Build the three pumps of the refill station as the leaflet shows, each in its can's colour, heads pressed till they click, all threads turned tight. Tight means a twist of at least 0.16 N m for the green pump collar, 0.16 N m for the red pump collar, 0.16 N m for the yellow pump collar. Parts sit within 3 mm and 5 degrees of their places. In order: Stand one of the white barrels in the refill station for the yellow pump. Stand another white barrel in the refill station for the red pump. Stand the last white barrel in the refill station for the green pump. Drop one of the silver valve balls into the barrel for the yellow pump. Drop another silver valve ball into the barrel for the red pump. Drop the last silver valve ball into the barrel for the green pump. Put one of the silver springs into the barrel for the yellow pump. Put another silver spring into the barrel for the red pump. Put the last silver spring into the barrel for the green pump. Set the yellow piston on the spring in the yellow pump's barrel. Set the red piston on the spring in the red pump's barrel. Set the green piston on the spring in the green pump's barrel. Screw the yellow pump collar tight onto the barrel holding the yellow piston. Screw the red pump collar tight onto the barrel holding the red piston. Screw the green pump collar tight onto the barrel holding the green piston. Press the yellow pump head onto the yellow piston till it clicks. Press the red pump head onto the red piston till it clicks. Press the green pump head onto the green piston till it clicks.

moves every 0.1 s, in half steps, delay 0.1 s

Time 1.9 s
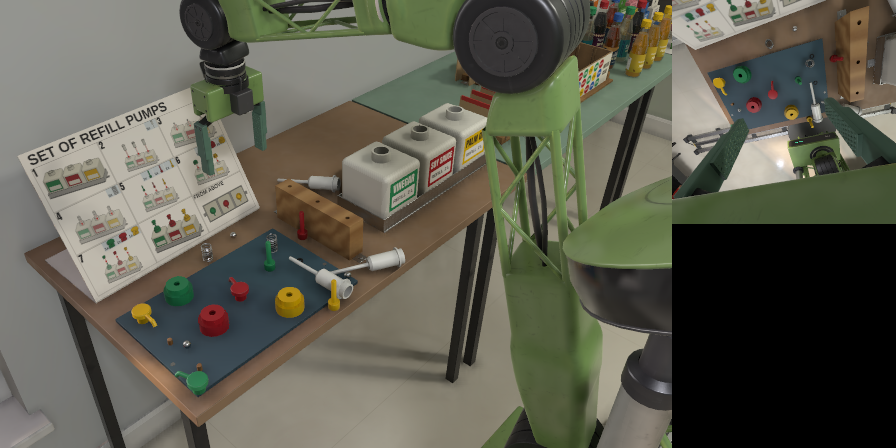C536 R457643495500600500569500572104e553563434

hold
R500498500
R500490500e500490500
R500480500e500478500
R500470500e500468500
R500462500e500462500
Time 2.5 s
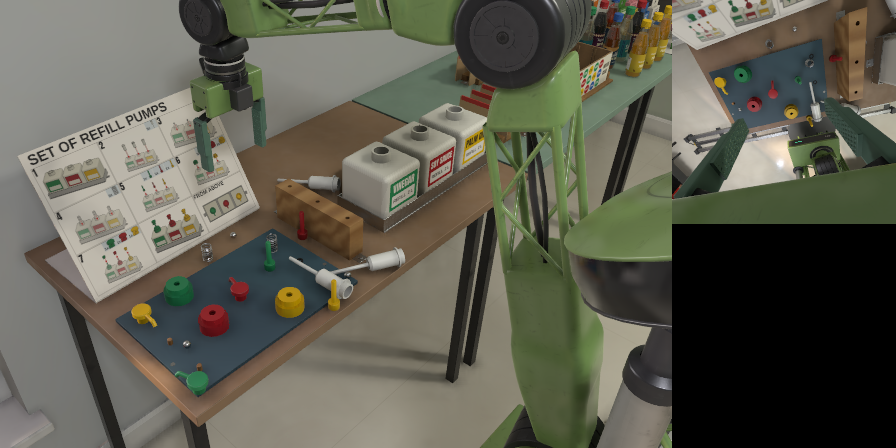C536 R457640495500600500569500572104e553561434

R500452500e500458500
R500448500e501458498
R500454500e500460500
R500460500e500460500
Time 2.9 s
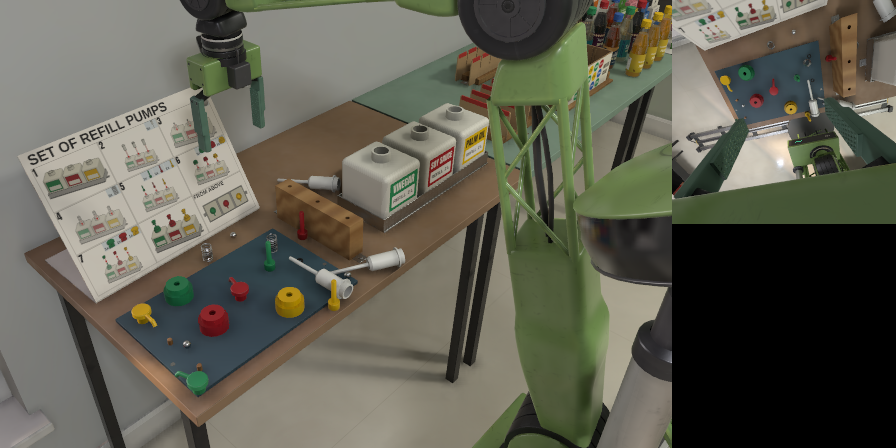C536 R457629495500600500569500572104e554550434

R500460500e500460500
R500458500e500460500
R500462500e500460500
R500462500e500460500
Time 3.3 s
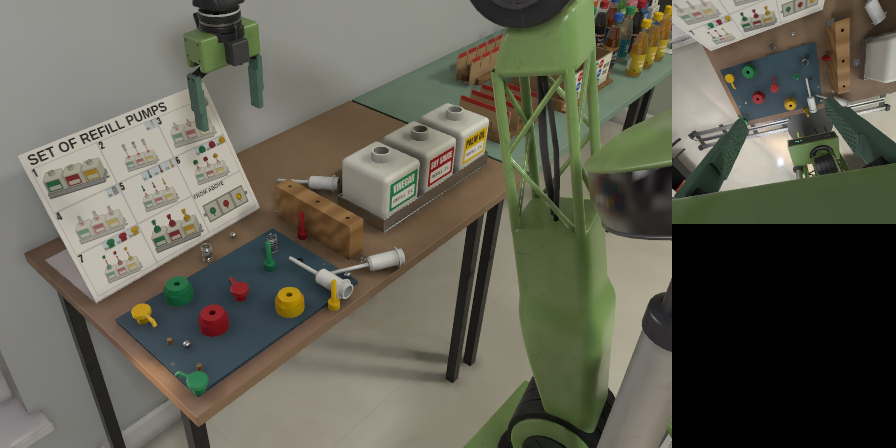C536 R457621495500600500569500572104e554543434

R500462500e500460500
R500462500e500460500
R500460500e500460500
R500460500e500460500
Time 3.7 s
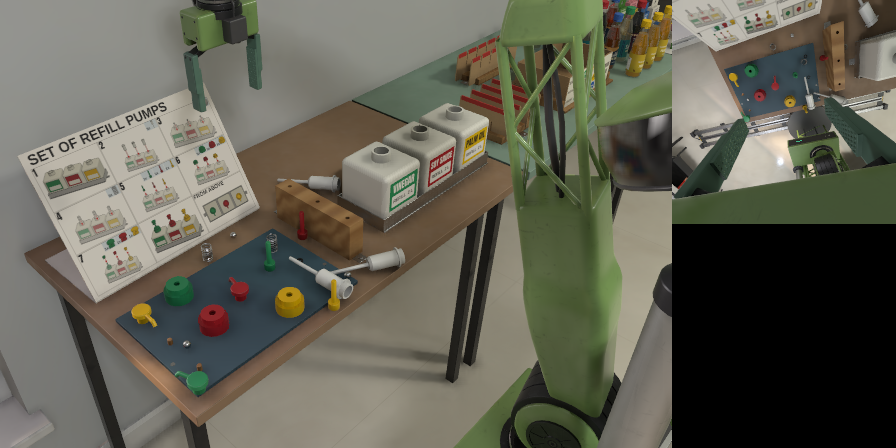C536 R457613495500600500569500572104e554534434

R500460500e500460500
R500460500e500460500
R500460500e500460500
R500462500e500460500
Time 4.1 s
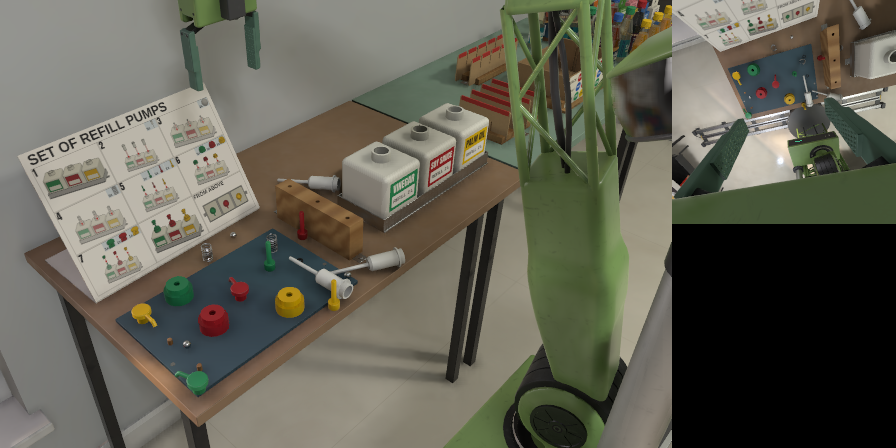C536 R457604495500600500569500572104e554526434

R500462500e500460500
R500460500e500460500
R500460500e500460500
R500460500e500460500
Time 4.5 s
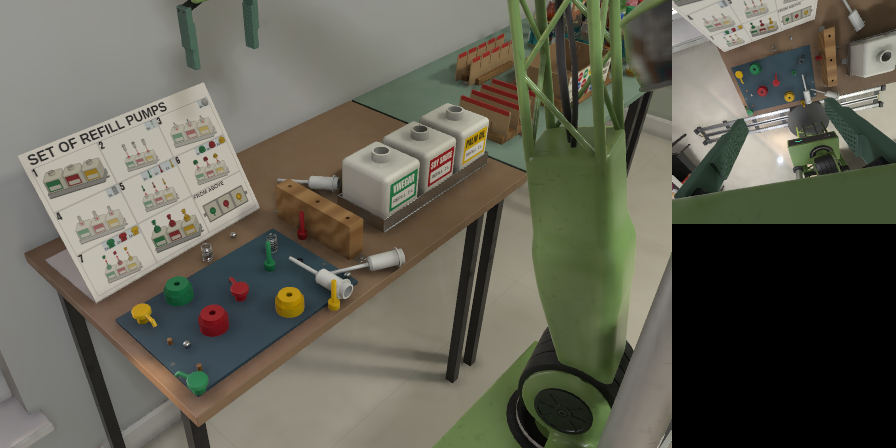C536 R457594495500600500569500572104e554515434

R500464500e500460500
R500474500e499460502
R500484500e499474502
hold
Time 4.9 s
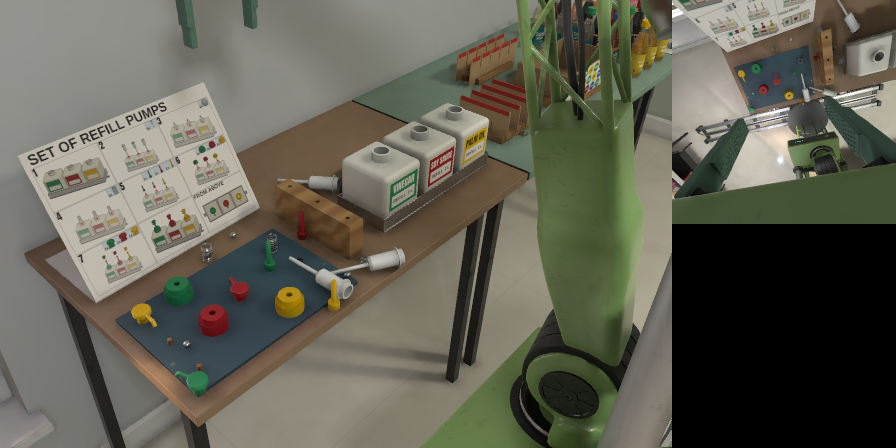C536 R457588495500600500569500572104e553508434

hold
hold
hold
hold
R496510507500490500500
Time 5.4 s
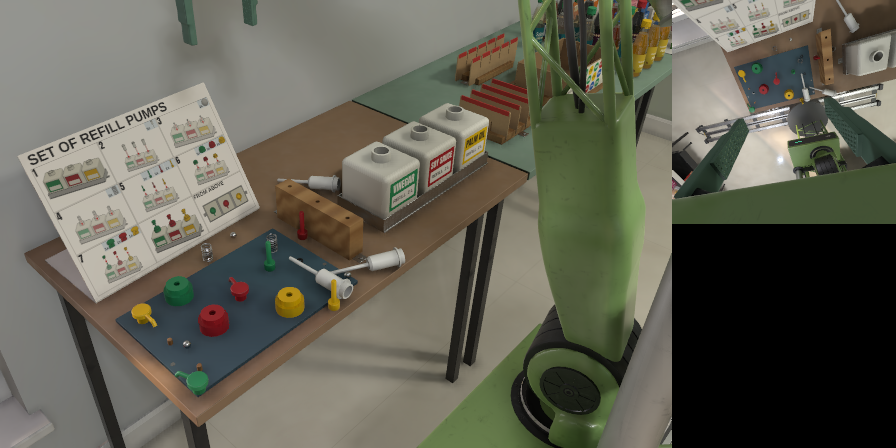C536 R457587495500600500569500572104e553507434

R490522515500478500500
R484532521500462500500
R483536523500448500500
R482538524500440500500
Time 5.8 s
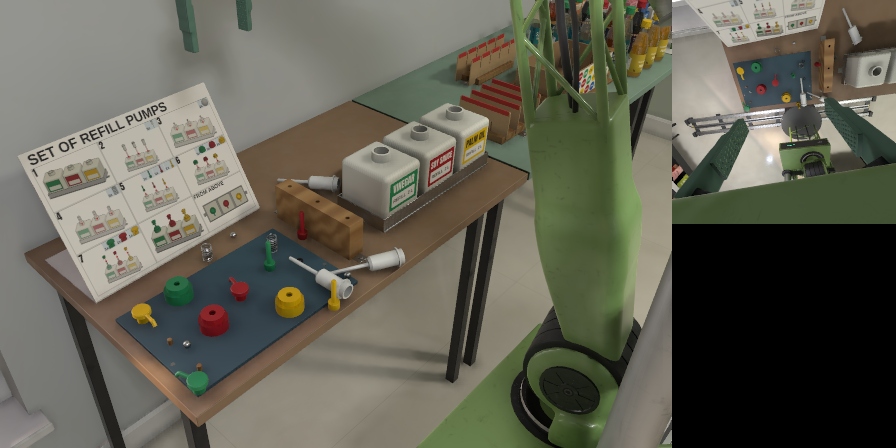C536 R455592498500600500552500586104e549508437

R484538525500436500500
R485534524500434500500
R485534524500434500500
R482538524500434500500
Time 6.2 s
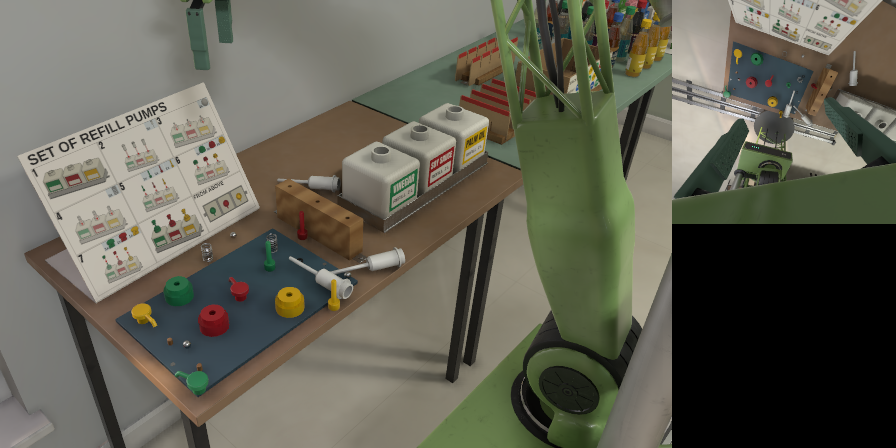C536 R452599503500600500512500599104e545510441

R485536524502436501500
R484536525502440501500
R482536524500448500500
R486528517500464500500
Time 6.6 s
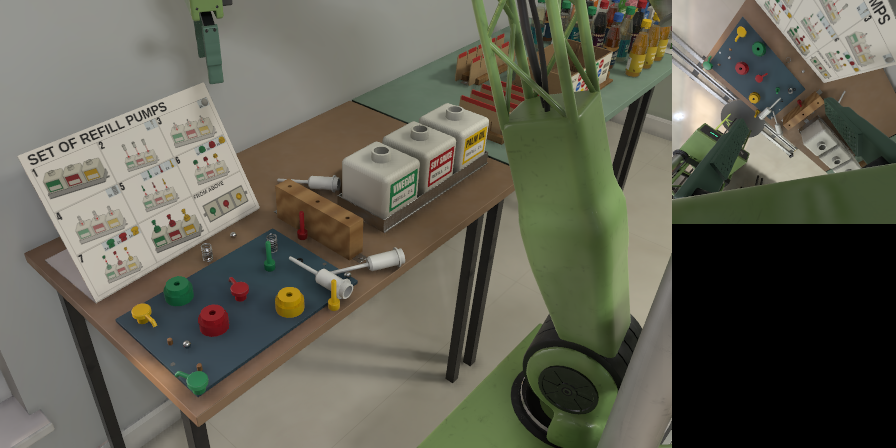C536 R448607509500600500464500593104e539512445

R492520512500478500500
R496510507
R498504503500498500500
hold
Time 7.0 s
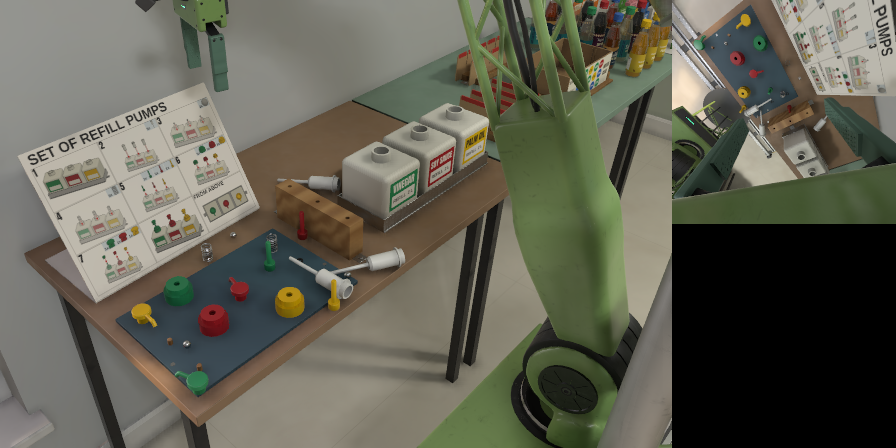C536 R446612512500600500447500585104e536514448

hold
hold
B500504496
B500510489
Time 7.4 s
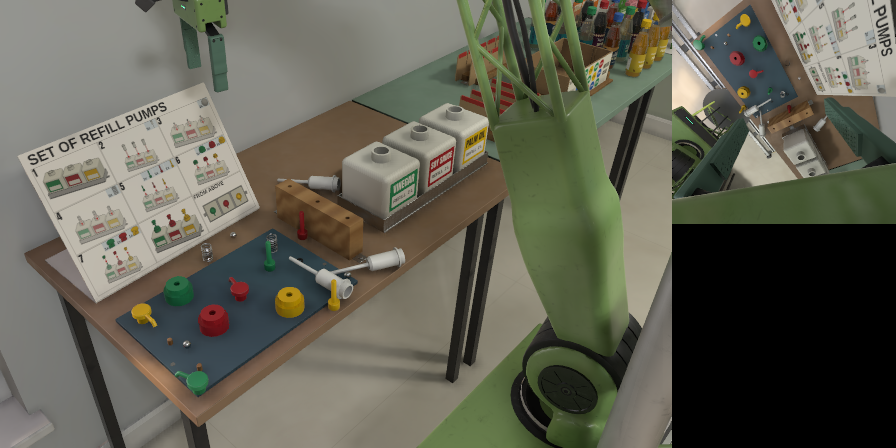C536 R446612512500600500447500585104e536514448

B500517481
B500524474
B499532466
B498539459
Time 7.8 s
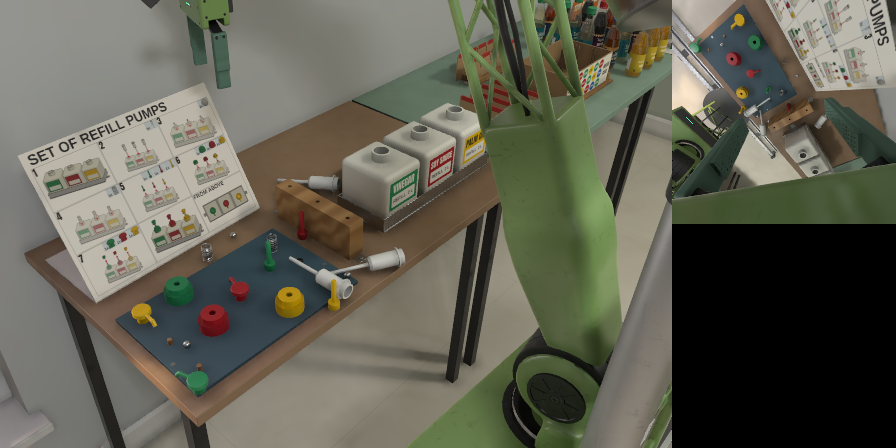C536 R448612515500600500453500588104e534514447

B496545453
B494550448
B492555443
B488560438
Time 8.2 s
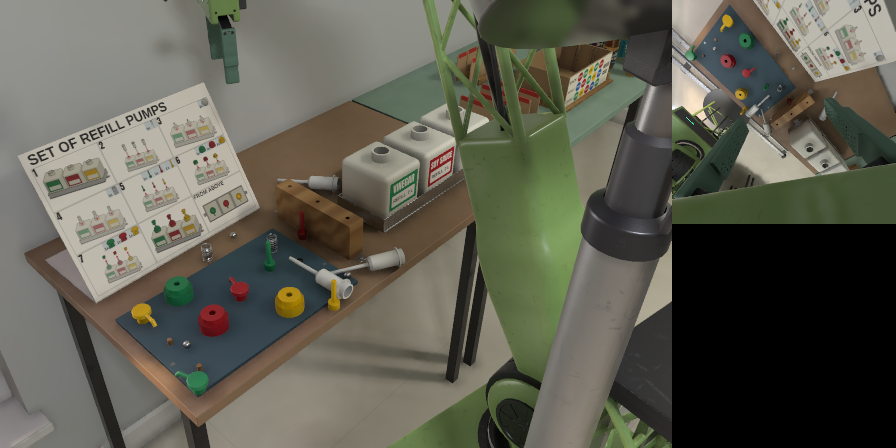C536 R453612521500600500466500594104e528514441

B485563435
B481565432
B477566431
B473566430
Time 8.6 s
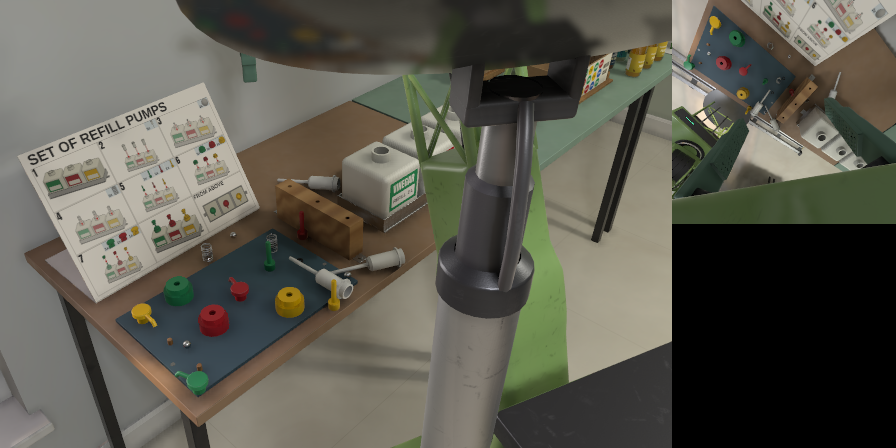C536 R464612523500600500486500599104e521514430

B469564430
B467561431
B466557433
B464552436
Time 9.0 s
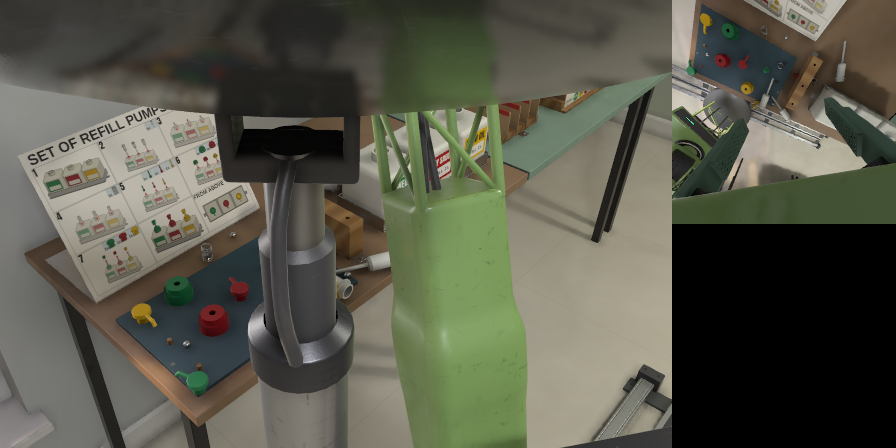C536 R481612516500600500509500600104e514514411

B463547439
B465542443
B467536449
B470530455
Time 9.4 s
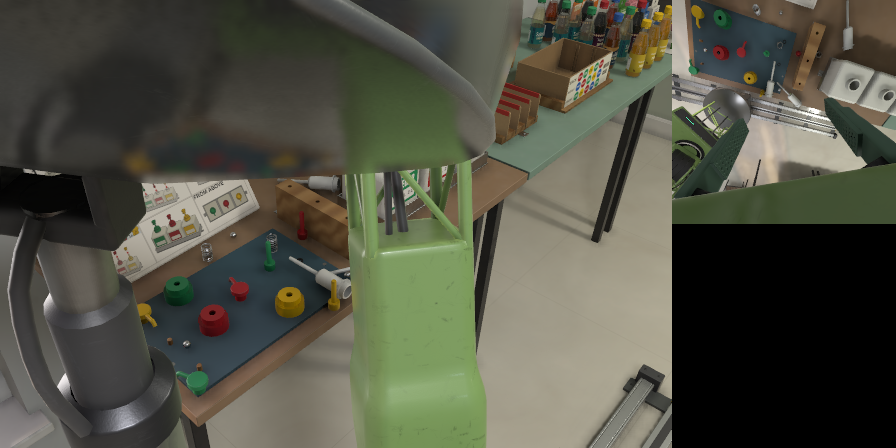C536 R495612506500600500525500597104e512514399

B473524461
B477519468
B483515475
B488510483
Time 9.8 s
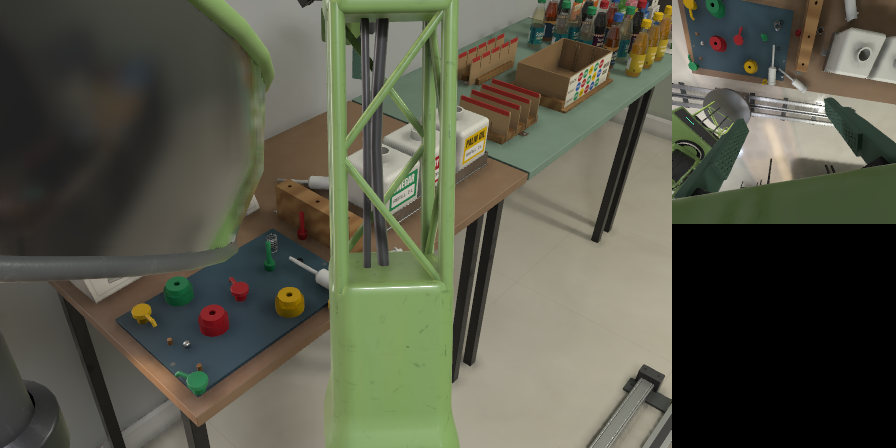C536 R506612497500600500535500593104e510514388

B493505491
hold
hold
hold
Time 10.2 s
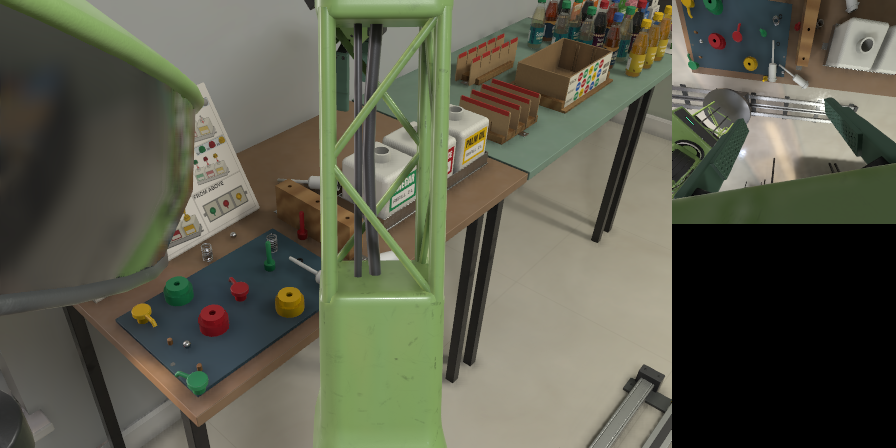C536 R508612495500600500538500593104e509514384

hold
hold
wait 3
R510516504498498501460
R523536510499494503460
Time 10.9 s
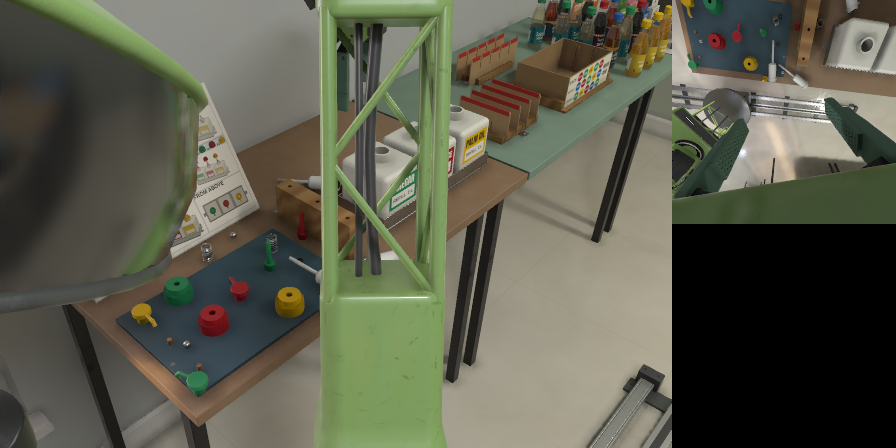C536 R508612495500600500537500593103e509514385

R540558519498488505460
R551572521495482509460
R555582525494478511473
R557584525495476515500
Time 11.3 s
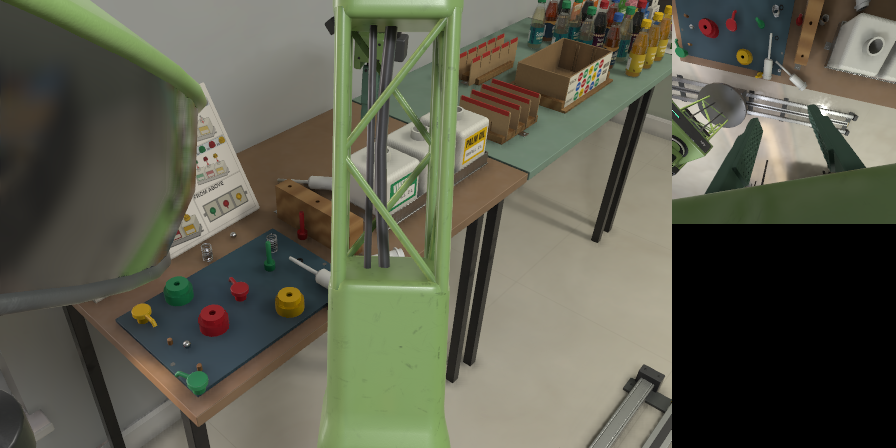C536 R517626499495600496527505596052e513518393

R557582525498474516500
R555584525498472516500
R547586522500472515500
R542590518500472517500
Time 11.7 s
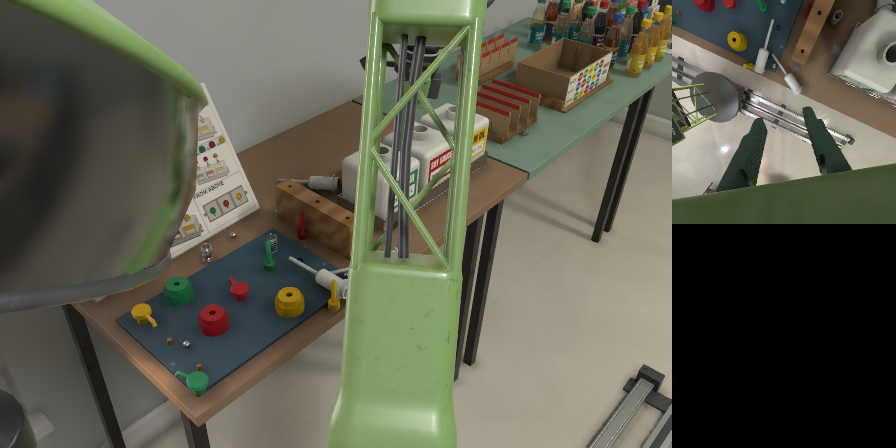C536 R531647505483598491504509599047e525528411

R534594515503472518500
R527600513505474517500
R519602510505476517500
R514604509506478515500
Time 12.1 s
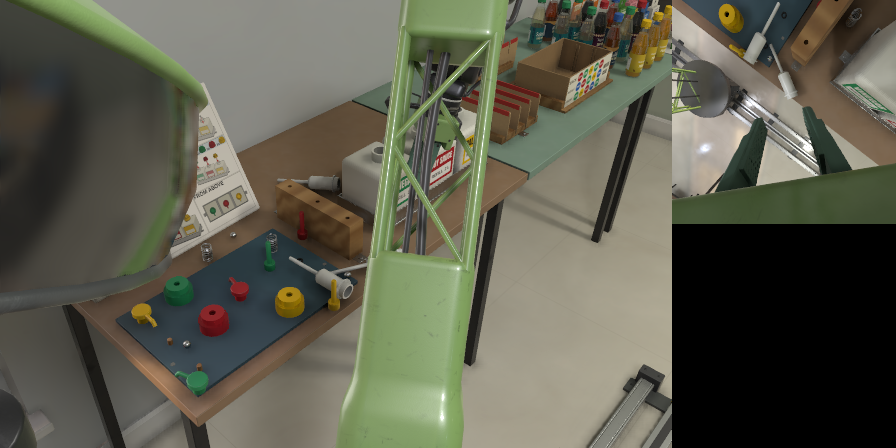C536 R536668507472595489482506598047e534539424

R511606506507480512500
R505602502506484510500
R503588501503492507500
R503568501
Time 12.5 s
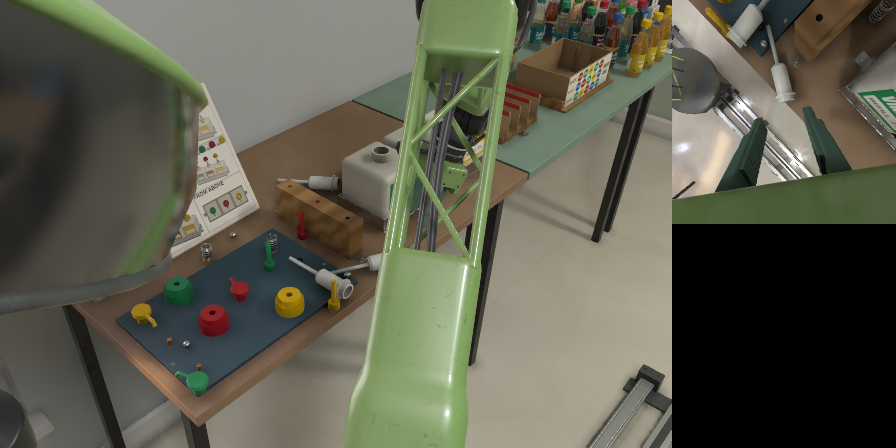C536 R538690508465593489471501596047e540550436

R502538499502500499500
R500518500
R500504500
hold
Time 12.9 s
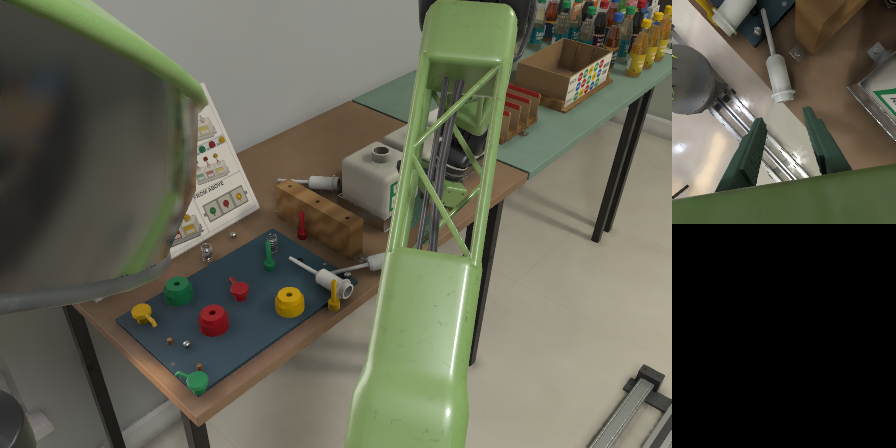C536 R538696508465593490471500596047e541552438

hold
hold
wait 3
R494520500
R487540499498498501500
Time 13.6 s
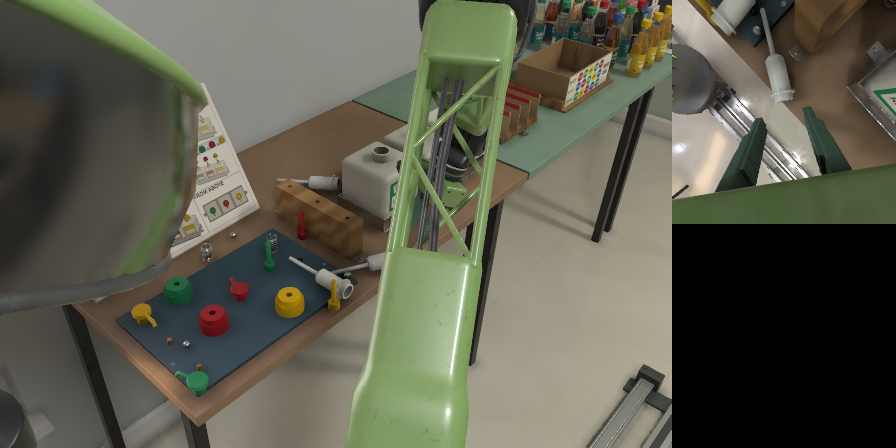C536 R538696509466593490471500596047e540553439

R480556497
R478558494
R481550495501500502500
R487534494
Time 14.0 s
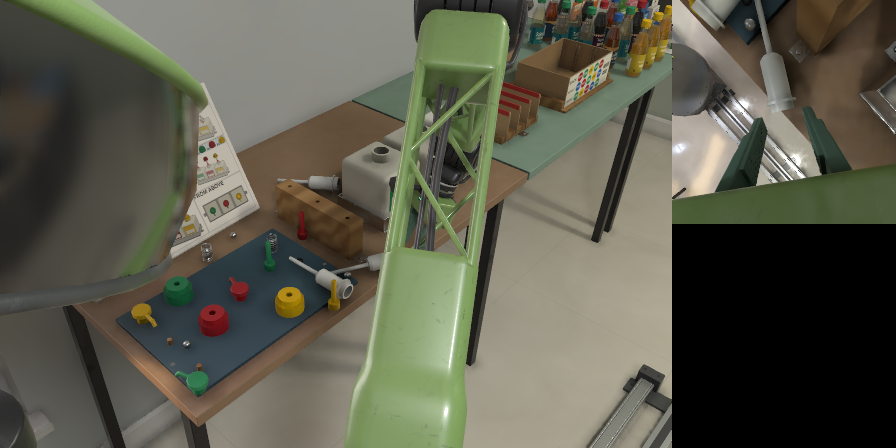C536 R535707508465593489470501595047e540558444

R494518496
R497506499
hold
hold
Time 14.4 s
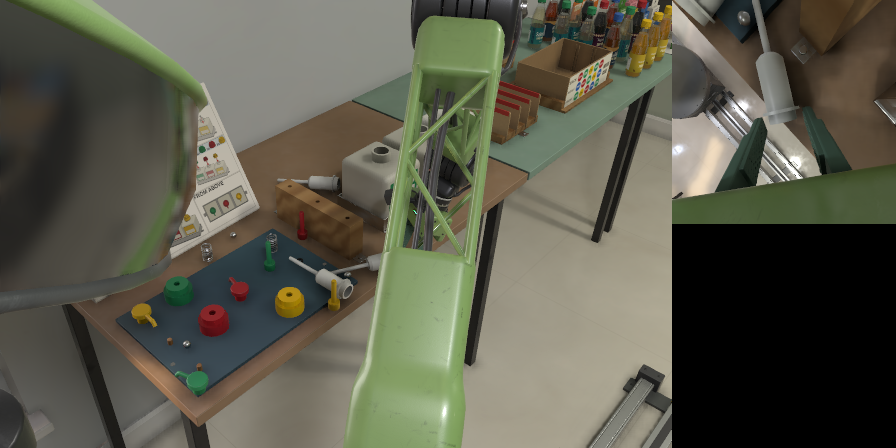C536 R533711507464593489470500595047e539560446

R500500500500500500473
hold
hold
hold
hold
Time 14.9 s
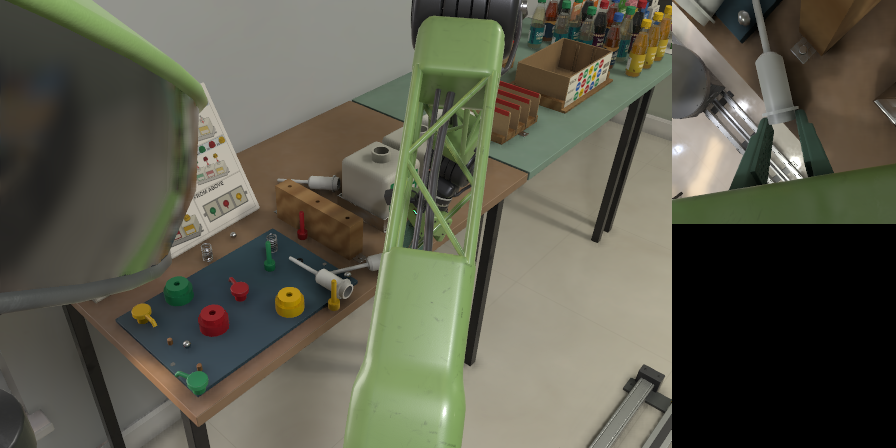C536 R533711507464593489470500595029e539560446

hold
hold
hold
R500488500
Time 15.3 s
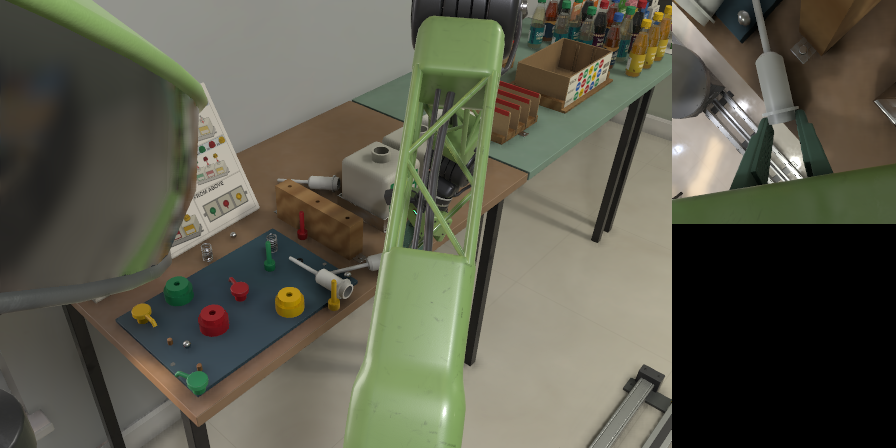C536 R533712507464593489470500595029e539560446

R500468500
R501440502500498496500
R504414505500494494500
R510402513499492492500
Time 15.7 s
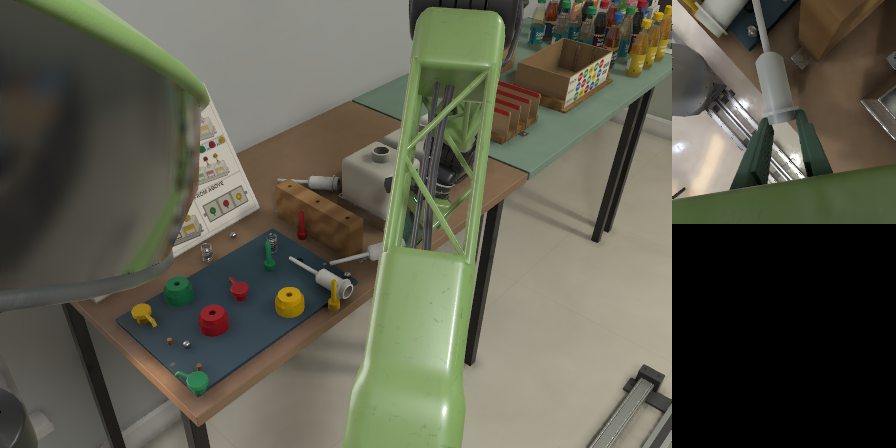C536 R533699508467594488468501595029e537553440

R519408527498492490500
R520428535498494490500
R520452533499496492500
R513472523
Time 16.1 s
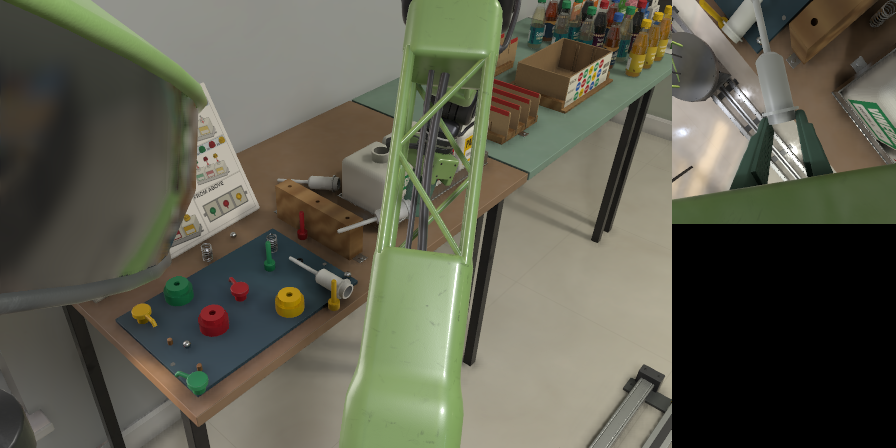C536 R537684513474595486464504593029e535549436

R506490510
R501498502
hold
hold
B504497504
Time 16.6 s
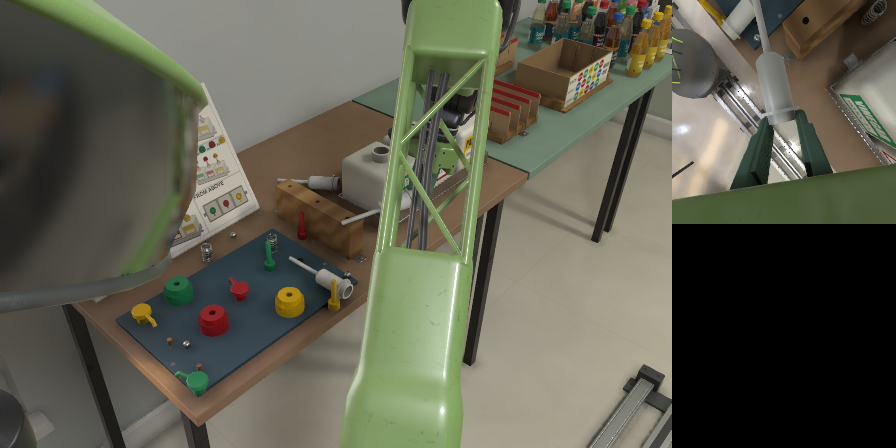C536 R538682515475596486464504593029e535549436

B512491515
R501502502 B521484525
B522483526
B514489516
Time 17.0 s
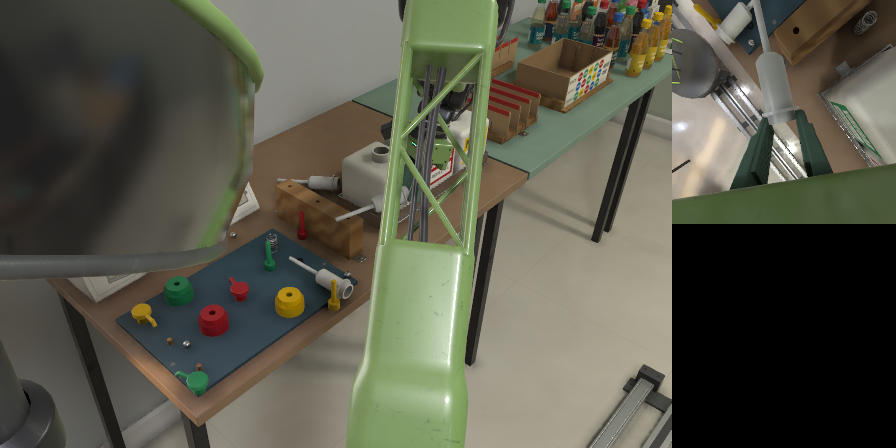C536 R533682522476596485459504591029e534549444

hold
hold
hold
hold
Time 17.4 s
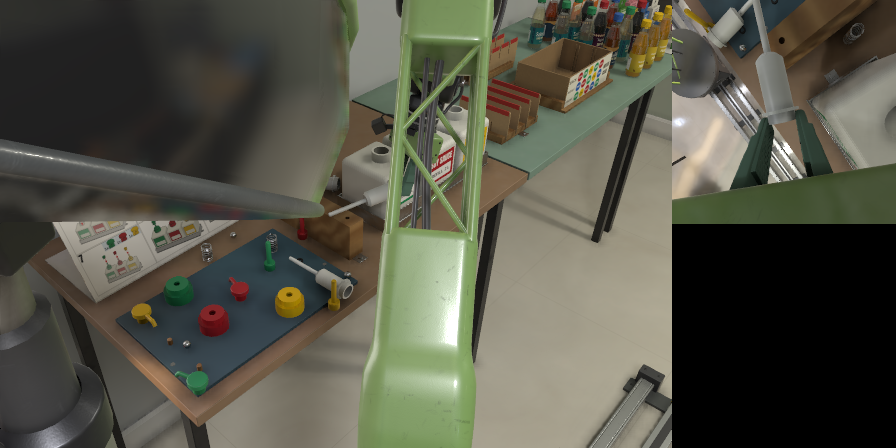C536 R531682524476596484458504590029e533549445

hold
hold
R503478501501498496500
R506456504501496489500
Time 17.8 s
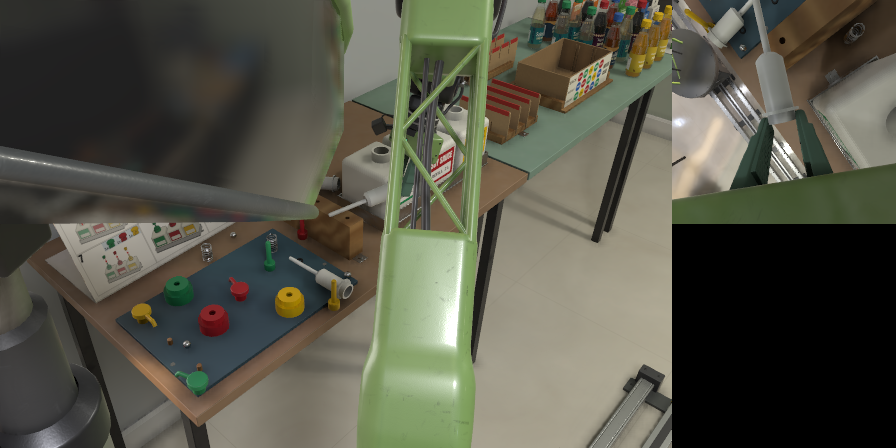C536 R531681524476596484457504590029e533549445

R513430515502496479500
R522420529501494470500
R531416545503494463500
R538424559506494458500
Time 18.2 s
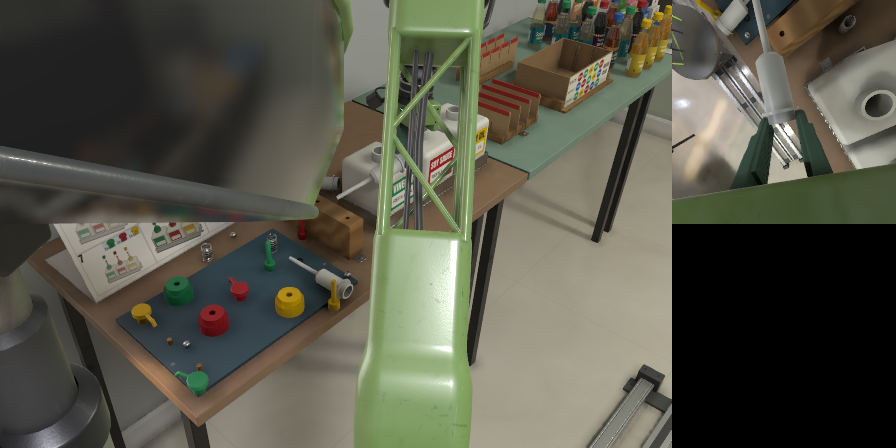C536 R535666529494599485455511589029e529544440

R542436571509494455500
R548442577511496455500
R550450583514498453500
R548456585518500452500
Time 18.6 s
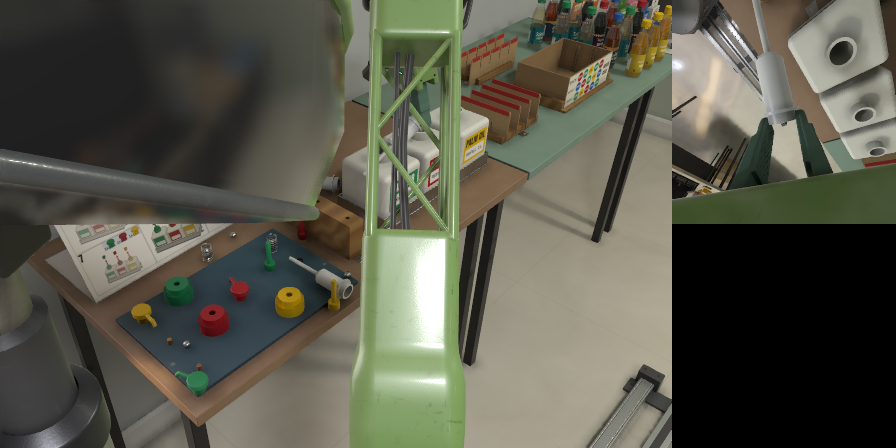C536 R544651544526596492457519588029e523545442

R549460587521500453500
R550464589523500455500
R550466589523500455500
R546466590526502456500
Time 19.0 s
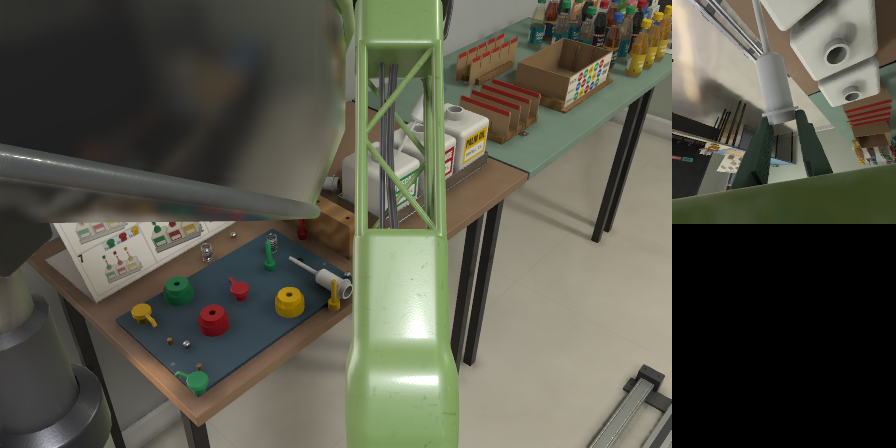C536 R556641565560580507465518592029e517554452

R545466595527502460500
R548464596528500462500
R548466598528500464500
R548468598527502466500
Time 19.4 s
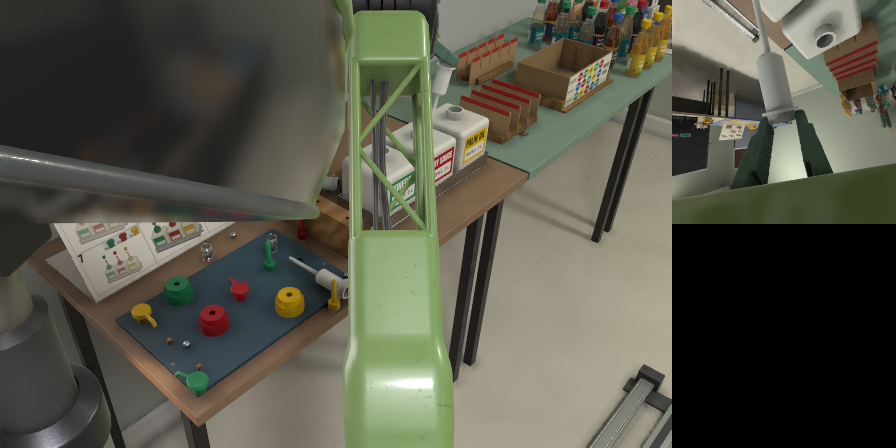C536 R565634583577561518470510595029e516563459

R547476600521500474500
R544488593517500480500
R533504569
R518520544
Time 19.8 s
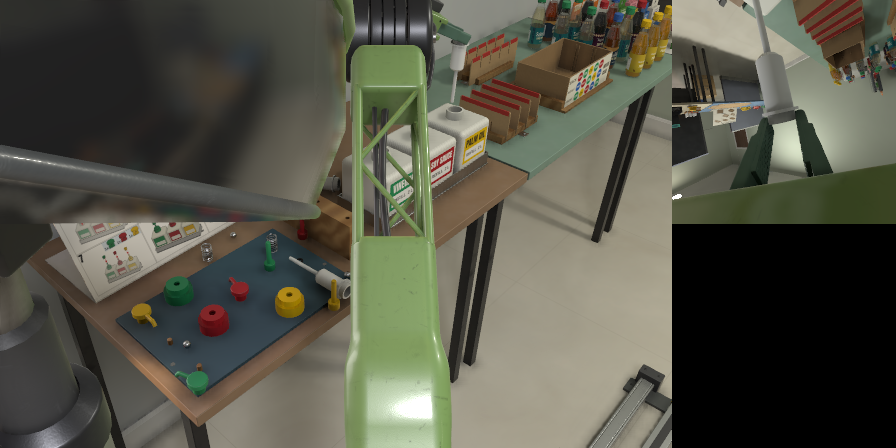C536 R574629603587544524473501596029e518580472

R509516520501498497500
R504510507
hold
hold
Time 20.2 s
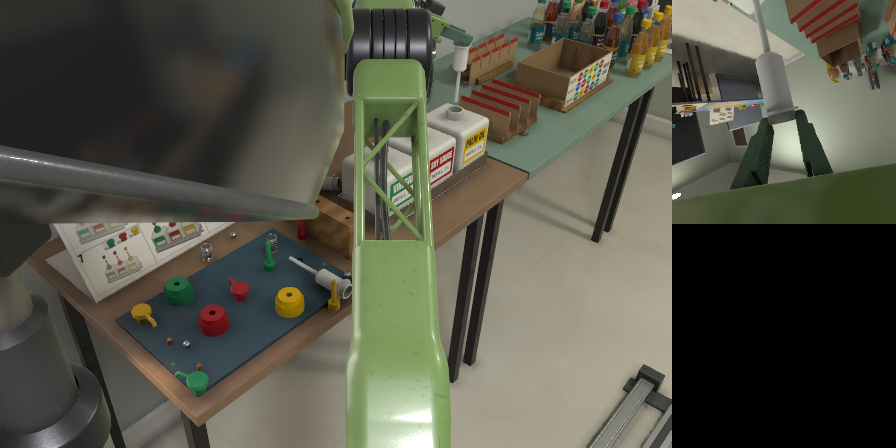C536 R576632607587542525472501596029e519588477

hold
hold
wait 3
R500520500
R501544502
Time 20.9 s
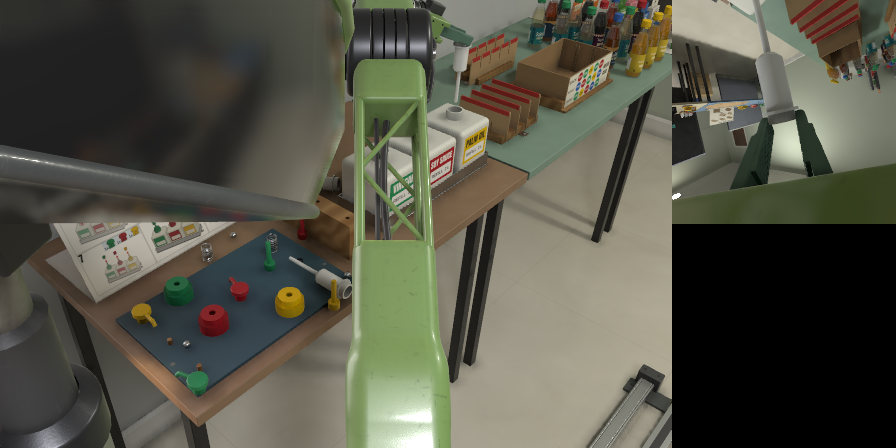C536 R576632607587543525472500596029e519588477

R501566502
R500574500
R500572500
R500562500
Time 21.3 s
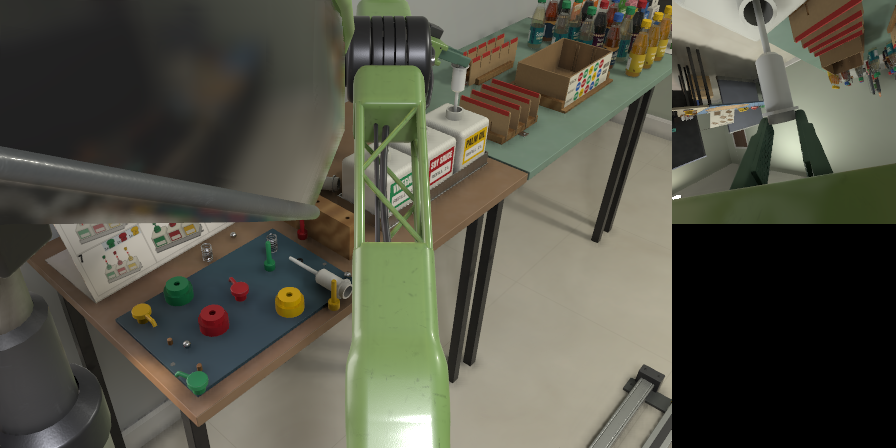C536 R576647607587542525472501596029e519591479

R500538500
R500516500498500501500
R500506500
hold
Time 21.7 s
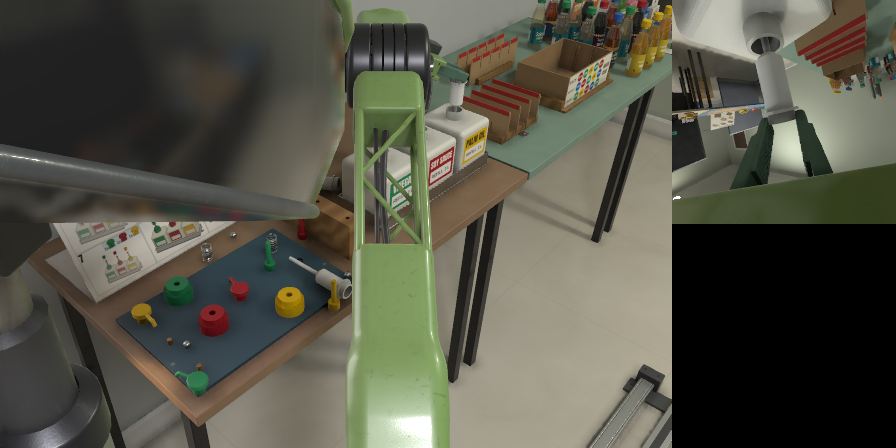C536 R576654608587543525472501596029e519594481

hold
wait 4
R498504501
R498508501502500499500
R500514500
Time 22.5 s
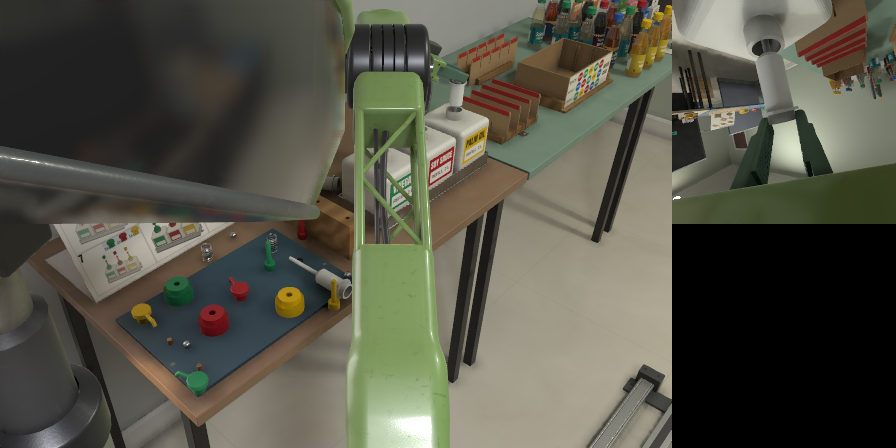C536 R576654608587543525472501596029e519595481

R500516500
R500518500
R500514500
R500510500
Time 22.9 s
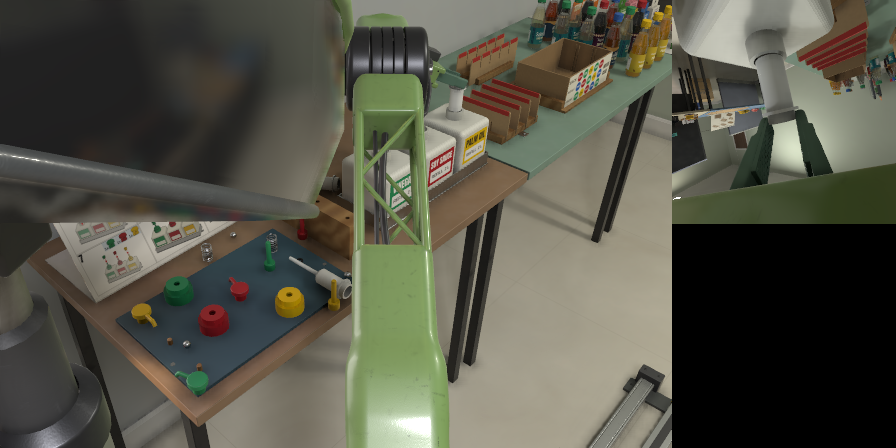C536 R576658608587542525472501596029e519596482

R500508500
hold
hold
hold
R500518500
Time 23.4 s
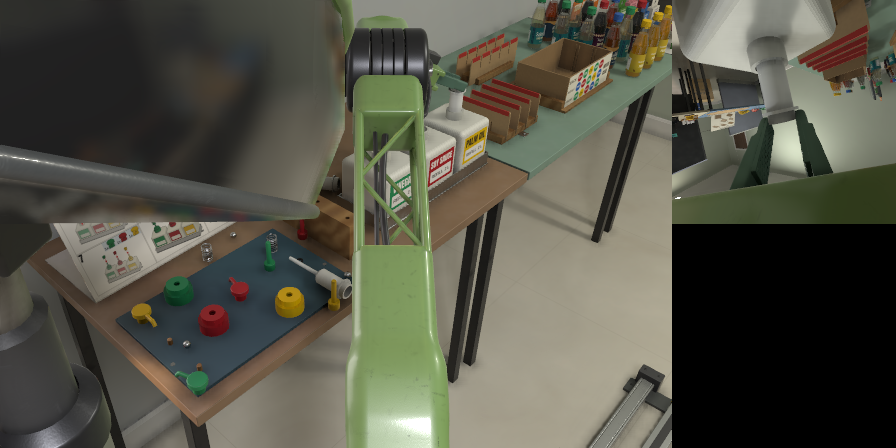C536 R576659608587542525472501596029e519597482

R500536500
R500548500
R499546498
R500538500
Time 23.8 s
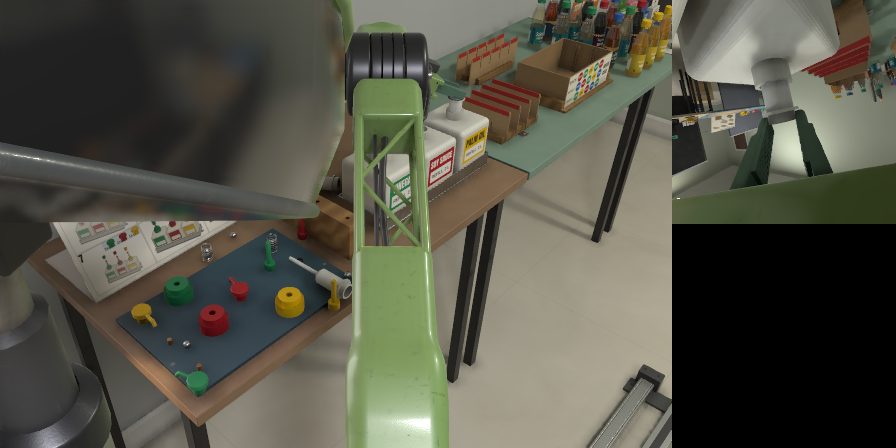C536 R576667607587542525472500596029e519600483

R500526500
R500512500
hold
hold
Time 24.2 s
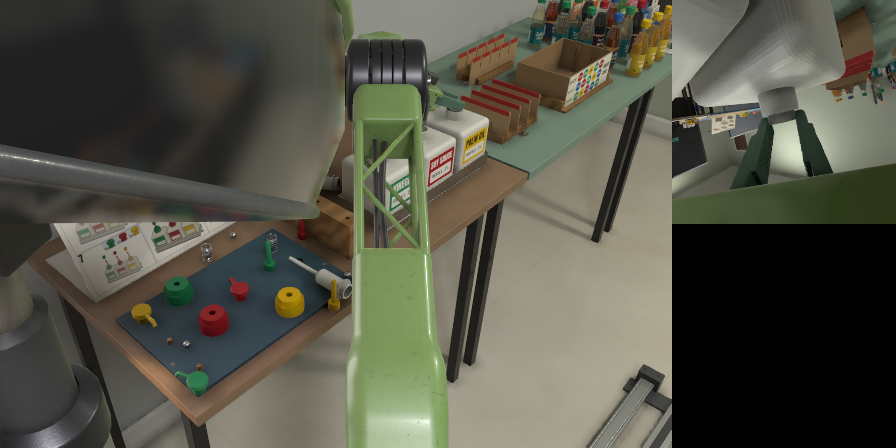C536 R576672608587542525472501596029e519602484

R500500500500500500518
hold
hold
hold
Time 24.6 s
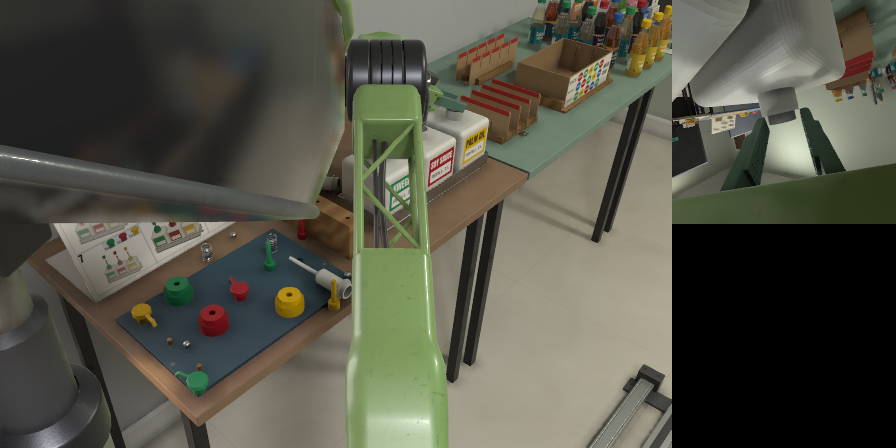C536 R576672608587542525472501596047e519602484

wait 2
R495492497
R486476496
R479462494501502502500
R481454493500506506500
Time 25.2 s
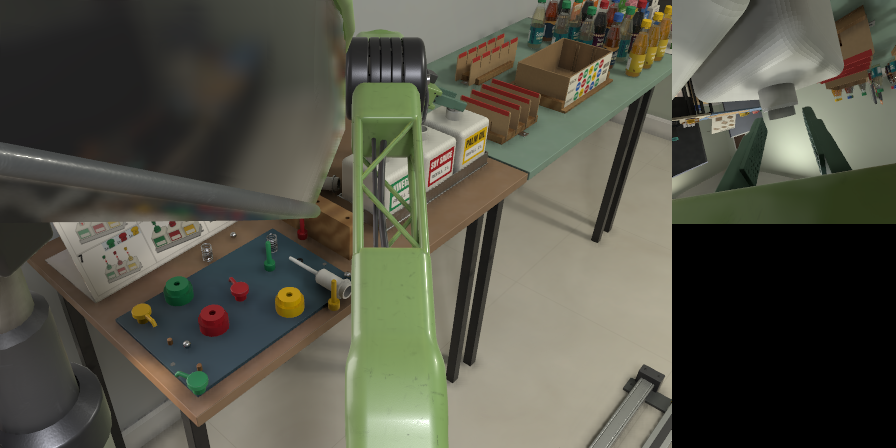C536 R575669607587542525472501596047e518600484

R470464486499512511500
R447482477499520515500
R423500470498526521500
R413514463498530528500
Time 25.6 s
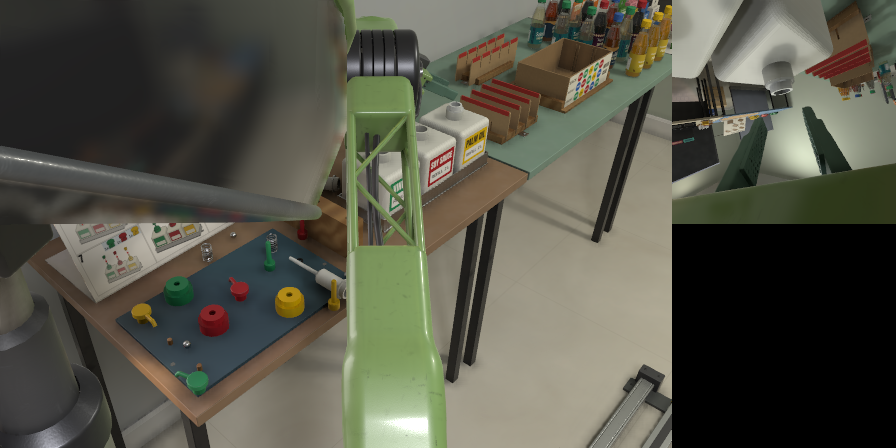C536 R565662603585551515483499599047e512598483

R407524458496534533500
R407532458493536536500
R407534460489534537500
R406530461488532540500
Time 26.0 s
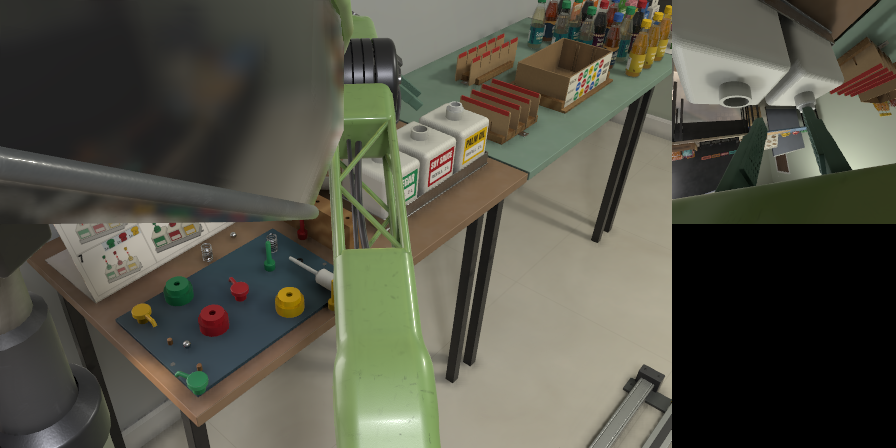C536 R545667594571570494508501600047e506604485

R404534463486530542500
R406536463484528543500
R406540461482524543500
R404546463482520542500
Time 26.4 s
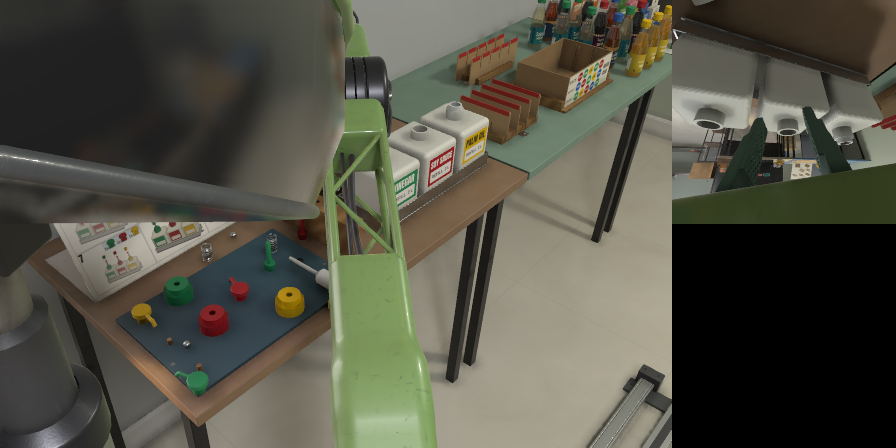C536 R526673587547585475524514596047e505611488

R407550465483518539500
R414560469484514535500
R433564475489508525500
R457566484494504513500
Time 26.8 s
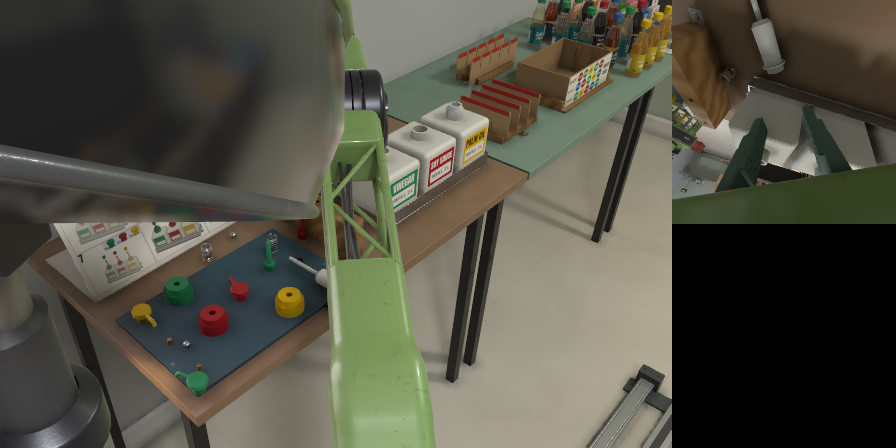C536 R506684580518590460529533590047e504617490

R478550490
R491530497
R497512499
hold
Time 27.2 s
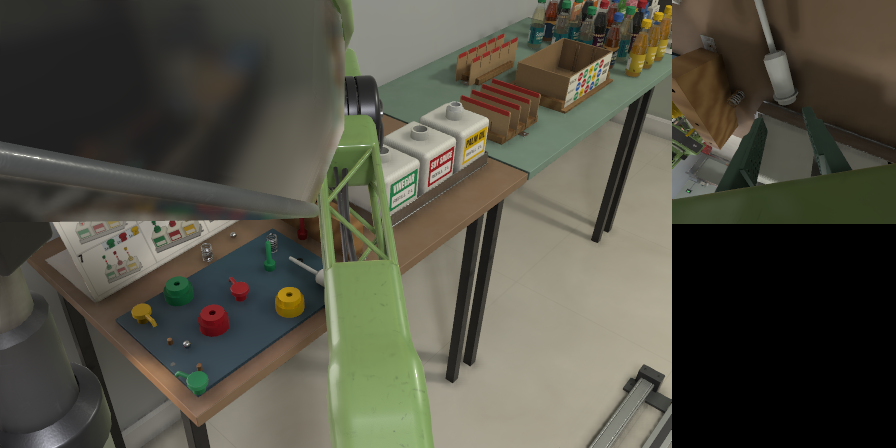C536 R500695577513590458529538588047e502619491

hold
hold
hold
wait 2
R503520497501500502491
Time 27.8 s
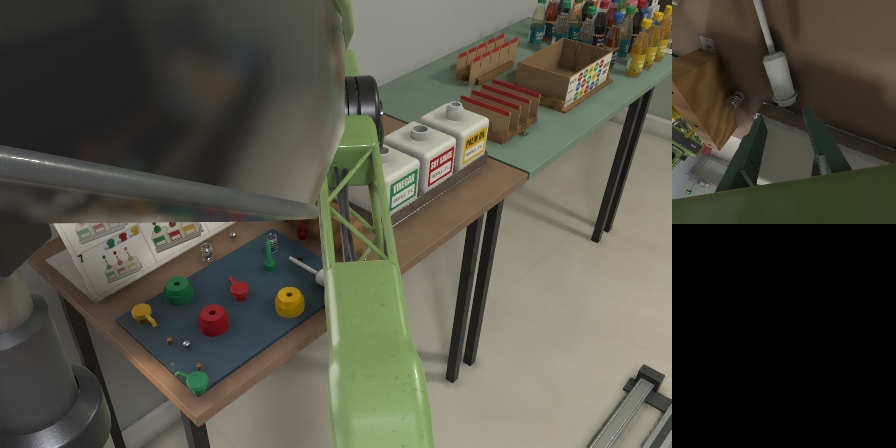C536 R500695577513590458529538588047e502619491

R505540490
R507554483501500502500
R507556477
R508548479
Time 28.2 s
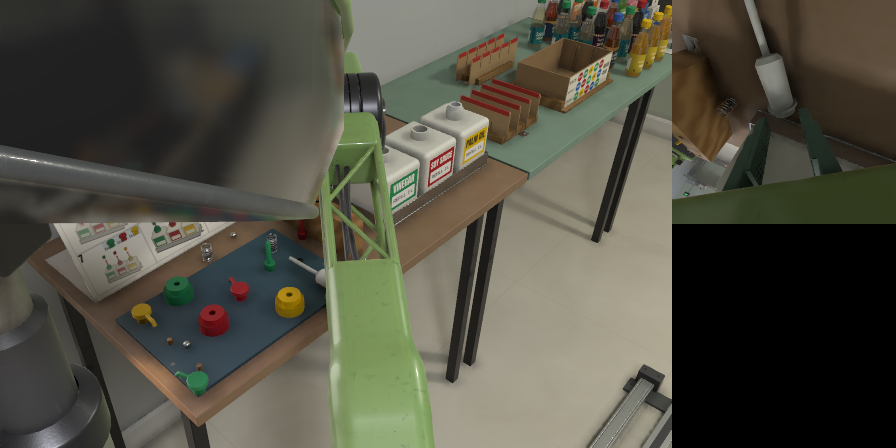C536 R501704575512590458528538588038e503618490

R503534484
R501522491
hold
hold
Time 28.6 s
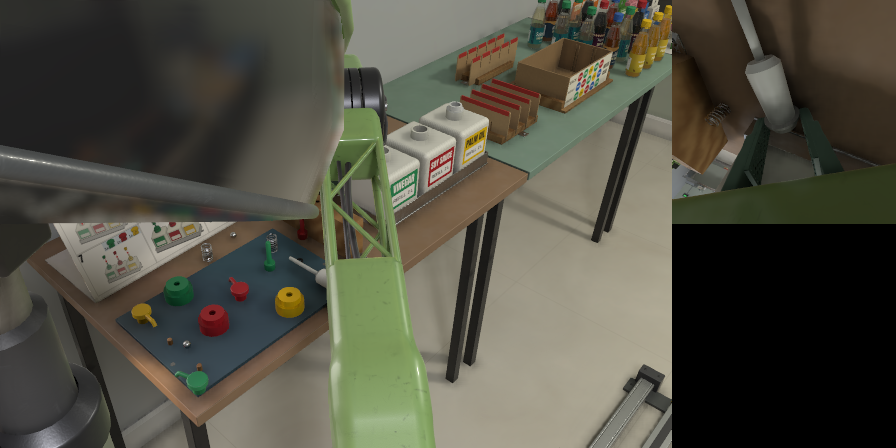C536 R502710572511590458528538588039e504615489

hold
R502506499500500500490
R502506499500500500490
R500506500502500499490
hold
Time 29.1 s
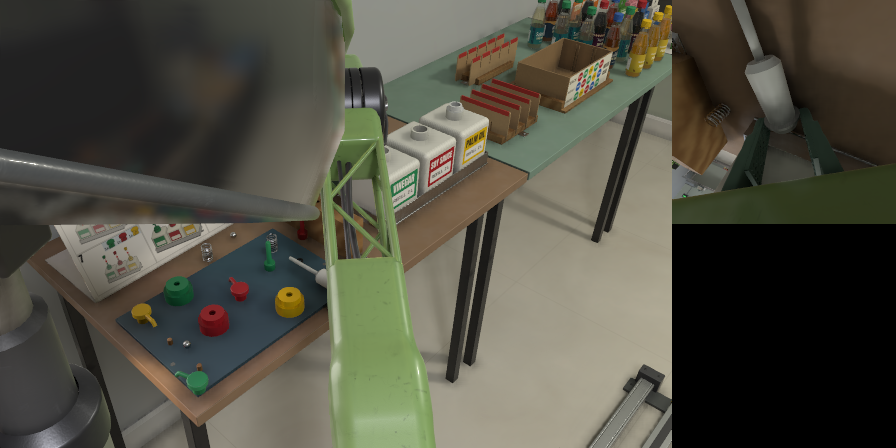C536 R502710572511590458528538588039e504615489

hold
hold
R501496502500502500500
R500478500499506503500
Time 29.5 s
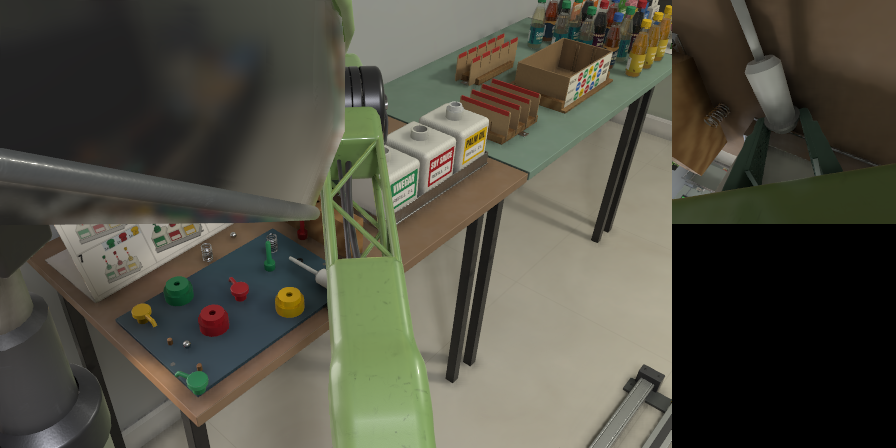C536 R502710572511590459528537588038e504615489

R497456499498518507500
R493438498497534511500
R491432499497548516500
R489428499493556519500
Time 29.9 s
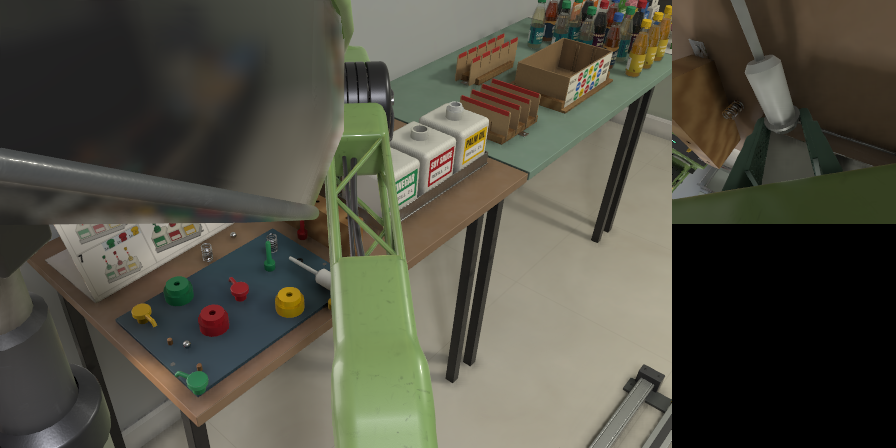C536 R501700571498590456542540581038e509610488

R490430501490560520500
R492436502488562521500
R492436502485562519500
R495434504481562521500
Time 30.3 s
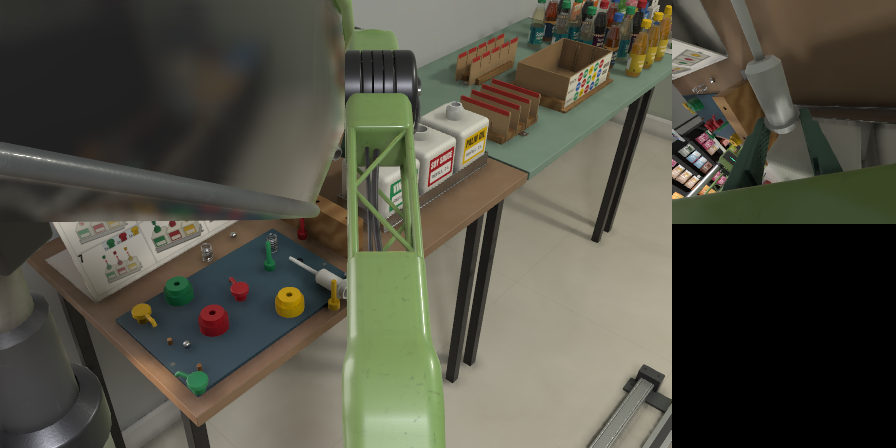C536 R499687572470585457564551558038e517606486

R496440506480562521500
R497440505478562522500
R498438507476560522500
R503442510474558523500
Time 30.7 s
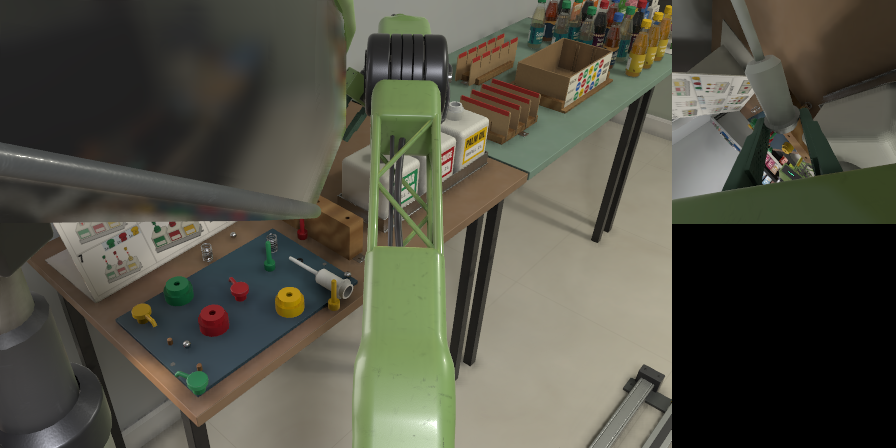C536 R498672573437571468572568511038e530596481

R507442508471558526500
R509440508469558527500
R512442511469556527500
R514444510467554527500
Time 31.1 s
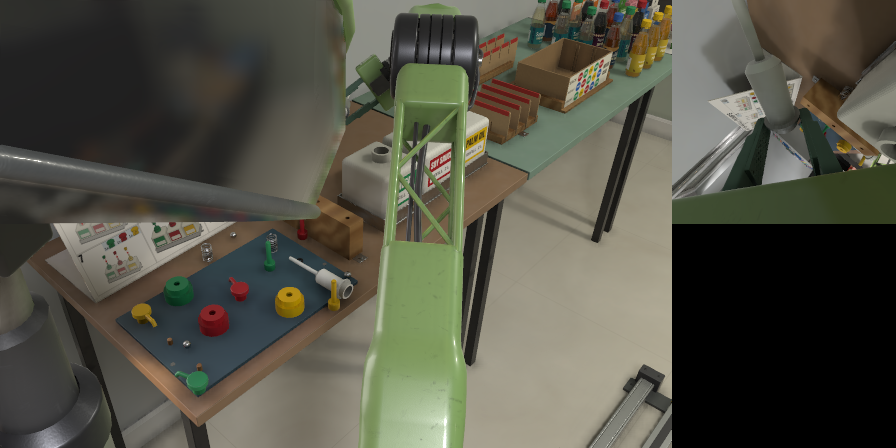C536 R499661574418554484557577471038e537589476

R519446513465552530500
R523446512466548532500
R529448512467546534500
R535452512465546534500
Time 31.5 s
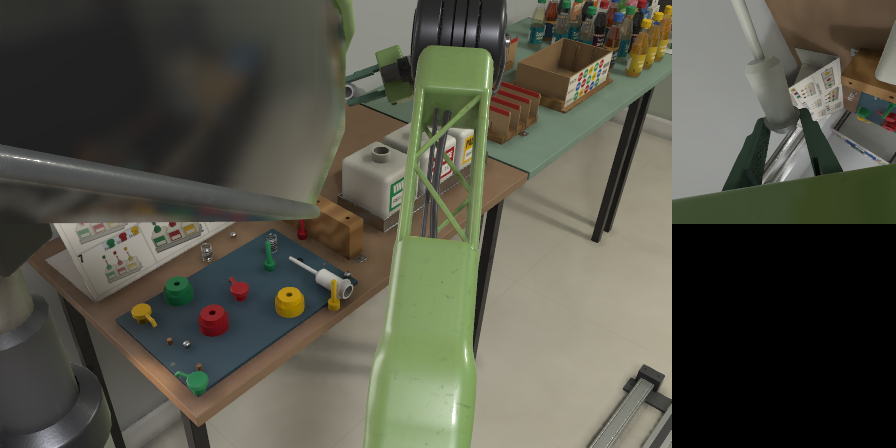C536 R503649577406533507521573435038e543579469

R540454514464544537500
R544458513466542538500
R553464515467540540500
R561468512467538542500
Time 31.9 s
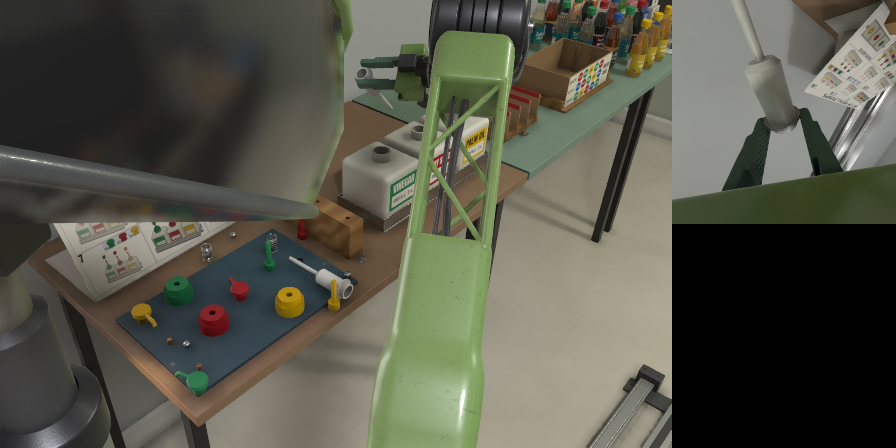C536 R511639580407513533478553418038e548571462

R566478515470536543500
R573482512472534545500
R578486513475530541500
R581488512480526536500
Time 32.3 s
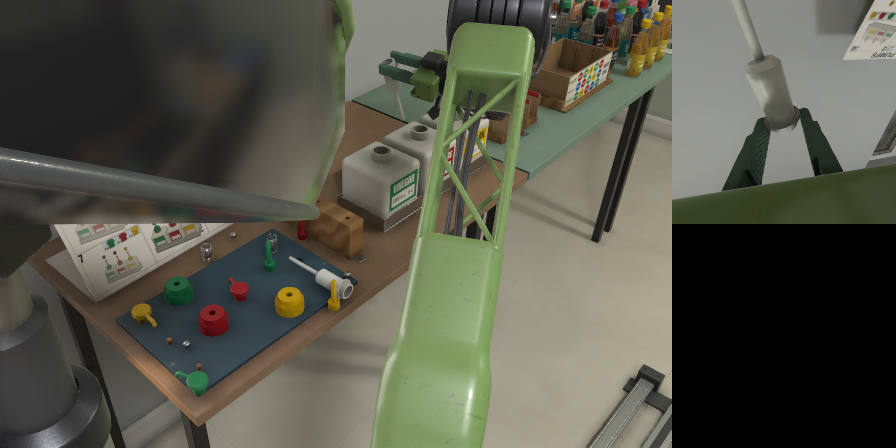C536 R526633583418494557443520420038e553567458

R576490509487518525500
R561494506
R540496502499502503500
R519498500
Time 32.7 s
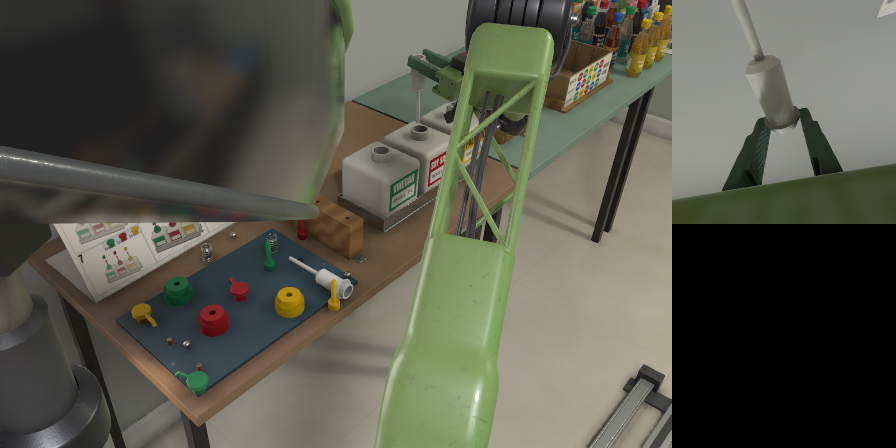C536 R543631585428486568431500428038e560567456

hold
hold
hold
hold
hold
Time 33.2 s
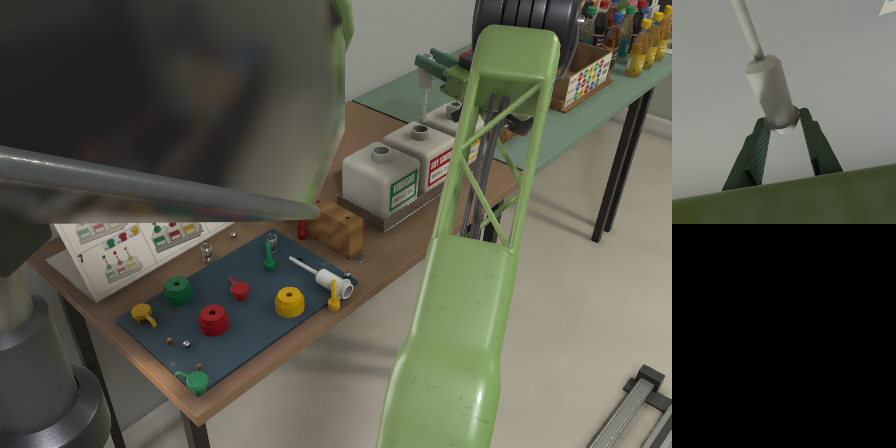C536 R544631585428486568431500428038e560567456

hold
R500520500501500504500
R502540499504500507500
R502562499505500509500
R499570498504500507500
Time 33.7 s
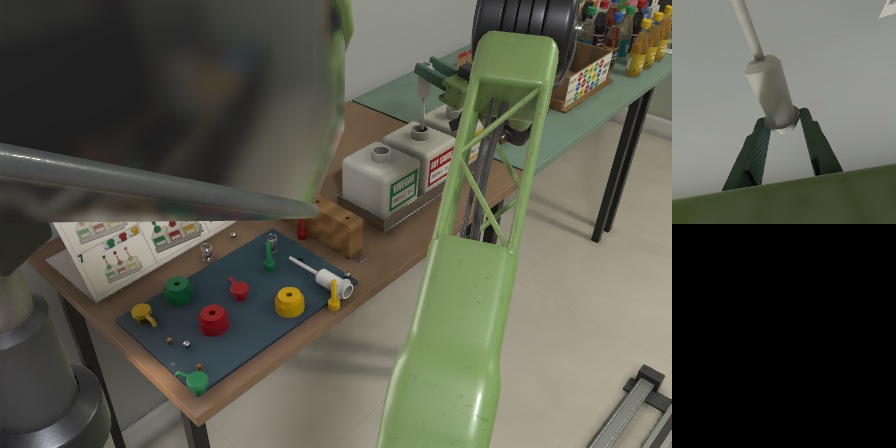C536 R545638584429481568431499428038e562573460

R500572500
R501562502
R500538500
R498518501
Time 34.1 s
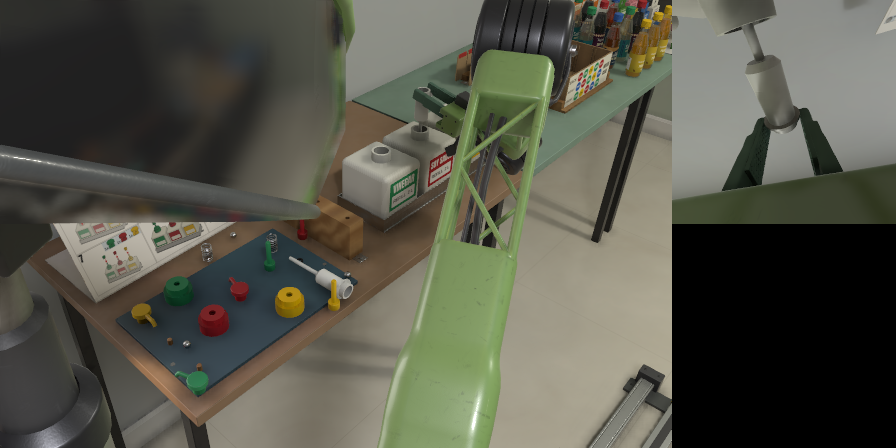C536 R545652585429480568431498428038e563581465

R500504500
hold
hold
hold
hold
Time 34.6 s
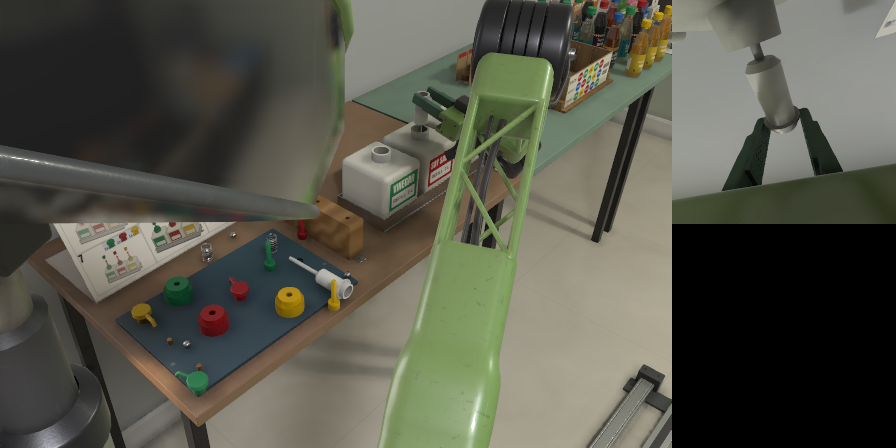C536 R545652585429480568431498428038e563582466

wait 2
R499504498
R499510498
R500514500
R498516501
R498516501
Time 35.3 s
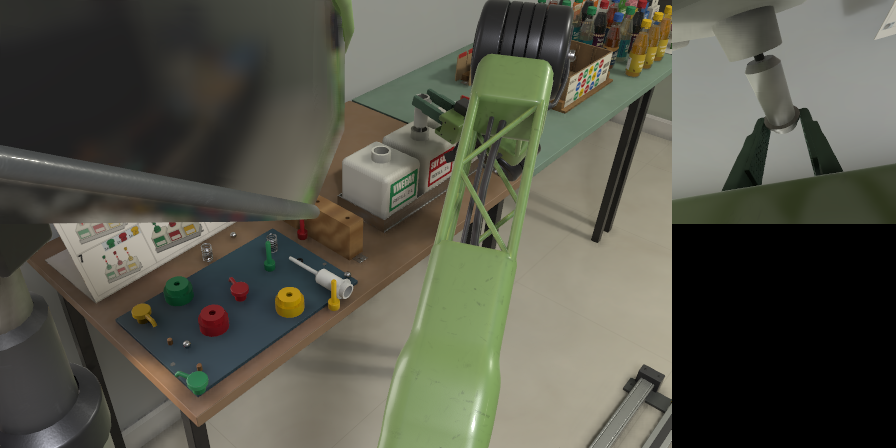C536 R545654584429480568431498428038e564583466

R500514500
R502512499
R500508500
hold
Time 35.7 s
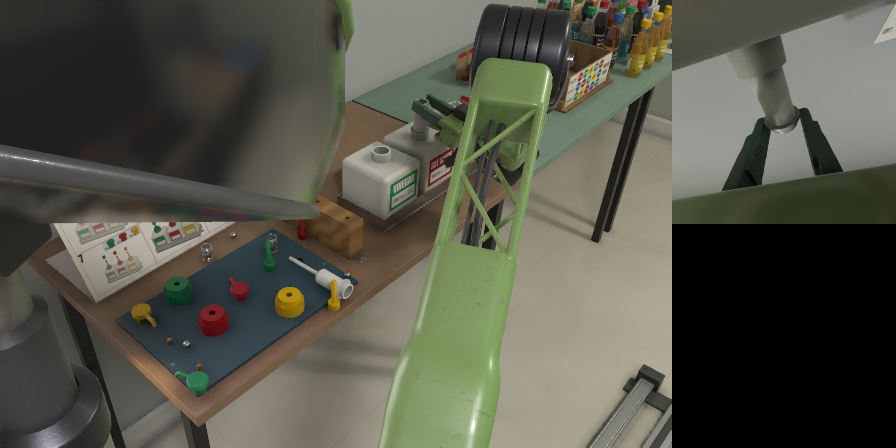C536 R545657584429480568431498428038e564585467

R500502500
hold
hold
R500518500
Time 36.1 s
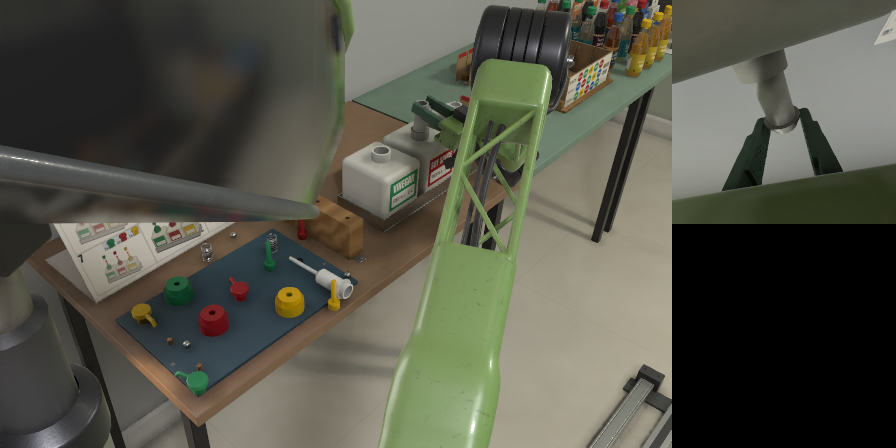C536 R545658584429480568431498428038e564585467

R500536500
R500548500
R500544500
R500536500
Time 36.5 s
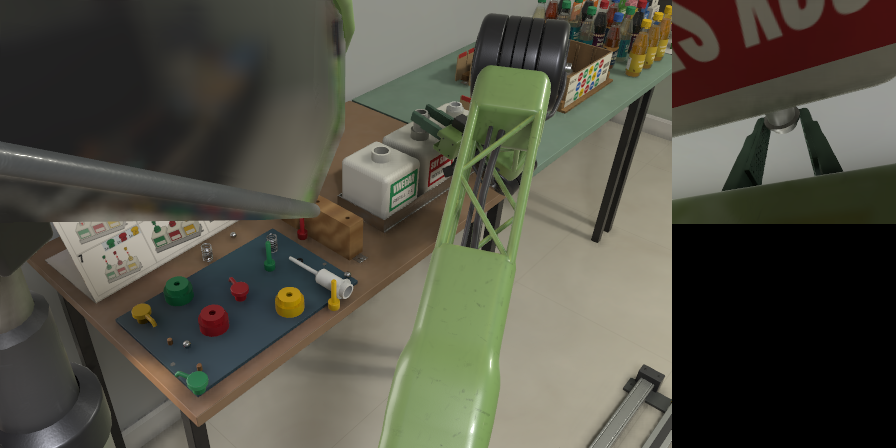C536 R545664584429480568431498428038e565589470

R498526501
R499510498
R500504500
hold
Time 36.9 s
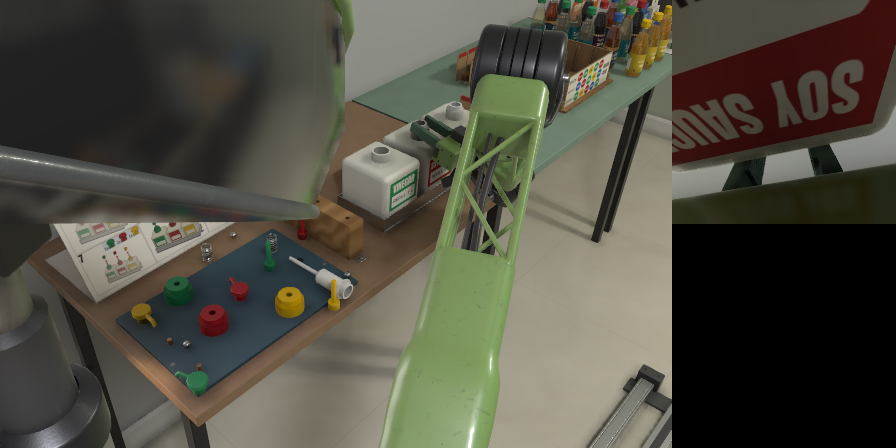C536 R545670584430480568431498428038e566593472

hold
R498502501501500502515
hold
hold
hold
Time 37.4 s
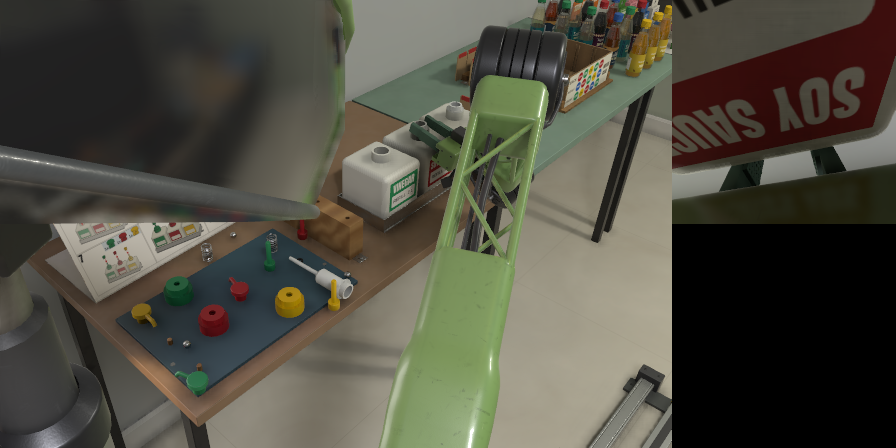C536 R544670584430479568431498428053e565594472

hold
hold
R504492494499498498500
R513480488
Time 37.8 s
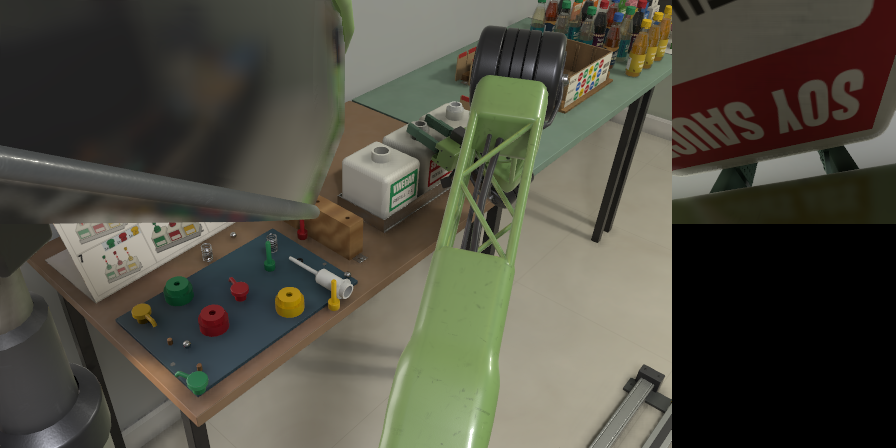C536 R545669584429480567431498427053e566593472

R512468479499496492500
R496464474498490482500
R477468461498480469500
R458484442499474458500
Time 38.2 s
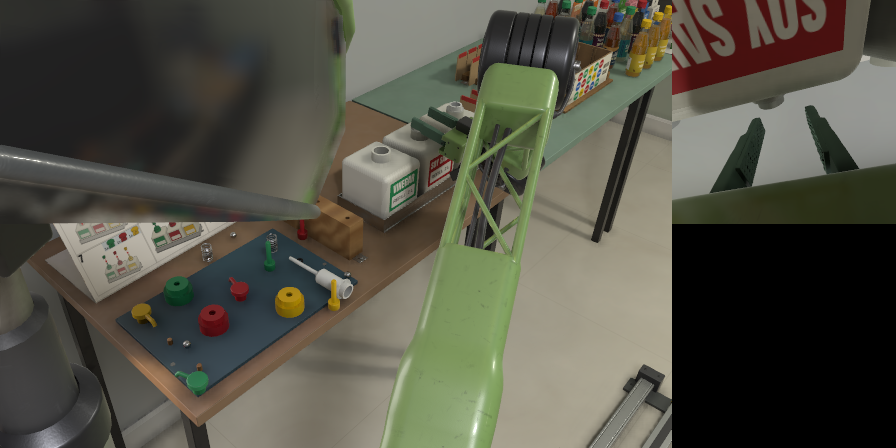C536 R545663579424487564436504424053e567587468

R450500430504468453500
R449508426507464449500
R454516429508460447500
R456514428511458448500
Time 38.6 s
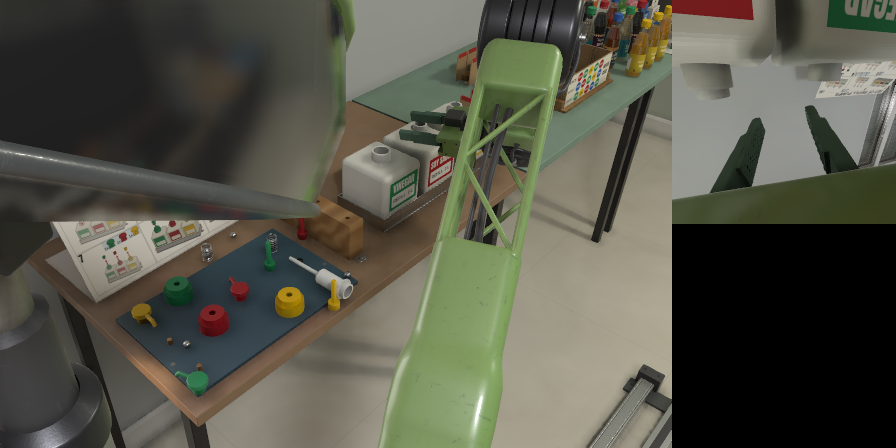C536 R534664564411515544461526412053e564574460

R461516431513456450500
R463520432516452451500
R464518434518450452500
R467518437519450456500
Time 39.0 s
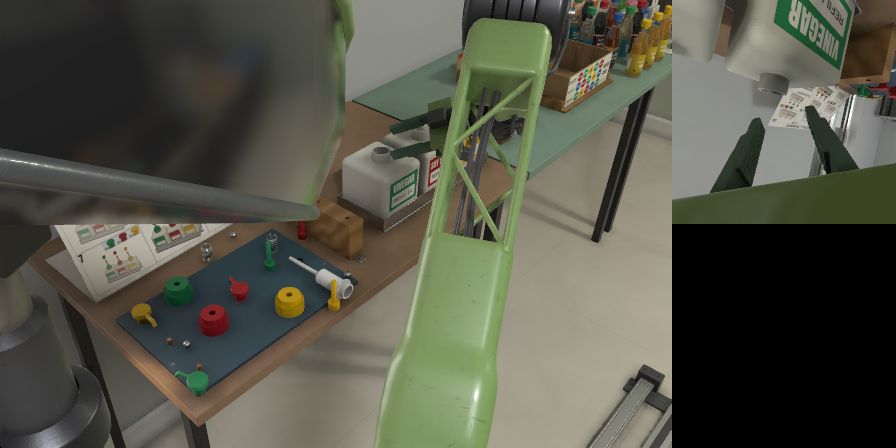C536 R525668548414548514511545411053e554563454

R467516437522448457500
R470518440523446459500
R470516440523446461500
R473514441524444465500
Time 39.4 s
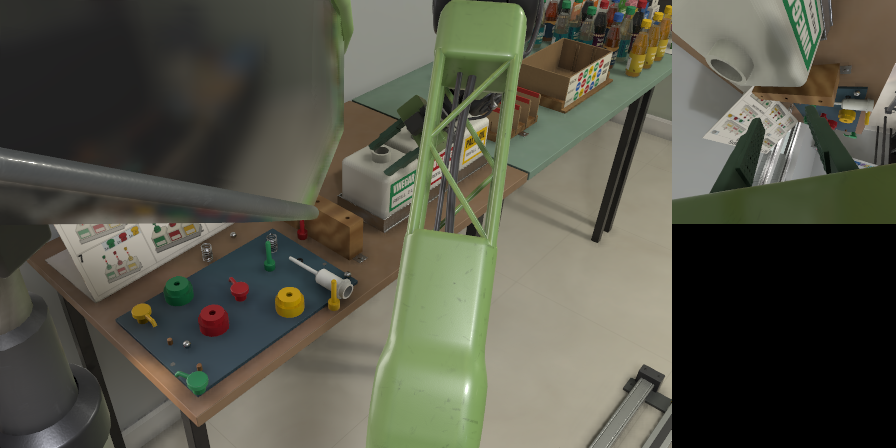C536 R519671534431572494556549433053e543555449

R473512443523442467500
R474514445524442469500
R474512445524442471500
R474510445525442473500
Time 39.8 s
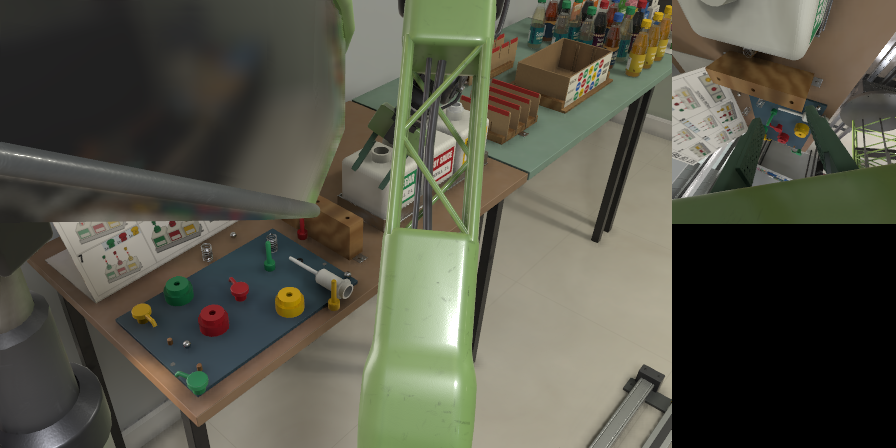C536 R514674524451586485585542468053e534549445

R472510446523440474500
R472510446522440476500
R470512447522440478500
R470514445521442481500
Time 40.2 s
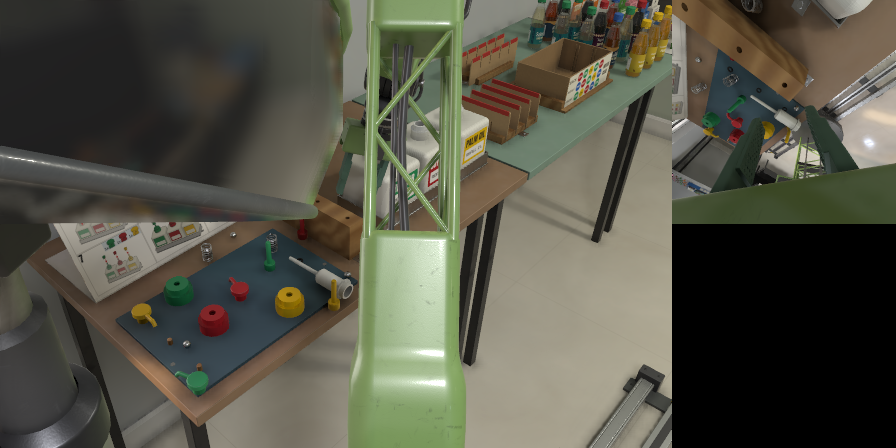C536 R508676512475596485595527516053e522540436

R465518444520442483500
R465522442520442483500
R463530443518446484500
R463538443515450487500
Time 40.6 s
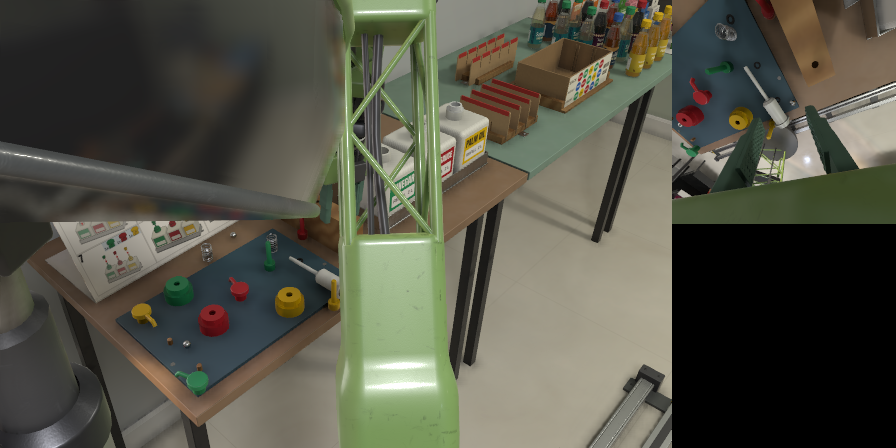C536 R500681499493600493580509559053e511533427

R468550453512464490500
R476556466507482496500
R485548480502494499500
R495528491
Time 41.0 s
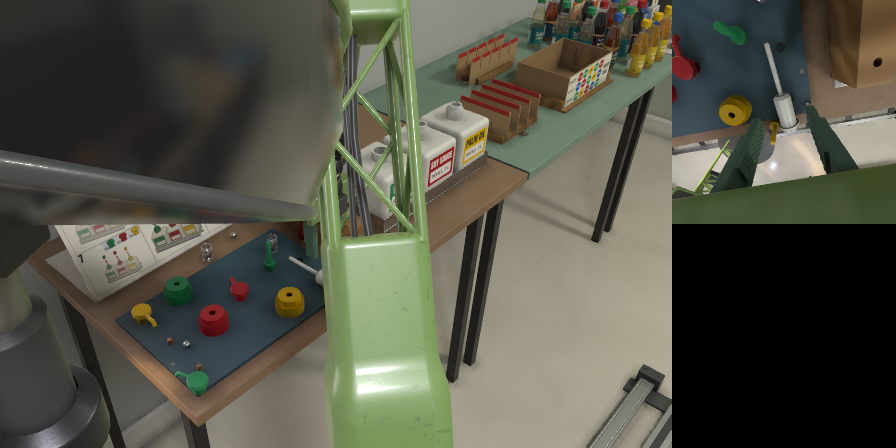C536 R494693490500600500565500576053e503533426

R499510498
hold
hold
hold
hold
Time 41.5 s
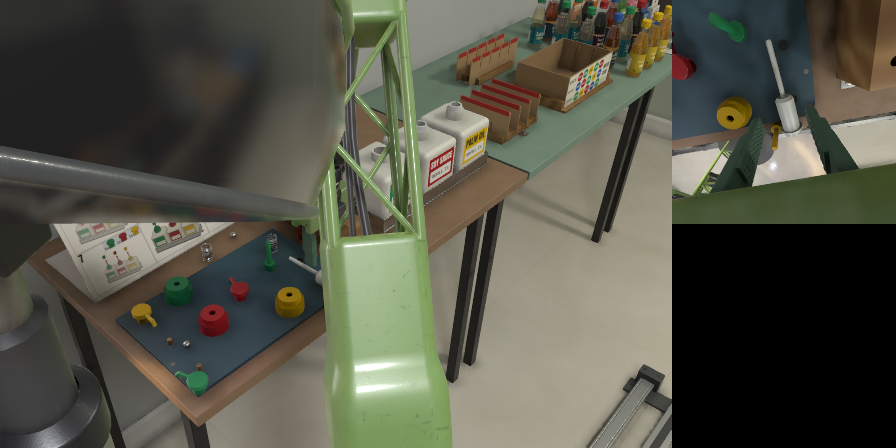C536 R494694490500600500566500576053e503534427

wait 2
R500520500500500500489
R499542503
R499560504499500498500
R500562500
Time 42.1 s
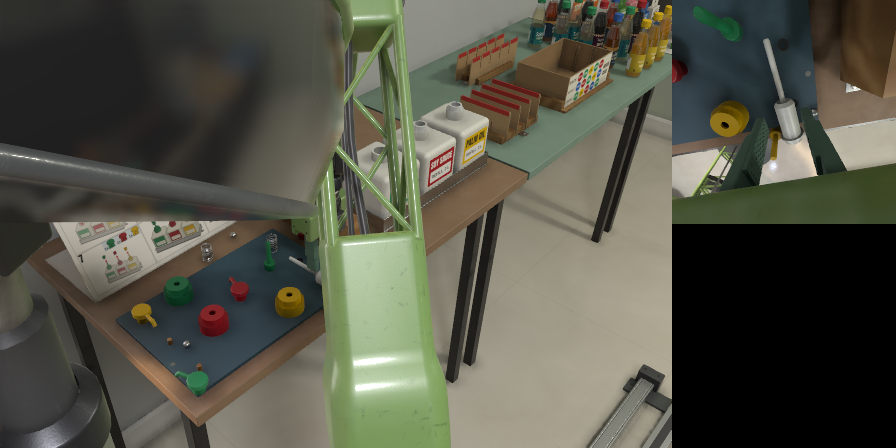C536 R494700490500600500566500576042e502536430

R500552500
R500536500
R500518500
R500508500
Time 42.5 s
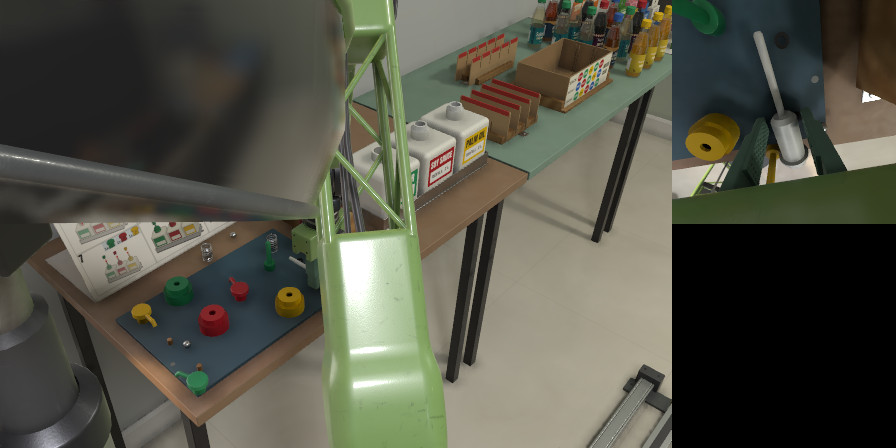C536 R494710490501600500566500576042e501543439

hold
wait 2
R500500500500500500478
hold
hold
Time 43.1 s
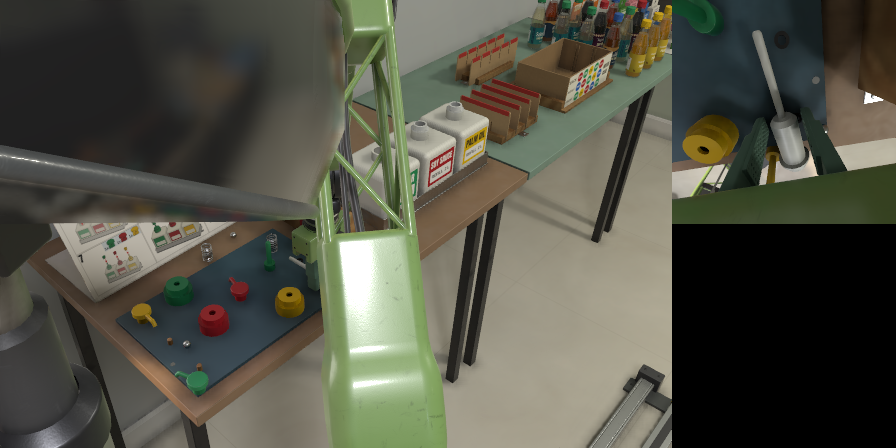C536 R494710490501600500566500576040e501544439

hold
hold
hold
R500488500
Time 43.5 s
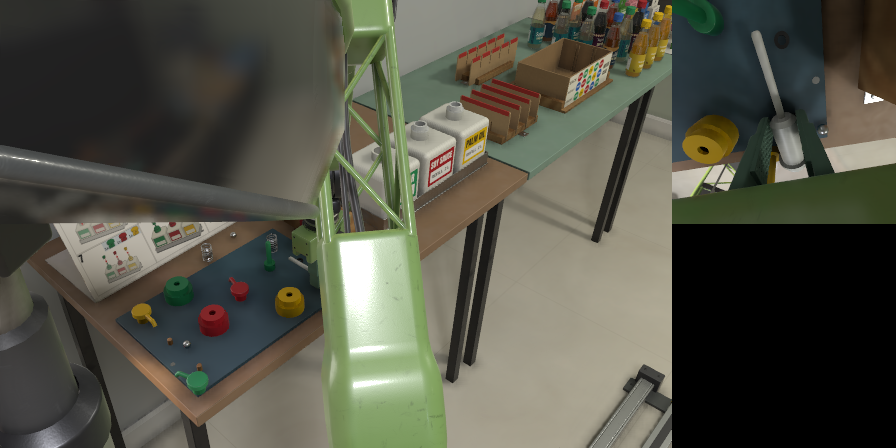C536 R494710490501600500566500576030e501544439

R500468500
R499442504497500499500
R494418514495500497500
R486418530494500496500
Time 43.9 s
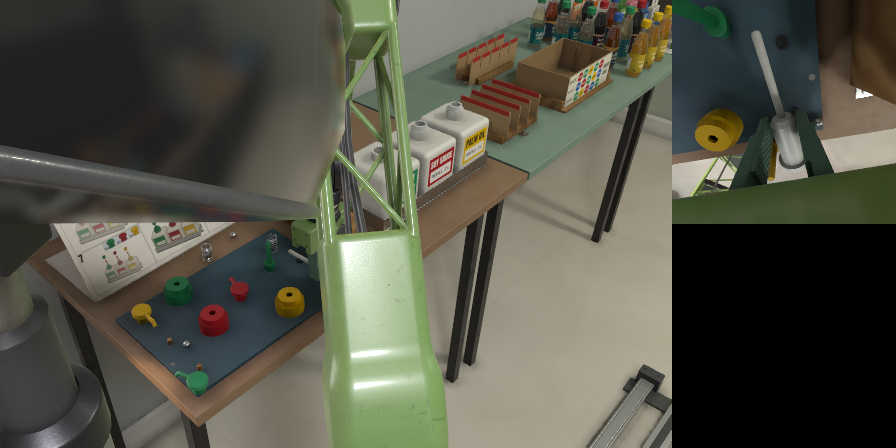C536 R494701491501600499566500575030e501538432

R477440552494500494500
R471482566494500494500
R471526568496500495500
R477556553499500496500
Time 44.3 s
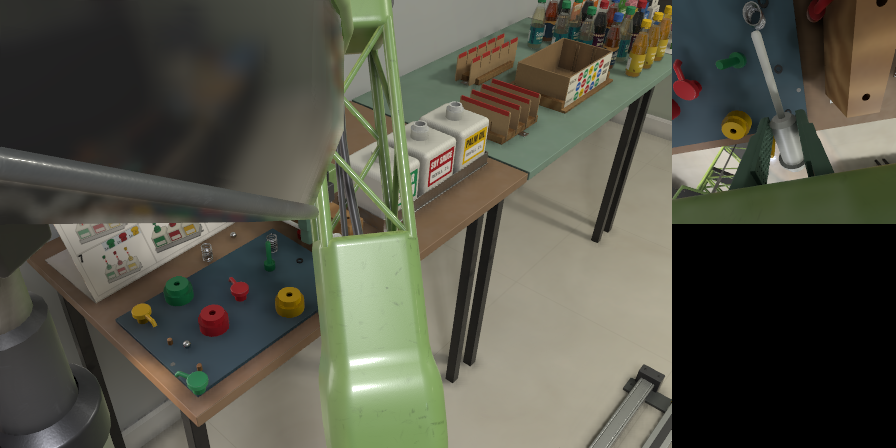C536 R489691500505600494566501576030e498538432

R486570530
R493556511
R499530504
R500512500
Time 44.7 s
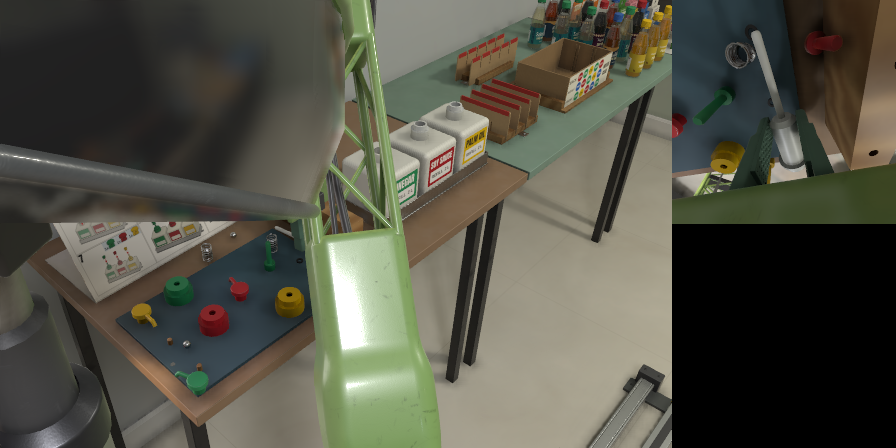C536 R486704508507600494566500576030e495548444

hold
hold
hold
hold
hold
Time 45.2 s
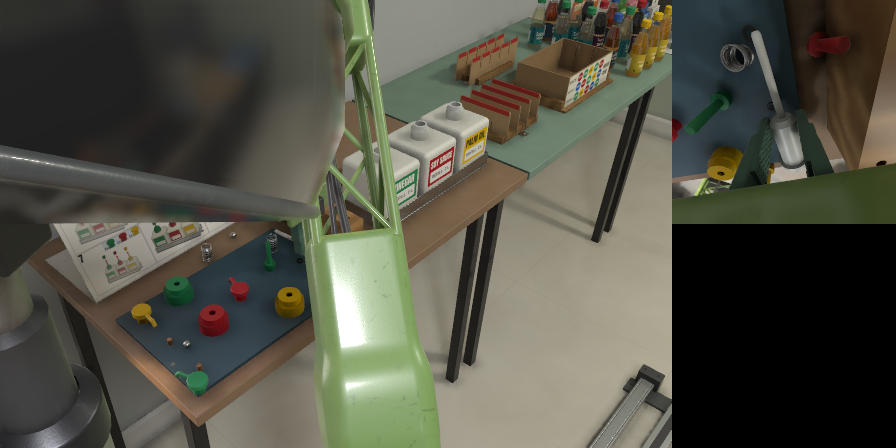C536 R486705508507600494566500576030e494549444

hold
R500512500499500498500
R501526502
R499528503
R500520500
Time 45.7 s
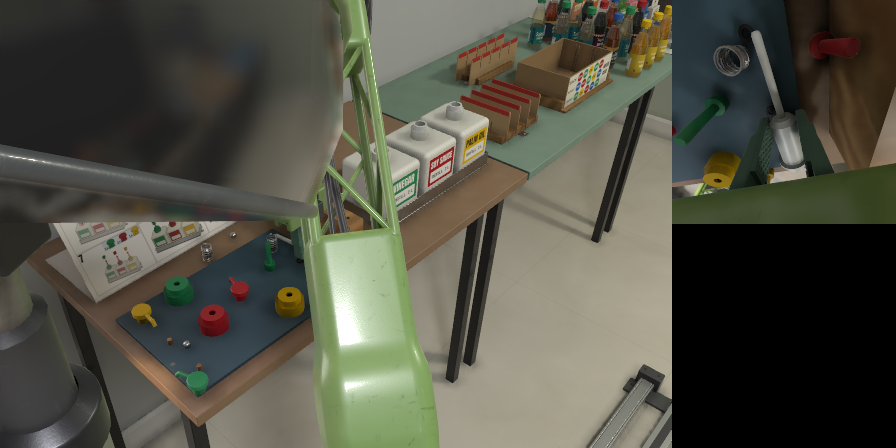C536 R486709508507600494566500576030e494552447

hold
hold
hold
R500502500500500500517
hold
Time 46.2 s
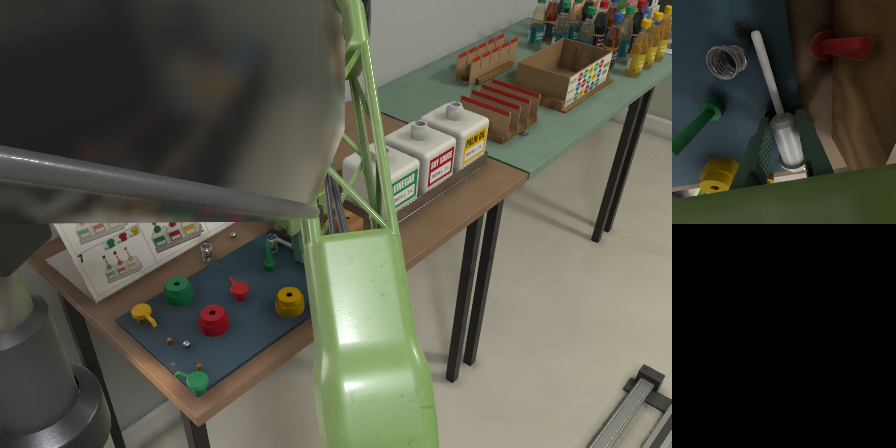C536 R486710508507600494566500576030e493553448

hold
hold
R500488500
R498470501
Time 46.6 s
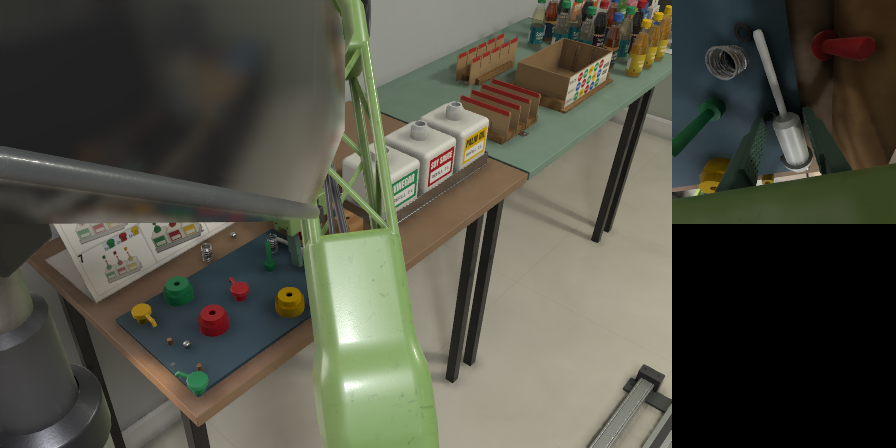C536 R486711508507600494566500576047e493553448

R500456500
R501454497503500503500
R515458487506502506500
R531462471509502510500
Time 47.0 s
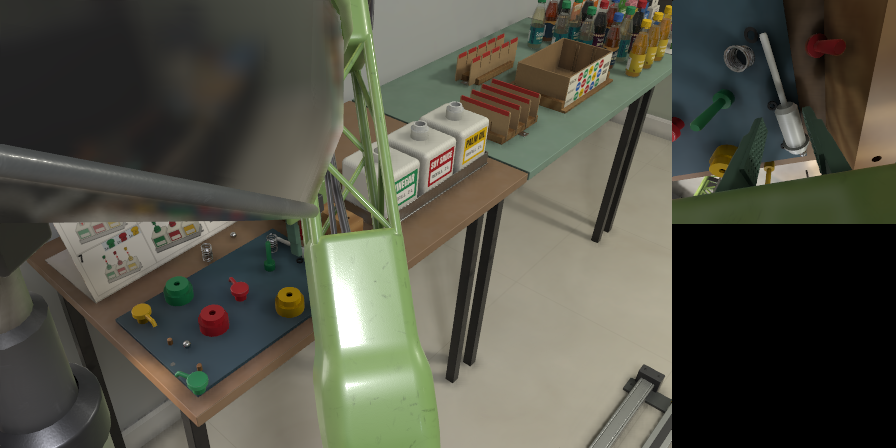C536 R486701508506600495566500575047e496545441

R542470466507500508500
R540476466504500505500
R531484471
R524488478
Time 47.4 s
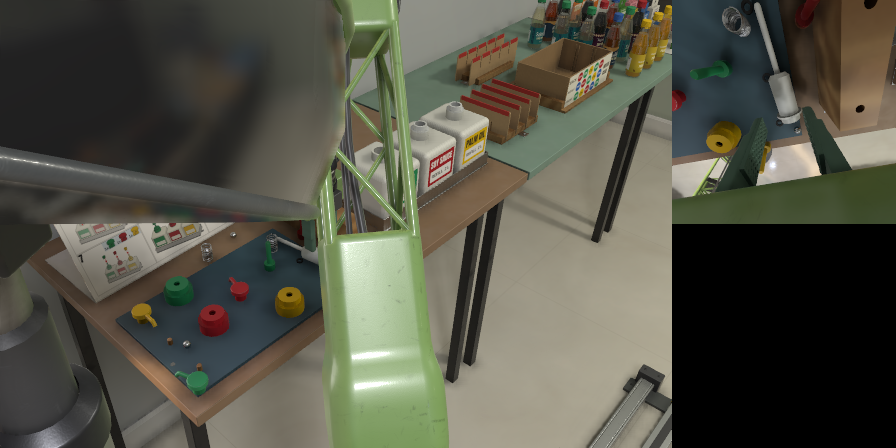C536 R493696502501600500566500575047e502539434

R519492486500500500500
R512496492
R504498494
hold
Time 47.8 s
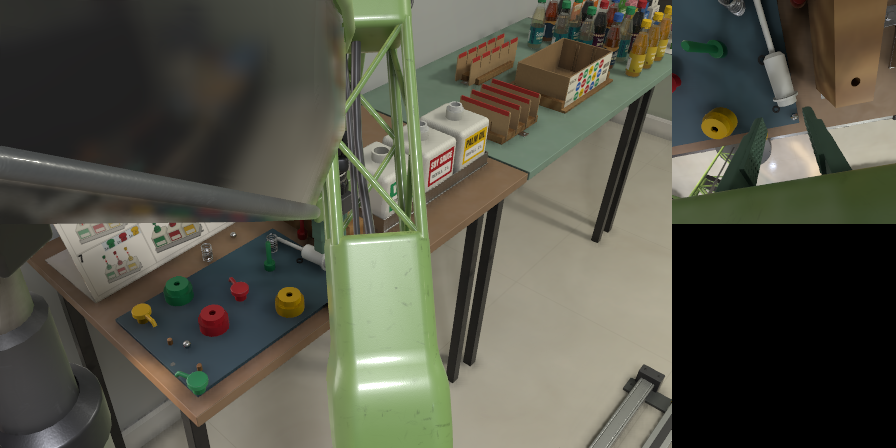C536 R498694498501600500566500575047e505537431

R500500500
hold
hold
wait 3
R504518505500498500500
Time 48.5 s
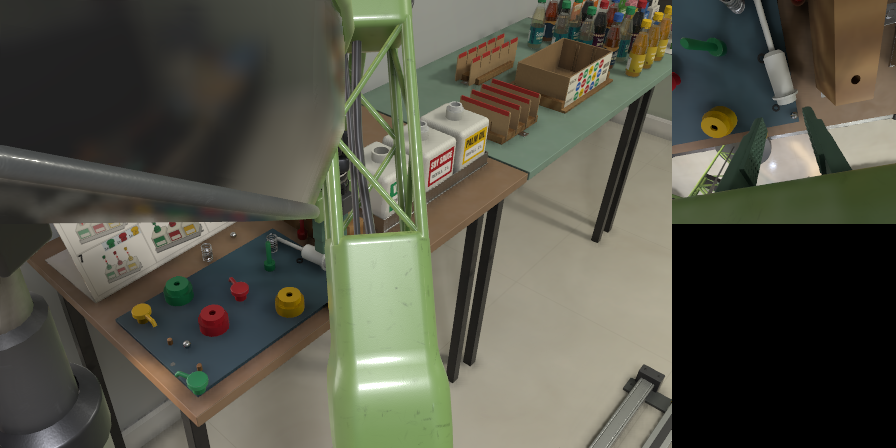C536 R498694498501600500566500575047e505536431

R505540509500494500500
R504556507
R503558501501496502500
R500550500
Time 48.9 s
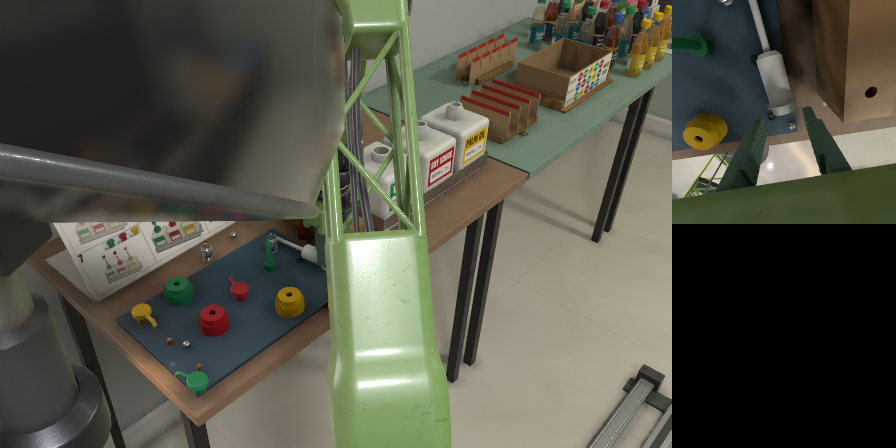C536 R499704499500600500563500577047e505543439

R501538502500500500500
R500518500
R500506500
R500500500
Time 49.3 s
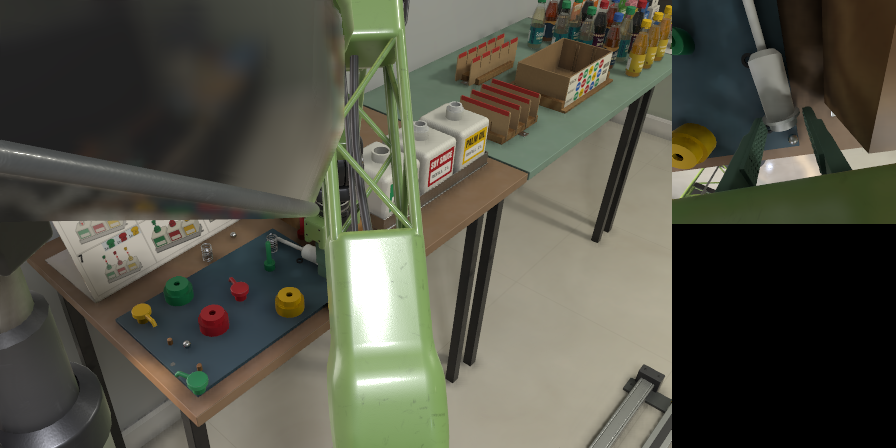C536 R499710499500600500563500577047e504546442

hold
hold
hold
R500500500500500500473
hold
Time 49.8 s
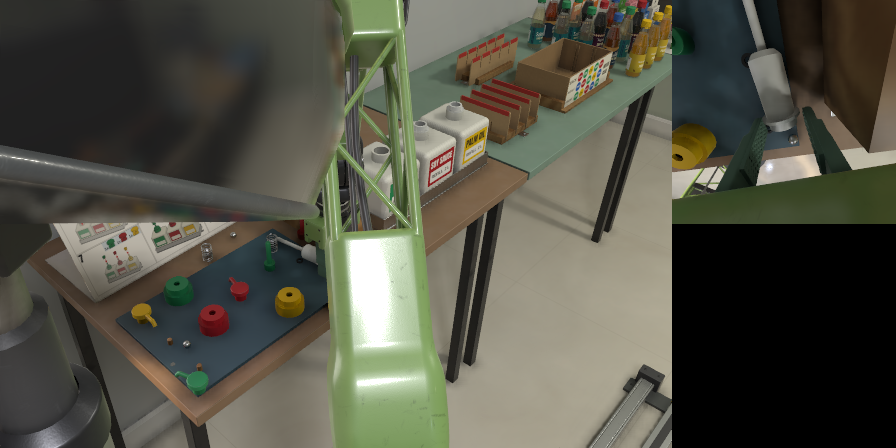C536 R499710499500600500563500577044e504546442

hold
hold
hold
hold
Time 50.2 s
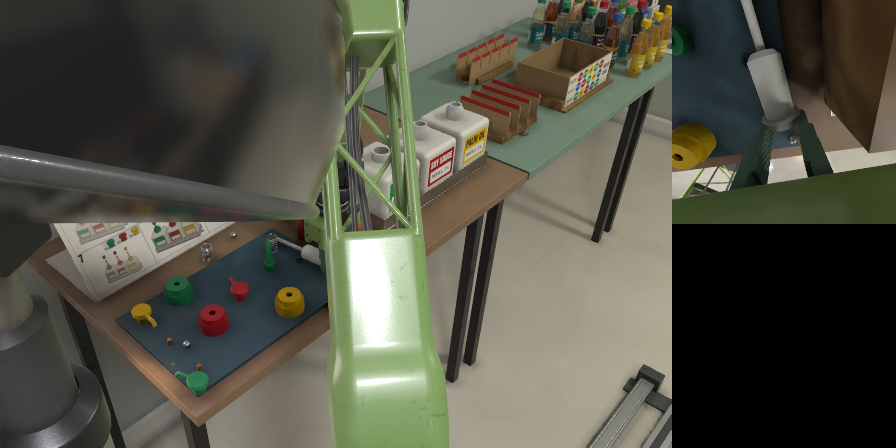C536 R499710499500600500563500577029e504546442

R500488500
R500466500
R502436506
R507408515
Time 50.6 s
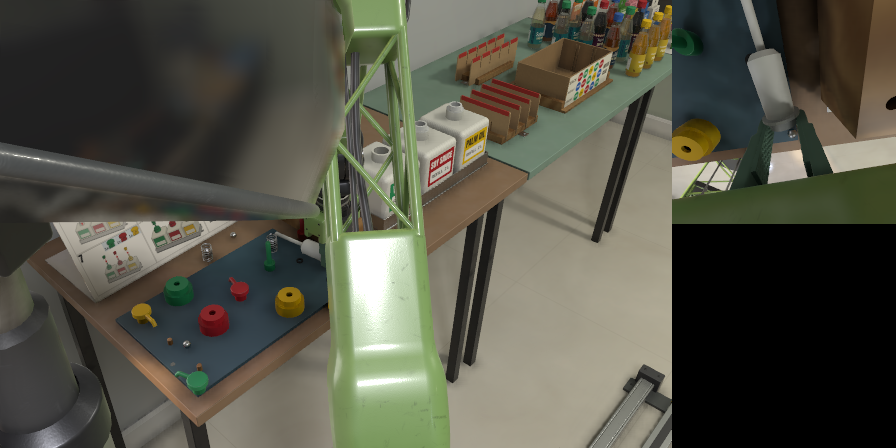C536 R499702500500600500563500577029e505542437

R512396524496490495500
R519400532494474487500
R523416539491462478500
R528426541490456470500
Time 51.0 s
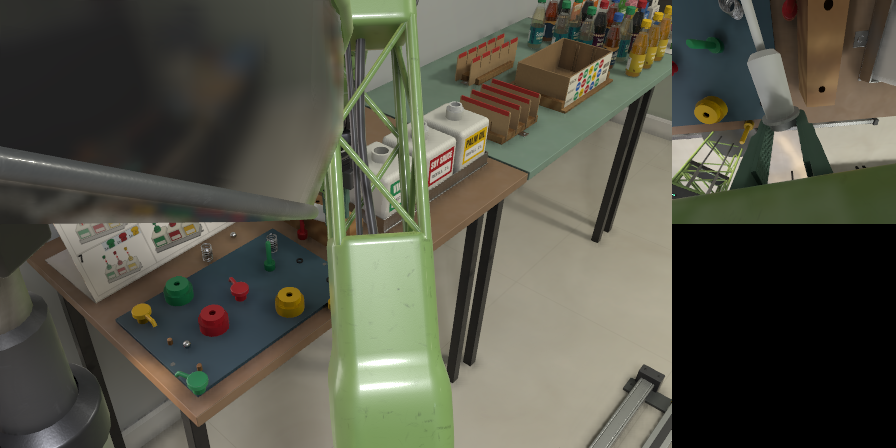C536 R502683505507600497553499585029e506535429

R529432543490452463500
R529438545491450459500
R532444548494452454500
R533446550497454451500
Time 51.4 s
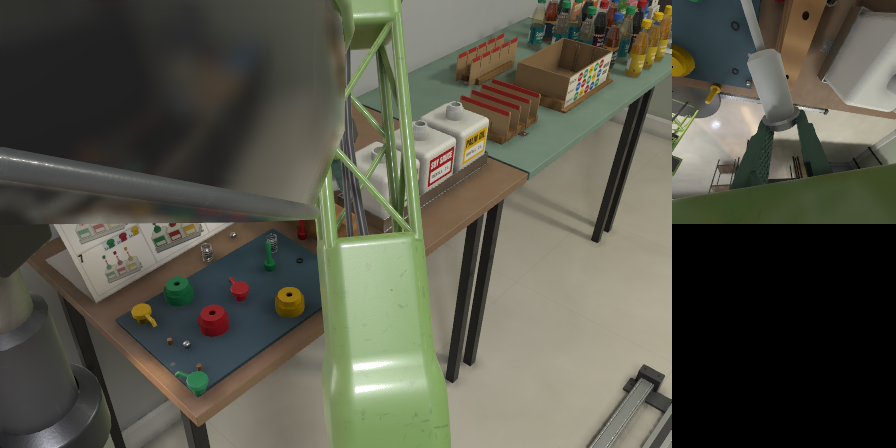C536 R508668514534594498519496598029e501535428

R532446553501456449500
R531444557504458446500
R530446560508460445500
R528446560510460444500
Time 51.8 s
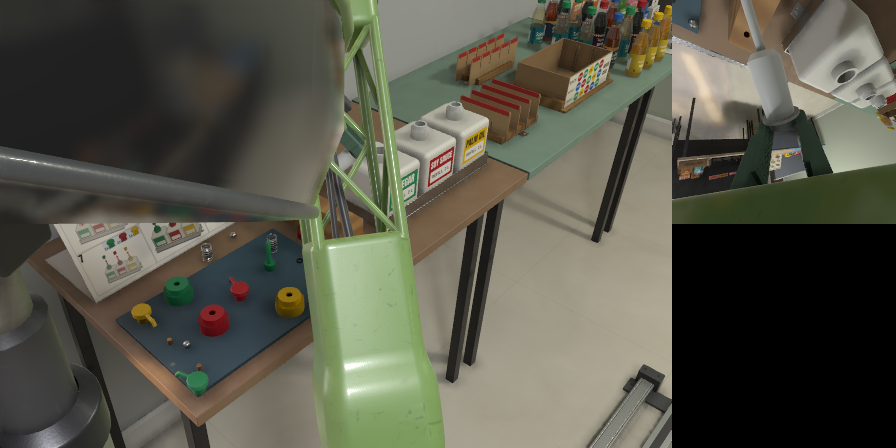C536 R516656526565575514485495599029e495536429

R528444562512462446500
R525442565516464446500
R524438568521466447500
R523436572521468449500
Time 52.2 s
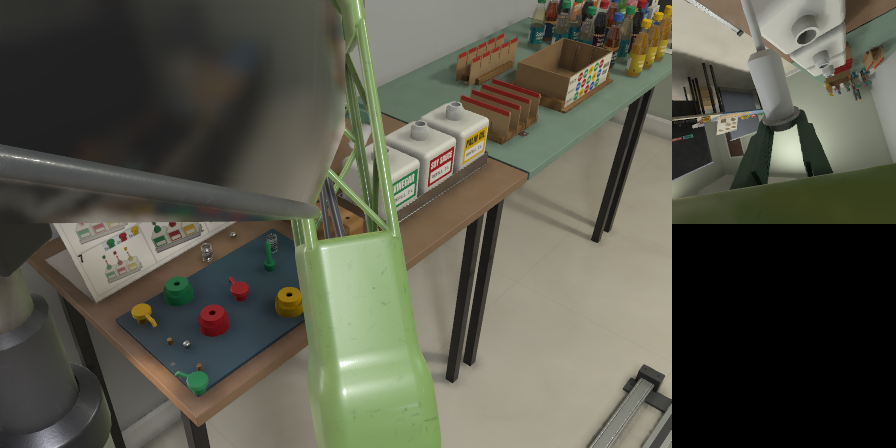C536 R522643540582542540458497590029e491538431

R524440574519474456500
R522448575516480465500
R521464565512486477500
R517492547
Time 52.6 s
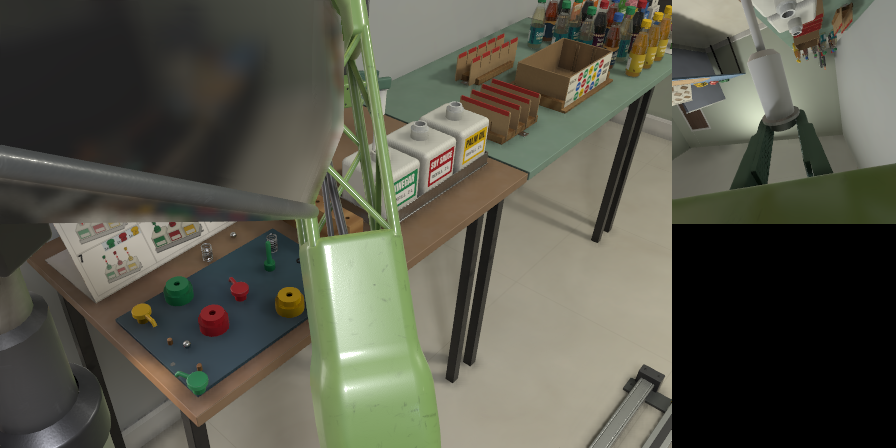C536 R528629557581511558442500581029e493544438

R509508529
hold
R503502501
hold
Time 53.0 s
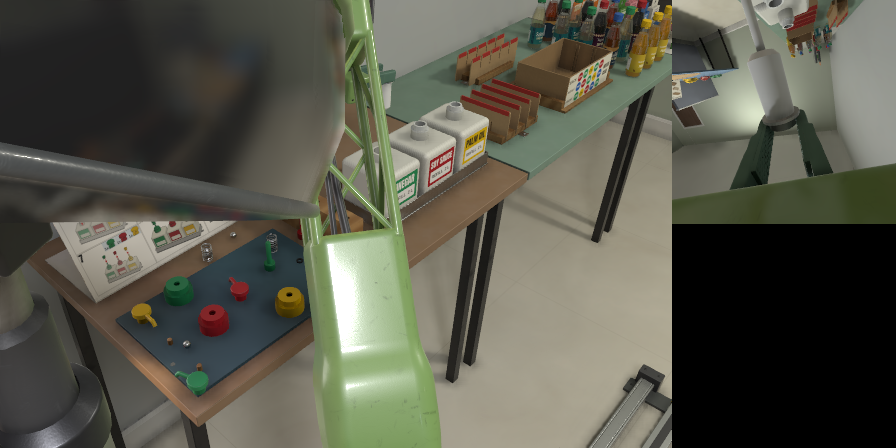C536 R529630561580509559441500581029e494546440

hold
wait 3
R499500498502500499500
hold
hold
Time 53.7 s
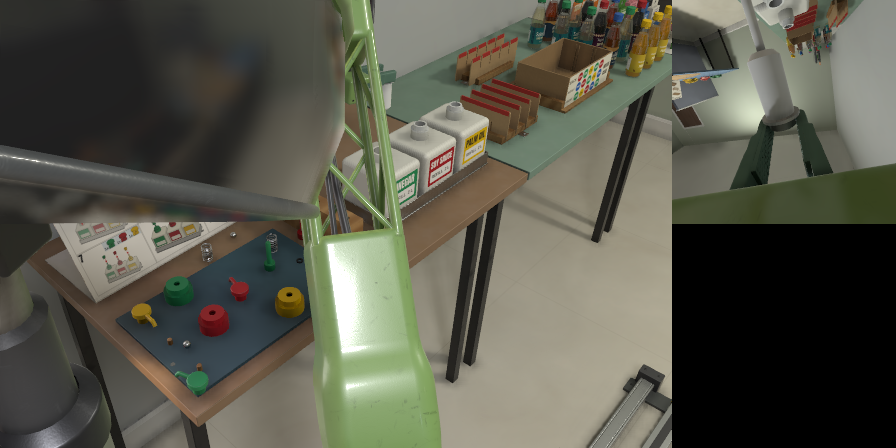C536 R529630561580509559441500581029e494546441

hold
R501522502
R501544502
R501566502502500499500
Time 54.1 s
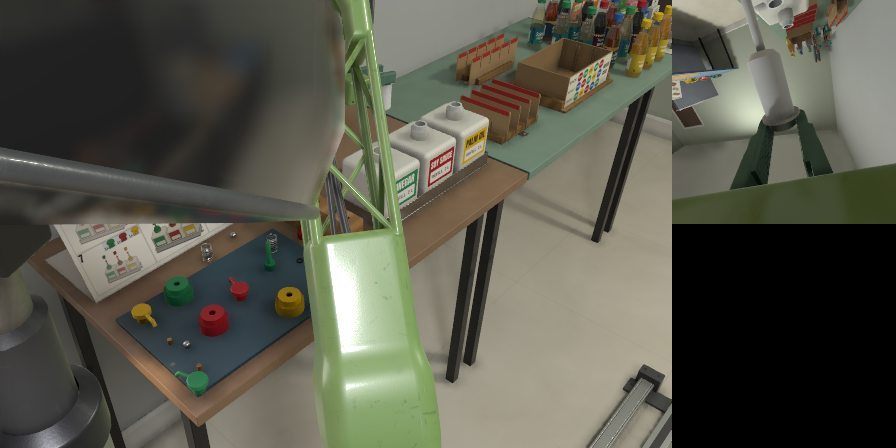C536 R529632560580509559441500581029e494547441

R500574500
R499574503
R500564500
R499540498
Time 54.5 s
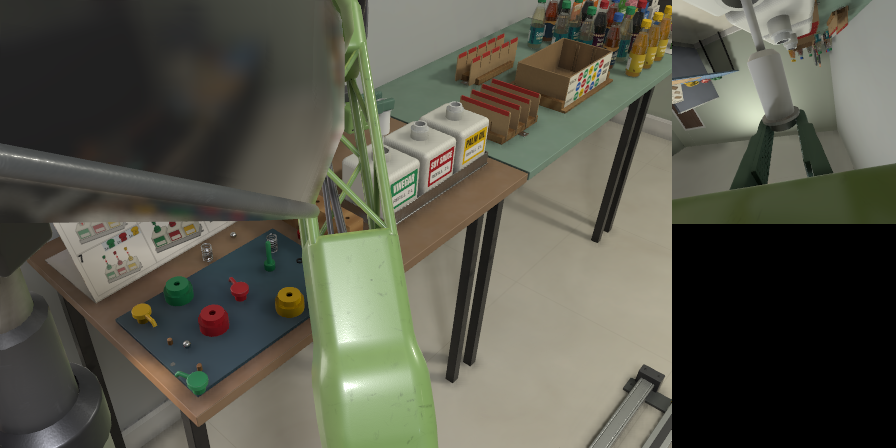C536 R529647561580508559441499581029e492554449

R500518500
hold
hold
R500500500
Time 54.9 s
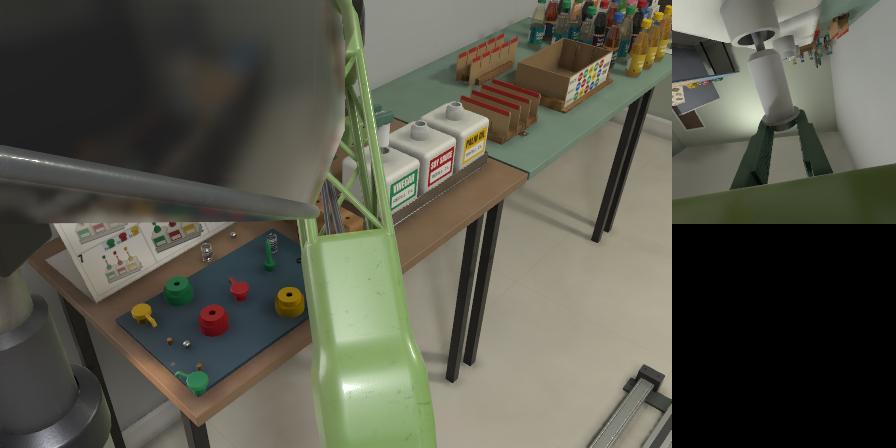C536 R529653561580508559441499581029e492558452

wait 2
R499506498
R499510498
R500514500
R500516500
R500518500
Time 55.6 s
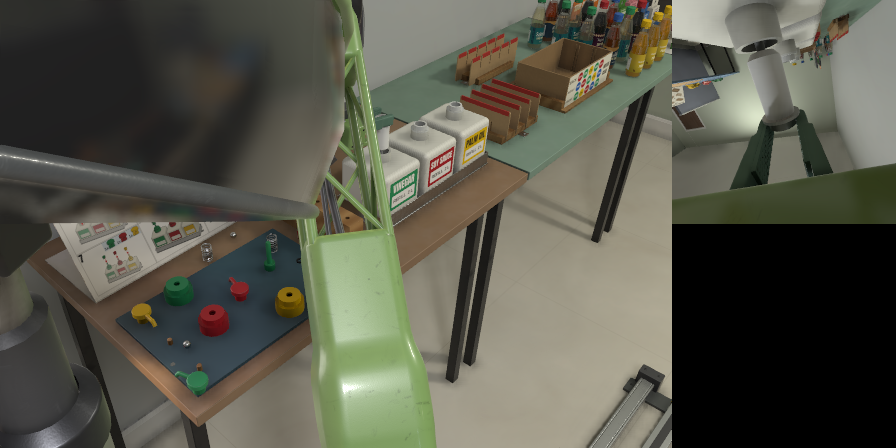C536 R529655561580508559441499581029e492559454

R500514500
R500510500
R500508500
hold
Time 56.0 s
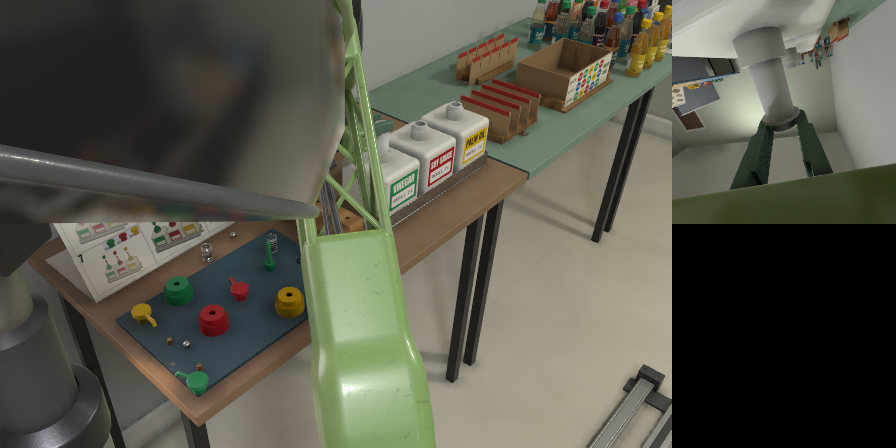C536 R529658561580508559441499581029e491560455

hold
hold
R500518500
R500536500
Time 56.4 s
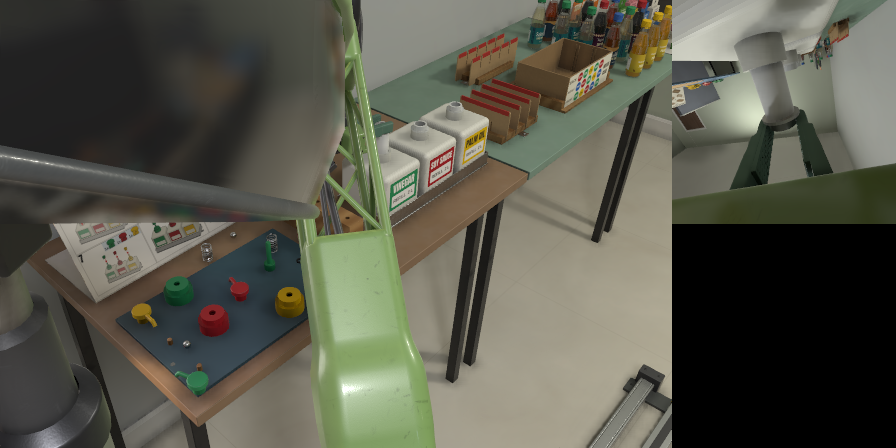C536 R529658561580508559441499581029e491561455

R500546500
R502544499
R500538500
R500526500
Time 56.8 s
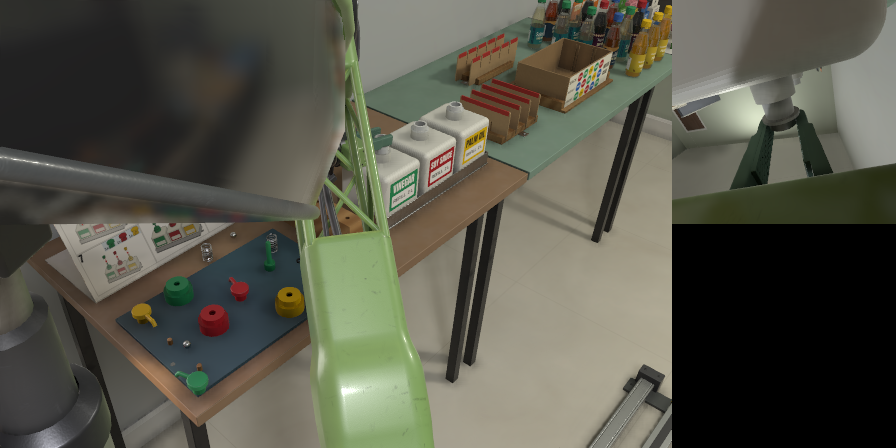C536 R529667561580508559441499581029e490566460

R500512500
R500504500
hold
hold
R500500500500500500518
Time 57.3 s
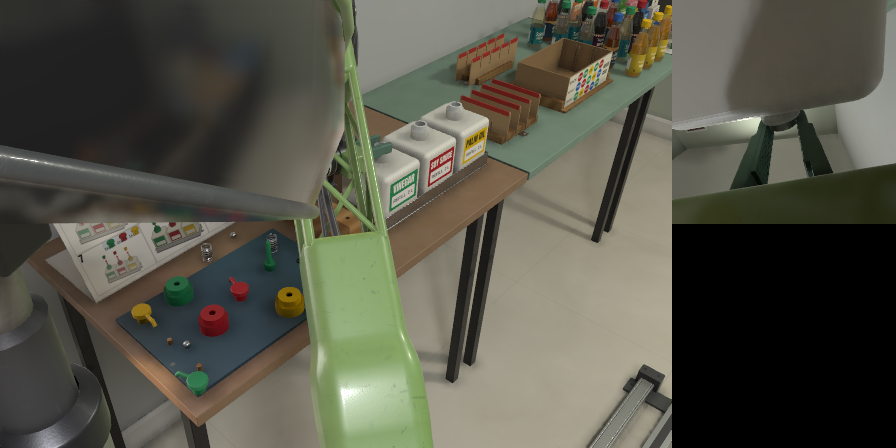C536 R529670561580508559441499581029e490568461

hold
hold
hold
R497498499
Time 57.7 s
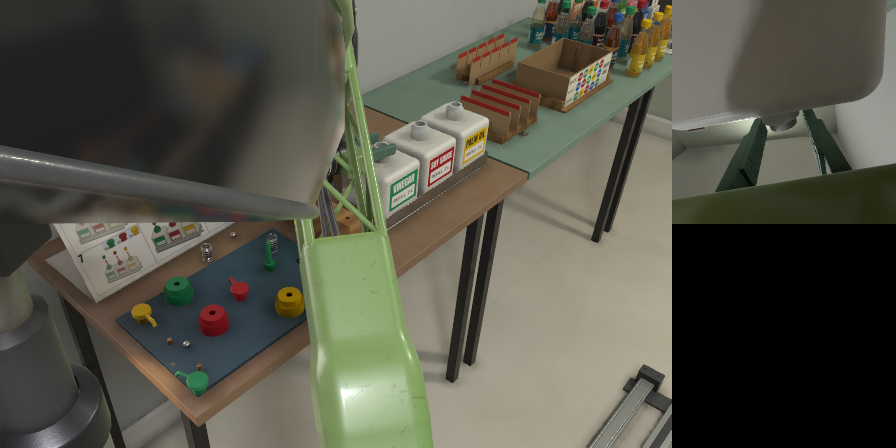C536 R529670561580508559441499581047e490568461

R489486493
R483472487499502503500
R486464481497508509500
R493468477495518518500
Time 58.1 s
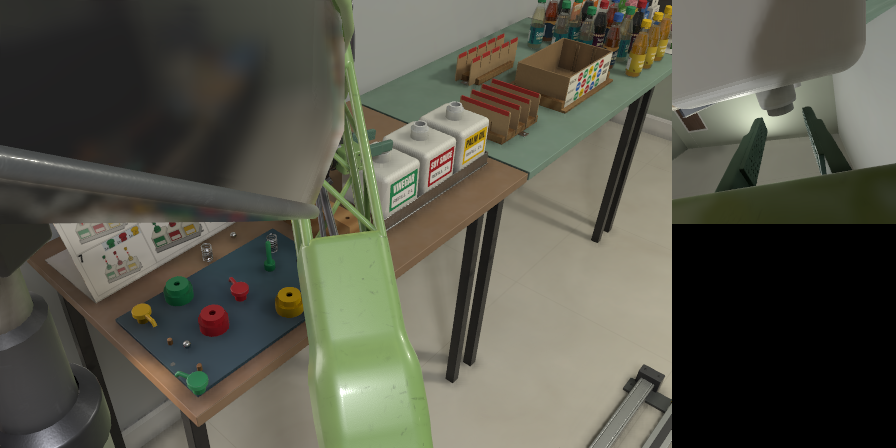C536 R527666558581510558442499581047e489566459

R493484458493528530500
R489506440491534537500
R488520430493538542500
R486530431494542548500
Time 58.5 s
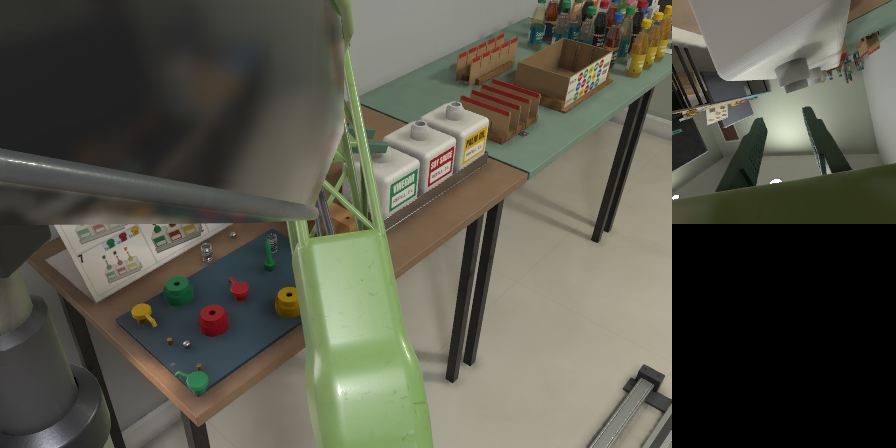C536 R525665548587531539462492592047e487558451

R482532432497546549500
R481534435499548551500
R480534439503548549500
R481532441505548549500
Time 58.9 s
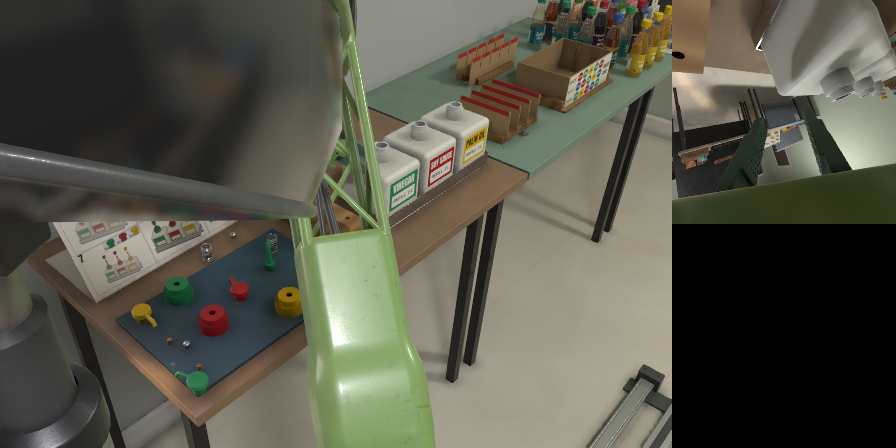C536 R520672532575566507504485599047e491551446

R477534442508550550500
R476532445511550549500
R477530447513550546500
R475532447514552544500
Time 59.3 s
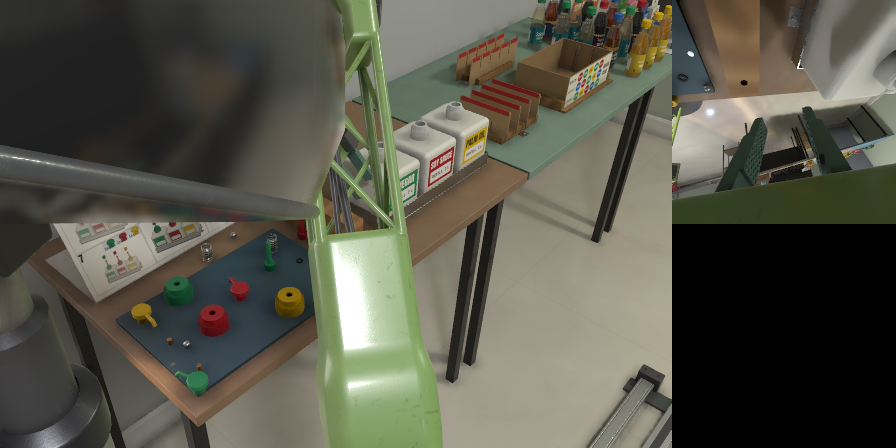C536 R515679520547588491544485589047e498546441

R477532448517552541500
R477530448519552538500
R477534447518554536500
R477536447519552534500
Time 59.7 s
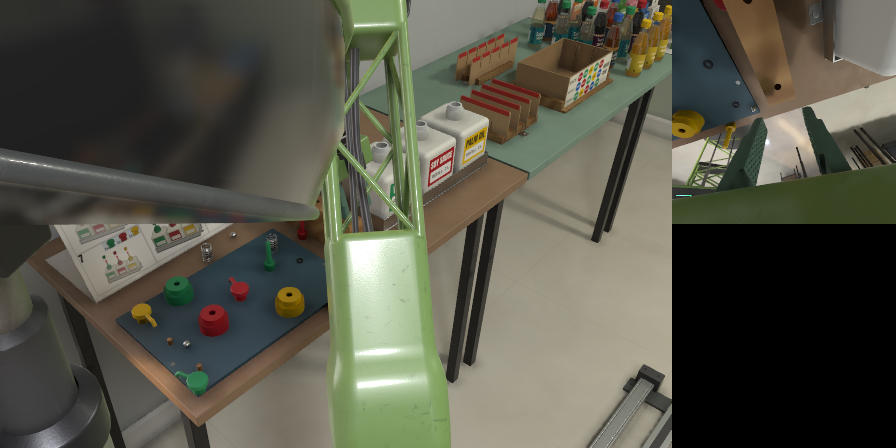C536 R510685511520598491574491567047e504541437

R479538448517546526500
R482540451513536521500
R487544458508520512500
R493542466
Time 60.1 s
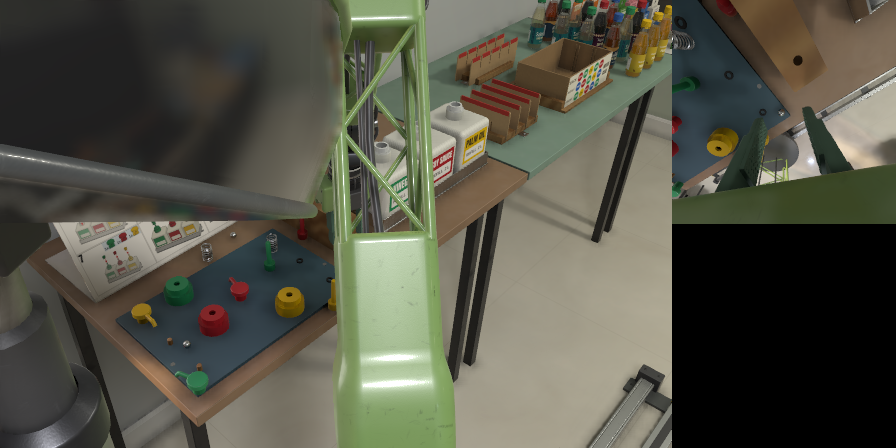C536 R505694500501600500591499541047e509537432

R495532483
R498516494
hold
hold
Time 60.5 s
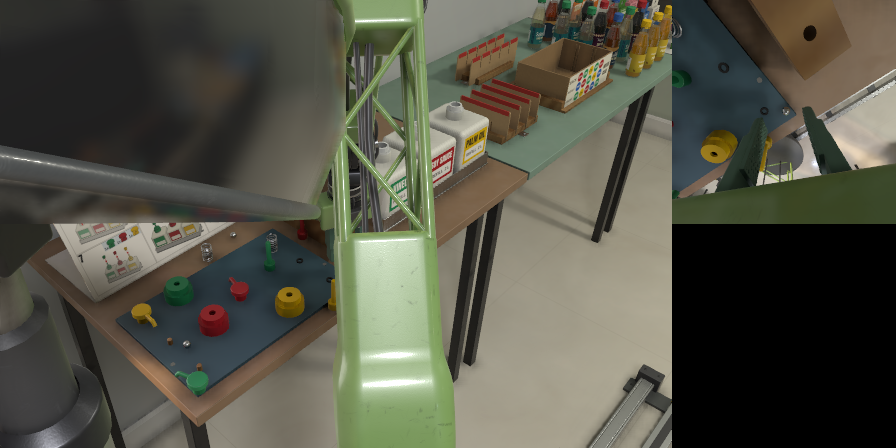C536 R505699497500600500592500540047e509539434

hold
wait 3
R504518492500502500473
R506536487
R505548490
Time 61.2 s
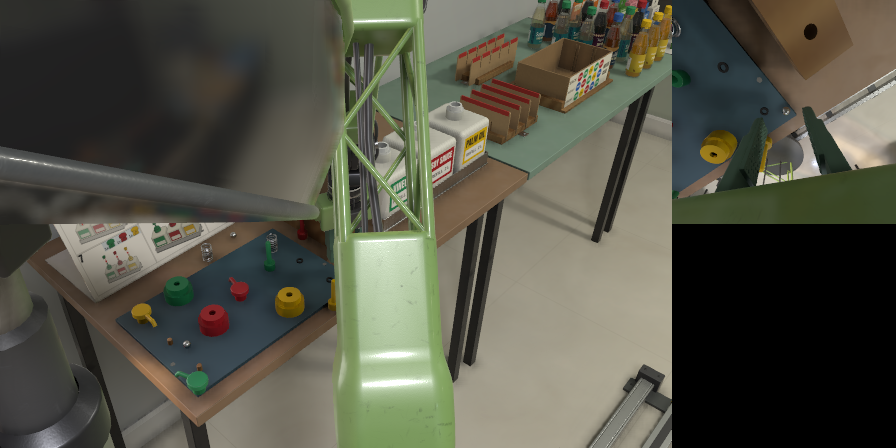C536 R505702495500600500592500539042e509540436

R504550492
R501544496
R499532498
R499518498
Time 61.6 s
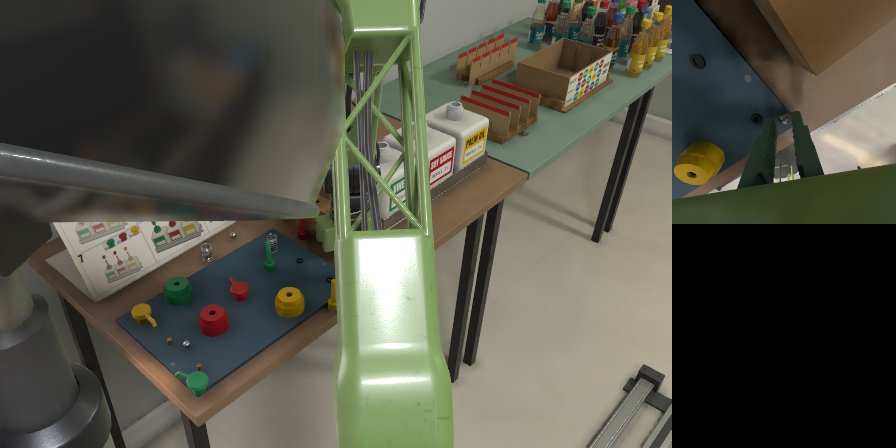C536 R506711494500600500592500539020e509545441

hold
hold
R501502502
hold
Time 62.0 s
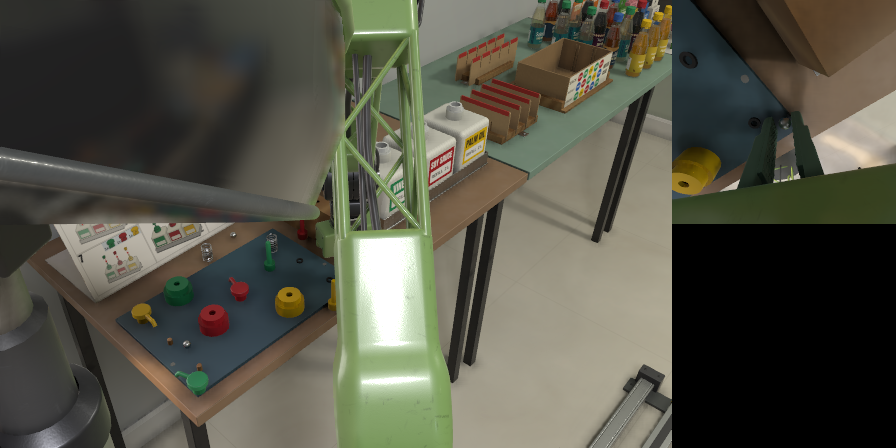C536 R506713494500600500592500539020e509546443

hold
R500500500500500500490
hold
hold
hold
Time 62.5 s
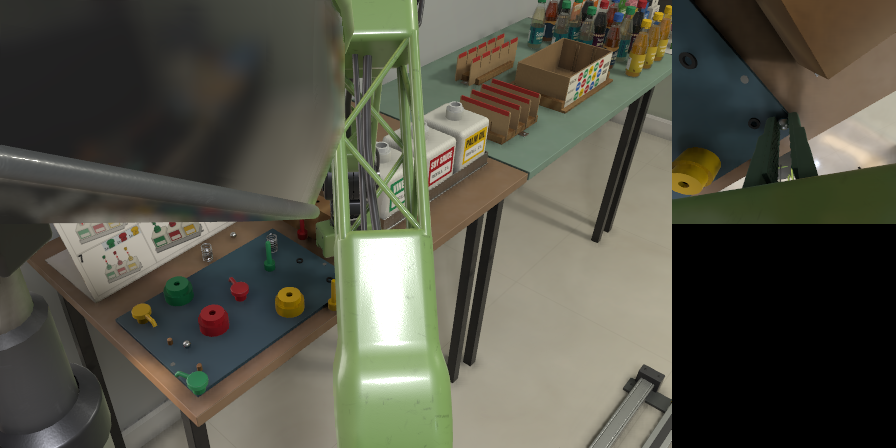C536 R506713494500600500592500539012e509546443

R500498500
R500482500
R503460501500502500500
R510434505500504500500
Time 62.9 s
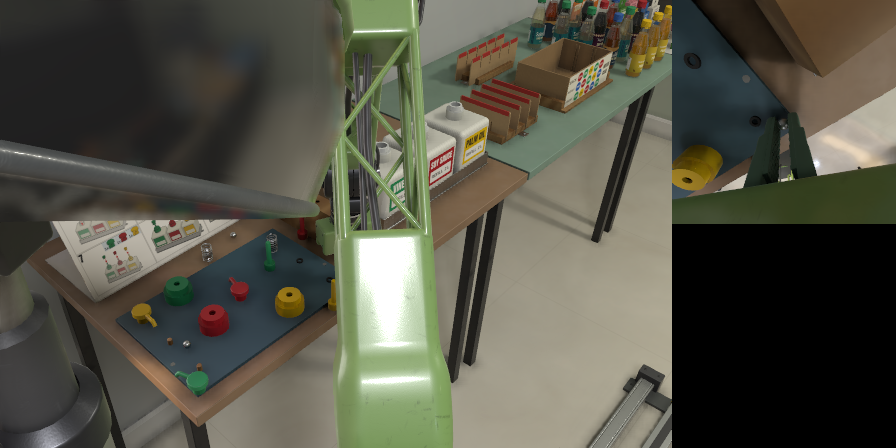C536 R506709494500600500592500539012e509543440

R521420512498506501500
R536420520498506501500
R546432525500506500500
R540452521
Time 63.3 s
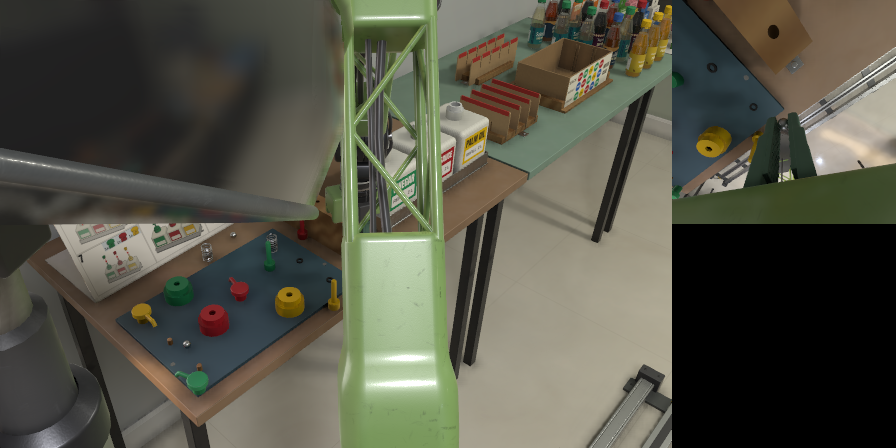C536 R512694497500600499594500535012e513537432

R525470513500502500500
R511486509
R505496503
hold
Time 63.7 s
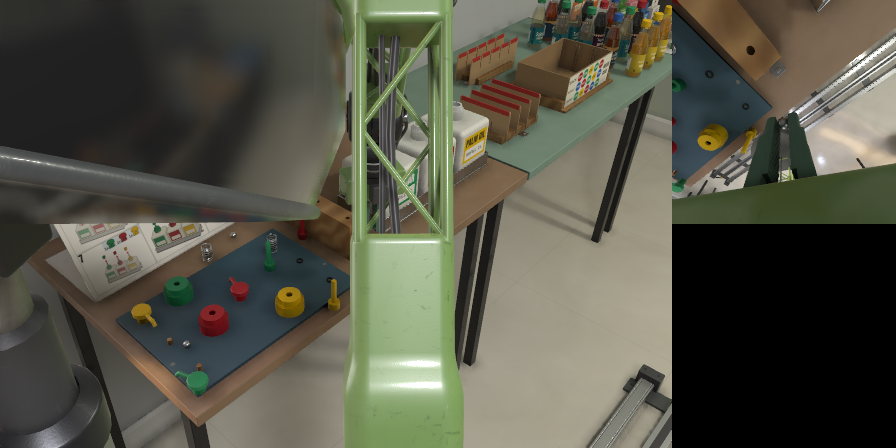C536 R516688500500600500594500534012e517534428

hold
R500500500
B506496506
B516487517
B526477529
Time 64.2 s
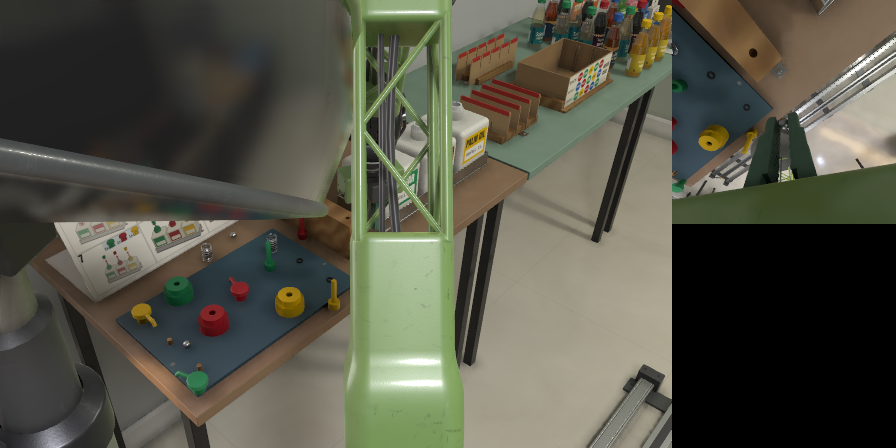C536 R515688503500600500593500536012e516534431

B535470538
B540464545
B542459550
B541457550
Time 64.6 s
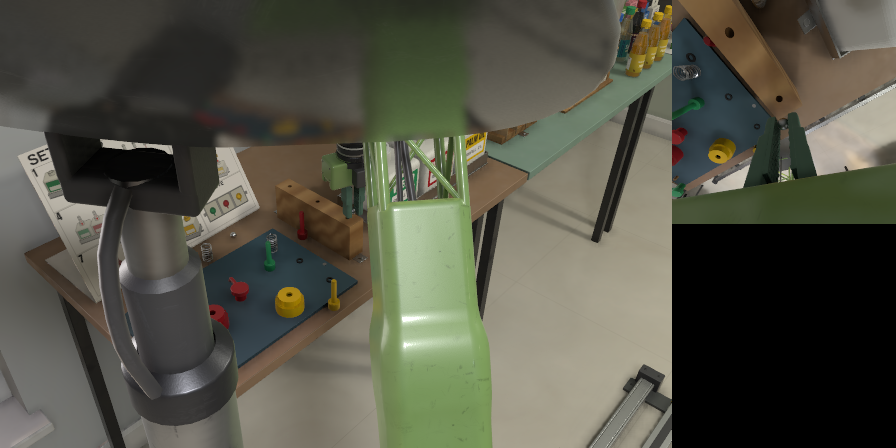C536 R507688515500600500589500546012e517534442

B537458547
B531462541
B523470533
B515480522
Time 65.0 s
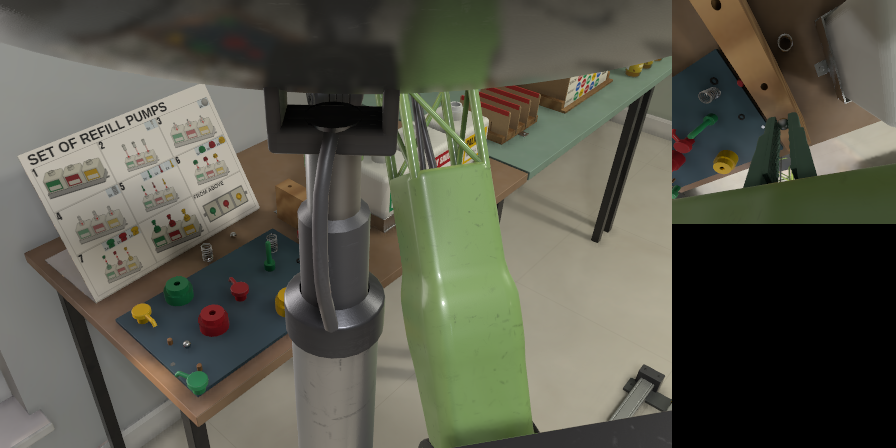C536 R498688527500600500582500558012e517534457

B507490510
hold
hold
hold
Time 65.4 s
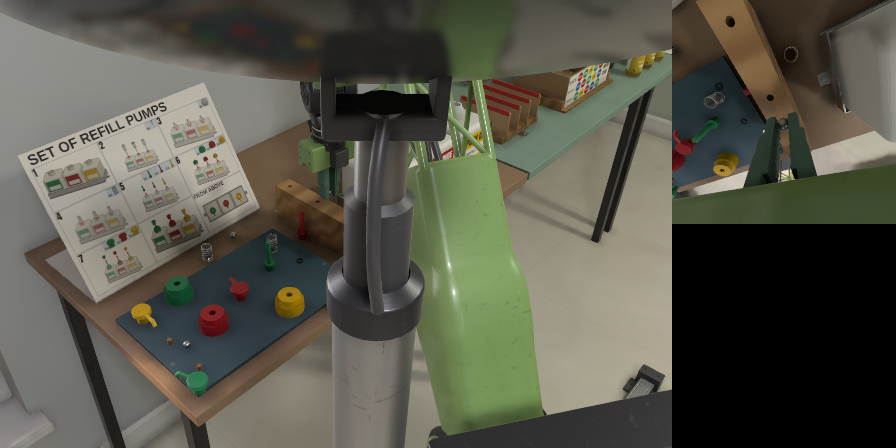C536 R497688529500600500580500560012e518534461

hold
hold
R504478504500502500500
R512454514500504500500
R532436534500508500500
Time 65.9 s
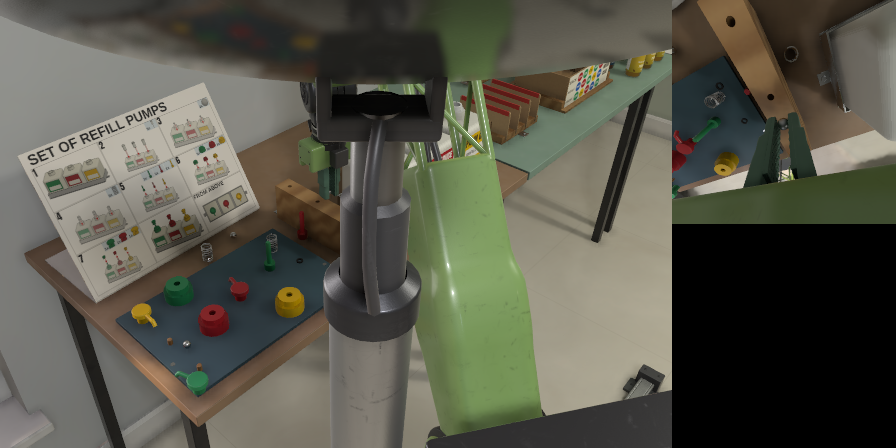C536 R497687529500600500581500559012e518533459

R553436557500510500500
R571446575500514500500
R579460583500516500500
R583472589500516500500
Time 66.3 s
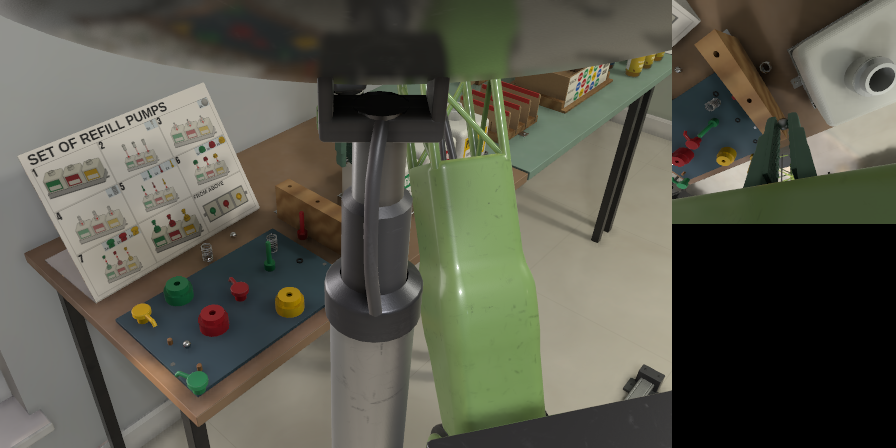C536 R510672543500600500586501551012e529532460

R585478589500518500500
R585484589500520498500
R585488589502520498500
R585486589502520500500
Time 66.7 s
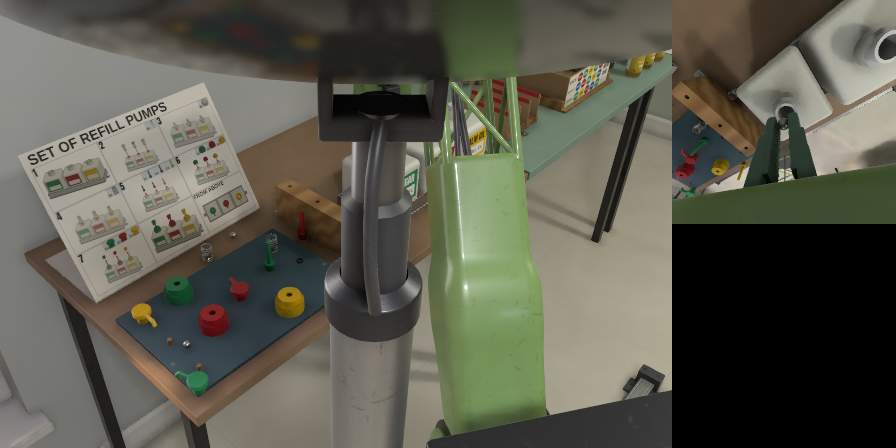C536 R528668562500600499592500539012e538538470

R585486589502520500500
R585488589500518498500
R583486589500516498500
R579490585502516500500
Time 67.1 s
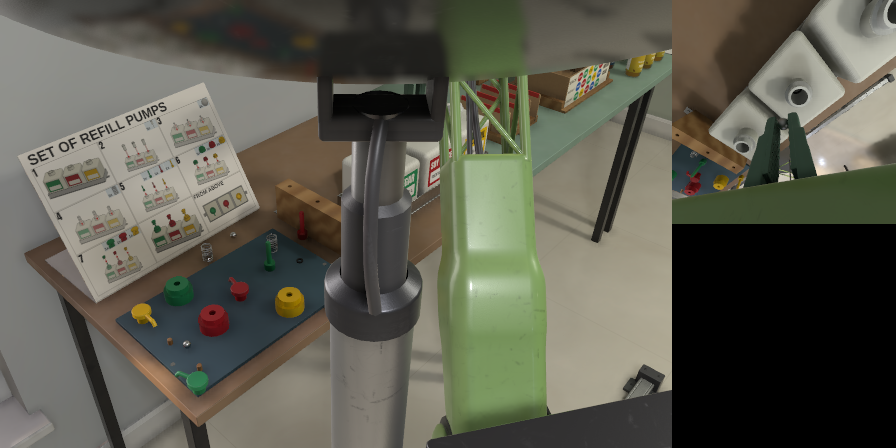C536 R547664582500600499597500526012e548548482

R573494577502512500500
R565498567502510500500
R557504559500508500500
R547504547
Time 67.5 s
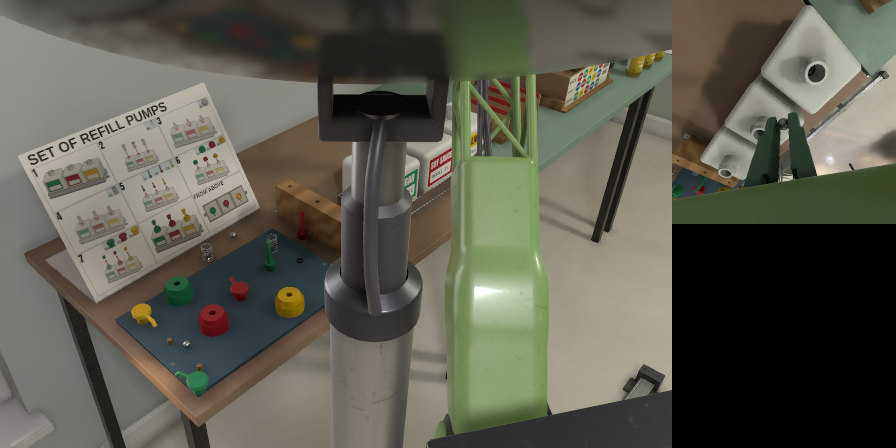C536 R562663598500600500599501517012e556559492

R536510542502502498500
R528516532
R520518522
R512516512
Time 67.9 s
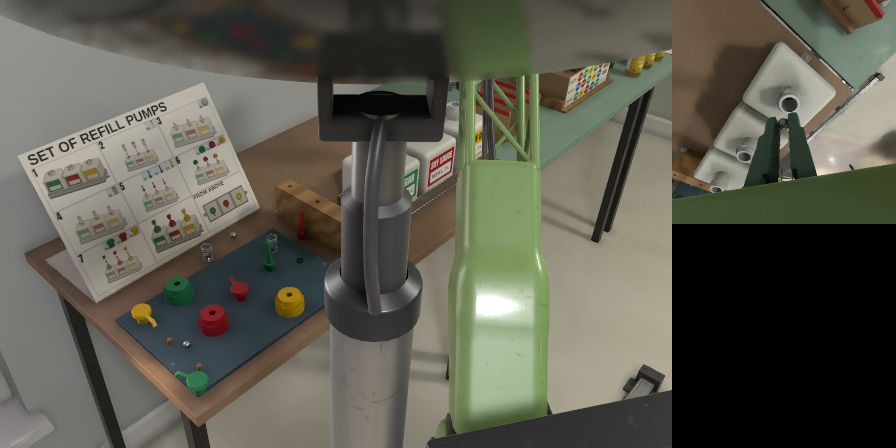C536 R569665605500600500599500515012e559564497

R504510506
hold
hold
hold
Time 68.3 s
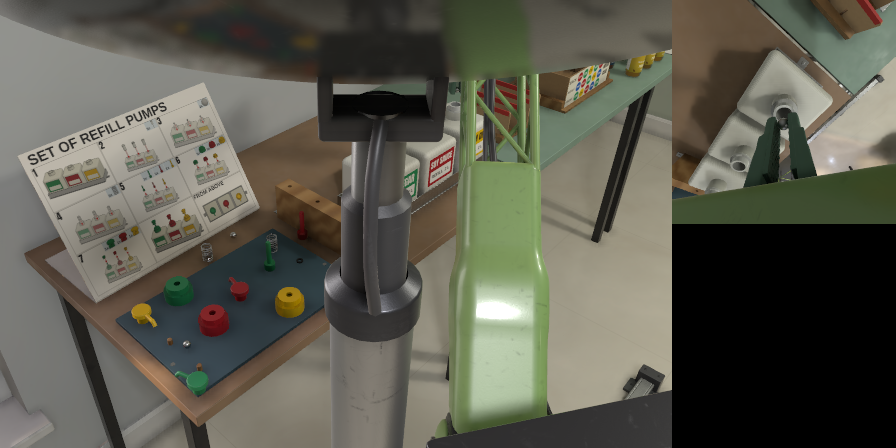C536 R571668607500600500599500515012e560567498

hold
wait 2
R500516494
R500528488
R500530490
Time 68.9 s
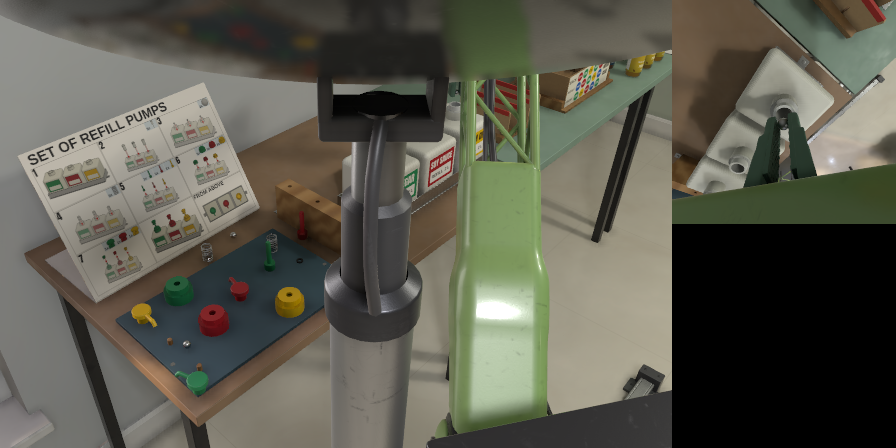C536 R571670606500600500599500515012e560567498

R500522494
R500514498
hold
hold
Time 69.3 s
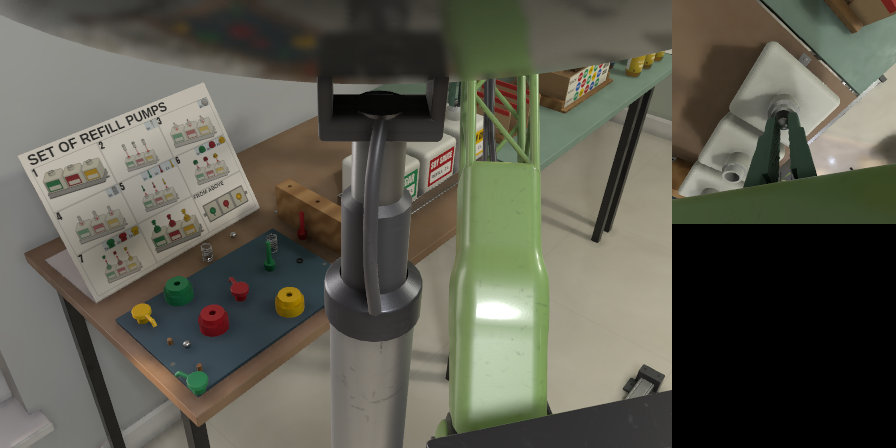C536 R571674605500600500599500515012e560567499

hold
R500500500500500500508
hold
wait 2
R498490500
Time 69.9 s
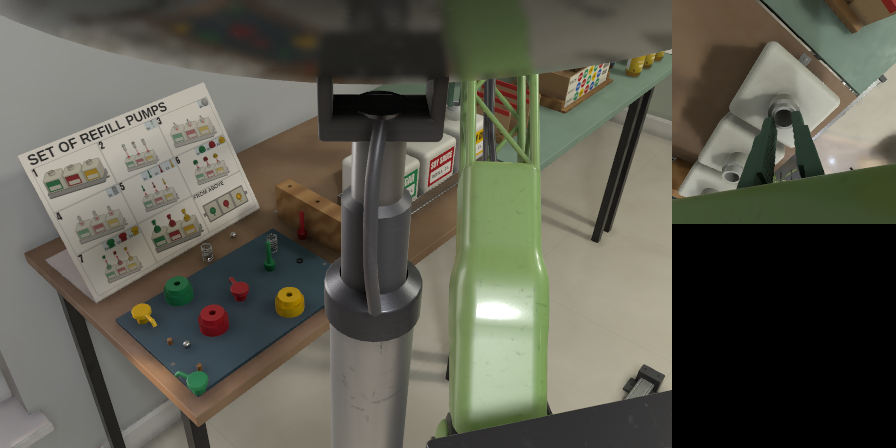C536 R571674605500600500599500515020e560567499

R496470498
R480460488500498500500
R452464473500496500500
R423478457500492500500
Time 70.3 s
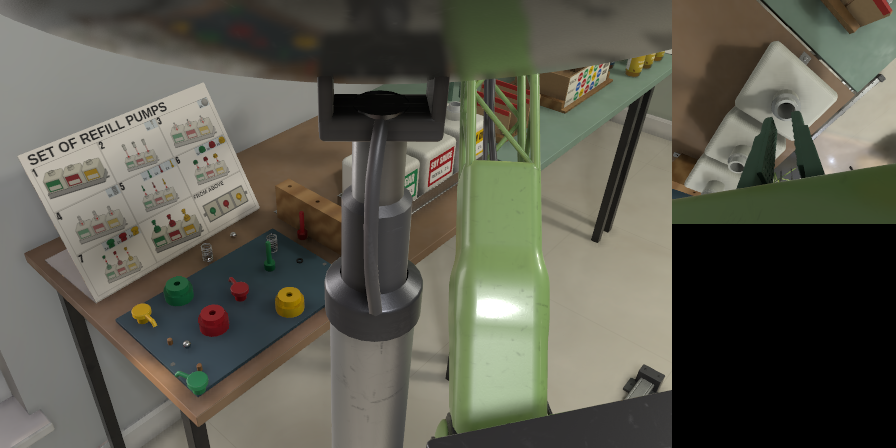C536 R569669604500600500599500516020e559564497

R403496443500490500500
R395510439500490500500
R393518439498488500500
R395522439498486502500
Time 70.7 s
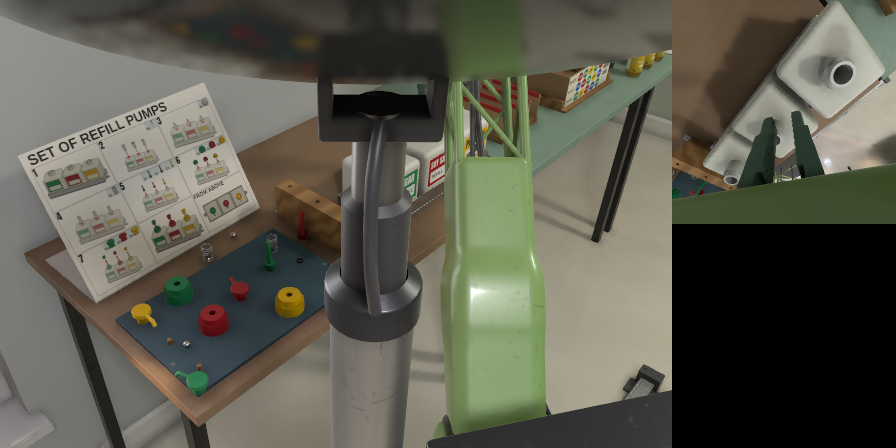C536 R546668591501600500597499523020e545553487

R395524439500486502500
R395524439500486500500
R395526439500484500500
R395526439500484500500
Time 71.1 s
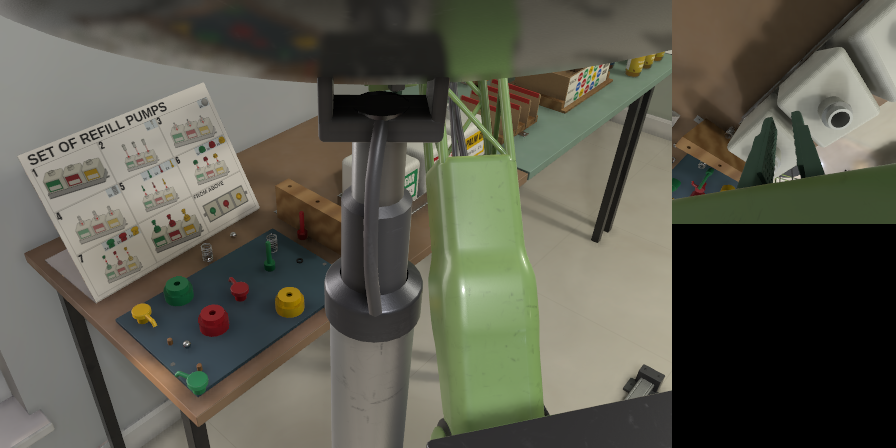C536 R526673580500600500595500532020e536548482

R397524439498484502500
R395526441498484502500
R395524441500484500500
R395522439500484500500
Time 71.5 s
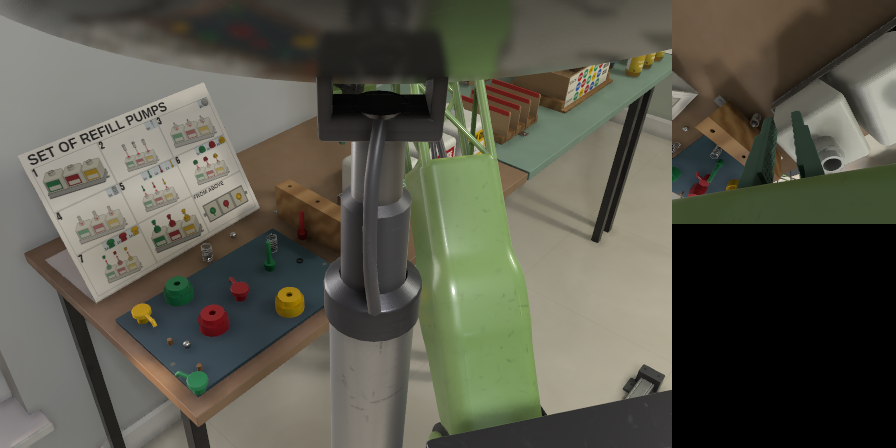C536 R504679566500600500590500544020e523545476

R395526439498484500500
R397528441498484502500
R395526441500486502500
R397526439500488500500
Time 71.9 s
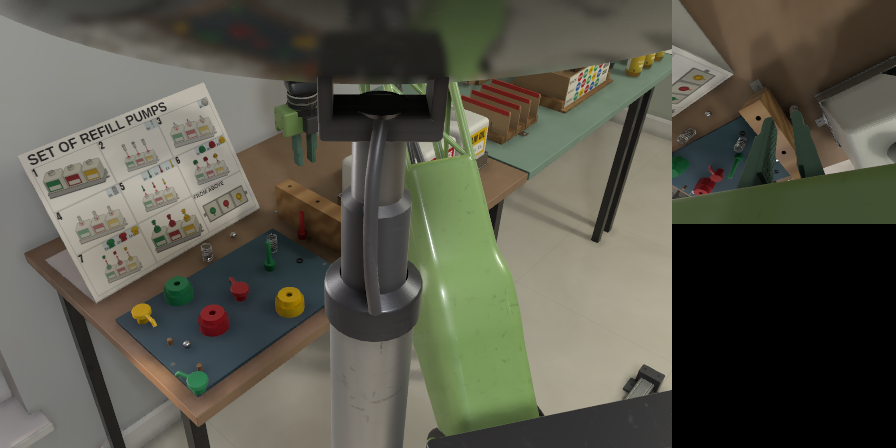C536 R480684553500600500584500555020e509544471

R399528441500488500500
R407530447500490502500
R417528455500492502500
R430528459500494500500
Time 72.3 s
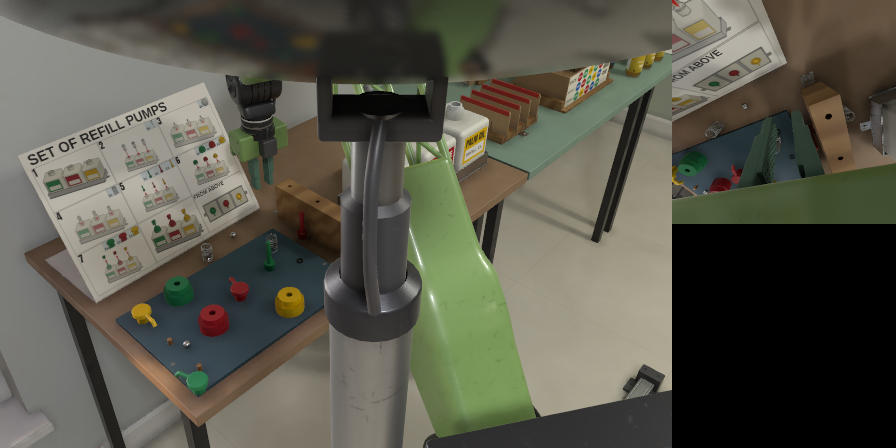C536 R457691540500600500578500562020e493546466

R442530465498496500500
R454530473
R466532482500498500500
R478526488
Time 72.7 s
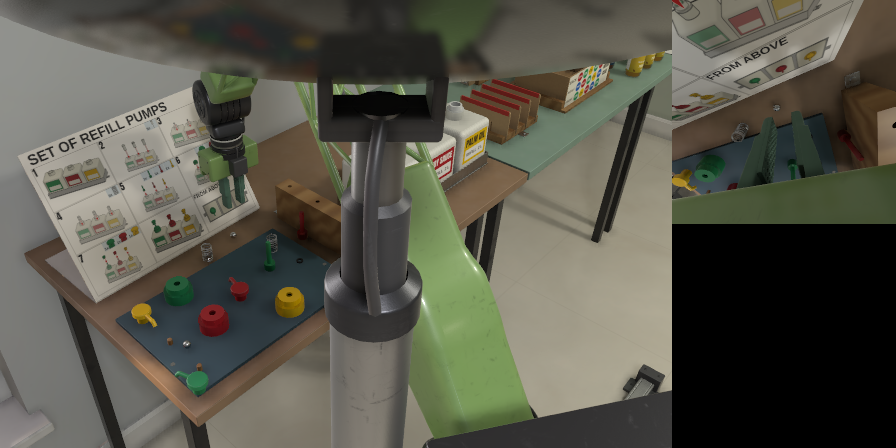C536 R446697533500600500577500564020e486549466

R492516494
R500508500
R500504500
hold
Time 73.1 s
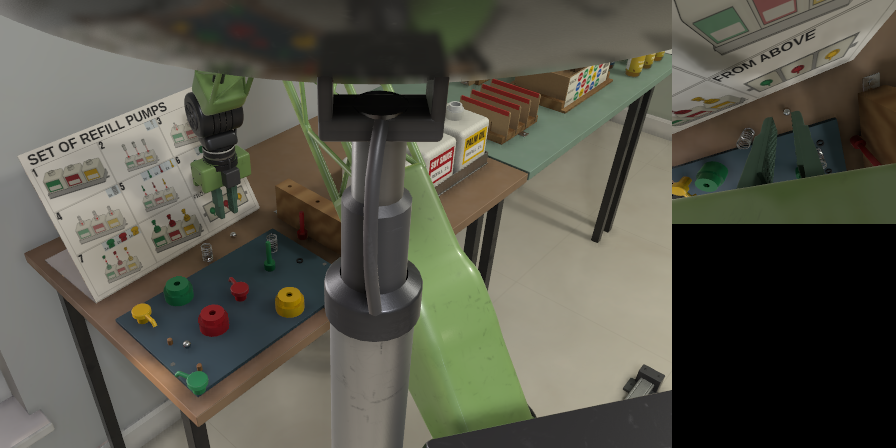C536 R443701531500600500576500565020e483551466

hold
hold
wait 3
R506516496
R512534490
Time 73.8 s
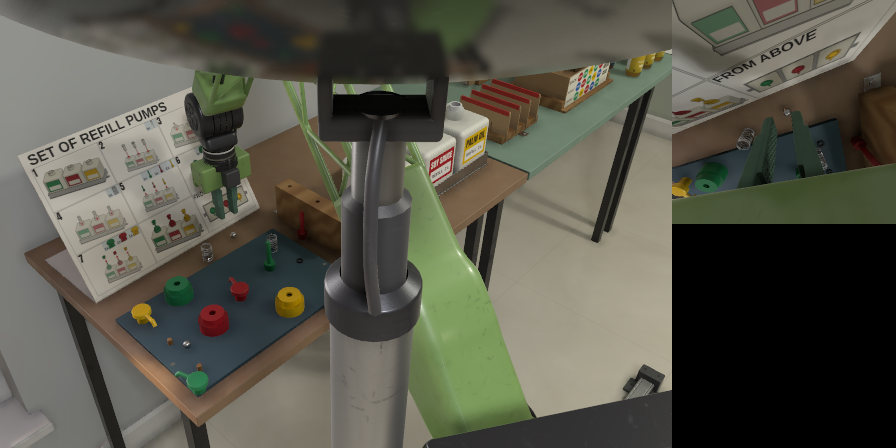C536 R443701531500600500576500565020e483551466

R512550492
R508552494
R504546498
R502534498
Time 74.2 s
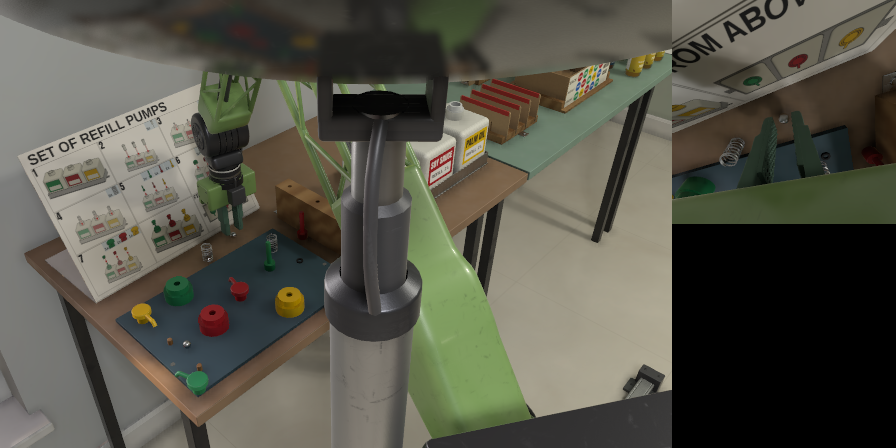C536 R445712530500600500576500565020e482555470

R500518498
hold
R500500500
hold
hold
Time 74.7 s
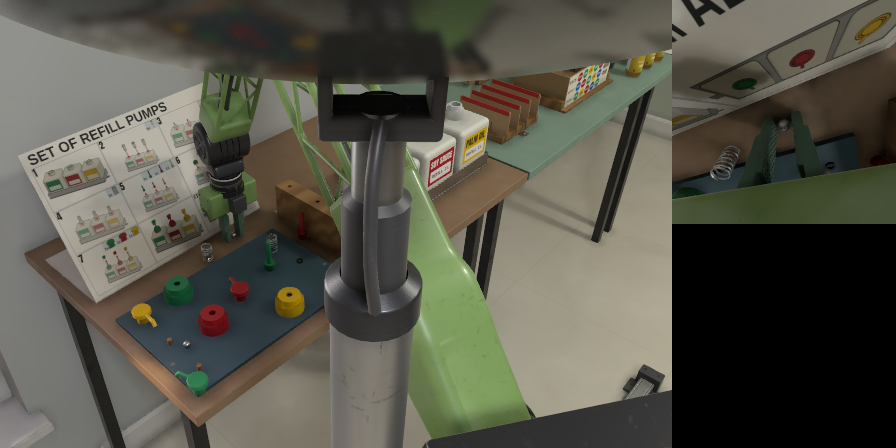C536 R445715529500600500576500565020e480558472

R500500500500500500489
hold
hold
hold
R500496500
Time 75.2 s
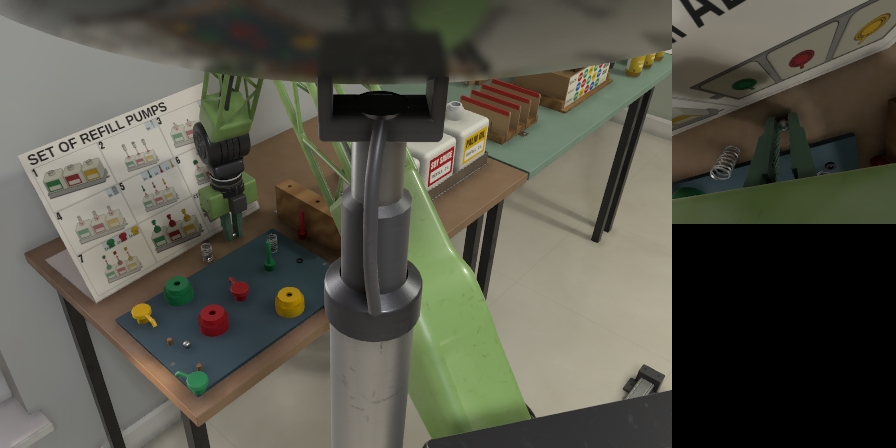C536 R445715530500600500576500565012e480558472

R500480500500502500500
R502456502
R514428506500504500500
R528410514500508500500
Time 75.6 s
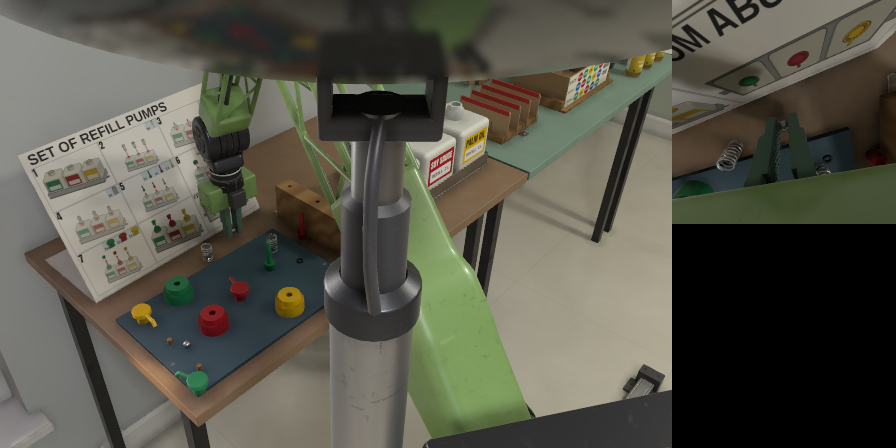C536 R445710530500600500577500564012e482555470

R550406525500512500500
R568416535500514500500
R587432545500516500500
R595446549500516500500
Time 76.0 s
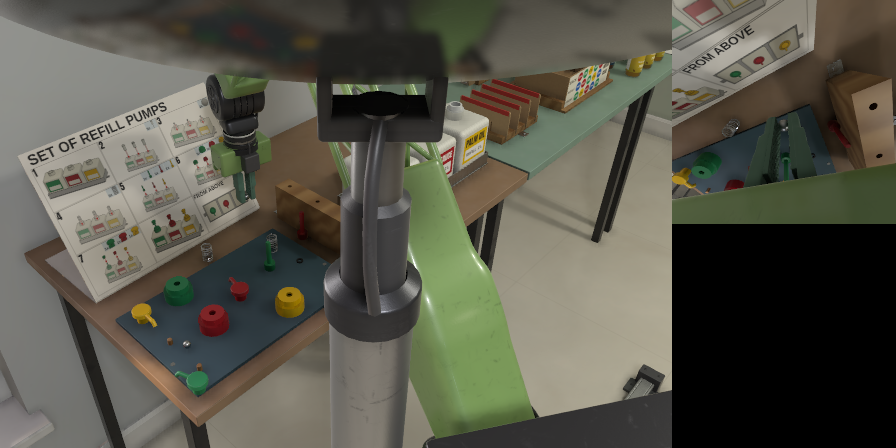C536 R455691535500600500582500558012e493544464

R601460553498516500500
R605470555500518500500
R607478555500518500500
R605480555500518500500
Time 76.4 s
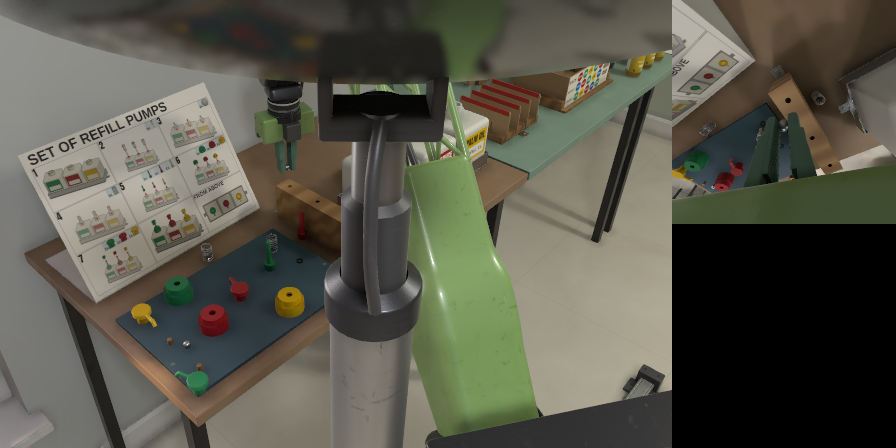C536 R477681546499600500588501547012e508541466

R605480555500518498500
R607480555500518498500
R607480555500518500500
R607482555500518500500
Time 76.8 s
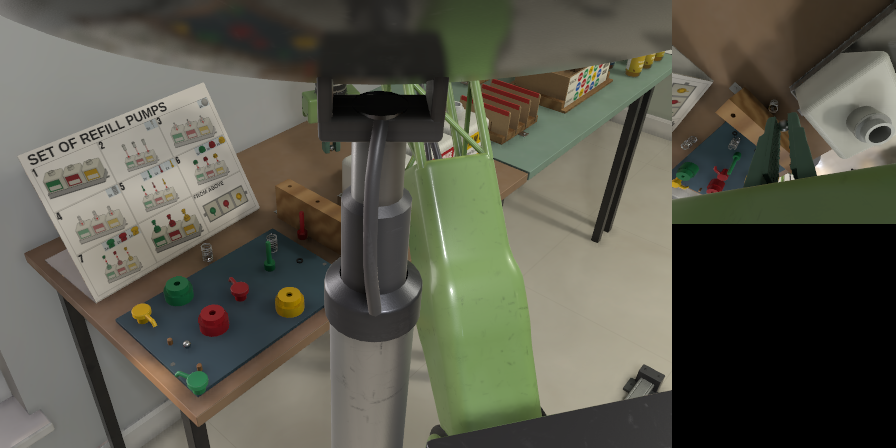C536 R500677558500600500594501534012e522541471

R605480555500516498500
R603480553502514498500
R595482547502512500500
R583484543500510500500
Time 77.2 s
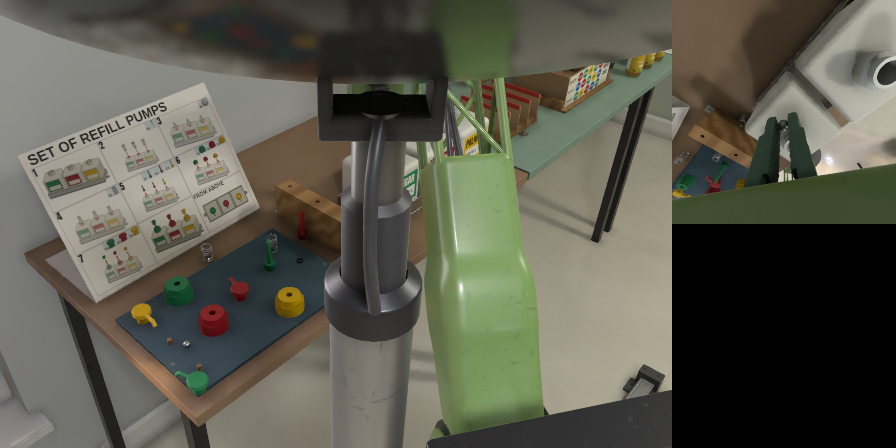C536 R523672570500600500597500522012e534543476

R570488539500506498500
R560490531500504498500
R550490523500504500500
R538494522
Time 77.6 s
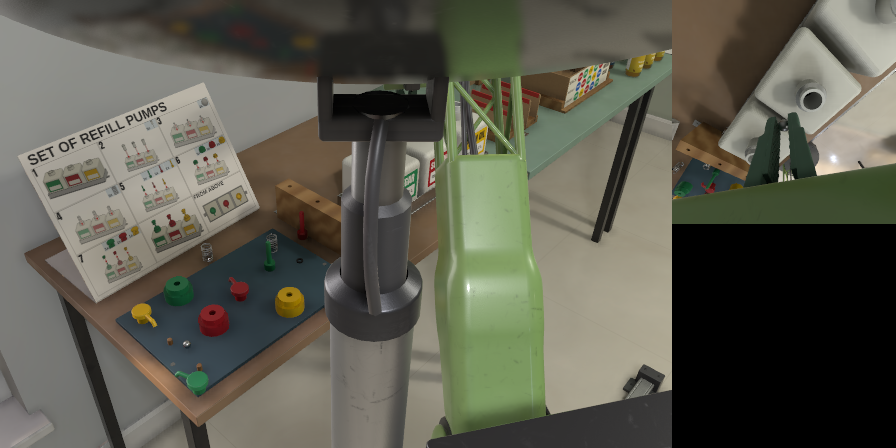C536 R541669579500600500599500517012e545547480

R528496516
R522496512
R514496508
R508498504
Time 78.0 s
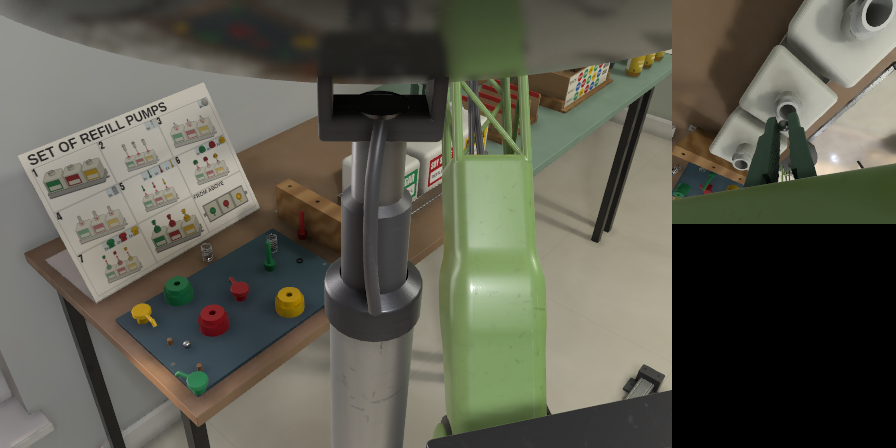C536 R547668582499600499599501516012e547548482

R504500502
hold
hold
hold
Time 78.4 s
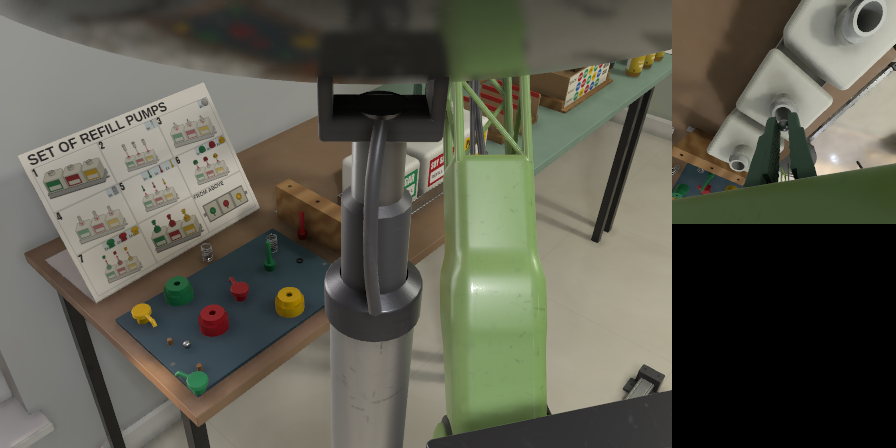C536 R548668582500600500599500516012e548548482

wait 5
R498512496
R498526494
R498528496
R498522498
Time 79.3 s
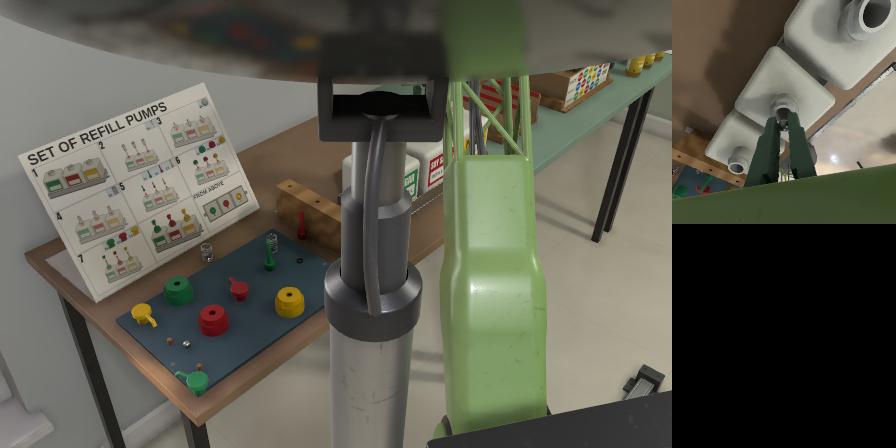C536 R548672582500600500599500516012e547549483

R498510498
R500504500
hold
hold
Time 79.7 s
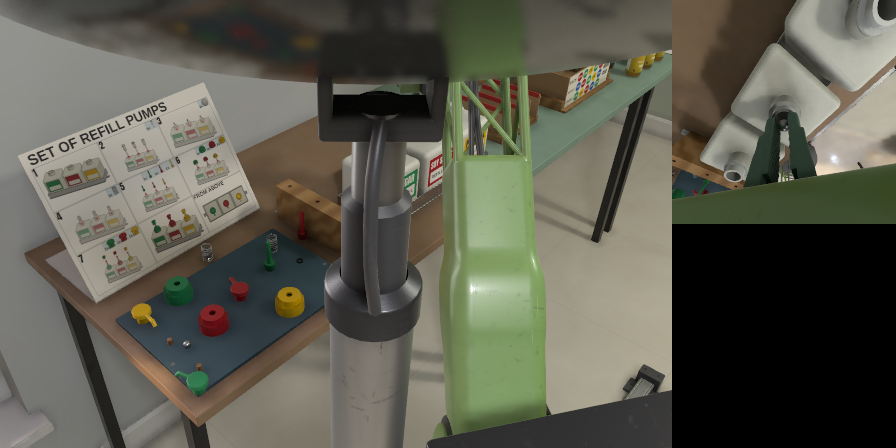C536 R547674581500600500599500516012e547550483

R500500500500500500508
hold
hold
hold
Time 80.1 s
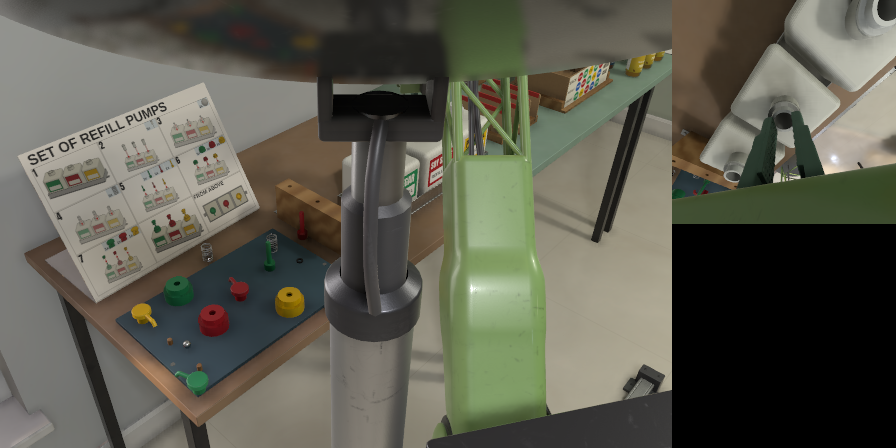C536 R547674581500600500599501516020e547550483

R498498498
R490488492
R478478482
R452478463496498500500
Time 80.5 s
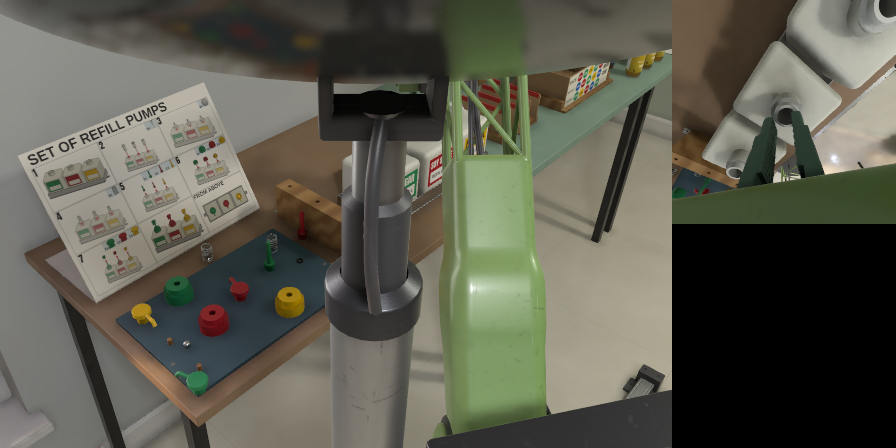C536 R546672580500600500599501516020e547549483

R425484441492498502500
R407492427490498502500
R401494417488498502500
R395498415486496500500
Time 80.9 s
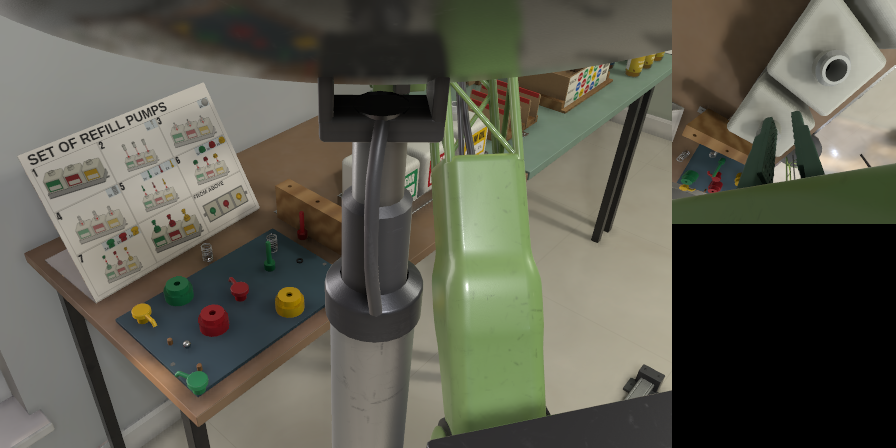C536 R526669565498600493598503517020e536541474

R397498417486496500500
R401498421488498500500
R411500429490498500500
R433500447492498500500
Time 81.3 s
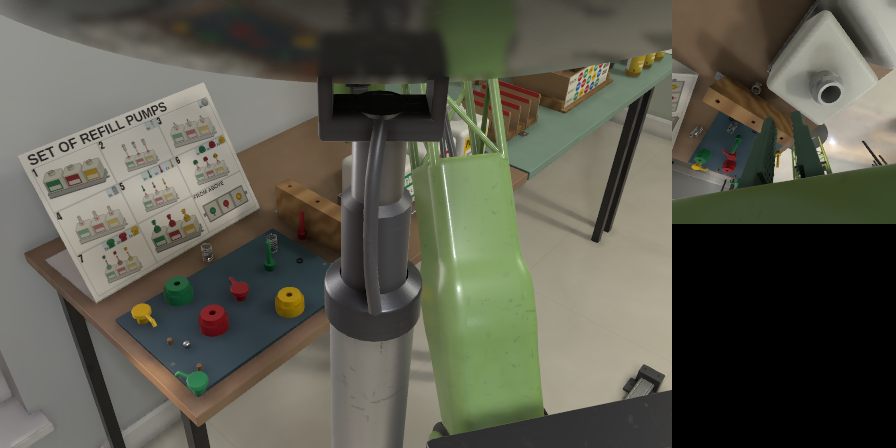C536 R507669549499599485598504519020e527538468

R458500466
R480502484
hold
hold
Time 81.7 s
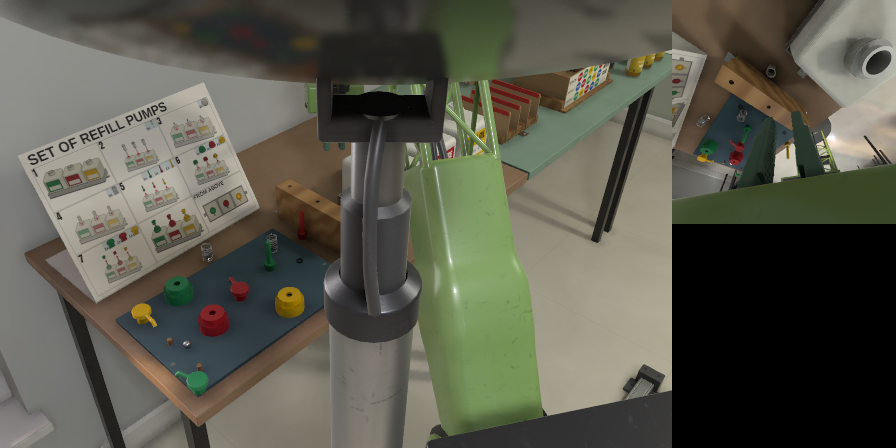C536 R499669543499599483598504520020e522536465

hold
hold
B501499502
B504494510
B508487522
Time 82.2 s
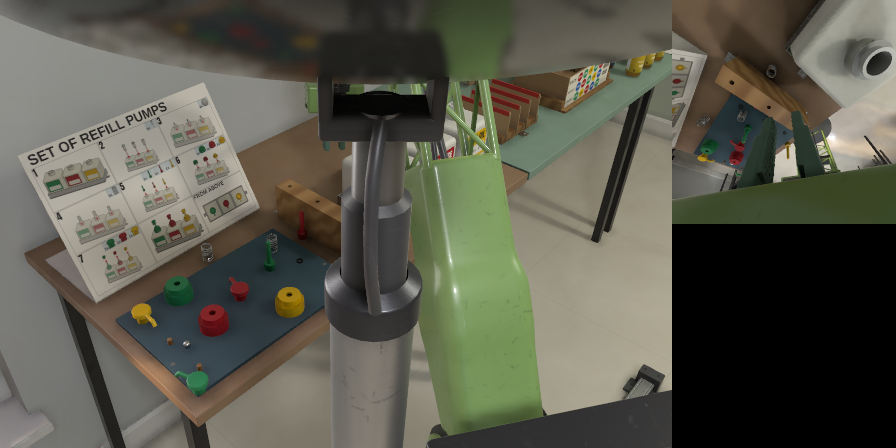C536 R499669543499599483598504520020e522536465

B513479533
B517472543
B520465552
B522458561
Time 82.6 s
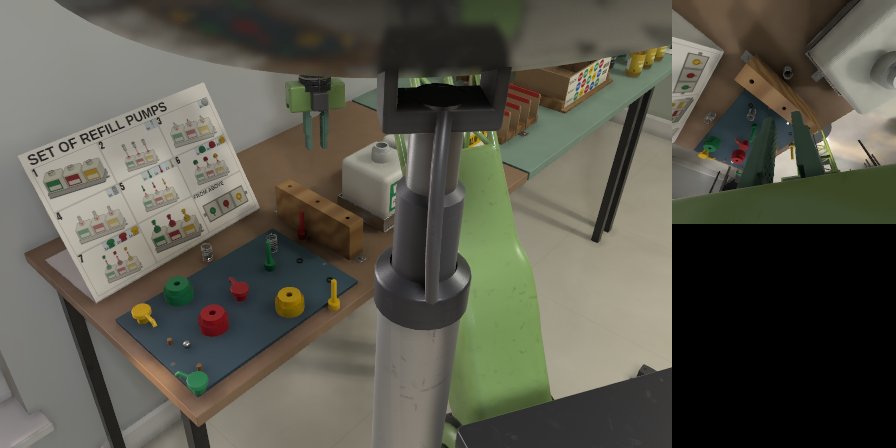C536 R488669544501599483596504529020e518536469

B523452567
B522447572
B520443576
B518440578
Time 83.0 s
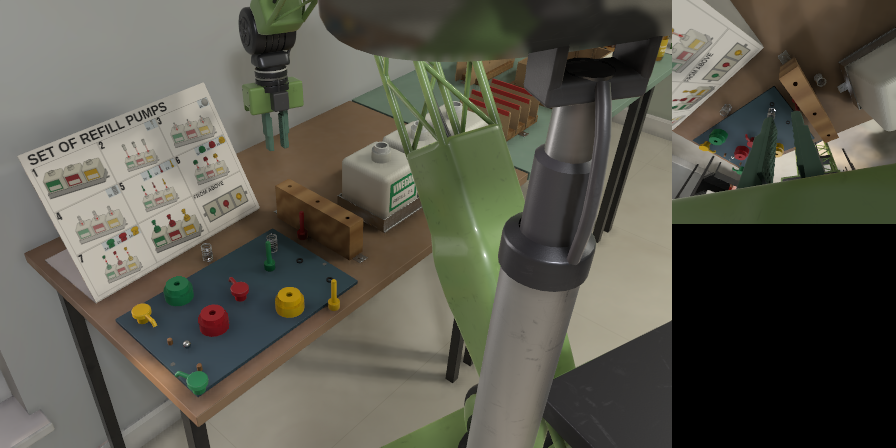C536 R465669542505598483587504550020e511536476

B514439578
B510440576
B506443573
B502447568
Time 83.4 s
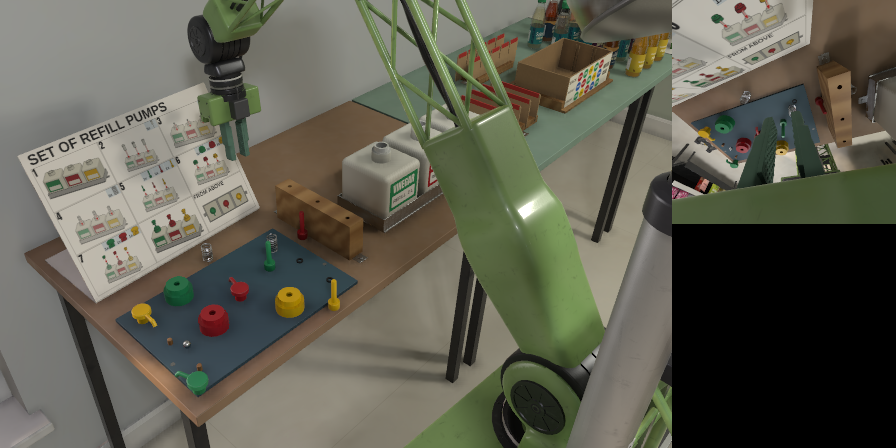C536 R448669532509599485572504569020e509536477

B500452562
B498459554
B496466544
B496474534
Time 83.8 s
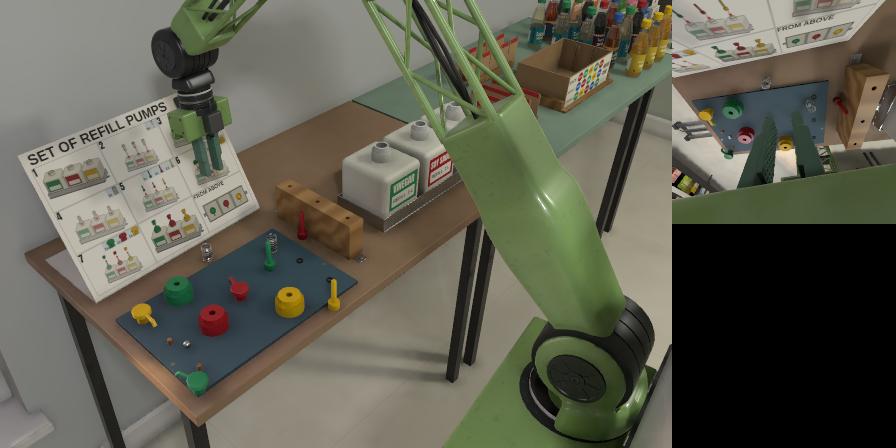C536 R440669519511598487560504580020e509536476

B497482524
B498491513
hold
hold
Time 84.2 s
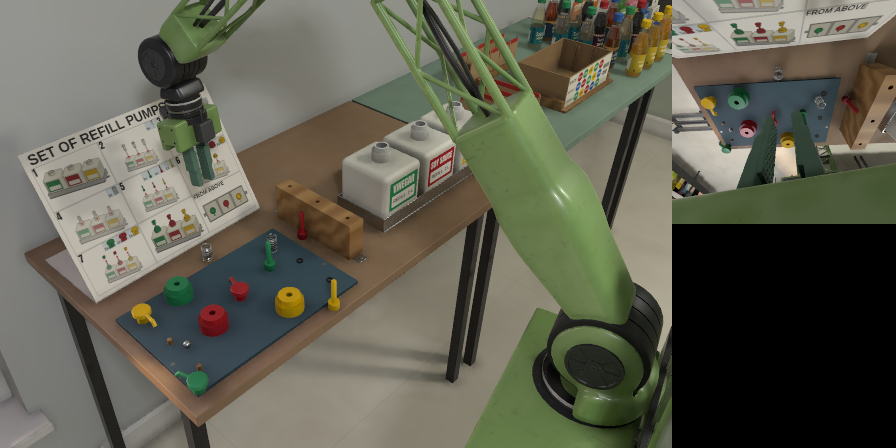C536 R438669512512599488554504584020e510536474

hold
hold
hold
R497512477499500499500
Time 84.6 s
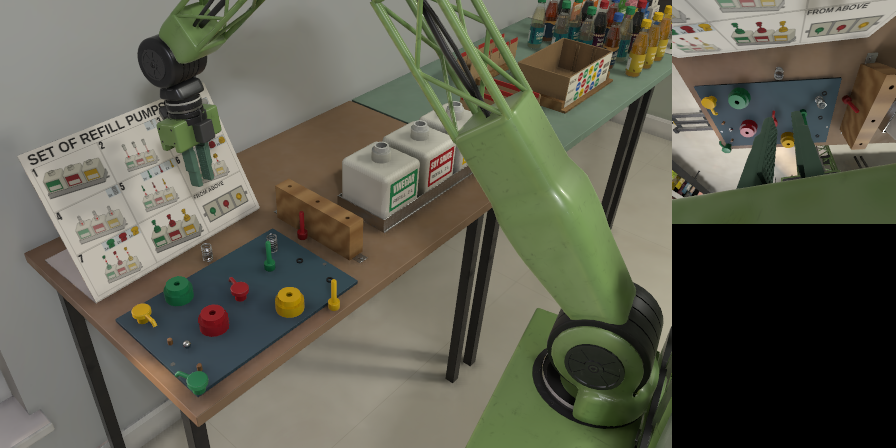C536 R438669512512599487554504584020e510536474

R495526449497500497500
R492540418497498494500
R492550398497496492500
R489556384494496489500
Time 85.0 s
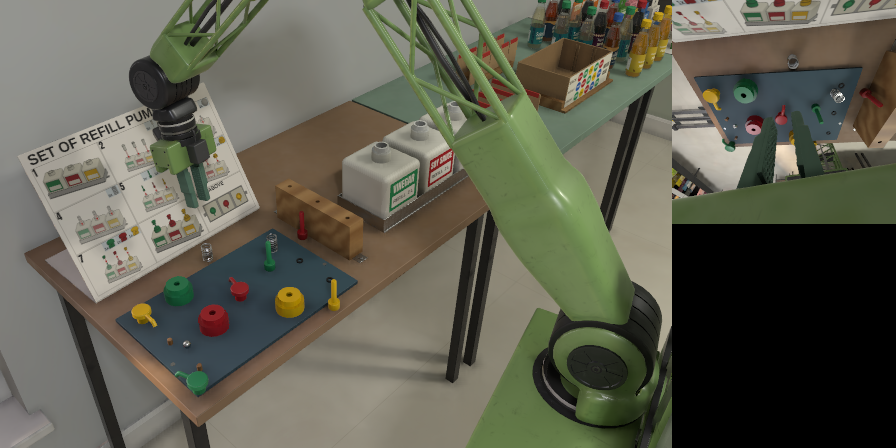C536 R436677496516598486553504585020e504538468

R491558383493498487500
R491556385496498487500
R491556388497498489500
R489550398497498492500
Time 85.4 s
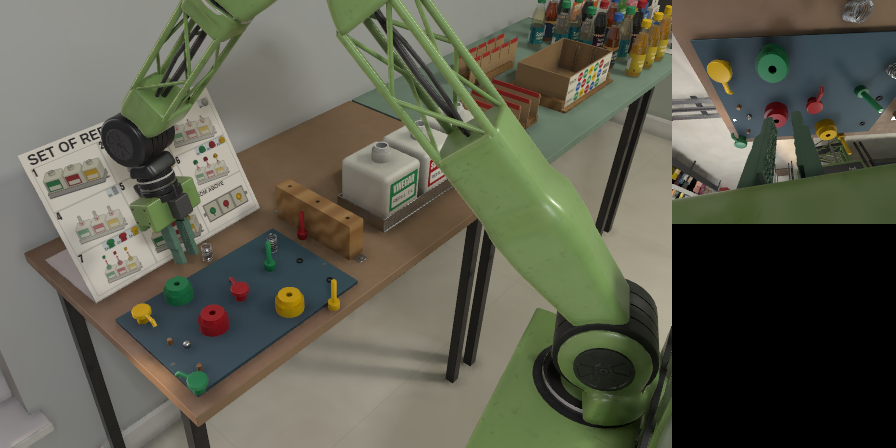C536 R434689471525595483552501586020e492544457

R492542412497498492500
R495534429
R496528445
R496520462500500500500
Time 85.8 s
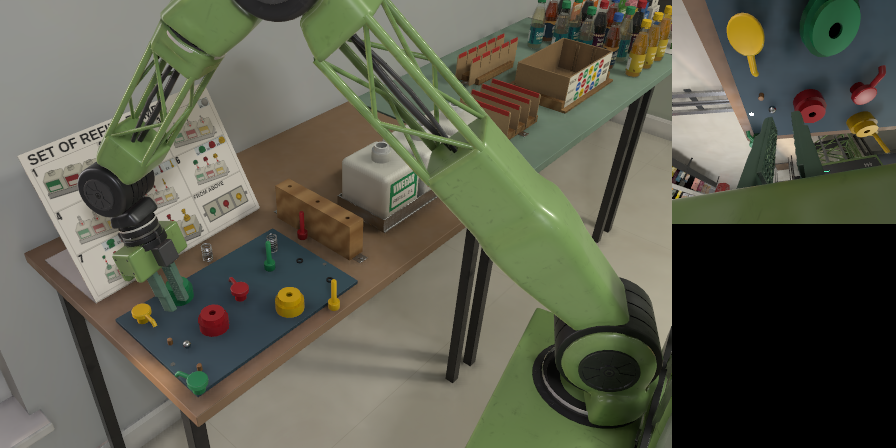C536 R433697456529594483551500586020e486547450

R494514472
R497508480
R499504490
hold
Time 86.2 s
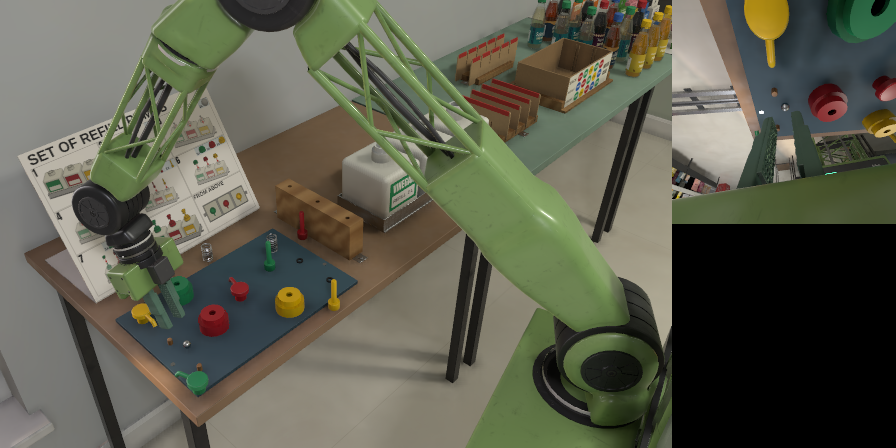C536 R432700450529594483551500586020e483549446

hold
hold
R500500500
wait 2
R506508497496500493500
R510516496490500484500
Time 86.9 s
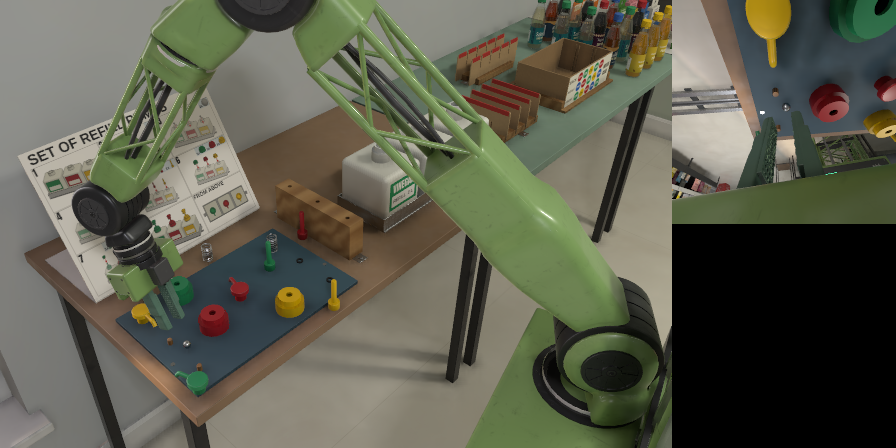C536 R433700450531593482551500586020e482550447

R513524496485502476500
R518524493483502472500
R521528490486500477500
R521532487492500486500
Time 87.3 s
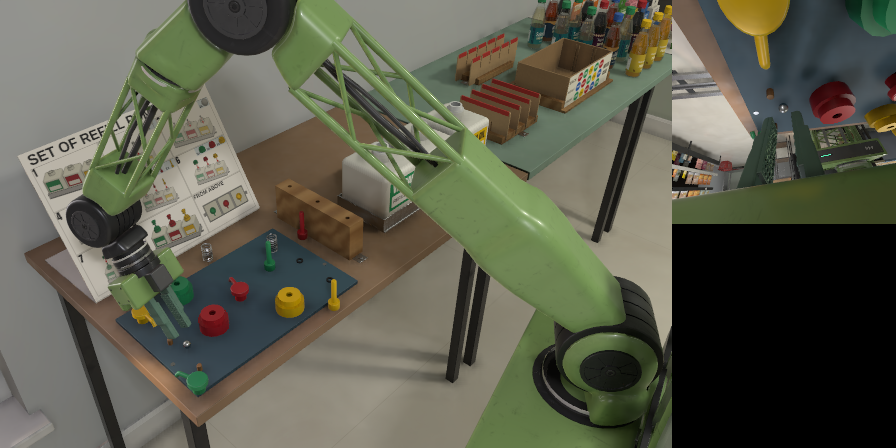C536 R436705448545585473551500586020e476557450

R520528489496500493500
R514524492
R509512494
hold
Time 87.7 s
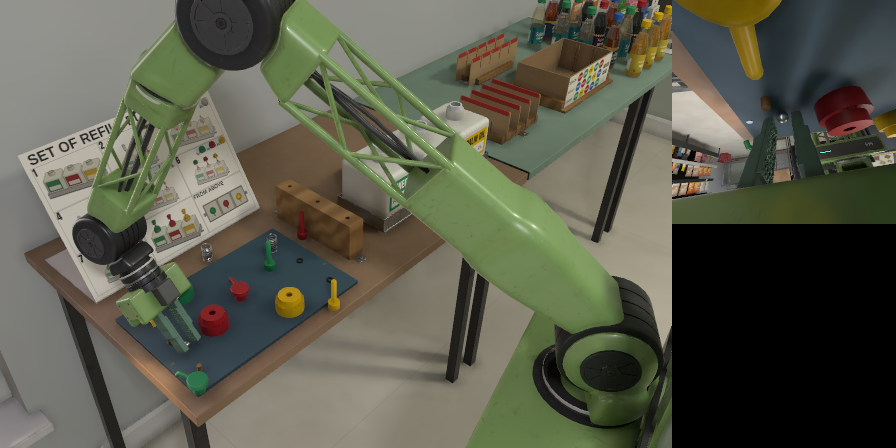C536 R439710446549582470551500586020e471563451

hold
R501500501500500500489
hold
hold
hold
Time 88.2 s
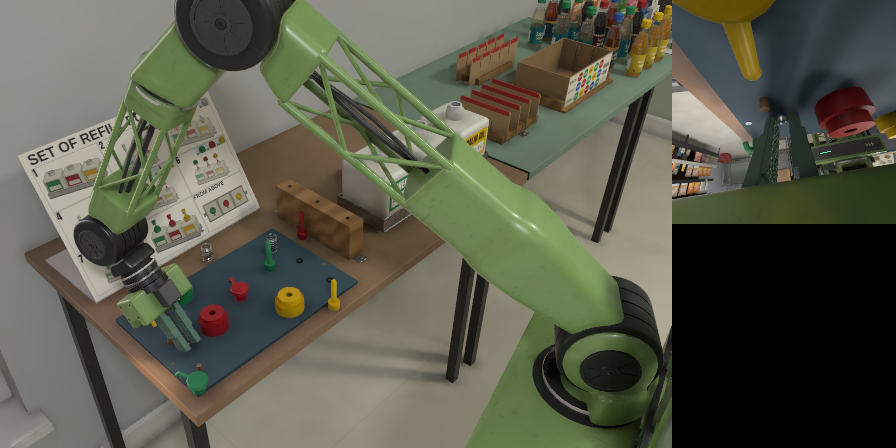C536 R440711446549582470551500586013e471563451

R497498500
R494486503501502499500
R493472507503504500500
R494460514506506503500
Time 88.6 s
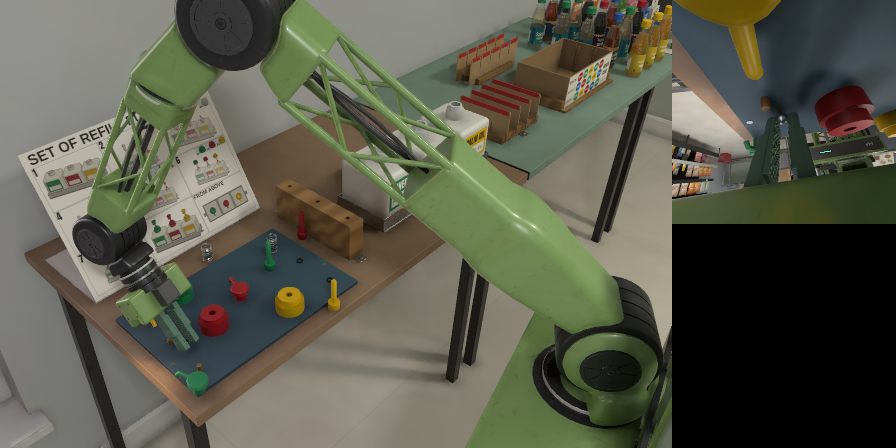C536 R439709446549582470552500586012e472562451

R497454525510510504500
R500448540516518507500
R501442550518524510500
R503440554517524509500
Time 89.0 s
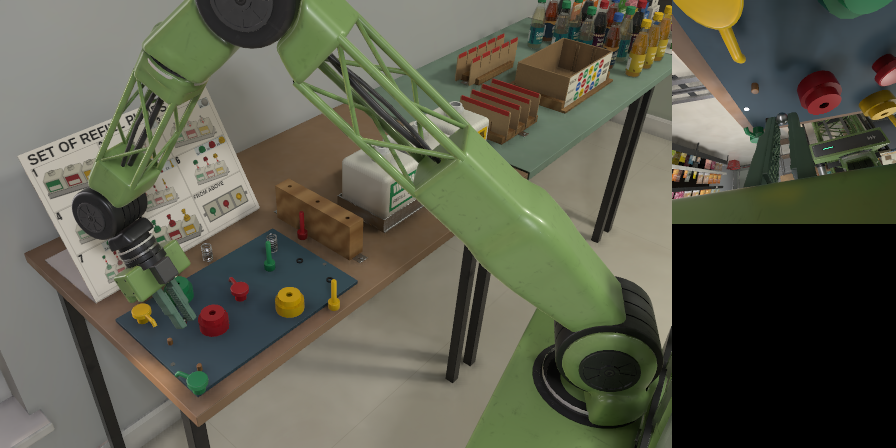C536 R438700452544585473559495581012e479554452

R501448550516520507500
R501462535510514504500
R503474523506508503500
R500490511
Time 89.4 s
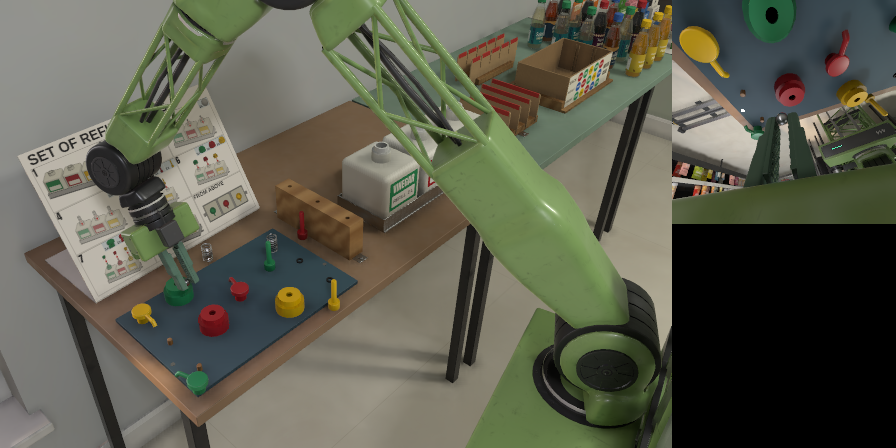C536 R439688463535591476571491569012e491544455

hold
R500500500
R500500500
hold
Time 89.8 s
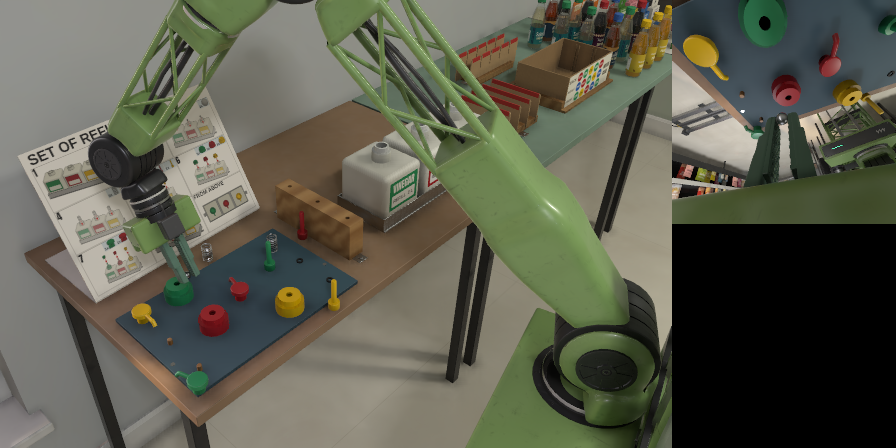C536 R439687463534591477572491569012e491544455

B500497501
B498490503
B496482505
B494475507
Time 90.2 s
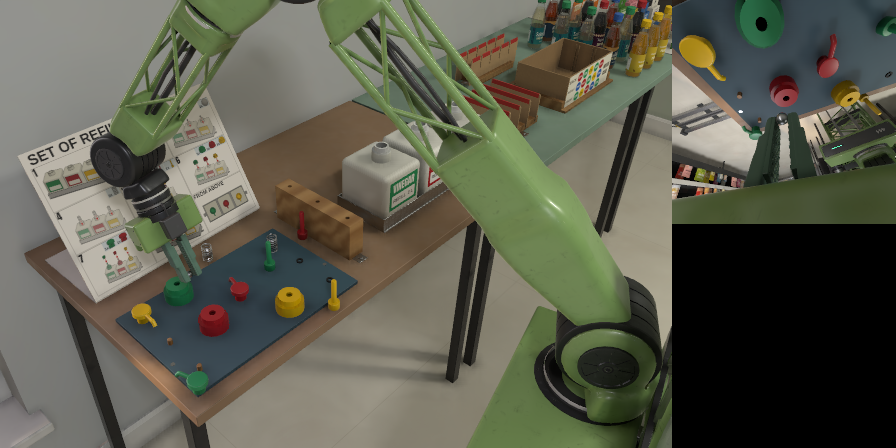C536 R440687464535591477571490569012e492544456

B492469509
B491463511
B490457512
B488451514
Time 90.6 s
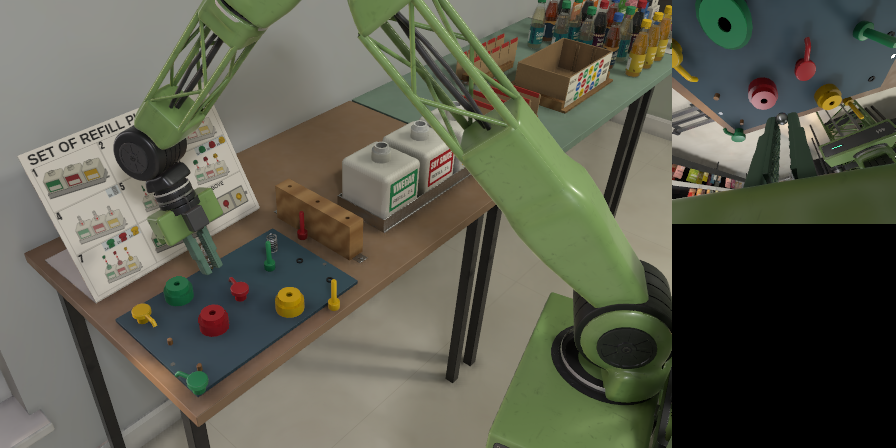C536 R449687470535591478569490572012e501544462

B485446516
B484442517
B483439518
B480437519
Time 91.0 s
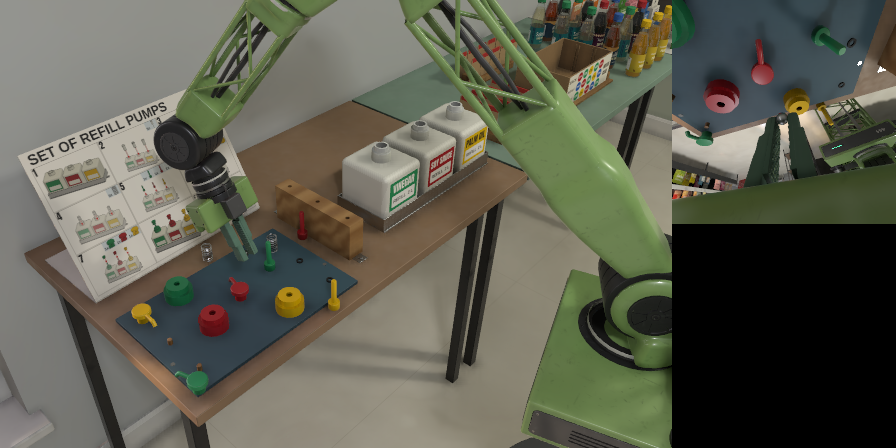C536 R464687480536591480566490575012e515544474

B478435519
B478433520
B476432520
B474433520
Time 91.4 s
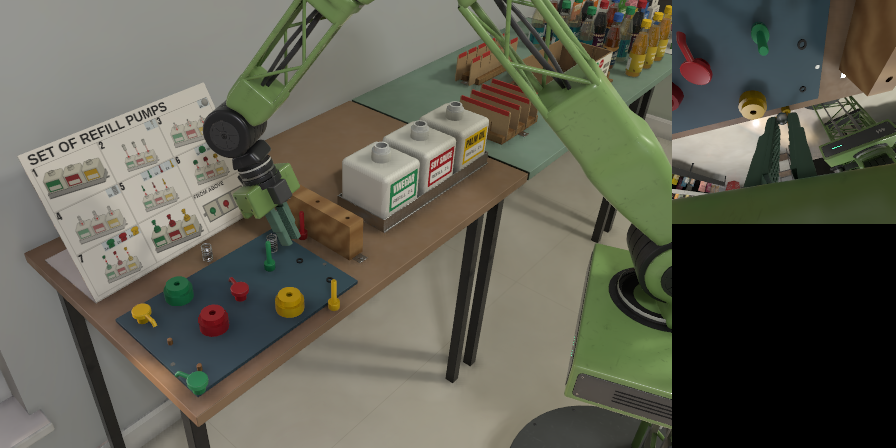C536 R484687491538591482561490579012e534544489

B475435520
B475437519
B474439518
B474442518
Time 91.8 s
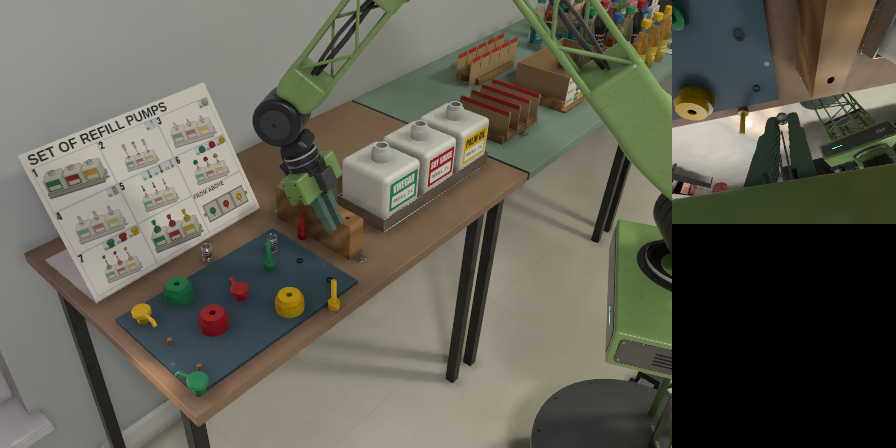C536 R504687502539591484556490582012e554544503

B475446517
B476451516
B478456514
B481461512
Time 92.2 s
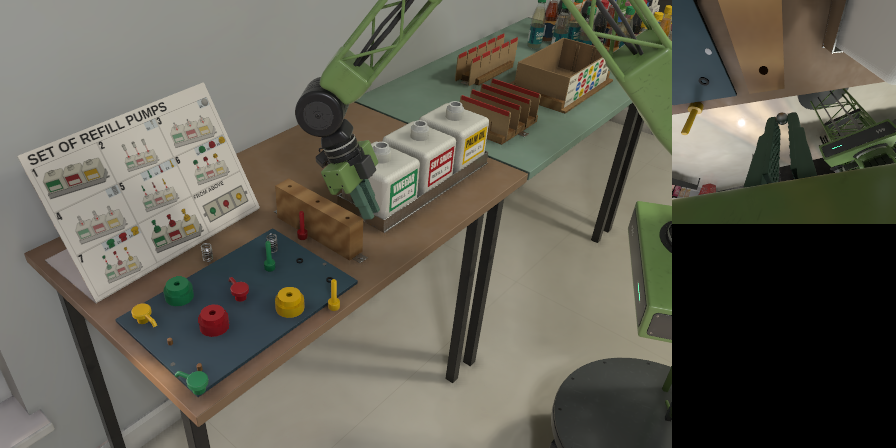C536 R521687512539591486552491585012e572544516

B483467510
B485473509
B488479507
B492485505
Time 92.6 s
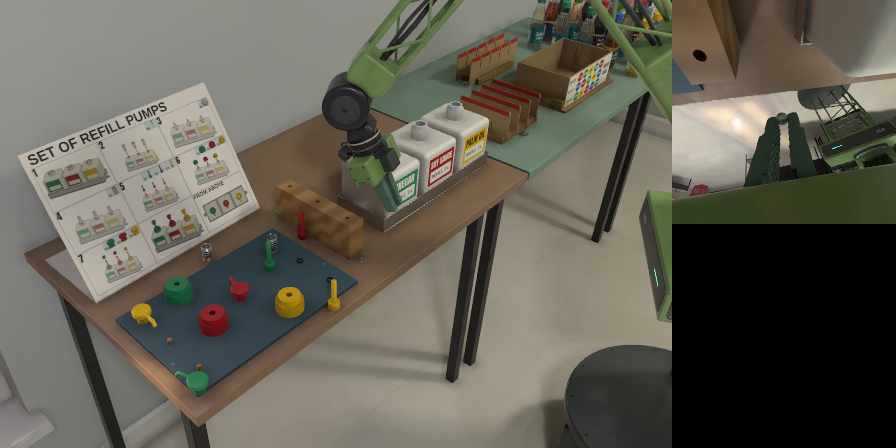C536 R533687518540591487549491587012e585544525

B496491503
hold
hold
hold
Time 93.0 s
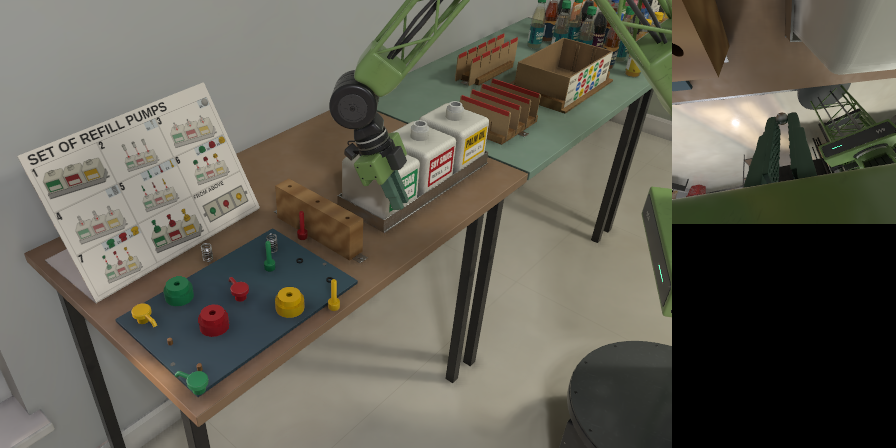C536 R534687519540591488549491587012e587544526

hold
hold
R499482503504506503500
R496462509506514508500
R492446523512524514500
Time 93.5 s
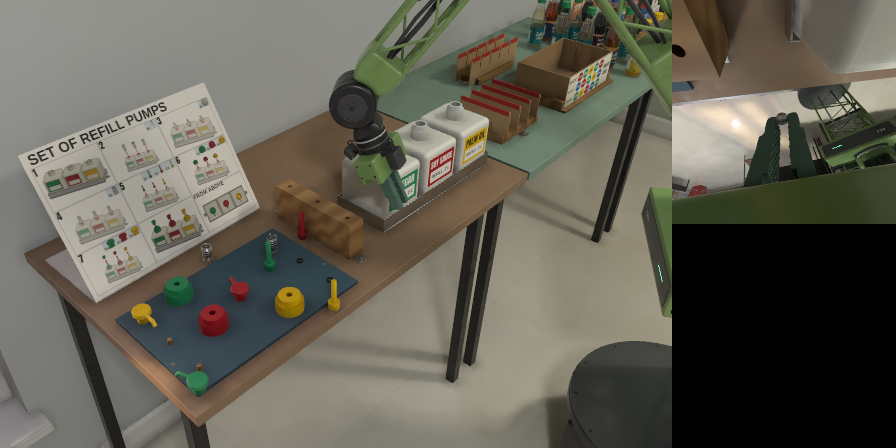C536 R534684519538592488552490585012e590541526

R487442539517532518500
R484448556519540524500
R482460568520544525500
R480472577518546525500
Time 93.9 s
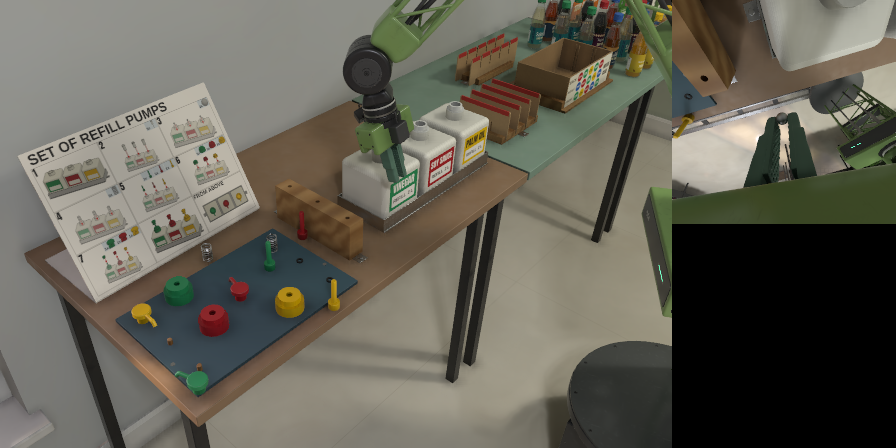C536 R531673529521597492574490567012e603532531

R479480579516544526500
R481486576512534523500
R486488567508524516500
R489492556505514509500
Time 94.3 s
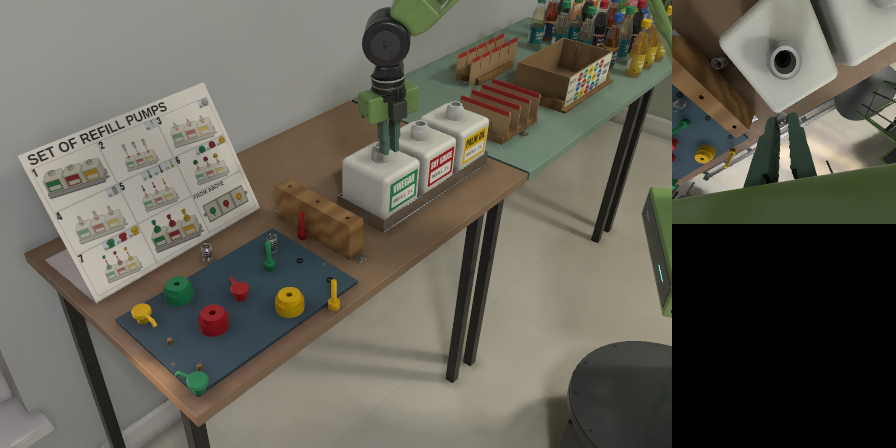C536 R527669545503600499591498542012e610527537

R491496543
R495496532
R497496524
R499498514
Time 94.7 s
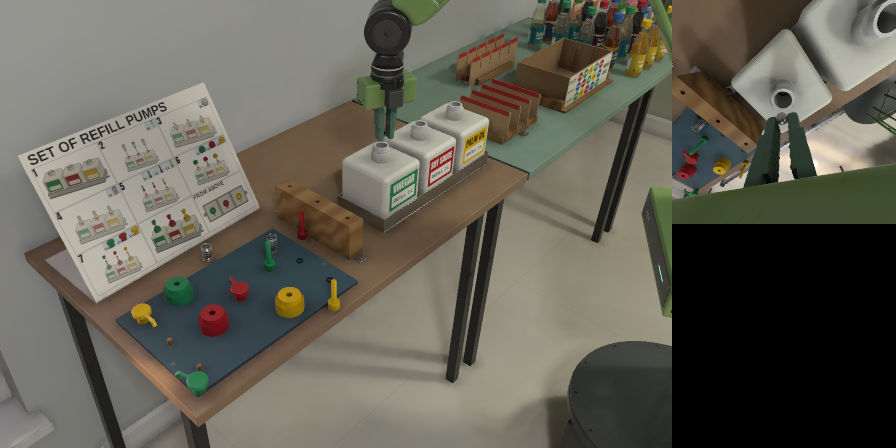C536 R525668554500600500592500538012e610528540

R498500510
hold
R499498503
hold
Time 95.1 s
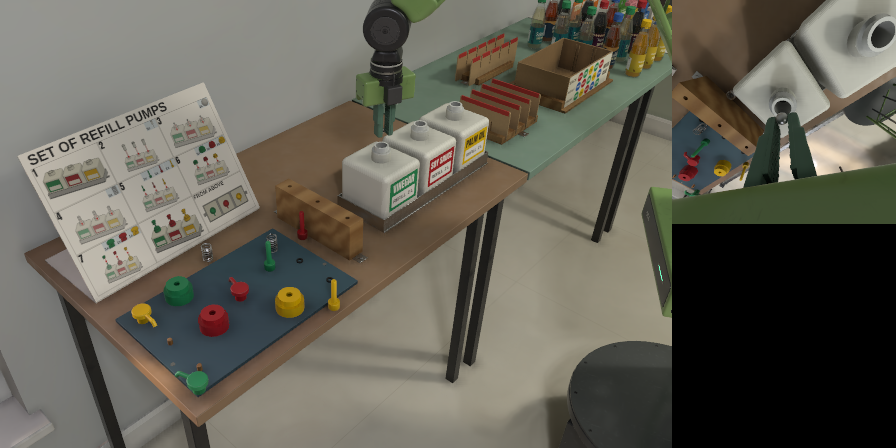C536 R525667556500600500592500538012e610528541

hold
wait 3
R501516497
R502530495
R502532495
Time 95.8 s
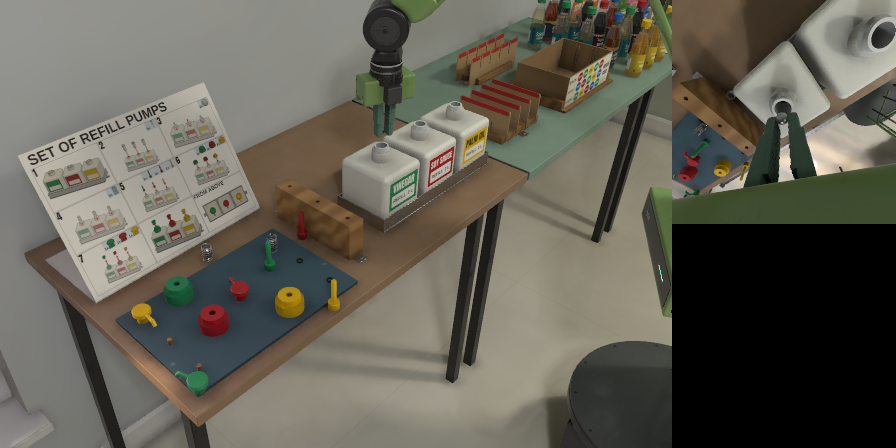C536 R525668556500600500592500538012e610528541

R503524496
hold
R499504498
R500500500
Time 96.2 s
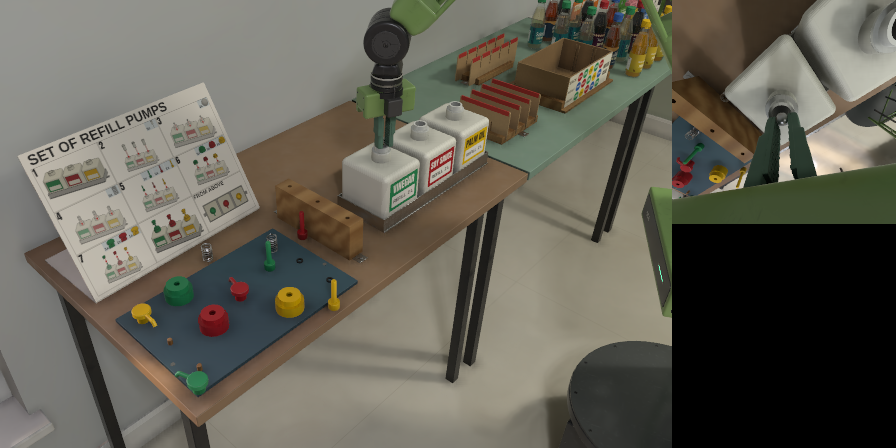C536 R525674555500600500592500538012e607530541

hold
hold
hold
R500500500500502500525
hold
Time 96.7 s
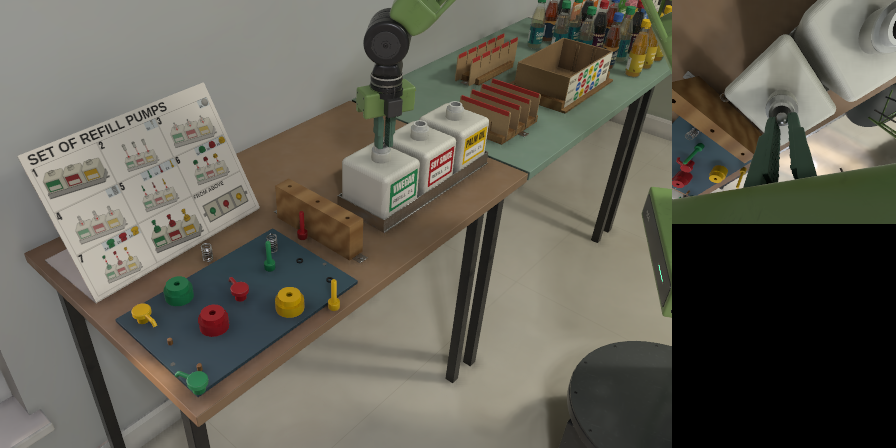C536 R525674555500600500592500538012e607530541

hold
hold
hold
hold
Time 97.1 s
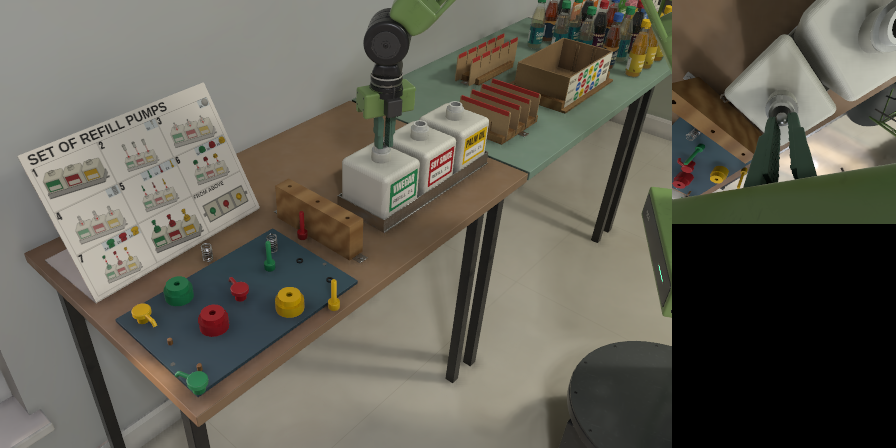C536 R525674555500600500593500538017e607530541

hold
hold
hold
hold
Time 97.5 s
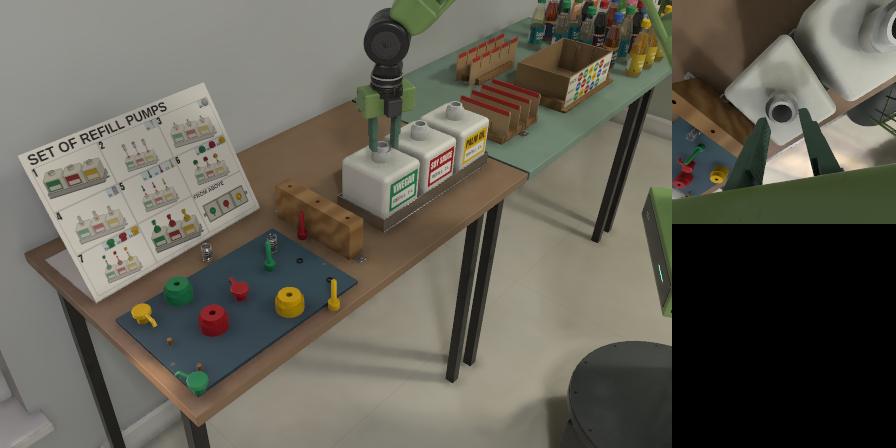C536 R525674555500600500593500538037e607530541

R499488498
R496472497500498500500
R483466489500496500500
R460476476500494500500
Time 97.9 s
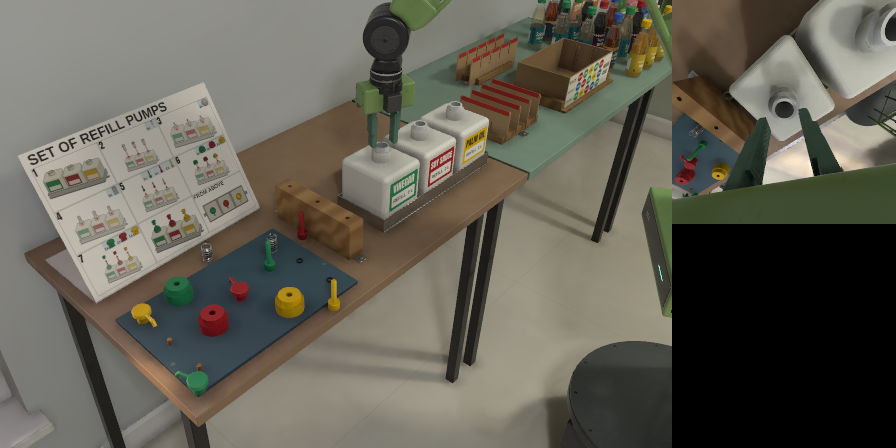C536 R525670555500600500592500538037e608529541

R435498460500492500500
R418518448500488500500
R406534443500484500500
R405544442500482500500
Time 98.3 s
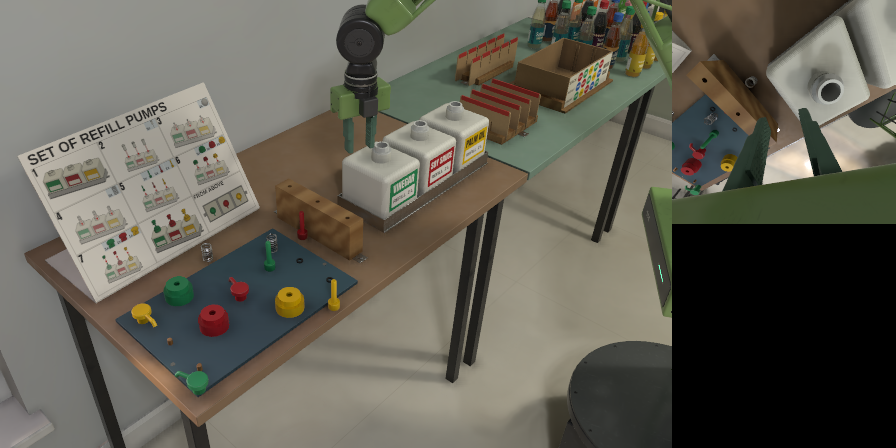C536 R509671545500600500589500546037e601533537

R408548442501480502500
R408550442501480502500
R409550444498482501500
R414548449498484501500
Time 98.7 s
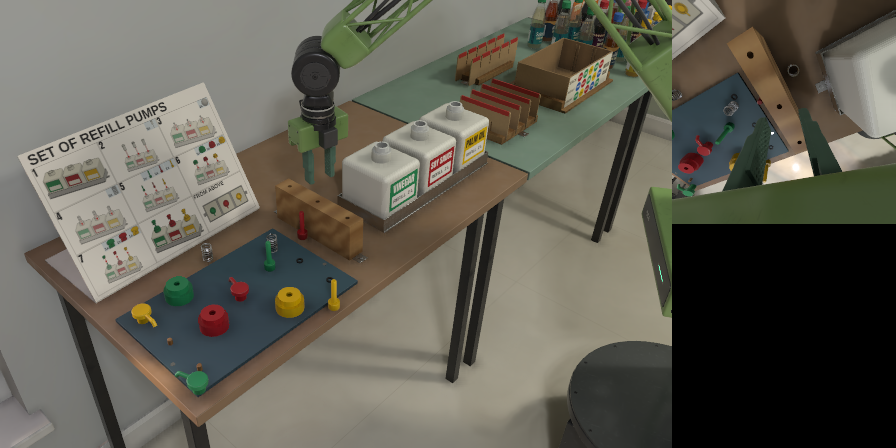C536 R489681533500600501582499558037e584547530

R423542453500486500500
R435536458501490502500
R445530466499494503500
R456524473
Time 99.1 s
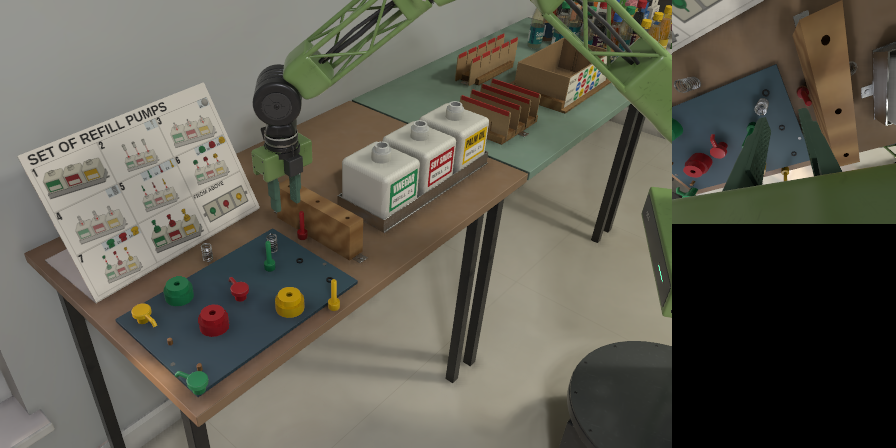C536 R473690523501600500576499565037e570561524

R465518480
R474514485
R484510491
R490506494
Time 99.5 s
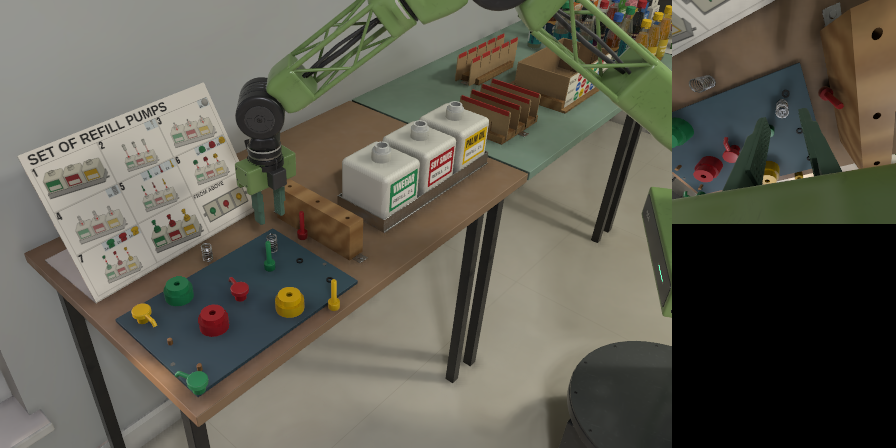C536 R466694519500600500576500565037e564568522

R495502496
hold
hold
R500500500
hold
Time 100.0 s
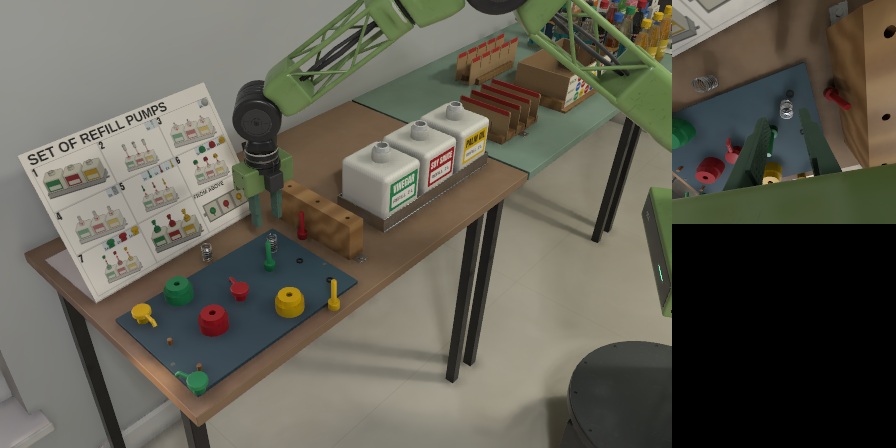C536 R465694518500600500576500565037e563569521

hold
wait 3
R504516495
R510532493
R510544493
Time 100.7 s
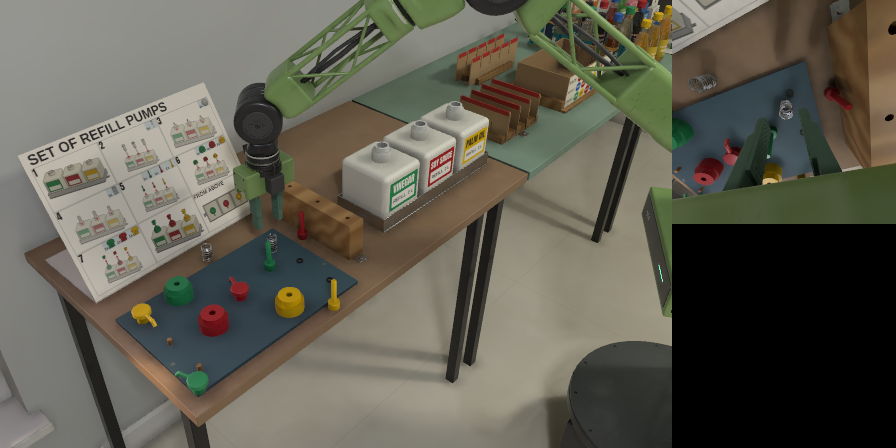C536 R466697517500600500576500565037e563570521

R504546495
R504544498
R502532499
R500514500500498500500
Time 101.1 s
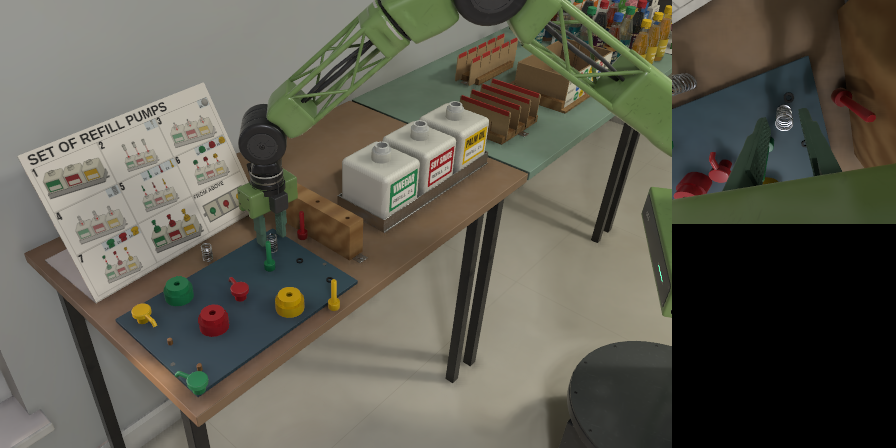C536 R467707517500600500576500565037e560574520

R498506501
R500502500500500500500
hold
hold
hold
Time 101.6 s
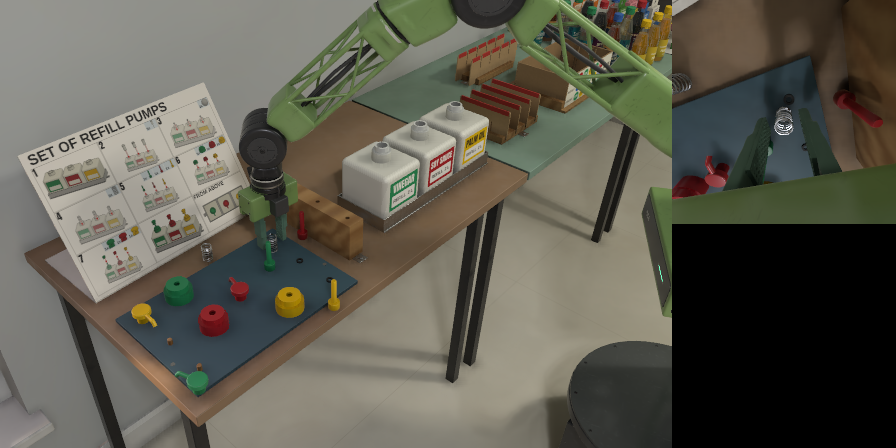C536 R467707517500600500575500566037e559574520

R498500501500500500480
hold
R500500500
hold
hold
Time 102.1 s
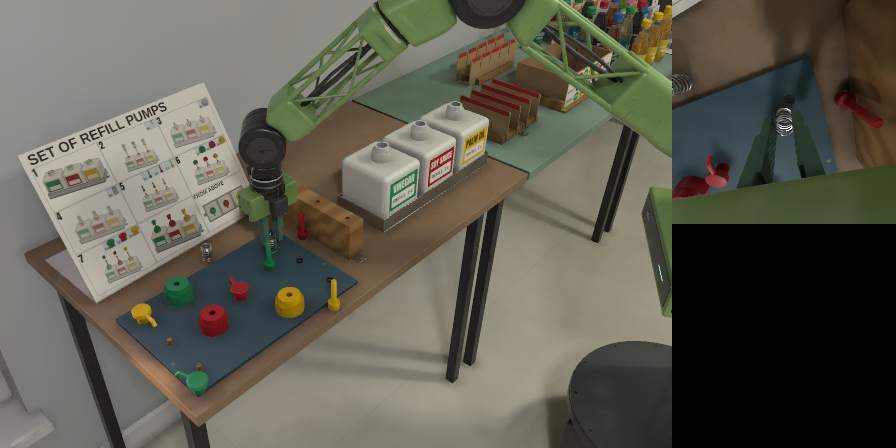C536 R467707517500600500575500566021e559575520

hold
R500488500
R500466500
R505434504500504500500
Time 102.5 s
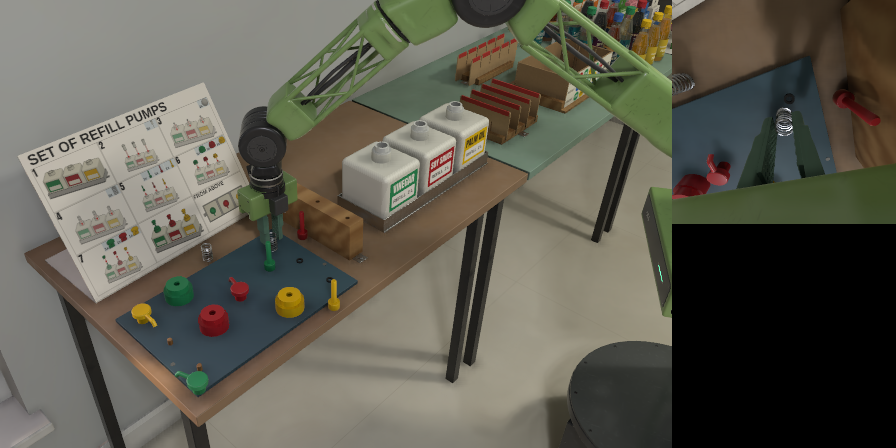C536 R467706517500600500575500566020e560574520

R512406510500506500500
R525390521500508500500
R538388534499512498500
R556398550499514498500
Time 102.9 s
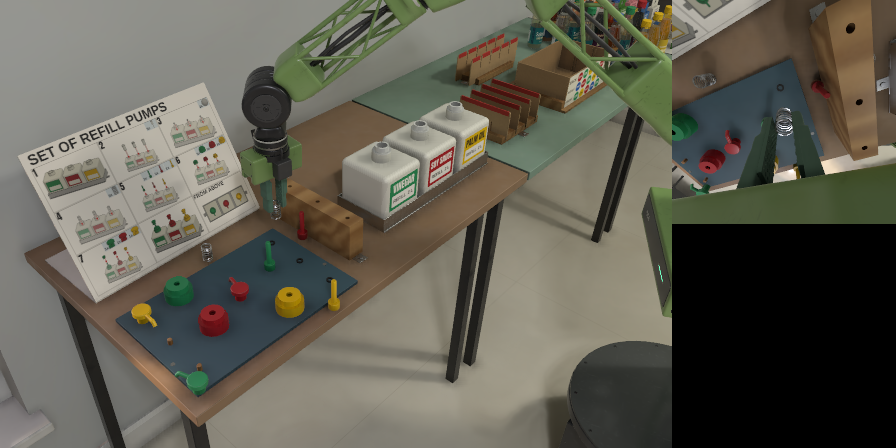C536 R471685520500600500578500562020e568563522

R571416562500514500500
R583436571502514499500
R590454579501514497500
R594470583499516498500
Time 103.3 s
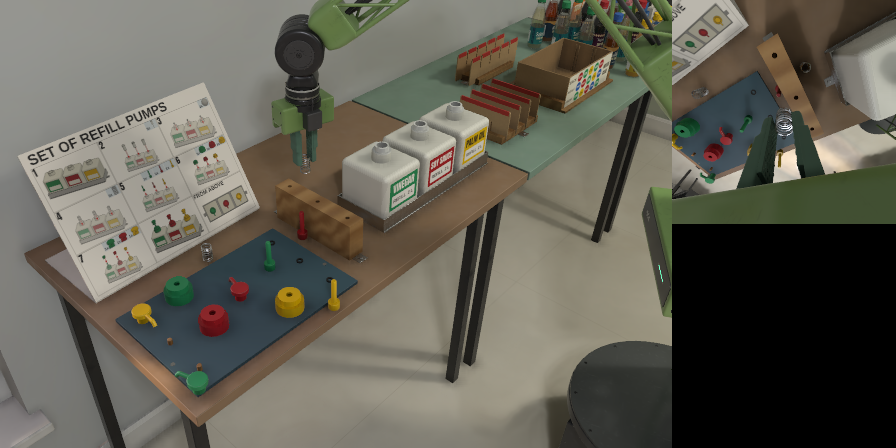C536 R487668534500600500585500553020e584547529

R597480584500516500500
R597484584502516499500
R597484584501516497500
R597484584501518497500
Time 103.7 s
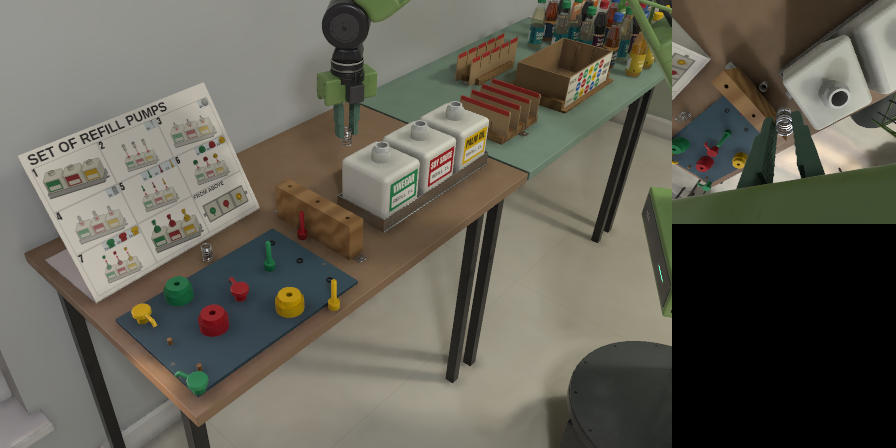C536 R511663555500600500591500541020e604532540

R597486584500518500500
R597486584500516500500
R598484586502516499500
R595484585502516499500
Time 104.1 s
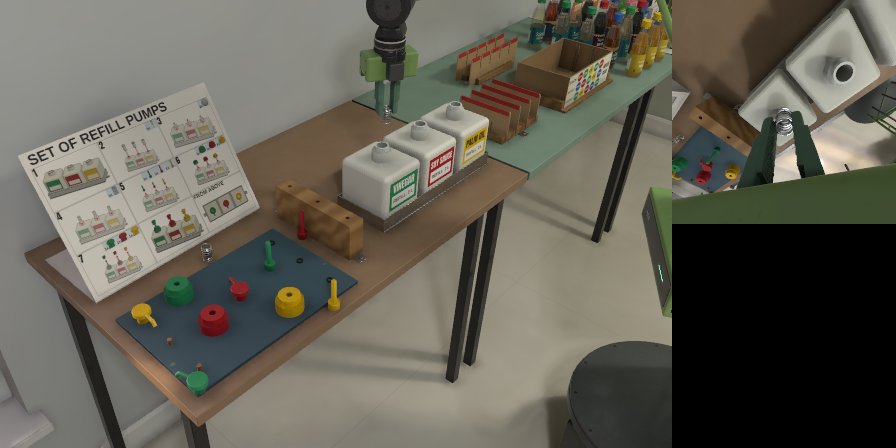C536 R532660573499600500596501529020e619524548

R595484585501514497500
R594486583501512497500
R589490577500510500500
R581494570500508500500
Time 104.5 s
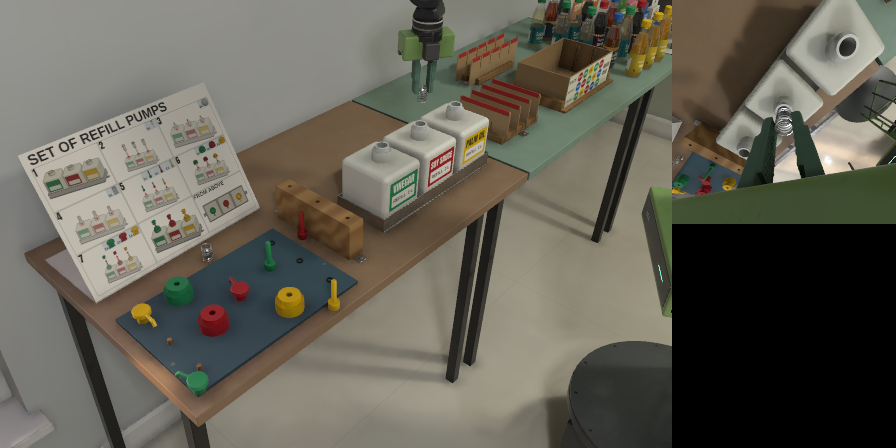C536 R550657589500600500598500520020e630519554

R570498563502508499500
R559502552501506497500
R549506542
R538514534500502500500
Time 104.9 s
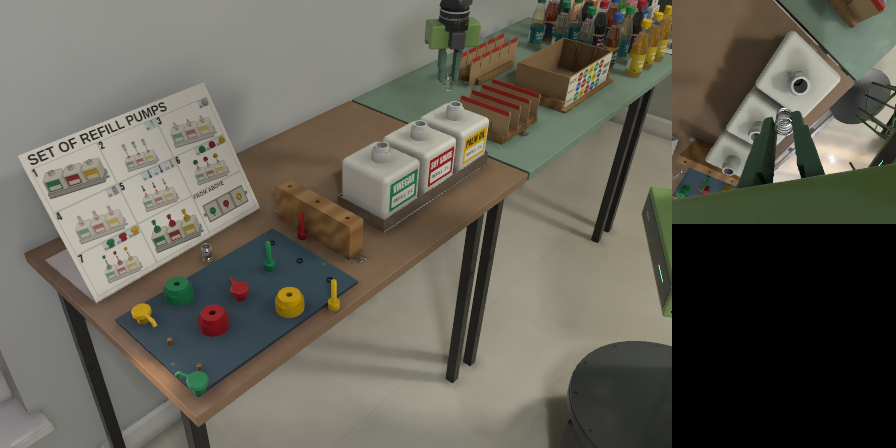C536 R565657602500600500599500516020e639516559

R529518525
R517518516
R508514507
hold
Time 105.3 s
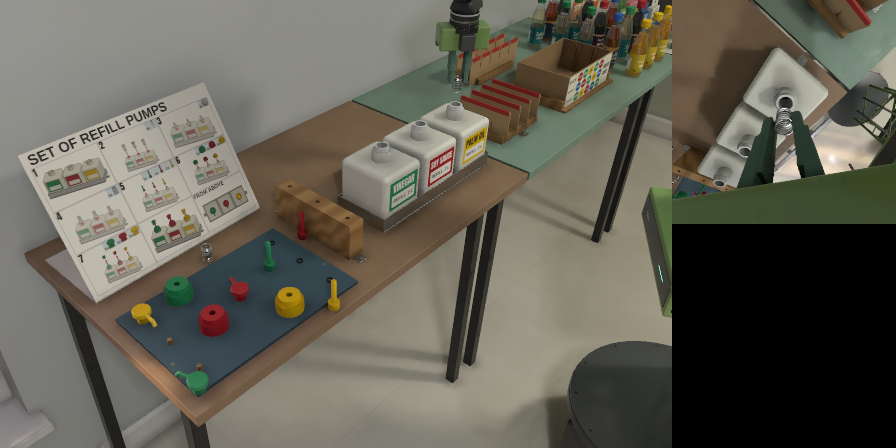C536 R571661606500600500599500515020e641517562

R500502500
hold
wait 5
R500514500502500499500
R502526499
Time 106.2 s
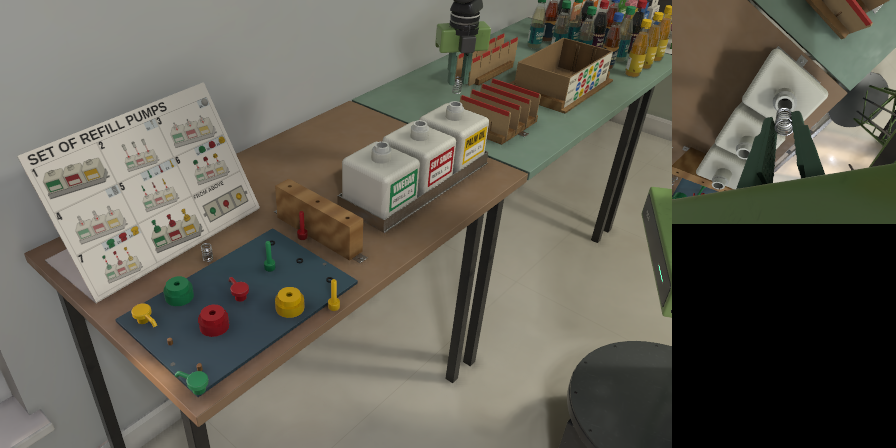C536 R571662607500600500599500515020e640517563

R502530499
R502526499
R500524500
R500522500
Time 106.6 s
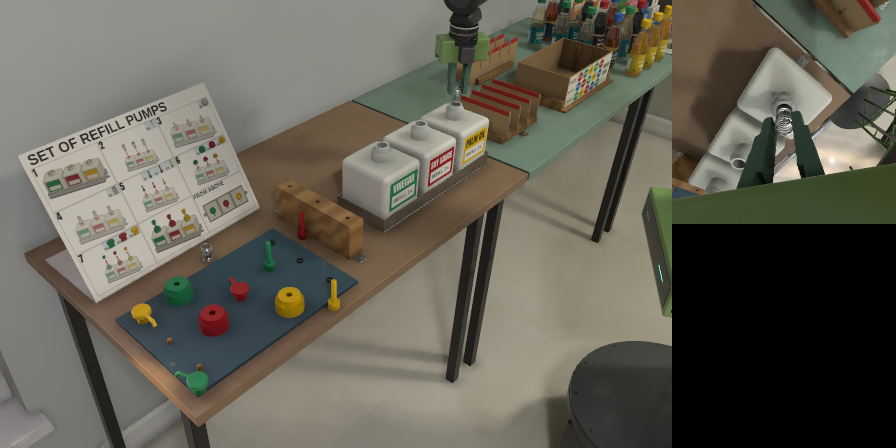C536 R571668606500600501599499515020e637519565

R500520500
R500520500
R500520500
R500516500
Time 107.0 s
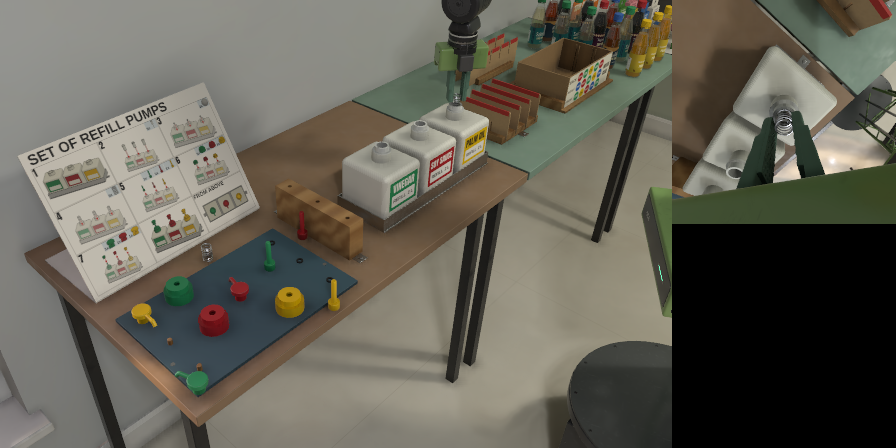C536 R571673606500600501599500515020e633521567

R500508500
R500502500
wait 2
R500500500501500502517
hold
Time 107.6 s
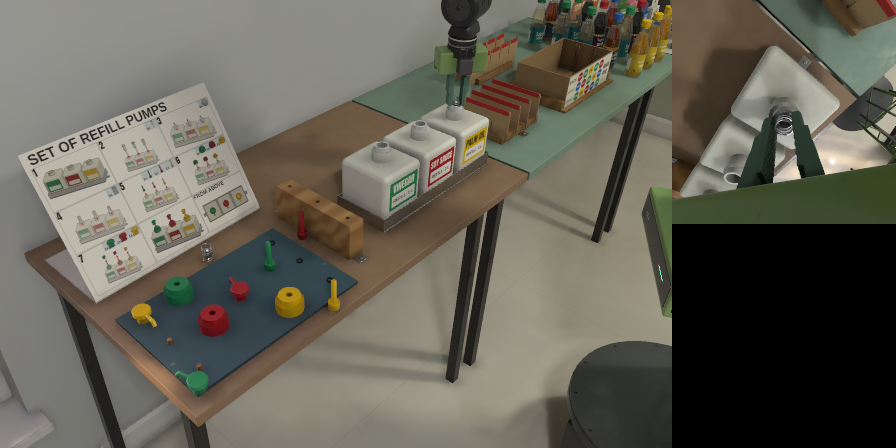C536 R571674606500600501599500515020e633521567

R500500500500500500500
hold
hold
hold
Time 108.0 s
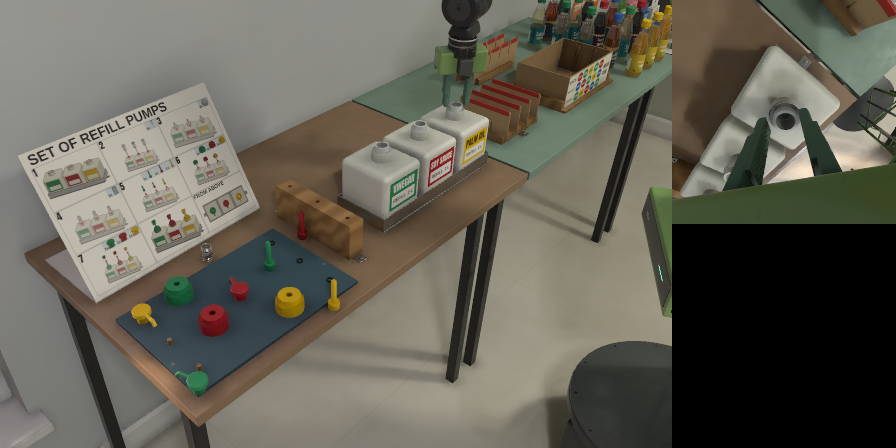C536 R571674606500600501599500515038e633521567

R499488498
R496470497500498500500
R478458484
R450464465500496500500
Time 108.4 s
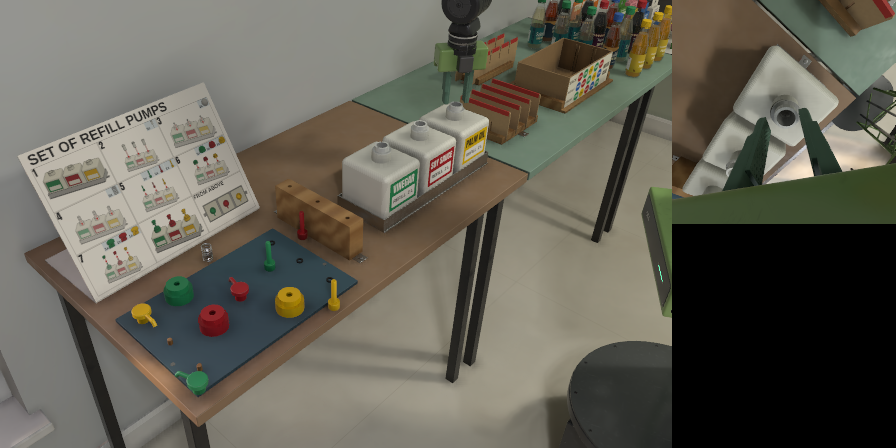C536 R570671606500600501599500515038e635520566

R423478448500492500500
R404492435500490500500
R394506429500490500500
R394516429500488500500
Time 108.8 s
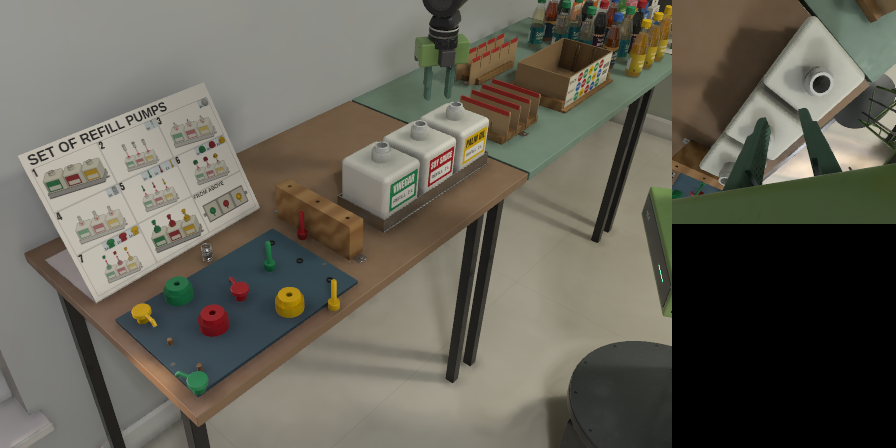C536 R552665594500600501598500521038e625522558

R397518430500486500500
R396520428498486501500
R396522428498486501500
R395522431499486503500
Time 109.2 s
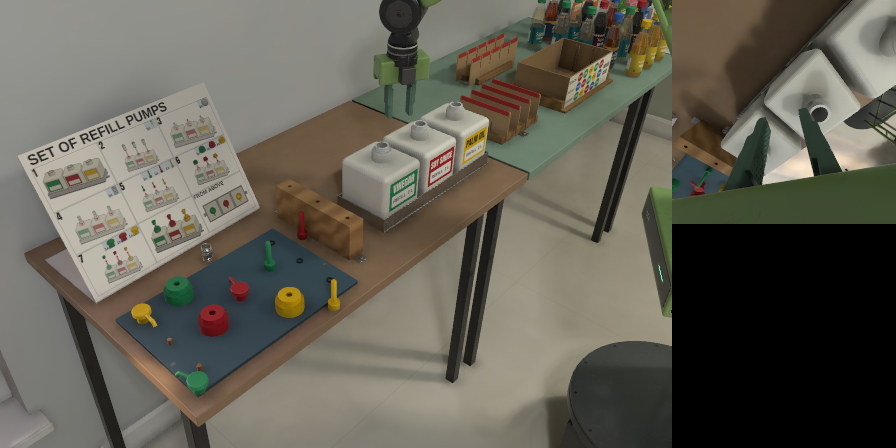C536 R529669578501600501595499531038e609530552

R395522431501484502500
R397520430500484500500
R396522428498484501500
R397522430498484501500
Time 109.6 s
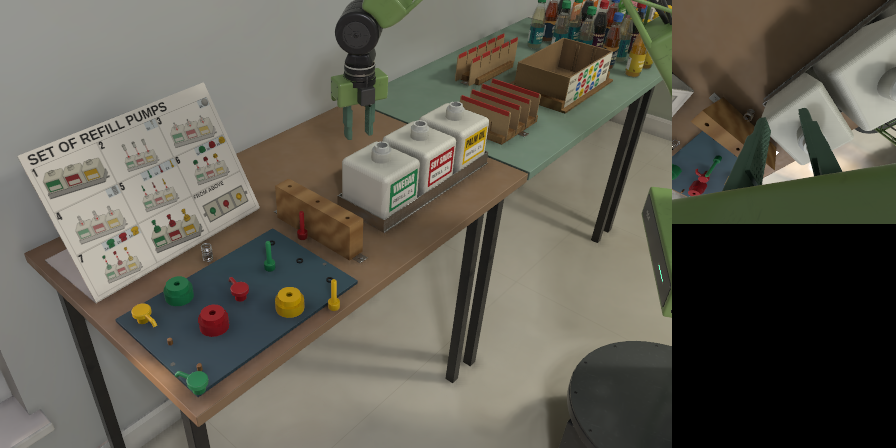C536 R509673565501600501591499541038e597537546

R397520430499484503500
R395520431499484503500
R397520430500486500500
R397524430500486500500
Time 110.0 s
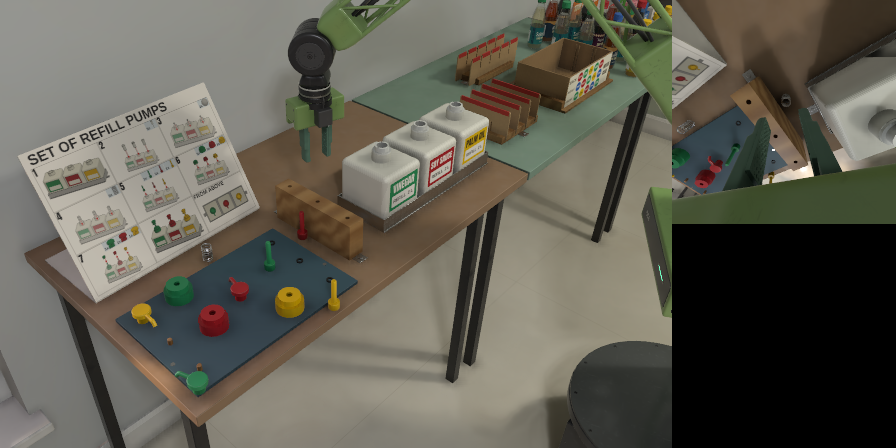C536 R487678549500600501586500551038e582549538

R397522430499486503500
R395520431499486503500
R397522430498488501500
R401526433500490500500
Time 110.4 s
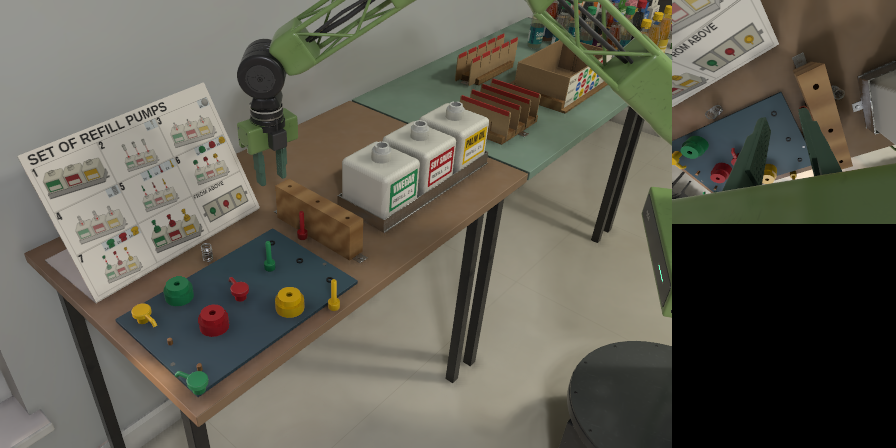C536 R464682534500600501580500560038e566565530

R409526440501490502500
R419526446499492503500
R431526455499494503500
R442526463
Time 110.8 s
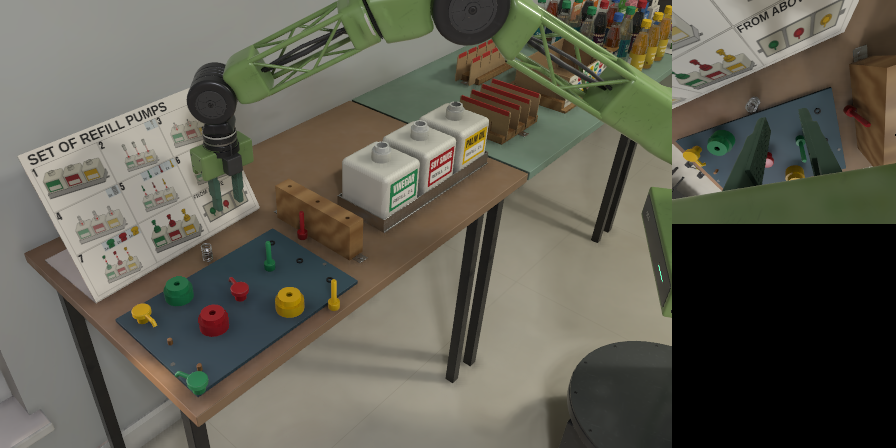C536 R442688519500600501575500566038e550589521

R454528470500498500500
R467530477
R479528486
R490516494
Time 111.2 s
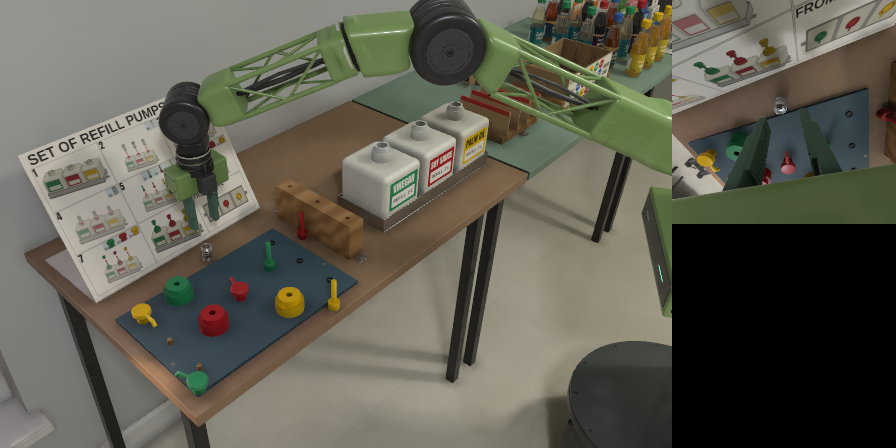C536 R434694513501600501574499567038e545599518

R497508499
hold
hold
R501498502
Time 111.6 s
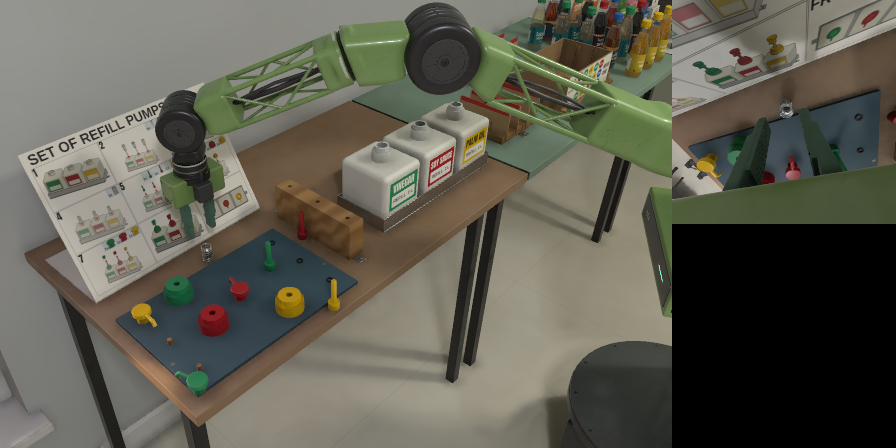C536 R432696513500600501574499567038e544602518

hold
hold
hold
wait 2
R503516496
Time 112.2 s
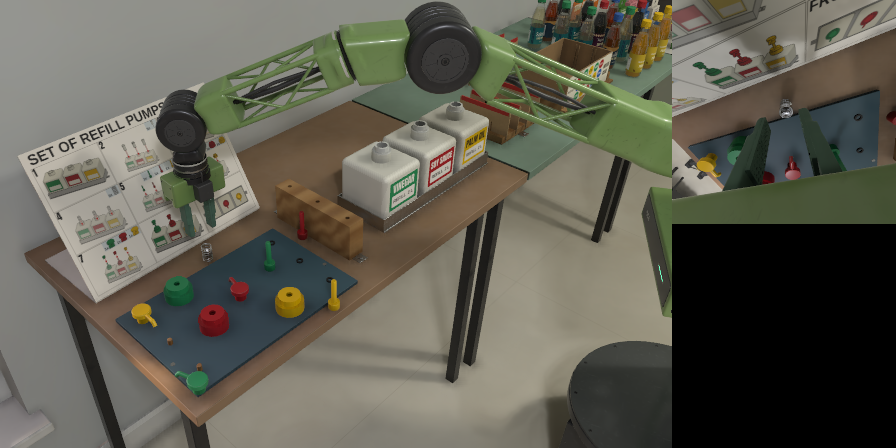C536 R433696513500600501574500567038e544601518

R508534494498500501500
R508546494
R505546497
R501542497
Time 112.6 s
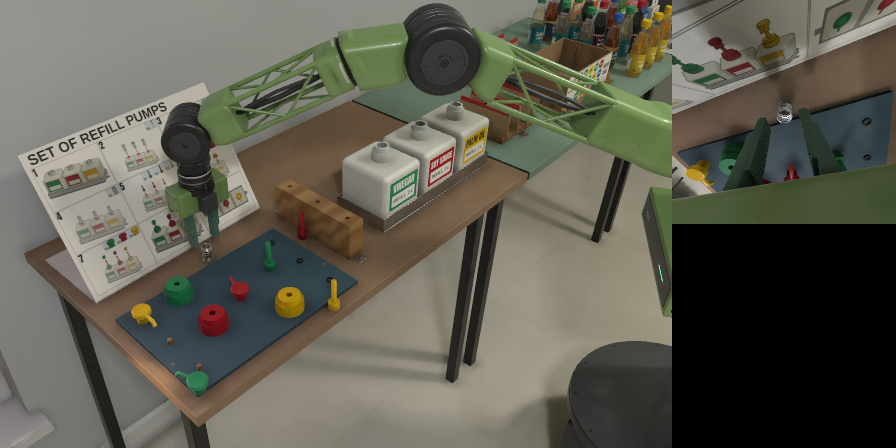C536 R434705512500600500574500567038e543603517

R500532500
R500516500
R500506500
hold
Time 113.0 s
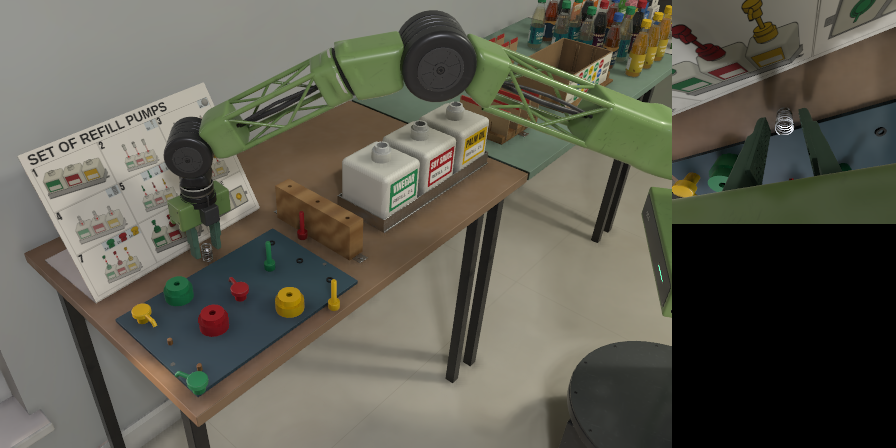C536 R434709512500600500574500567038e542605517

hold
R500502500500502500480
hold
R500500500500500500500
hold
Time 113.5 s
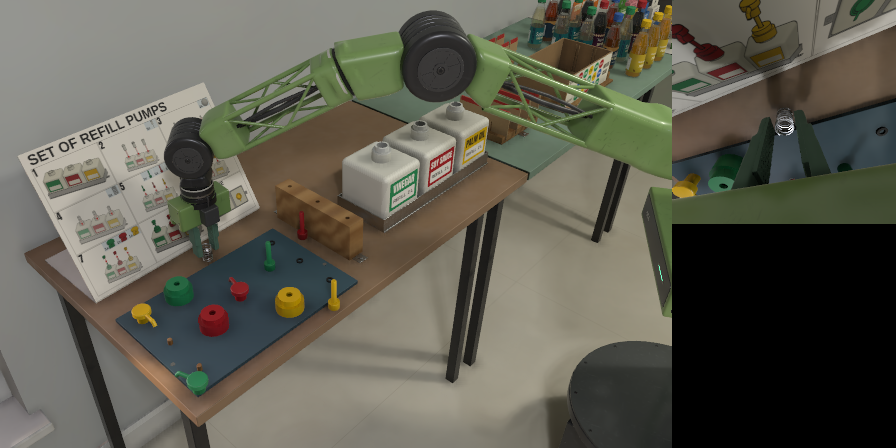C536 R434709512500600500575500567021e542605517

R500496500
R504478503
R510456506
R535438522500504500500
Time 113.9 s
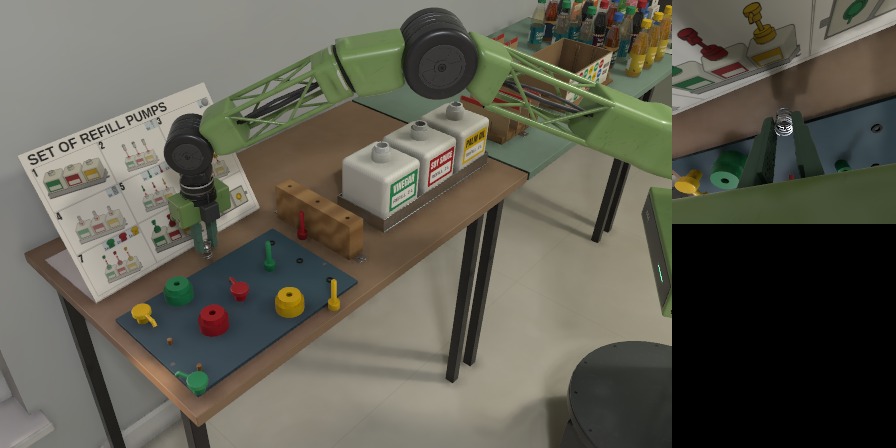C536 R435706512500600500574500567020e543604517

R562432540500506500500
R585430554500508500500
R596440557500510500500
R601452562499510498500
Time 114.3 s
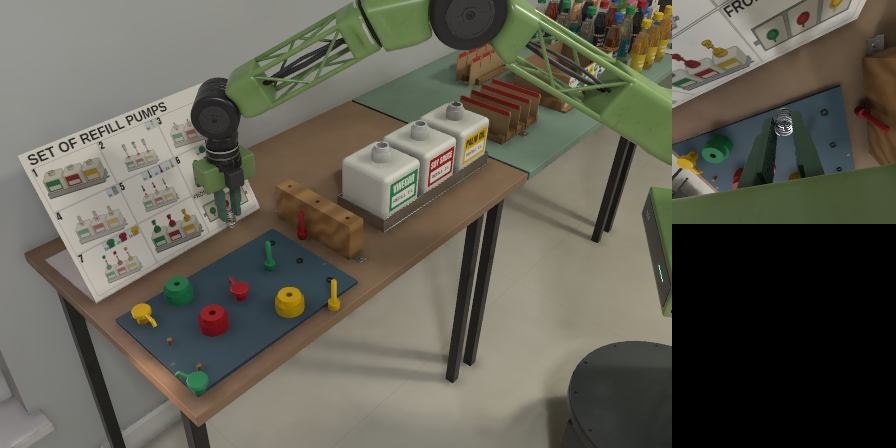C536 R449692521499600500578501563020e553584522

R605454564499510498500
R605458564501512497500
R605458566502514499500
R605460566500514500500
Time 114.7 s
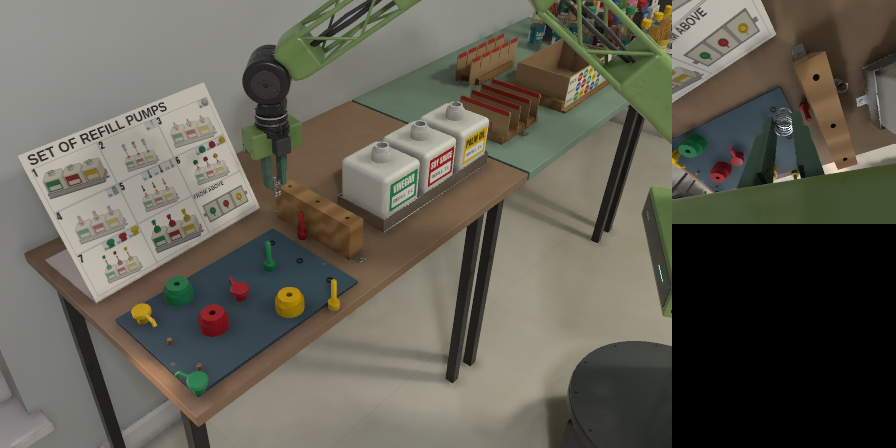C536 R472682535499600500583501556020e569562530

R605460566499512498500
R605460564501512497500
R603462565501514497500
R605458564499512498500
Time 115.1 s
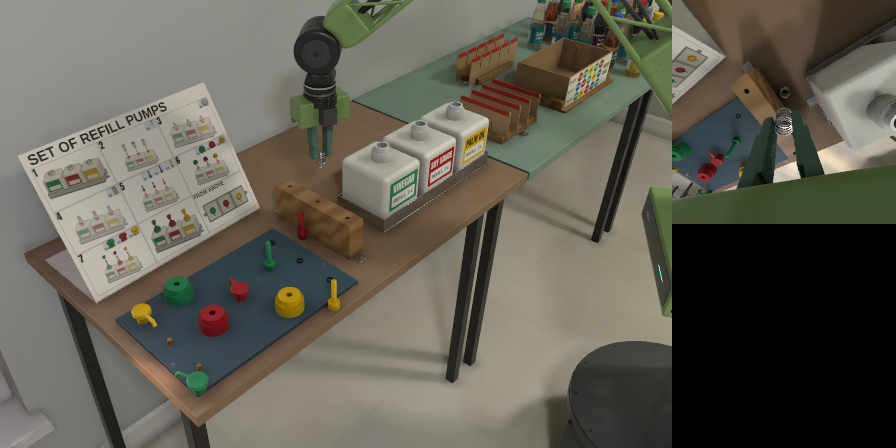C536 R495674549499600500588501548020e586545537

R605460564499512498500
R605460566502512499500
R603462565502510499500
R599464563501510497500
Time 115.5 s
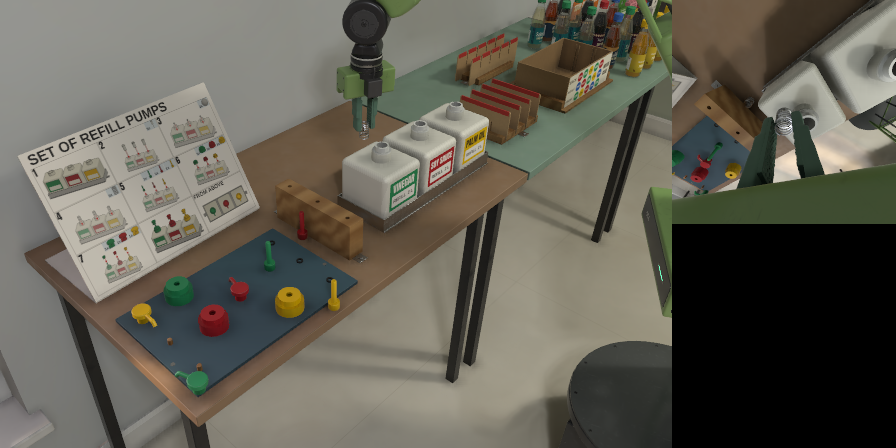C536 R518665563499600500592501540020e605532544

R592470558501508497500
R579478551499506498500
R568484543499504498500
R555492536
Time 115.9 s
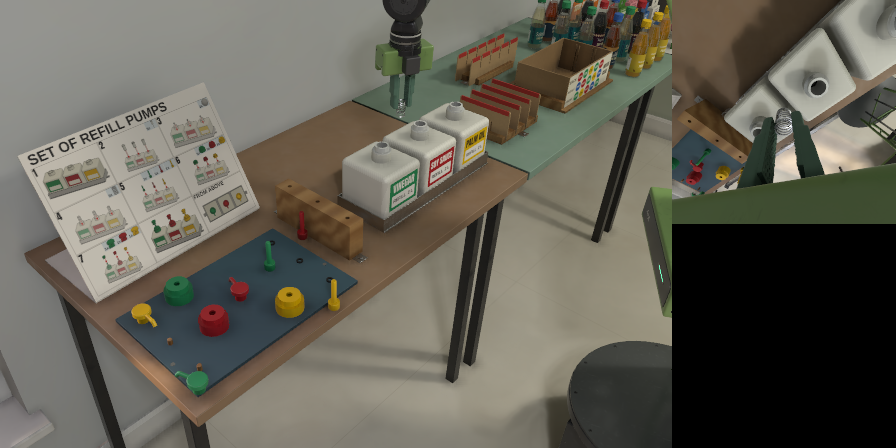C536 R538659576499600499594501534020e623522550

R547498529502502499500
R535506522
R525512516
R514514509
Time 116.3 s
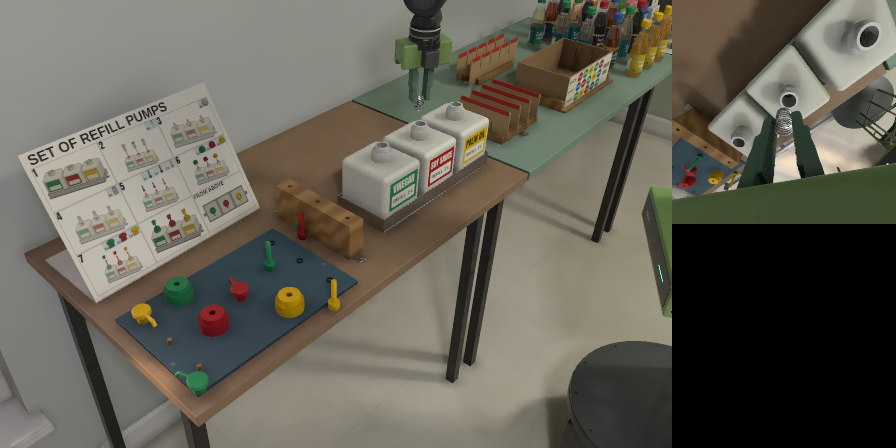C536 R547660582500600500594500533020e628520552

R505510504
R500506500
R500502500
hold
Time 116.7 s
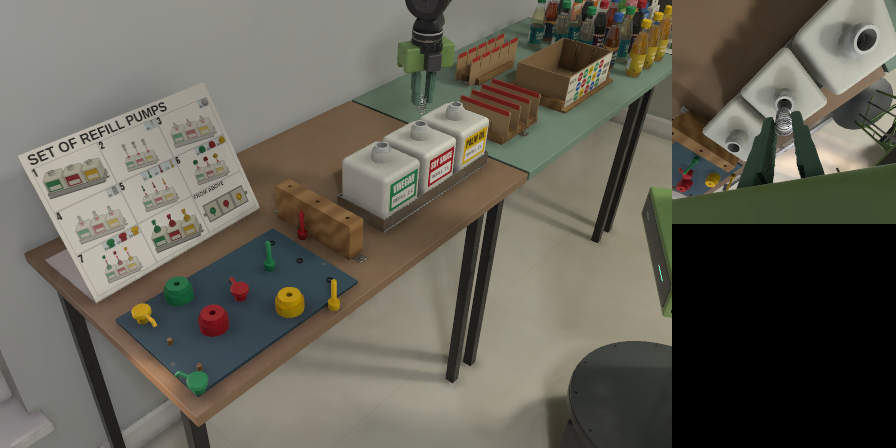C536 R547661582500600500594500533020e627520552

hold
hold
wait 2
R499514498
R501526497
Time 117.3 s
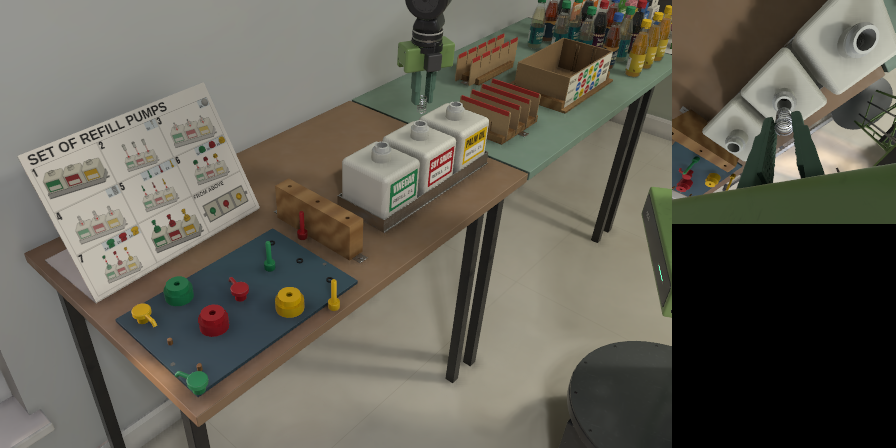C536 R547662582500600500594500533020e628520552

R499528498
R500522500
R500522500
R500522500
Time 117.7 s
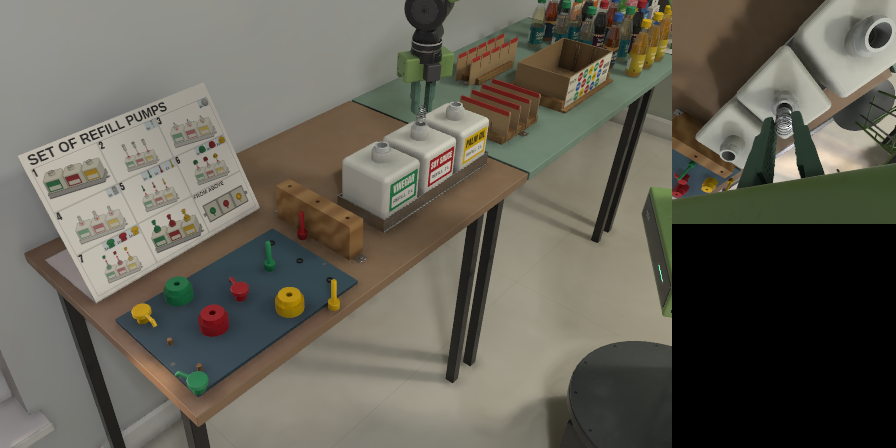C536 R547667582500600500594500533020e624522553

R500522500
R500520500
R500518500
R500516500
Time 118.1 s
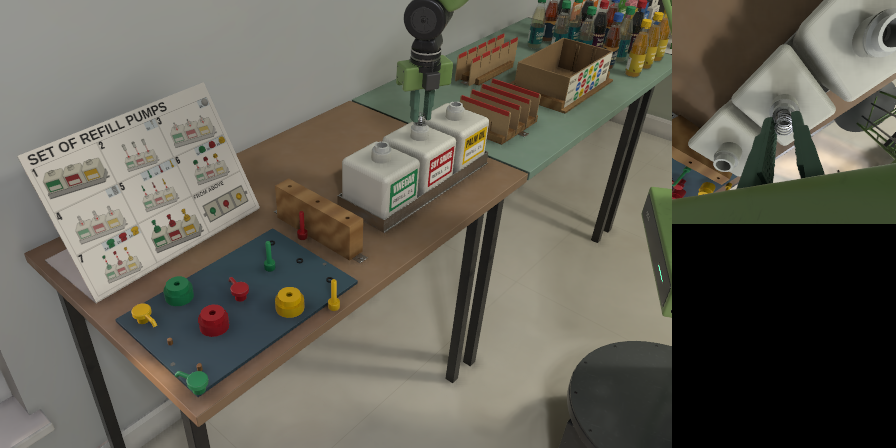C536 R547672582500600500594500533020e621524555

hold
hold
hold
R500500500500500500518
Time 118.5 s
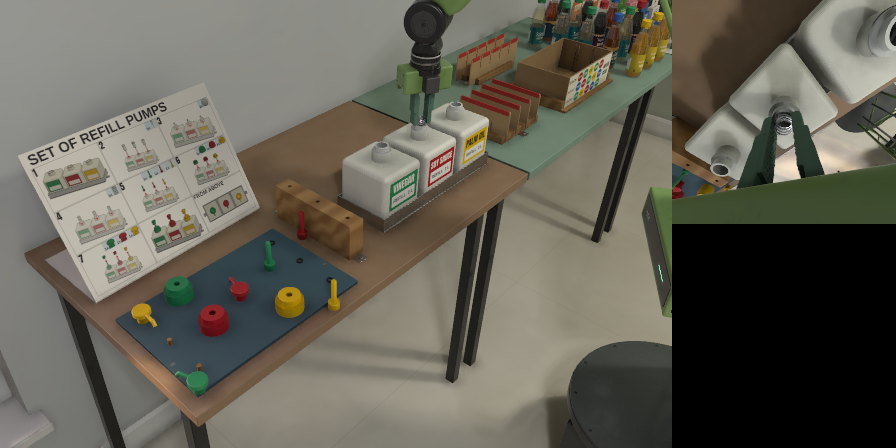C536 R547674582500600500594500533020e620524555

hold
hold
hold
R498492501500502500500
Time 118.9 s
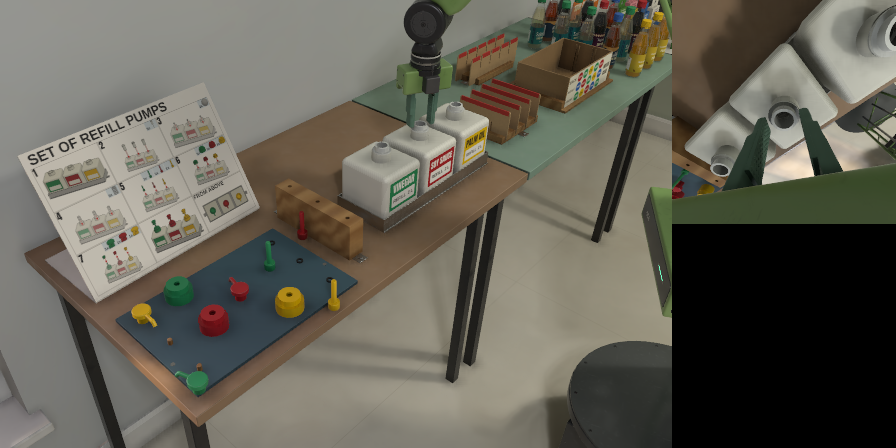C536 R547674582500600500594500533038e620524555

R495478503500508500500
R487472509500520500500
R473476521498538501500
R460486528498554501500
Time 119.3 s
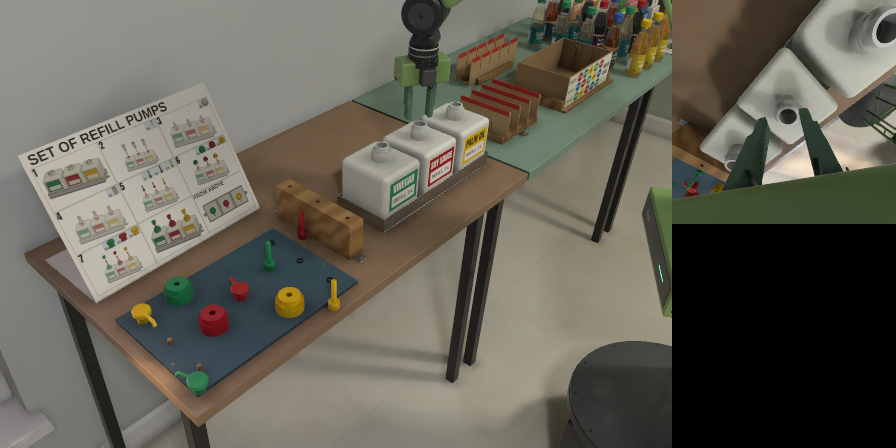C536 R545669583500600500597500523038e621523554

R460492531500564500500
R461496530500568500500
R461498530500568500500
R460500528500568500500
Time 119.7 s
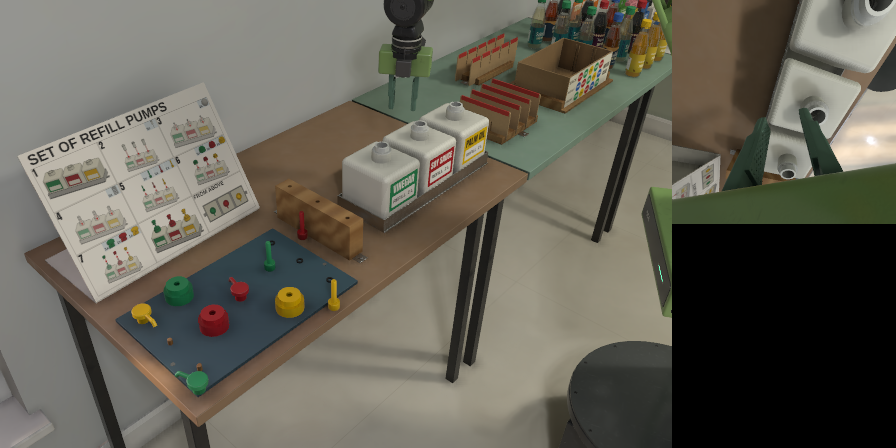C536 R535667591500600500595500468038e616527559

R460500528500568500500
R460500528500566500500
R460500528500560500500
R464502526500548500500
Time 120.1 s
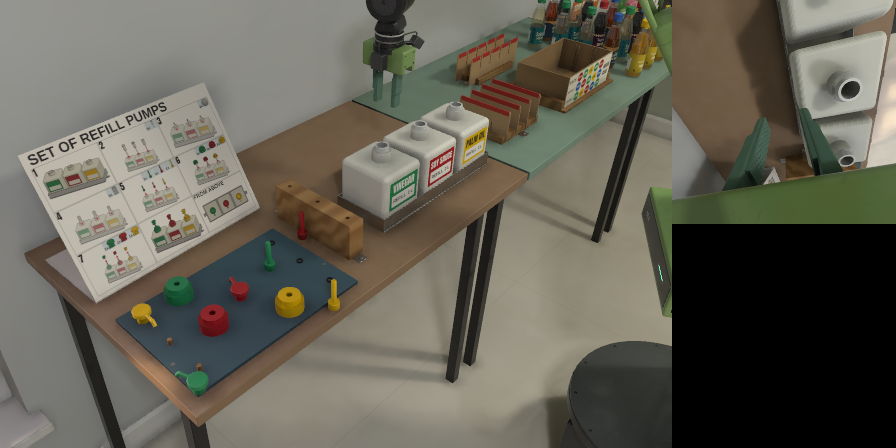C536 R528667596500600500572500431038e612531561

R473502521501532502500
R484498513501516502500
R494500506500506500500
R498502501
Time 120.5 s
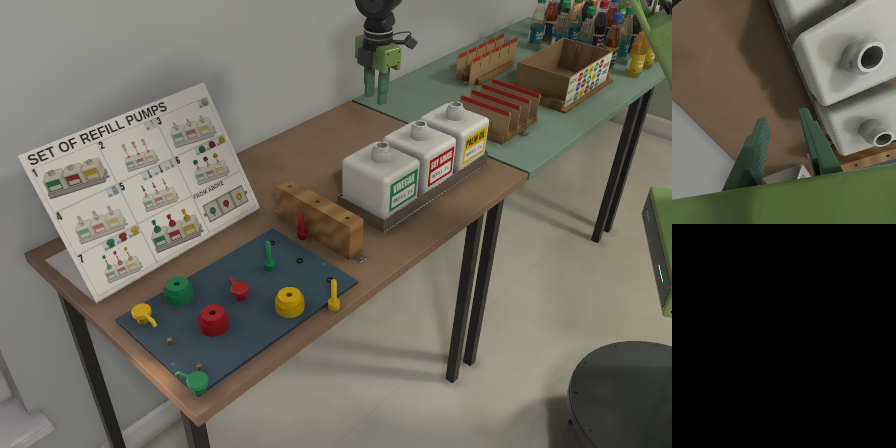C536 R523667600499600500556500417038e608534564

hold
hold
B502504505
B508514519
B515527537
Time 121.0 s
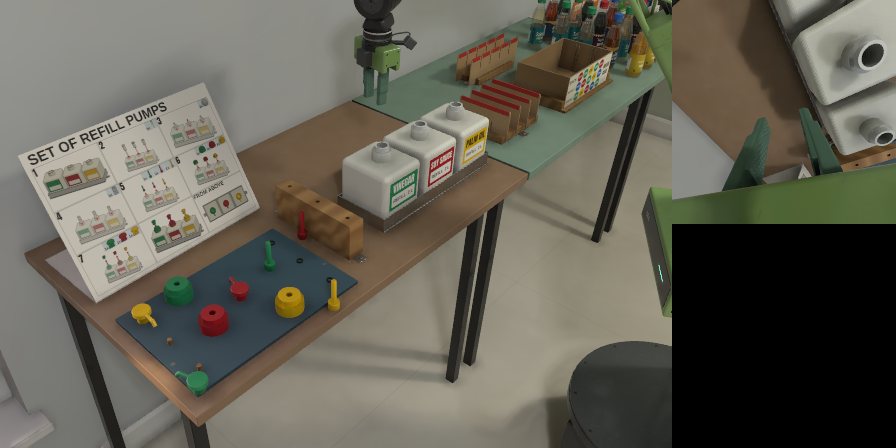C536 R522667599500600499556500417038e607534563

B520535548
B523535549
B519527539
B510514521
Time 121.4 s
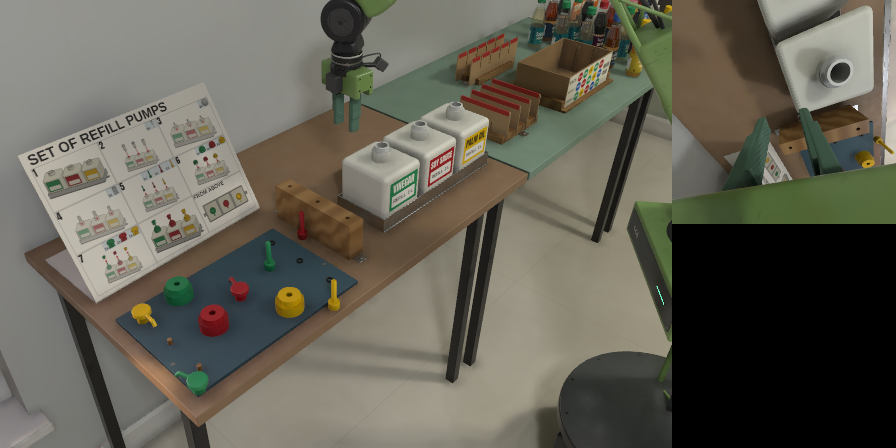C536 R503667562500600500567500425038e592534538

hold
hold
hold
hold
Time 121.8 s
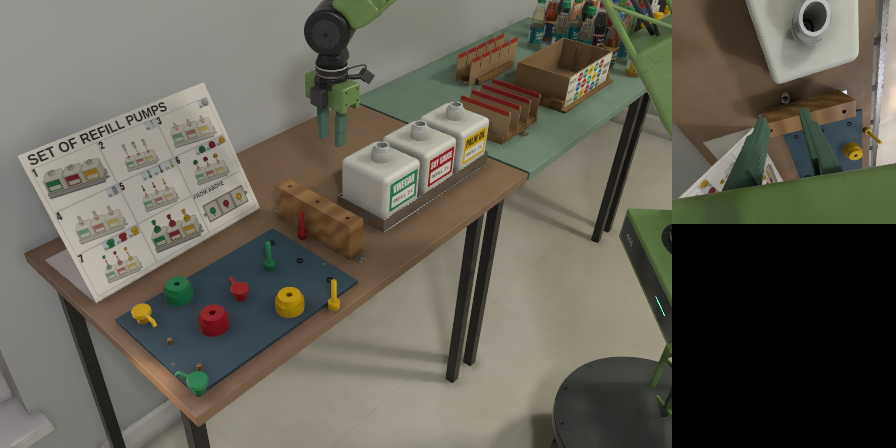C536 R498667552500600500569500428038e588534531

hold
hold
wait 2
R494514496500498500500
R489532491
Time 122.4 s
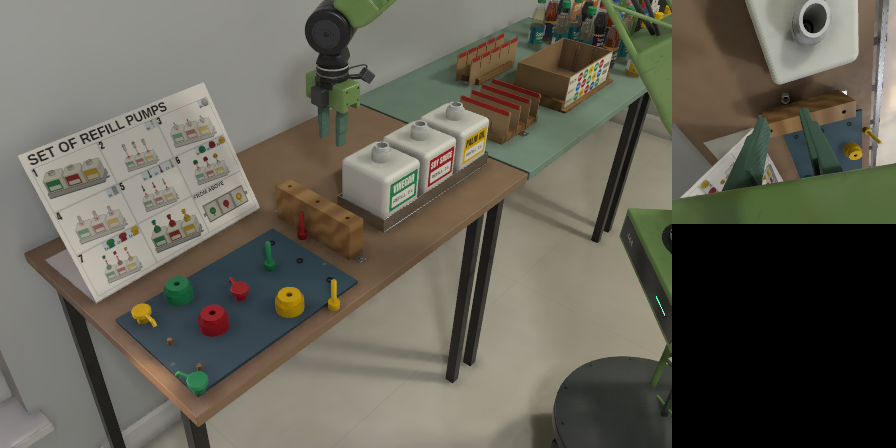C536 R498668551500600500569500428038e588534531

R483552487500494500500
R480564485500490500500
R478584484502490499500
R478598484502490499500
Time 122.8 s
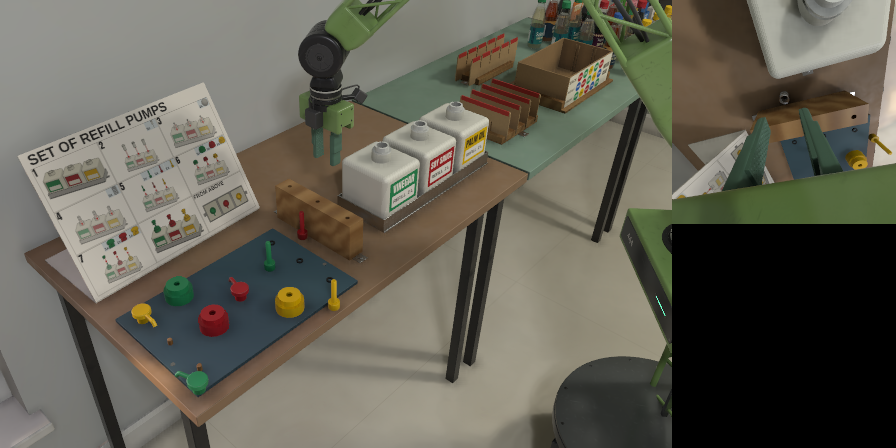C536 R494680549500600500573500432038e581539531

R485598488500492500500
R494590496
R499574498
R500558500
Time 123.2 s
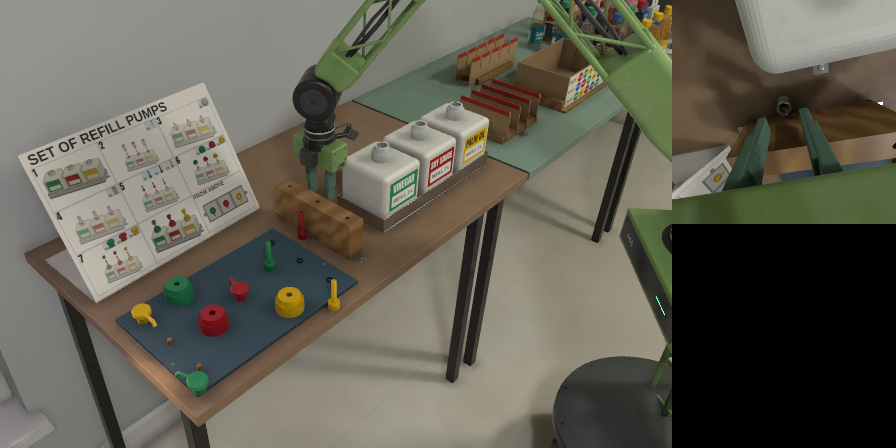C536 R492700547500600500576500435038e568550531

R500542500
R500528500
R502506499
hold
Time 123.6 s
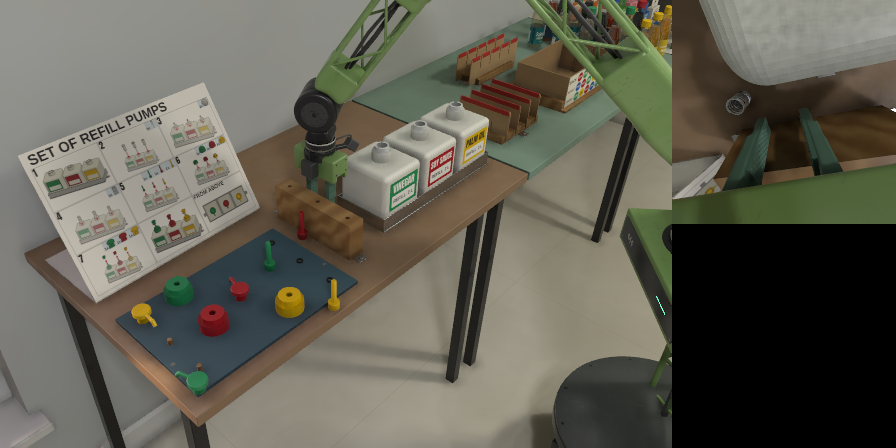C536 R492706547500600500576500435038e565554532

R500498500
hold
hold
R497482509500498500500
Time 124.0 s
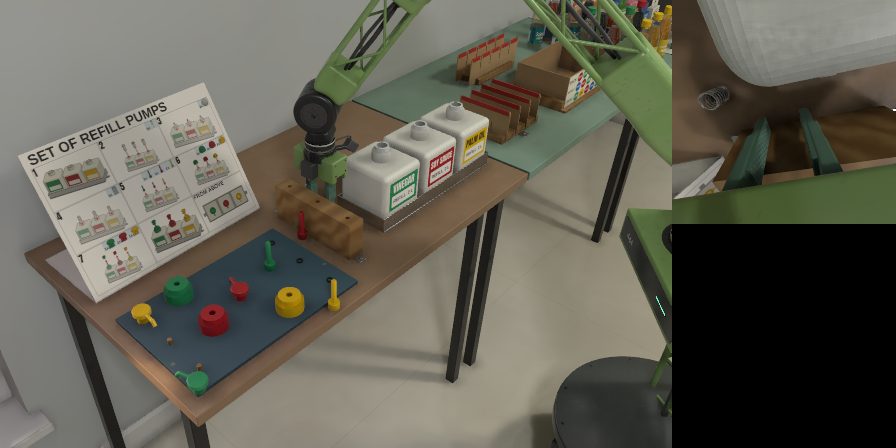C536 R492705547500600500576500435038e565554532

R495466523500496500500
R489464544500492500500
R484472560500490500500
R483482564500492500500
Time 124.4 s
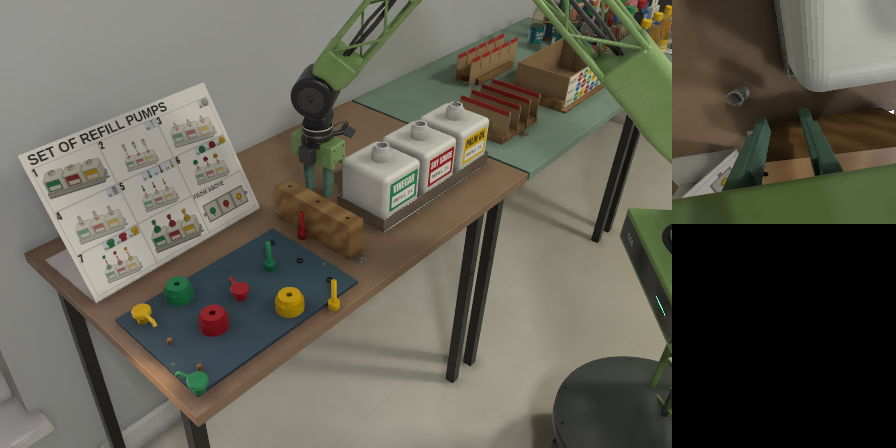C536 R490699553500600500579500438038e567552535

R488488559500494500500
R489494548
R490496539
R492496528
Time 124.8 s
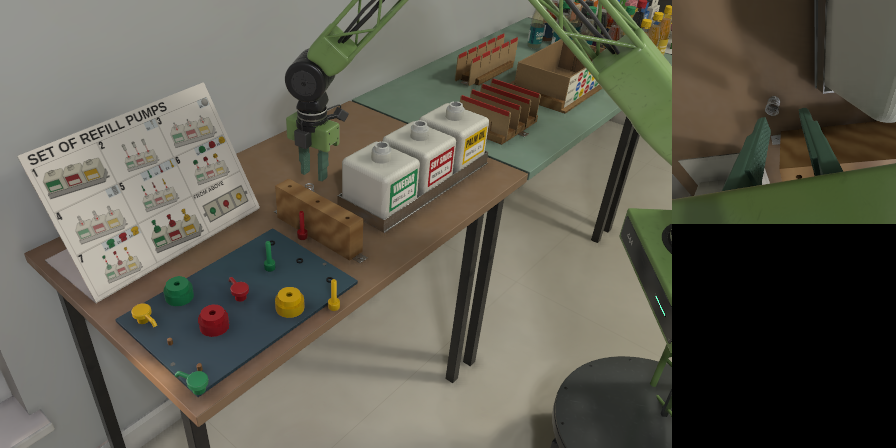C536 R487697565500600500581500441038e567553542

R494498521
R497498516
R497498509
hold
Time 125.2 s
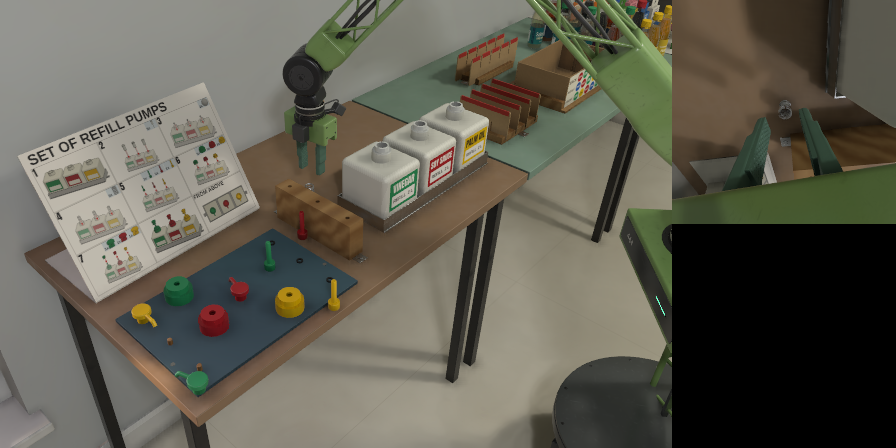C536 R486696570500600500581500441038e567554545

hold
R500502500
hold
R500500500
hold
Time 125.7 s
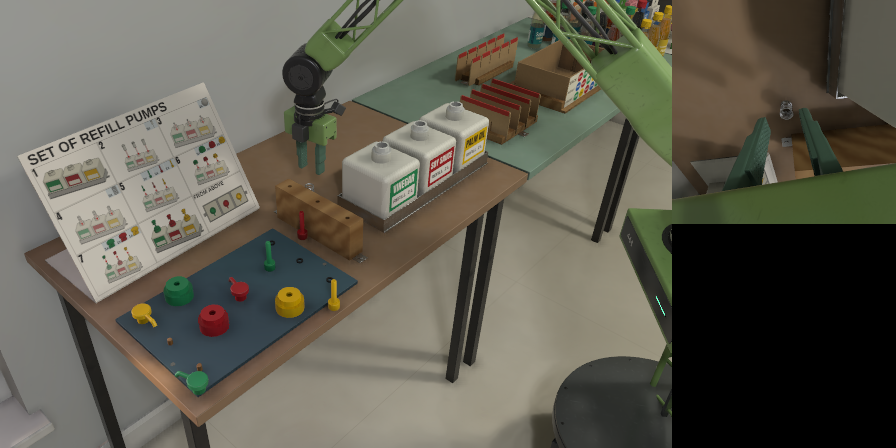C536 R486696570500600500581500441038e567555545

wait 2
R496516493
R494532487500498500500
R494546487
R496546493
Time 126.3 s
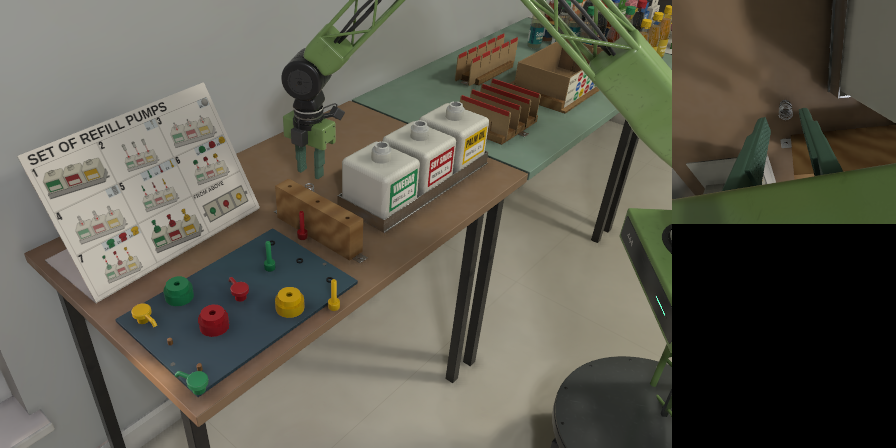C536 R485700568500600500581500442038e565556544

R497542497
R499532498
R500516500
hold
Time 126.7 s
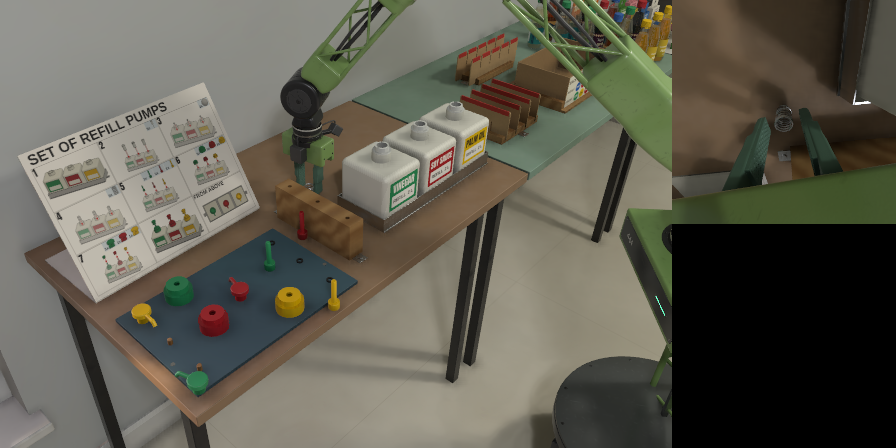C536 R485709567500600500581500442038e561561545

hold
hold
R500500500500500500480
hold
hold
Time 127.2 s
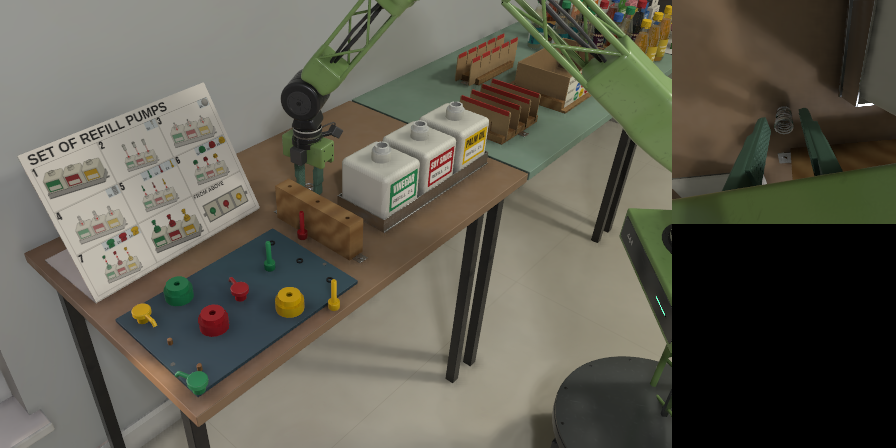C536 R485709567500600500581500442030e560562545

hold
hold
hold
R500490500500500500497
R500468500
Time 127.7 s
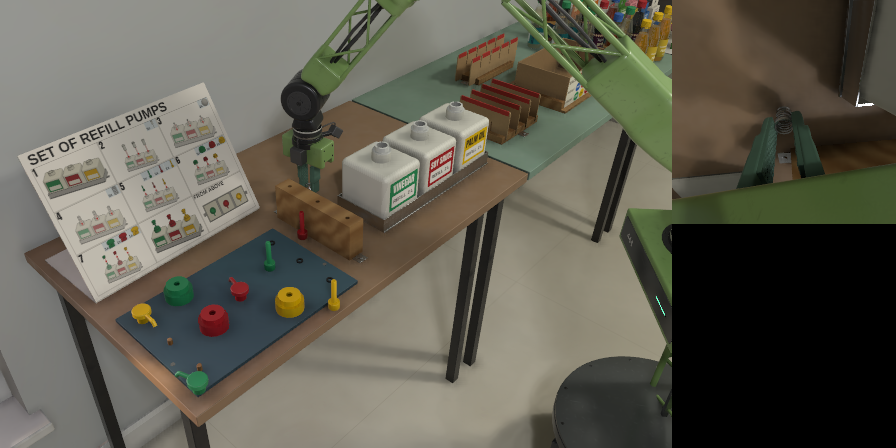C536 R485709567500600500581500442021e560562545

R504438499500498500500
R508412499500494500500
R518394496500492500500
R530386494500490500500
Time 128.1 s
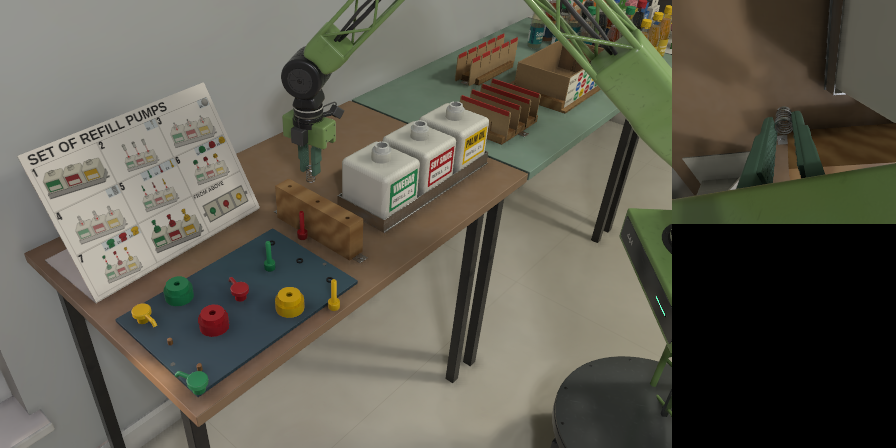C536 R486694567500600500583500444021e566555543

R549390488500490500500
R568402484500488500500
R584420481499488498500
R590444481499492498500
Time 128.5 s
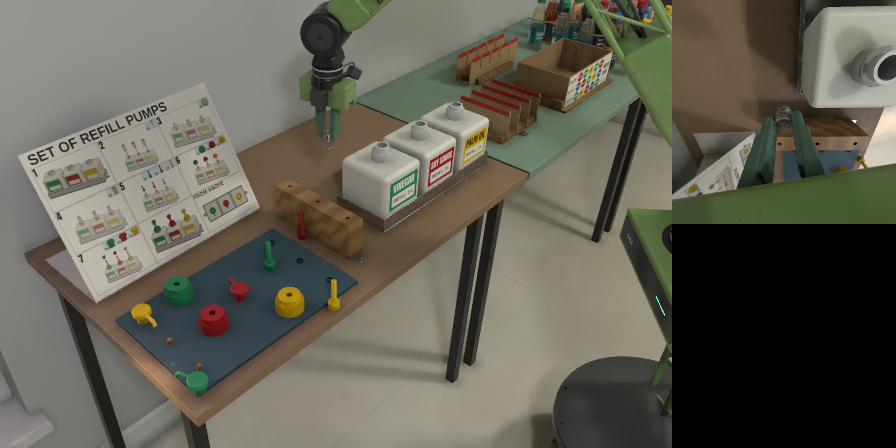C536 R498671564499600500587501452021e583539539

R584466481499494498500
R576478481500494500500
R562486484
R551488487
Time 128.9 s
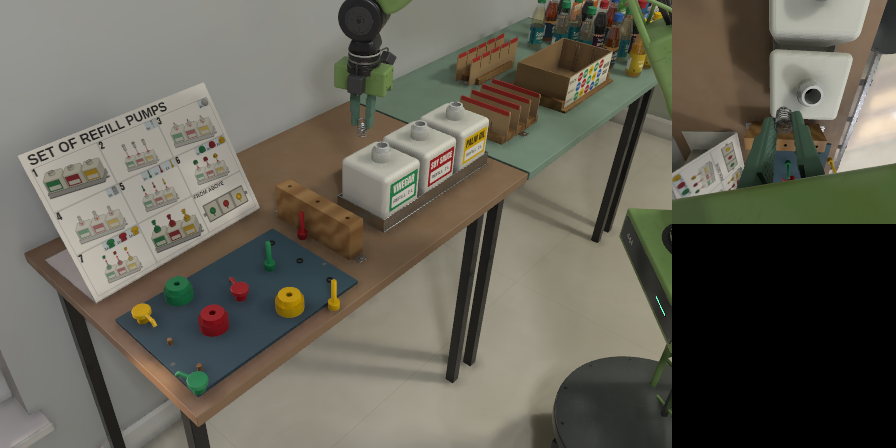C536 R516664560499600500590501456021e599527534

R537490492
R529492492
R520494496
R514498497
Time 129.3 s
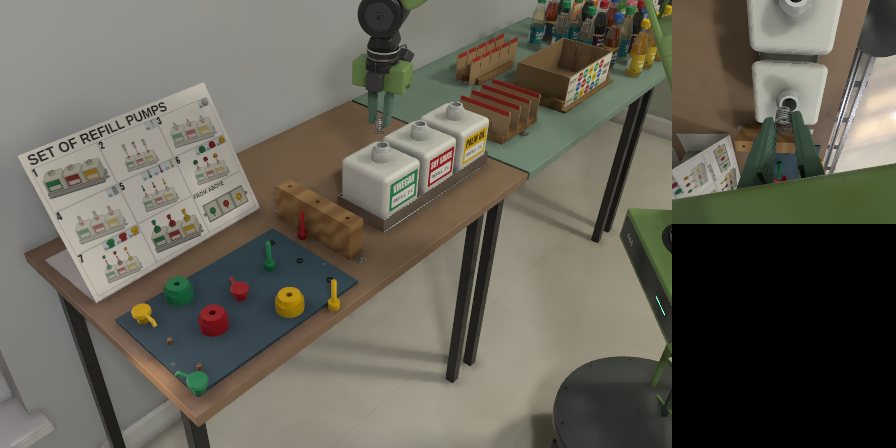C536 R524662558499600500590501456021e608522532

R508500497499500498500
hold
hold
hold
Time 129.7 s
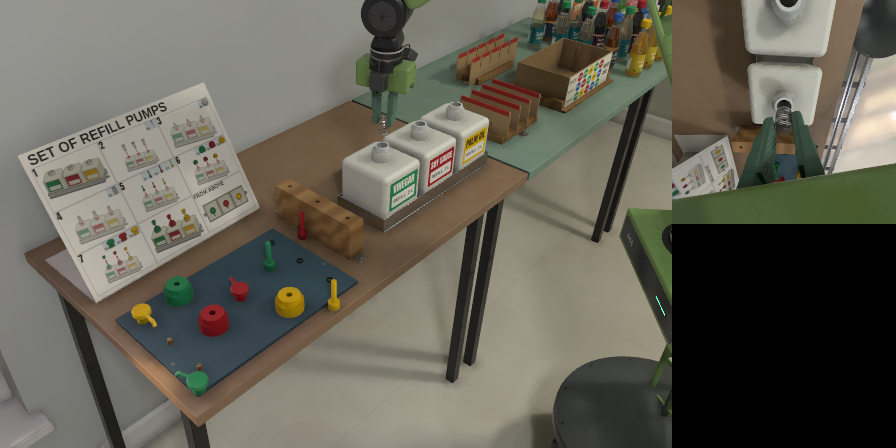C536 R525662558500600500590500456021e608522532

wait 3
R499512498
R497524497
R497528497
R499524498
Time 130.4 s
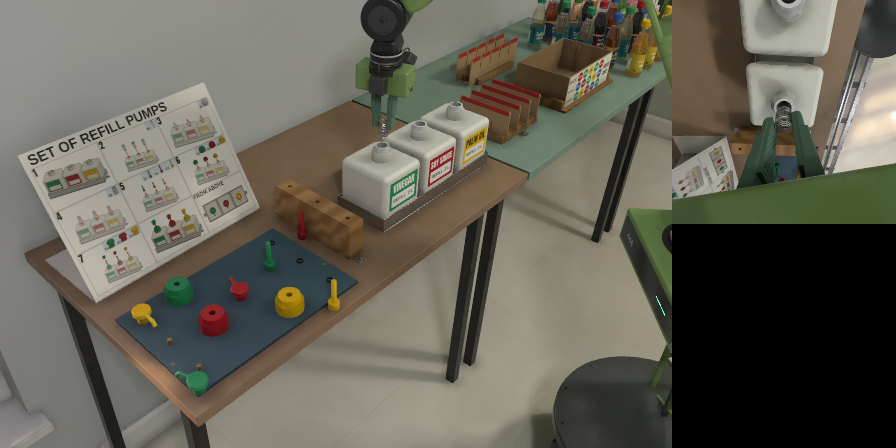C536 R525664558500600500590500456021e606523532

R500522500
R500522500
R500522500
R500520500
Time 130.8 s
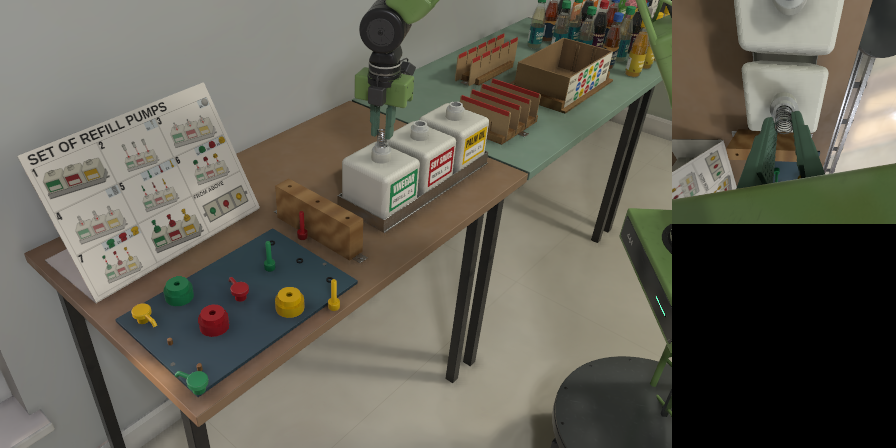C536 R524669557500600500590500456021e603525533

R500518500
R500514500
R500508500
R500504500
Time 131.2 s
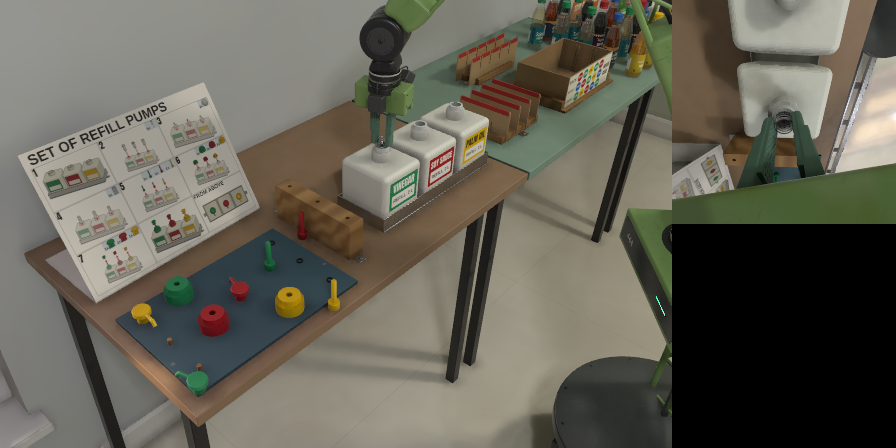C536 R525673557500600500590500456021e601526534

hold
hold
R500500500500500500511
hold
hold
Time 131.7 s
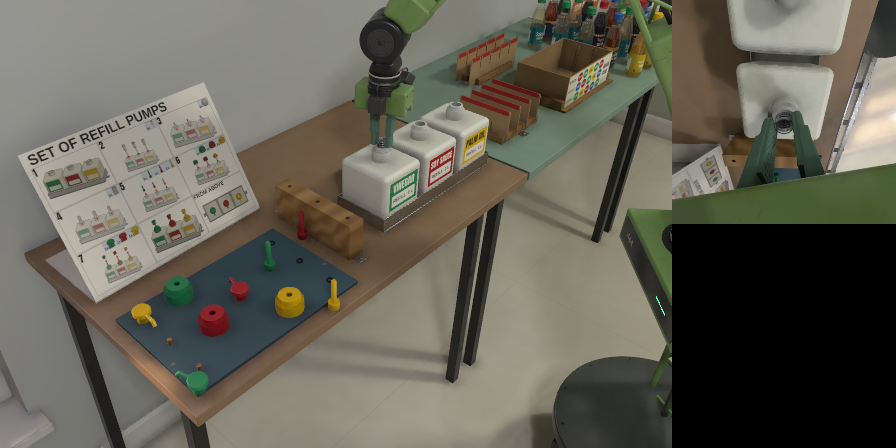C536 R524674557500600500590500456021e600527534

hold
R499498498
R499486496
R497474491500498500500
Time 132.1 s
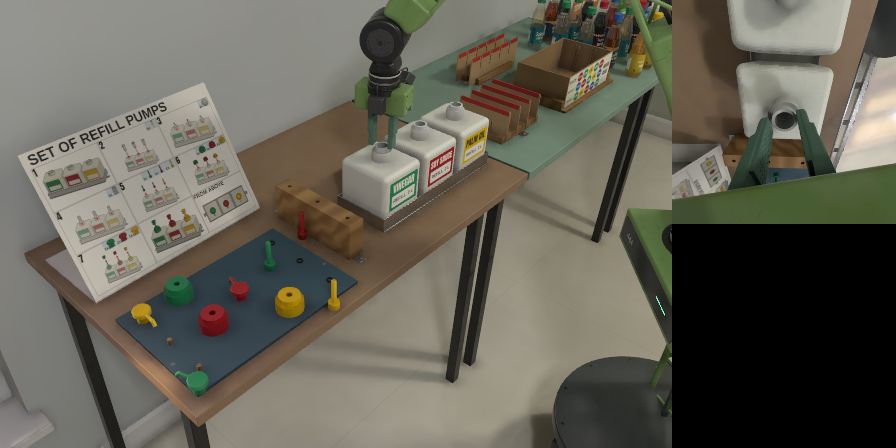C536 R524673557500600500590500456032e601526534

R489480468501494502500
R480496439500492500500
R473514412500488500500
R469526399500484500500
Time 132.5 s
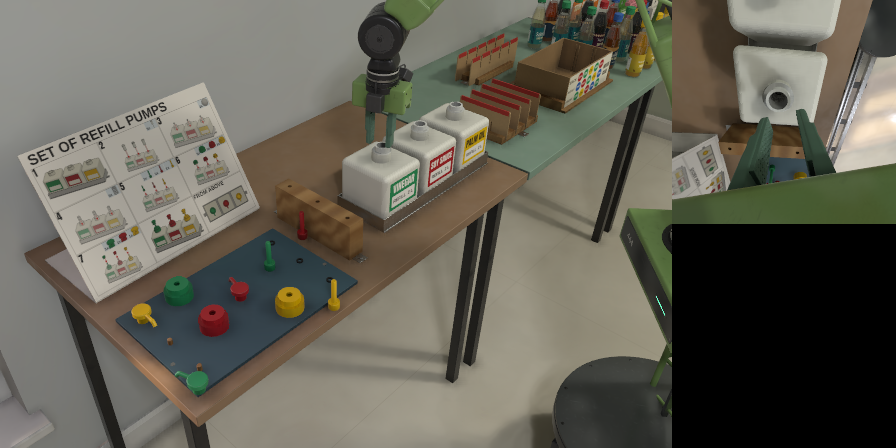C536 R521670548500600500592500460032e600526527

R466530391500480500500
R464532392500478500500
R466532391500478500500
R467532393500478500500
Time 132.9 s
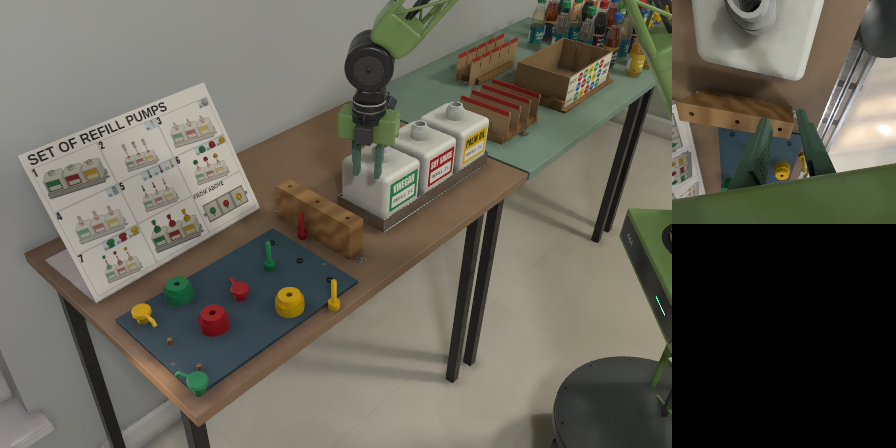C536 R514677524500600501597500475032e591530515

R467530393498478501500
R467530395498478501500
R470528403498482501500
R472526410500486500500
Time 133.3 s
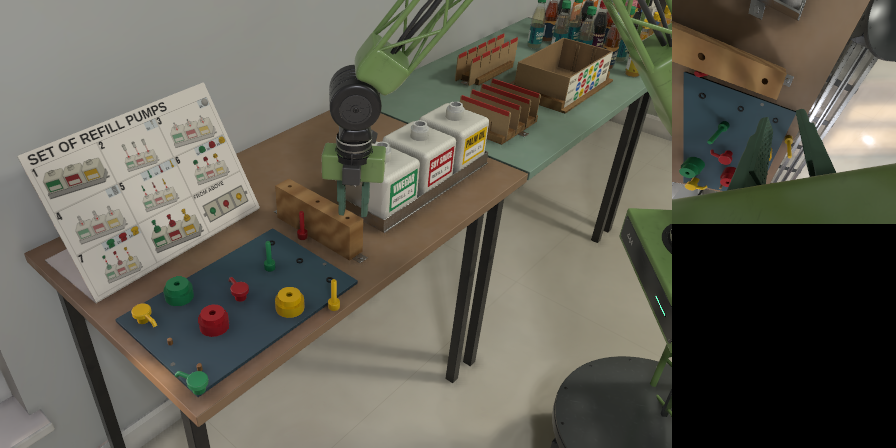C536 R508683504500600501599500489032e585534505

R475522424500490500500
R481518435498492501500
R483514449
R486512458
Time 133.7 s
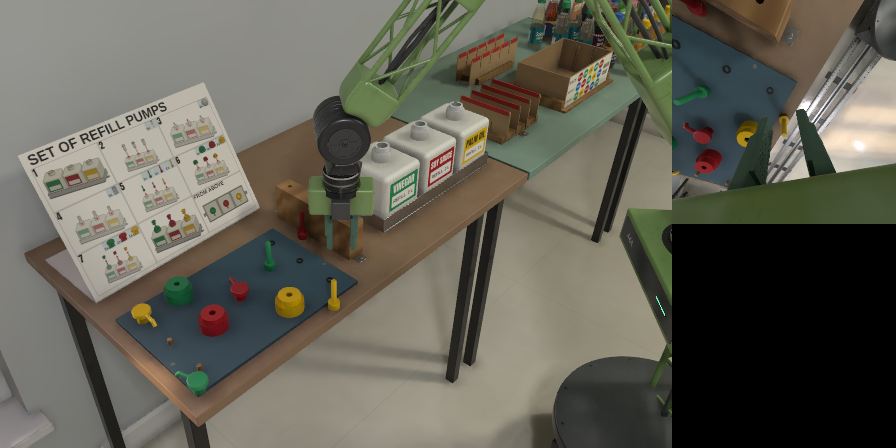C536 R502688485500600500600500498032e578540494

R489510468
R492508477
R495504485
R497502491
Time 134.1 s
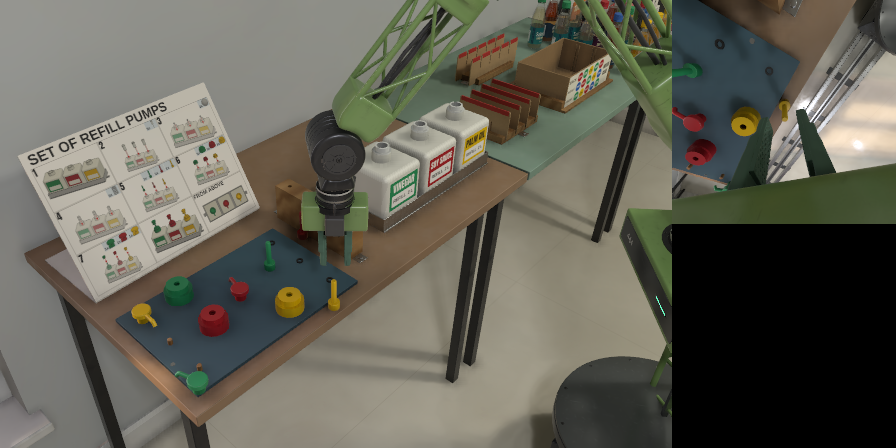C536 R500690479500600500600500498032e576542491

hold
hold
hold
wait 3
R497518492500500500494
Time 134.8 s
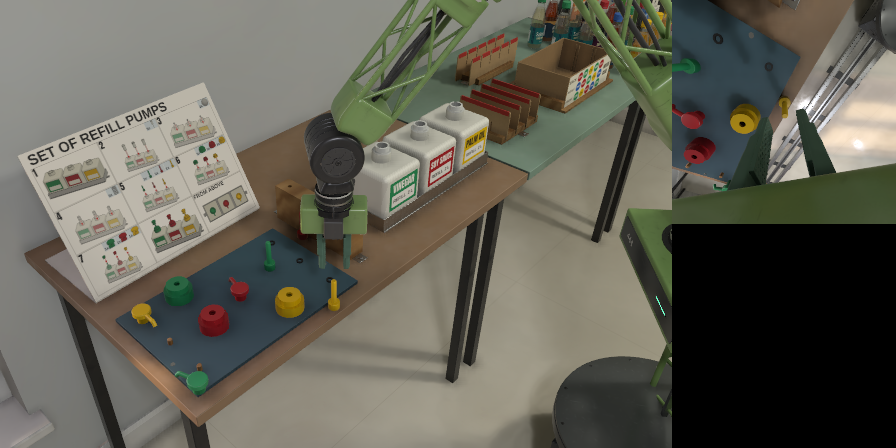C536 R499690478500600500600500498032e576542490

R497536484
R497550486
R501552496
R500546500
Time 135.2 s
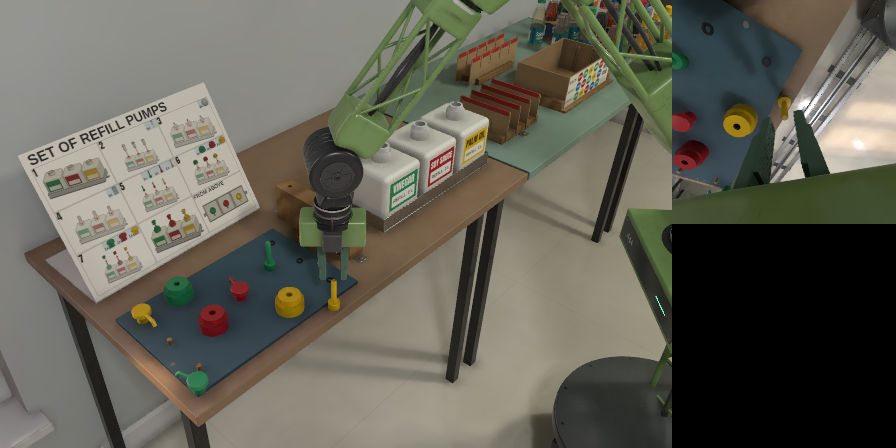C536 R499697475500600500600500498026e573546488

R500534500
R500518500
hold
hold
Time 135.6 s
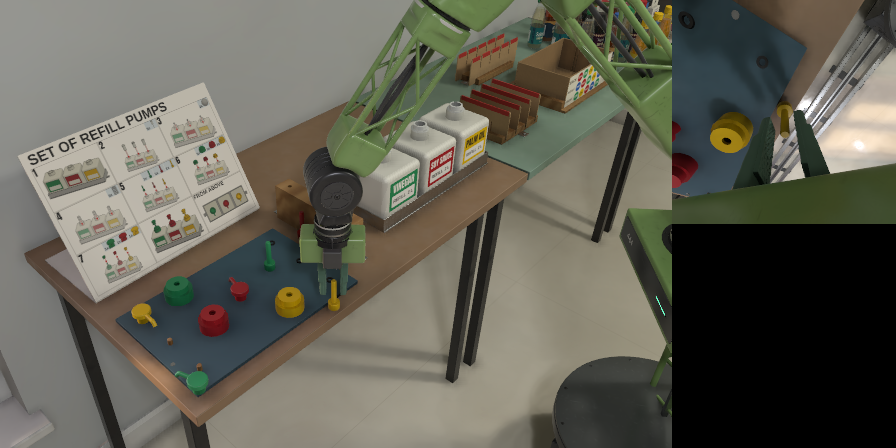C536 R499705476500600500600500498026e568550488

R500500500
hold
hold
R500500500500500500481
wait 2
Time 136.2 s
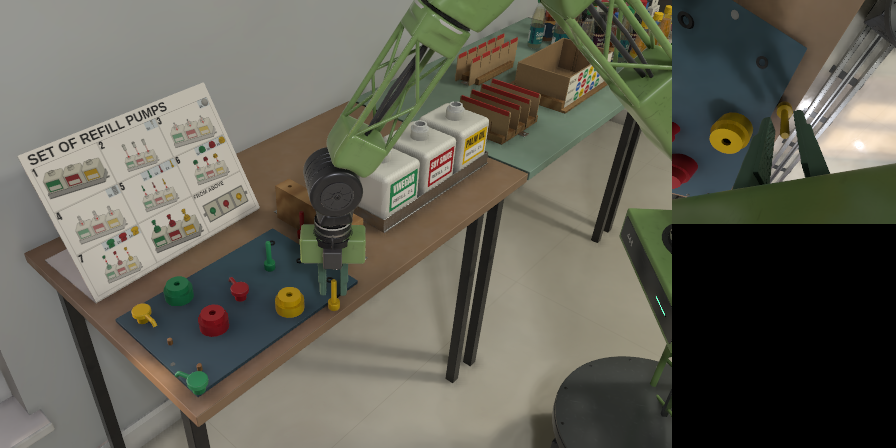C536 R499705476500600500600500498024e568550488

hold
hold
hold
R500498500
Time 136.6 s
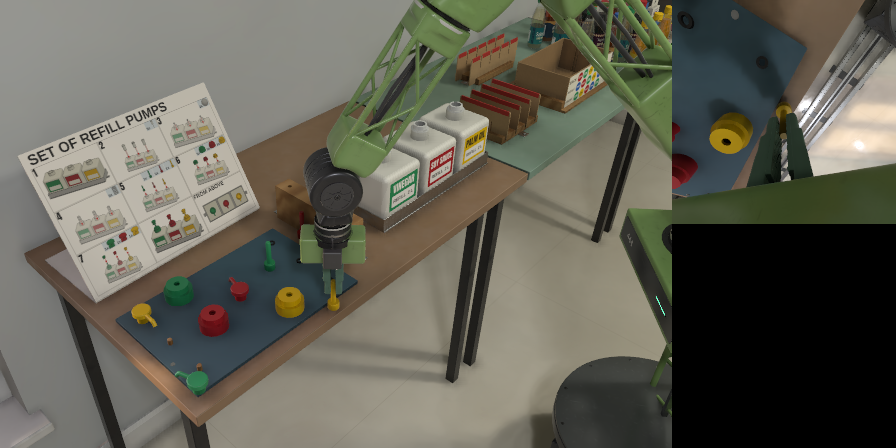C536 R499705476500600500600500498009e568550488

R500482500
R500460500
R502434499
R503416501500502500500
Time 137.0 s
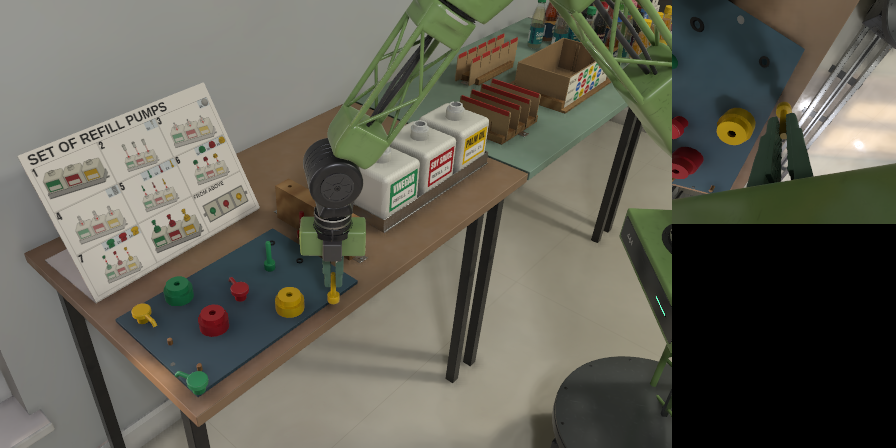C536 R499697476500600500600500498009e573545488

R504398507500506500500
R507390515500508500500
R513406525500506500500
R517430532500504500500
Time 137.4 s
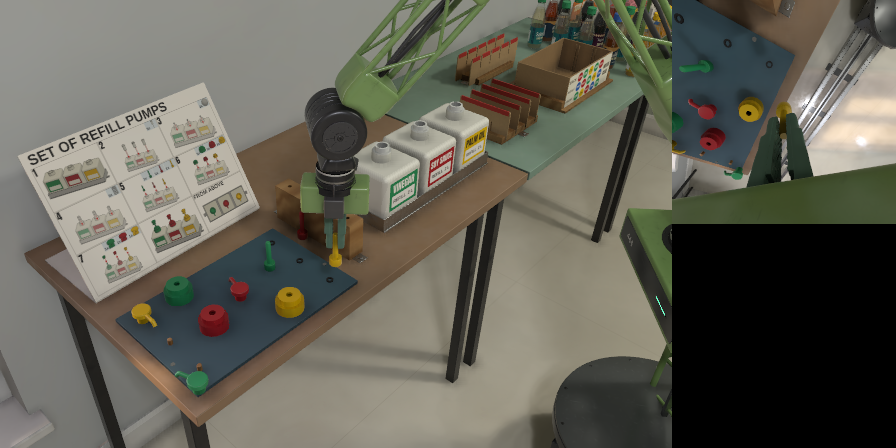C536 R501675479500600500600500494009e586534492

R515454533
R513470527
R507486515
hold
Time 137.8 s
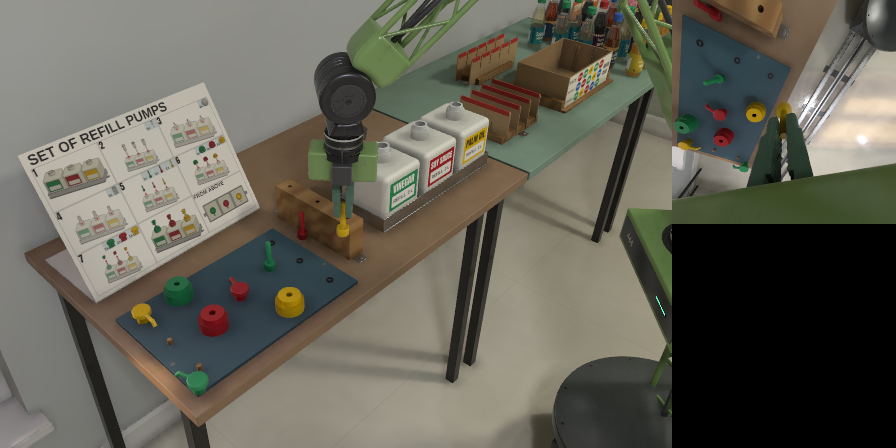C536 R504667484500600500600500493009e592530496

hold
R500500500
B499499499
B495493489
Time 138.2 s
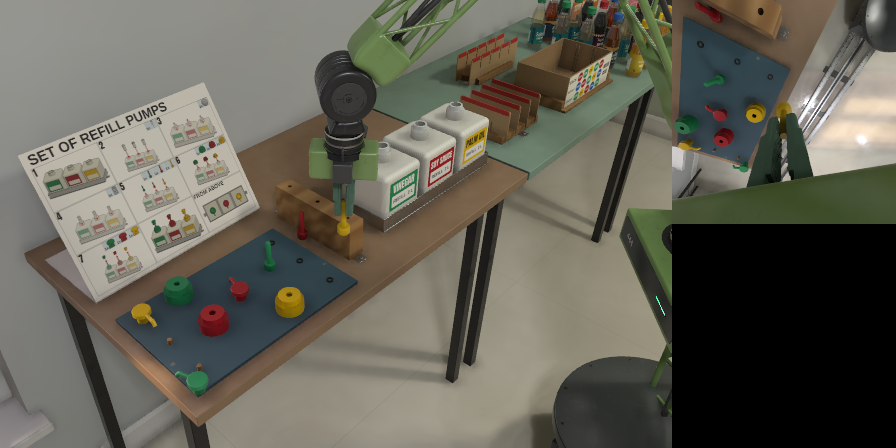C536 R504667484500600500600500493009e592530496

B487483472
B478474455
R501498502500502500500 B475469448
B479469452
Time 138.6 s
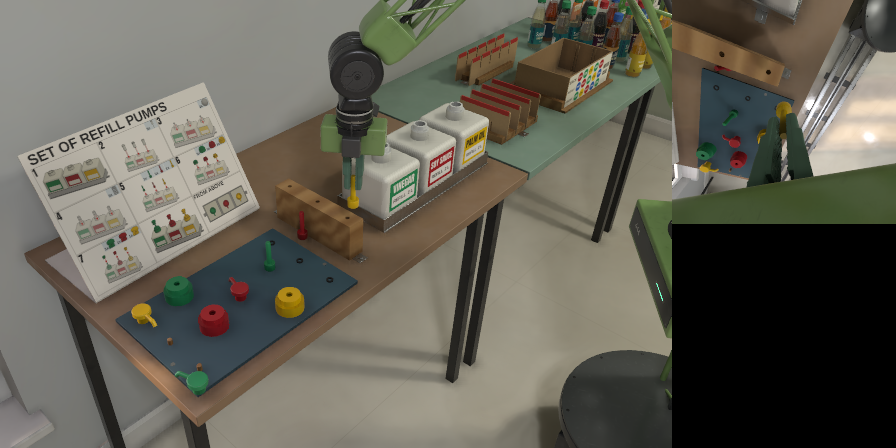C536 R511667517500600500598500480009e600530518

R500502500 B486477464
B494489483
hold
hold
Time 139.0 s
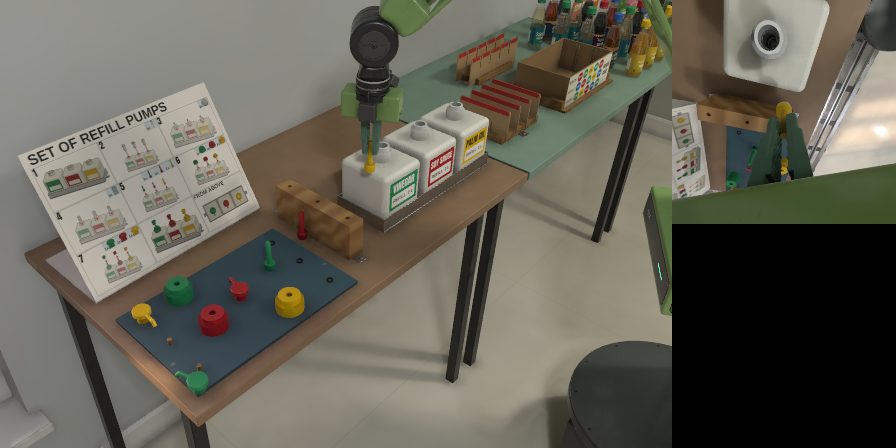C536 R517667536500600500596500473009e606530531

hold
hold
hold
hold
R508482510500502500500
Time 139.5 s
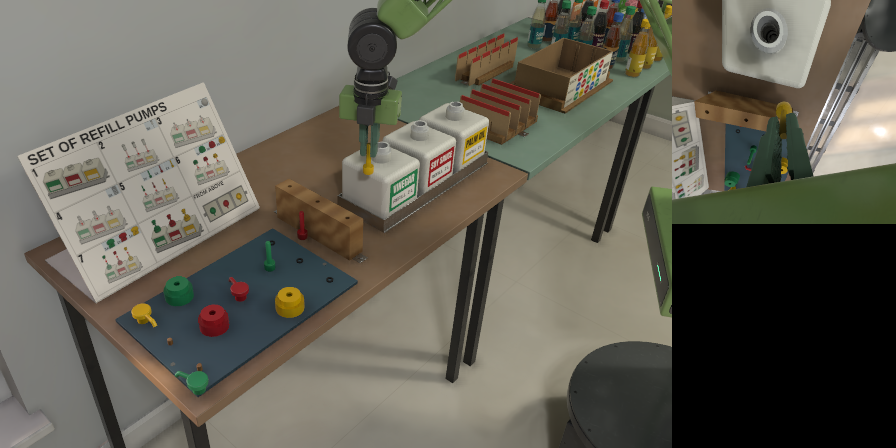C536 R516667535500600500597500474009e605530530

R518466524500506500500
R540464551500512500500
R557476574500516500500
R567486589500520500500
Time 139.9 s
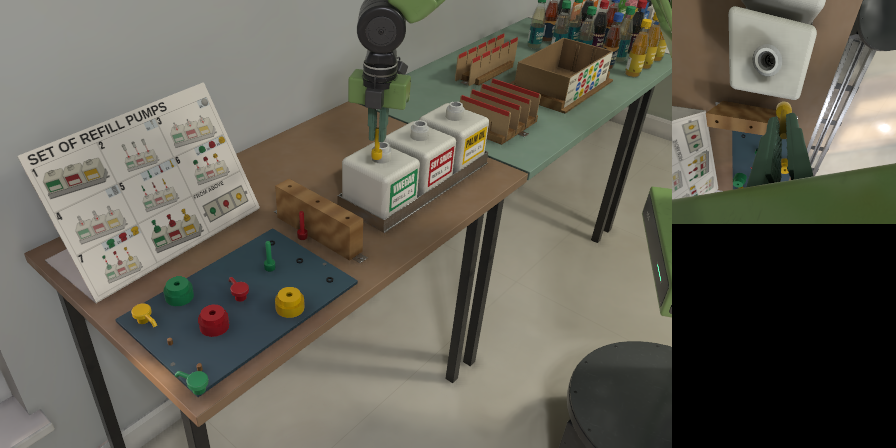C536 R523662543500600500595500468009e611527533

R571490591500524500500
R572494593500526500500
R572494593500526500500
R572494593501526497500
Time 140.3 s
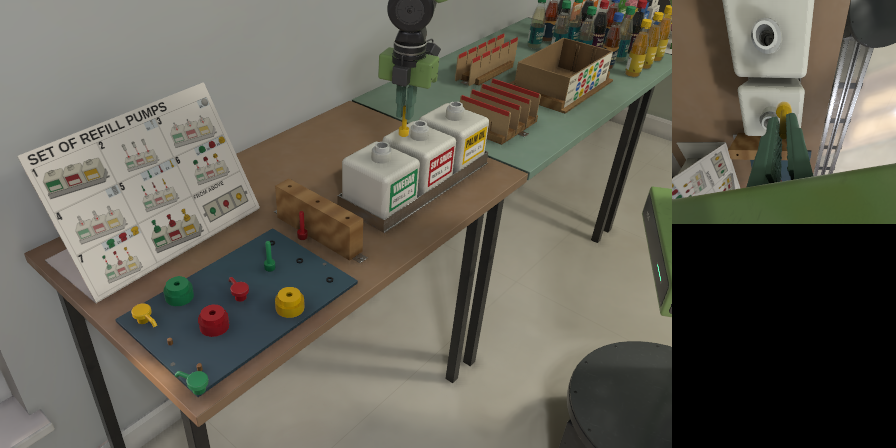C536 R540659566499600500586501449009e625520544

R571496591501526497500
R570494589502526499500
R570494589500524500500
R564494583500518500500
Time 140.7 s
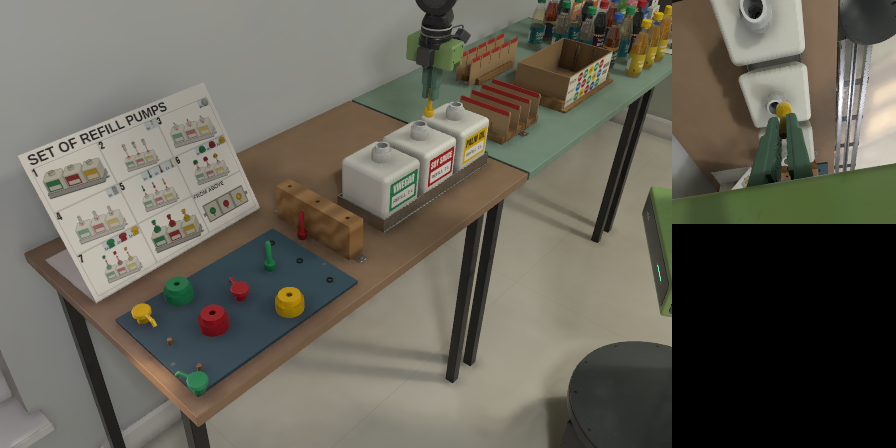C536 R554658583500600500576500435009e632518551

R555498575502514499500
R545496562502512499500
R541496553502508499500
R535498543502504499500
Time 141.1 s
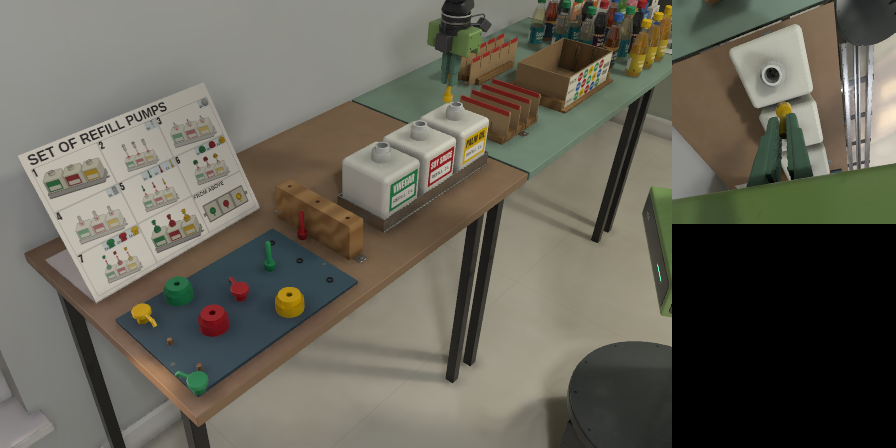C536 R565657598500600500568500427009e639516557

R526498536
R519498526
R515500519
R511500512
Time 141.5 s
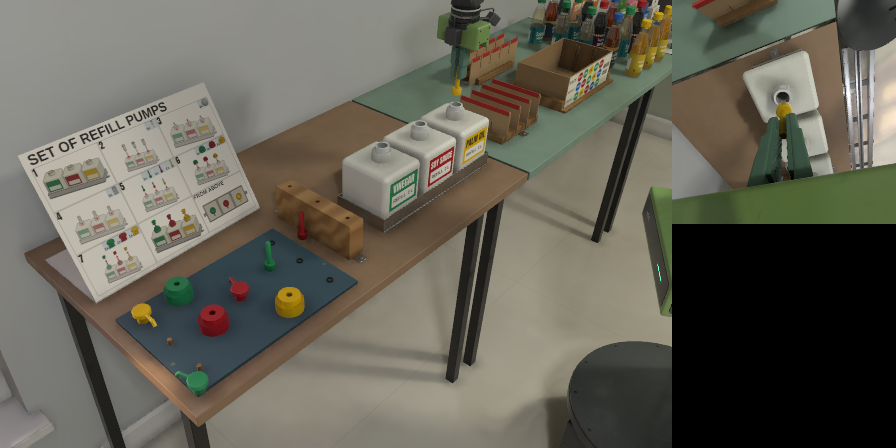C536 R571657605500600500568500426009e643515560

R507500508
R503500505
hold
hold
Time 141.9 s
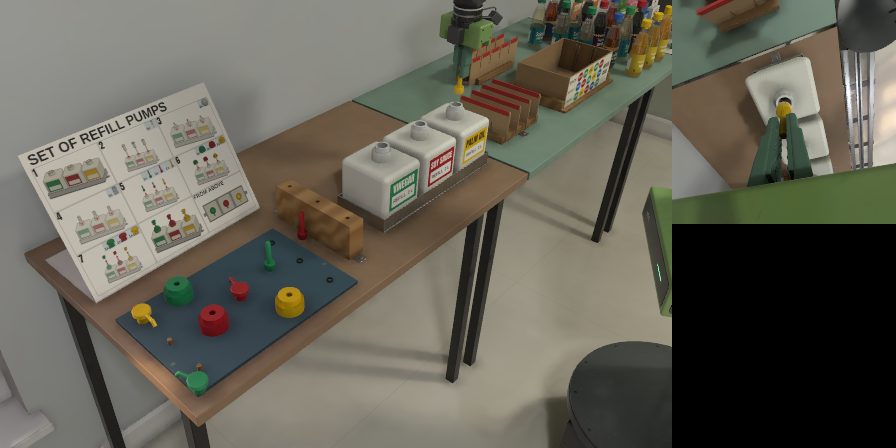C536 R572657607500600500568500426009e643515561

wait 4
R495514496
R493526492
R494532494
R499526498
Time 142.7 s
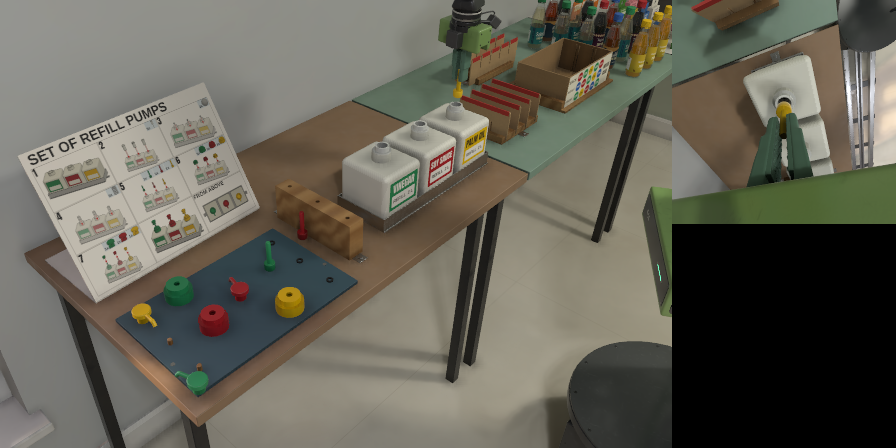C536 R571661606500600500568500426009e640517562

R500524500
R500524500
R500524500
R500520500
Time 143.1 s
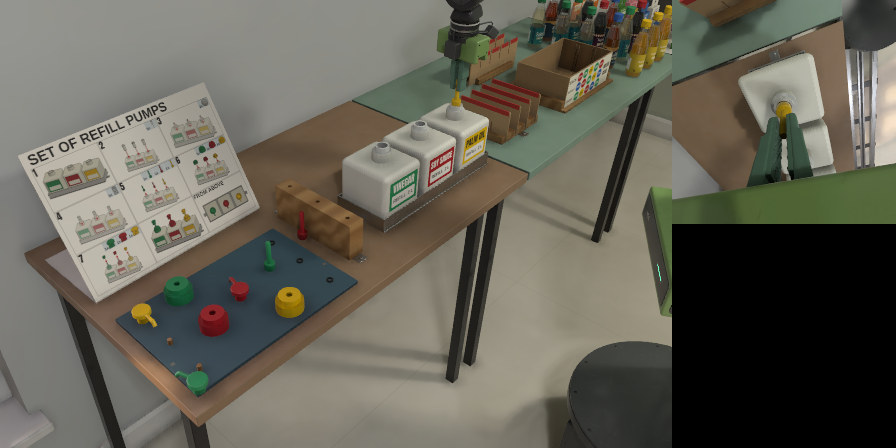C536 R571666606500600500568500426009e638518564

R500510500
hold
R500500500
hold
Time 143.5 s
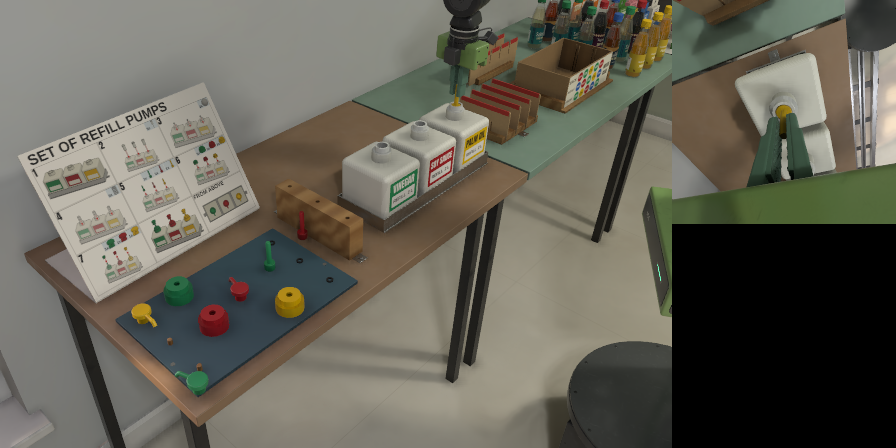C536 R571668606500600500568500426009e636519565

R500500500500500500517
hold
hold
hold
R499496498
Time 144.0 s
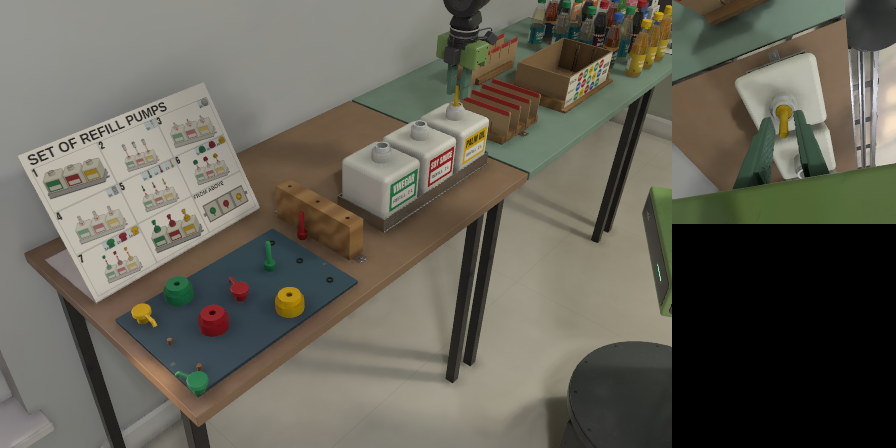C536 R571668606500600500568500426026e636519565

R494480494
R484464488
R458464466
R432476444
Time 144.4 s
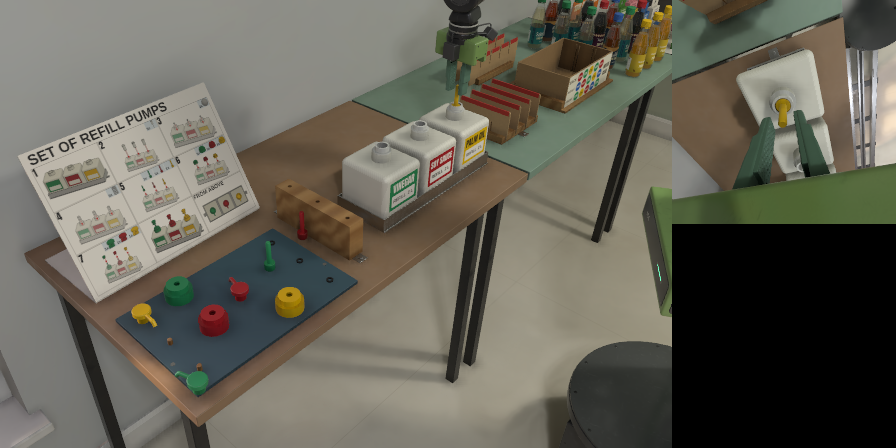C536 R569664605500600501568500426026e638518563

R415490428
R408500423498498501500
R403510419
R403516419498498501500
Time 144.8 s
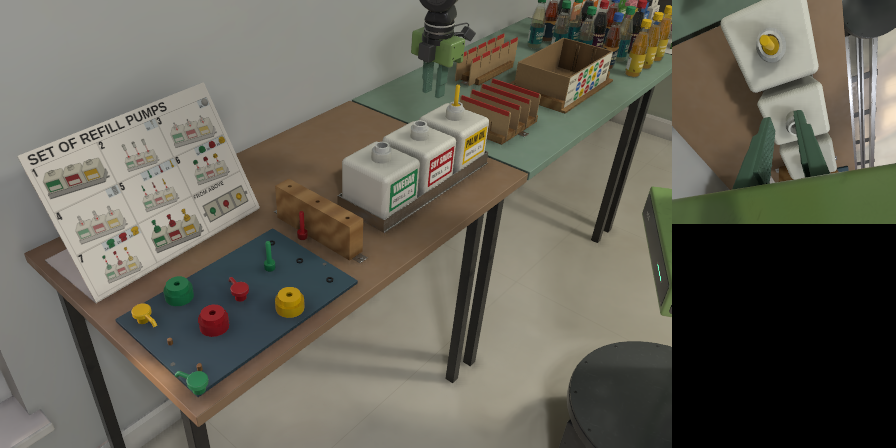C536 R552661590500600500568500427026e630520556

R405518418500498500500
R406518420500496500500
R406520420
R405520422498498501500
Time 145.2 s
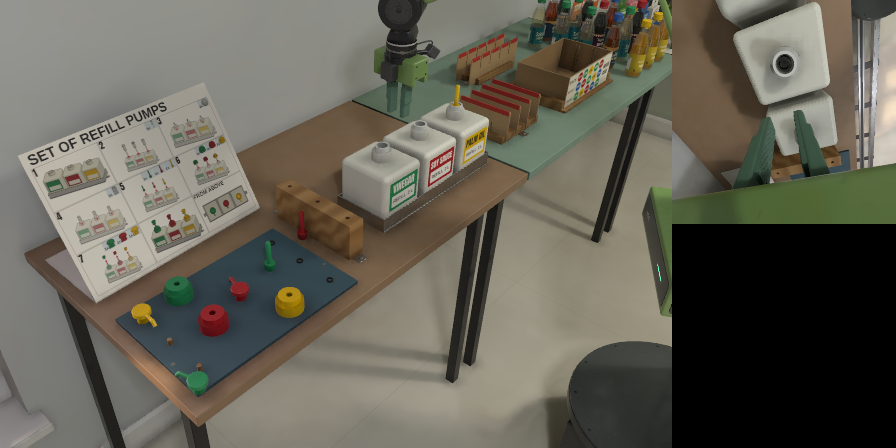C536 R531665572501600500570500428026e615526549

R406518420498498501500
R406520420
R407522421499498503500
R407526423
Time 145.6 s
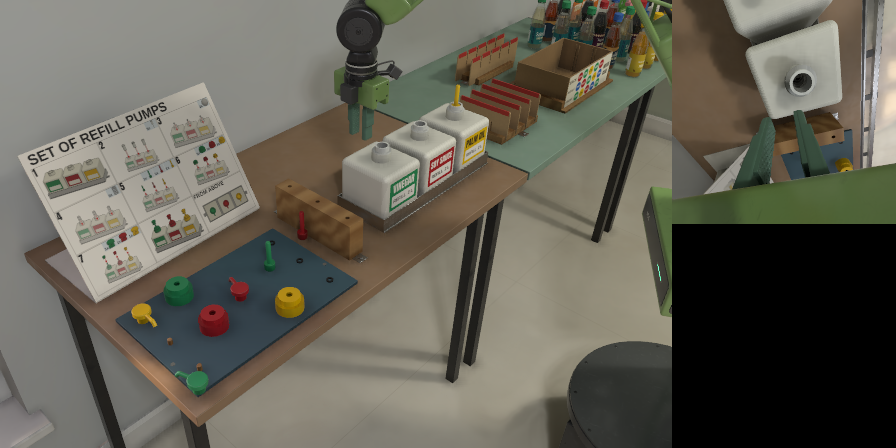C536 R510669555501600500571499429026e600534541

R414530426498498501500
R420536434
R433544445
R444550453501498502500
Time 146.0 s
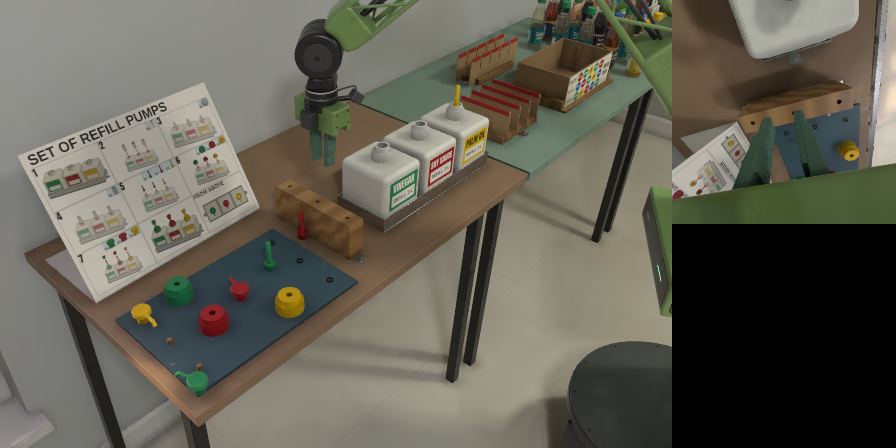C536 R491675539501600499572499430026e585545533

R461556467
R475556479
R489538492
R496518497
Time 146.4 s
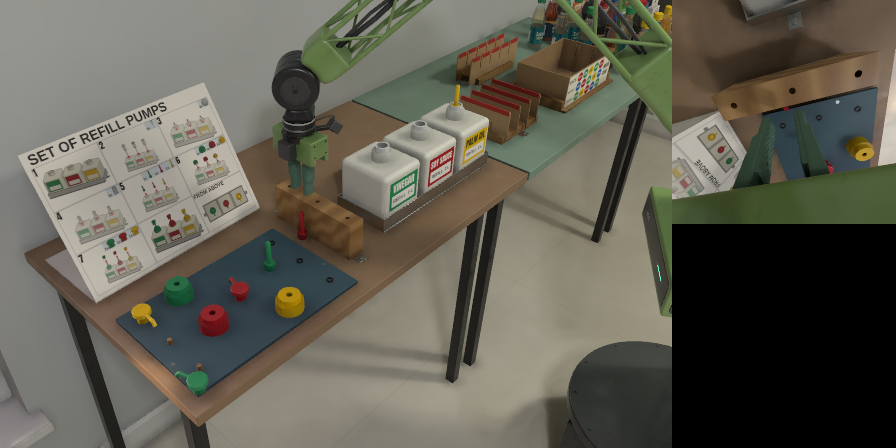C536 R482688531500600500572500431026e574556528

hold
hold
hold
hold
hold
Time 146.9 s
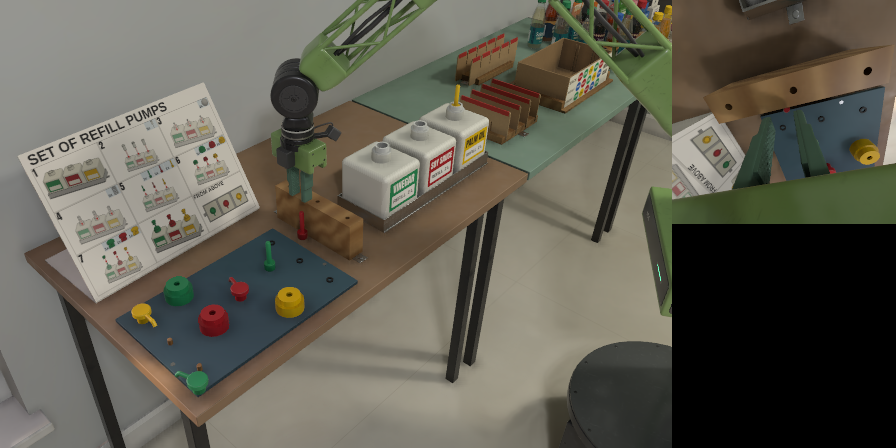C536 R482689531500600500572500431026e574556528

hold
R498518492
R494536485
R493550488
R497554495
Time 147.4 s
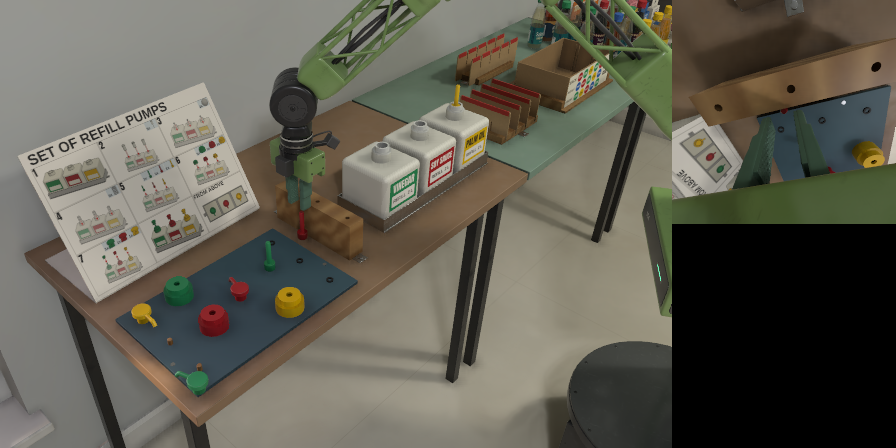C536 R481696529500600500572500431026e571560527

R499548498
R502536499
R500518500
hold
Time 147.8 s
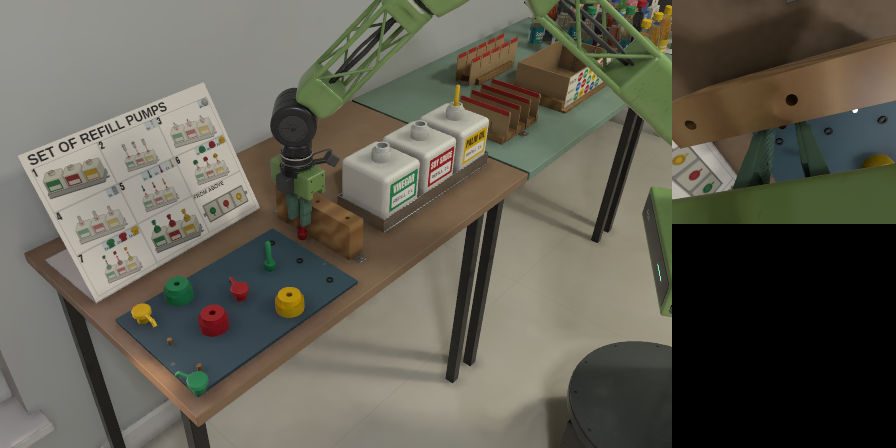C536 R481703529500600500572500431026e568563527

R500500500
hold
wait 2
R500500500500500500481
hold
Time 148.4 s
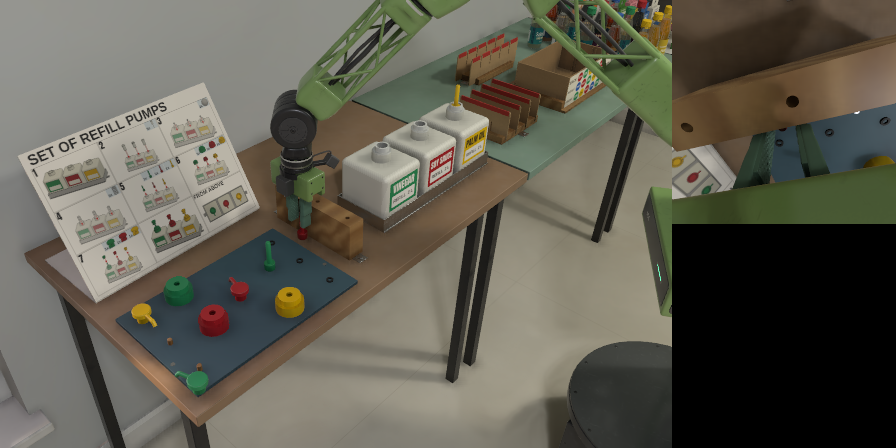C536 R481704529500600500572500431026e567564527

hold
hold
hold
hold
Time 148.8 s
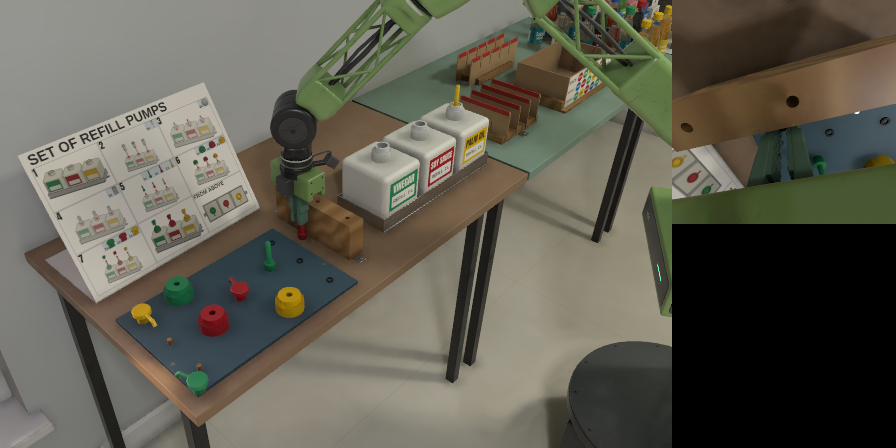C536 R481704529500600500572500431009e567564527

R500496500
R500480500
R500462500
R500436500
R500416500
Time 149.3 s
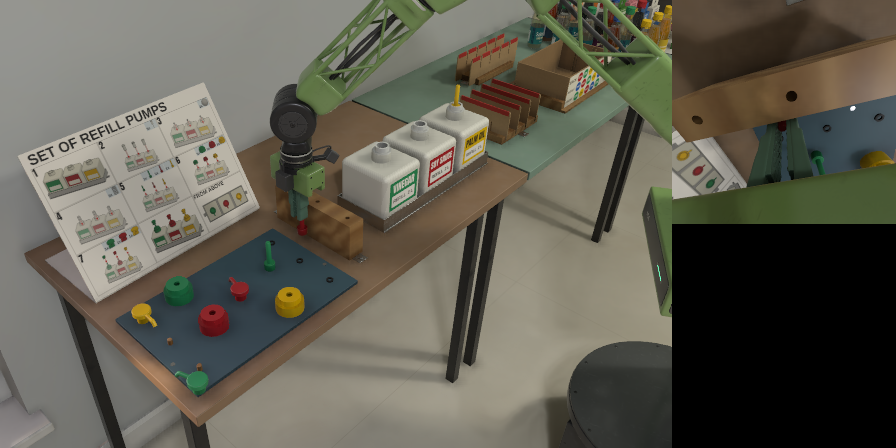C536 R481700529500600500572500431009e569562527

R503396501500498500500
R507388505
R529396523500496500500
R550410541500494500500
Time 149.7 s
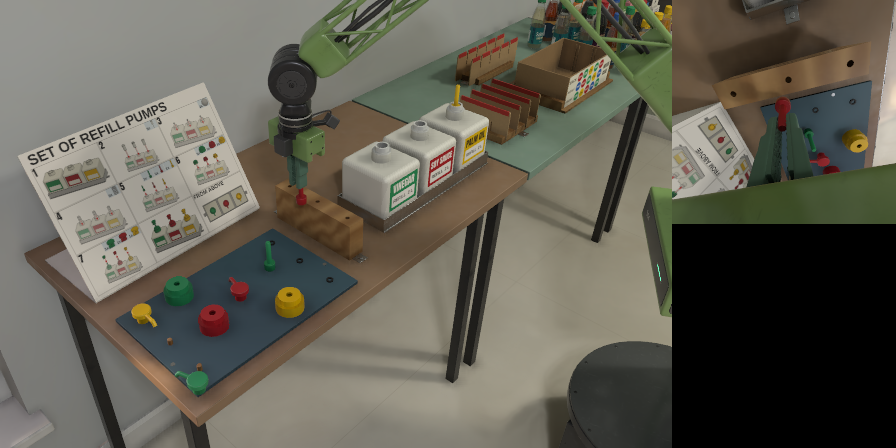C536 R481678529500600500573500431009e578552527

R570432557500490500500
R583452568500490500500
R591468573499490498500
R593478574499488498500
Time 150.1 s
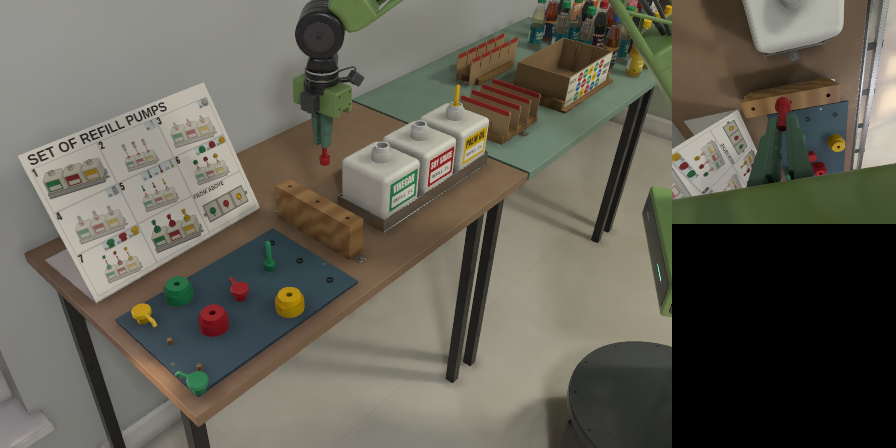C536 R496663541499600500577501436009e594538533

R596486575502488499500
R596488575502488499500
R591490573499488498500
R587492571499490498500
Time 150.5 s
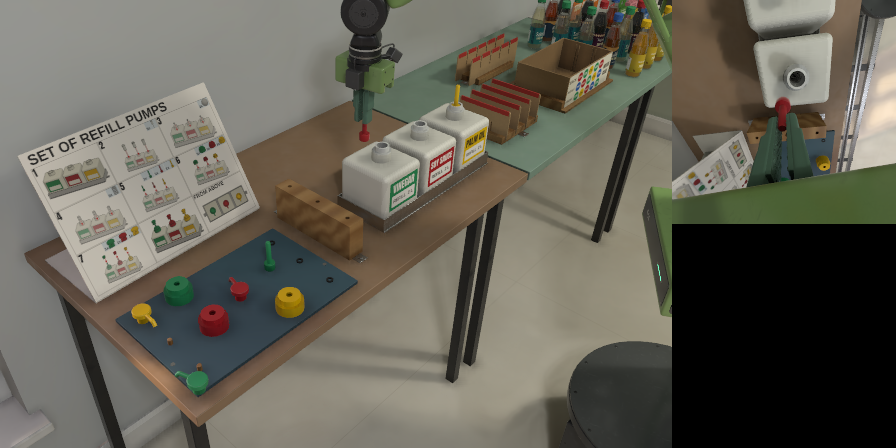C536 R517659557499600500582500443009e609528541

R581492565502492499500
R572492556502494499500
R560494547502494499500
R550496541
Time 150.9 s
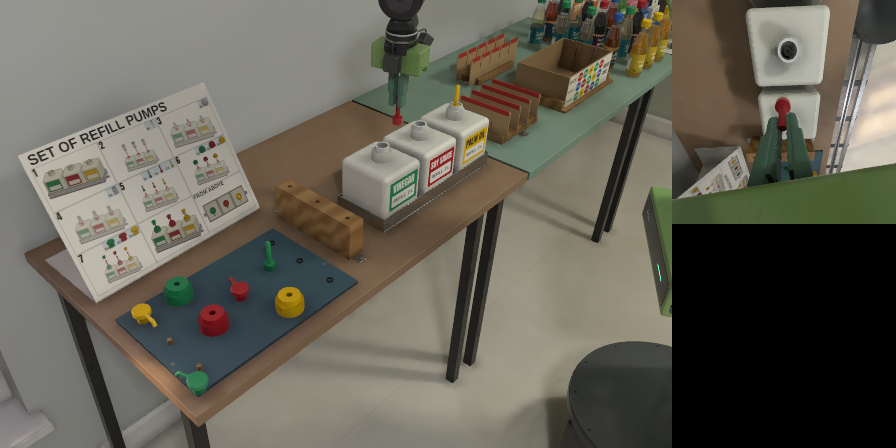C536 R536657572499600500586500449009e624521548

R542496534
R533496527499500498500
R525498521
R519500514
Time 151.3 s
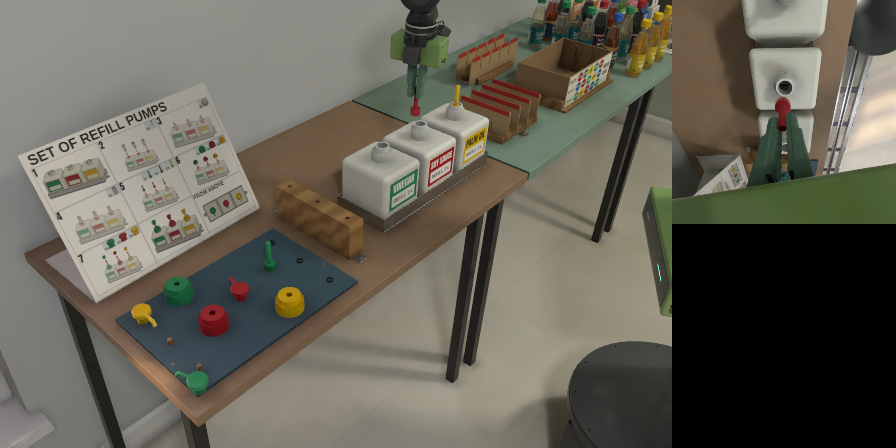C536 R544656579500600499587500450009e629519550

R514498508
R508498507
hold
hold
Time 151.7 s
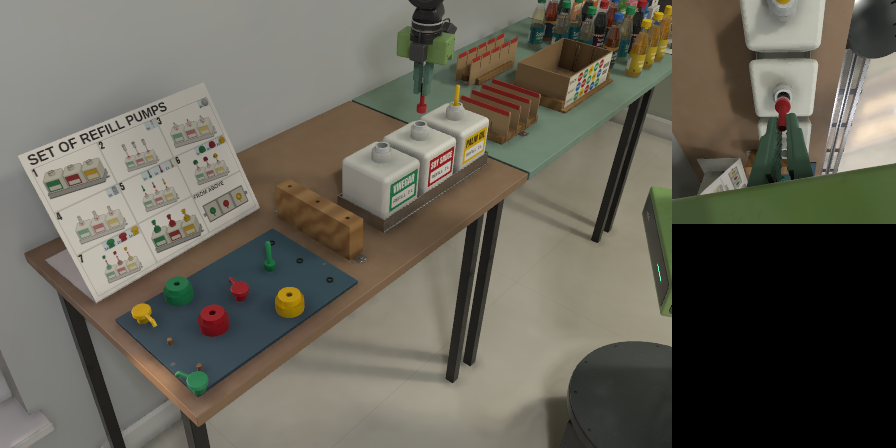C536 R547656581500600500587500450009e630519551

hold
R500500500
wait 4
R498514496
R496528493
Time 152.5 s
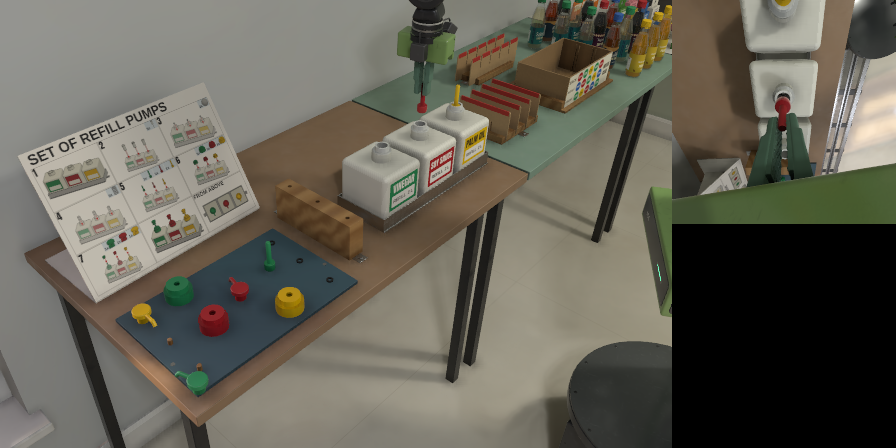C536 R547656581500600500587500450009e630519551

R495532496
R499528498501500502500
R500526500
R500524500
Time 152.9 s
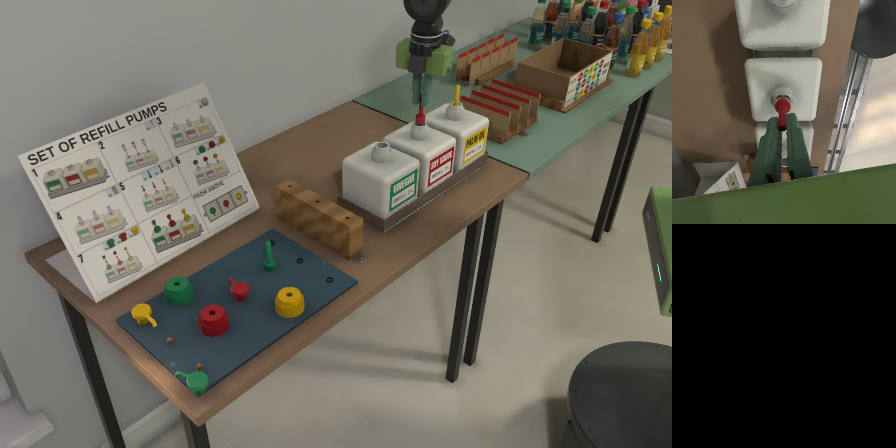C536 R546664580500600500587500450009e626521552

R500522500
R500520500
R500512500
hold
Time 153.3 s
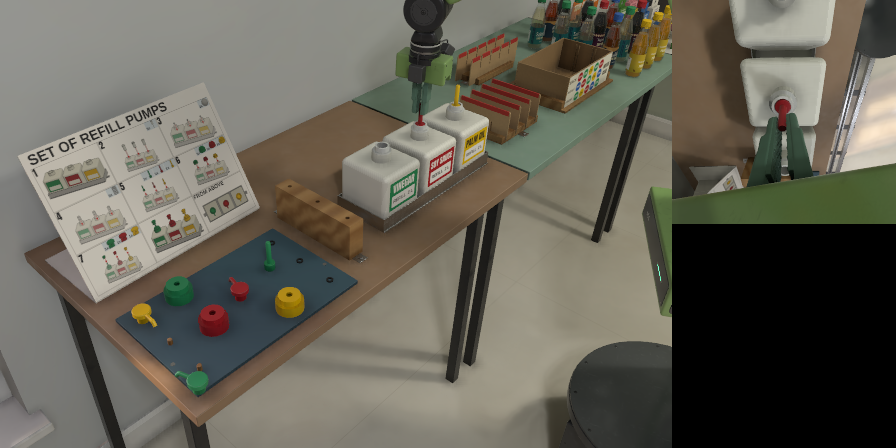C536 R546667580500600500587500450009e624522553

hold
hold
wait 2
R500500500500500500517
hold
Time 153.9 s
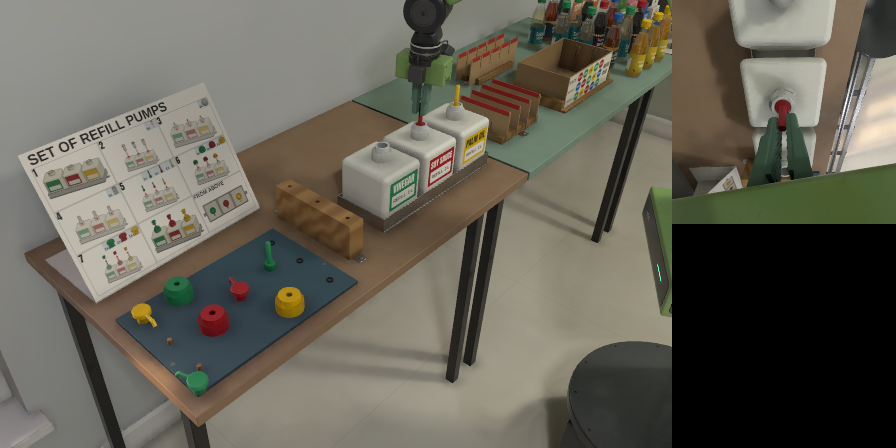C536 R546668580500600500587500450010e623522553

hold
hold
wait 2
R498492501
R498476501
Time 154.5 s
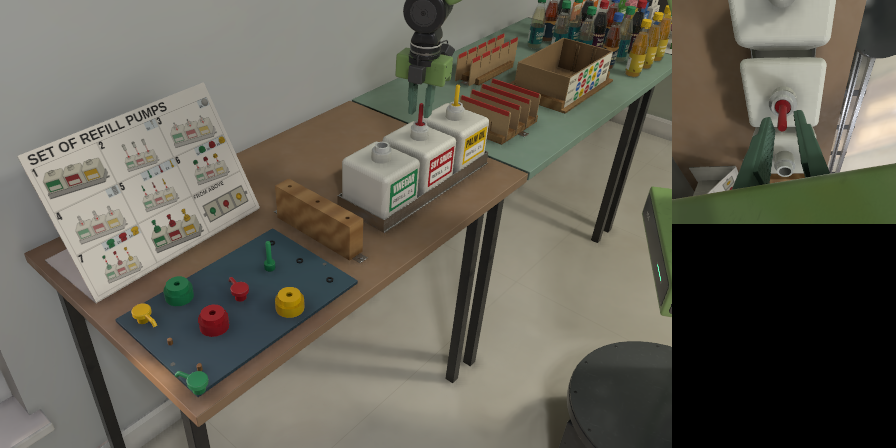C536 R546667580500600500587500450026e624522553

R491460500500498500500
R481450499
R477456499500498500500
R479466500500498500500
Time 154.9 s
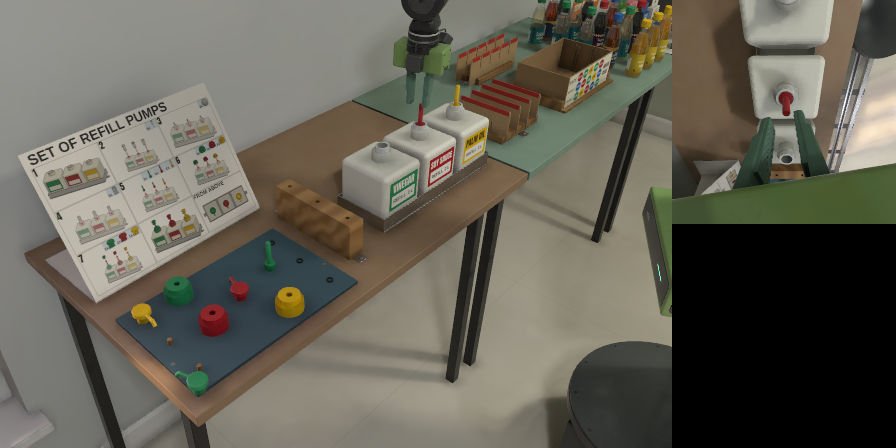C536 R544660580500600500587500451026e626520551

R487482501
hold
hold
R500500500
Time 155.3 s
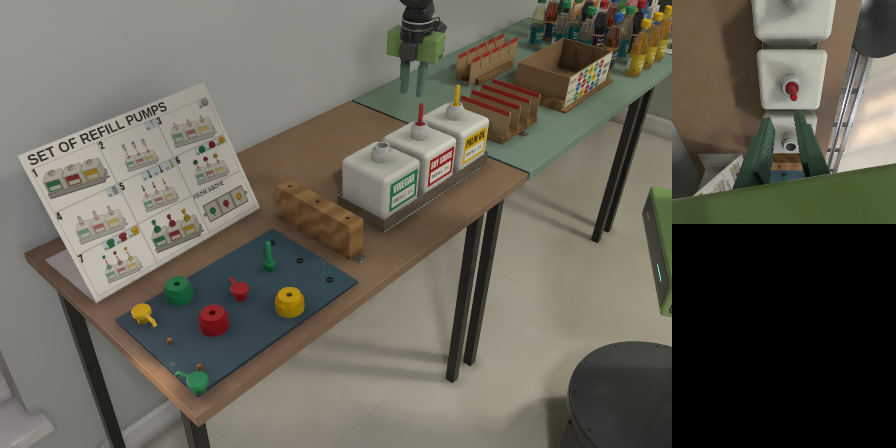C536 R541655580500600500588500452026e627520551

hold
B502504505
B507514518
B515527536
B522538551
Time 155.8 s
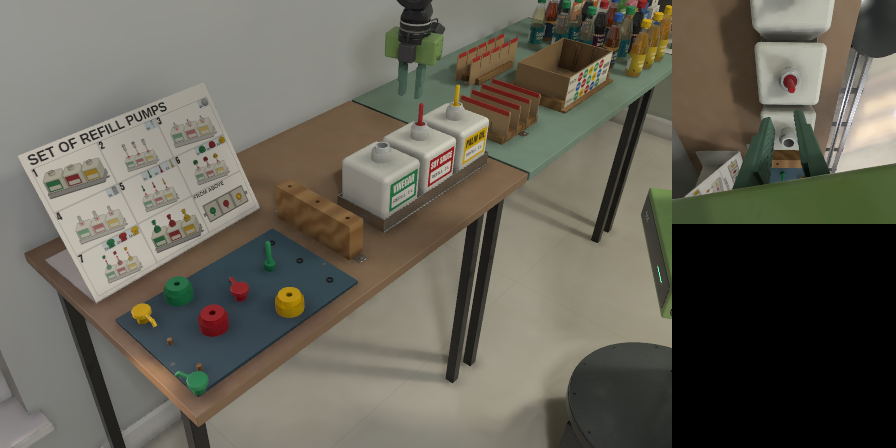C536 R539655575499600500589500454026e625520547

B526542559
B528540558
B525533549
B518522534
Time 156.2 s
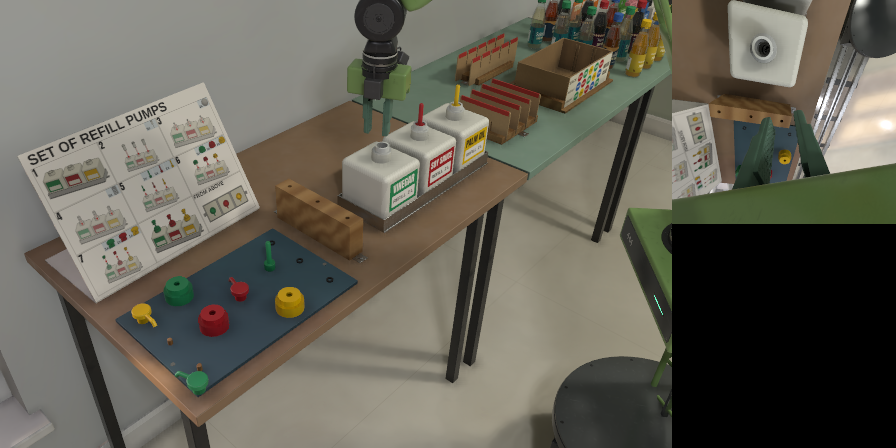C536 R518655531500600500595500469026e608520517

B508509515
hold
hold
hold
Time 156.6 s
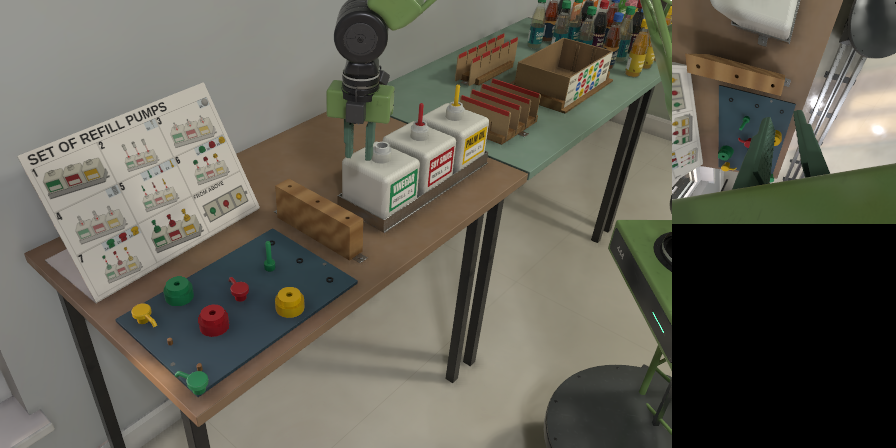C536 R511655514500600500597500475026e602520506

hold
hold
R480514495500498500500
R458532490500496500500
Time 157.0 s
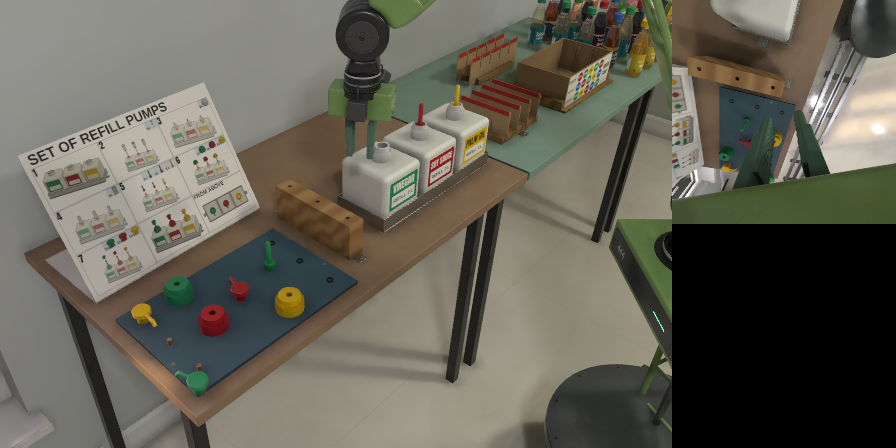C536 R511655514499600500597500475026e602520506

R432552485500494500500
R416562480500490500500
R403572478500486500500
R401576478500486500500
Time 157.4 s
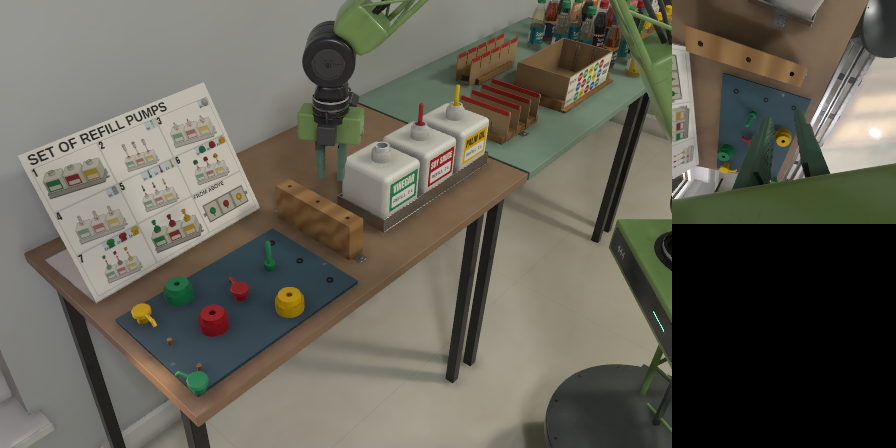C536 R493669510500600500598500483026e581532505

R408570478500488500500
R416564480501490502500
R431550483501494502500
R445540487
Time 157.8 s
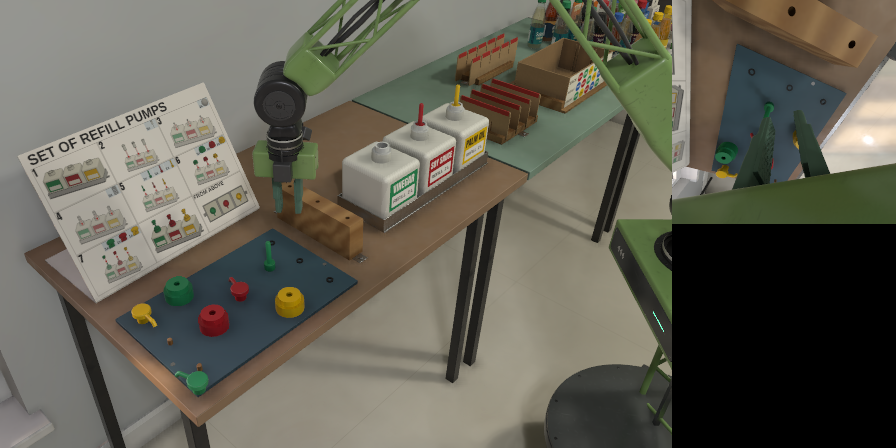C536 R474683505501600500599500490026e563546503

R459530492
R471522493
R484510496
R491506498500498500500
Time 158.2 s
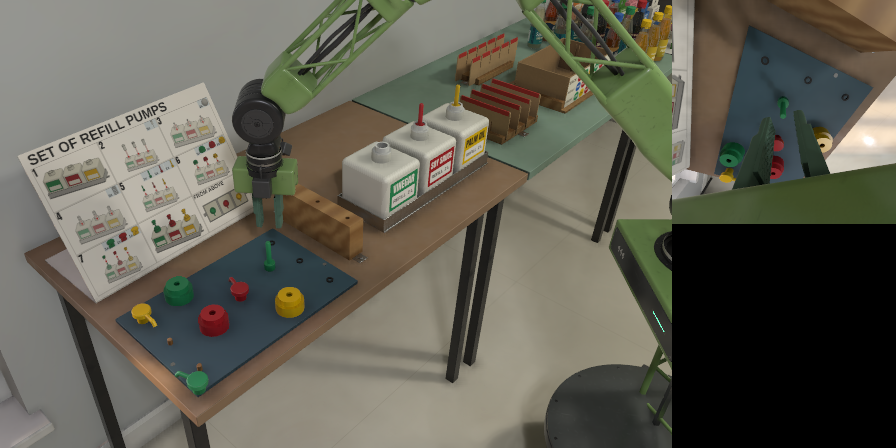C536 R468688504500600500599500490026e558551502

R496504499
hold
hold
hold
hold
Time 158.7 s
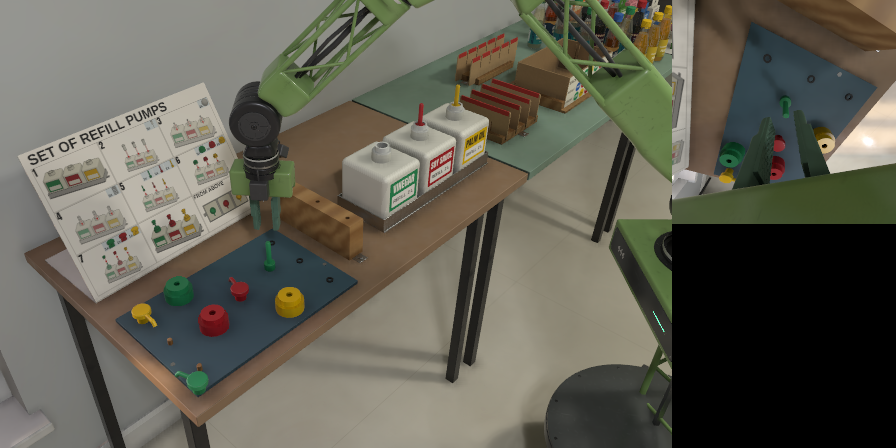C536 R467688504500600500600500491026e557552502

hold
hold
R501498502
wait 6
R500516492500496500500
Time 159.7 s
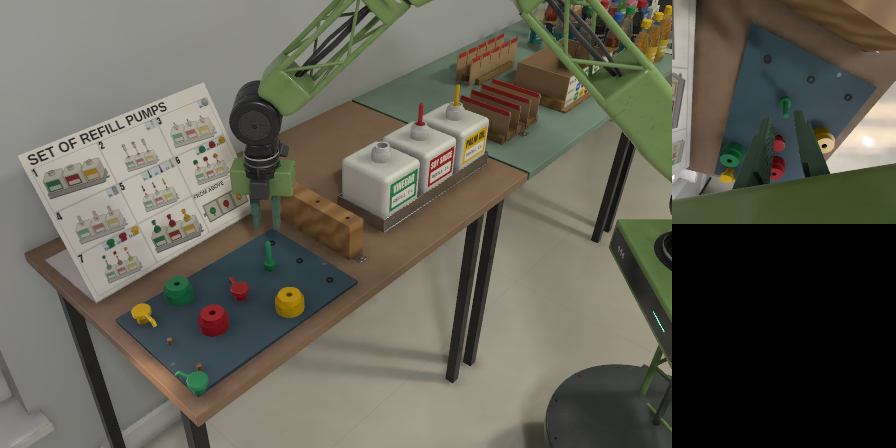C536 R467688504500600500600500491026e557552502

R500534484501490502500
R498550486501488502500
R498554494498490501500
R498550499
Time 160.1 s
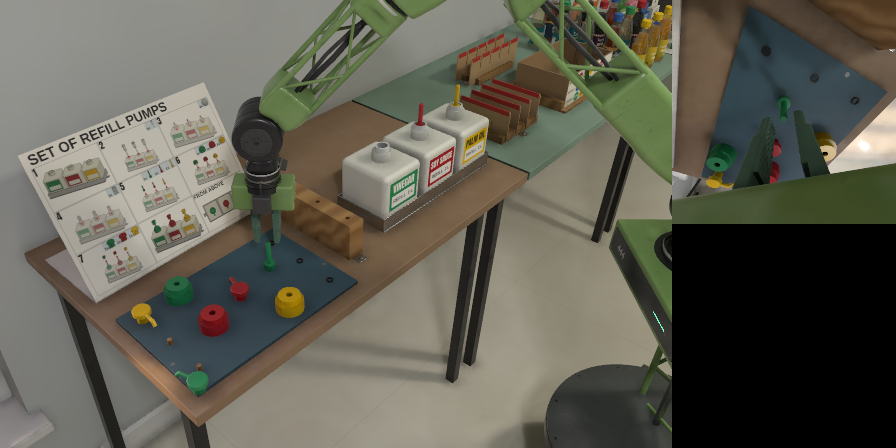C536 R467698501500600500600500498026e552556501

R500536500500498500500
R502518499
hold
hold
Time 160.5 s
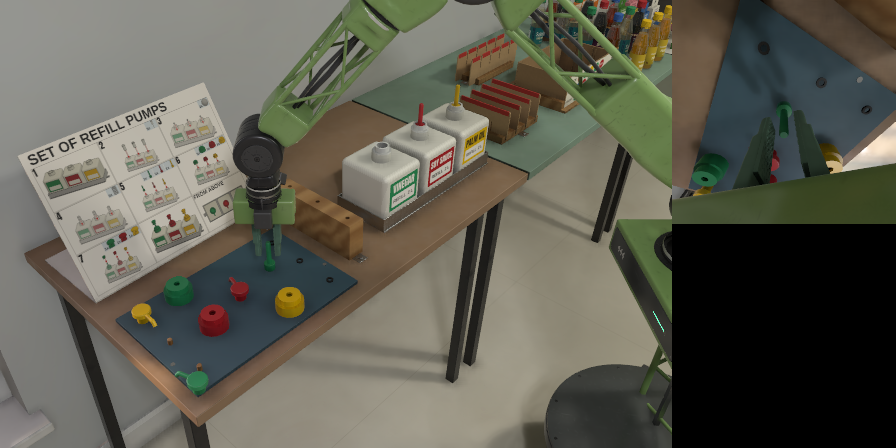C536 R467703501500600500600500499026e550559501

hold
R500500500500500500481
hold
hold
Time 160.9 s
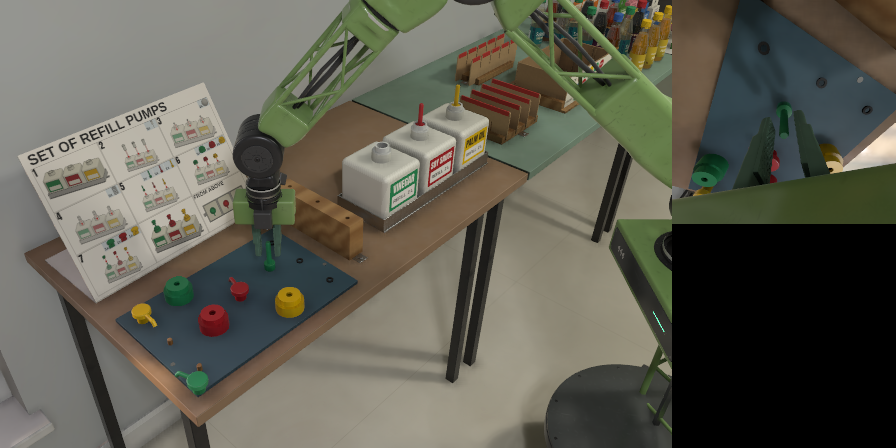C536 R467703501500600500600500499017e550559501

hold
hold
hold
R500490500
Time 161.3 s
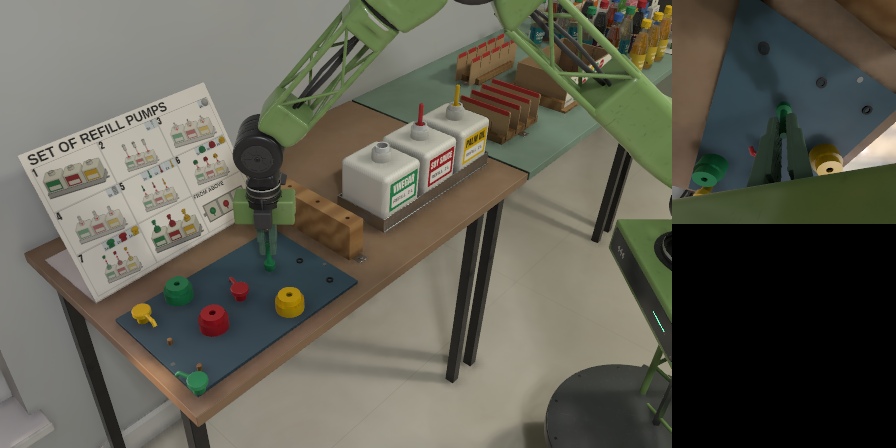C536 R467703501500600500600500499008e550559501

R501470502500502500500
R511442510500504500500
R524420523500506500500
R542412541500508500500
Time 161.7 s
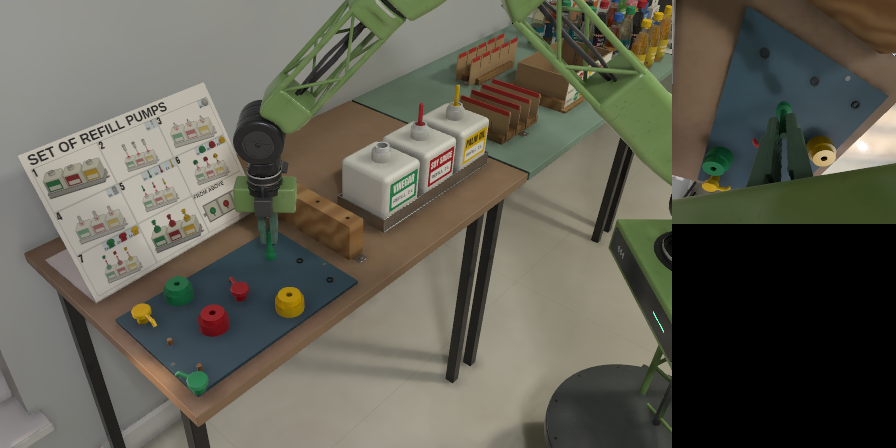C536 R468694503500600500600500497008e554555501

R558420557500512500500
R570432571500514500500
R577442575500514500500
R580452578499516498500
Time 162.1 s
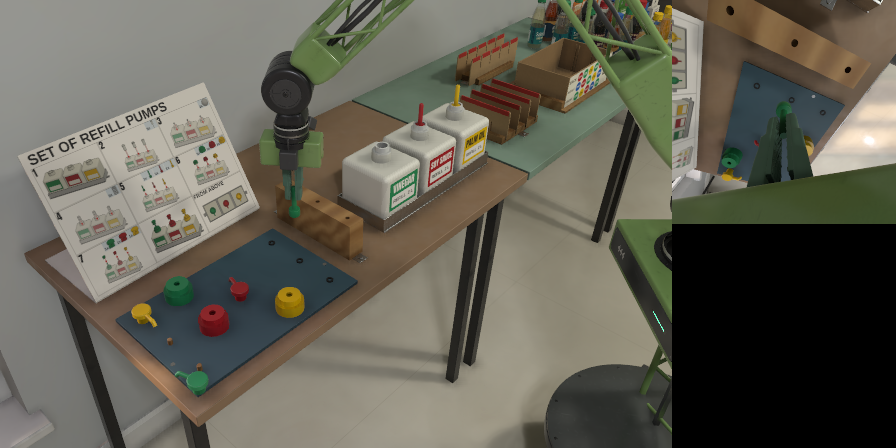C536 R484676518499600500599501487008e573538510

R583458582499516498500
R585462581500514500500
R585462581502514499500
R580464578501514498500
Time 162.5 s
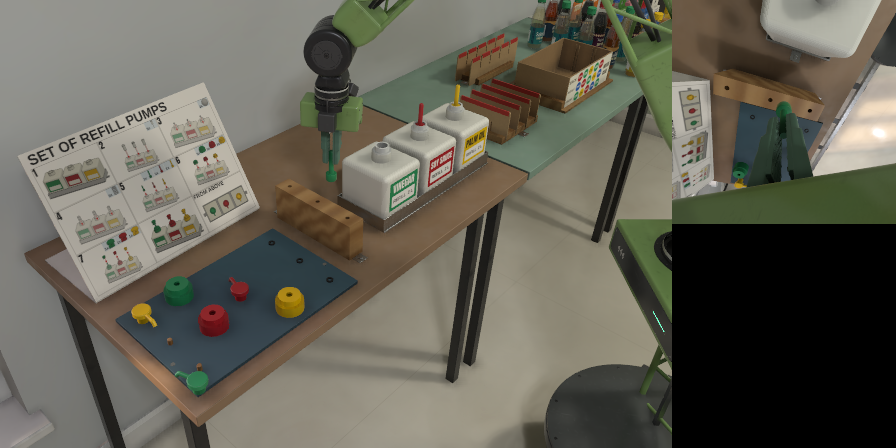C536 R502667536499600500597501475008e589528518

R572468572499512498500
R564470564499508498500
R557474553501506498500
R545480544502504499500
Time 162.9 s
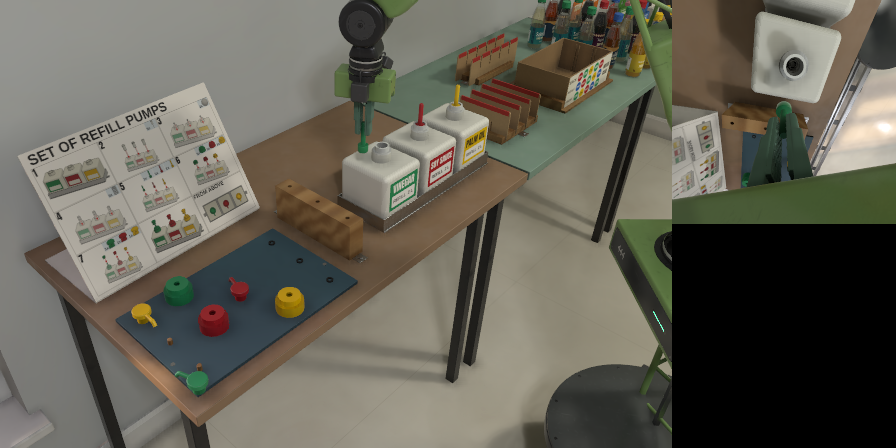C536 R517661550500600500595500469008e601522524

R536484536
R528488530
R522490521
R516494512
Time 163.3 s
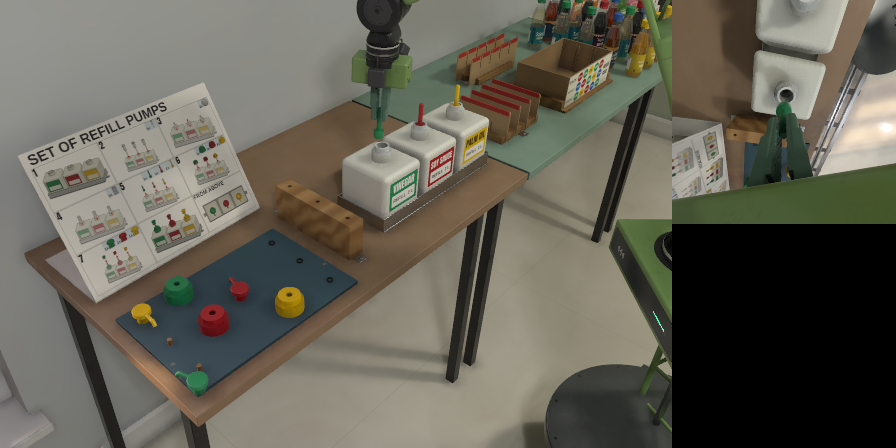C536 R524658556499600500595501468008e607520526

R509496510
R503498505
R502500501
hold
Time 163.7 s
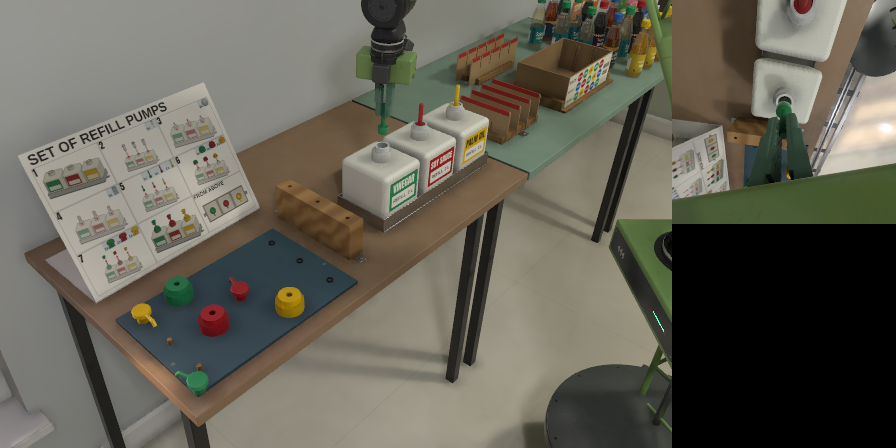C536 R525657558499600500595501468008e608519527

hold
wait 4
R497514497
R497528495
R497532497
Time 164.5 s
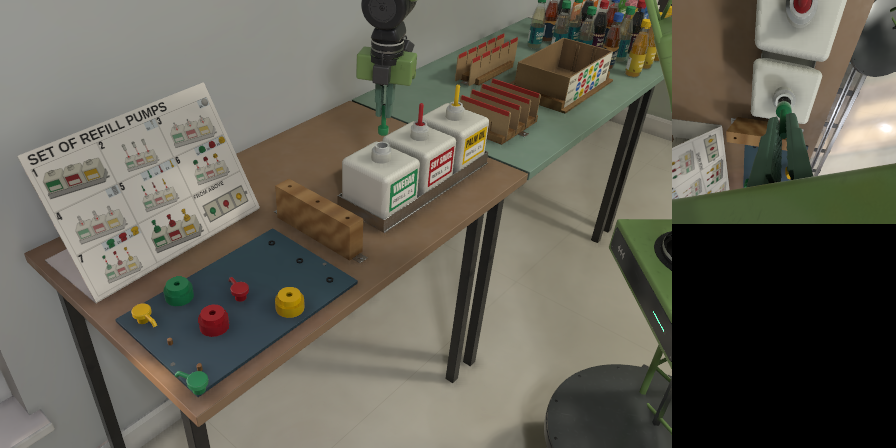C536 R525658558499600500595501468008e607520527

R499526498
R500524500
R500524500
R500522500
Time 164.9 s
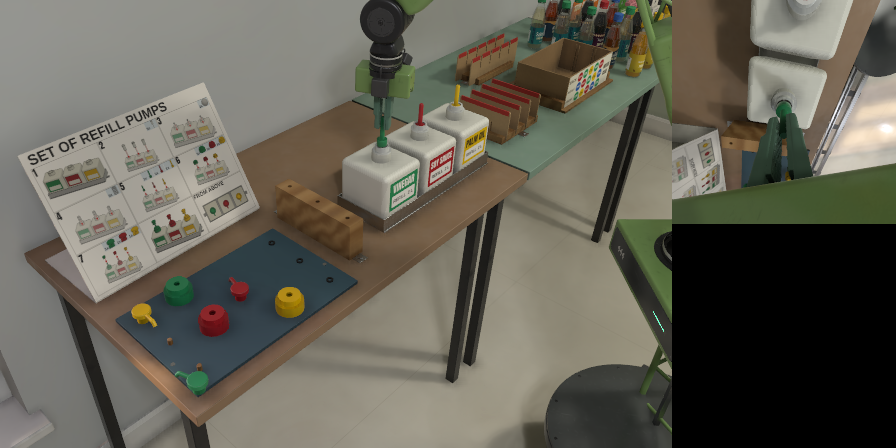C536 R524665557500600500595501468008e603522528

R500520500
R500512500
hold
hold
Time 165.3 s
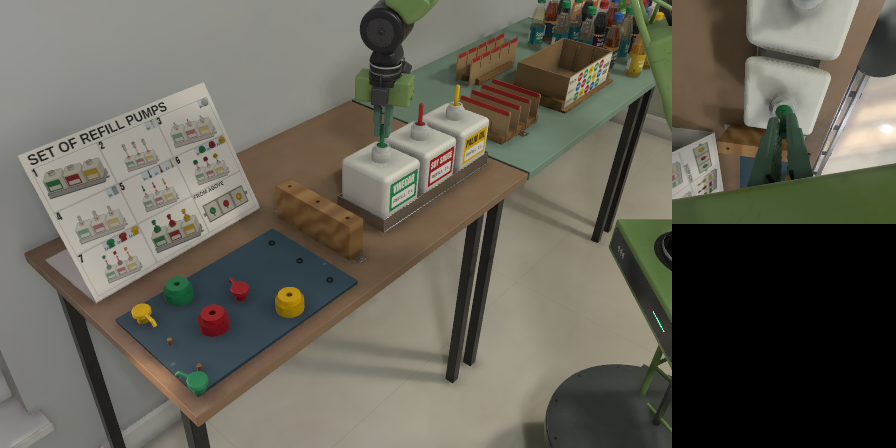C536 R524669557500600500595500468008e601523529

R500500500500502500511
hold
hold
hold
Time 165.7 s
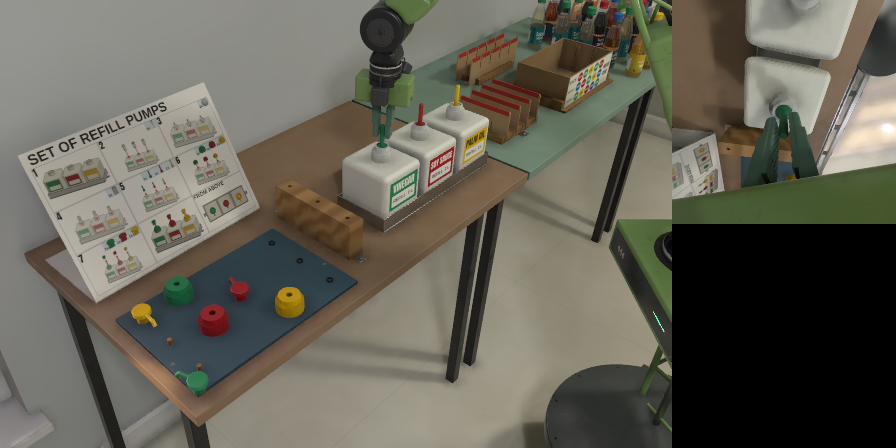C536 R524669557500600500594500467020e601523529

R500488500
R500470500
R499458498500498500500
R497458495499496498500
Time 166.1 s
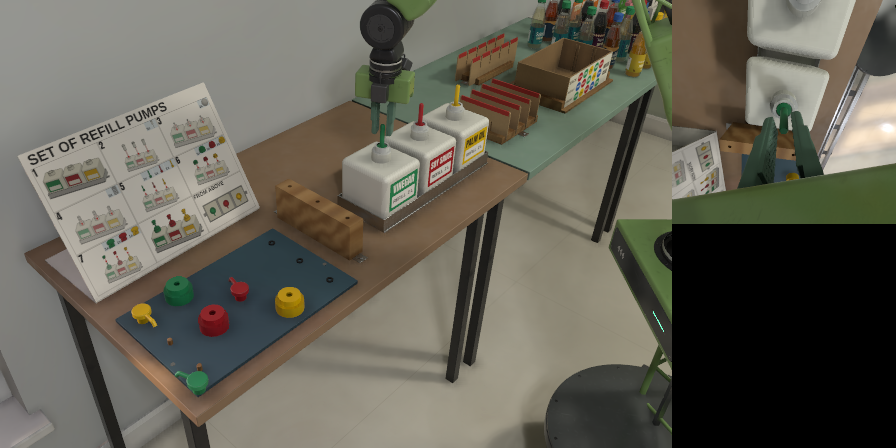C536 R524666557499600500594501467019e603522528

R486468479499490498500
R472486456500480500500
R462504433500468500500
R455514421500458500500
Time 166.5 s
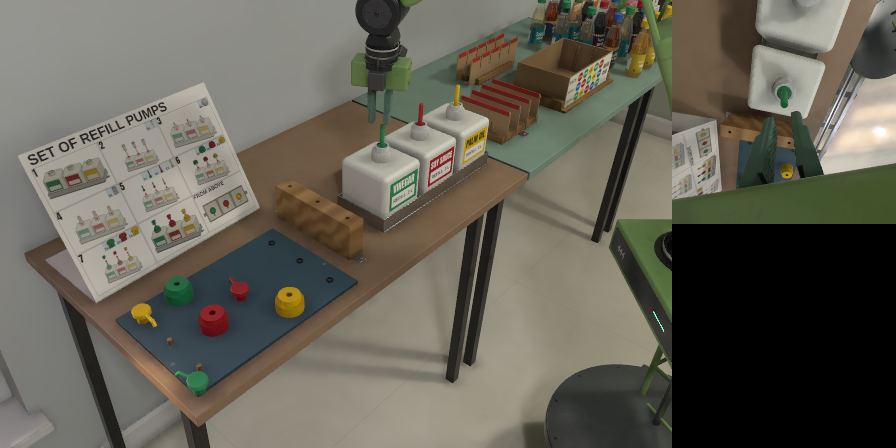C536 R521659552500600500597500475019e605520524

R452516417500450500500
R452518419498446501500
R455520423498444501500
R458518426498442501500
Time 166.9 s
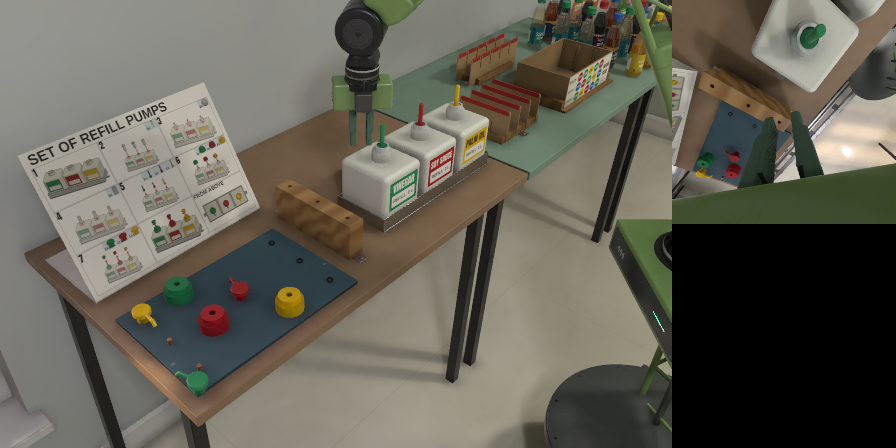C536 R511662535500600500599500511019e597523517

R459518428500442500500
R459520430500442500500
R459520428499440502500
R459518428499440502500
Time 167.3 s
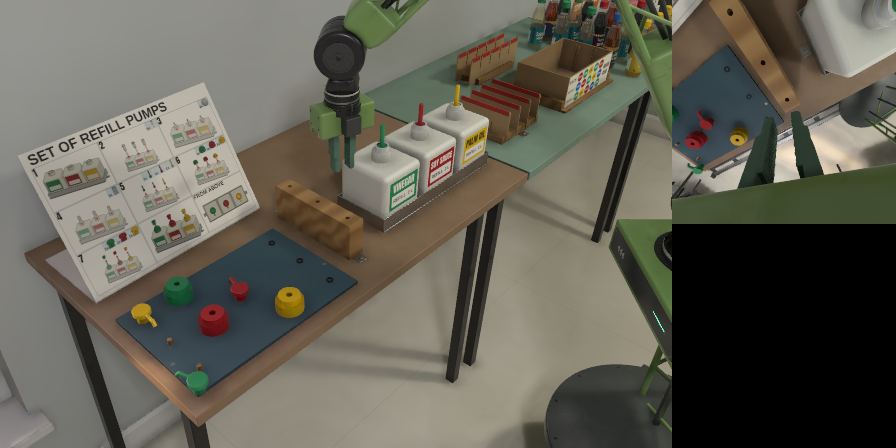C536 R501667517501600500582500558019e587528507

R459520430500440500500
R459520428500442500500
R459522428498442501500
R458524426498442501500
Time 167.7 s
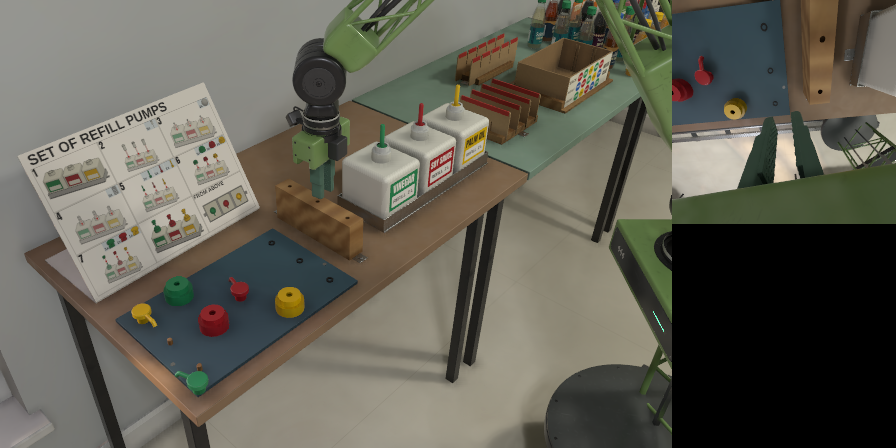C536 R493671503500600500553500585019e581532501

R456530427500444500500
R455534423500448500500
R458542424500452500500
R459552430498456501500
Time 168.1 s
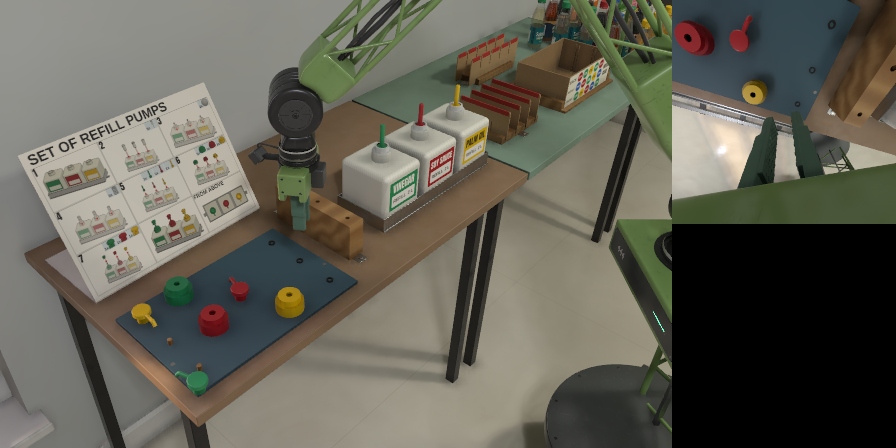C536 R484677486501600500513500599019e571539492

R467562443498468501500
R478564462501484502500
R488550478
R496528493
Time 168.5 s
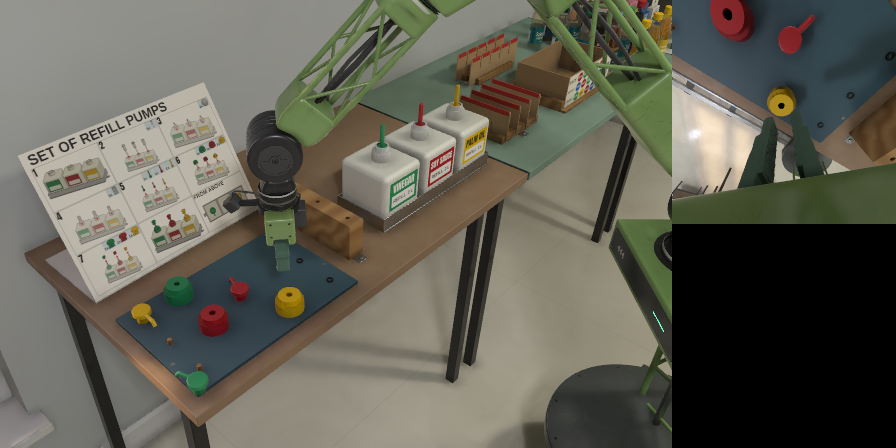C536 R476690474501600500489500599019e561549485

R499510498498500501500
R500502500
hold
hold
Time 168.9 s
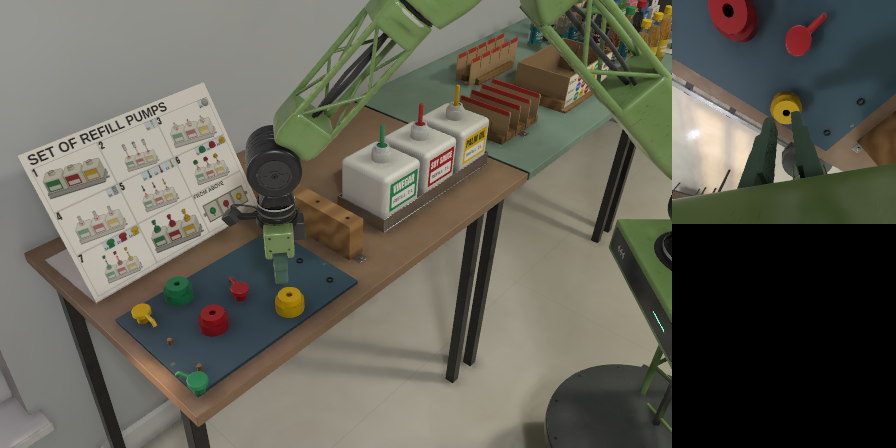C536 R476694473500600500488501599019e559551484

hold
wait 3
R508516500500500500538
R515532502
R513544503502500499500
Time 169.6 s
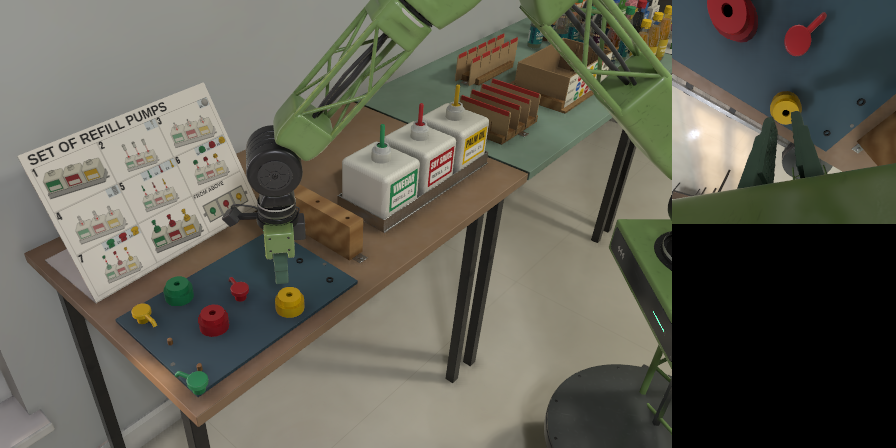C536 R476695473500600499488501599022e559551484

R509546502
R504540499
R504530501
R502516499
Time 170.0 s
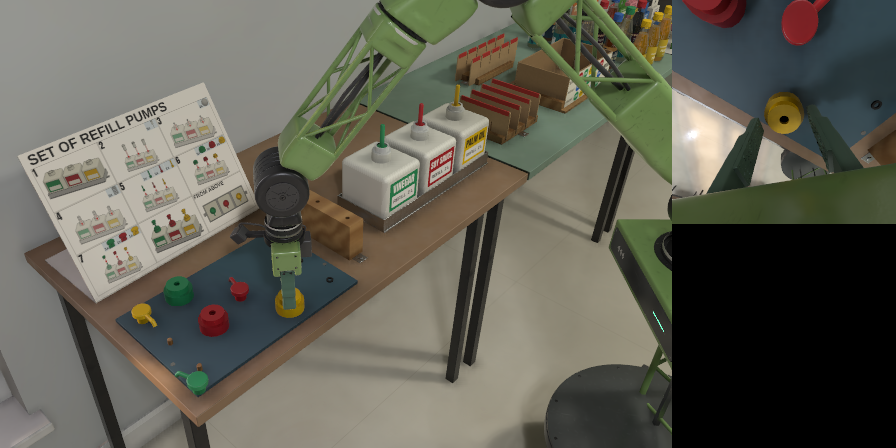C536 R478704473500600500488500599057e555555483

R500506500
hold
hold
hold
R500500500500500500474
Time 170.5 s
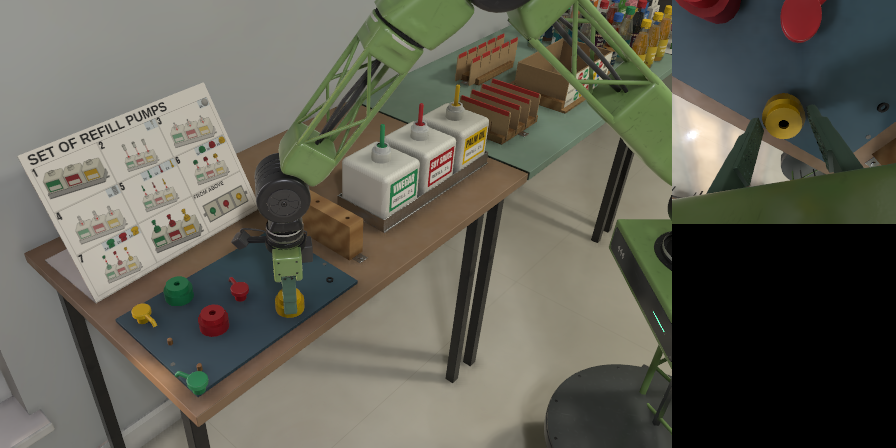C536 R479706473500600500488500599057e554556483

hold
hold
hold
hold
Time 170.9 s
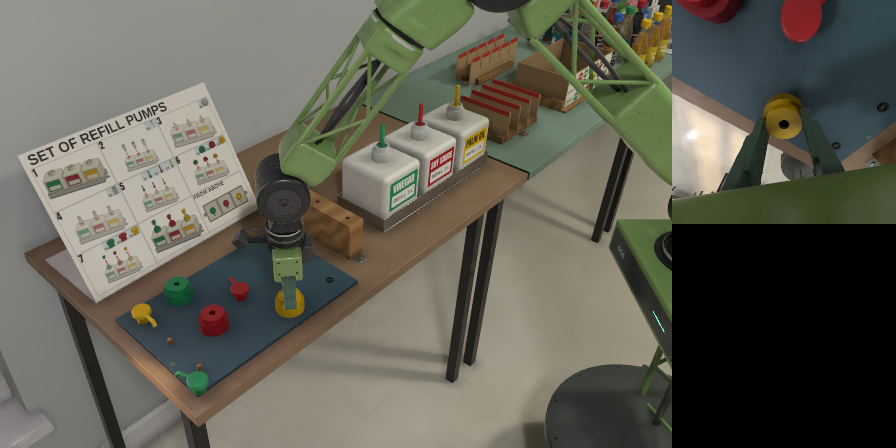C536 R479706473500600500488500599040e554556483

hold
hold
hold
R502490499500498500500
R505476503500494500500
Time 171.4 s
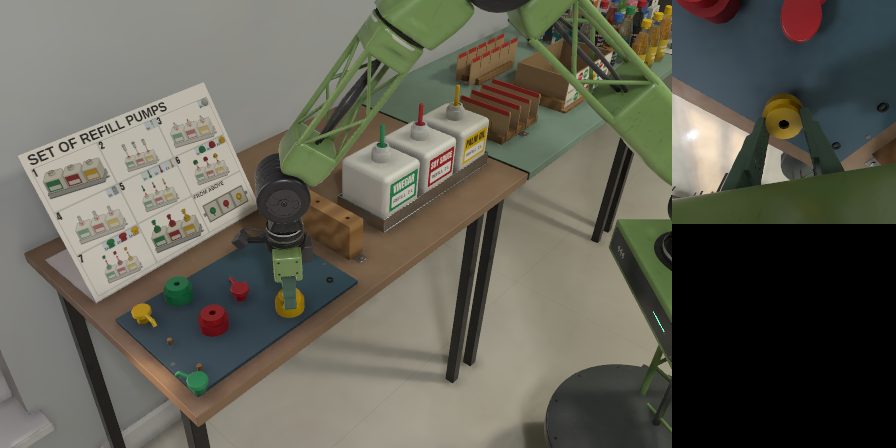C536 R479706473500600500488500599040e555555483

R520464507500484500500
R541462516500470500500
R555460523500458500500
R562464525500448500500
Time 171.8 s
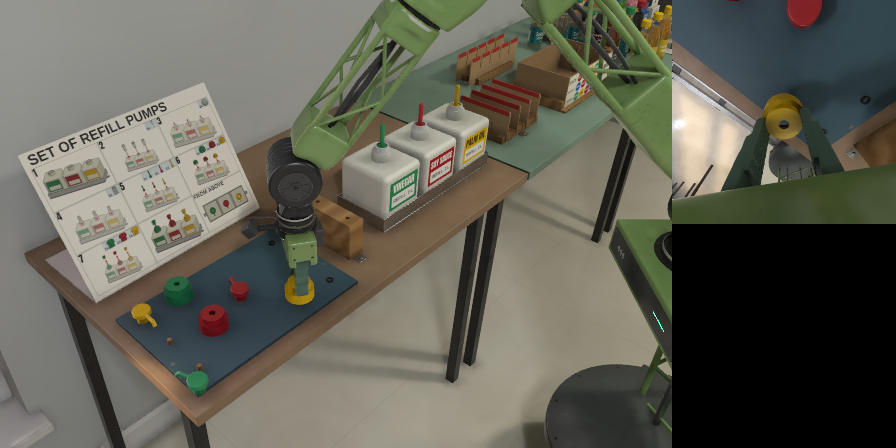C536 R485698476500600500471500596040e560550485

R564468525500440500500
R564470525500438500500
R562472523499438498500
R557474522499436498500
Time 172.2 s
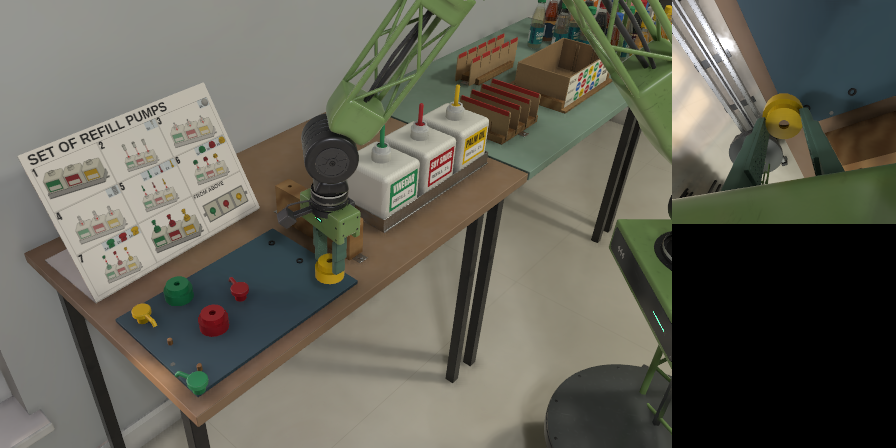C536 R499692481499600500433500574040e571540488

R555474521502434499500
R557476522502434499500
R557476522500436500500
R555476523500436500500
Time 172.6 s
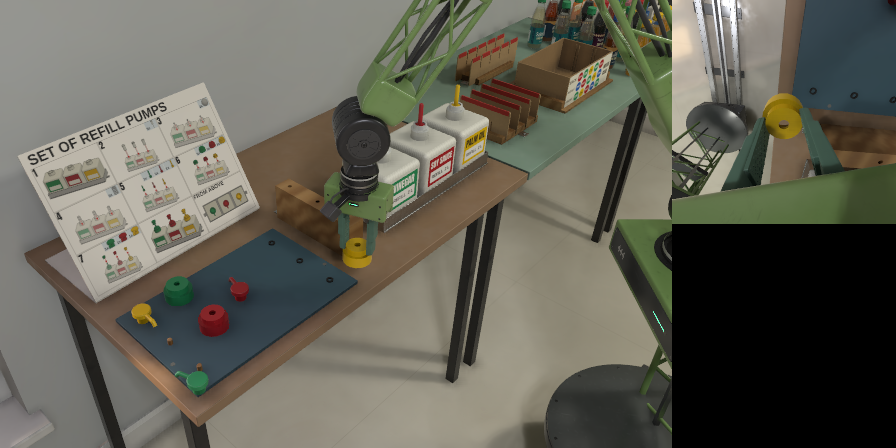C536 R513685487499600500404499527040e584530492

R555476521500434500500
R555476521500434500500
R557476522501436498500
R559474522502436499500
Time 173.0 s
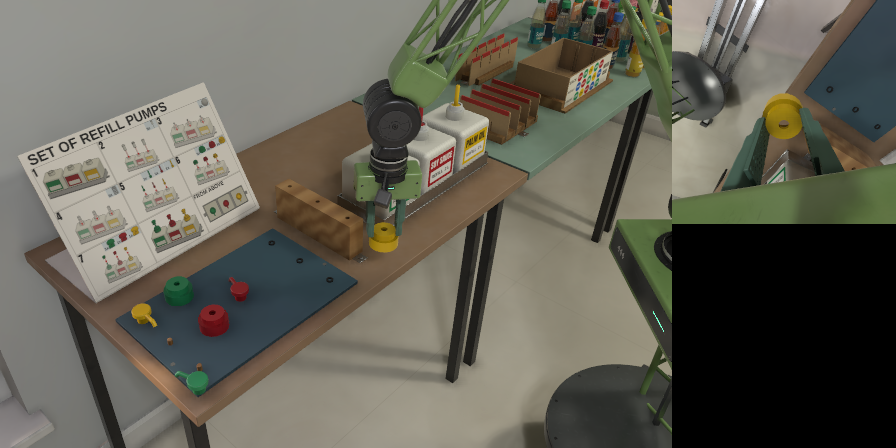C536 R524681491499600500401499484040e592525494

R560474524500436500500
R565472527500438500500
R567472526502444499500
R566472524502450499500
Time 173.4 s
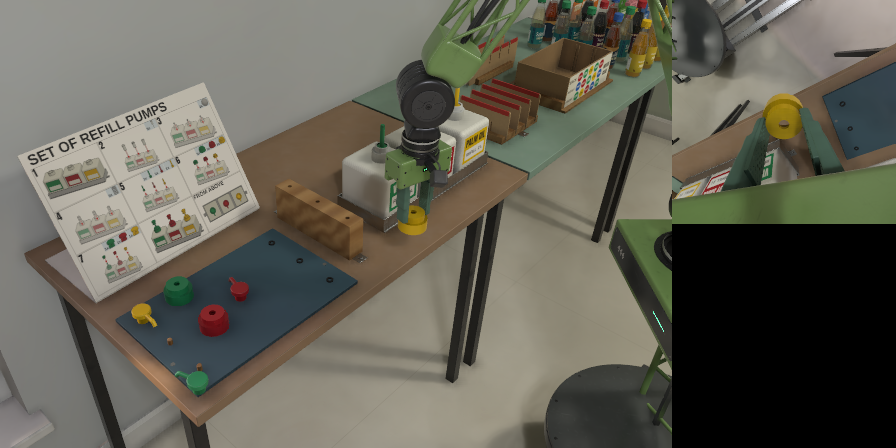C536 R537675496499600500419499441040e604519498

R555476521499460498500
R539482517499474498500
R523490510500486500500
R511496503500494500500
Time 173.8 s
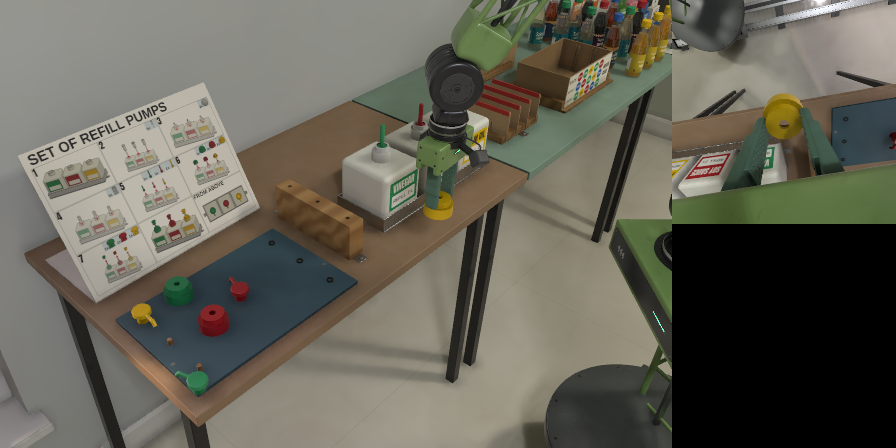C536 R548670500499600500437499422040e616514500

hold
hold
hold
B497497496
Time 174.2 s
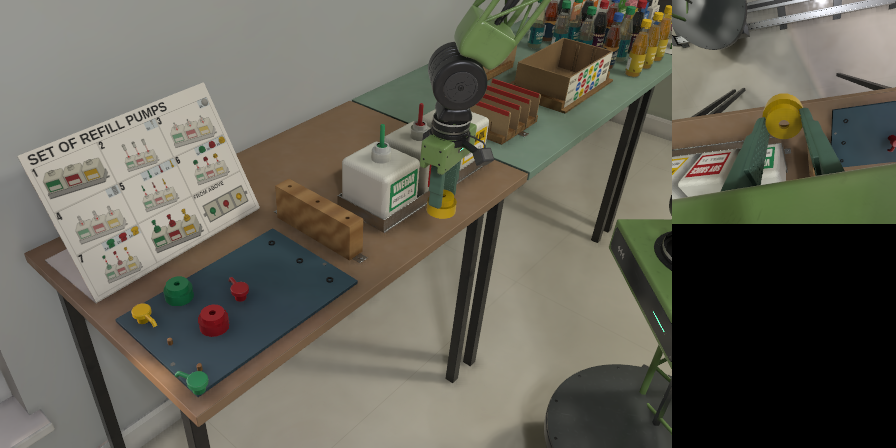C536 R549670500499600500439499421040e617513500

B490490484
B481480468
B473470453
B467461442
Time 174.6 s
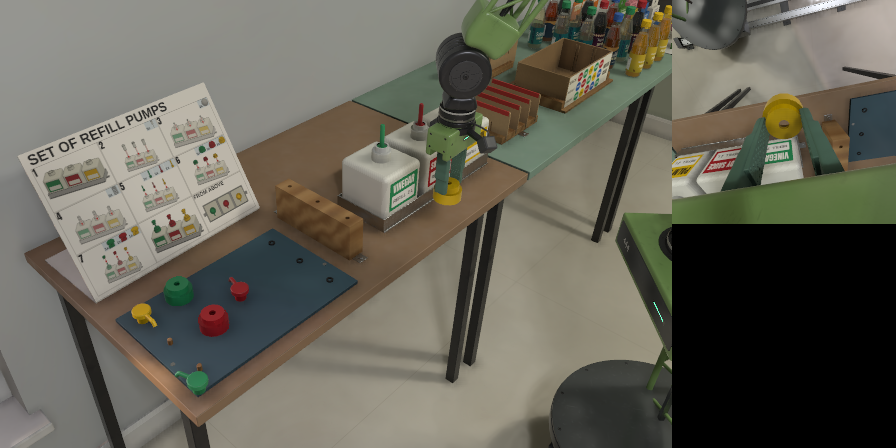C536 R555670516499600500434500425040e621513508

B465455435
B466451432
B469451434
B474455440
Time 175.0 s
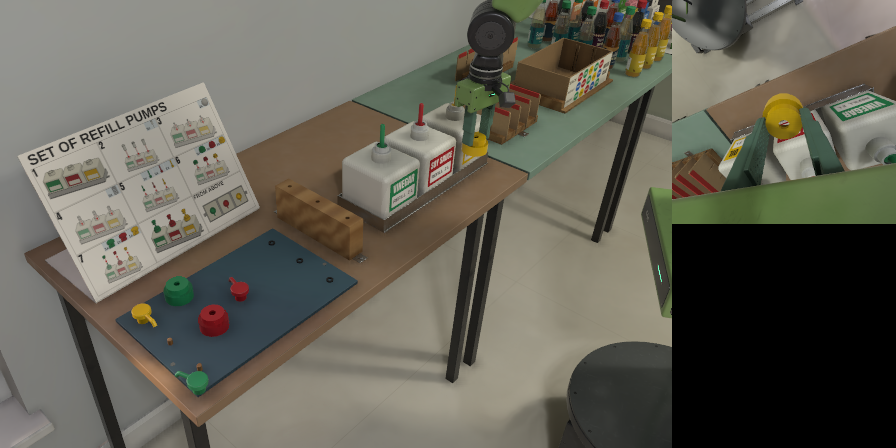C536 R577670562499600500420499440040e640513540

B481462451
B488473465
B494486481
hold
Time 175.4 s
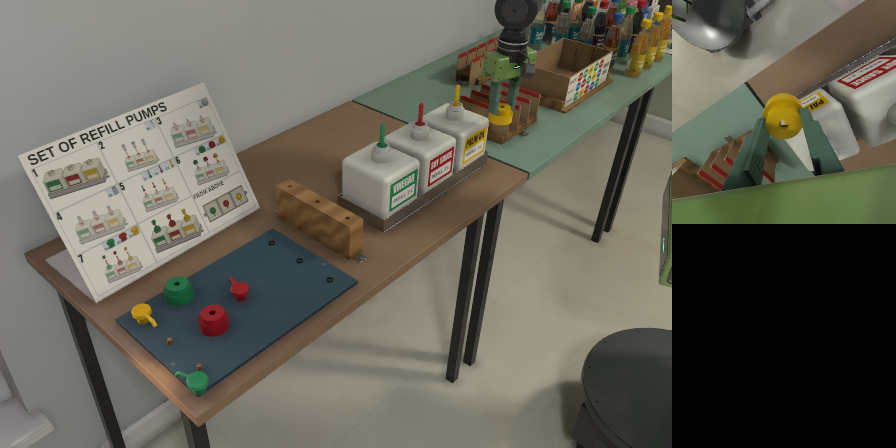C536 R595670593499600500413499451040e657513565

hold
hold
hold
hold
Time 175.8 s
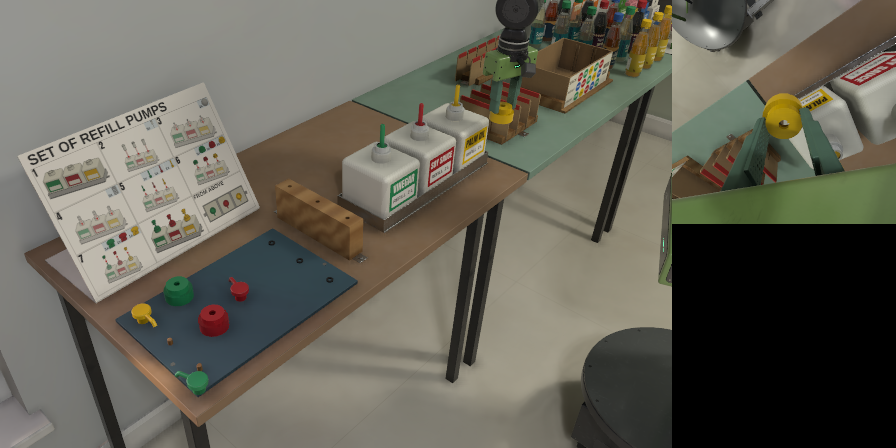C536 R595670593499600500413499451040e658513566

R489486506
R474470512
R457452520
R447438526
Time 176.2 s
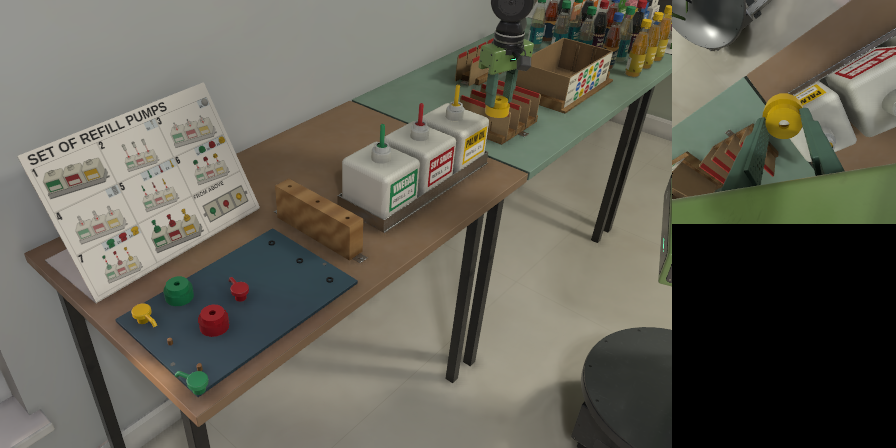C536 R592666595499600500413499451040e659513566

R441432528
R441434528
R448448525
R457466520
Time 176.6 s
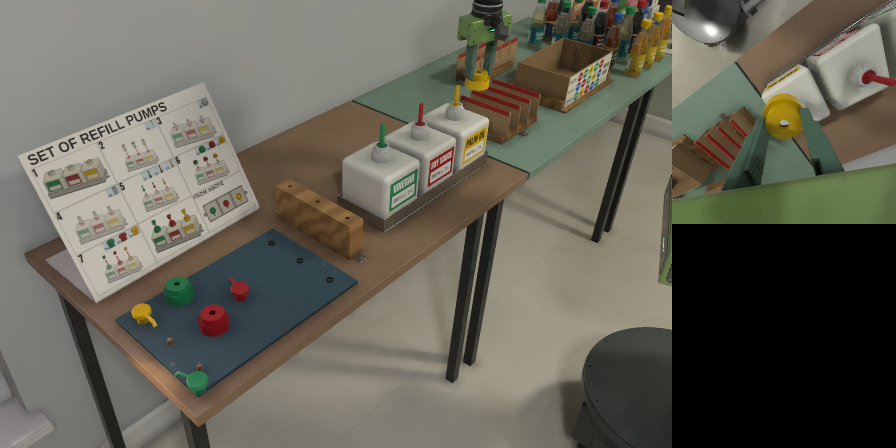C536 R579651601499600500413499451040e660512566

R468492514
R477510510
R488514504
R496510501
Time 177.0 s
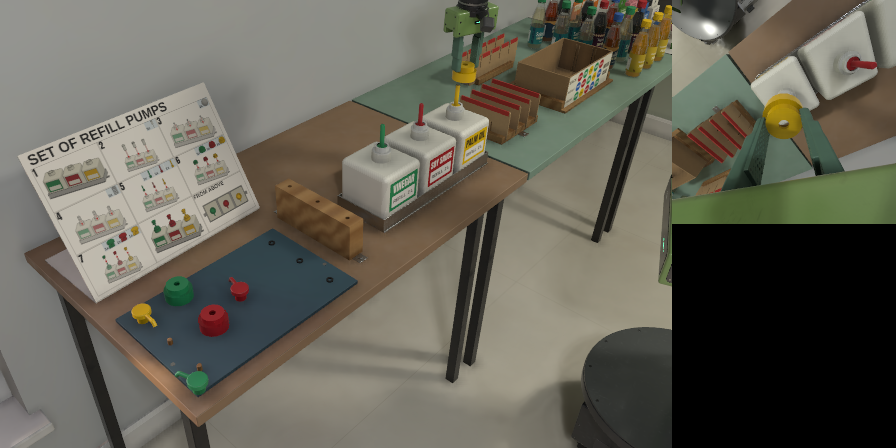C536 R573650604499600500413500451040e656514567

hold
hold
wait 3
R500502500
R497502500
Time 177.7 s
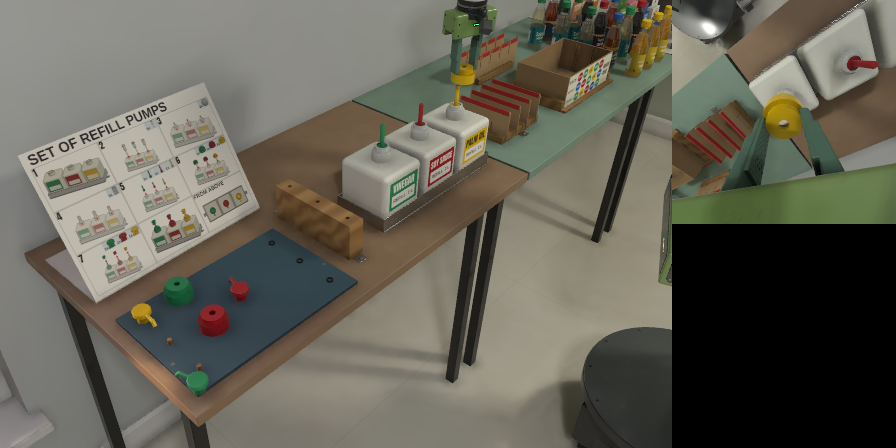C536 R573651604499600500413499451040e655514568

hold
hold
hold
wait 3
R495512509
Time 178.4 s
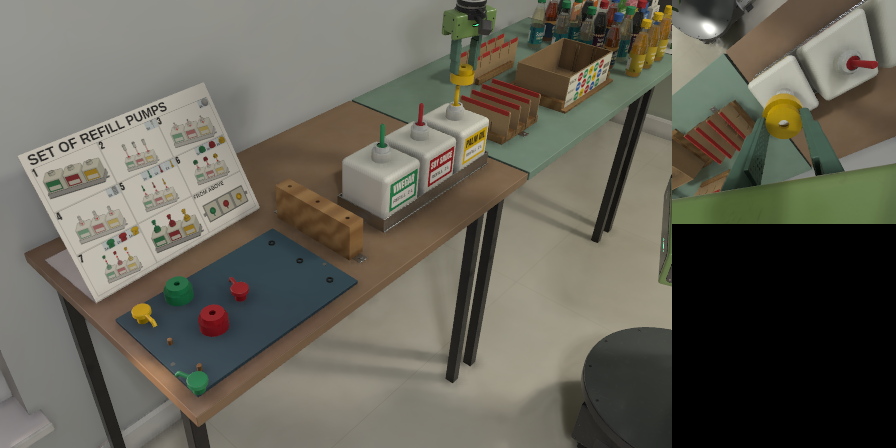C536 R572651604499600500413499451040e655515568

R491526517
R492540516
R499542506502500499500
R500538500
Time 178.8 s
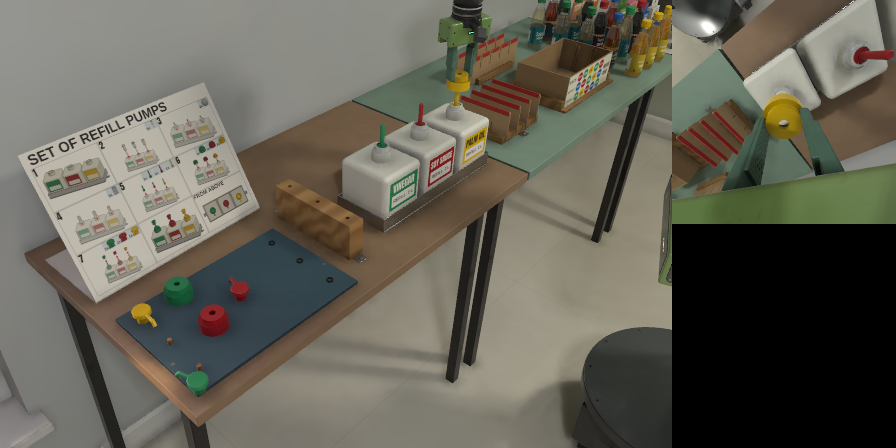C536 R571658606500600500413500451040e650517570

R499534498
R500530500
R500526500
R500526500
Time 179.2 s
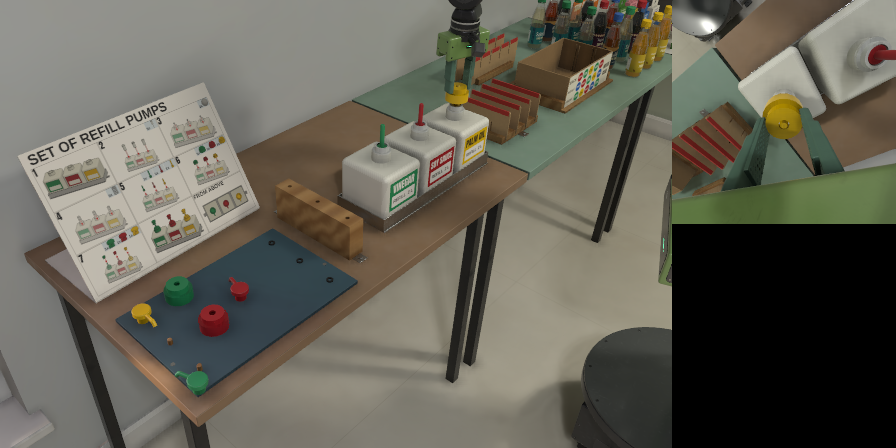C536 R571665606500600501413500451040e646519572

R500528500
R502526499
R500520500
R500510500
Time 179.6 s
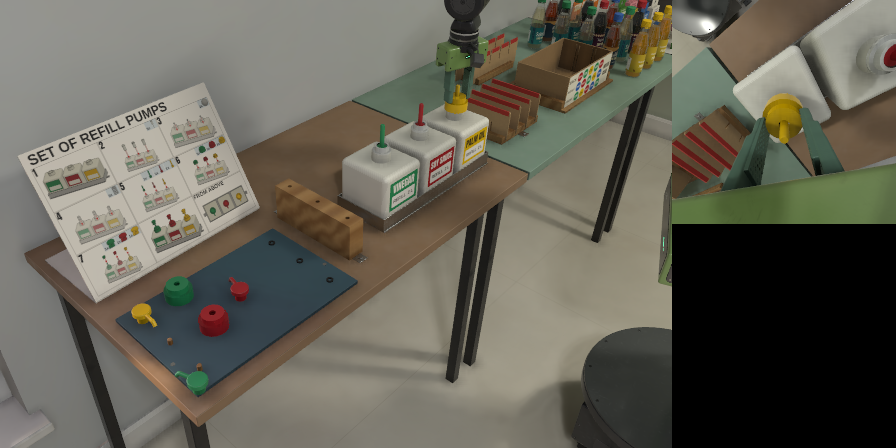C536 R571671606500600501413500451040e642521574

R501504502
hold
hold
R500502500500534500500
R500502500500568500500
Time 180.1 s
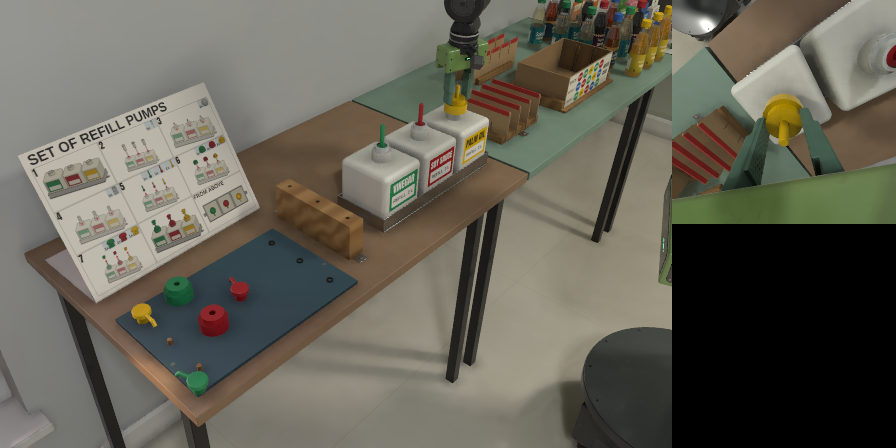C536 R571671606500600501413500451040e641522574

R500502500500580500500
R500502500500582500500
R500502500500584500500
R500502500500582500500
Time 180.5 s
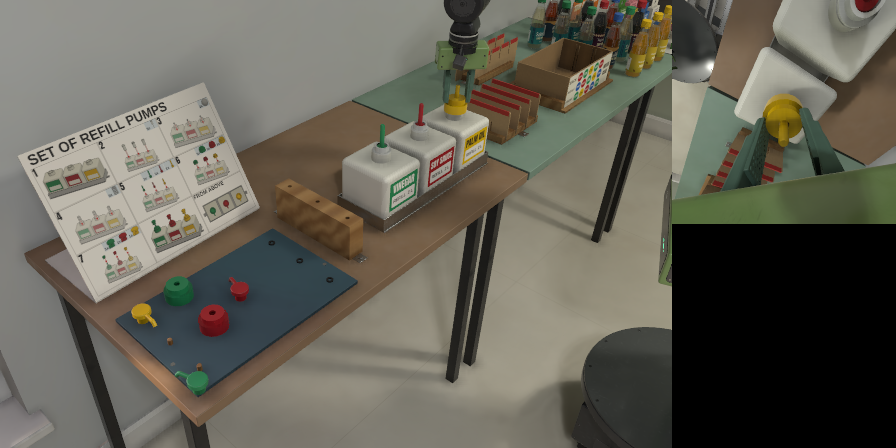C536 R571671606500600501400500505040e641522574

R500502500500582500500
R501502502498582501500
R501502502498582501500
R500502500500582500500
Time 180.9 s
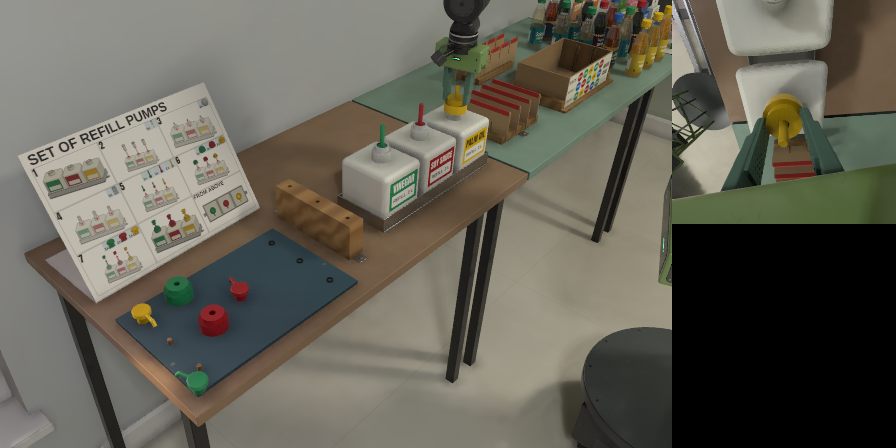C536 R571671606500600500421500561040e641522575

R502502499500582500500
R502502499500584500500
R501502502500584500500
R501502502500582500500
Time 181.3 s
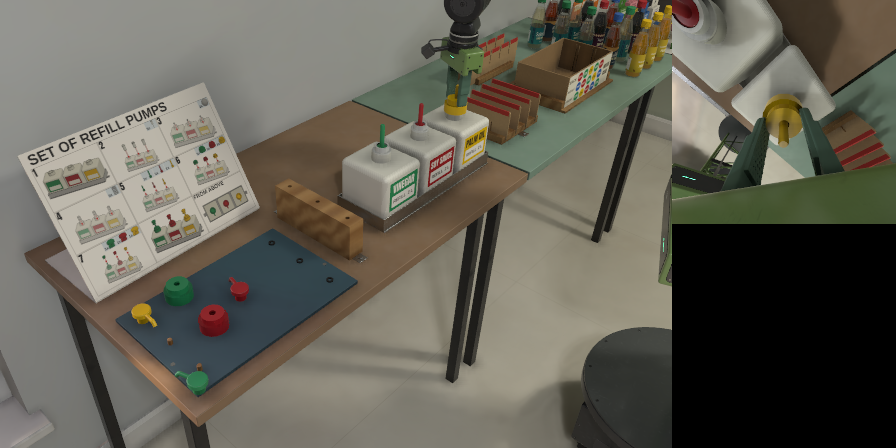C536 R571671606500600500471500596040e641522575

R503502500500582500500
R502502499500582500500
R502502499500582500500
R502502499500582500500
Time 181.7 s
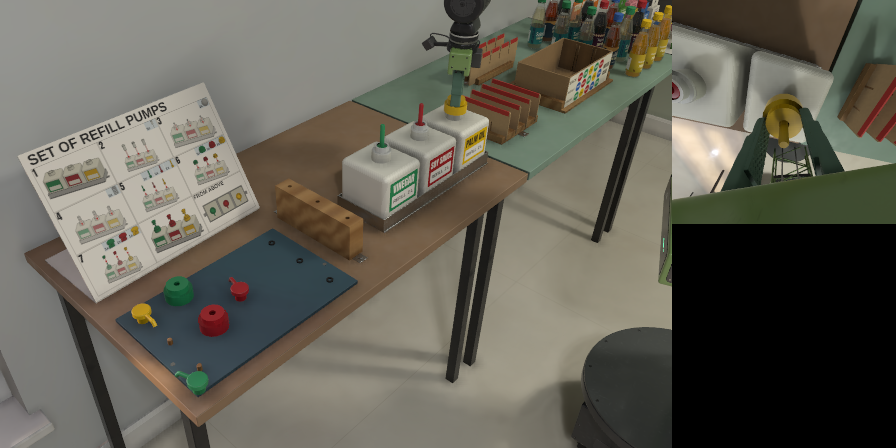C536 R571672606500600500532500595040e641522575

R503500500500582500500
R503500500500582500500
R502500499500584500500
R502500499500584500500
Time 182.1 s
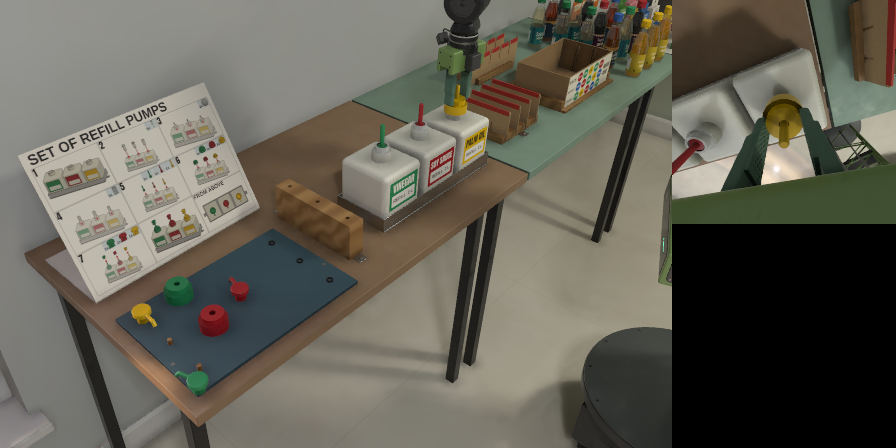C536 R571672606500600500580500559040e641522575

R502500499500582500500
R502500499500582500500
R500500500500582500500
R500500500500582500500
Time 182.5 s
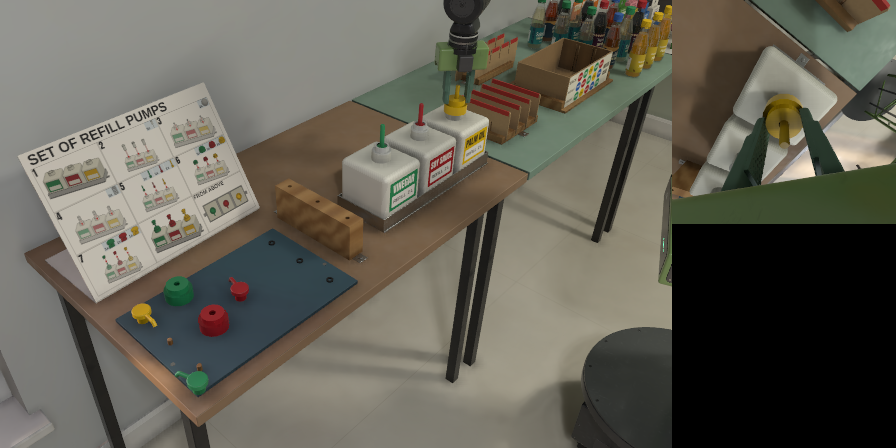C536 R571672606500600500600500502040e641522575

R500500500500582500500
R500500500500582500500
R500500500501580502500
R500500500501580502500
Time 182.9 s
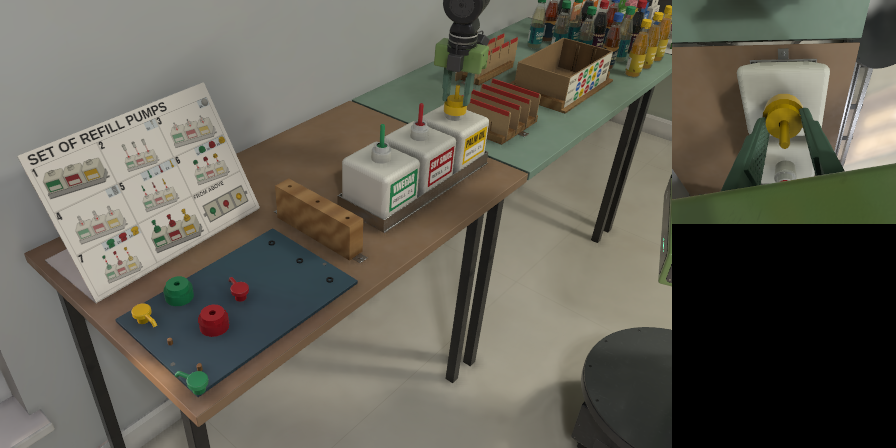C536 R571672606500600500582500443040e641522575

R500500500500582500500
R500500500501582502500
R500500500501580502500
R500500500501580502500
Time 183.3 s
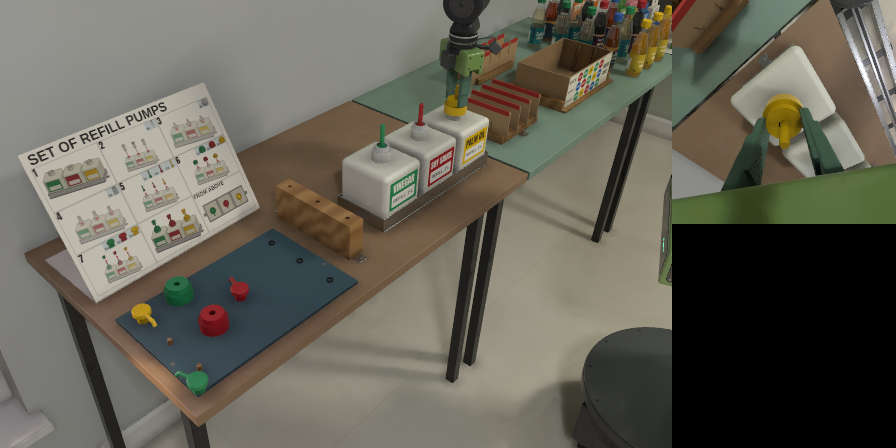C536 R571672606500600500527500404040e641522575

R500500500501578502500
R500500500501550502500
R500498500500518500500
hold
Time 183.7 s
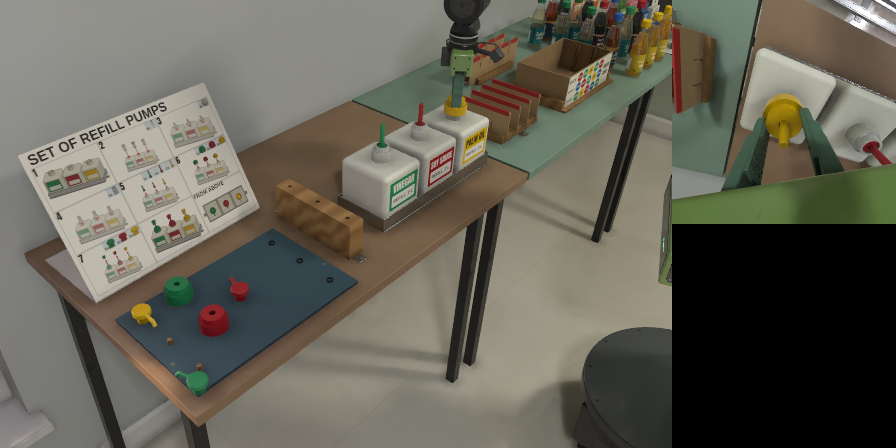C536 R571672606500600500484500401040e641522575

hold
R500498500500494500510
R500498500500484500509
R500498500500460500500
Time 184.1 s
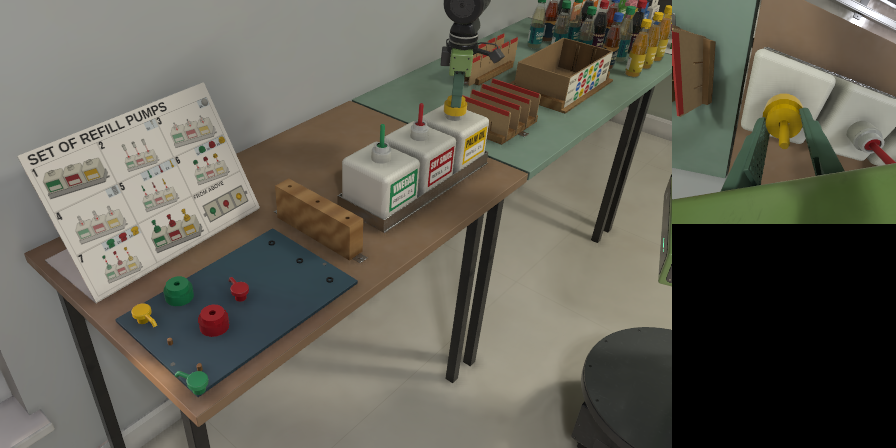C536 R571672606500600500484500401040e641522575

R500500500500434500500
R500500500500422500500
R500500500500420500500
R500500500500420500500
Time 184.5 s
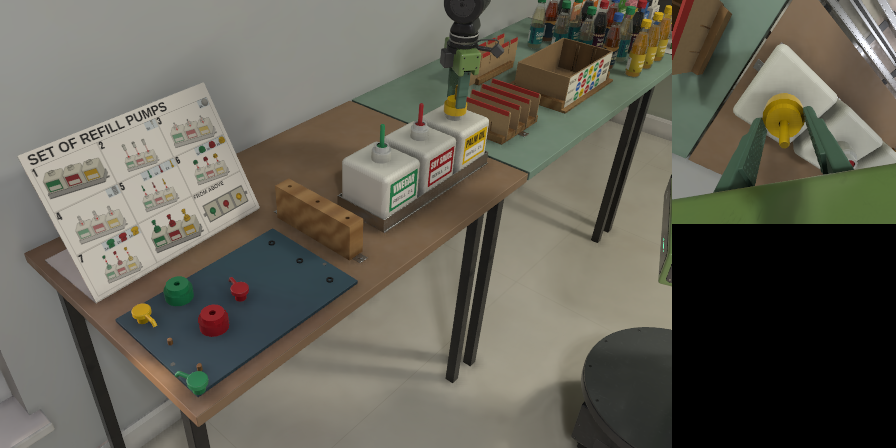C536 R571672606500600500527500404049e641522575

R500500500500420500500
R500500500502420499500
R498500501502420499500
R500500500500420500500
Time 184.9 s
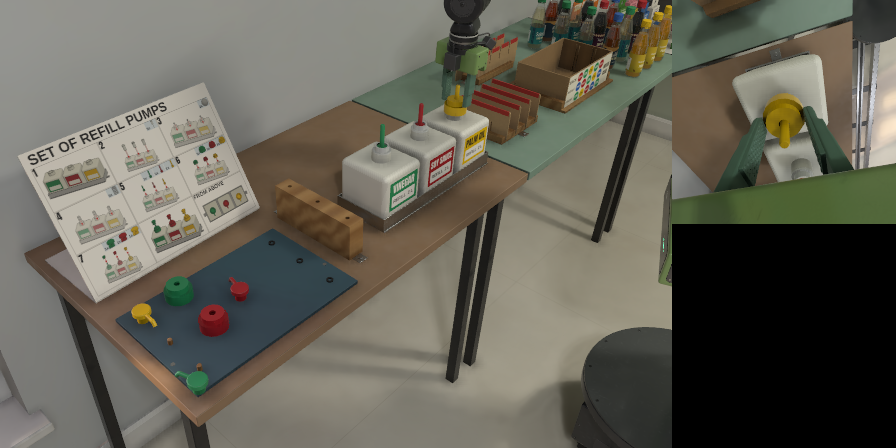C536 R571672606500600501582500442049e641522575

R500500500500420500500
R500500500500420500500
R500500500500420500500
R500500500500420500500
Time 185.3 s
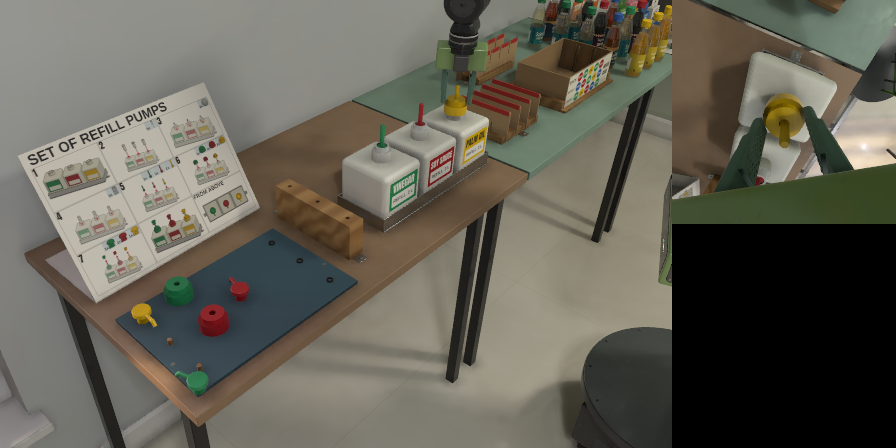C536 R571672606500600500600500499049e641522575

R500500500500420500500
R500500500499420498500
R500500500500420500500
R500500500500420500500
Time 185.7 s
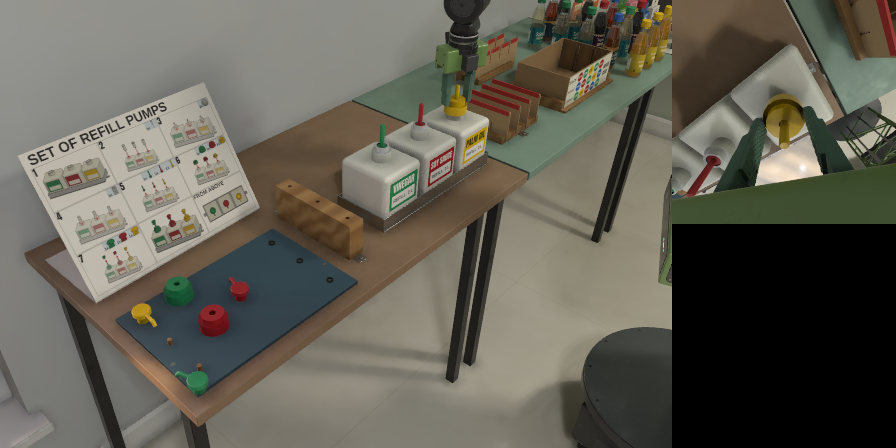C536 R571672606500600500586500550049e641522575

R500500500500420500500
R500500500500420500500
R500500500502420499500
R500500500502420499500
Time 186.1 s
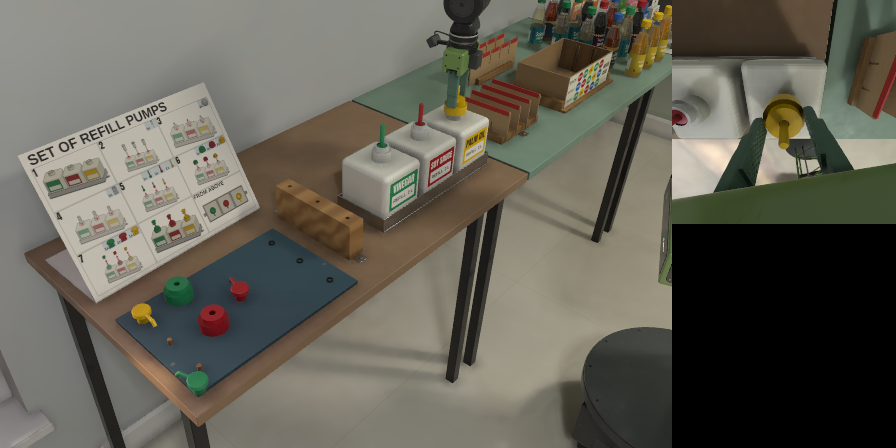C536 R571672606500600500535500594049e641522575

R500500500500420500500
R500500500500420500500
R500500500500420500500
R500500500500420500500
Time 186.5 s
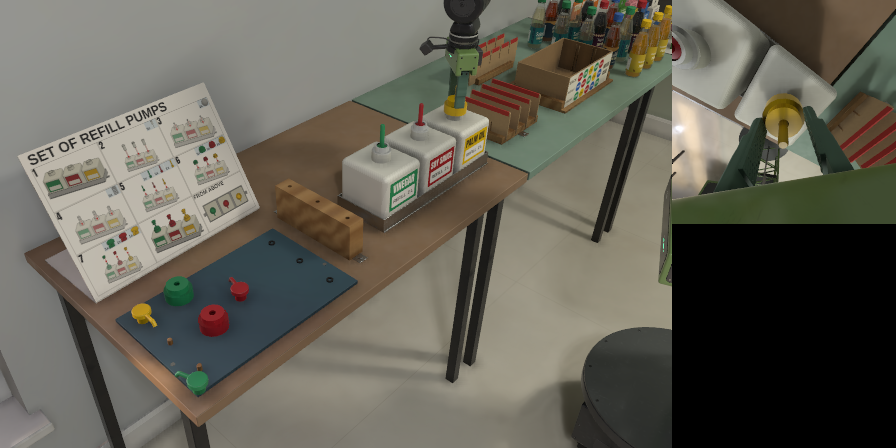C536 R571672606500600500483500598049e641522575

R500500500500420500500
R500500500500420500500
R500500500500420500500
R500500500500420500500
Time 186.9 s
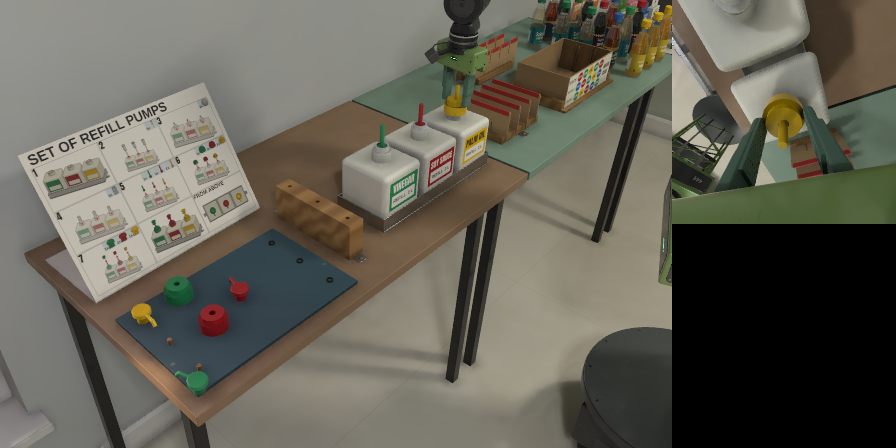C536 R571672606500600500424500565049e641522575

R500500500500420500500
R500500500500420500500
R500500500502420499500
R500500500502420499500
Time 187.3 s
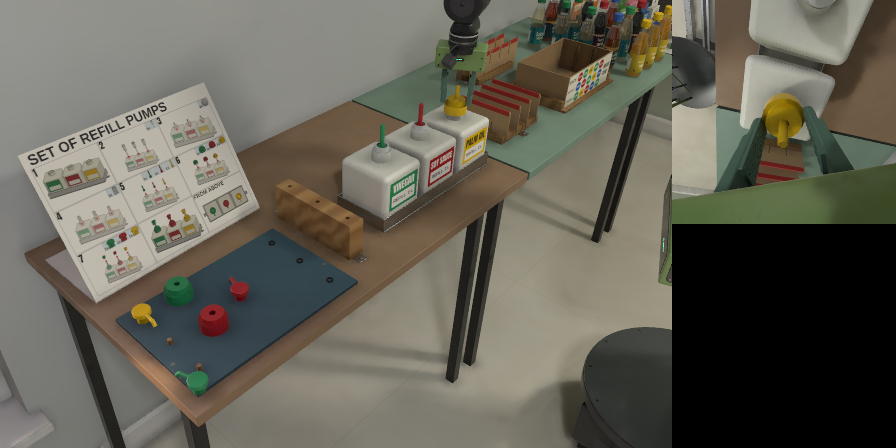C536 R571672606500600500402500518049e641522575

R500500500500420500500
R500500500500420500500
R500500500500420500500
R500500500500420500500
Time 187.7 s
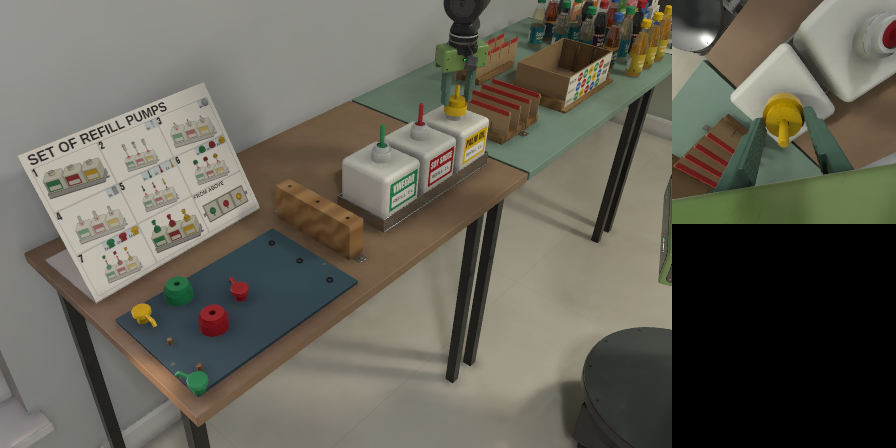C536 R571672606500600500413500451049e641522575

R500500500500430500500
R500500500500460500500
R500500500
hold
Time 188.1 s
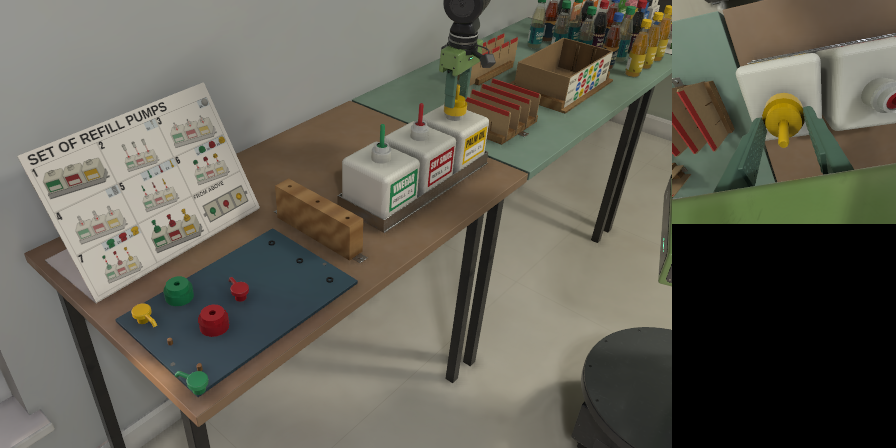C536 R571672606500600500439500421049e641522575

hold
R500500500500504500487
R500500500500514500500
R500500500500540500500
R500500500500566500500
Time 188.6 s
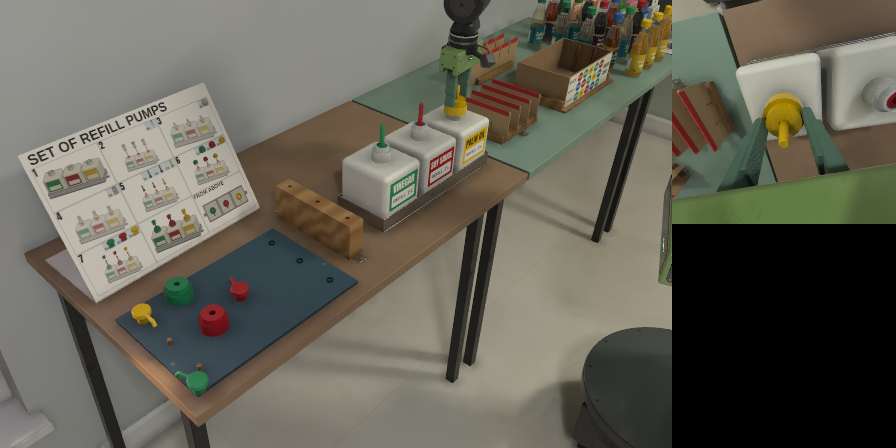C536 R571672606500600500432500426040e641522575

R500500500500578500500
R500500500500580500495
R500500500500580500500
R500500500500580500500
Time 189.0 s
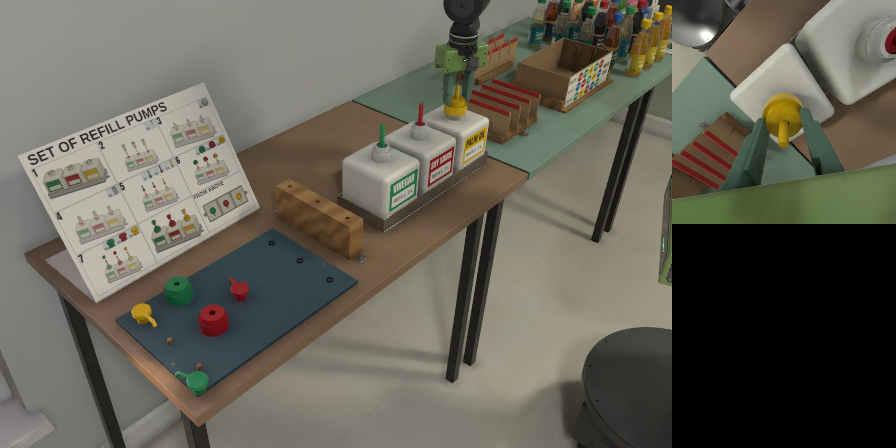C536 R571672606500600500403500476040e641522575

R500500500500582500500
R500500500500582500500
R499500498500580500500
R499500498500580500500
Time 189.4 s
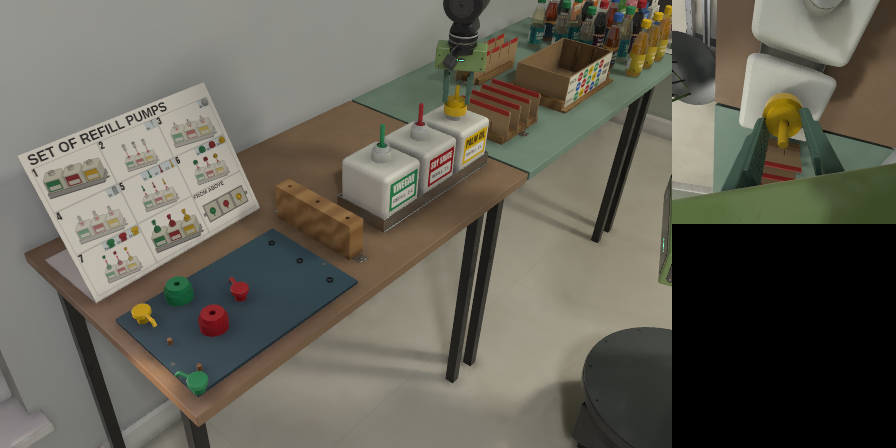C536 R571672606500600500407500536040e641522575

R500500500500580503500
R498500501501580502500
R498500501500580500500
R497500500500580500500
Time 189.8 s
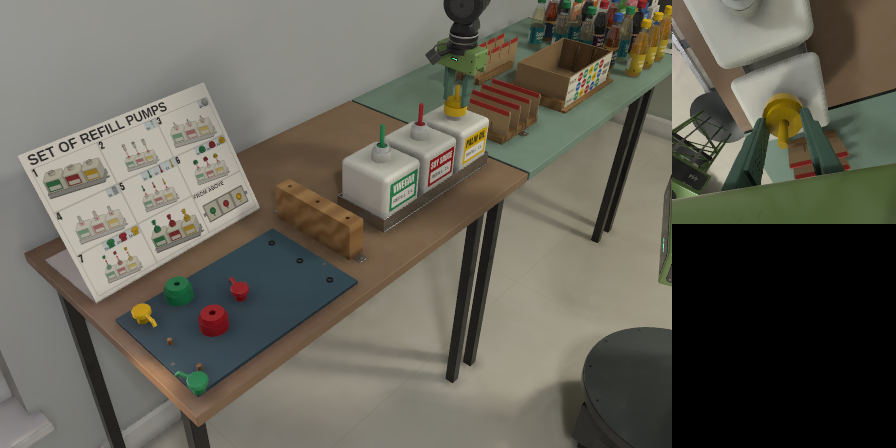C536 R571672606500600500444500583040e640522575

R497500500501582502500
R497500500501582502500
R498500501501580502500
R498500501501580502500
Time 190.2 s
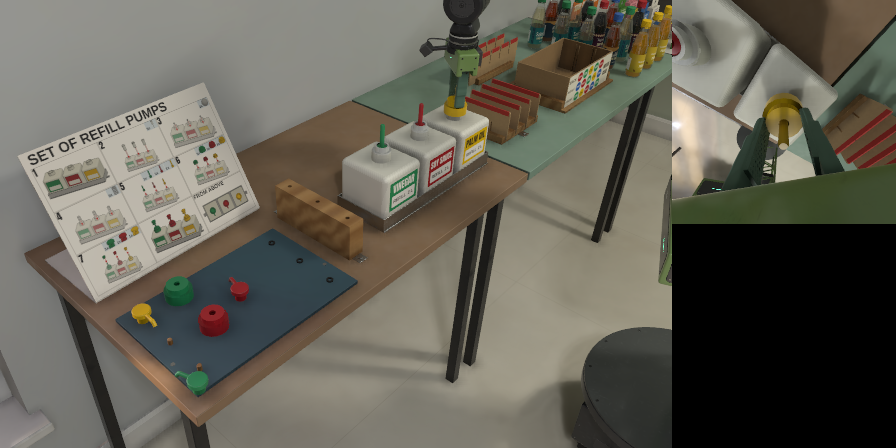C536 R571672606500600500502500600040e640522575

R498500501501580502500
R498500501501580502500
R498500501501580502500
R498500501501580502500
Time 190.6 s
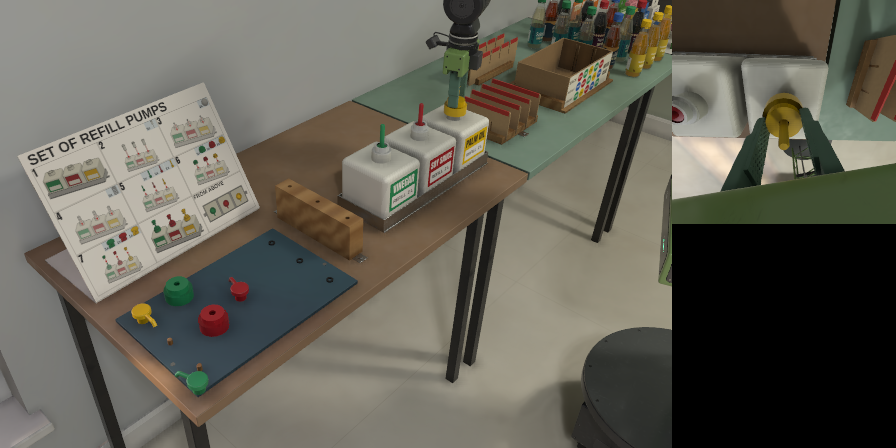C536 R571672606500600500553500585040e640522575

R498500501501582502500
R498500501500582500500
R498500501500580500500
R498500501501580502500
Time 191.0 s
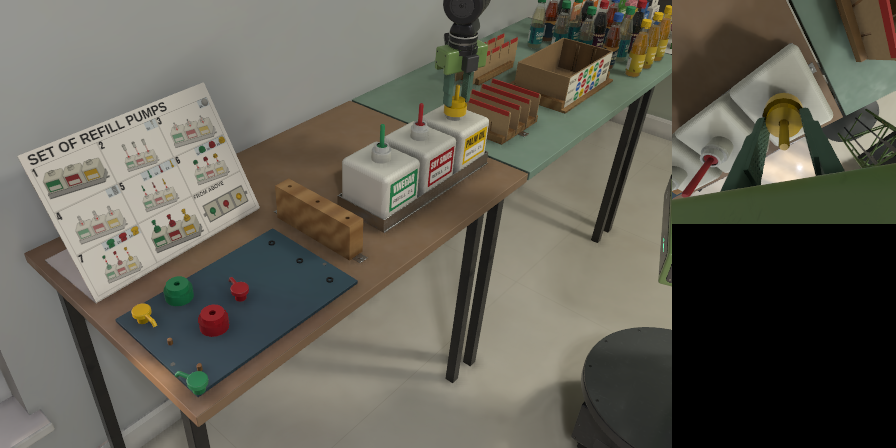C536 R571672606500600500592500539040e640522575

R498500501501580502500
R498500501500580500500
R498500501500580500500
R498500501501580502500
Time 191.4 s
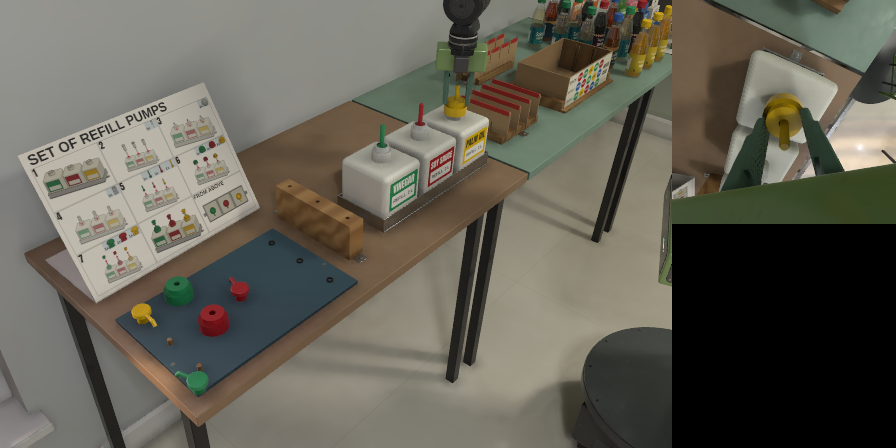C536 R571672606500600500598500480040e640522575

R498500501500580500500
R498500501500582500500
R500500500501582502500
R500500500500580500500
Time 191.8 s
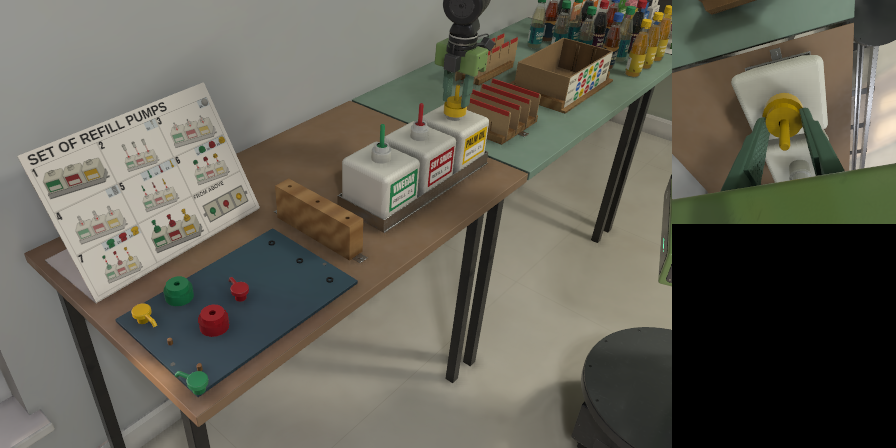C536 R571672606500600500568500427040e640522575

R500500500500580500500
R500500500502580499500
R500500500500580500500
R500500500500570500500
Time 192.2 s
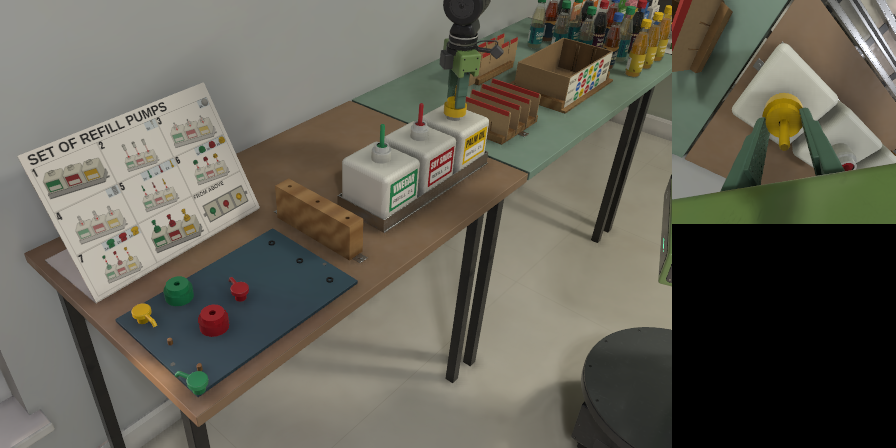C536 R571673606500600500514500401040e640522575

R500500500500540500500
hold
hold
R500500500500494500510
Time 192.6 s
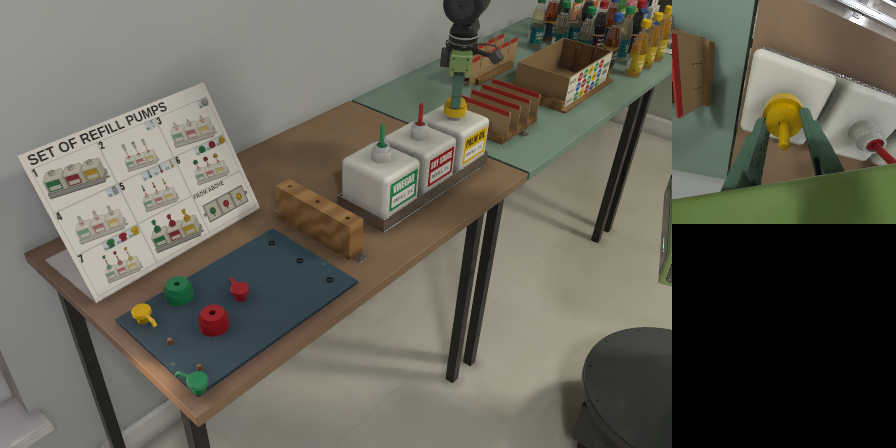C536 R571673606500600500481500402040e640522575

R500500500500484500509
R500500500500458500500
R500500500500434500500
R500500500500422500500
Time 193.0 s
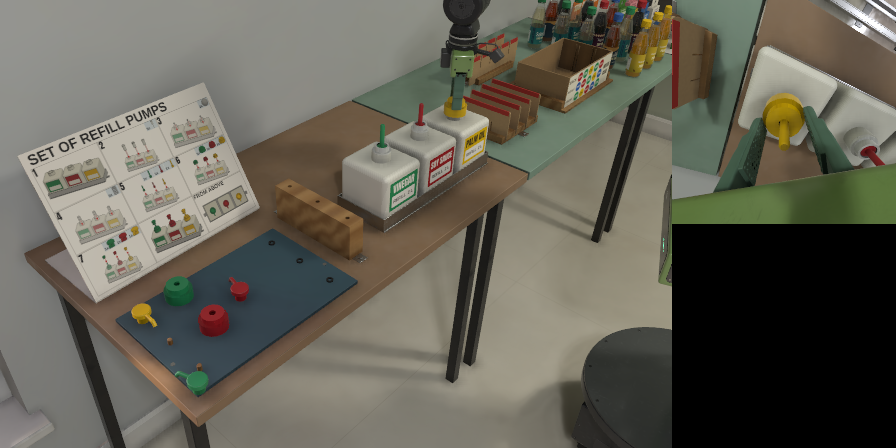C536 R571673606500600500497500400049e640522575

R500500500500420500500
R500500500500420500500
R500500500500420500500
R500500500500420500500
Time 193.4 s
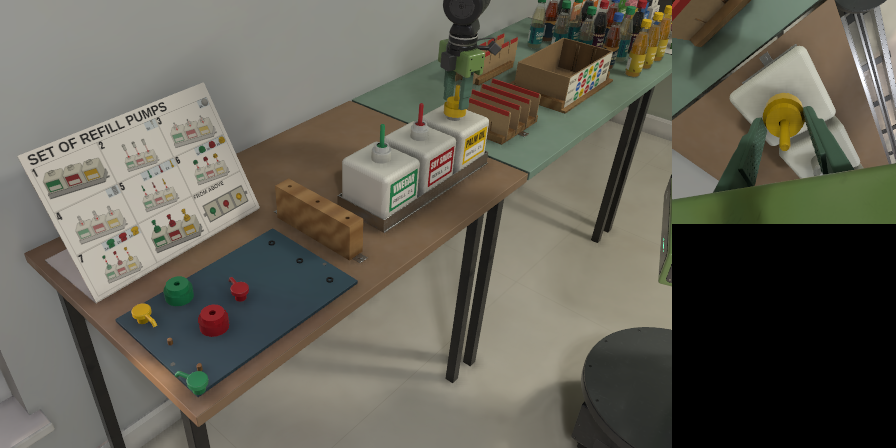C536 R571673606500600500554500416049e640522575

R500500500500420500500
R500500500500420500500
R500500500500420500500
R500500500500420500500
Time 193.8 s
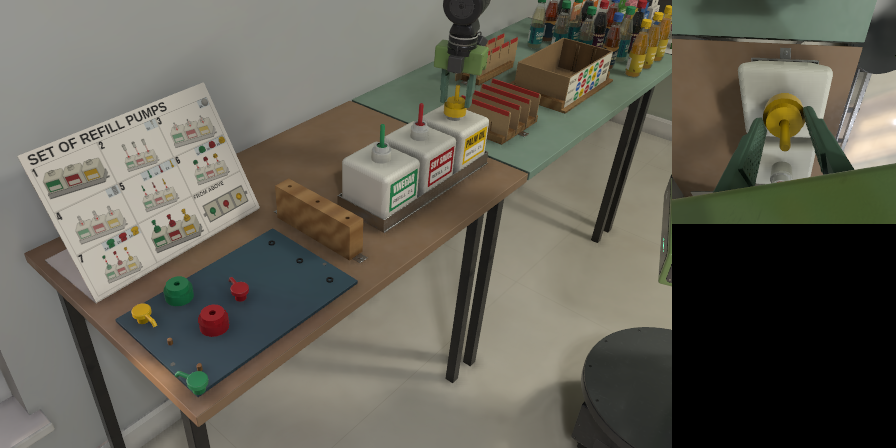C536 R571673606500600500592500462049e640522575

R500500500500420500500
R500500500500420500500
R500500500500420500500
R500500500500420500500
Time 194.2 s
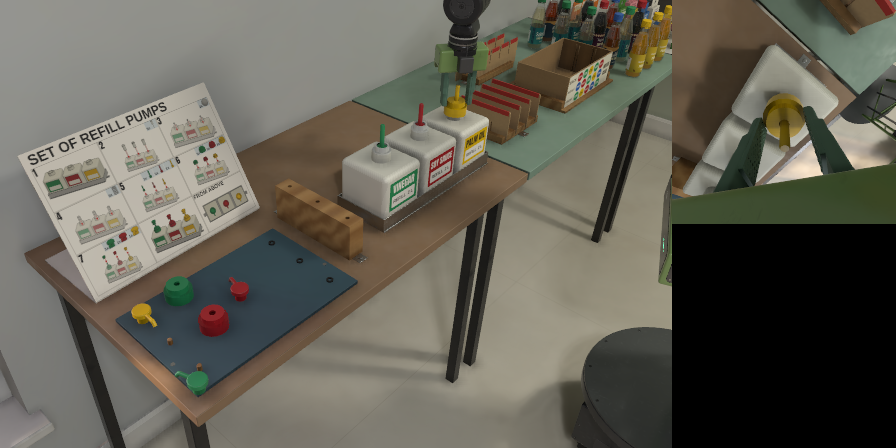C536 R571673606500600500596500529049e640522575

R500500500500420500500
R500500500500420500500
R500500500500420500500
R500500500500420500500
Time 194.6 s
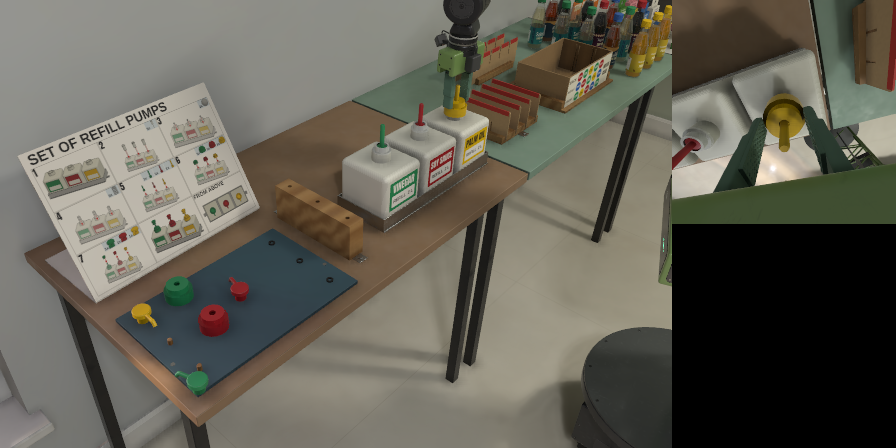C536 R571673606500600500568500574049e640522575

R500500500500420500500
R500500500500420500500
R500500500500420500500
R500500500502420499500
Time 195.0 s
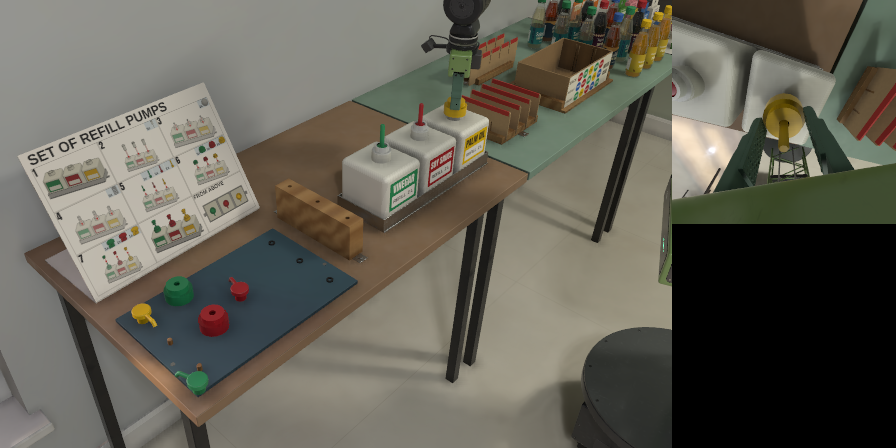C536 R571673606500600500514500599049e640522575

R500500500502420499500
R500500500500420500500
R500500500500420500500
R500500500500420500500
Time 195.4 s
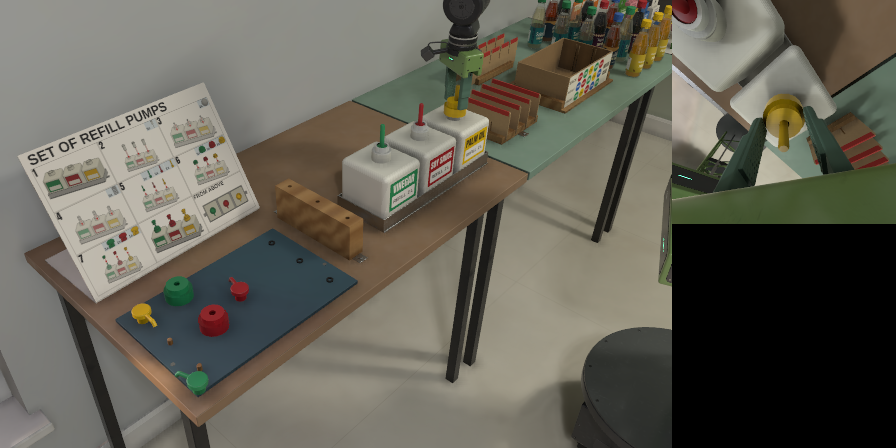C536 R571673606500600500448500585049e640522575

R500500500500420500500
R500500500500420500500
R500500500500420500500
R500500500500420500500
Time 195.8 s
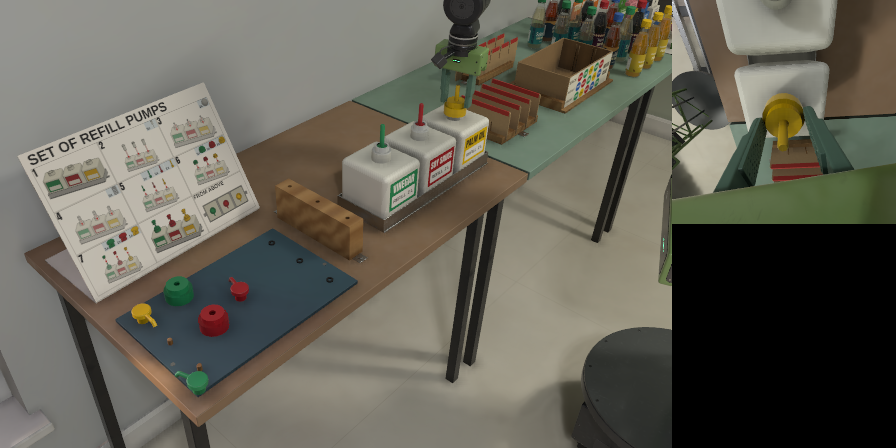C536 R571673606500600500412500547049e640522575

R500500500500420500500
R500500500500420500500
R500500500500420500500
R500500500500420500500
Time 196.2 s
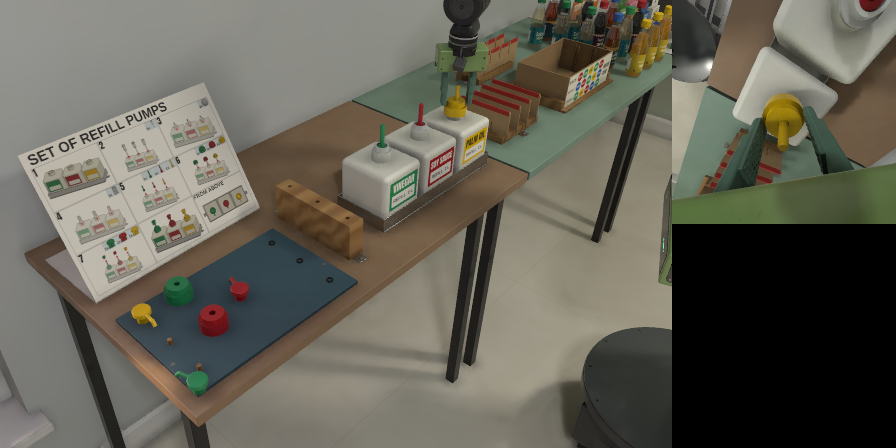C536 R571673606500600500401500488049e640522575

R500500500500420500500
R500500500500420500500
R500500500500430500500
R500500500500460500500
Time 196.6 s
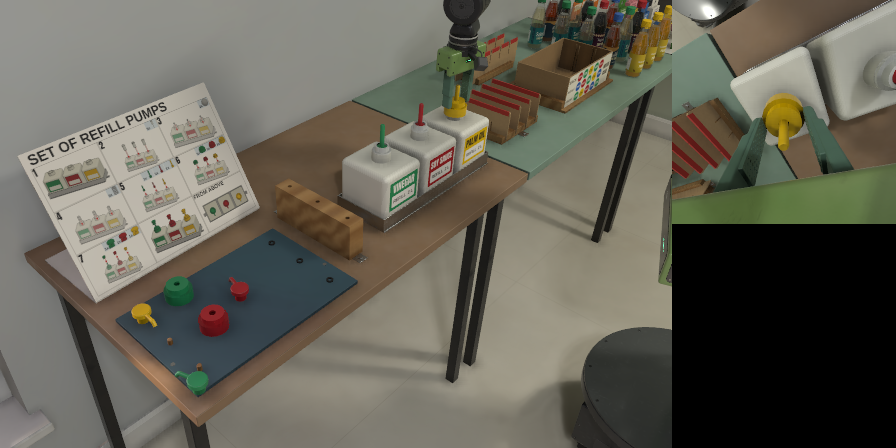C536 R571673606500600500426500433049e640522575

hold
hold
R500500500500504500486
R500500500500512500500
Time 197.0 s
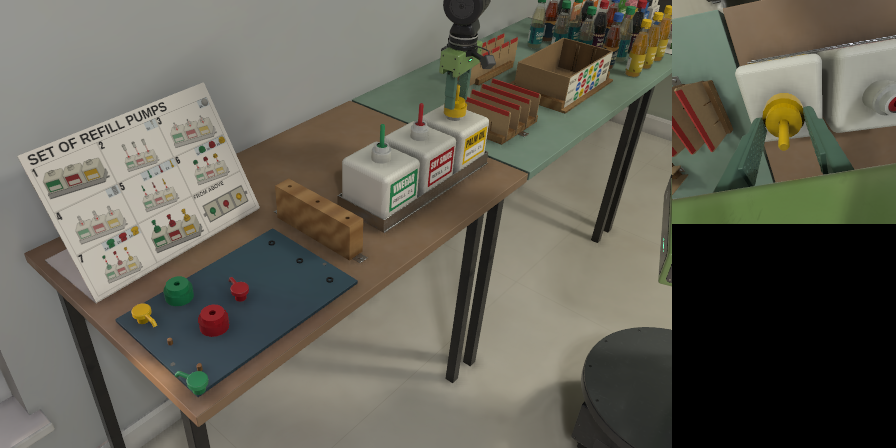C536 R571673606500600500438500421049e640522575

R500500500500540500500
R500500500500566500500
R500500500500578500500
R500500500500580500500
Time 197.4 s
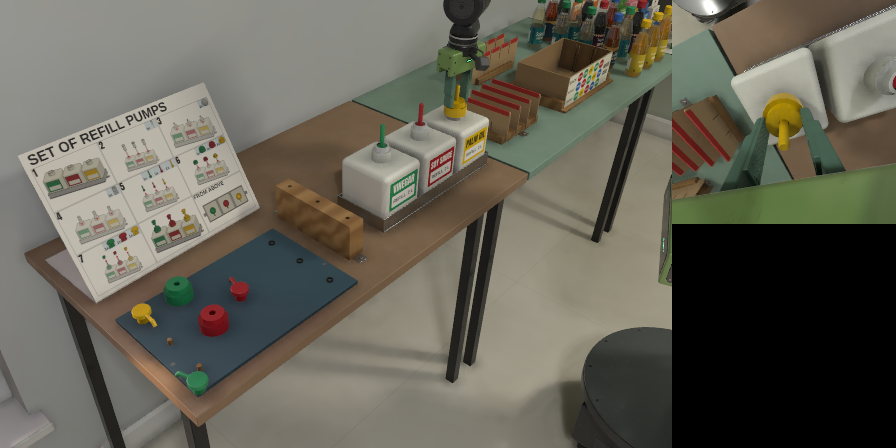C536 R571673606500600500419500441041e640522575

R500500500500582500500
R500500500500582500500
R500500500500580500500
R500500500500580500500
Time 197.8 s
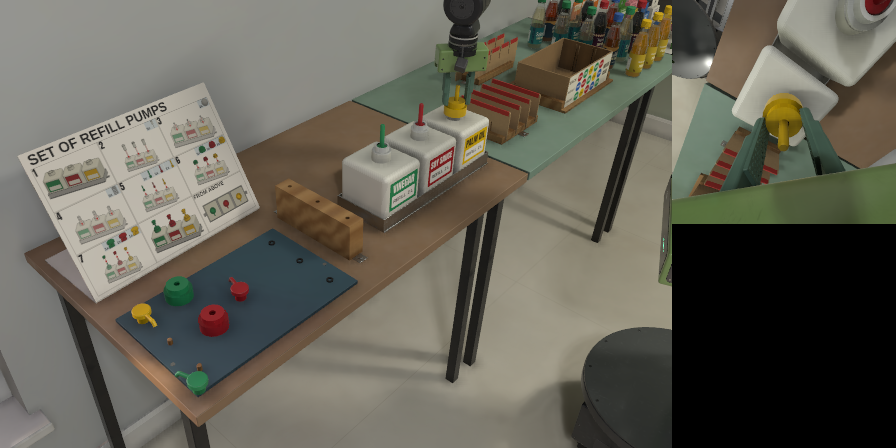C536 R571673606500600500400500499041e640522575

R500500500500580500500
R500500500500580500500
R500500500500580500500
R499500498500580500500
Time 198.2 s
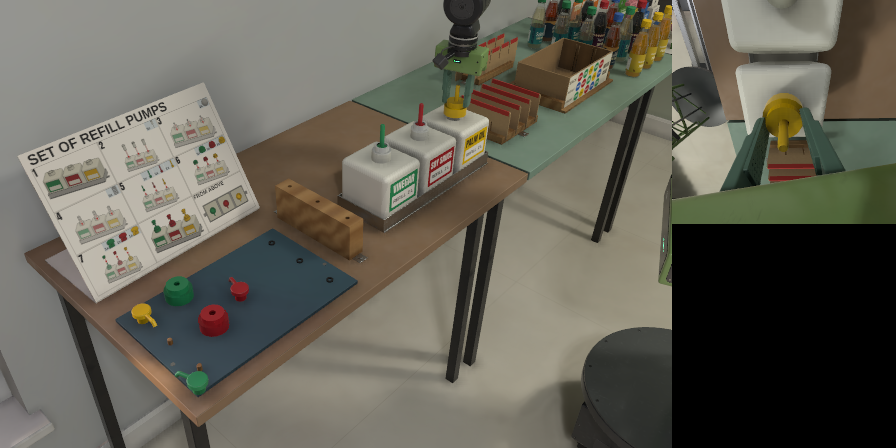C536 R571673606500600500417500556041e640522575

R499500498500580500500
R498500501500582500500
R498500501500582500500
R498500501500580500500
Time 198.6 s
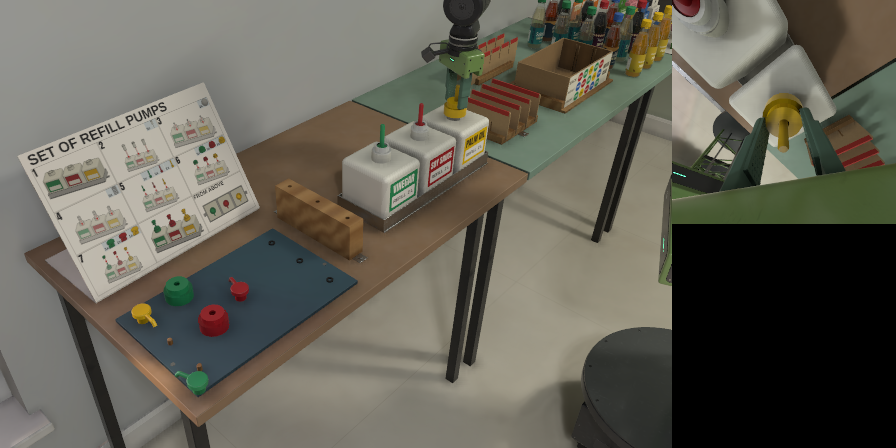C536 R571673606500600500472500596041e640522575

R497500500501580502500
R497500500501580502500
R498500501500580500500
R498500501500580500500
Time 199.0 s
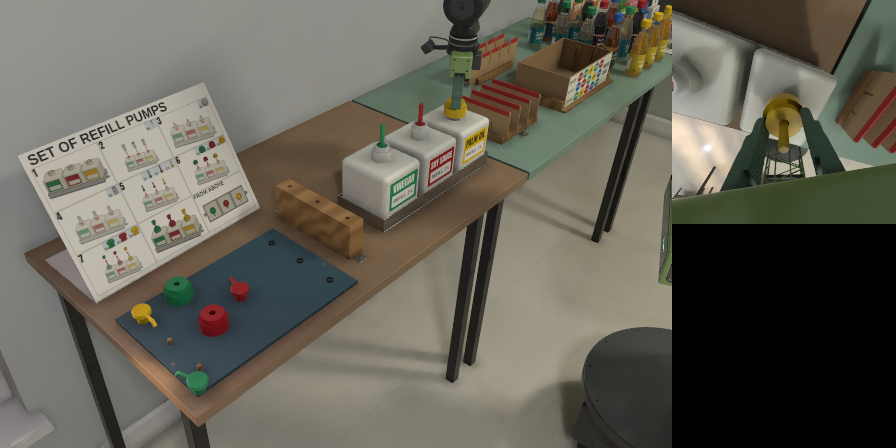C536 R571673606500600500525500597041e640522575

R498500501501582502500
R498500501501582502500
R498500501501580502500
R498500501500580500500
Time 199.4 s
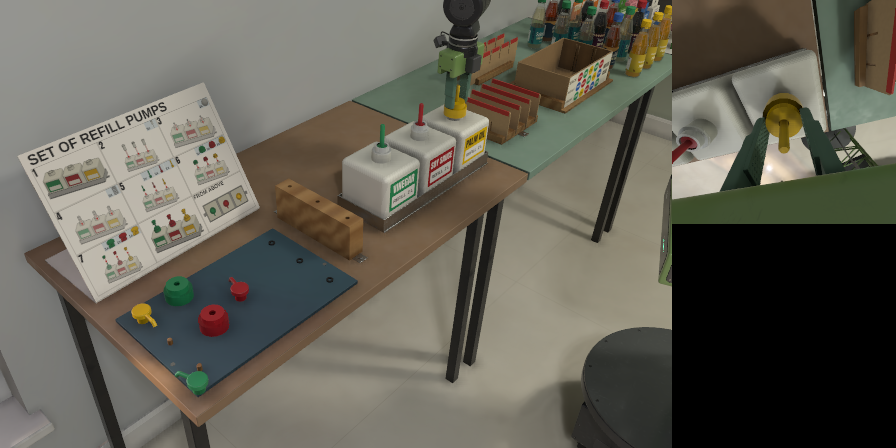C536 R571673606500600500576500565041e640522575

R498500501500580500500
R498500501501580502500
R498500501501580502500
R498500501500580500500
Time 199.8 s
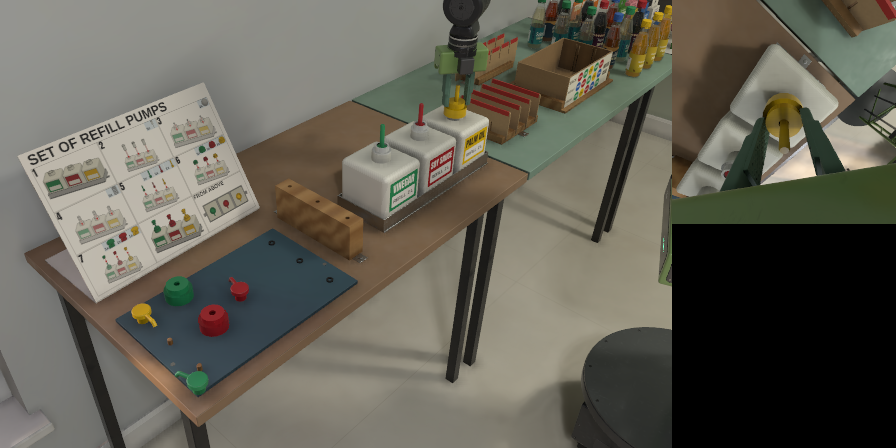C536 R571673606500600500599500510041e640522575

R498500501500582500500
R498500501501582502500
R498500501501580502500
R498500501500580500500
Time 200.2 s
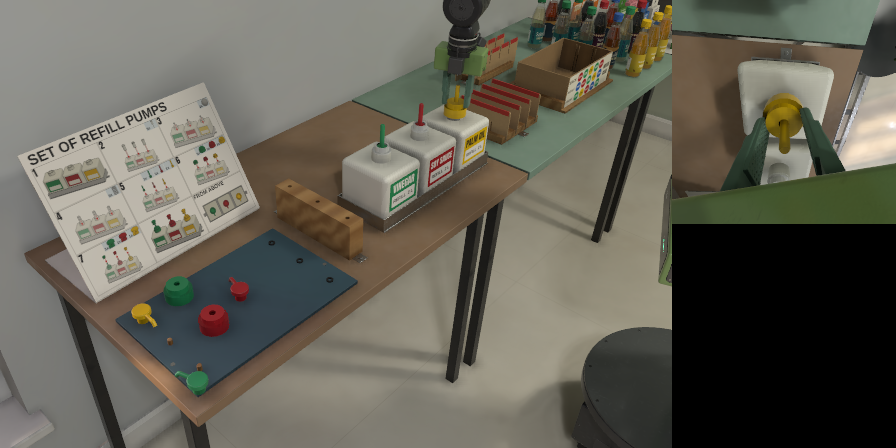C536 R571673606500600500587500451041e640523575

R498500501501580502500
R500500500501580502500
R500500500500580500500
R500500500500580500500
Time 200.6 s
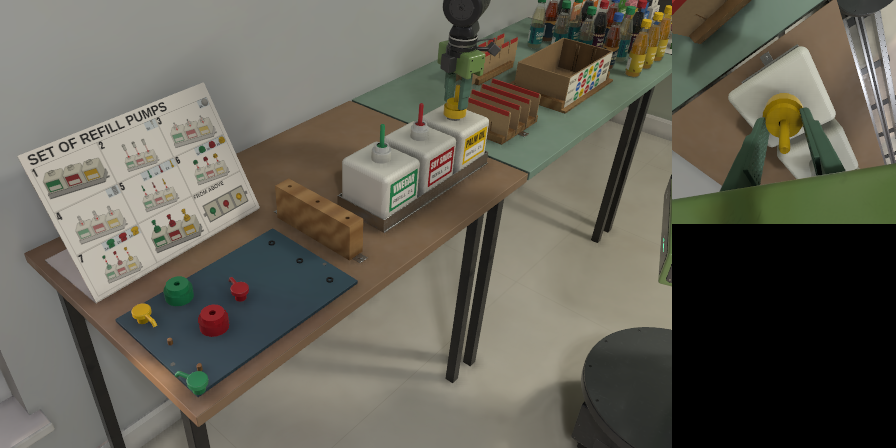C536 R571673606500600500536500407041e640523575

R500500500501582502500
R500500500501572502500
R500500500500540500500
hold
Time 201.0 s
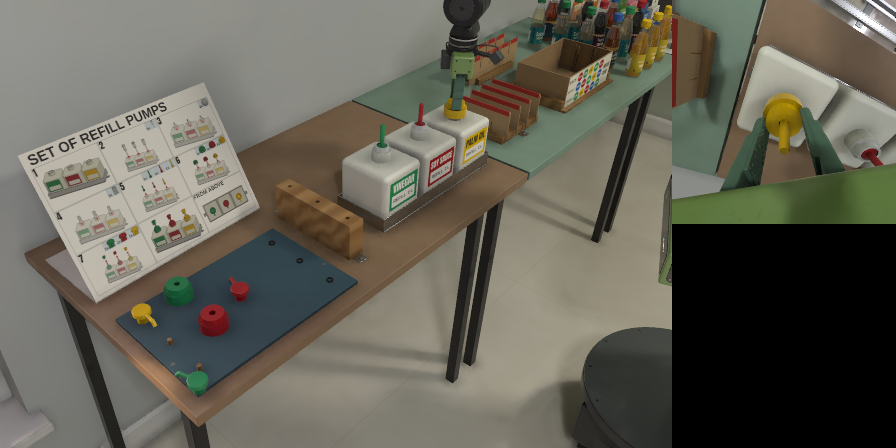C536 R571674606500600500483500401041e640523575

hold
R500500500500494500510
R500500500500484500508
R500500500500458500500
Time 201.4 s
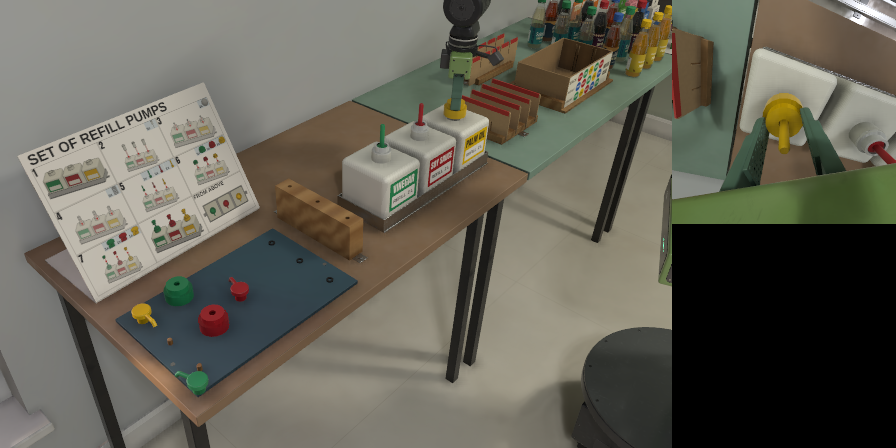C536 R571674606500600500485500401050e640523575

R500500500500432500500
R500500500500420500500
R500500500500420500500
R500500500500420500500
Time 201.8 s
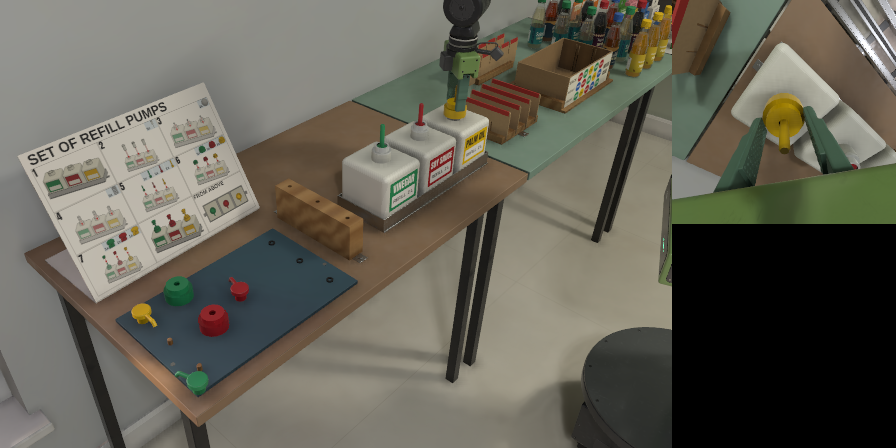C536 R571674606500600500527500404049e640523575

R500500500500420500500
R500500500500418500500
R500500500500418500500
R500500500500420500500
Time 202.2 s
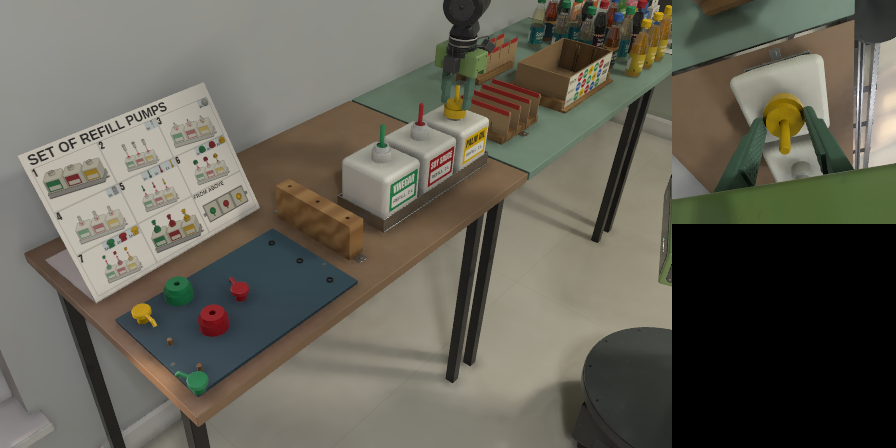C536 R571674606500600500577500437049e640523575

R500500500500420500500
R500500500500420500500
R500500500500420500500
R500500500500418500500
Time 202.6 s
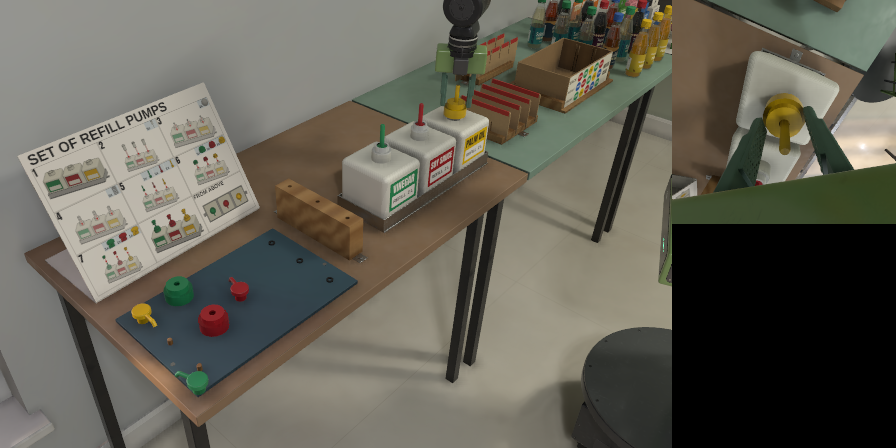C536 R571674606500600500600500493049e640523575

R500500500500418500500
R500500500500420500500
R500500500500420500500
R500500500500420500500
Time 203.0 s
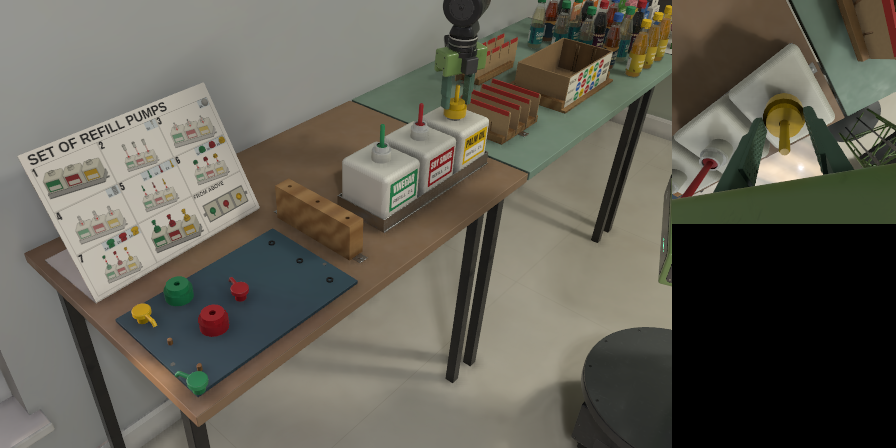C536 R571674606500600500582500558049e640523575

R500500500500418500500
R500500500500426500500
R500500500500456500500
hold
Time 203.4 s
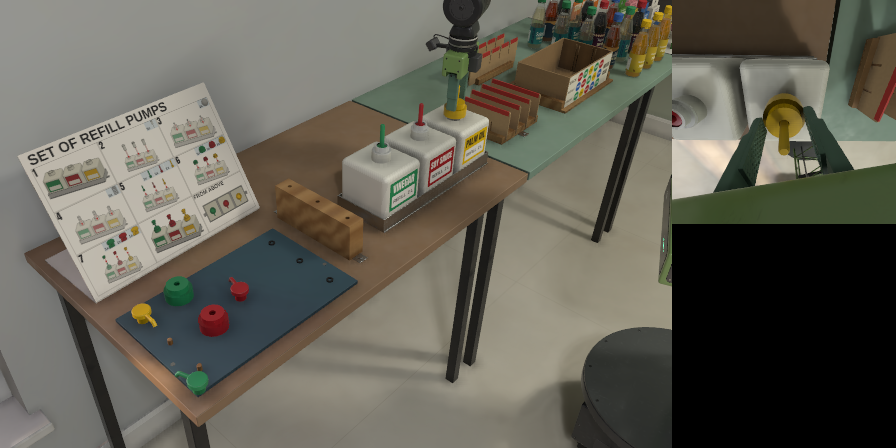C536 R571674606500600500542500591049e640523575

hold
R500500500500502500487
R500500500500504500500
R500500500500512500500
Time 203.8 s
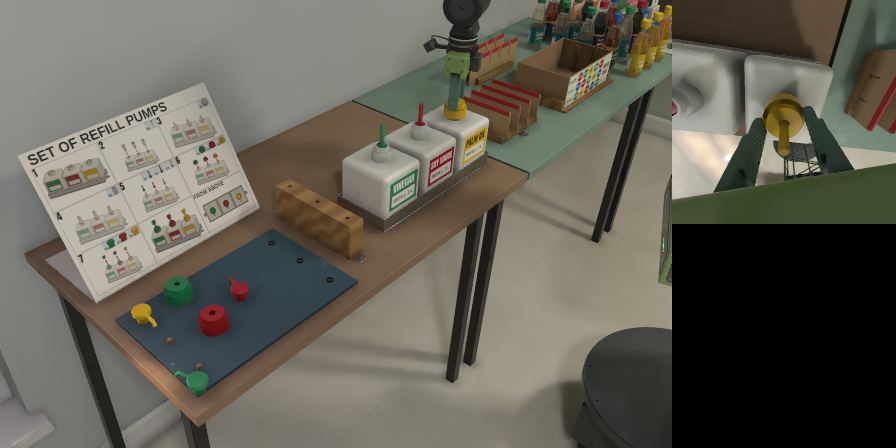C536 R571674606500600500537500593047e640523575

R500500500500540500500
R500500500500568500500
R500500500500578500494
R500500500500580500500
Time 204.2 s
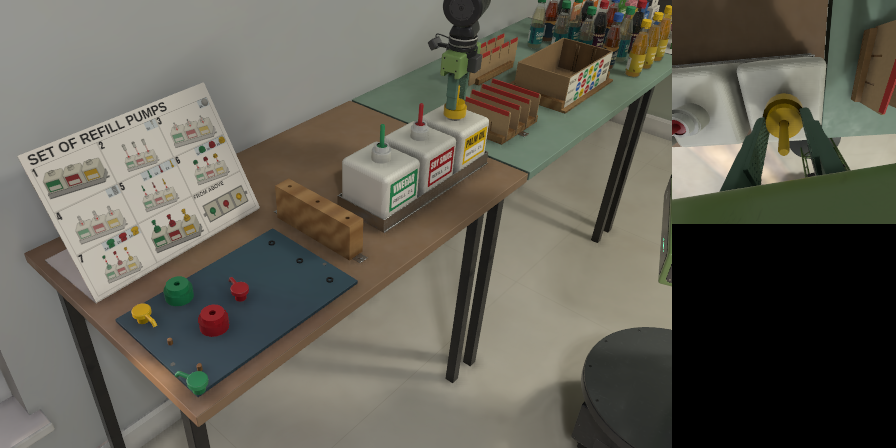C536 R571674606500600500567500574041e640523575

R500500500500580500500
R500500500500582500500
R500500500500582500500
R500500500500580500500
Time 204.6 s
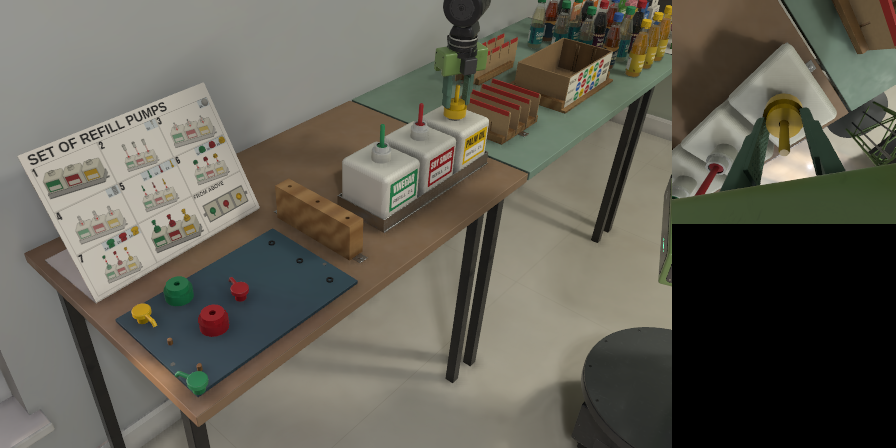C536 R571674606500600500598500522041e640523575

R500500500500580500500
R500500500500580500500
R500500500500582500500
R500500500500578500500
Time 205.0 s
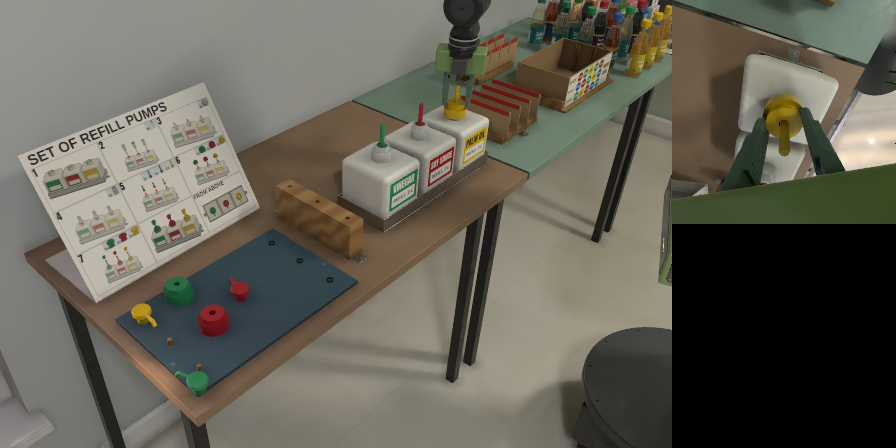C536 R571674606500600500595500469041e640523575

R500500500500558500500
R500500500500536500500
R500500500500526500500
R500500500500526500500
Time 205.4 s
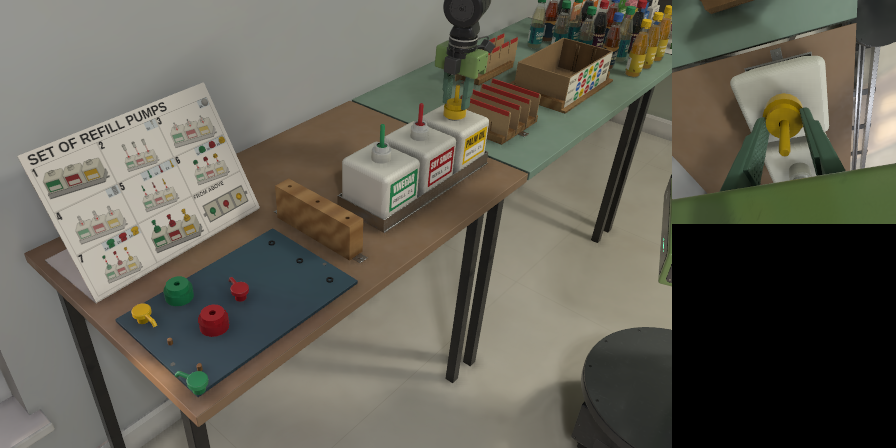C536 R571674606500600500573500431041e639523575

R498500501500526500500
R498500501500526500500
R498500501500526500500
R498500501500526500500
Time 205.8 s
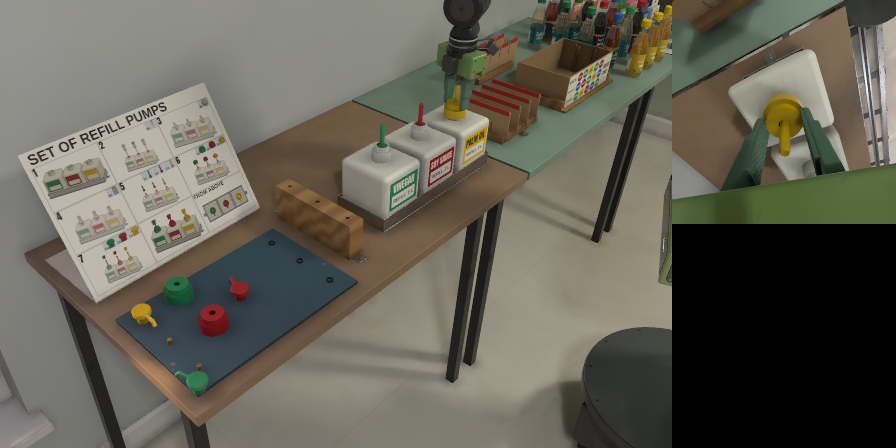C536 R571674606500600500558500418041e639523575

R498500501500524500500
R498500501500524500500
R498500501500526500500
R498500501500526500500
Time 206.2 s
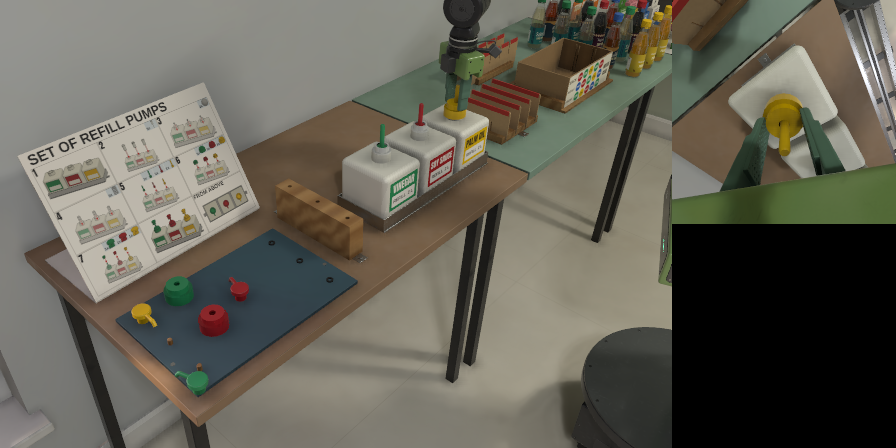C536 R571674606500600500540500408041e639523575

R498500501500522500500
R498500501501516502500
R498500501501510502500
R500500500500510500500
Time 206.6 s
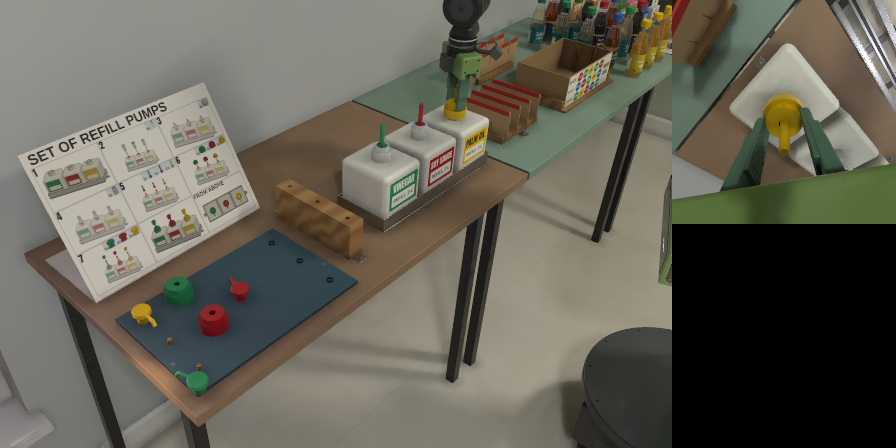C536 R571674606500600500528500404041e639523575

R500500500500510500500
R500500500500510500500
R500500500500516500500
R500500500500524500500
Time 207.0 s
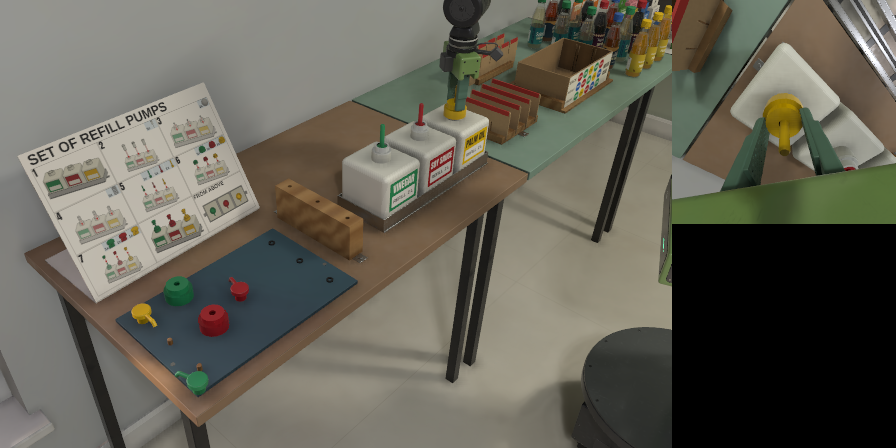C536 R571674606500600500521500402040e639523575

R500500500500526500500
R500500500500526500500
R500500500500498500500
hold
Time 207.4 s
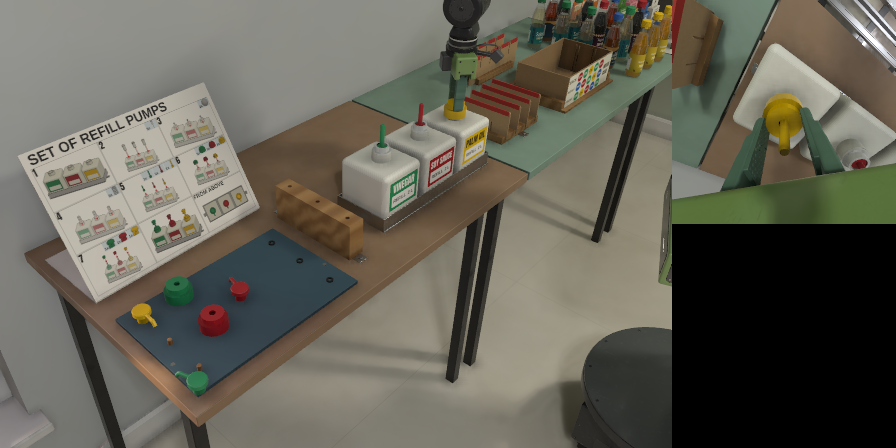C536 R571674606500600500506500400040e639523575

hold
R502500499
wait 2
R502500499500502500500
R502500499500508500500
R502500499500512500500
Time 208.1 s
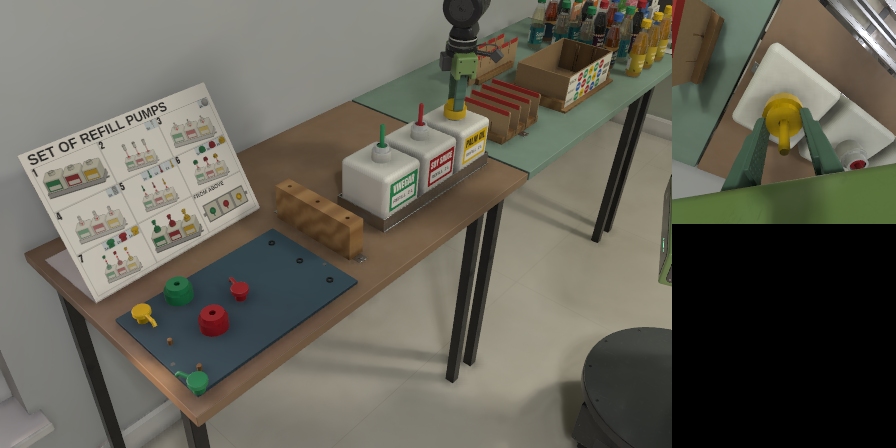C536 R571674606500600500509500400040e639523575

R502500499500514500500
R502500499500512500500
hold
hold
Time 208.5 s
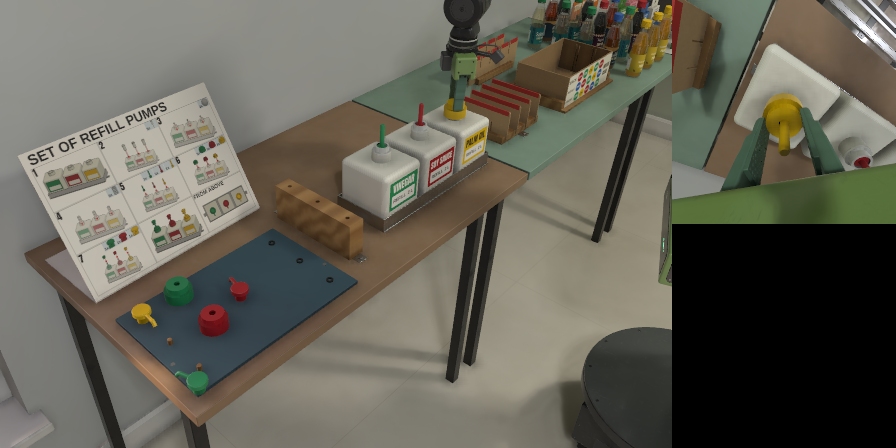C536 R571674606500600500504500400040e639523575

R500500500499504498517
hold
hold
hold
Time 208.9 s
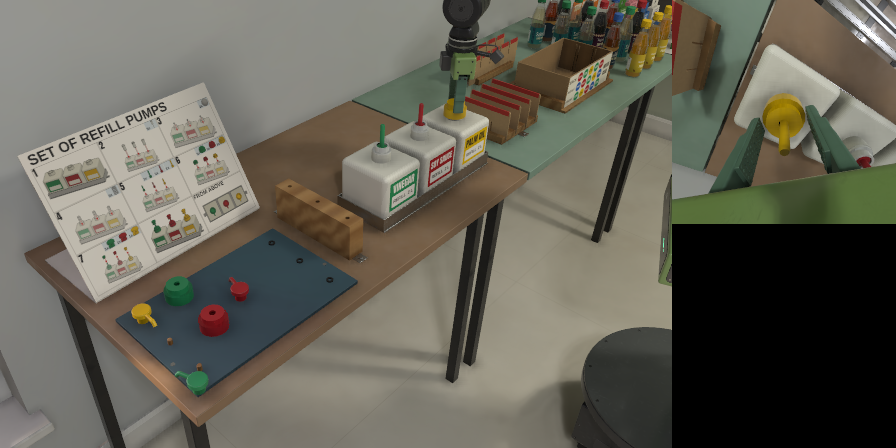C536 R571674606500600500502500400057e639523575

R499492498500498500500
R496474498500492500500
R485460494500484500500
R456460486500472500500
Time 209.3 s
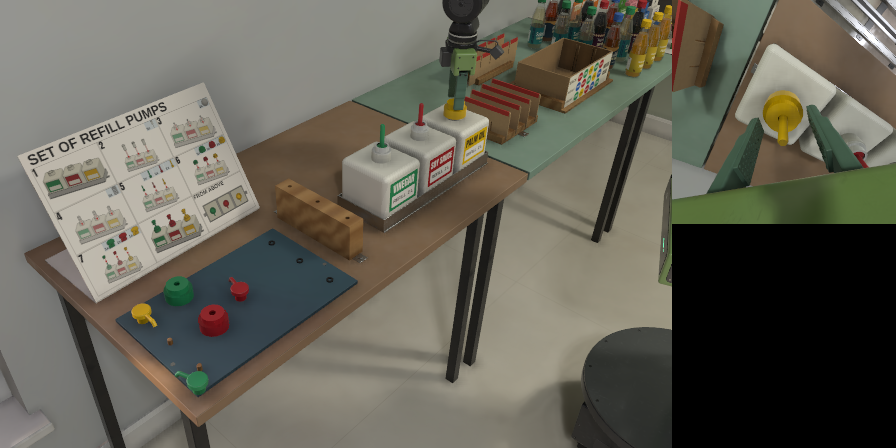C536 R570669606500600500508500400057e641521574

R432468477500460500500
R421480472500450500500
R421492472500444500500
R419500474500442500500
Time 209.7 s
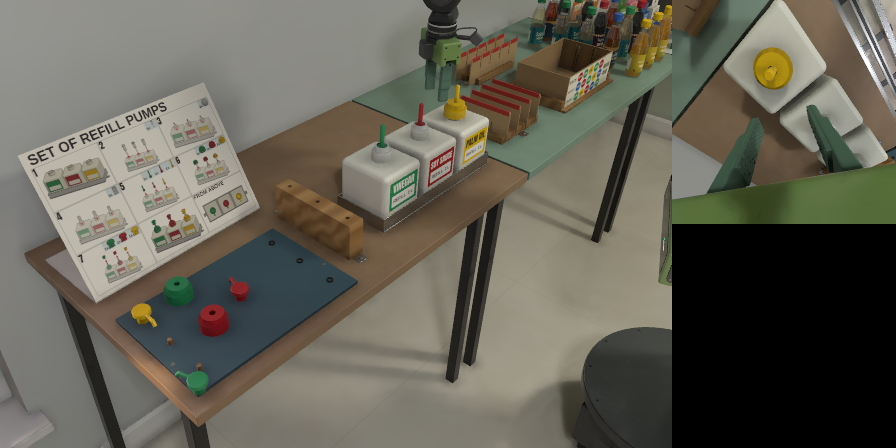C536 R556664601501600500538500407057e637523571

R424502473498442501500
R425504474498440501500
R425506474500440500500
R425508474501440502500
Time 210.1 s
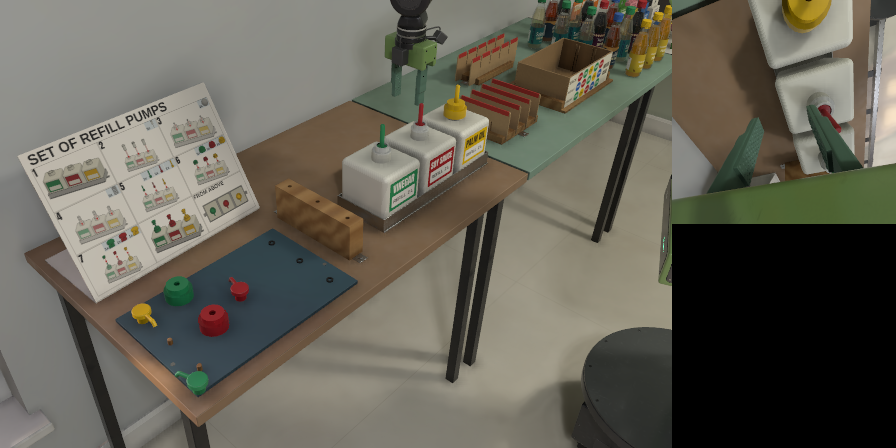C536 R537665594501600500578499438057e623530568

R424508473498442501500
R421508472498444501500
R420510471500446500500
R421508472501452502500
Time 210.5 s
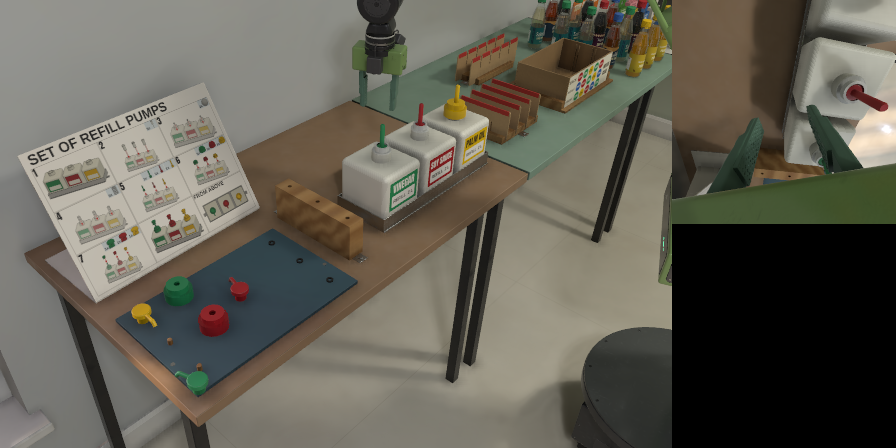C536 R519666588501600500597499476057e612538566

R429508476498460501500
R445506481498474501500
R466504488500486500500
hold
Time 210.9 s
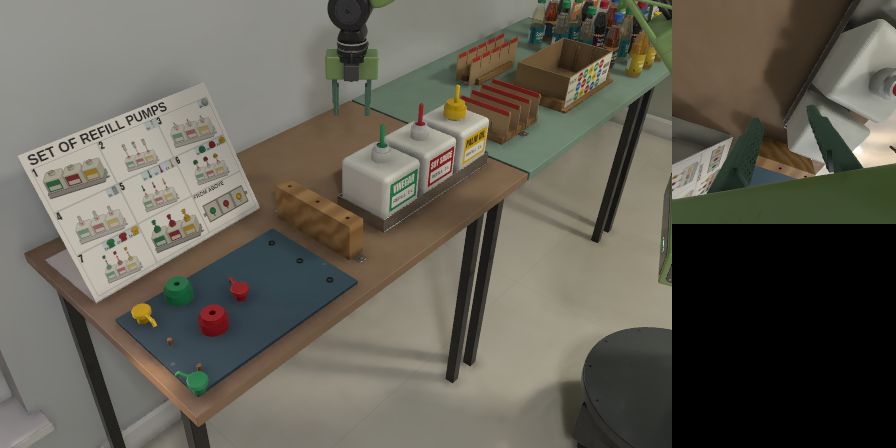C536 R508668584501600500600499497057e605543565

hold
hold
hold
hold
hold
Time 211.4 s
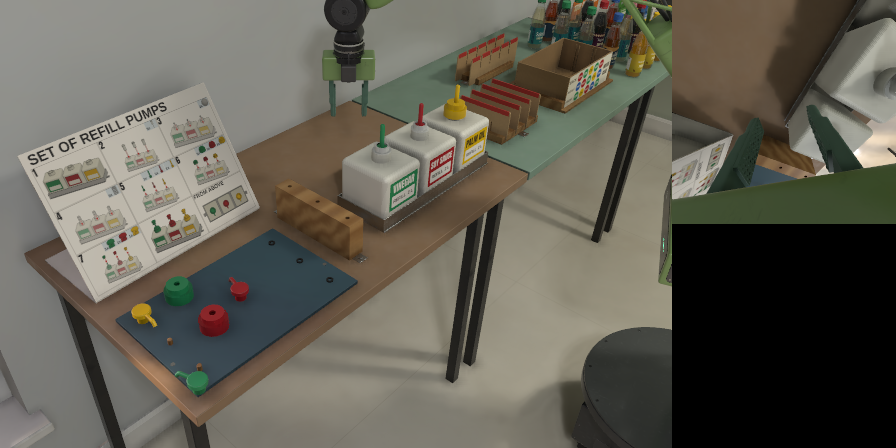C536 R507668584501600500600499498057e603544564

hold
R501500502
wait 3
R498500501 B501500503
B502503514
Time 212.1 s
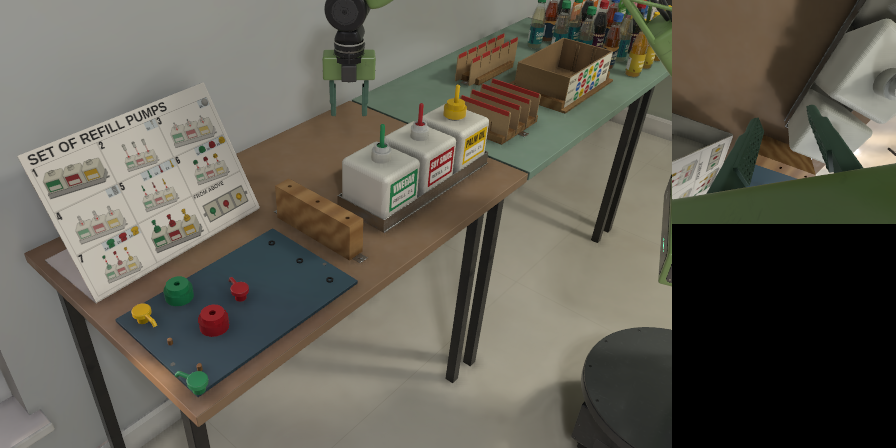C536 R507668584501600500600499499057e603544564

B502506531
B503510547
B505512559
B506512564
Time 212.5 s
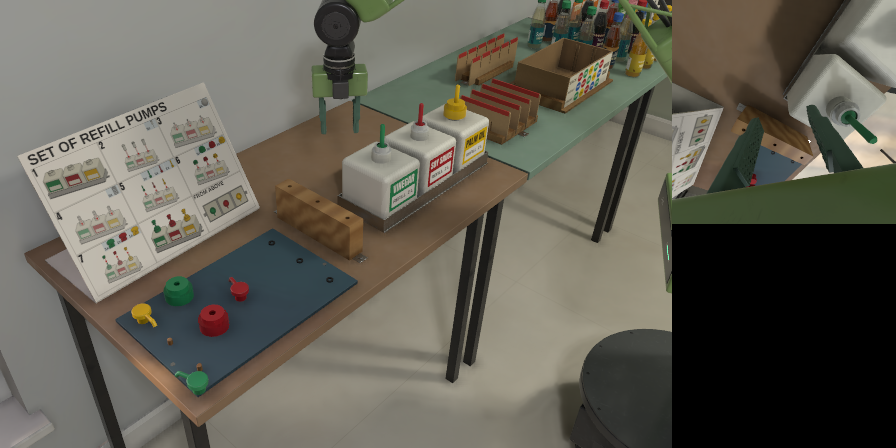C536 R501668558501600500600499509057e600544552

R500500500 B506512563
B506510555
B505508543
B503505527
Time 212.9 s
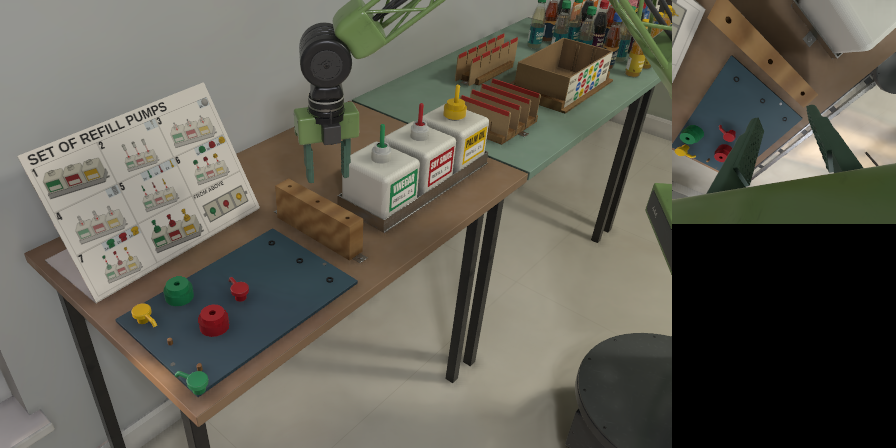C536 R496668513501600500596499527057e594544524

hold
hold
hold
hold
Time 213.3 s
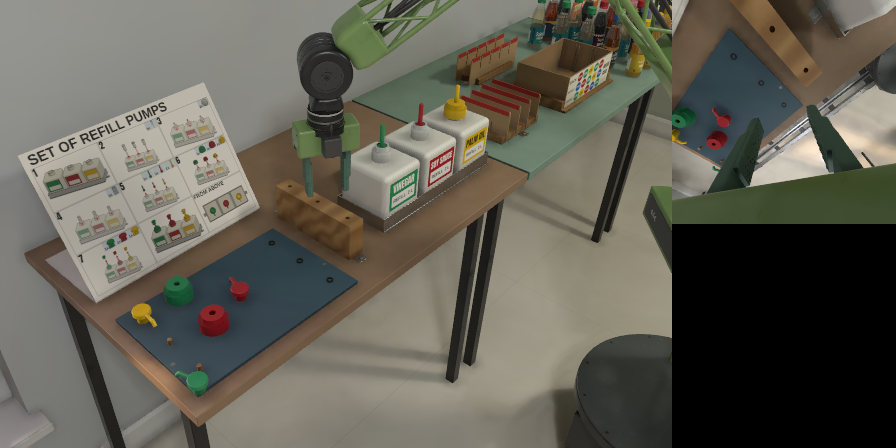C536 R496668506501600500596499530057e594544517

hold
R485506488500492500500
R470514475500482500500
R454524461500470500500
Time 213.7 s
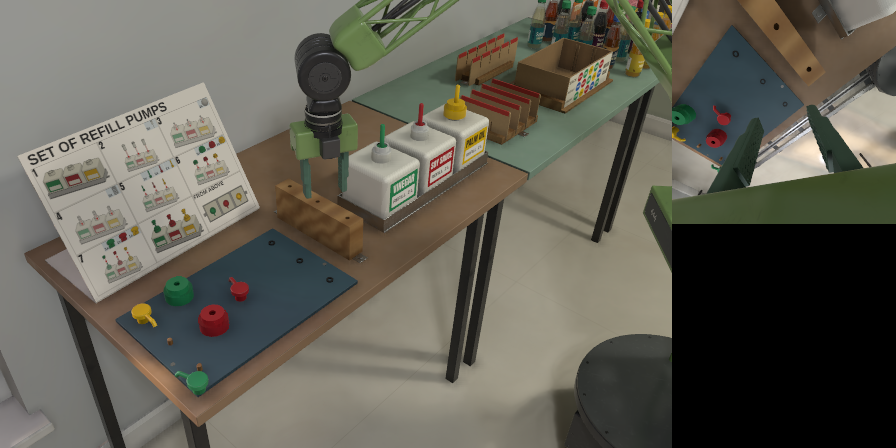C536 R494669504501600500594499534057e593545516

R446528453500458500500
R440530451500448500500
R443530452500444500500
R445526452499442503500
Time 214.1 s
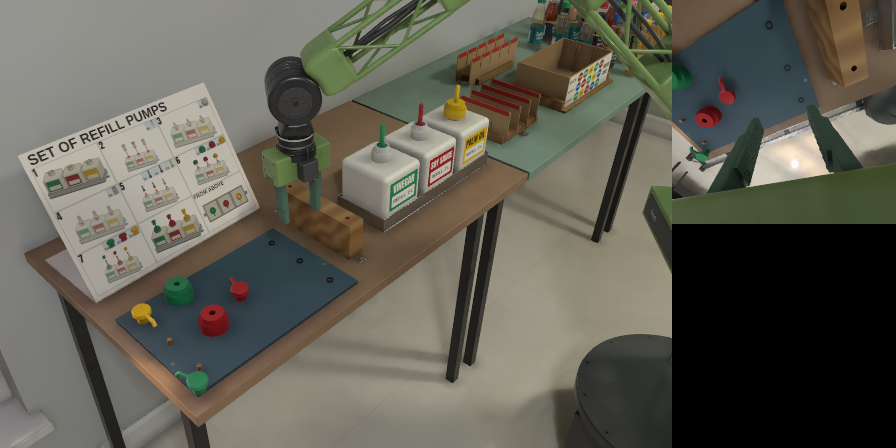C536 R482675494501600500578499563057e583555511

R444528454498440501500
R446526455500440500500
R446528455501440502500
R447526453499440503500
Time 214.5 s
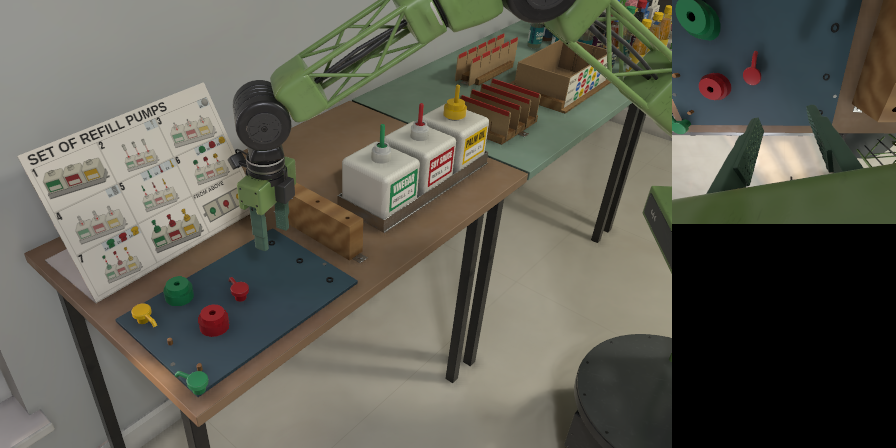C536 R470680484501600501542499591057e574567505

R444528454498440501500
R443530452500442500500
R440530449500446500500
R442528450499454503500
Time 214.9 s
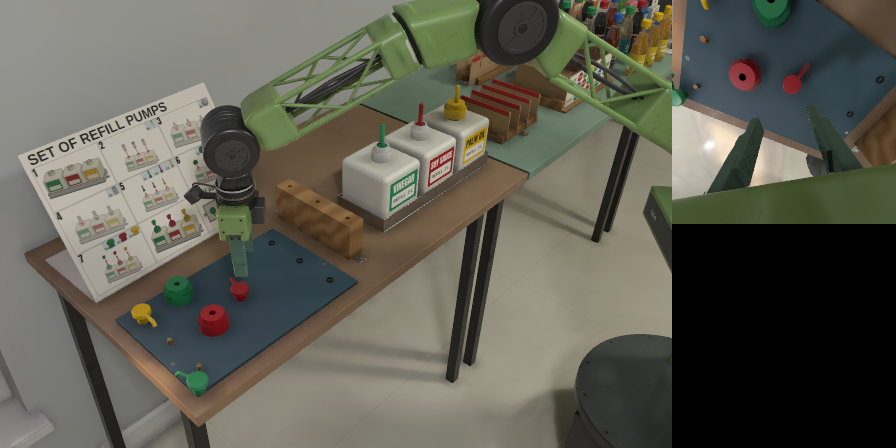C536 R456687472501600500494500600057e562586496

R446528455499462503500
R455522463500476500500
R463520468500490500500
R473512478
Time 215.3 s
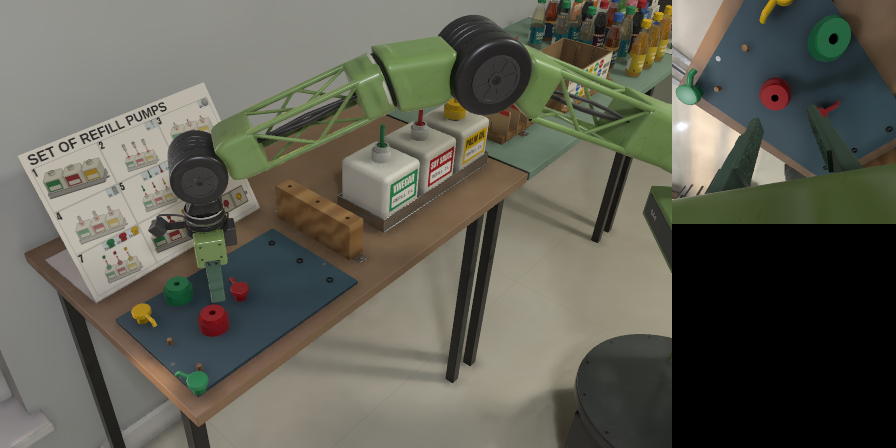C536 R446692464501600500474500597057e555602491

R481508483
R488508489
R492506494
R495500498
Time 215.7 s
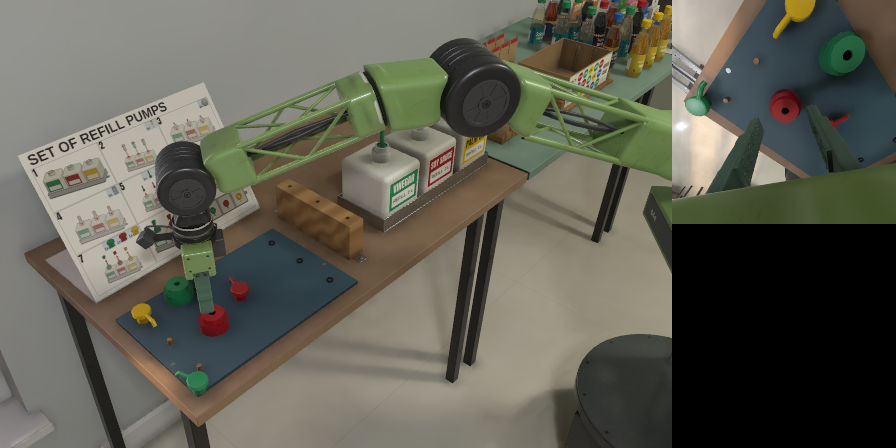C536 R443694461500600500474500597057e553607490

hold
hold
hold
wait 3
R505514502500502500500
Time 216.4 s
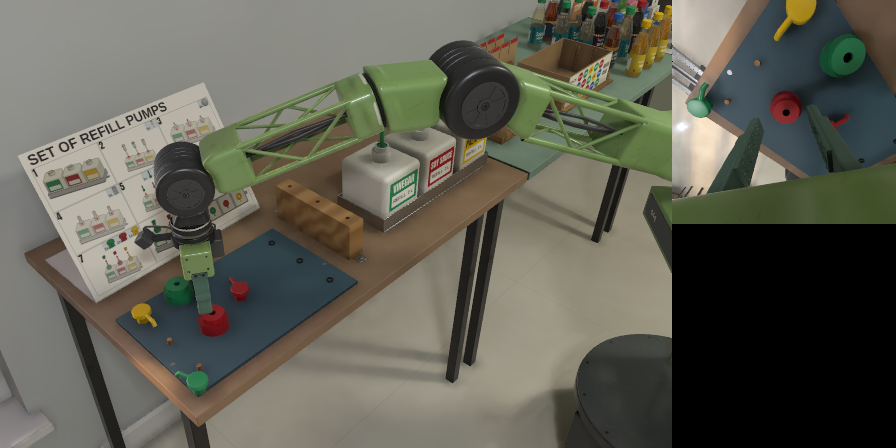C536 R443694461500600500475500597057e552608489

R512530504
R512542504500502500500
R508544504
R503540503500502500500
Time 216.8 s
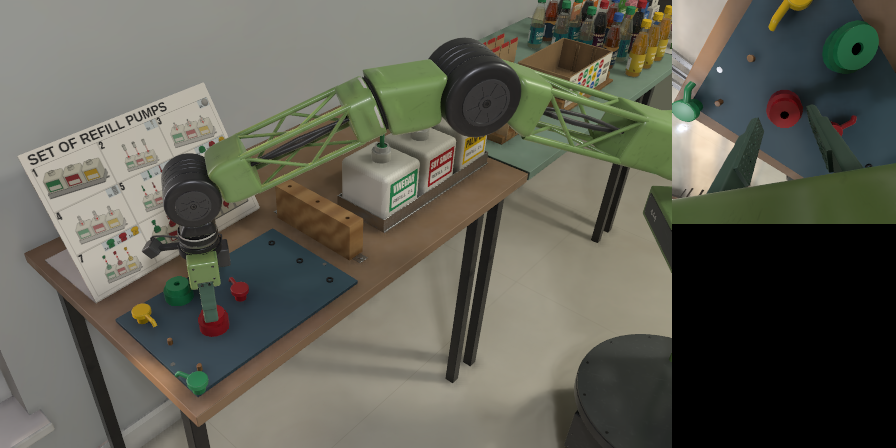C536 R445702462500600500476500597057e553607490

R501528502
R502516499
hold
hold
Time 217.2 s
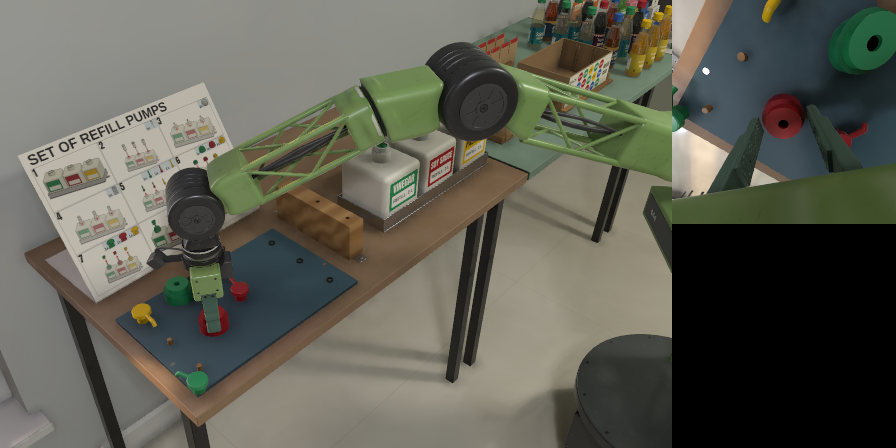C536 R445706462500600500477500597057e552608490

hold
hold
R500500500500500500474
hold
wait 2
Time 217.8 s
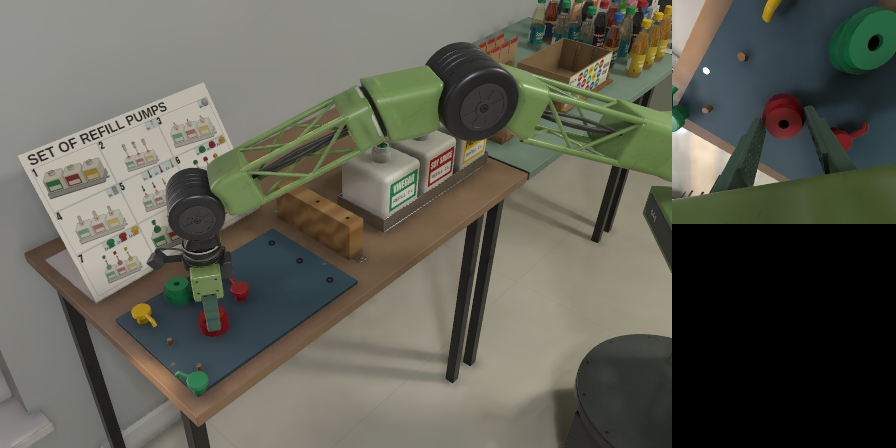C536 R445706462500600500477500597045e552608489

hold
hold
R500488500500498500500
R500468500500496500500
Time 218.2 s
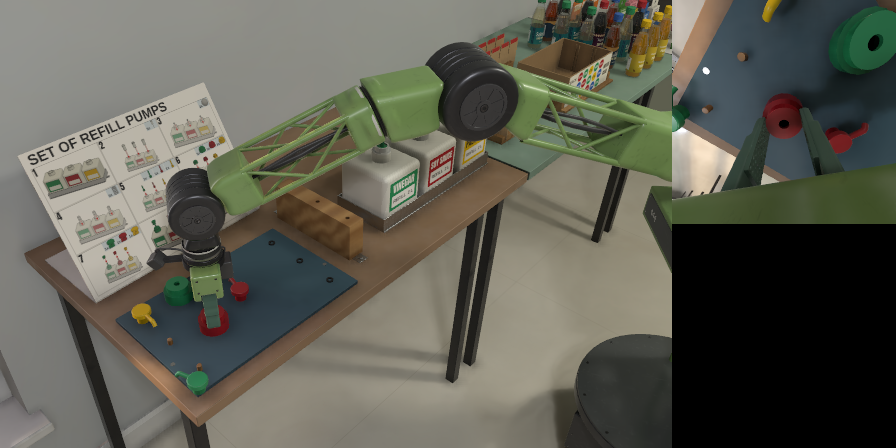C536 R445706462500600500477500597039e552608489

R501440504500492500500
R507416508500484500500
R517400517500474500500
R527396529500468500500
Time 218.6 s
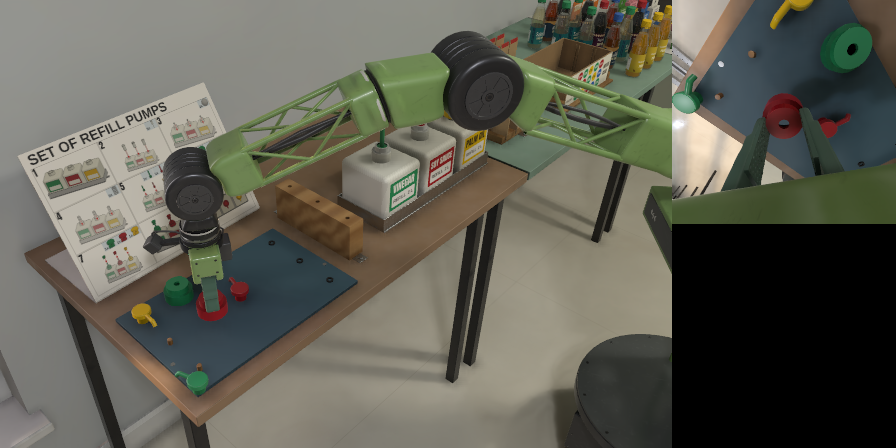C536 R446691463500600500467500595039e556599491

R536404542500466500500
R546414554500464500500
R555430561499462498500
R561444570501460497500
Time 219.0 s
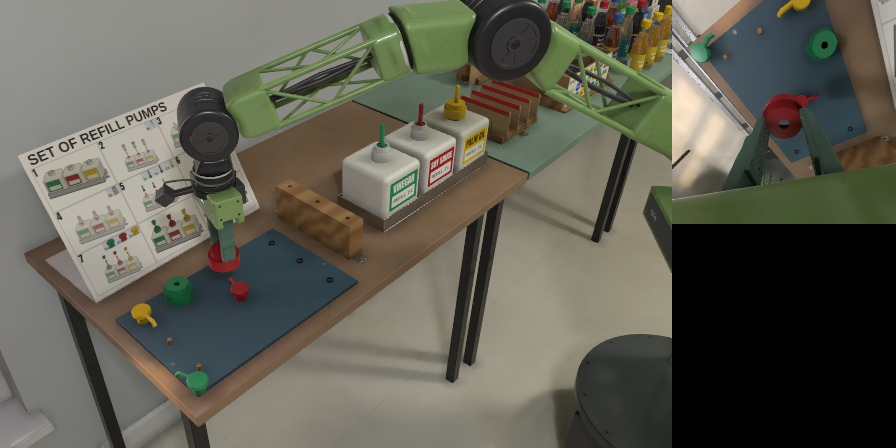C536 R453673471499600500446500584039e564583497

R564458573502458499500
R566468574500456500500
R567476576500456500500
R567482576499456498500
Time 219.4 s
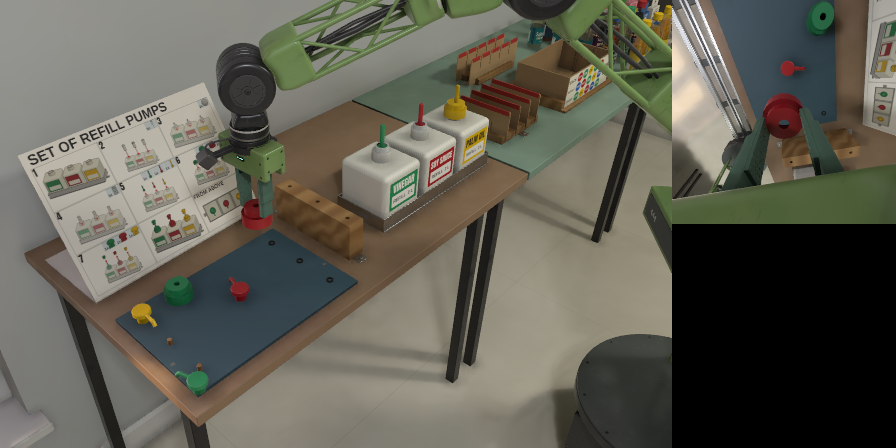C536 R467663487499600500422500563039e576564506

R567482576502456499500
R567484576502454499500
R567484576500454500500
R565484577499454498500
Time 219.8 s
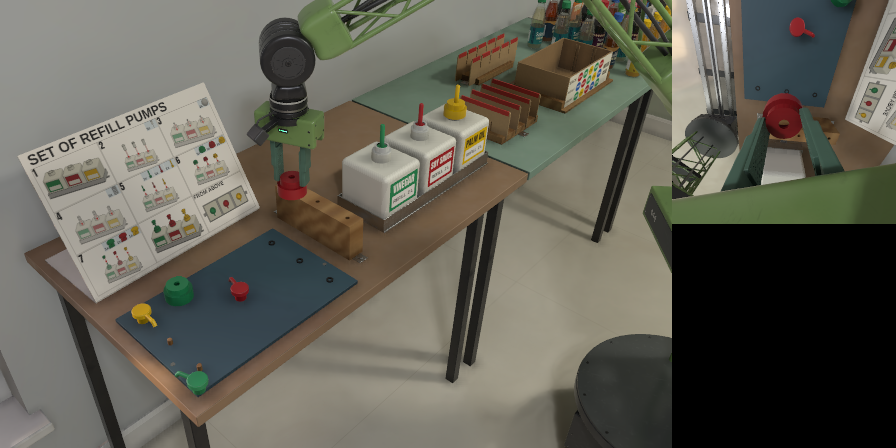C536 R482660503499600500406499533039e588550516

R567482576501454497500
R566484574502454499500
R566484574500454500500
R567484576500454500500
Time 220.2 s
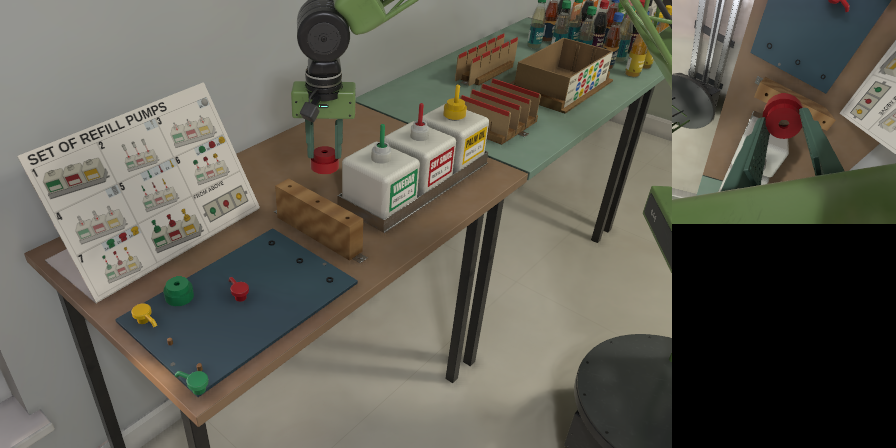C536 R497656520500600500400500499039e599539525

R568484578502456499500
R568482578502456499500
R569482577499458498500
R570482579500458500500
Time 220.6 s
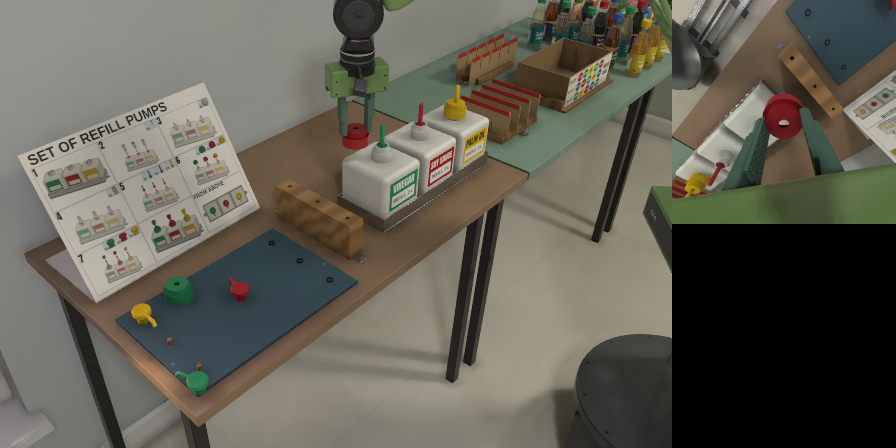C536 R511653537499600500406499465039e611531533

R571484581500460500500
R571484581502462499500
R571484581502464499500
R570486579502468499500
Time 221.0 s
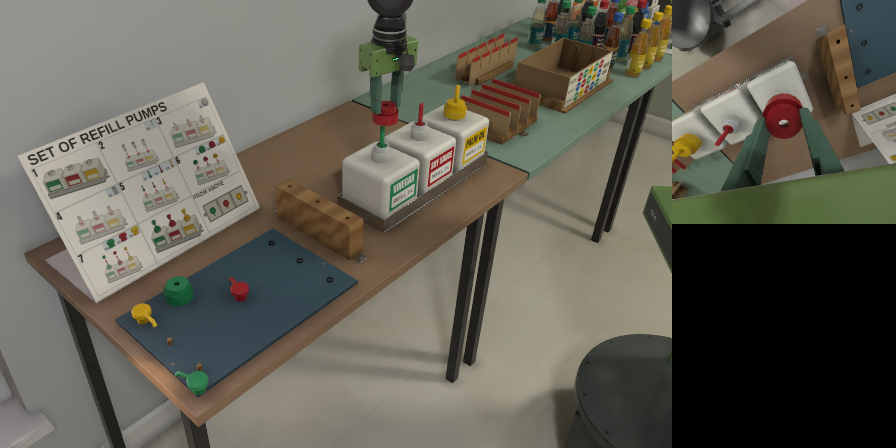C536 R527649555499600499421499439039e624523542

R566490574499472498500
R557496567499478498500
R549500555502484499500
R539504546502490499500
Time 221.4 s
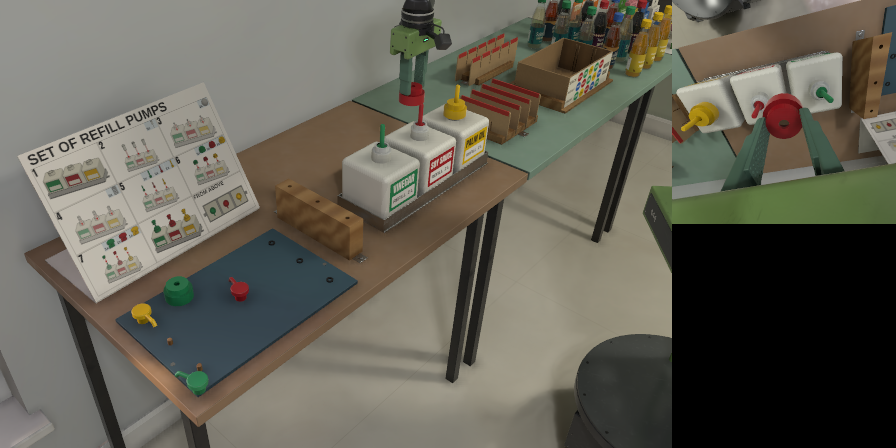C536 R541647571500600499436499423039e634519548

R532510536
R524518527500498500500
R514518516
R505512509
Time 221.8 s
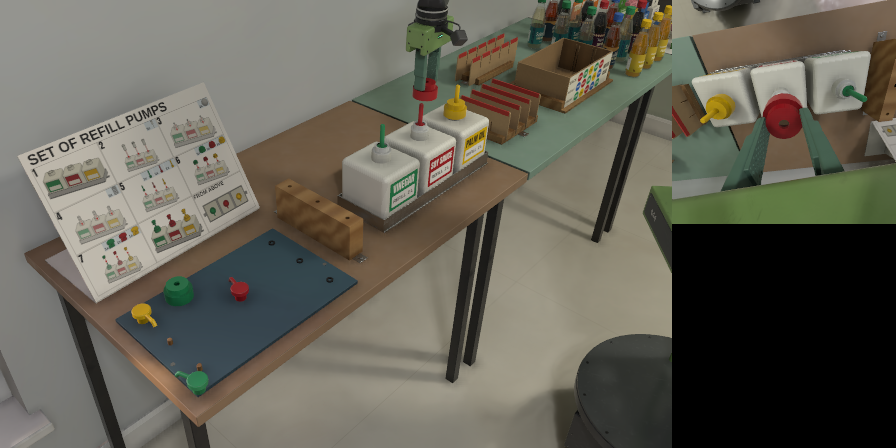C536 R549650579500600500440499420039e638518552

R501508504
hold
hold
hold
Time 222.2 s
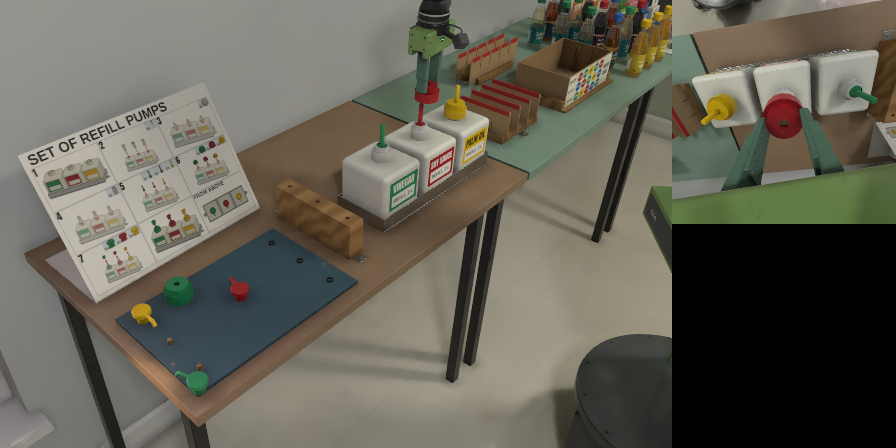C536 R550651580500600500440500420039e637518552

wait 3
R491514505
R484528510
R488540508
R497542503
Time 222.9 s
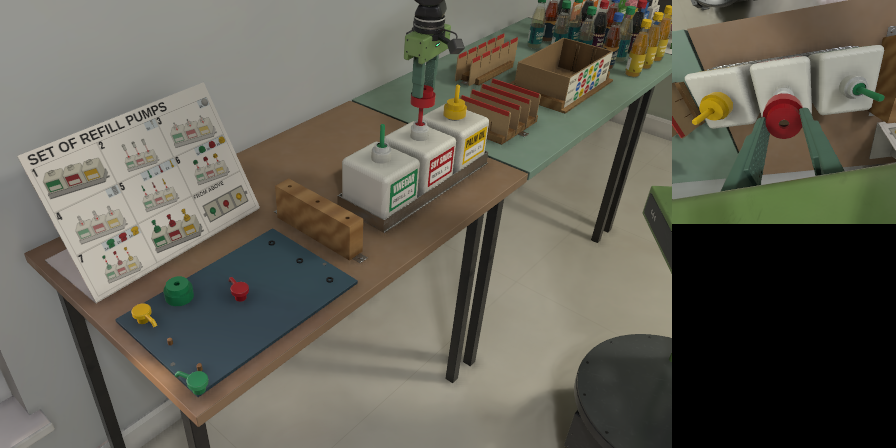C536 R547657582500600500440500420039e633520554

R498538501
R498532501
R502528499
R500528500
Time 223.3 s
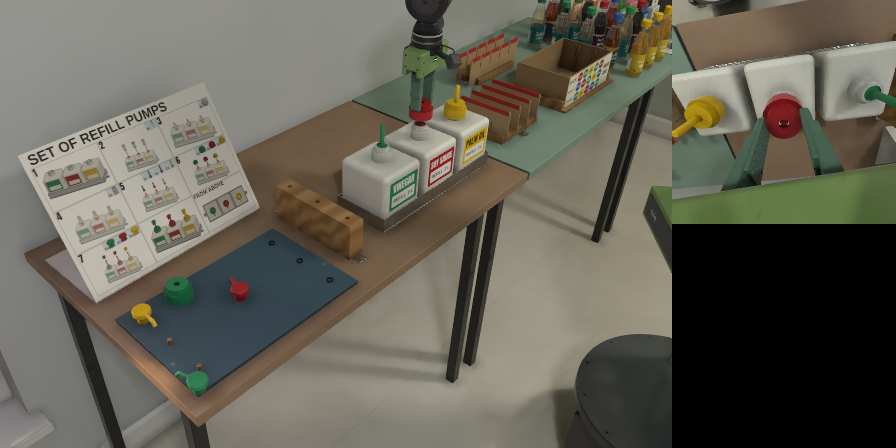C536 R547663582500600500440500420039e629522555

R500528500
R500526500
R500524500
R500520500
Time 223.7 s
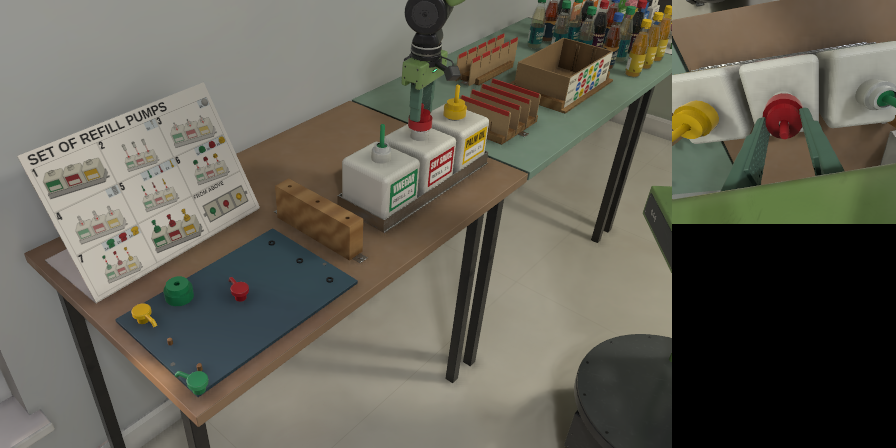C536 R547670582500600500440500420039e625525557

R500512500
hold
hold
R497504499500534500500
R497504499500568500500
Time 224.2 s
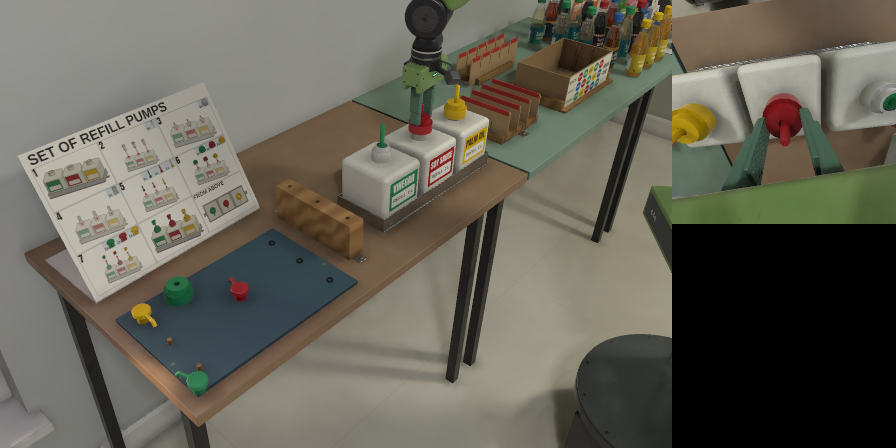C536 R548671582500600500440500420039e624525557

R497504499500580500500
R497504499499580498500
R497504499499580498500
R497504499500582500500
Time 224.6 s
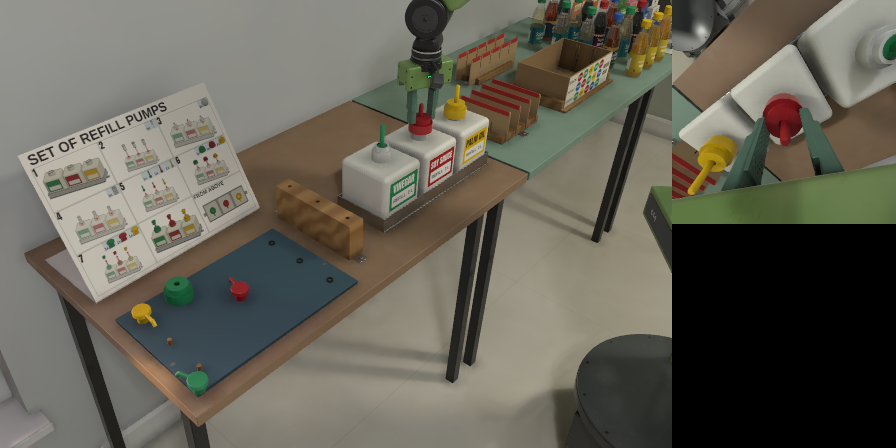C536 R548671582500600500405500470039e624525557

R497504499500582500500
R497504499500582500500
R497504499500582500500
R497504499499580498500
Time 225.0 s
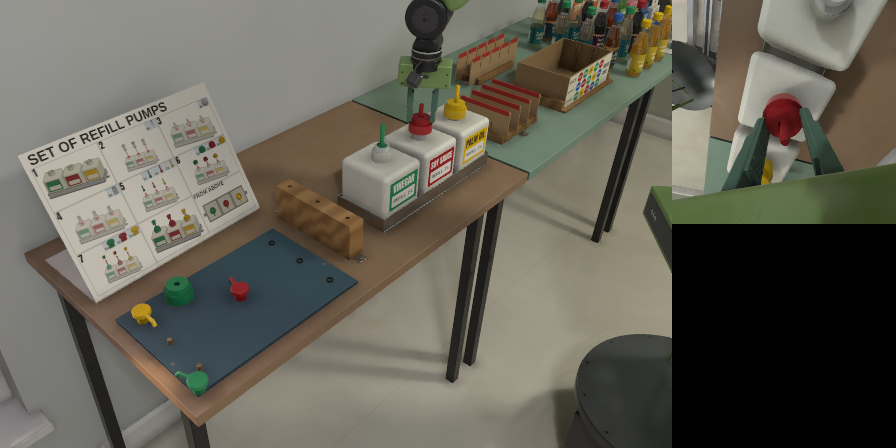C536 R548671582500600500405500530039e624525557

R497504499499580498500
R497502499500582500500
R497502499500582500500
R497502499497580499500
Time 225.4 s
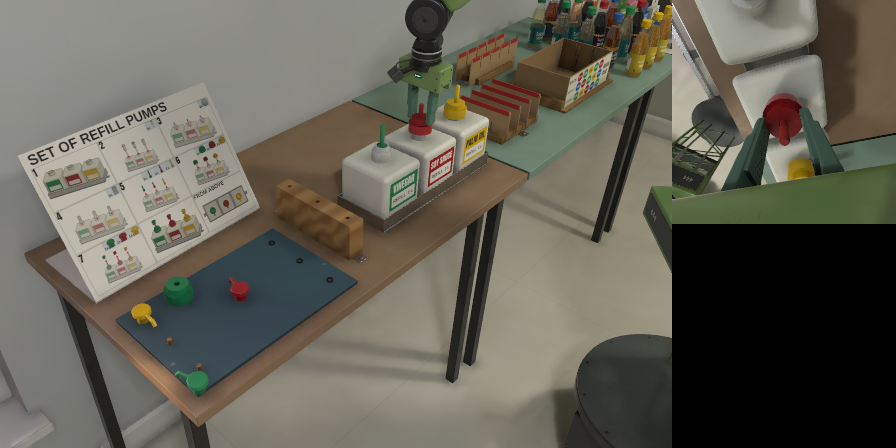C536 R548671582500600500433500574039e624525557

R497502499498580501500
R497502499498582501500
R497502499498582501500
R497502499498582501500
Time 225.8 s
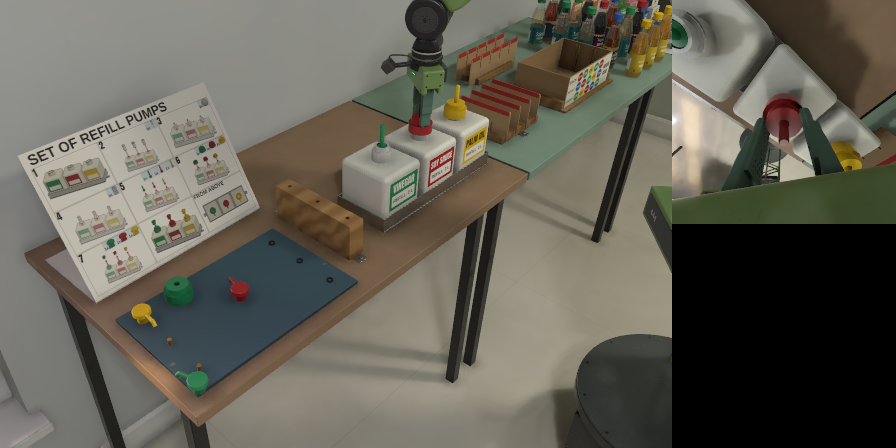C536 R548671582500600500494500600039e624525557

R497502499498582501500
R497502499498580501500
R497502499498580501500
R497502499498582501500
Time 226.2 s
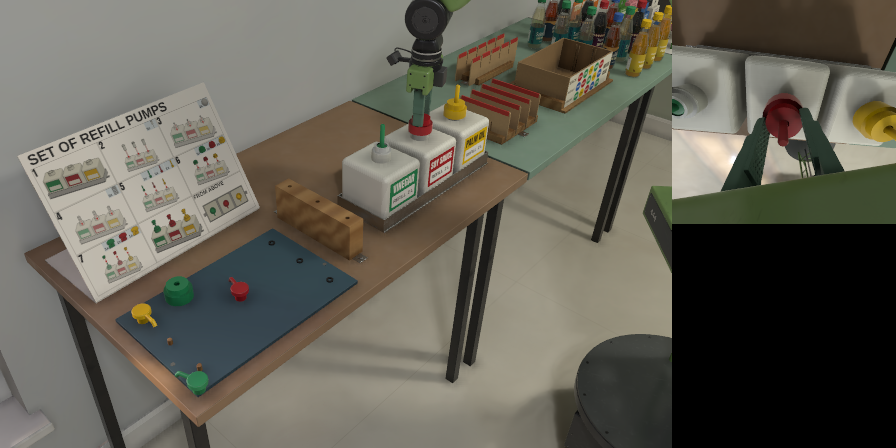C536 R548671582500600500552500586039e624525557

R497502499498582501500
R497502499498582501500
R497502499498582501500
R497502499498580501500
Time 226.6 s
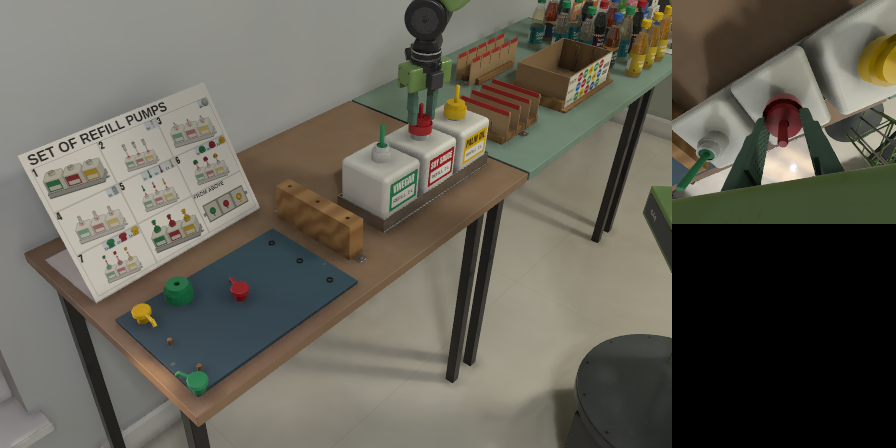C536 R548672582500600500588500547039e624525557

R497502499498580501500
R498502501498582501500
R498502501500582500500
R497500499500582500500
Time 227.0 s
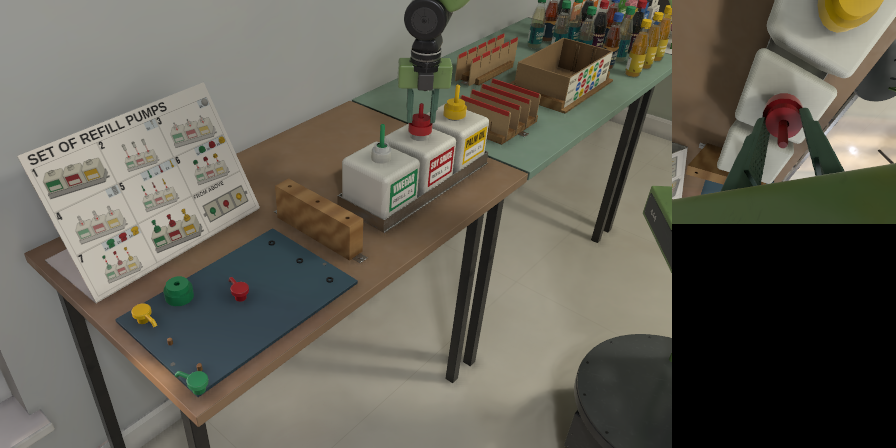C536 R548672582500600500599500489039e624525557

R497500499500582500500
R498500501500580500500
R498500501500580500500
R498500501500582500500
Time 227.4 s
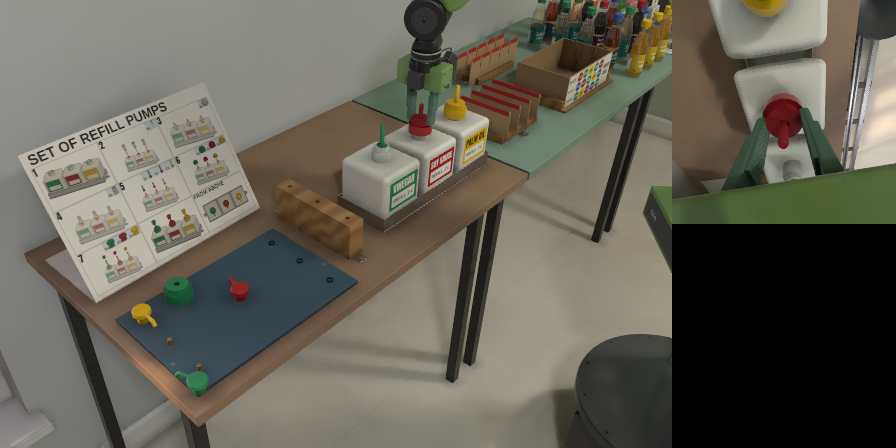C536 R548672582500600500570499429039e624525557

R497500499500582500500
R497500499500582500500
R498500501500580500500
R498500501500570500500
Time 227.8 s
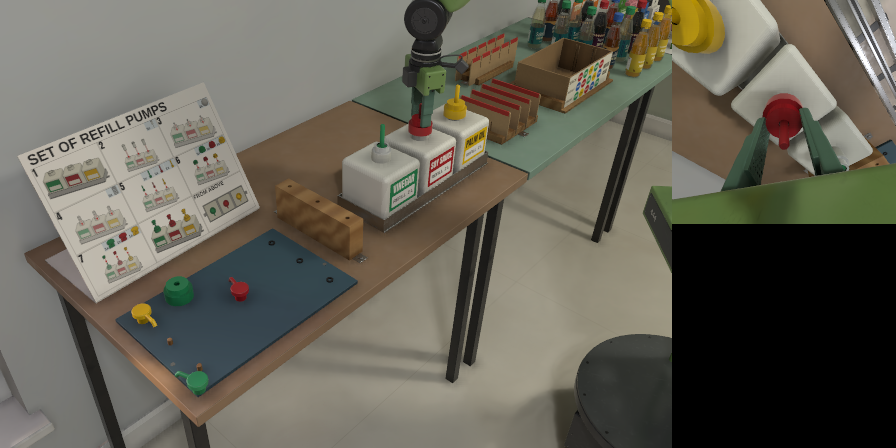C536 R548672582500600500524500403039e624525557

R497500499500542500500
hold
hold
R500500500
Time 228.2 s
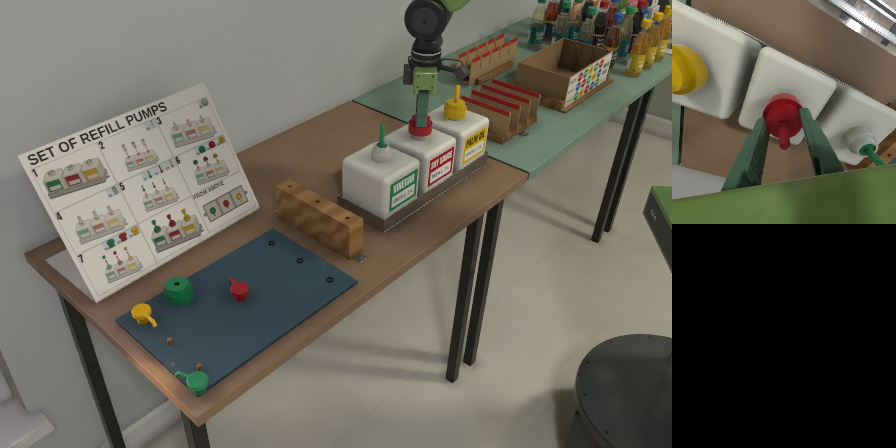C536 R548672582500600500492500400039e624525557

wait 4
R500500500500494500510
R498500501500484500509
R500500500500458500500
R500500500500434500500
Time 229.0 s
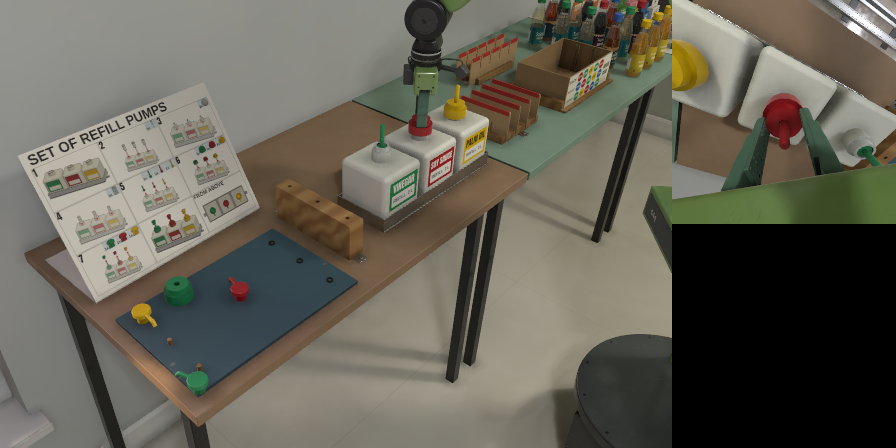C536 R548672582500600500497500400039e624525557

R500500500500422500500
R500500500500420500500
R500498500500420500500
R500498500500420500500
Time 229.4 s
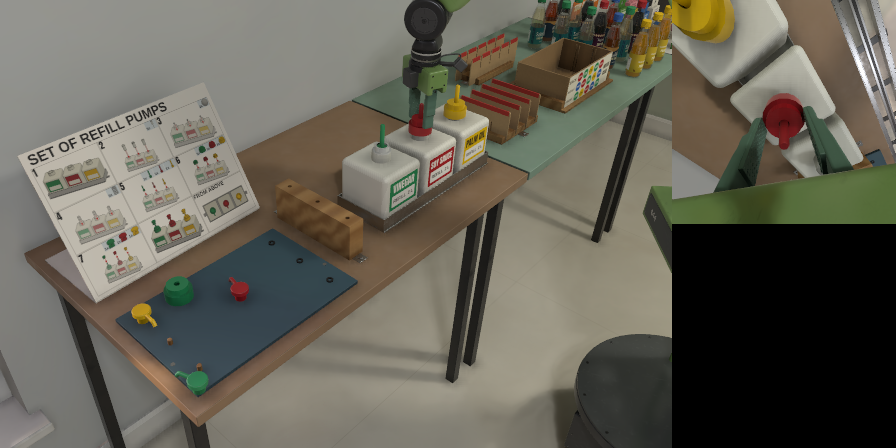C536 R548672582500600500550500413049e624525557

R502500499500420500500
R502500499500420500500
R500500500500420500500
R500500500498420501500
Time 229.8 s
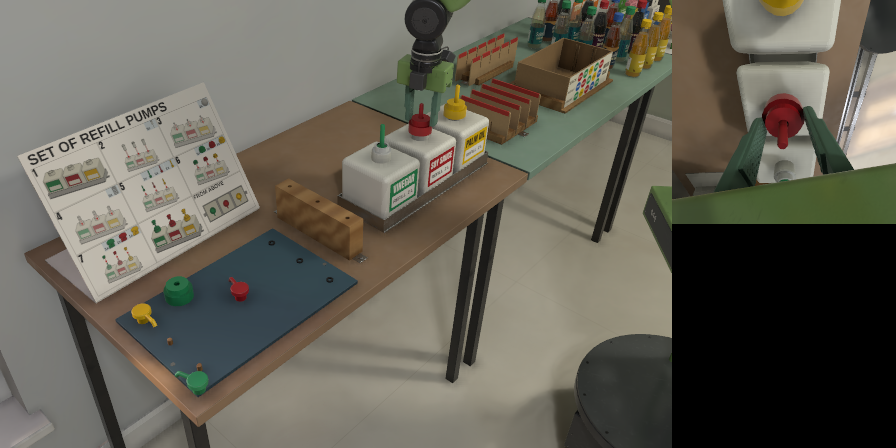C536 R548672582500600500590500457049e624525557

R500500500498420501500
R500500500500420500500
R500500500500420500500
R500500500500420500500
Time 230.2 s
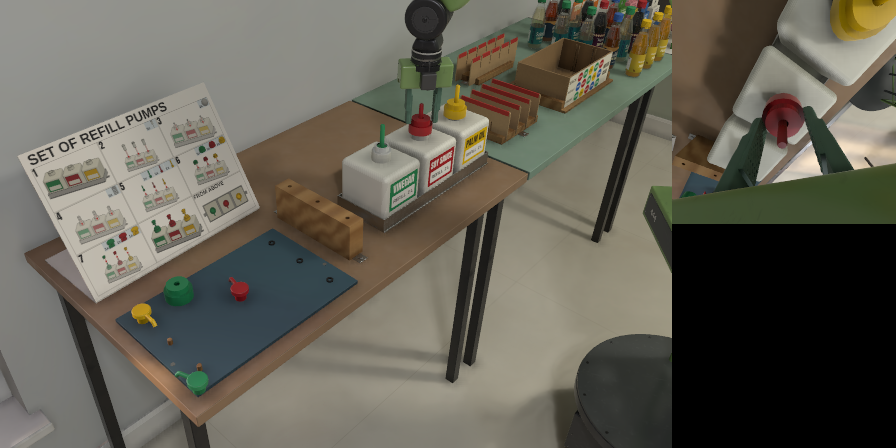C536 R548672582500600499599500516049e624525557

R500500500501420502500
R500500500501420502500
R500500500500420500500
R500500500500420500500
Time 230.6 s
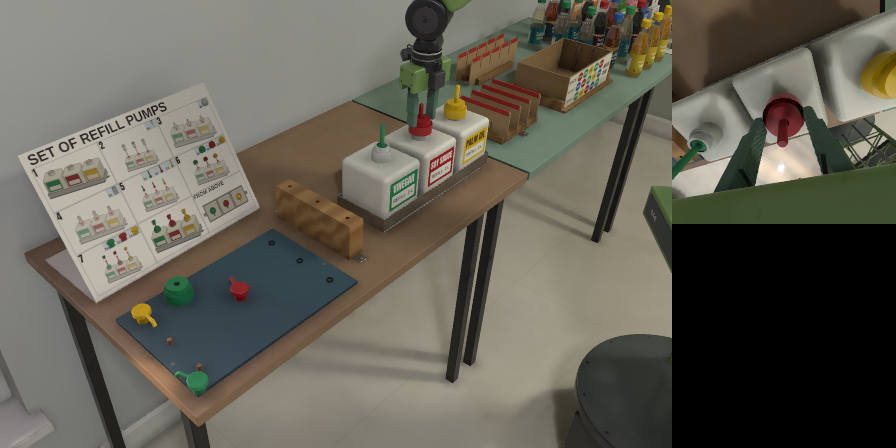C536 R548672582500600500566501575049e624525557

R500500500500420500500
R500500500500420500500
R500502500500420500500
R500500500500418500500
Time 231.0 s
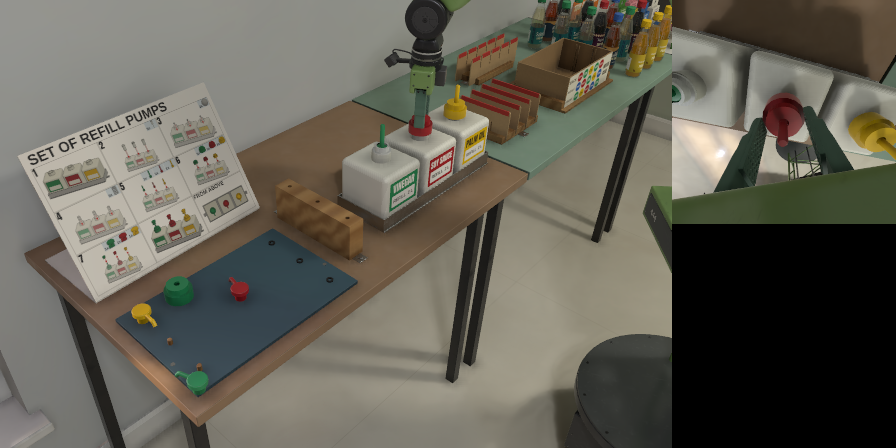C536 R548672582500600499511501599049e624525557

R500500500500418500500
R500500500500420500500
R500500500500420500500
R500500500500420500500
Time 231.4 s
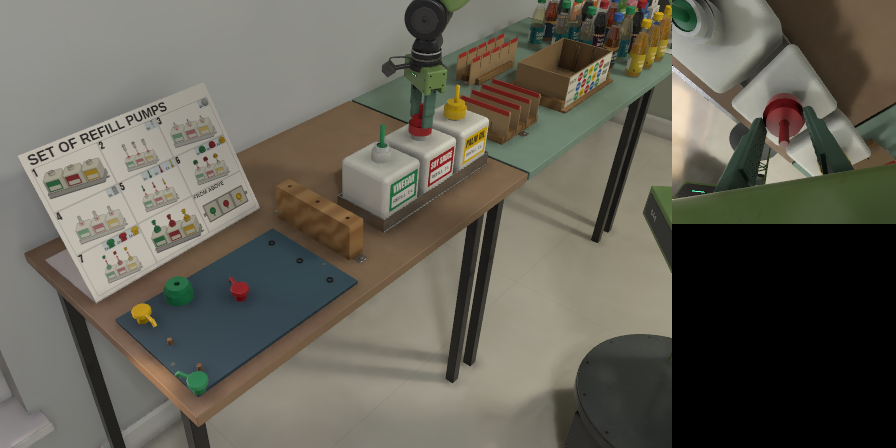C536 R548672582500600499458501591049e624525557

R500500500501420502500
R500500500501420502500
R500500500500420500500
R500500500500420500500
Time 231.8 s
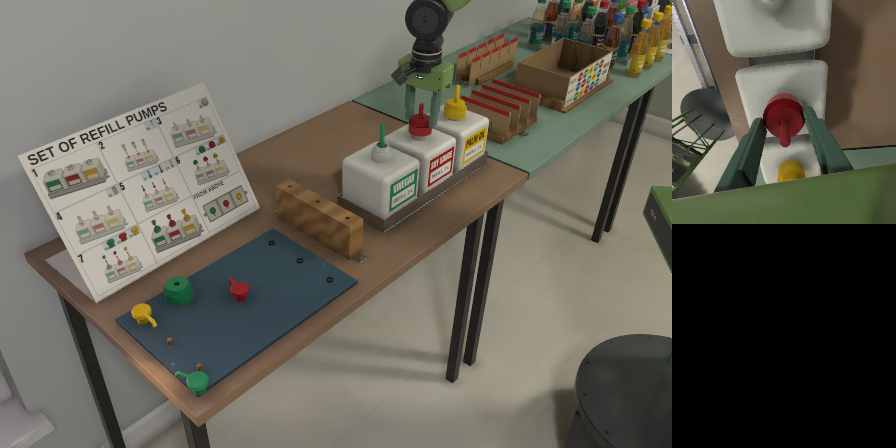C536 R548672582500600500410500544049e624525557

R500500500500420500500
R500500500500420500500
R498502501500420500500
R500500500500420500500
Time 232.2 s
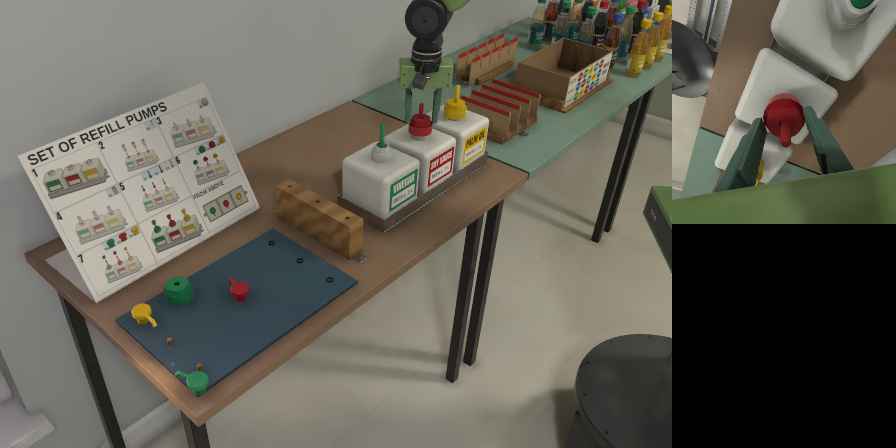C536 R548672582500600500401500485049e624525557

R502498499500420500500
R500500500500420500500
R500500500500420500500
R500500500500430500500
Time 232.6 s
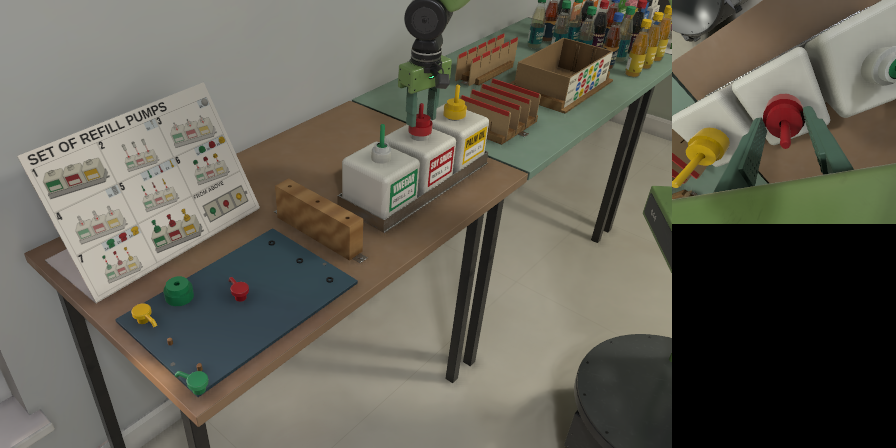C536 R548672582500600500423500437049e624525557

R500500500500460500500
hold
hold
R500500500500506500487
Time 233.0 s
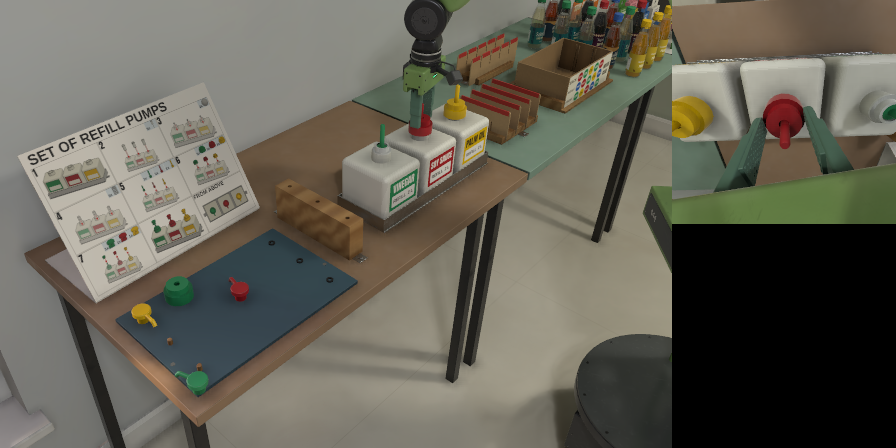C536 R548672582501600500448500415049e624525557

R500500500500514500500
R500500500500538500500
R500500500500566500500
R500500500500580500500
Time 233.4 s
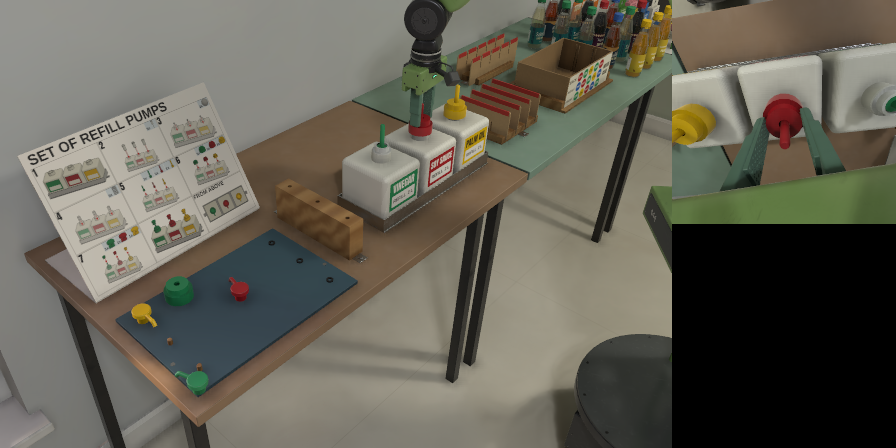C536 R548672582501600500436500423041e624525557

R500500500500580500494
R500500500500580500500
R500500500500580500500
R500500500500580500500
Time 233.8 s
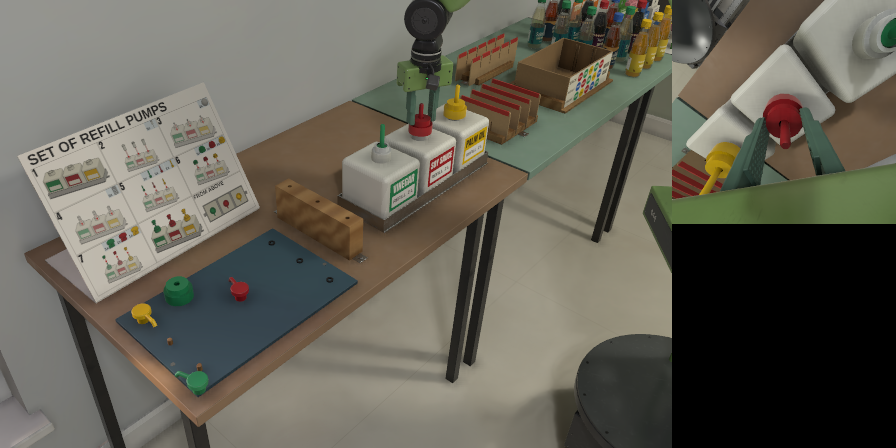C536 R548672582500600500404500473040e624525557

R500500500500580500500
R500500500500582500500
R500500500500582500500
R500500500500580500500
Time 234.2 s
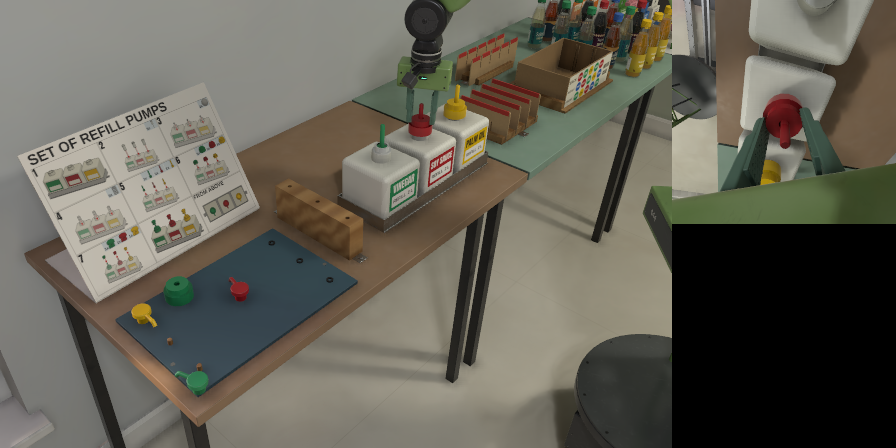C536 R548672582500600500409500541040e624525557

R500500500500580500500
R500500500500580500500
R502500499499580498500
R502500499499580498500
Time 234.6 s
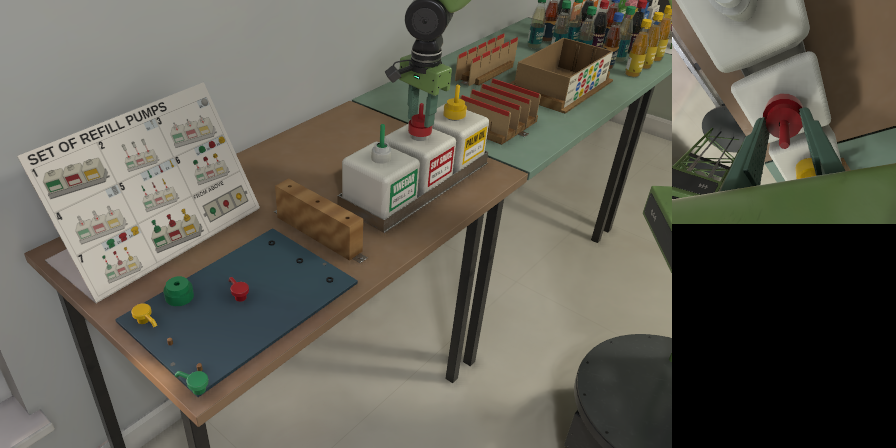C536 R548672582500600500442500581040e624525557

R502500499500580500500
R502500499500580500500
R502500499499582498500
R502500499499582498500
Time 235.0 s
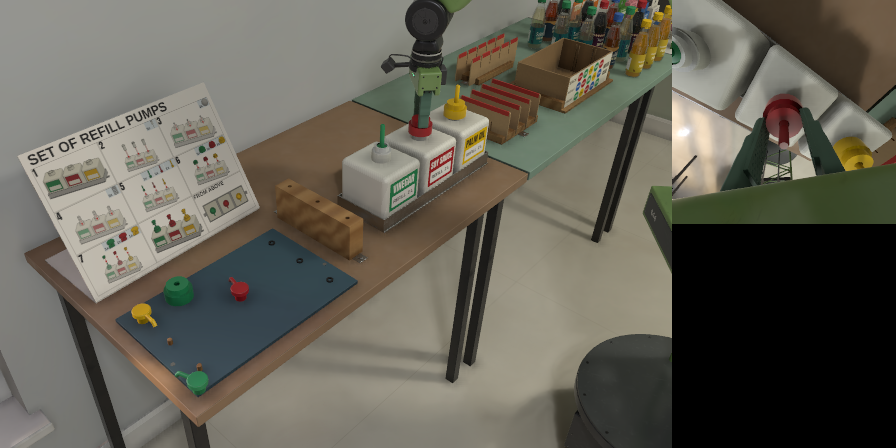C536 R548672582499600500499500600040e624525557

R502500499499580498500
R502500499500580500500
R502500499500580500500
R502500499499580498500
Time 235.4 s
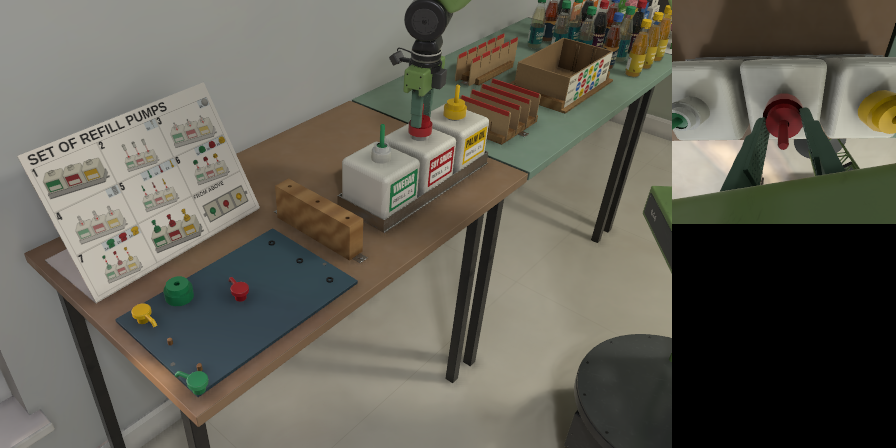C536 R548672582500600500557500582040e624525557

R502500499499582498500
R502500499500582500500
R502500499500580500500
R502500499499580498500
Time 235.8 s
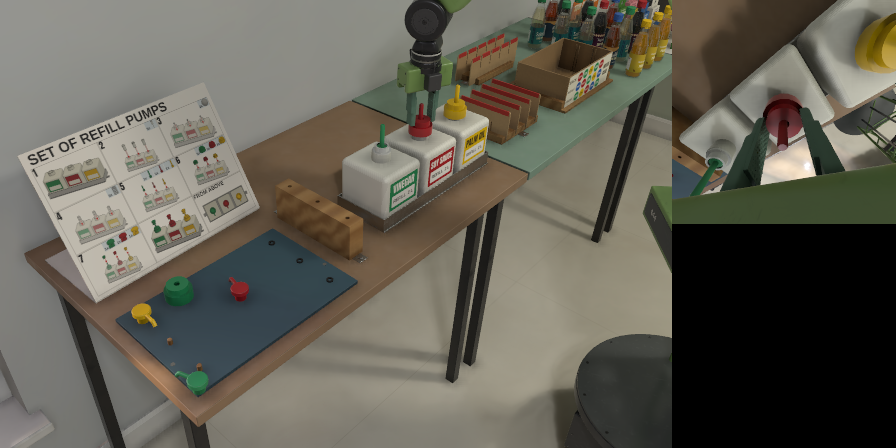C536 R548672582500600500594500535040e624525557

R502500499500580500500
R502500499500580500500
R502500499499580498500
R500500500499582498500
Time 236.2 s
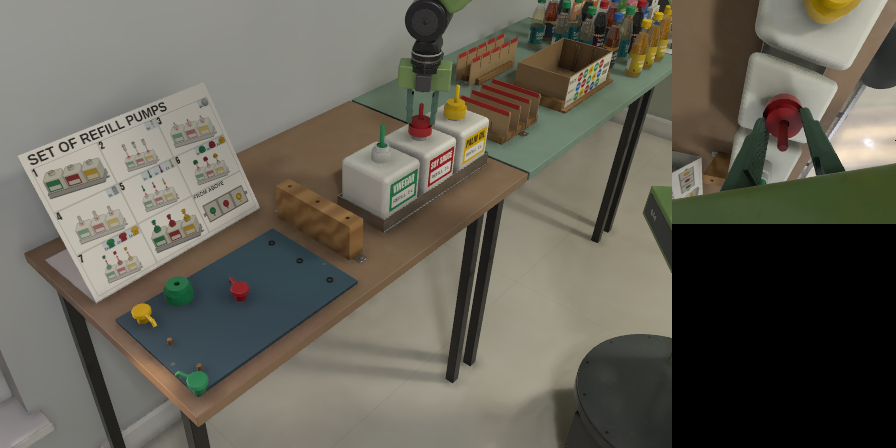C536 R548672582500600500597500475040e624525557

R500500500497582499500
R500500500500568500500
R500500500502468499500
R500500500500444500500
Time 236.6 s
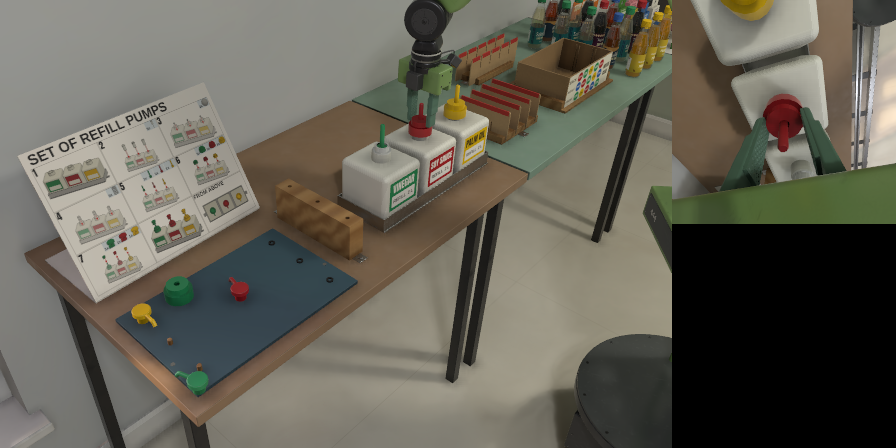C536 R548672582500600500570500429041e623526557

R500500500500466500504
hold
hold
R500500500500504500500
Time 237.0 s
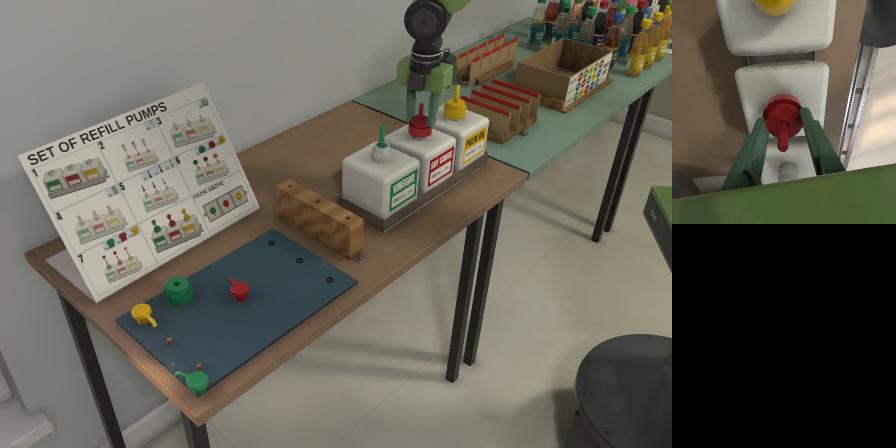C536 R548672582500600500584500446041e623526557

R500500500500508500500
R500500500500512500500
R500500500500514500500
hold
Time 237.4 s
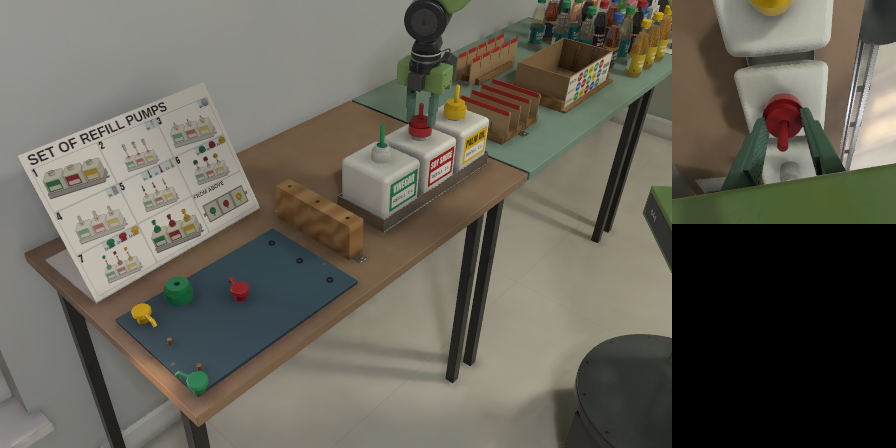C536 R548672582500600500582500443041e623526557

hold
R500500500500508500500
R500500500500514500500
hold
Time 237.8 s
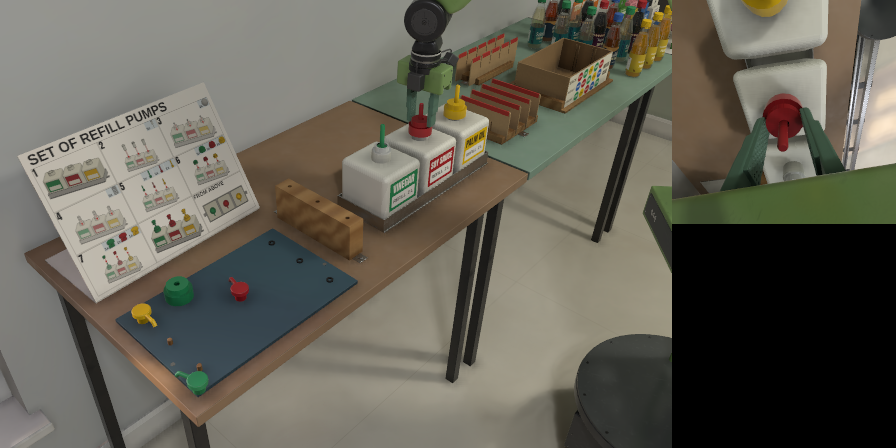C536 R548672582500600500579500439041e623526557

hold
R500500500500508500500
R500500500500514500500
hold
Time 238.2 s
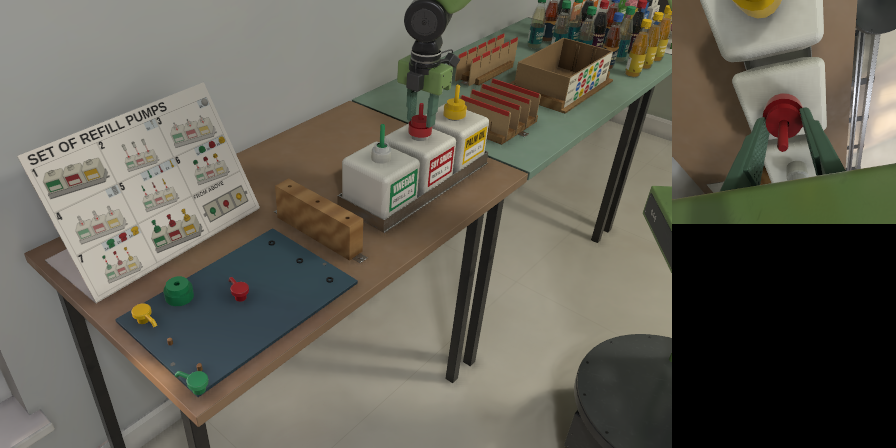C536 R548672582500600500576500435041e623526557

hold
R500500500500498500510
R500500500500486500508
R500500500500458500500
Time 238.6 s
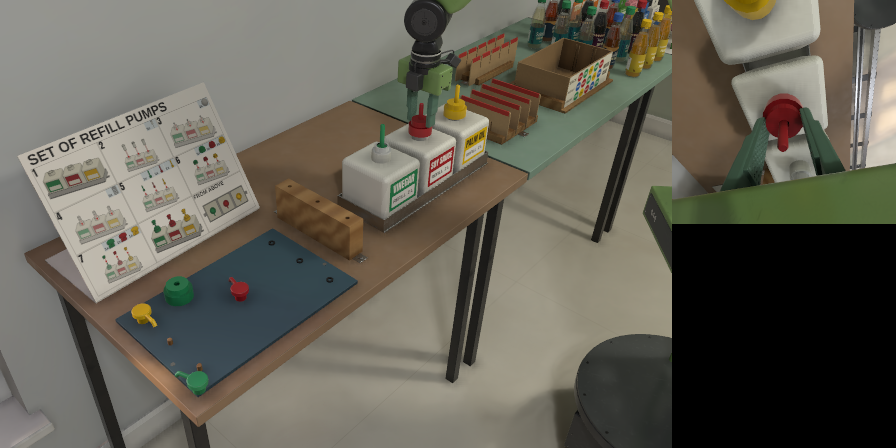C536 R548673582500600500574500433042e623526557

R500500500500432500500
R500500500500420500500
R500500500500418500500
R500500500500418500500
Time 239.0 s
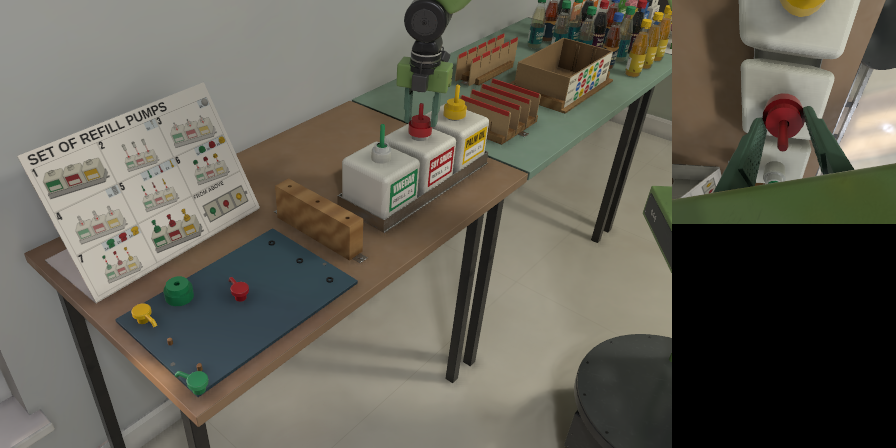C536 R548673582500600500598500479049e623526557

R500500500500418500500
R500500500500420500500
R500500500500420500500
R500500500500418500500
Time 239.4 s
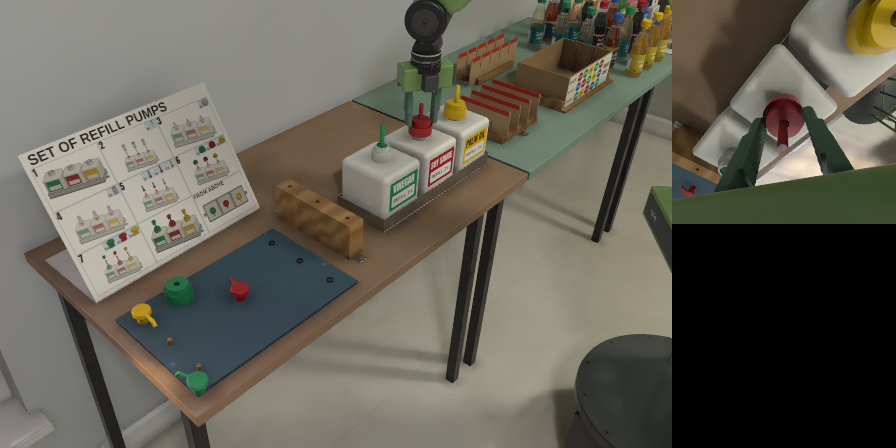C536 R548672582500600500592500539049e623525557

R500500500499418498500
R500500500499418498500
R500500500498418501500
R500500500498418501500
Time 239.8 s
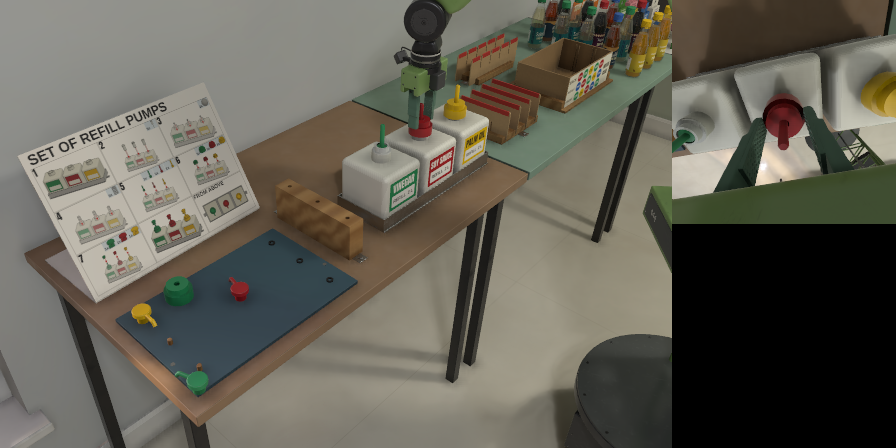C536 R548673582501600500558499581049e623526557

R500500500500418500500
R500500500500418500500
R500498500500418500500
R500500500500418500500
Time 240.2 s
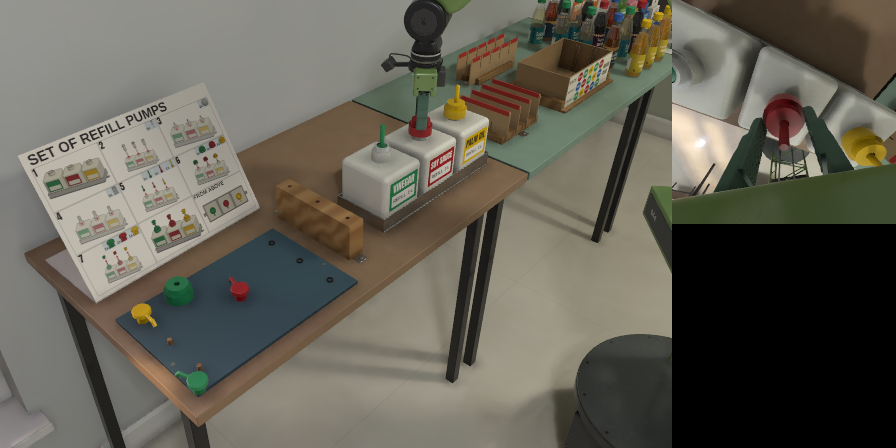C536 R548672582500600500492500600049e623526557

R500500500500418500500
R500500500500418500500
R500500500500418500500
R500500500500418500500
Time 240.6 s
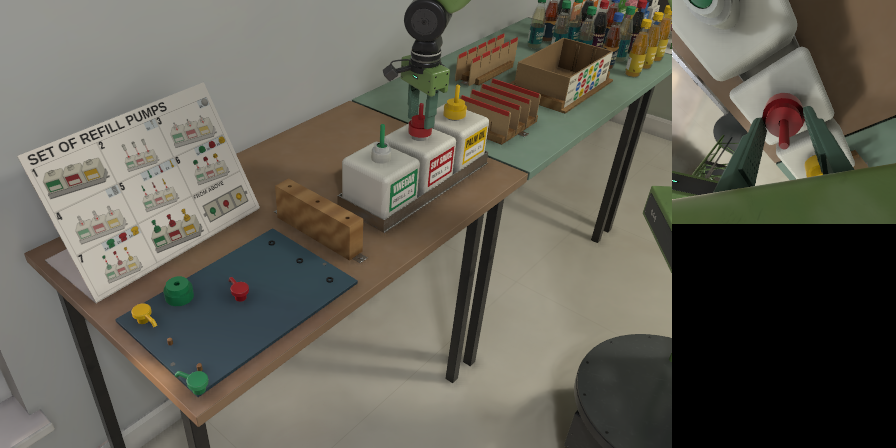C536 R548672582501600500435500576049e623526557

R500500500500418500500
R500500500500420500500
R500500500498420501500
R500500500498418501500
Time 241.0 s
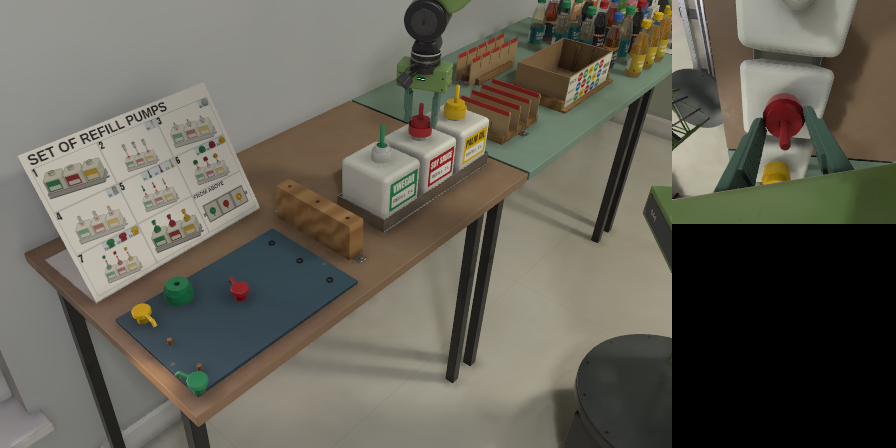C536 R548672582500600500403500525049e623526557

R500500500500418500500
R500500500500418500500
R500500500500418500500
R500500500500418500500
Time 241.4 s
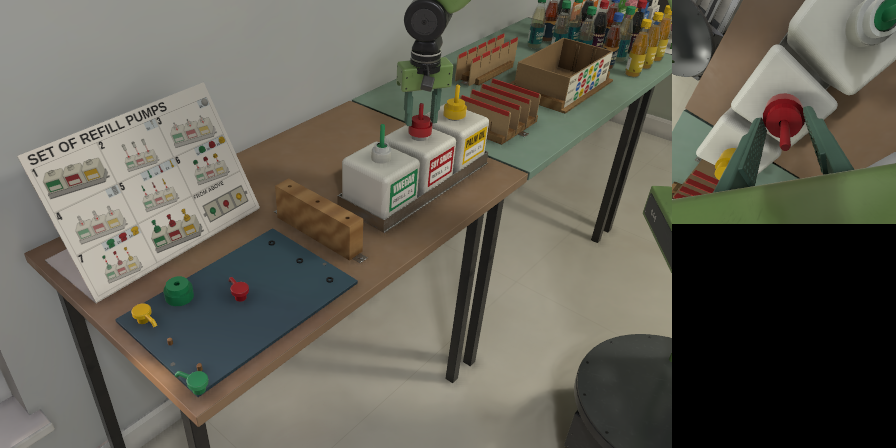C536 R548672582501600500404500471049e623526557

R500500500500418500500
R500500500500420500500
R500500500500446500500
hold
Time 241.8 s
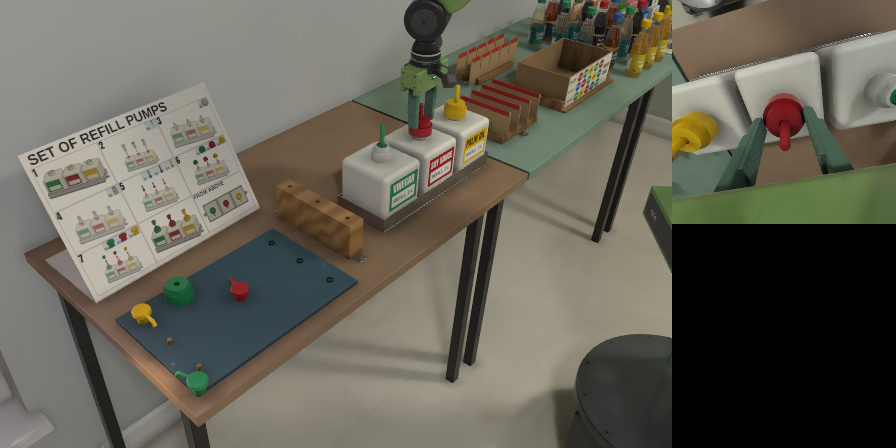C536 R548672582501600500439500421049e623526557

R500500500500496500500
hold
hold
R500500500500506500487
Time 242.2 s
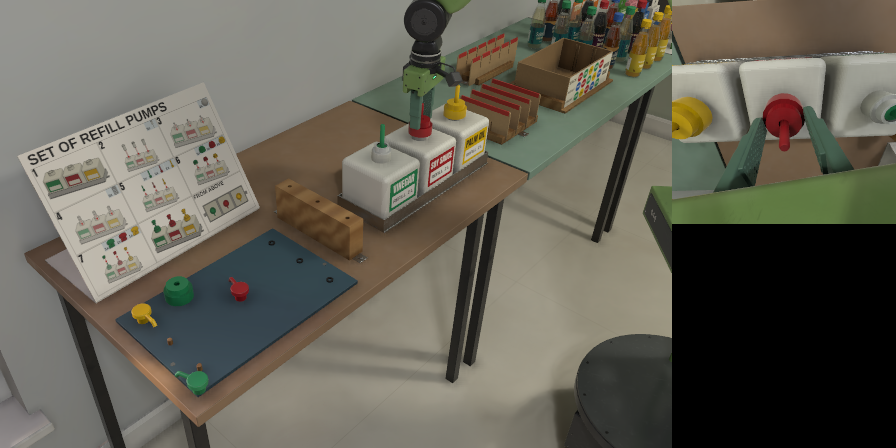C536 R548672582501600500447500415049e623526557

R500500500500514500500
R500500500500538500500
R500500500500566500500
R500500500500570500500
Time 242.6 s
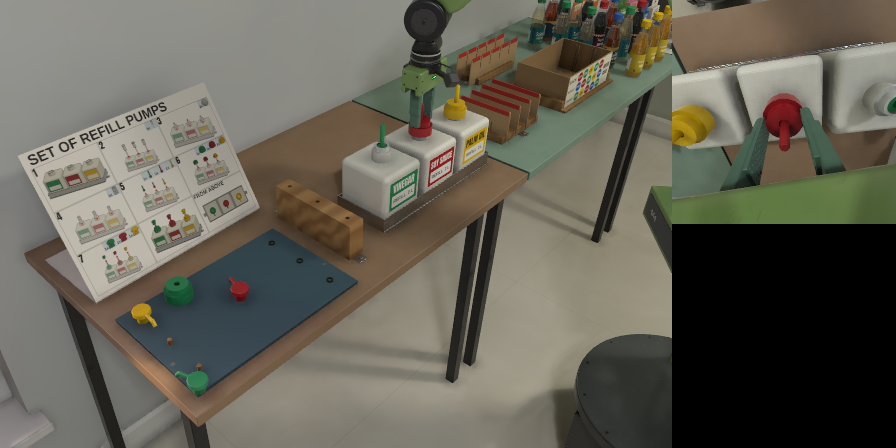C536 R548672582501600500435500424041e623526557

R500500500500552500494
R500500500500534500500
R500500500500528500500
R500500500500526500500
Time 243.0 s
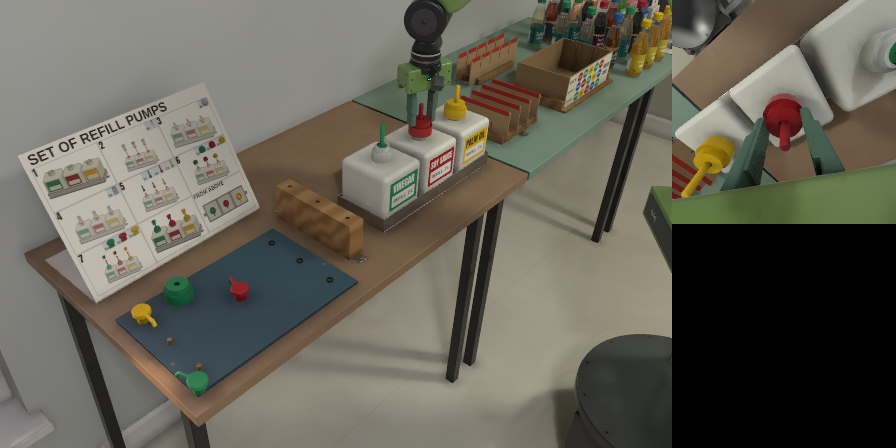C536 R548672582501600500410500456041e623526557

R500500500500526500500
R500500500500528500500
R500500500500528500500
R500500500500534500500
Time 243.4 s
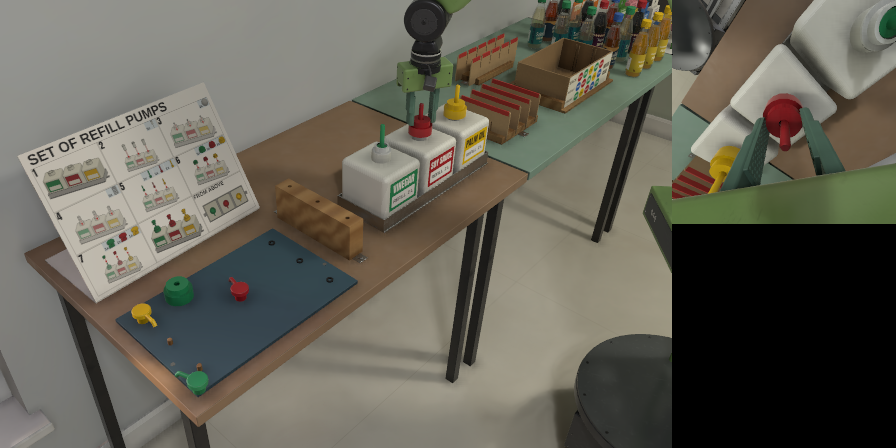C536 R548673582500600500403500475041e623526557

R500500500500556500500
R500500500500574500500
R500500500502578499500
R500500500502580499500
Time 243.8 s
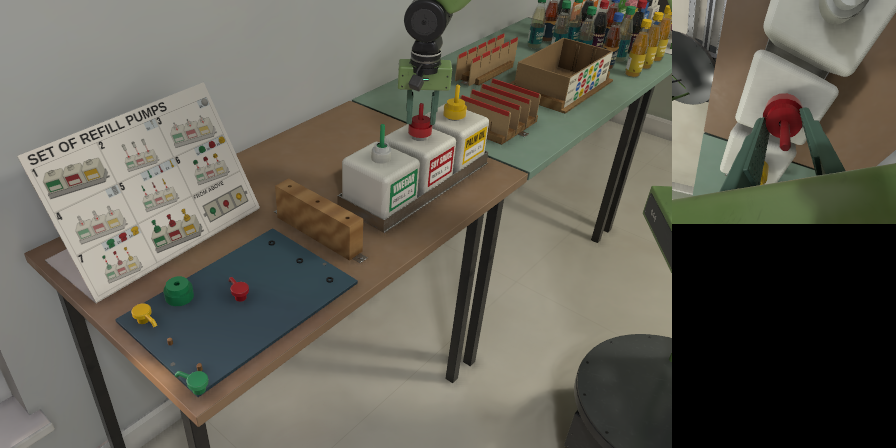C536 R548673582500600499401500515041e623526557

R500500500500578500500
R500500500500560500500
R500500500500540500500
R500500500500530500500
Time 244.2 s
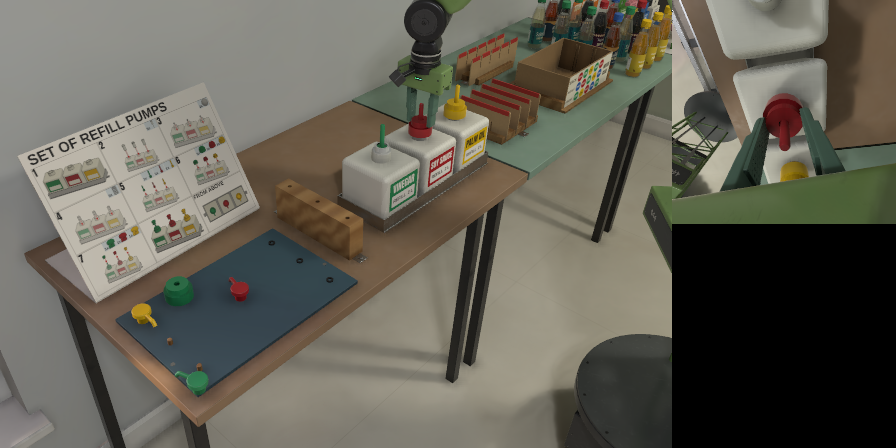C536 R548673582500600500423500564041e623526557

R500500500500526500500
R500500500500526500500
R500500500500526500500
R500500500500526500500
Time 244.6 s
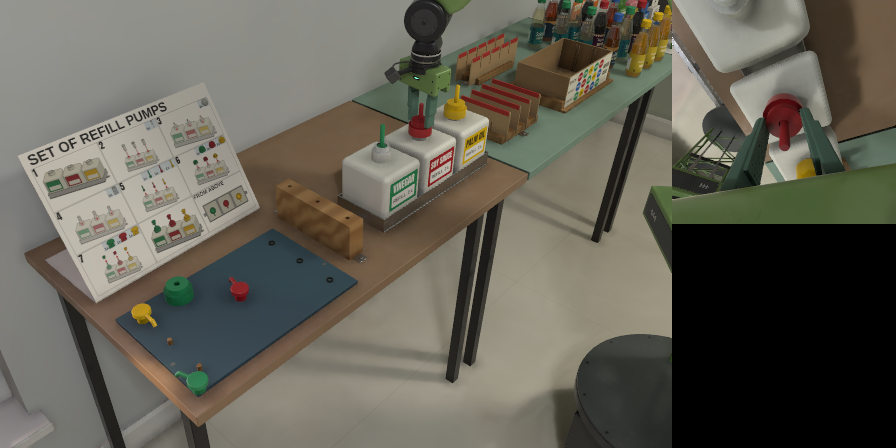C536 R548673582500600500439500579041e623526557

R500500500500528500500
R500500500500528500500
R500500500500526500500
R500500500500526500500
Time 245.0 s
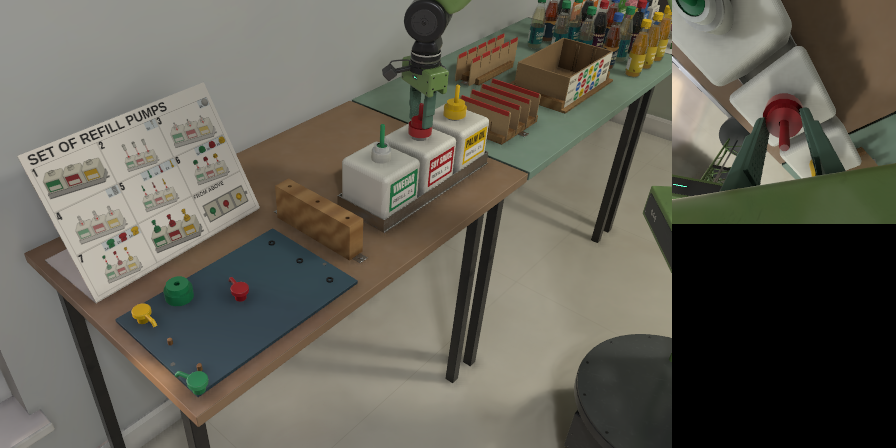C536 R548673582500600500458500591041e623526557

R500500500500528500500
R500500500500528500500
R500500500500526500500
R500500500500526500500
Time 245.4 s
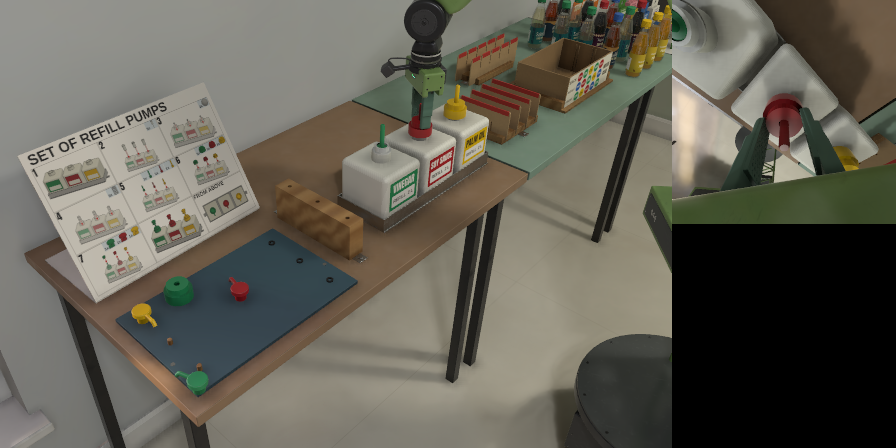C536 R548673582500600500476500597041e623526557

R500500500500530500500
R500500500500548500500
R500500500500568500500
R500500500500578500500
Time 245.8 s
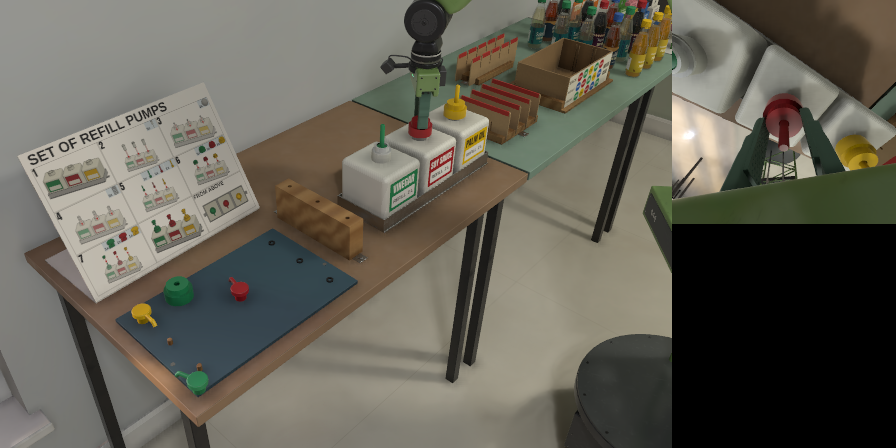C536 R548673582500600500502500600041e623526557

R500500500500580500500
R500500500500580500500
R500500500500568500500
R500500500500546500500
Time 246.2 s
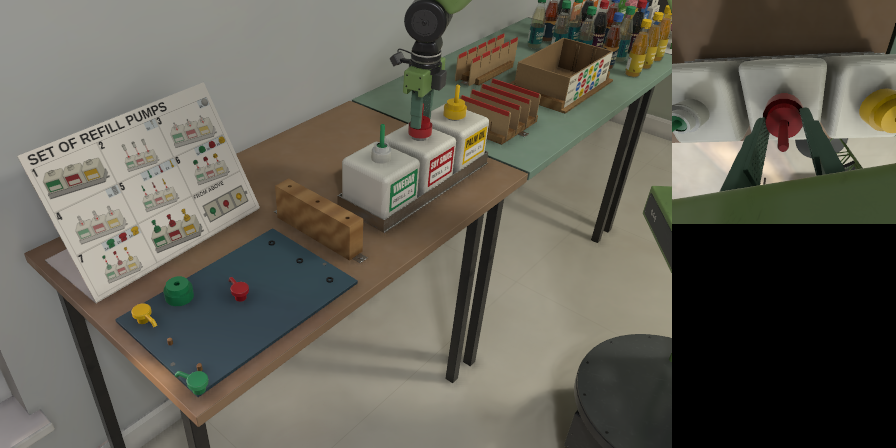C536 R548673582500600500558500581041e623526557

R500500500500532500500
R500500500500528500500
R500500500500526500500
R500500500500526500500
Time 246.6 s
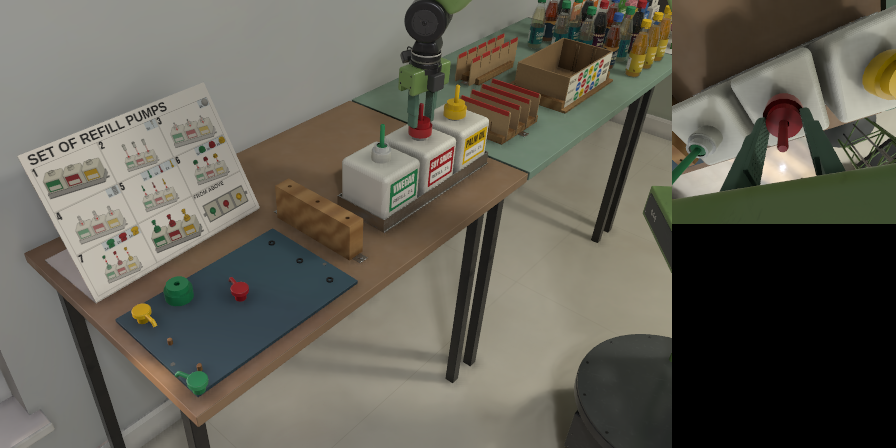C536 R548673582500600500581500559041e623526557

R500500500500526500500
R500500500500528500500
R500500500500528500500
R500500500499526498500
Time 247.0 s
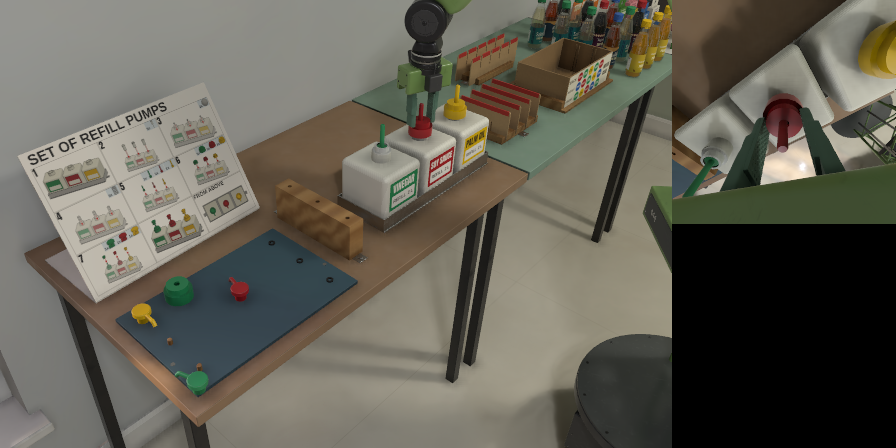C536 R548673582500600500590500543041e623526557

R500500500499526498500
R500500500502526499500
R500500500502526499500
R500500500500528500500
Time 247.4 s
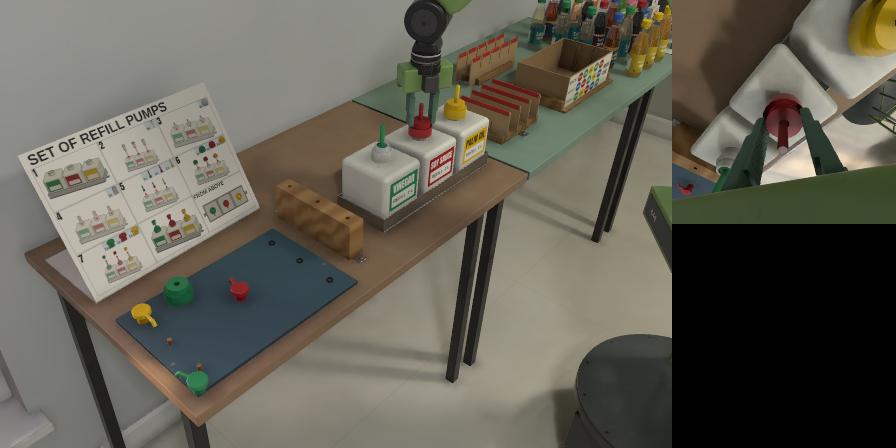C536 R548673582500600500597500525041e623526557

R500500500500528500500
R500500500500526500500
R500500500500538500500
R500500500500560500500
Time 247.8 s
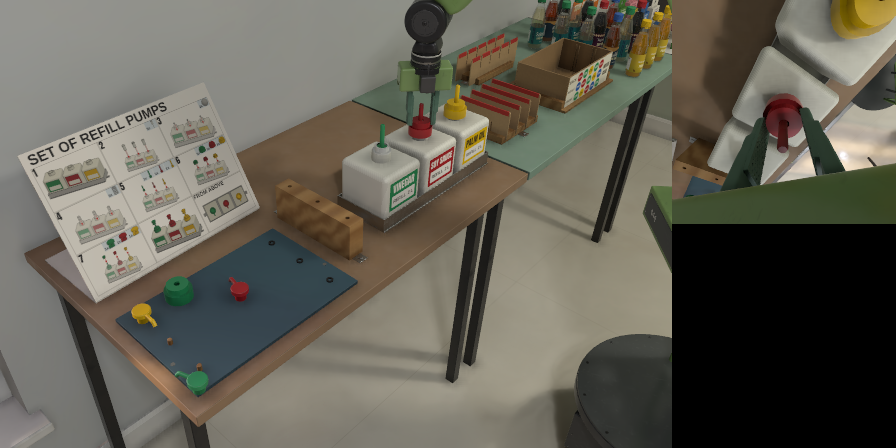C536 R548673582500600500600500504041e623526557

R500500500500574500500
R500500500500562500500
R500500500500542500500
R500500500500530500500
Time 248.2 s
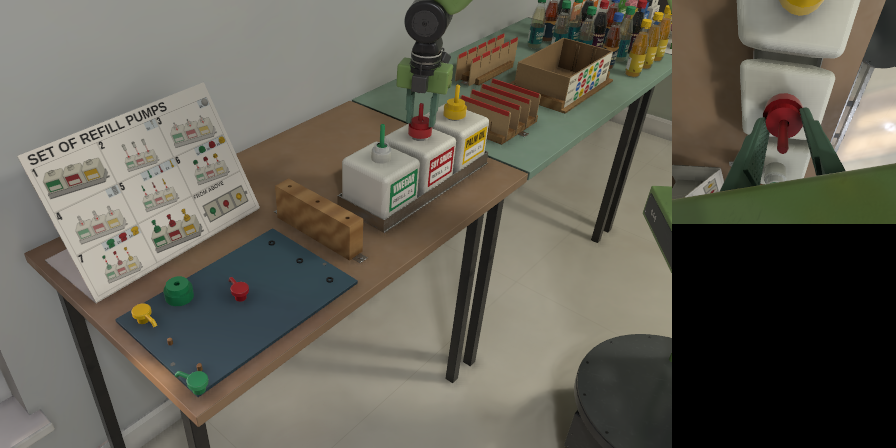C536 R548673582500600500590500456041e623526557

R500500500500526500500
R500500500500526500500
R500500500500528500500
R500500500500528500500
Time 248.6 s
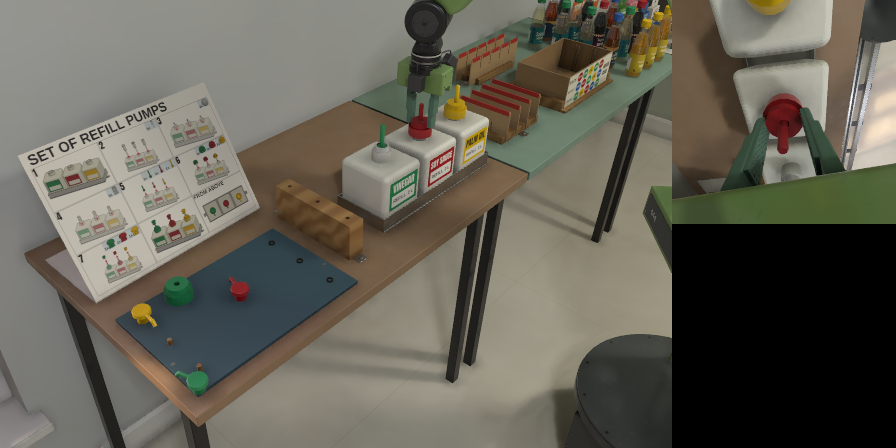C536 R548673582500600500578500438041e623526557

R500500500500528500500
R500500500500544500500
R500500500500566500500
R500500500500572500500
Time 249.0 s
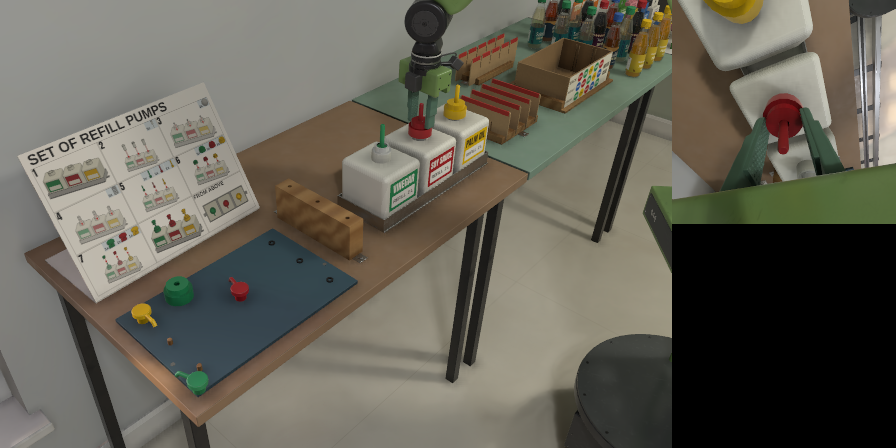C536 R548673582500600500556500417041e623526557

R500500500500556500500
R500500500500536500500
R500500500500528500500
R500500500500526500500
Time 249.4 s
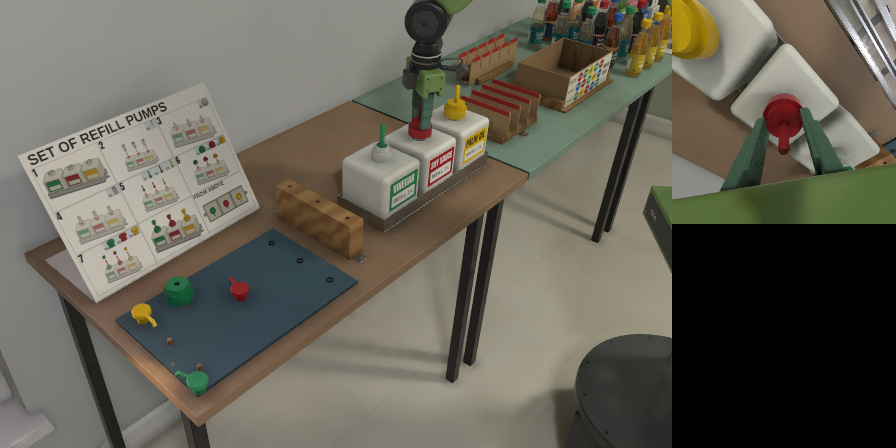C536 R548673582500600500524500403041e623526557

R500500500500526500500
R500500500500528500500
R500500500500528500500
R500500500500524500500
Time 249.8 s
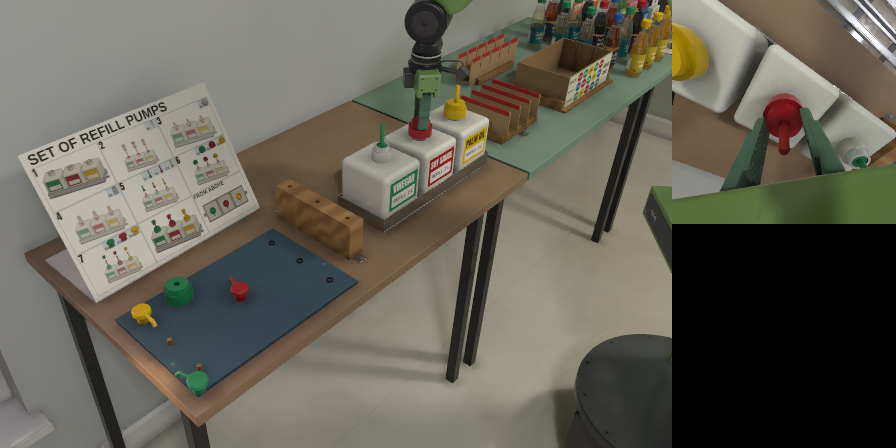C536 R548673582500600500501500400041e623526557

R500500500500514500500
hold
hold
R500500500500494500510
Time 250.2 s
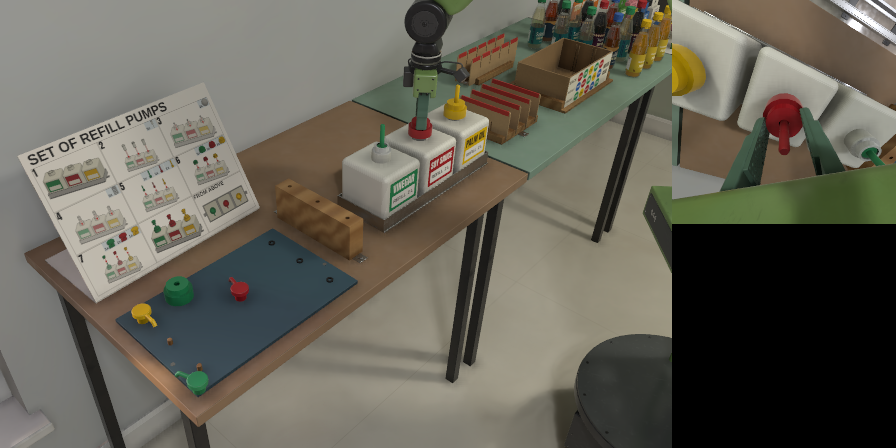C536 R548673582500600500492500400041e623526557

R500500500500484500508
R500500500500458500500
R500500500500432500500
R500500500500420500500
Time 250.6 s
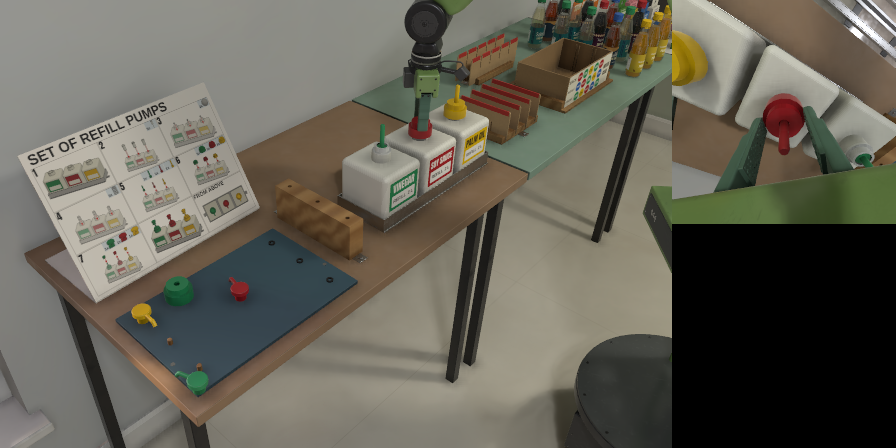C536 R548673582500600500508500400049e623526557

R500500500500418500500
R500500500500418500500
R500500500500418500500
R500500500499420498500
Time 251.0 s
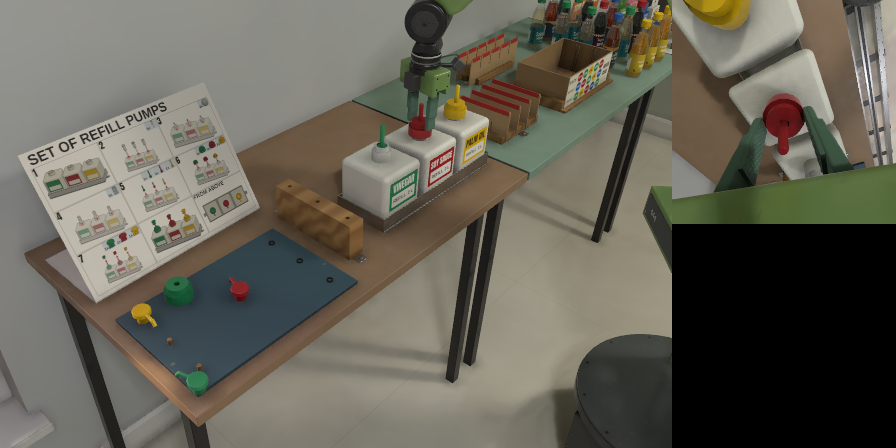C536 R548673582500600500564500423049e623526557

R500500500499420498500
R500500500500418500500
R500500500498418501500
R500500500498418501500
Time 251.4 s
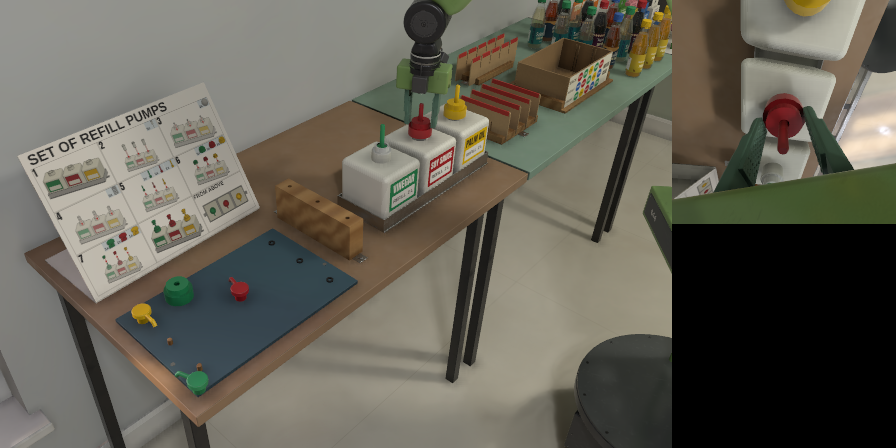C536 R548673582501600500597500474049e623526557

R500500500500418500500
R500500500500418500500
R500500500500420500500
R500500500500420500500
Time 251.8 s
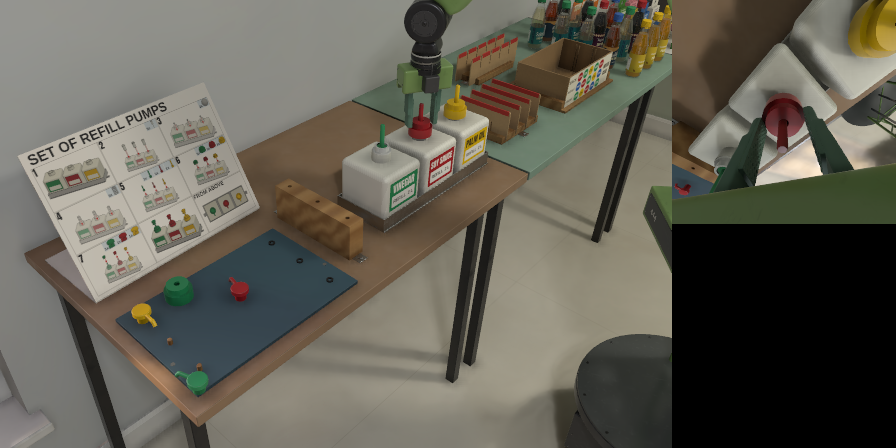C536 R548673582500600500593500536049e623526557

R500498500500418500500
R500502500500418500500
R500502500500418500500
R500500500500418500500
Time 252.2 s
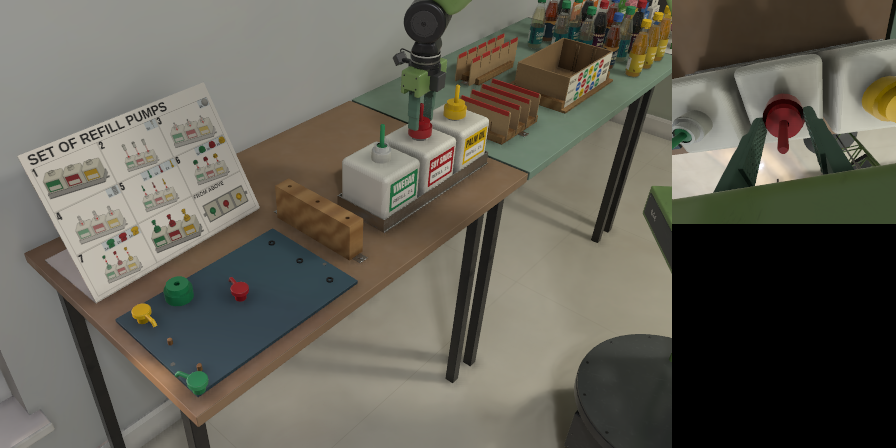C536 R548673582500600500556500583049e623526557

R500500500500420500500
R500500500500420500500
R500498500500418500500
R500500500500436500500
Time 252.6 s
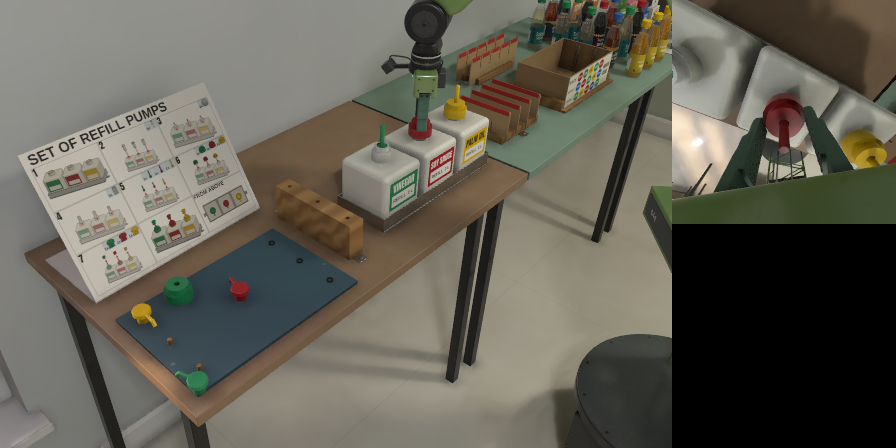C536 R548673582500600500498500600049e623526557

R500500500500470500500
hold
hold
hold
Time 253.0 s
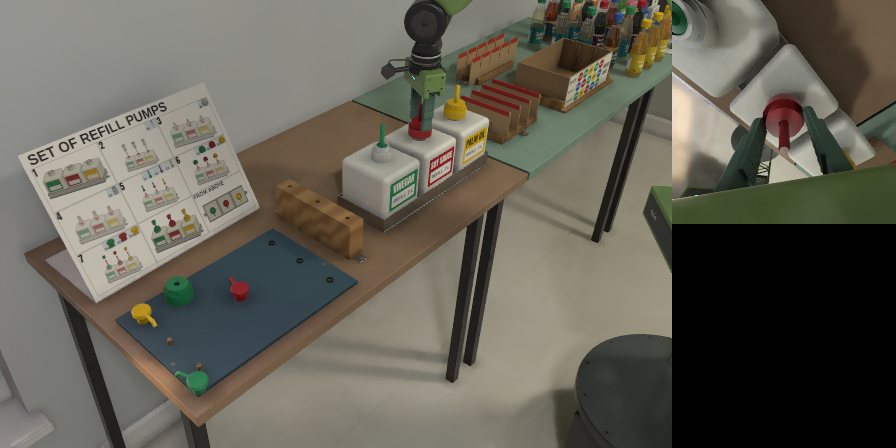C536 R548673582500600500469500595049e623526557

R500500500500504500487
R500500500500512500500
R500500500500540500500
R500500500500568500500
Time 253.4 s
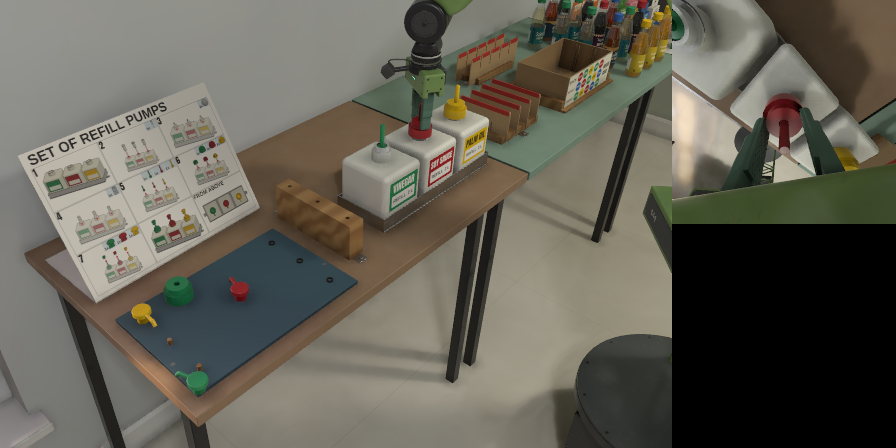C536 R548673582500600500477500597040e623526557

R500500500500580500500
R500500500500582500495
R500500500500582500500
R500500500500580500500
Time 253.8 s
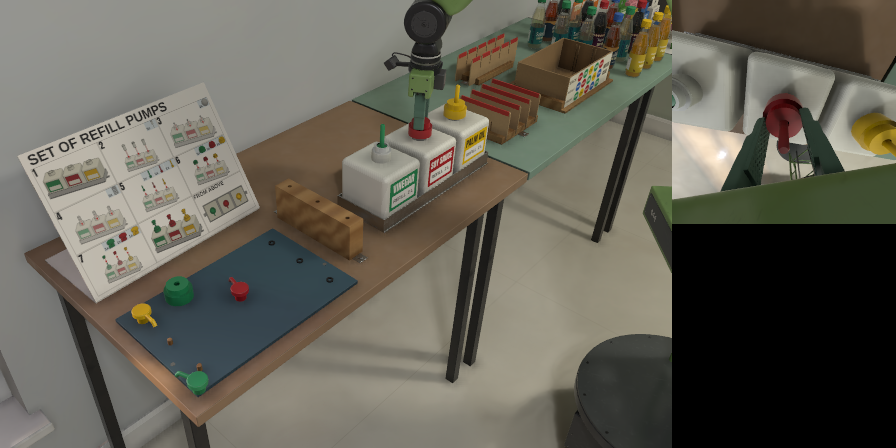C536 R548674582500600500536500593040e623526557

R500500500500580500500
R500500500500582500500
R500500500500582500500
R500500500500582500500
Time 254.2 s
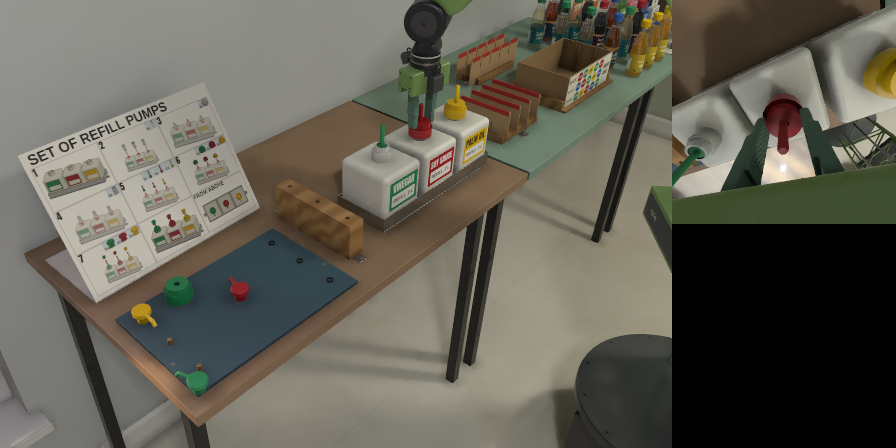C536 R548674582500600500583500556040e623526557

R500500500500582500500
R500500500500582500500
R500500500500582500500
R500500500500582500500
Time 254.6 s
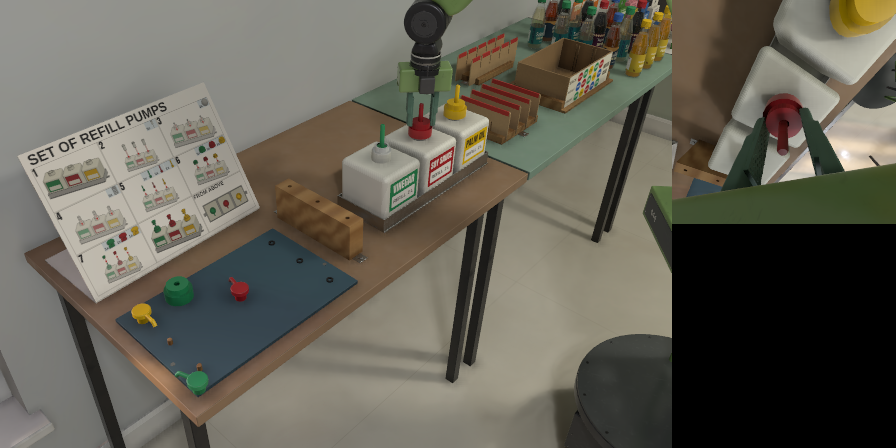C536 R548674582500600500600500497040e623526557

R500500500500582500500
R500500500500570500500
R500500500500548500500
R500500500500532500500
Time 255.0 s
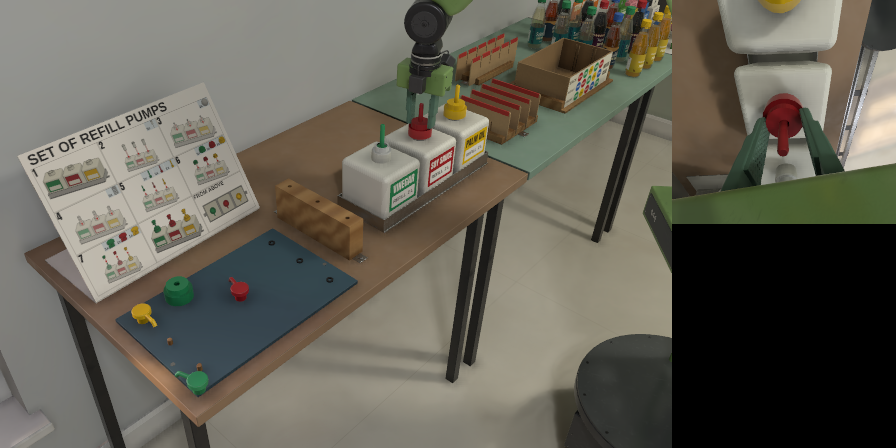C536 R548674582500600500584500445040e623526557

R500500500500526500500
R500500500500526500500
R500500500500526500500
R500500500500526500500
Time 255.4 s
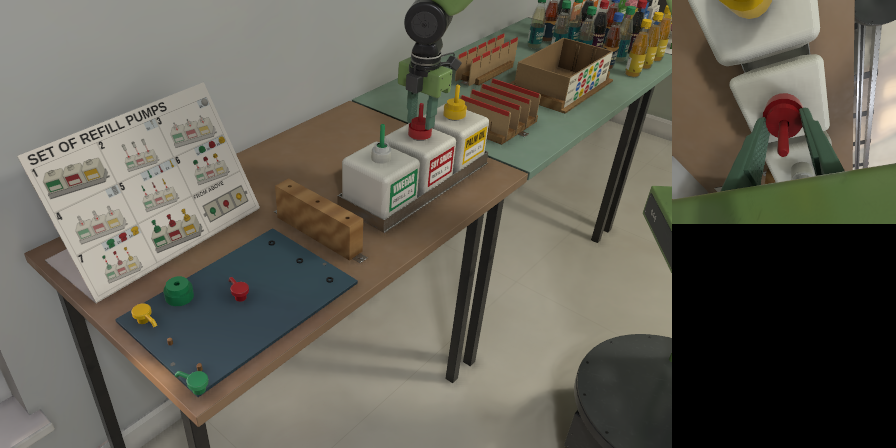C536 R548674582500600500569500427040e623526557

R500500500500524500500
R500500500500524500500
R500500500500526500500
R500500500500526500500
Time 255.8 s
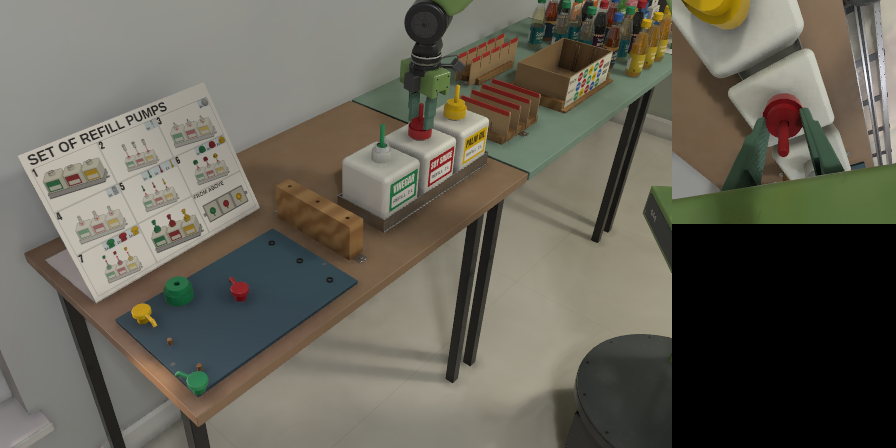C536 R548674582500600500556500417040e623526557

R500500500500526500500
R500500500500526500500
R500500500500526500500
R500500500500524500500
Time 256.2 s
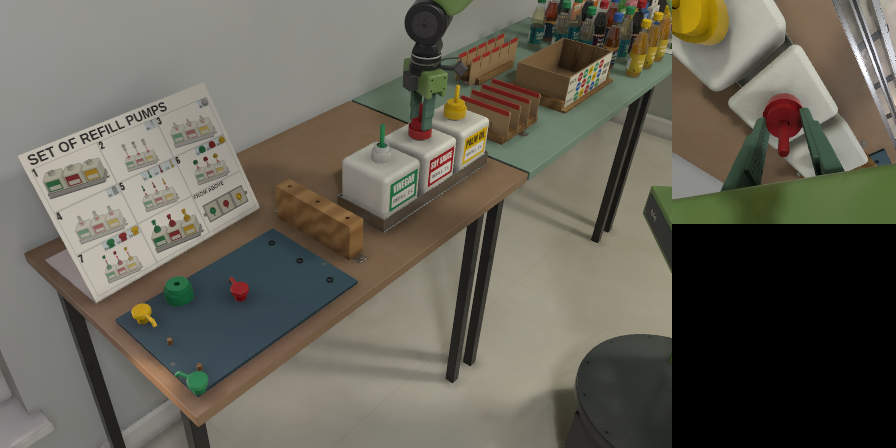C536 R548674582500600500538500407040e623526557

R500500500500524500500
R500500500500526500500
R500500500499526498500
R500500500499526498500
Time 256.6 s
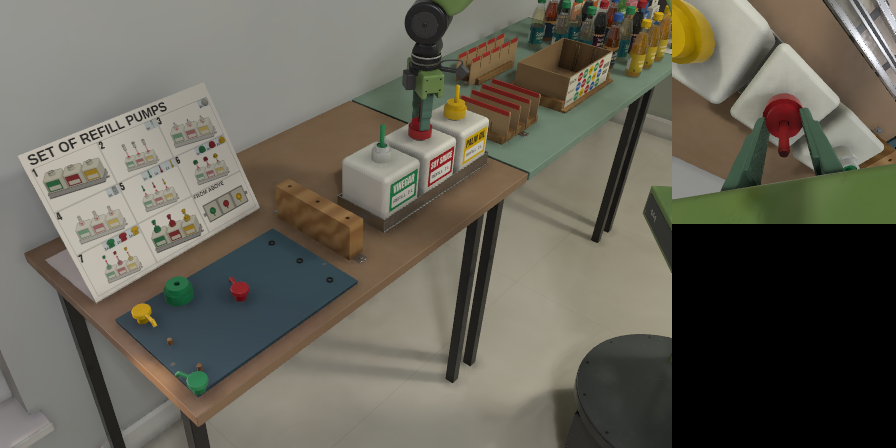C536 R548674582500600500520500402040e623526557

R500500500500526500500
R500500500500520500500
R500500500500510500500
hold
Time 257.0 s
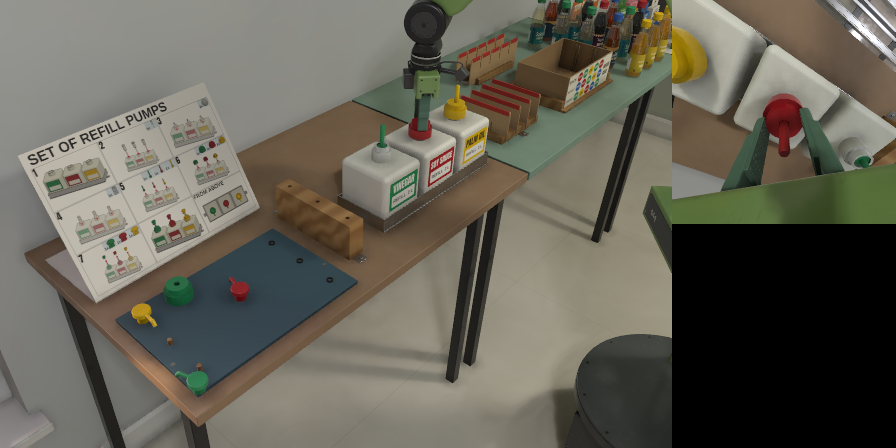C536 R548674582500600500503500400040e622526557

hold
R500500500500506500500
R500500500500510500500
R500500500500512500500
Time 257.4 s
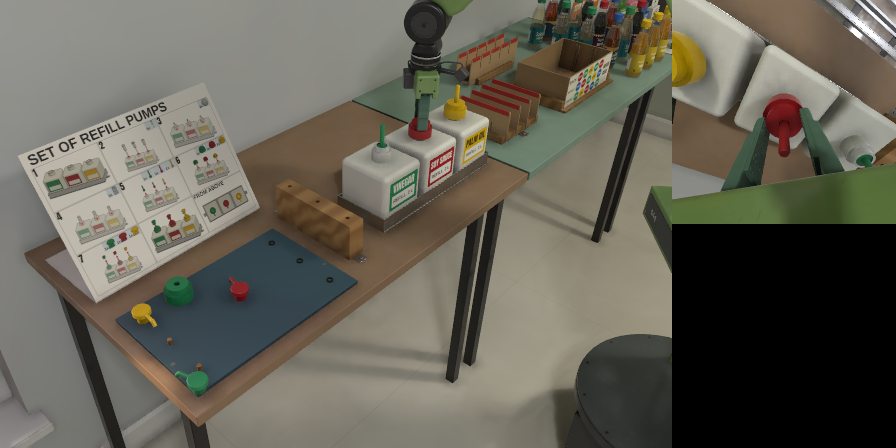C536 R548674582500600500500500400040e622526557

R500500500500512500500
hold
hold
R500500500500506500500
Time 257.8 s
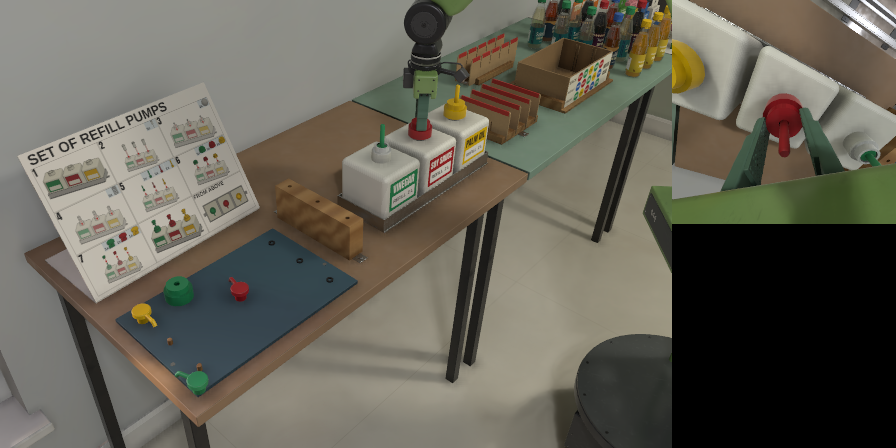C536 R548674582500600500495500400040e622526557

R500500500500512500500
R500500500500514500500
R500500500500514500500
hold
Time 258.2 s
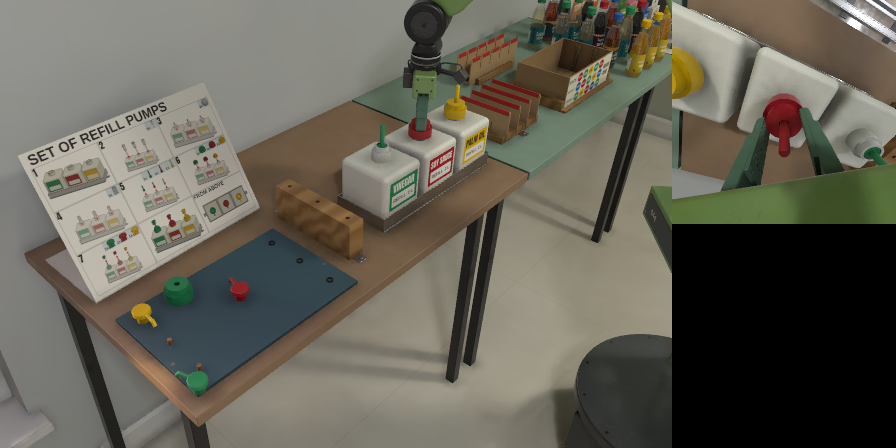C536 R548674582500600500489500401040e622526557

hold
R500500500500506500518
hold
hold
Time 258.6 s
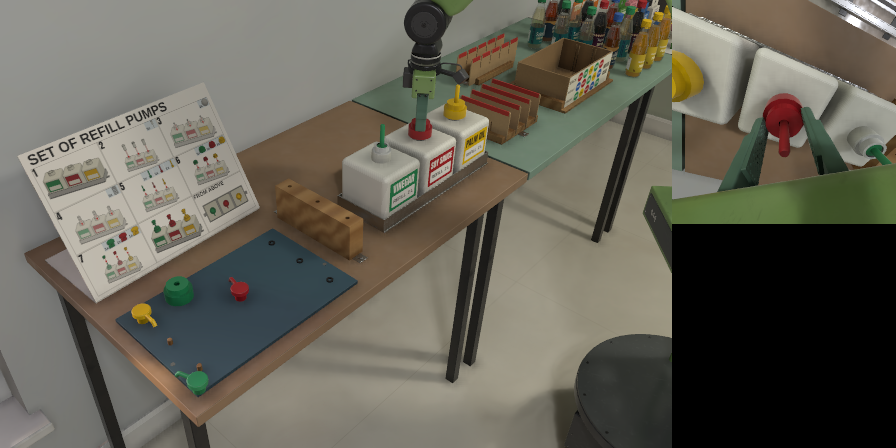C536 R548674582500600500486500401056e622526557

hold
R500496500500498500500
R497480499500492500500
R490464497500484500500
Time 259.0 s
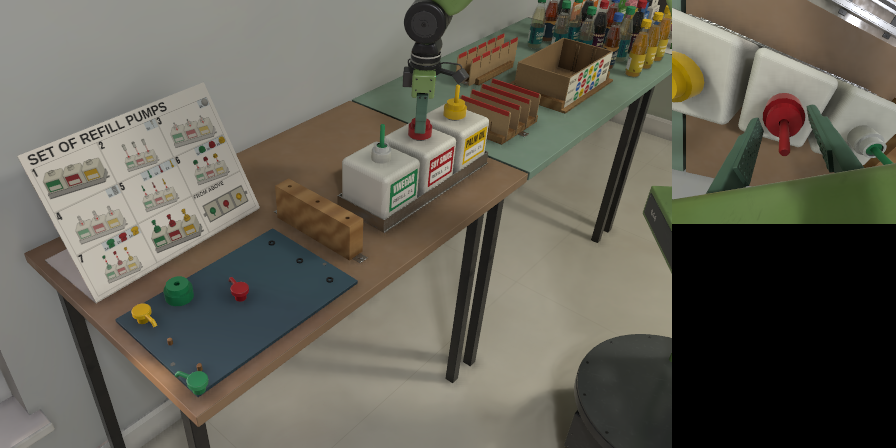C536 R548673582500600500487500401058e623526557

R466458488500472500500
R442464480500460500500
R428480476500450500500
R426490475500442500500
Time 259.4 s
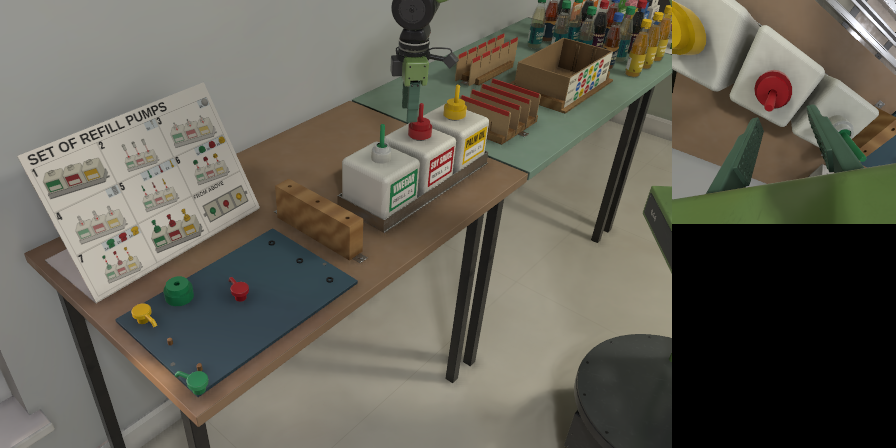C536 R539665579500600500511500401058e623525555

R424498476500438500500
R428500475500438500500
R430502476501438502500
R430504476501438502500
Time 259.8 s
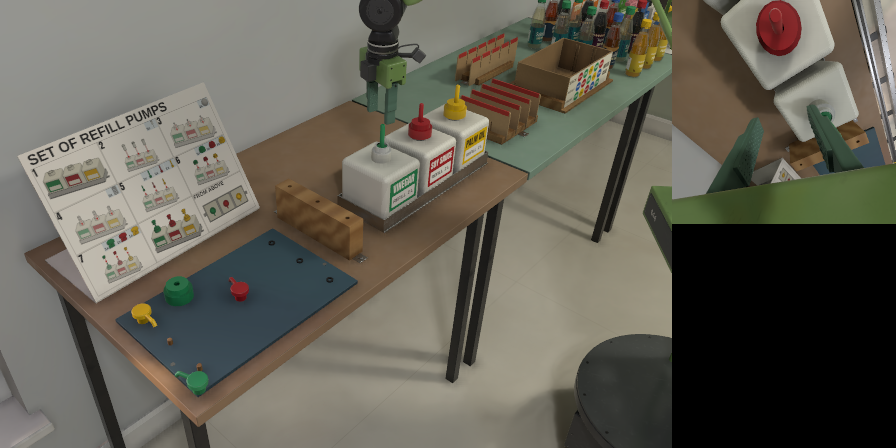C536 R523664573501600500555500416058e613531552

R430506476498436501500
R428510476498436501500
R426508477500438500500
R425508473501442502500
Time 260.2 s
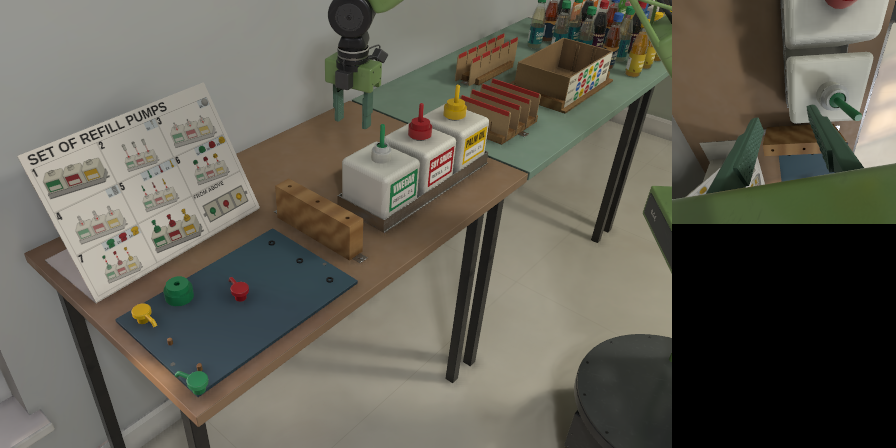C536 R507666568501600500587499452058e603538550

R426510475501448502500
R428508476500454500500
R442506480500466500500
R461504486499480503500
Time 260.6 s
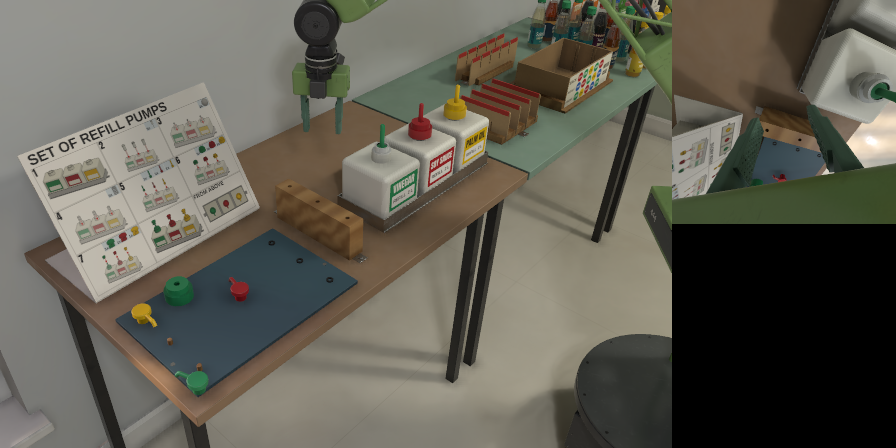C536 R490668562501600500599499490058e590548547

R483500495
R496502499500498500500
R500500500
hold
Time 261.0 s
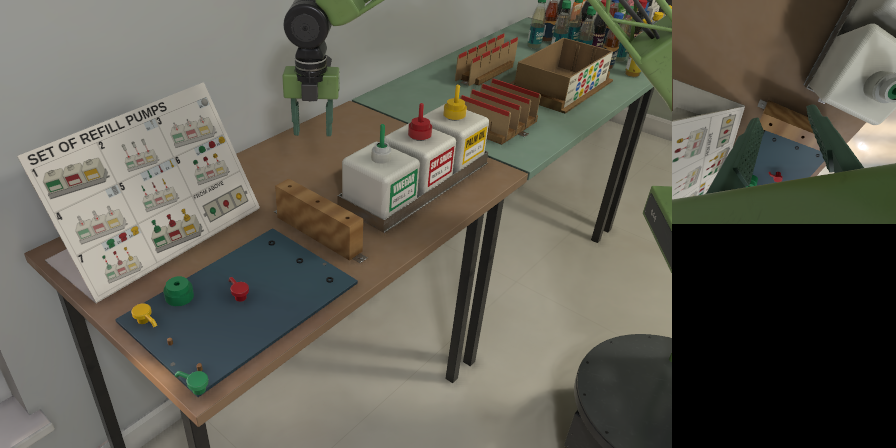C536 R488668561500600500600500494058e588550547

B501500501
B503503511
B506509528
B511514545
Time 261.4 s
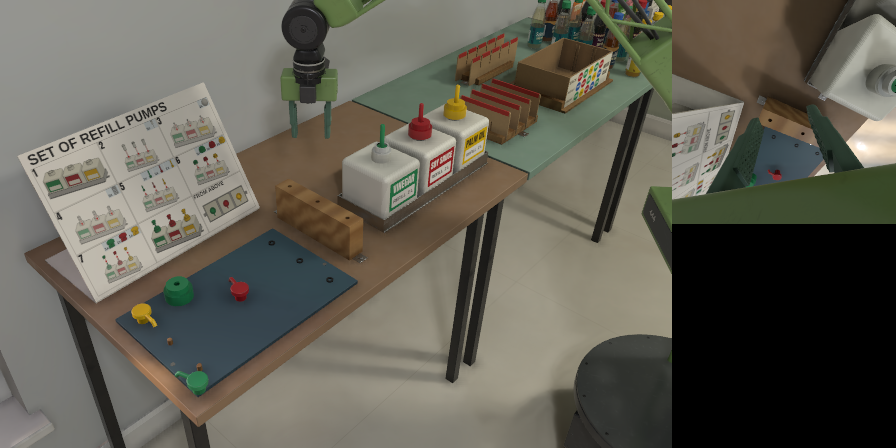C536 R486668556500600500600500496058e588550545

B514515552
B513514549
B509510536
B504504517
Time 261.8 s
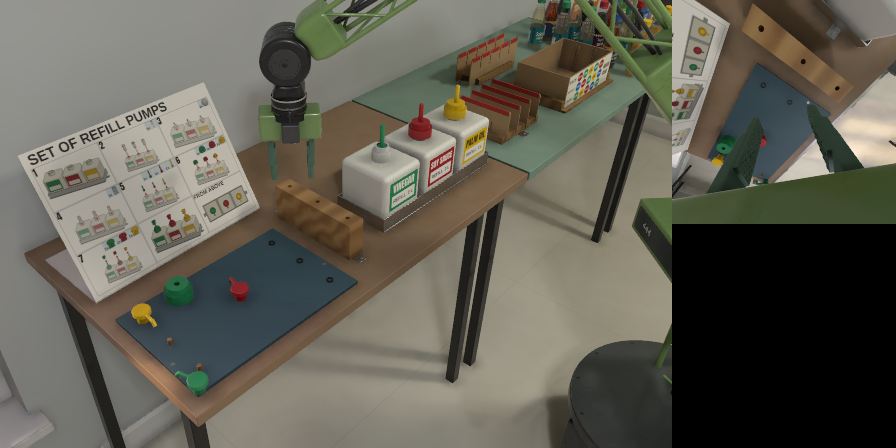C536 R479668515500600500599500510058e581550520

hold
hold
hold
hold
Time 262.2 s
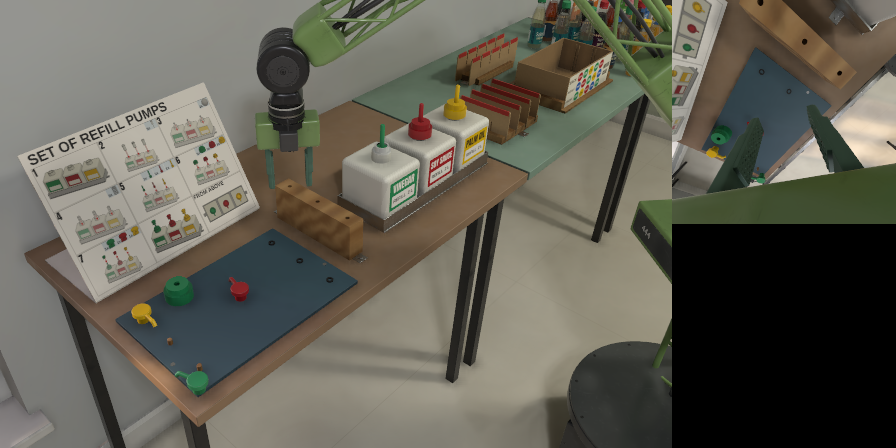C536 R479668511500600500599500512058e580550515

hold
R485506492500492500500
R469514483500482500500
R453526473500466500500
R444528468500454500500
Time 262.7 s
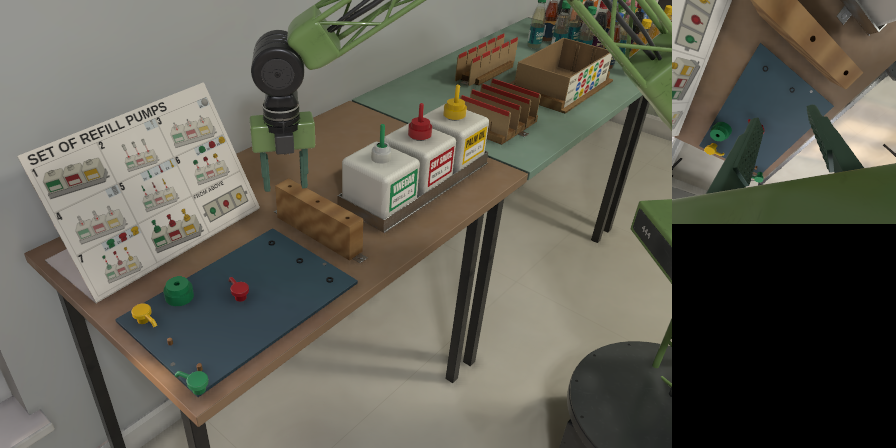C536 R475669509500600500598500518058e578552514

R440530465500446500500
R438530467500442500500
R442526468500440500500
R445526470500438500500
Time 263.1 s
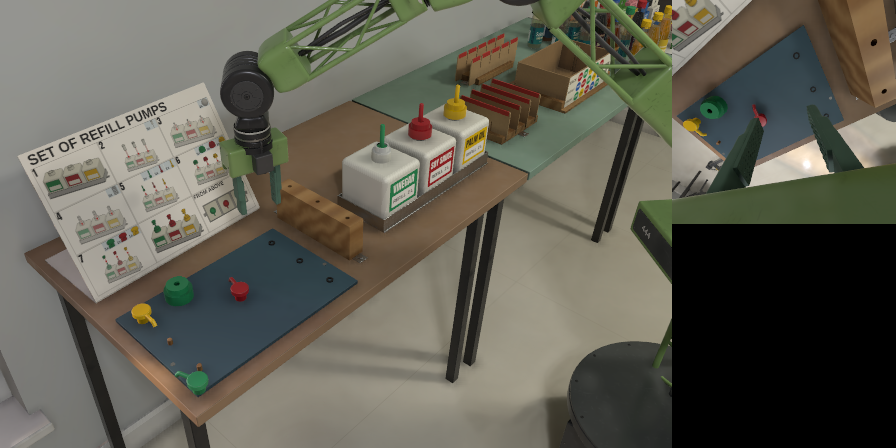C536 R461676501501600500581499559058e565567509

R446526468498436502500
R445528470498438502500
R445526470500438500500
R442526468500438500500
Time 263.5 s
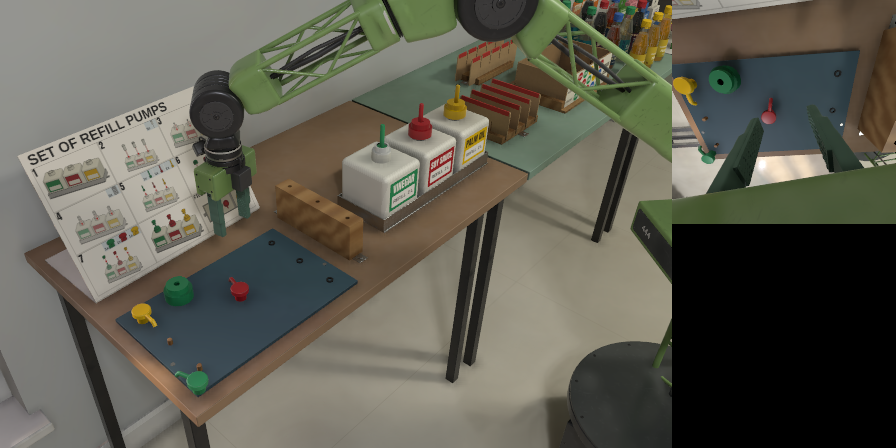C536 R451681495500600500549500587058e558576506

R442528466500440500500
R440530467500442502500
R438532465500448502500
R442528466500458500500
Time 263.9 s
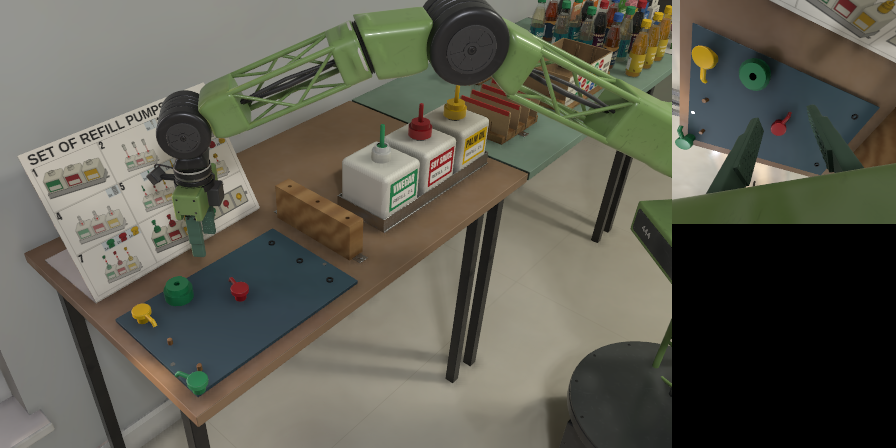C536 R438687488500600500506500600058e548593501

R451524473500474500500
R458520480
R467514485498498502500
R476512488
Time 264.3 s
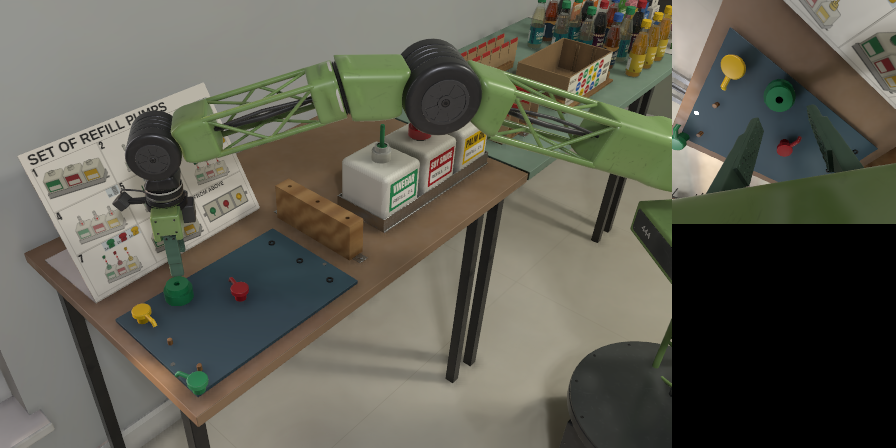C536 R427692482500600501484500599058e540612498

R486506490500500500500
R491504493
hold
hold
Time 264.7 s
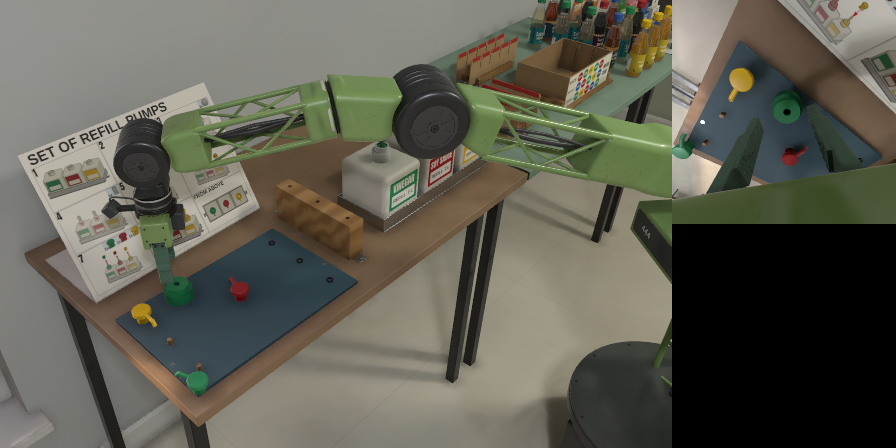C536 R423694480500600500484500599058e537621496

hold
hold
hold
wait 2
R506516501500502500500
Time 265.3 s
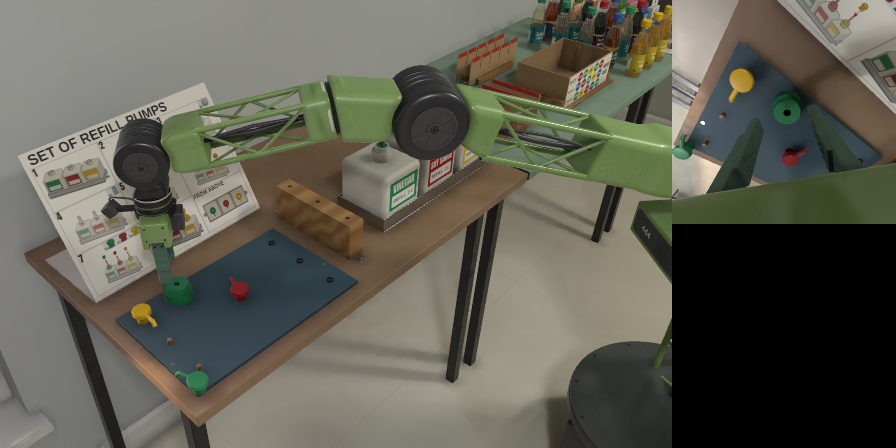C536 R423694480500600500484500599058e537621496

R513530504
R513540504500502500500
R509544503
R504542501500502500500
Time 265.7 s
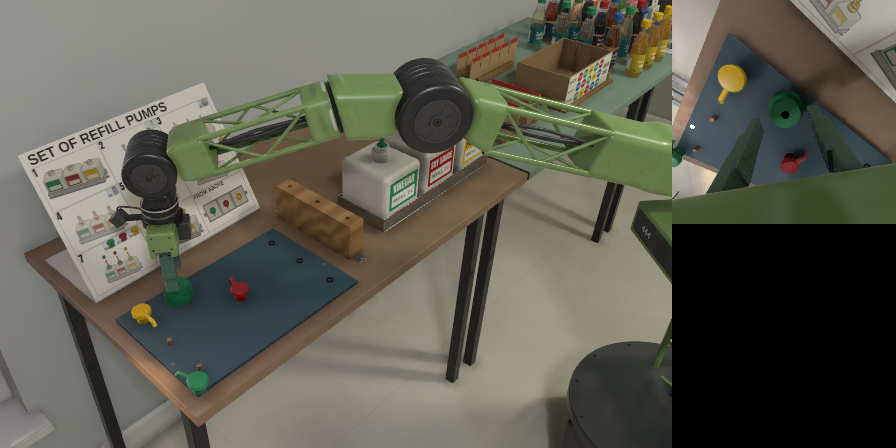C536 R425702481500600500486500599058e538618497

R502530502
R500516500
hold
hold
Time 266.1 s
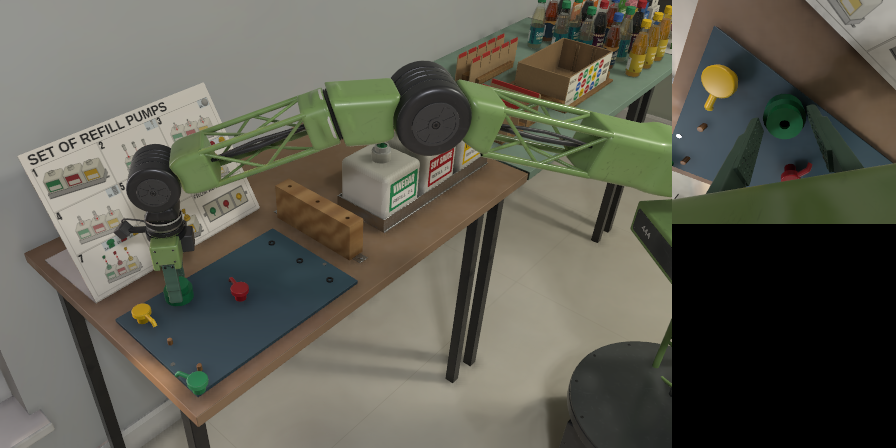C536 R426706481500600500486500599058e538619497

hold
R500500500500500500473
hold
hold
hold
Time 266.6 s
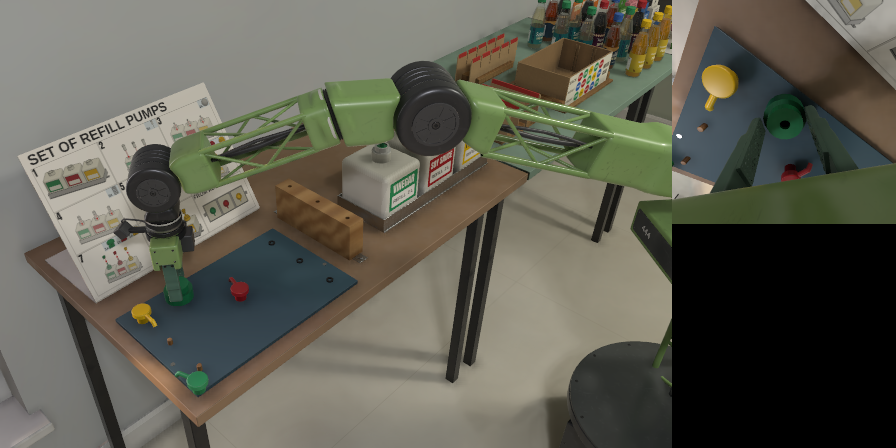C536 R426706481500600500486500599047e538619497

hold
hold
R502492502500498500500
R505476505500496500500
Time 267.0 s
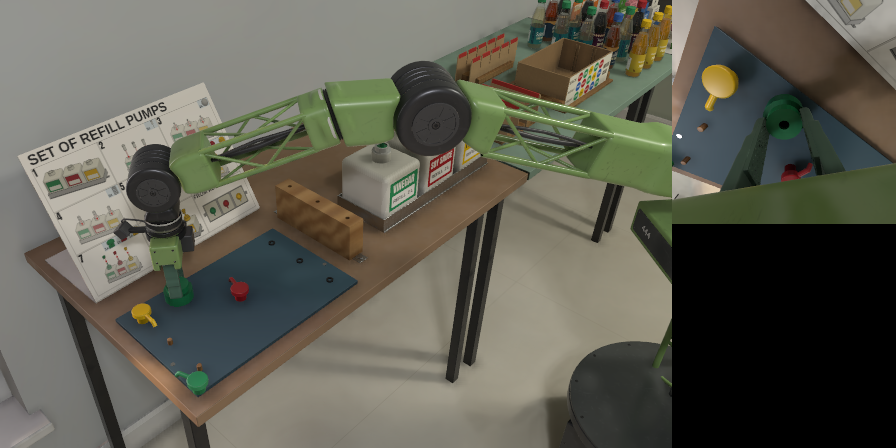C536 R426706481500600500486500599040e538619497

R519460515500490500500
R541454530500480500500
R559450543500470500500
R568452550500460500500
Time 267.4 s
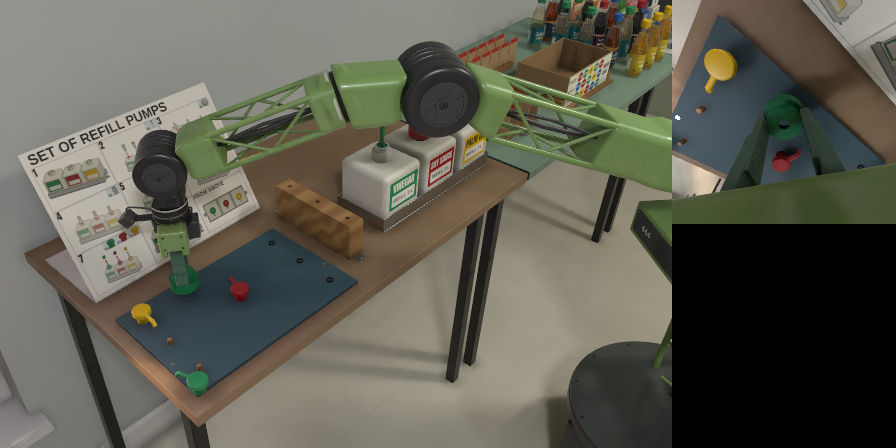C536 R430699484500600500478500597040e541608499

R571456554500454500500
R571456552500452500500
R570458550500450498500
R568462550500448498500
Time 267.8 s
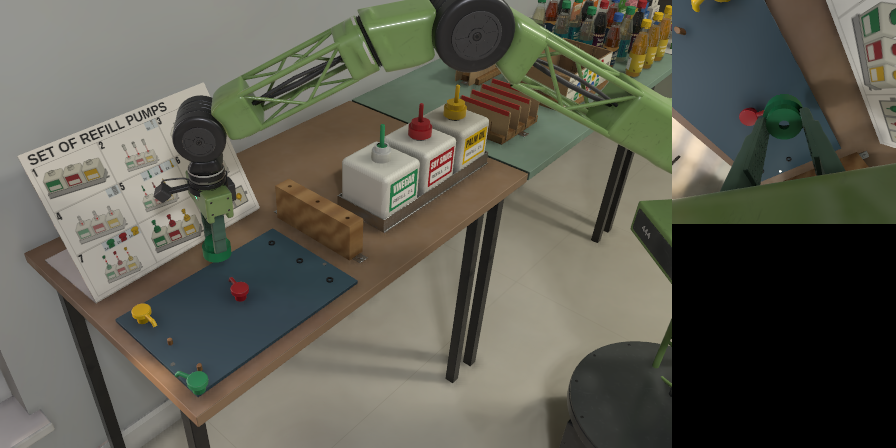C536 R445689495499600500447500585040e553584506

R566462550500446498500
R564462549502444500500
R564464547502444500500
R564464545500444500500
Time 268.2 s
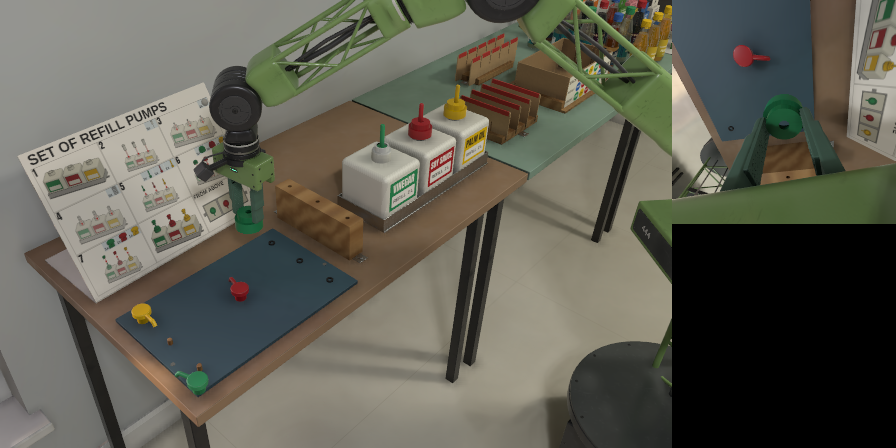C536 R460681506499600500418500557040e564567512

R562466547500444498500
R562466547500444500500
R562466547500444500500
R564464545502444500500
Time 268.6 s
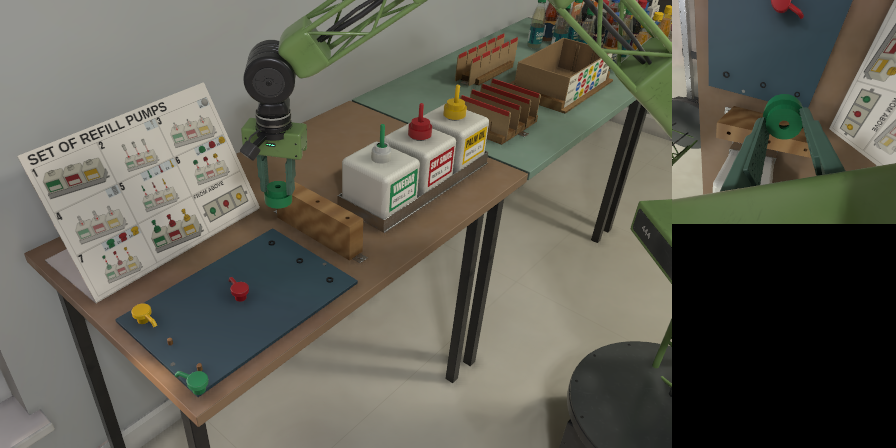C536 R476673518499600499401499512040e578551520

R562464547502444500500
R564464547500444498500
R564464549500444498500
R564464549500446500500
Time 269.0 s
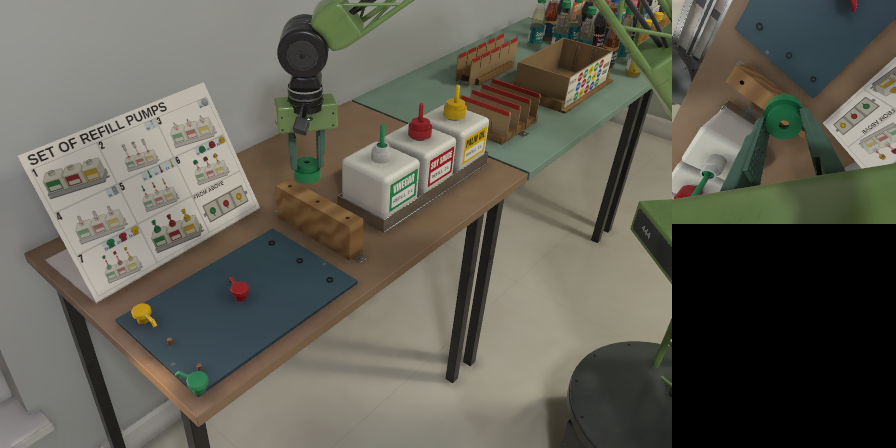C536 R488666527499600499403499475040e587543524

R566462548500448500500
R571462552502448500500
R573464553502450500500
R575462553500454500500
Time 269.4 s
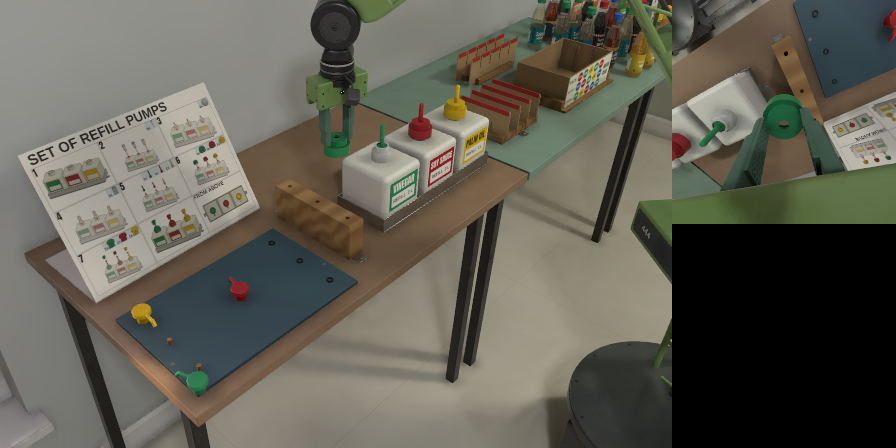C536 R502658538499600499421499439040e600533529

R571468552500460500500
R564474549502466500500
R555480542502476498500
R546488535500488498500
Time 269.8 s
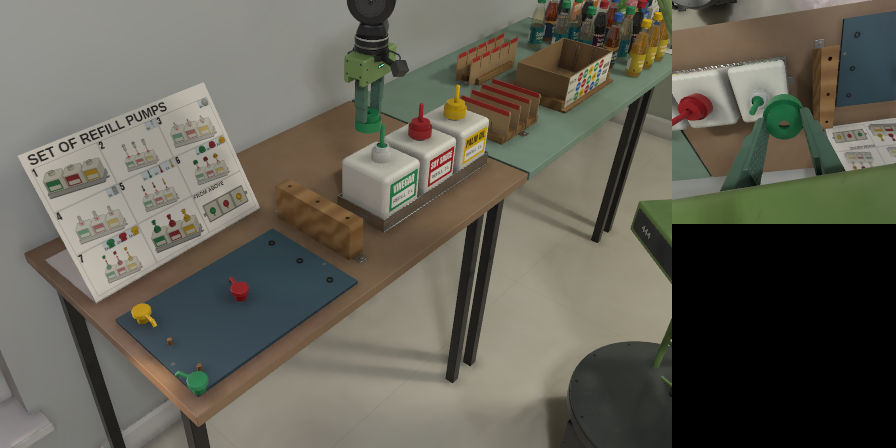C536 R518651549499600500444499417040e614525534

R537498527500494500500
R527506520500498500500
R518512513
R507512507
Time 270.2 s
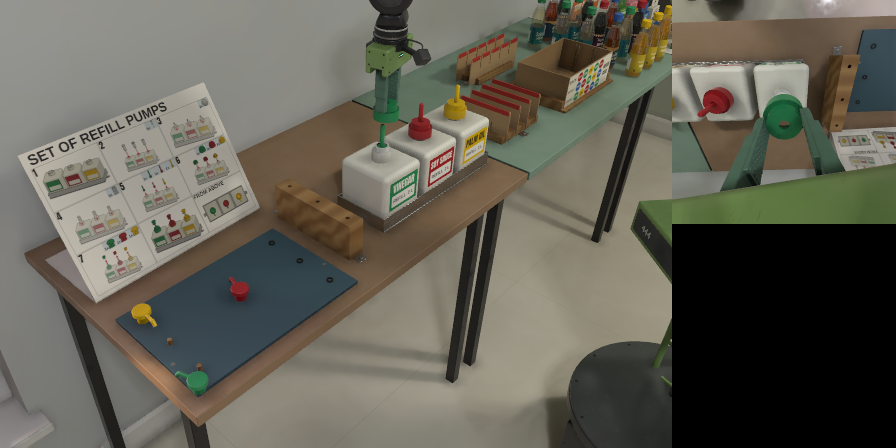C536 R527650556499600499449499414040e621522537

R502508502
hold
hold
hold
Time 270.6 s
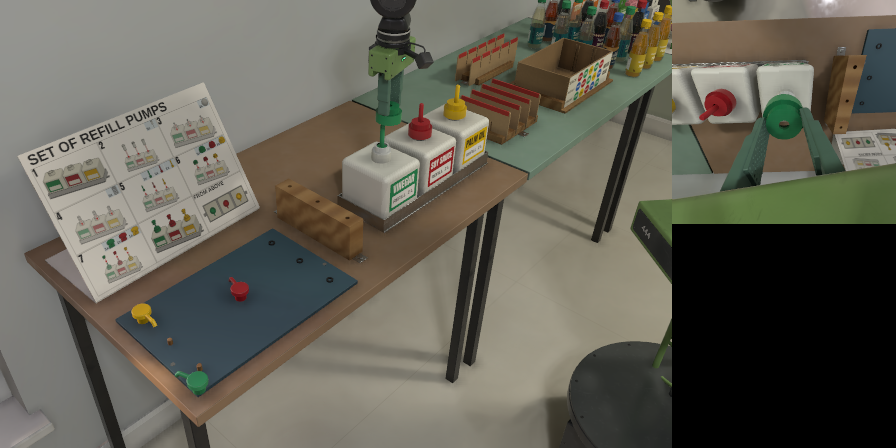C536 R527652556499600499449499414040e620522537

hold
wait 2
R490510504
R481522507
R483536507502500498500
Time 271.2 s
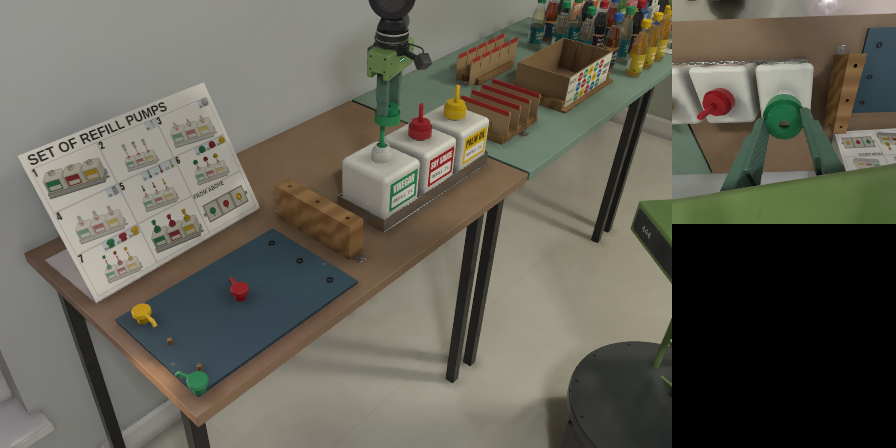C536 R526653557499600499449499414040e619522537

R494542503
R500540500
R500534500
R500526500
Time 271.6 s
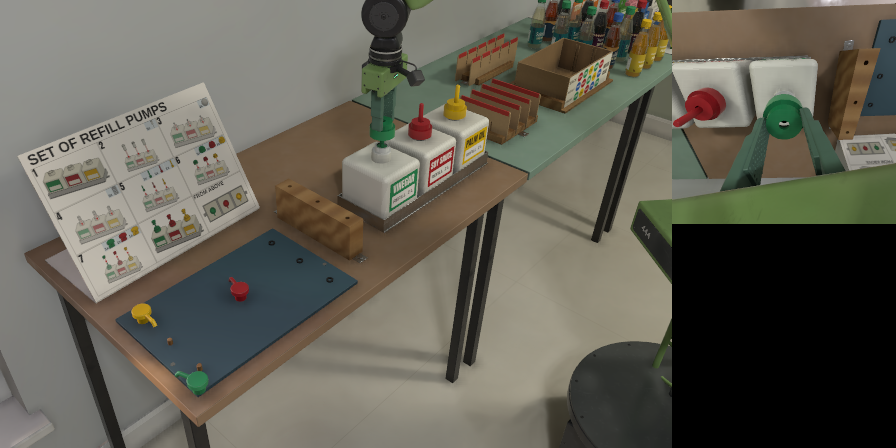C536 R525663557500600500449500414040e612527538

R500526500
R500528500
R500528500
R500524500
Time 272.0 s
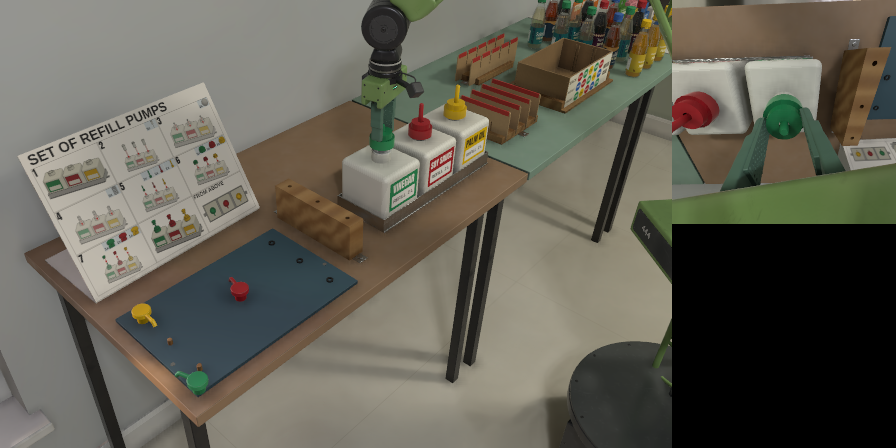C536 R525669557500600500449500414040e609529539

R502520500
R500512500
hold
hold
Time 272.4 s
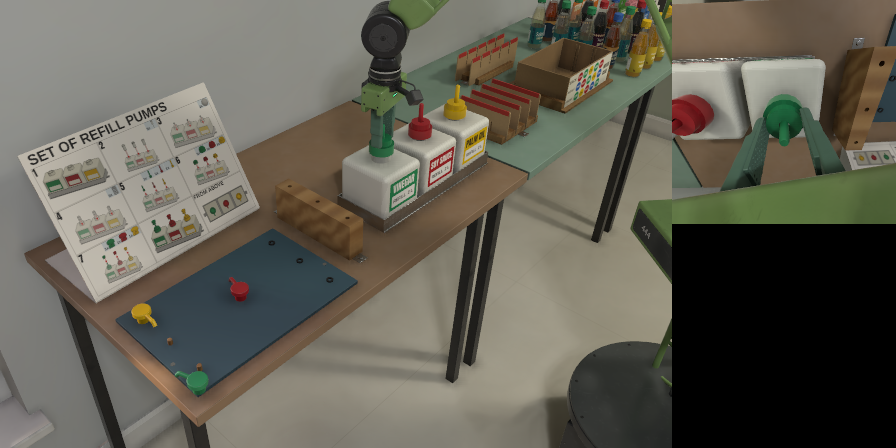C536 R525671557500600500449500414040e608529539

R500502498500534500500
R500502498500566500500
R500502500500578500500
R500502500500580500500
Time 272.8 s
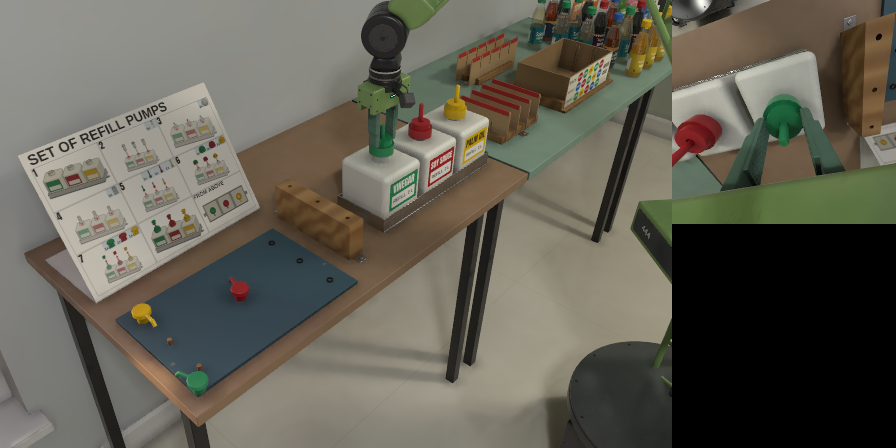C536 R525671557500600500425500434040e608530539

R502502500500582500500
R502502500500582500500
R502502500500582500500
R502502500500580500500
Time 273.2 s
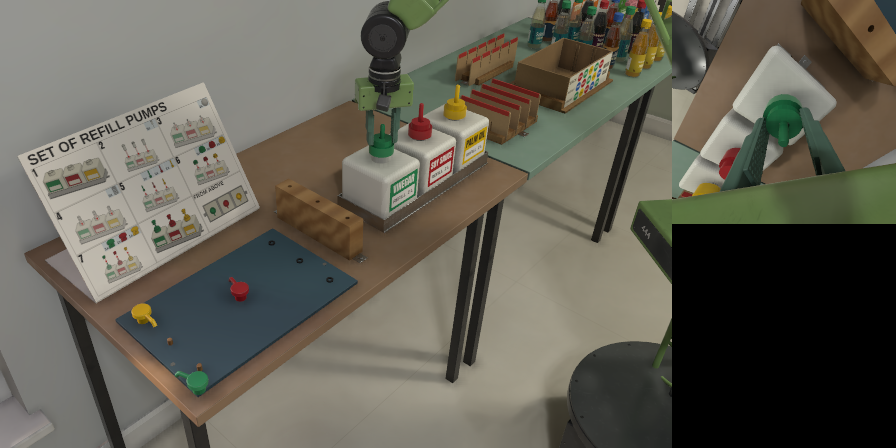C536 R524671557500600500401500489040e607530539

R502502500500580500500
R502502500500582500500
R502502500500582500500
R504502499500580500500
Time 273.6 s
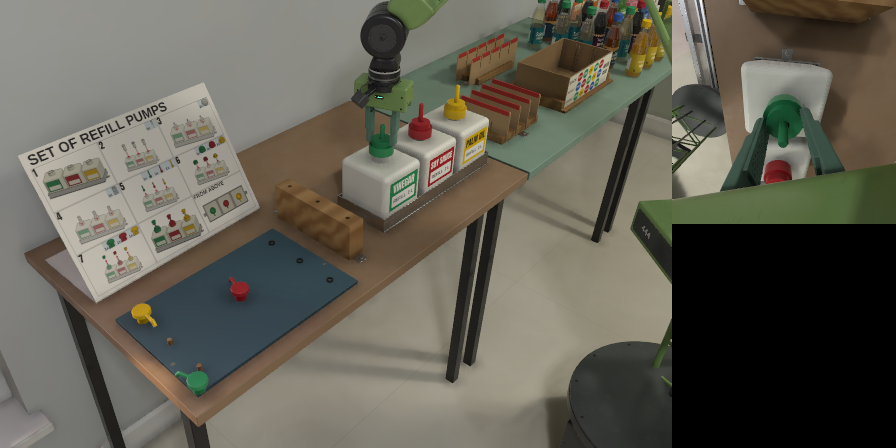C536 R524671557500600500412500547040e607530539

R504502499500580500500
R504502499500582500500
R504502499500582500500
R504502499502580500500
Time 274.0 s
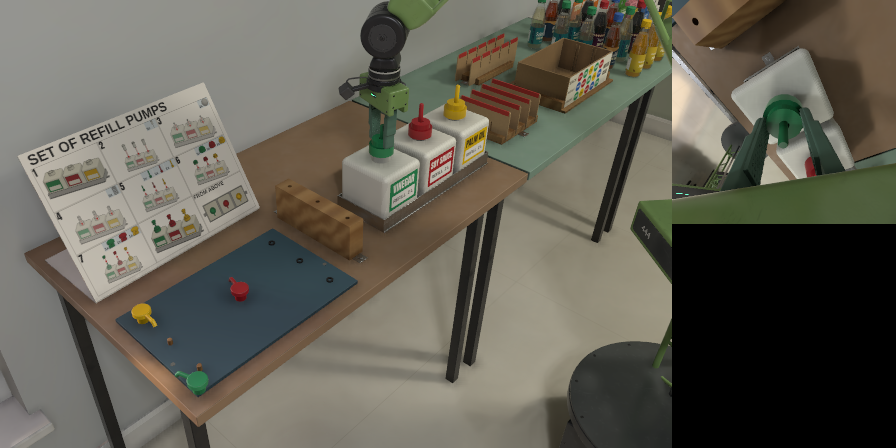C536 R524671557500600500455500589040e607530540

R504502499502580500500
R504502499500582500500
R504502499500582500500
R506500497500580498500
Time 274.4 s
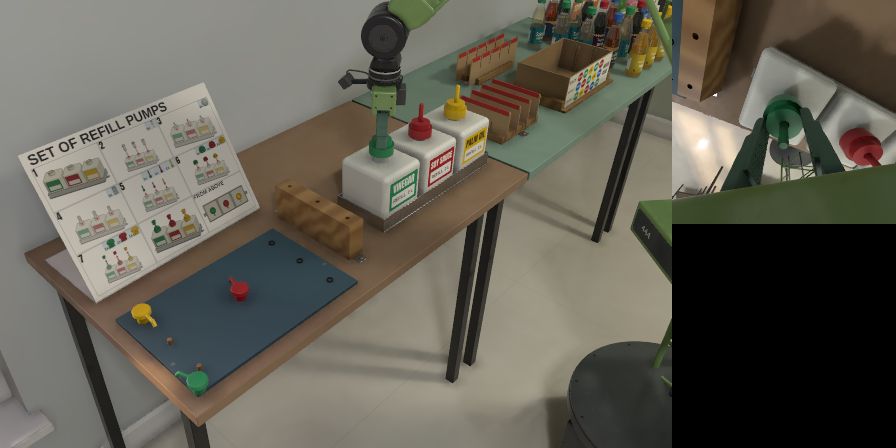C536 R524672557499600500521500598040e607530540

R506500497500580498500
R506500497500582498500
R504500497500582498500
R504500497500580498500
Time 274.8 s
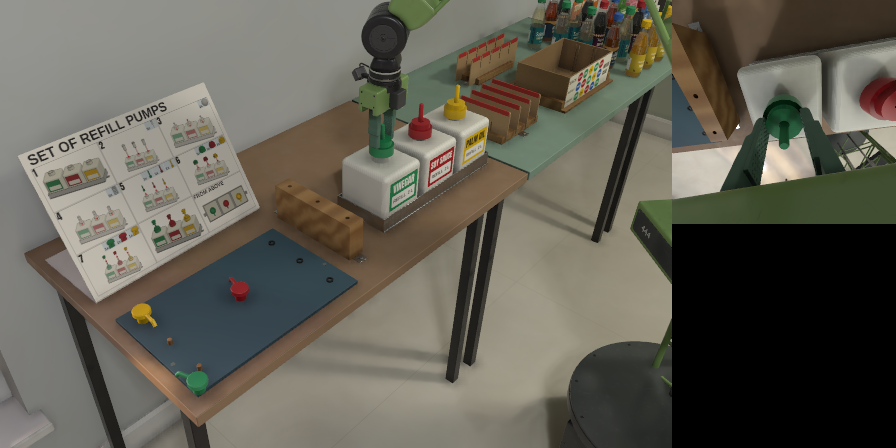C536 R524672558499600500567500574040e608530540

R504500497500580498500
R504500497500582498500
R503500495500582498500
R503500495498580498500
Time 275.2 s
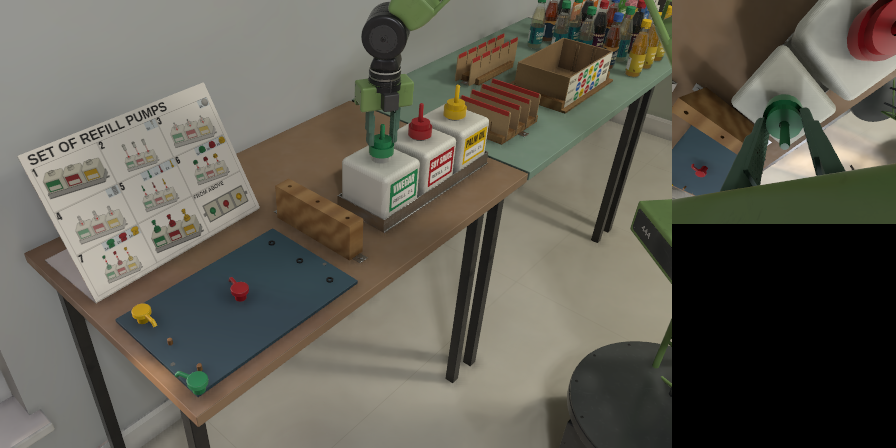C536 R524672558500600501597500522040e607530540

R503500495498580498500
R503500495500580498500
R501500496500580500500
R501500496498582500500
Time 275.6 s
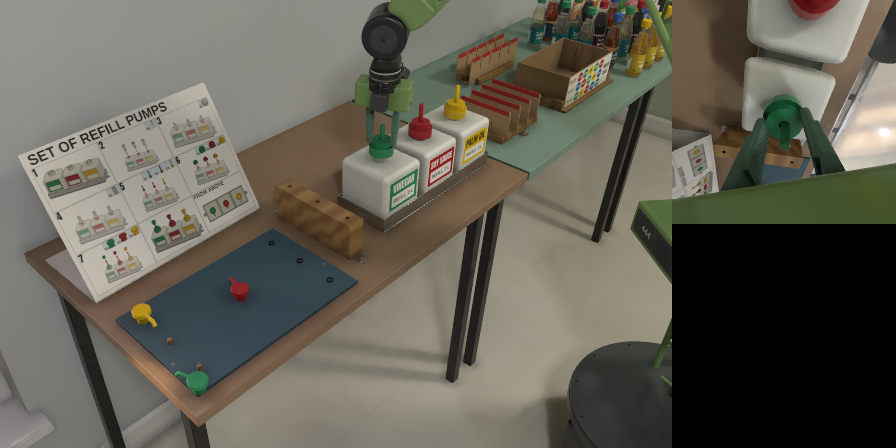C536 R524672558500600501593500464040e607530540

R501500496498582500500
R501500496498580500500
R501500496500580500500
R501500496500582500500
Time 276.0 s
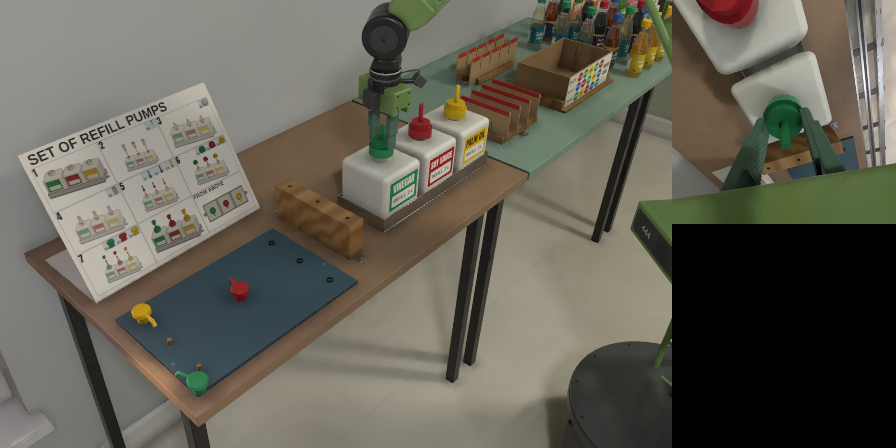C536 R525672557500600501556501417040e607530540

R501498496498582500500
R500498498498570500500
R500498498500540500500
hold
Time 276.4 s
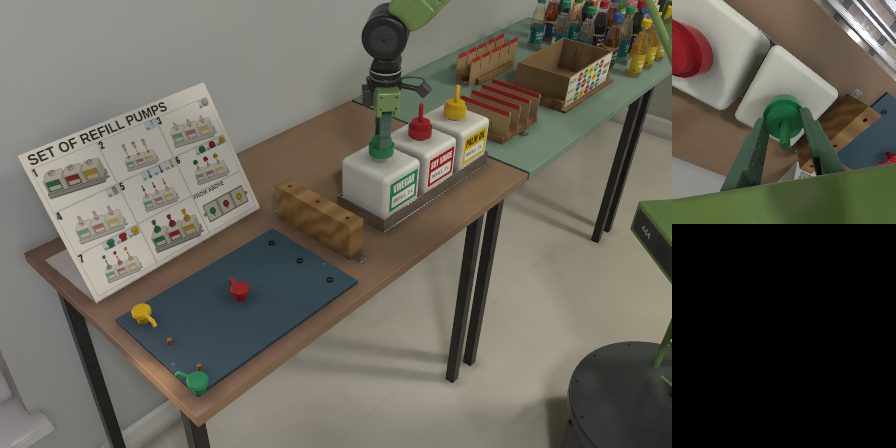C536 R525672557500600500506500400040e607530540

hold
R500498498500494500510
R500498498498484500508
R500498498498460500500
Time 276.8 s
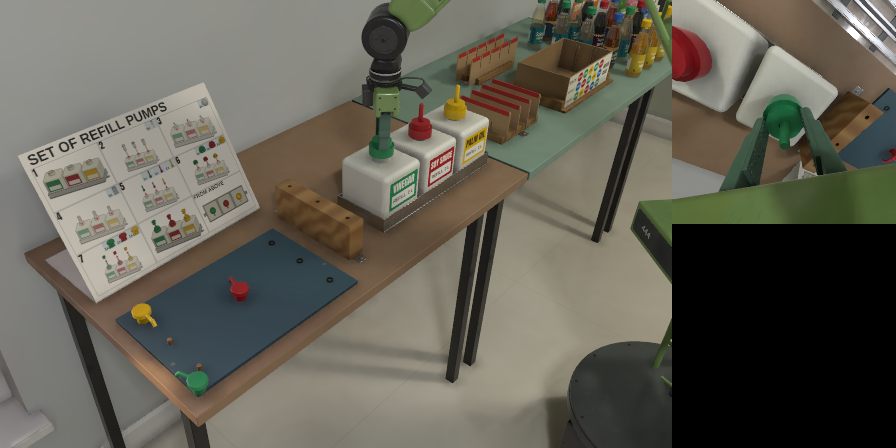C536 R525672557500600500507500400047e607530539

R500500500500434500500
R500500500500422500500
R500500500500420500500
R498500502500420500500
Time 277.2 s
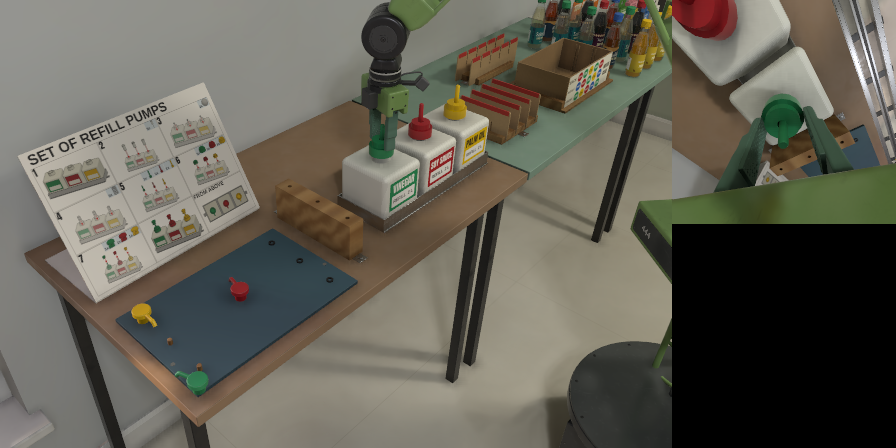C536 R525672557500600500553500415049e607530539

R498498500500420500500
R500500500500420500500
R500500500500420500500
R500500500500420500500
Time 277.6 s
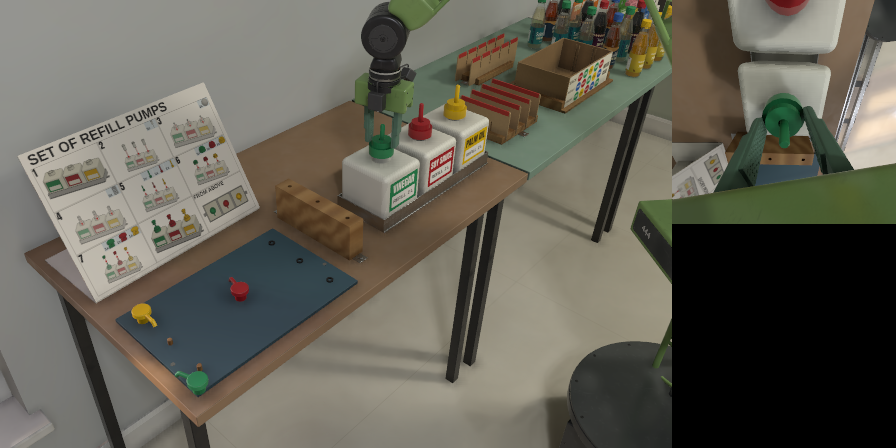C536 R524672557500600500592500461049e607530540

R500500500500420500500
R500498500500420500500
R500500500500420500500
R500500500500420500500
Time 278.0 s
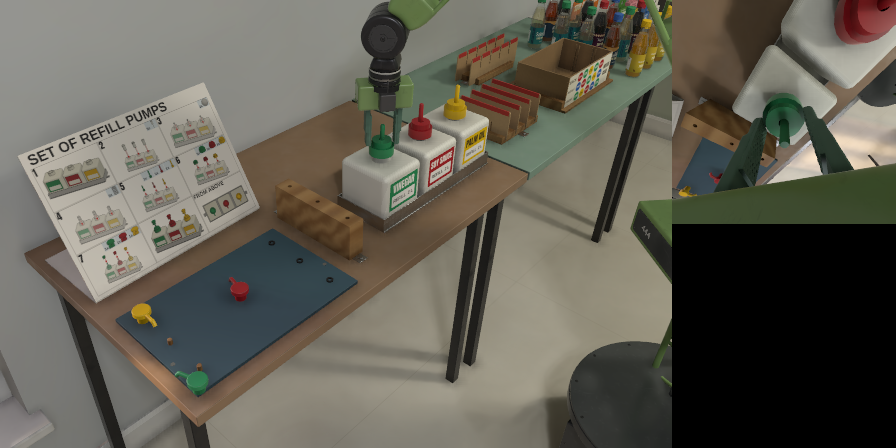C536 R524672557500600500598500521049e607530540

R500500500500420500500
R500500500500420500500
R500500500500420500500
R500500500500420500500
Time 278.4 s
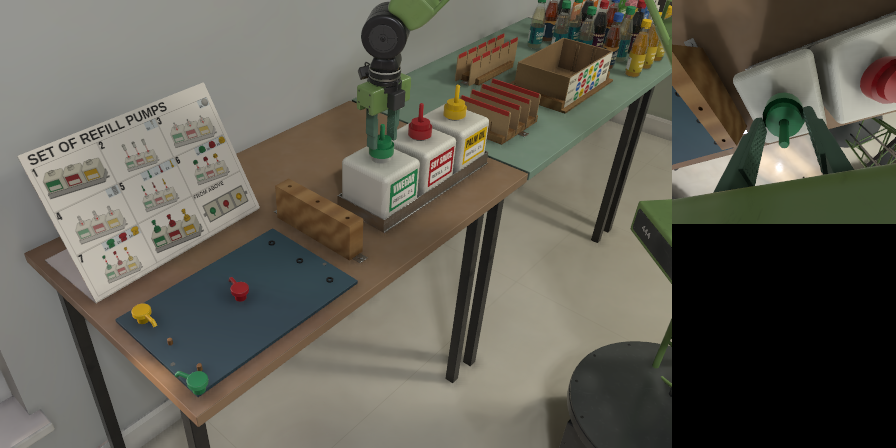C536 R524672557500600500568500573049e607530540

R500500500500420500500
R500500500500420500500
R500500500500420500500
R500500500500420500500
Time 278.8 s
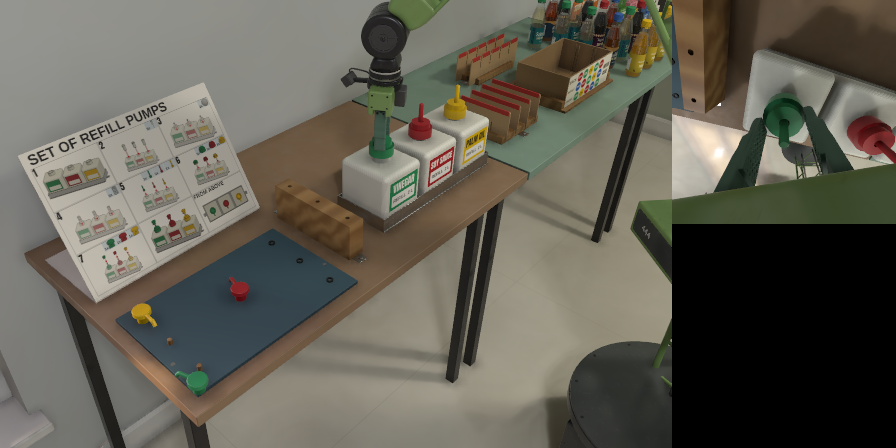C536 R524672557500600500514500599049e607530540

R500500500500420500500
R500500500500420500500
R500500500500420500500
R500500500500420500500
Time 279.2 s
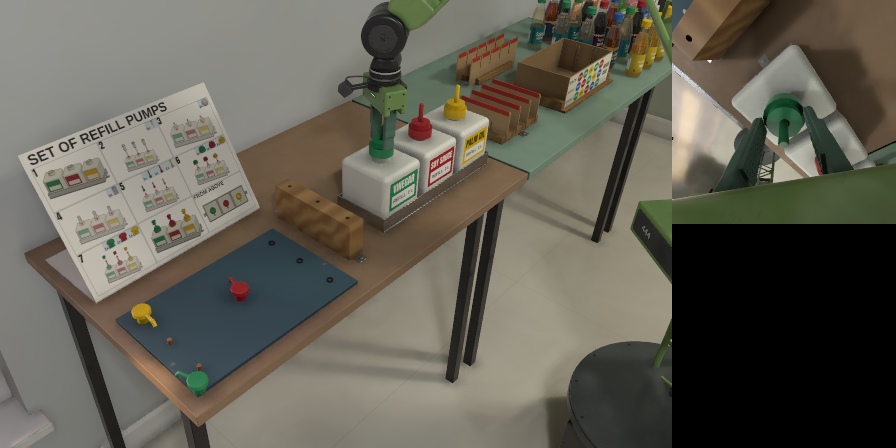C536 R524672557500600500455500589049e607530540

R500500500500420500500
R500500500500420500500
R500500500500420500500
R500500500500420500500
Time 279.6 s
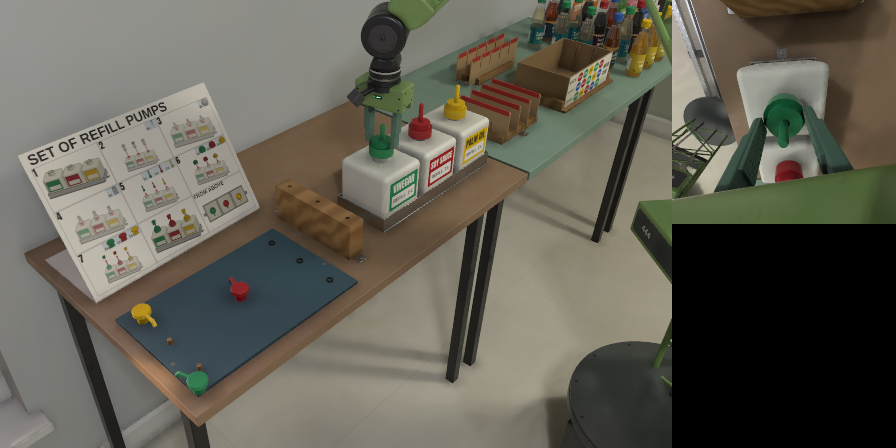C536 R524672557500600500412500548049e607530540

R500500500500420500500
R500500500500420500500
R500500500500420500500
R500500500500420500500
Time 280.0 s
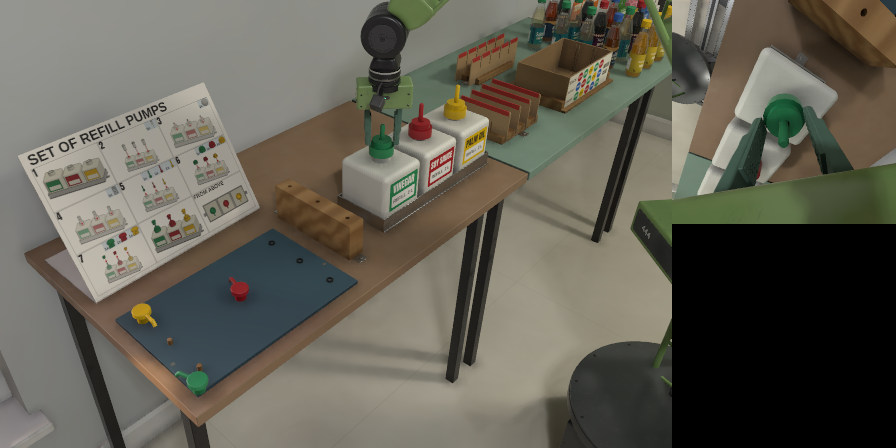C536 R524672557500600500401500489049e607530540

R500500500500420500500
R500500500500420500500
R500500500500420500500
R500500500500420500500
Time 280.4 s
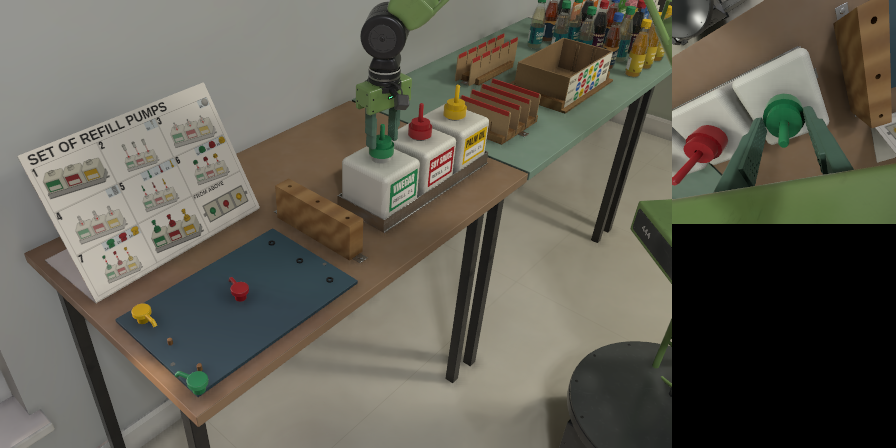C536 R524672557501600500425500434049e607530540

R498500500500430500500
R500500500500460500500
R500500500
hold
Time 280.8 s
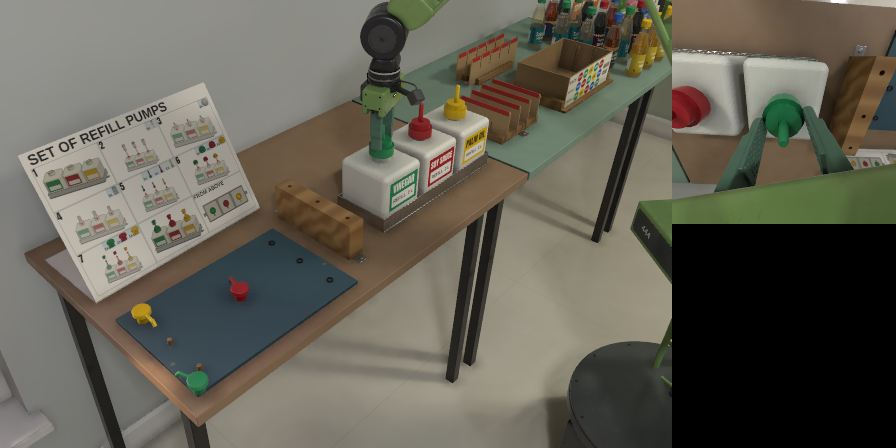C536 R524672557501600500457500410049e607530539

hold
R500500500500504500487
R500500500500512500500
R500500500500540502500
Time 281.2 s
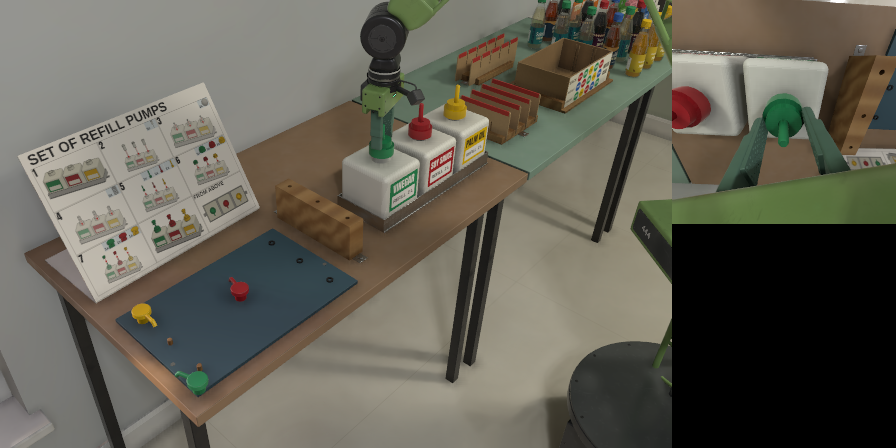C536 R524672557501600500455501411041e607530539

R500500500500566502500
R500500500500578500500
R500500500500582500495
R500500500500582500500
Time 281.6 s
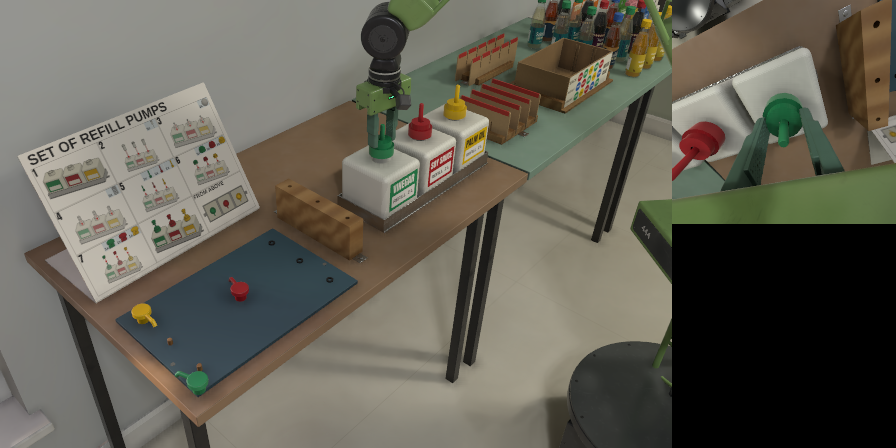C536 R524672557500600501414500449040e607530539

R500500500500580500500
R500500500500580500500
R500500500500580500500
R500500500500580500500
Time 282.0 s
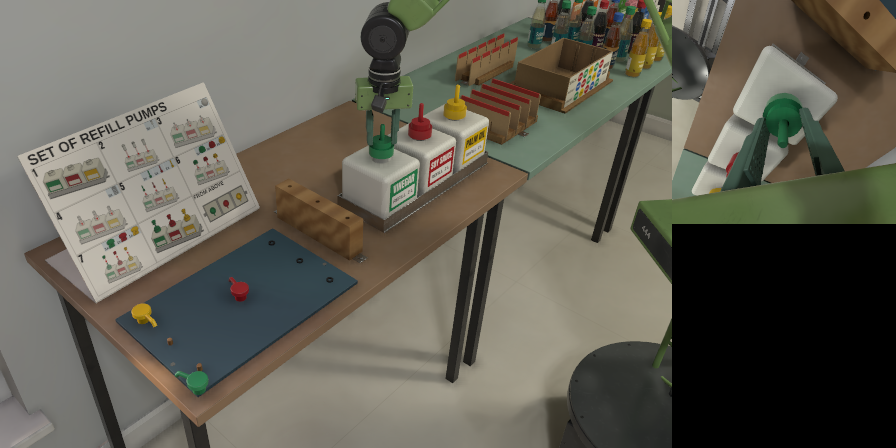C536 R524672557500600500400500500040e607530540

R500500500500580500500
R500500500500580500500
R500500500500580500500
R500500500500582500500
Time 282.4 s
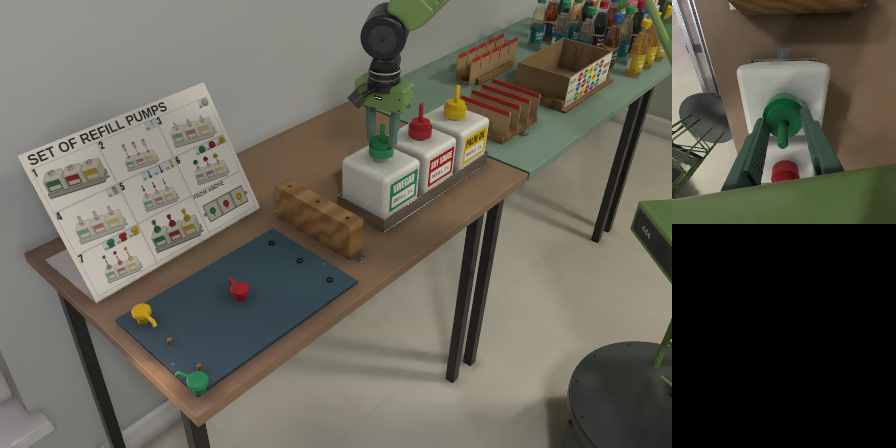C536 R524672557500600500418500557040e607530540

R500500500500582500500
R500500500500580500500
R500500500500580500500
R500500500500580500500
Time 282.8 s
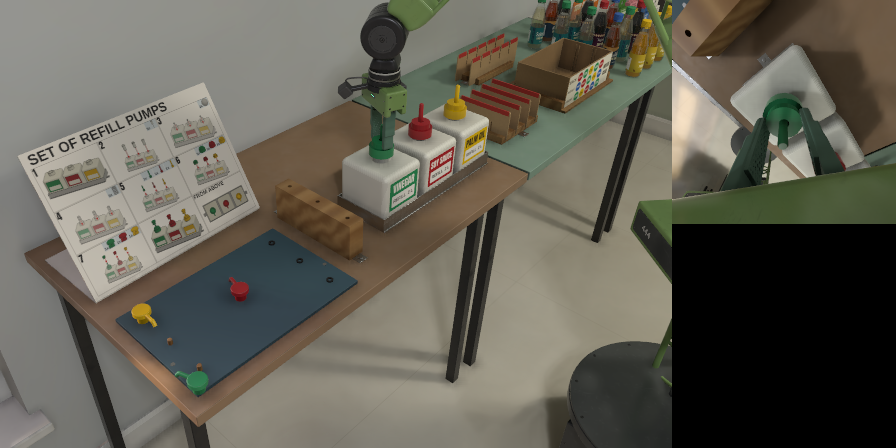C536 R524672557500600500465500594040e607530540

R500500500500580500500
R500500500500580500500
R500500500500582500500
R500500500500582500500
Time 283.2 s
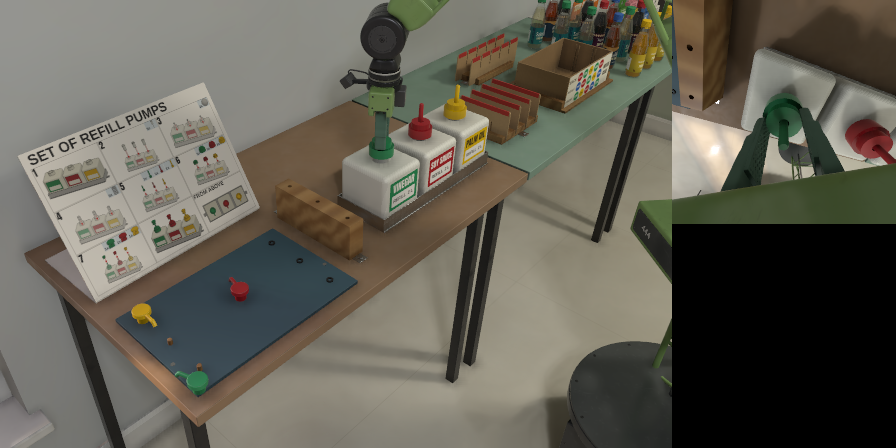C536 R524672557500600500525500597040e607530540

R500500500500580500500
R500500500502580500500
R500500500502580500500
R500500500500580500500
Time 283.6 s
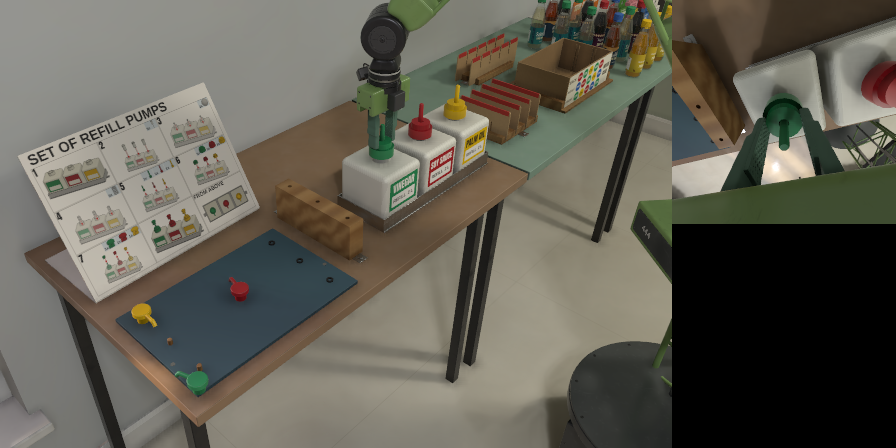C536 R524672557500600500576500564040e607530540

R500500500500580500500
R500500500502580500500
R500500500500580500500
R500500500500582500500
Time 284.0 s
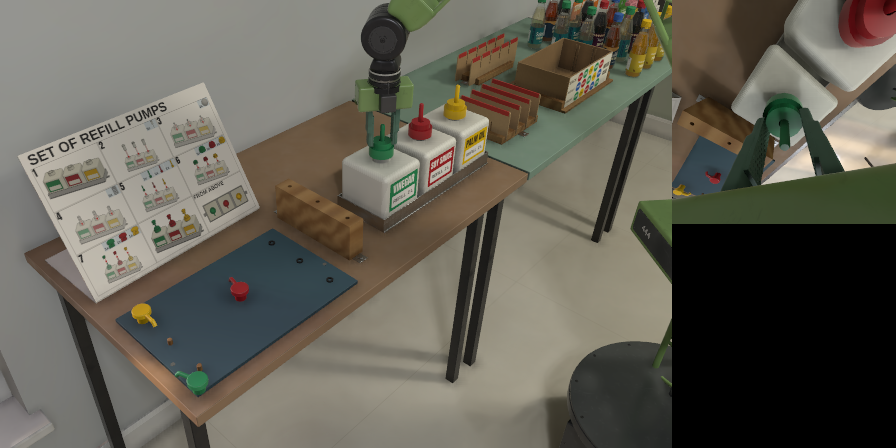C536 R524672557500600500600500509040e607530540

R500500500500582500500
R500500500500580500500
R500500500500580500500
R500500500500580500500
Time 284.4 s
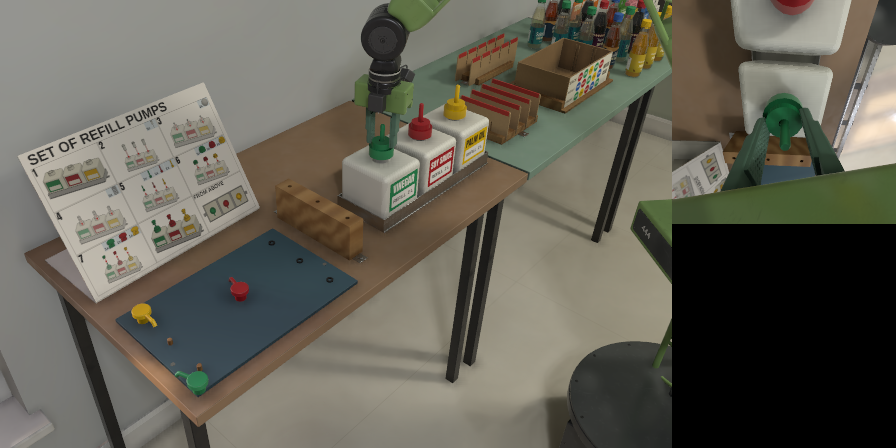C536 R524672557500600500583500444040e607530540

R500500500500580500500
R500500500500580500500
R500500500500582500500
R500500500500582500500
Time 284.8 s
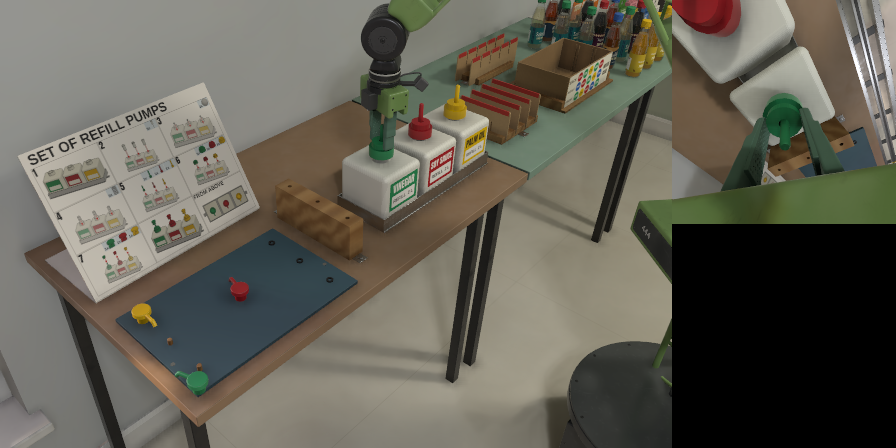C536 R524672557500600500535500406040e607530540

R500500500500570500500
R500500500500540500500
hold
hold
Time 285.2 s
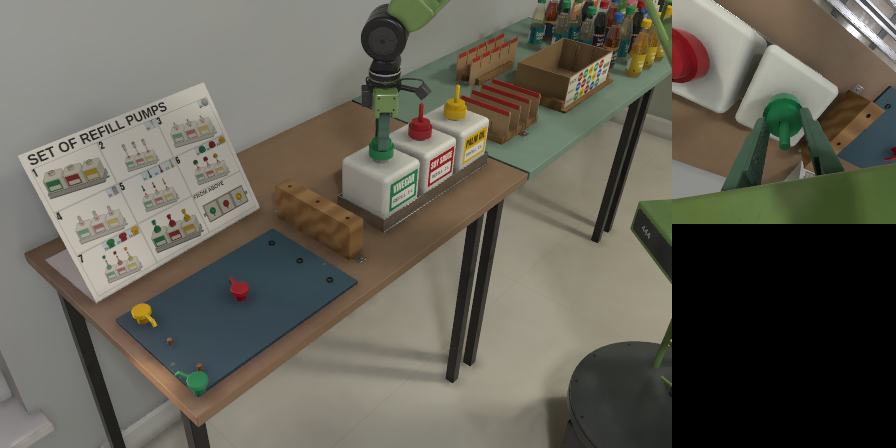C536 R524673557500600500503500400040e607530540

R500500500500494500510
R500500500500484500509
R500500500500458500500
R500500500500432500500
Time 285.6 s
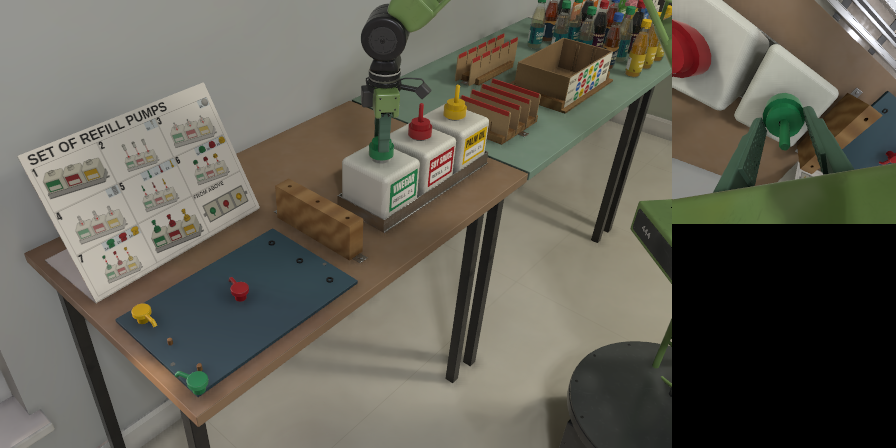C536 R524673557500600500519500402049e607530540

R500500500500422500500
R500500500500420500500
R500500500500420500500
R500500500500420500500
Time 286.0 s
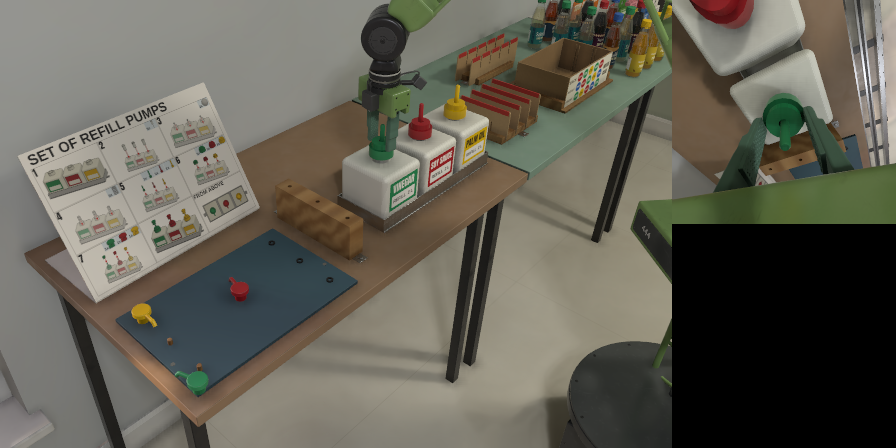C536 R524673557500600500565500424049e607530540

R500500500500420500500
R500500500500420500500
R500500500500420500500
R500500500500420500500
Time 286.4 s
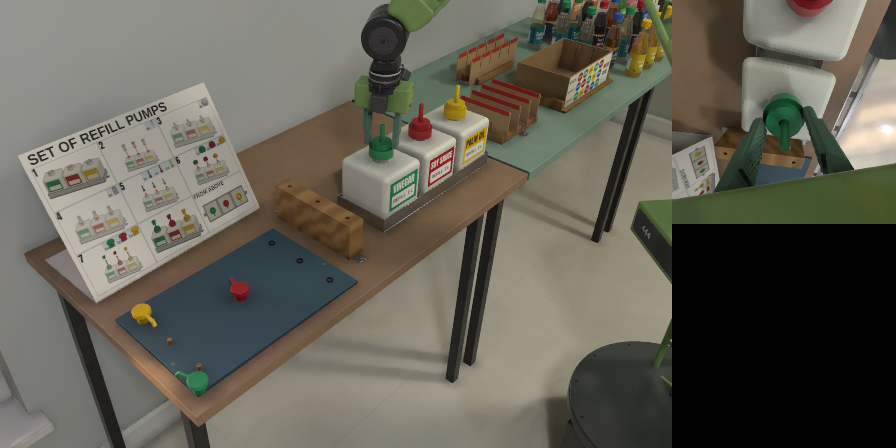C536 R524673557500600500597500475049e607530540

R500500500500420500500
R500500500500420500500
R500500500500420500500
R500500500500420500500
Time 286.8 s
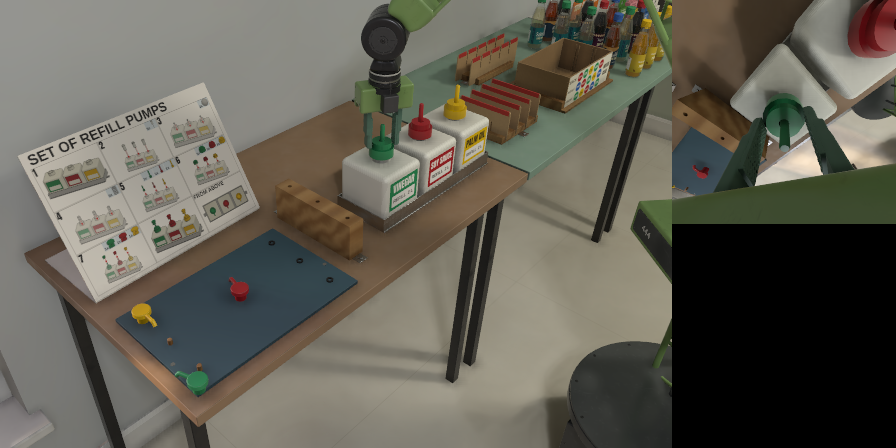C536 R524673557500600500594500535049e607530540

R500500500500420500500
R500500500500420500500
R500500500500420500500
R500500500500420500500
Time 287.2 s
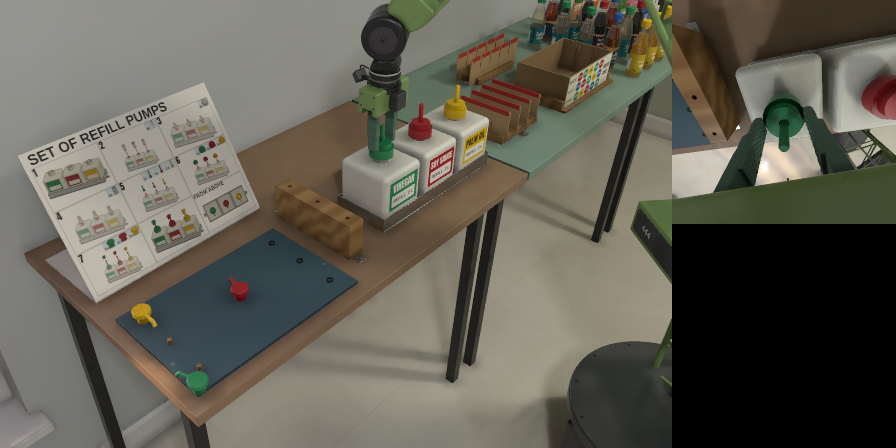C536 R524673557500600500557500582049e607530540

R500500500500420500500
R500500500502420500500
R500500500502420500500
R500500500500420500500
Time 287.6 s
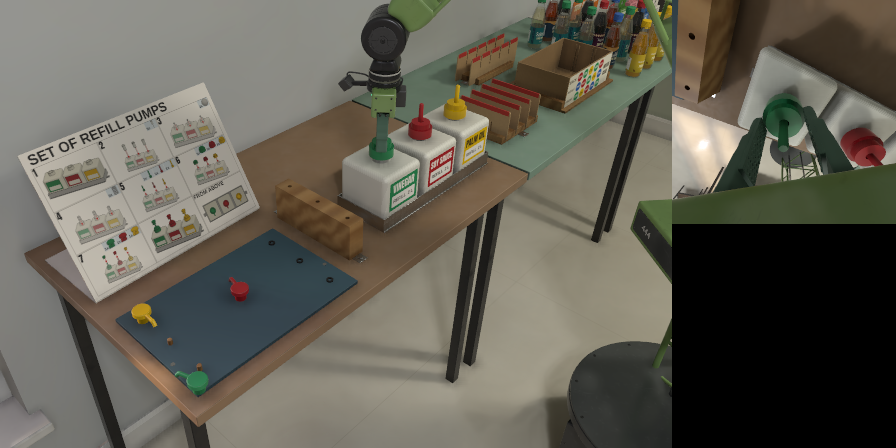C536 R524673557500600500499500600049e607530540

R500500500500420500500
R500500500500420500500
R500500500500420500500
R500500500500420500500
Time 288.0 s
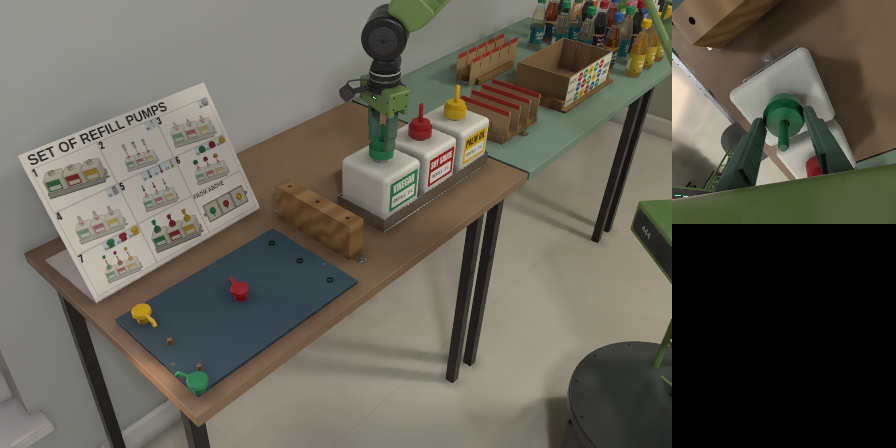C536 R524673557500600500442500582049e607530540

R500500500500420500500
R500500500500420500500
R500500500500420500500
R500500500500420500500
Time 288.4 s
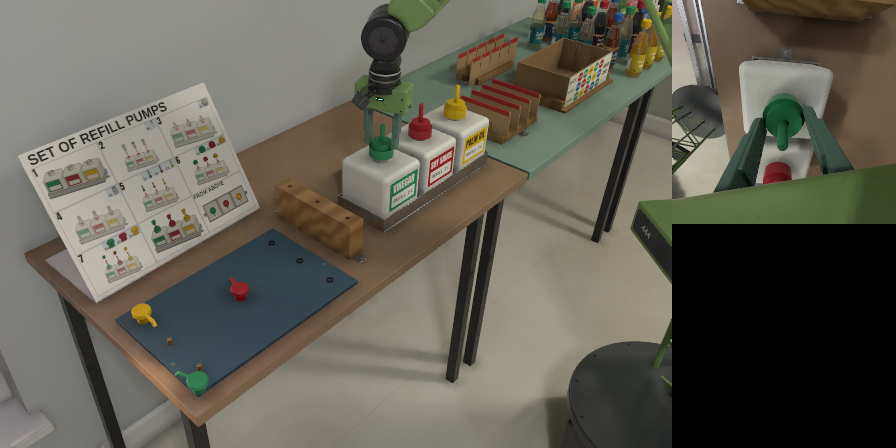C536 R524673557500600500406500534049e607530540

R500500500500420500500
R500500500500420500500
R500500500500420500500
R500500500500420500500
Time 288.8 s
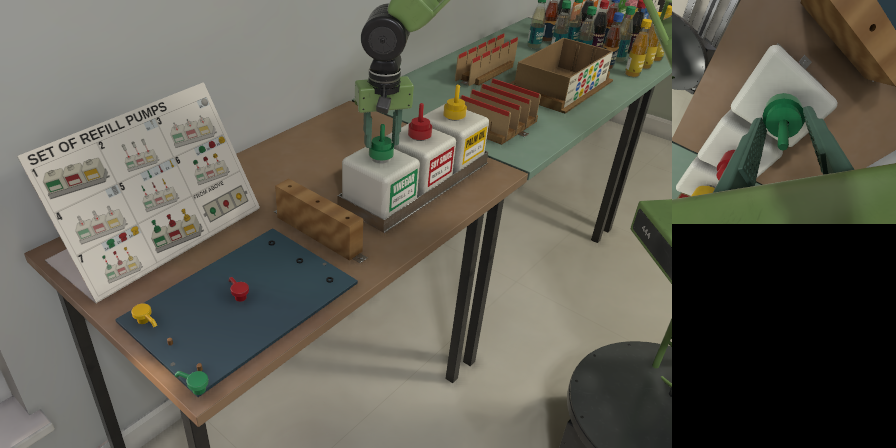C536 R524672557500600500403500474049e607530540

R500500500500420500500
R500500500500420500500
R500500500500420500500
R500500500500430500500
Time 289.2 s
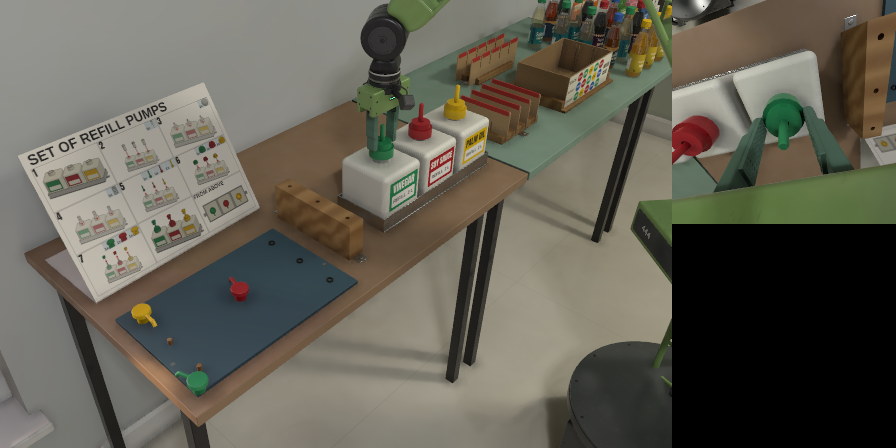C536 R524673557500600500436500423049e607530540

R500500500500460500500
hold
hold
R500500500500504500487
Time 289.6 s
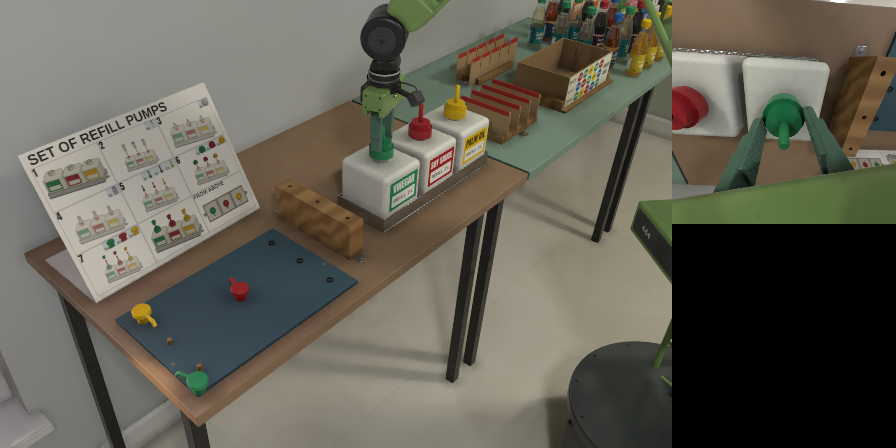C536 R524673557500600500457500410049e607530540

R500500500500512500500
R500500500500540500500
R500500500500566500500
R500500500500578500500
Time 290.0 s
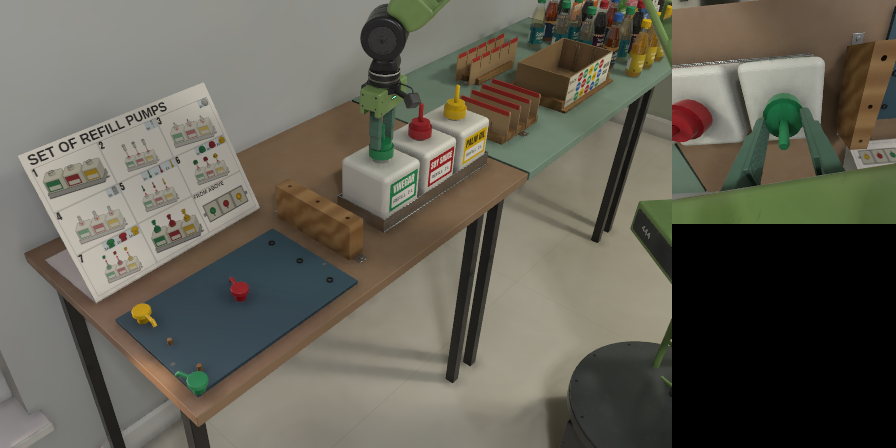C536 R524673557500600500434500425040e607530540

R500500500500582500495
R500500500502582500500
R500500500502580500500
R500500500500580500500
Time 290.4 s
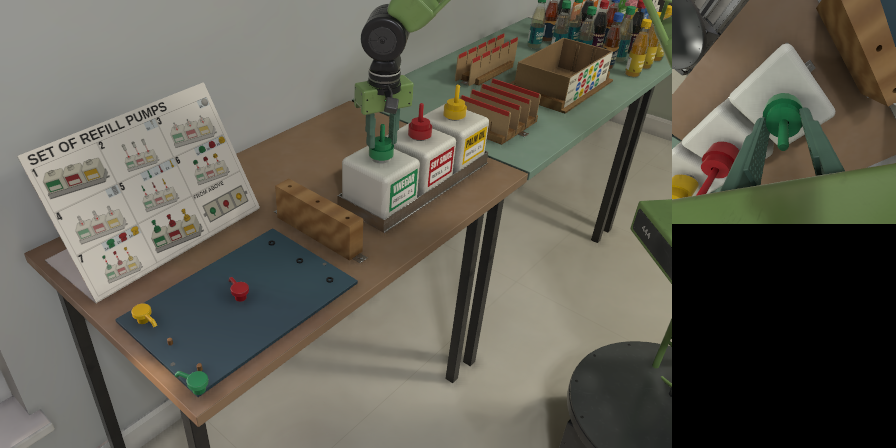C536 R524673557500600500403500477040e607530540

R500500500500580500500
R500500500500580500500
R500500500500580500500
R500500500500582500500
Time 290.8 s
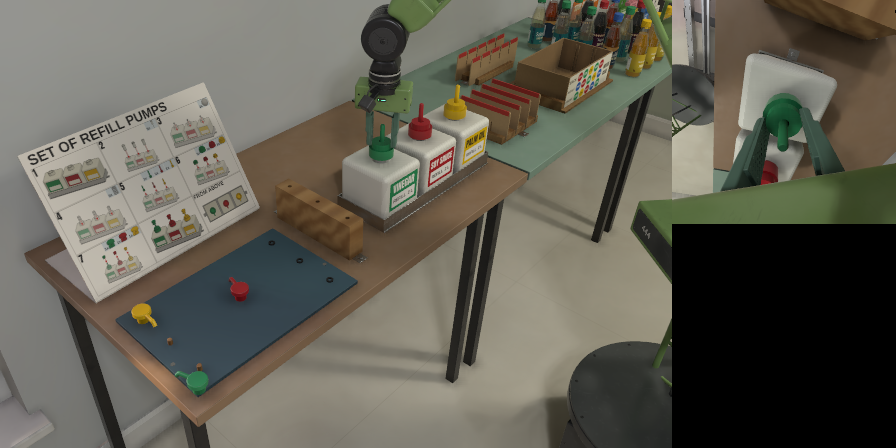C536 R524673557500600500407500537040e607530540

R500500500500582500500
R500500500500580500500
R500500500500580500500
R500500500500580500500
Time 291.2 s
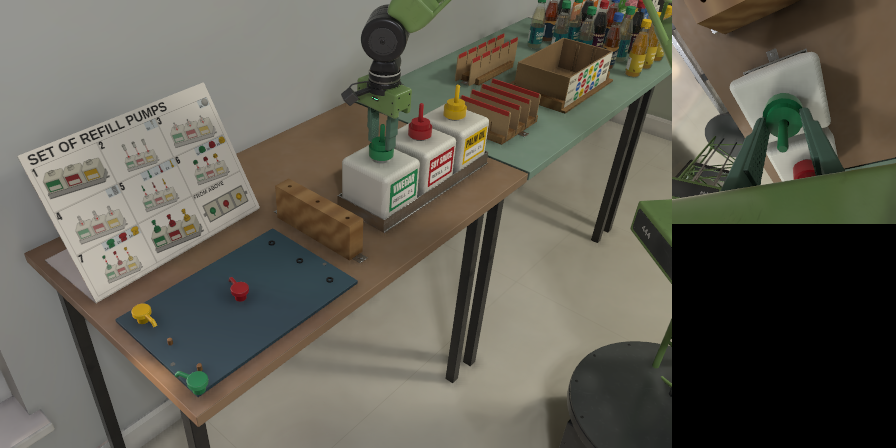C536 R524673557500600500439500579040e607530540

R500500500500580500500
R500500500500582500500
R500500500500582500500
R500500500500580500500
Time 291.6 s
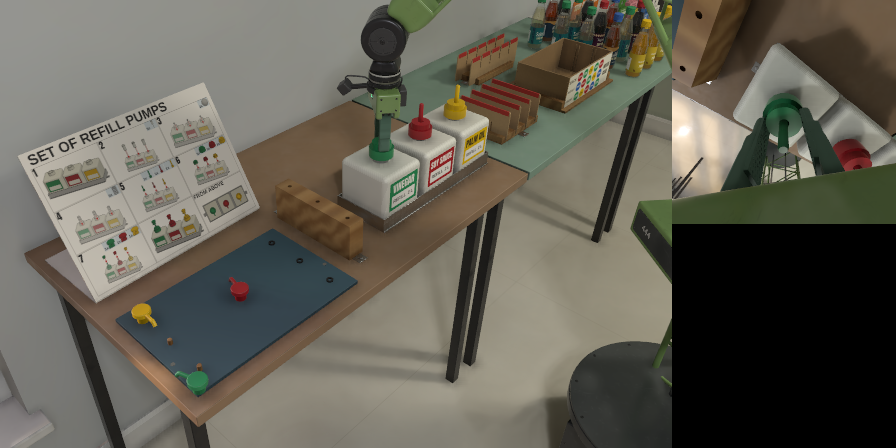C536 R524673557500600500496500600040e606530540

R500500500500580500500
R500500500500580500500
R500500500500580500500
R500500500500580500500
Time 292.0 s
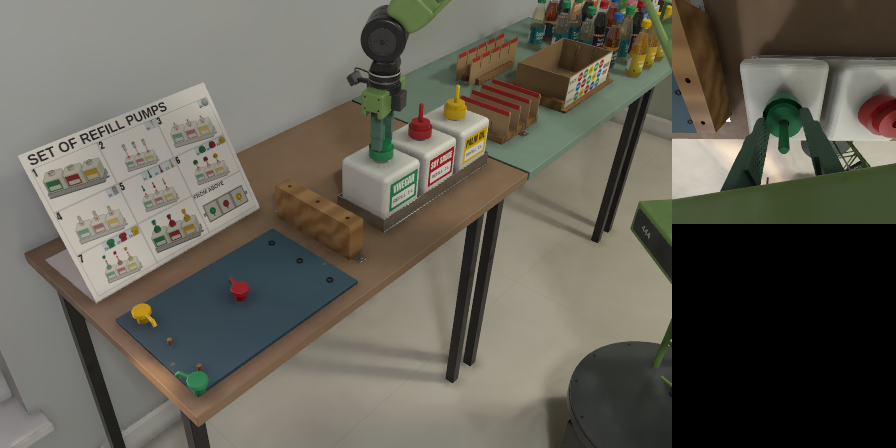C536 R524673557500600500554500584040e606530540

R500500500500582500500
R500500500500582500500
R500500500500580500500
R500500500500580500500
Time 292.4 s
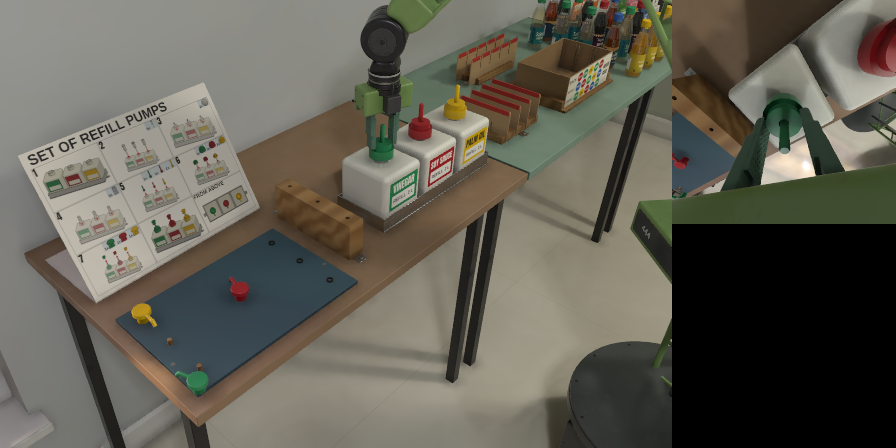C536 R524673557500600500593500538040e606530540

R500500500500580500500
R500500500500580500500
R500500500500582500500
R500500500500582500500
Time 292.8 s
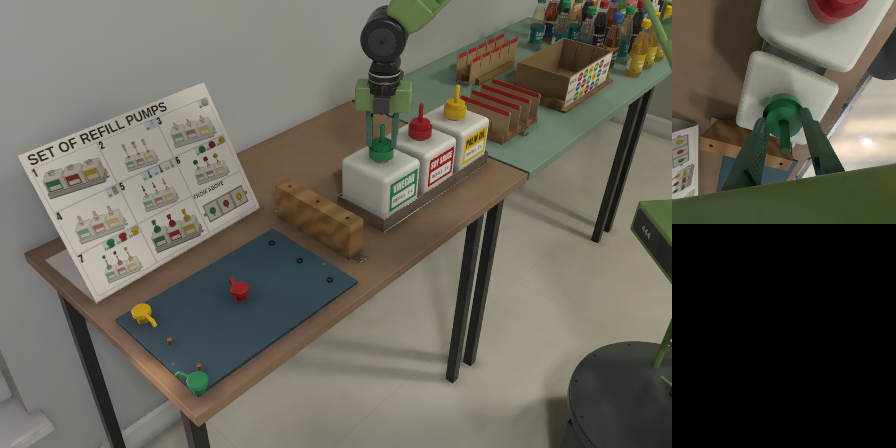C536 R524673557500600500596500470040e606531540

R500500500500580500500
R500500500500580500500
R500500500502580500500
R500500500502580500500
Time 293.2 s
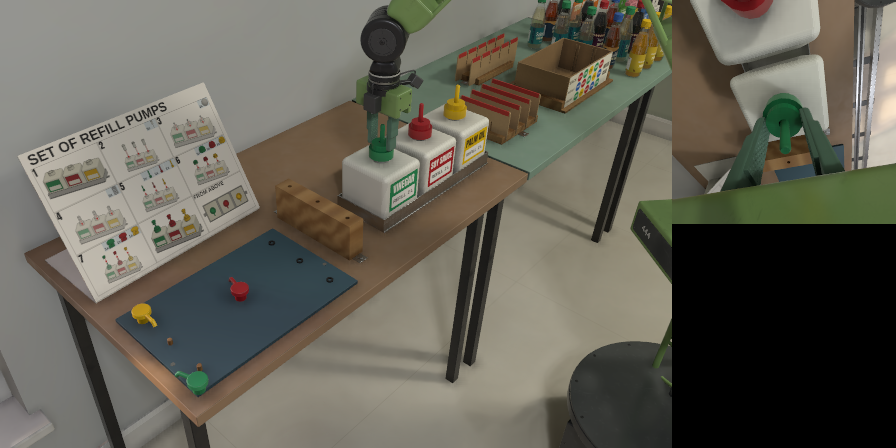C536 R524673557500600500567500426040e606531540

R500500500500582500500
R500500500500582500500
R500500500500570500500
R500500500500540500500
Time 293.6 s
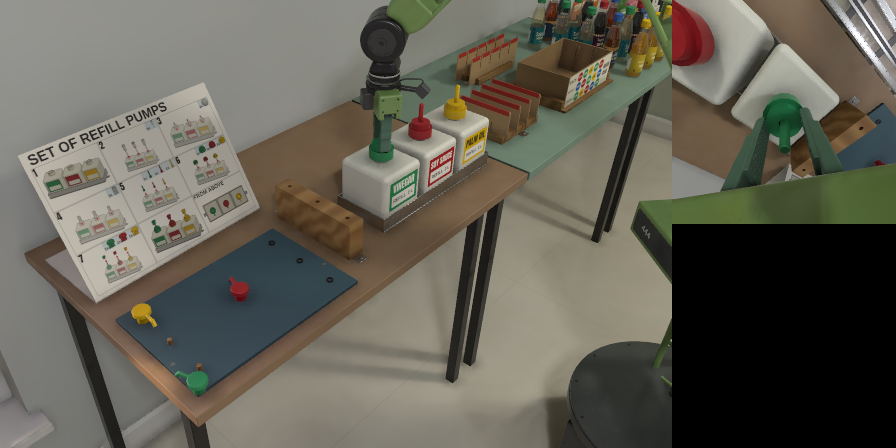C536 R524673557500600500513500401040e606531540

hold
hold
R500500500500494500510
R500500500500484500509
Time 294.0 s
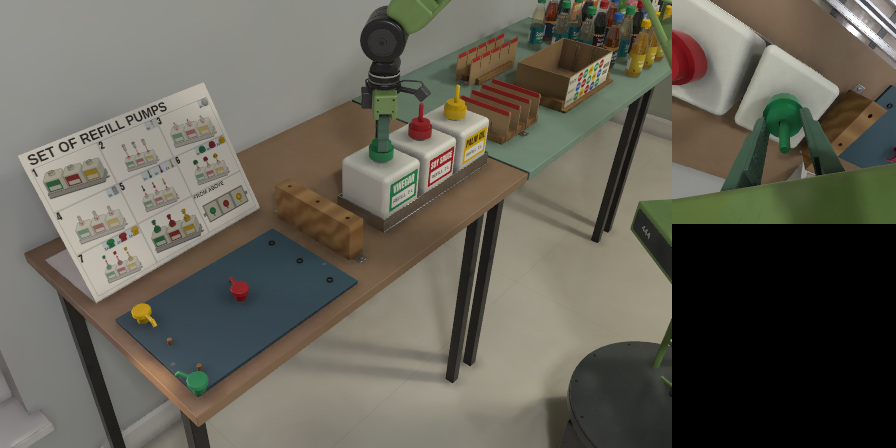C536 R524674557500600500503500400040e606531540

R500500500500458500500
R500500500500432500500
R500500500500420500500
R500500500500420500500
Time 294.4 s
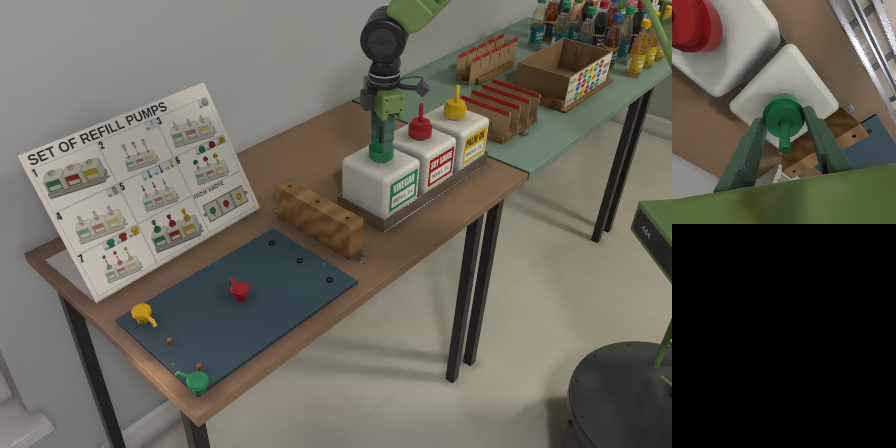C536 R524674557500600500546500411049e606531540

R500500500500420500500
R500500500500418500500
R500500500500418500500
R500500500500420500500
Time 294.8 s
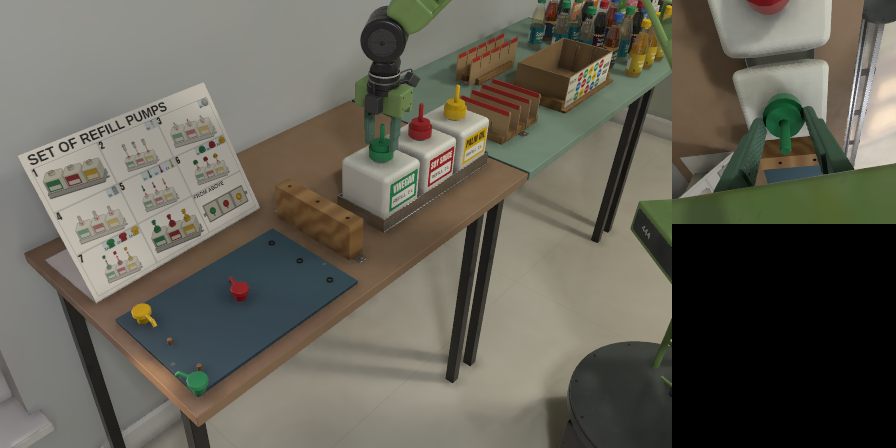C536 R524674557500600500585500448049e606531540

R500500500500420500500
R500500500500420500500
R500500500500420500500
R500500500500420500500
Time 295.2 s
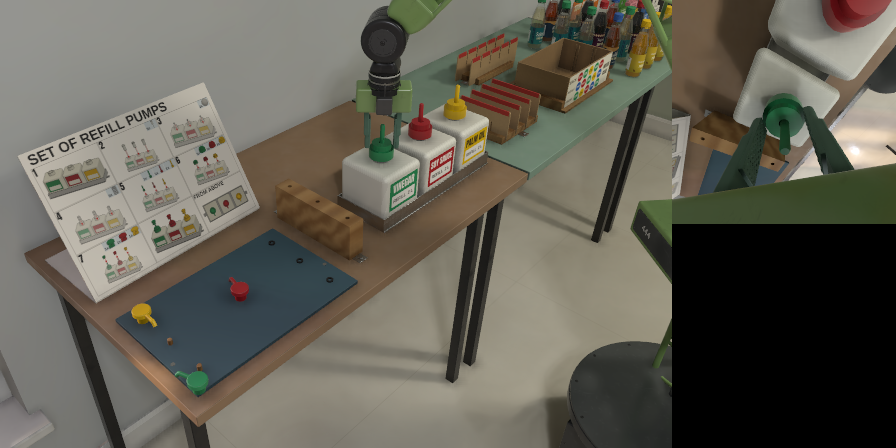C536 R524673557500600500600500506049e606531540

R500500500500420500500
R500500500500418500500
R500500500500418500500
R500500500500420500500
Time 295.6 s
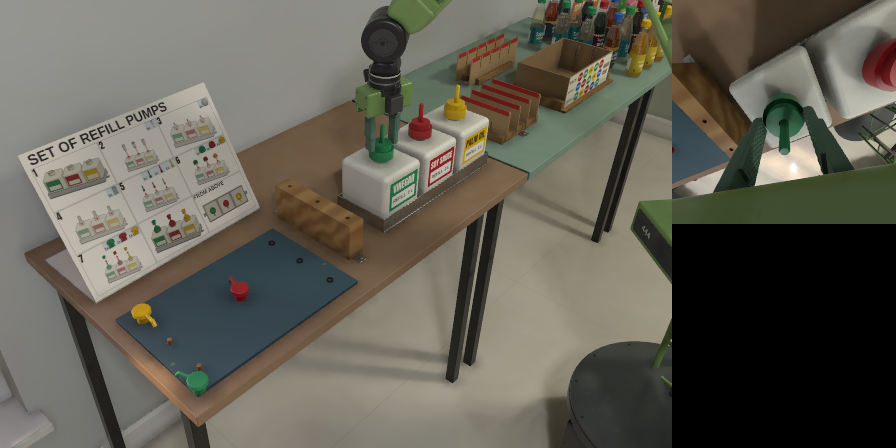C536 R524673557500600500578500563049e606530540

R500500500500430498500
R500500500500460498500
R500500500500488500500
hold
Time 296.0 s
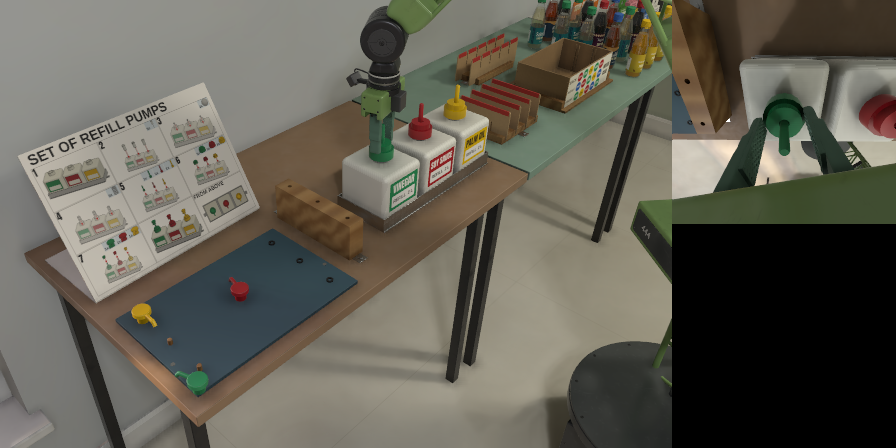C536 R524674557500600500547500588049e606531540

hold
R500500500500504500486
R500500500500512500500
R500500500500540500500
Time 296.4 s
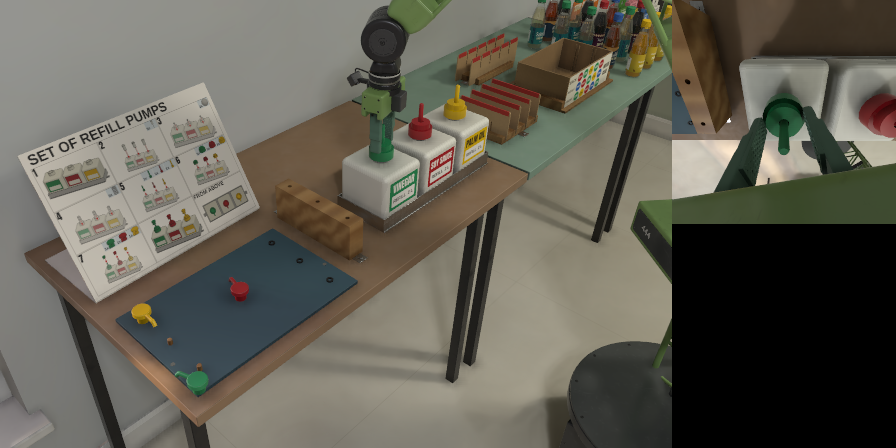C536 R524673557500600500549500587044e606530540

R500502500500566500500
R500502500500576500500
R500502500500580500500
R500500500500580500500
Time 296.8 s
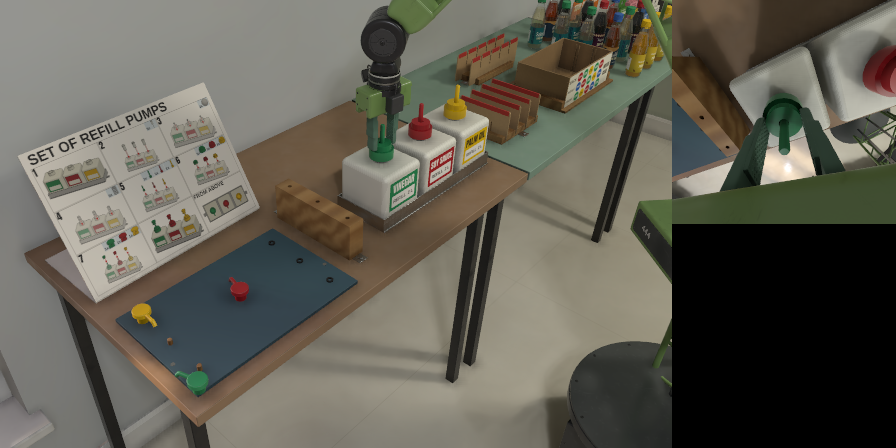C536 R524673557500600500584500554041e606531540

R500500500500580500500
R500500500500580500500
R500500500500578500500
R500500500500578500500
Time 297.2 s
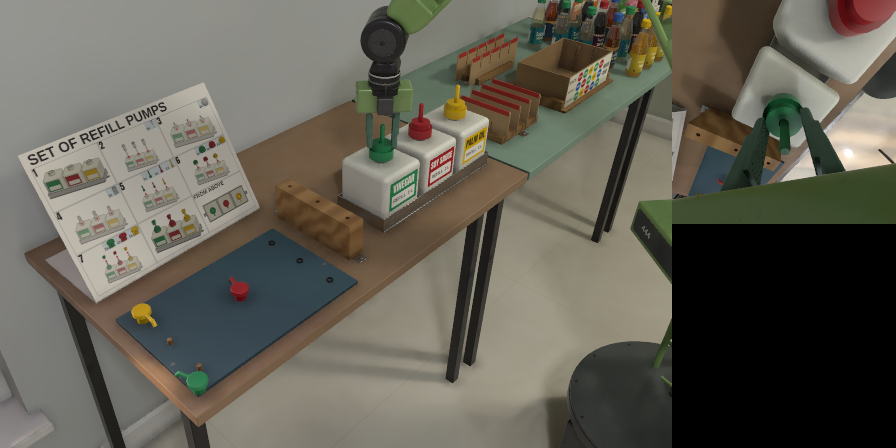C536 R524674557500600500600500497041e606531540

R500500500500574500500
R500500500500550500500
R500500500500524500500
R500500500500512500500
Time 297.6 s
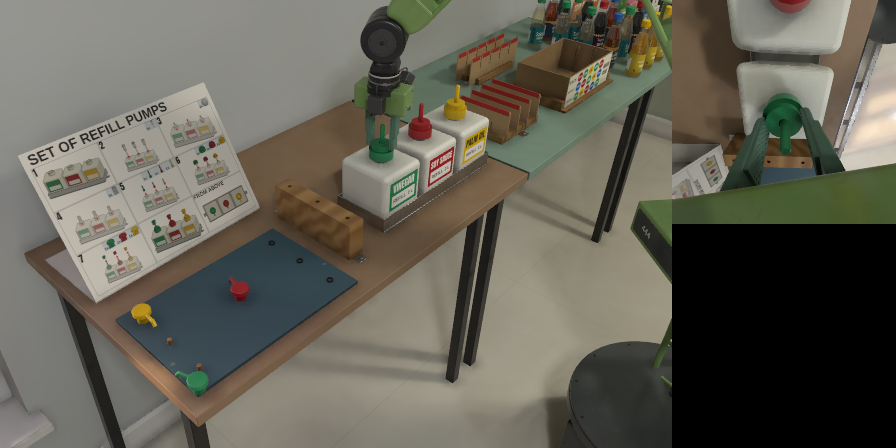C536 R524674557500600500589500454041e606531540

R500500500500508500500
R500500500500508500500
R500500500500510500500
R500500500500516500500
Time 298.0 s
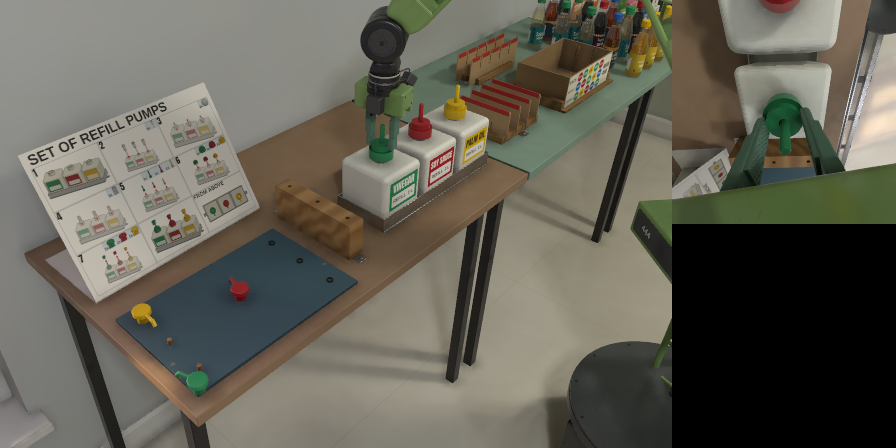C536 R524674557500600500585500448041e606531540

R500500500500522500500
R500500500500524500500
R500500500500526500500
R500500500500526500500
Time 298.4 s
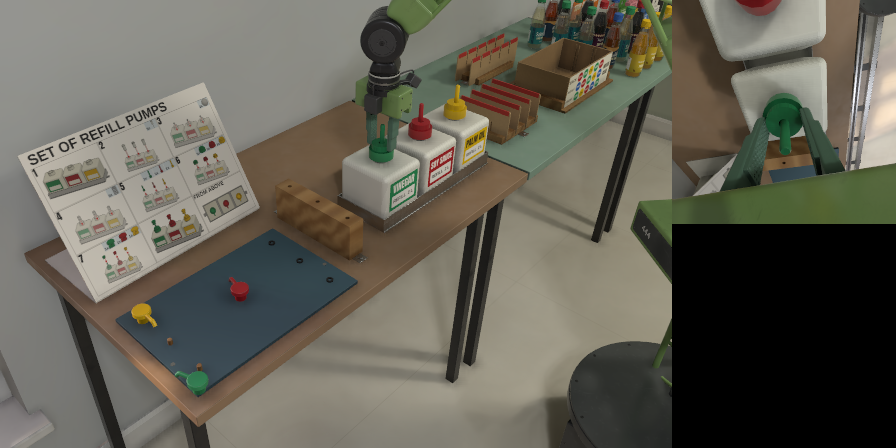C536 R524674557500600500576500435041e606531540

R500500500500526500500
R500500500500526500500
R500500500500526500500
R500500500500524500500
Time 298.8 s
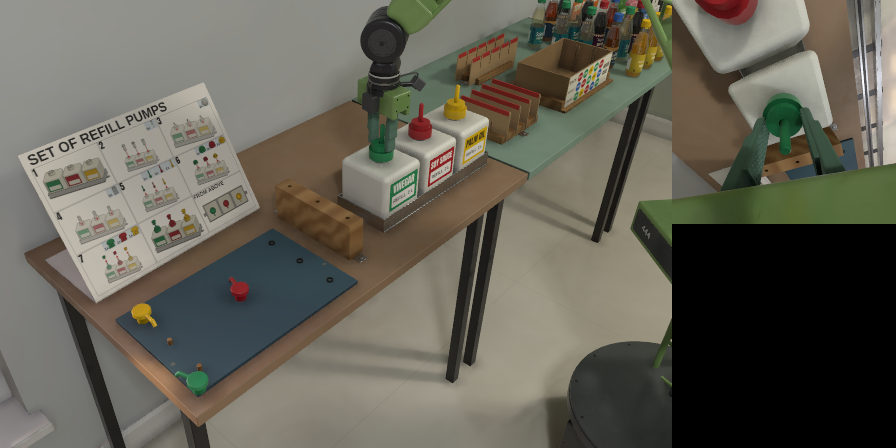C536 R524674557500600500561500421041e606531540

R500500500500526500500
R500500500500528500500
R500500500500492500500
hold
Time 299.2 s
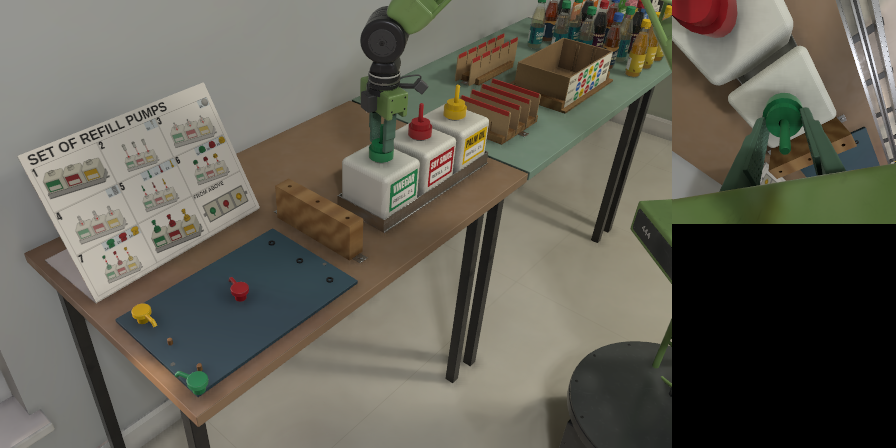C536 R524674557500600500548500413041e606531540

hold
hold
hold
R500500500500506500500
R500500500500510500500
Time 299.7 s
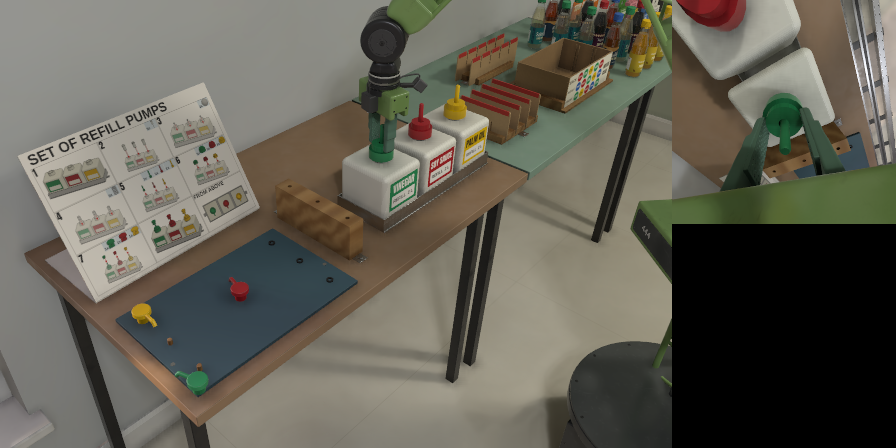C536 R524674557500600500555500416041e606531540

R500500500500512500500
R500500500500512500500
hold
hold
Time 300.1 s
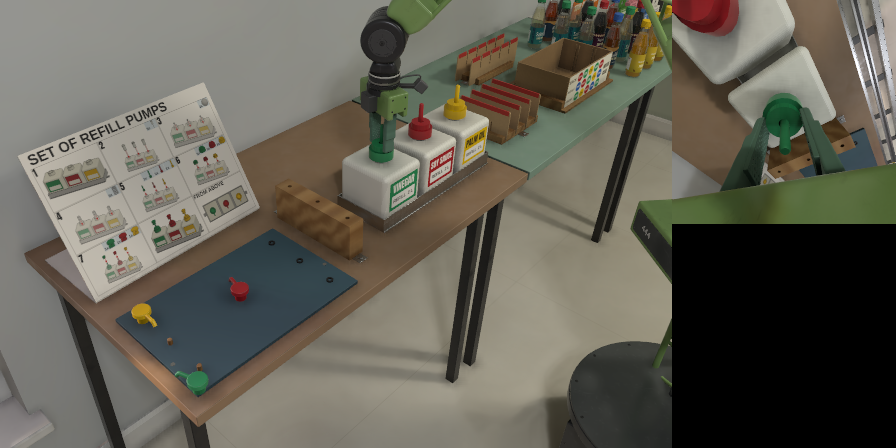C536 R524674557500600500549500413041e606531540

R500500500500508500500
R500500500500514500500
hold
hold
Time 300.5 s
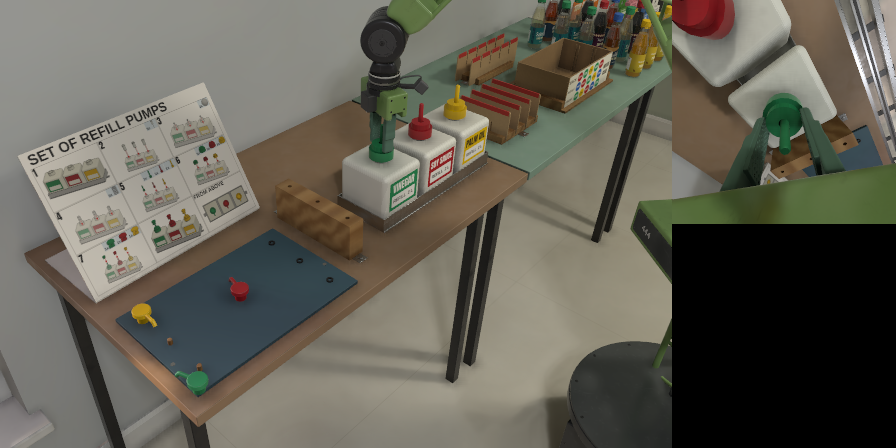C536 R524674557500600500545500411041e606531540

R500500500500508500500
R500500500500514500500
hold
hold
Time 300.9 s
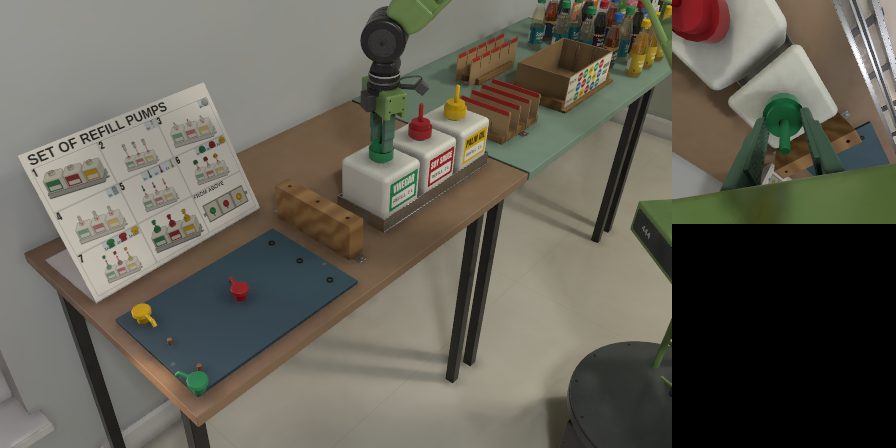C536 R524674557500600500540500408041e606531540

R500500500500514500500
R500500500500524500500
R500500500500526500500
R500500500500526500500
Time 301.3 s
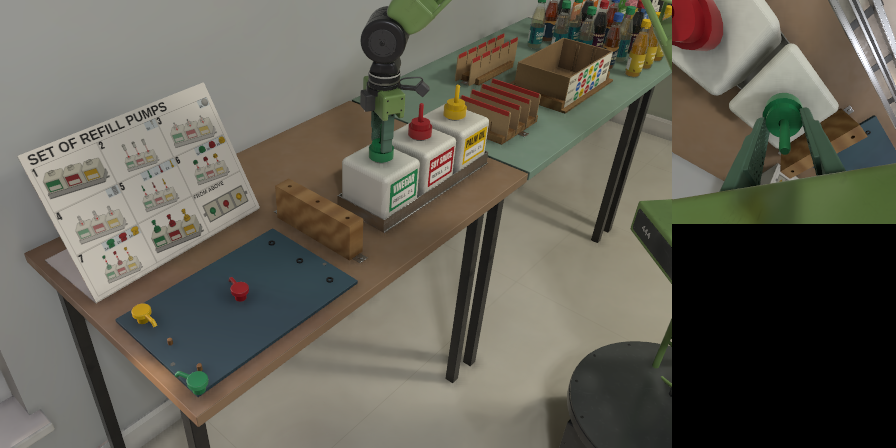C536 R524674557500600500530500404041e606531540

R500500500500526500500
R500500500500524500500
R500500500500516500500
hold
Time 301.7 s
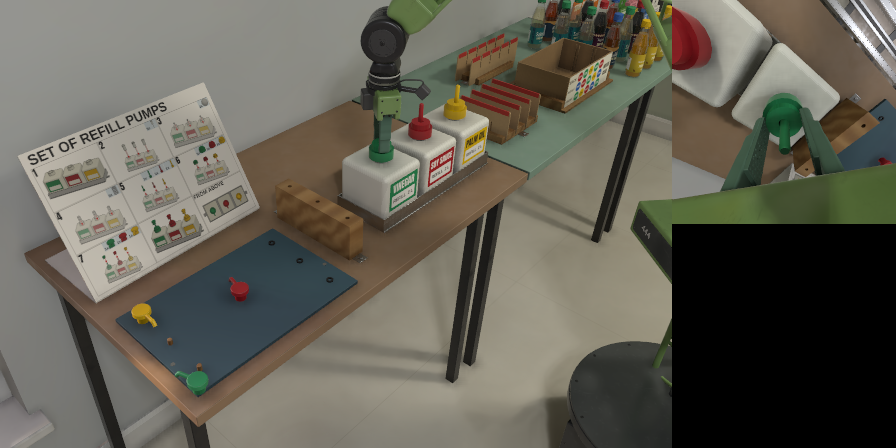C536 R524674557500600500512500401040e606531540

hold
R500500500500506500500
R500500500500510500500
R500500500500514500500
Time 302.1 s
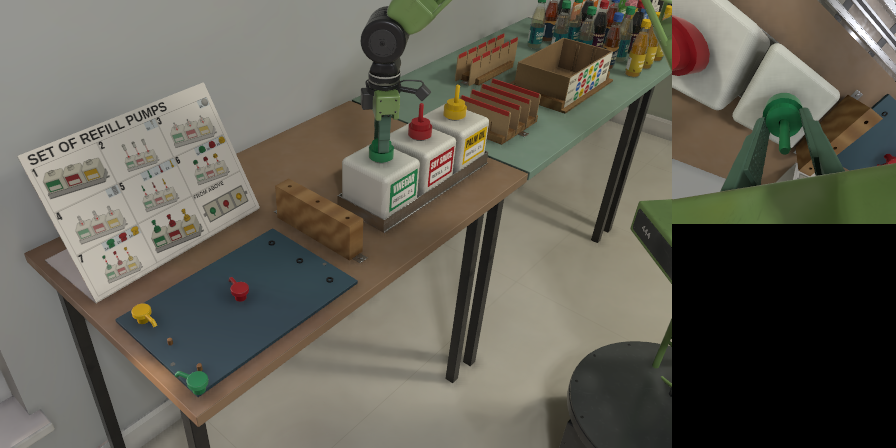C536 R524674557500600500510500401040e606531540

R500500500500514500500
hold
hold
R500500500500506500510
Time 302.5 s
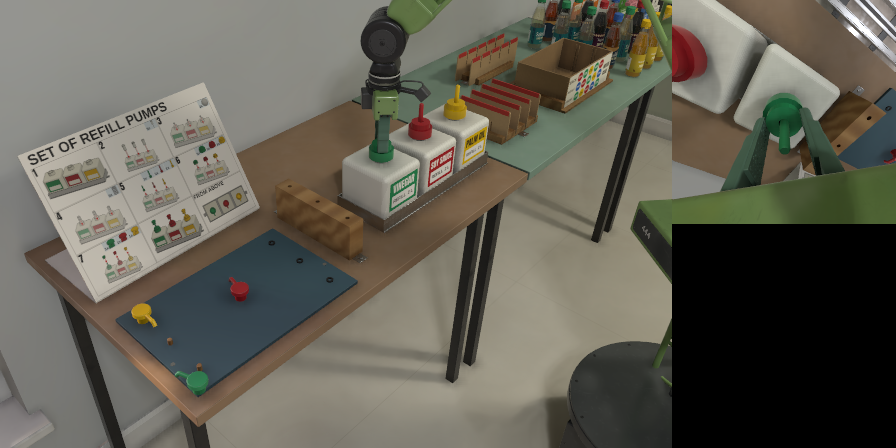C536 R524674557500600500505500400040e606531540

hold
hold
hold
R500498500500500500500
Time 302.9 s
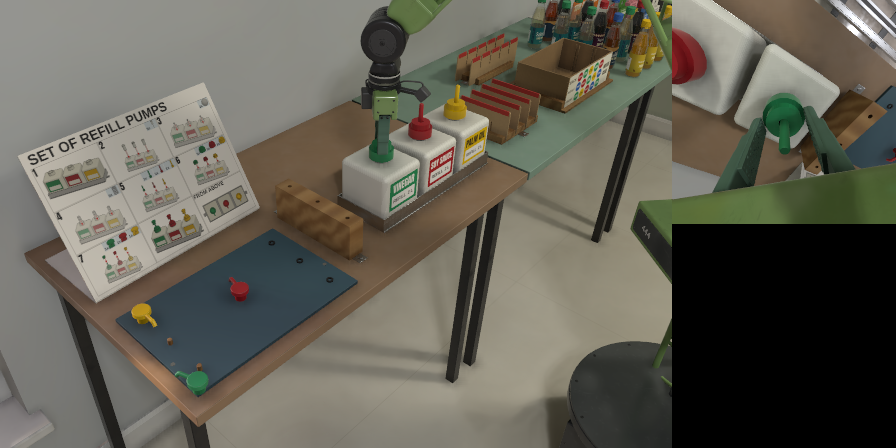C536 R524674557500600500503500400050e606531540

R500484500500498500500
R498470498500494500500
R485468494500486500500
R466476491500478500500
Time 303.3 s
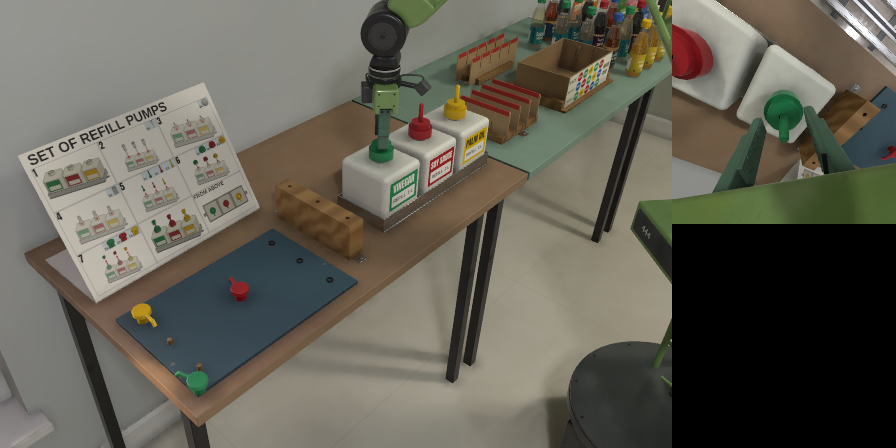C536 R524669557500600500506500400050e608529539

R449486486500466498500
R436490481500456500500
R430496480500452500500
R432498482500450500500
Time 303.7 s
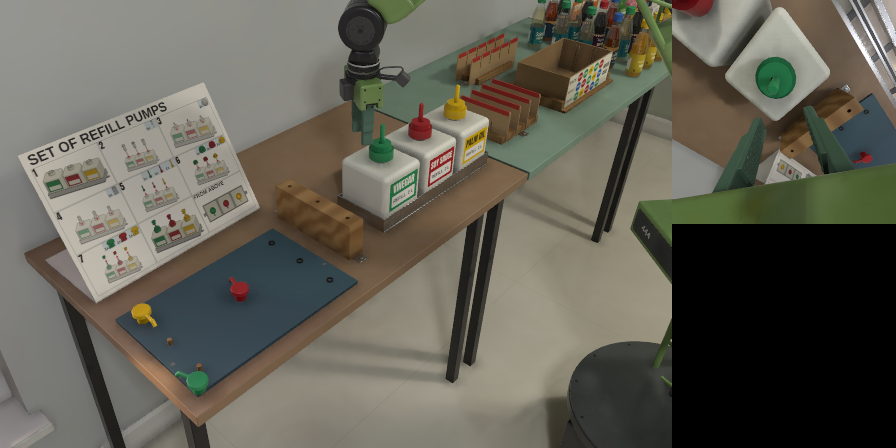C536 R510666553501600500538500407050e601534537

R437502483500454500500
R443502483498462502500
R455500487498474502500
R470500492500486500500
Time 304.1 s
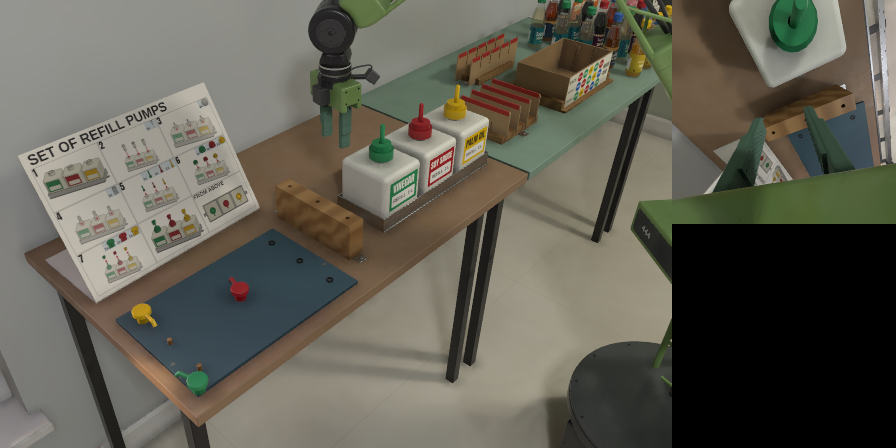C536 R499666550500600500561500421050e594538536

R485500496500494500500
R496500499
hold
R500500500
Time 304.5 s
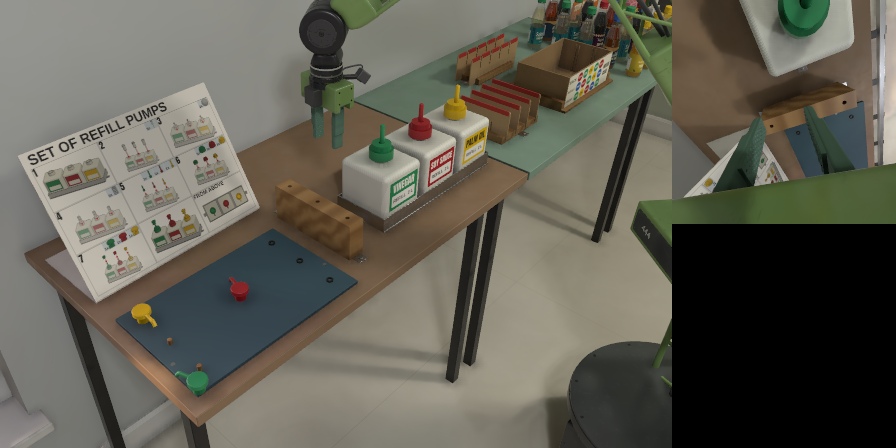C536 R496666549500600500565499424050e592540536

B501501501
B507506507
B518515517
B529526528
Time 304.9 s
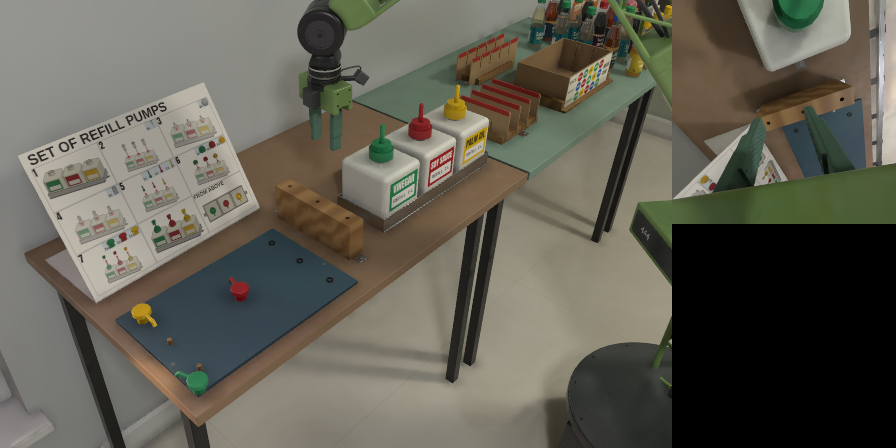C536 R494666545500600499566499425050e591540534

B537532534
B541531536
B537527533
B527520525
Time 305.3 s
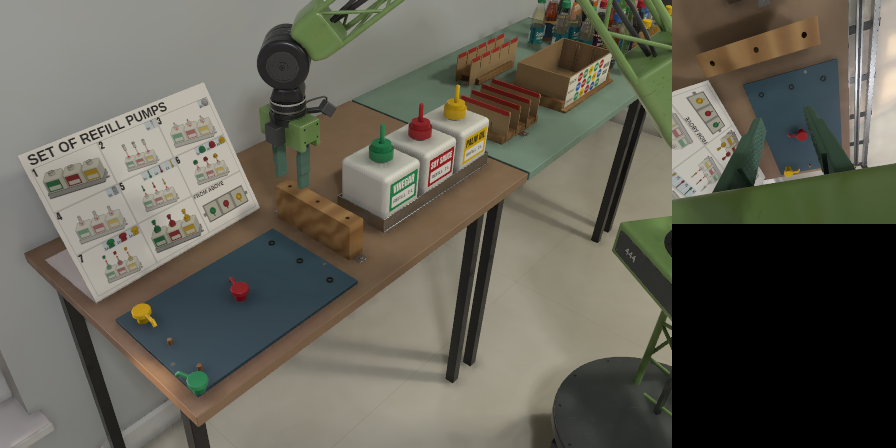C536 R478667507500600500573499432050e577540508

B514510513
hold
hold
hold
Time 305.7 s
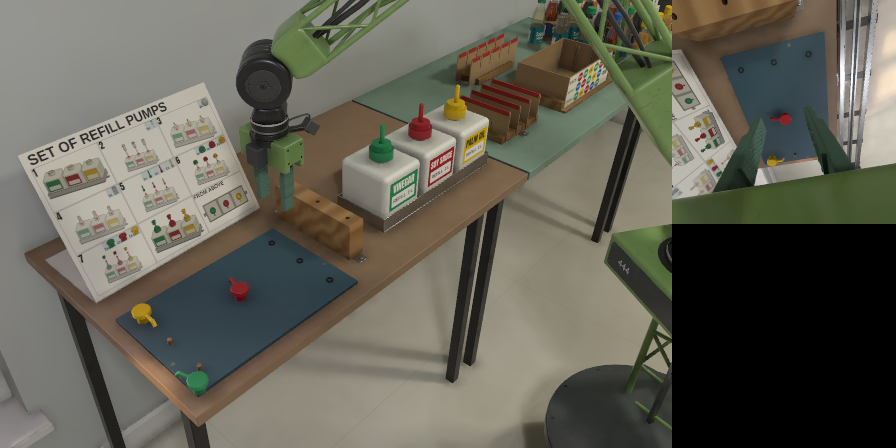C536 R473666495500600500575500434050e570540495

hold
hold
R498502498500498500500
R484508492500492500500
R466516484500484500500
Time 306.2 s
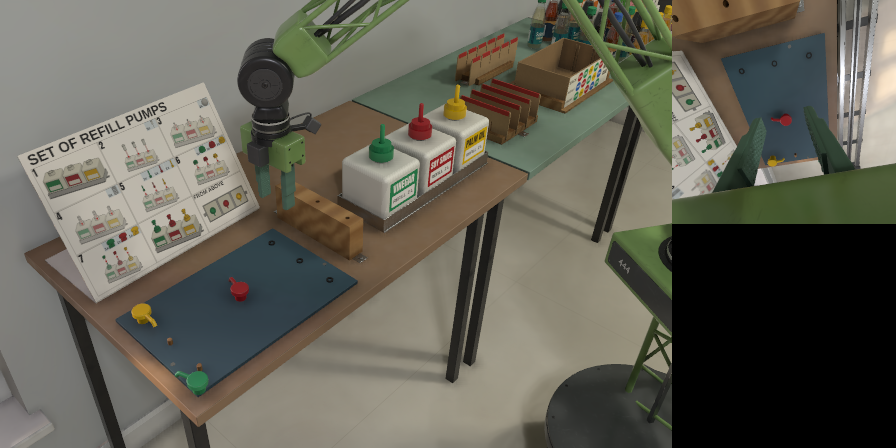C536 R473666495500600500576499435050e570541496

R446526476500470500500
R436532472500458500500
R430536470500450500500
R432534470500444502500
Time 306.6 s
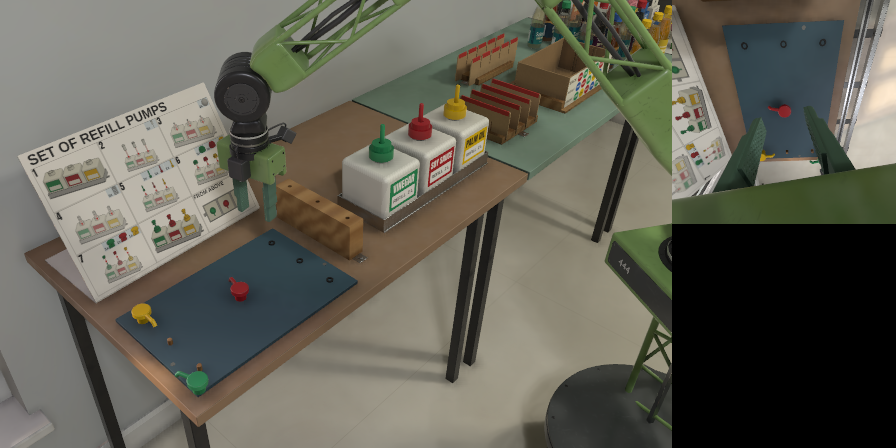C536 R463671490501600500588499452050e561548493

R434532470500442502500
R436530470500440502500
R436532470500440500500
R438532472500440500500
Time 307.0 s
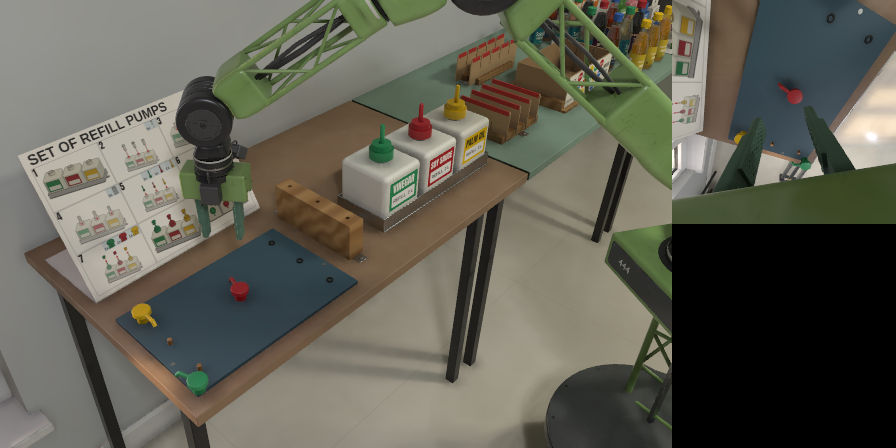C536 R448679483500600500600500494050e550561489

R436532472500440502500
R434532470498442502500
R432534468500442500500
R430536468500444500500
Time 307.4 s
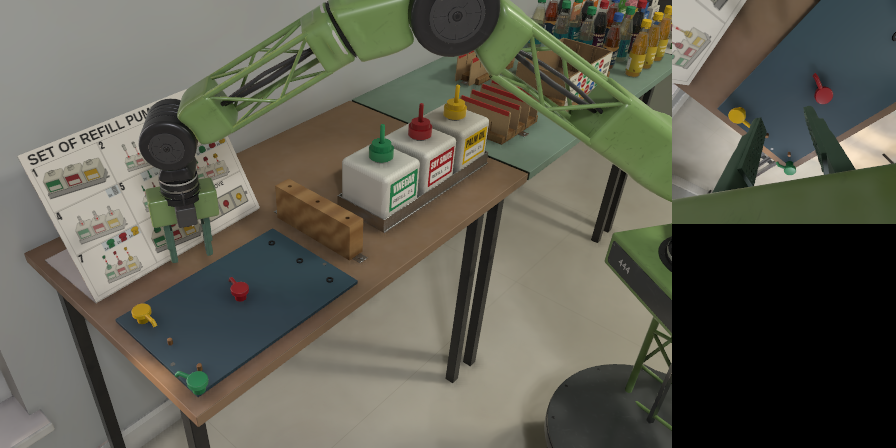C536 R432686476500600500590500543050e536579484

R432534468500452502500
R436532472500462502500
R446528476500476502500
R456522480500490500500
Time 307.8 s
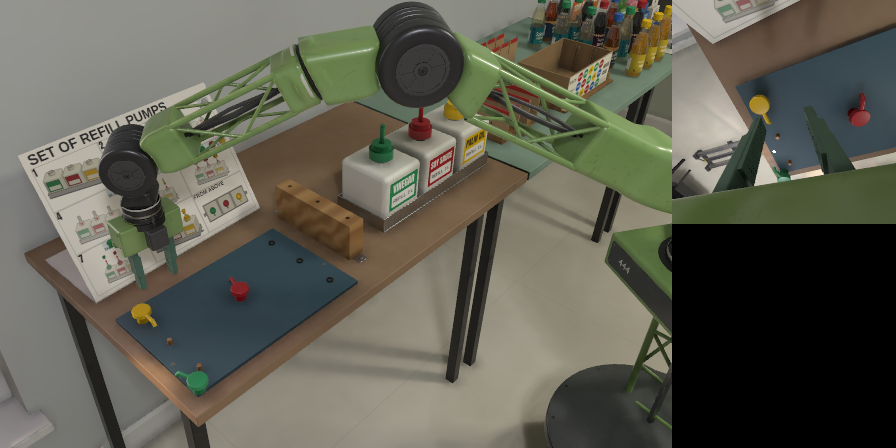C536 R419693470500600500572499569050e528592481

R468514486
R476514488
R484506492500500502500
R490506496
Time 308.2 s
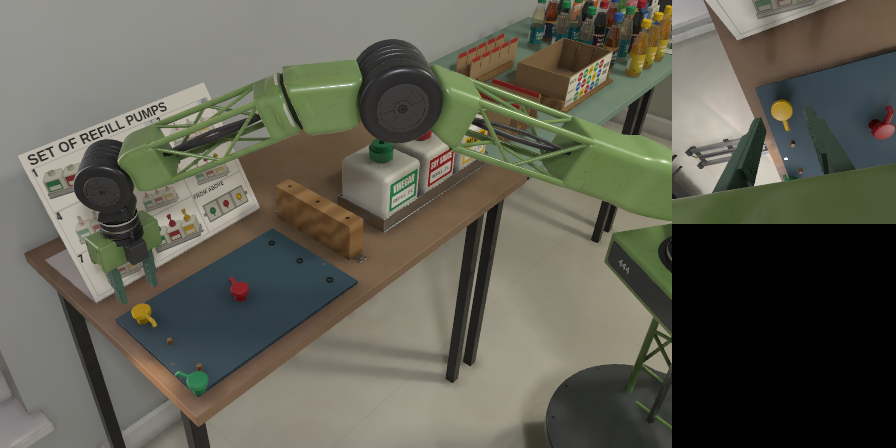C536 R412696467501600500569499572050e522604479

hold
hold
R500498500
hold
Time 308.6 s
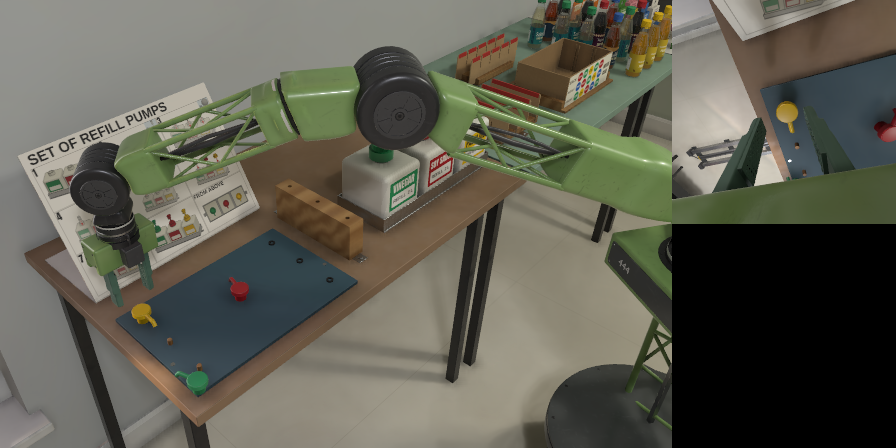C536 R410697467500600500569500572050e522606479

hold
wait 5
R502500500
hold
hold
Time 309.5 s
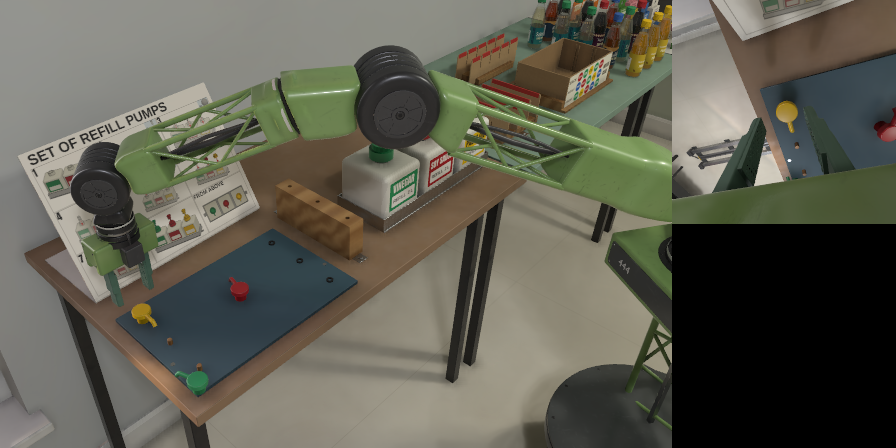C536 R410697467500600500569500572050e522606479

hold
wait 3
R506516498
R510532494498498500500
R508544494
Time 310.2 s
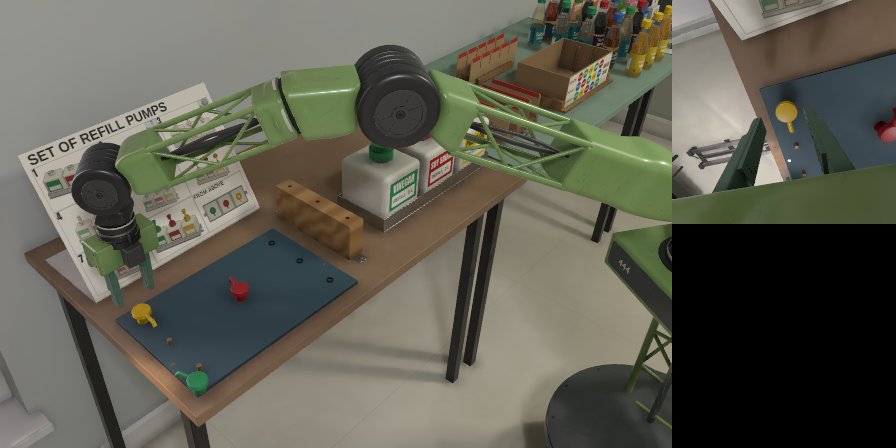C536 R411698466500600500569500572050e522605478

R506548496
R502542498
R500528500
R500514500
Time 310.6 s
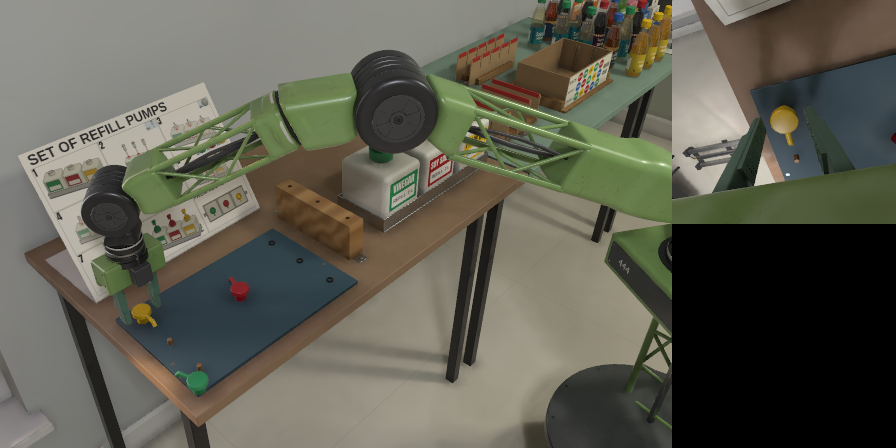C536 R412708465500600500568500573050e521607478

R500506500
hold
hold
hold
R500500500500500500473
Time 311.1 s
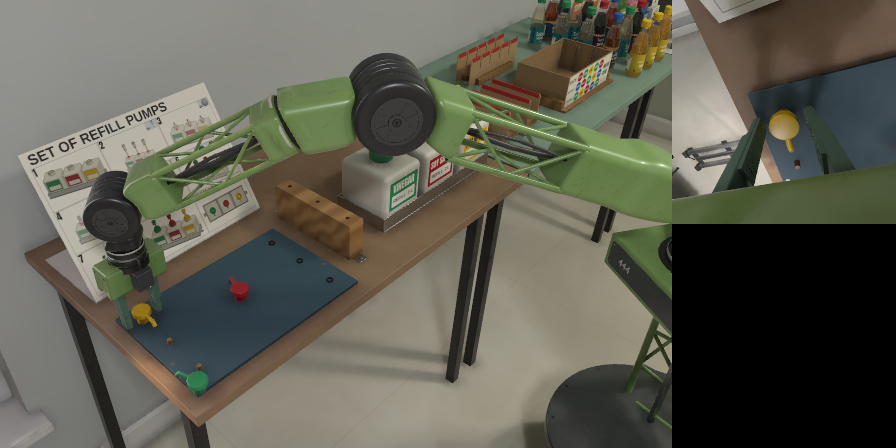C536 R412710465500600500568500573050e521608478

hold
hold
hold
hold
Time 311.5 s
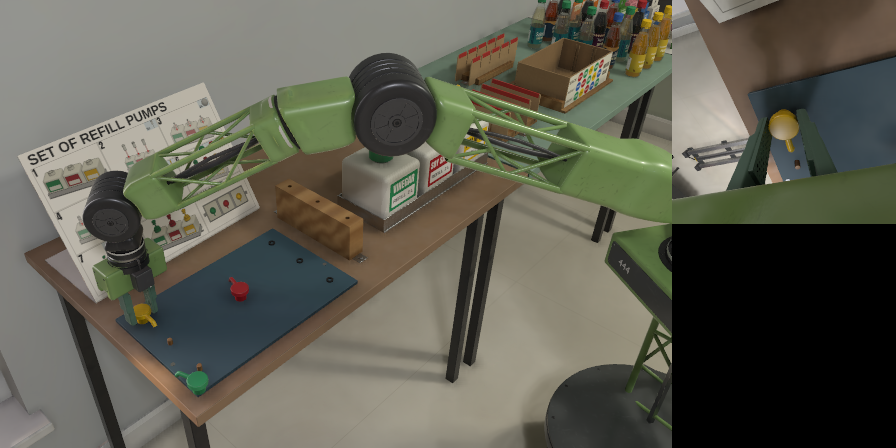C536 R412710465500600500568500573032e521608478

hold
R500498500
R500482500
R502464502
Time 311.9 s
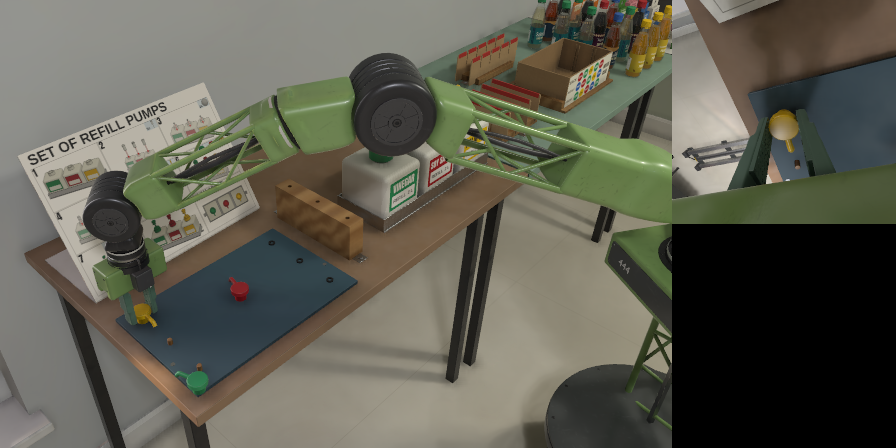C536 R412710465500600500568500573031e521608478

R518456506
R538458512500496500500
R564454520500492500500
R584450528500490500500
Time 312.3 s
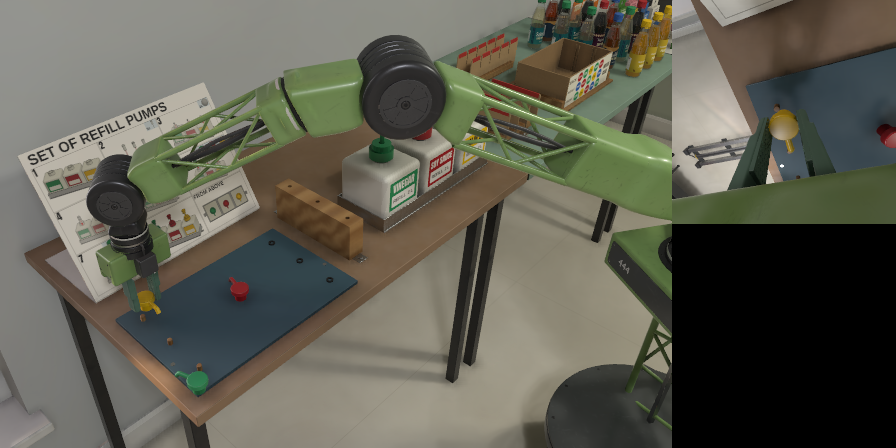C536 R418700467500600500567501574031e528594480

R600448532500488498500
R606450534500486498500
R608452536500486498500
R610452538500486498500
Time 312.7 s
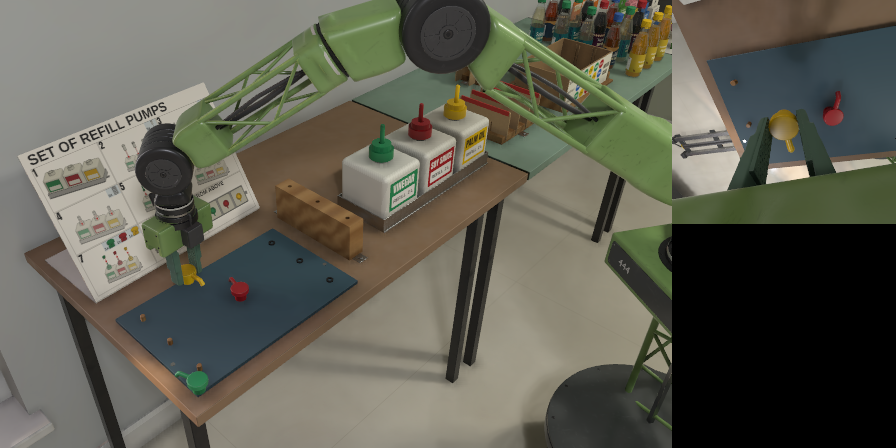C536 R437691473499600499560501580031e539574483

R602456536500488498500
R592460530500490498500
R570470522
R546480516502496498500
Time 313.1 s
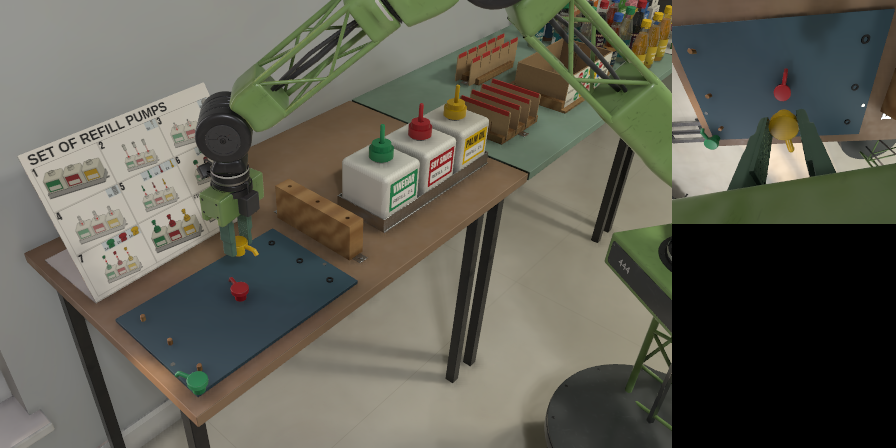C536 R459681481499600499553501585031e555554488

R522492508
R508498502500500500500
hold
hold
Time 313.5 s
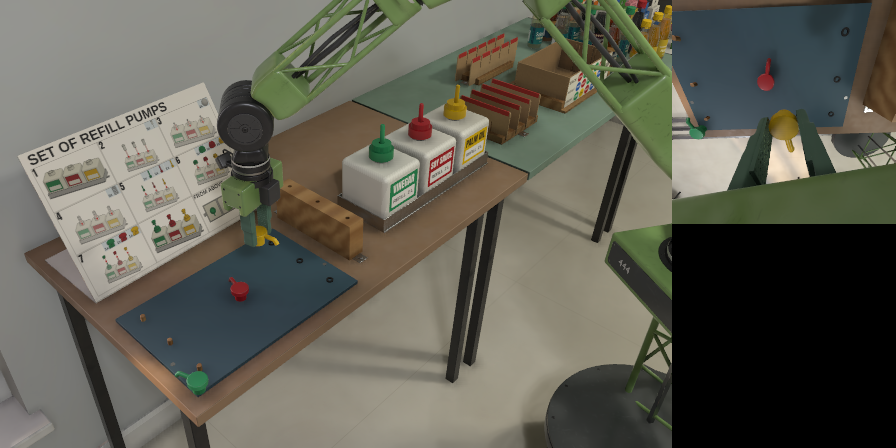C536 R466679483500600500552500586031e560549489

B499499499
B495496492
B485491479
B474484463
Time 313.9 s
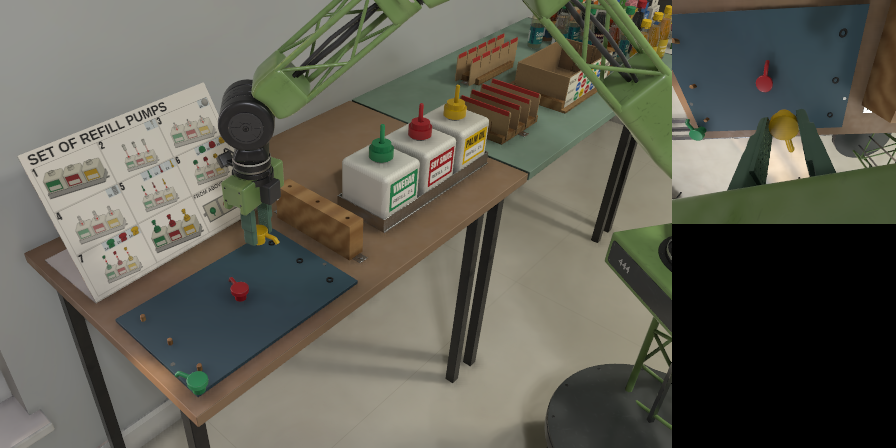C536 R466679485500600500552500585031e561550491

B466476449
B460470439
B456466433
B457462431
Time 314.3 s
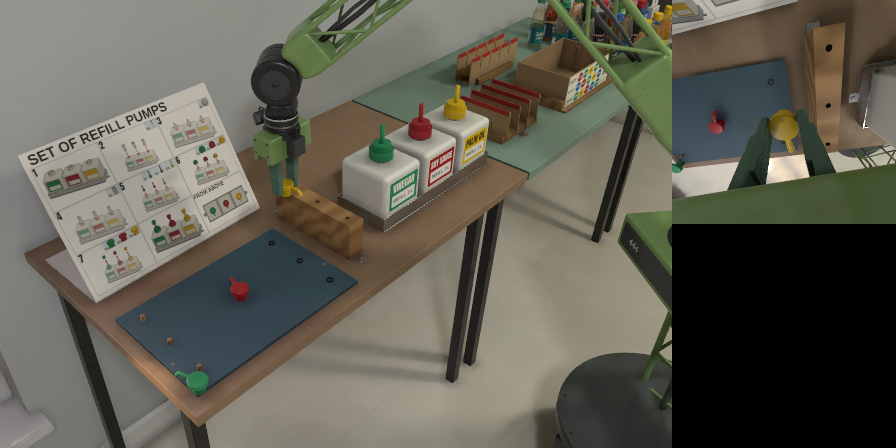C536 R477679530500600500564500577031e572550522

B461461433
B466464439
B474469449
B483476463
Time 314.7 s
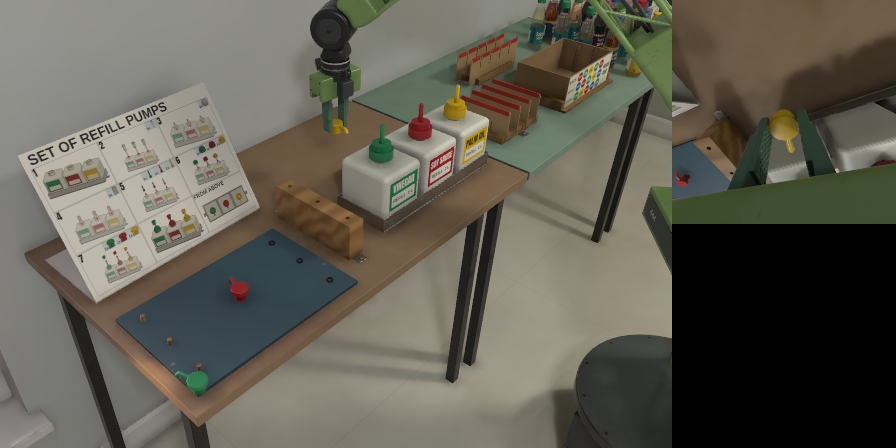C536 R503679593500600499578501562031e594550566

B491486478
hold
hold
hold
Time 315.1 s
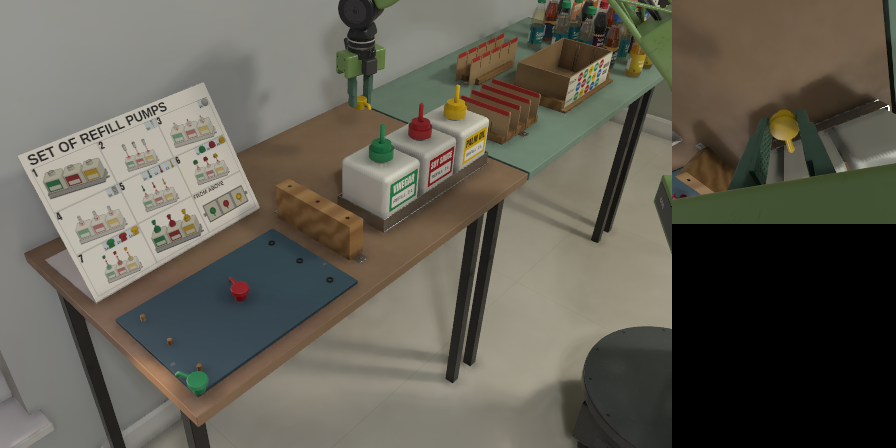C536 R514679616500600499583501556031e602549582

hold
hold
hold
R521490497500498500500
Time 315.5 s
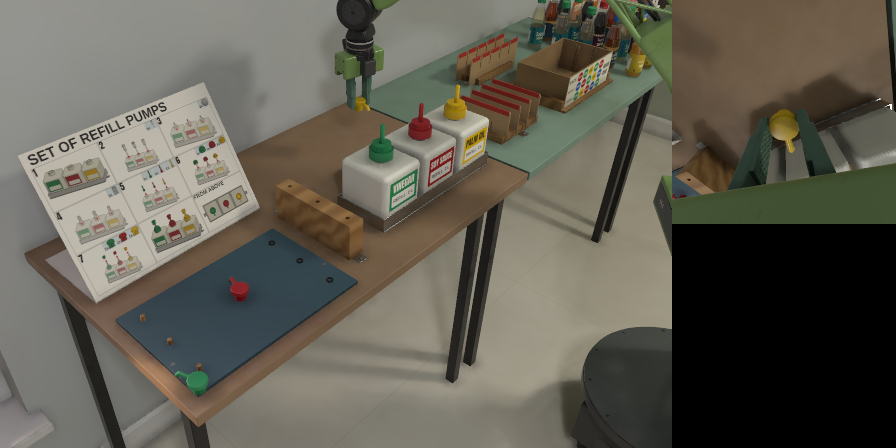C536 R514679615500600500583500556031e602550582

R546478494500496500500
R574462492500492500500
R591458491499488498500
R605450489500486500500
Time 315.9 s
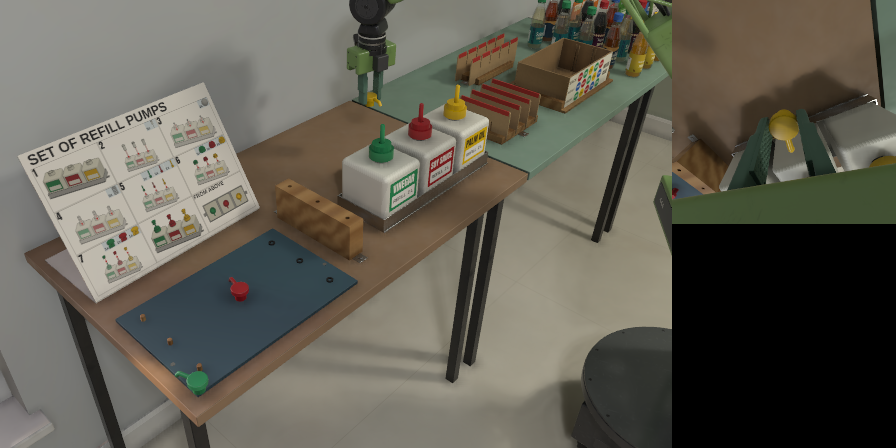C536 R523675615499600500581501559031e610543580

R609448487500484500500
R606450486499484498500
R599454490499486498500
R588458490499490498500
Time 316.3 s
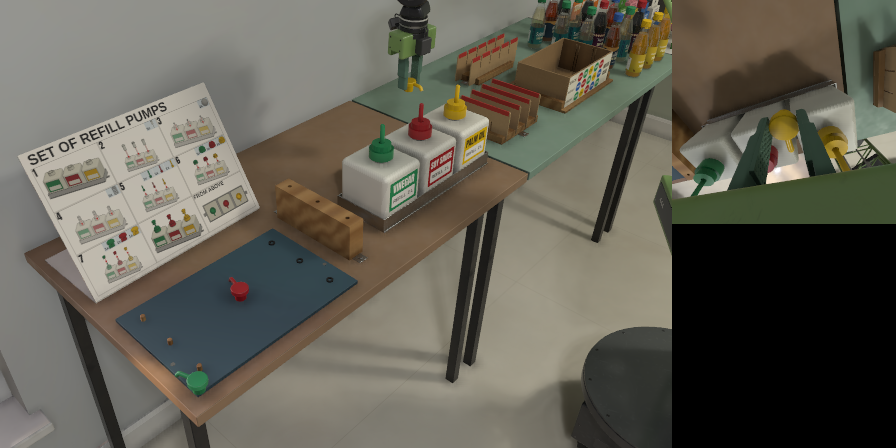C536 R546664612499600500573501568031e629528576

R575464492499492498500
R559472495
R547478496
R535484495
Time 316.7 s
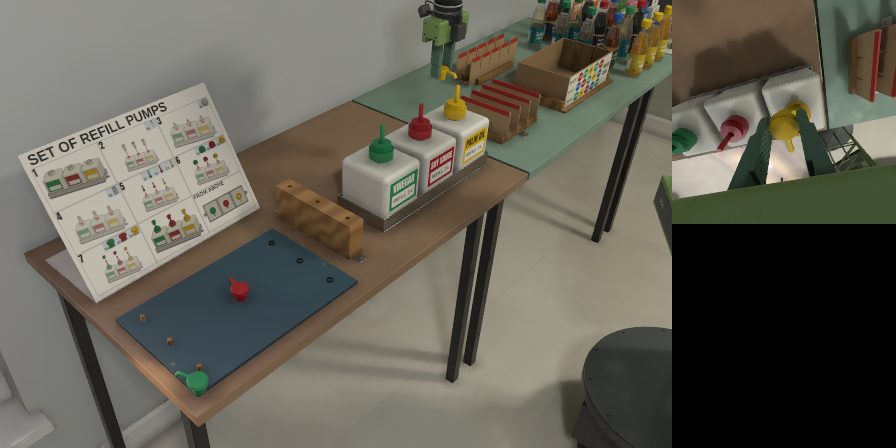C536 R562656610499600499569501572031e644520572

R525488497
R517492499
R511496499
hold
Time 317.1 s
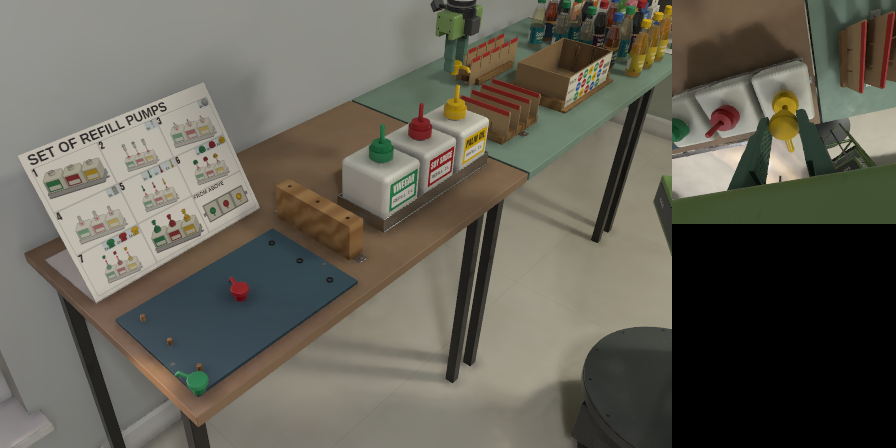C536 R569653610500600499569501572031e650517570

R500498500
hold
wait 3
R499500498
R497500497
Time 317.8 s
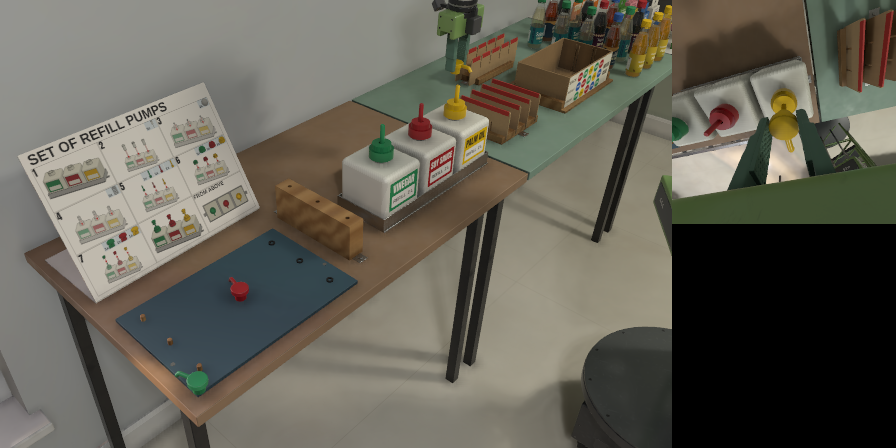C536 R569653609500600499569501572031e650517570

hold
hold
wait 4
R507508492500498500500
R513514485
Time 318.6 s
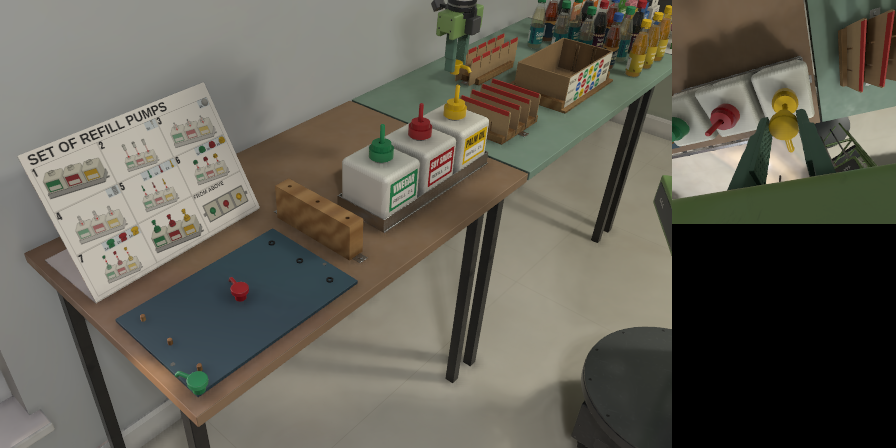C536 R569653609500600499569501572031e650517570

R510516484502498499500
R508518488
R504520494
R502518499
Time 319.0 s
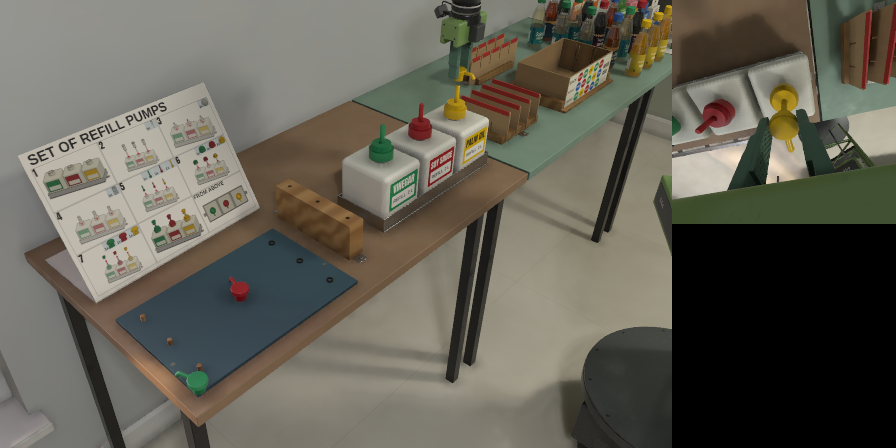C536 R571656606500600500568500573031e650517569

R500516500
R500512500
R500508500
hold
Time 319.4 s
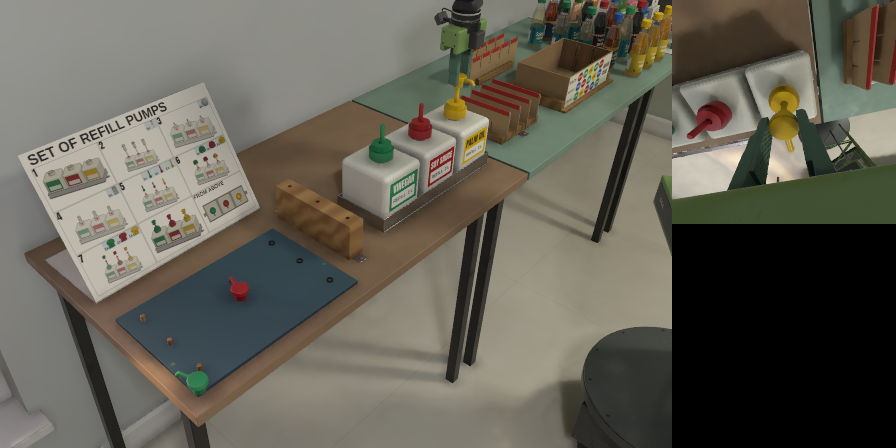C536 R571660606500600500568500573031e648518570

hold
R500506500
R500514500
R500518500
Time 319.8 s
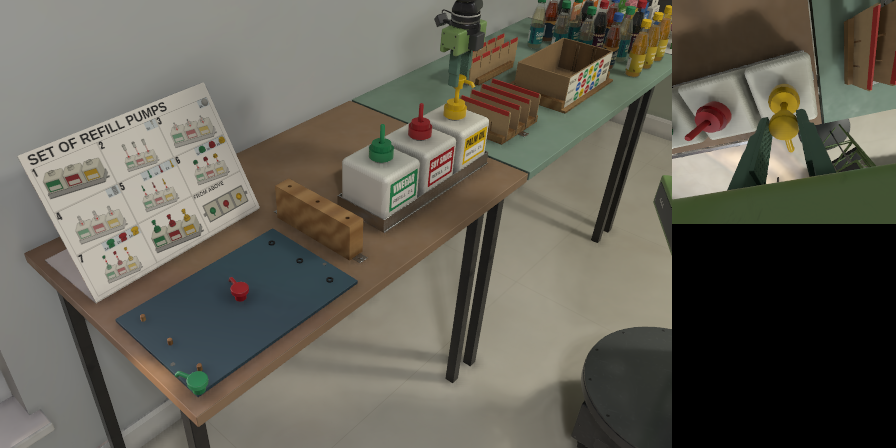C536 R571661606500600500568500573031e647518570

R500518500
R500522500
R498524501
R500522500
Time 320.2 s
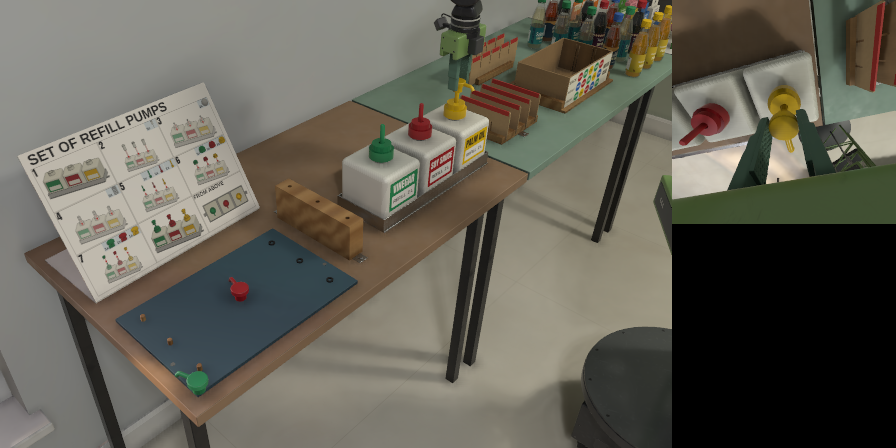C536 R571663606500600500568500573031e646519571

R500526500
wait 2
R500518500
R500510500
R498502501
R498496501
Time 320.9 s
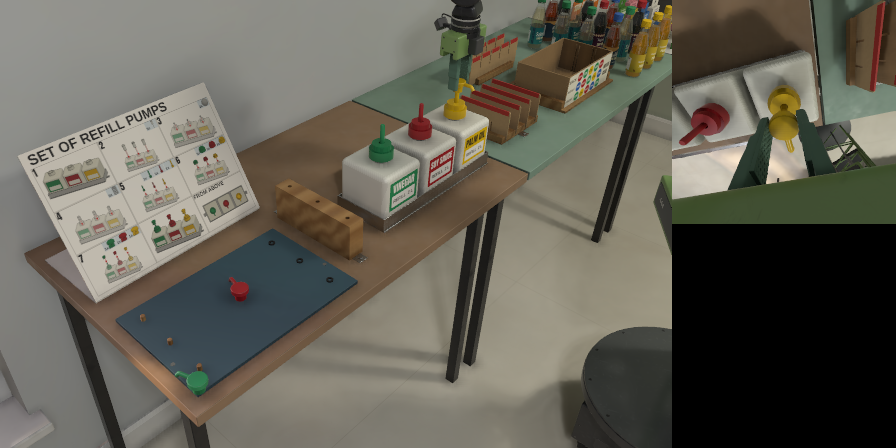C536 R571663606500600500568500573031e646519571

R500492500
R500490500
hold
hold
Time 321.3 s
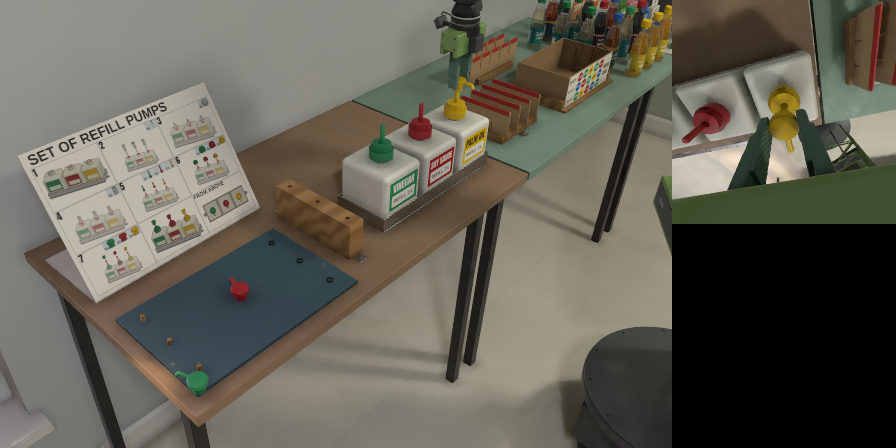C536 R571661606500600500568500573031e647519570

hold
R500502500
R500506500
R500506500
R500506500
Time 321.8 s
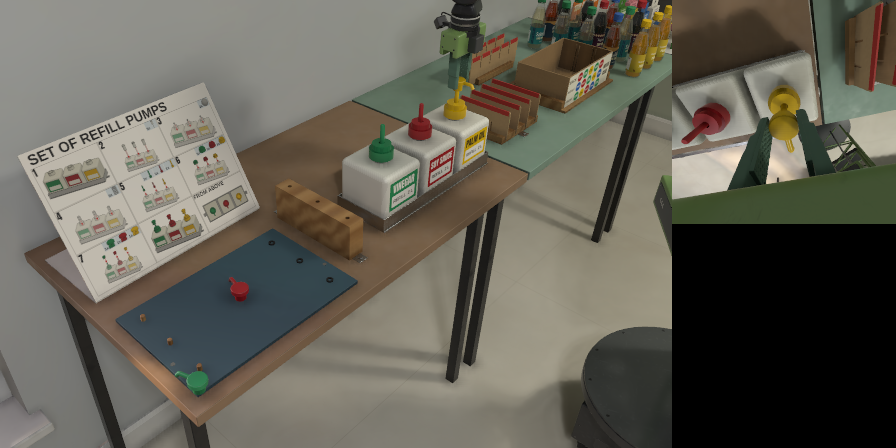C536 R571662606500600500568500573031e646519571

hold
hold
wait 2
R500502500500500500519
hold
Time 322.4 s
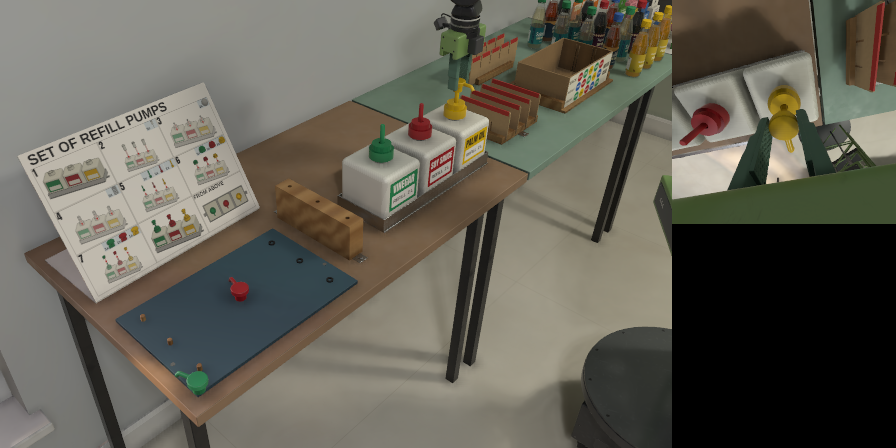C536 R571662606500600500568500573031e646519571

hold
hold
R500490500500498500500
R497472499500494500500
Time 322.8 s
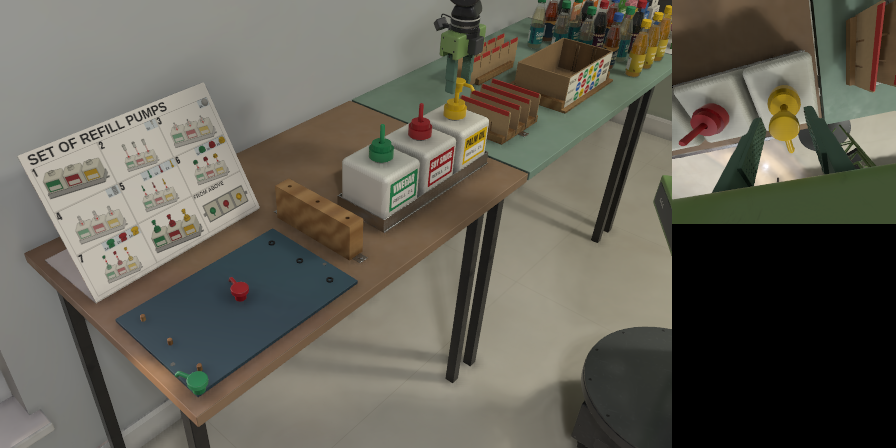C536 R571663606500600500568500573050e646519571

R491452491500486500500
R478440481500476500500
R463446468500466500500
R449466455500458500500
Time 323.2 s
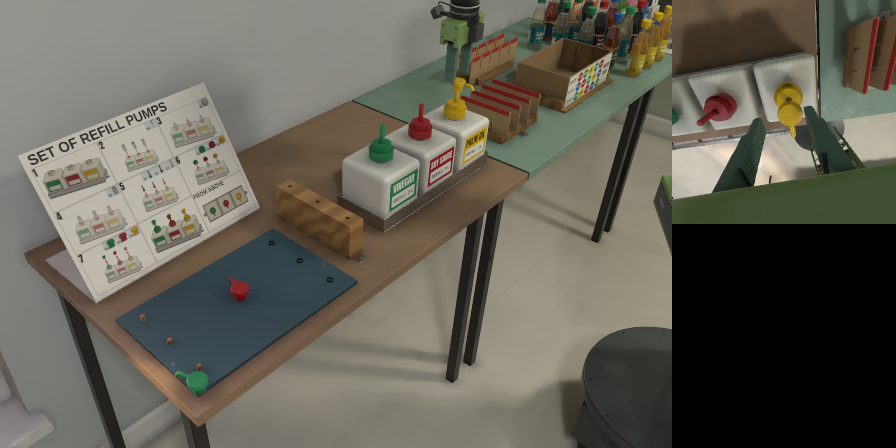C536 R568652603500600500557500582050e650516566

R438484447500454500500
R435500446500454500500
R435510446498454501500
R435516446498454501500
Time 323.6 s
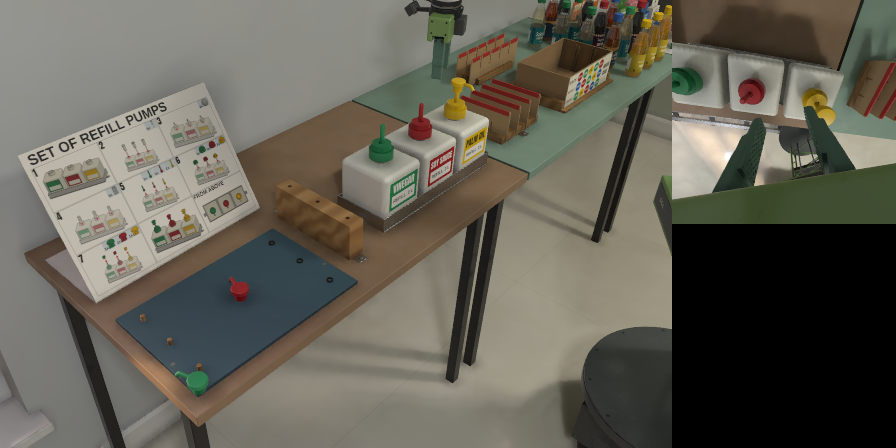C536 R554649592500600500526500597050e642519562

R438518447500458500500
R441520448500464500500
R449516457500474500500
R466510469498484501500
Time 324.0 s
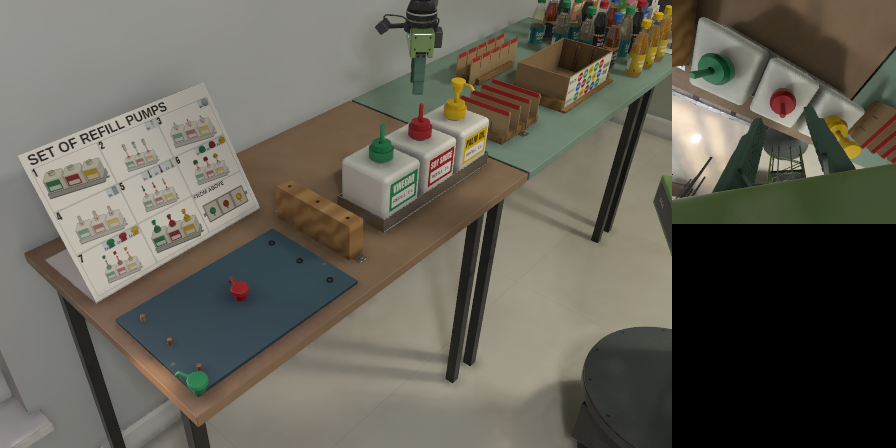C536 R541653581501600500496500600050e632524558

R481504482498492501500
R493502494
hold
hold
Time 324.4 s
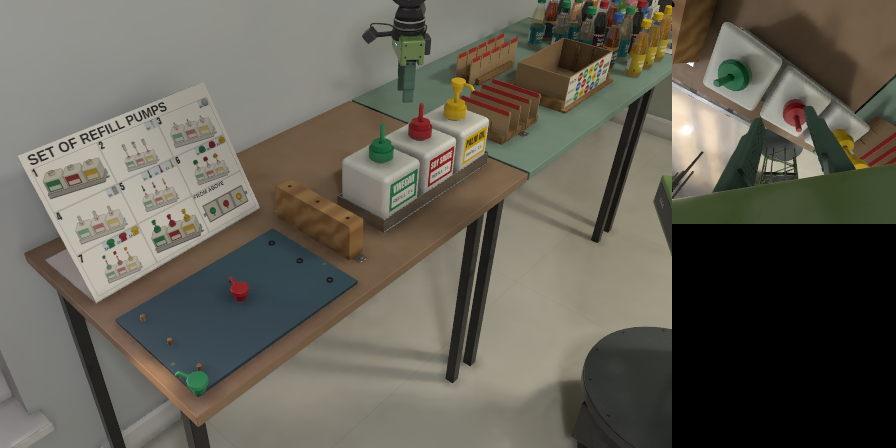C536 R537654577501600500491500600050e630525557

hold
B502504505
B507512518
B513519532
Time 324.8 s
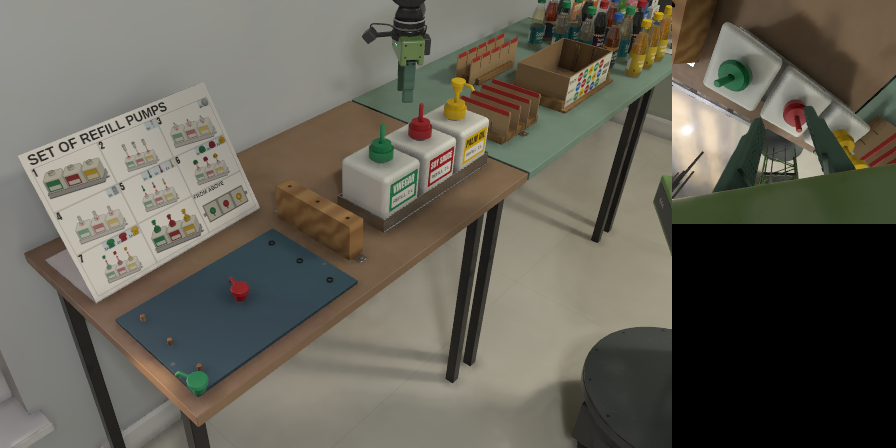C536 R536654575500600499490501599050e628525553

B515521536
B511516527
hold
hold
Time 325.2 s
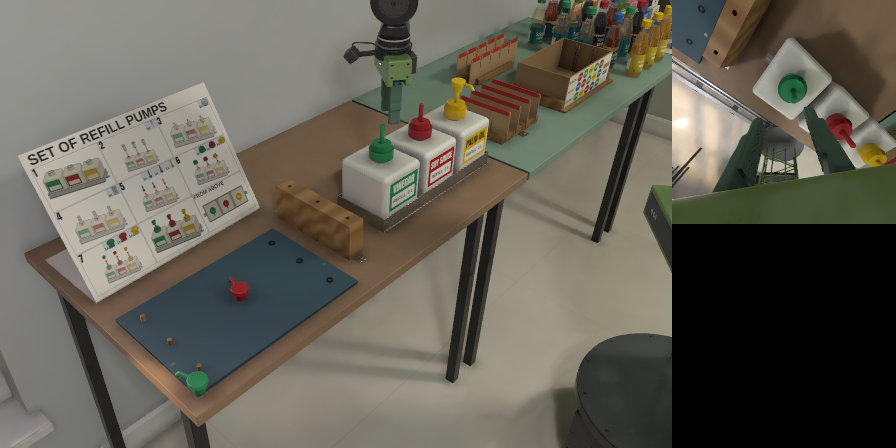C536 R527654550501600500481500598050e621525539

hold
hold
hold
R487508486500494500500
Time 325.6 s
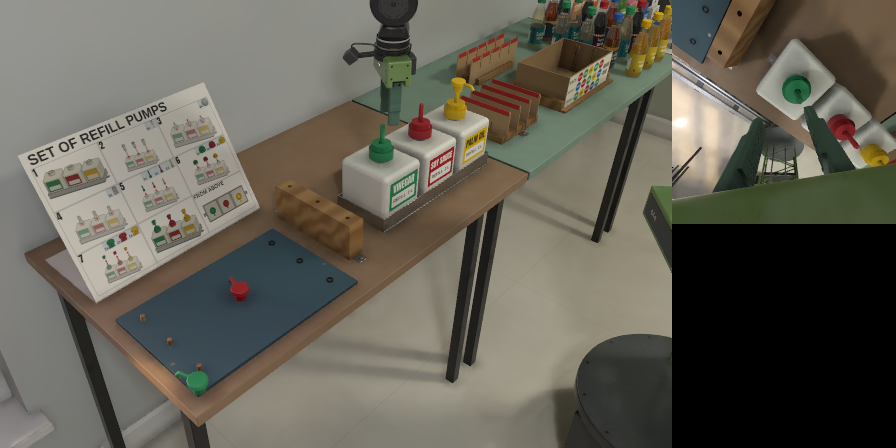C536 R527654551501600500481501598050e621525540

R470518470500486500500
R454528454500474500500
R444532443500464500500
R440538436500456500500
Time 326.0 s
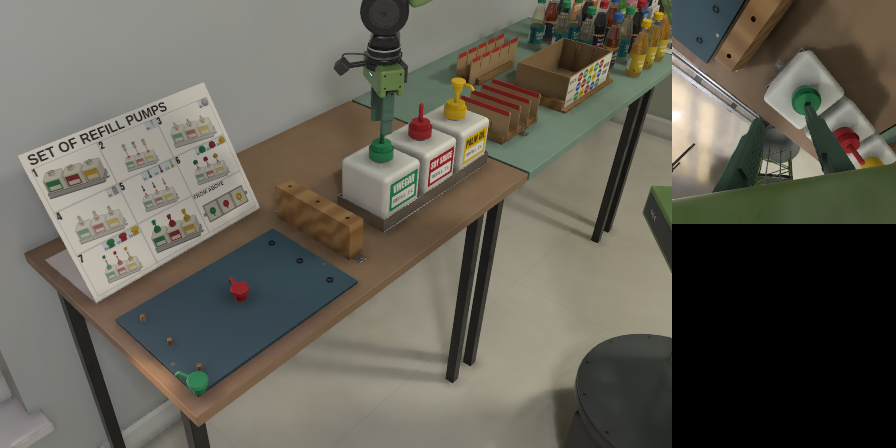C536 R522657546501600500471501596050e616528538

R440538436500452500500
R443534439499448503500
R443534439499446503500
R444534443500446500500
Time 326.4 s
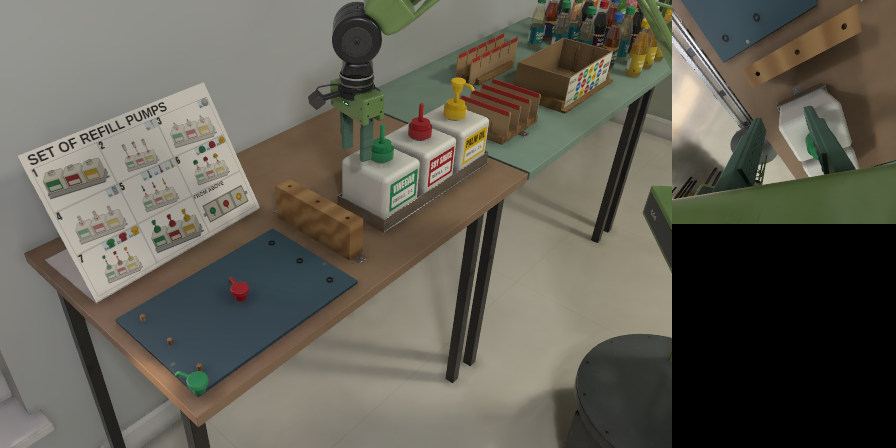C536 R509665532501600500439501579050e603536531

R444534443500444500500
R445534445499444503500
R447532444499444503500
R447532444500444500500
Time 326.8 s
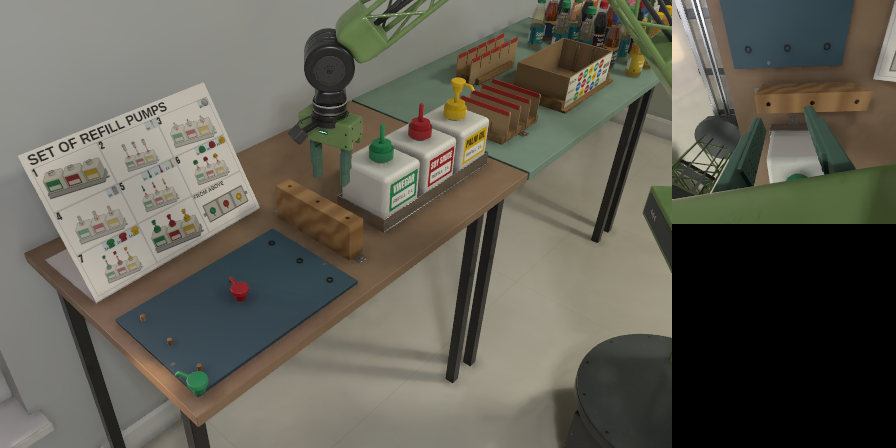C536 R496673520501600500412501547050e592545524

R447534444500444500500
R447534444499446503500
R444532443499446503500
R444534441500446500500
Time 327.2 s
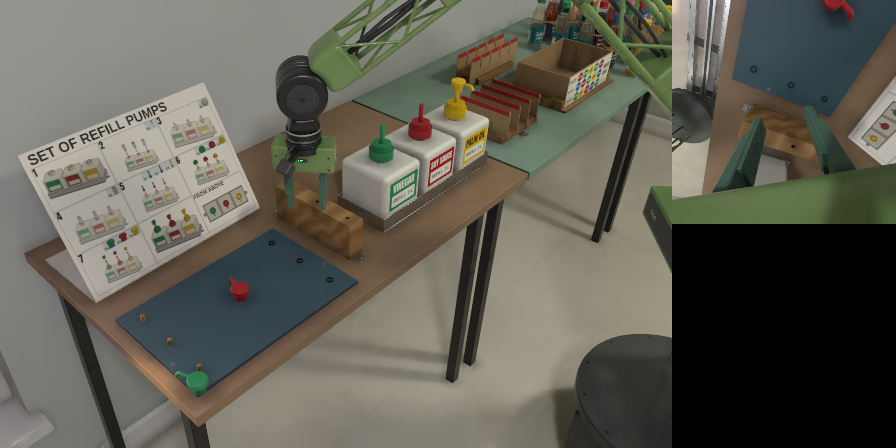C536 R485680507501600500400501506050e582555517

R441536440500448500500
R440536438499450503500
R440538438499454503500
R444536441500462500500
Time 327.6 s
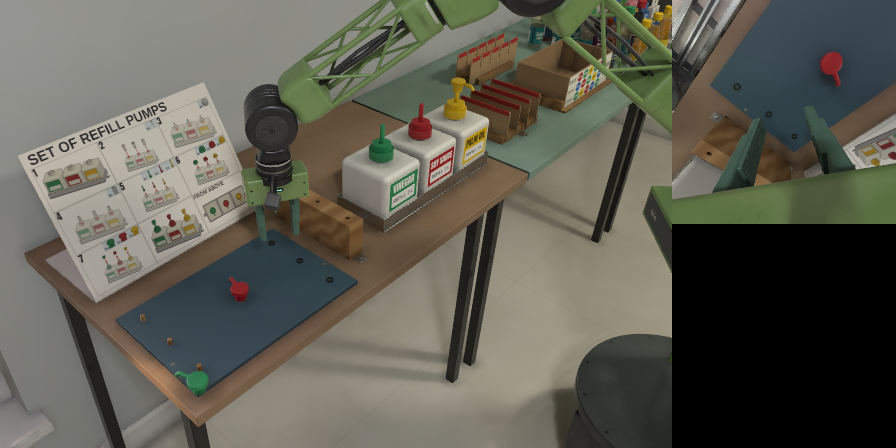C536 R472687494500600500406500467050e572568509

R449532446500470500500
R458526458501482502500
R467520465
R476514473498498501500
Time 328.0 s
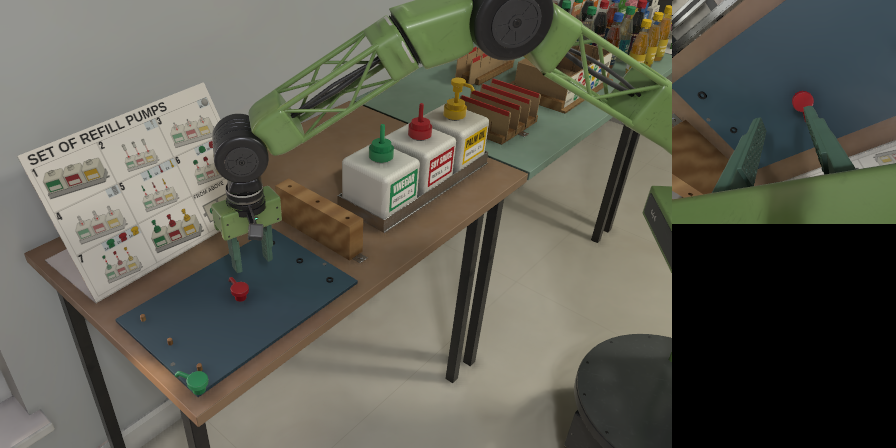C536 R461694483500600500416501446050e563582502

R481510481
R488508489
R494504494
R497500497
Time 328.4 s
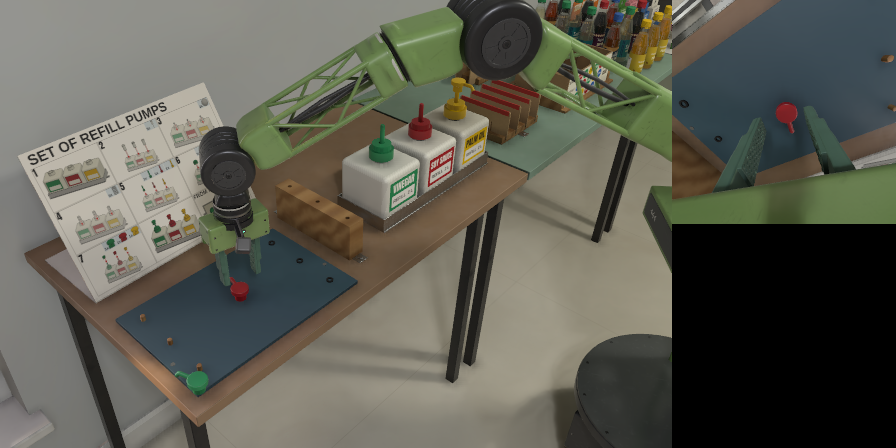C536 R456697478500600500416500445050e560588500

hold
hold
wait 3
R501500502
hold
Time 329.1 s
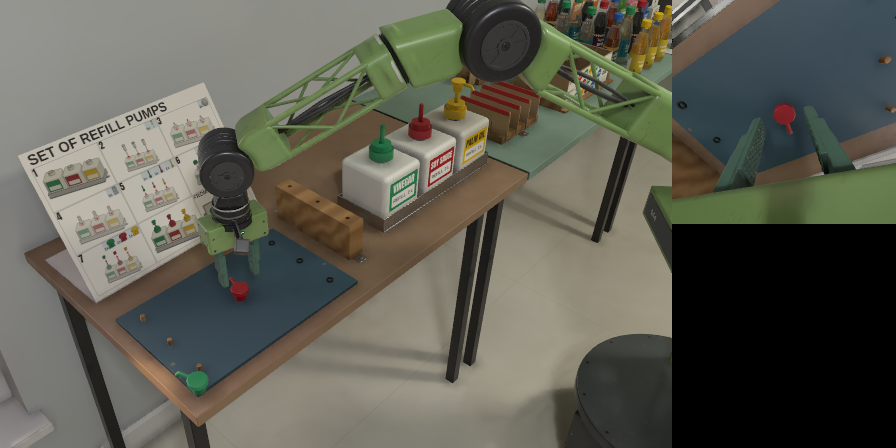C536 R456697478500600500416500445050e560588499

R501500502
hold
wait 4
R498516507
R494532513
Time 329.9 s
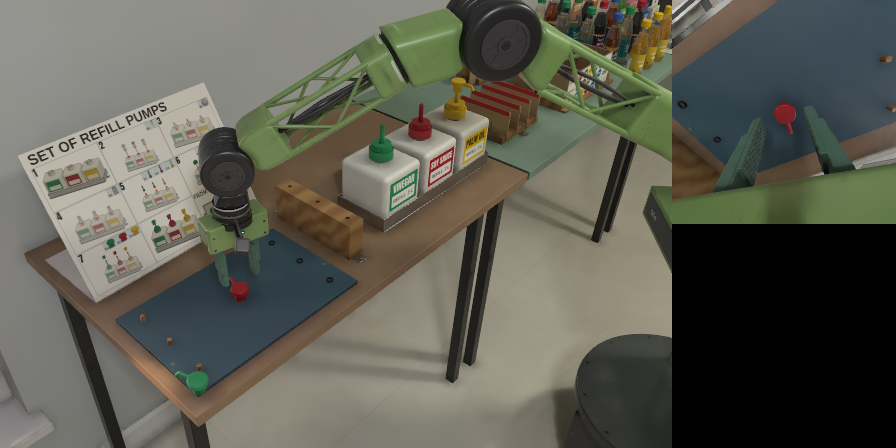C536 R456697478500600500416500445050e560588500

R492546513
R496548506503502501500
R499542503
R500530500500500500500
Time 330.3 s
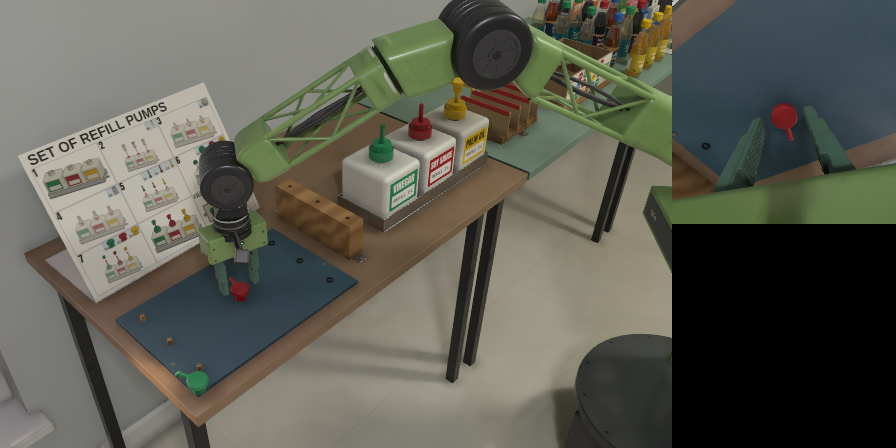C536 R455707480500600501416500446050e557594500

R499516503
R500508500
hold
hold
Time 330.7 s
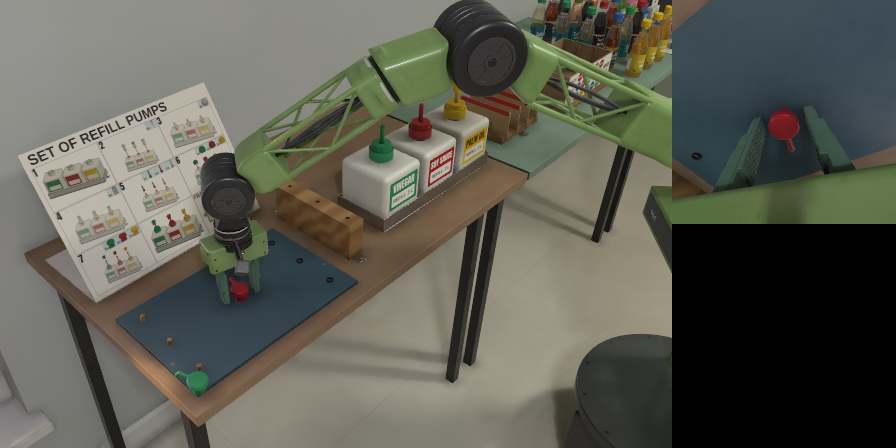C536 R455710480500600500416500446050e556595500

hold
R500498500500500500472
hold
R500500500
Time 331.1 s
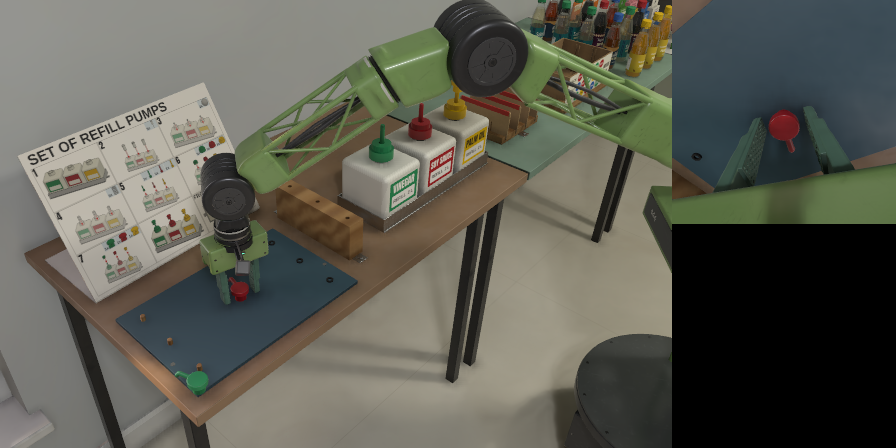C536 R455710480500600500416500446045e556595500

hold
hold
hold
R500498500
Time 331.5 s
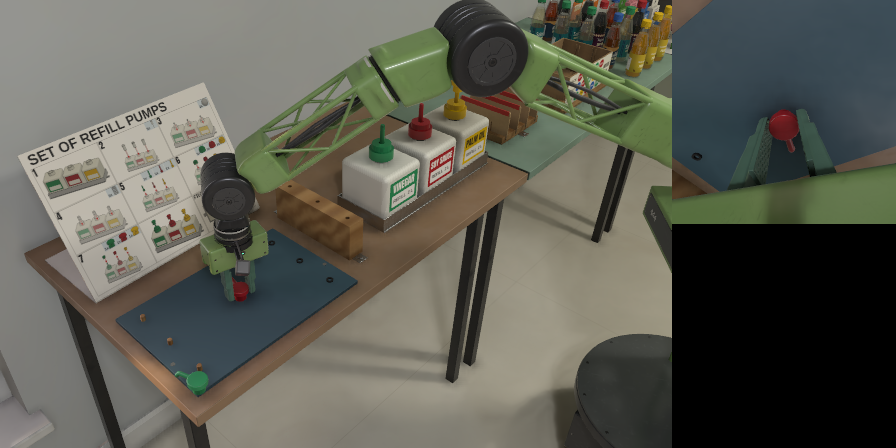C536 R455710480500600500416500446032e556595500

R500480500500502500500
R501456502500508500500
R504428505500518500500
R510410509500530500500
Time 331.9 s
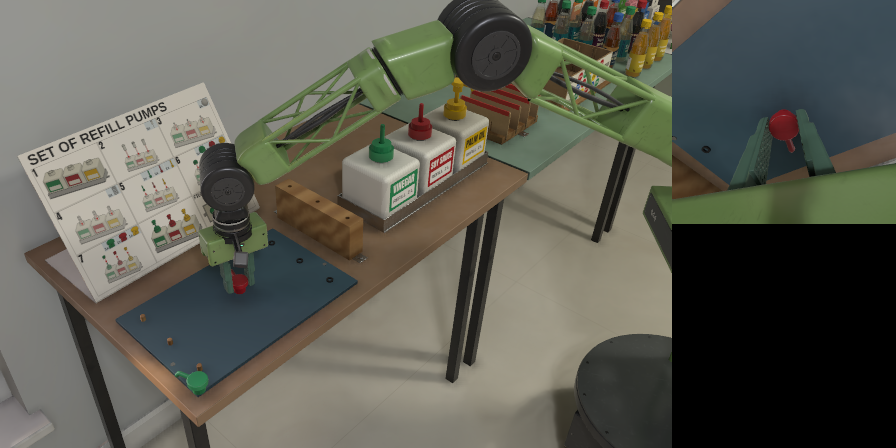C536 R455704481500600500414500450031e557592500

R517400519500538500500
R525404529500544500500
R535416541500548500500
R542424547500548500500
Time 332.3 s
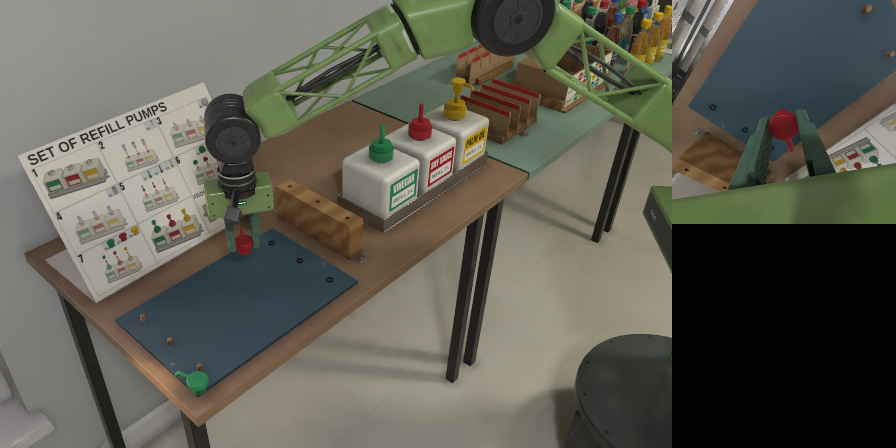C536 R461681487499600500402499482031e567576505

R546436554499550498500
R550448559499552498500
R555458561500554500500
R556466563500554500500
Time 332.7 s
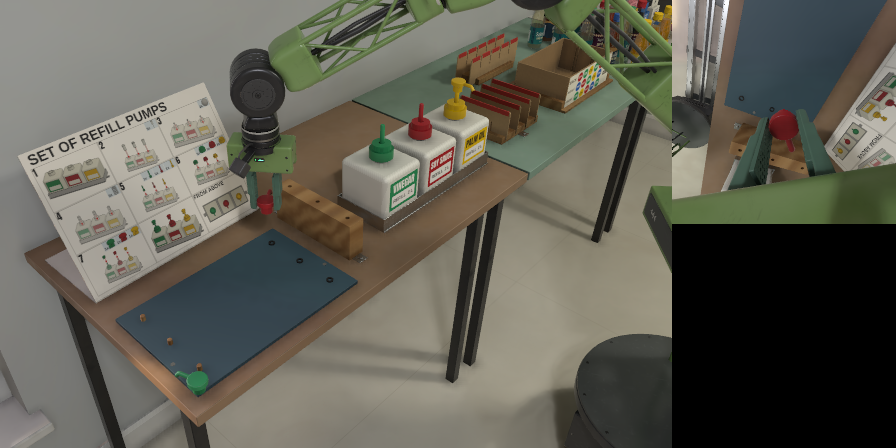C536 R470670498500600500401500517031e575564511

R557474565499556498500
R555480566499556498500
R557480565502556499500
R557482565502556499500
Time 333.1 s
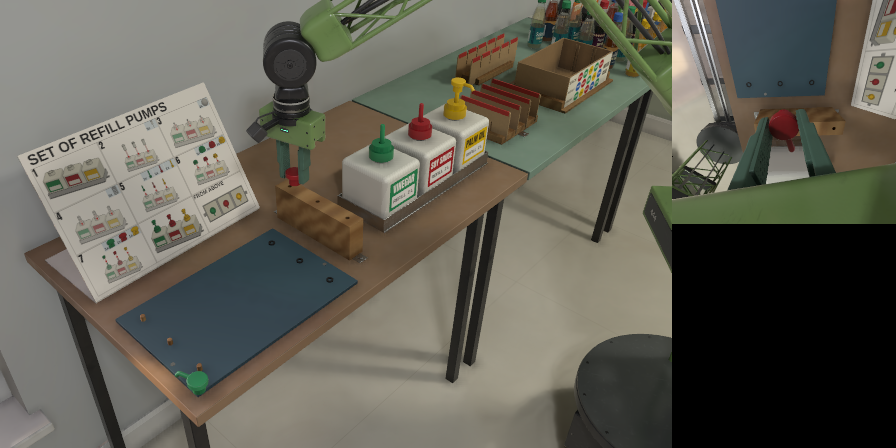C536 R482664512500600500417500556031e585552519

R557484565499556498500
R555484566499556498500
R554482564500556500500
R556482563500556500500
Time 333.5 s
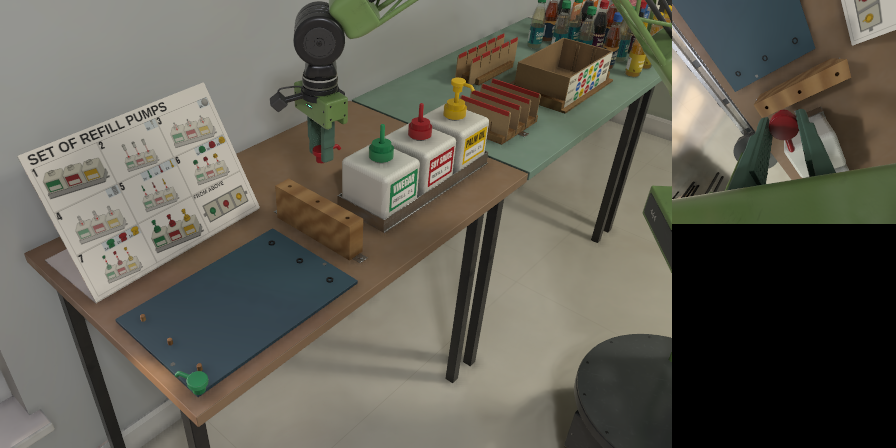C536 R495661526500600500448500585031e595543527

R557482567500556500500
R557484567499556498500
R559482566501556497500
R557482567502554499500
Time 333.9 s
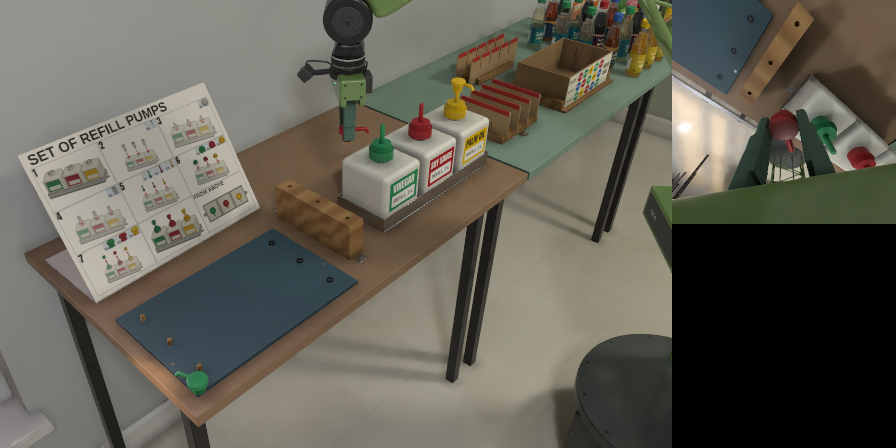C536 R507657541500600499489501599031e605535535

R560482568500554500500
R560480570500552500500
R563480571500550500500
R564482573499550498500
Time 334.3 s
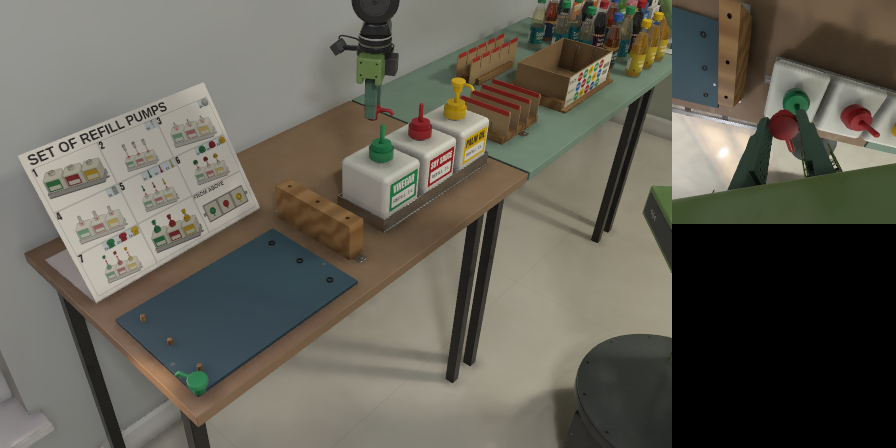C536 R520653556499600500529500596031e616528542

R565484577499546498500
R564486575502542499500
R560488570502536499500
R553494562500528500500
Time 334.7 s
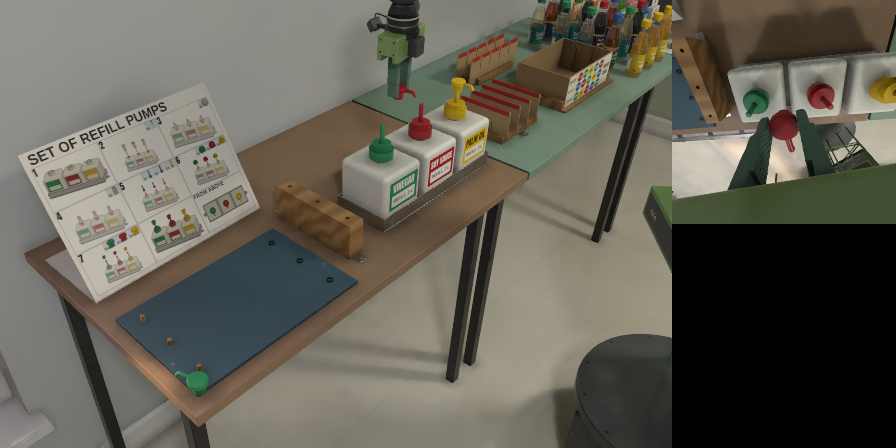C536 R535649572499600500559500581031e627522549

R543502551500518500500
R537504540500510500500
R526512531
R519518525501502497500
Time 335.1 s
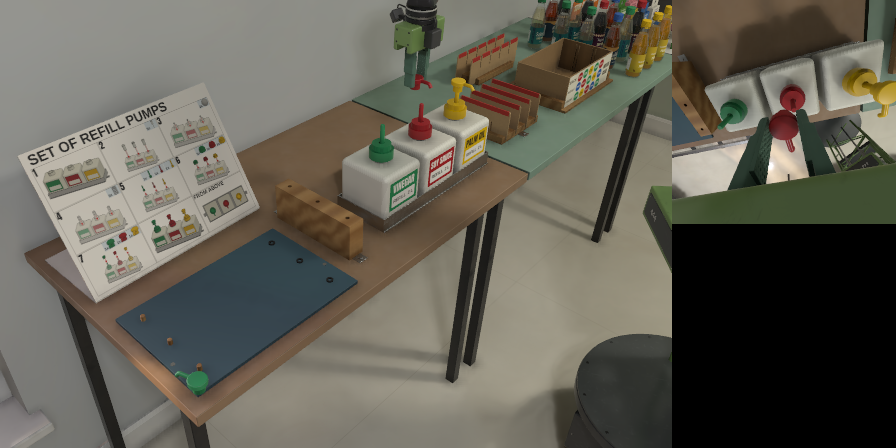C536 R544650583499600500569501573031e634520554

R511516513
R504510505500500500500
hold
hold
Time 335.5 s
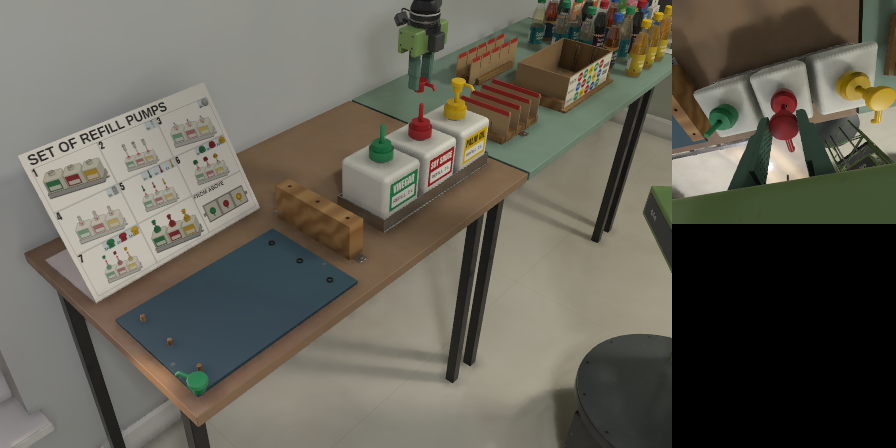C536 R546653585500600500569500572031e633520555

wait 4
R505510490
R510518480500502500500
R509522482
R503522490
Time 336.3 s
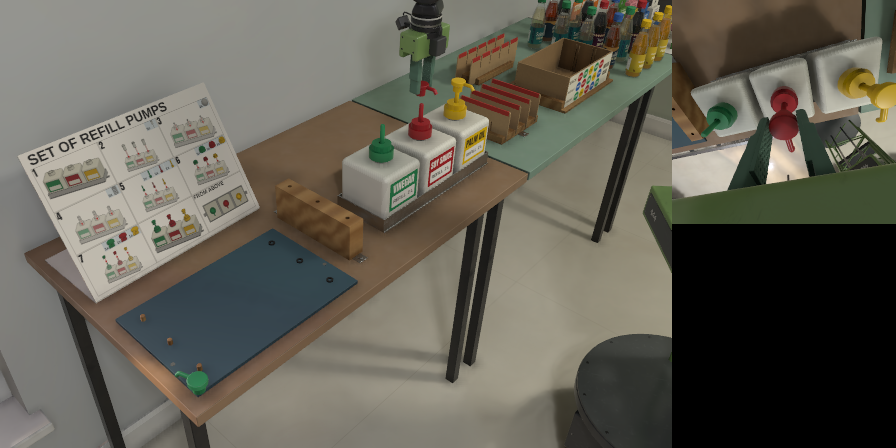C536 R547655583500600500569500572031e633520554

R501524496
R501520497
R500510500
hold
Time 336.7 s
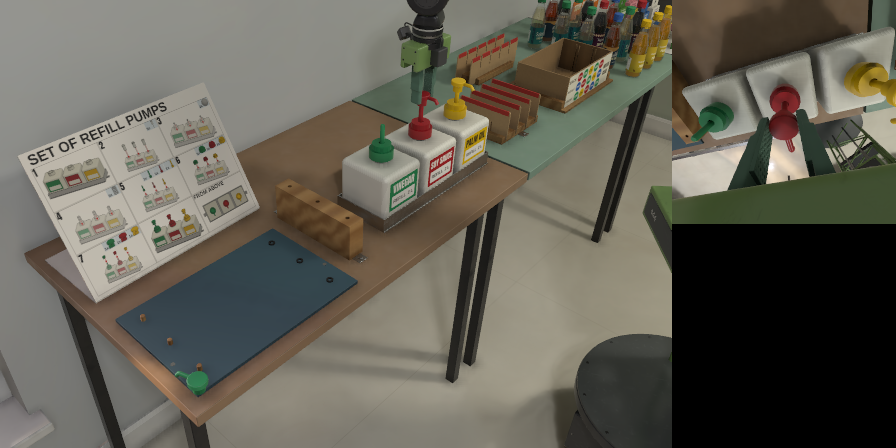C536 R547660582500600500570500572031e631521555

hold
R500506500
R502514499
R502518499
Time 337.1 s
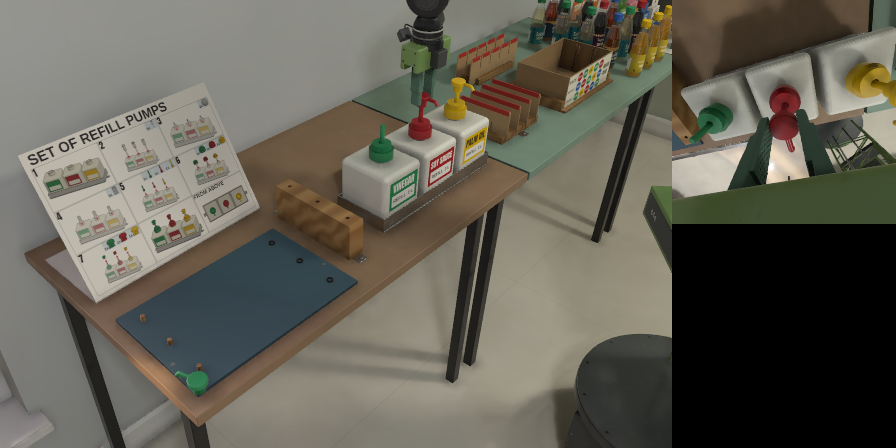C536 R547660582500600500570500572031e631521555

R500522500
R500524500
R500528500
R500530500
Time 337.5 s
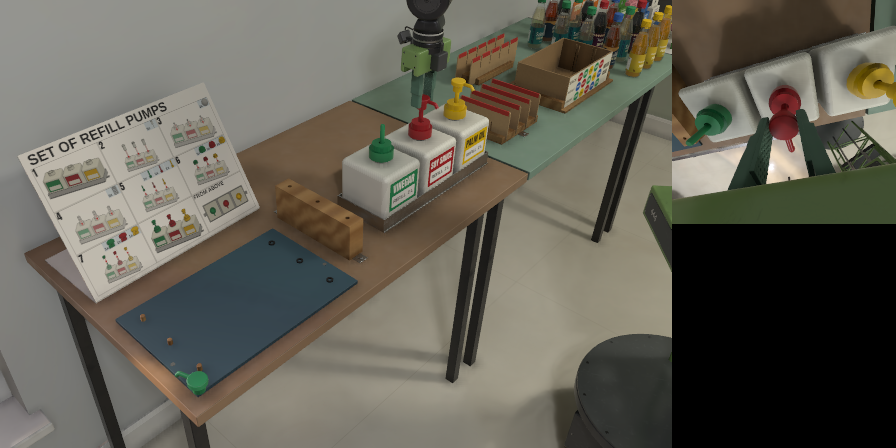C536 R547662582499600500570501572031e630522555

R500532500
hold
R502524499
hold
hold
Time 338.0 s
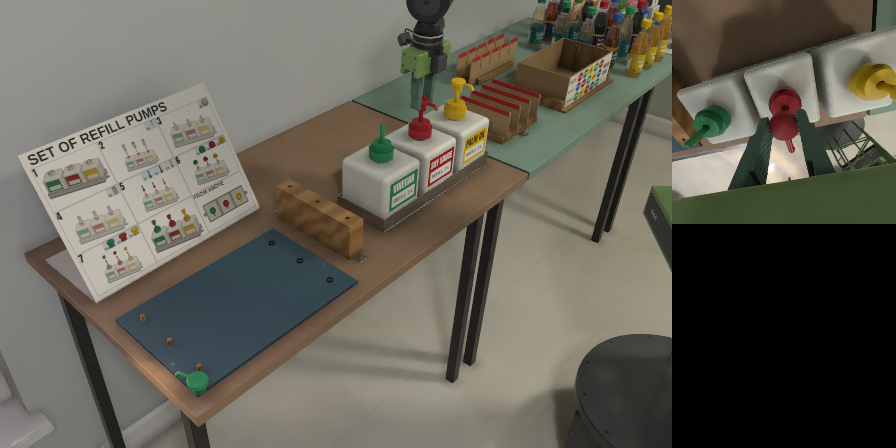C536 R547663582499600500570501572031e629522555

R500516500
R500508500
R502502499
R502494499
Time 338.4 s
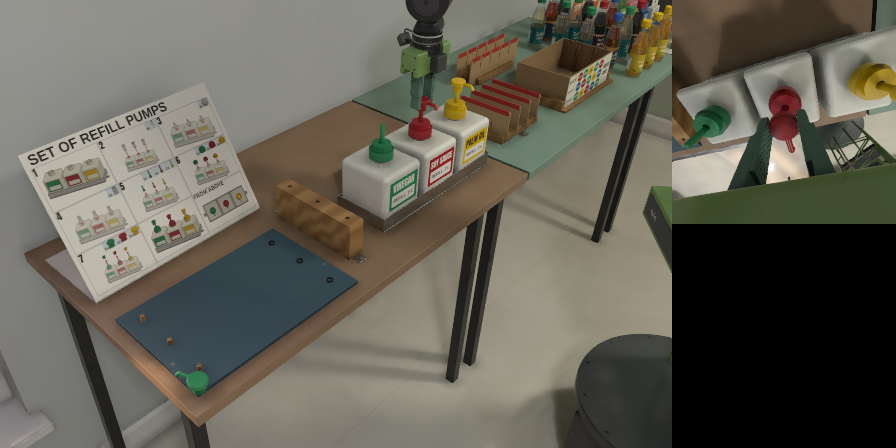C536 R547663582499600500570500572031e629522555

R500492500
R500492500
hold
hold
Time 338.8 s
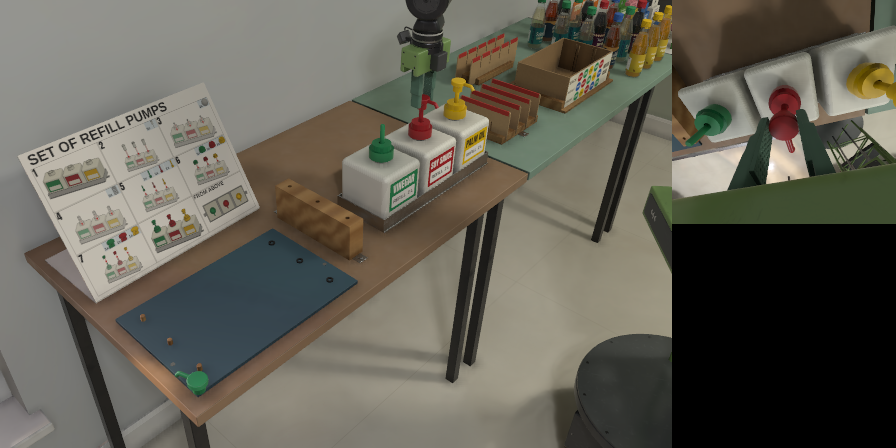C536 R547662582500600500570500572031e630522555

R500500500
R500504500
R500506500
R500506500
hold
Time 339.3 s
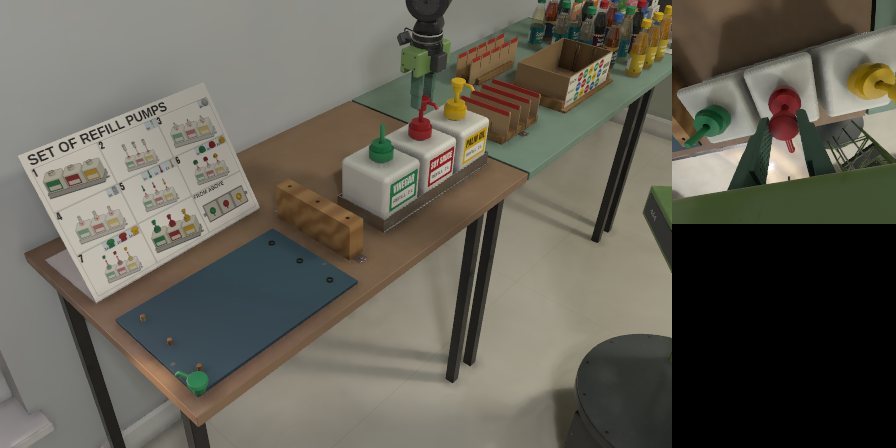C536 R547662582500600500570500572031e630522555

R500502500
hold
hold
R500500500500500500519
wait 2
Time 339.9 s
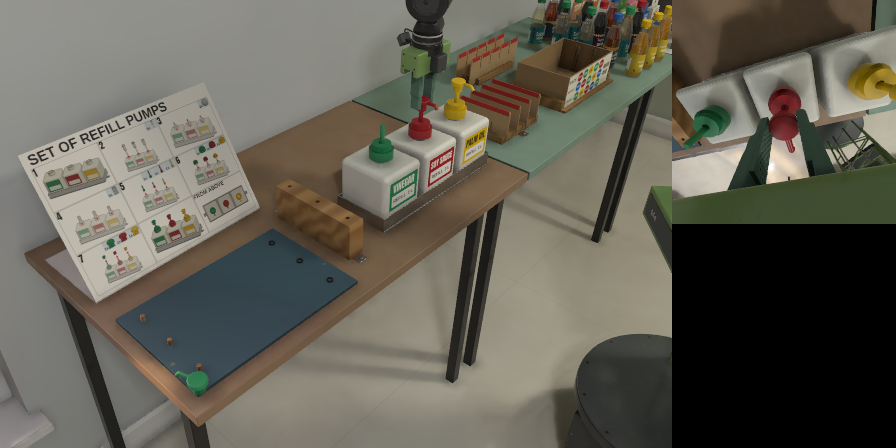C536 R547663582500600500570500572032e629522555

hold
R500498500
R499484498500496500500
R497466497500490500500
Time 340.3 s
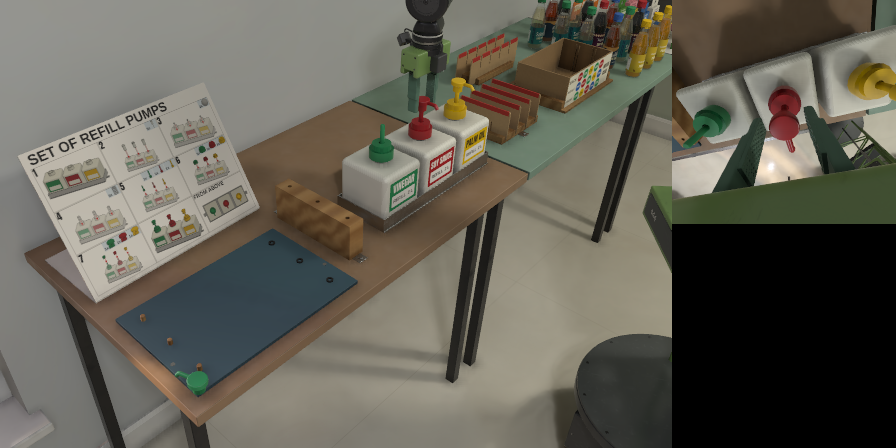C536 R547662582500600500570500572050e629522555

R490452489500480500500
R478448480500470500500
R467462467500466500500
R462480463500468500500
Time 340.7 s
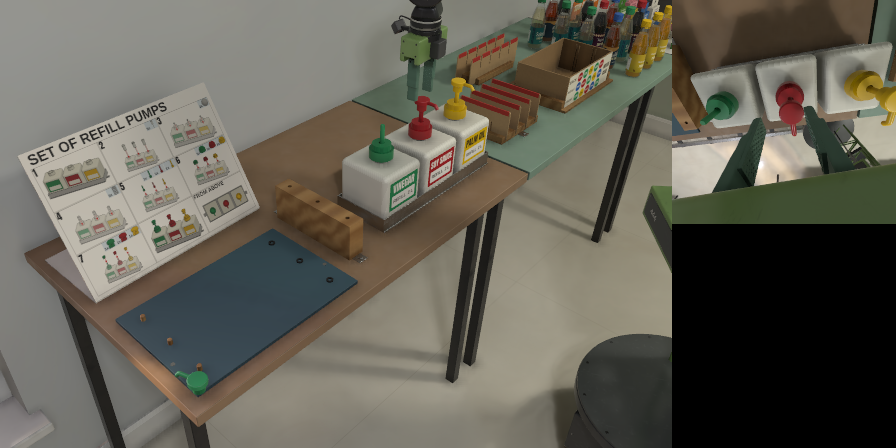C536 R544652578500600500556500583050e633520551

R465494468500478500500
R477496476500488500500
R487498488
R497500497500498500500
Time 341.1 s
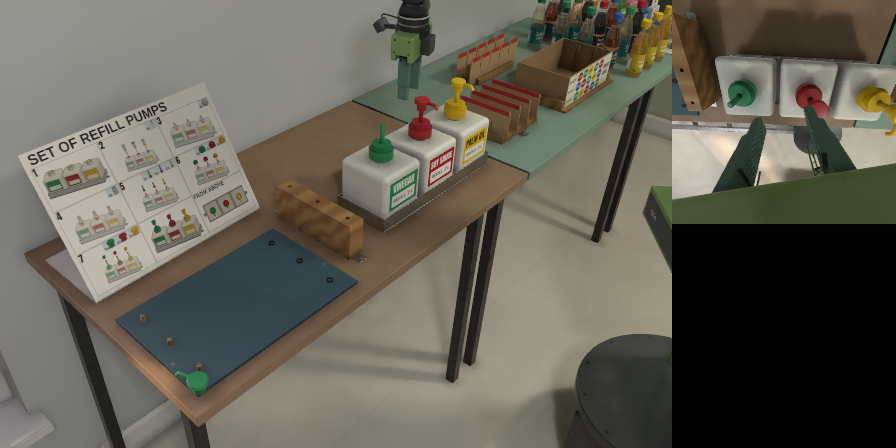C536 R538650572500600500543500590050e630521549

R501500502
hold
B501501501
B505507511
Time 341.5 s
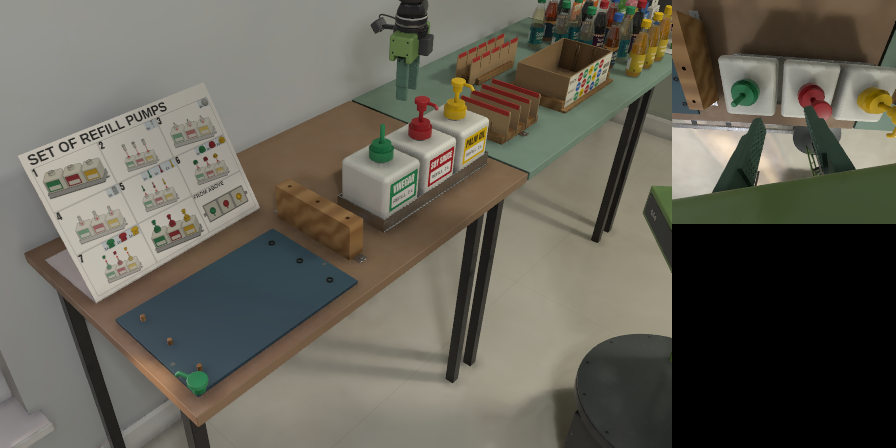C536 R537650572500600500542500591050e630521549

B514517529
B522527545
B526532551
B526527546
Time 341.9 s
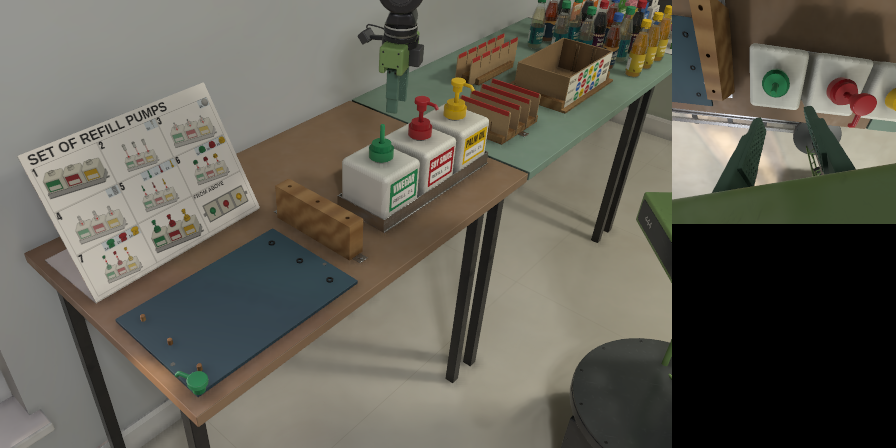C536 R529650552500600500535500593050e623521536

B519518532
B507507514
hold
hold
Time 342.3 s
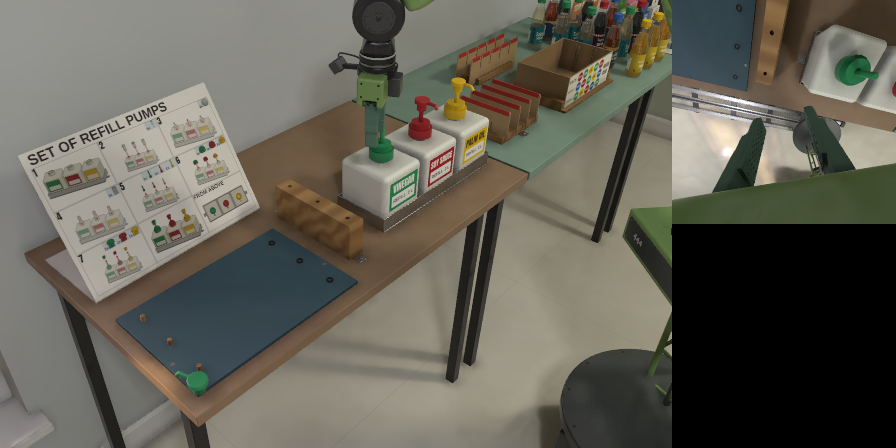C536 R519650523500600501526499597050e613521518

hold
hold
R498502498500498500500
R489508484500492500500
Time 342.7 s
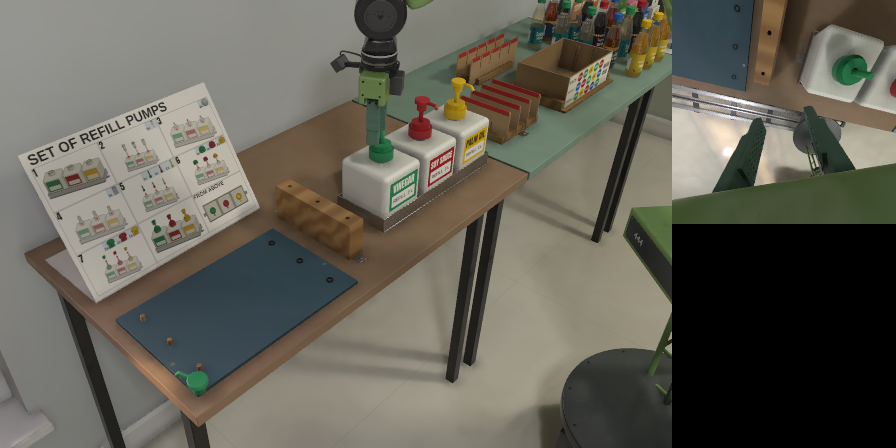C536 R519650525500600500526500597050e614521519

R476516467500484500500
R461524448500470500500
R453530433500458500500
R450534429500450500500
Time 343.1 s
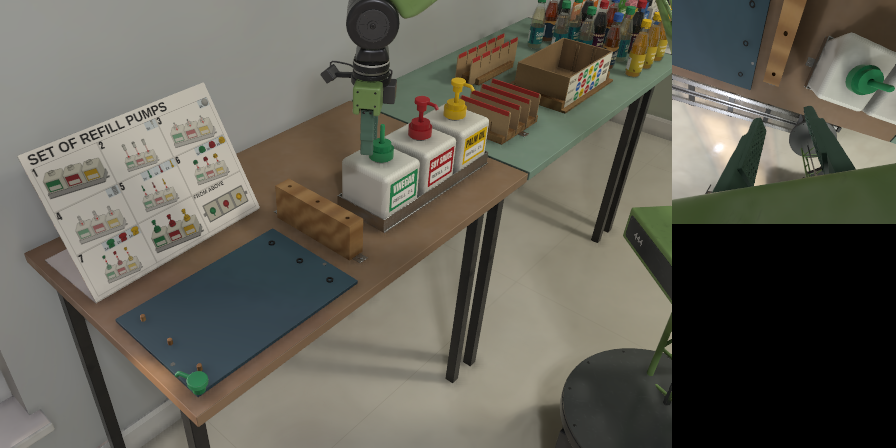C536 R514653518500600500513500599050e609524516

R450534431500446500500
R451530433500442500500
R453530435500440500500
R455530436498440500500
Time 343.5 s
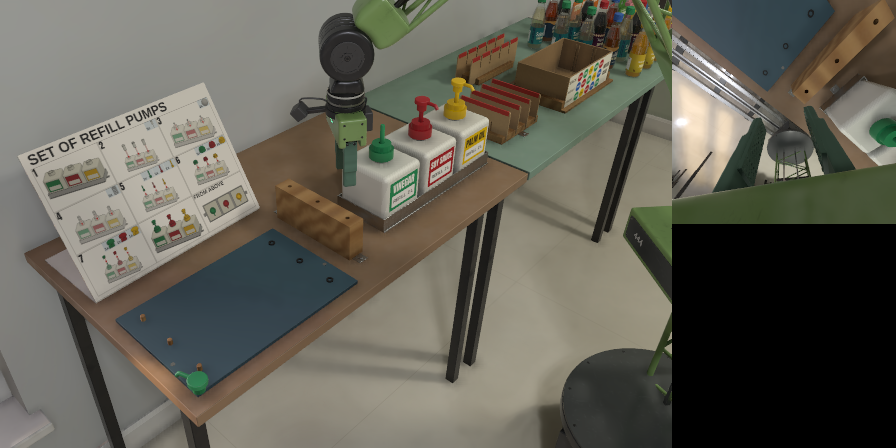C536 R503660503501600501473500596050e597531508

R456528438498440500500
R458528440500438502500
R458528442500438502500
R458528442498438500500
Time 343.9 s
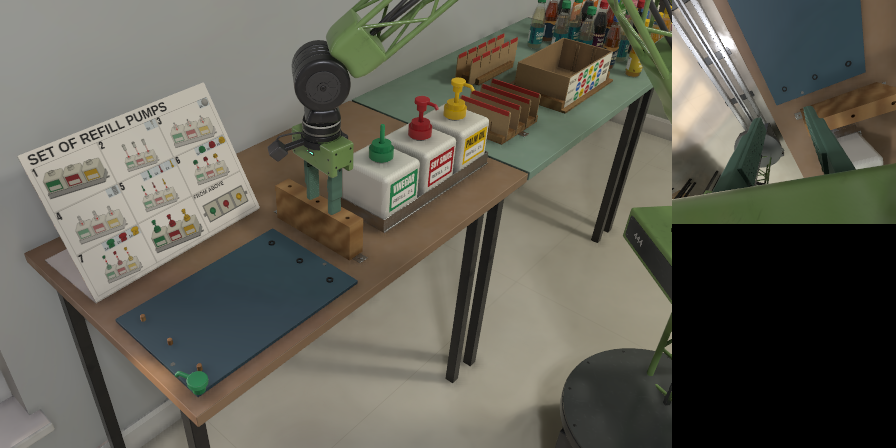C536 R494667490500600500432500574050e588538501

R458526442498436500500
R460526442500436500500
R458526442500438500500
R458528442500438502500
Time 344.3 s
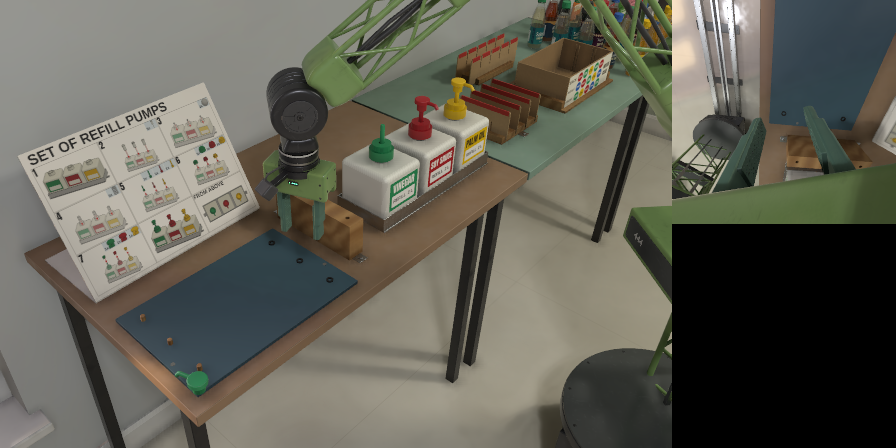C536 R485672477501600500406500534050e579546493

R459528444500436502500
R458528442498436500500
R456530440498438500500
R456528440500440500500
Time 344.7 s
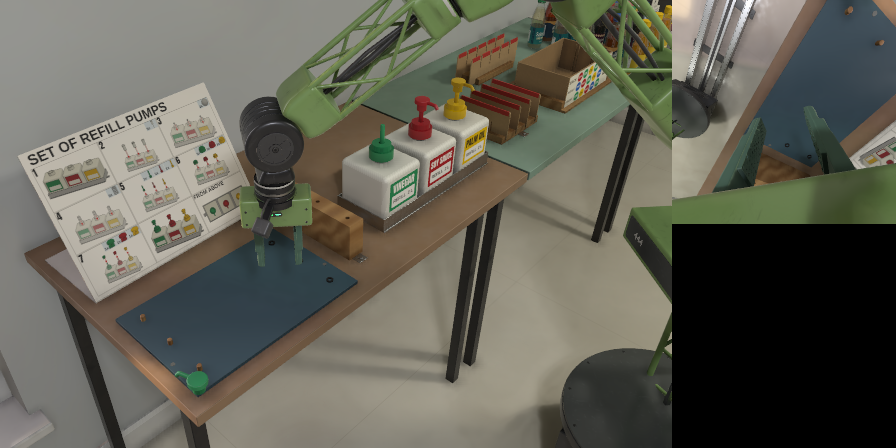C536 R475678464500600500401500486050e571555486

R458528438500440500500
R455530436500440502500
R453530435500442502500
R450532429498444500500
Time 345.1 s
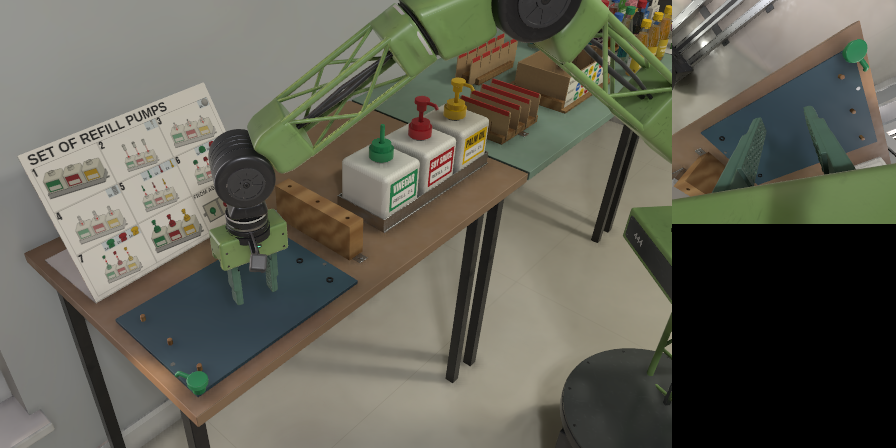C536 R466685451500600500418501443050e563566477

R448536429498446500500
R451532433500454500500
R455528436500464502500
R463526449498478502500
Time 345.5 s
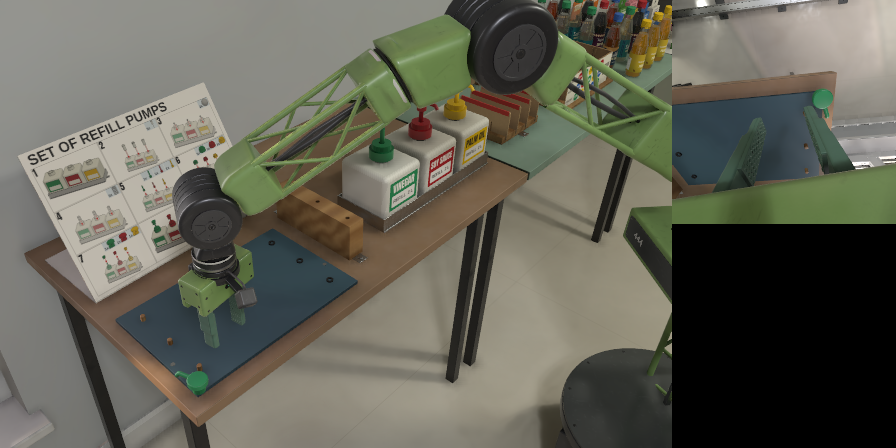C536 R455692435501600500446501416050e555581468

R471518460498490500500
R479514469500496500500
R484512478
R490506485
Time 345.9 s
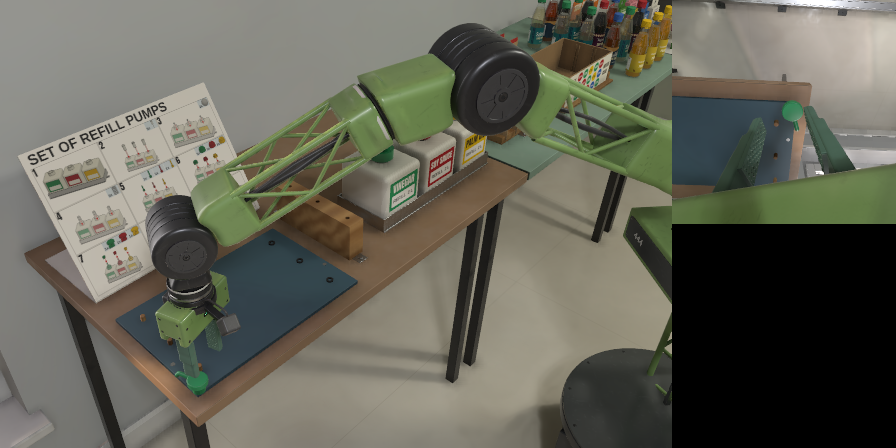C536 R448697425500600500456501410050e549594461

R493504493
hold
hold
hold
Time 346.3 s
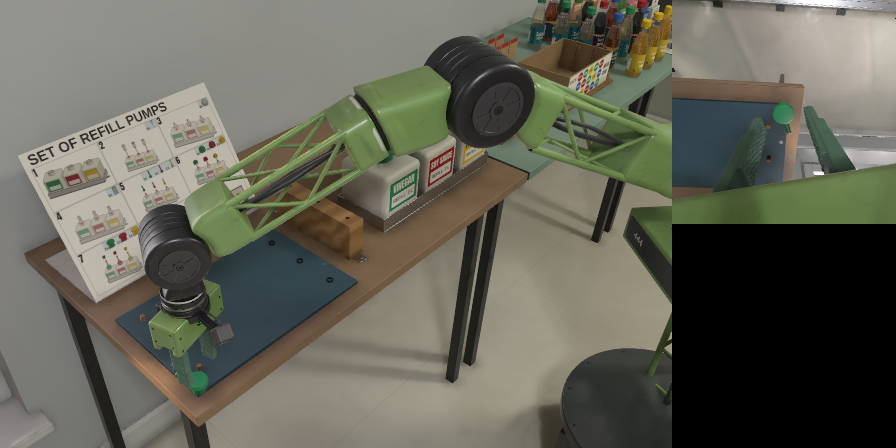C536 R446697424500600500456500410050e549595461

hold
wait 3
R495514505
R489530510
R489546510500502500500
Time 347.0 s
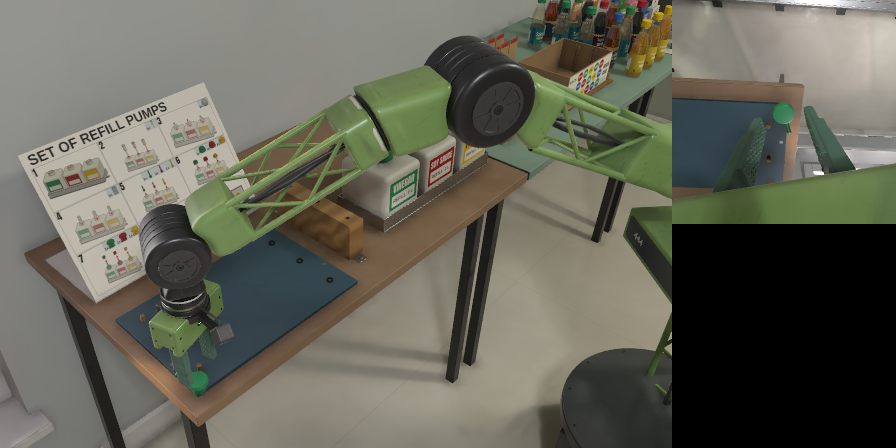C536 R446699424500600500456500410050e547597461

R495546505
R498542500
R498532500
R500516500
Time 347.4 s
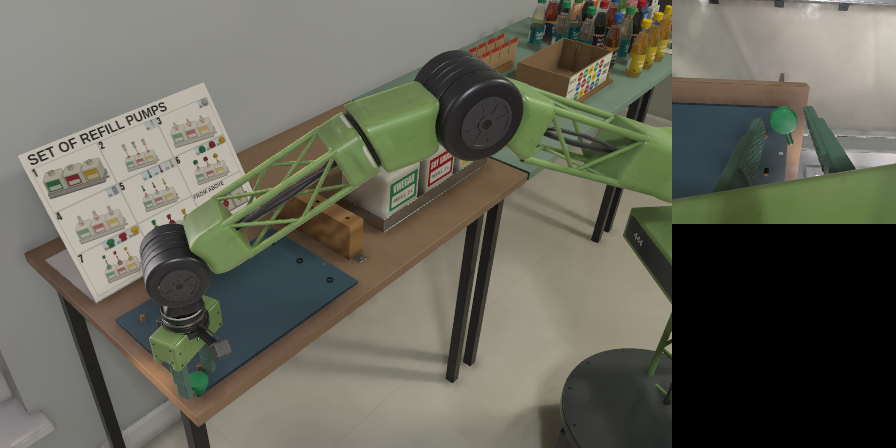C536 R445708425500600500455500411050e545601461

hold
R500500500
hold
hold
hold
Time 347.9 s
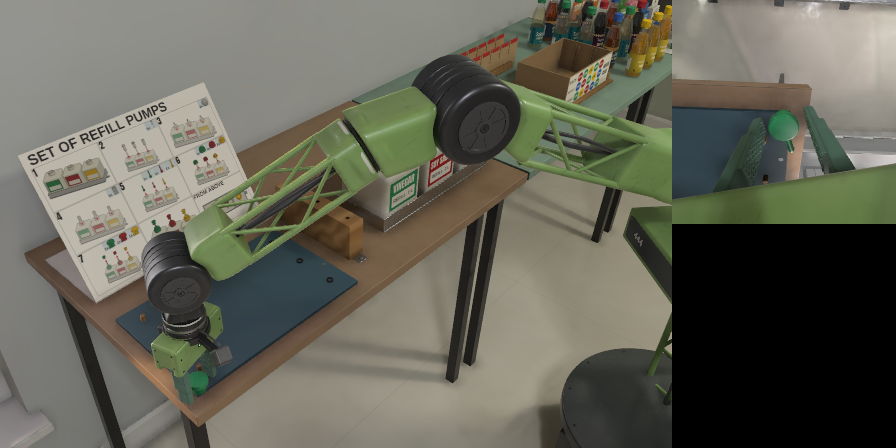C536 R445710425500600500455500411050e545602461

R500500500500500500472
hold
hold
hold
hold
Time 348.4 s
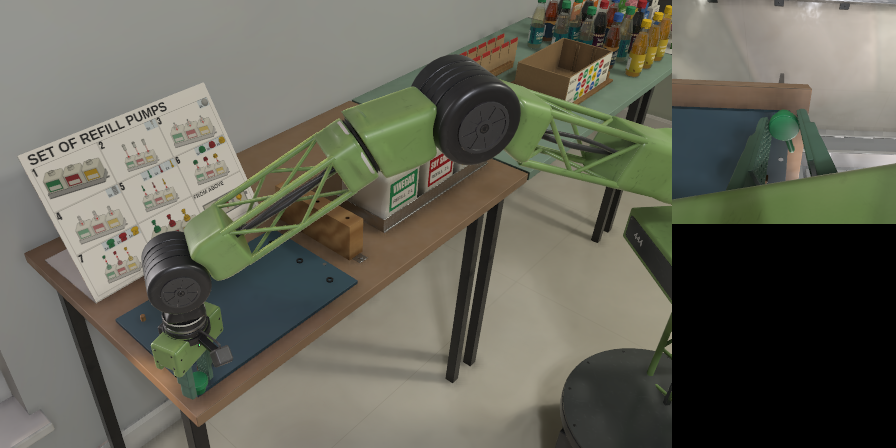C536 R445710425500600500455500411033e545602461

hold
R500490502500502500500
R503476504500504500500
R513464516500514500500
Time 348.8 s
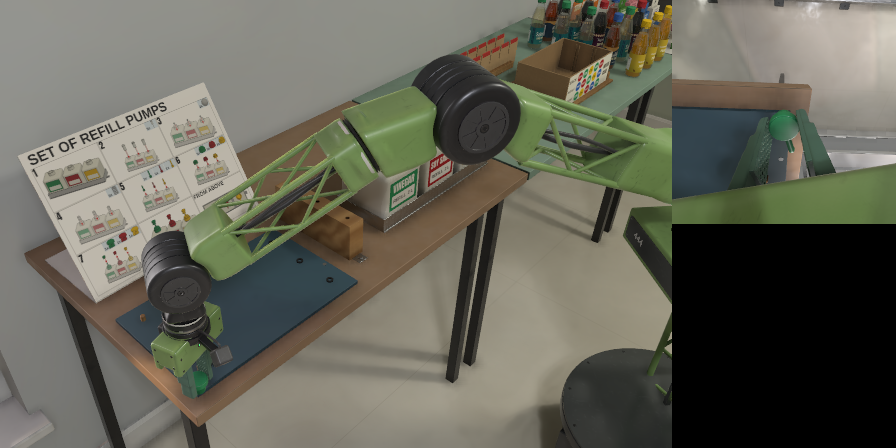C536 R445709426500600500455500411031e545602461

R525462532500530500500
R534466545500544500500
R538468549500554500500
R538472549500560500500
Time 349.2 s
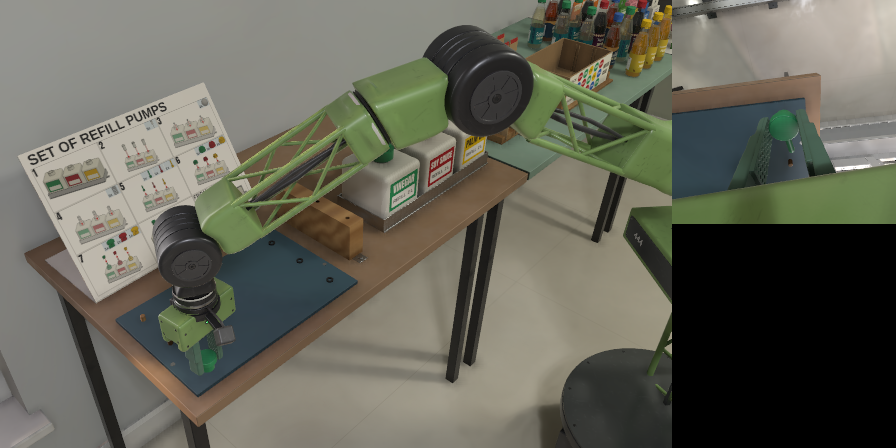C536 R450701433500600500433500426031e551587467

R538474549500562498500
R536476549500564498500
R536476547500564500500
R536476545500564500500
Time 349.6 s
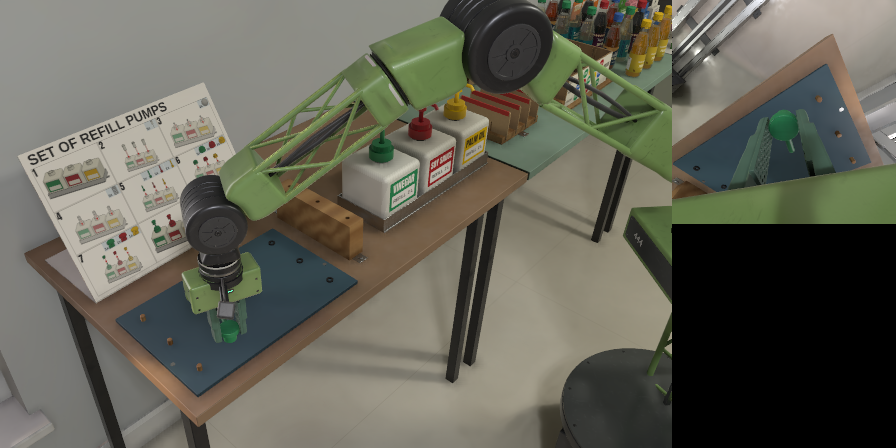C536 R457696443500600500409500459031e555578472

R534478547500564498500
R534478549500562498500
R539478551500562500500
R541476550500558500500
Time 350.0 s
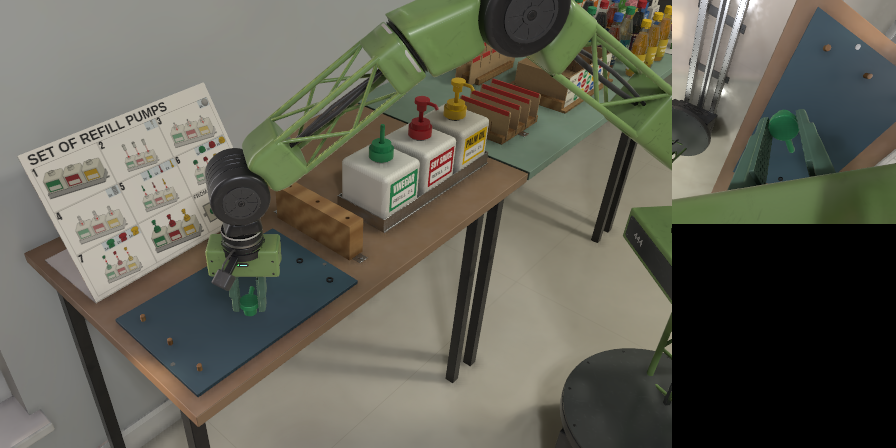C536 R465691453500600499400500507031e561568479

R539476551500552498500
R533480543500540498500
R525486532502526500500
R515490520502514500500
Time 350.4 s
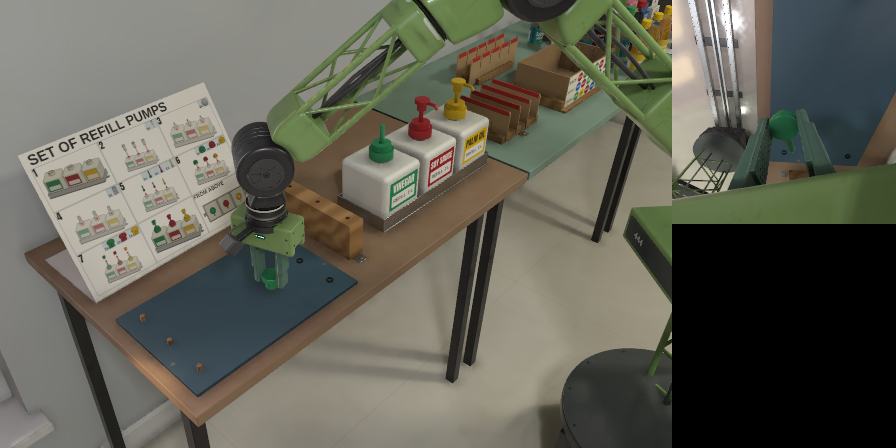C536 R473686463500600499410500544031e568559485

hold
R500500502
hold
hold
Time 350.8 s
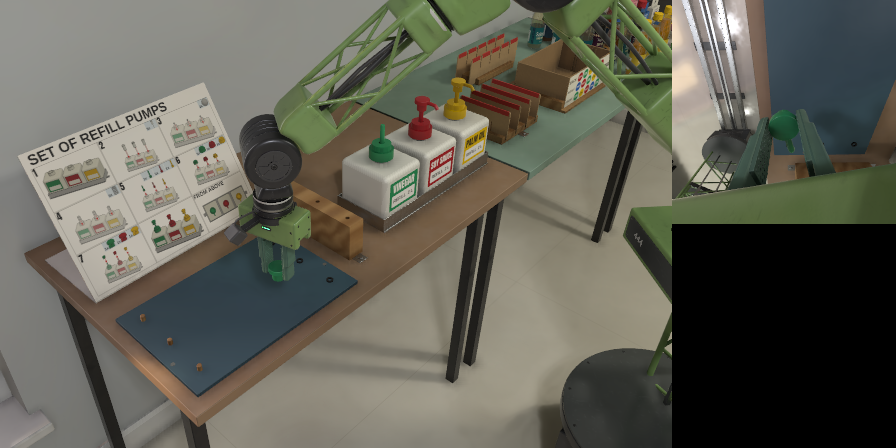C536 R475685466500600500413500549031e569557486

B497498495
B490491481
B480482463
B473476450
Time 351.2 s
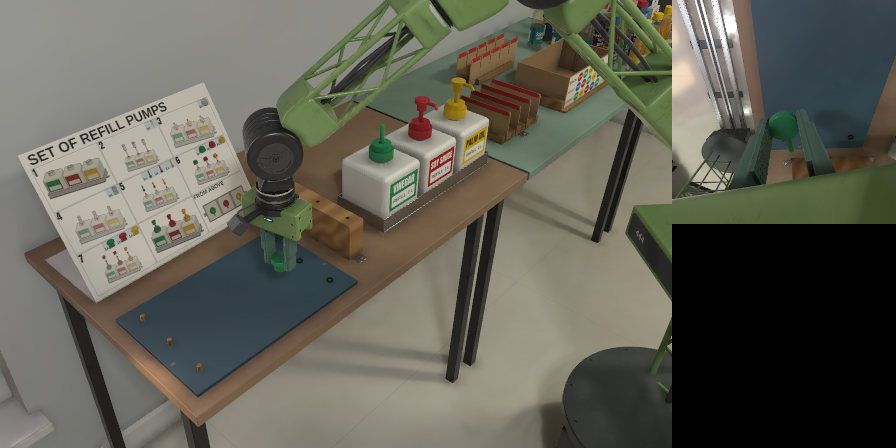C536 R476685477500600500415500553031e570557491

B473473446
B477475452
B485482467
B494492486
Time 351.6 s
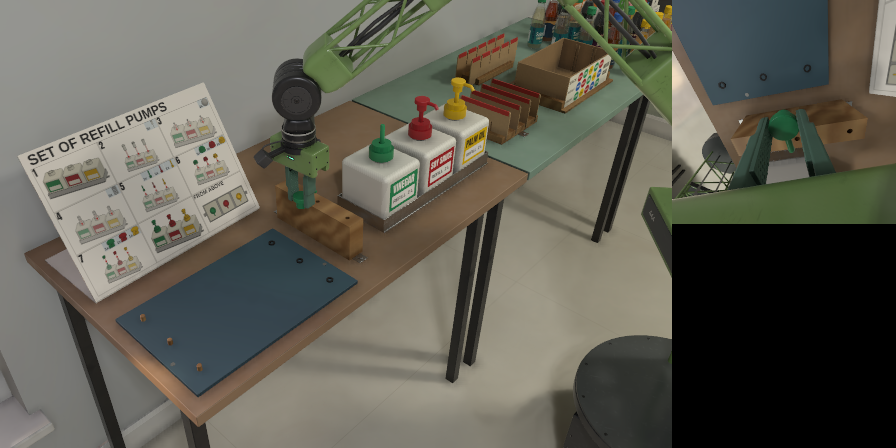C536 R485685527499600499424500565031e580557529

hold
hold
hold
hold
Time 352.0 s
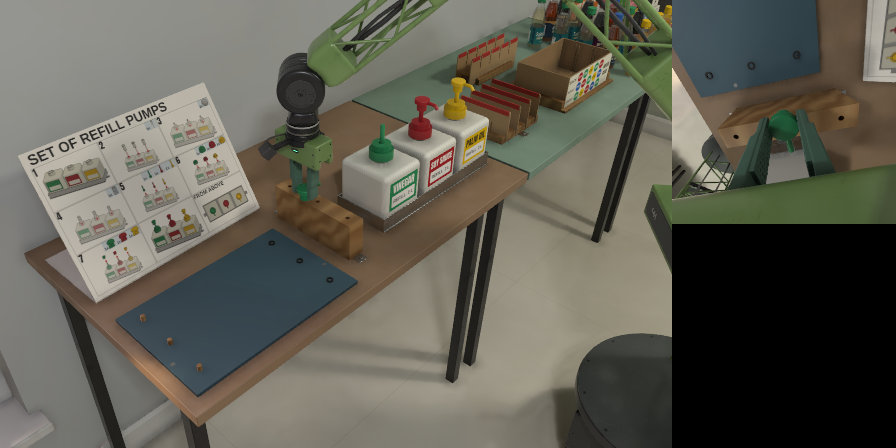C536 R484685527500600500424500566031e580557529

hold
R503484501500508500500
R506464504500520500500
R513448512500534500500
R522446519500546500500
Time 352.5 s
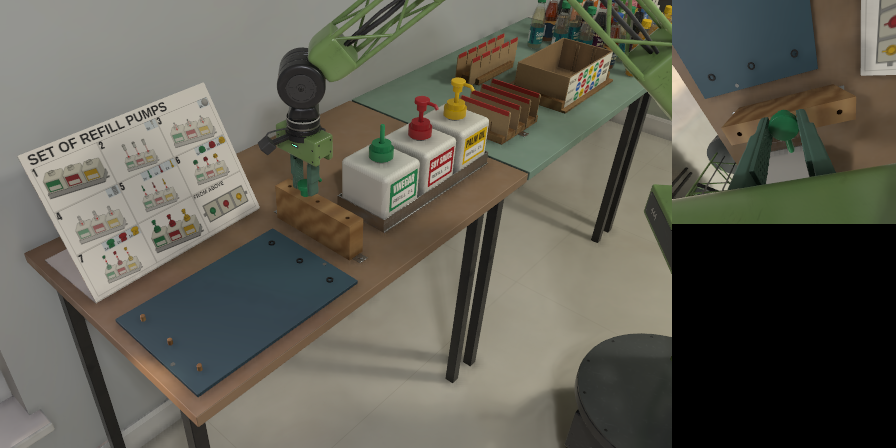C536 R485681528500600500429500571031e582555529

R531448527500554500500
R537452531500560500500
R536460533499562498500
R539466535499562498500
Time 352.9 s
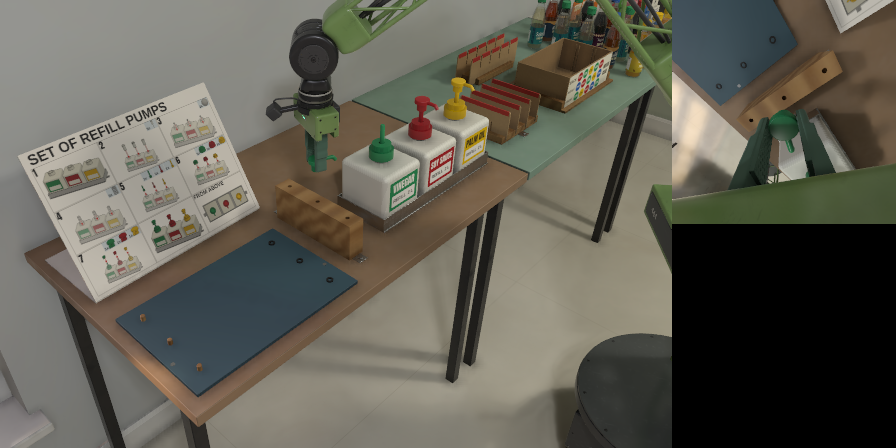C536 R491670533499600500462500593031e591547532

R541470536500562500500
R543472535500564500500
R542476538500564500500
R545478541499562498500
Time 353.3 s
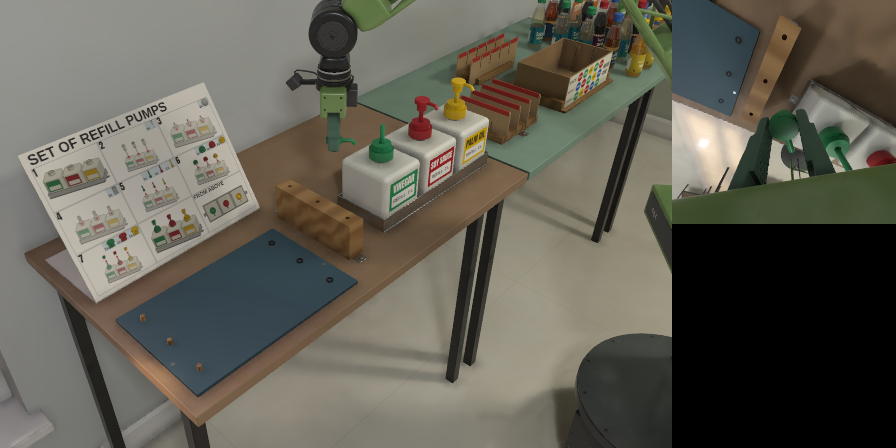C536 R500663541499600500509500600031e599540536

R548476542499560498500
R550476543500558500500
R548478542500552500500
R547478540499540498500
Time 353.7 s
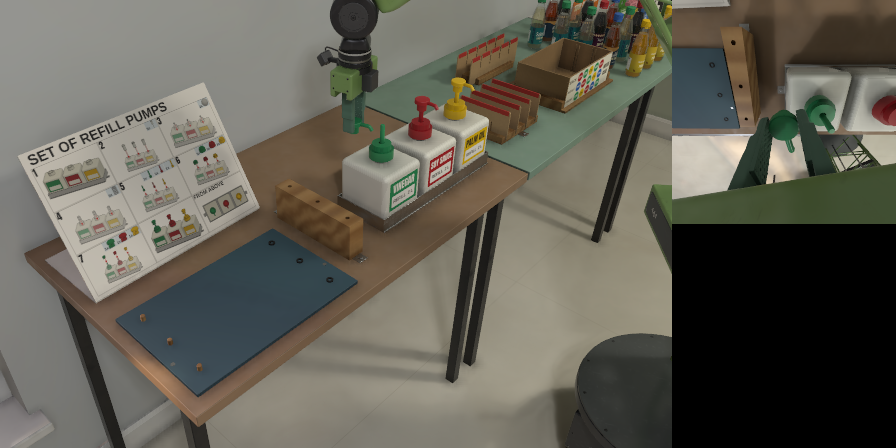C536 R510658550500600500553500585031e608533541

R541482536501524497500
R534484528502510499500
R525488521
R517492517
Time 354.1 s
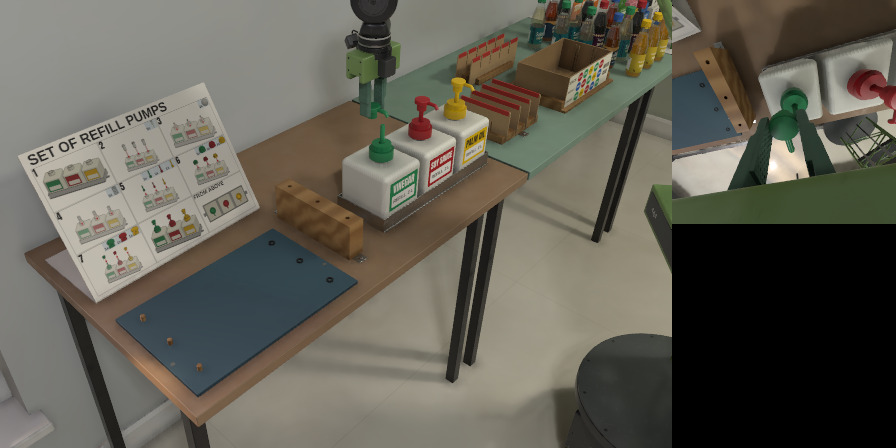C536 R519654558500600500569500572031e616528544

R511496511
R507498506
R503498503
hold
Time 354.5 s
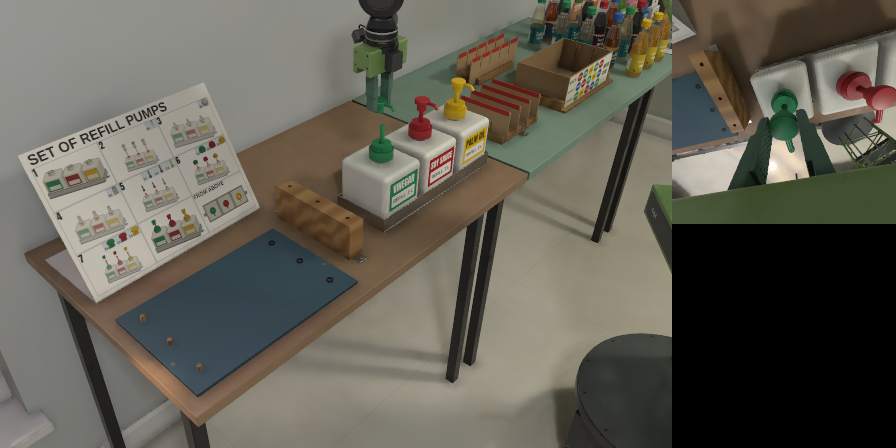C536 R522653561500600500569500572031e618527545

hold
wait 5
R505506492
R511512483498502501500
R510516481
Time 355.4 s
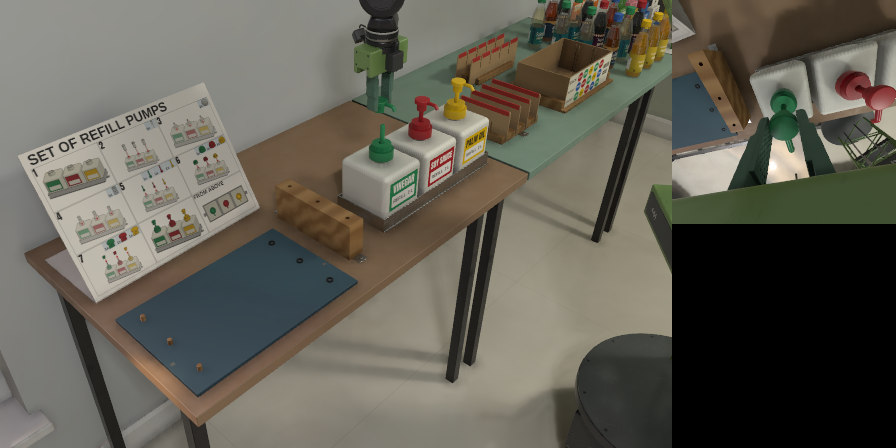C536 R523653560500600500569500572031e618527545

R506518487
R504520492
R501518497
R500516500
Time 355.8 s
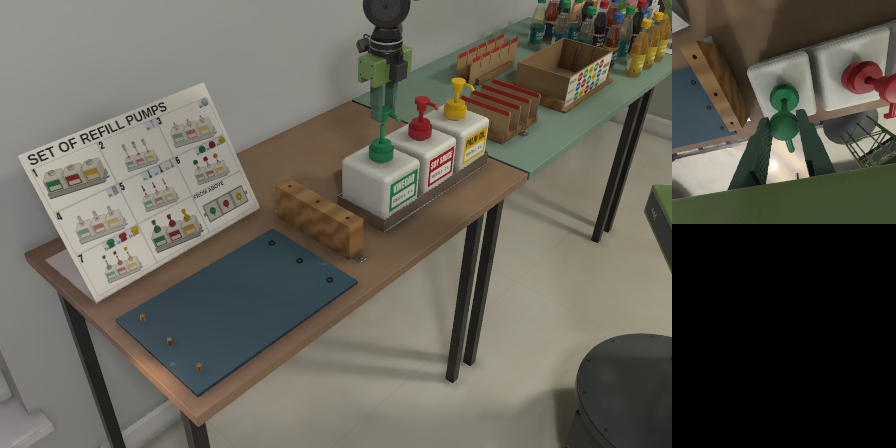C536 R524657557500600499570501572031e618527544

R500514500
hold
hold
hold
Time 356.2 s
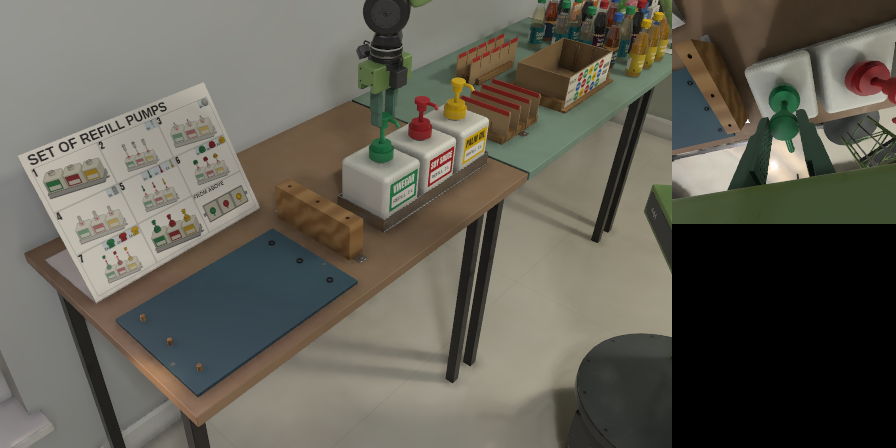C536 R524660557500600499570501572031e617528544

hold
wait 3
R498508501
R498514501
R498518501
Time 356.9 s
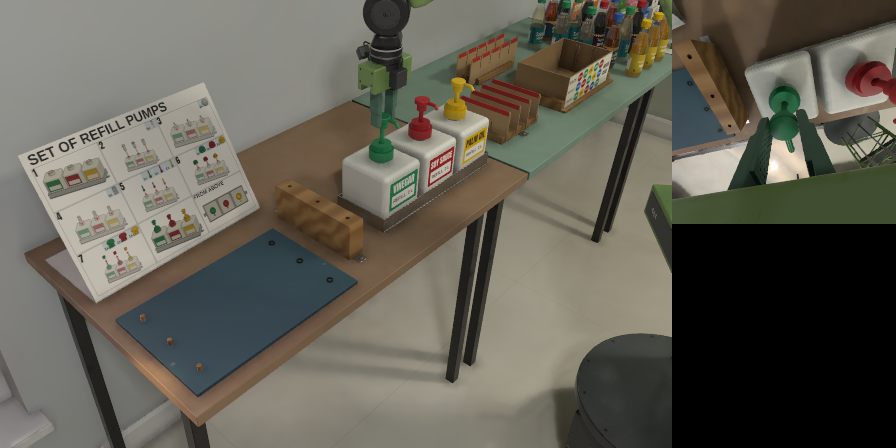C536 R524661557500600499570501572031e616528544

R498522501
R498524501
R500526500
R500530500
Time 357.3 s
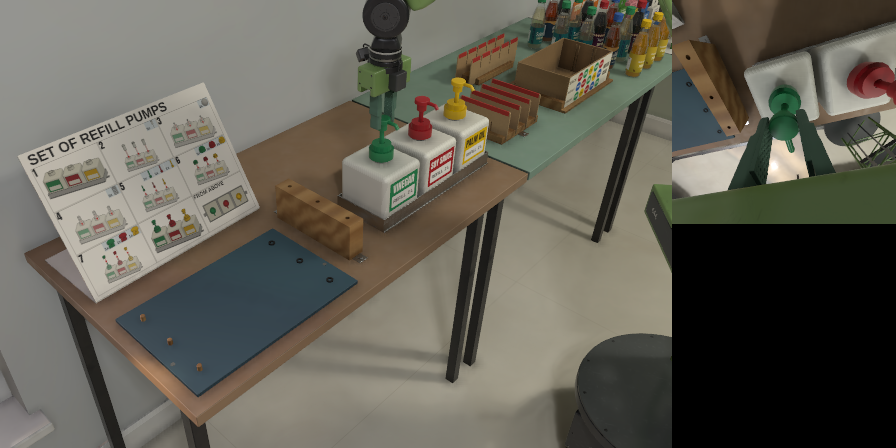C536 R524662557499600499570501572031e615529544

R500530500
R500524500
hold
hold
R500516500
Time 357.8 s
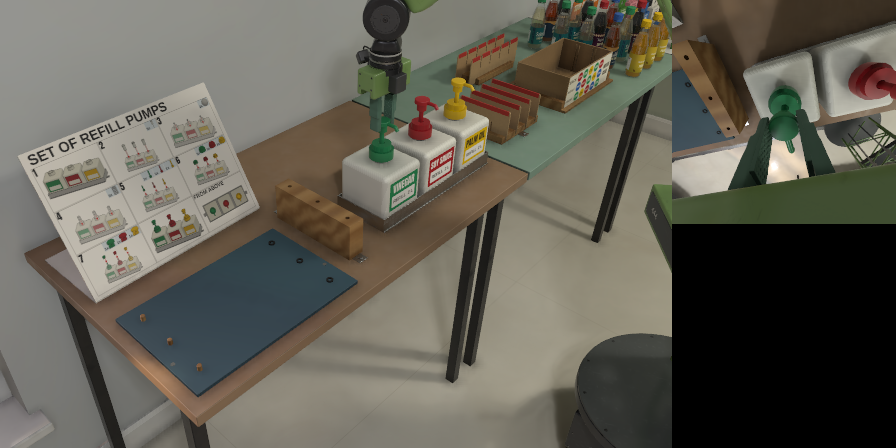C536 R524663557499600499570501572031e615529544

R499508498
R499500498
R500494500
R500492500
R500492500
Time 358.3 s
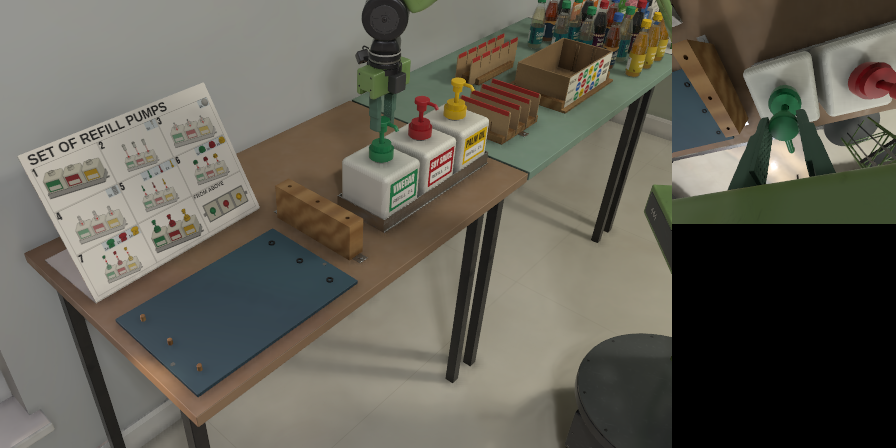C536 R524662557500600499570500572031e615529544

hold
R500496500
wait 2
R500500500
R500504500
R500506500
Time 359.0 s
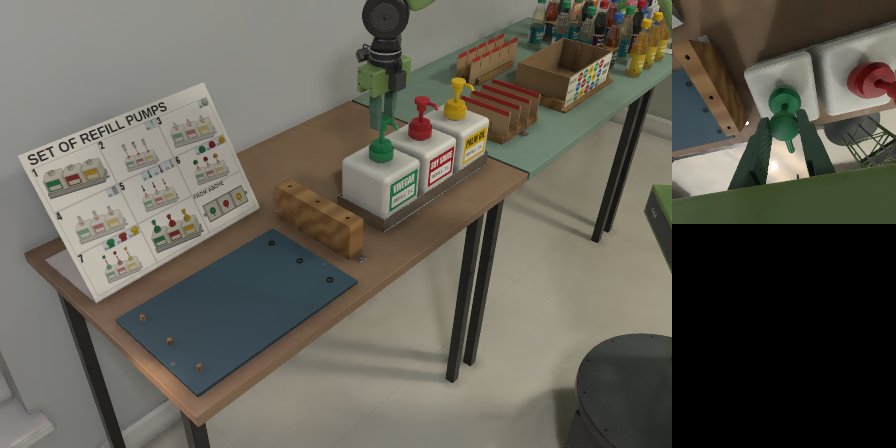C536 R524662557500600499570501572031e615529544

R500506500
hold
hold
hold
R500500500500500500539
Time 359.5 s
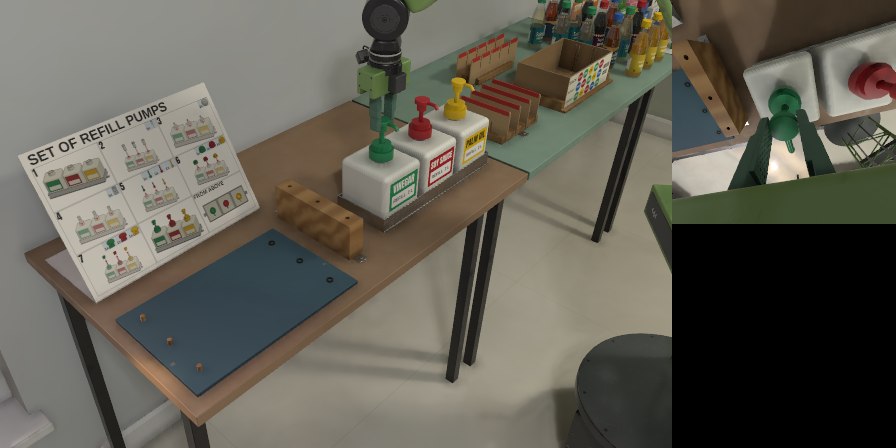C536 R524663557500600499570501572031e615529544

hold
hold
hold
hold
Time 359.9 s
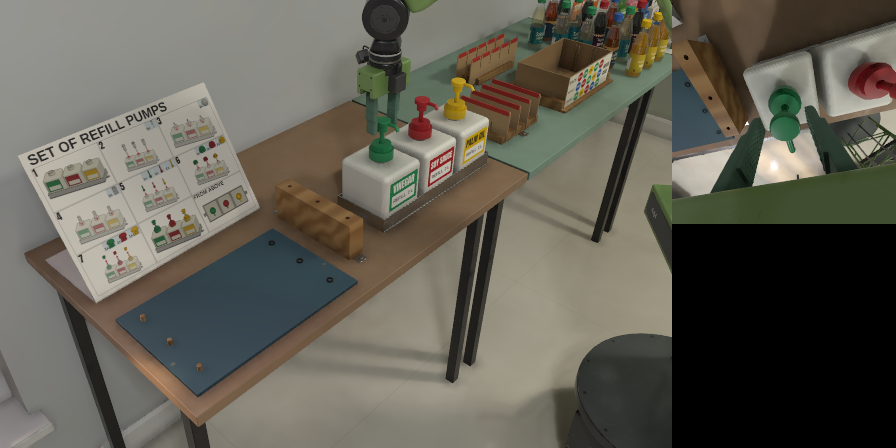C536 R524663557500600499570501572067e615529544

hold
R500492500
R500474500
R502450499
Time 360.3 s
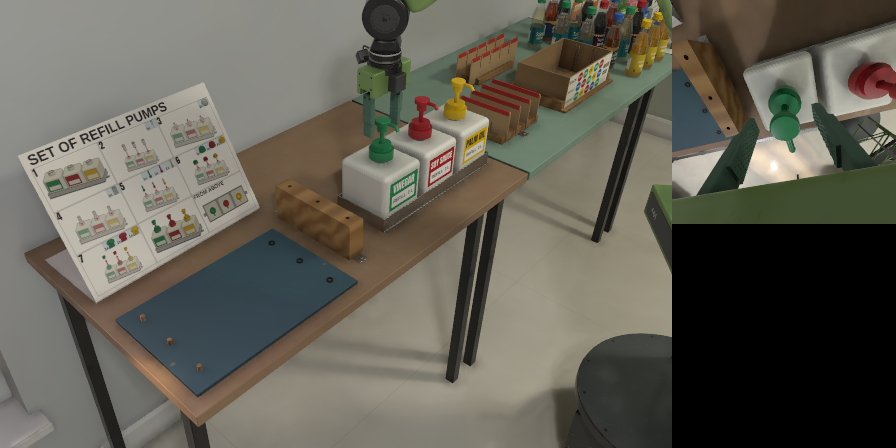C536 R524662557500600499570500572070e615529544

R502430499
R509410501
R524394506
R538392509
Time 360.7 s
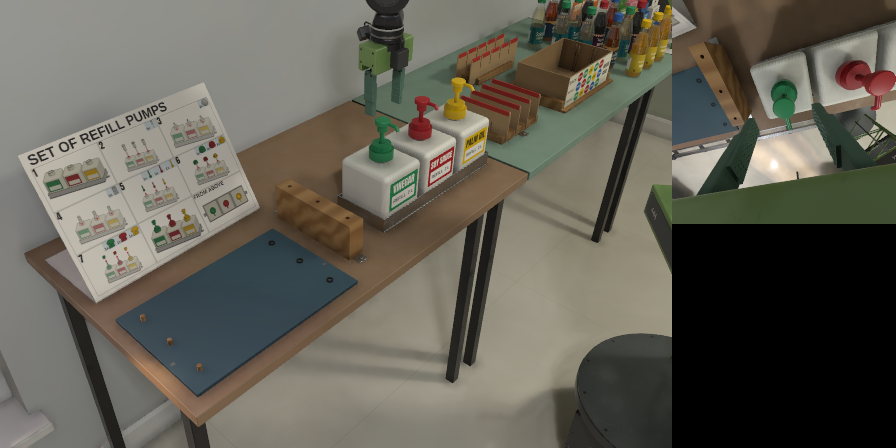C536 R525647557500600499570500572070e623524543

R547400512
R545418511
R538440509
R524464506
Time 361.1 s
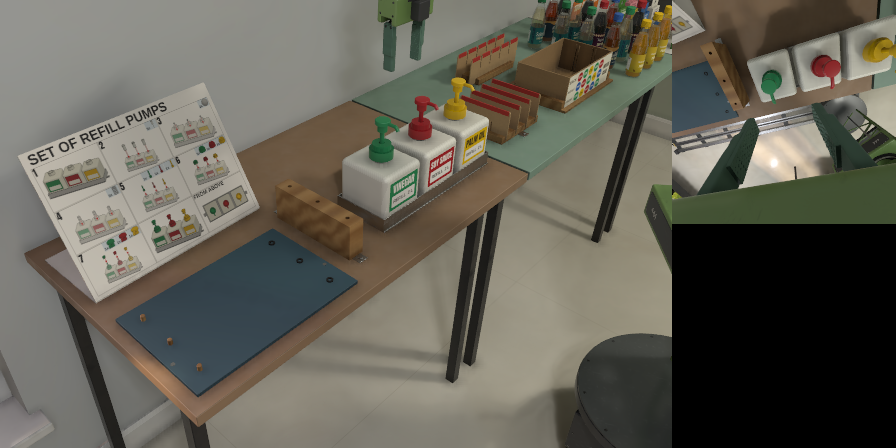C536 R534626559499600499570501572070e639516542

R512482504
R505492502
hold
hold
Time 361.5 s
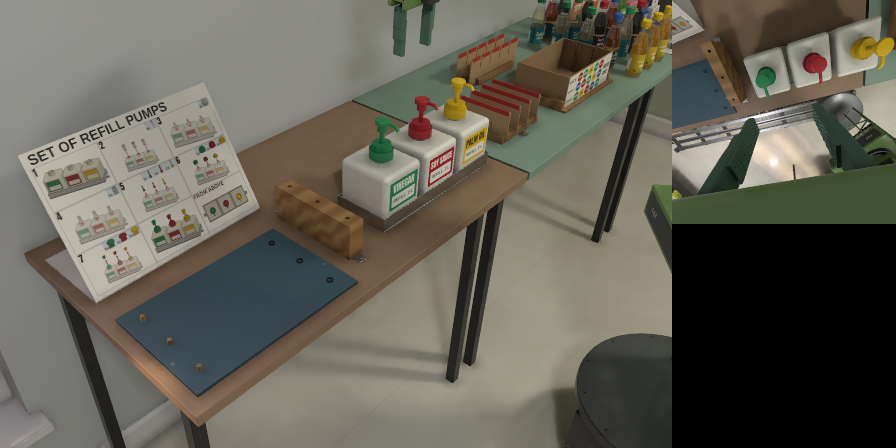C536 R538620560500600499570501572070e644514542

hold
hold
hold
hold
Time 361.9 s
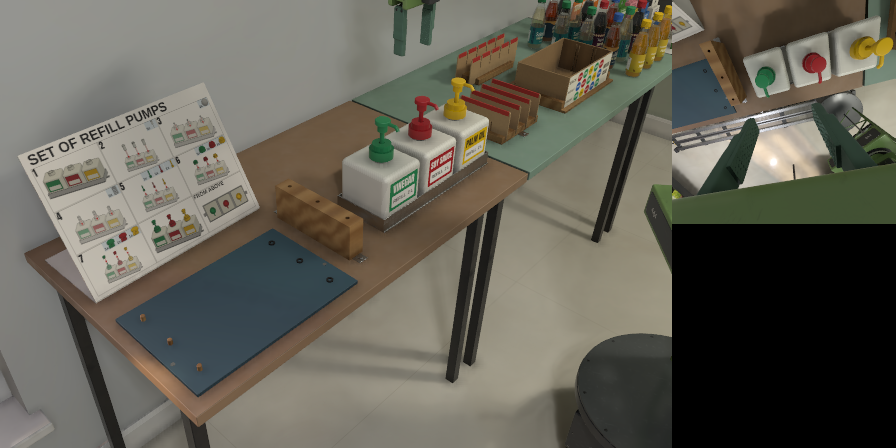C536 R538620560500600499570501572070e644514542

hold
hold
hold
hold
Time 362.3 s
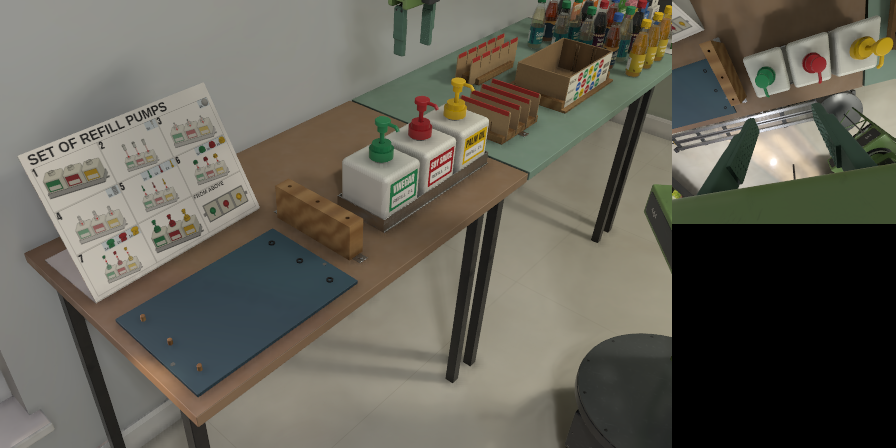C536 R538620560500600499570501572070e644514542

done
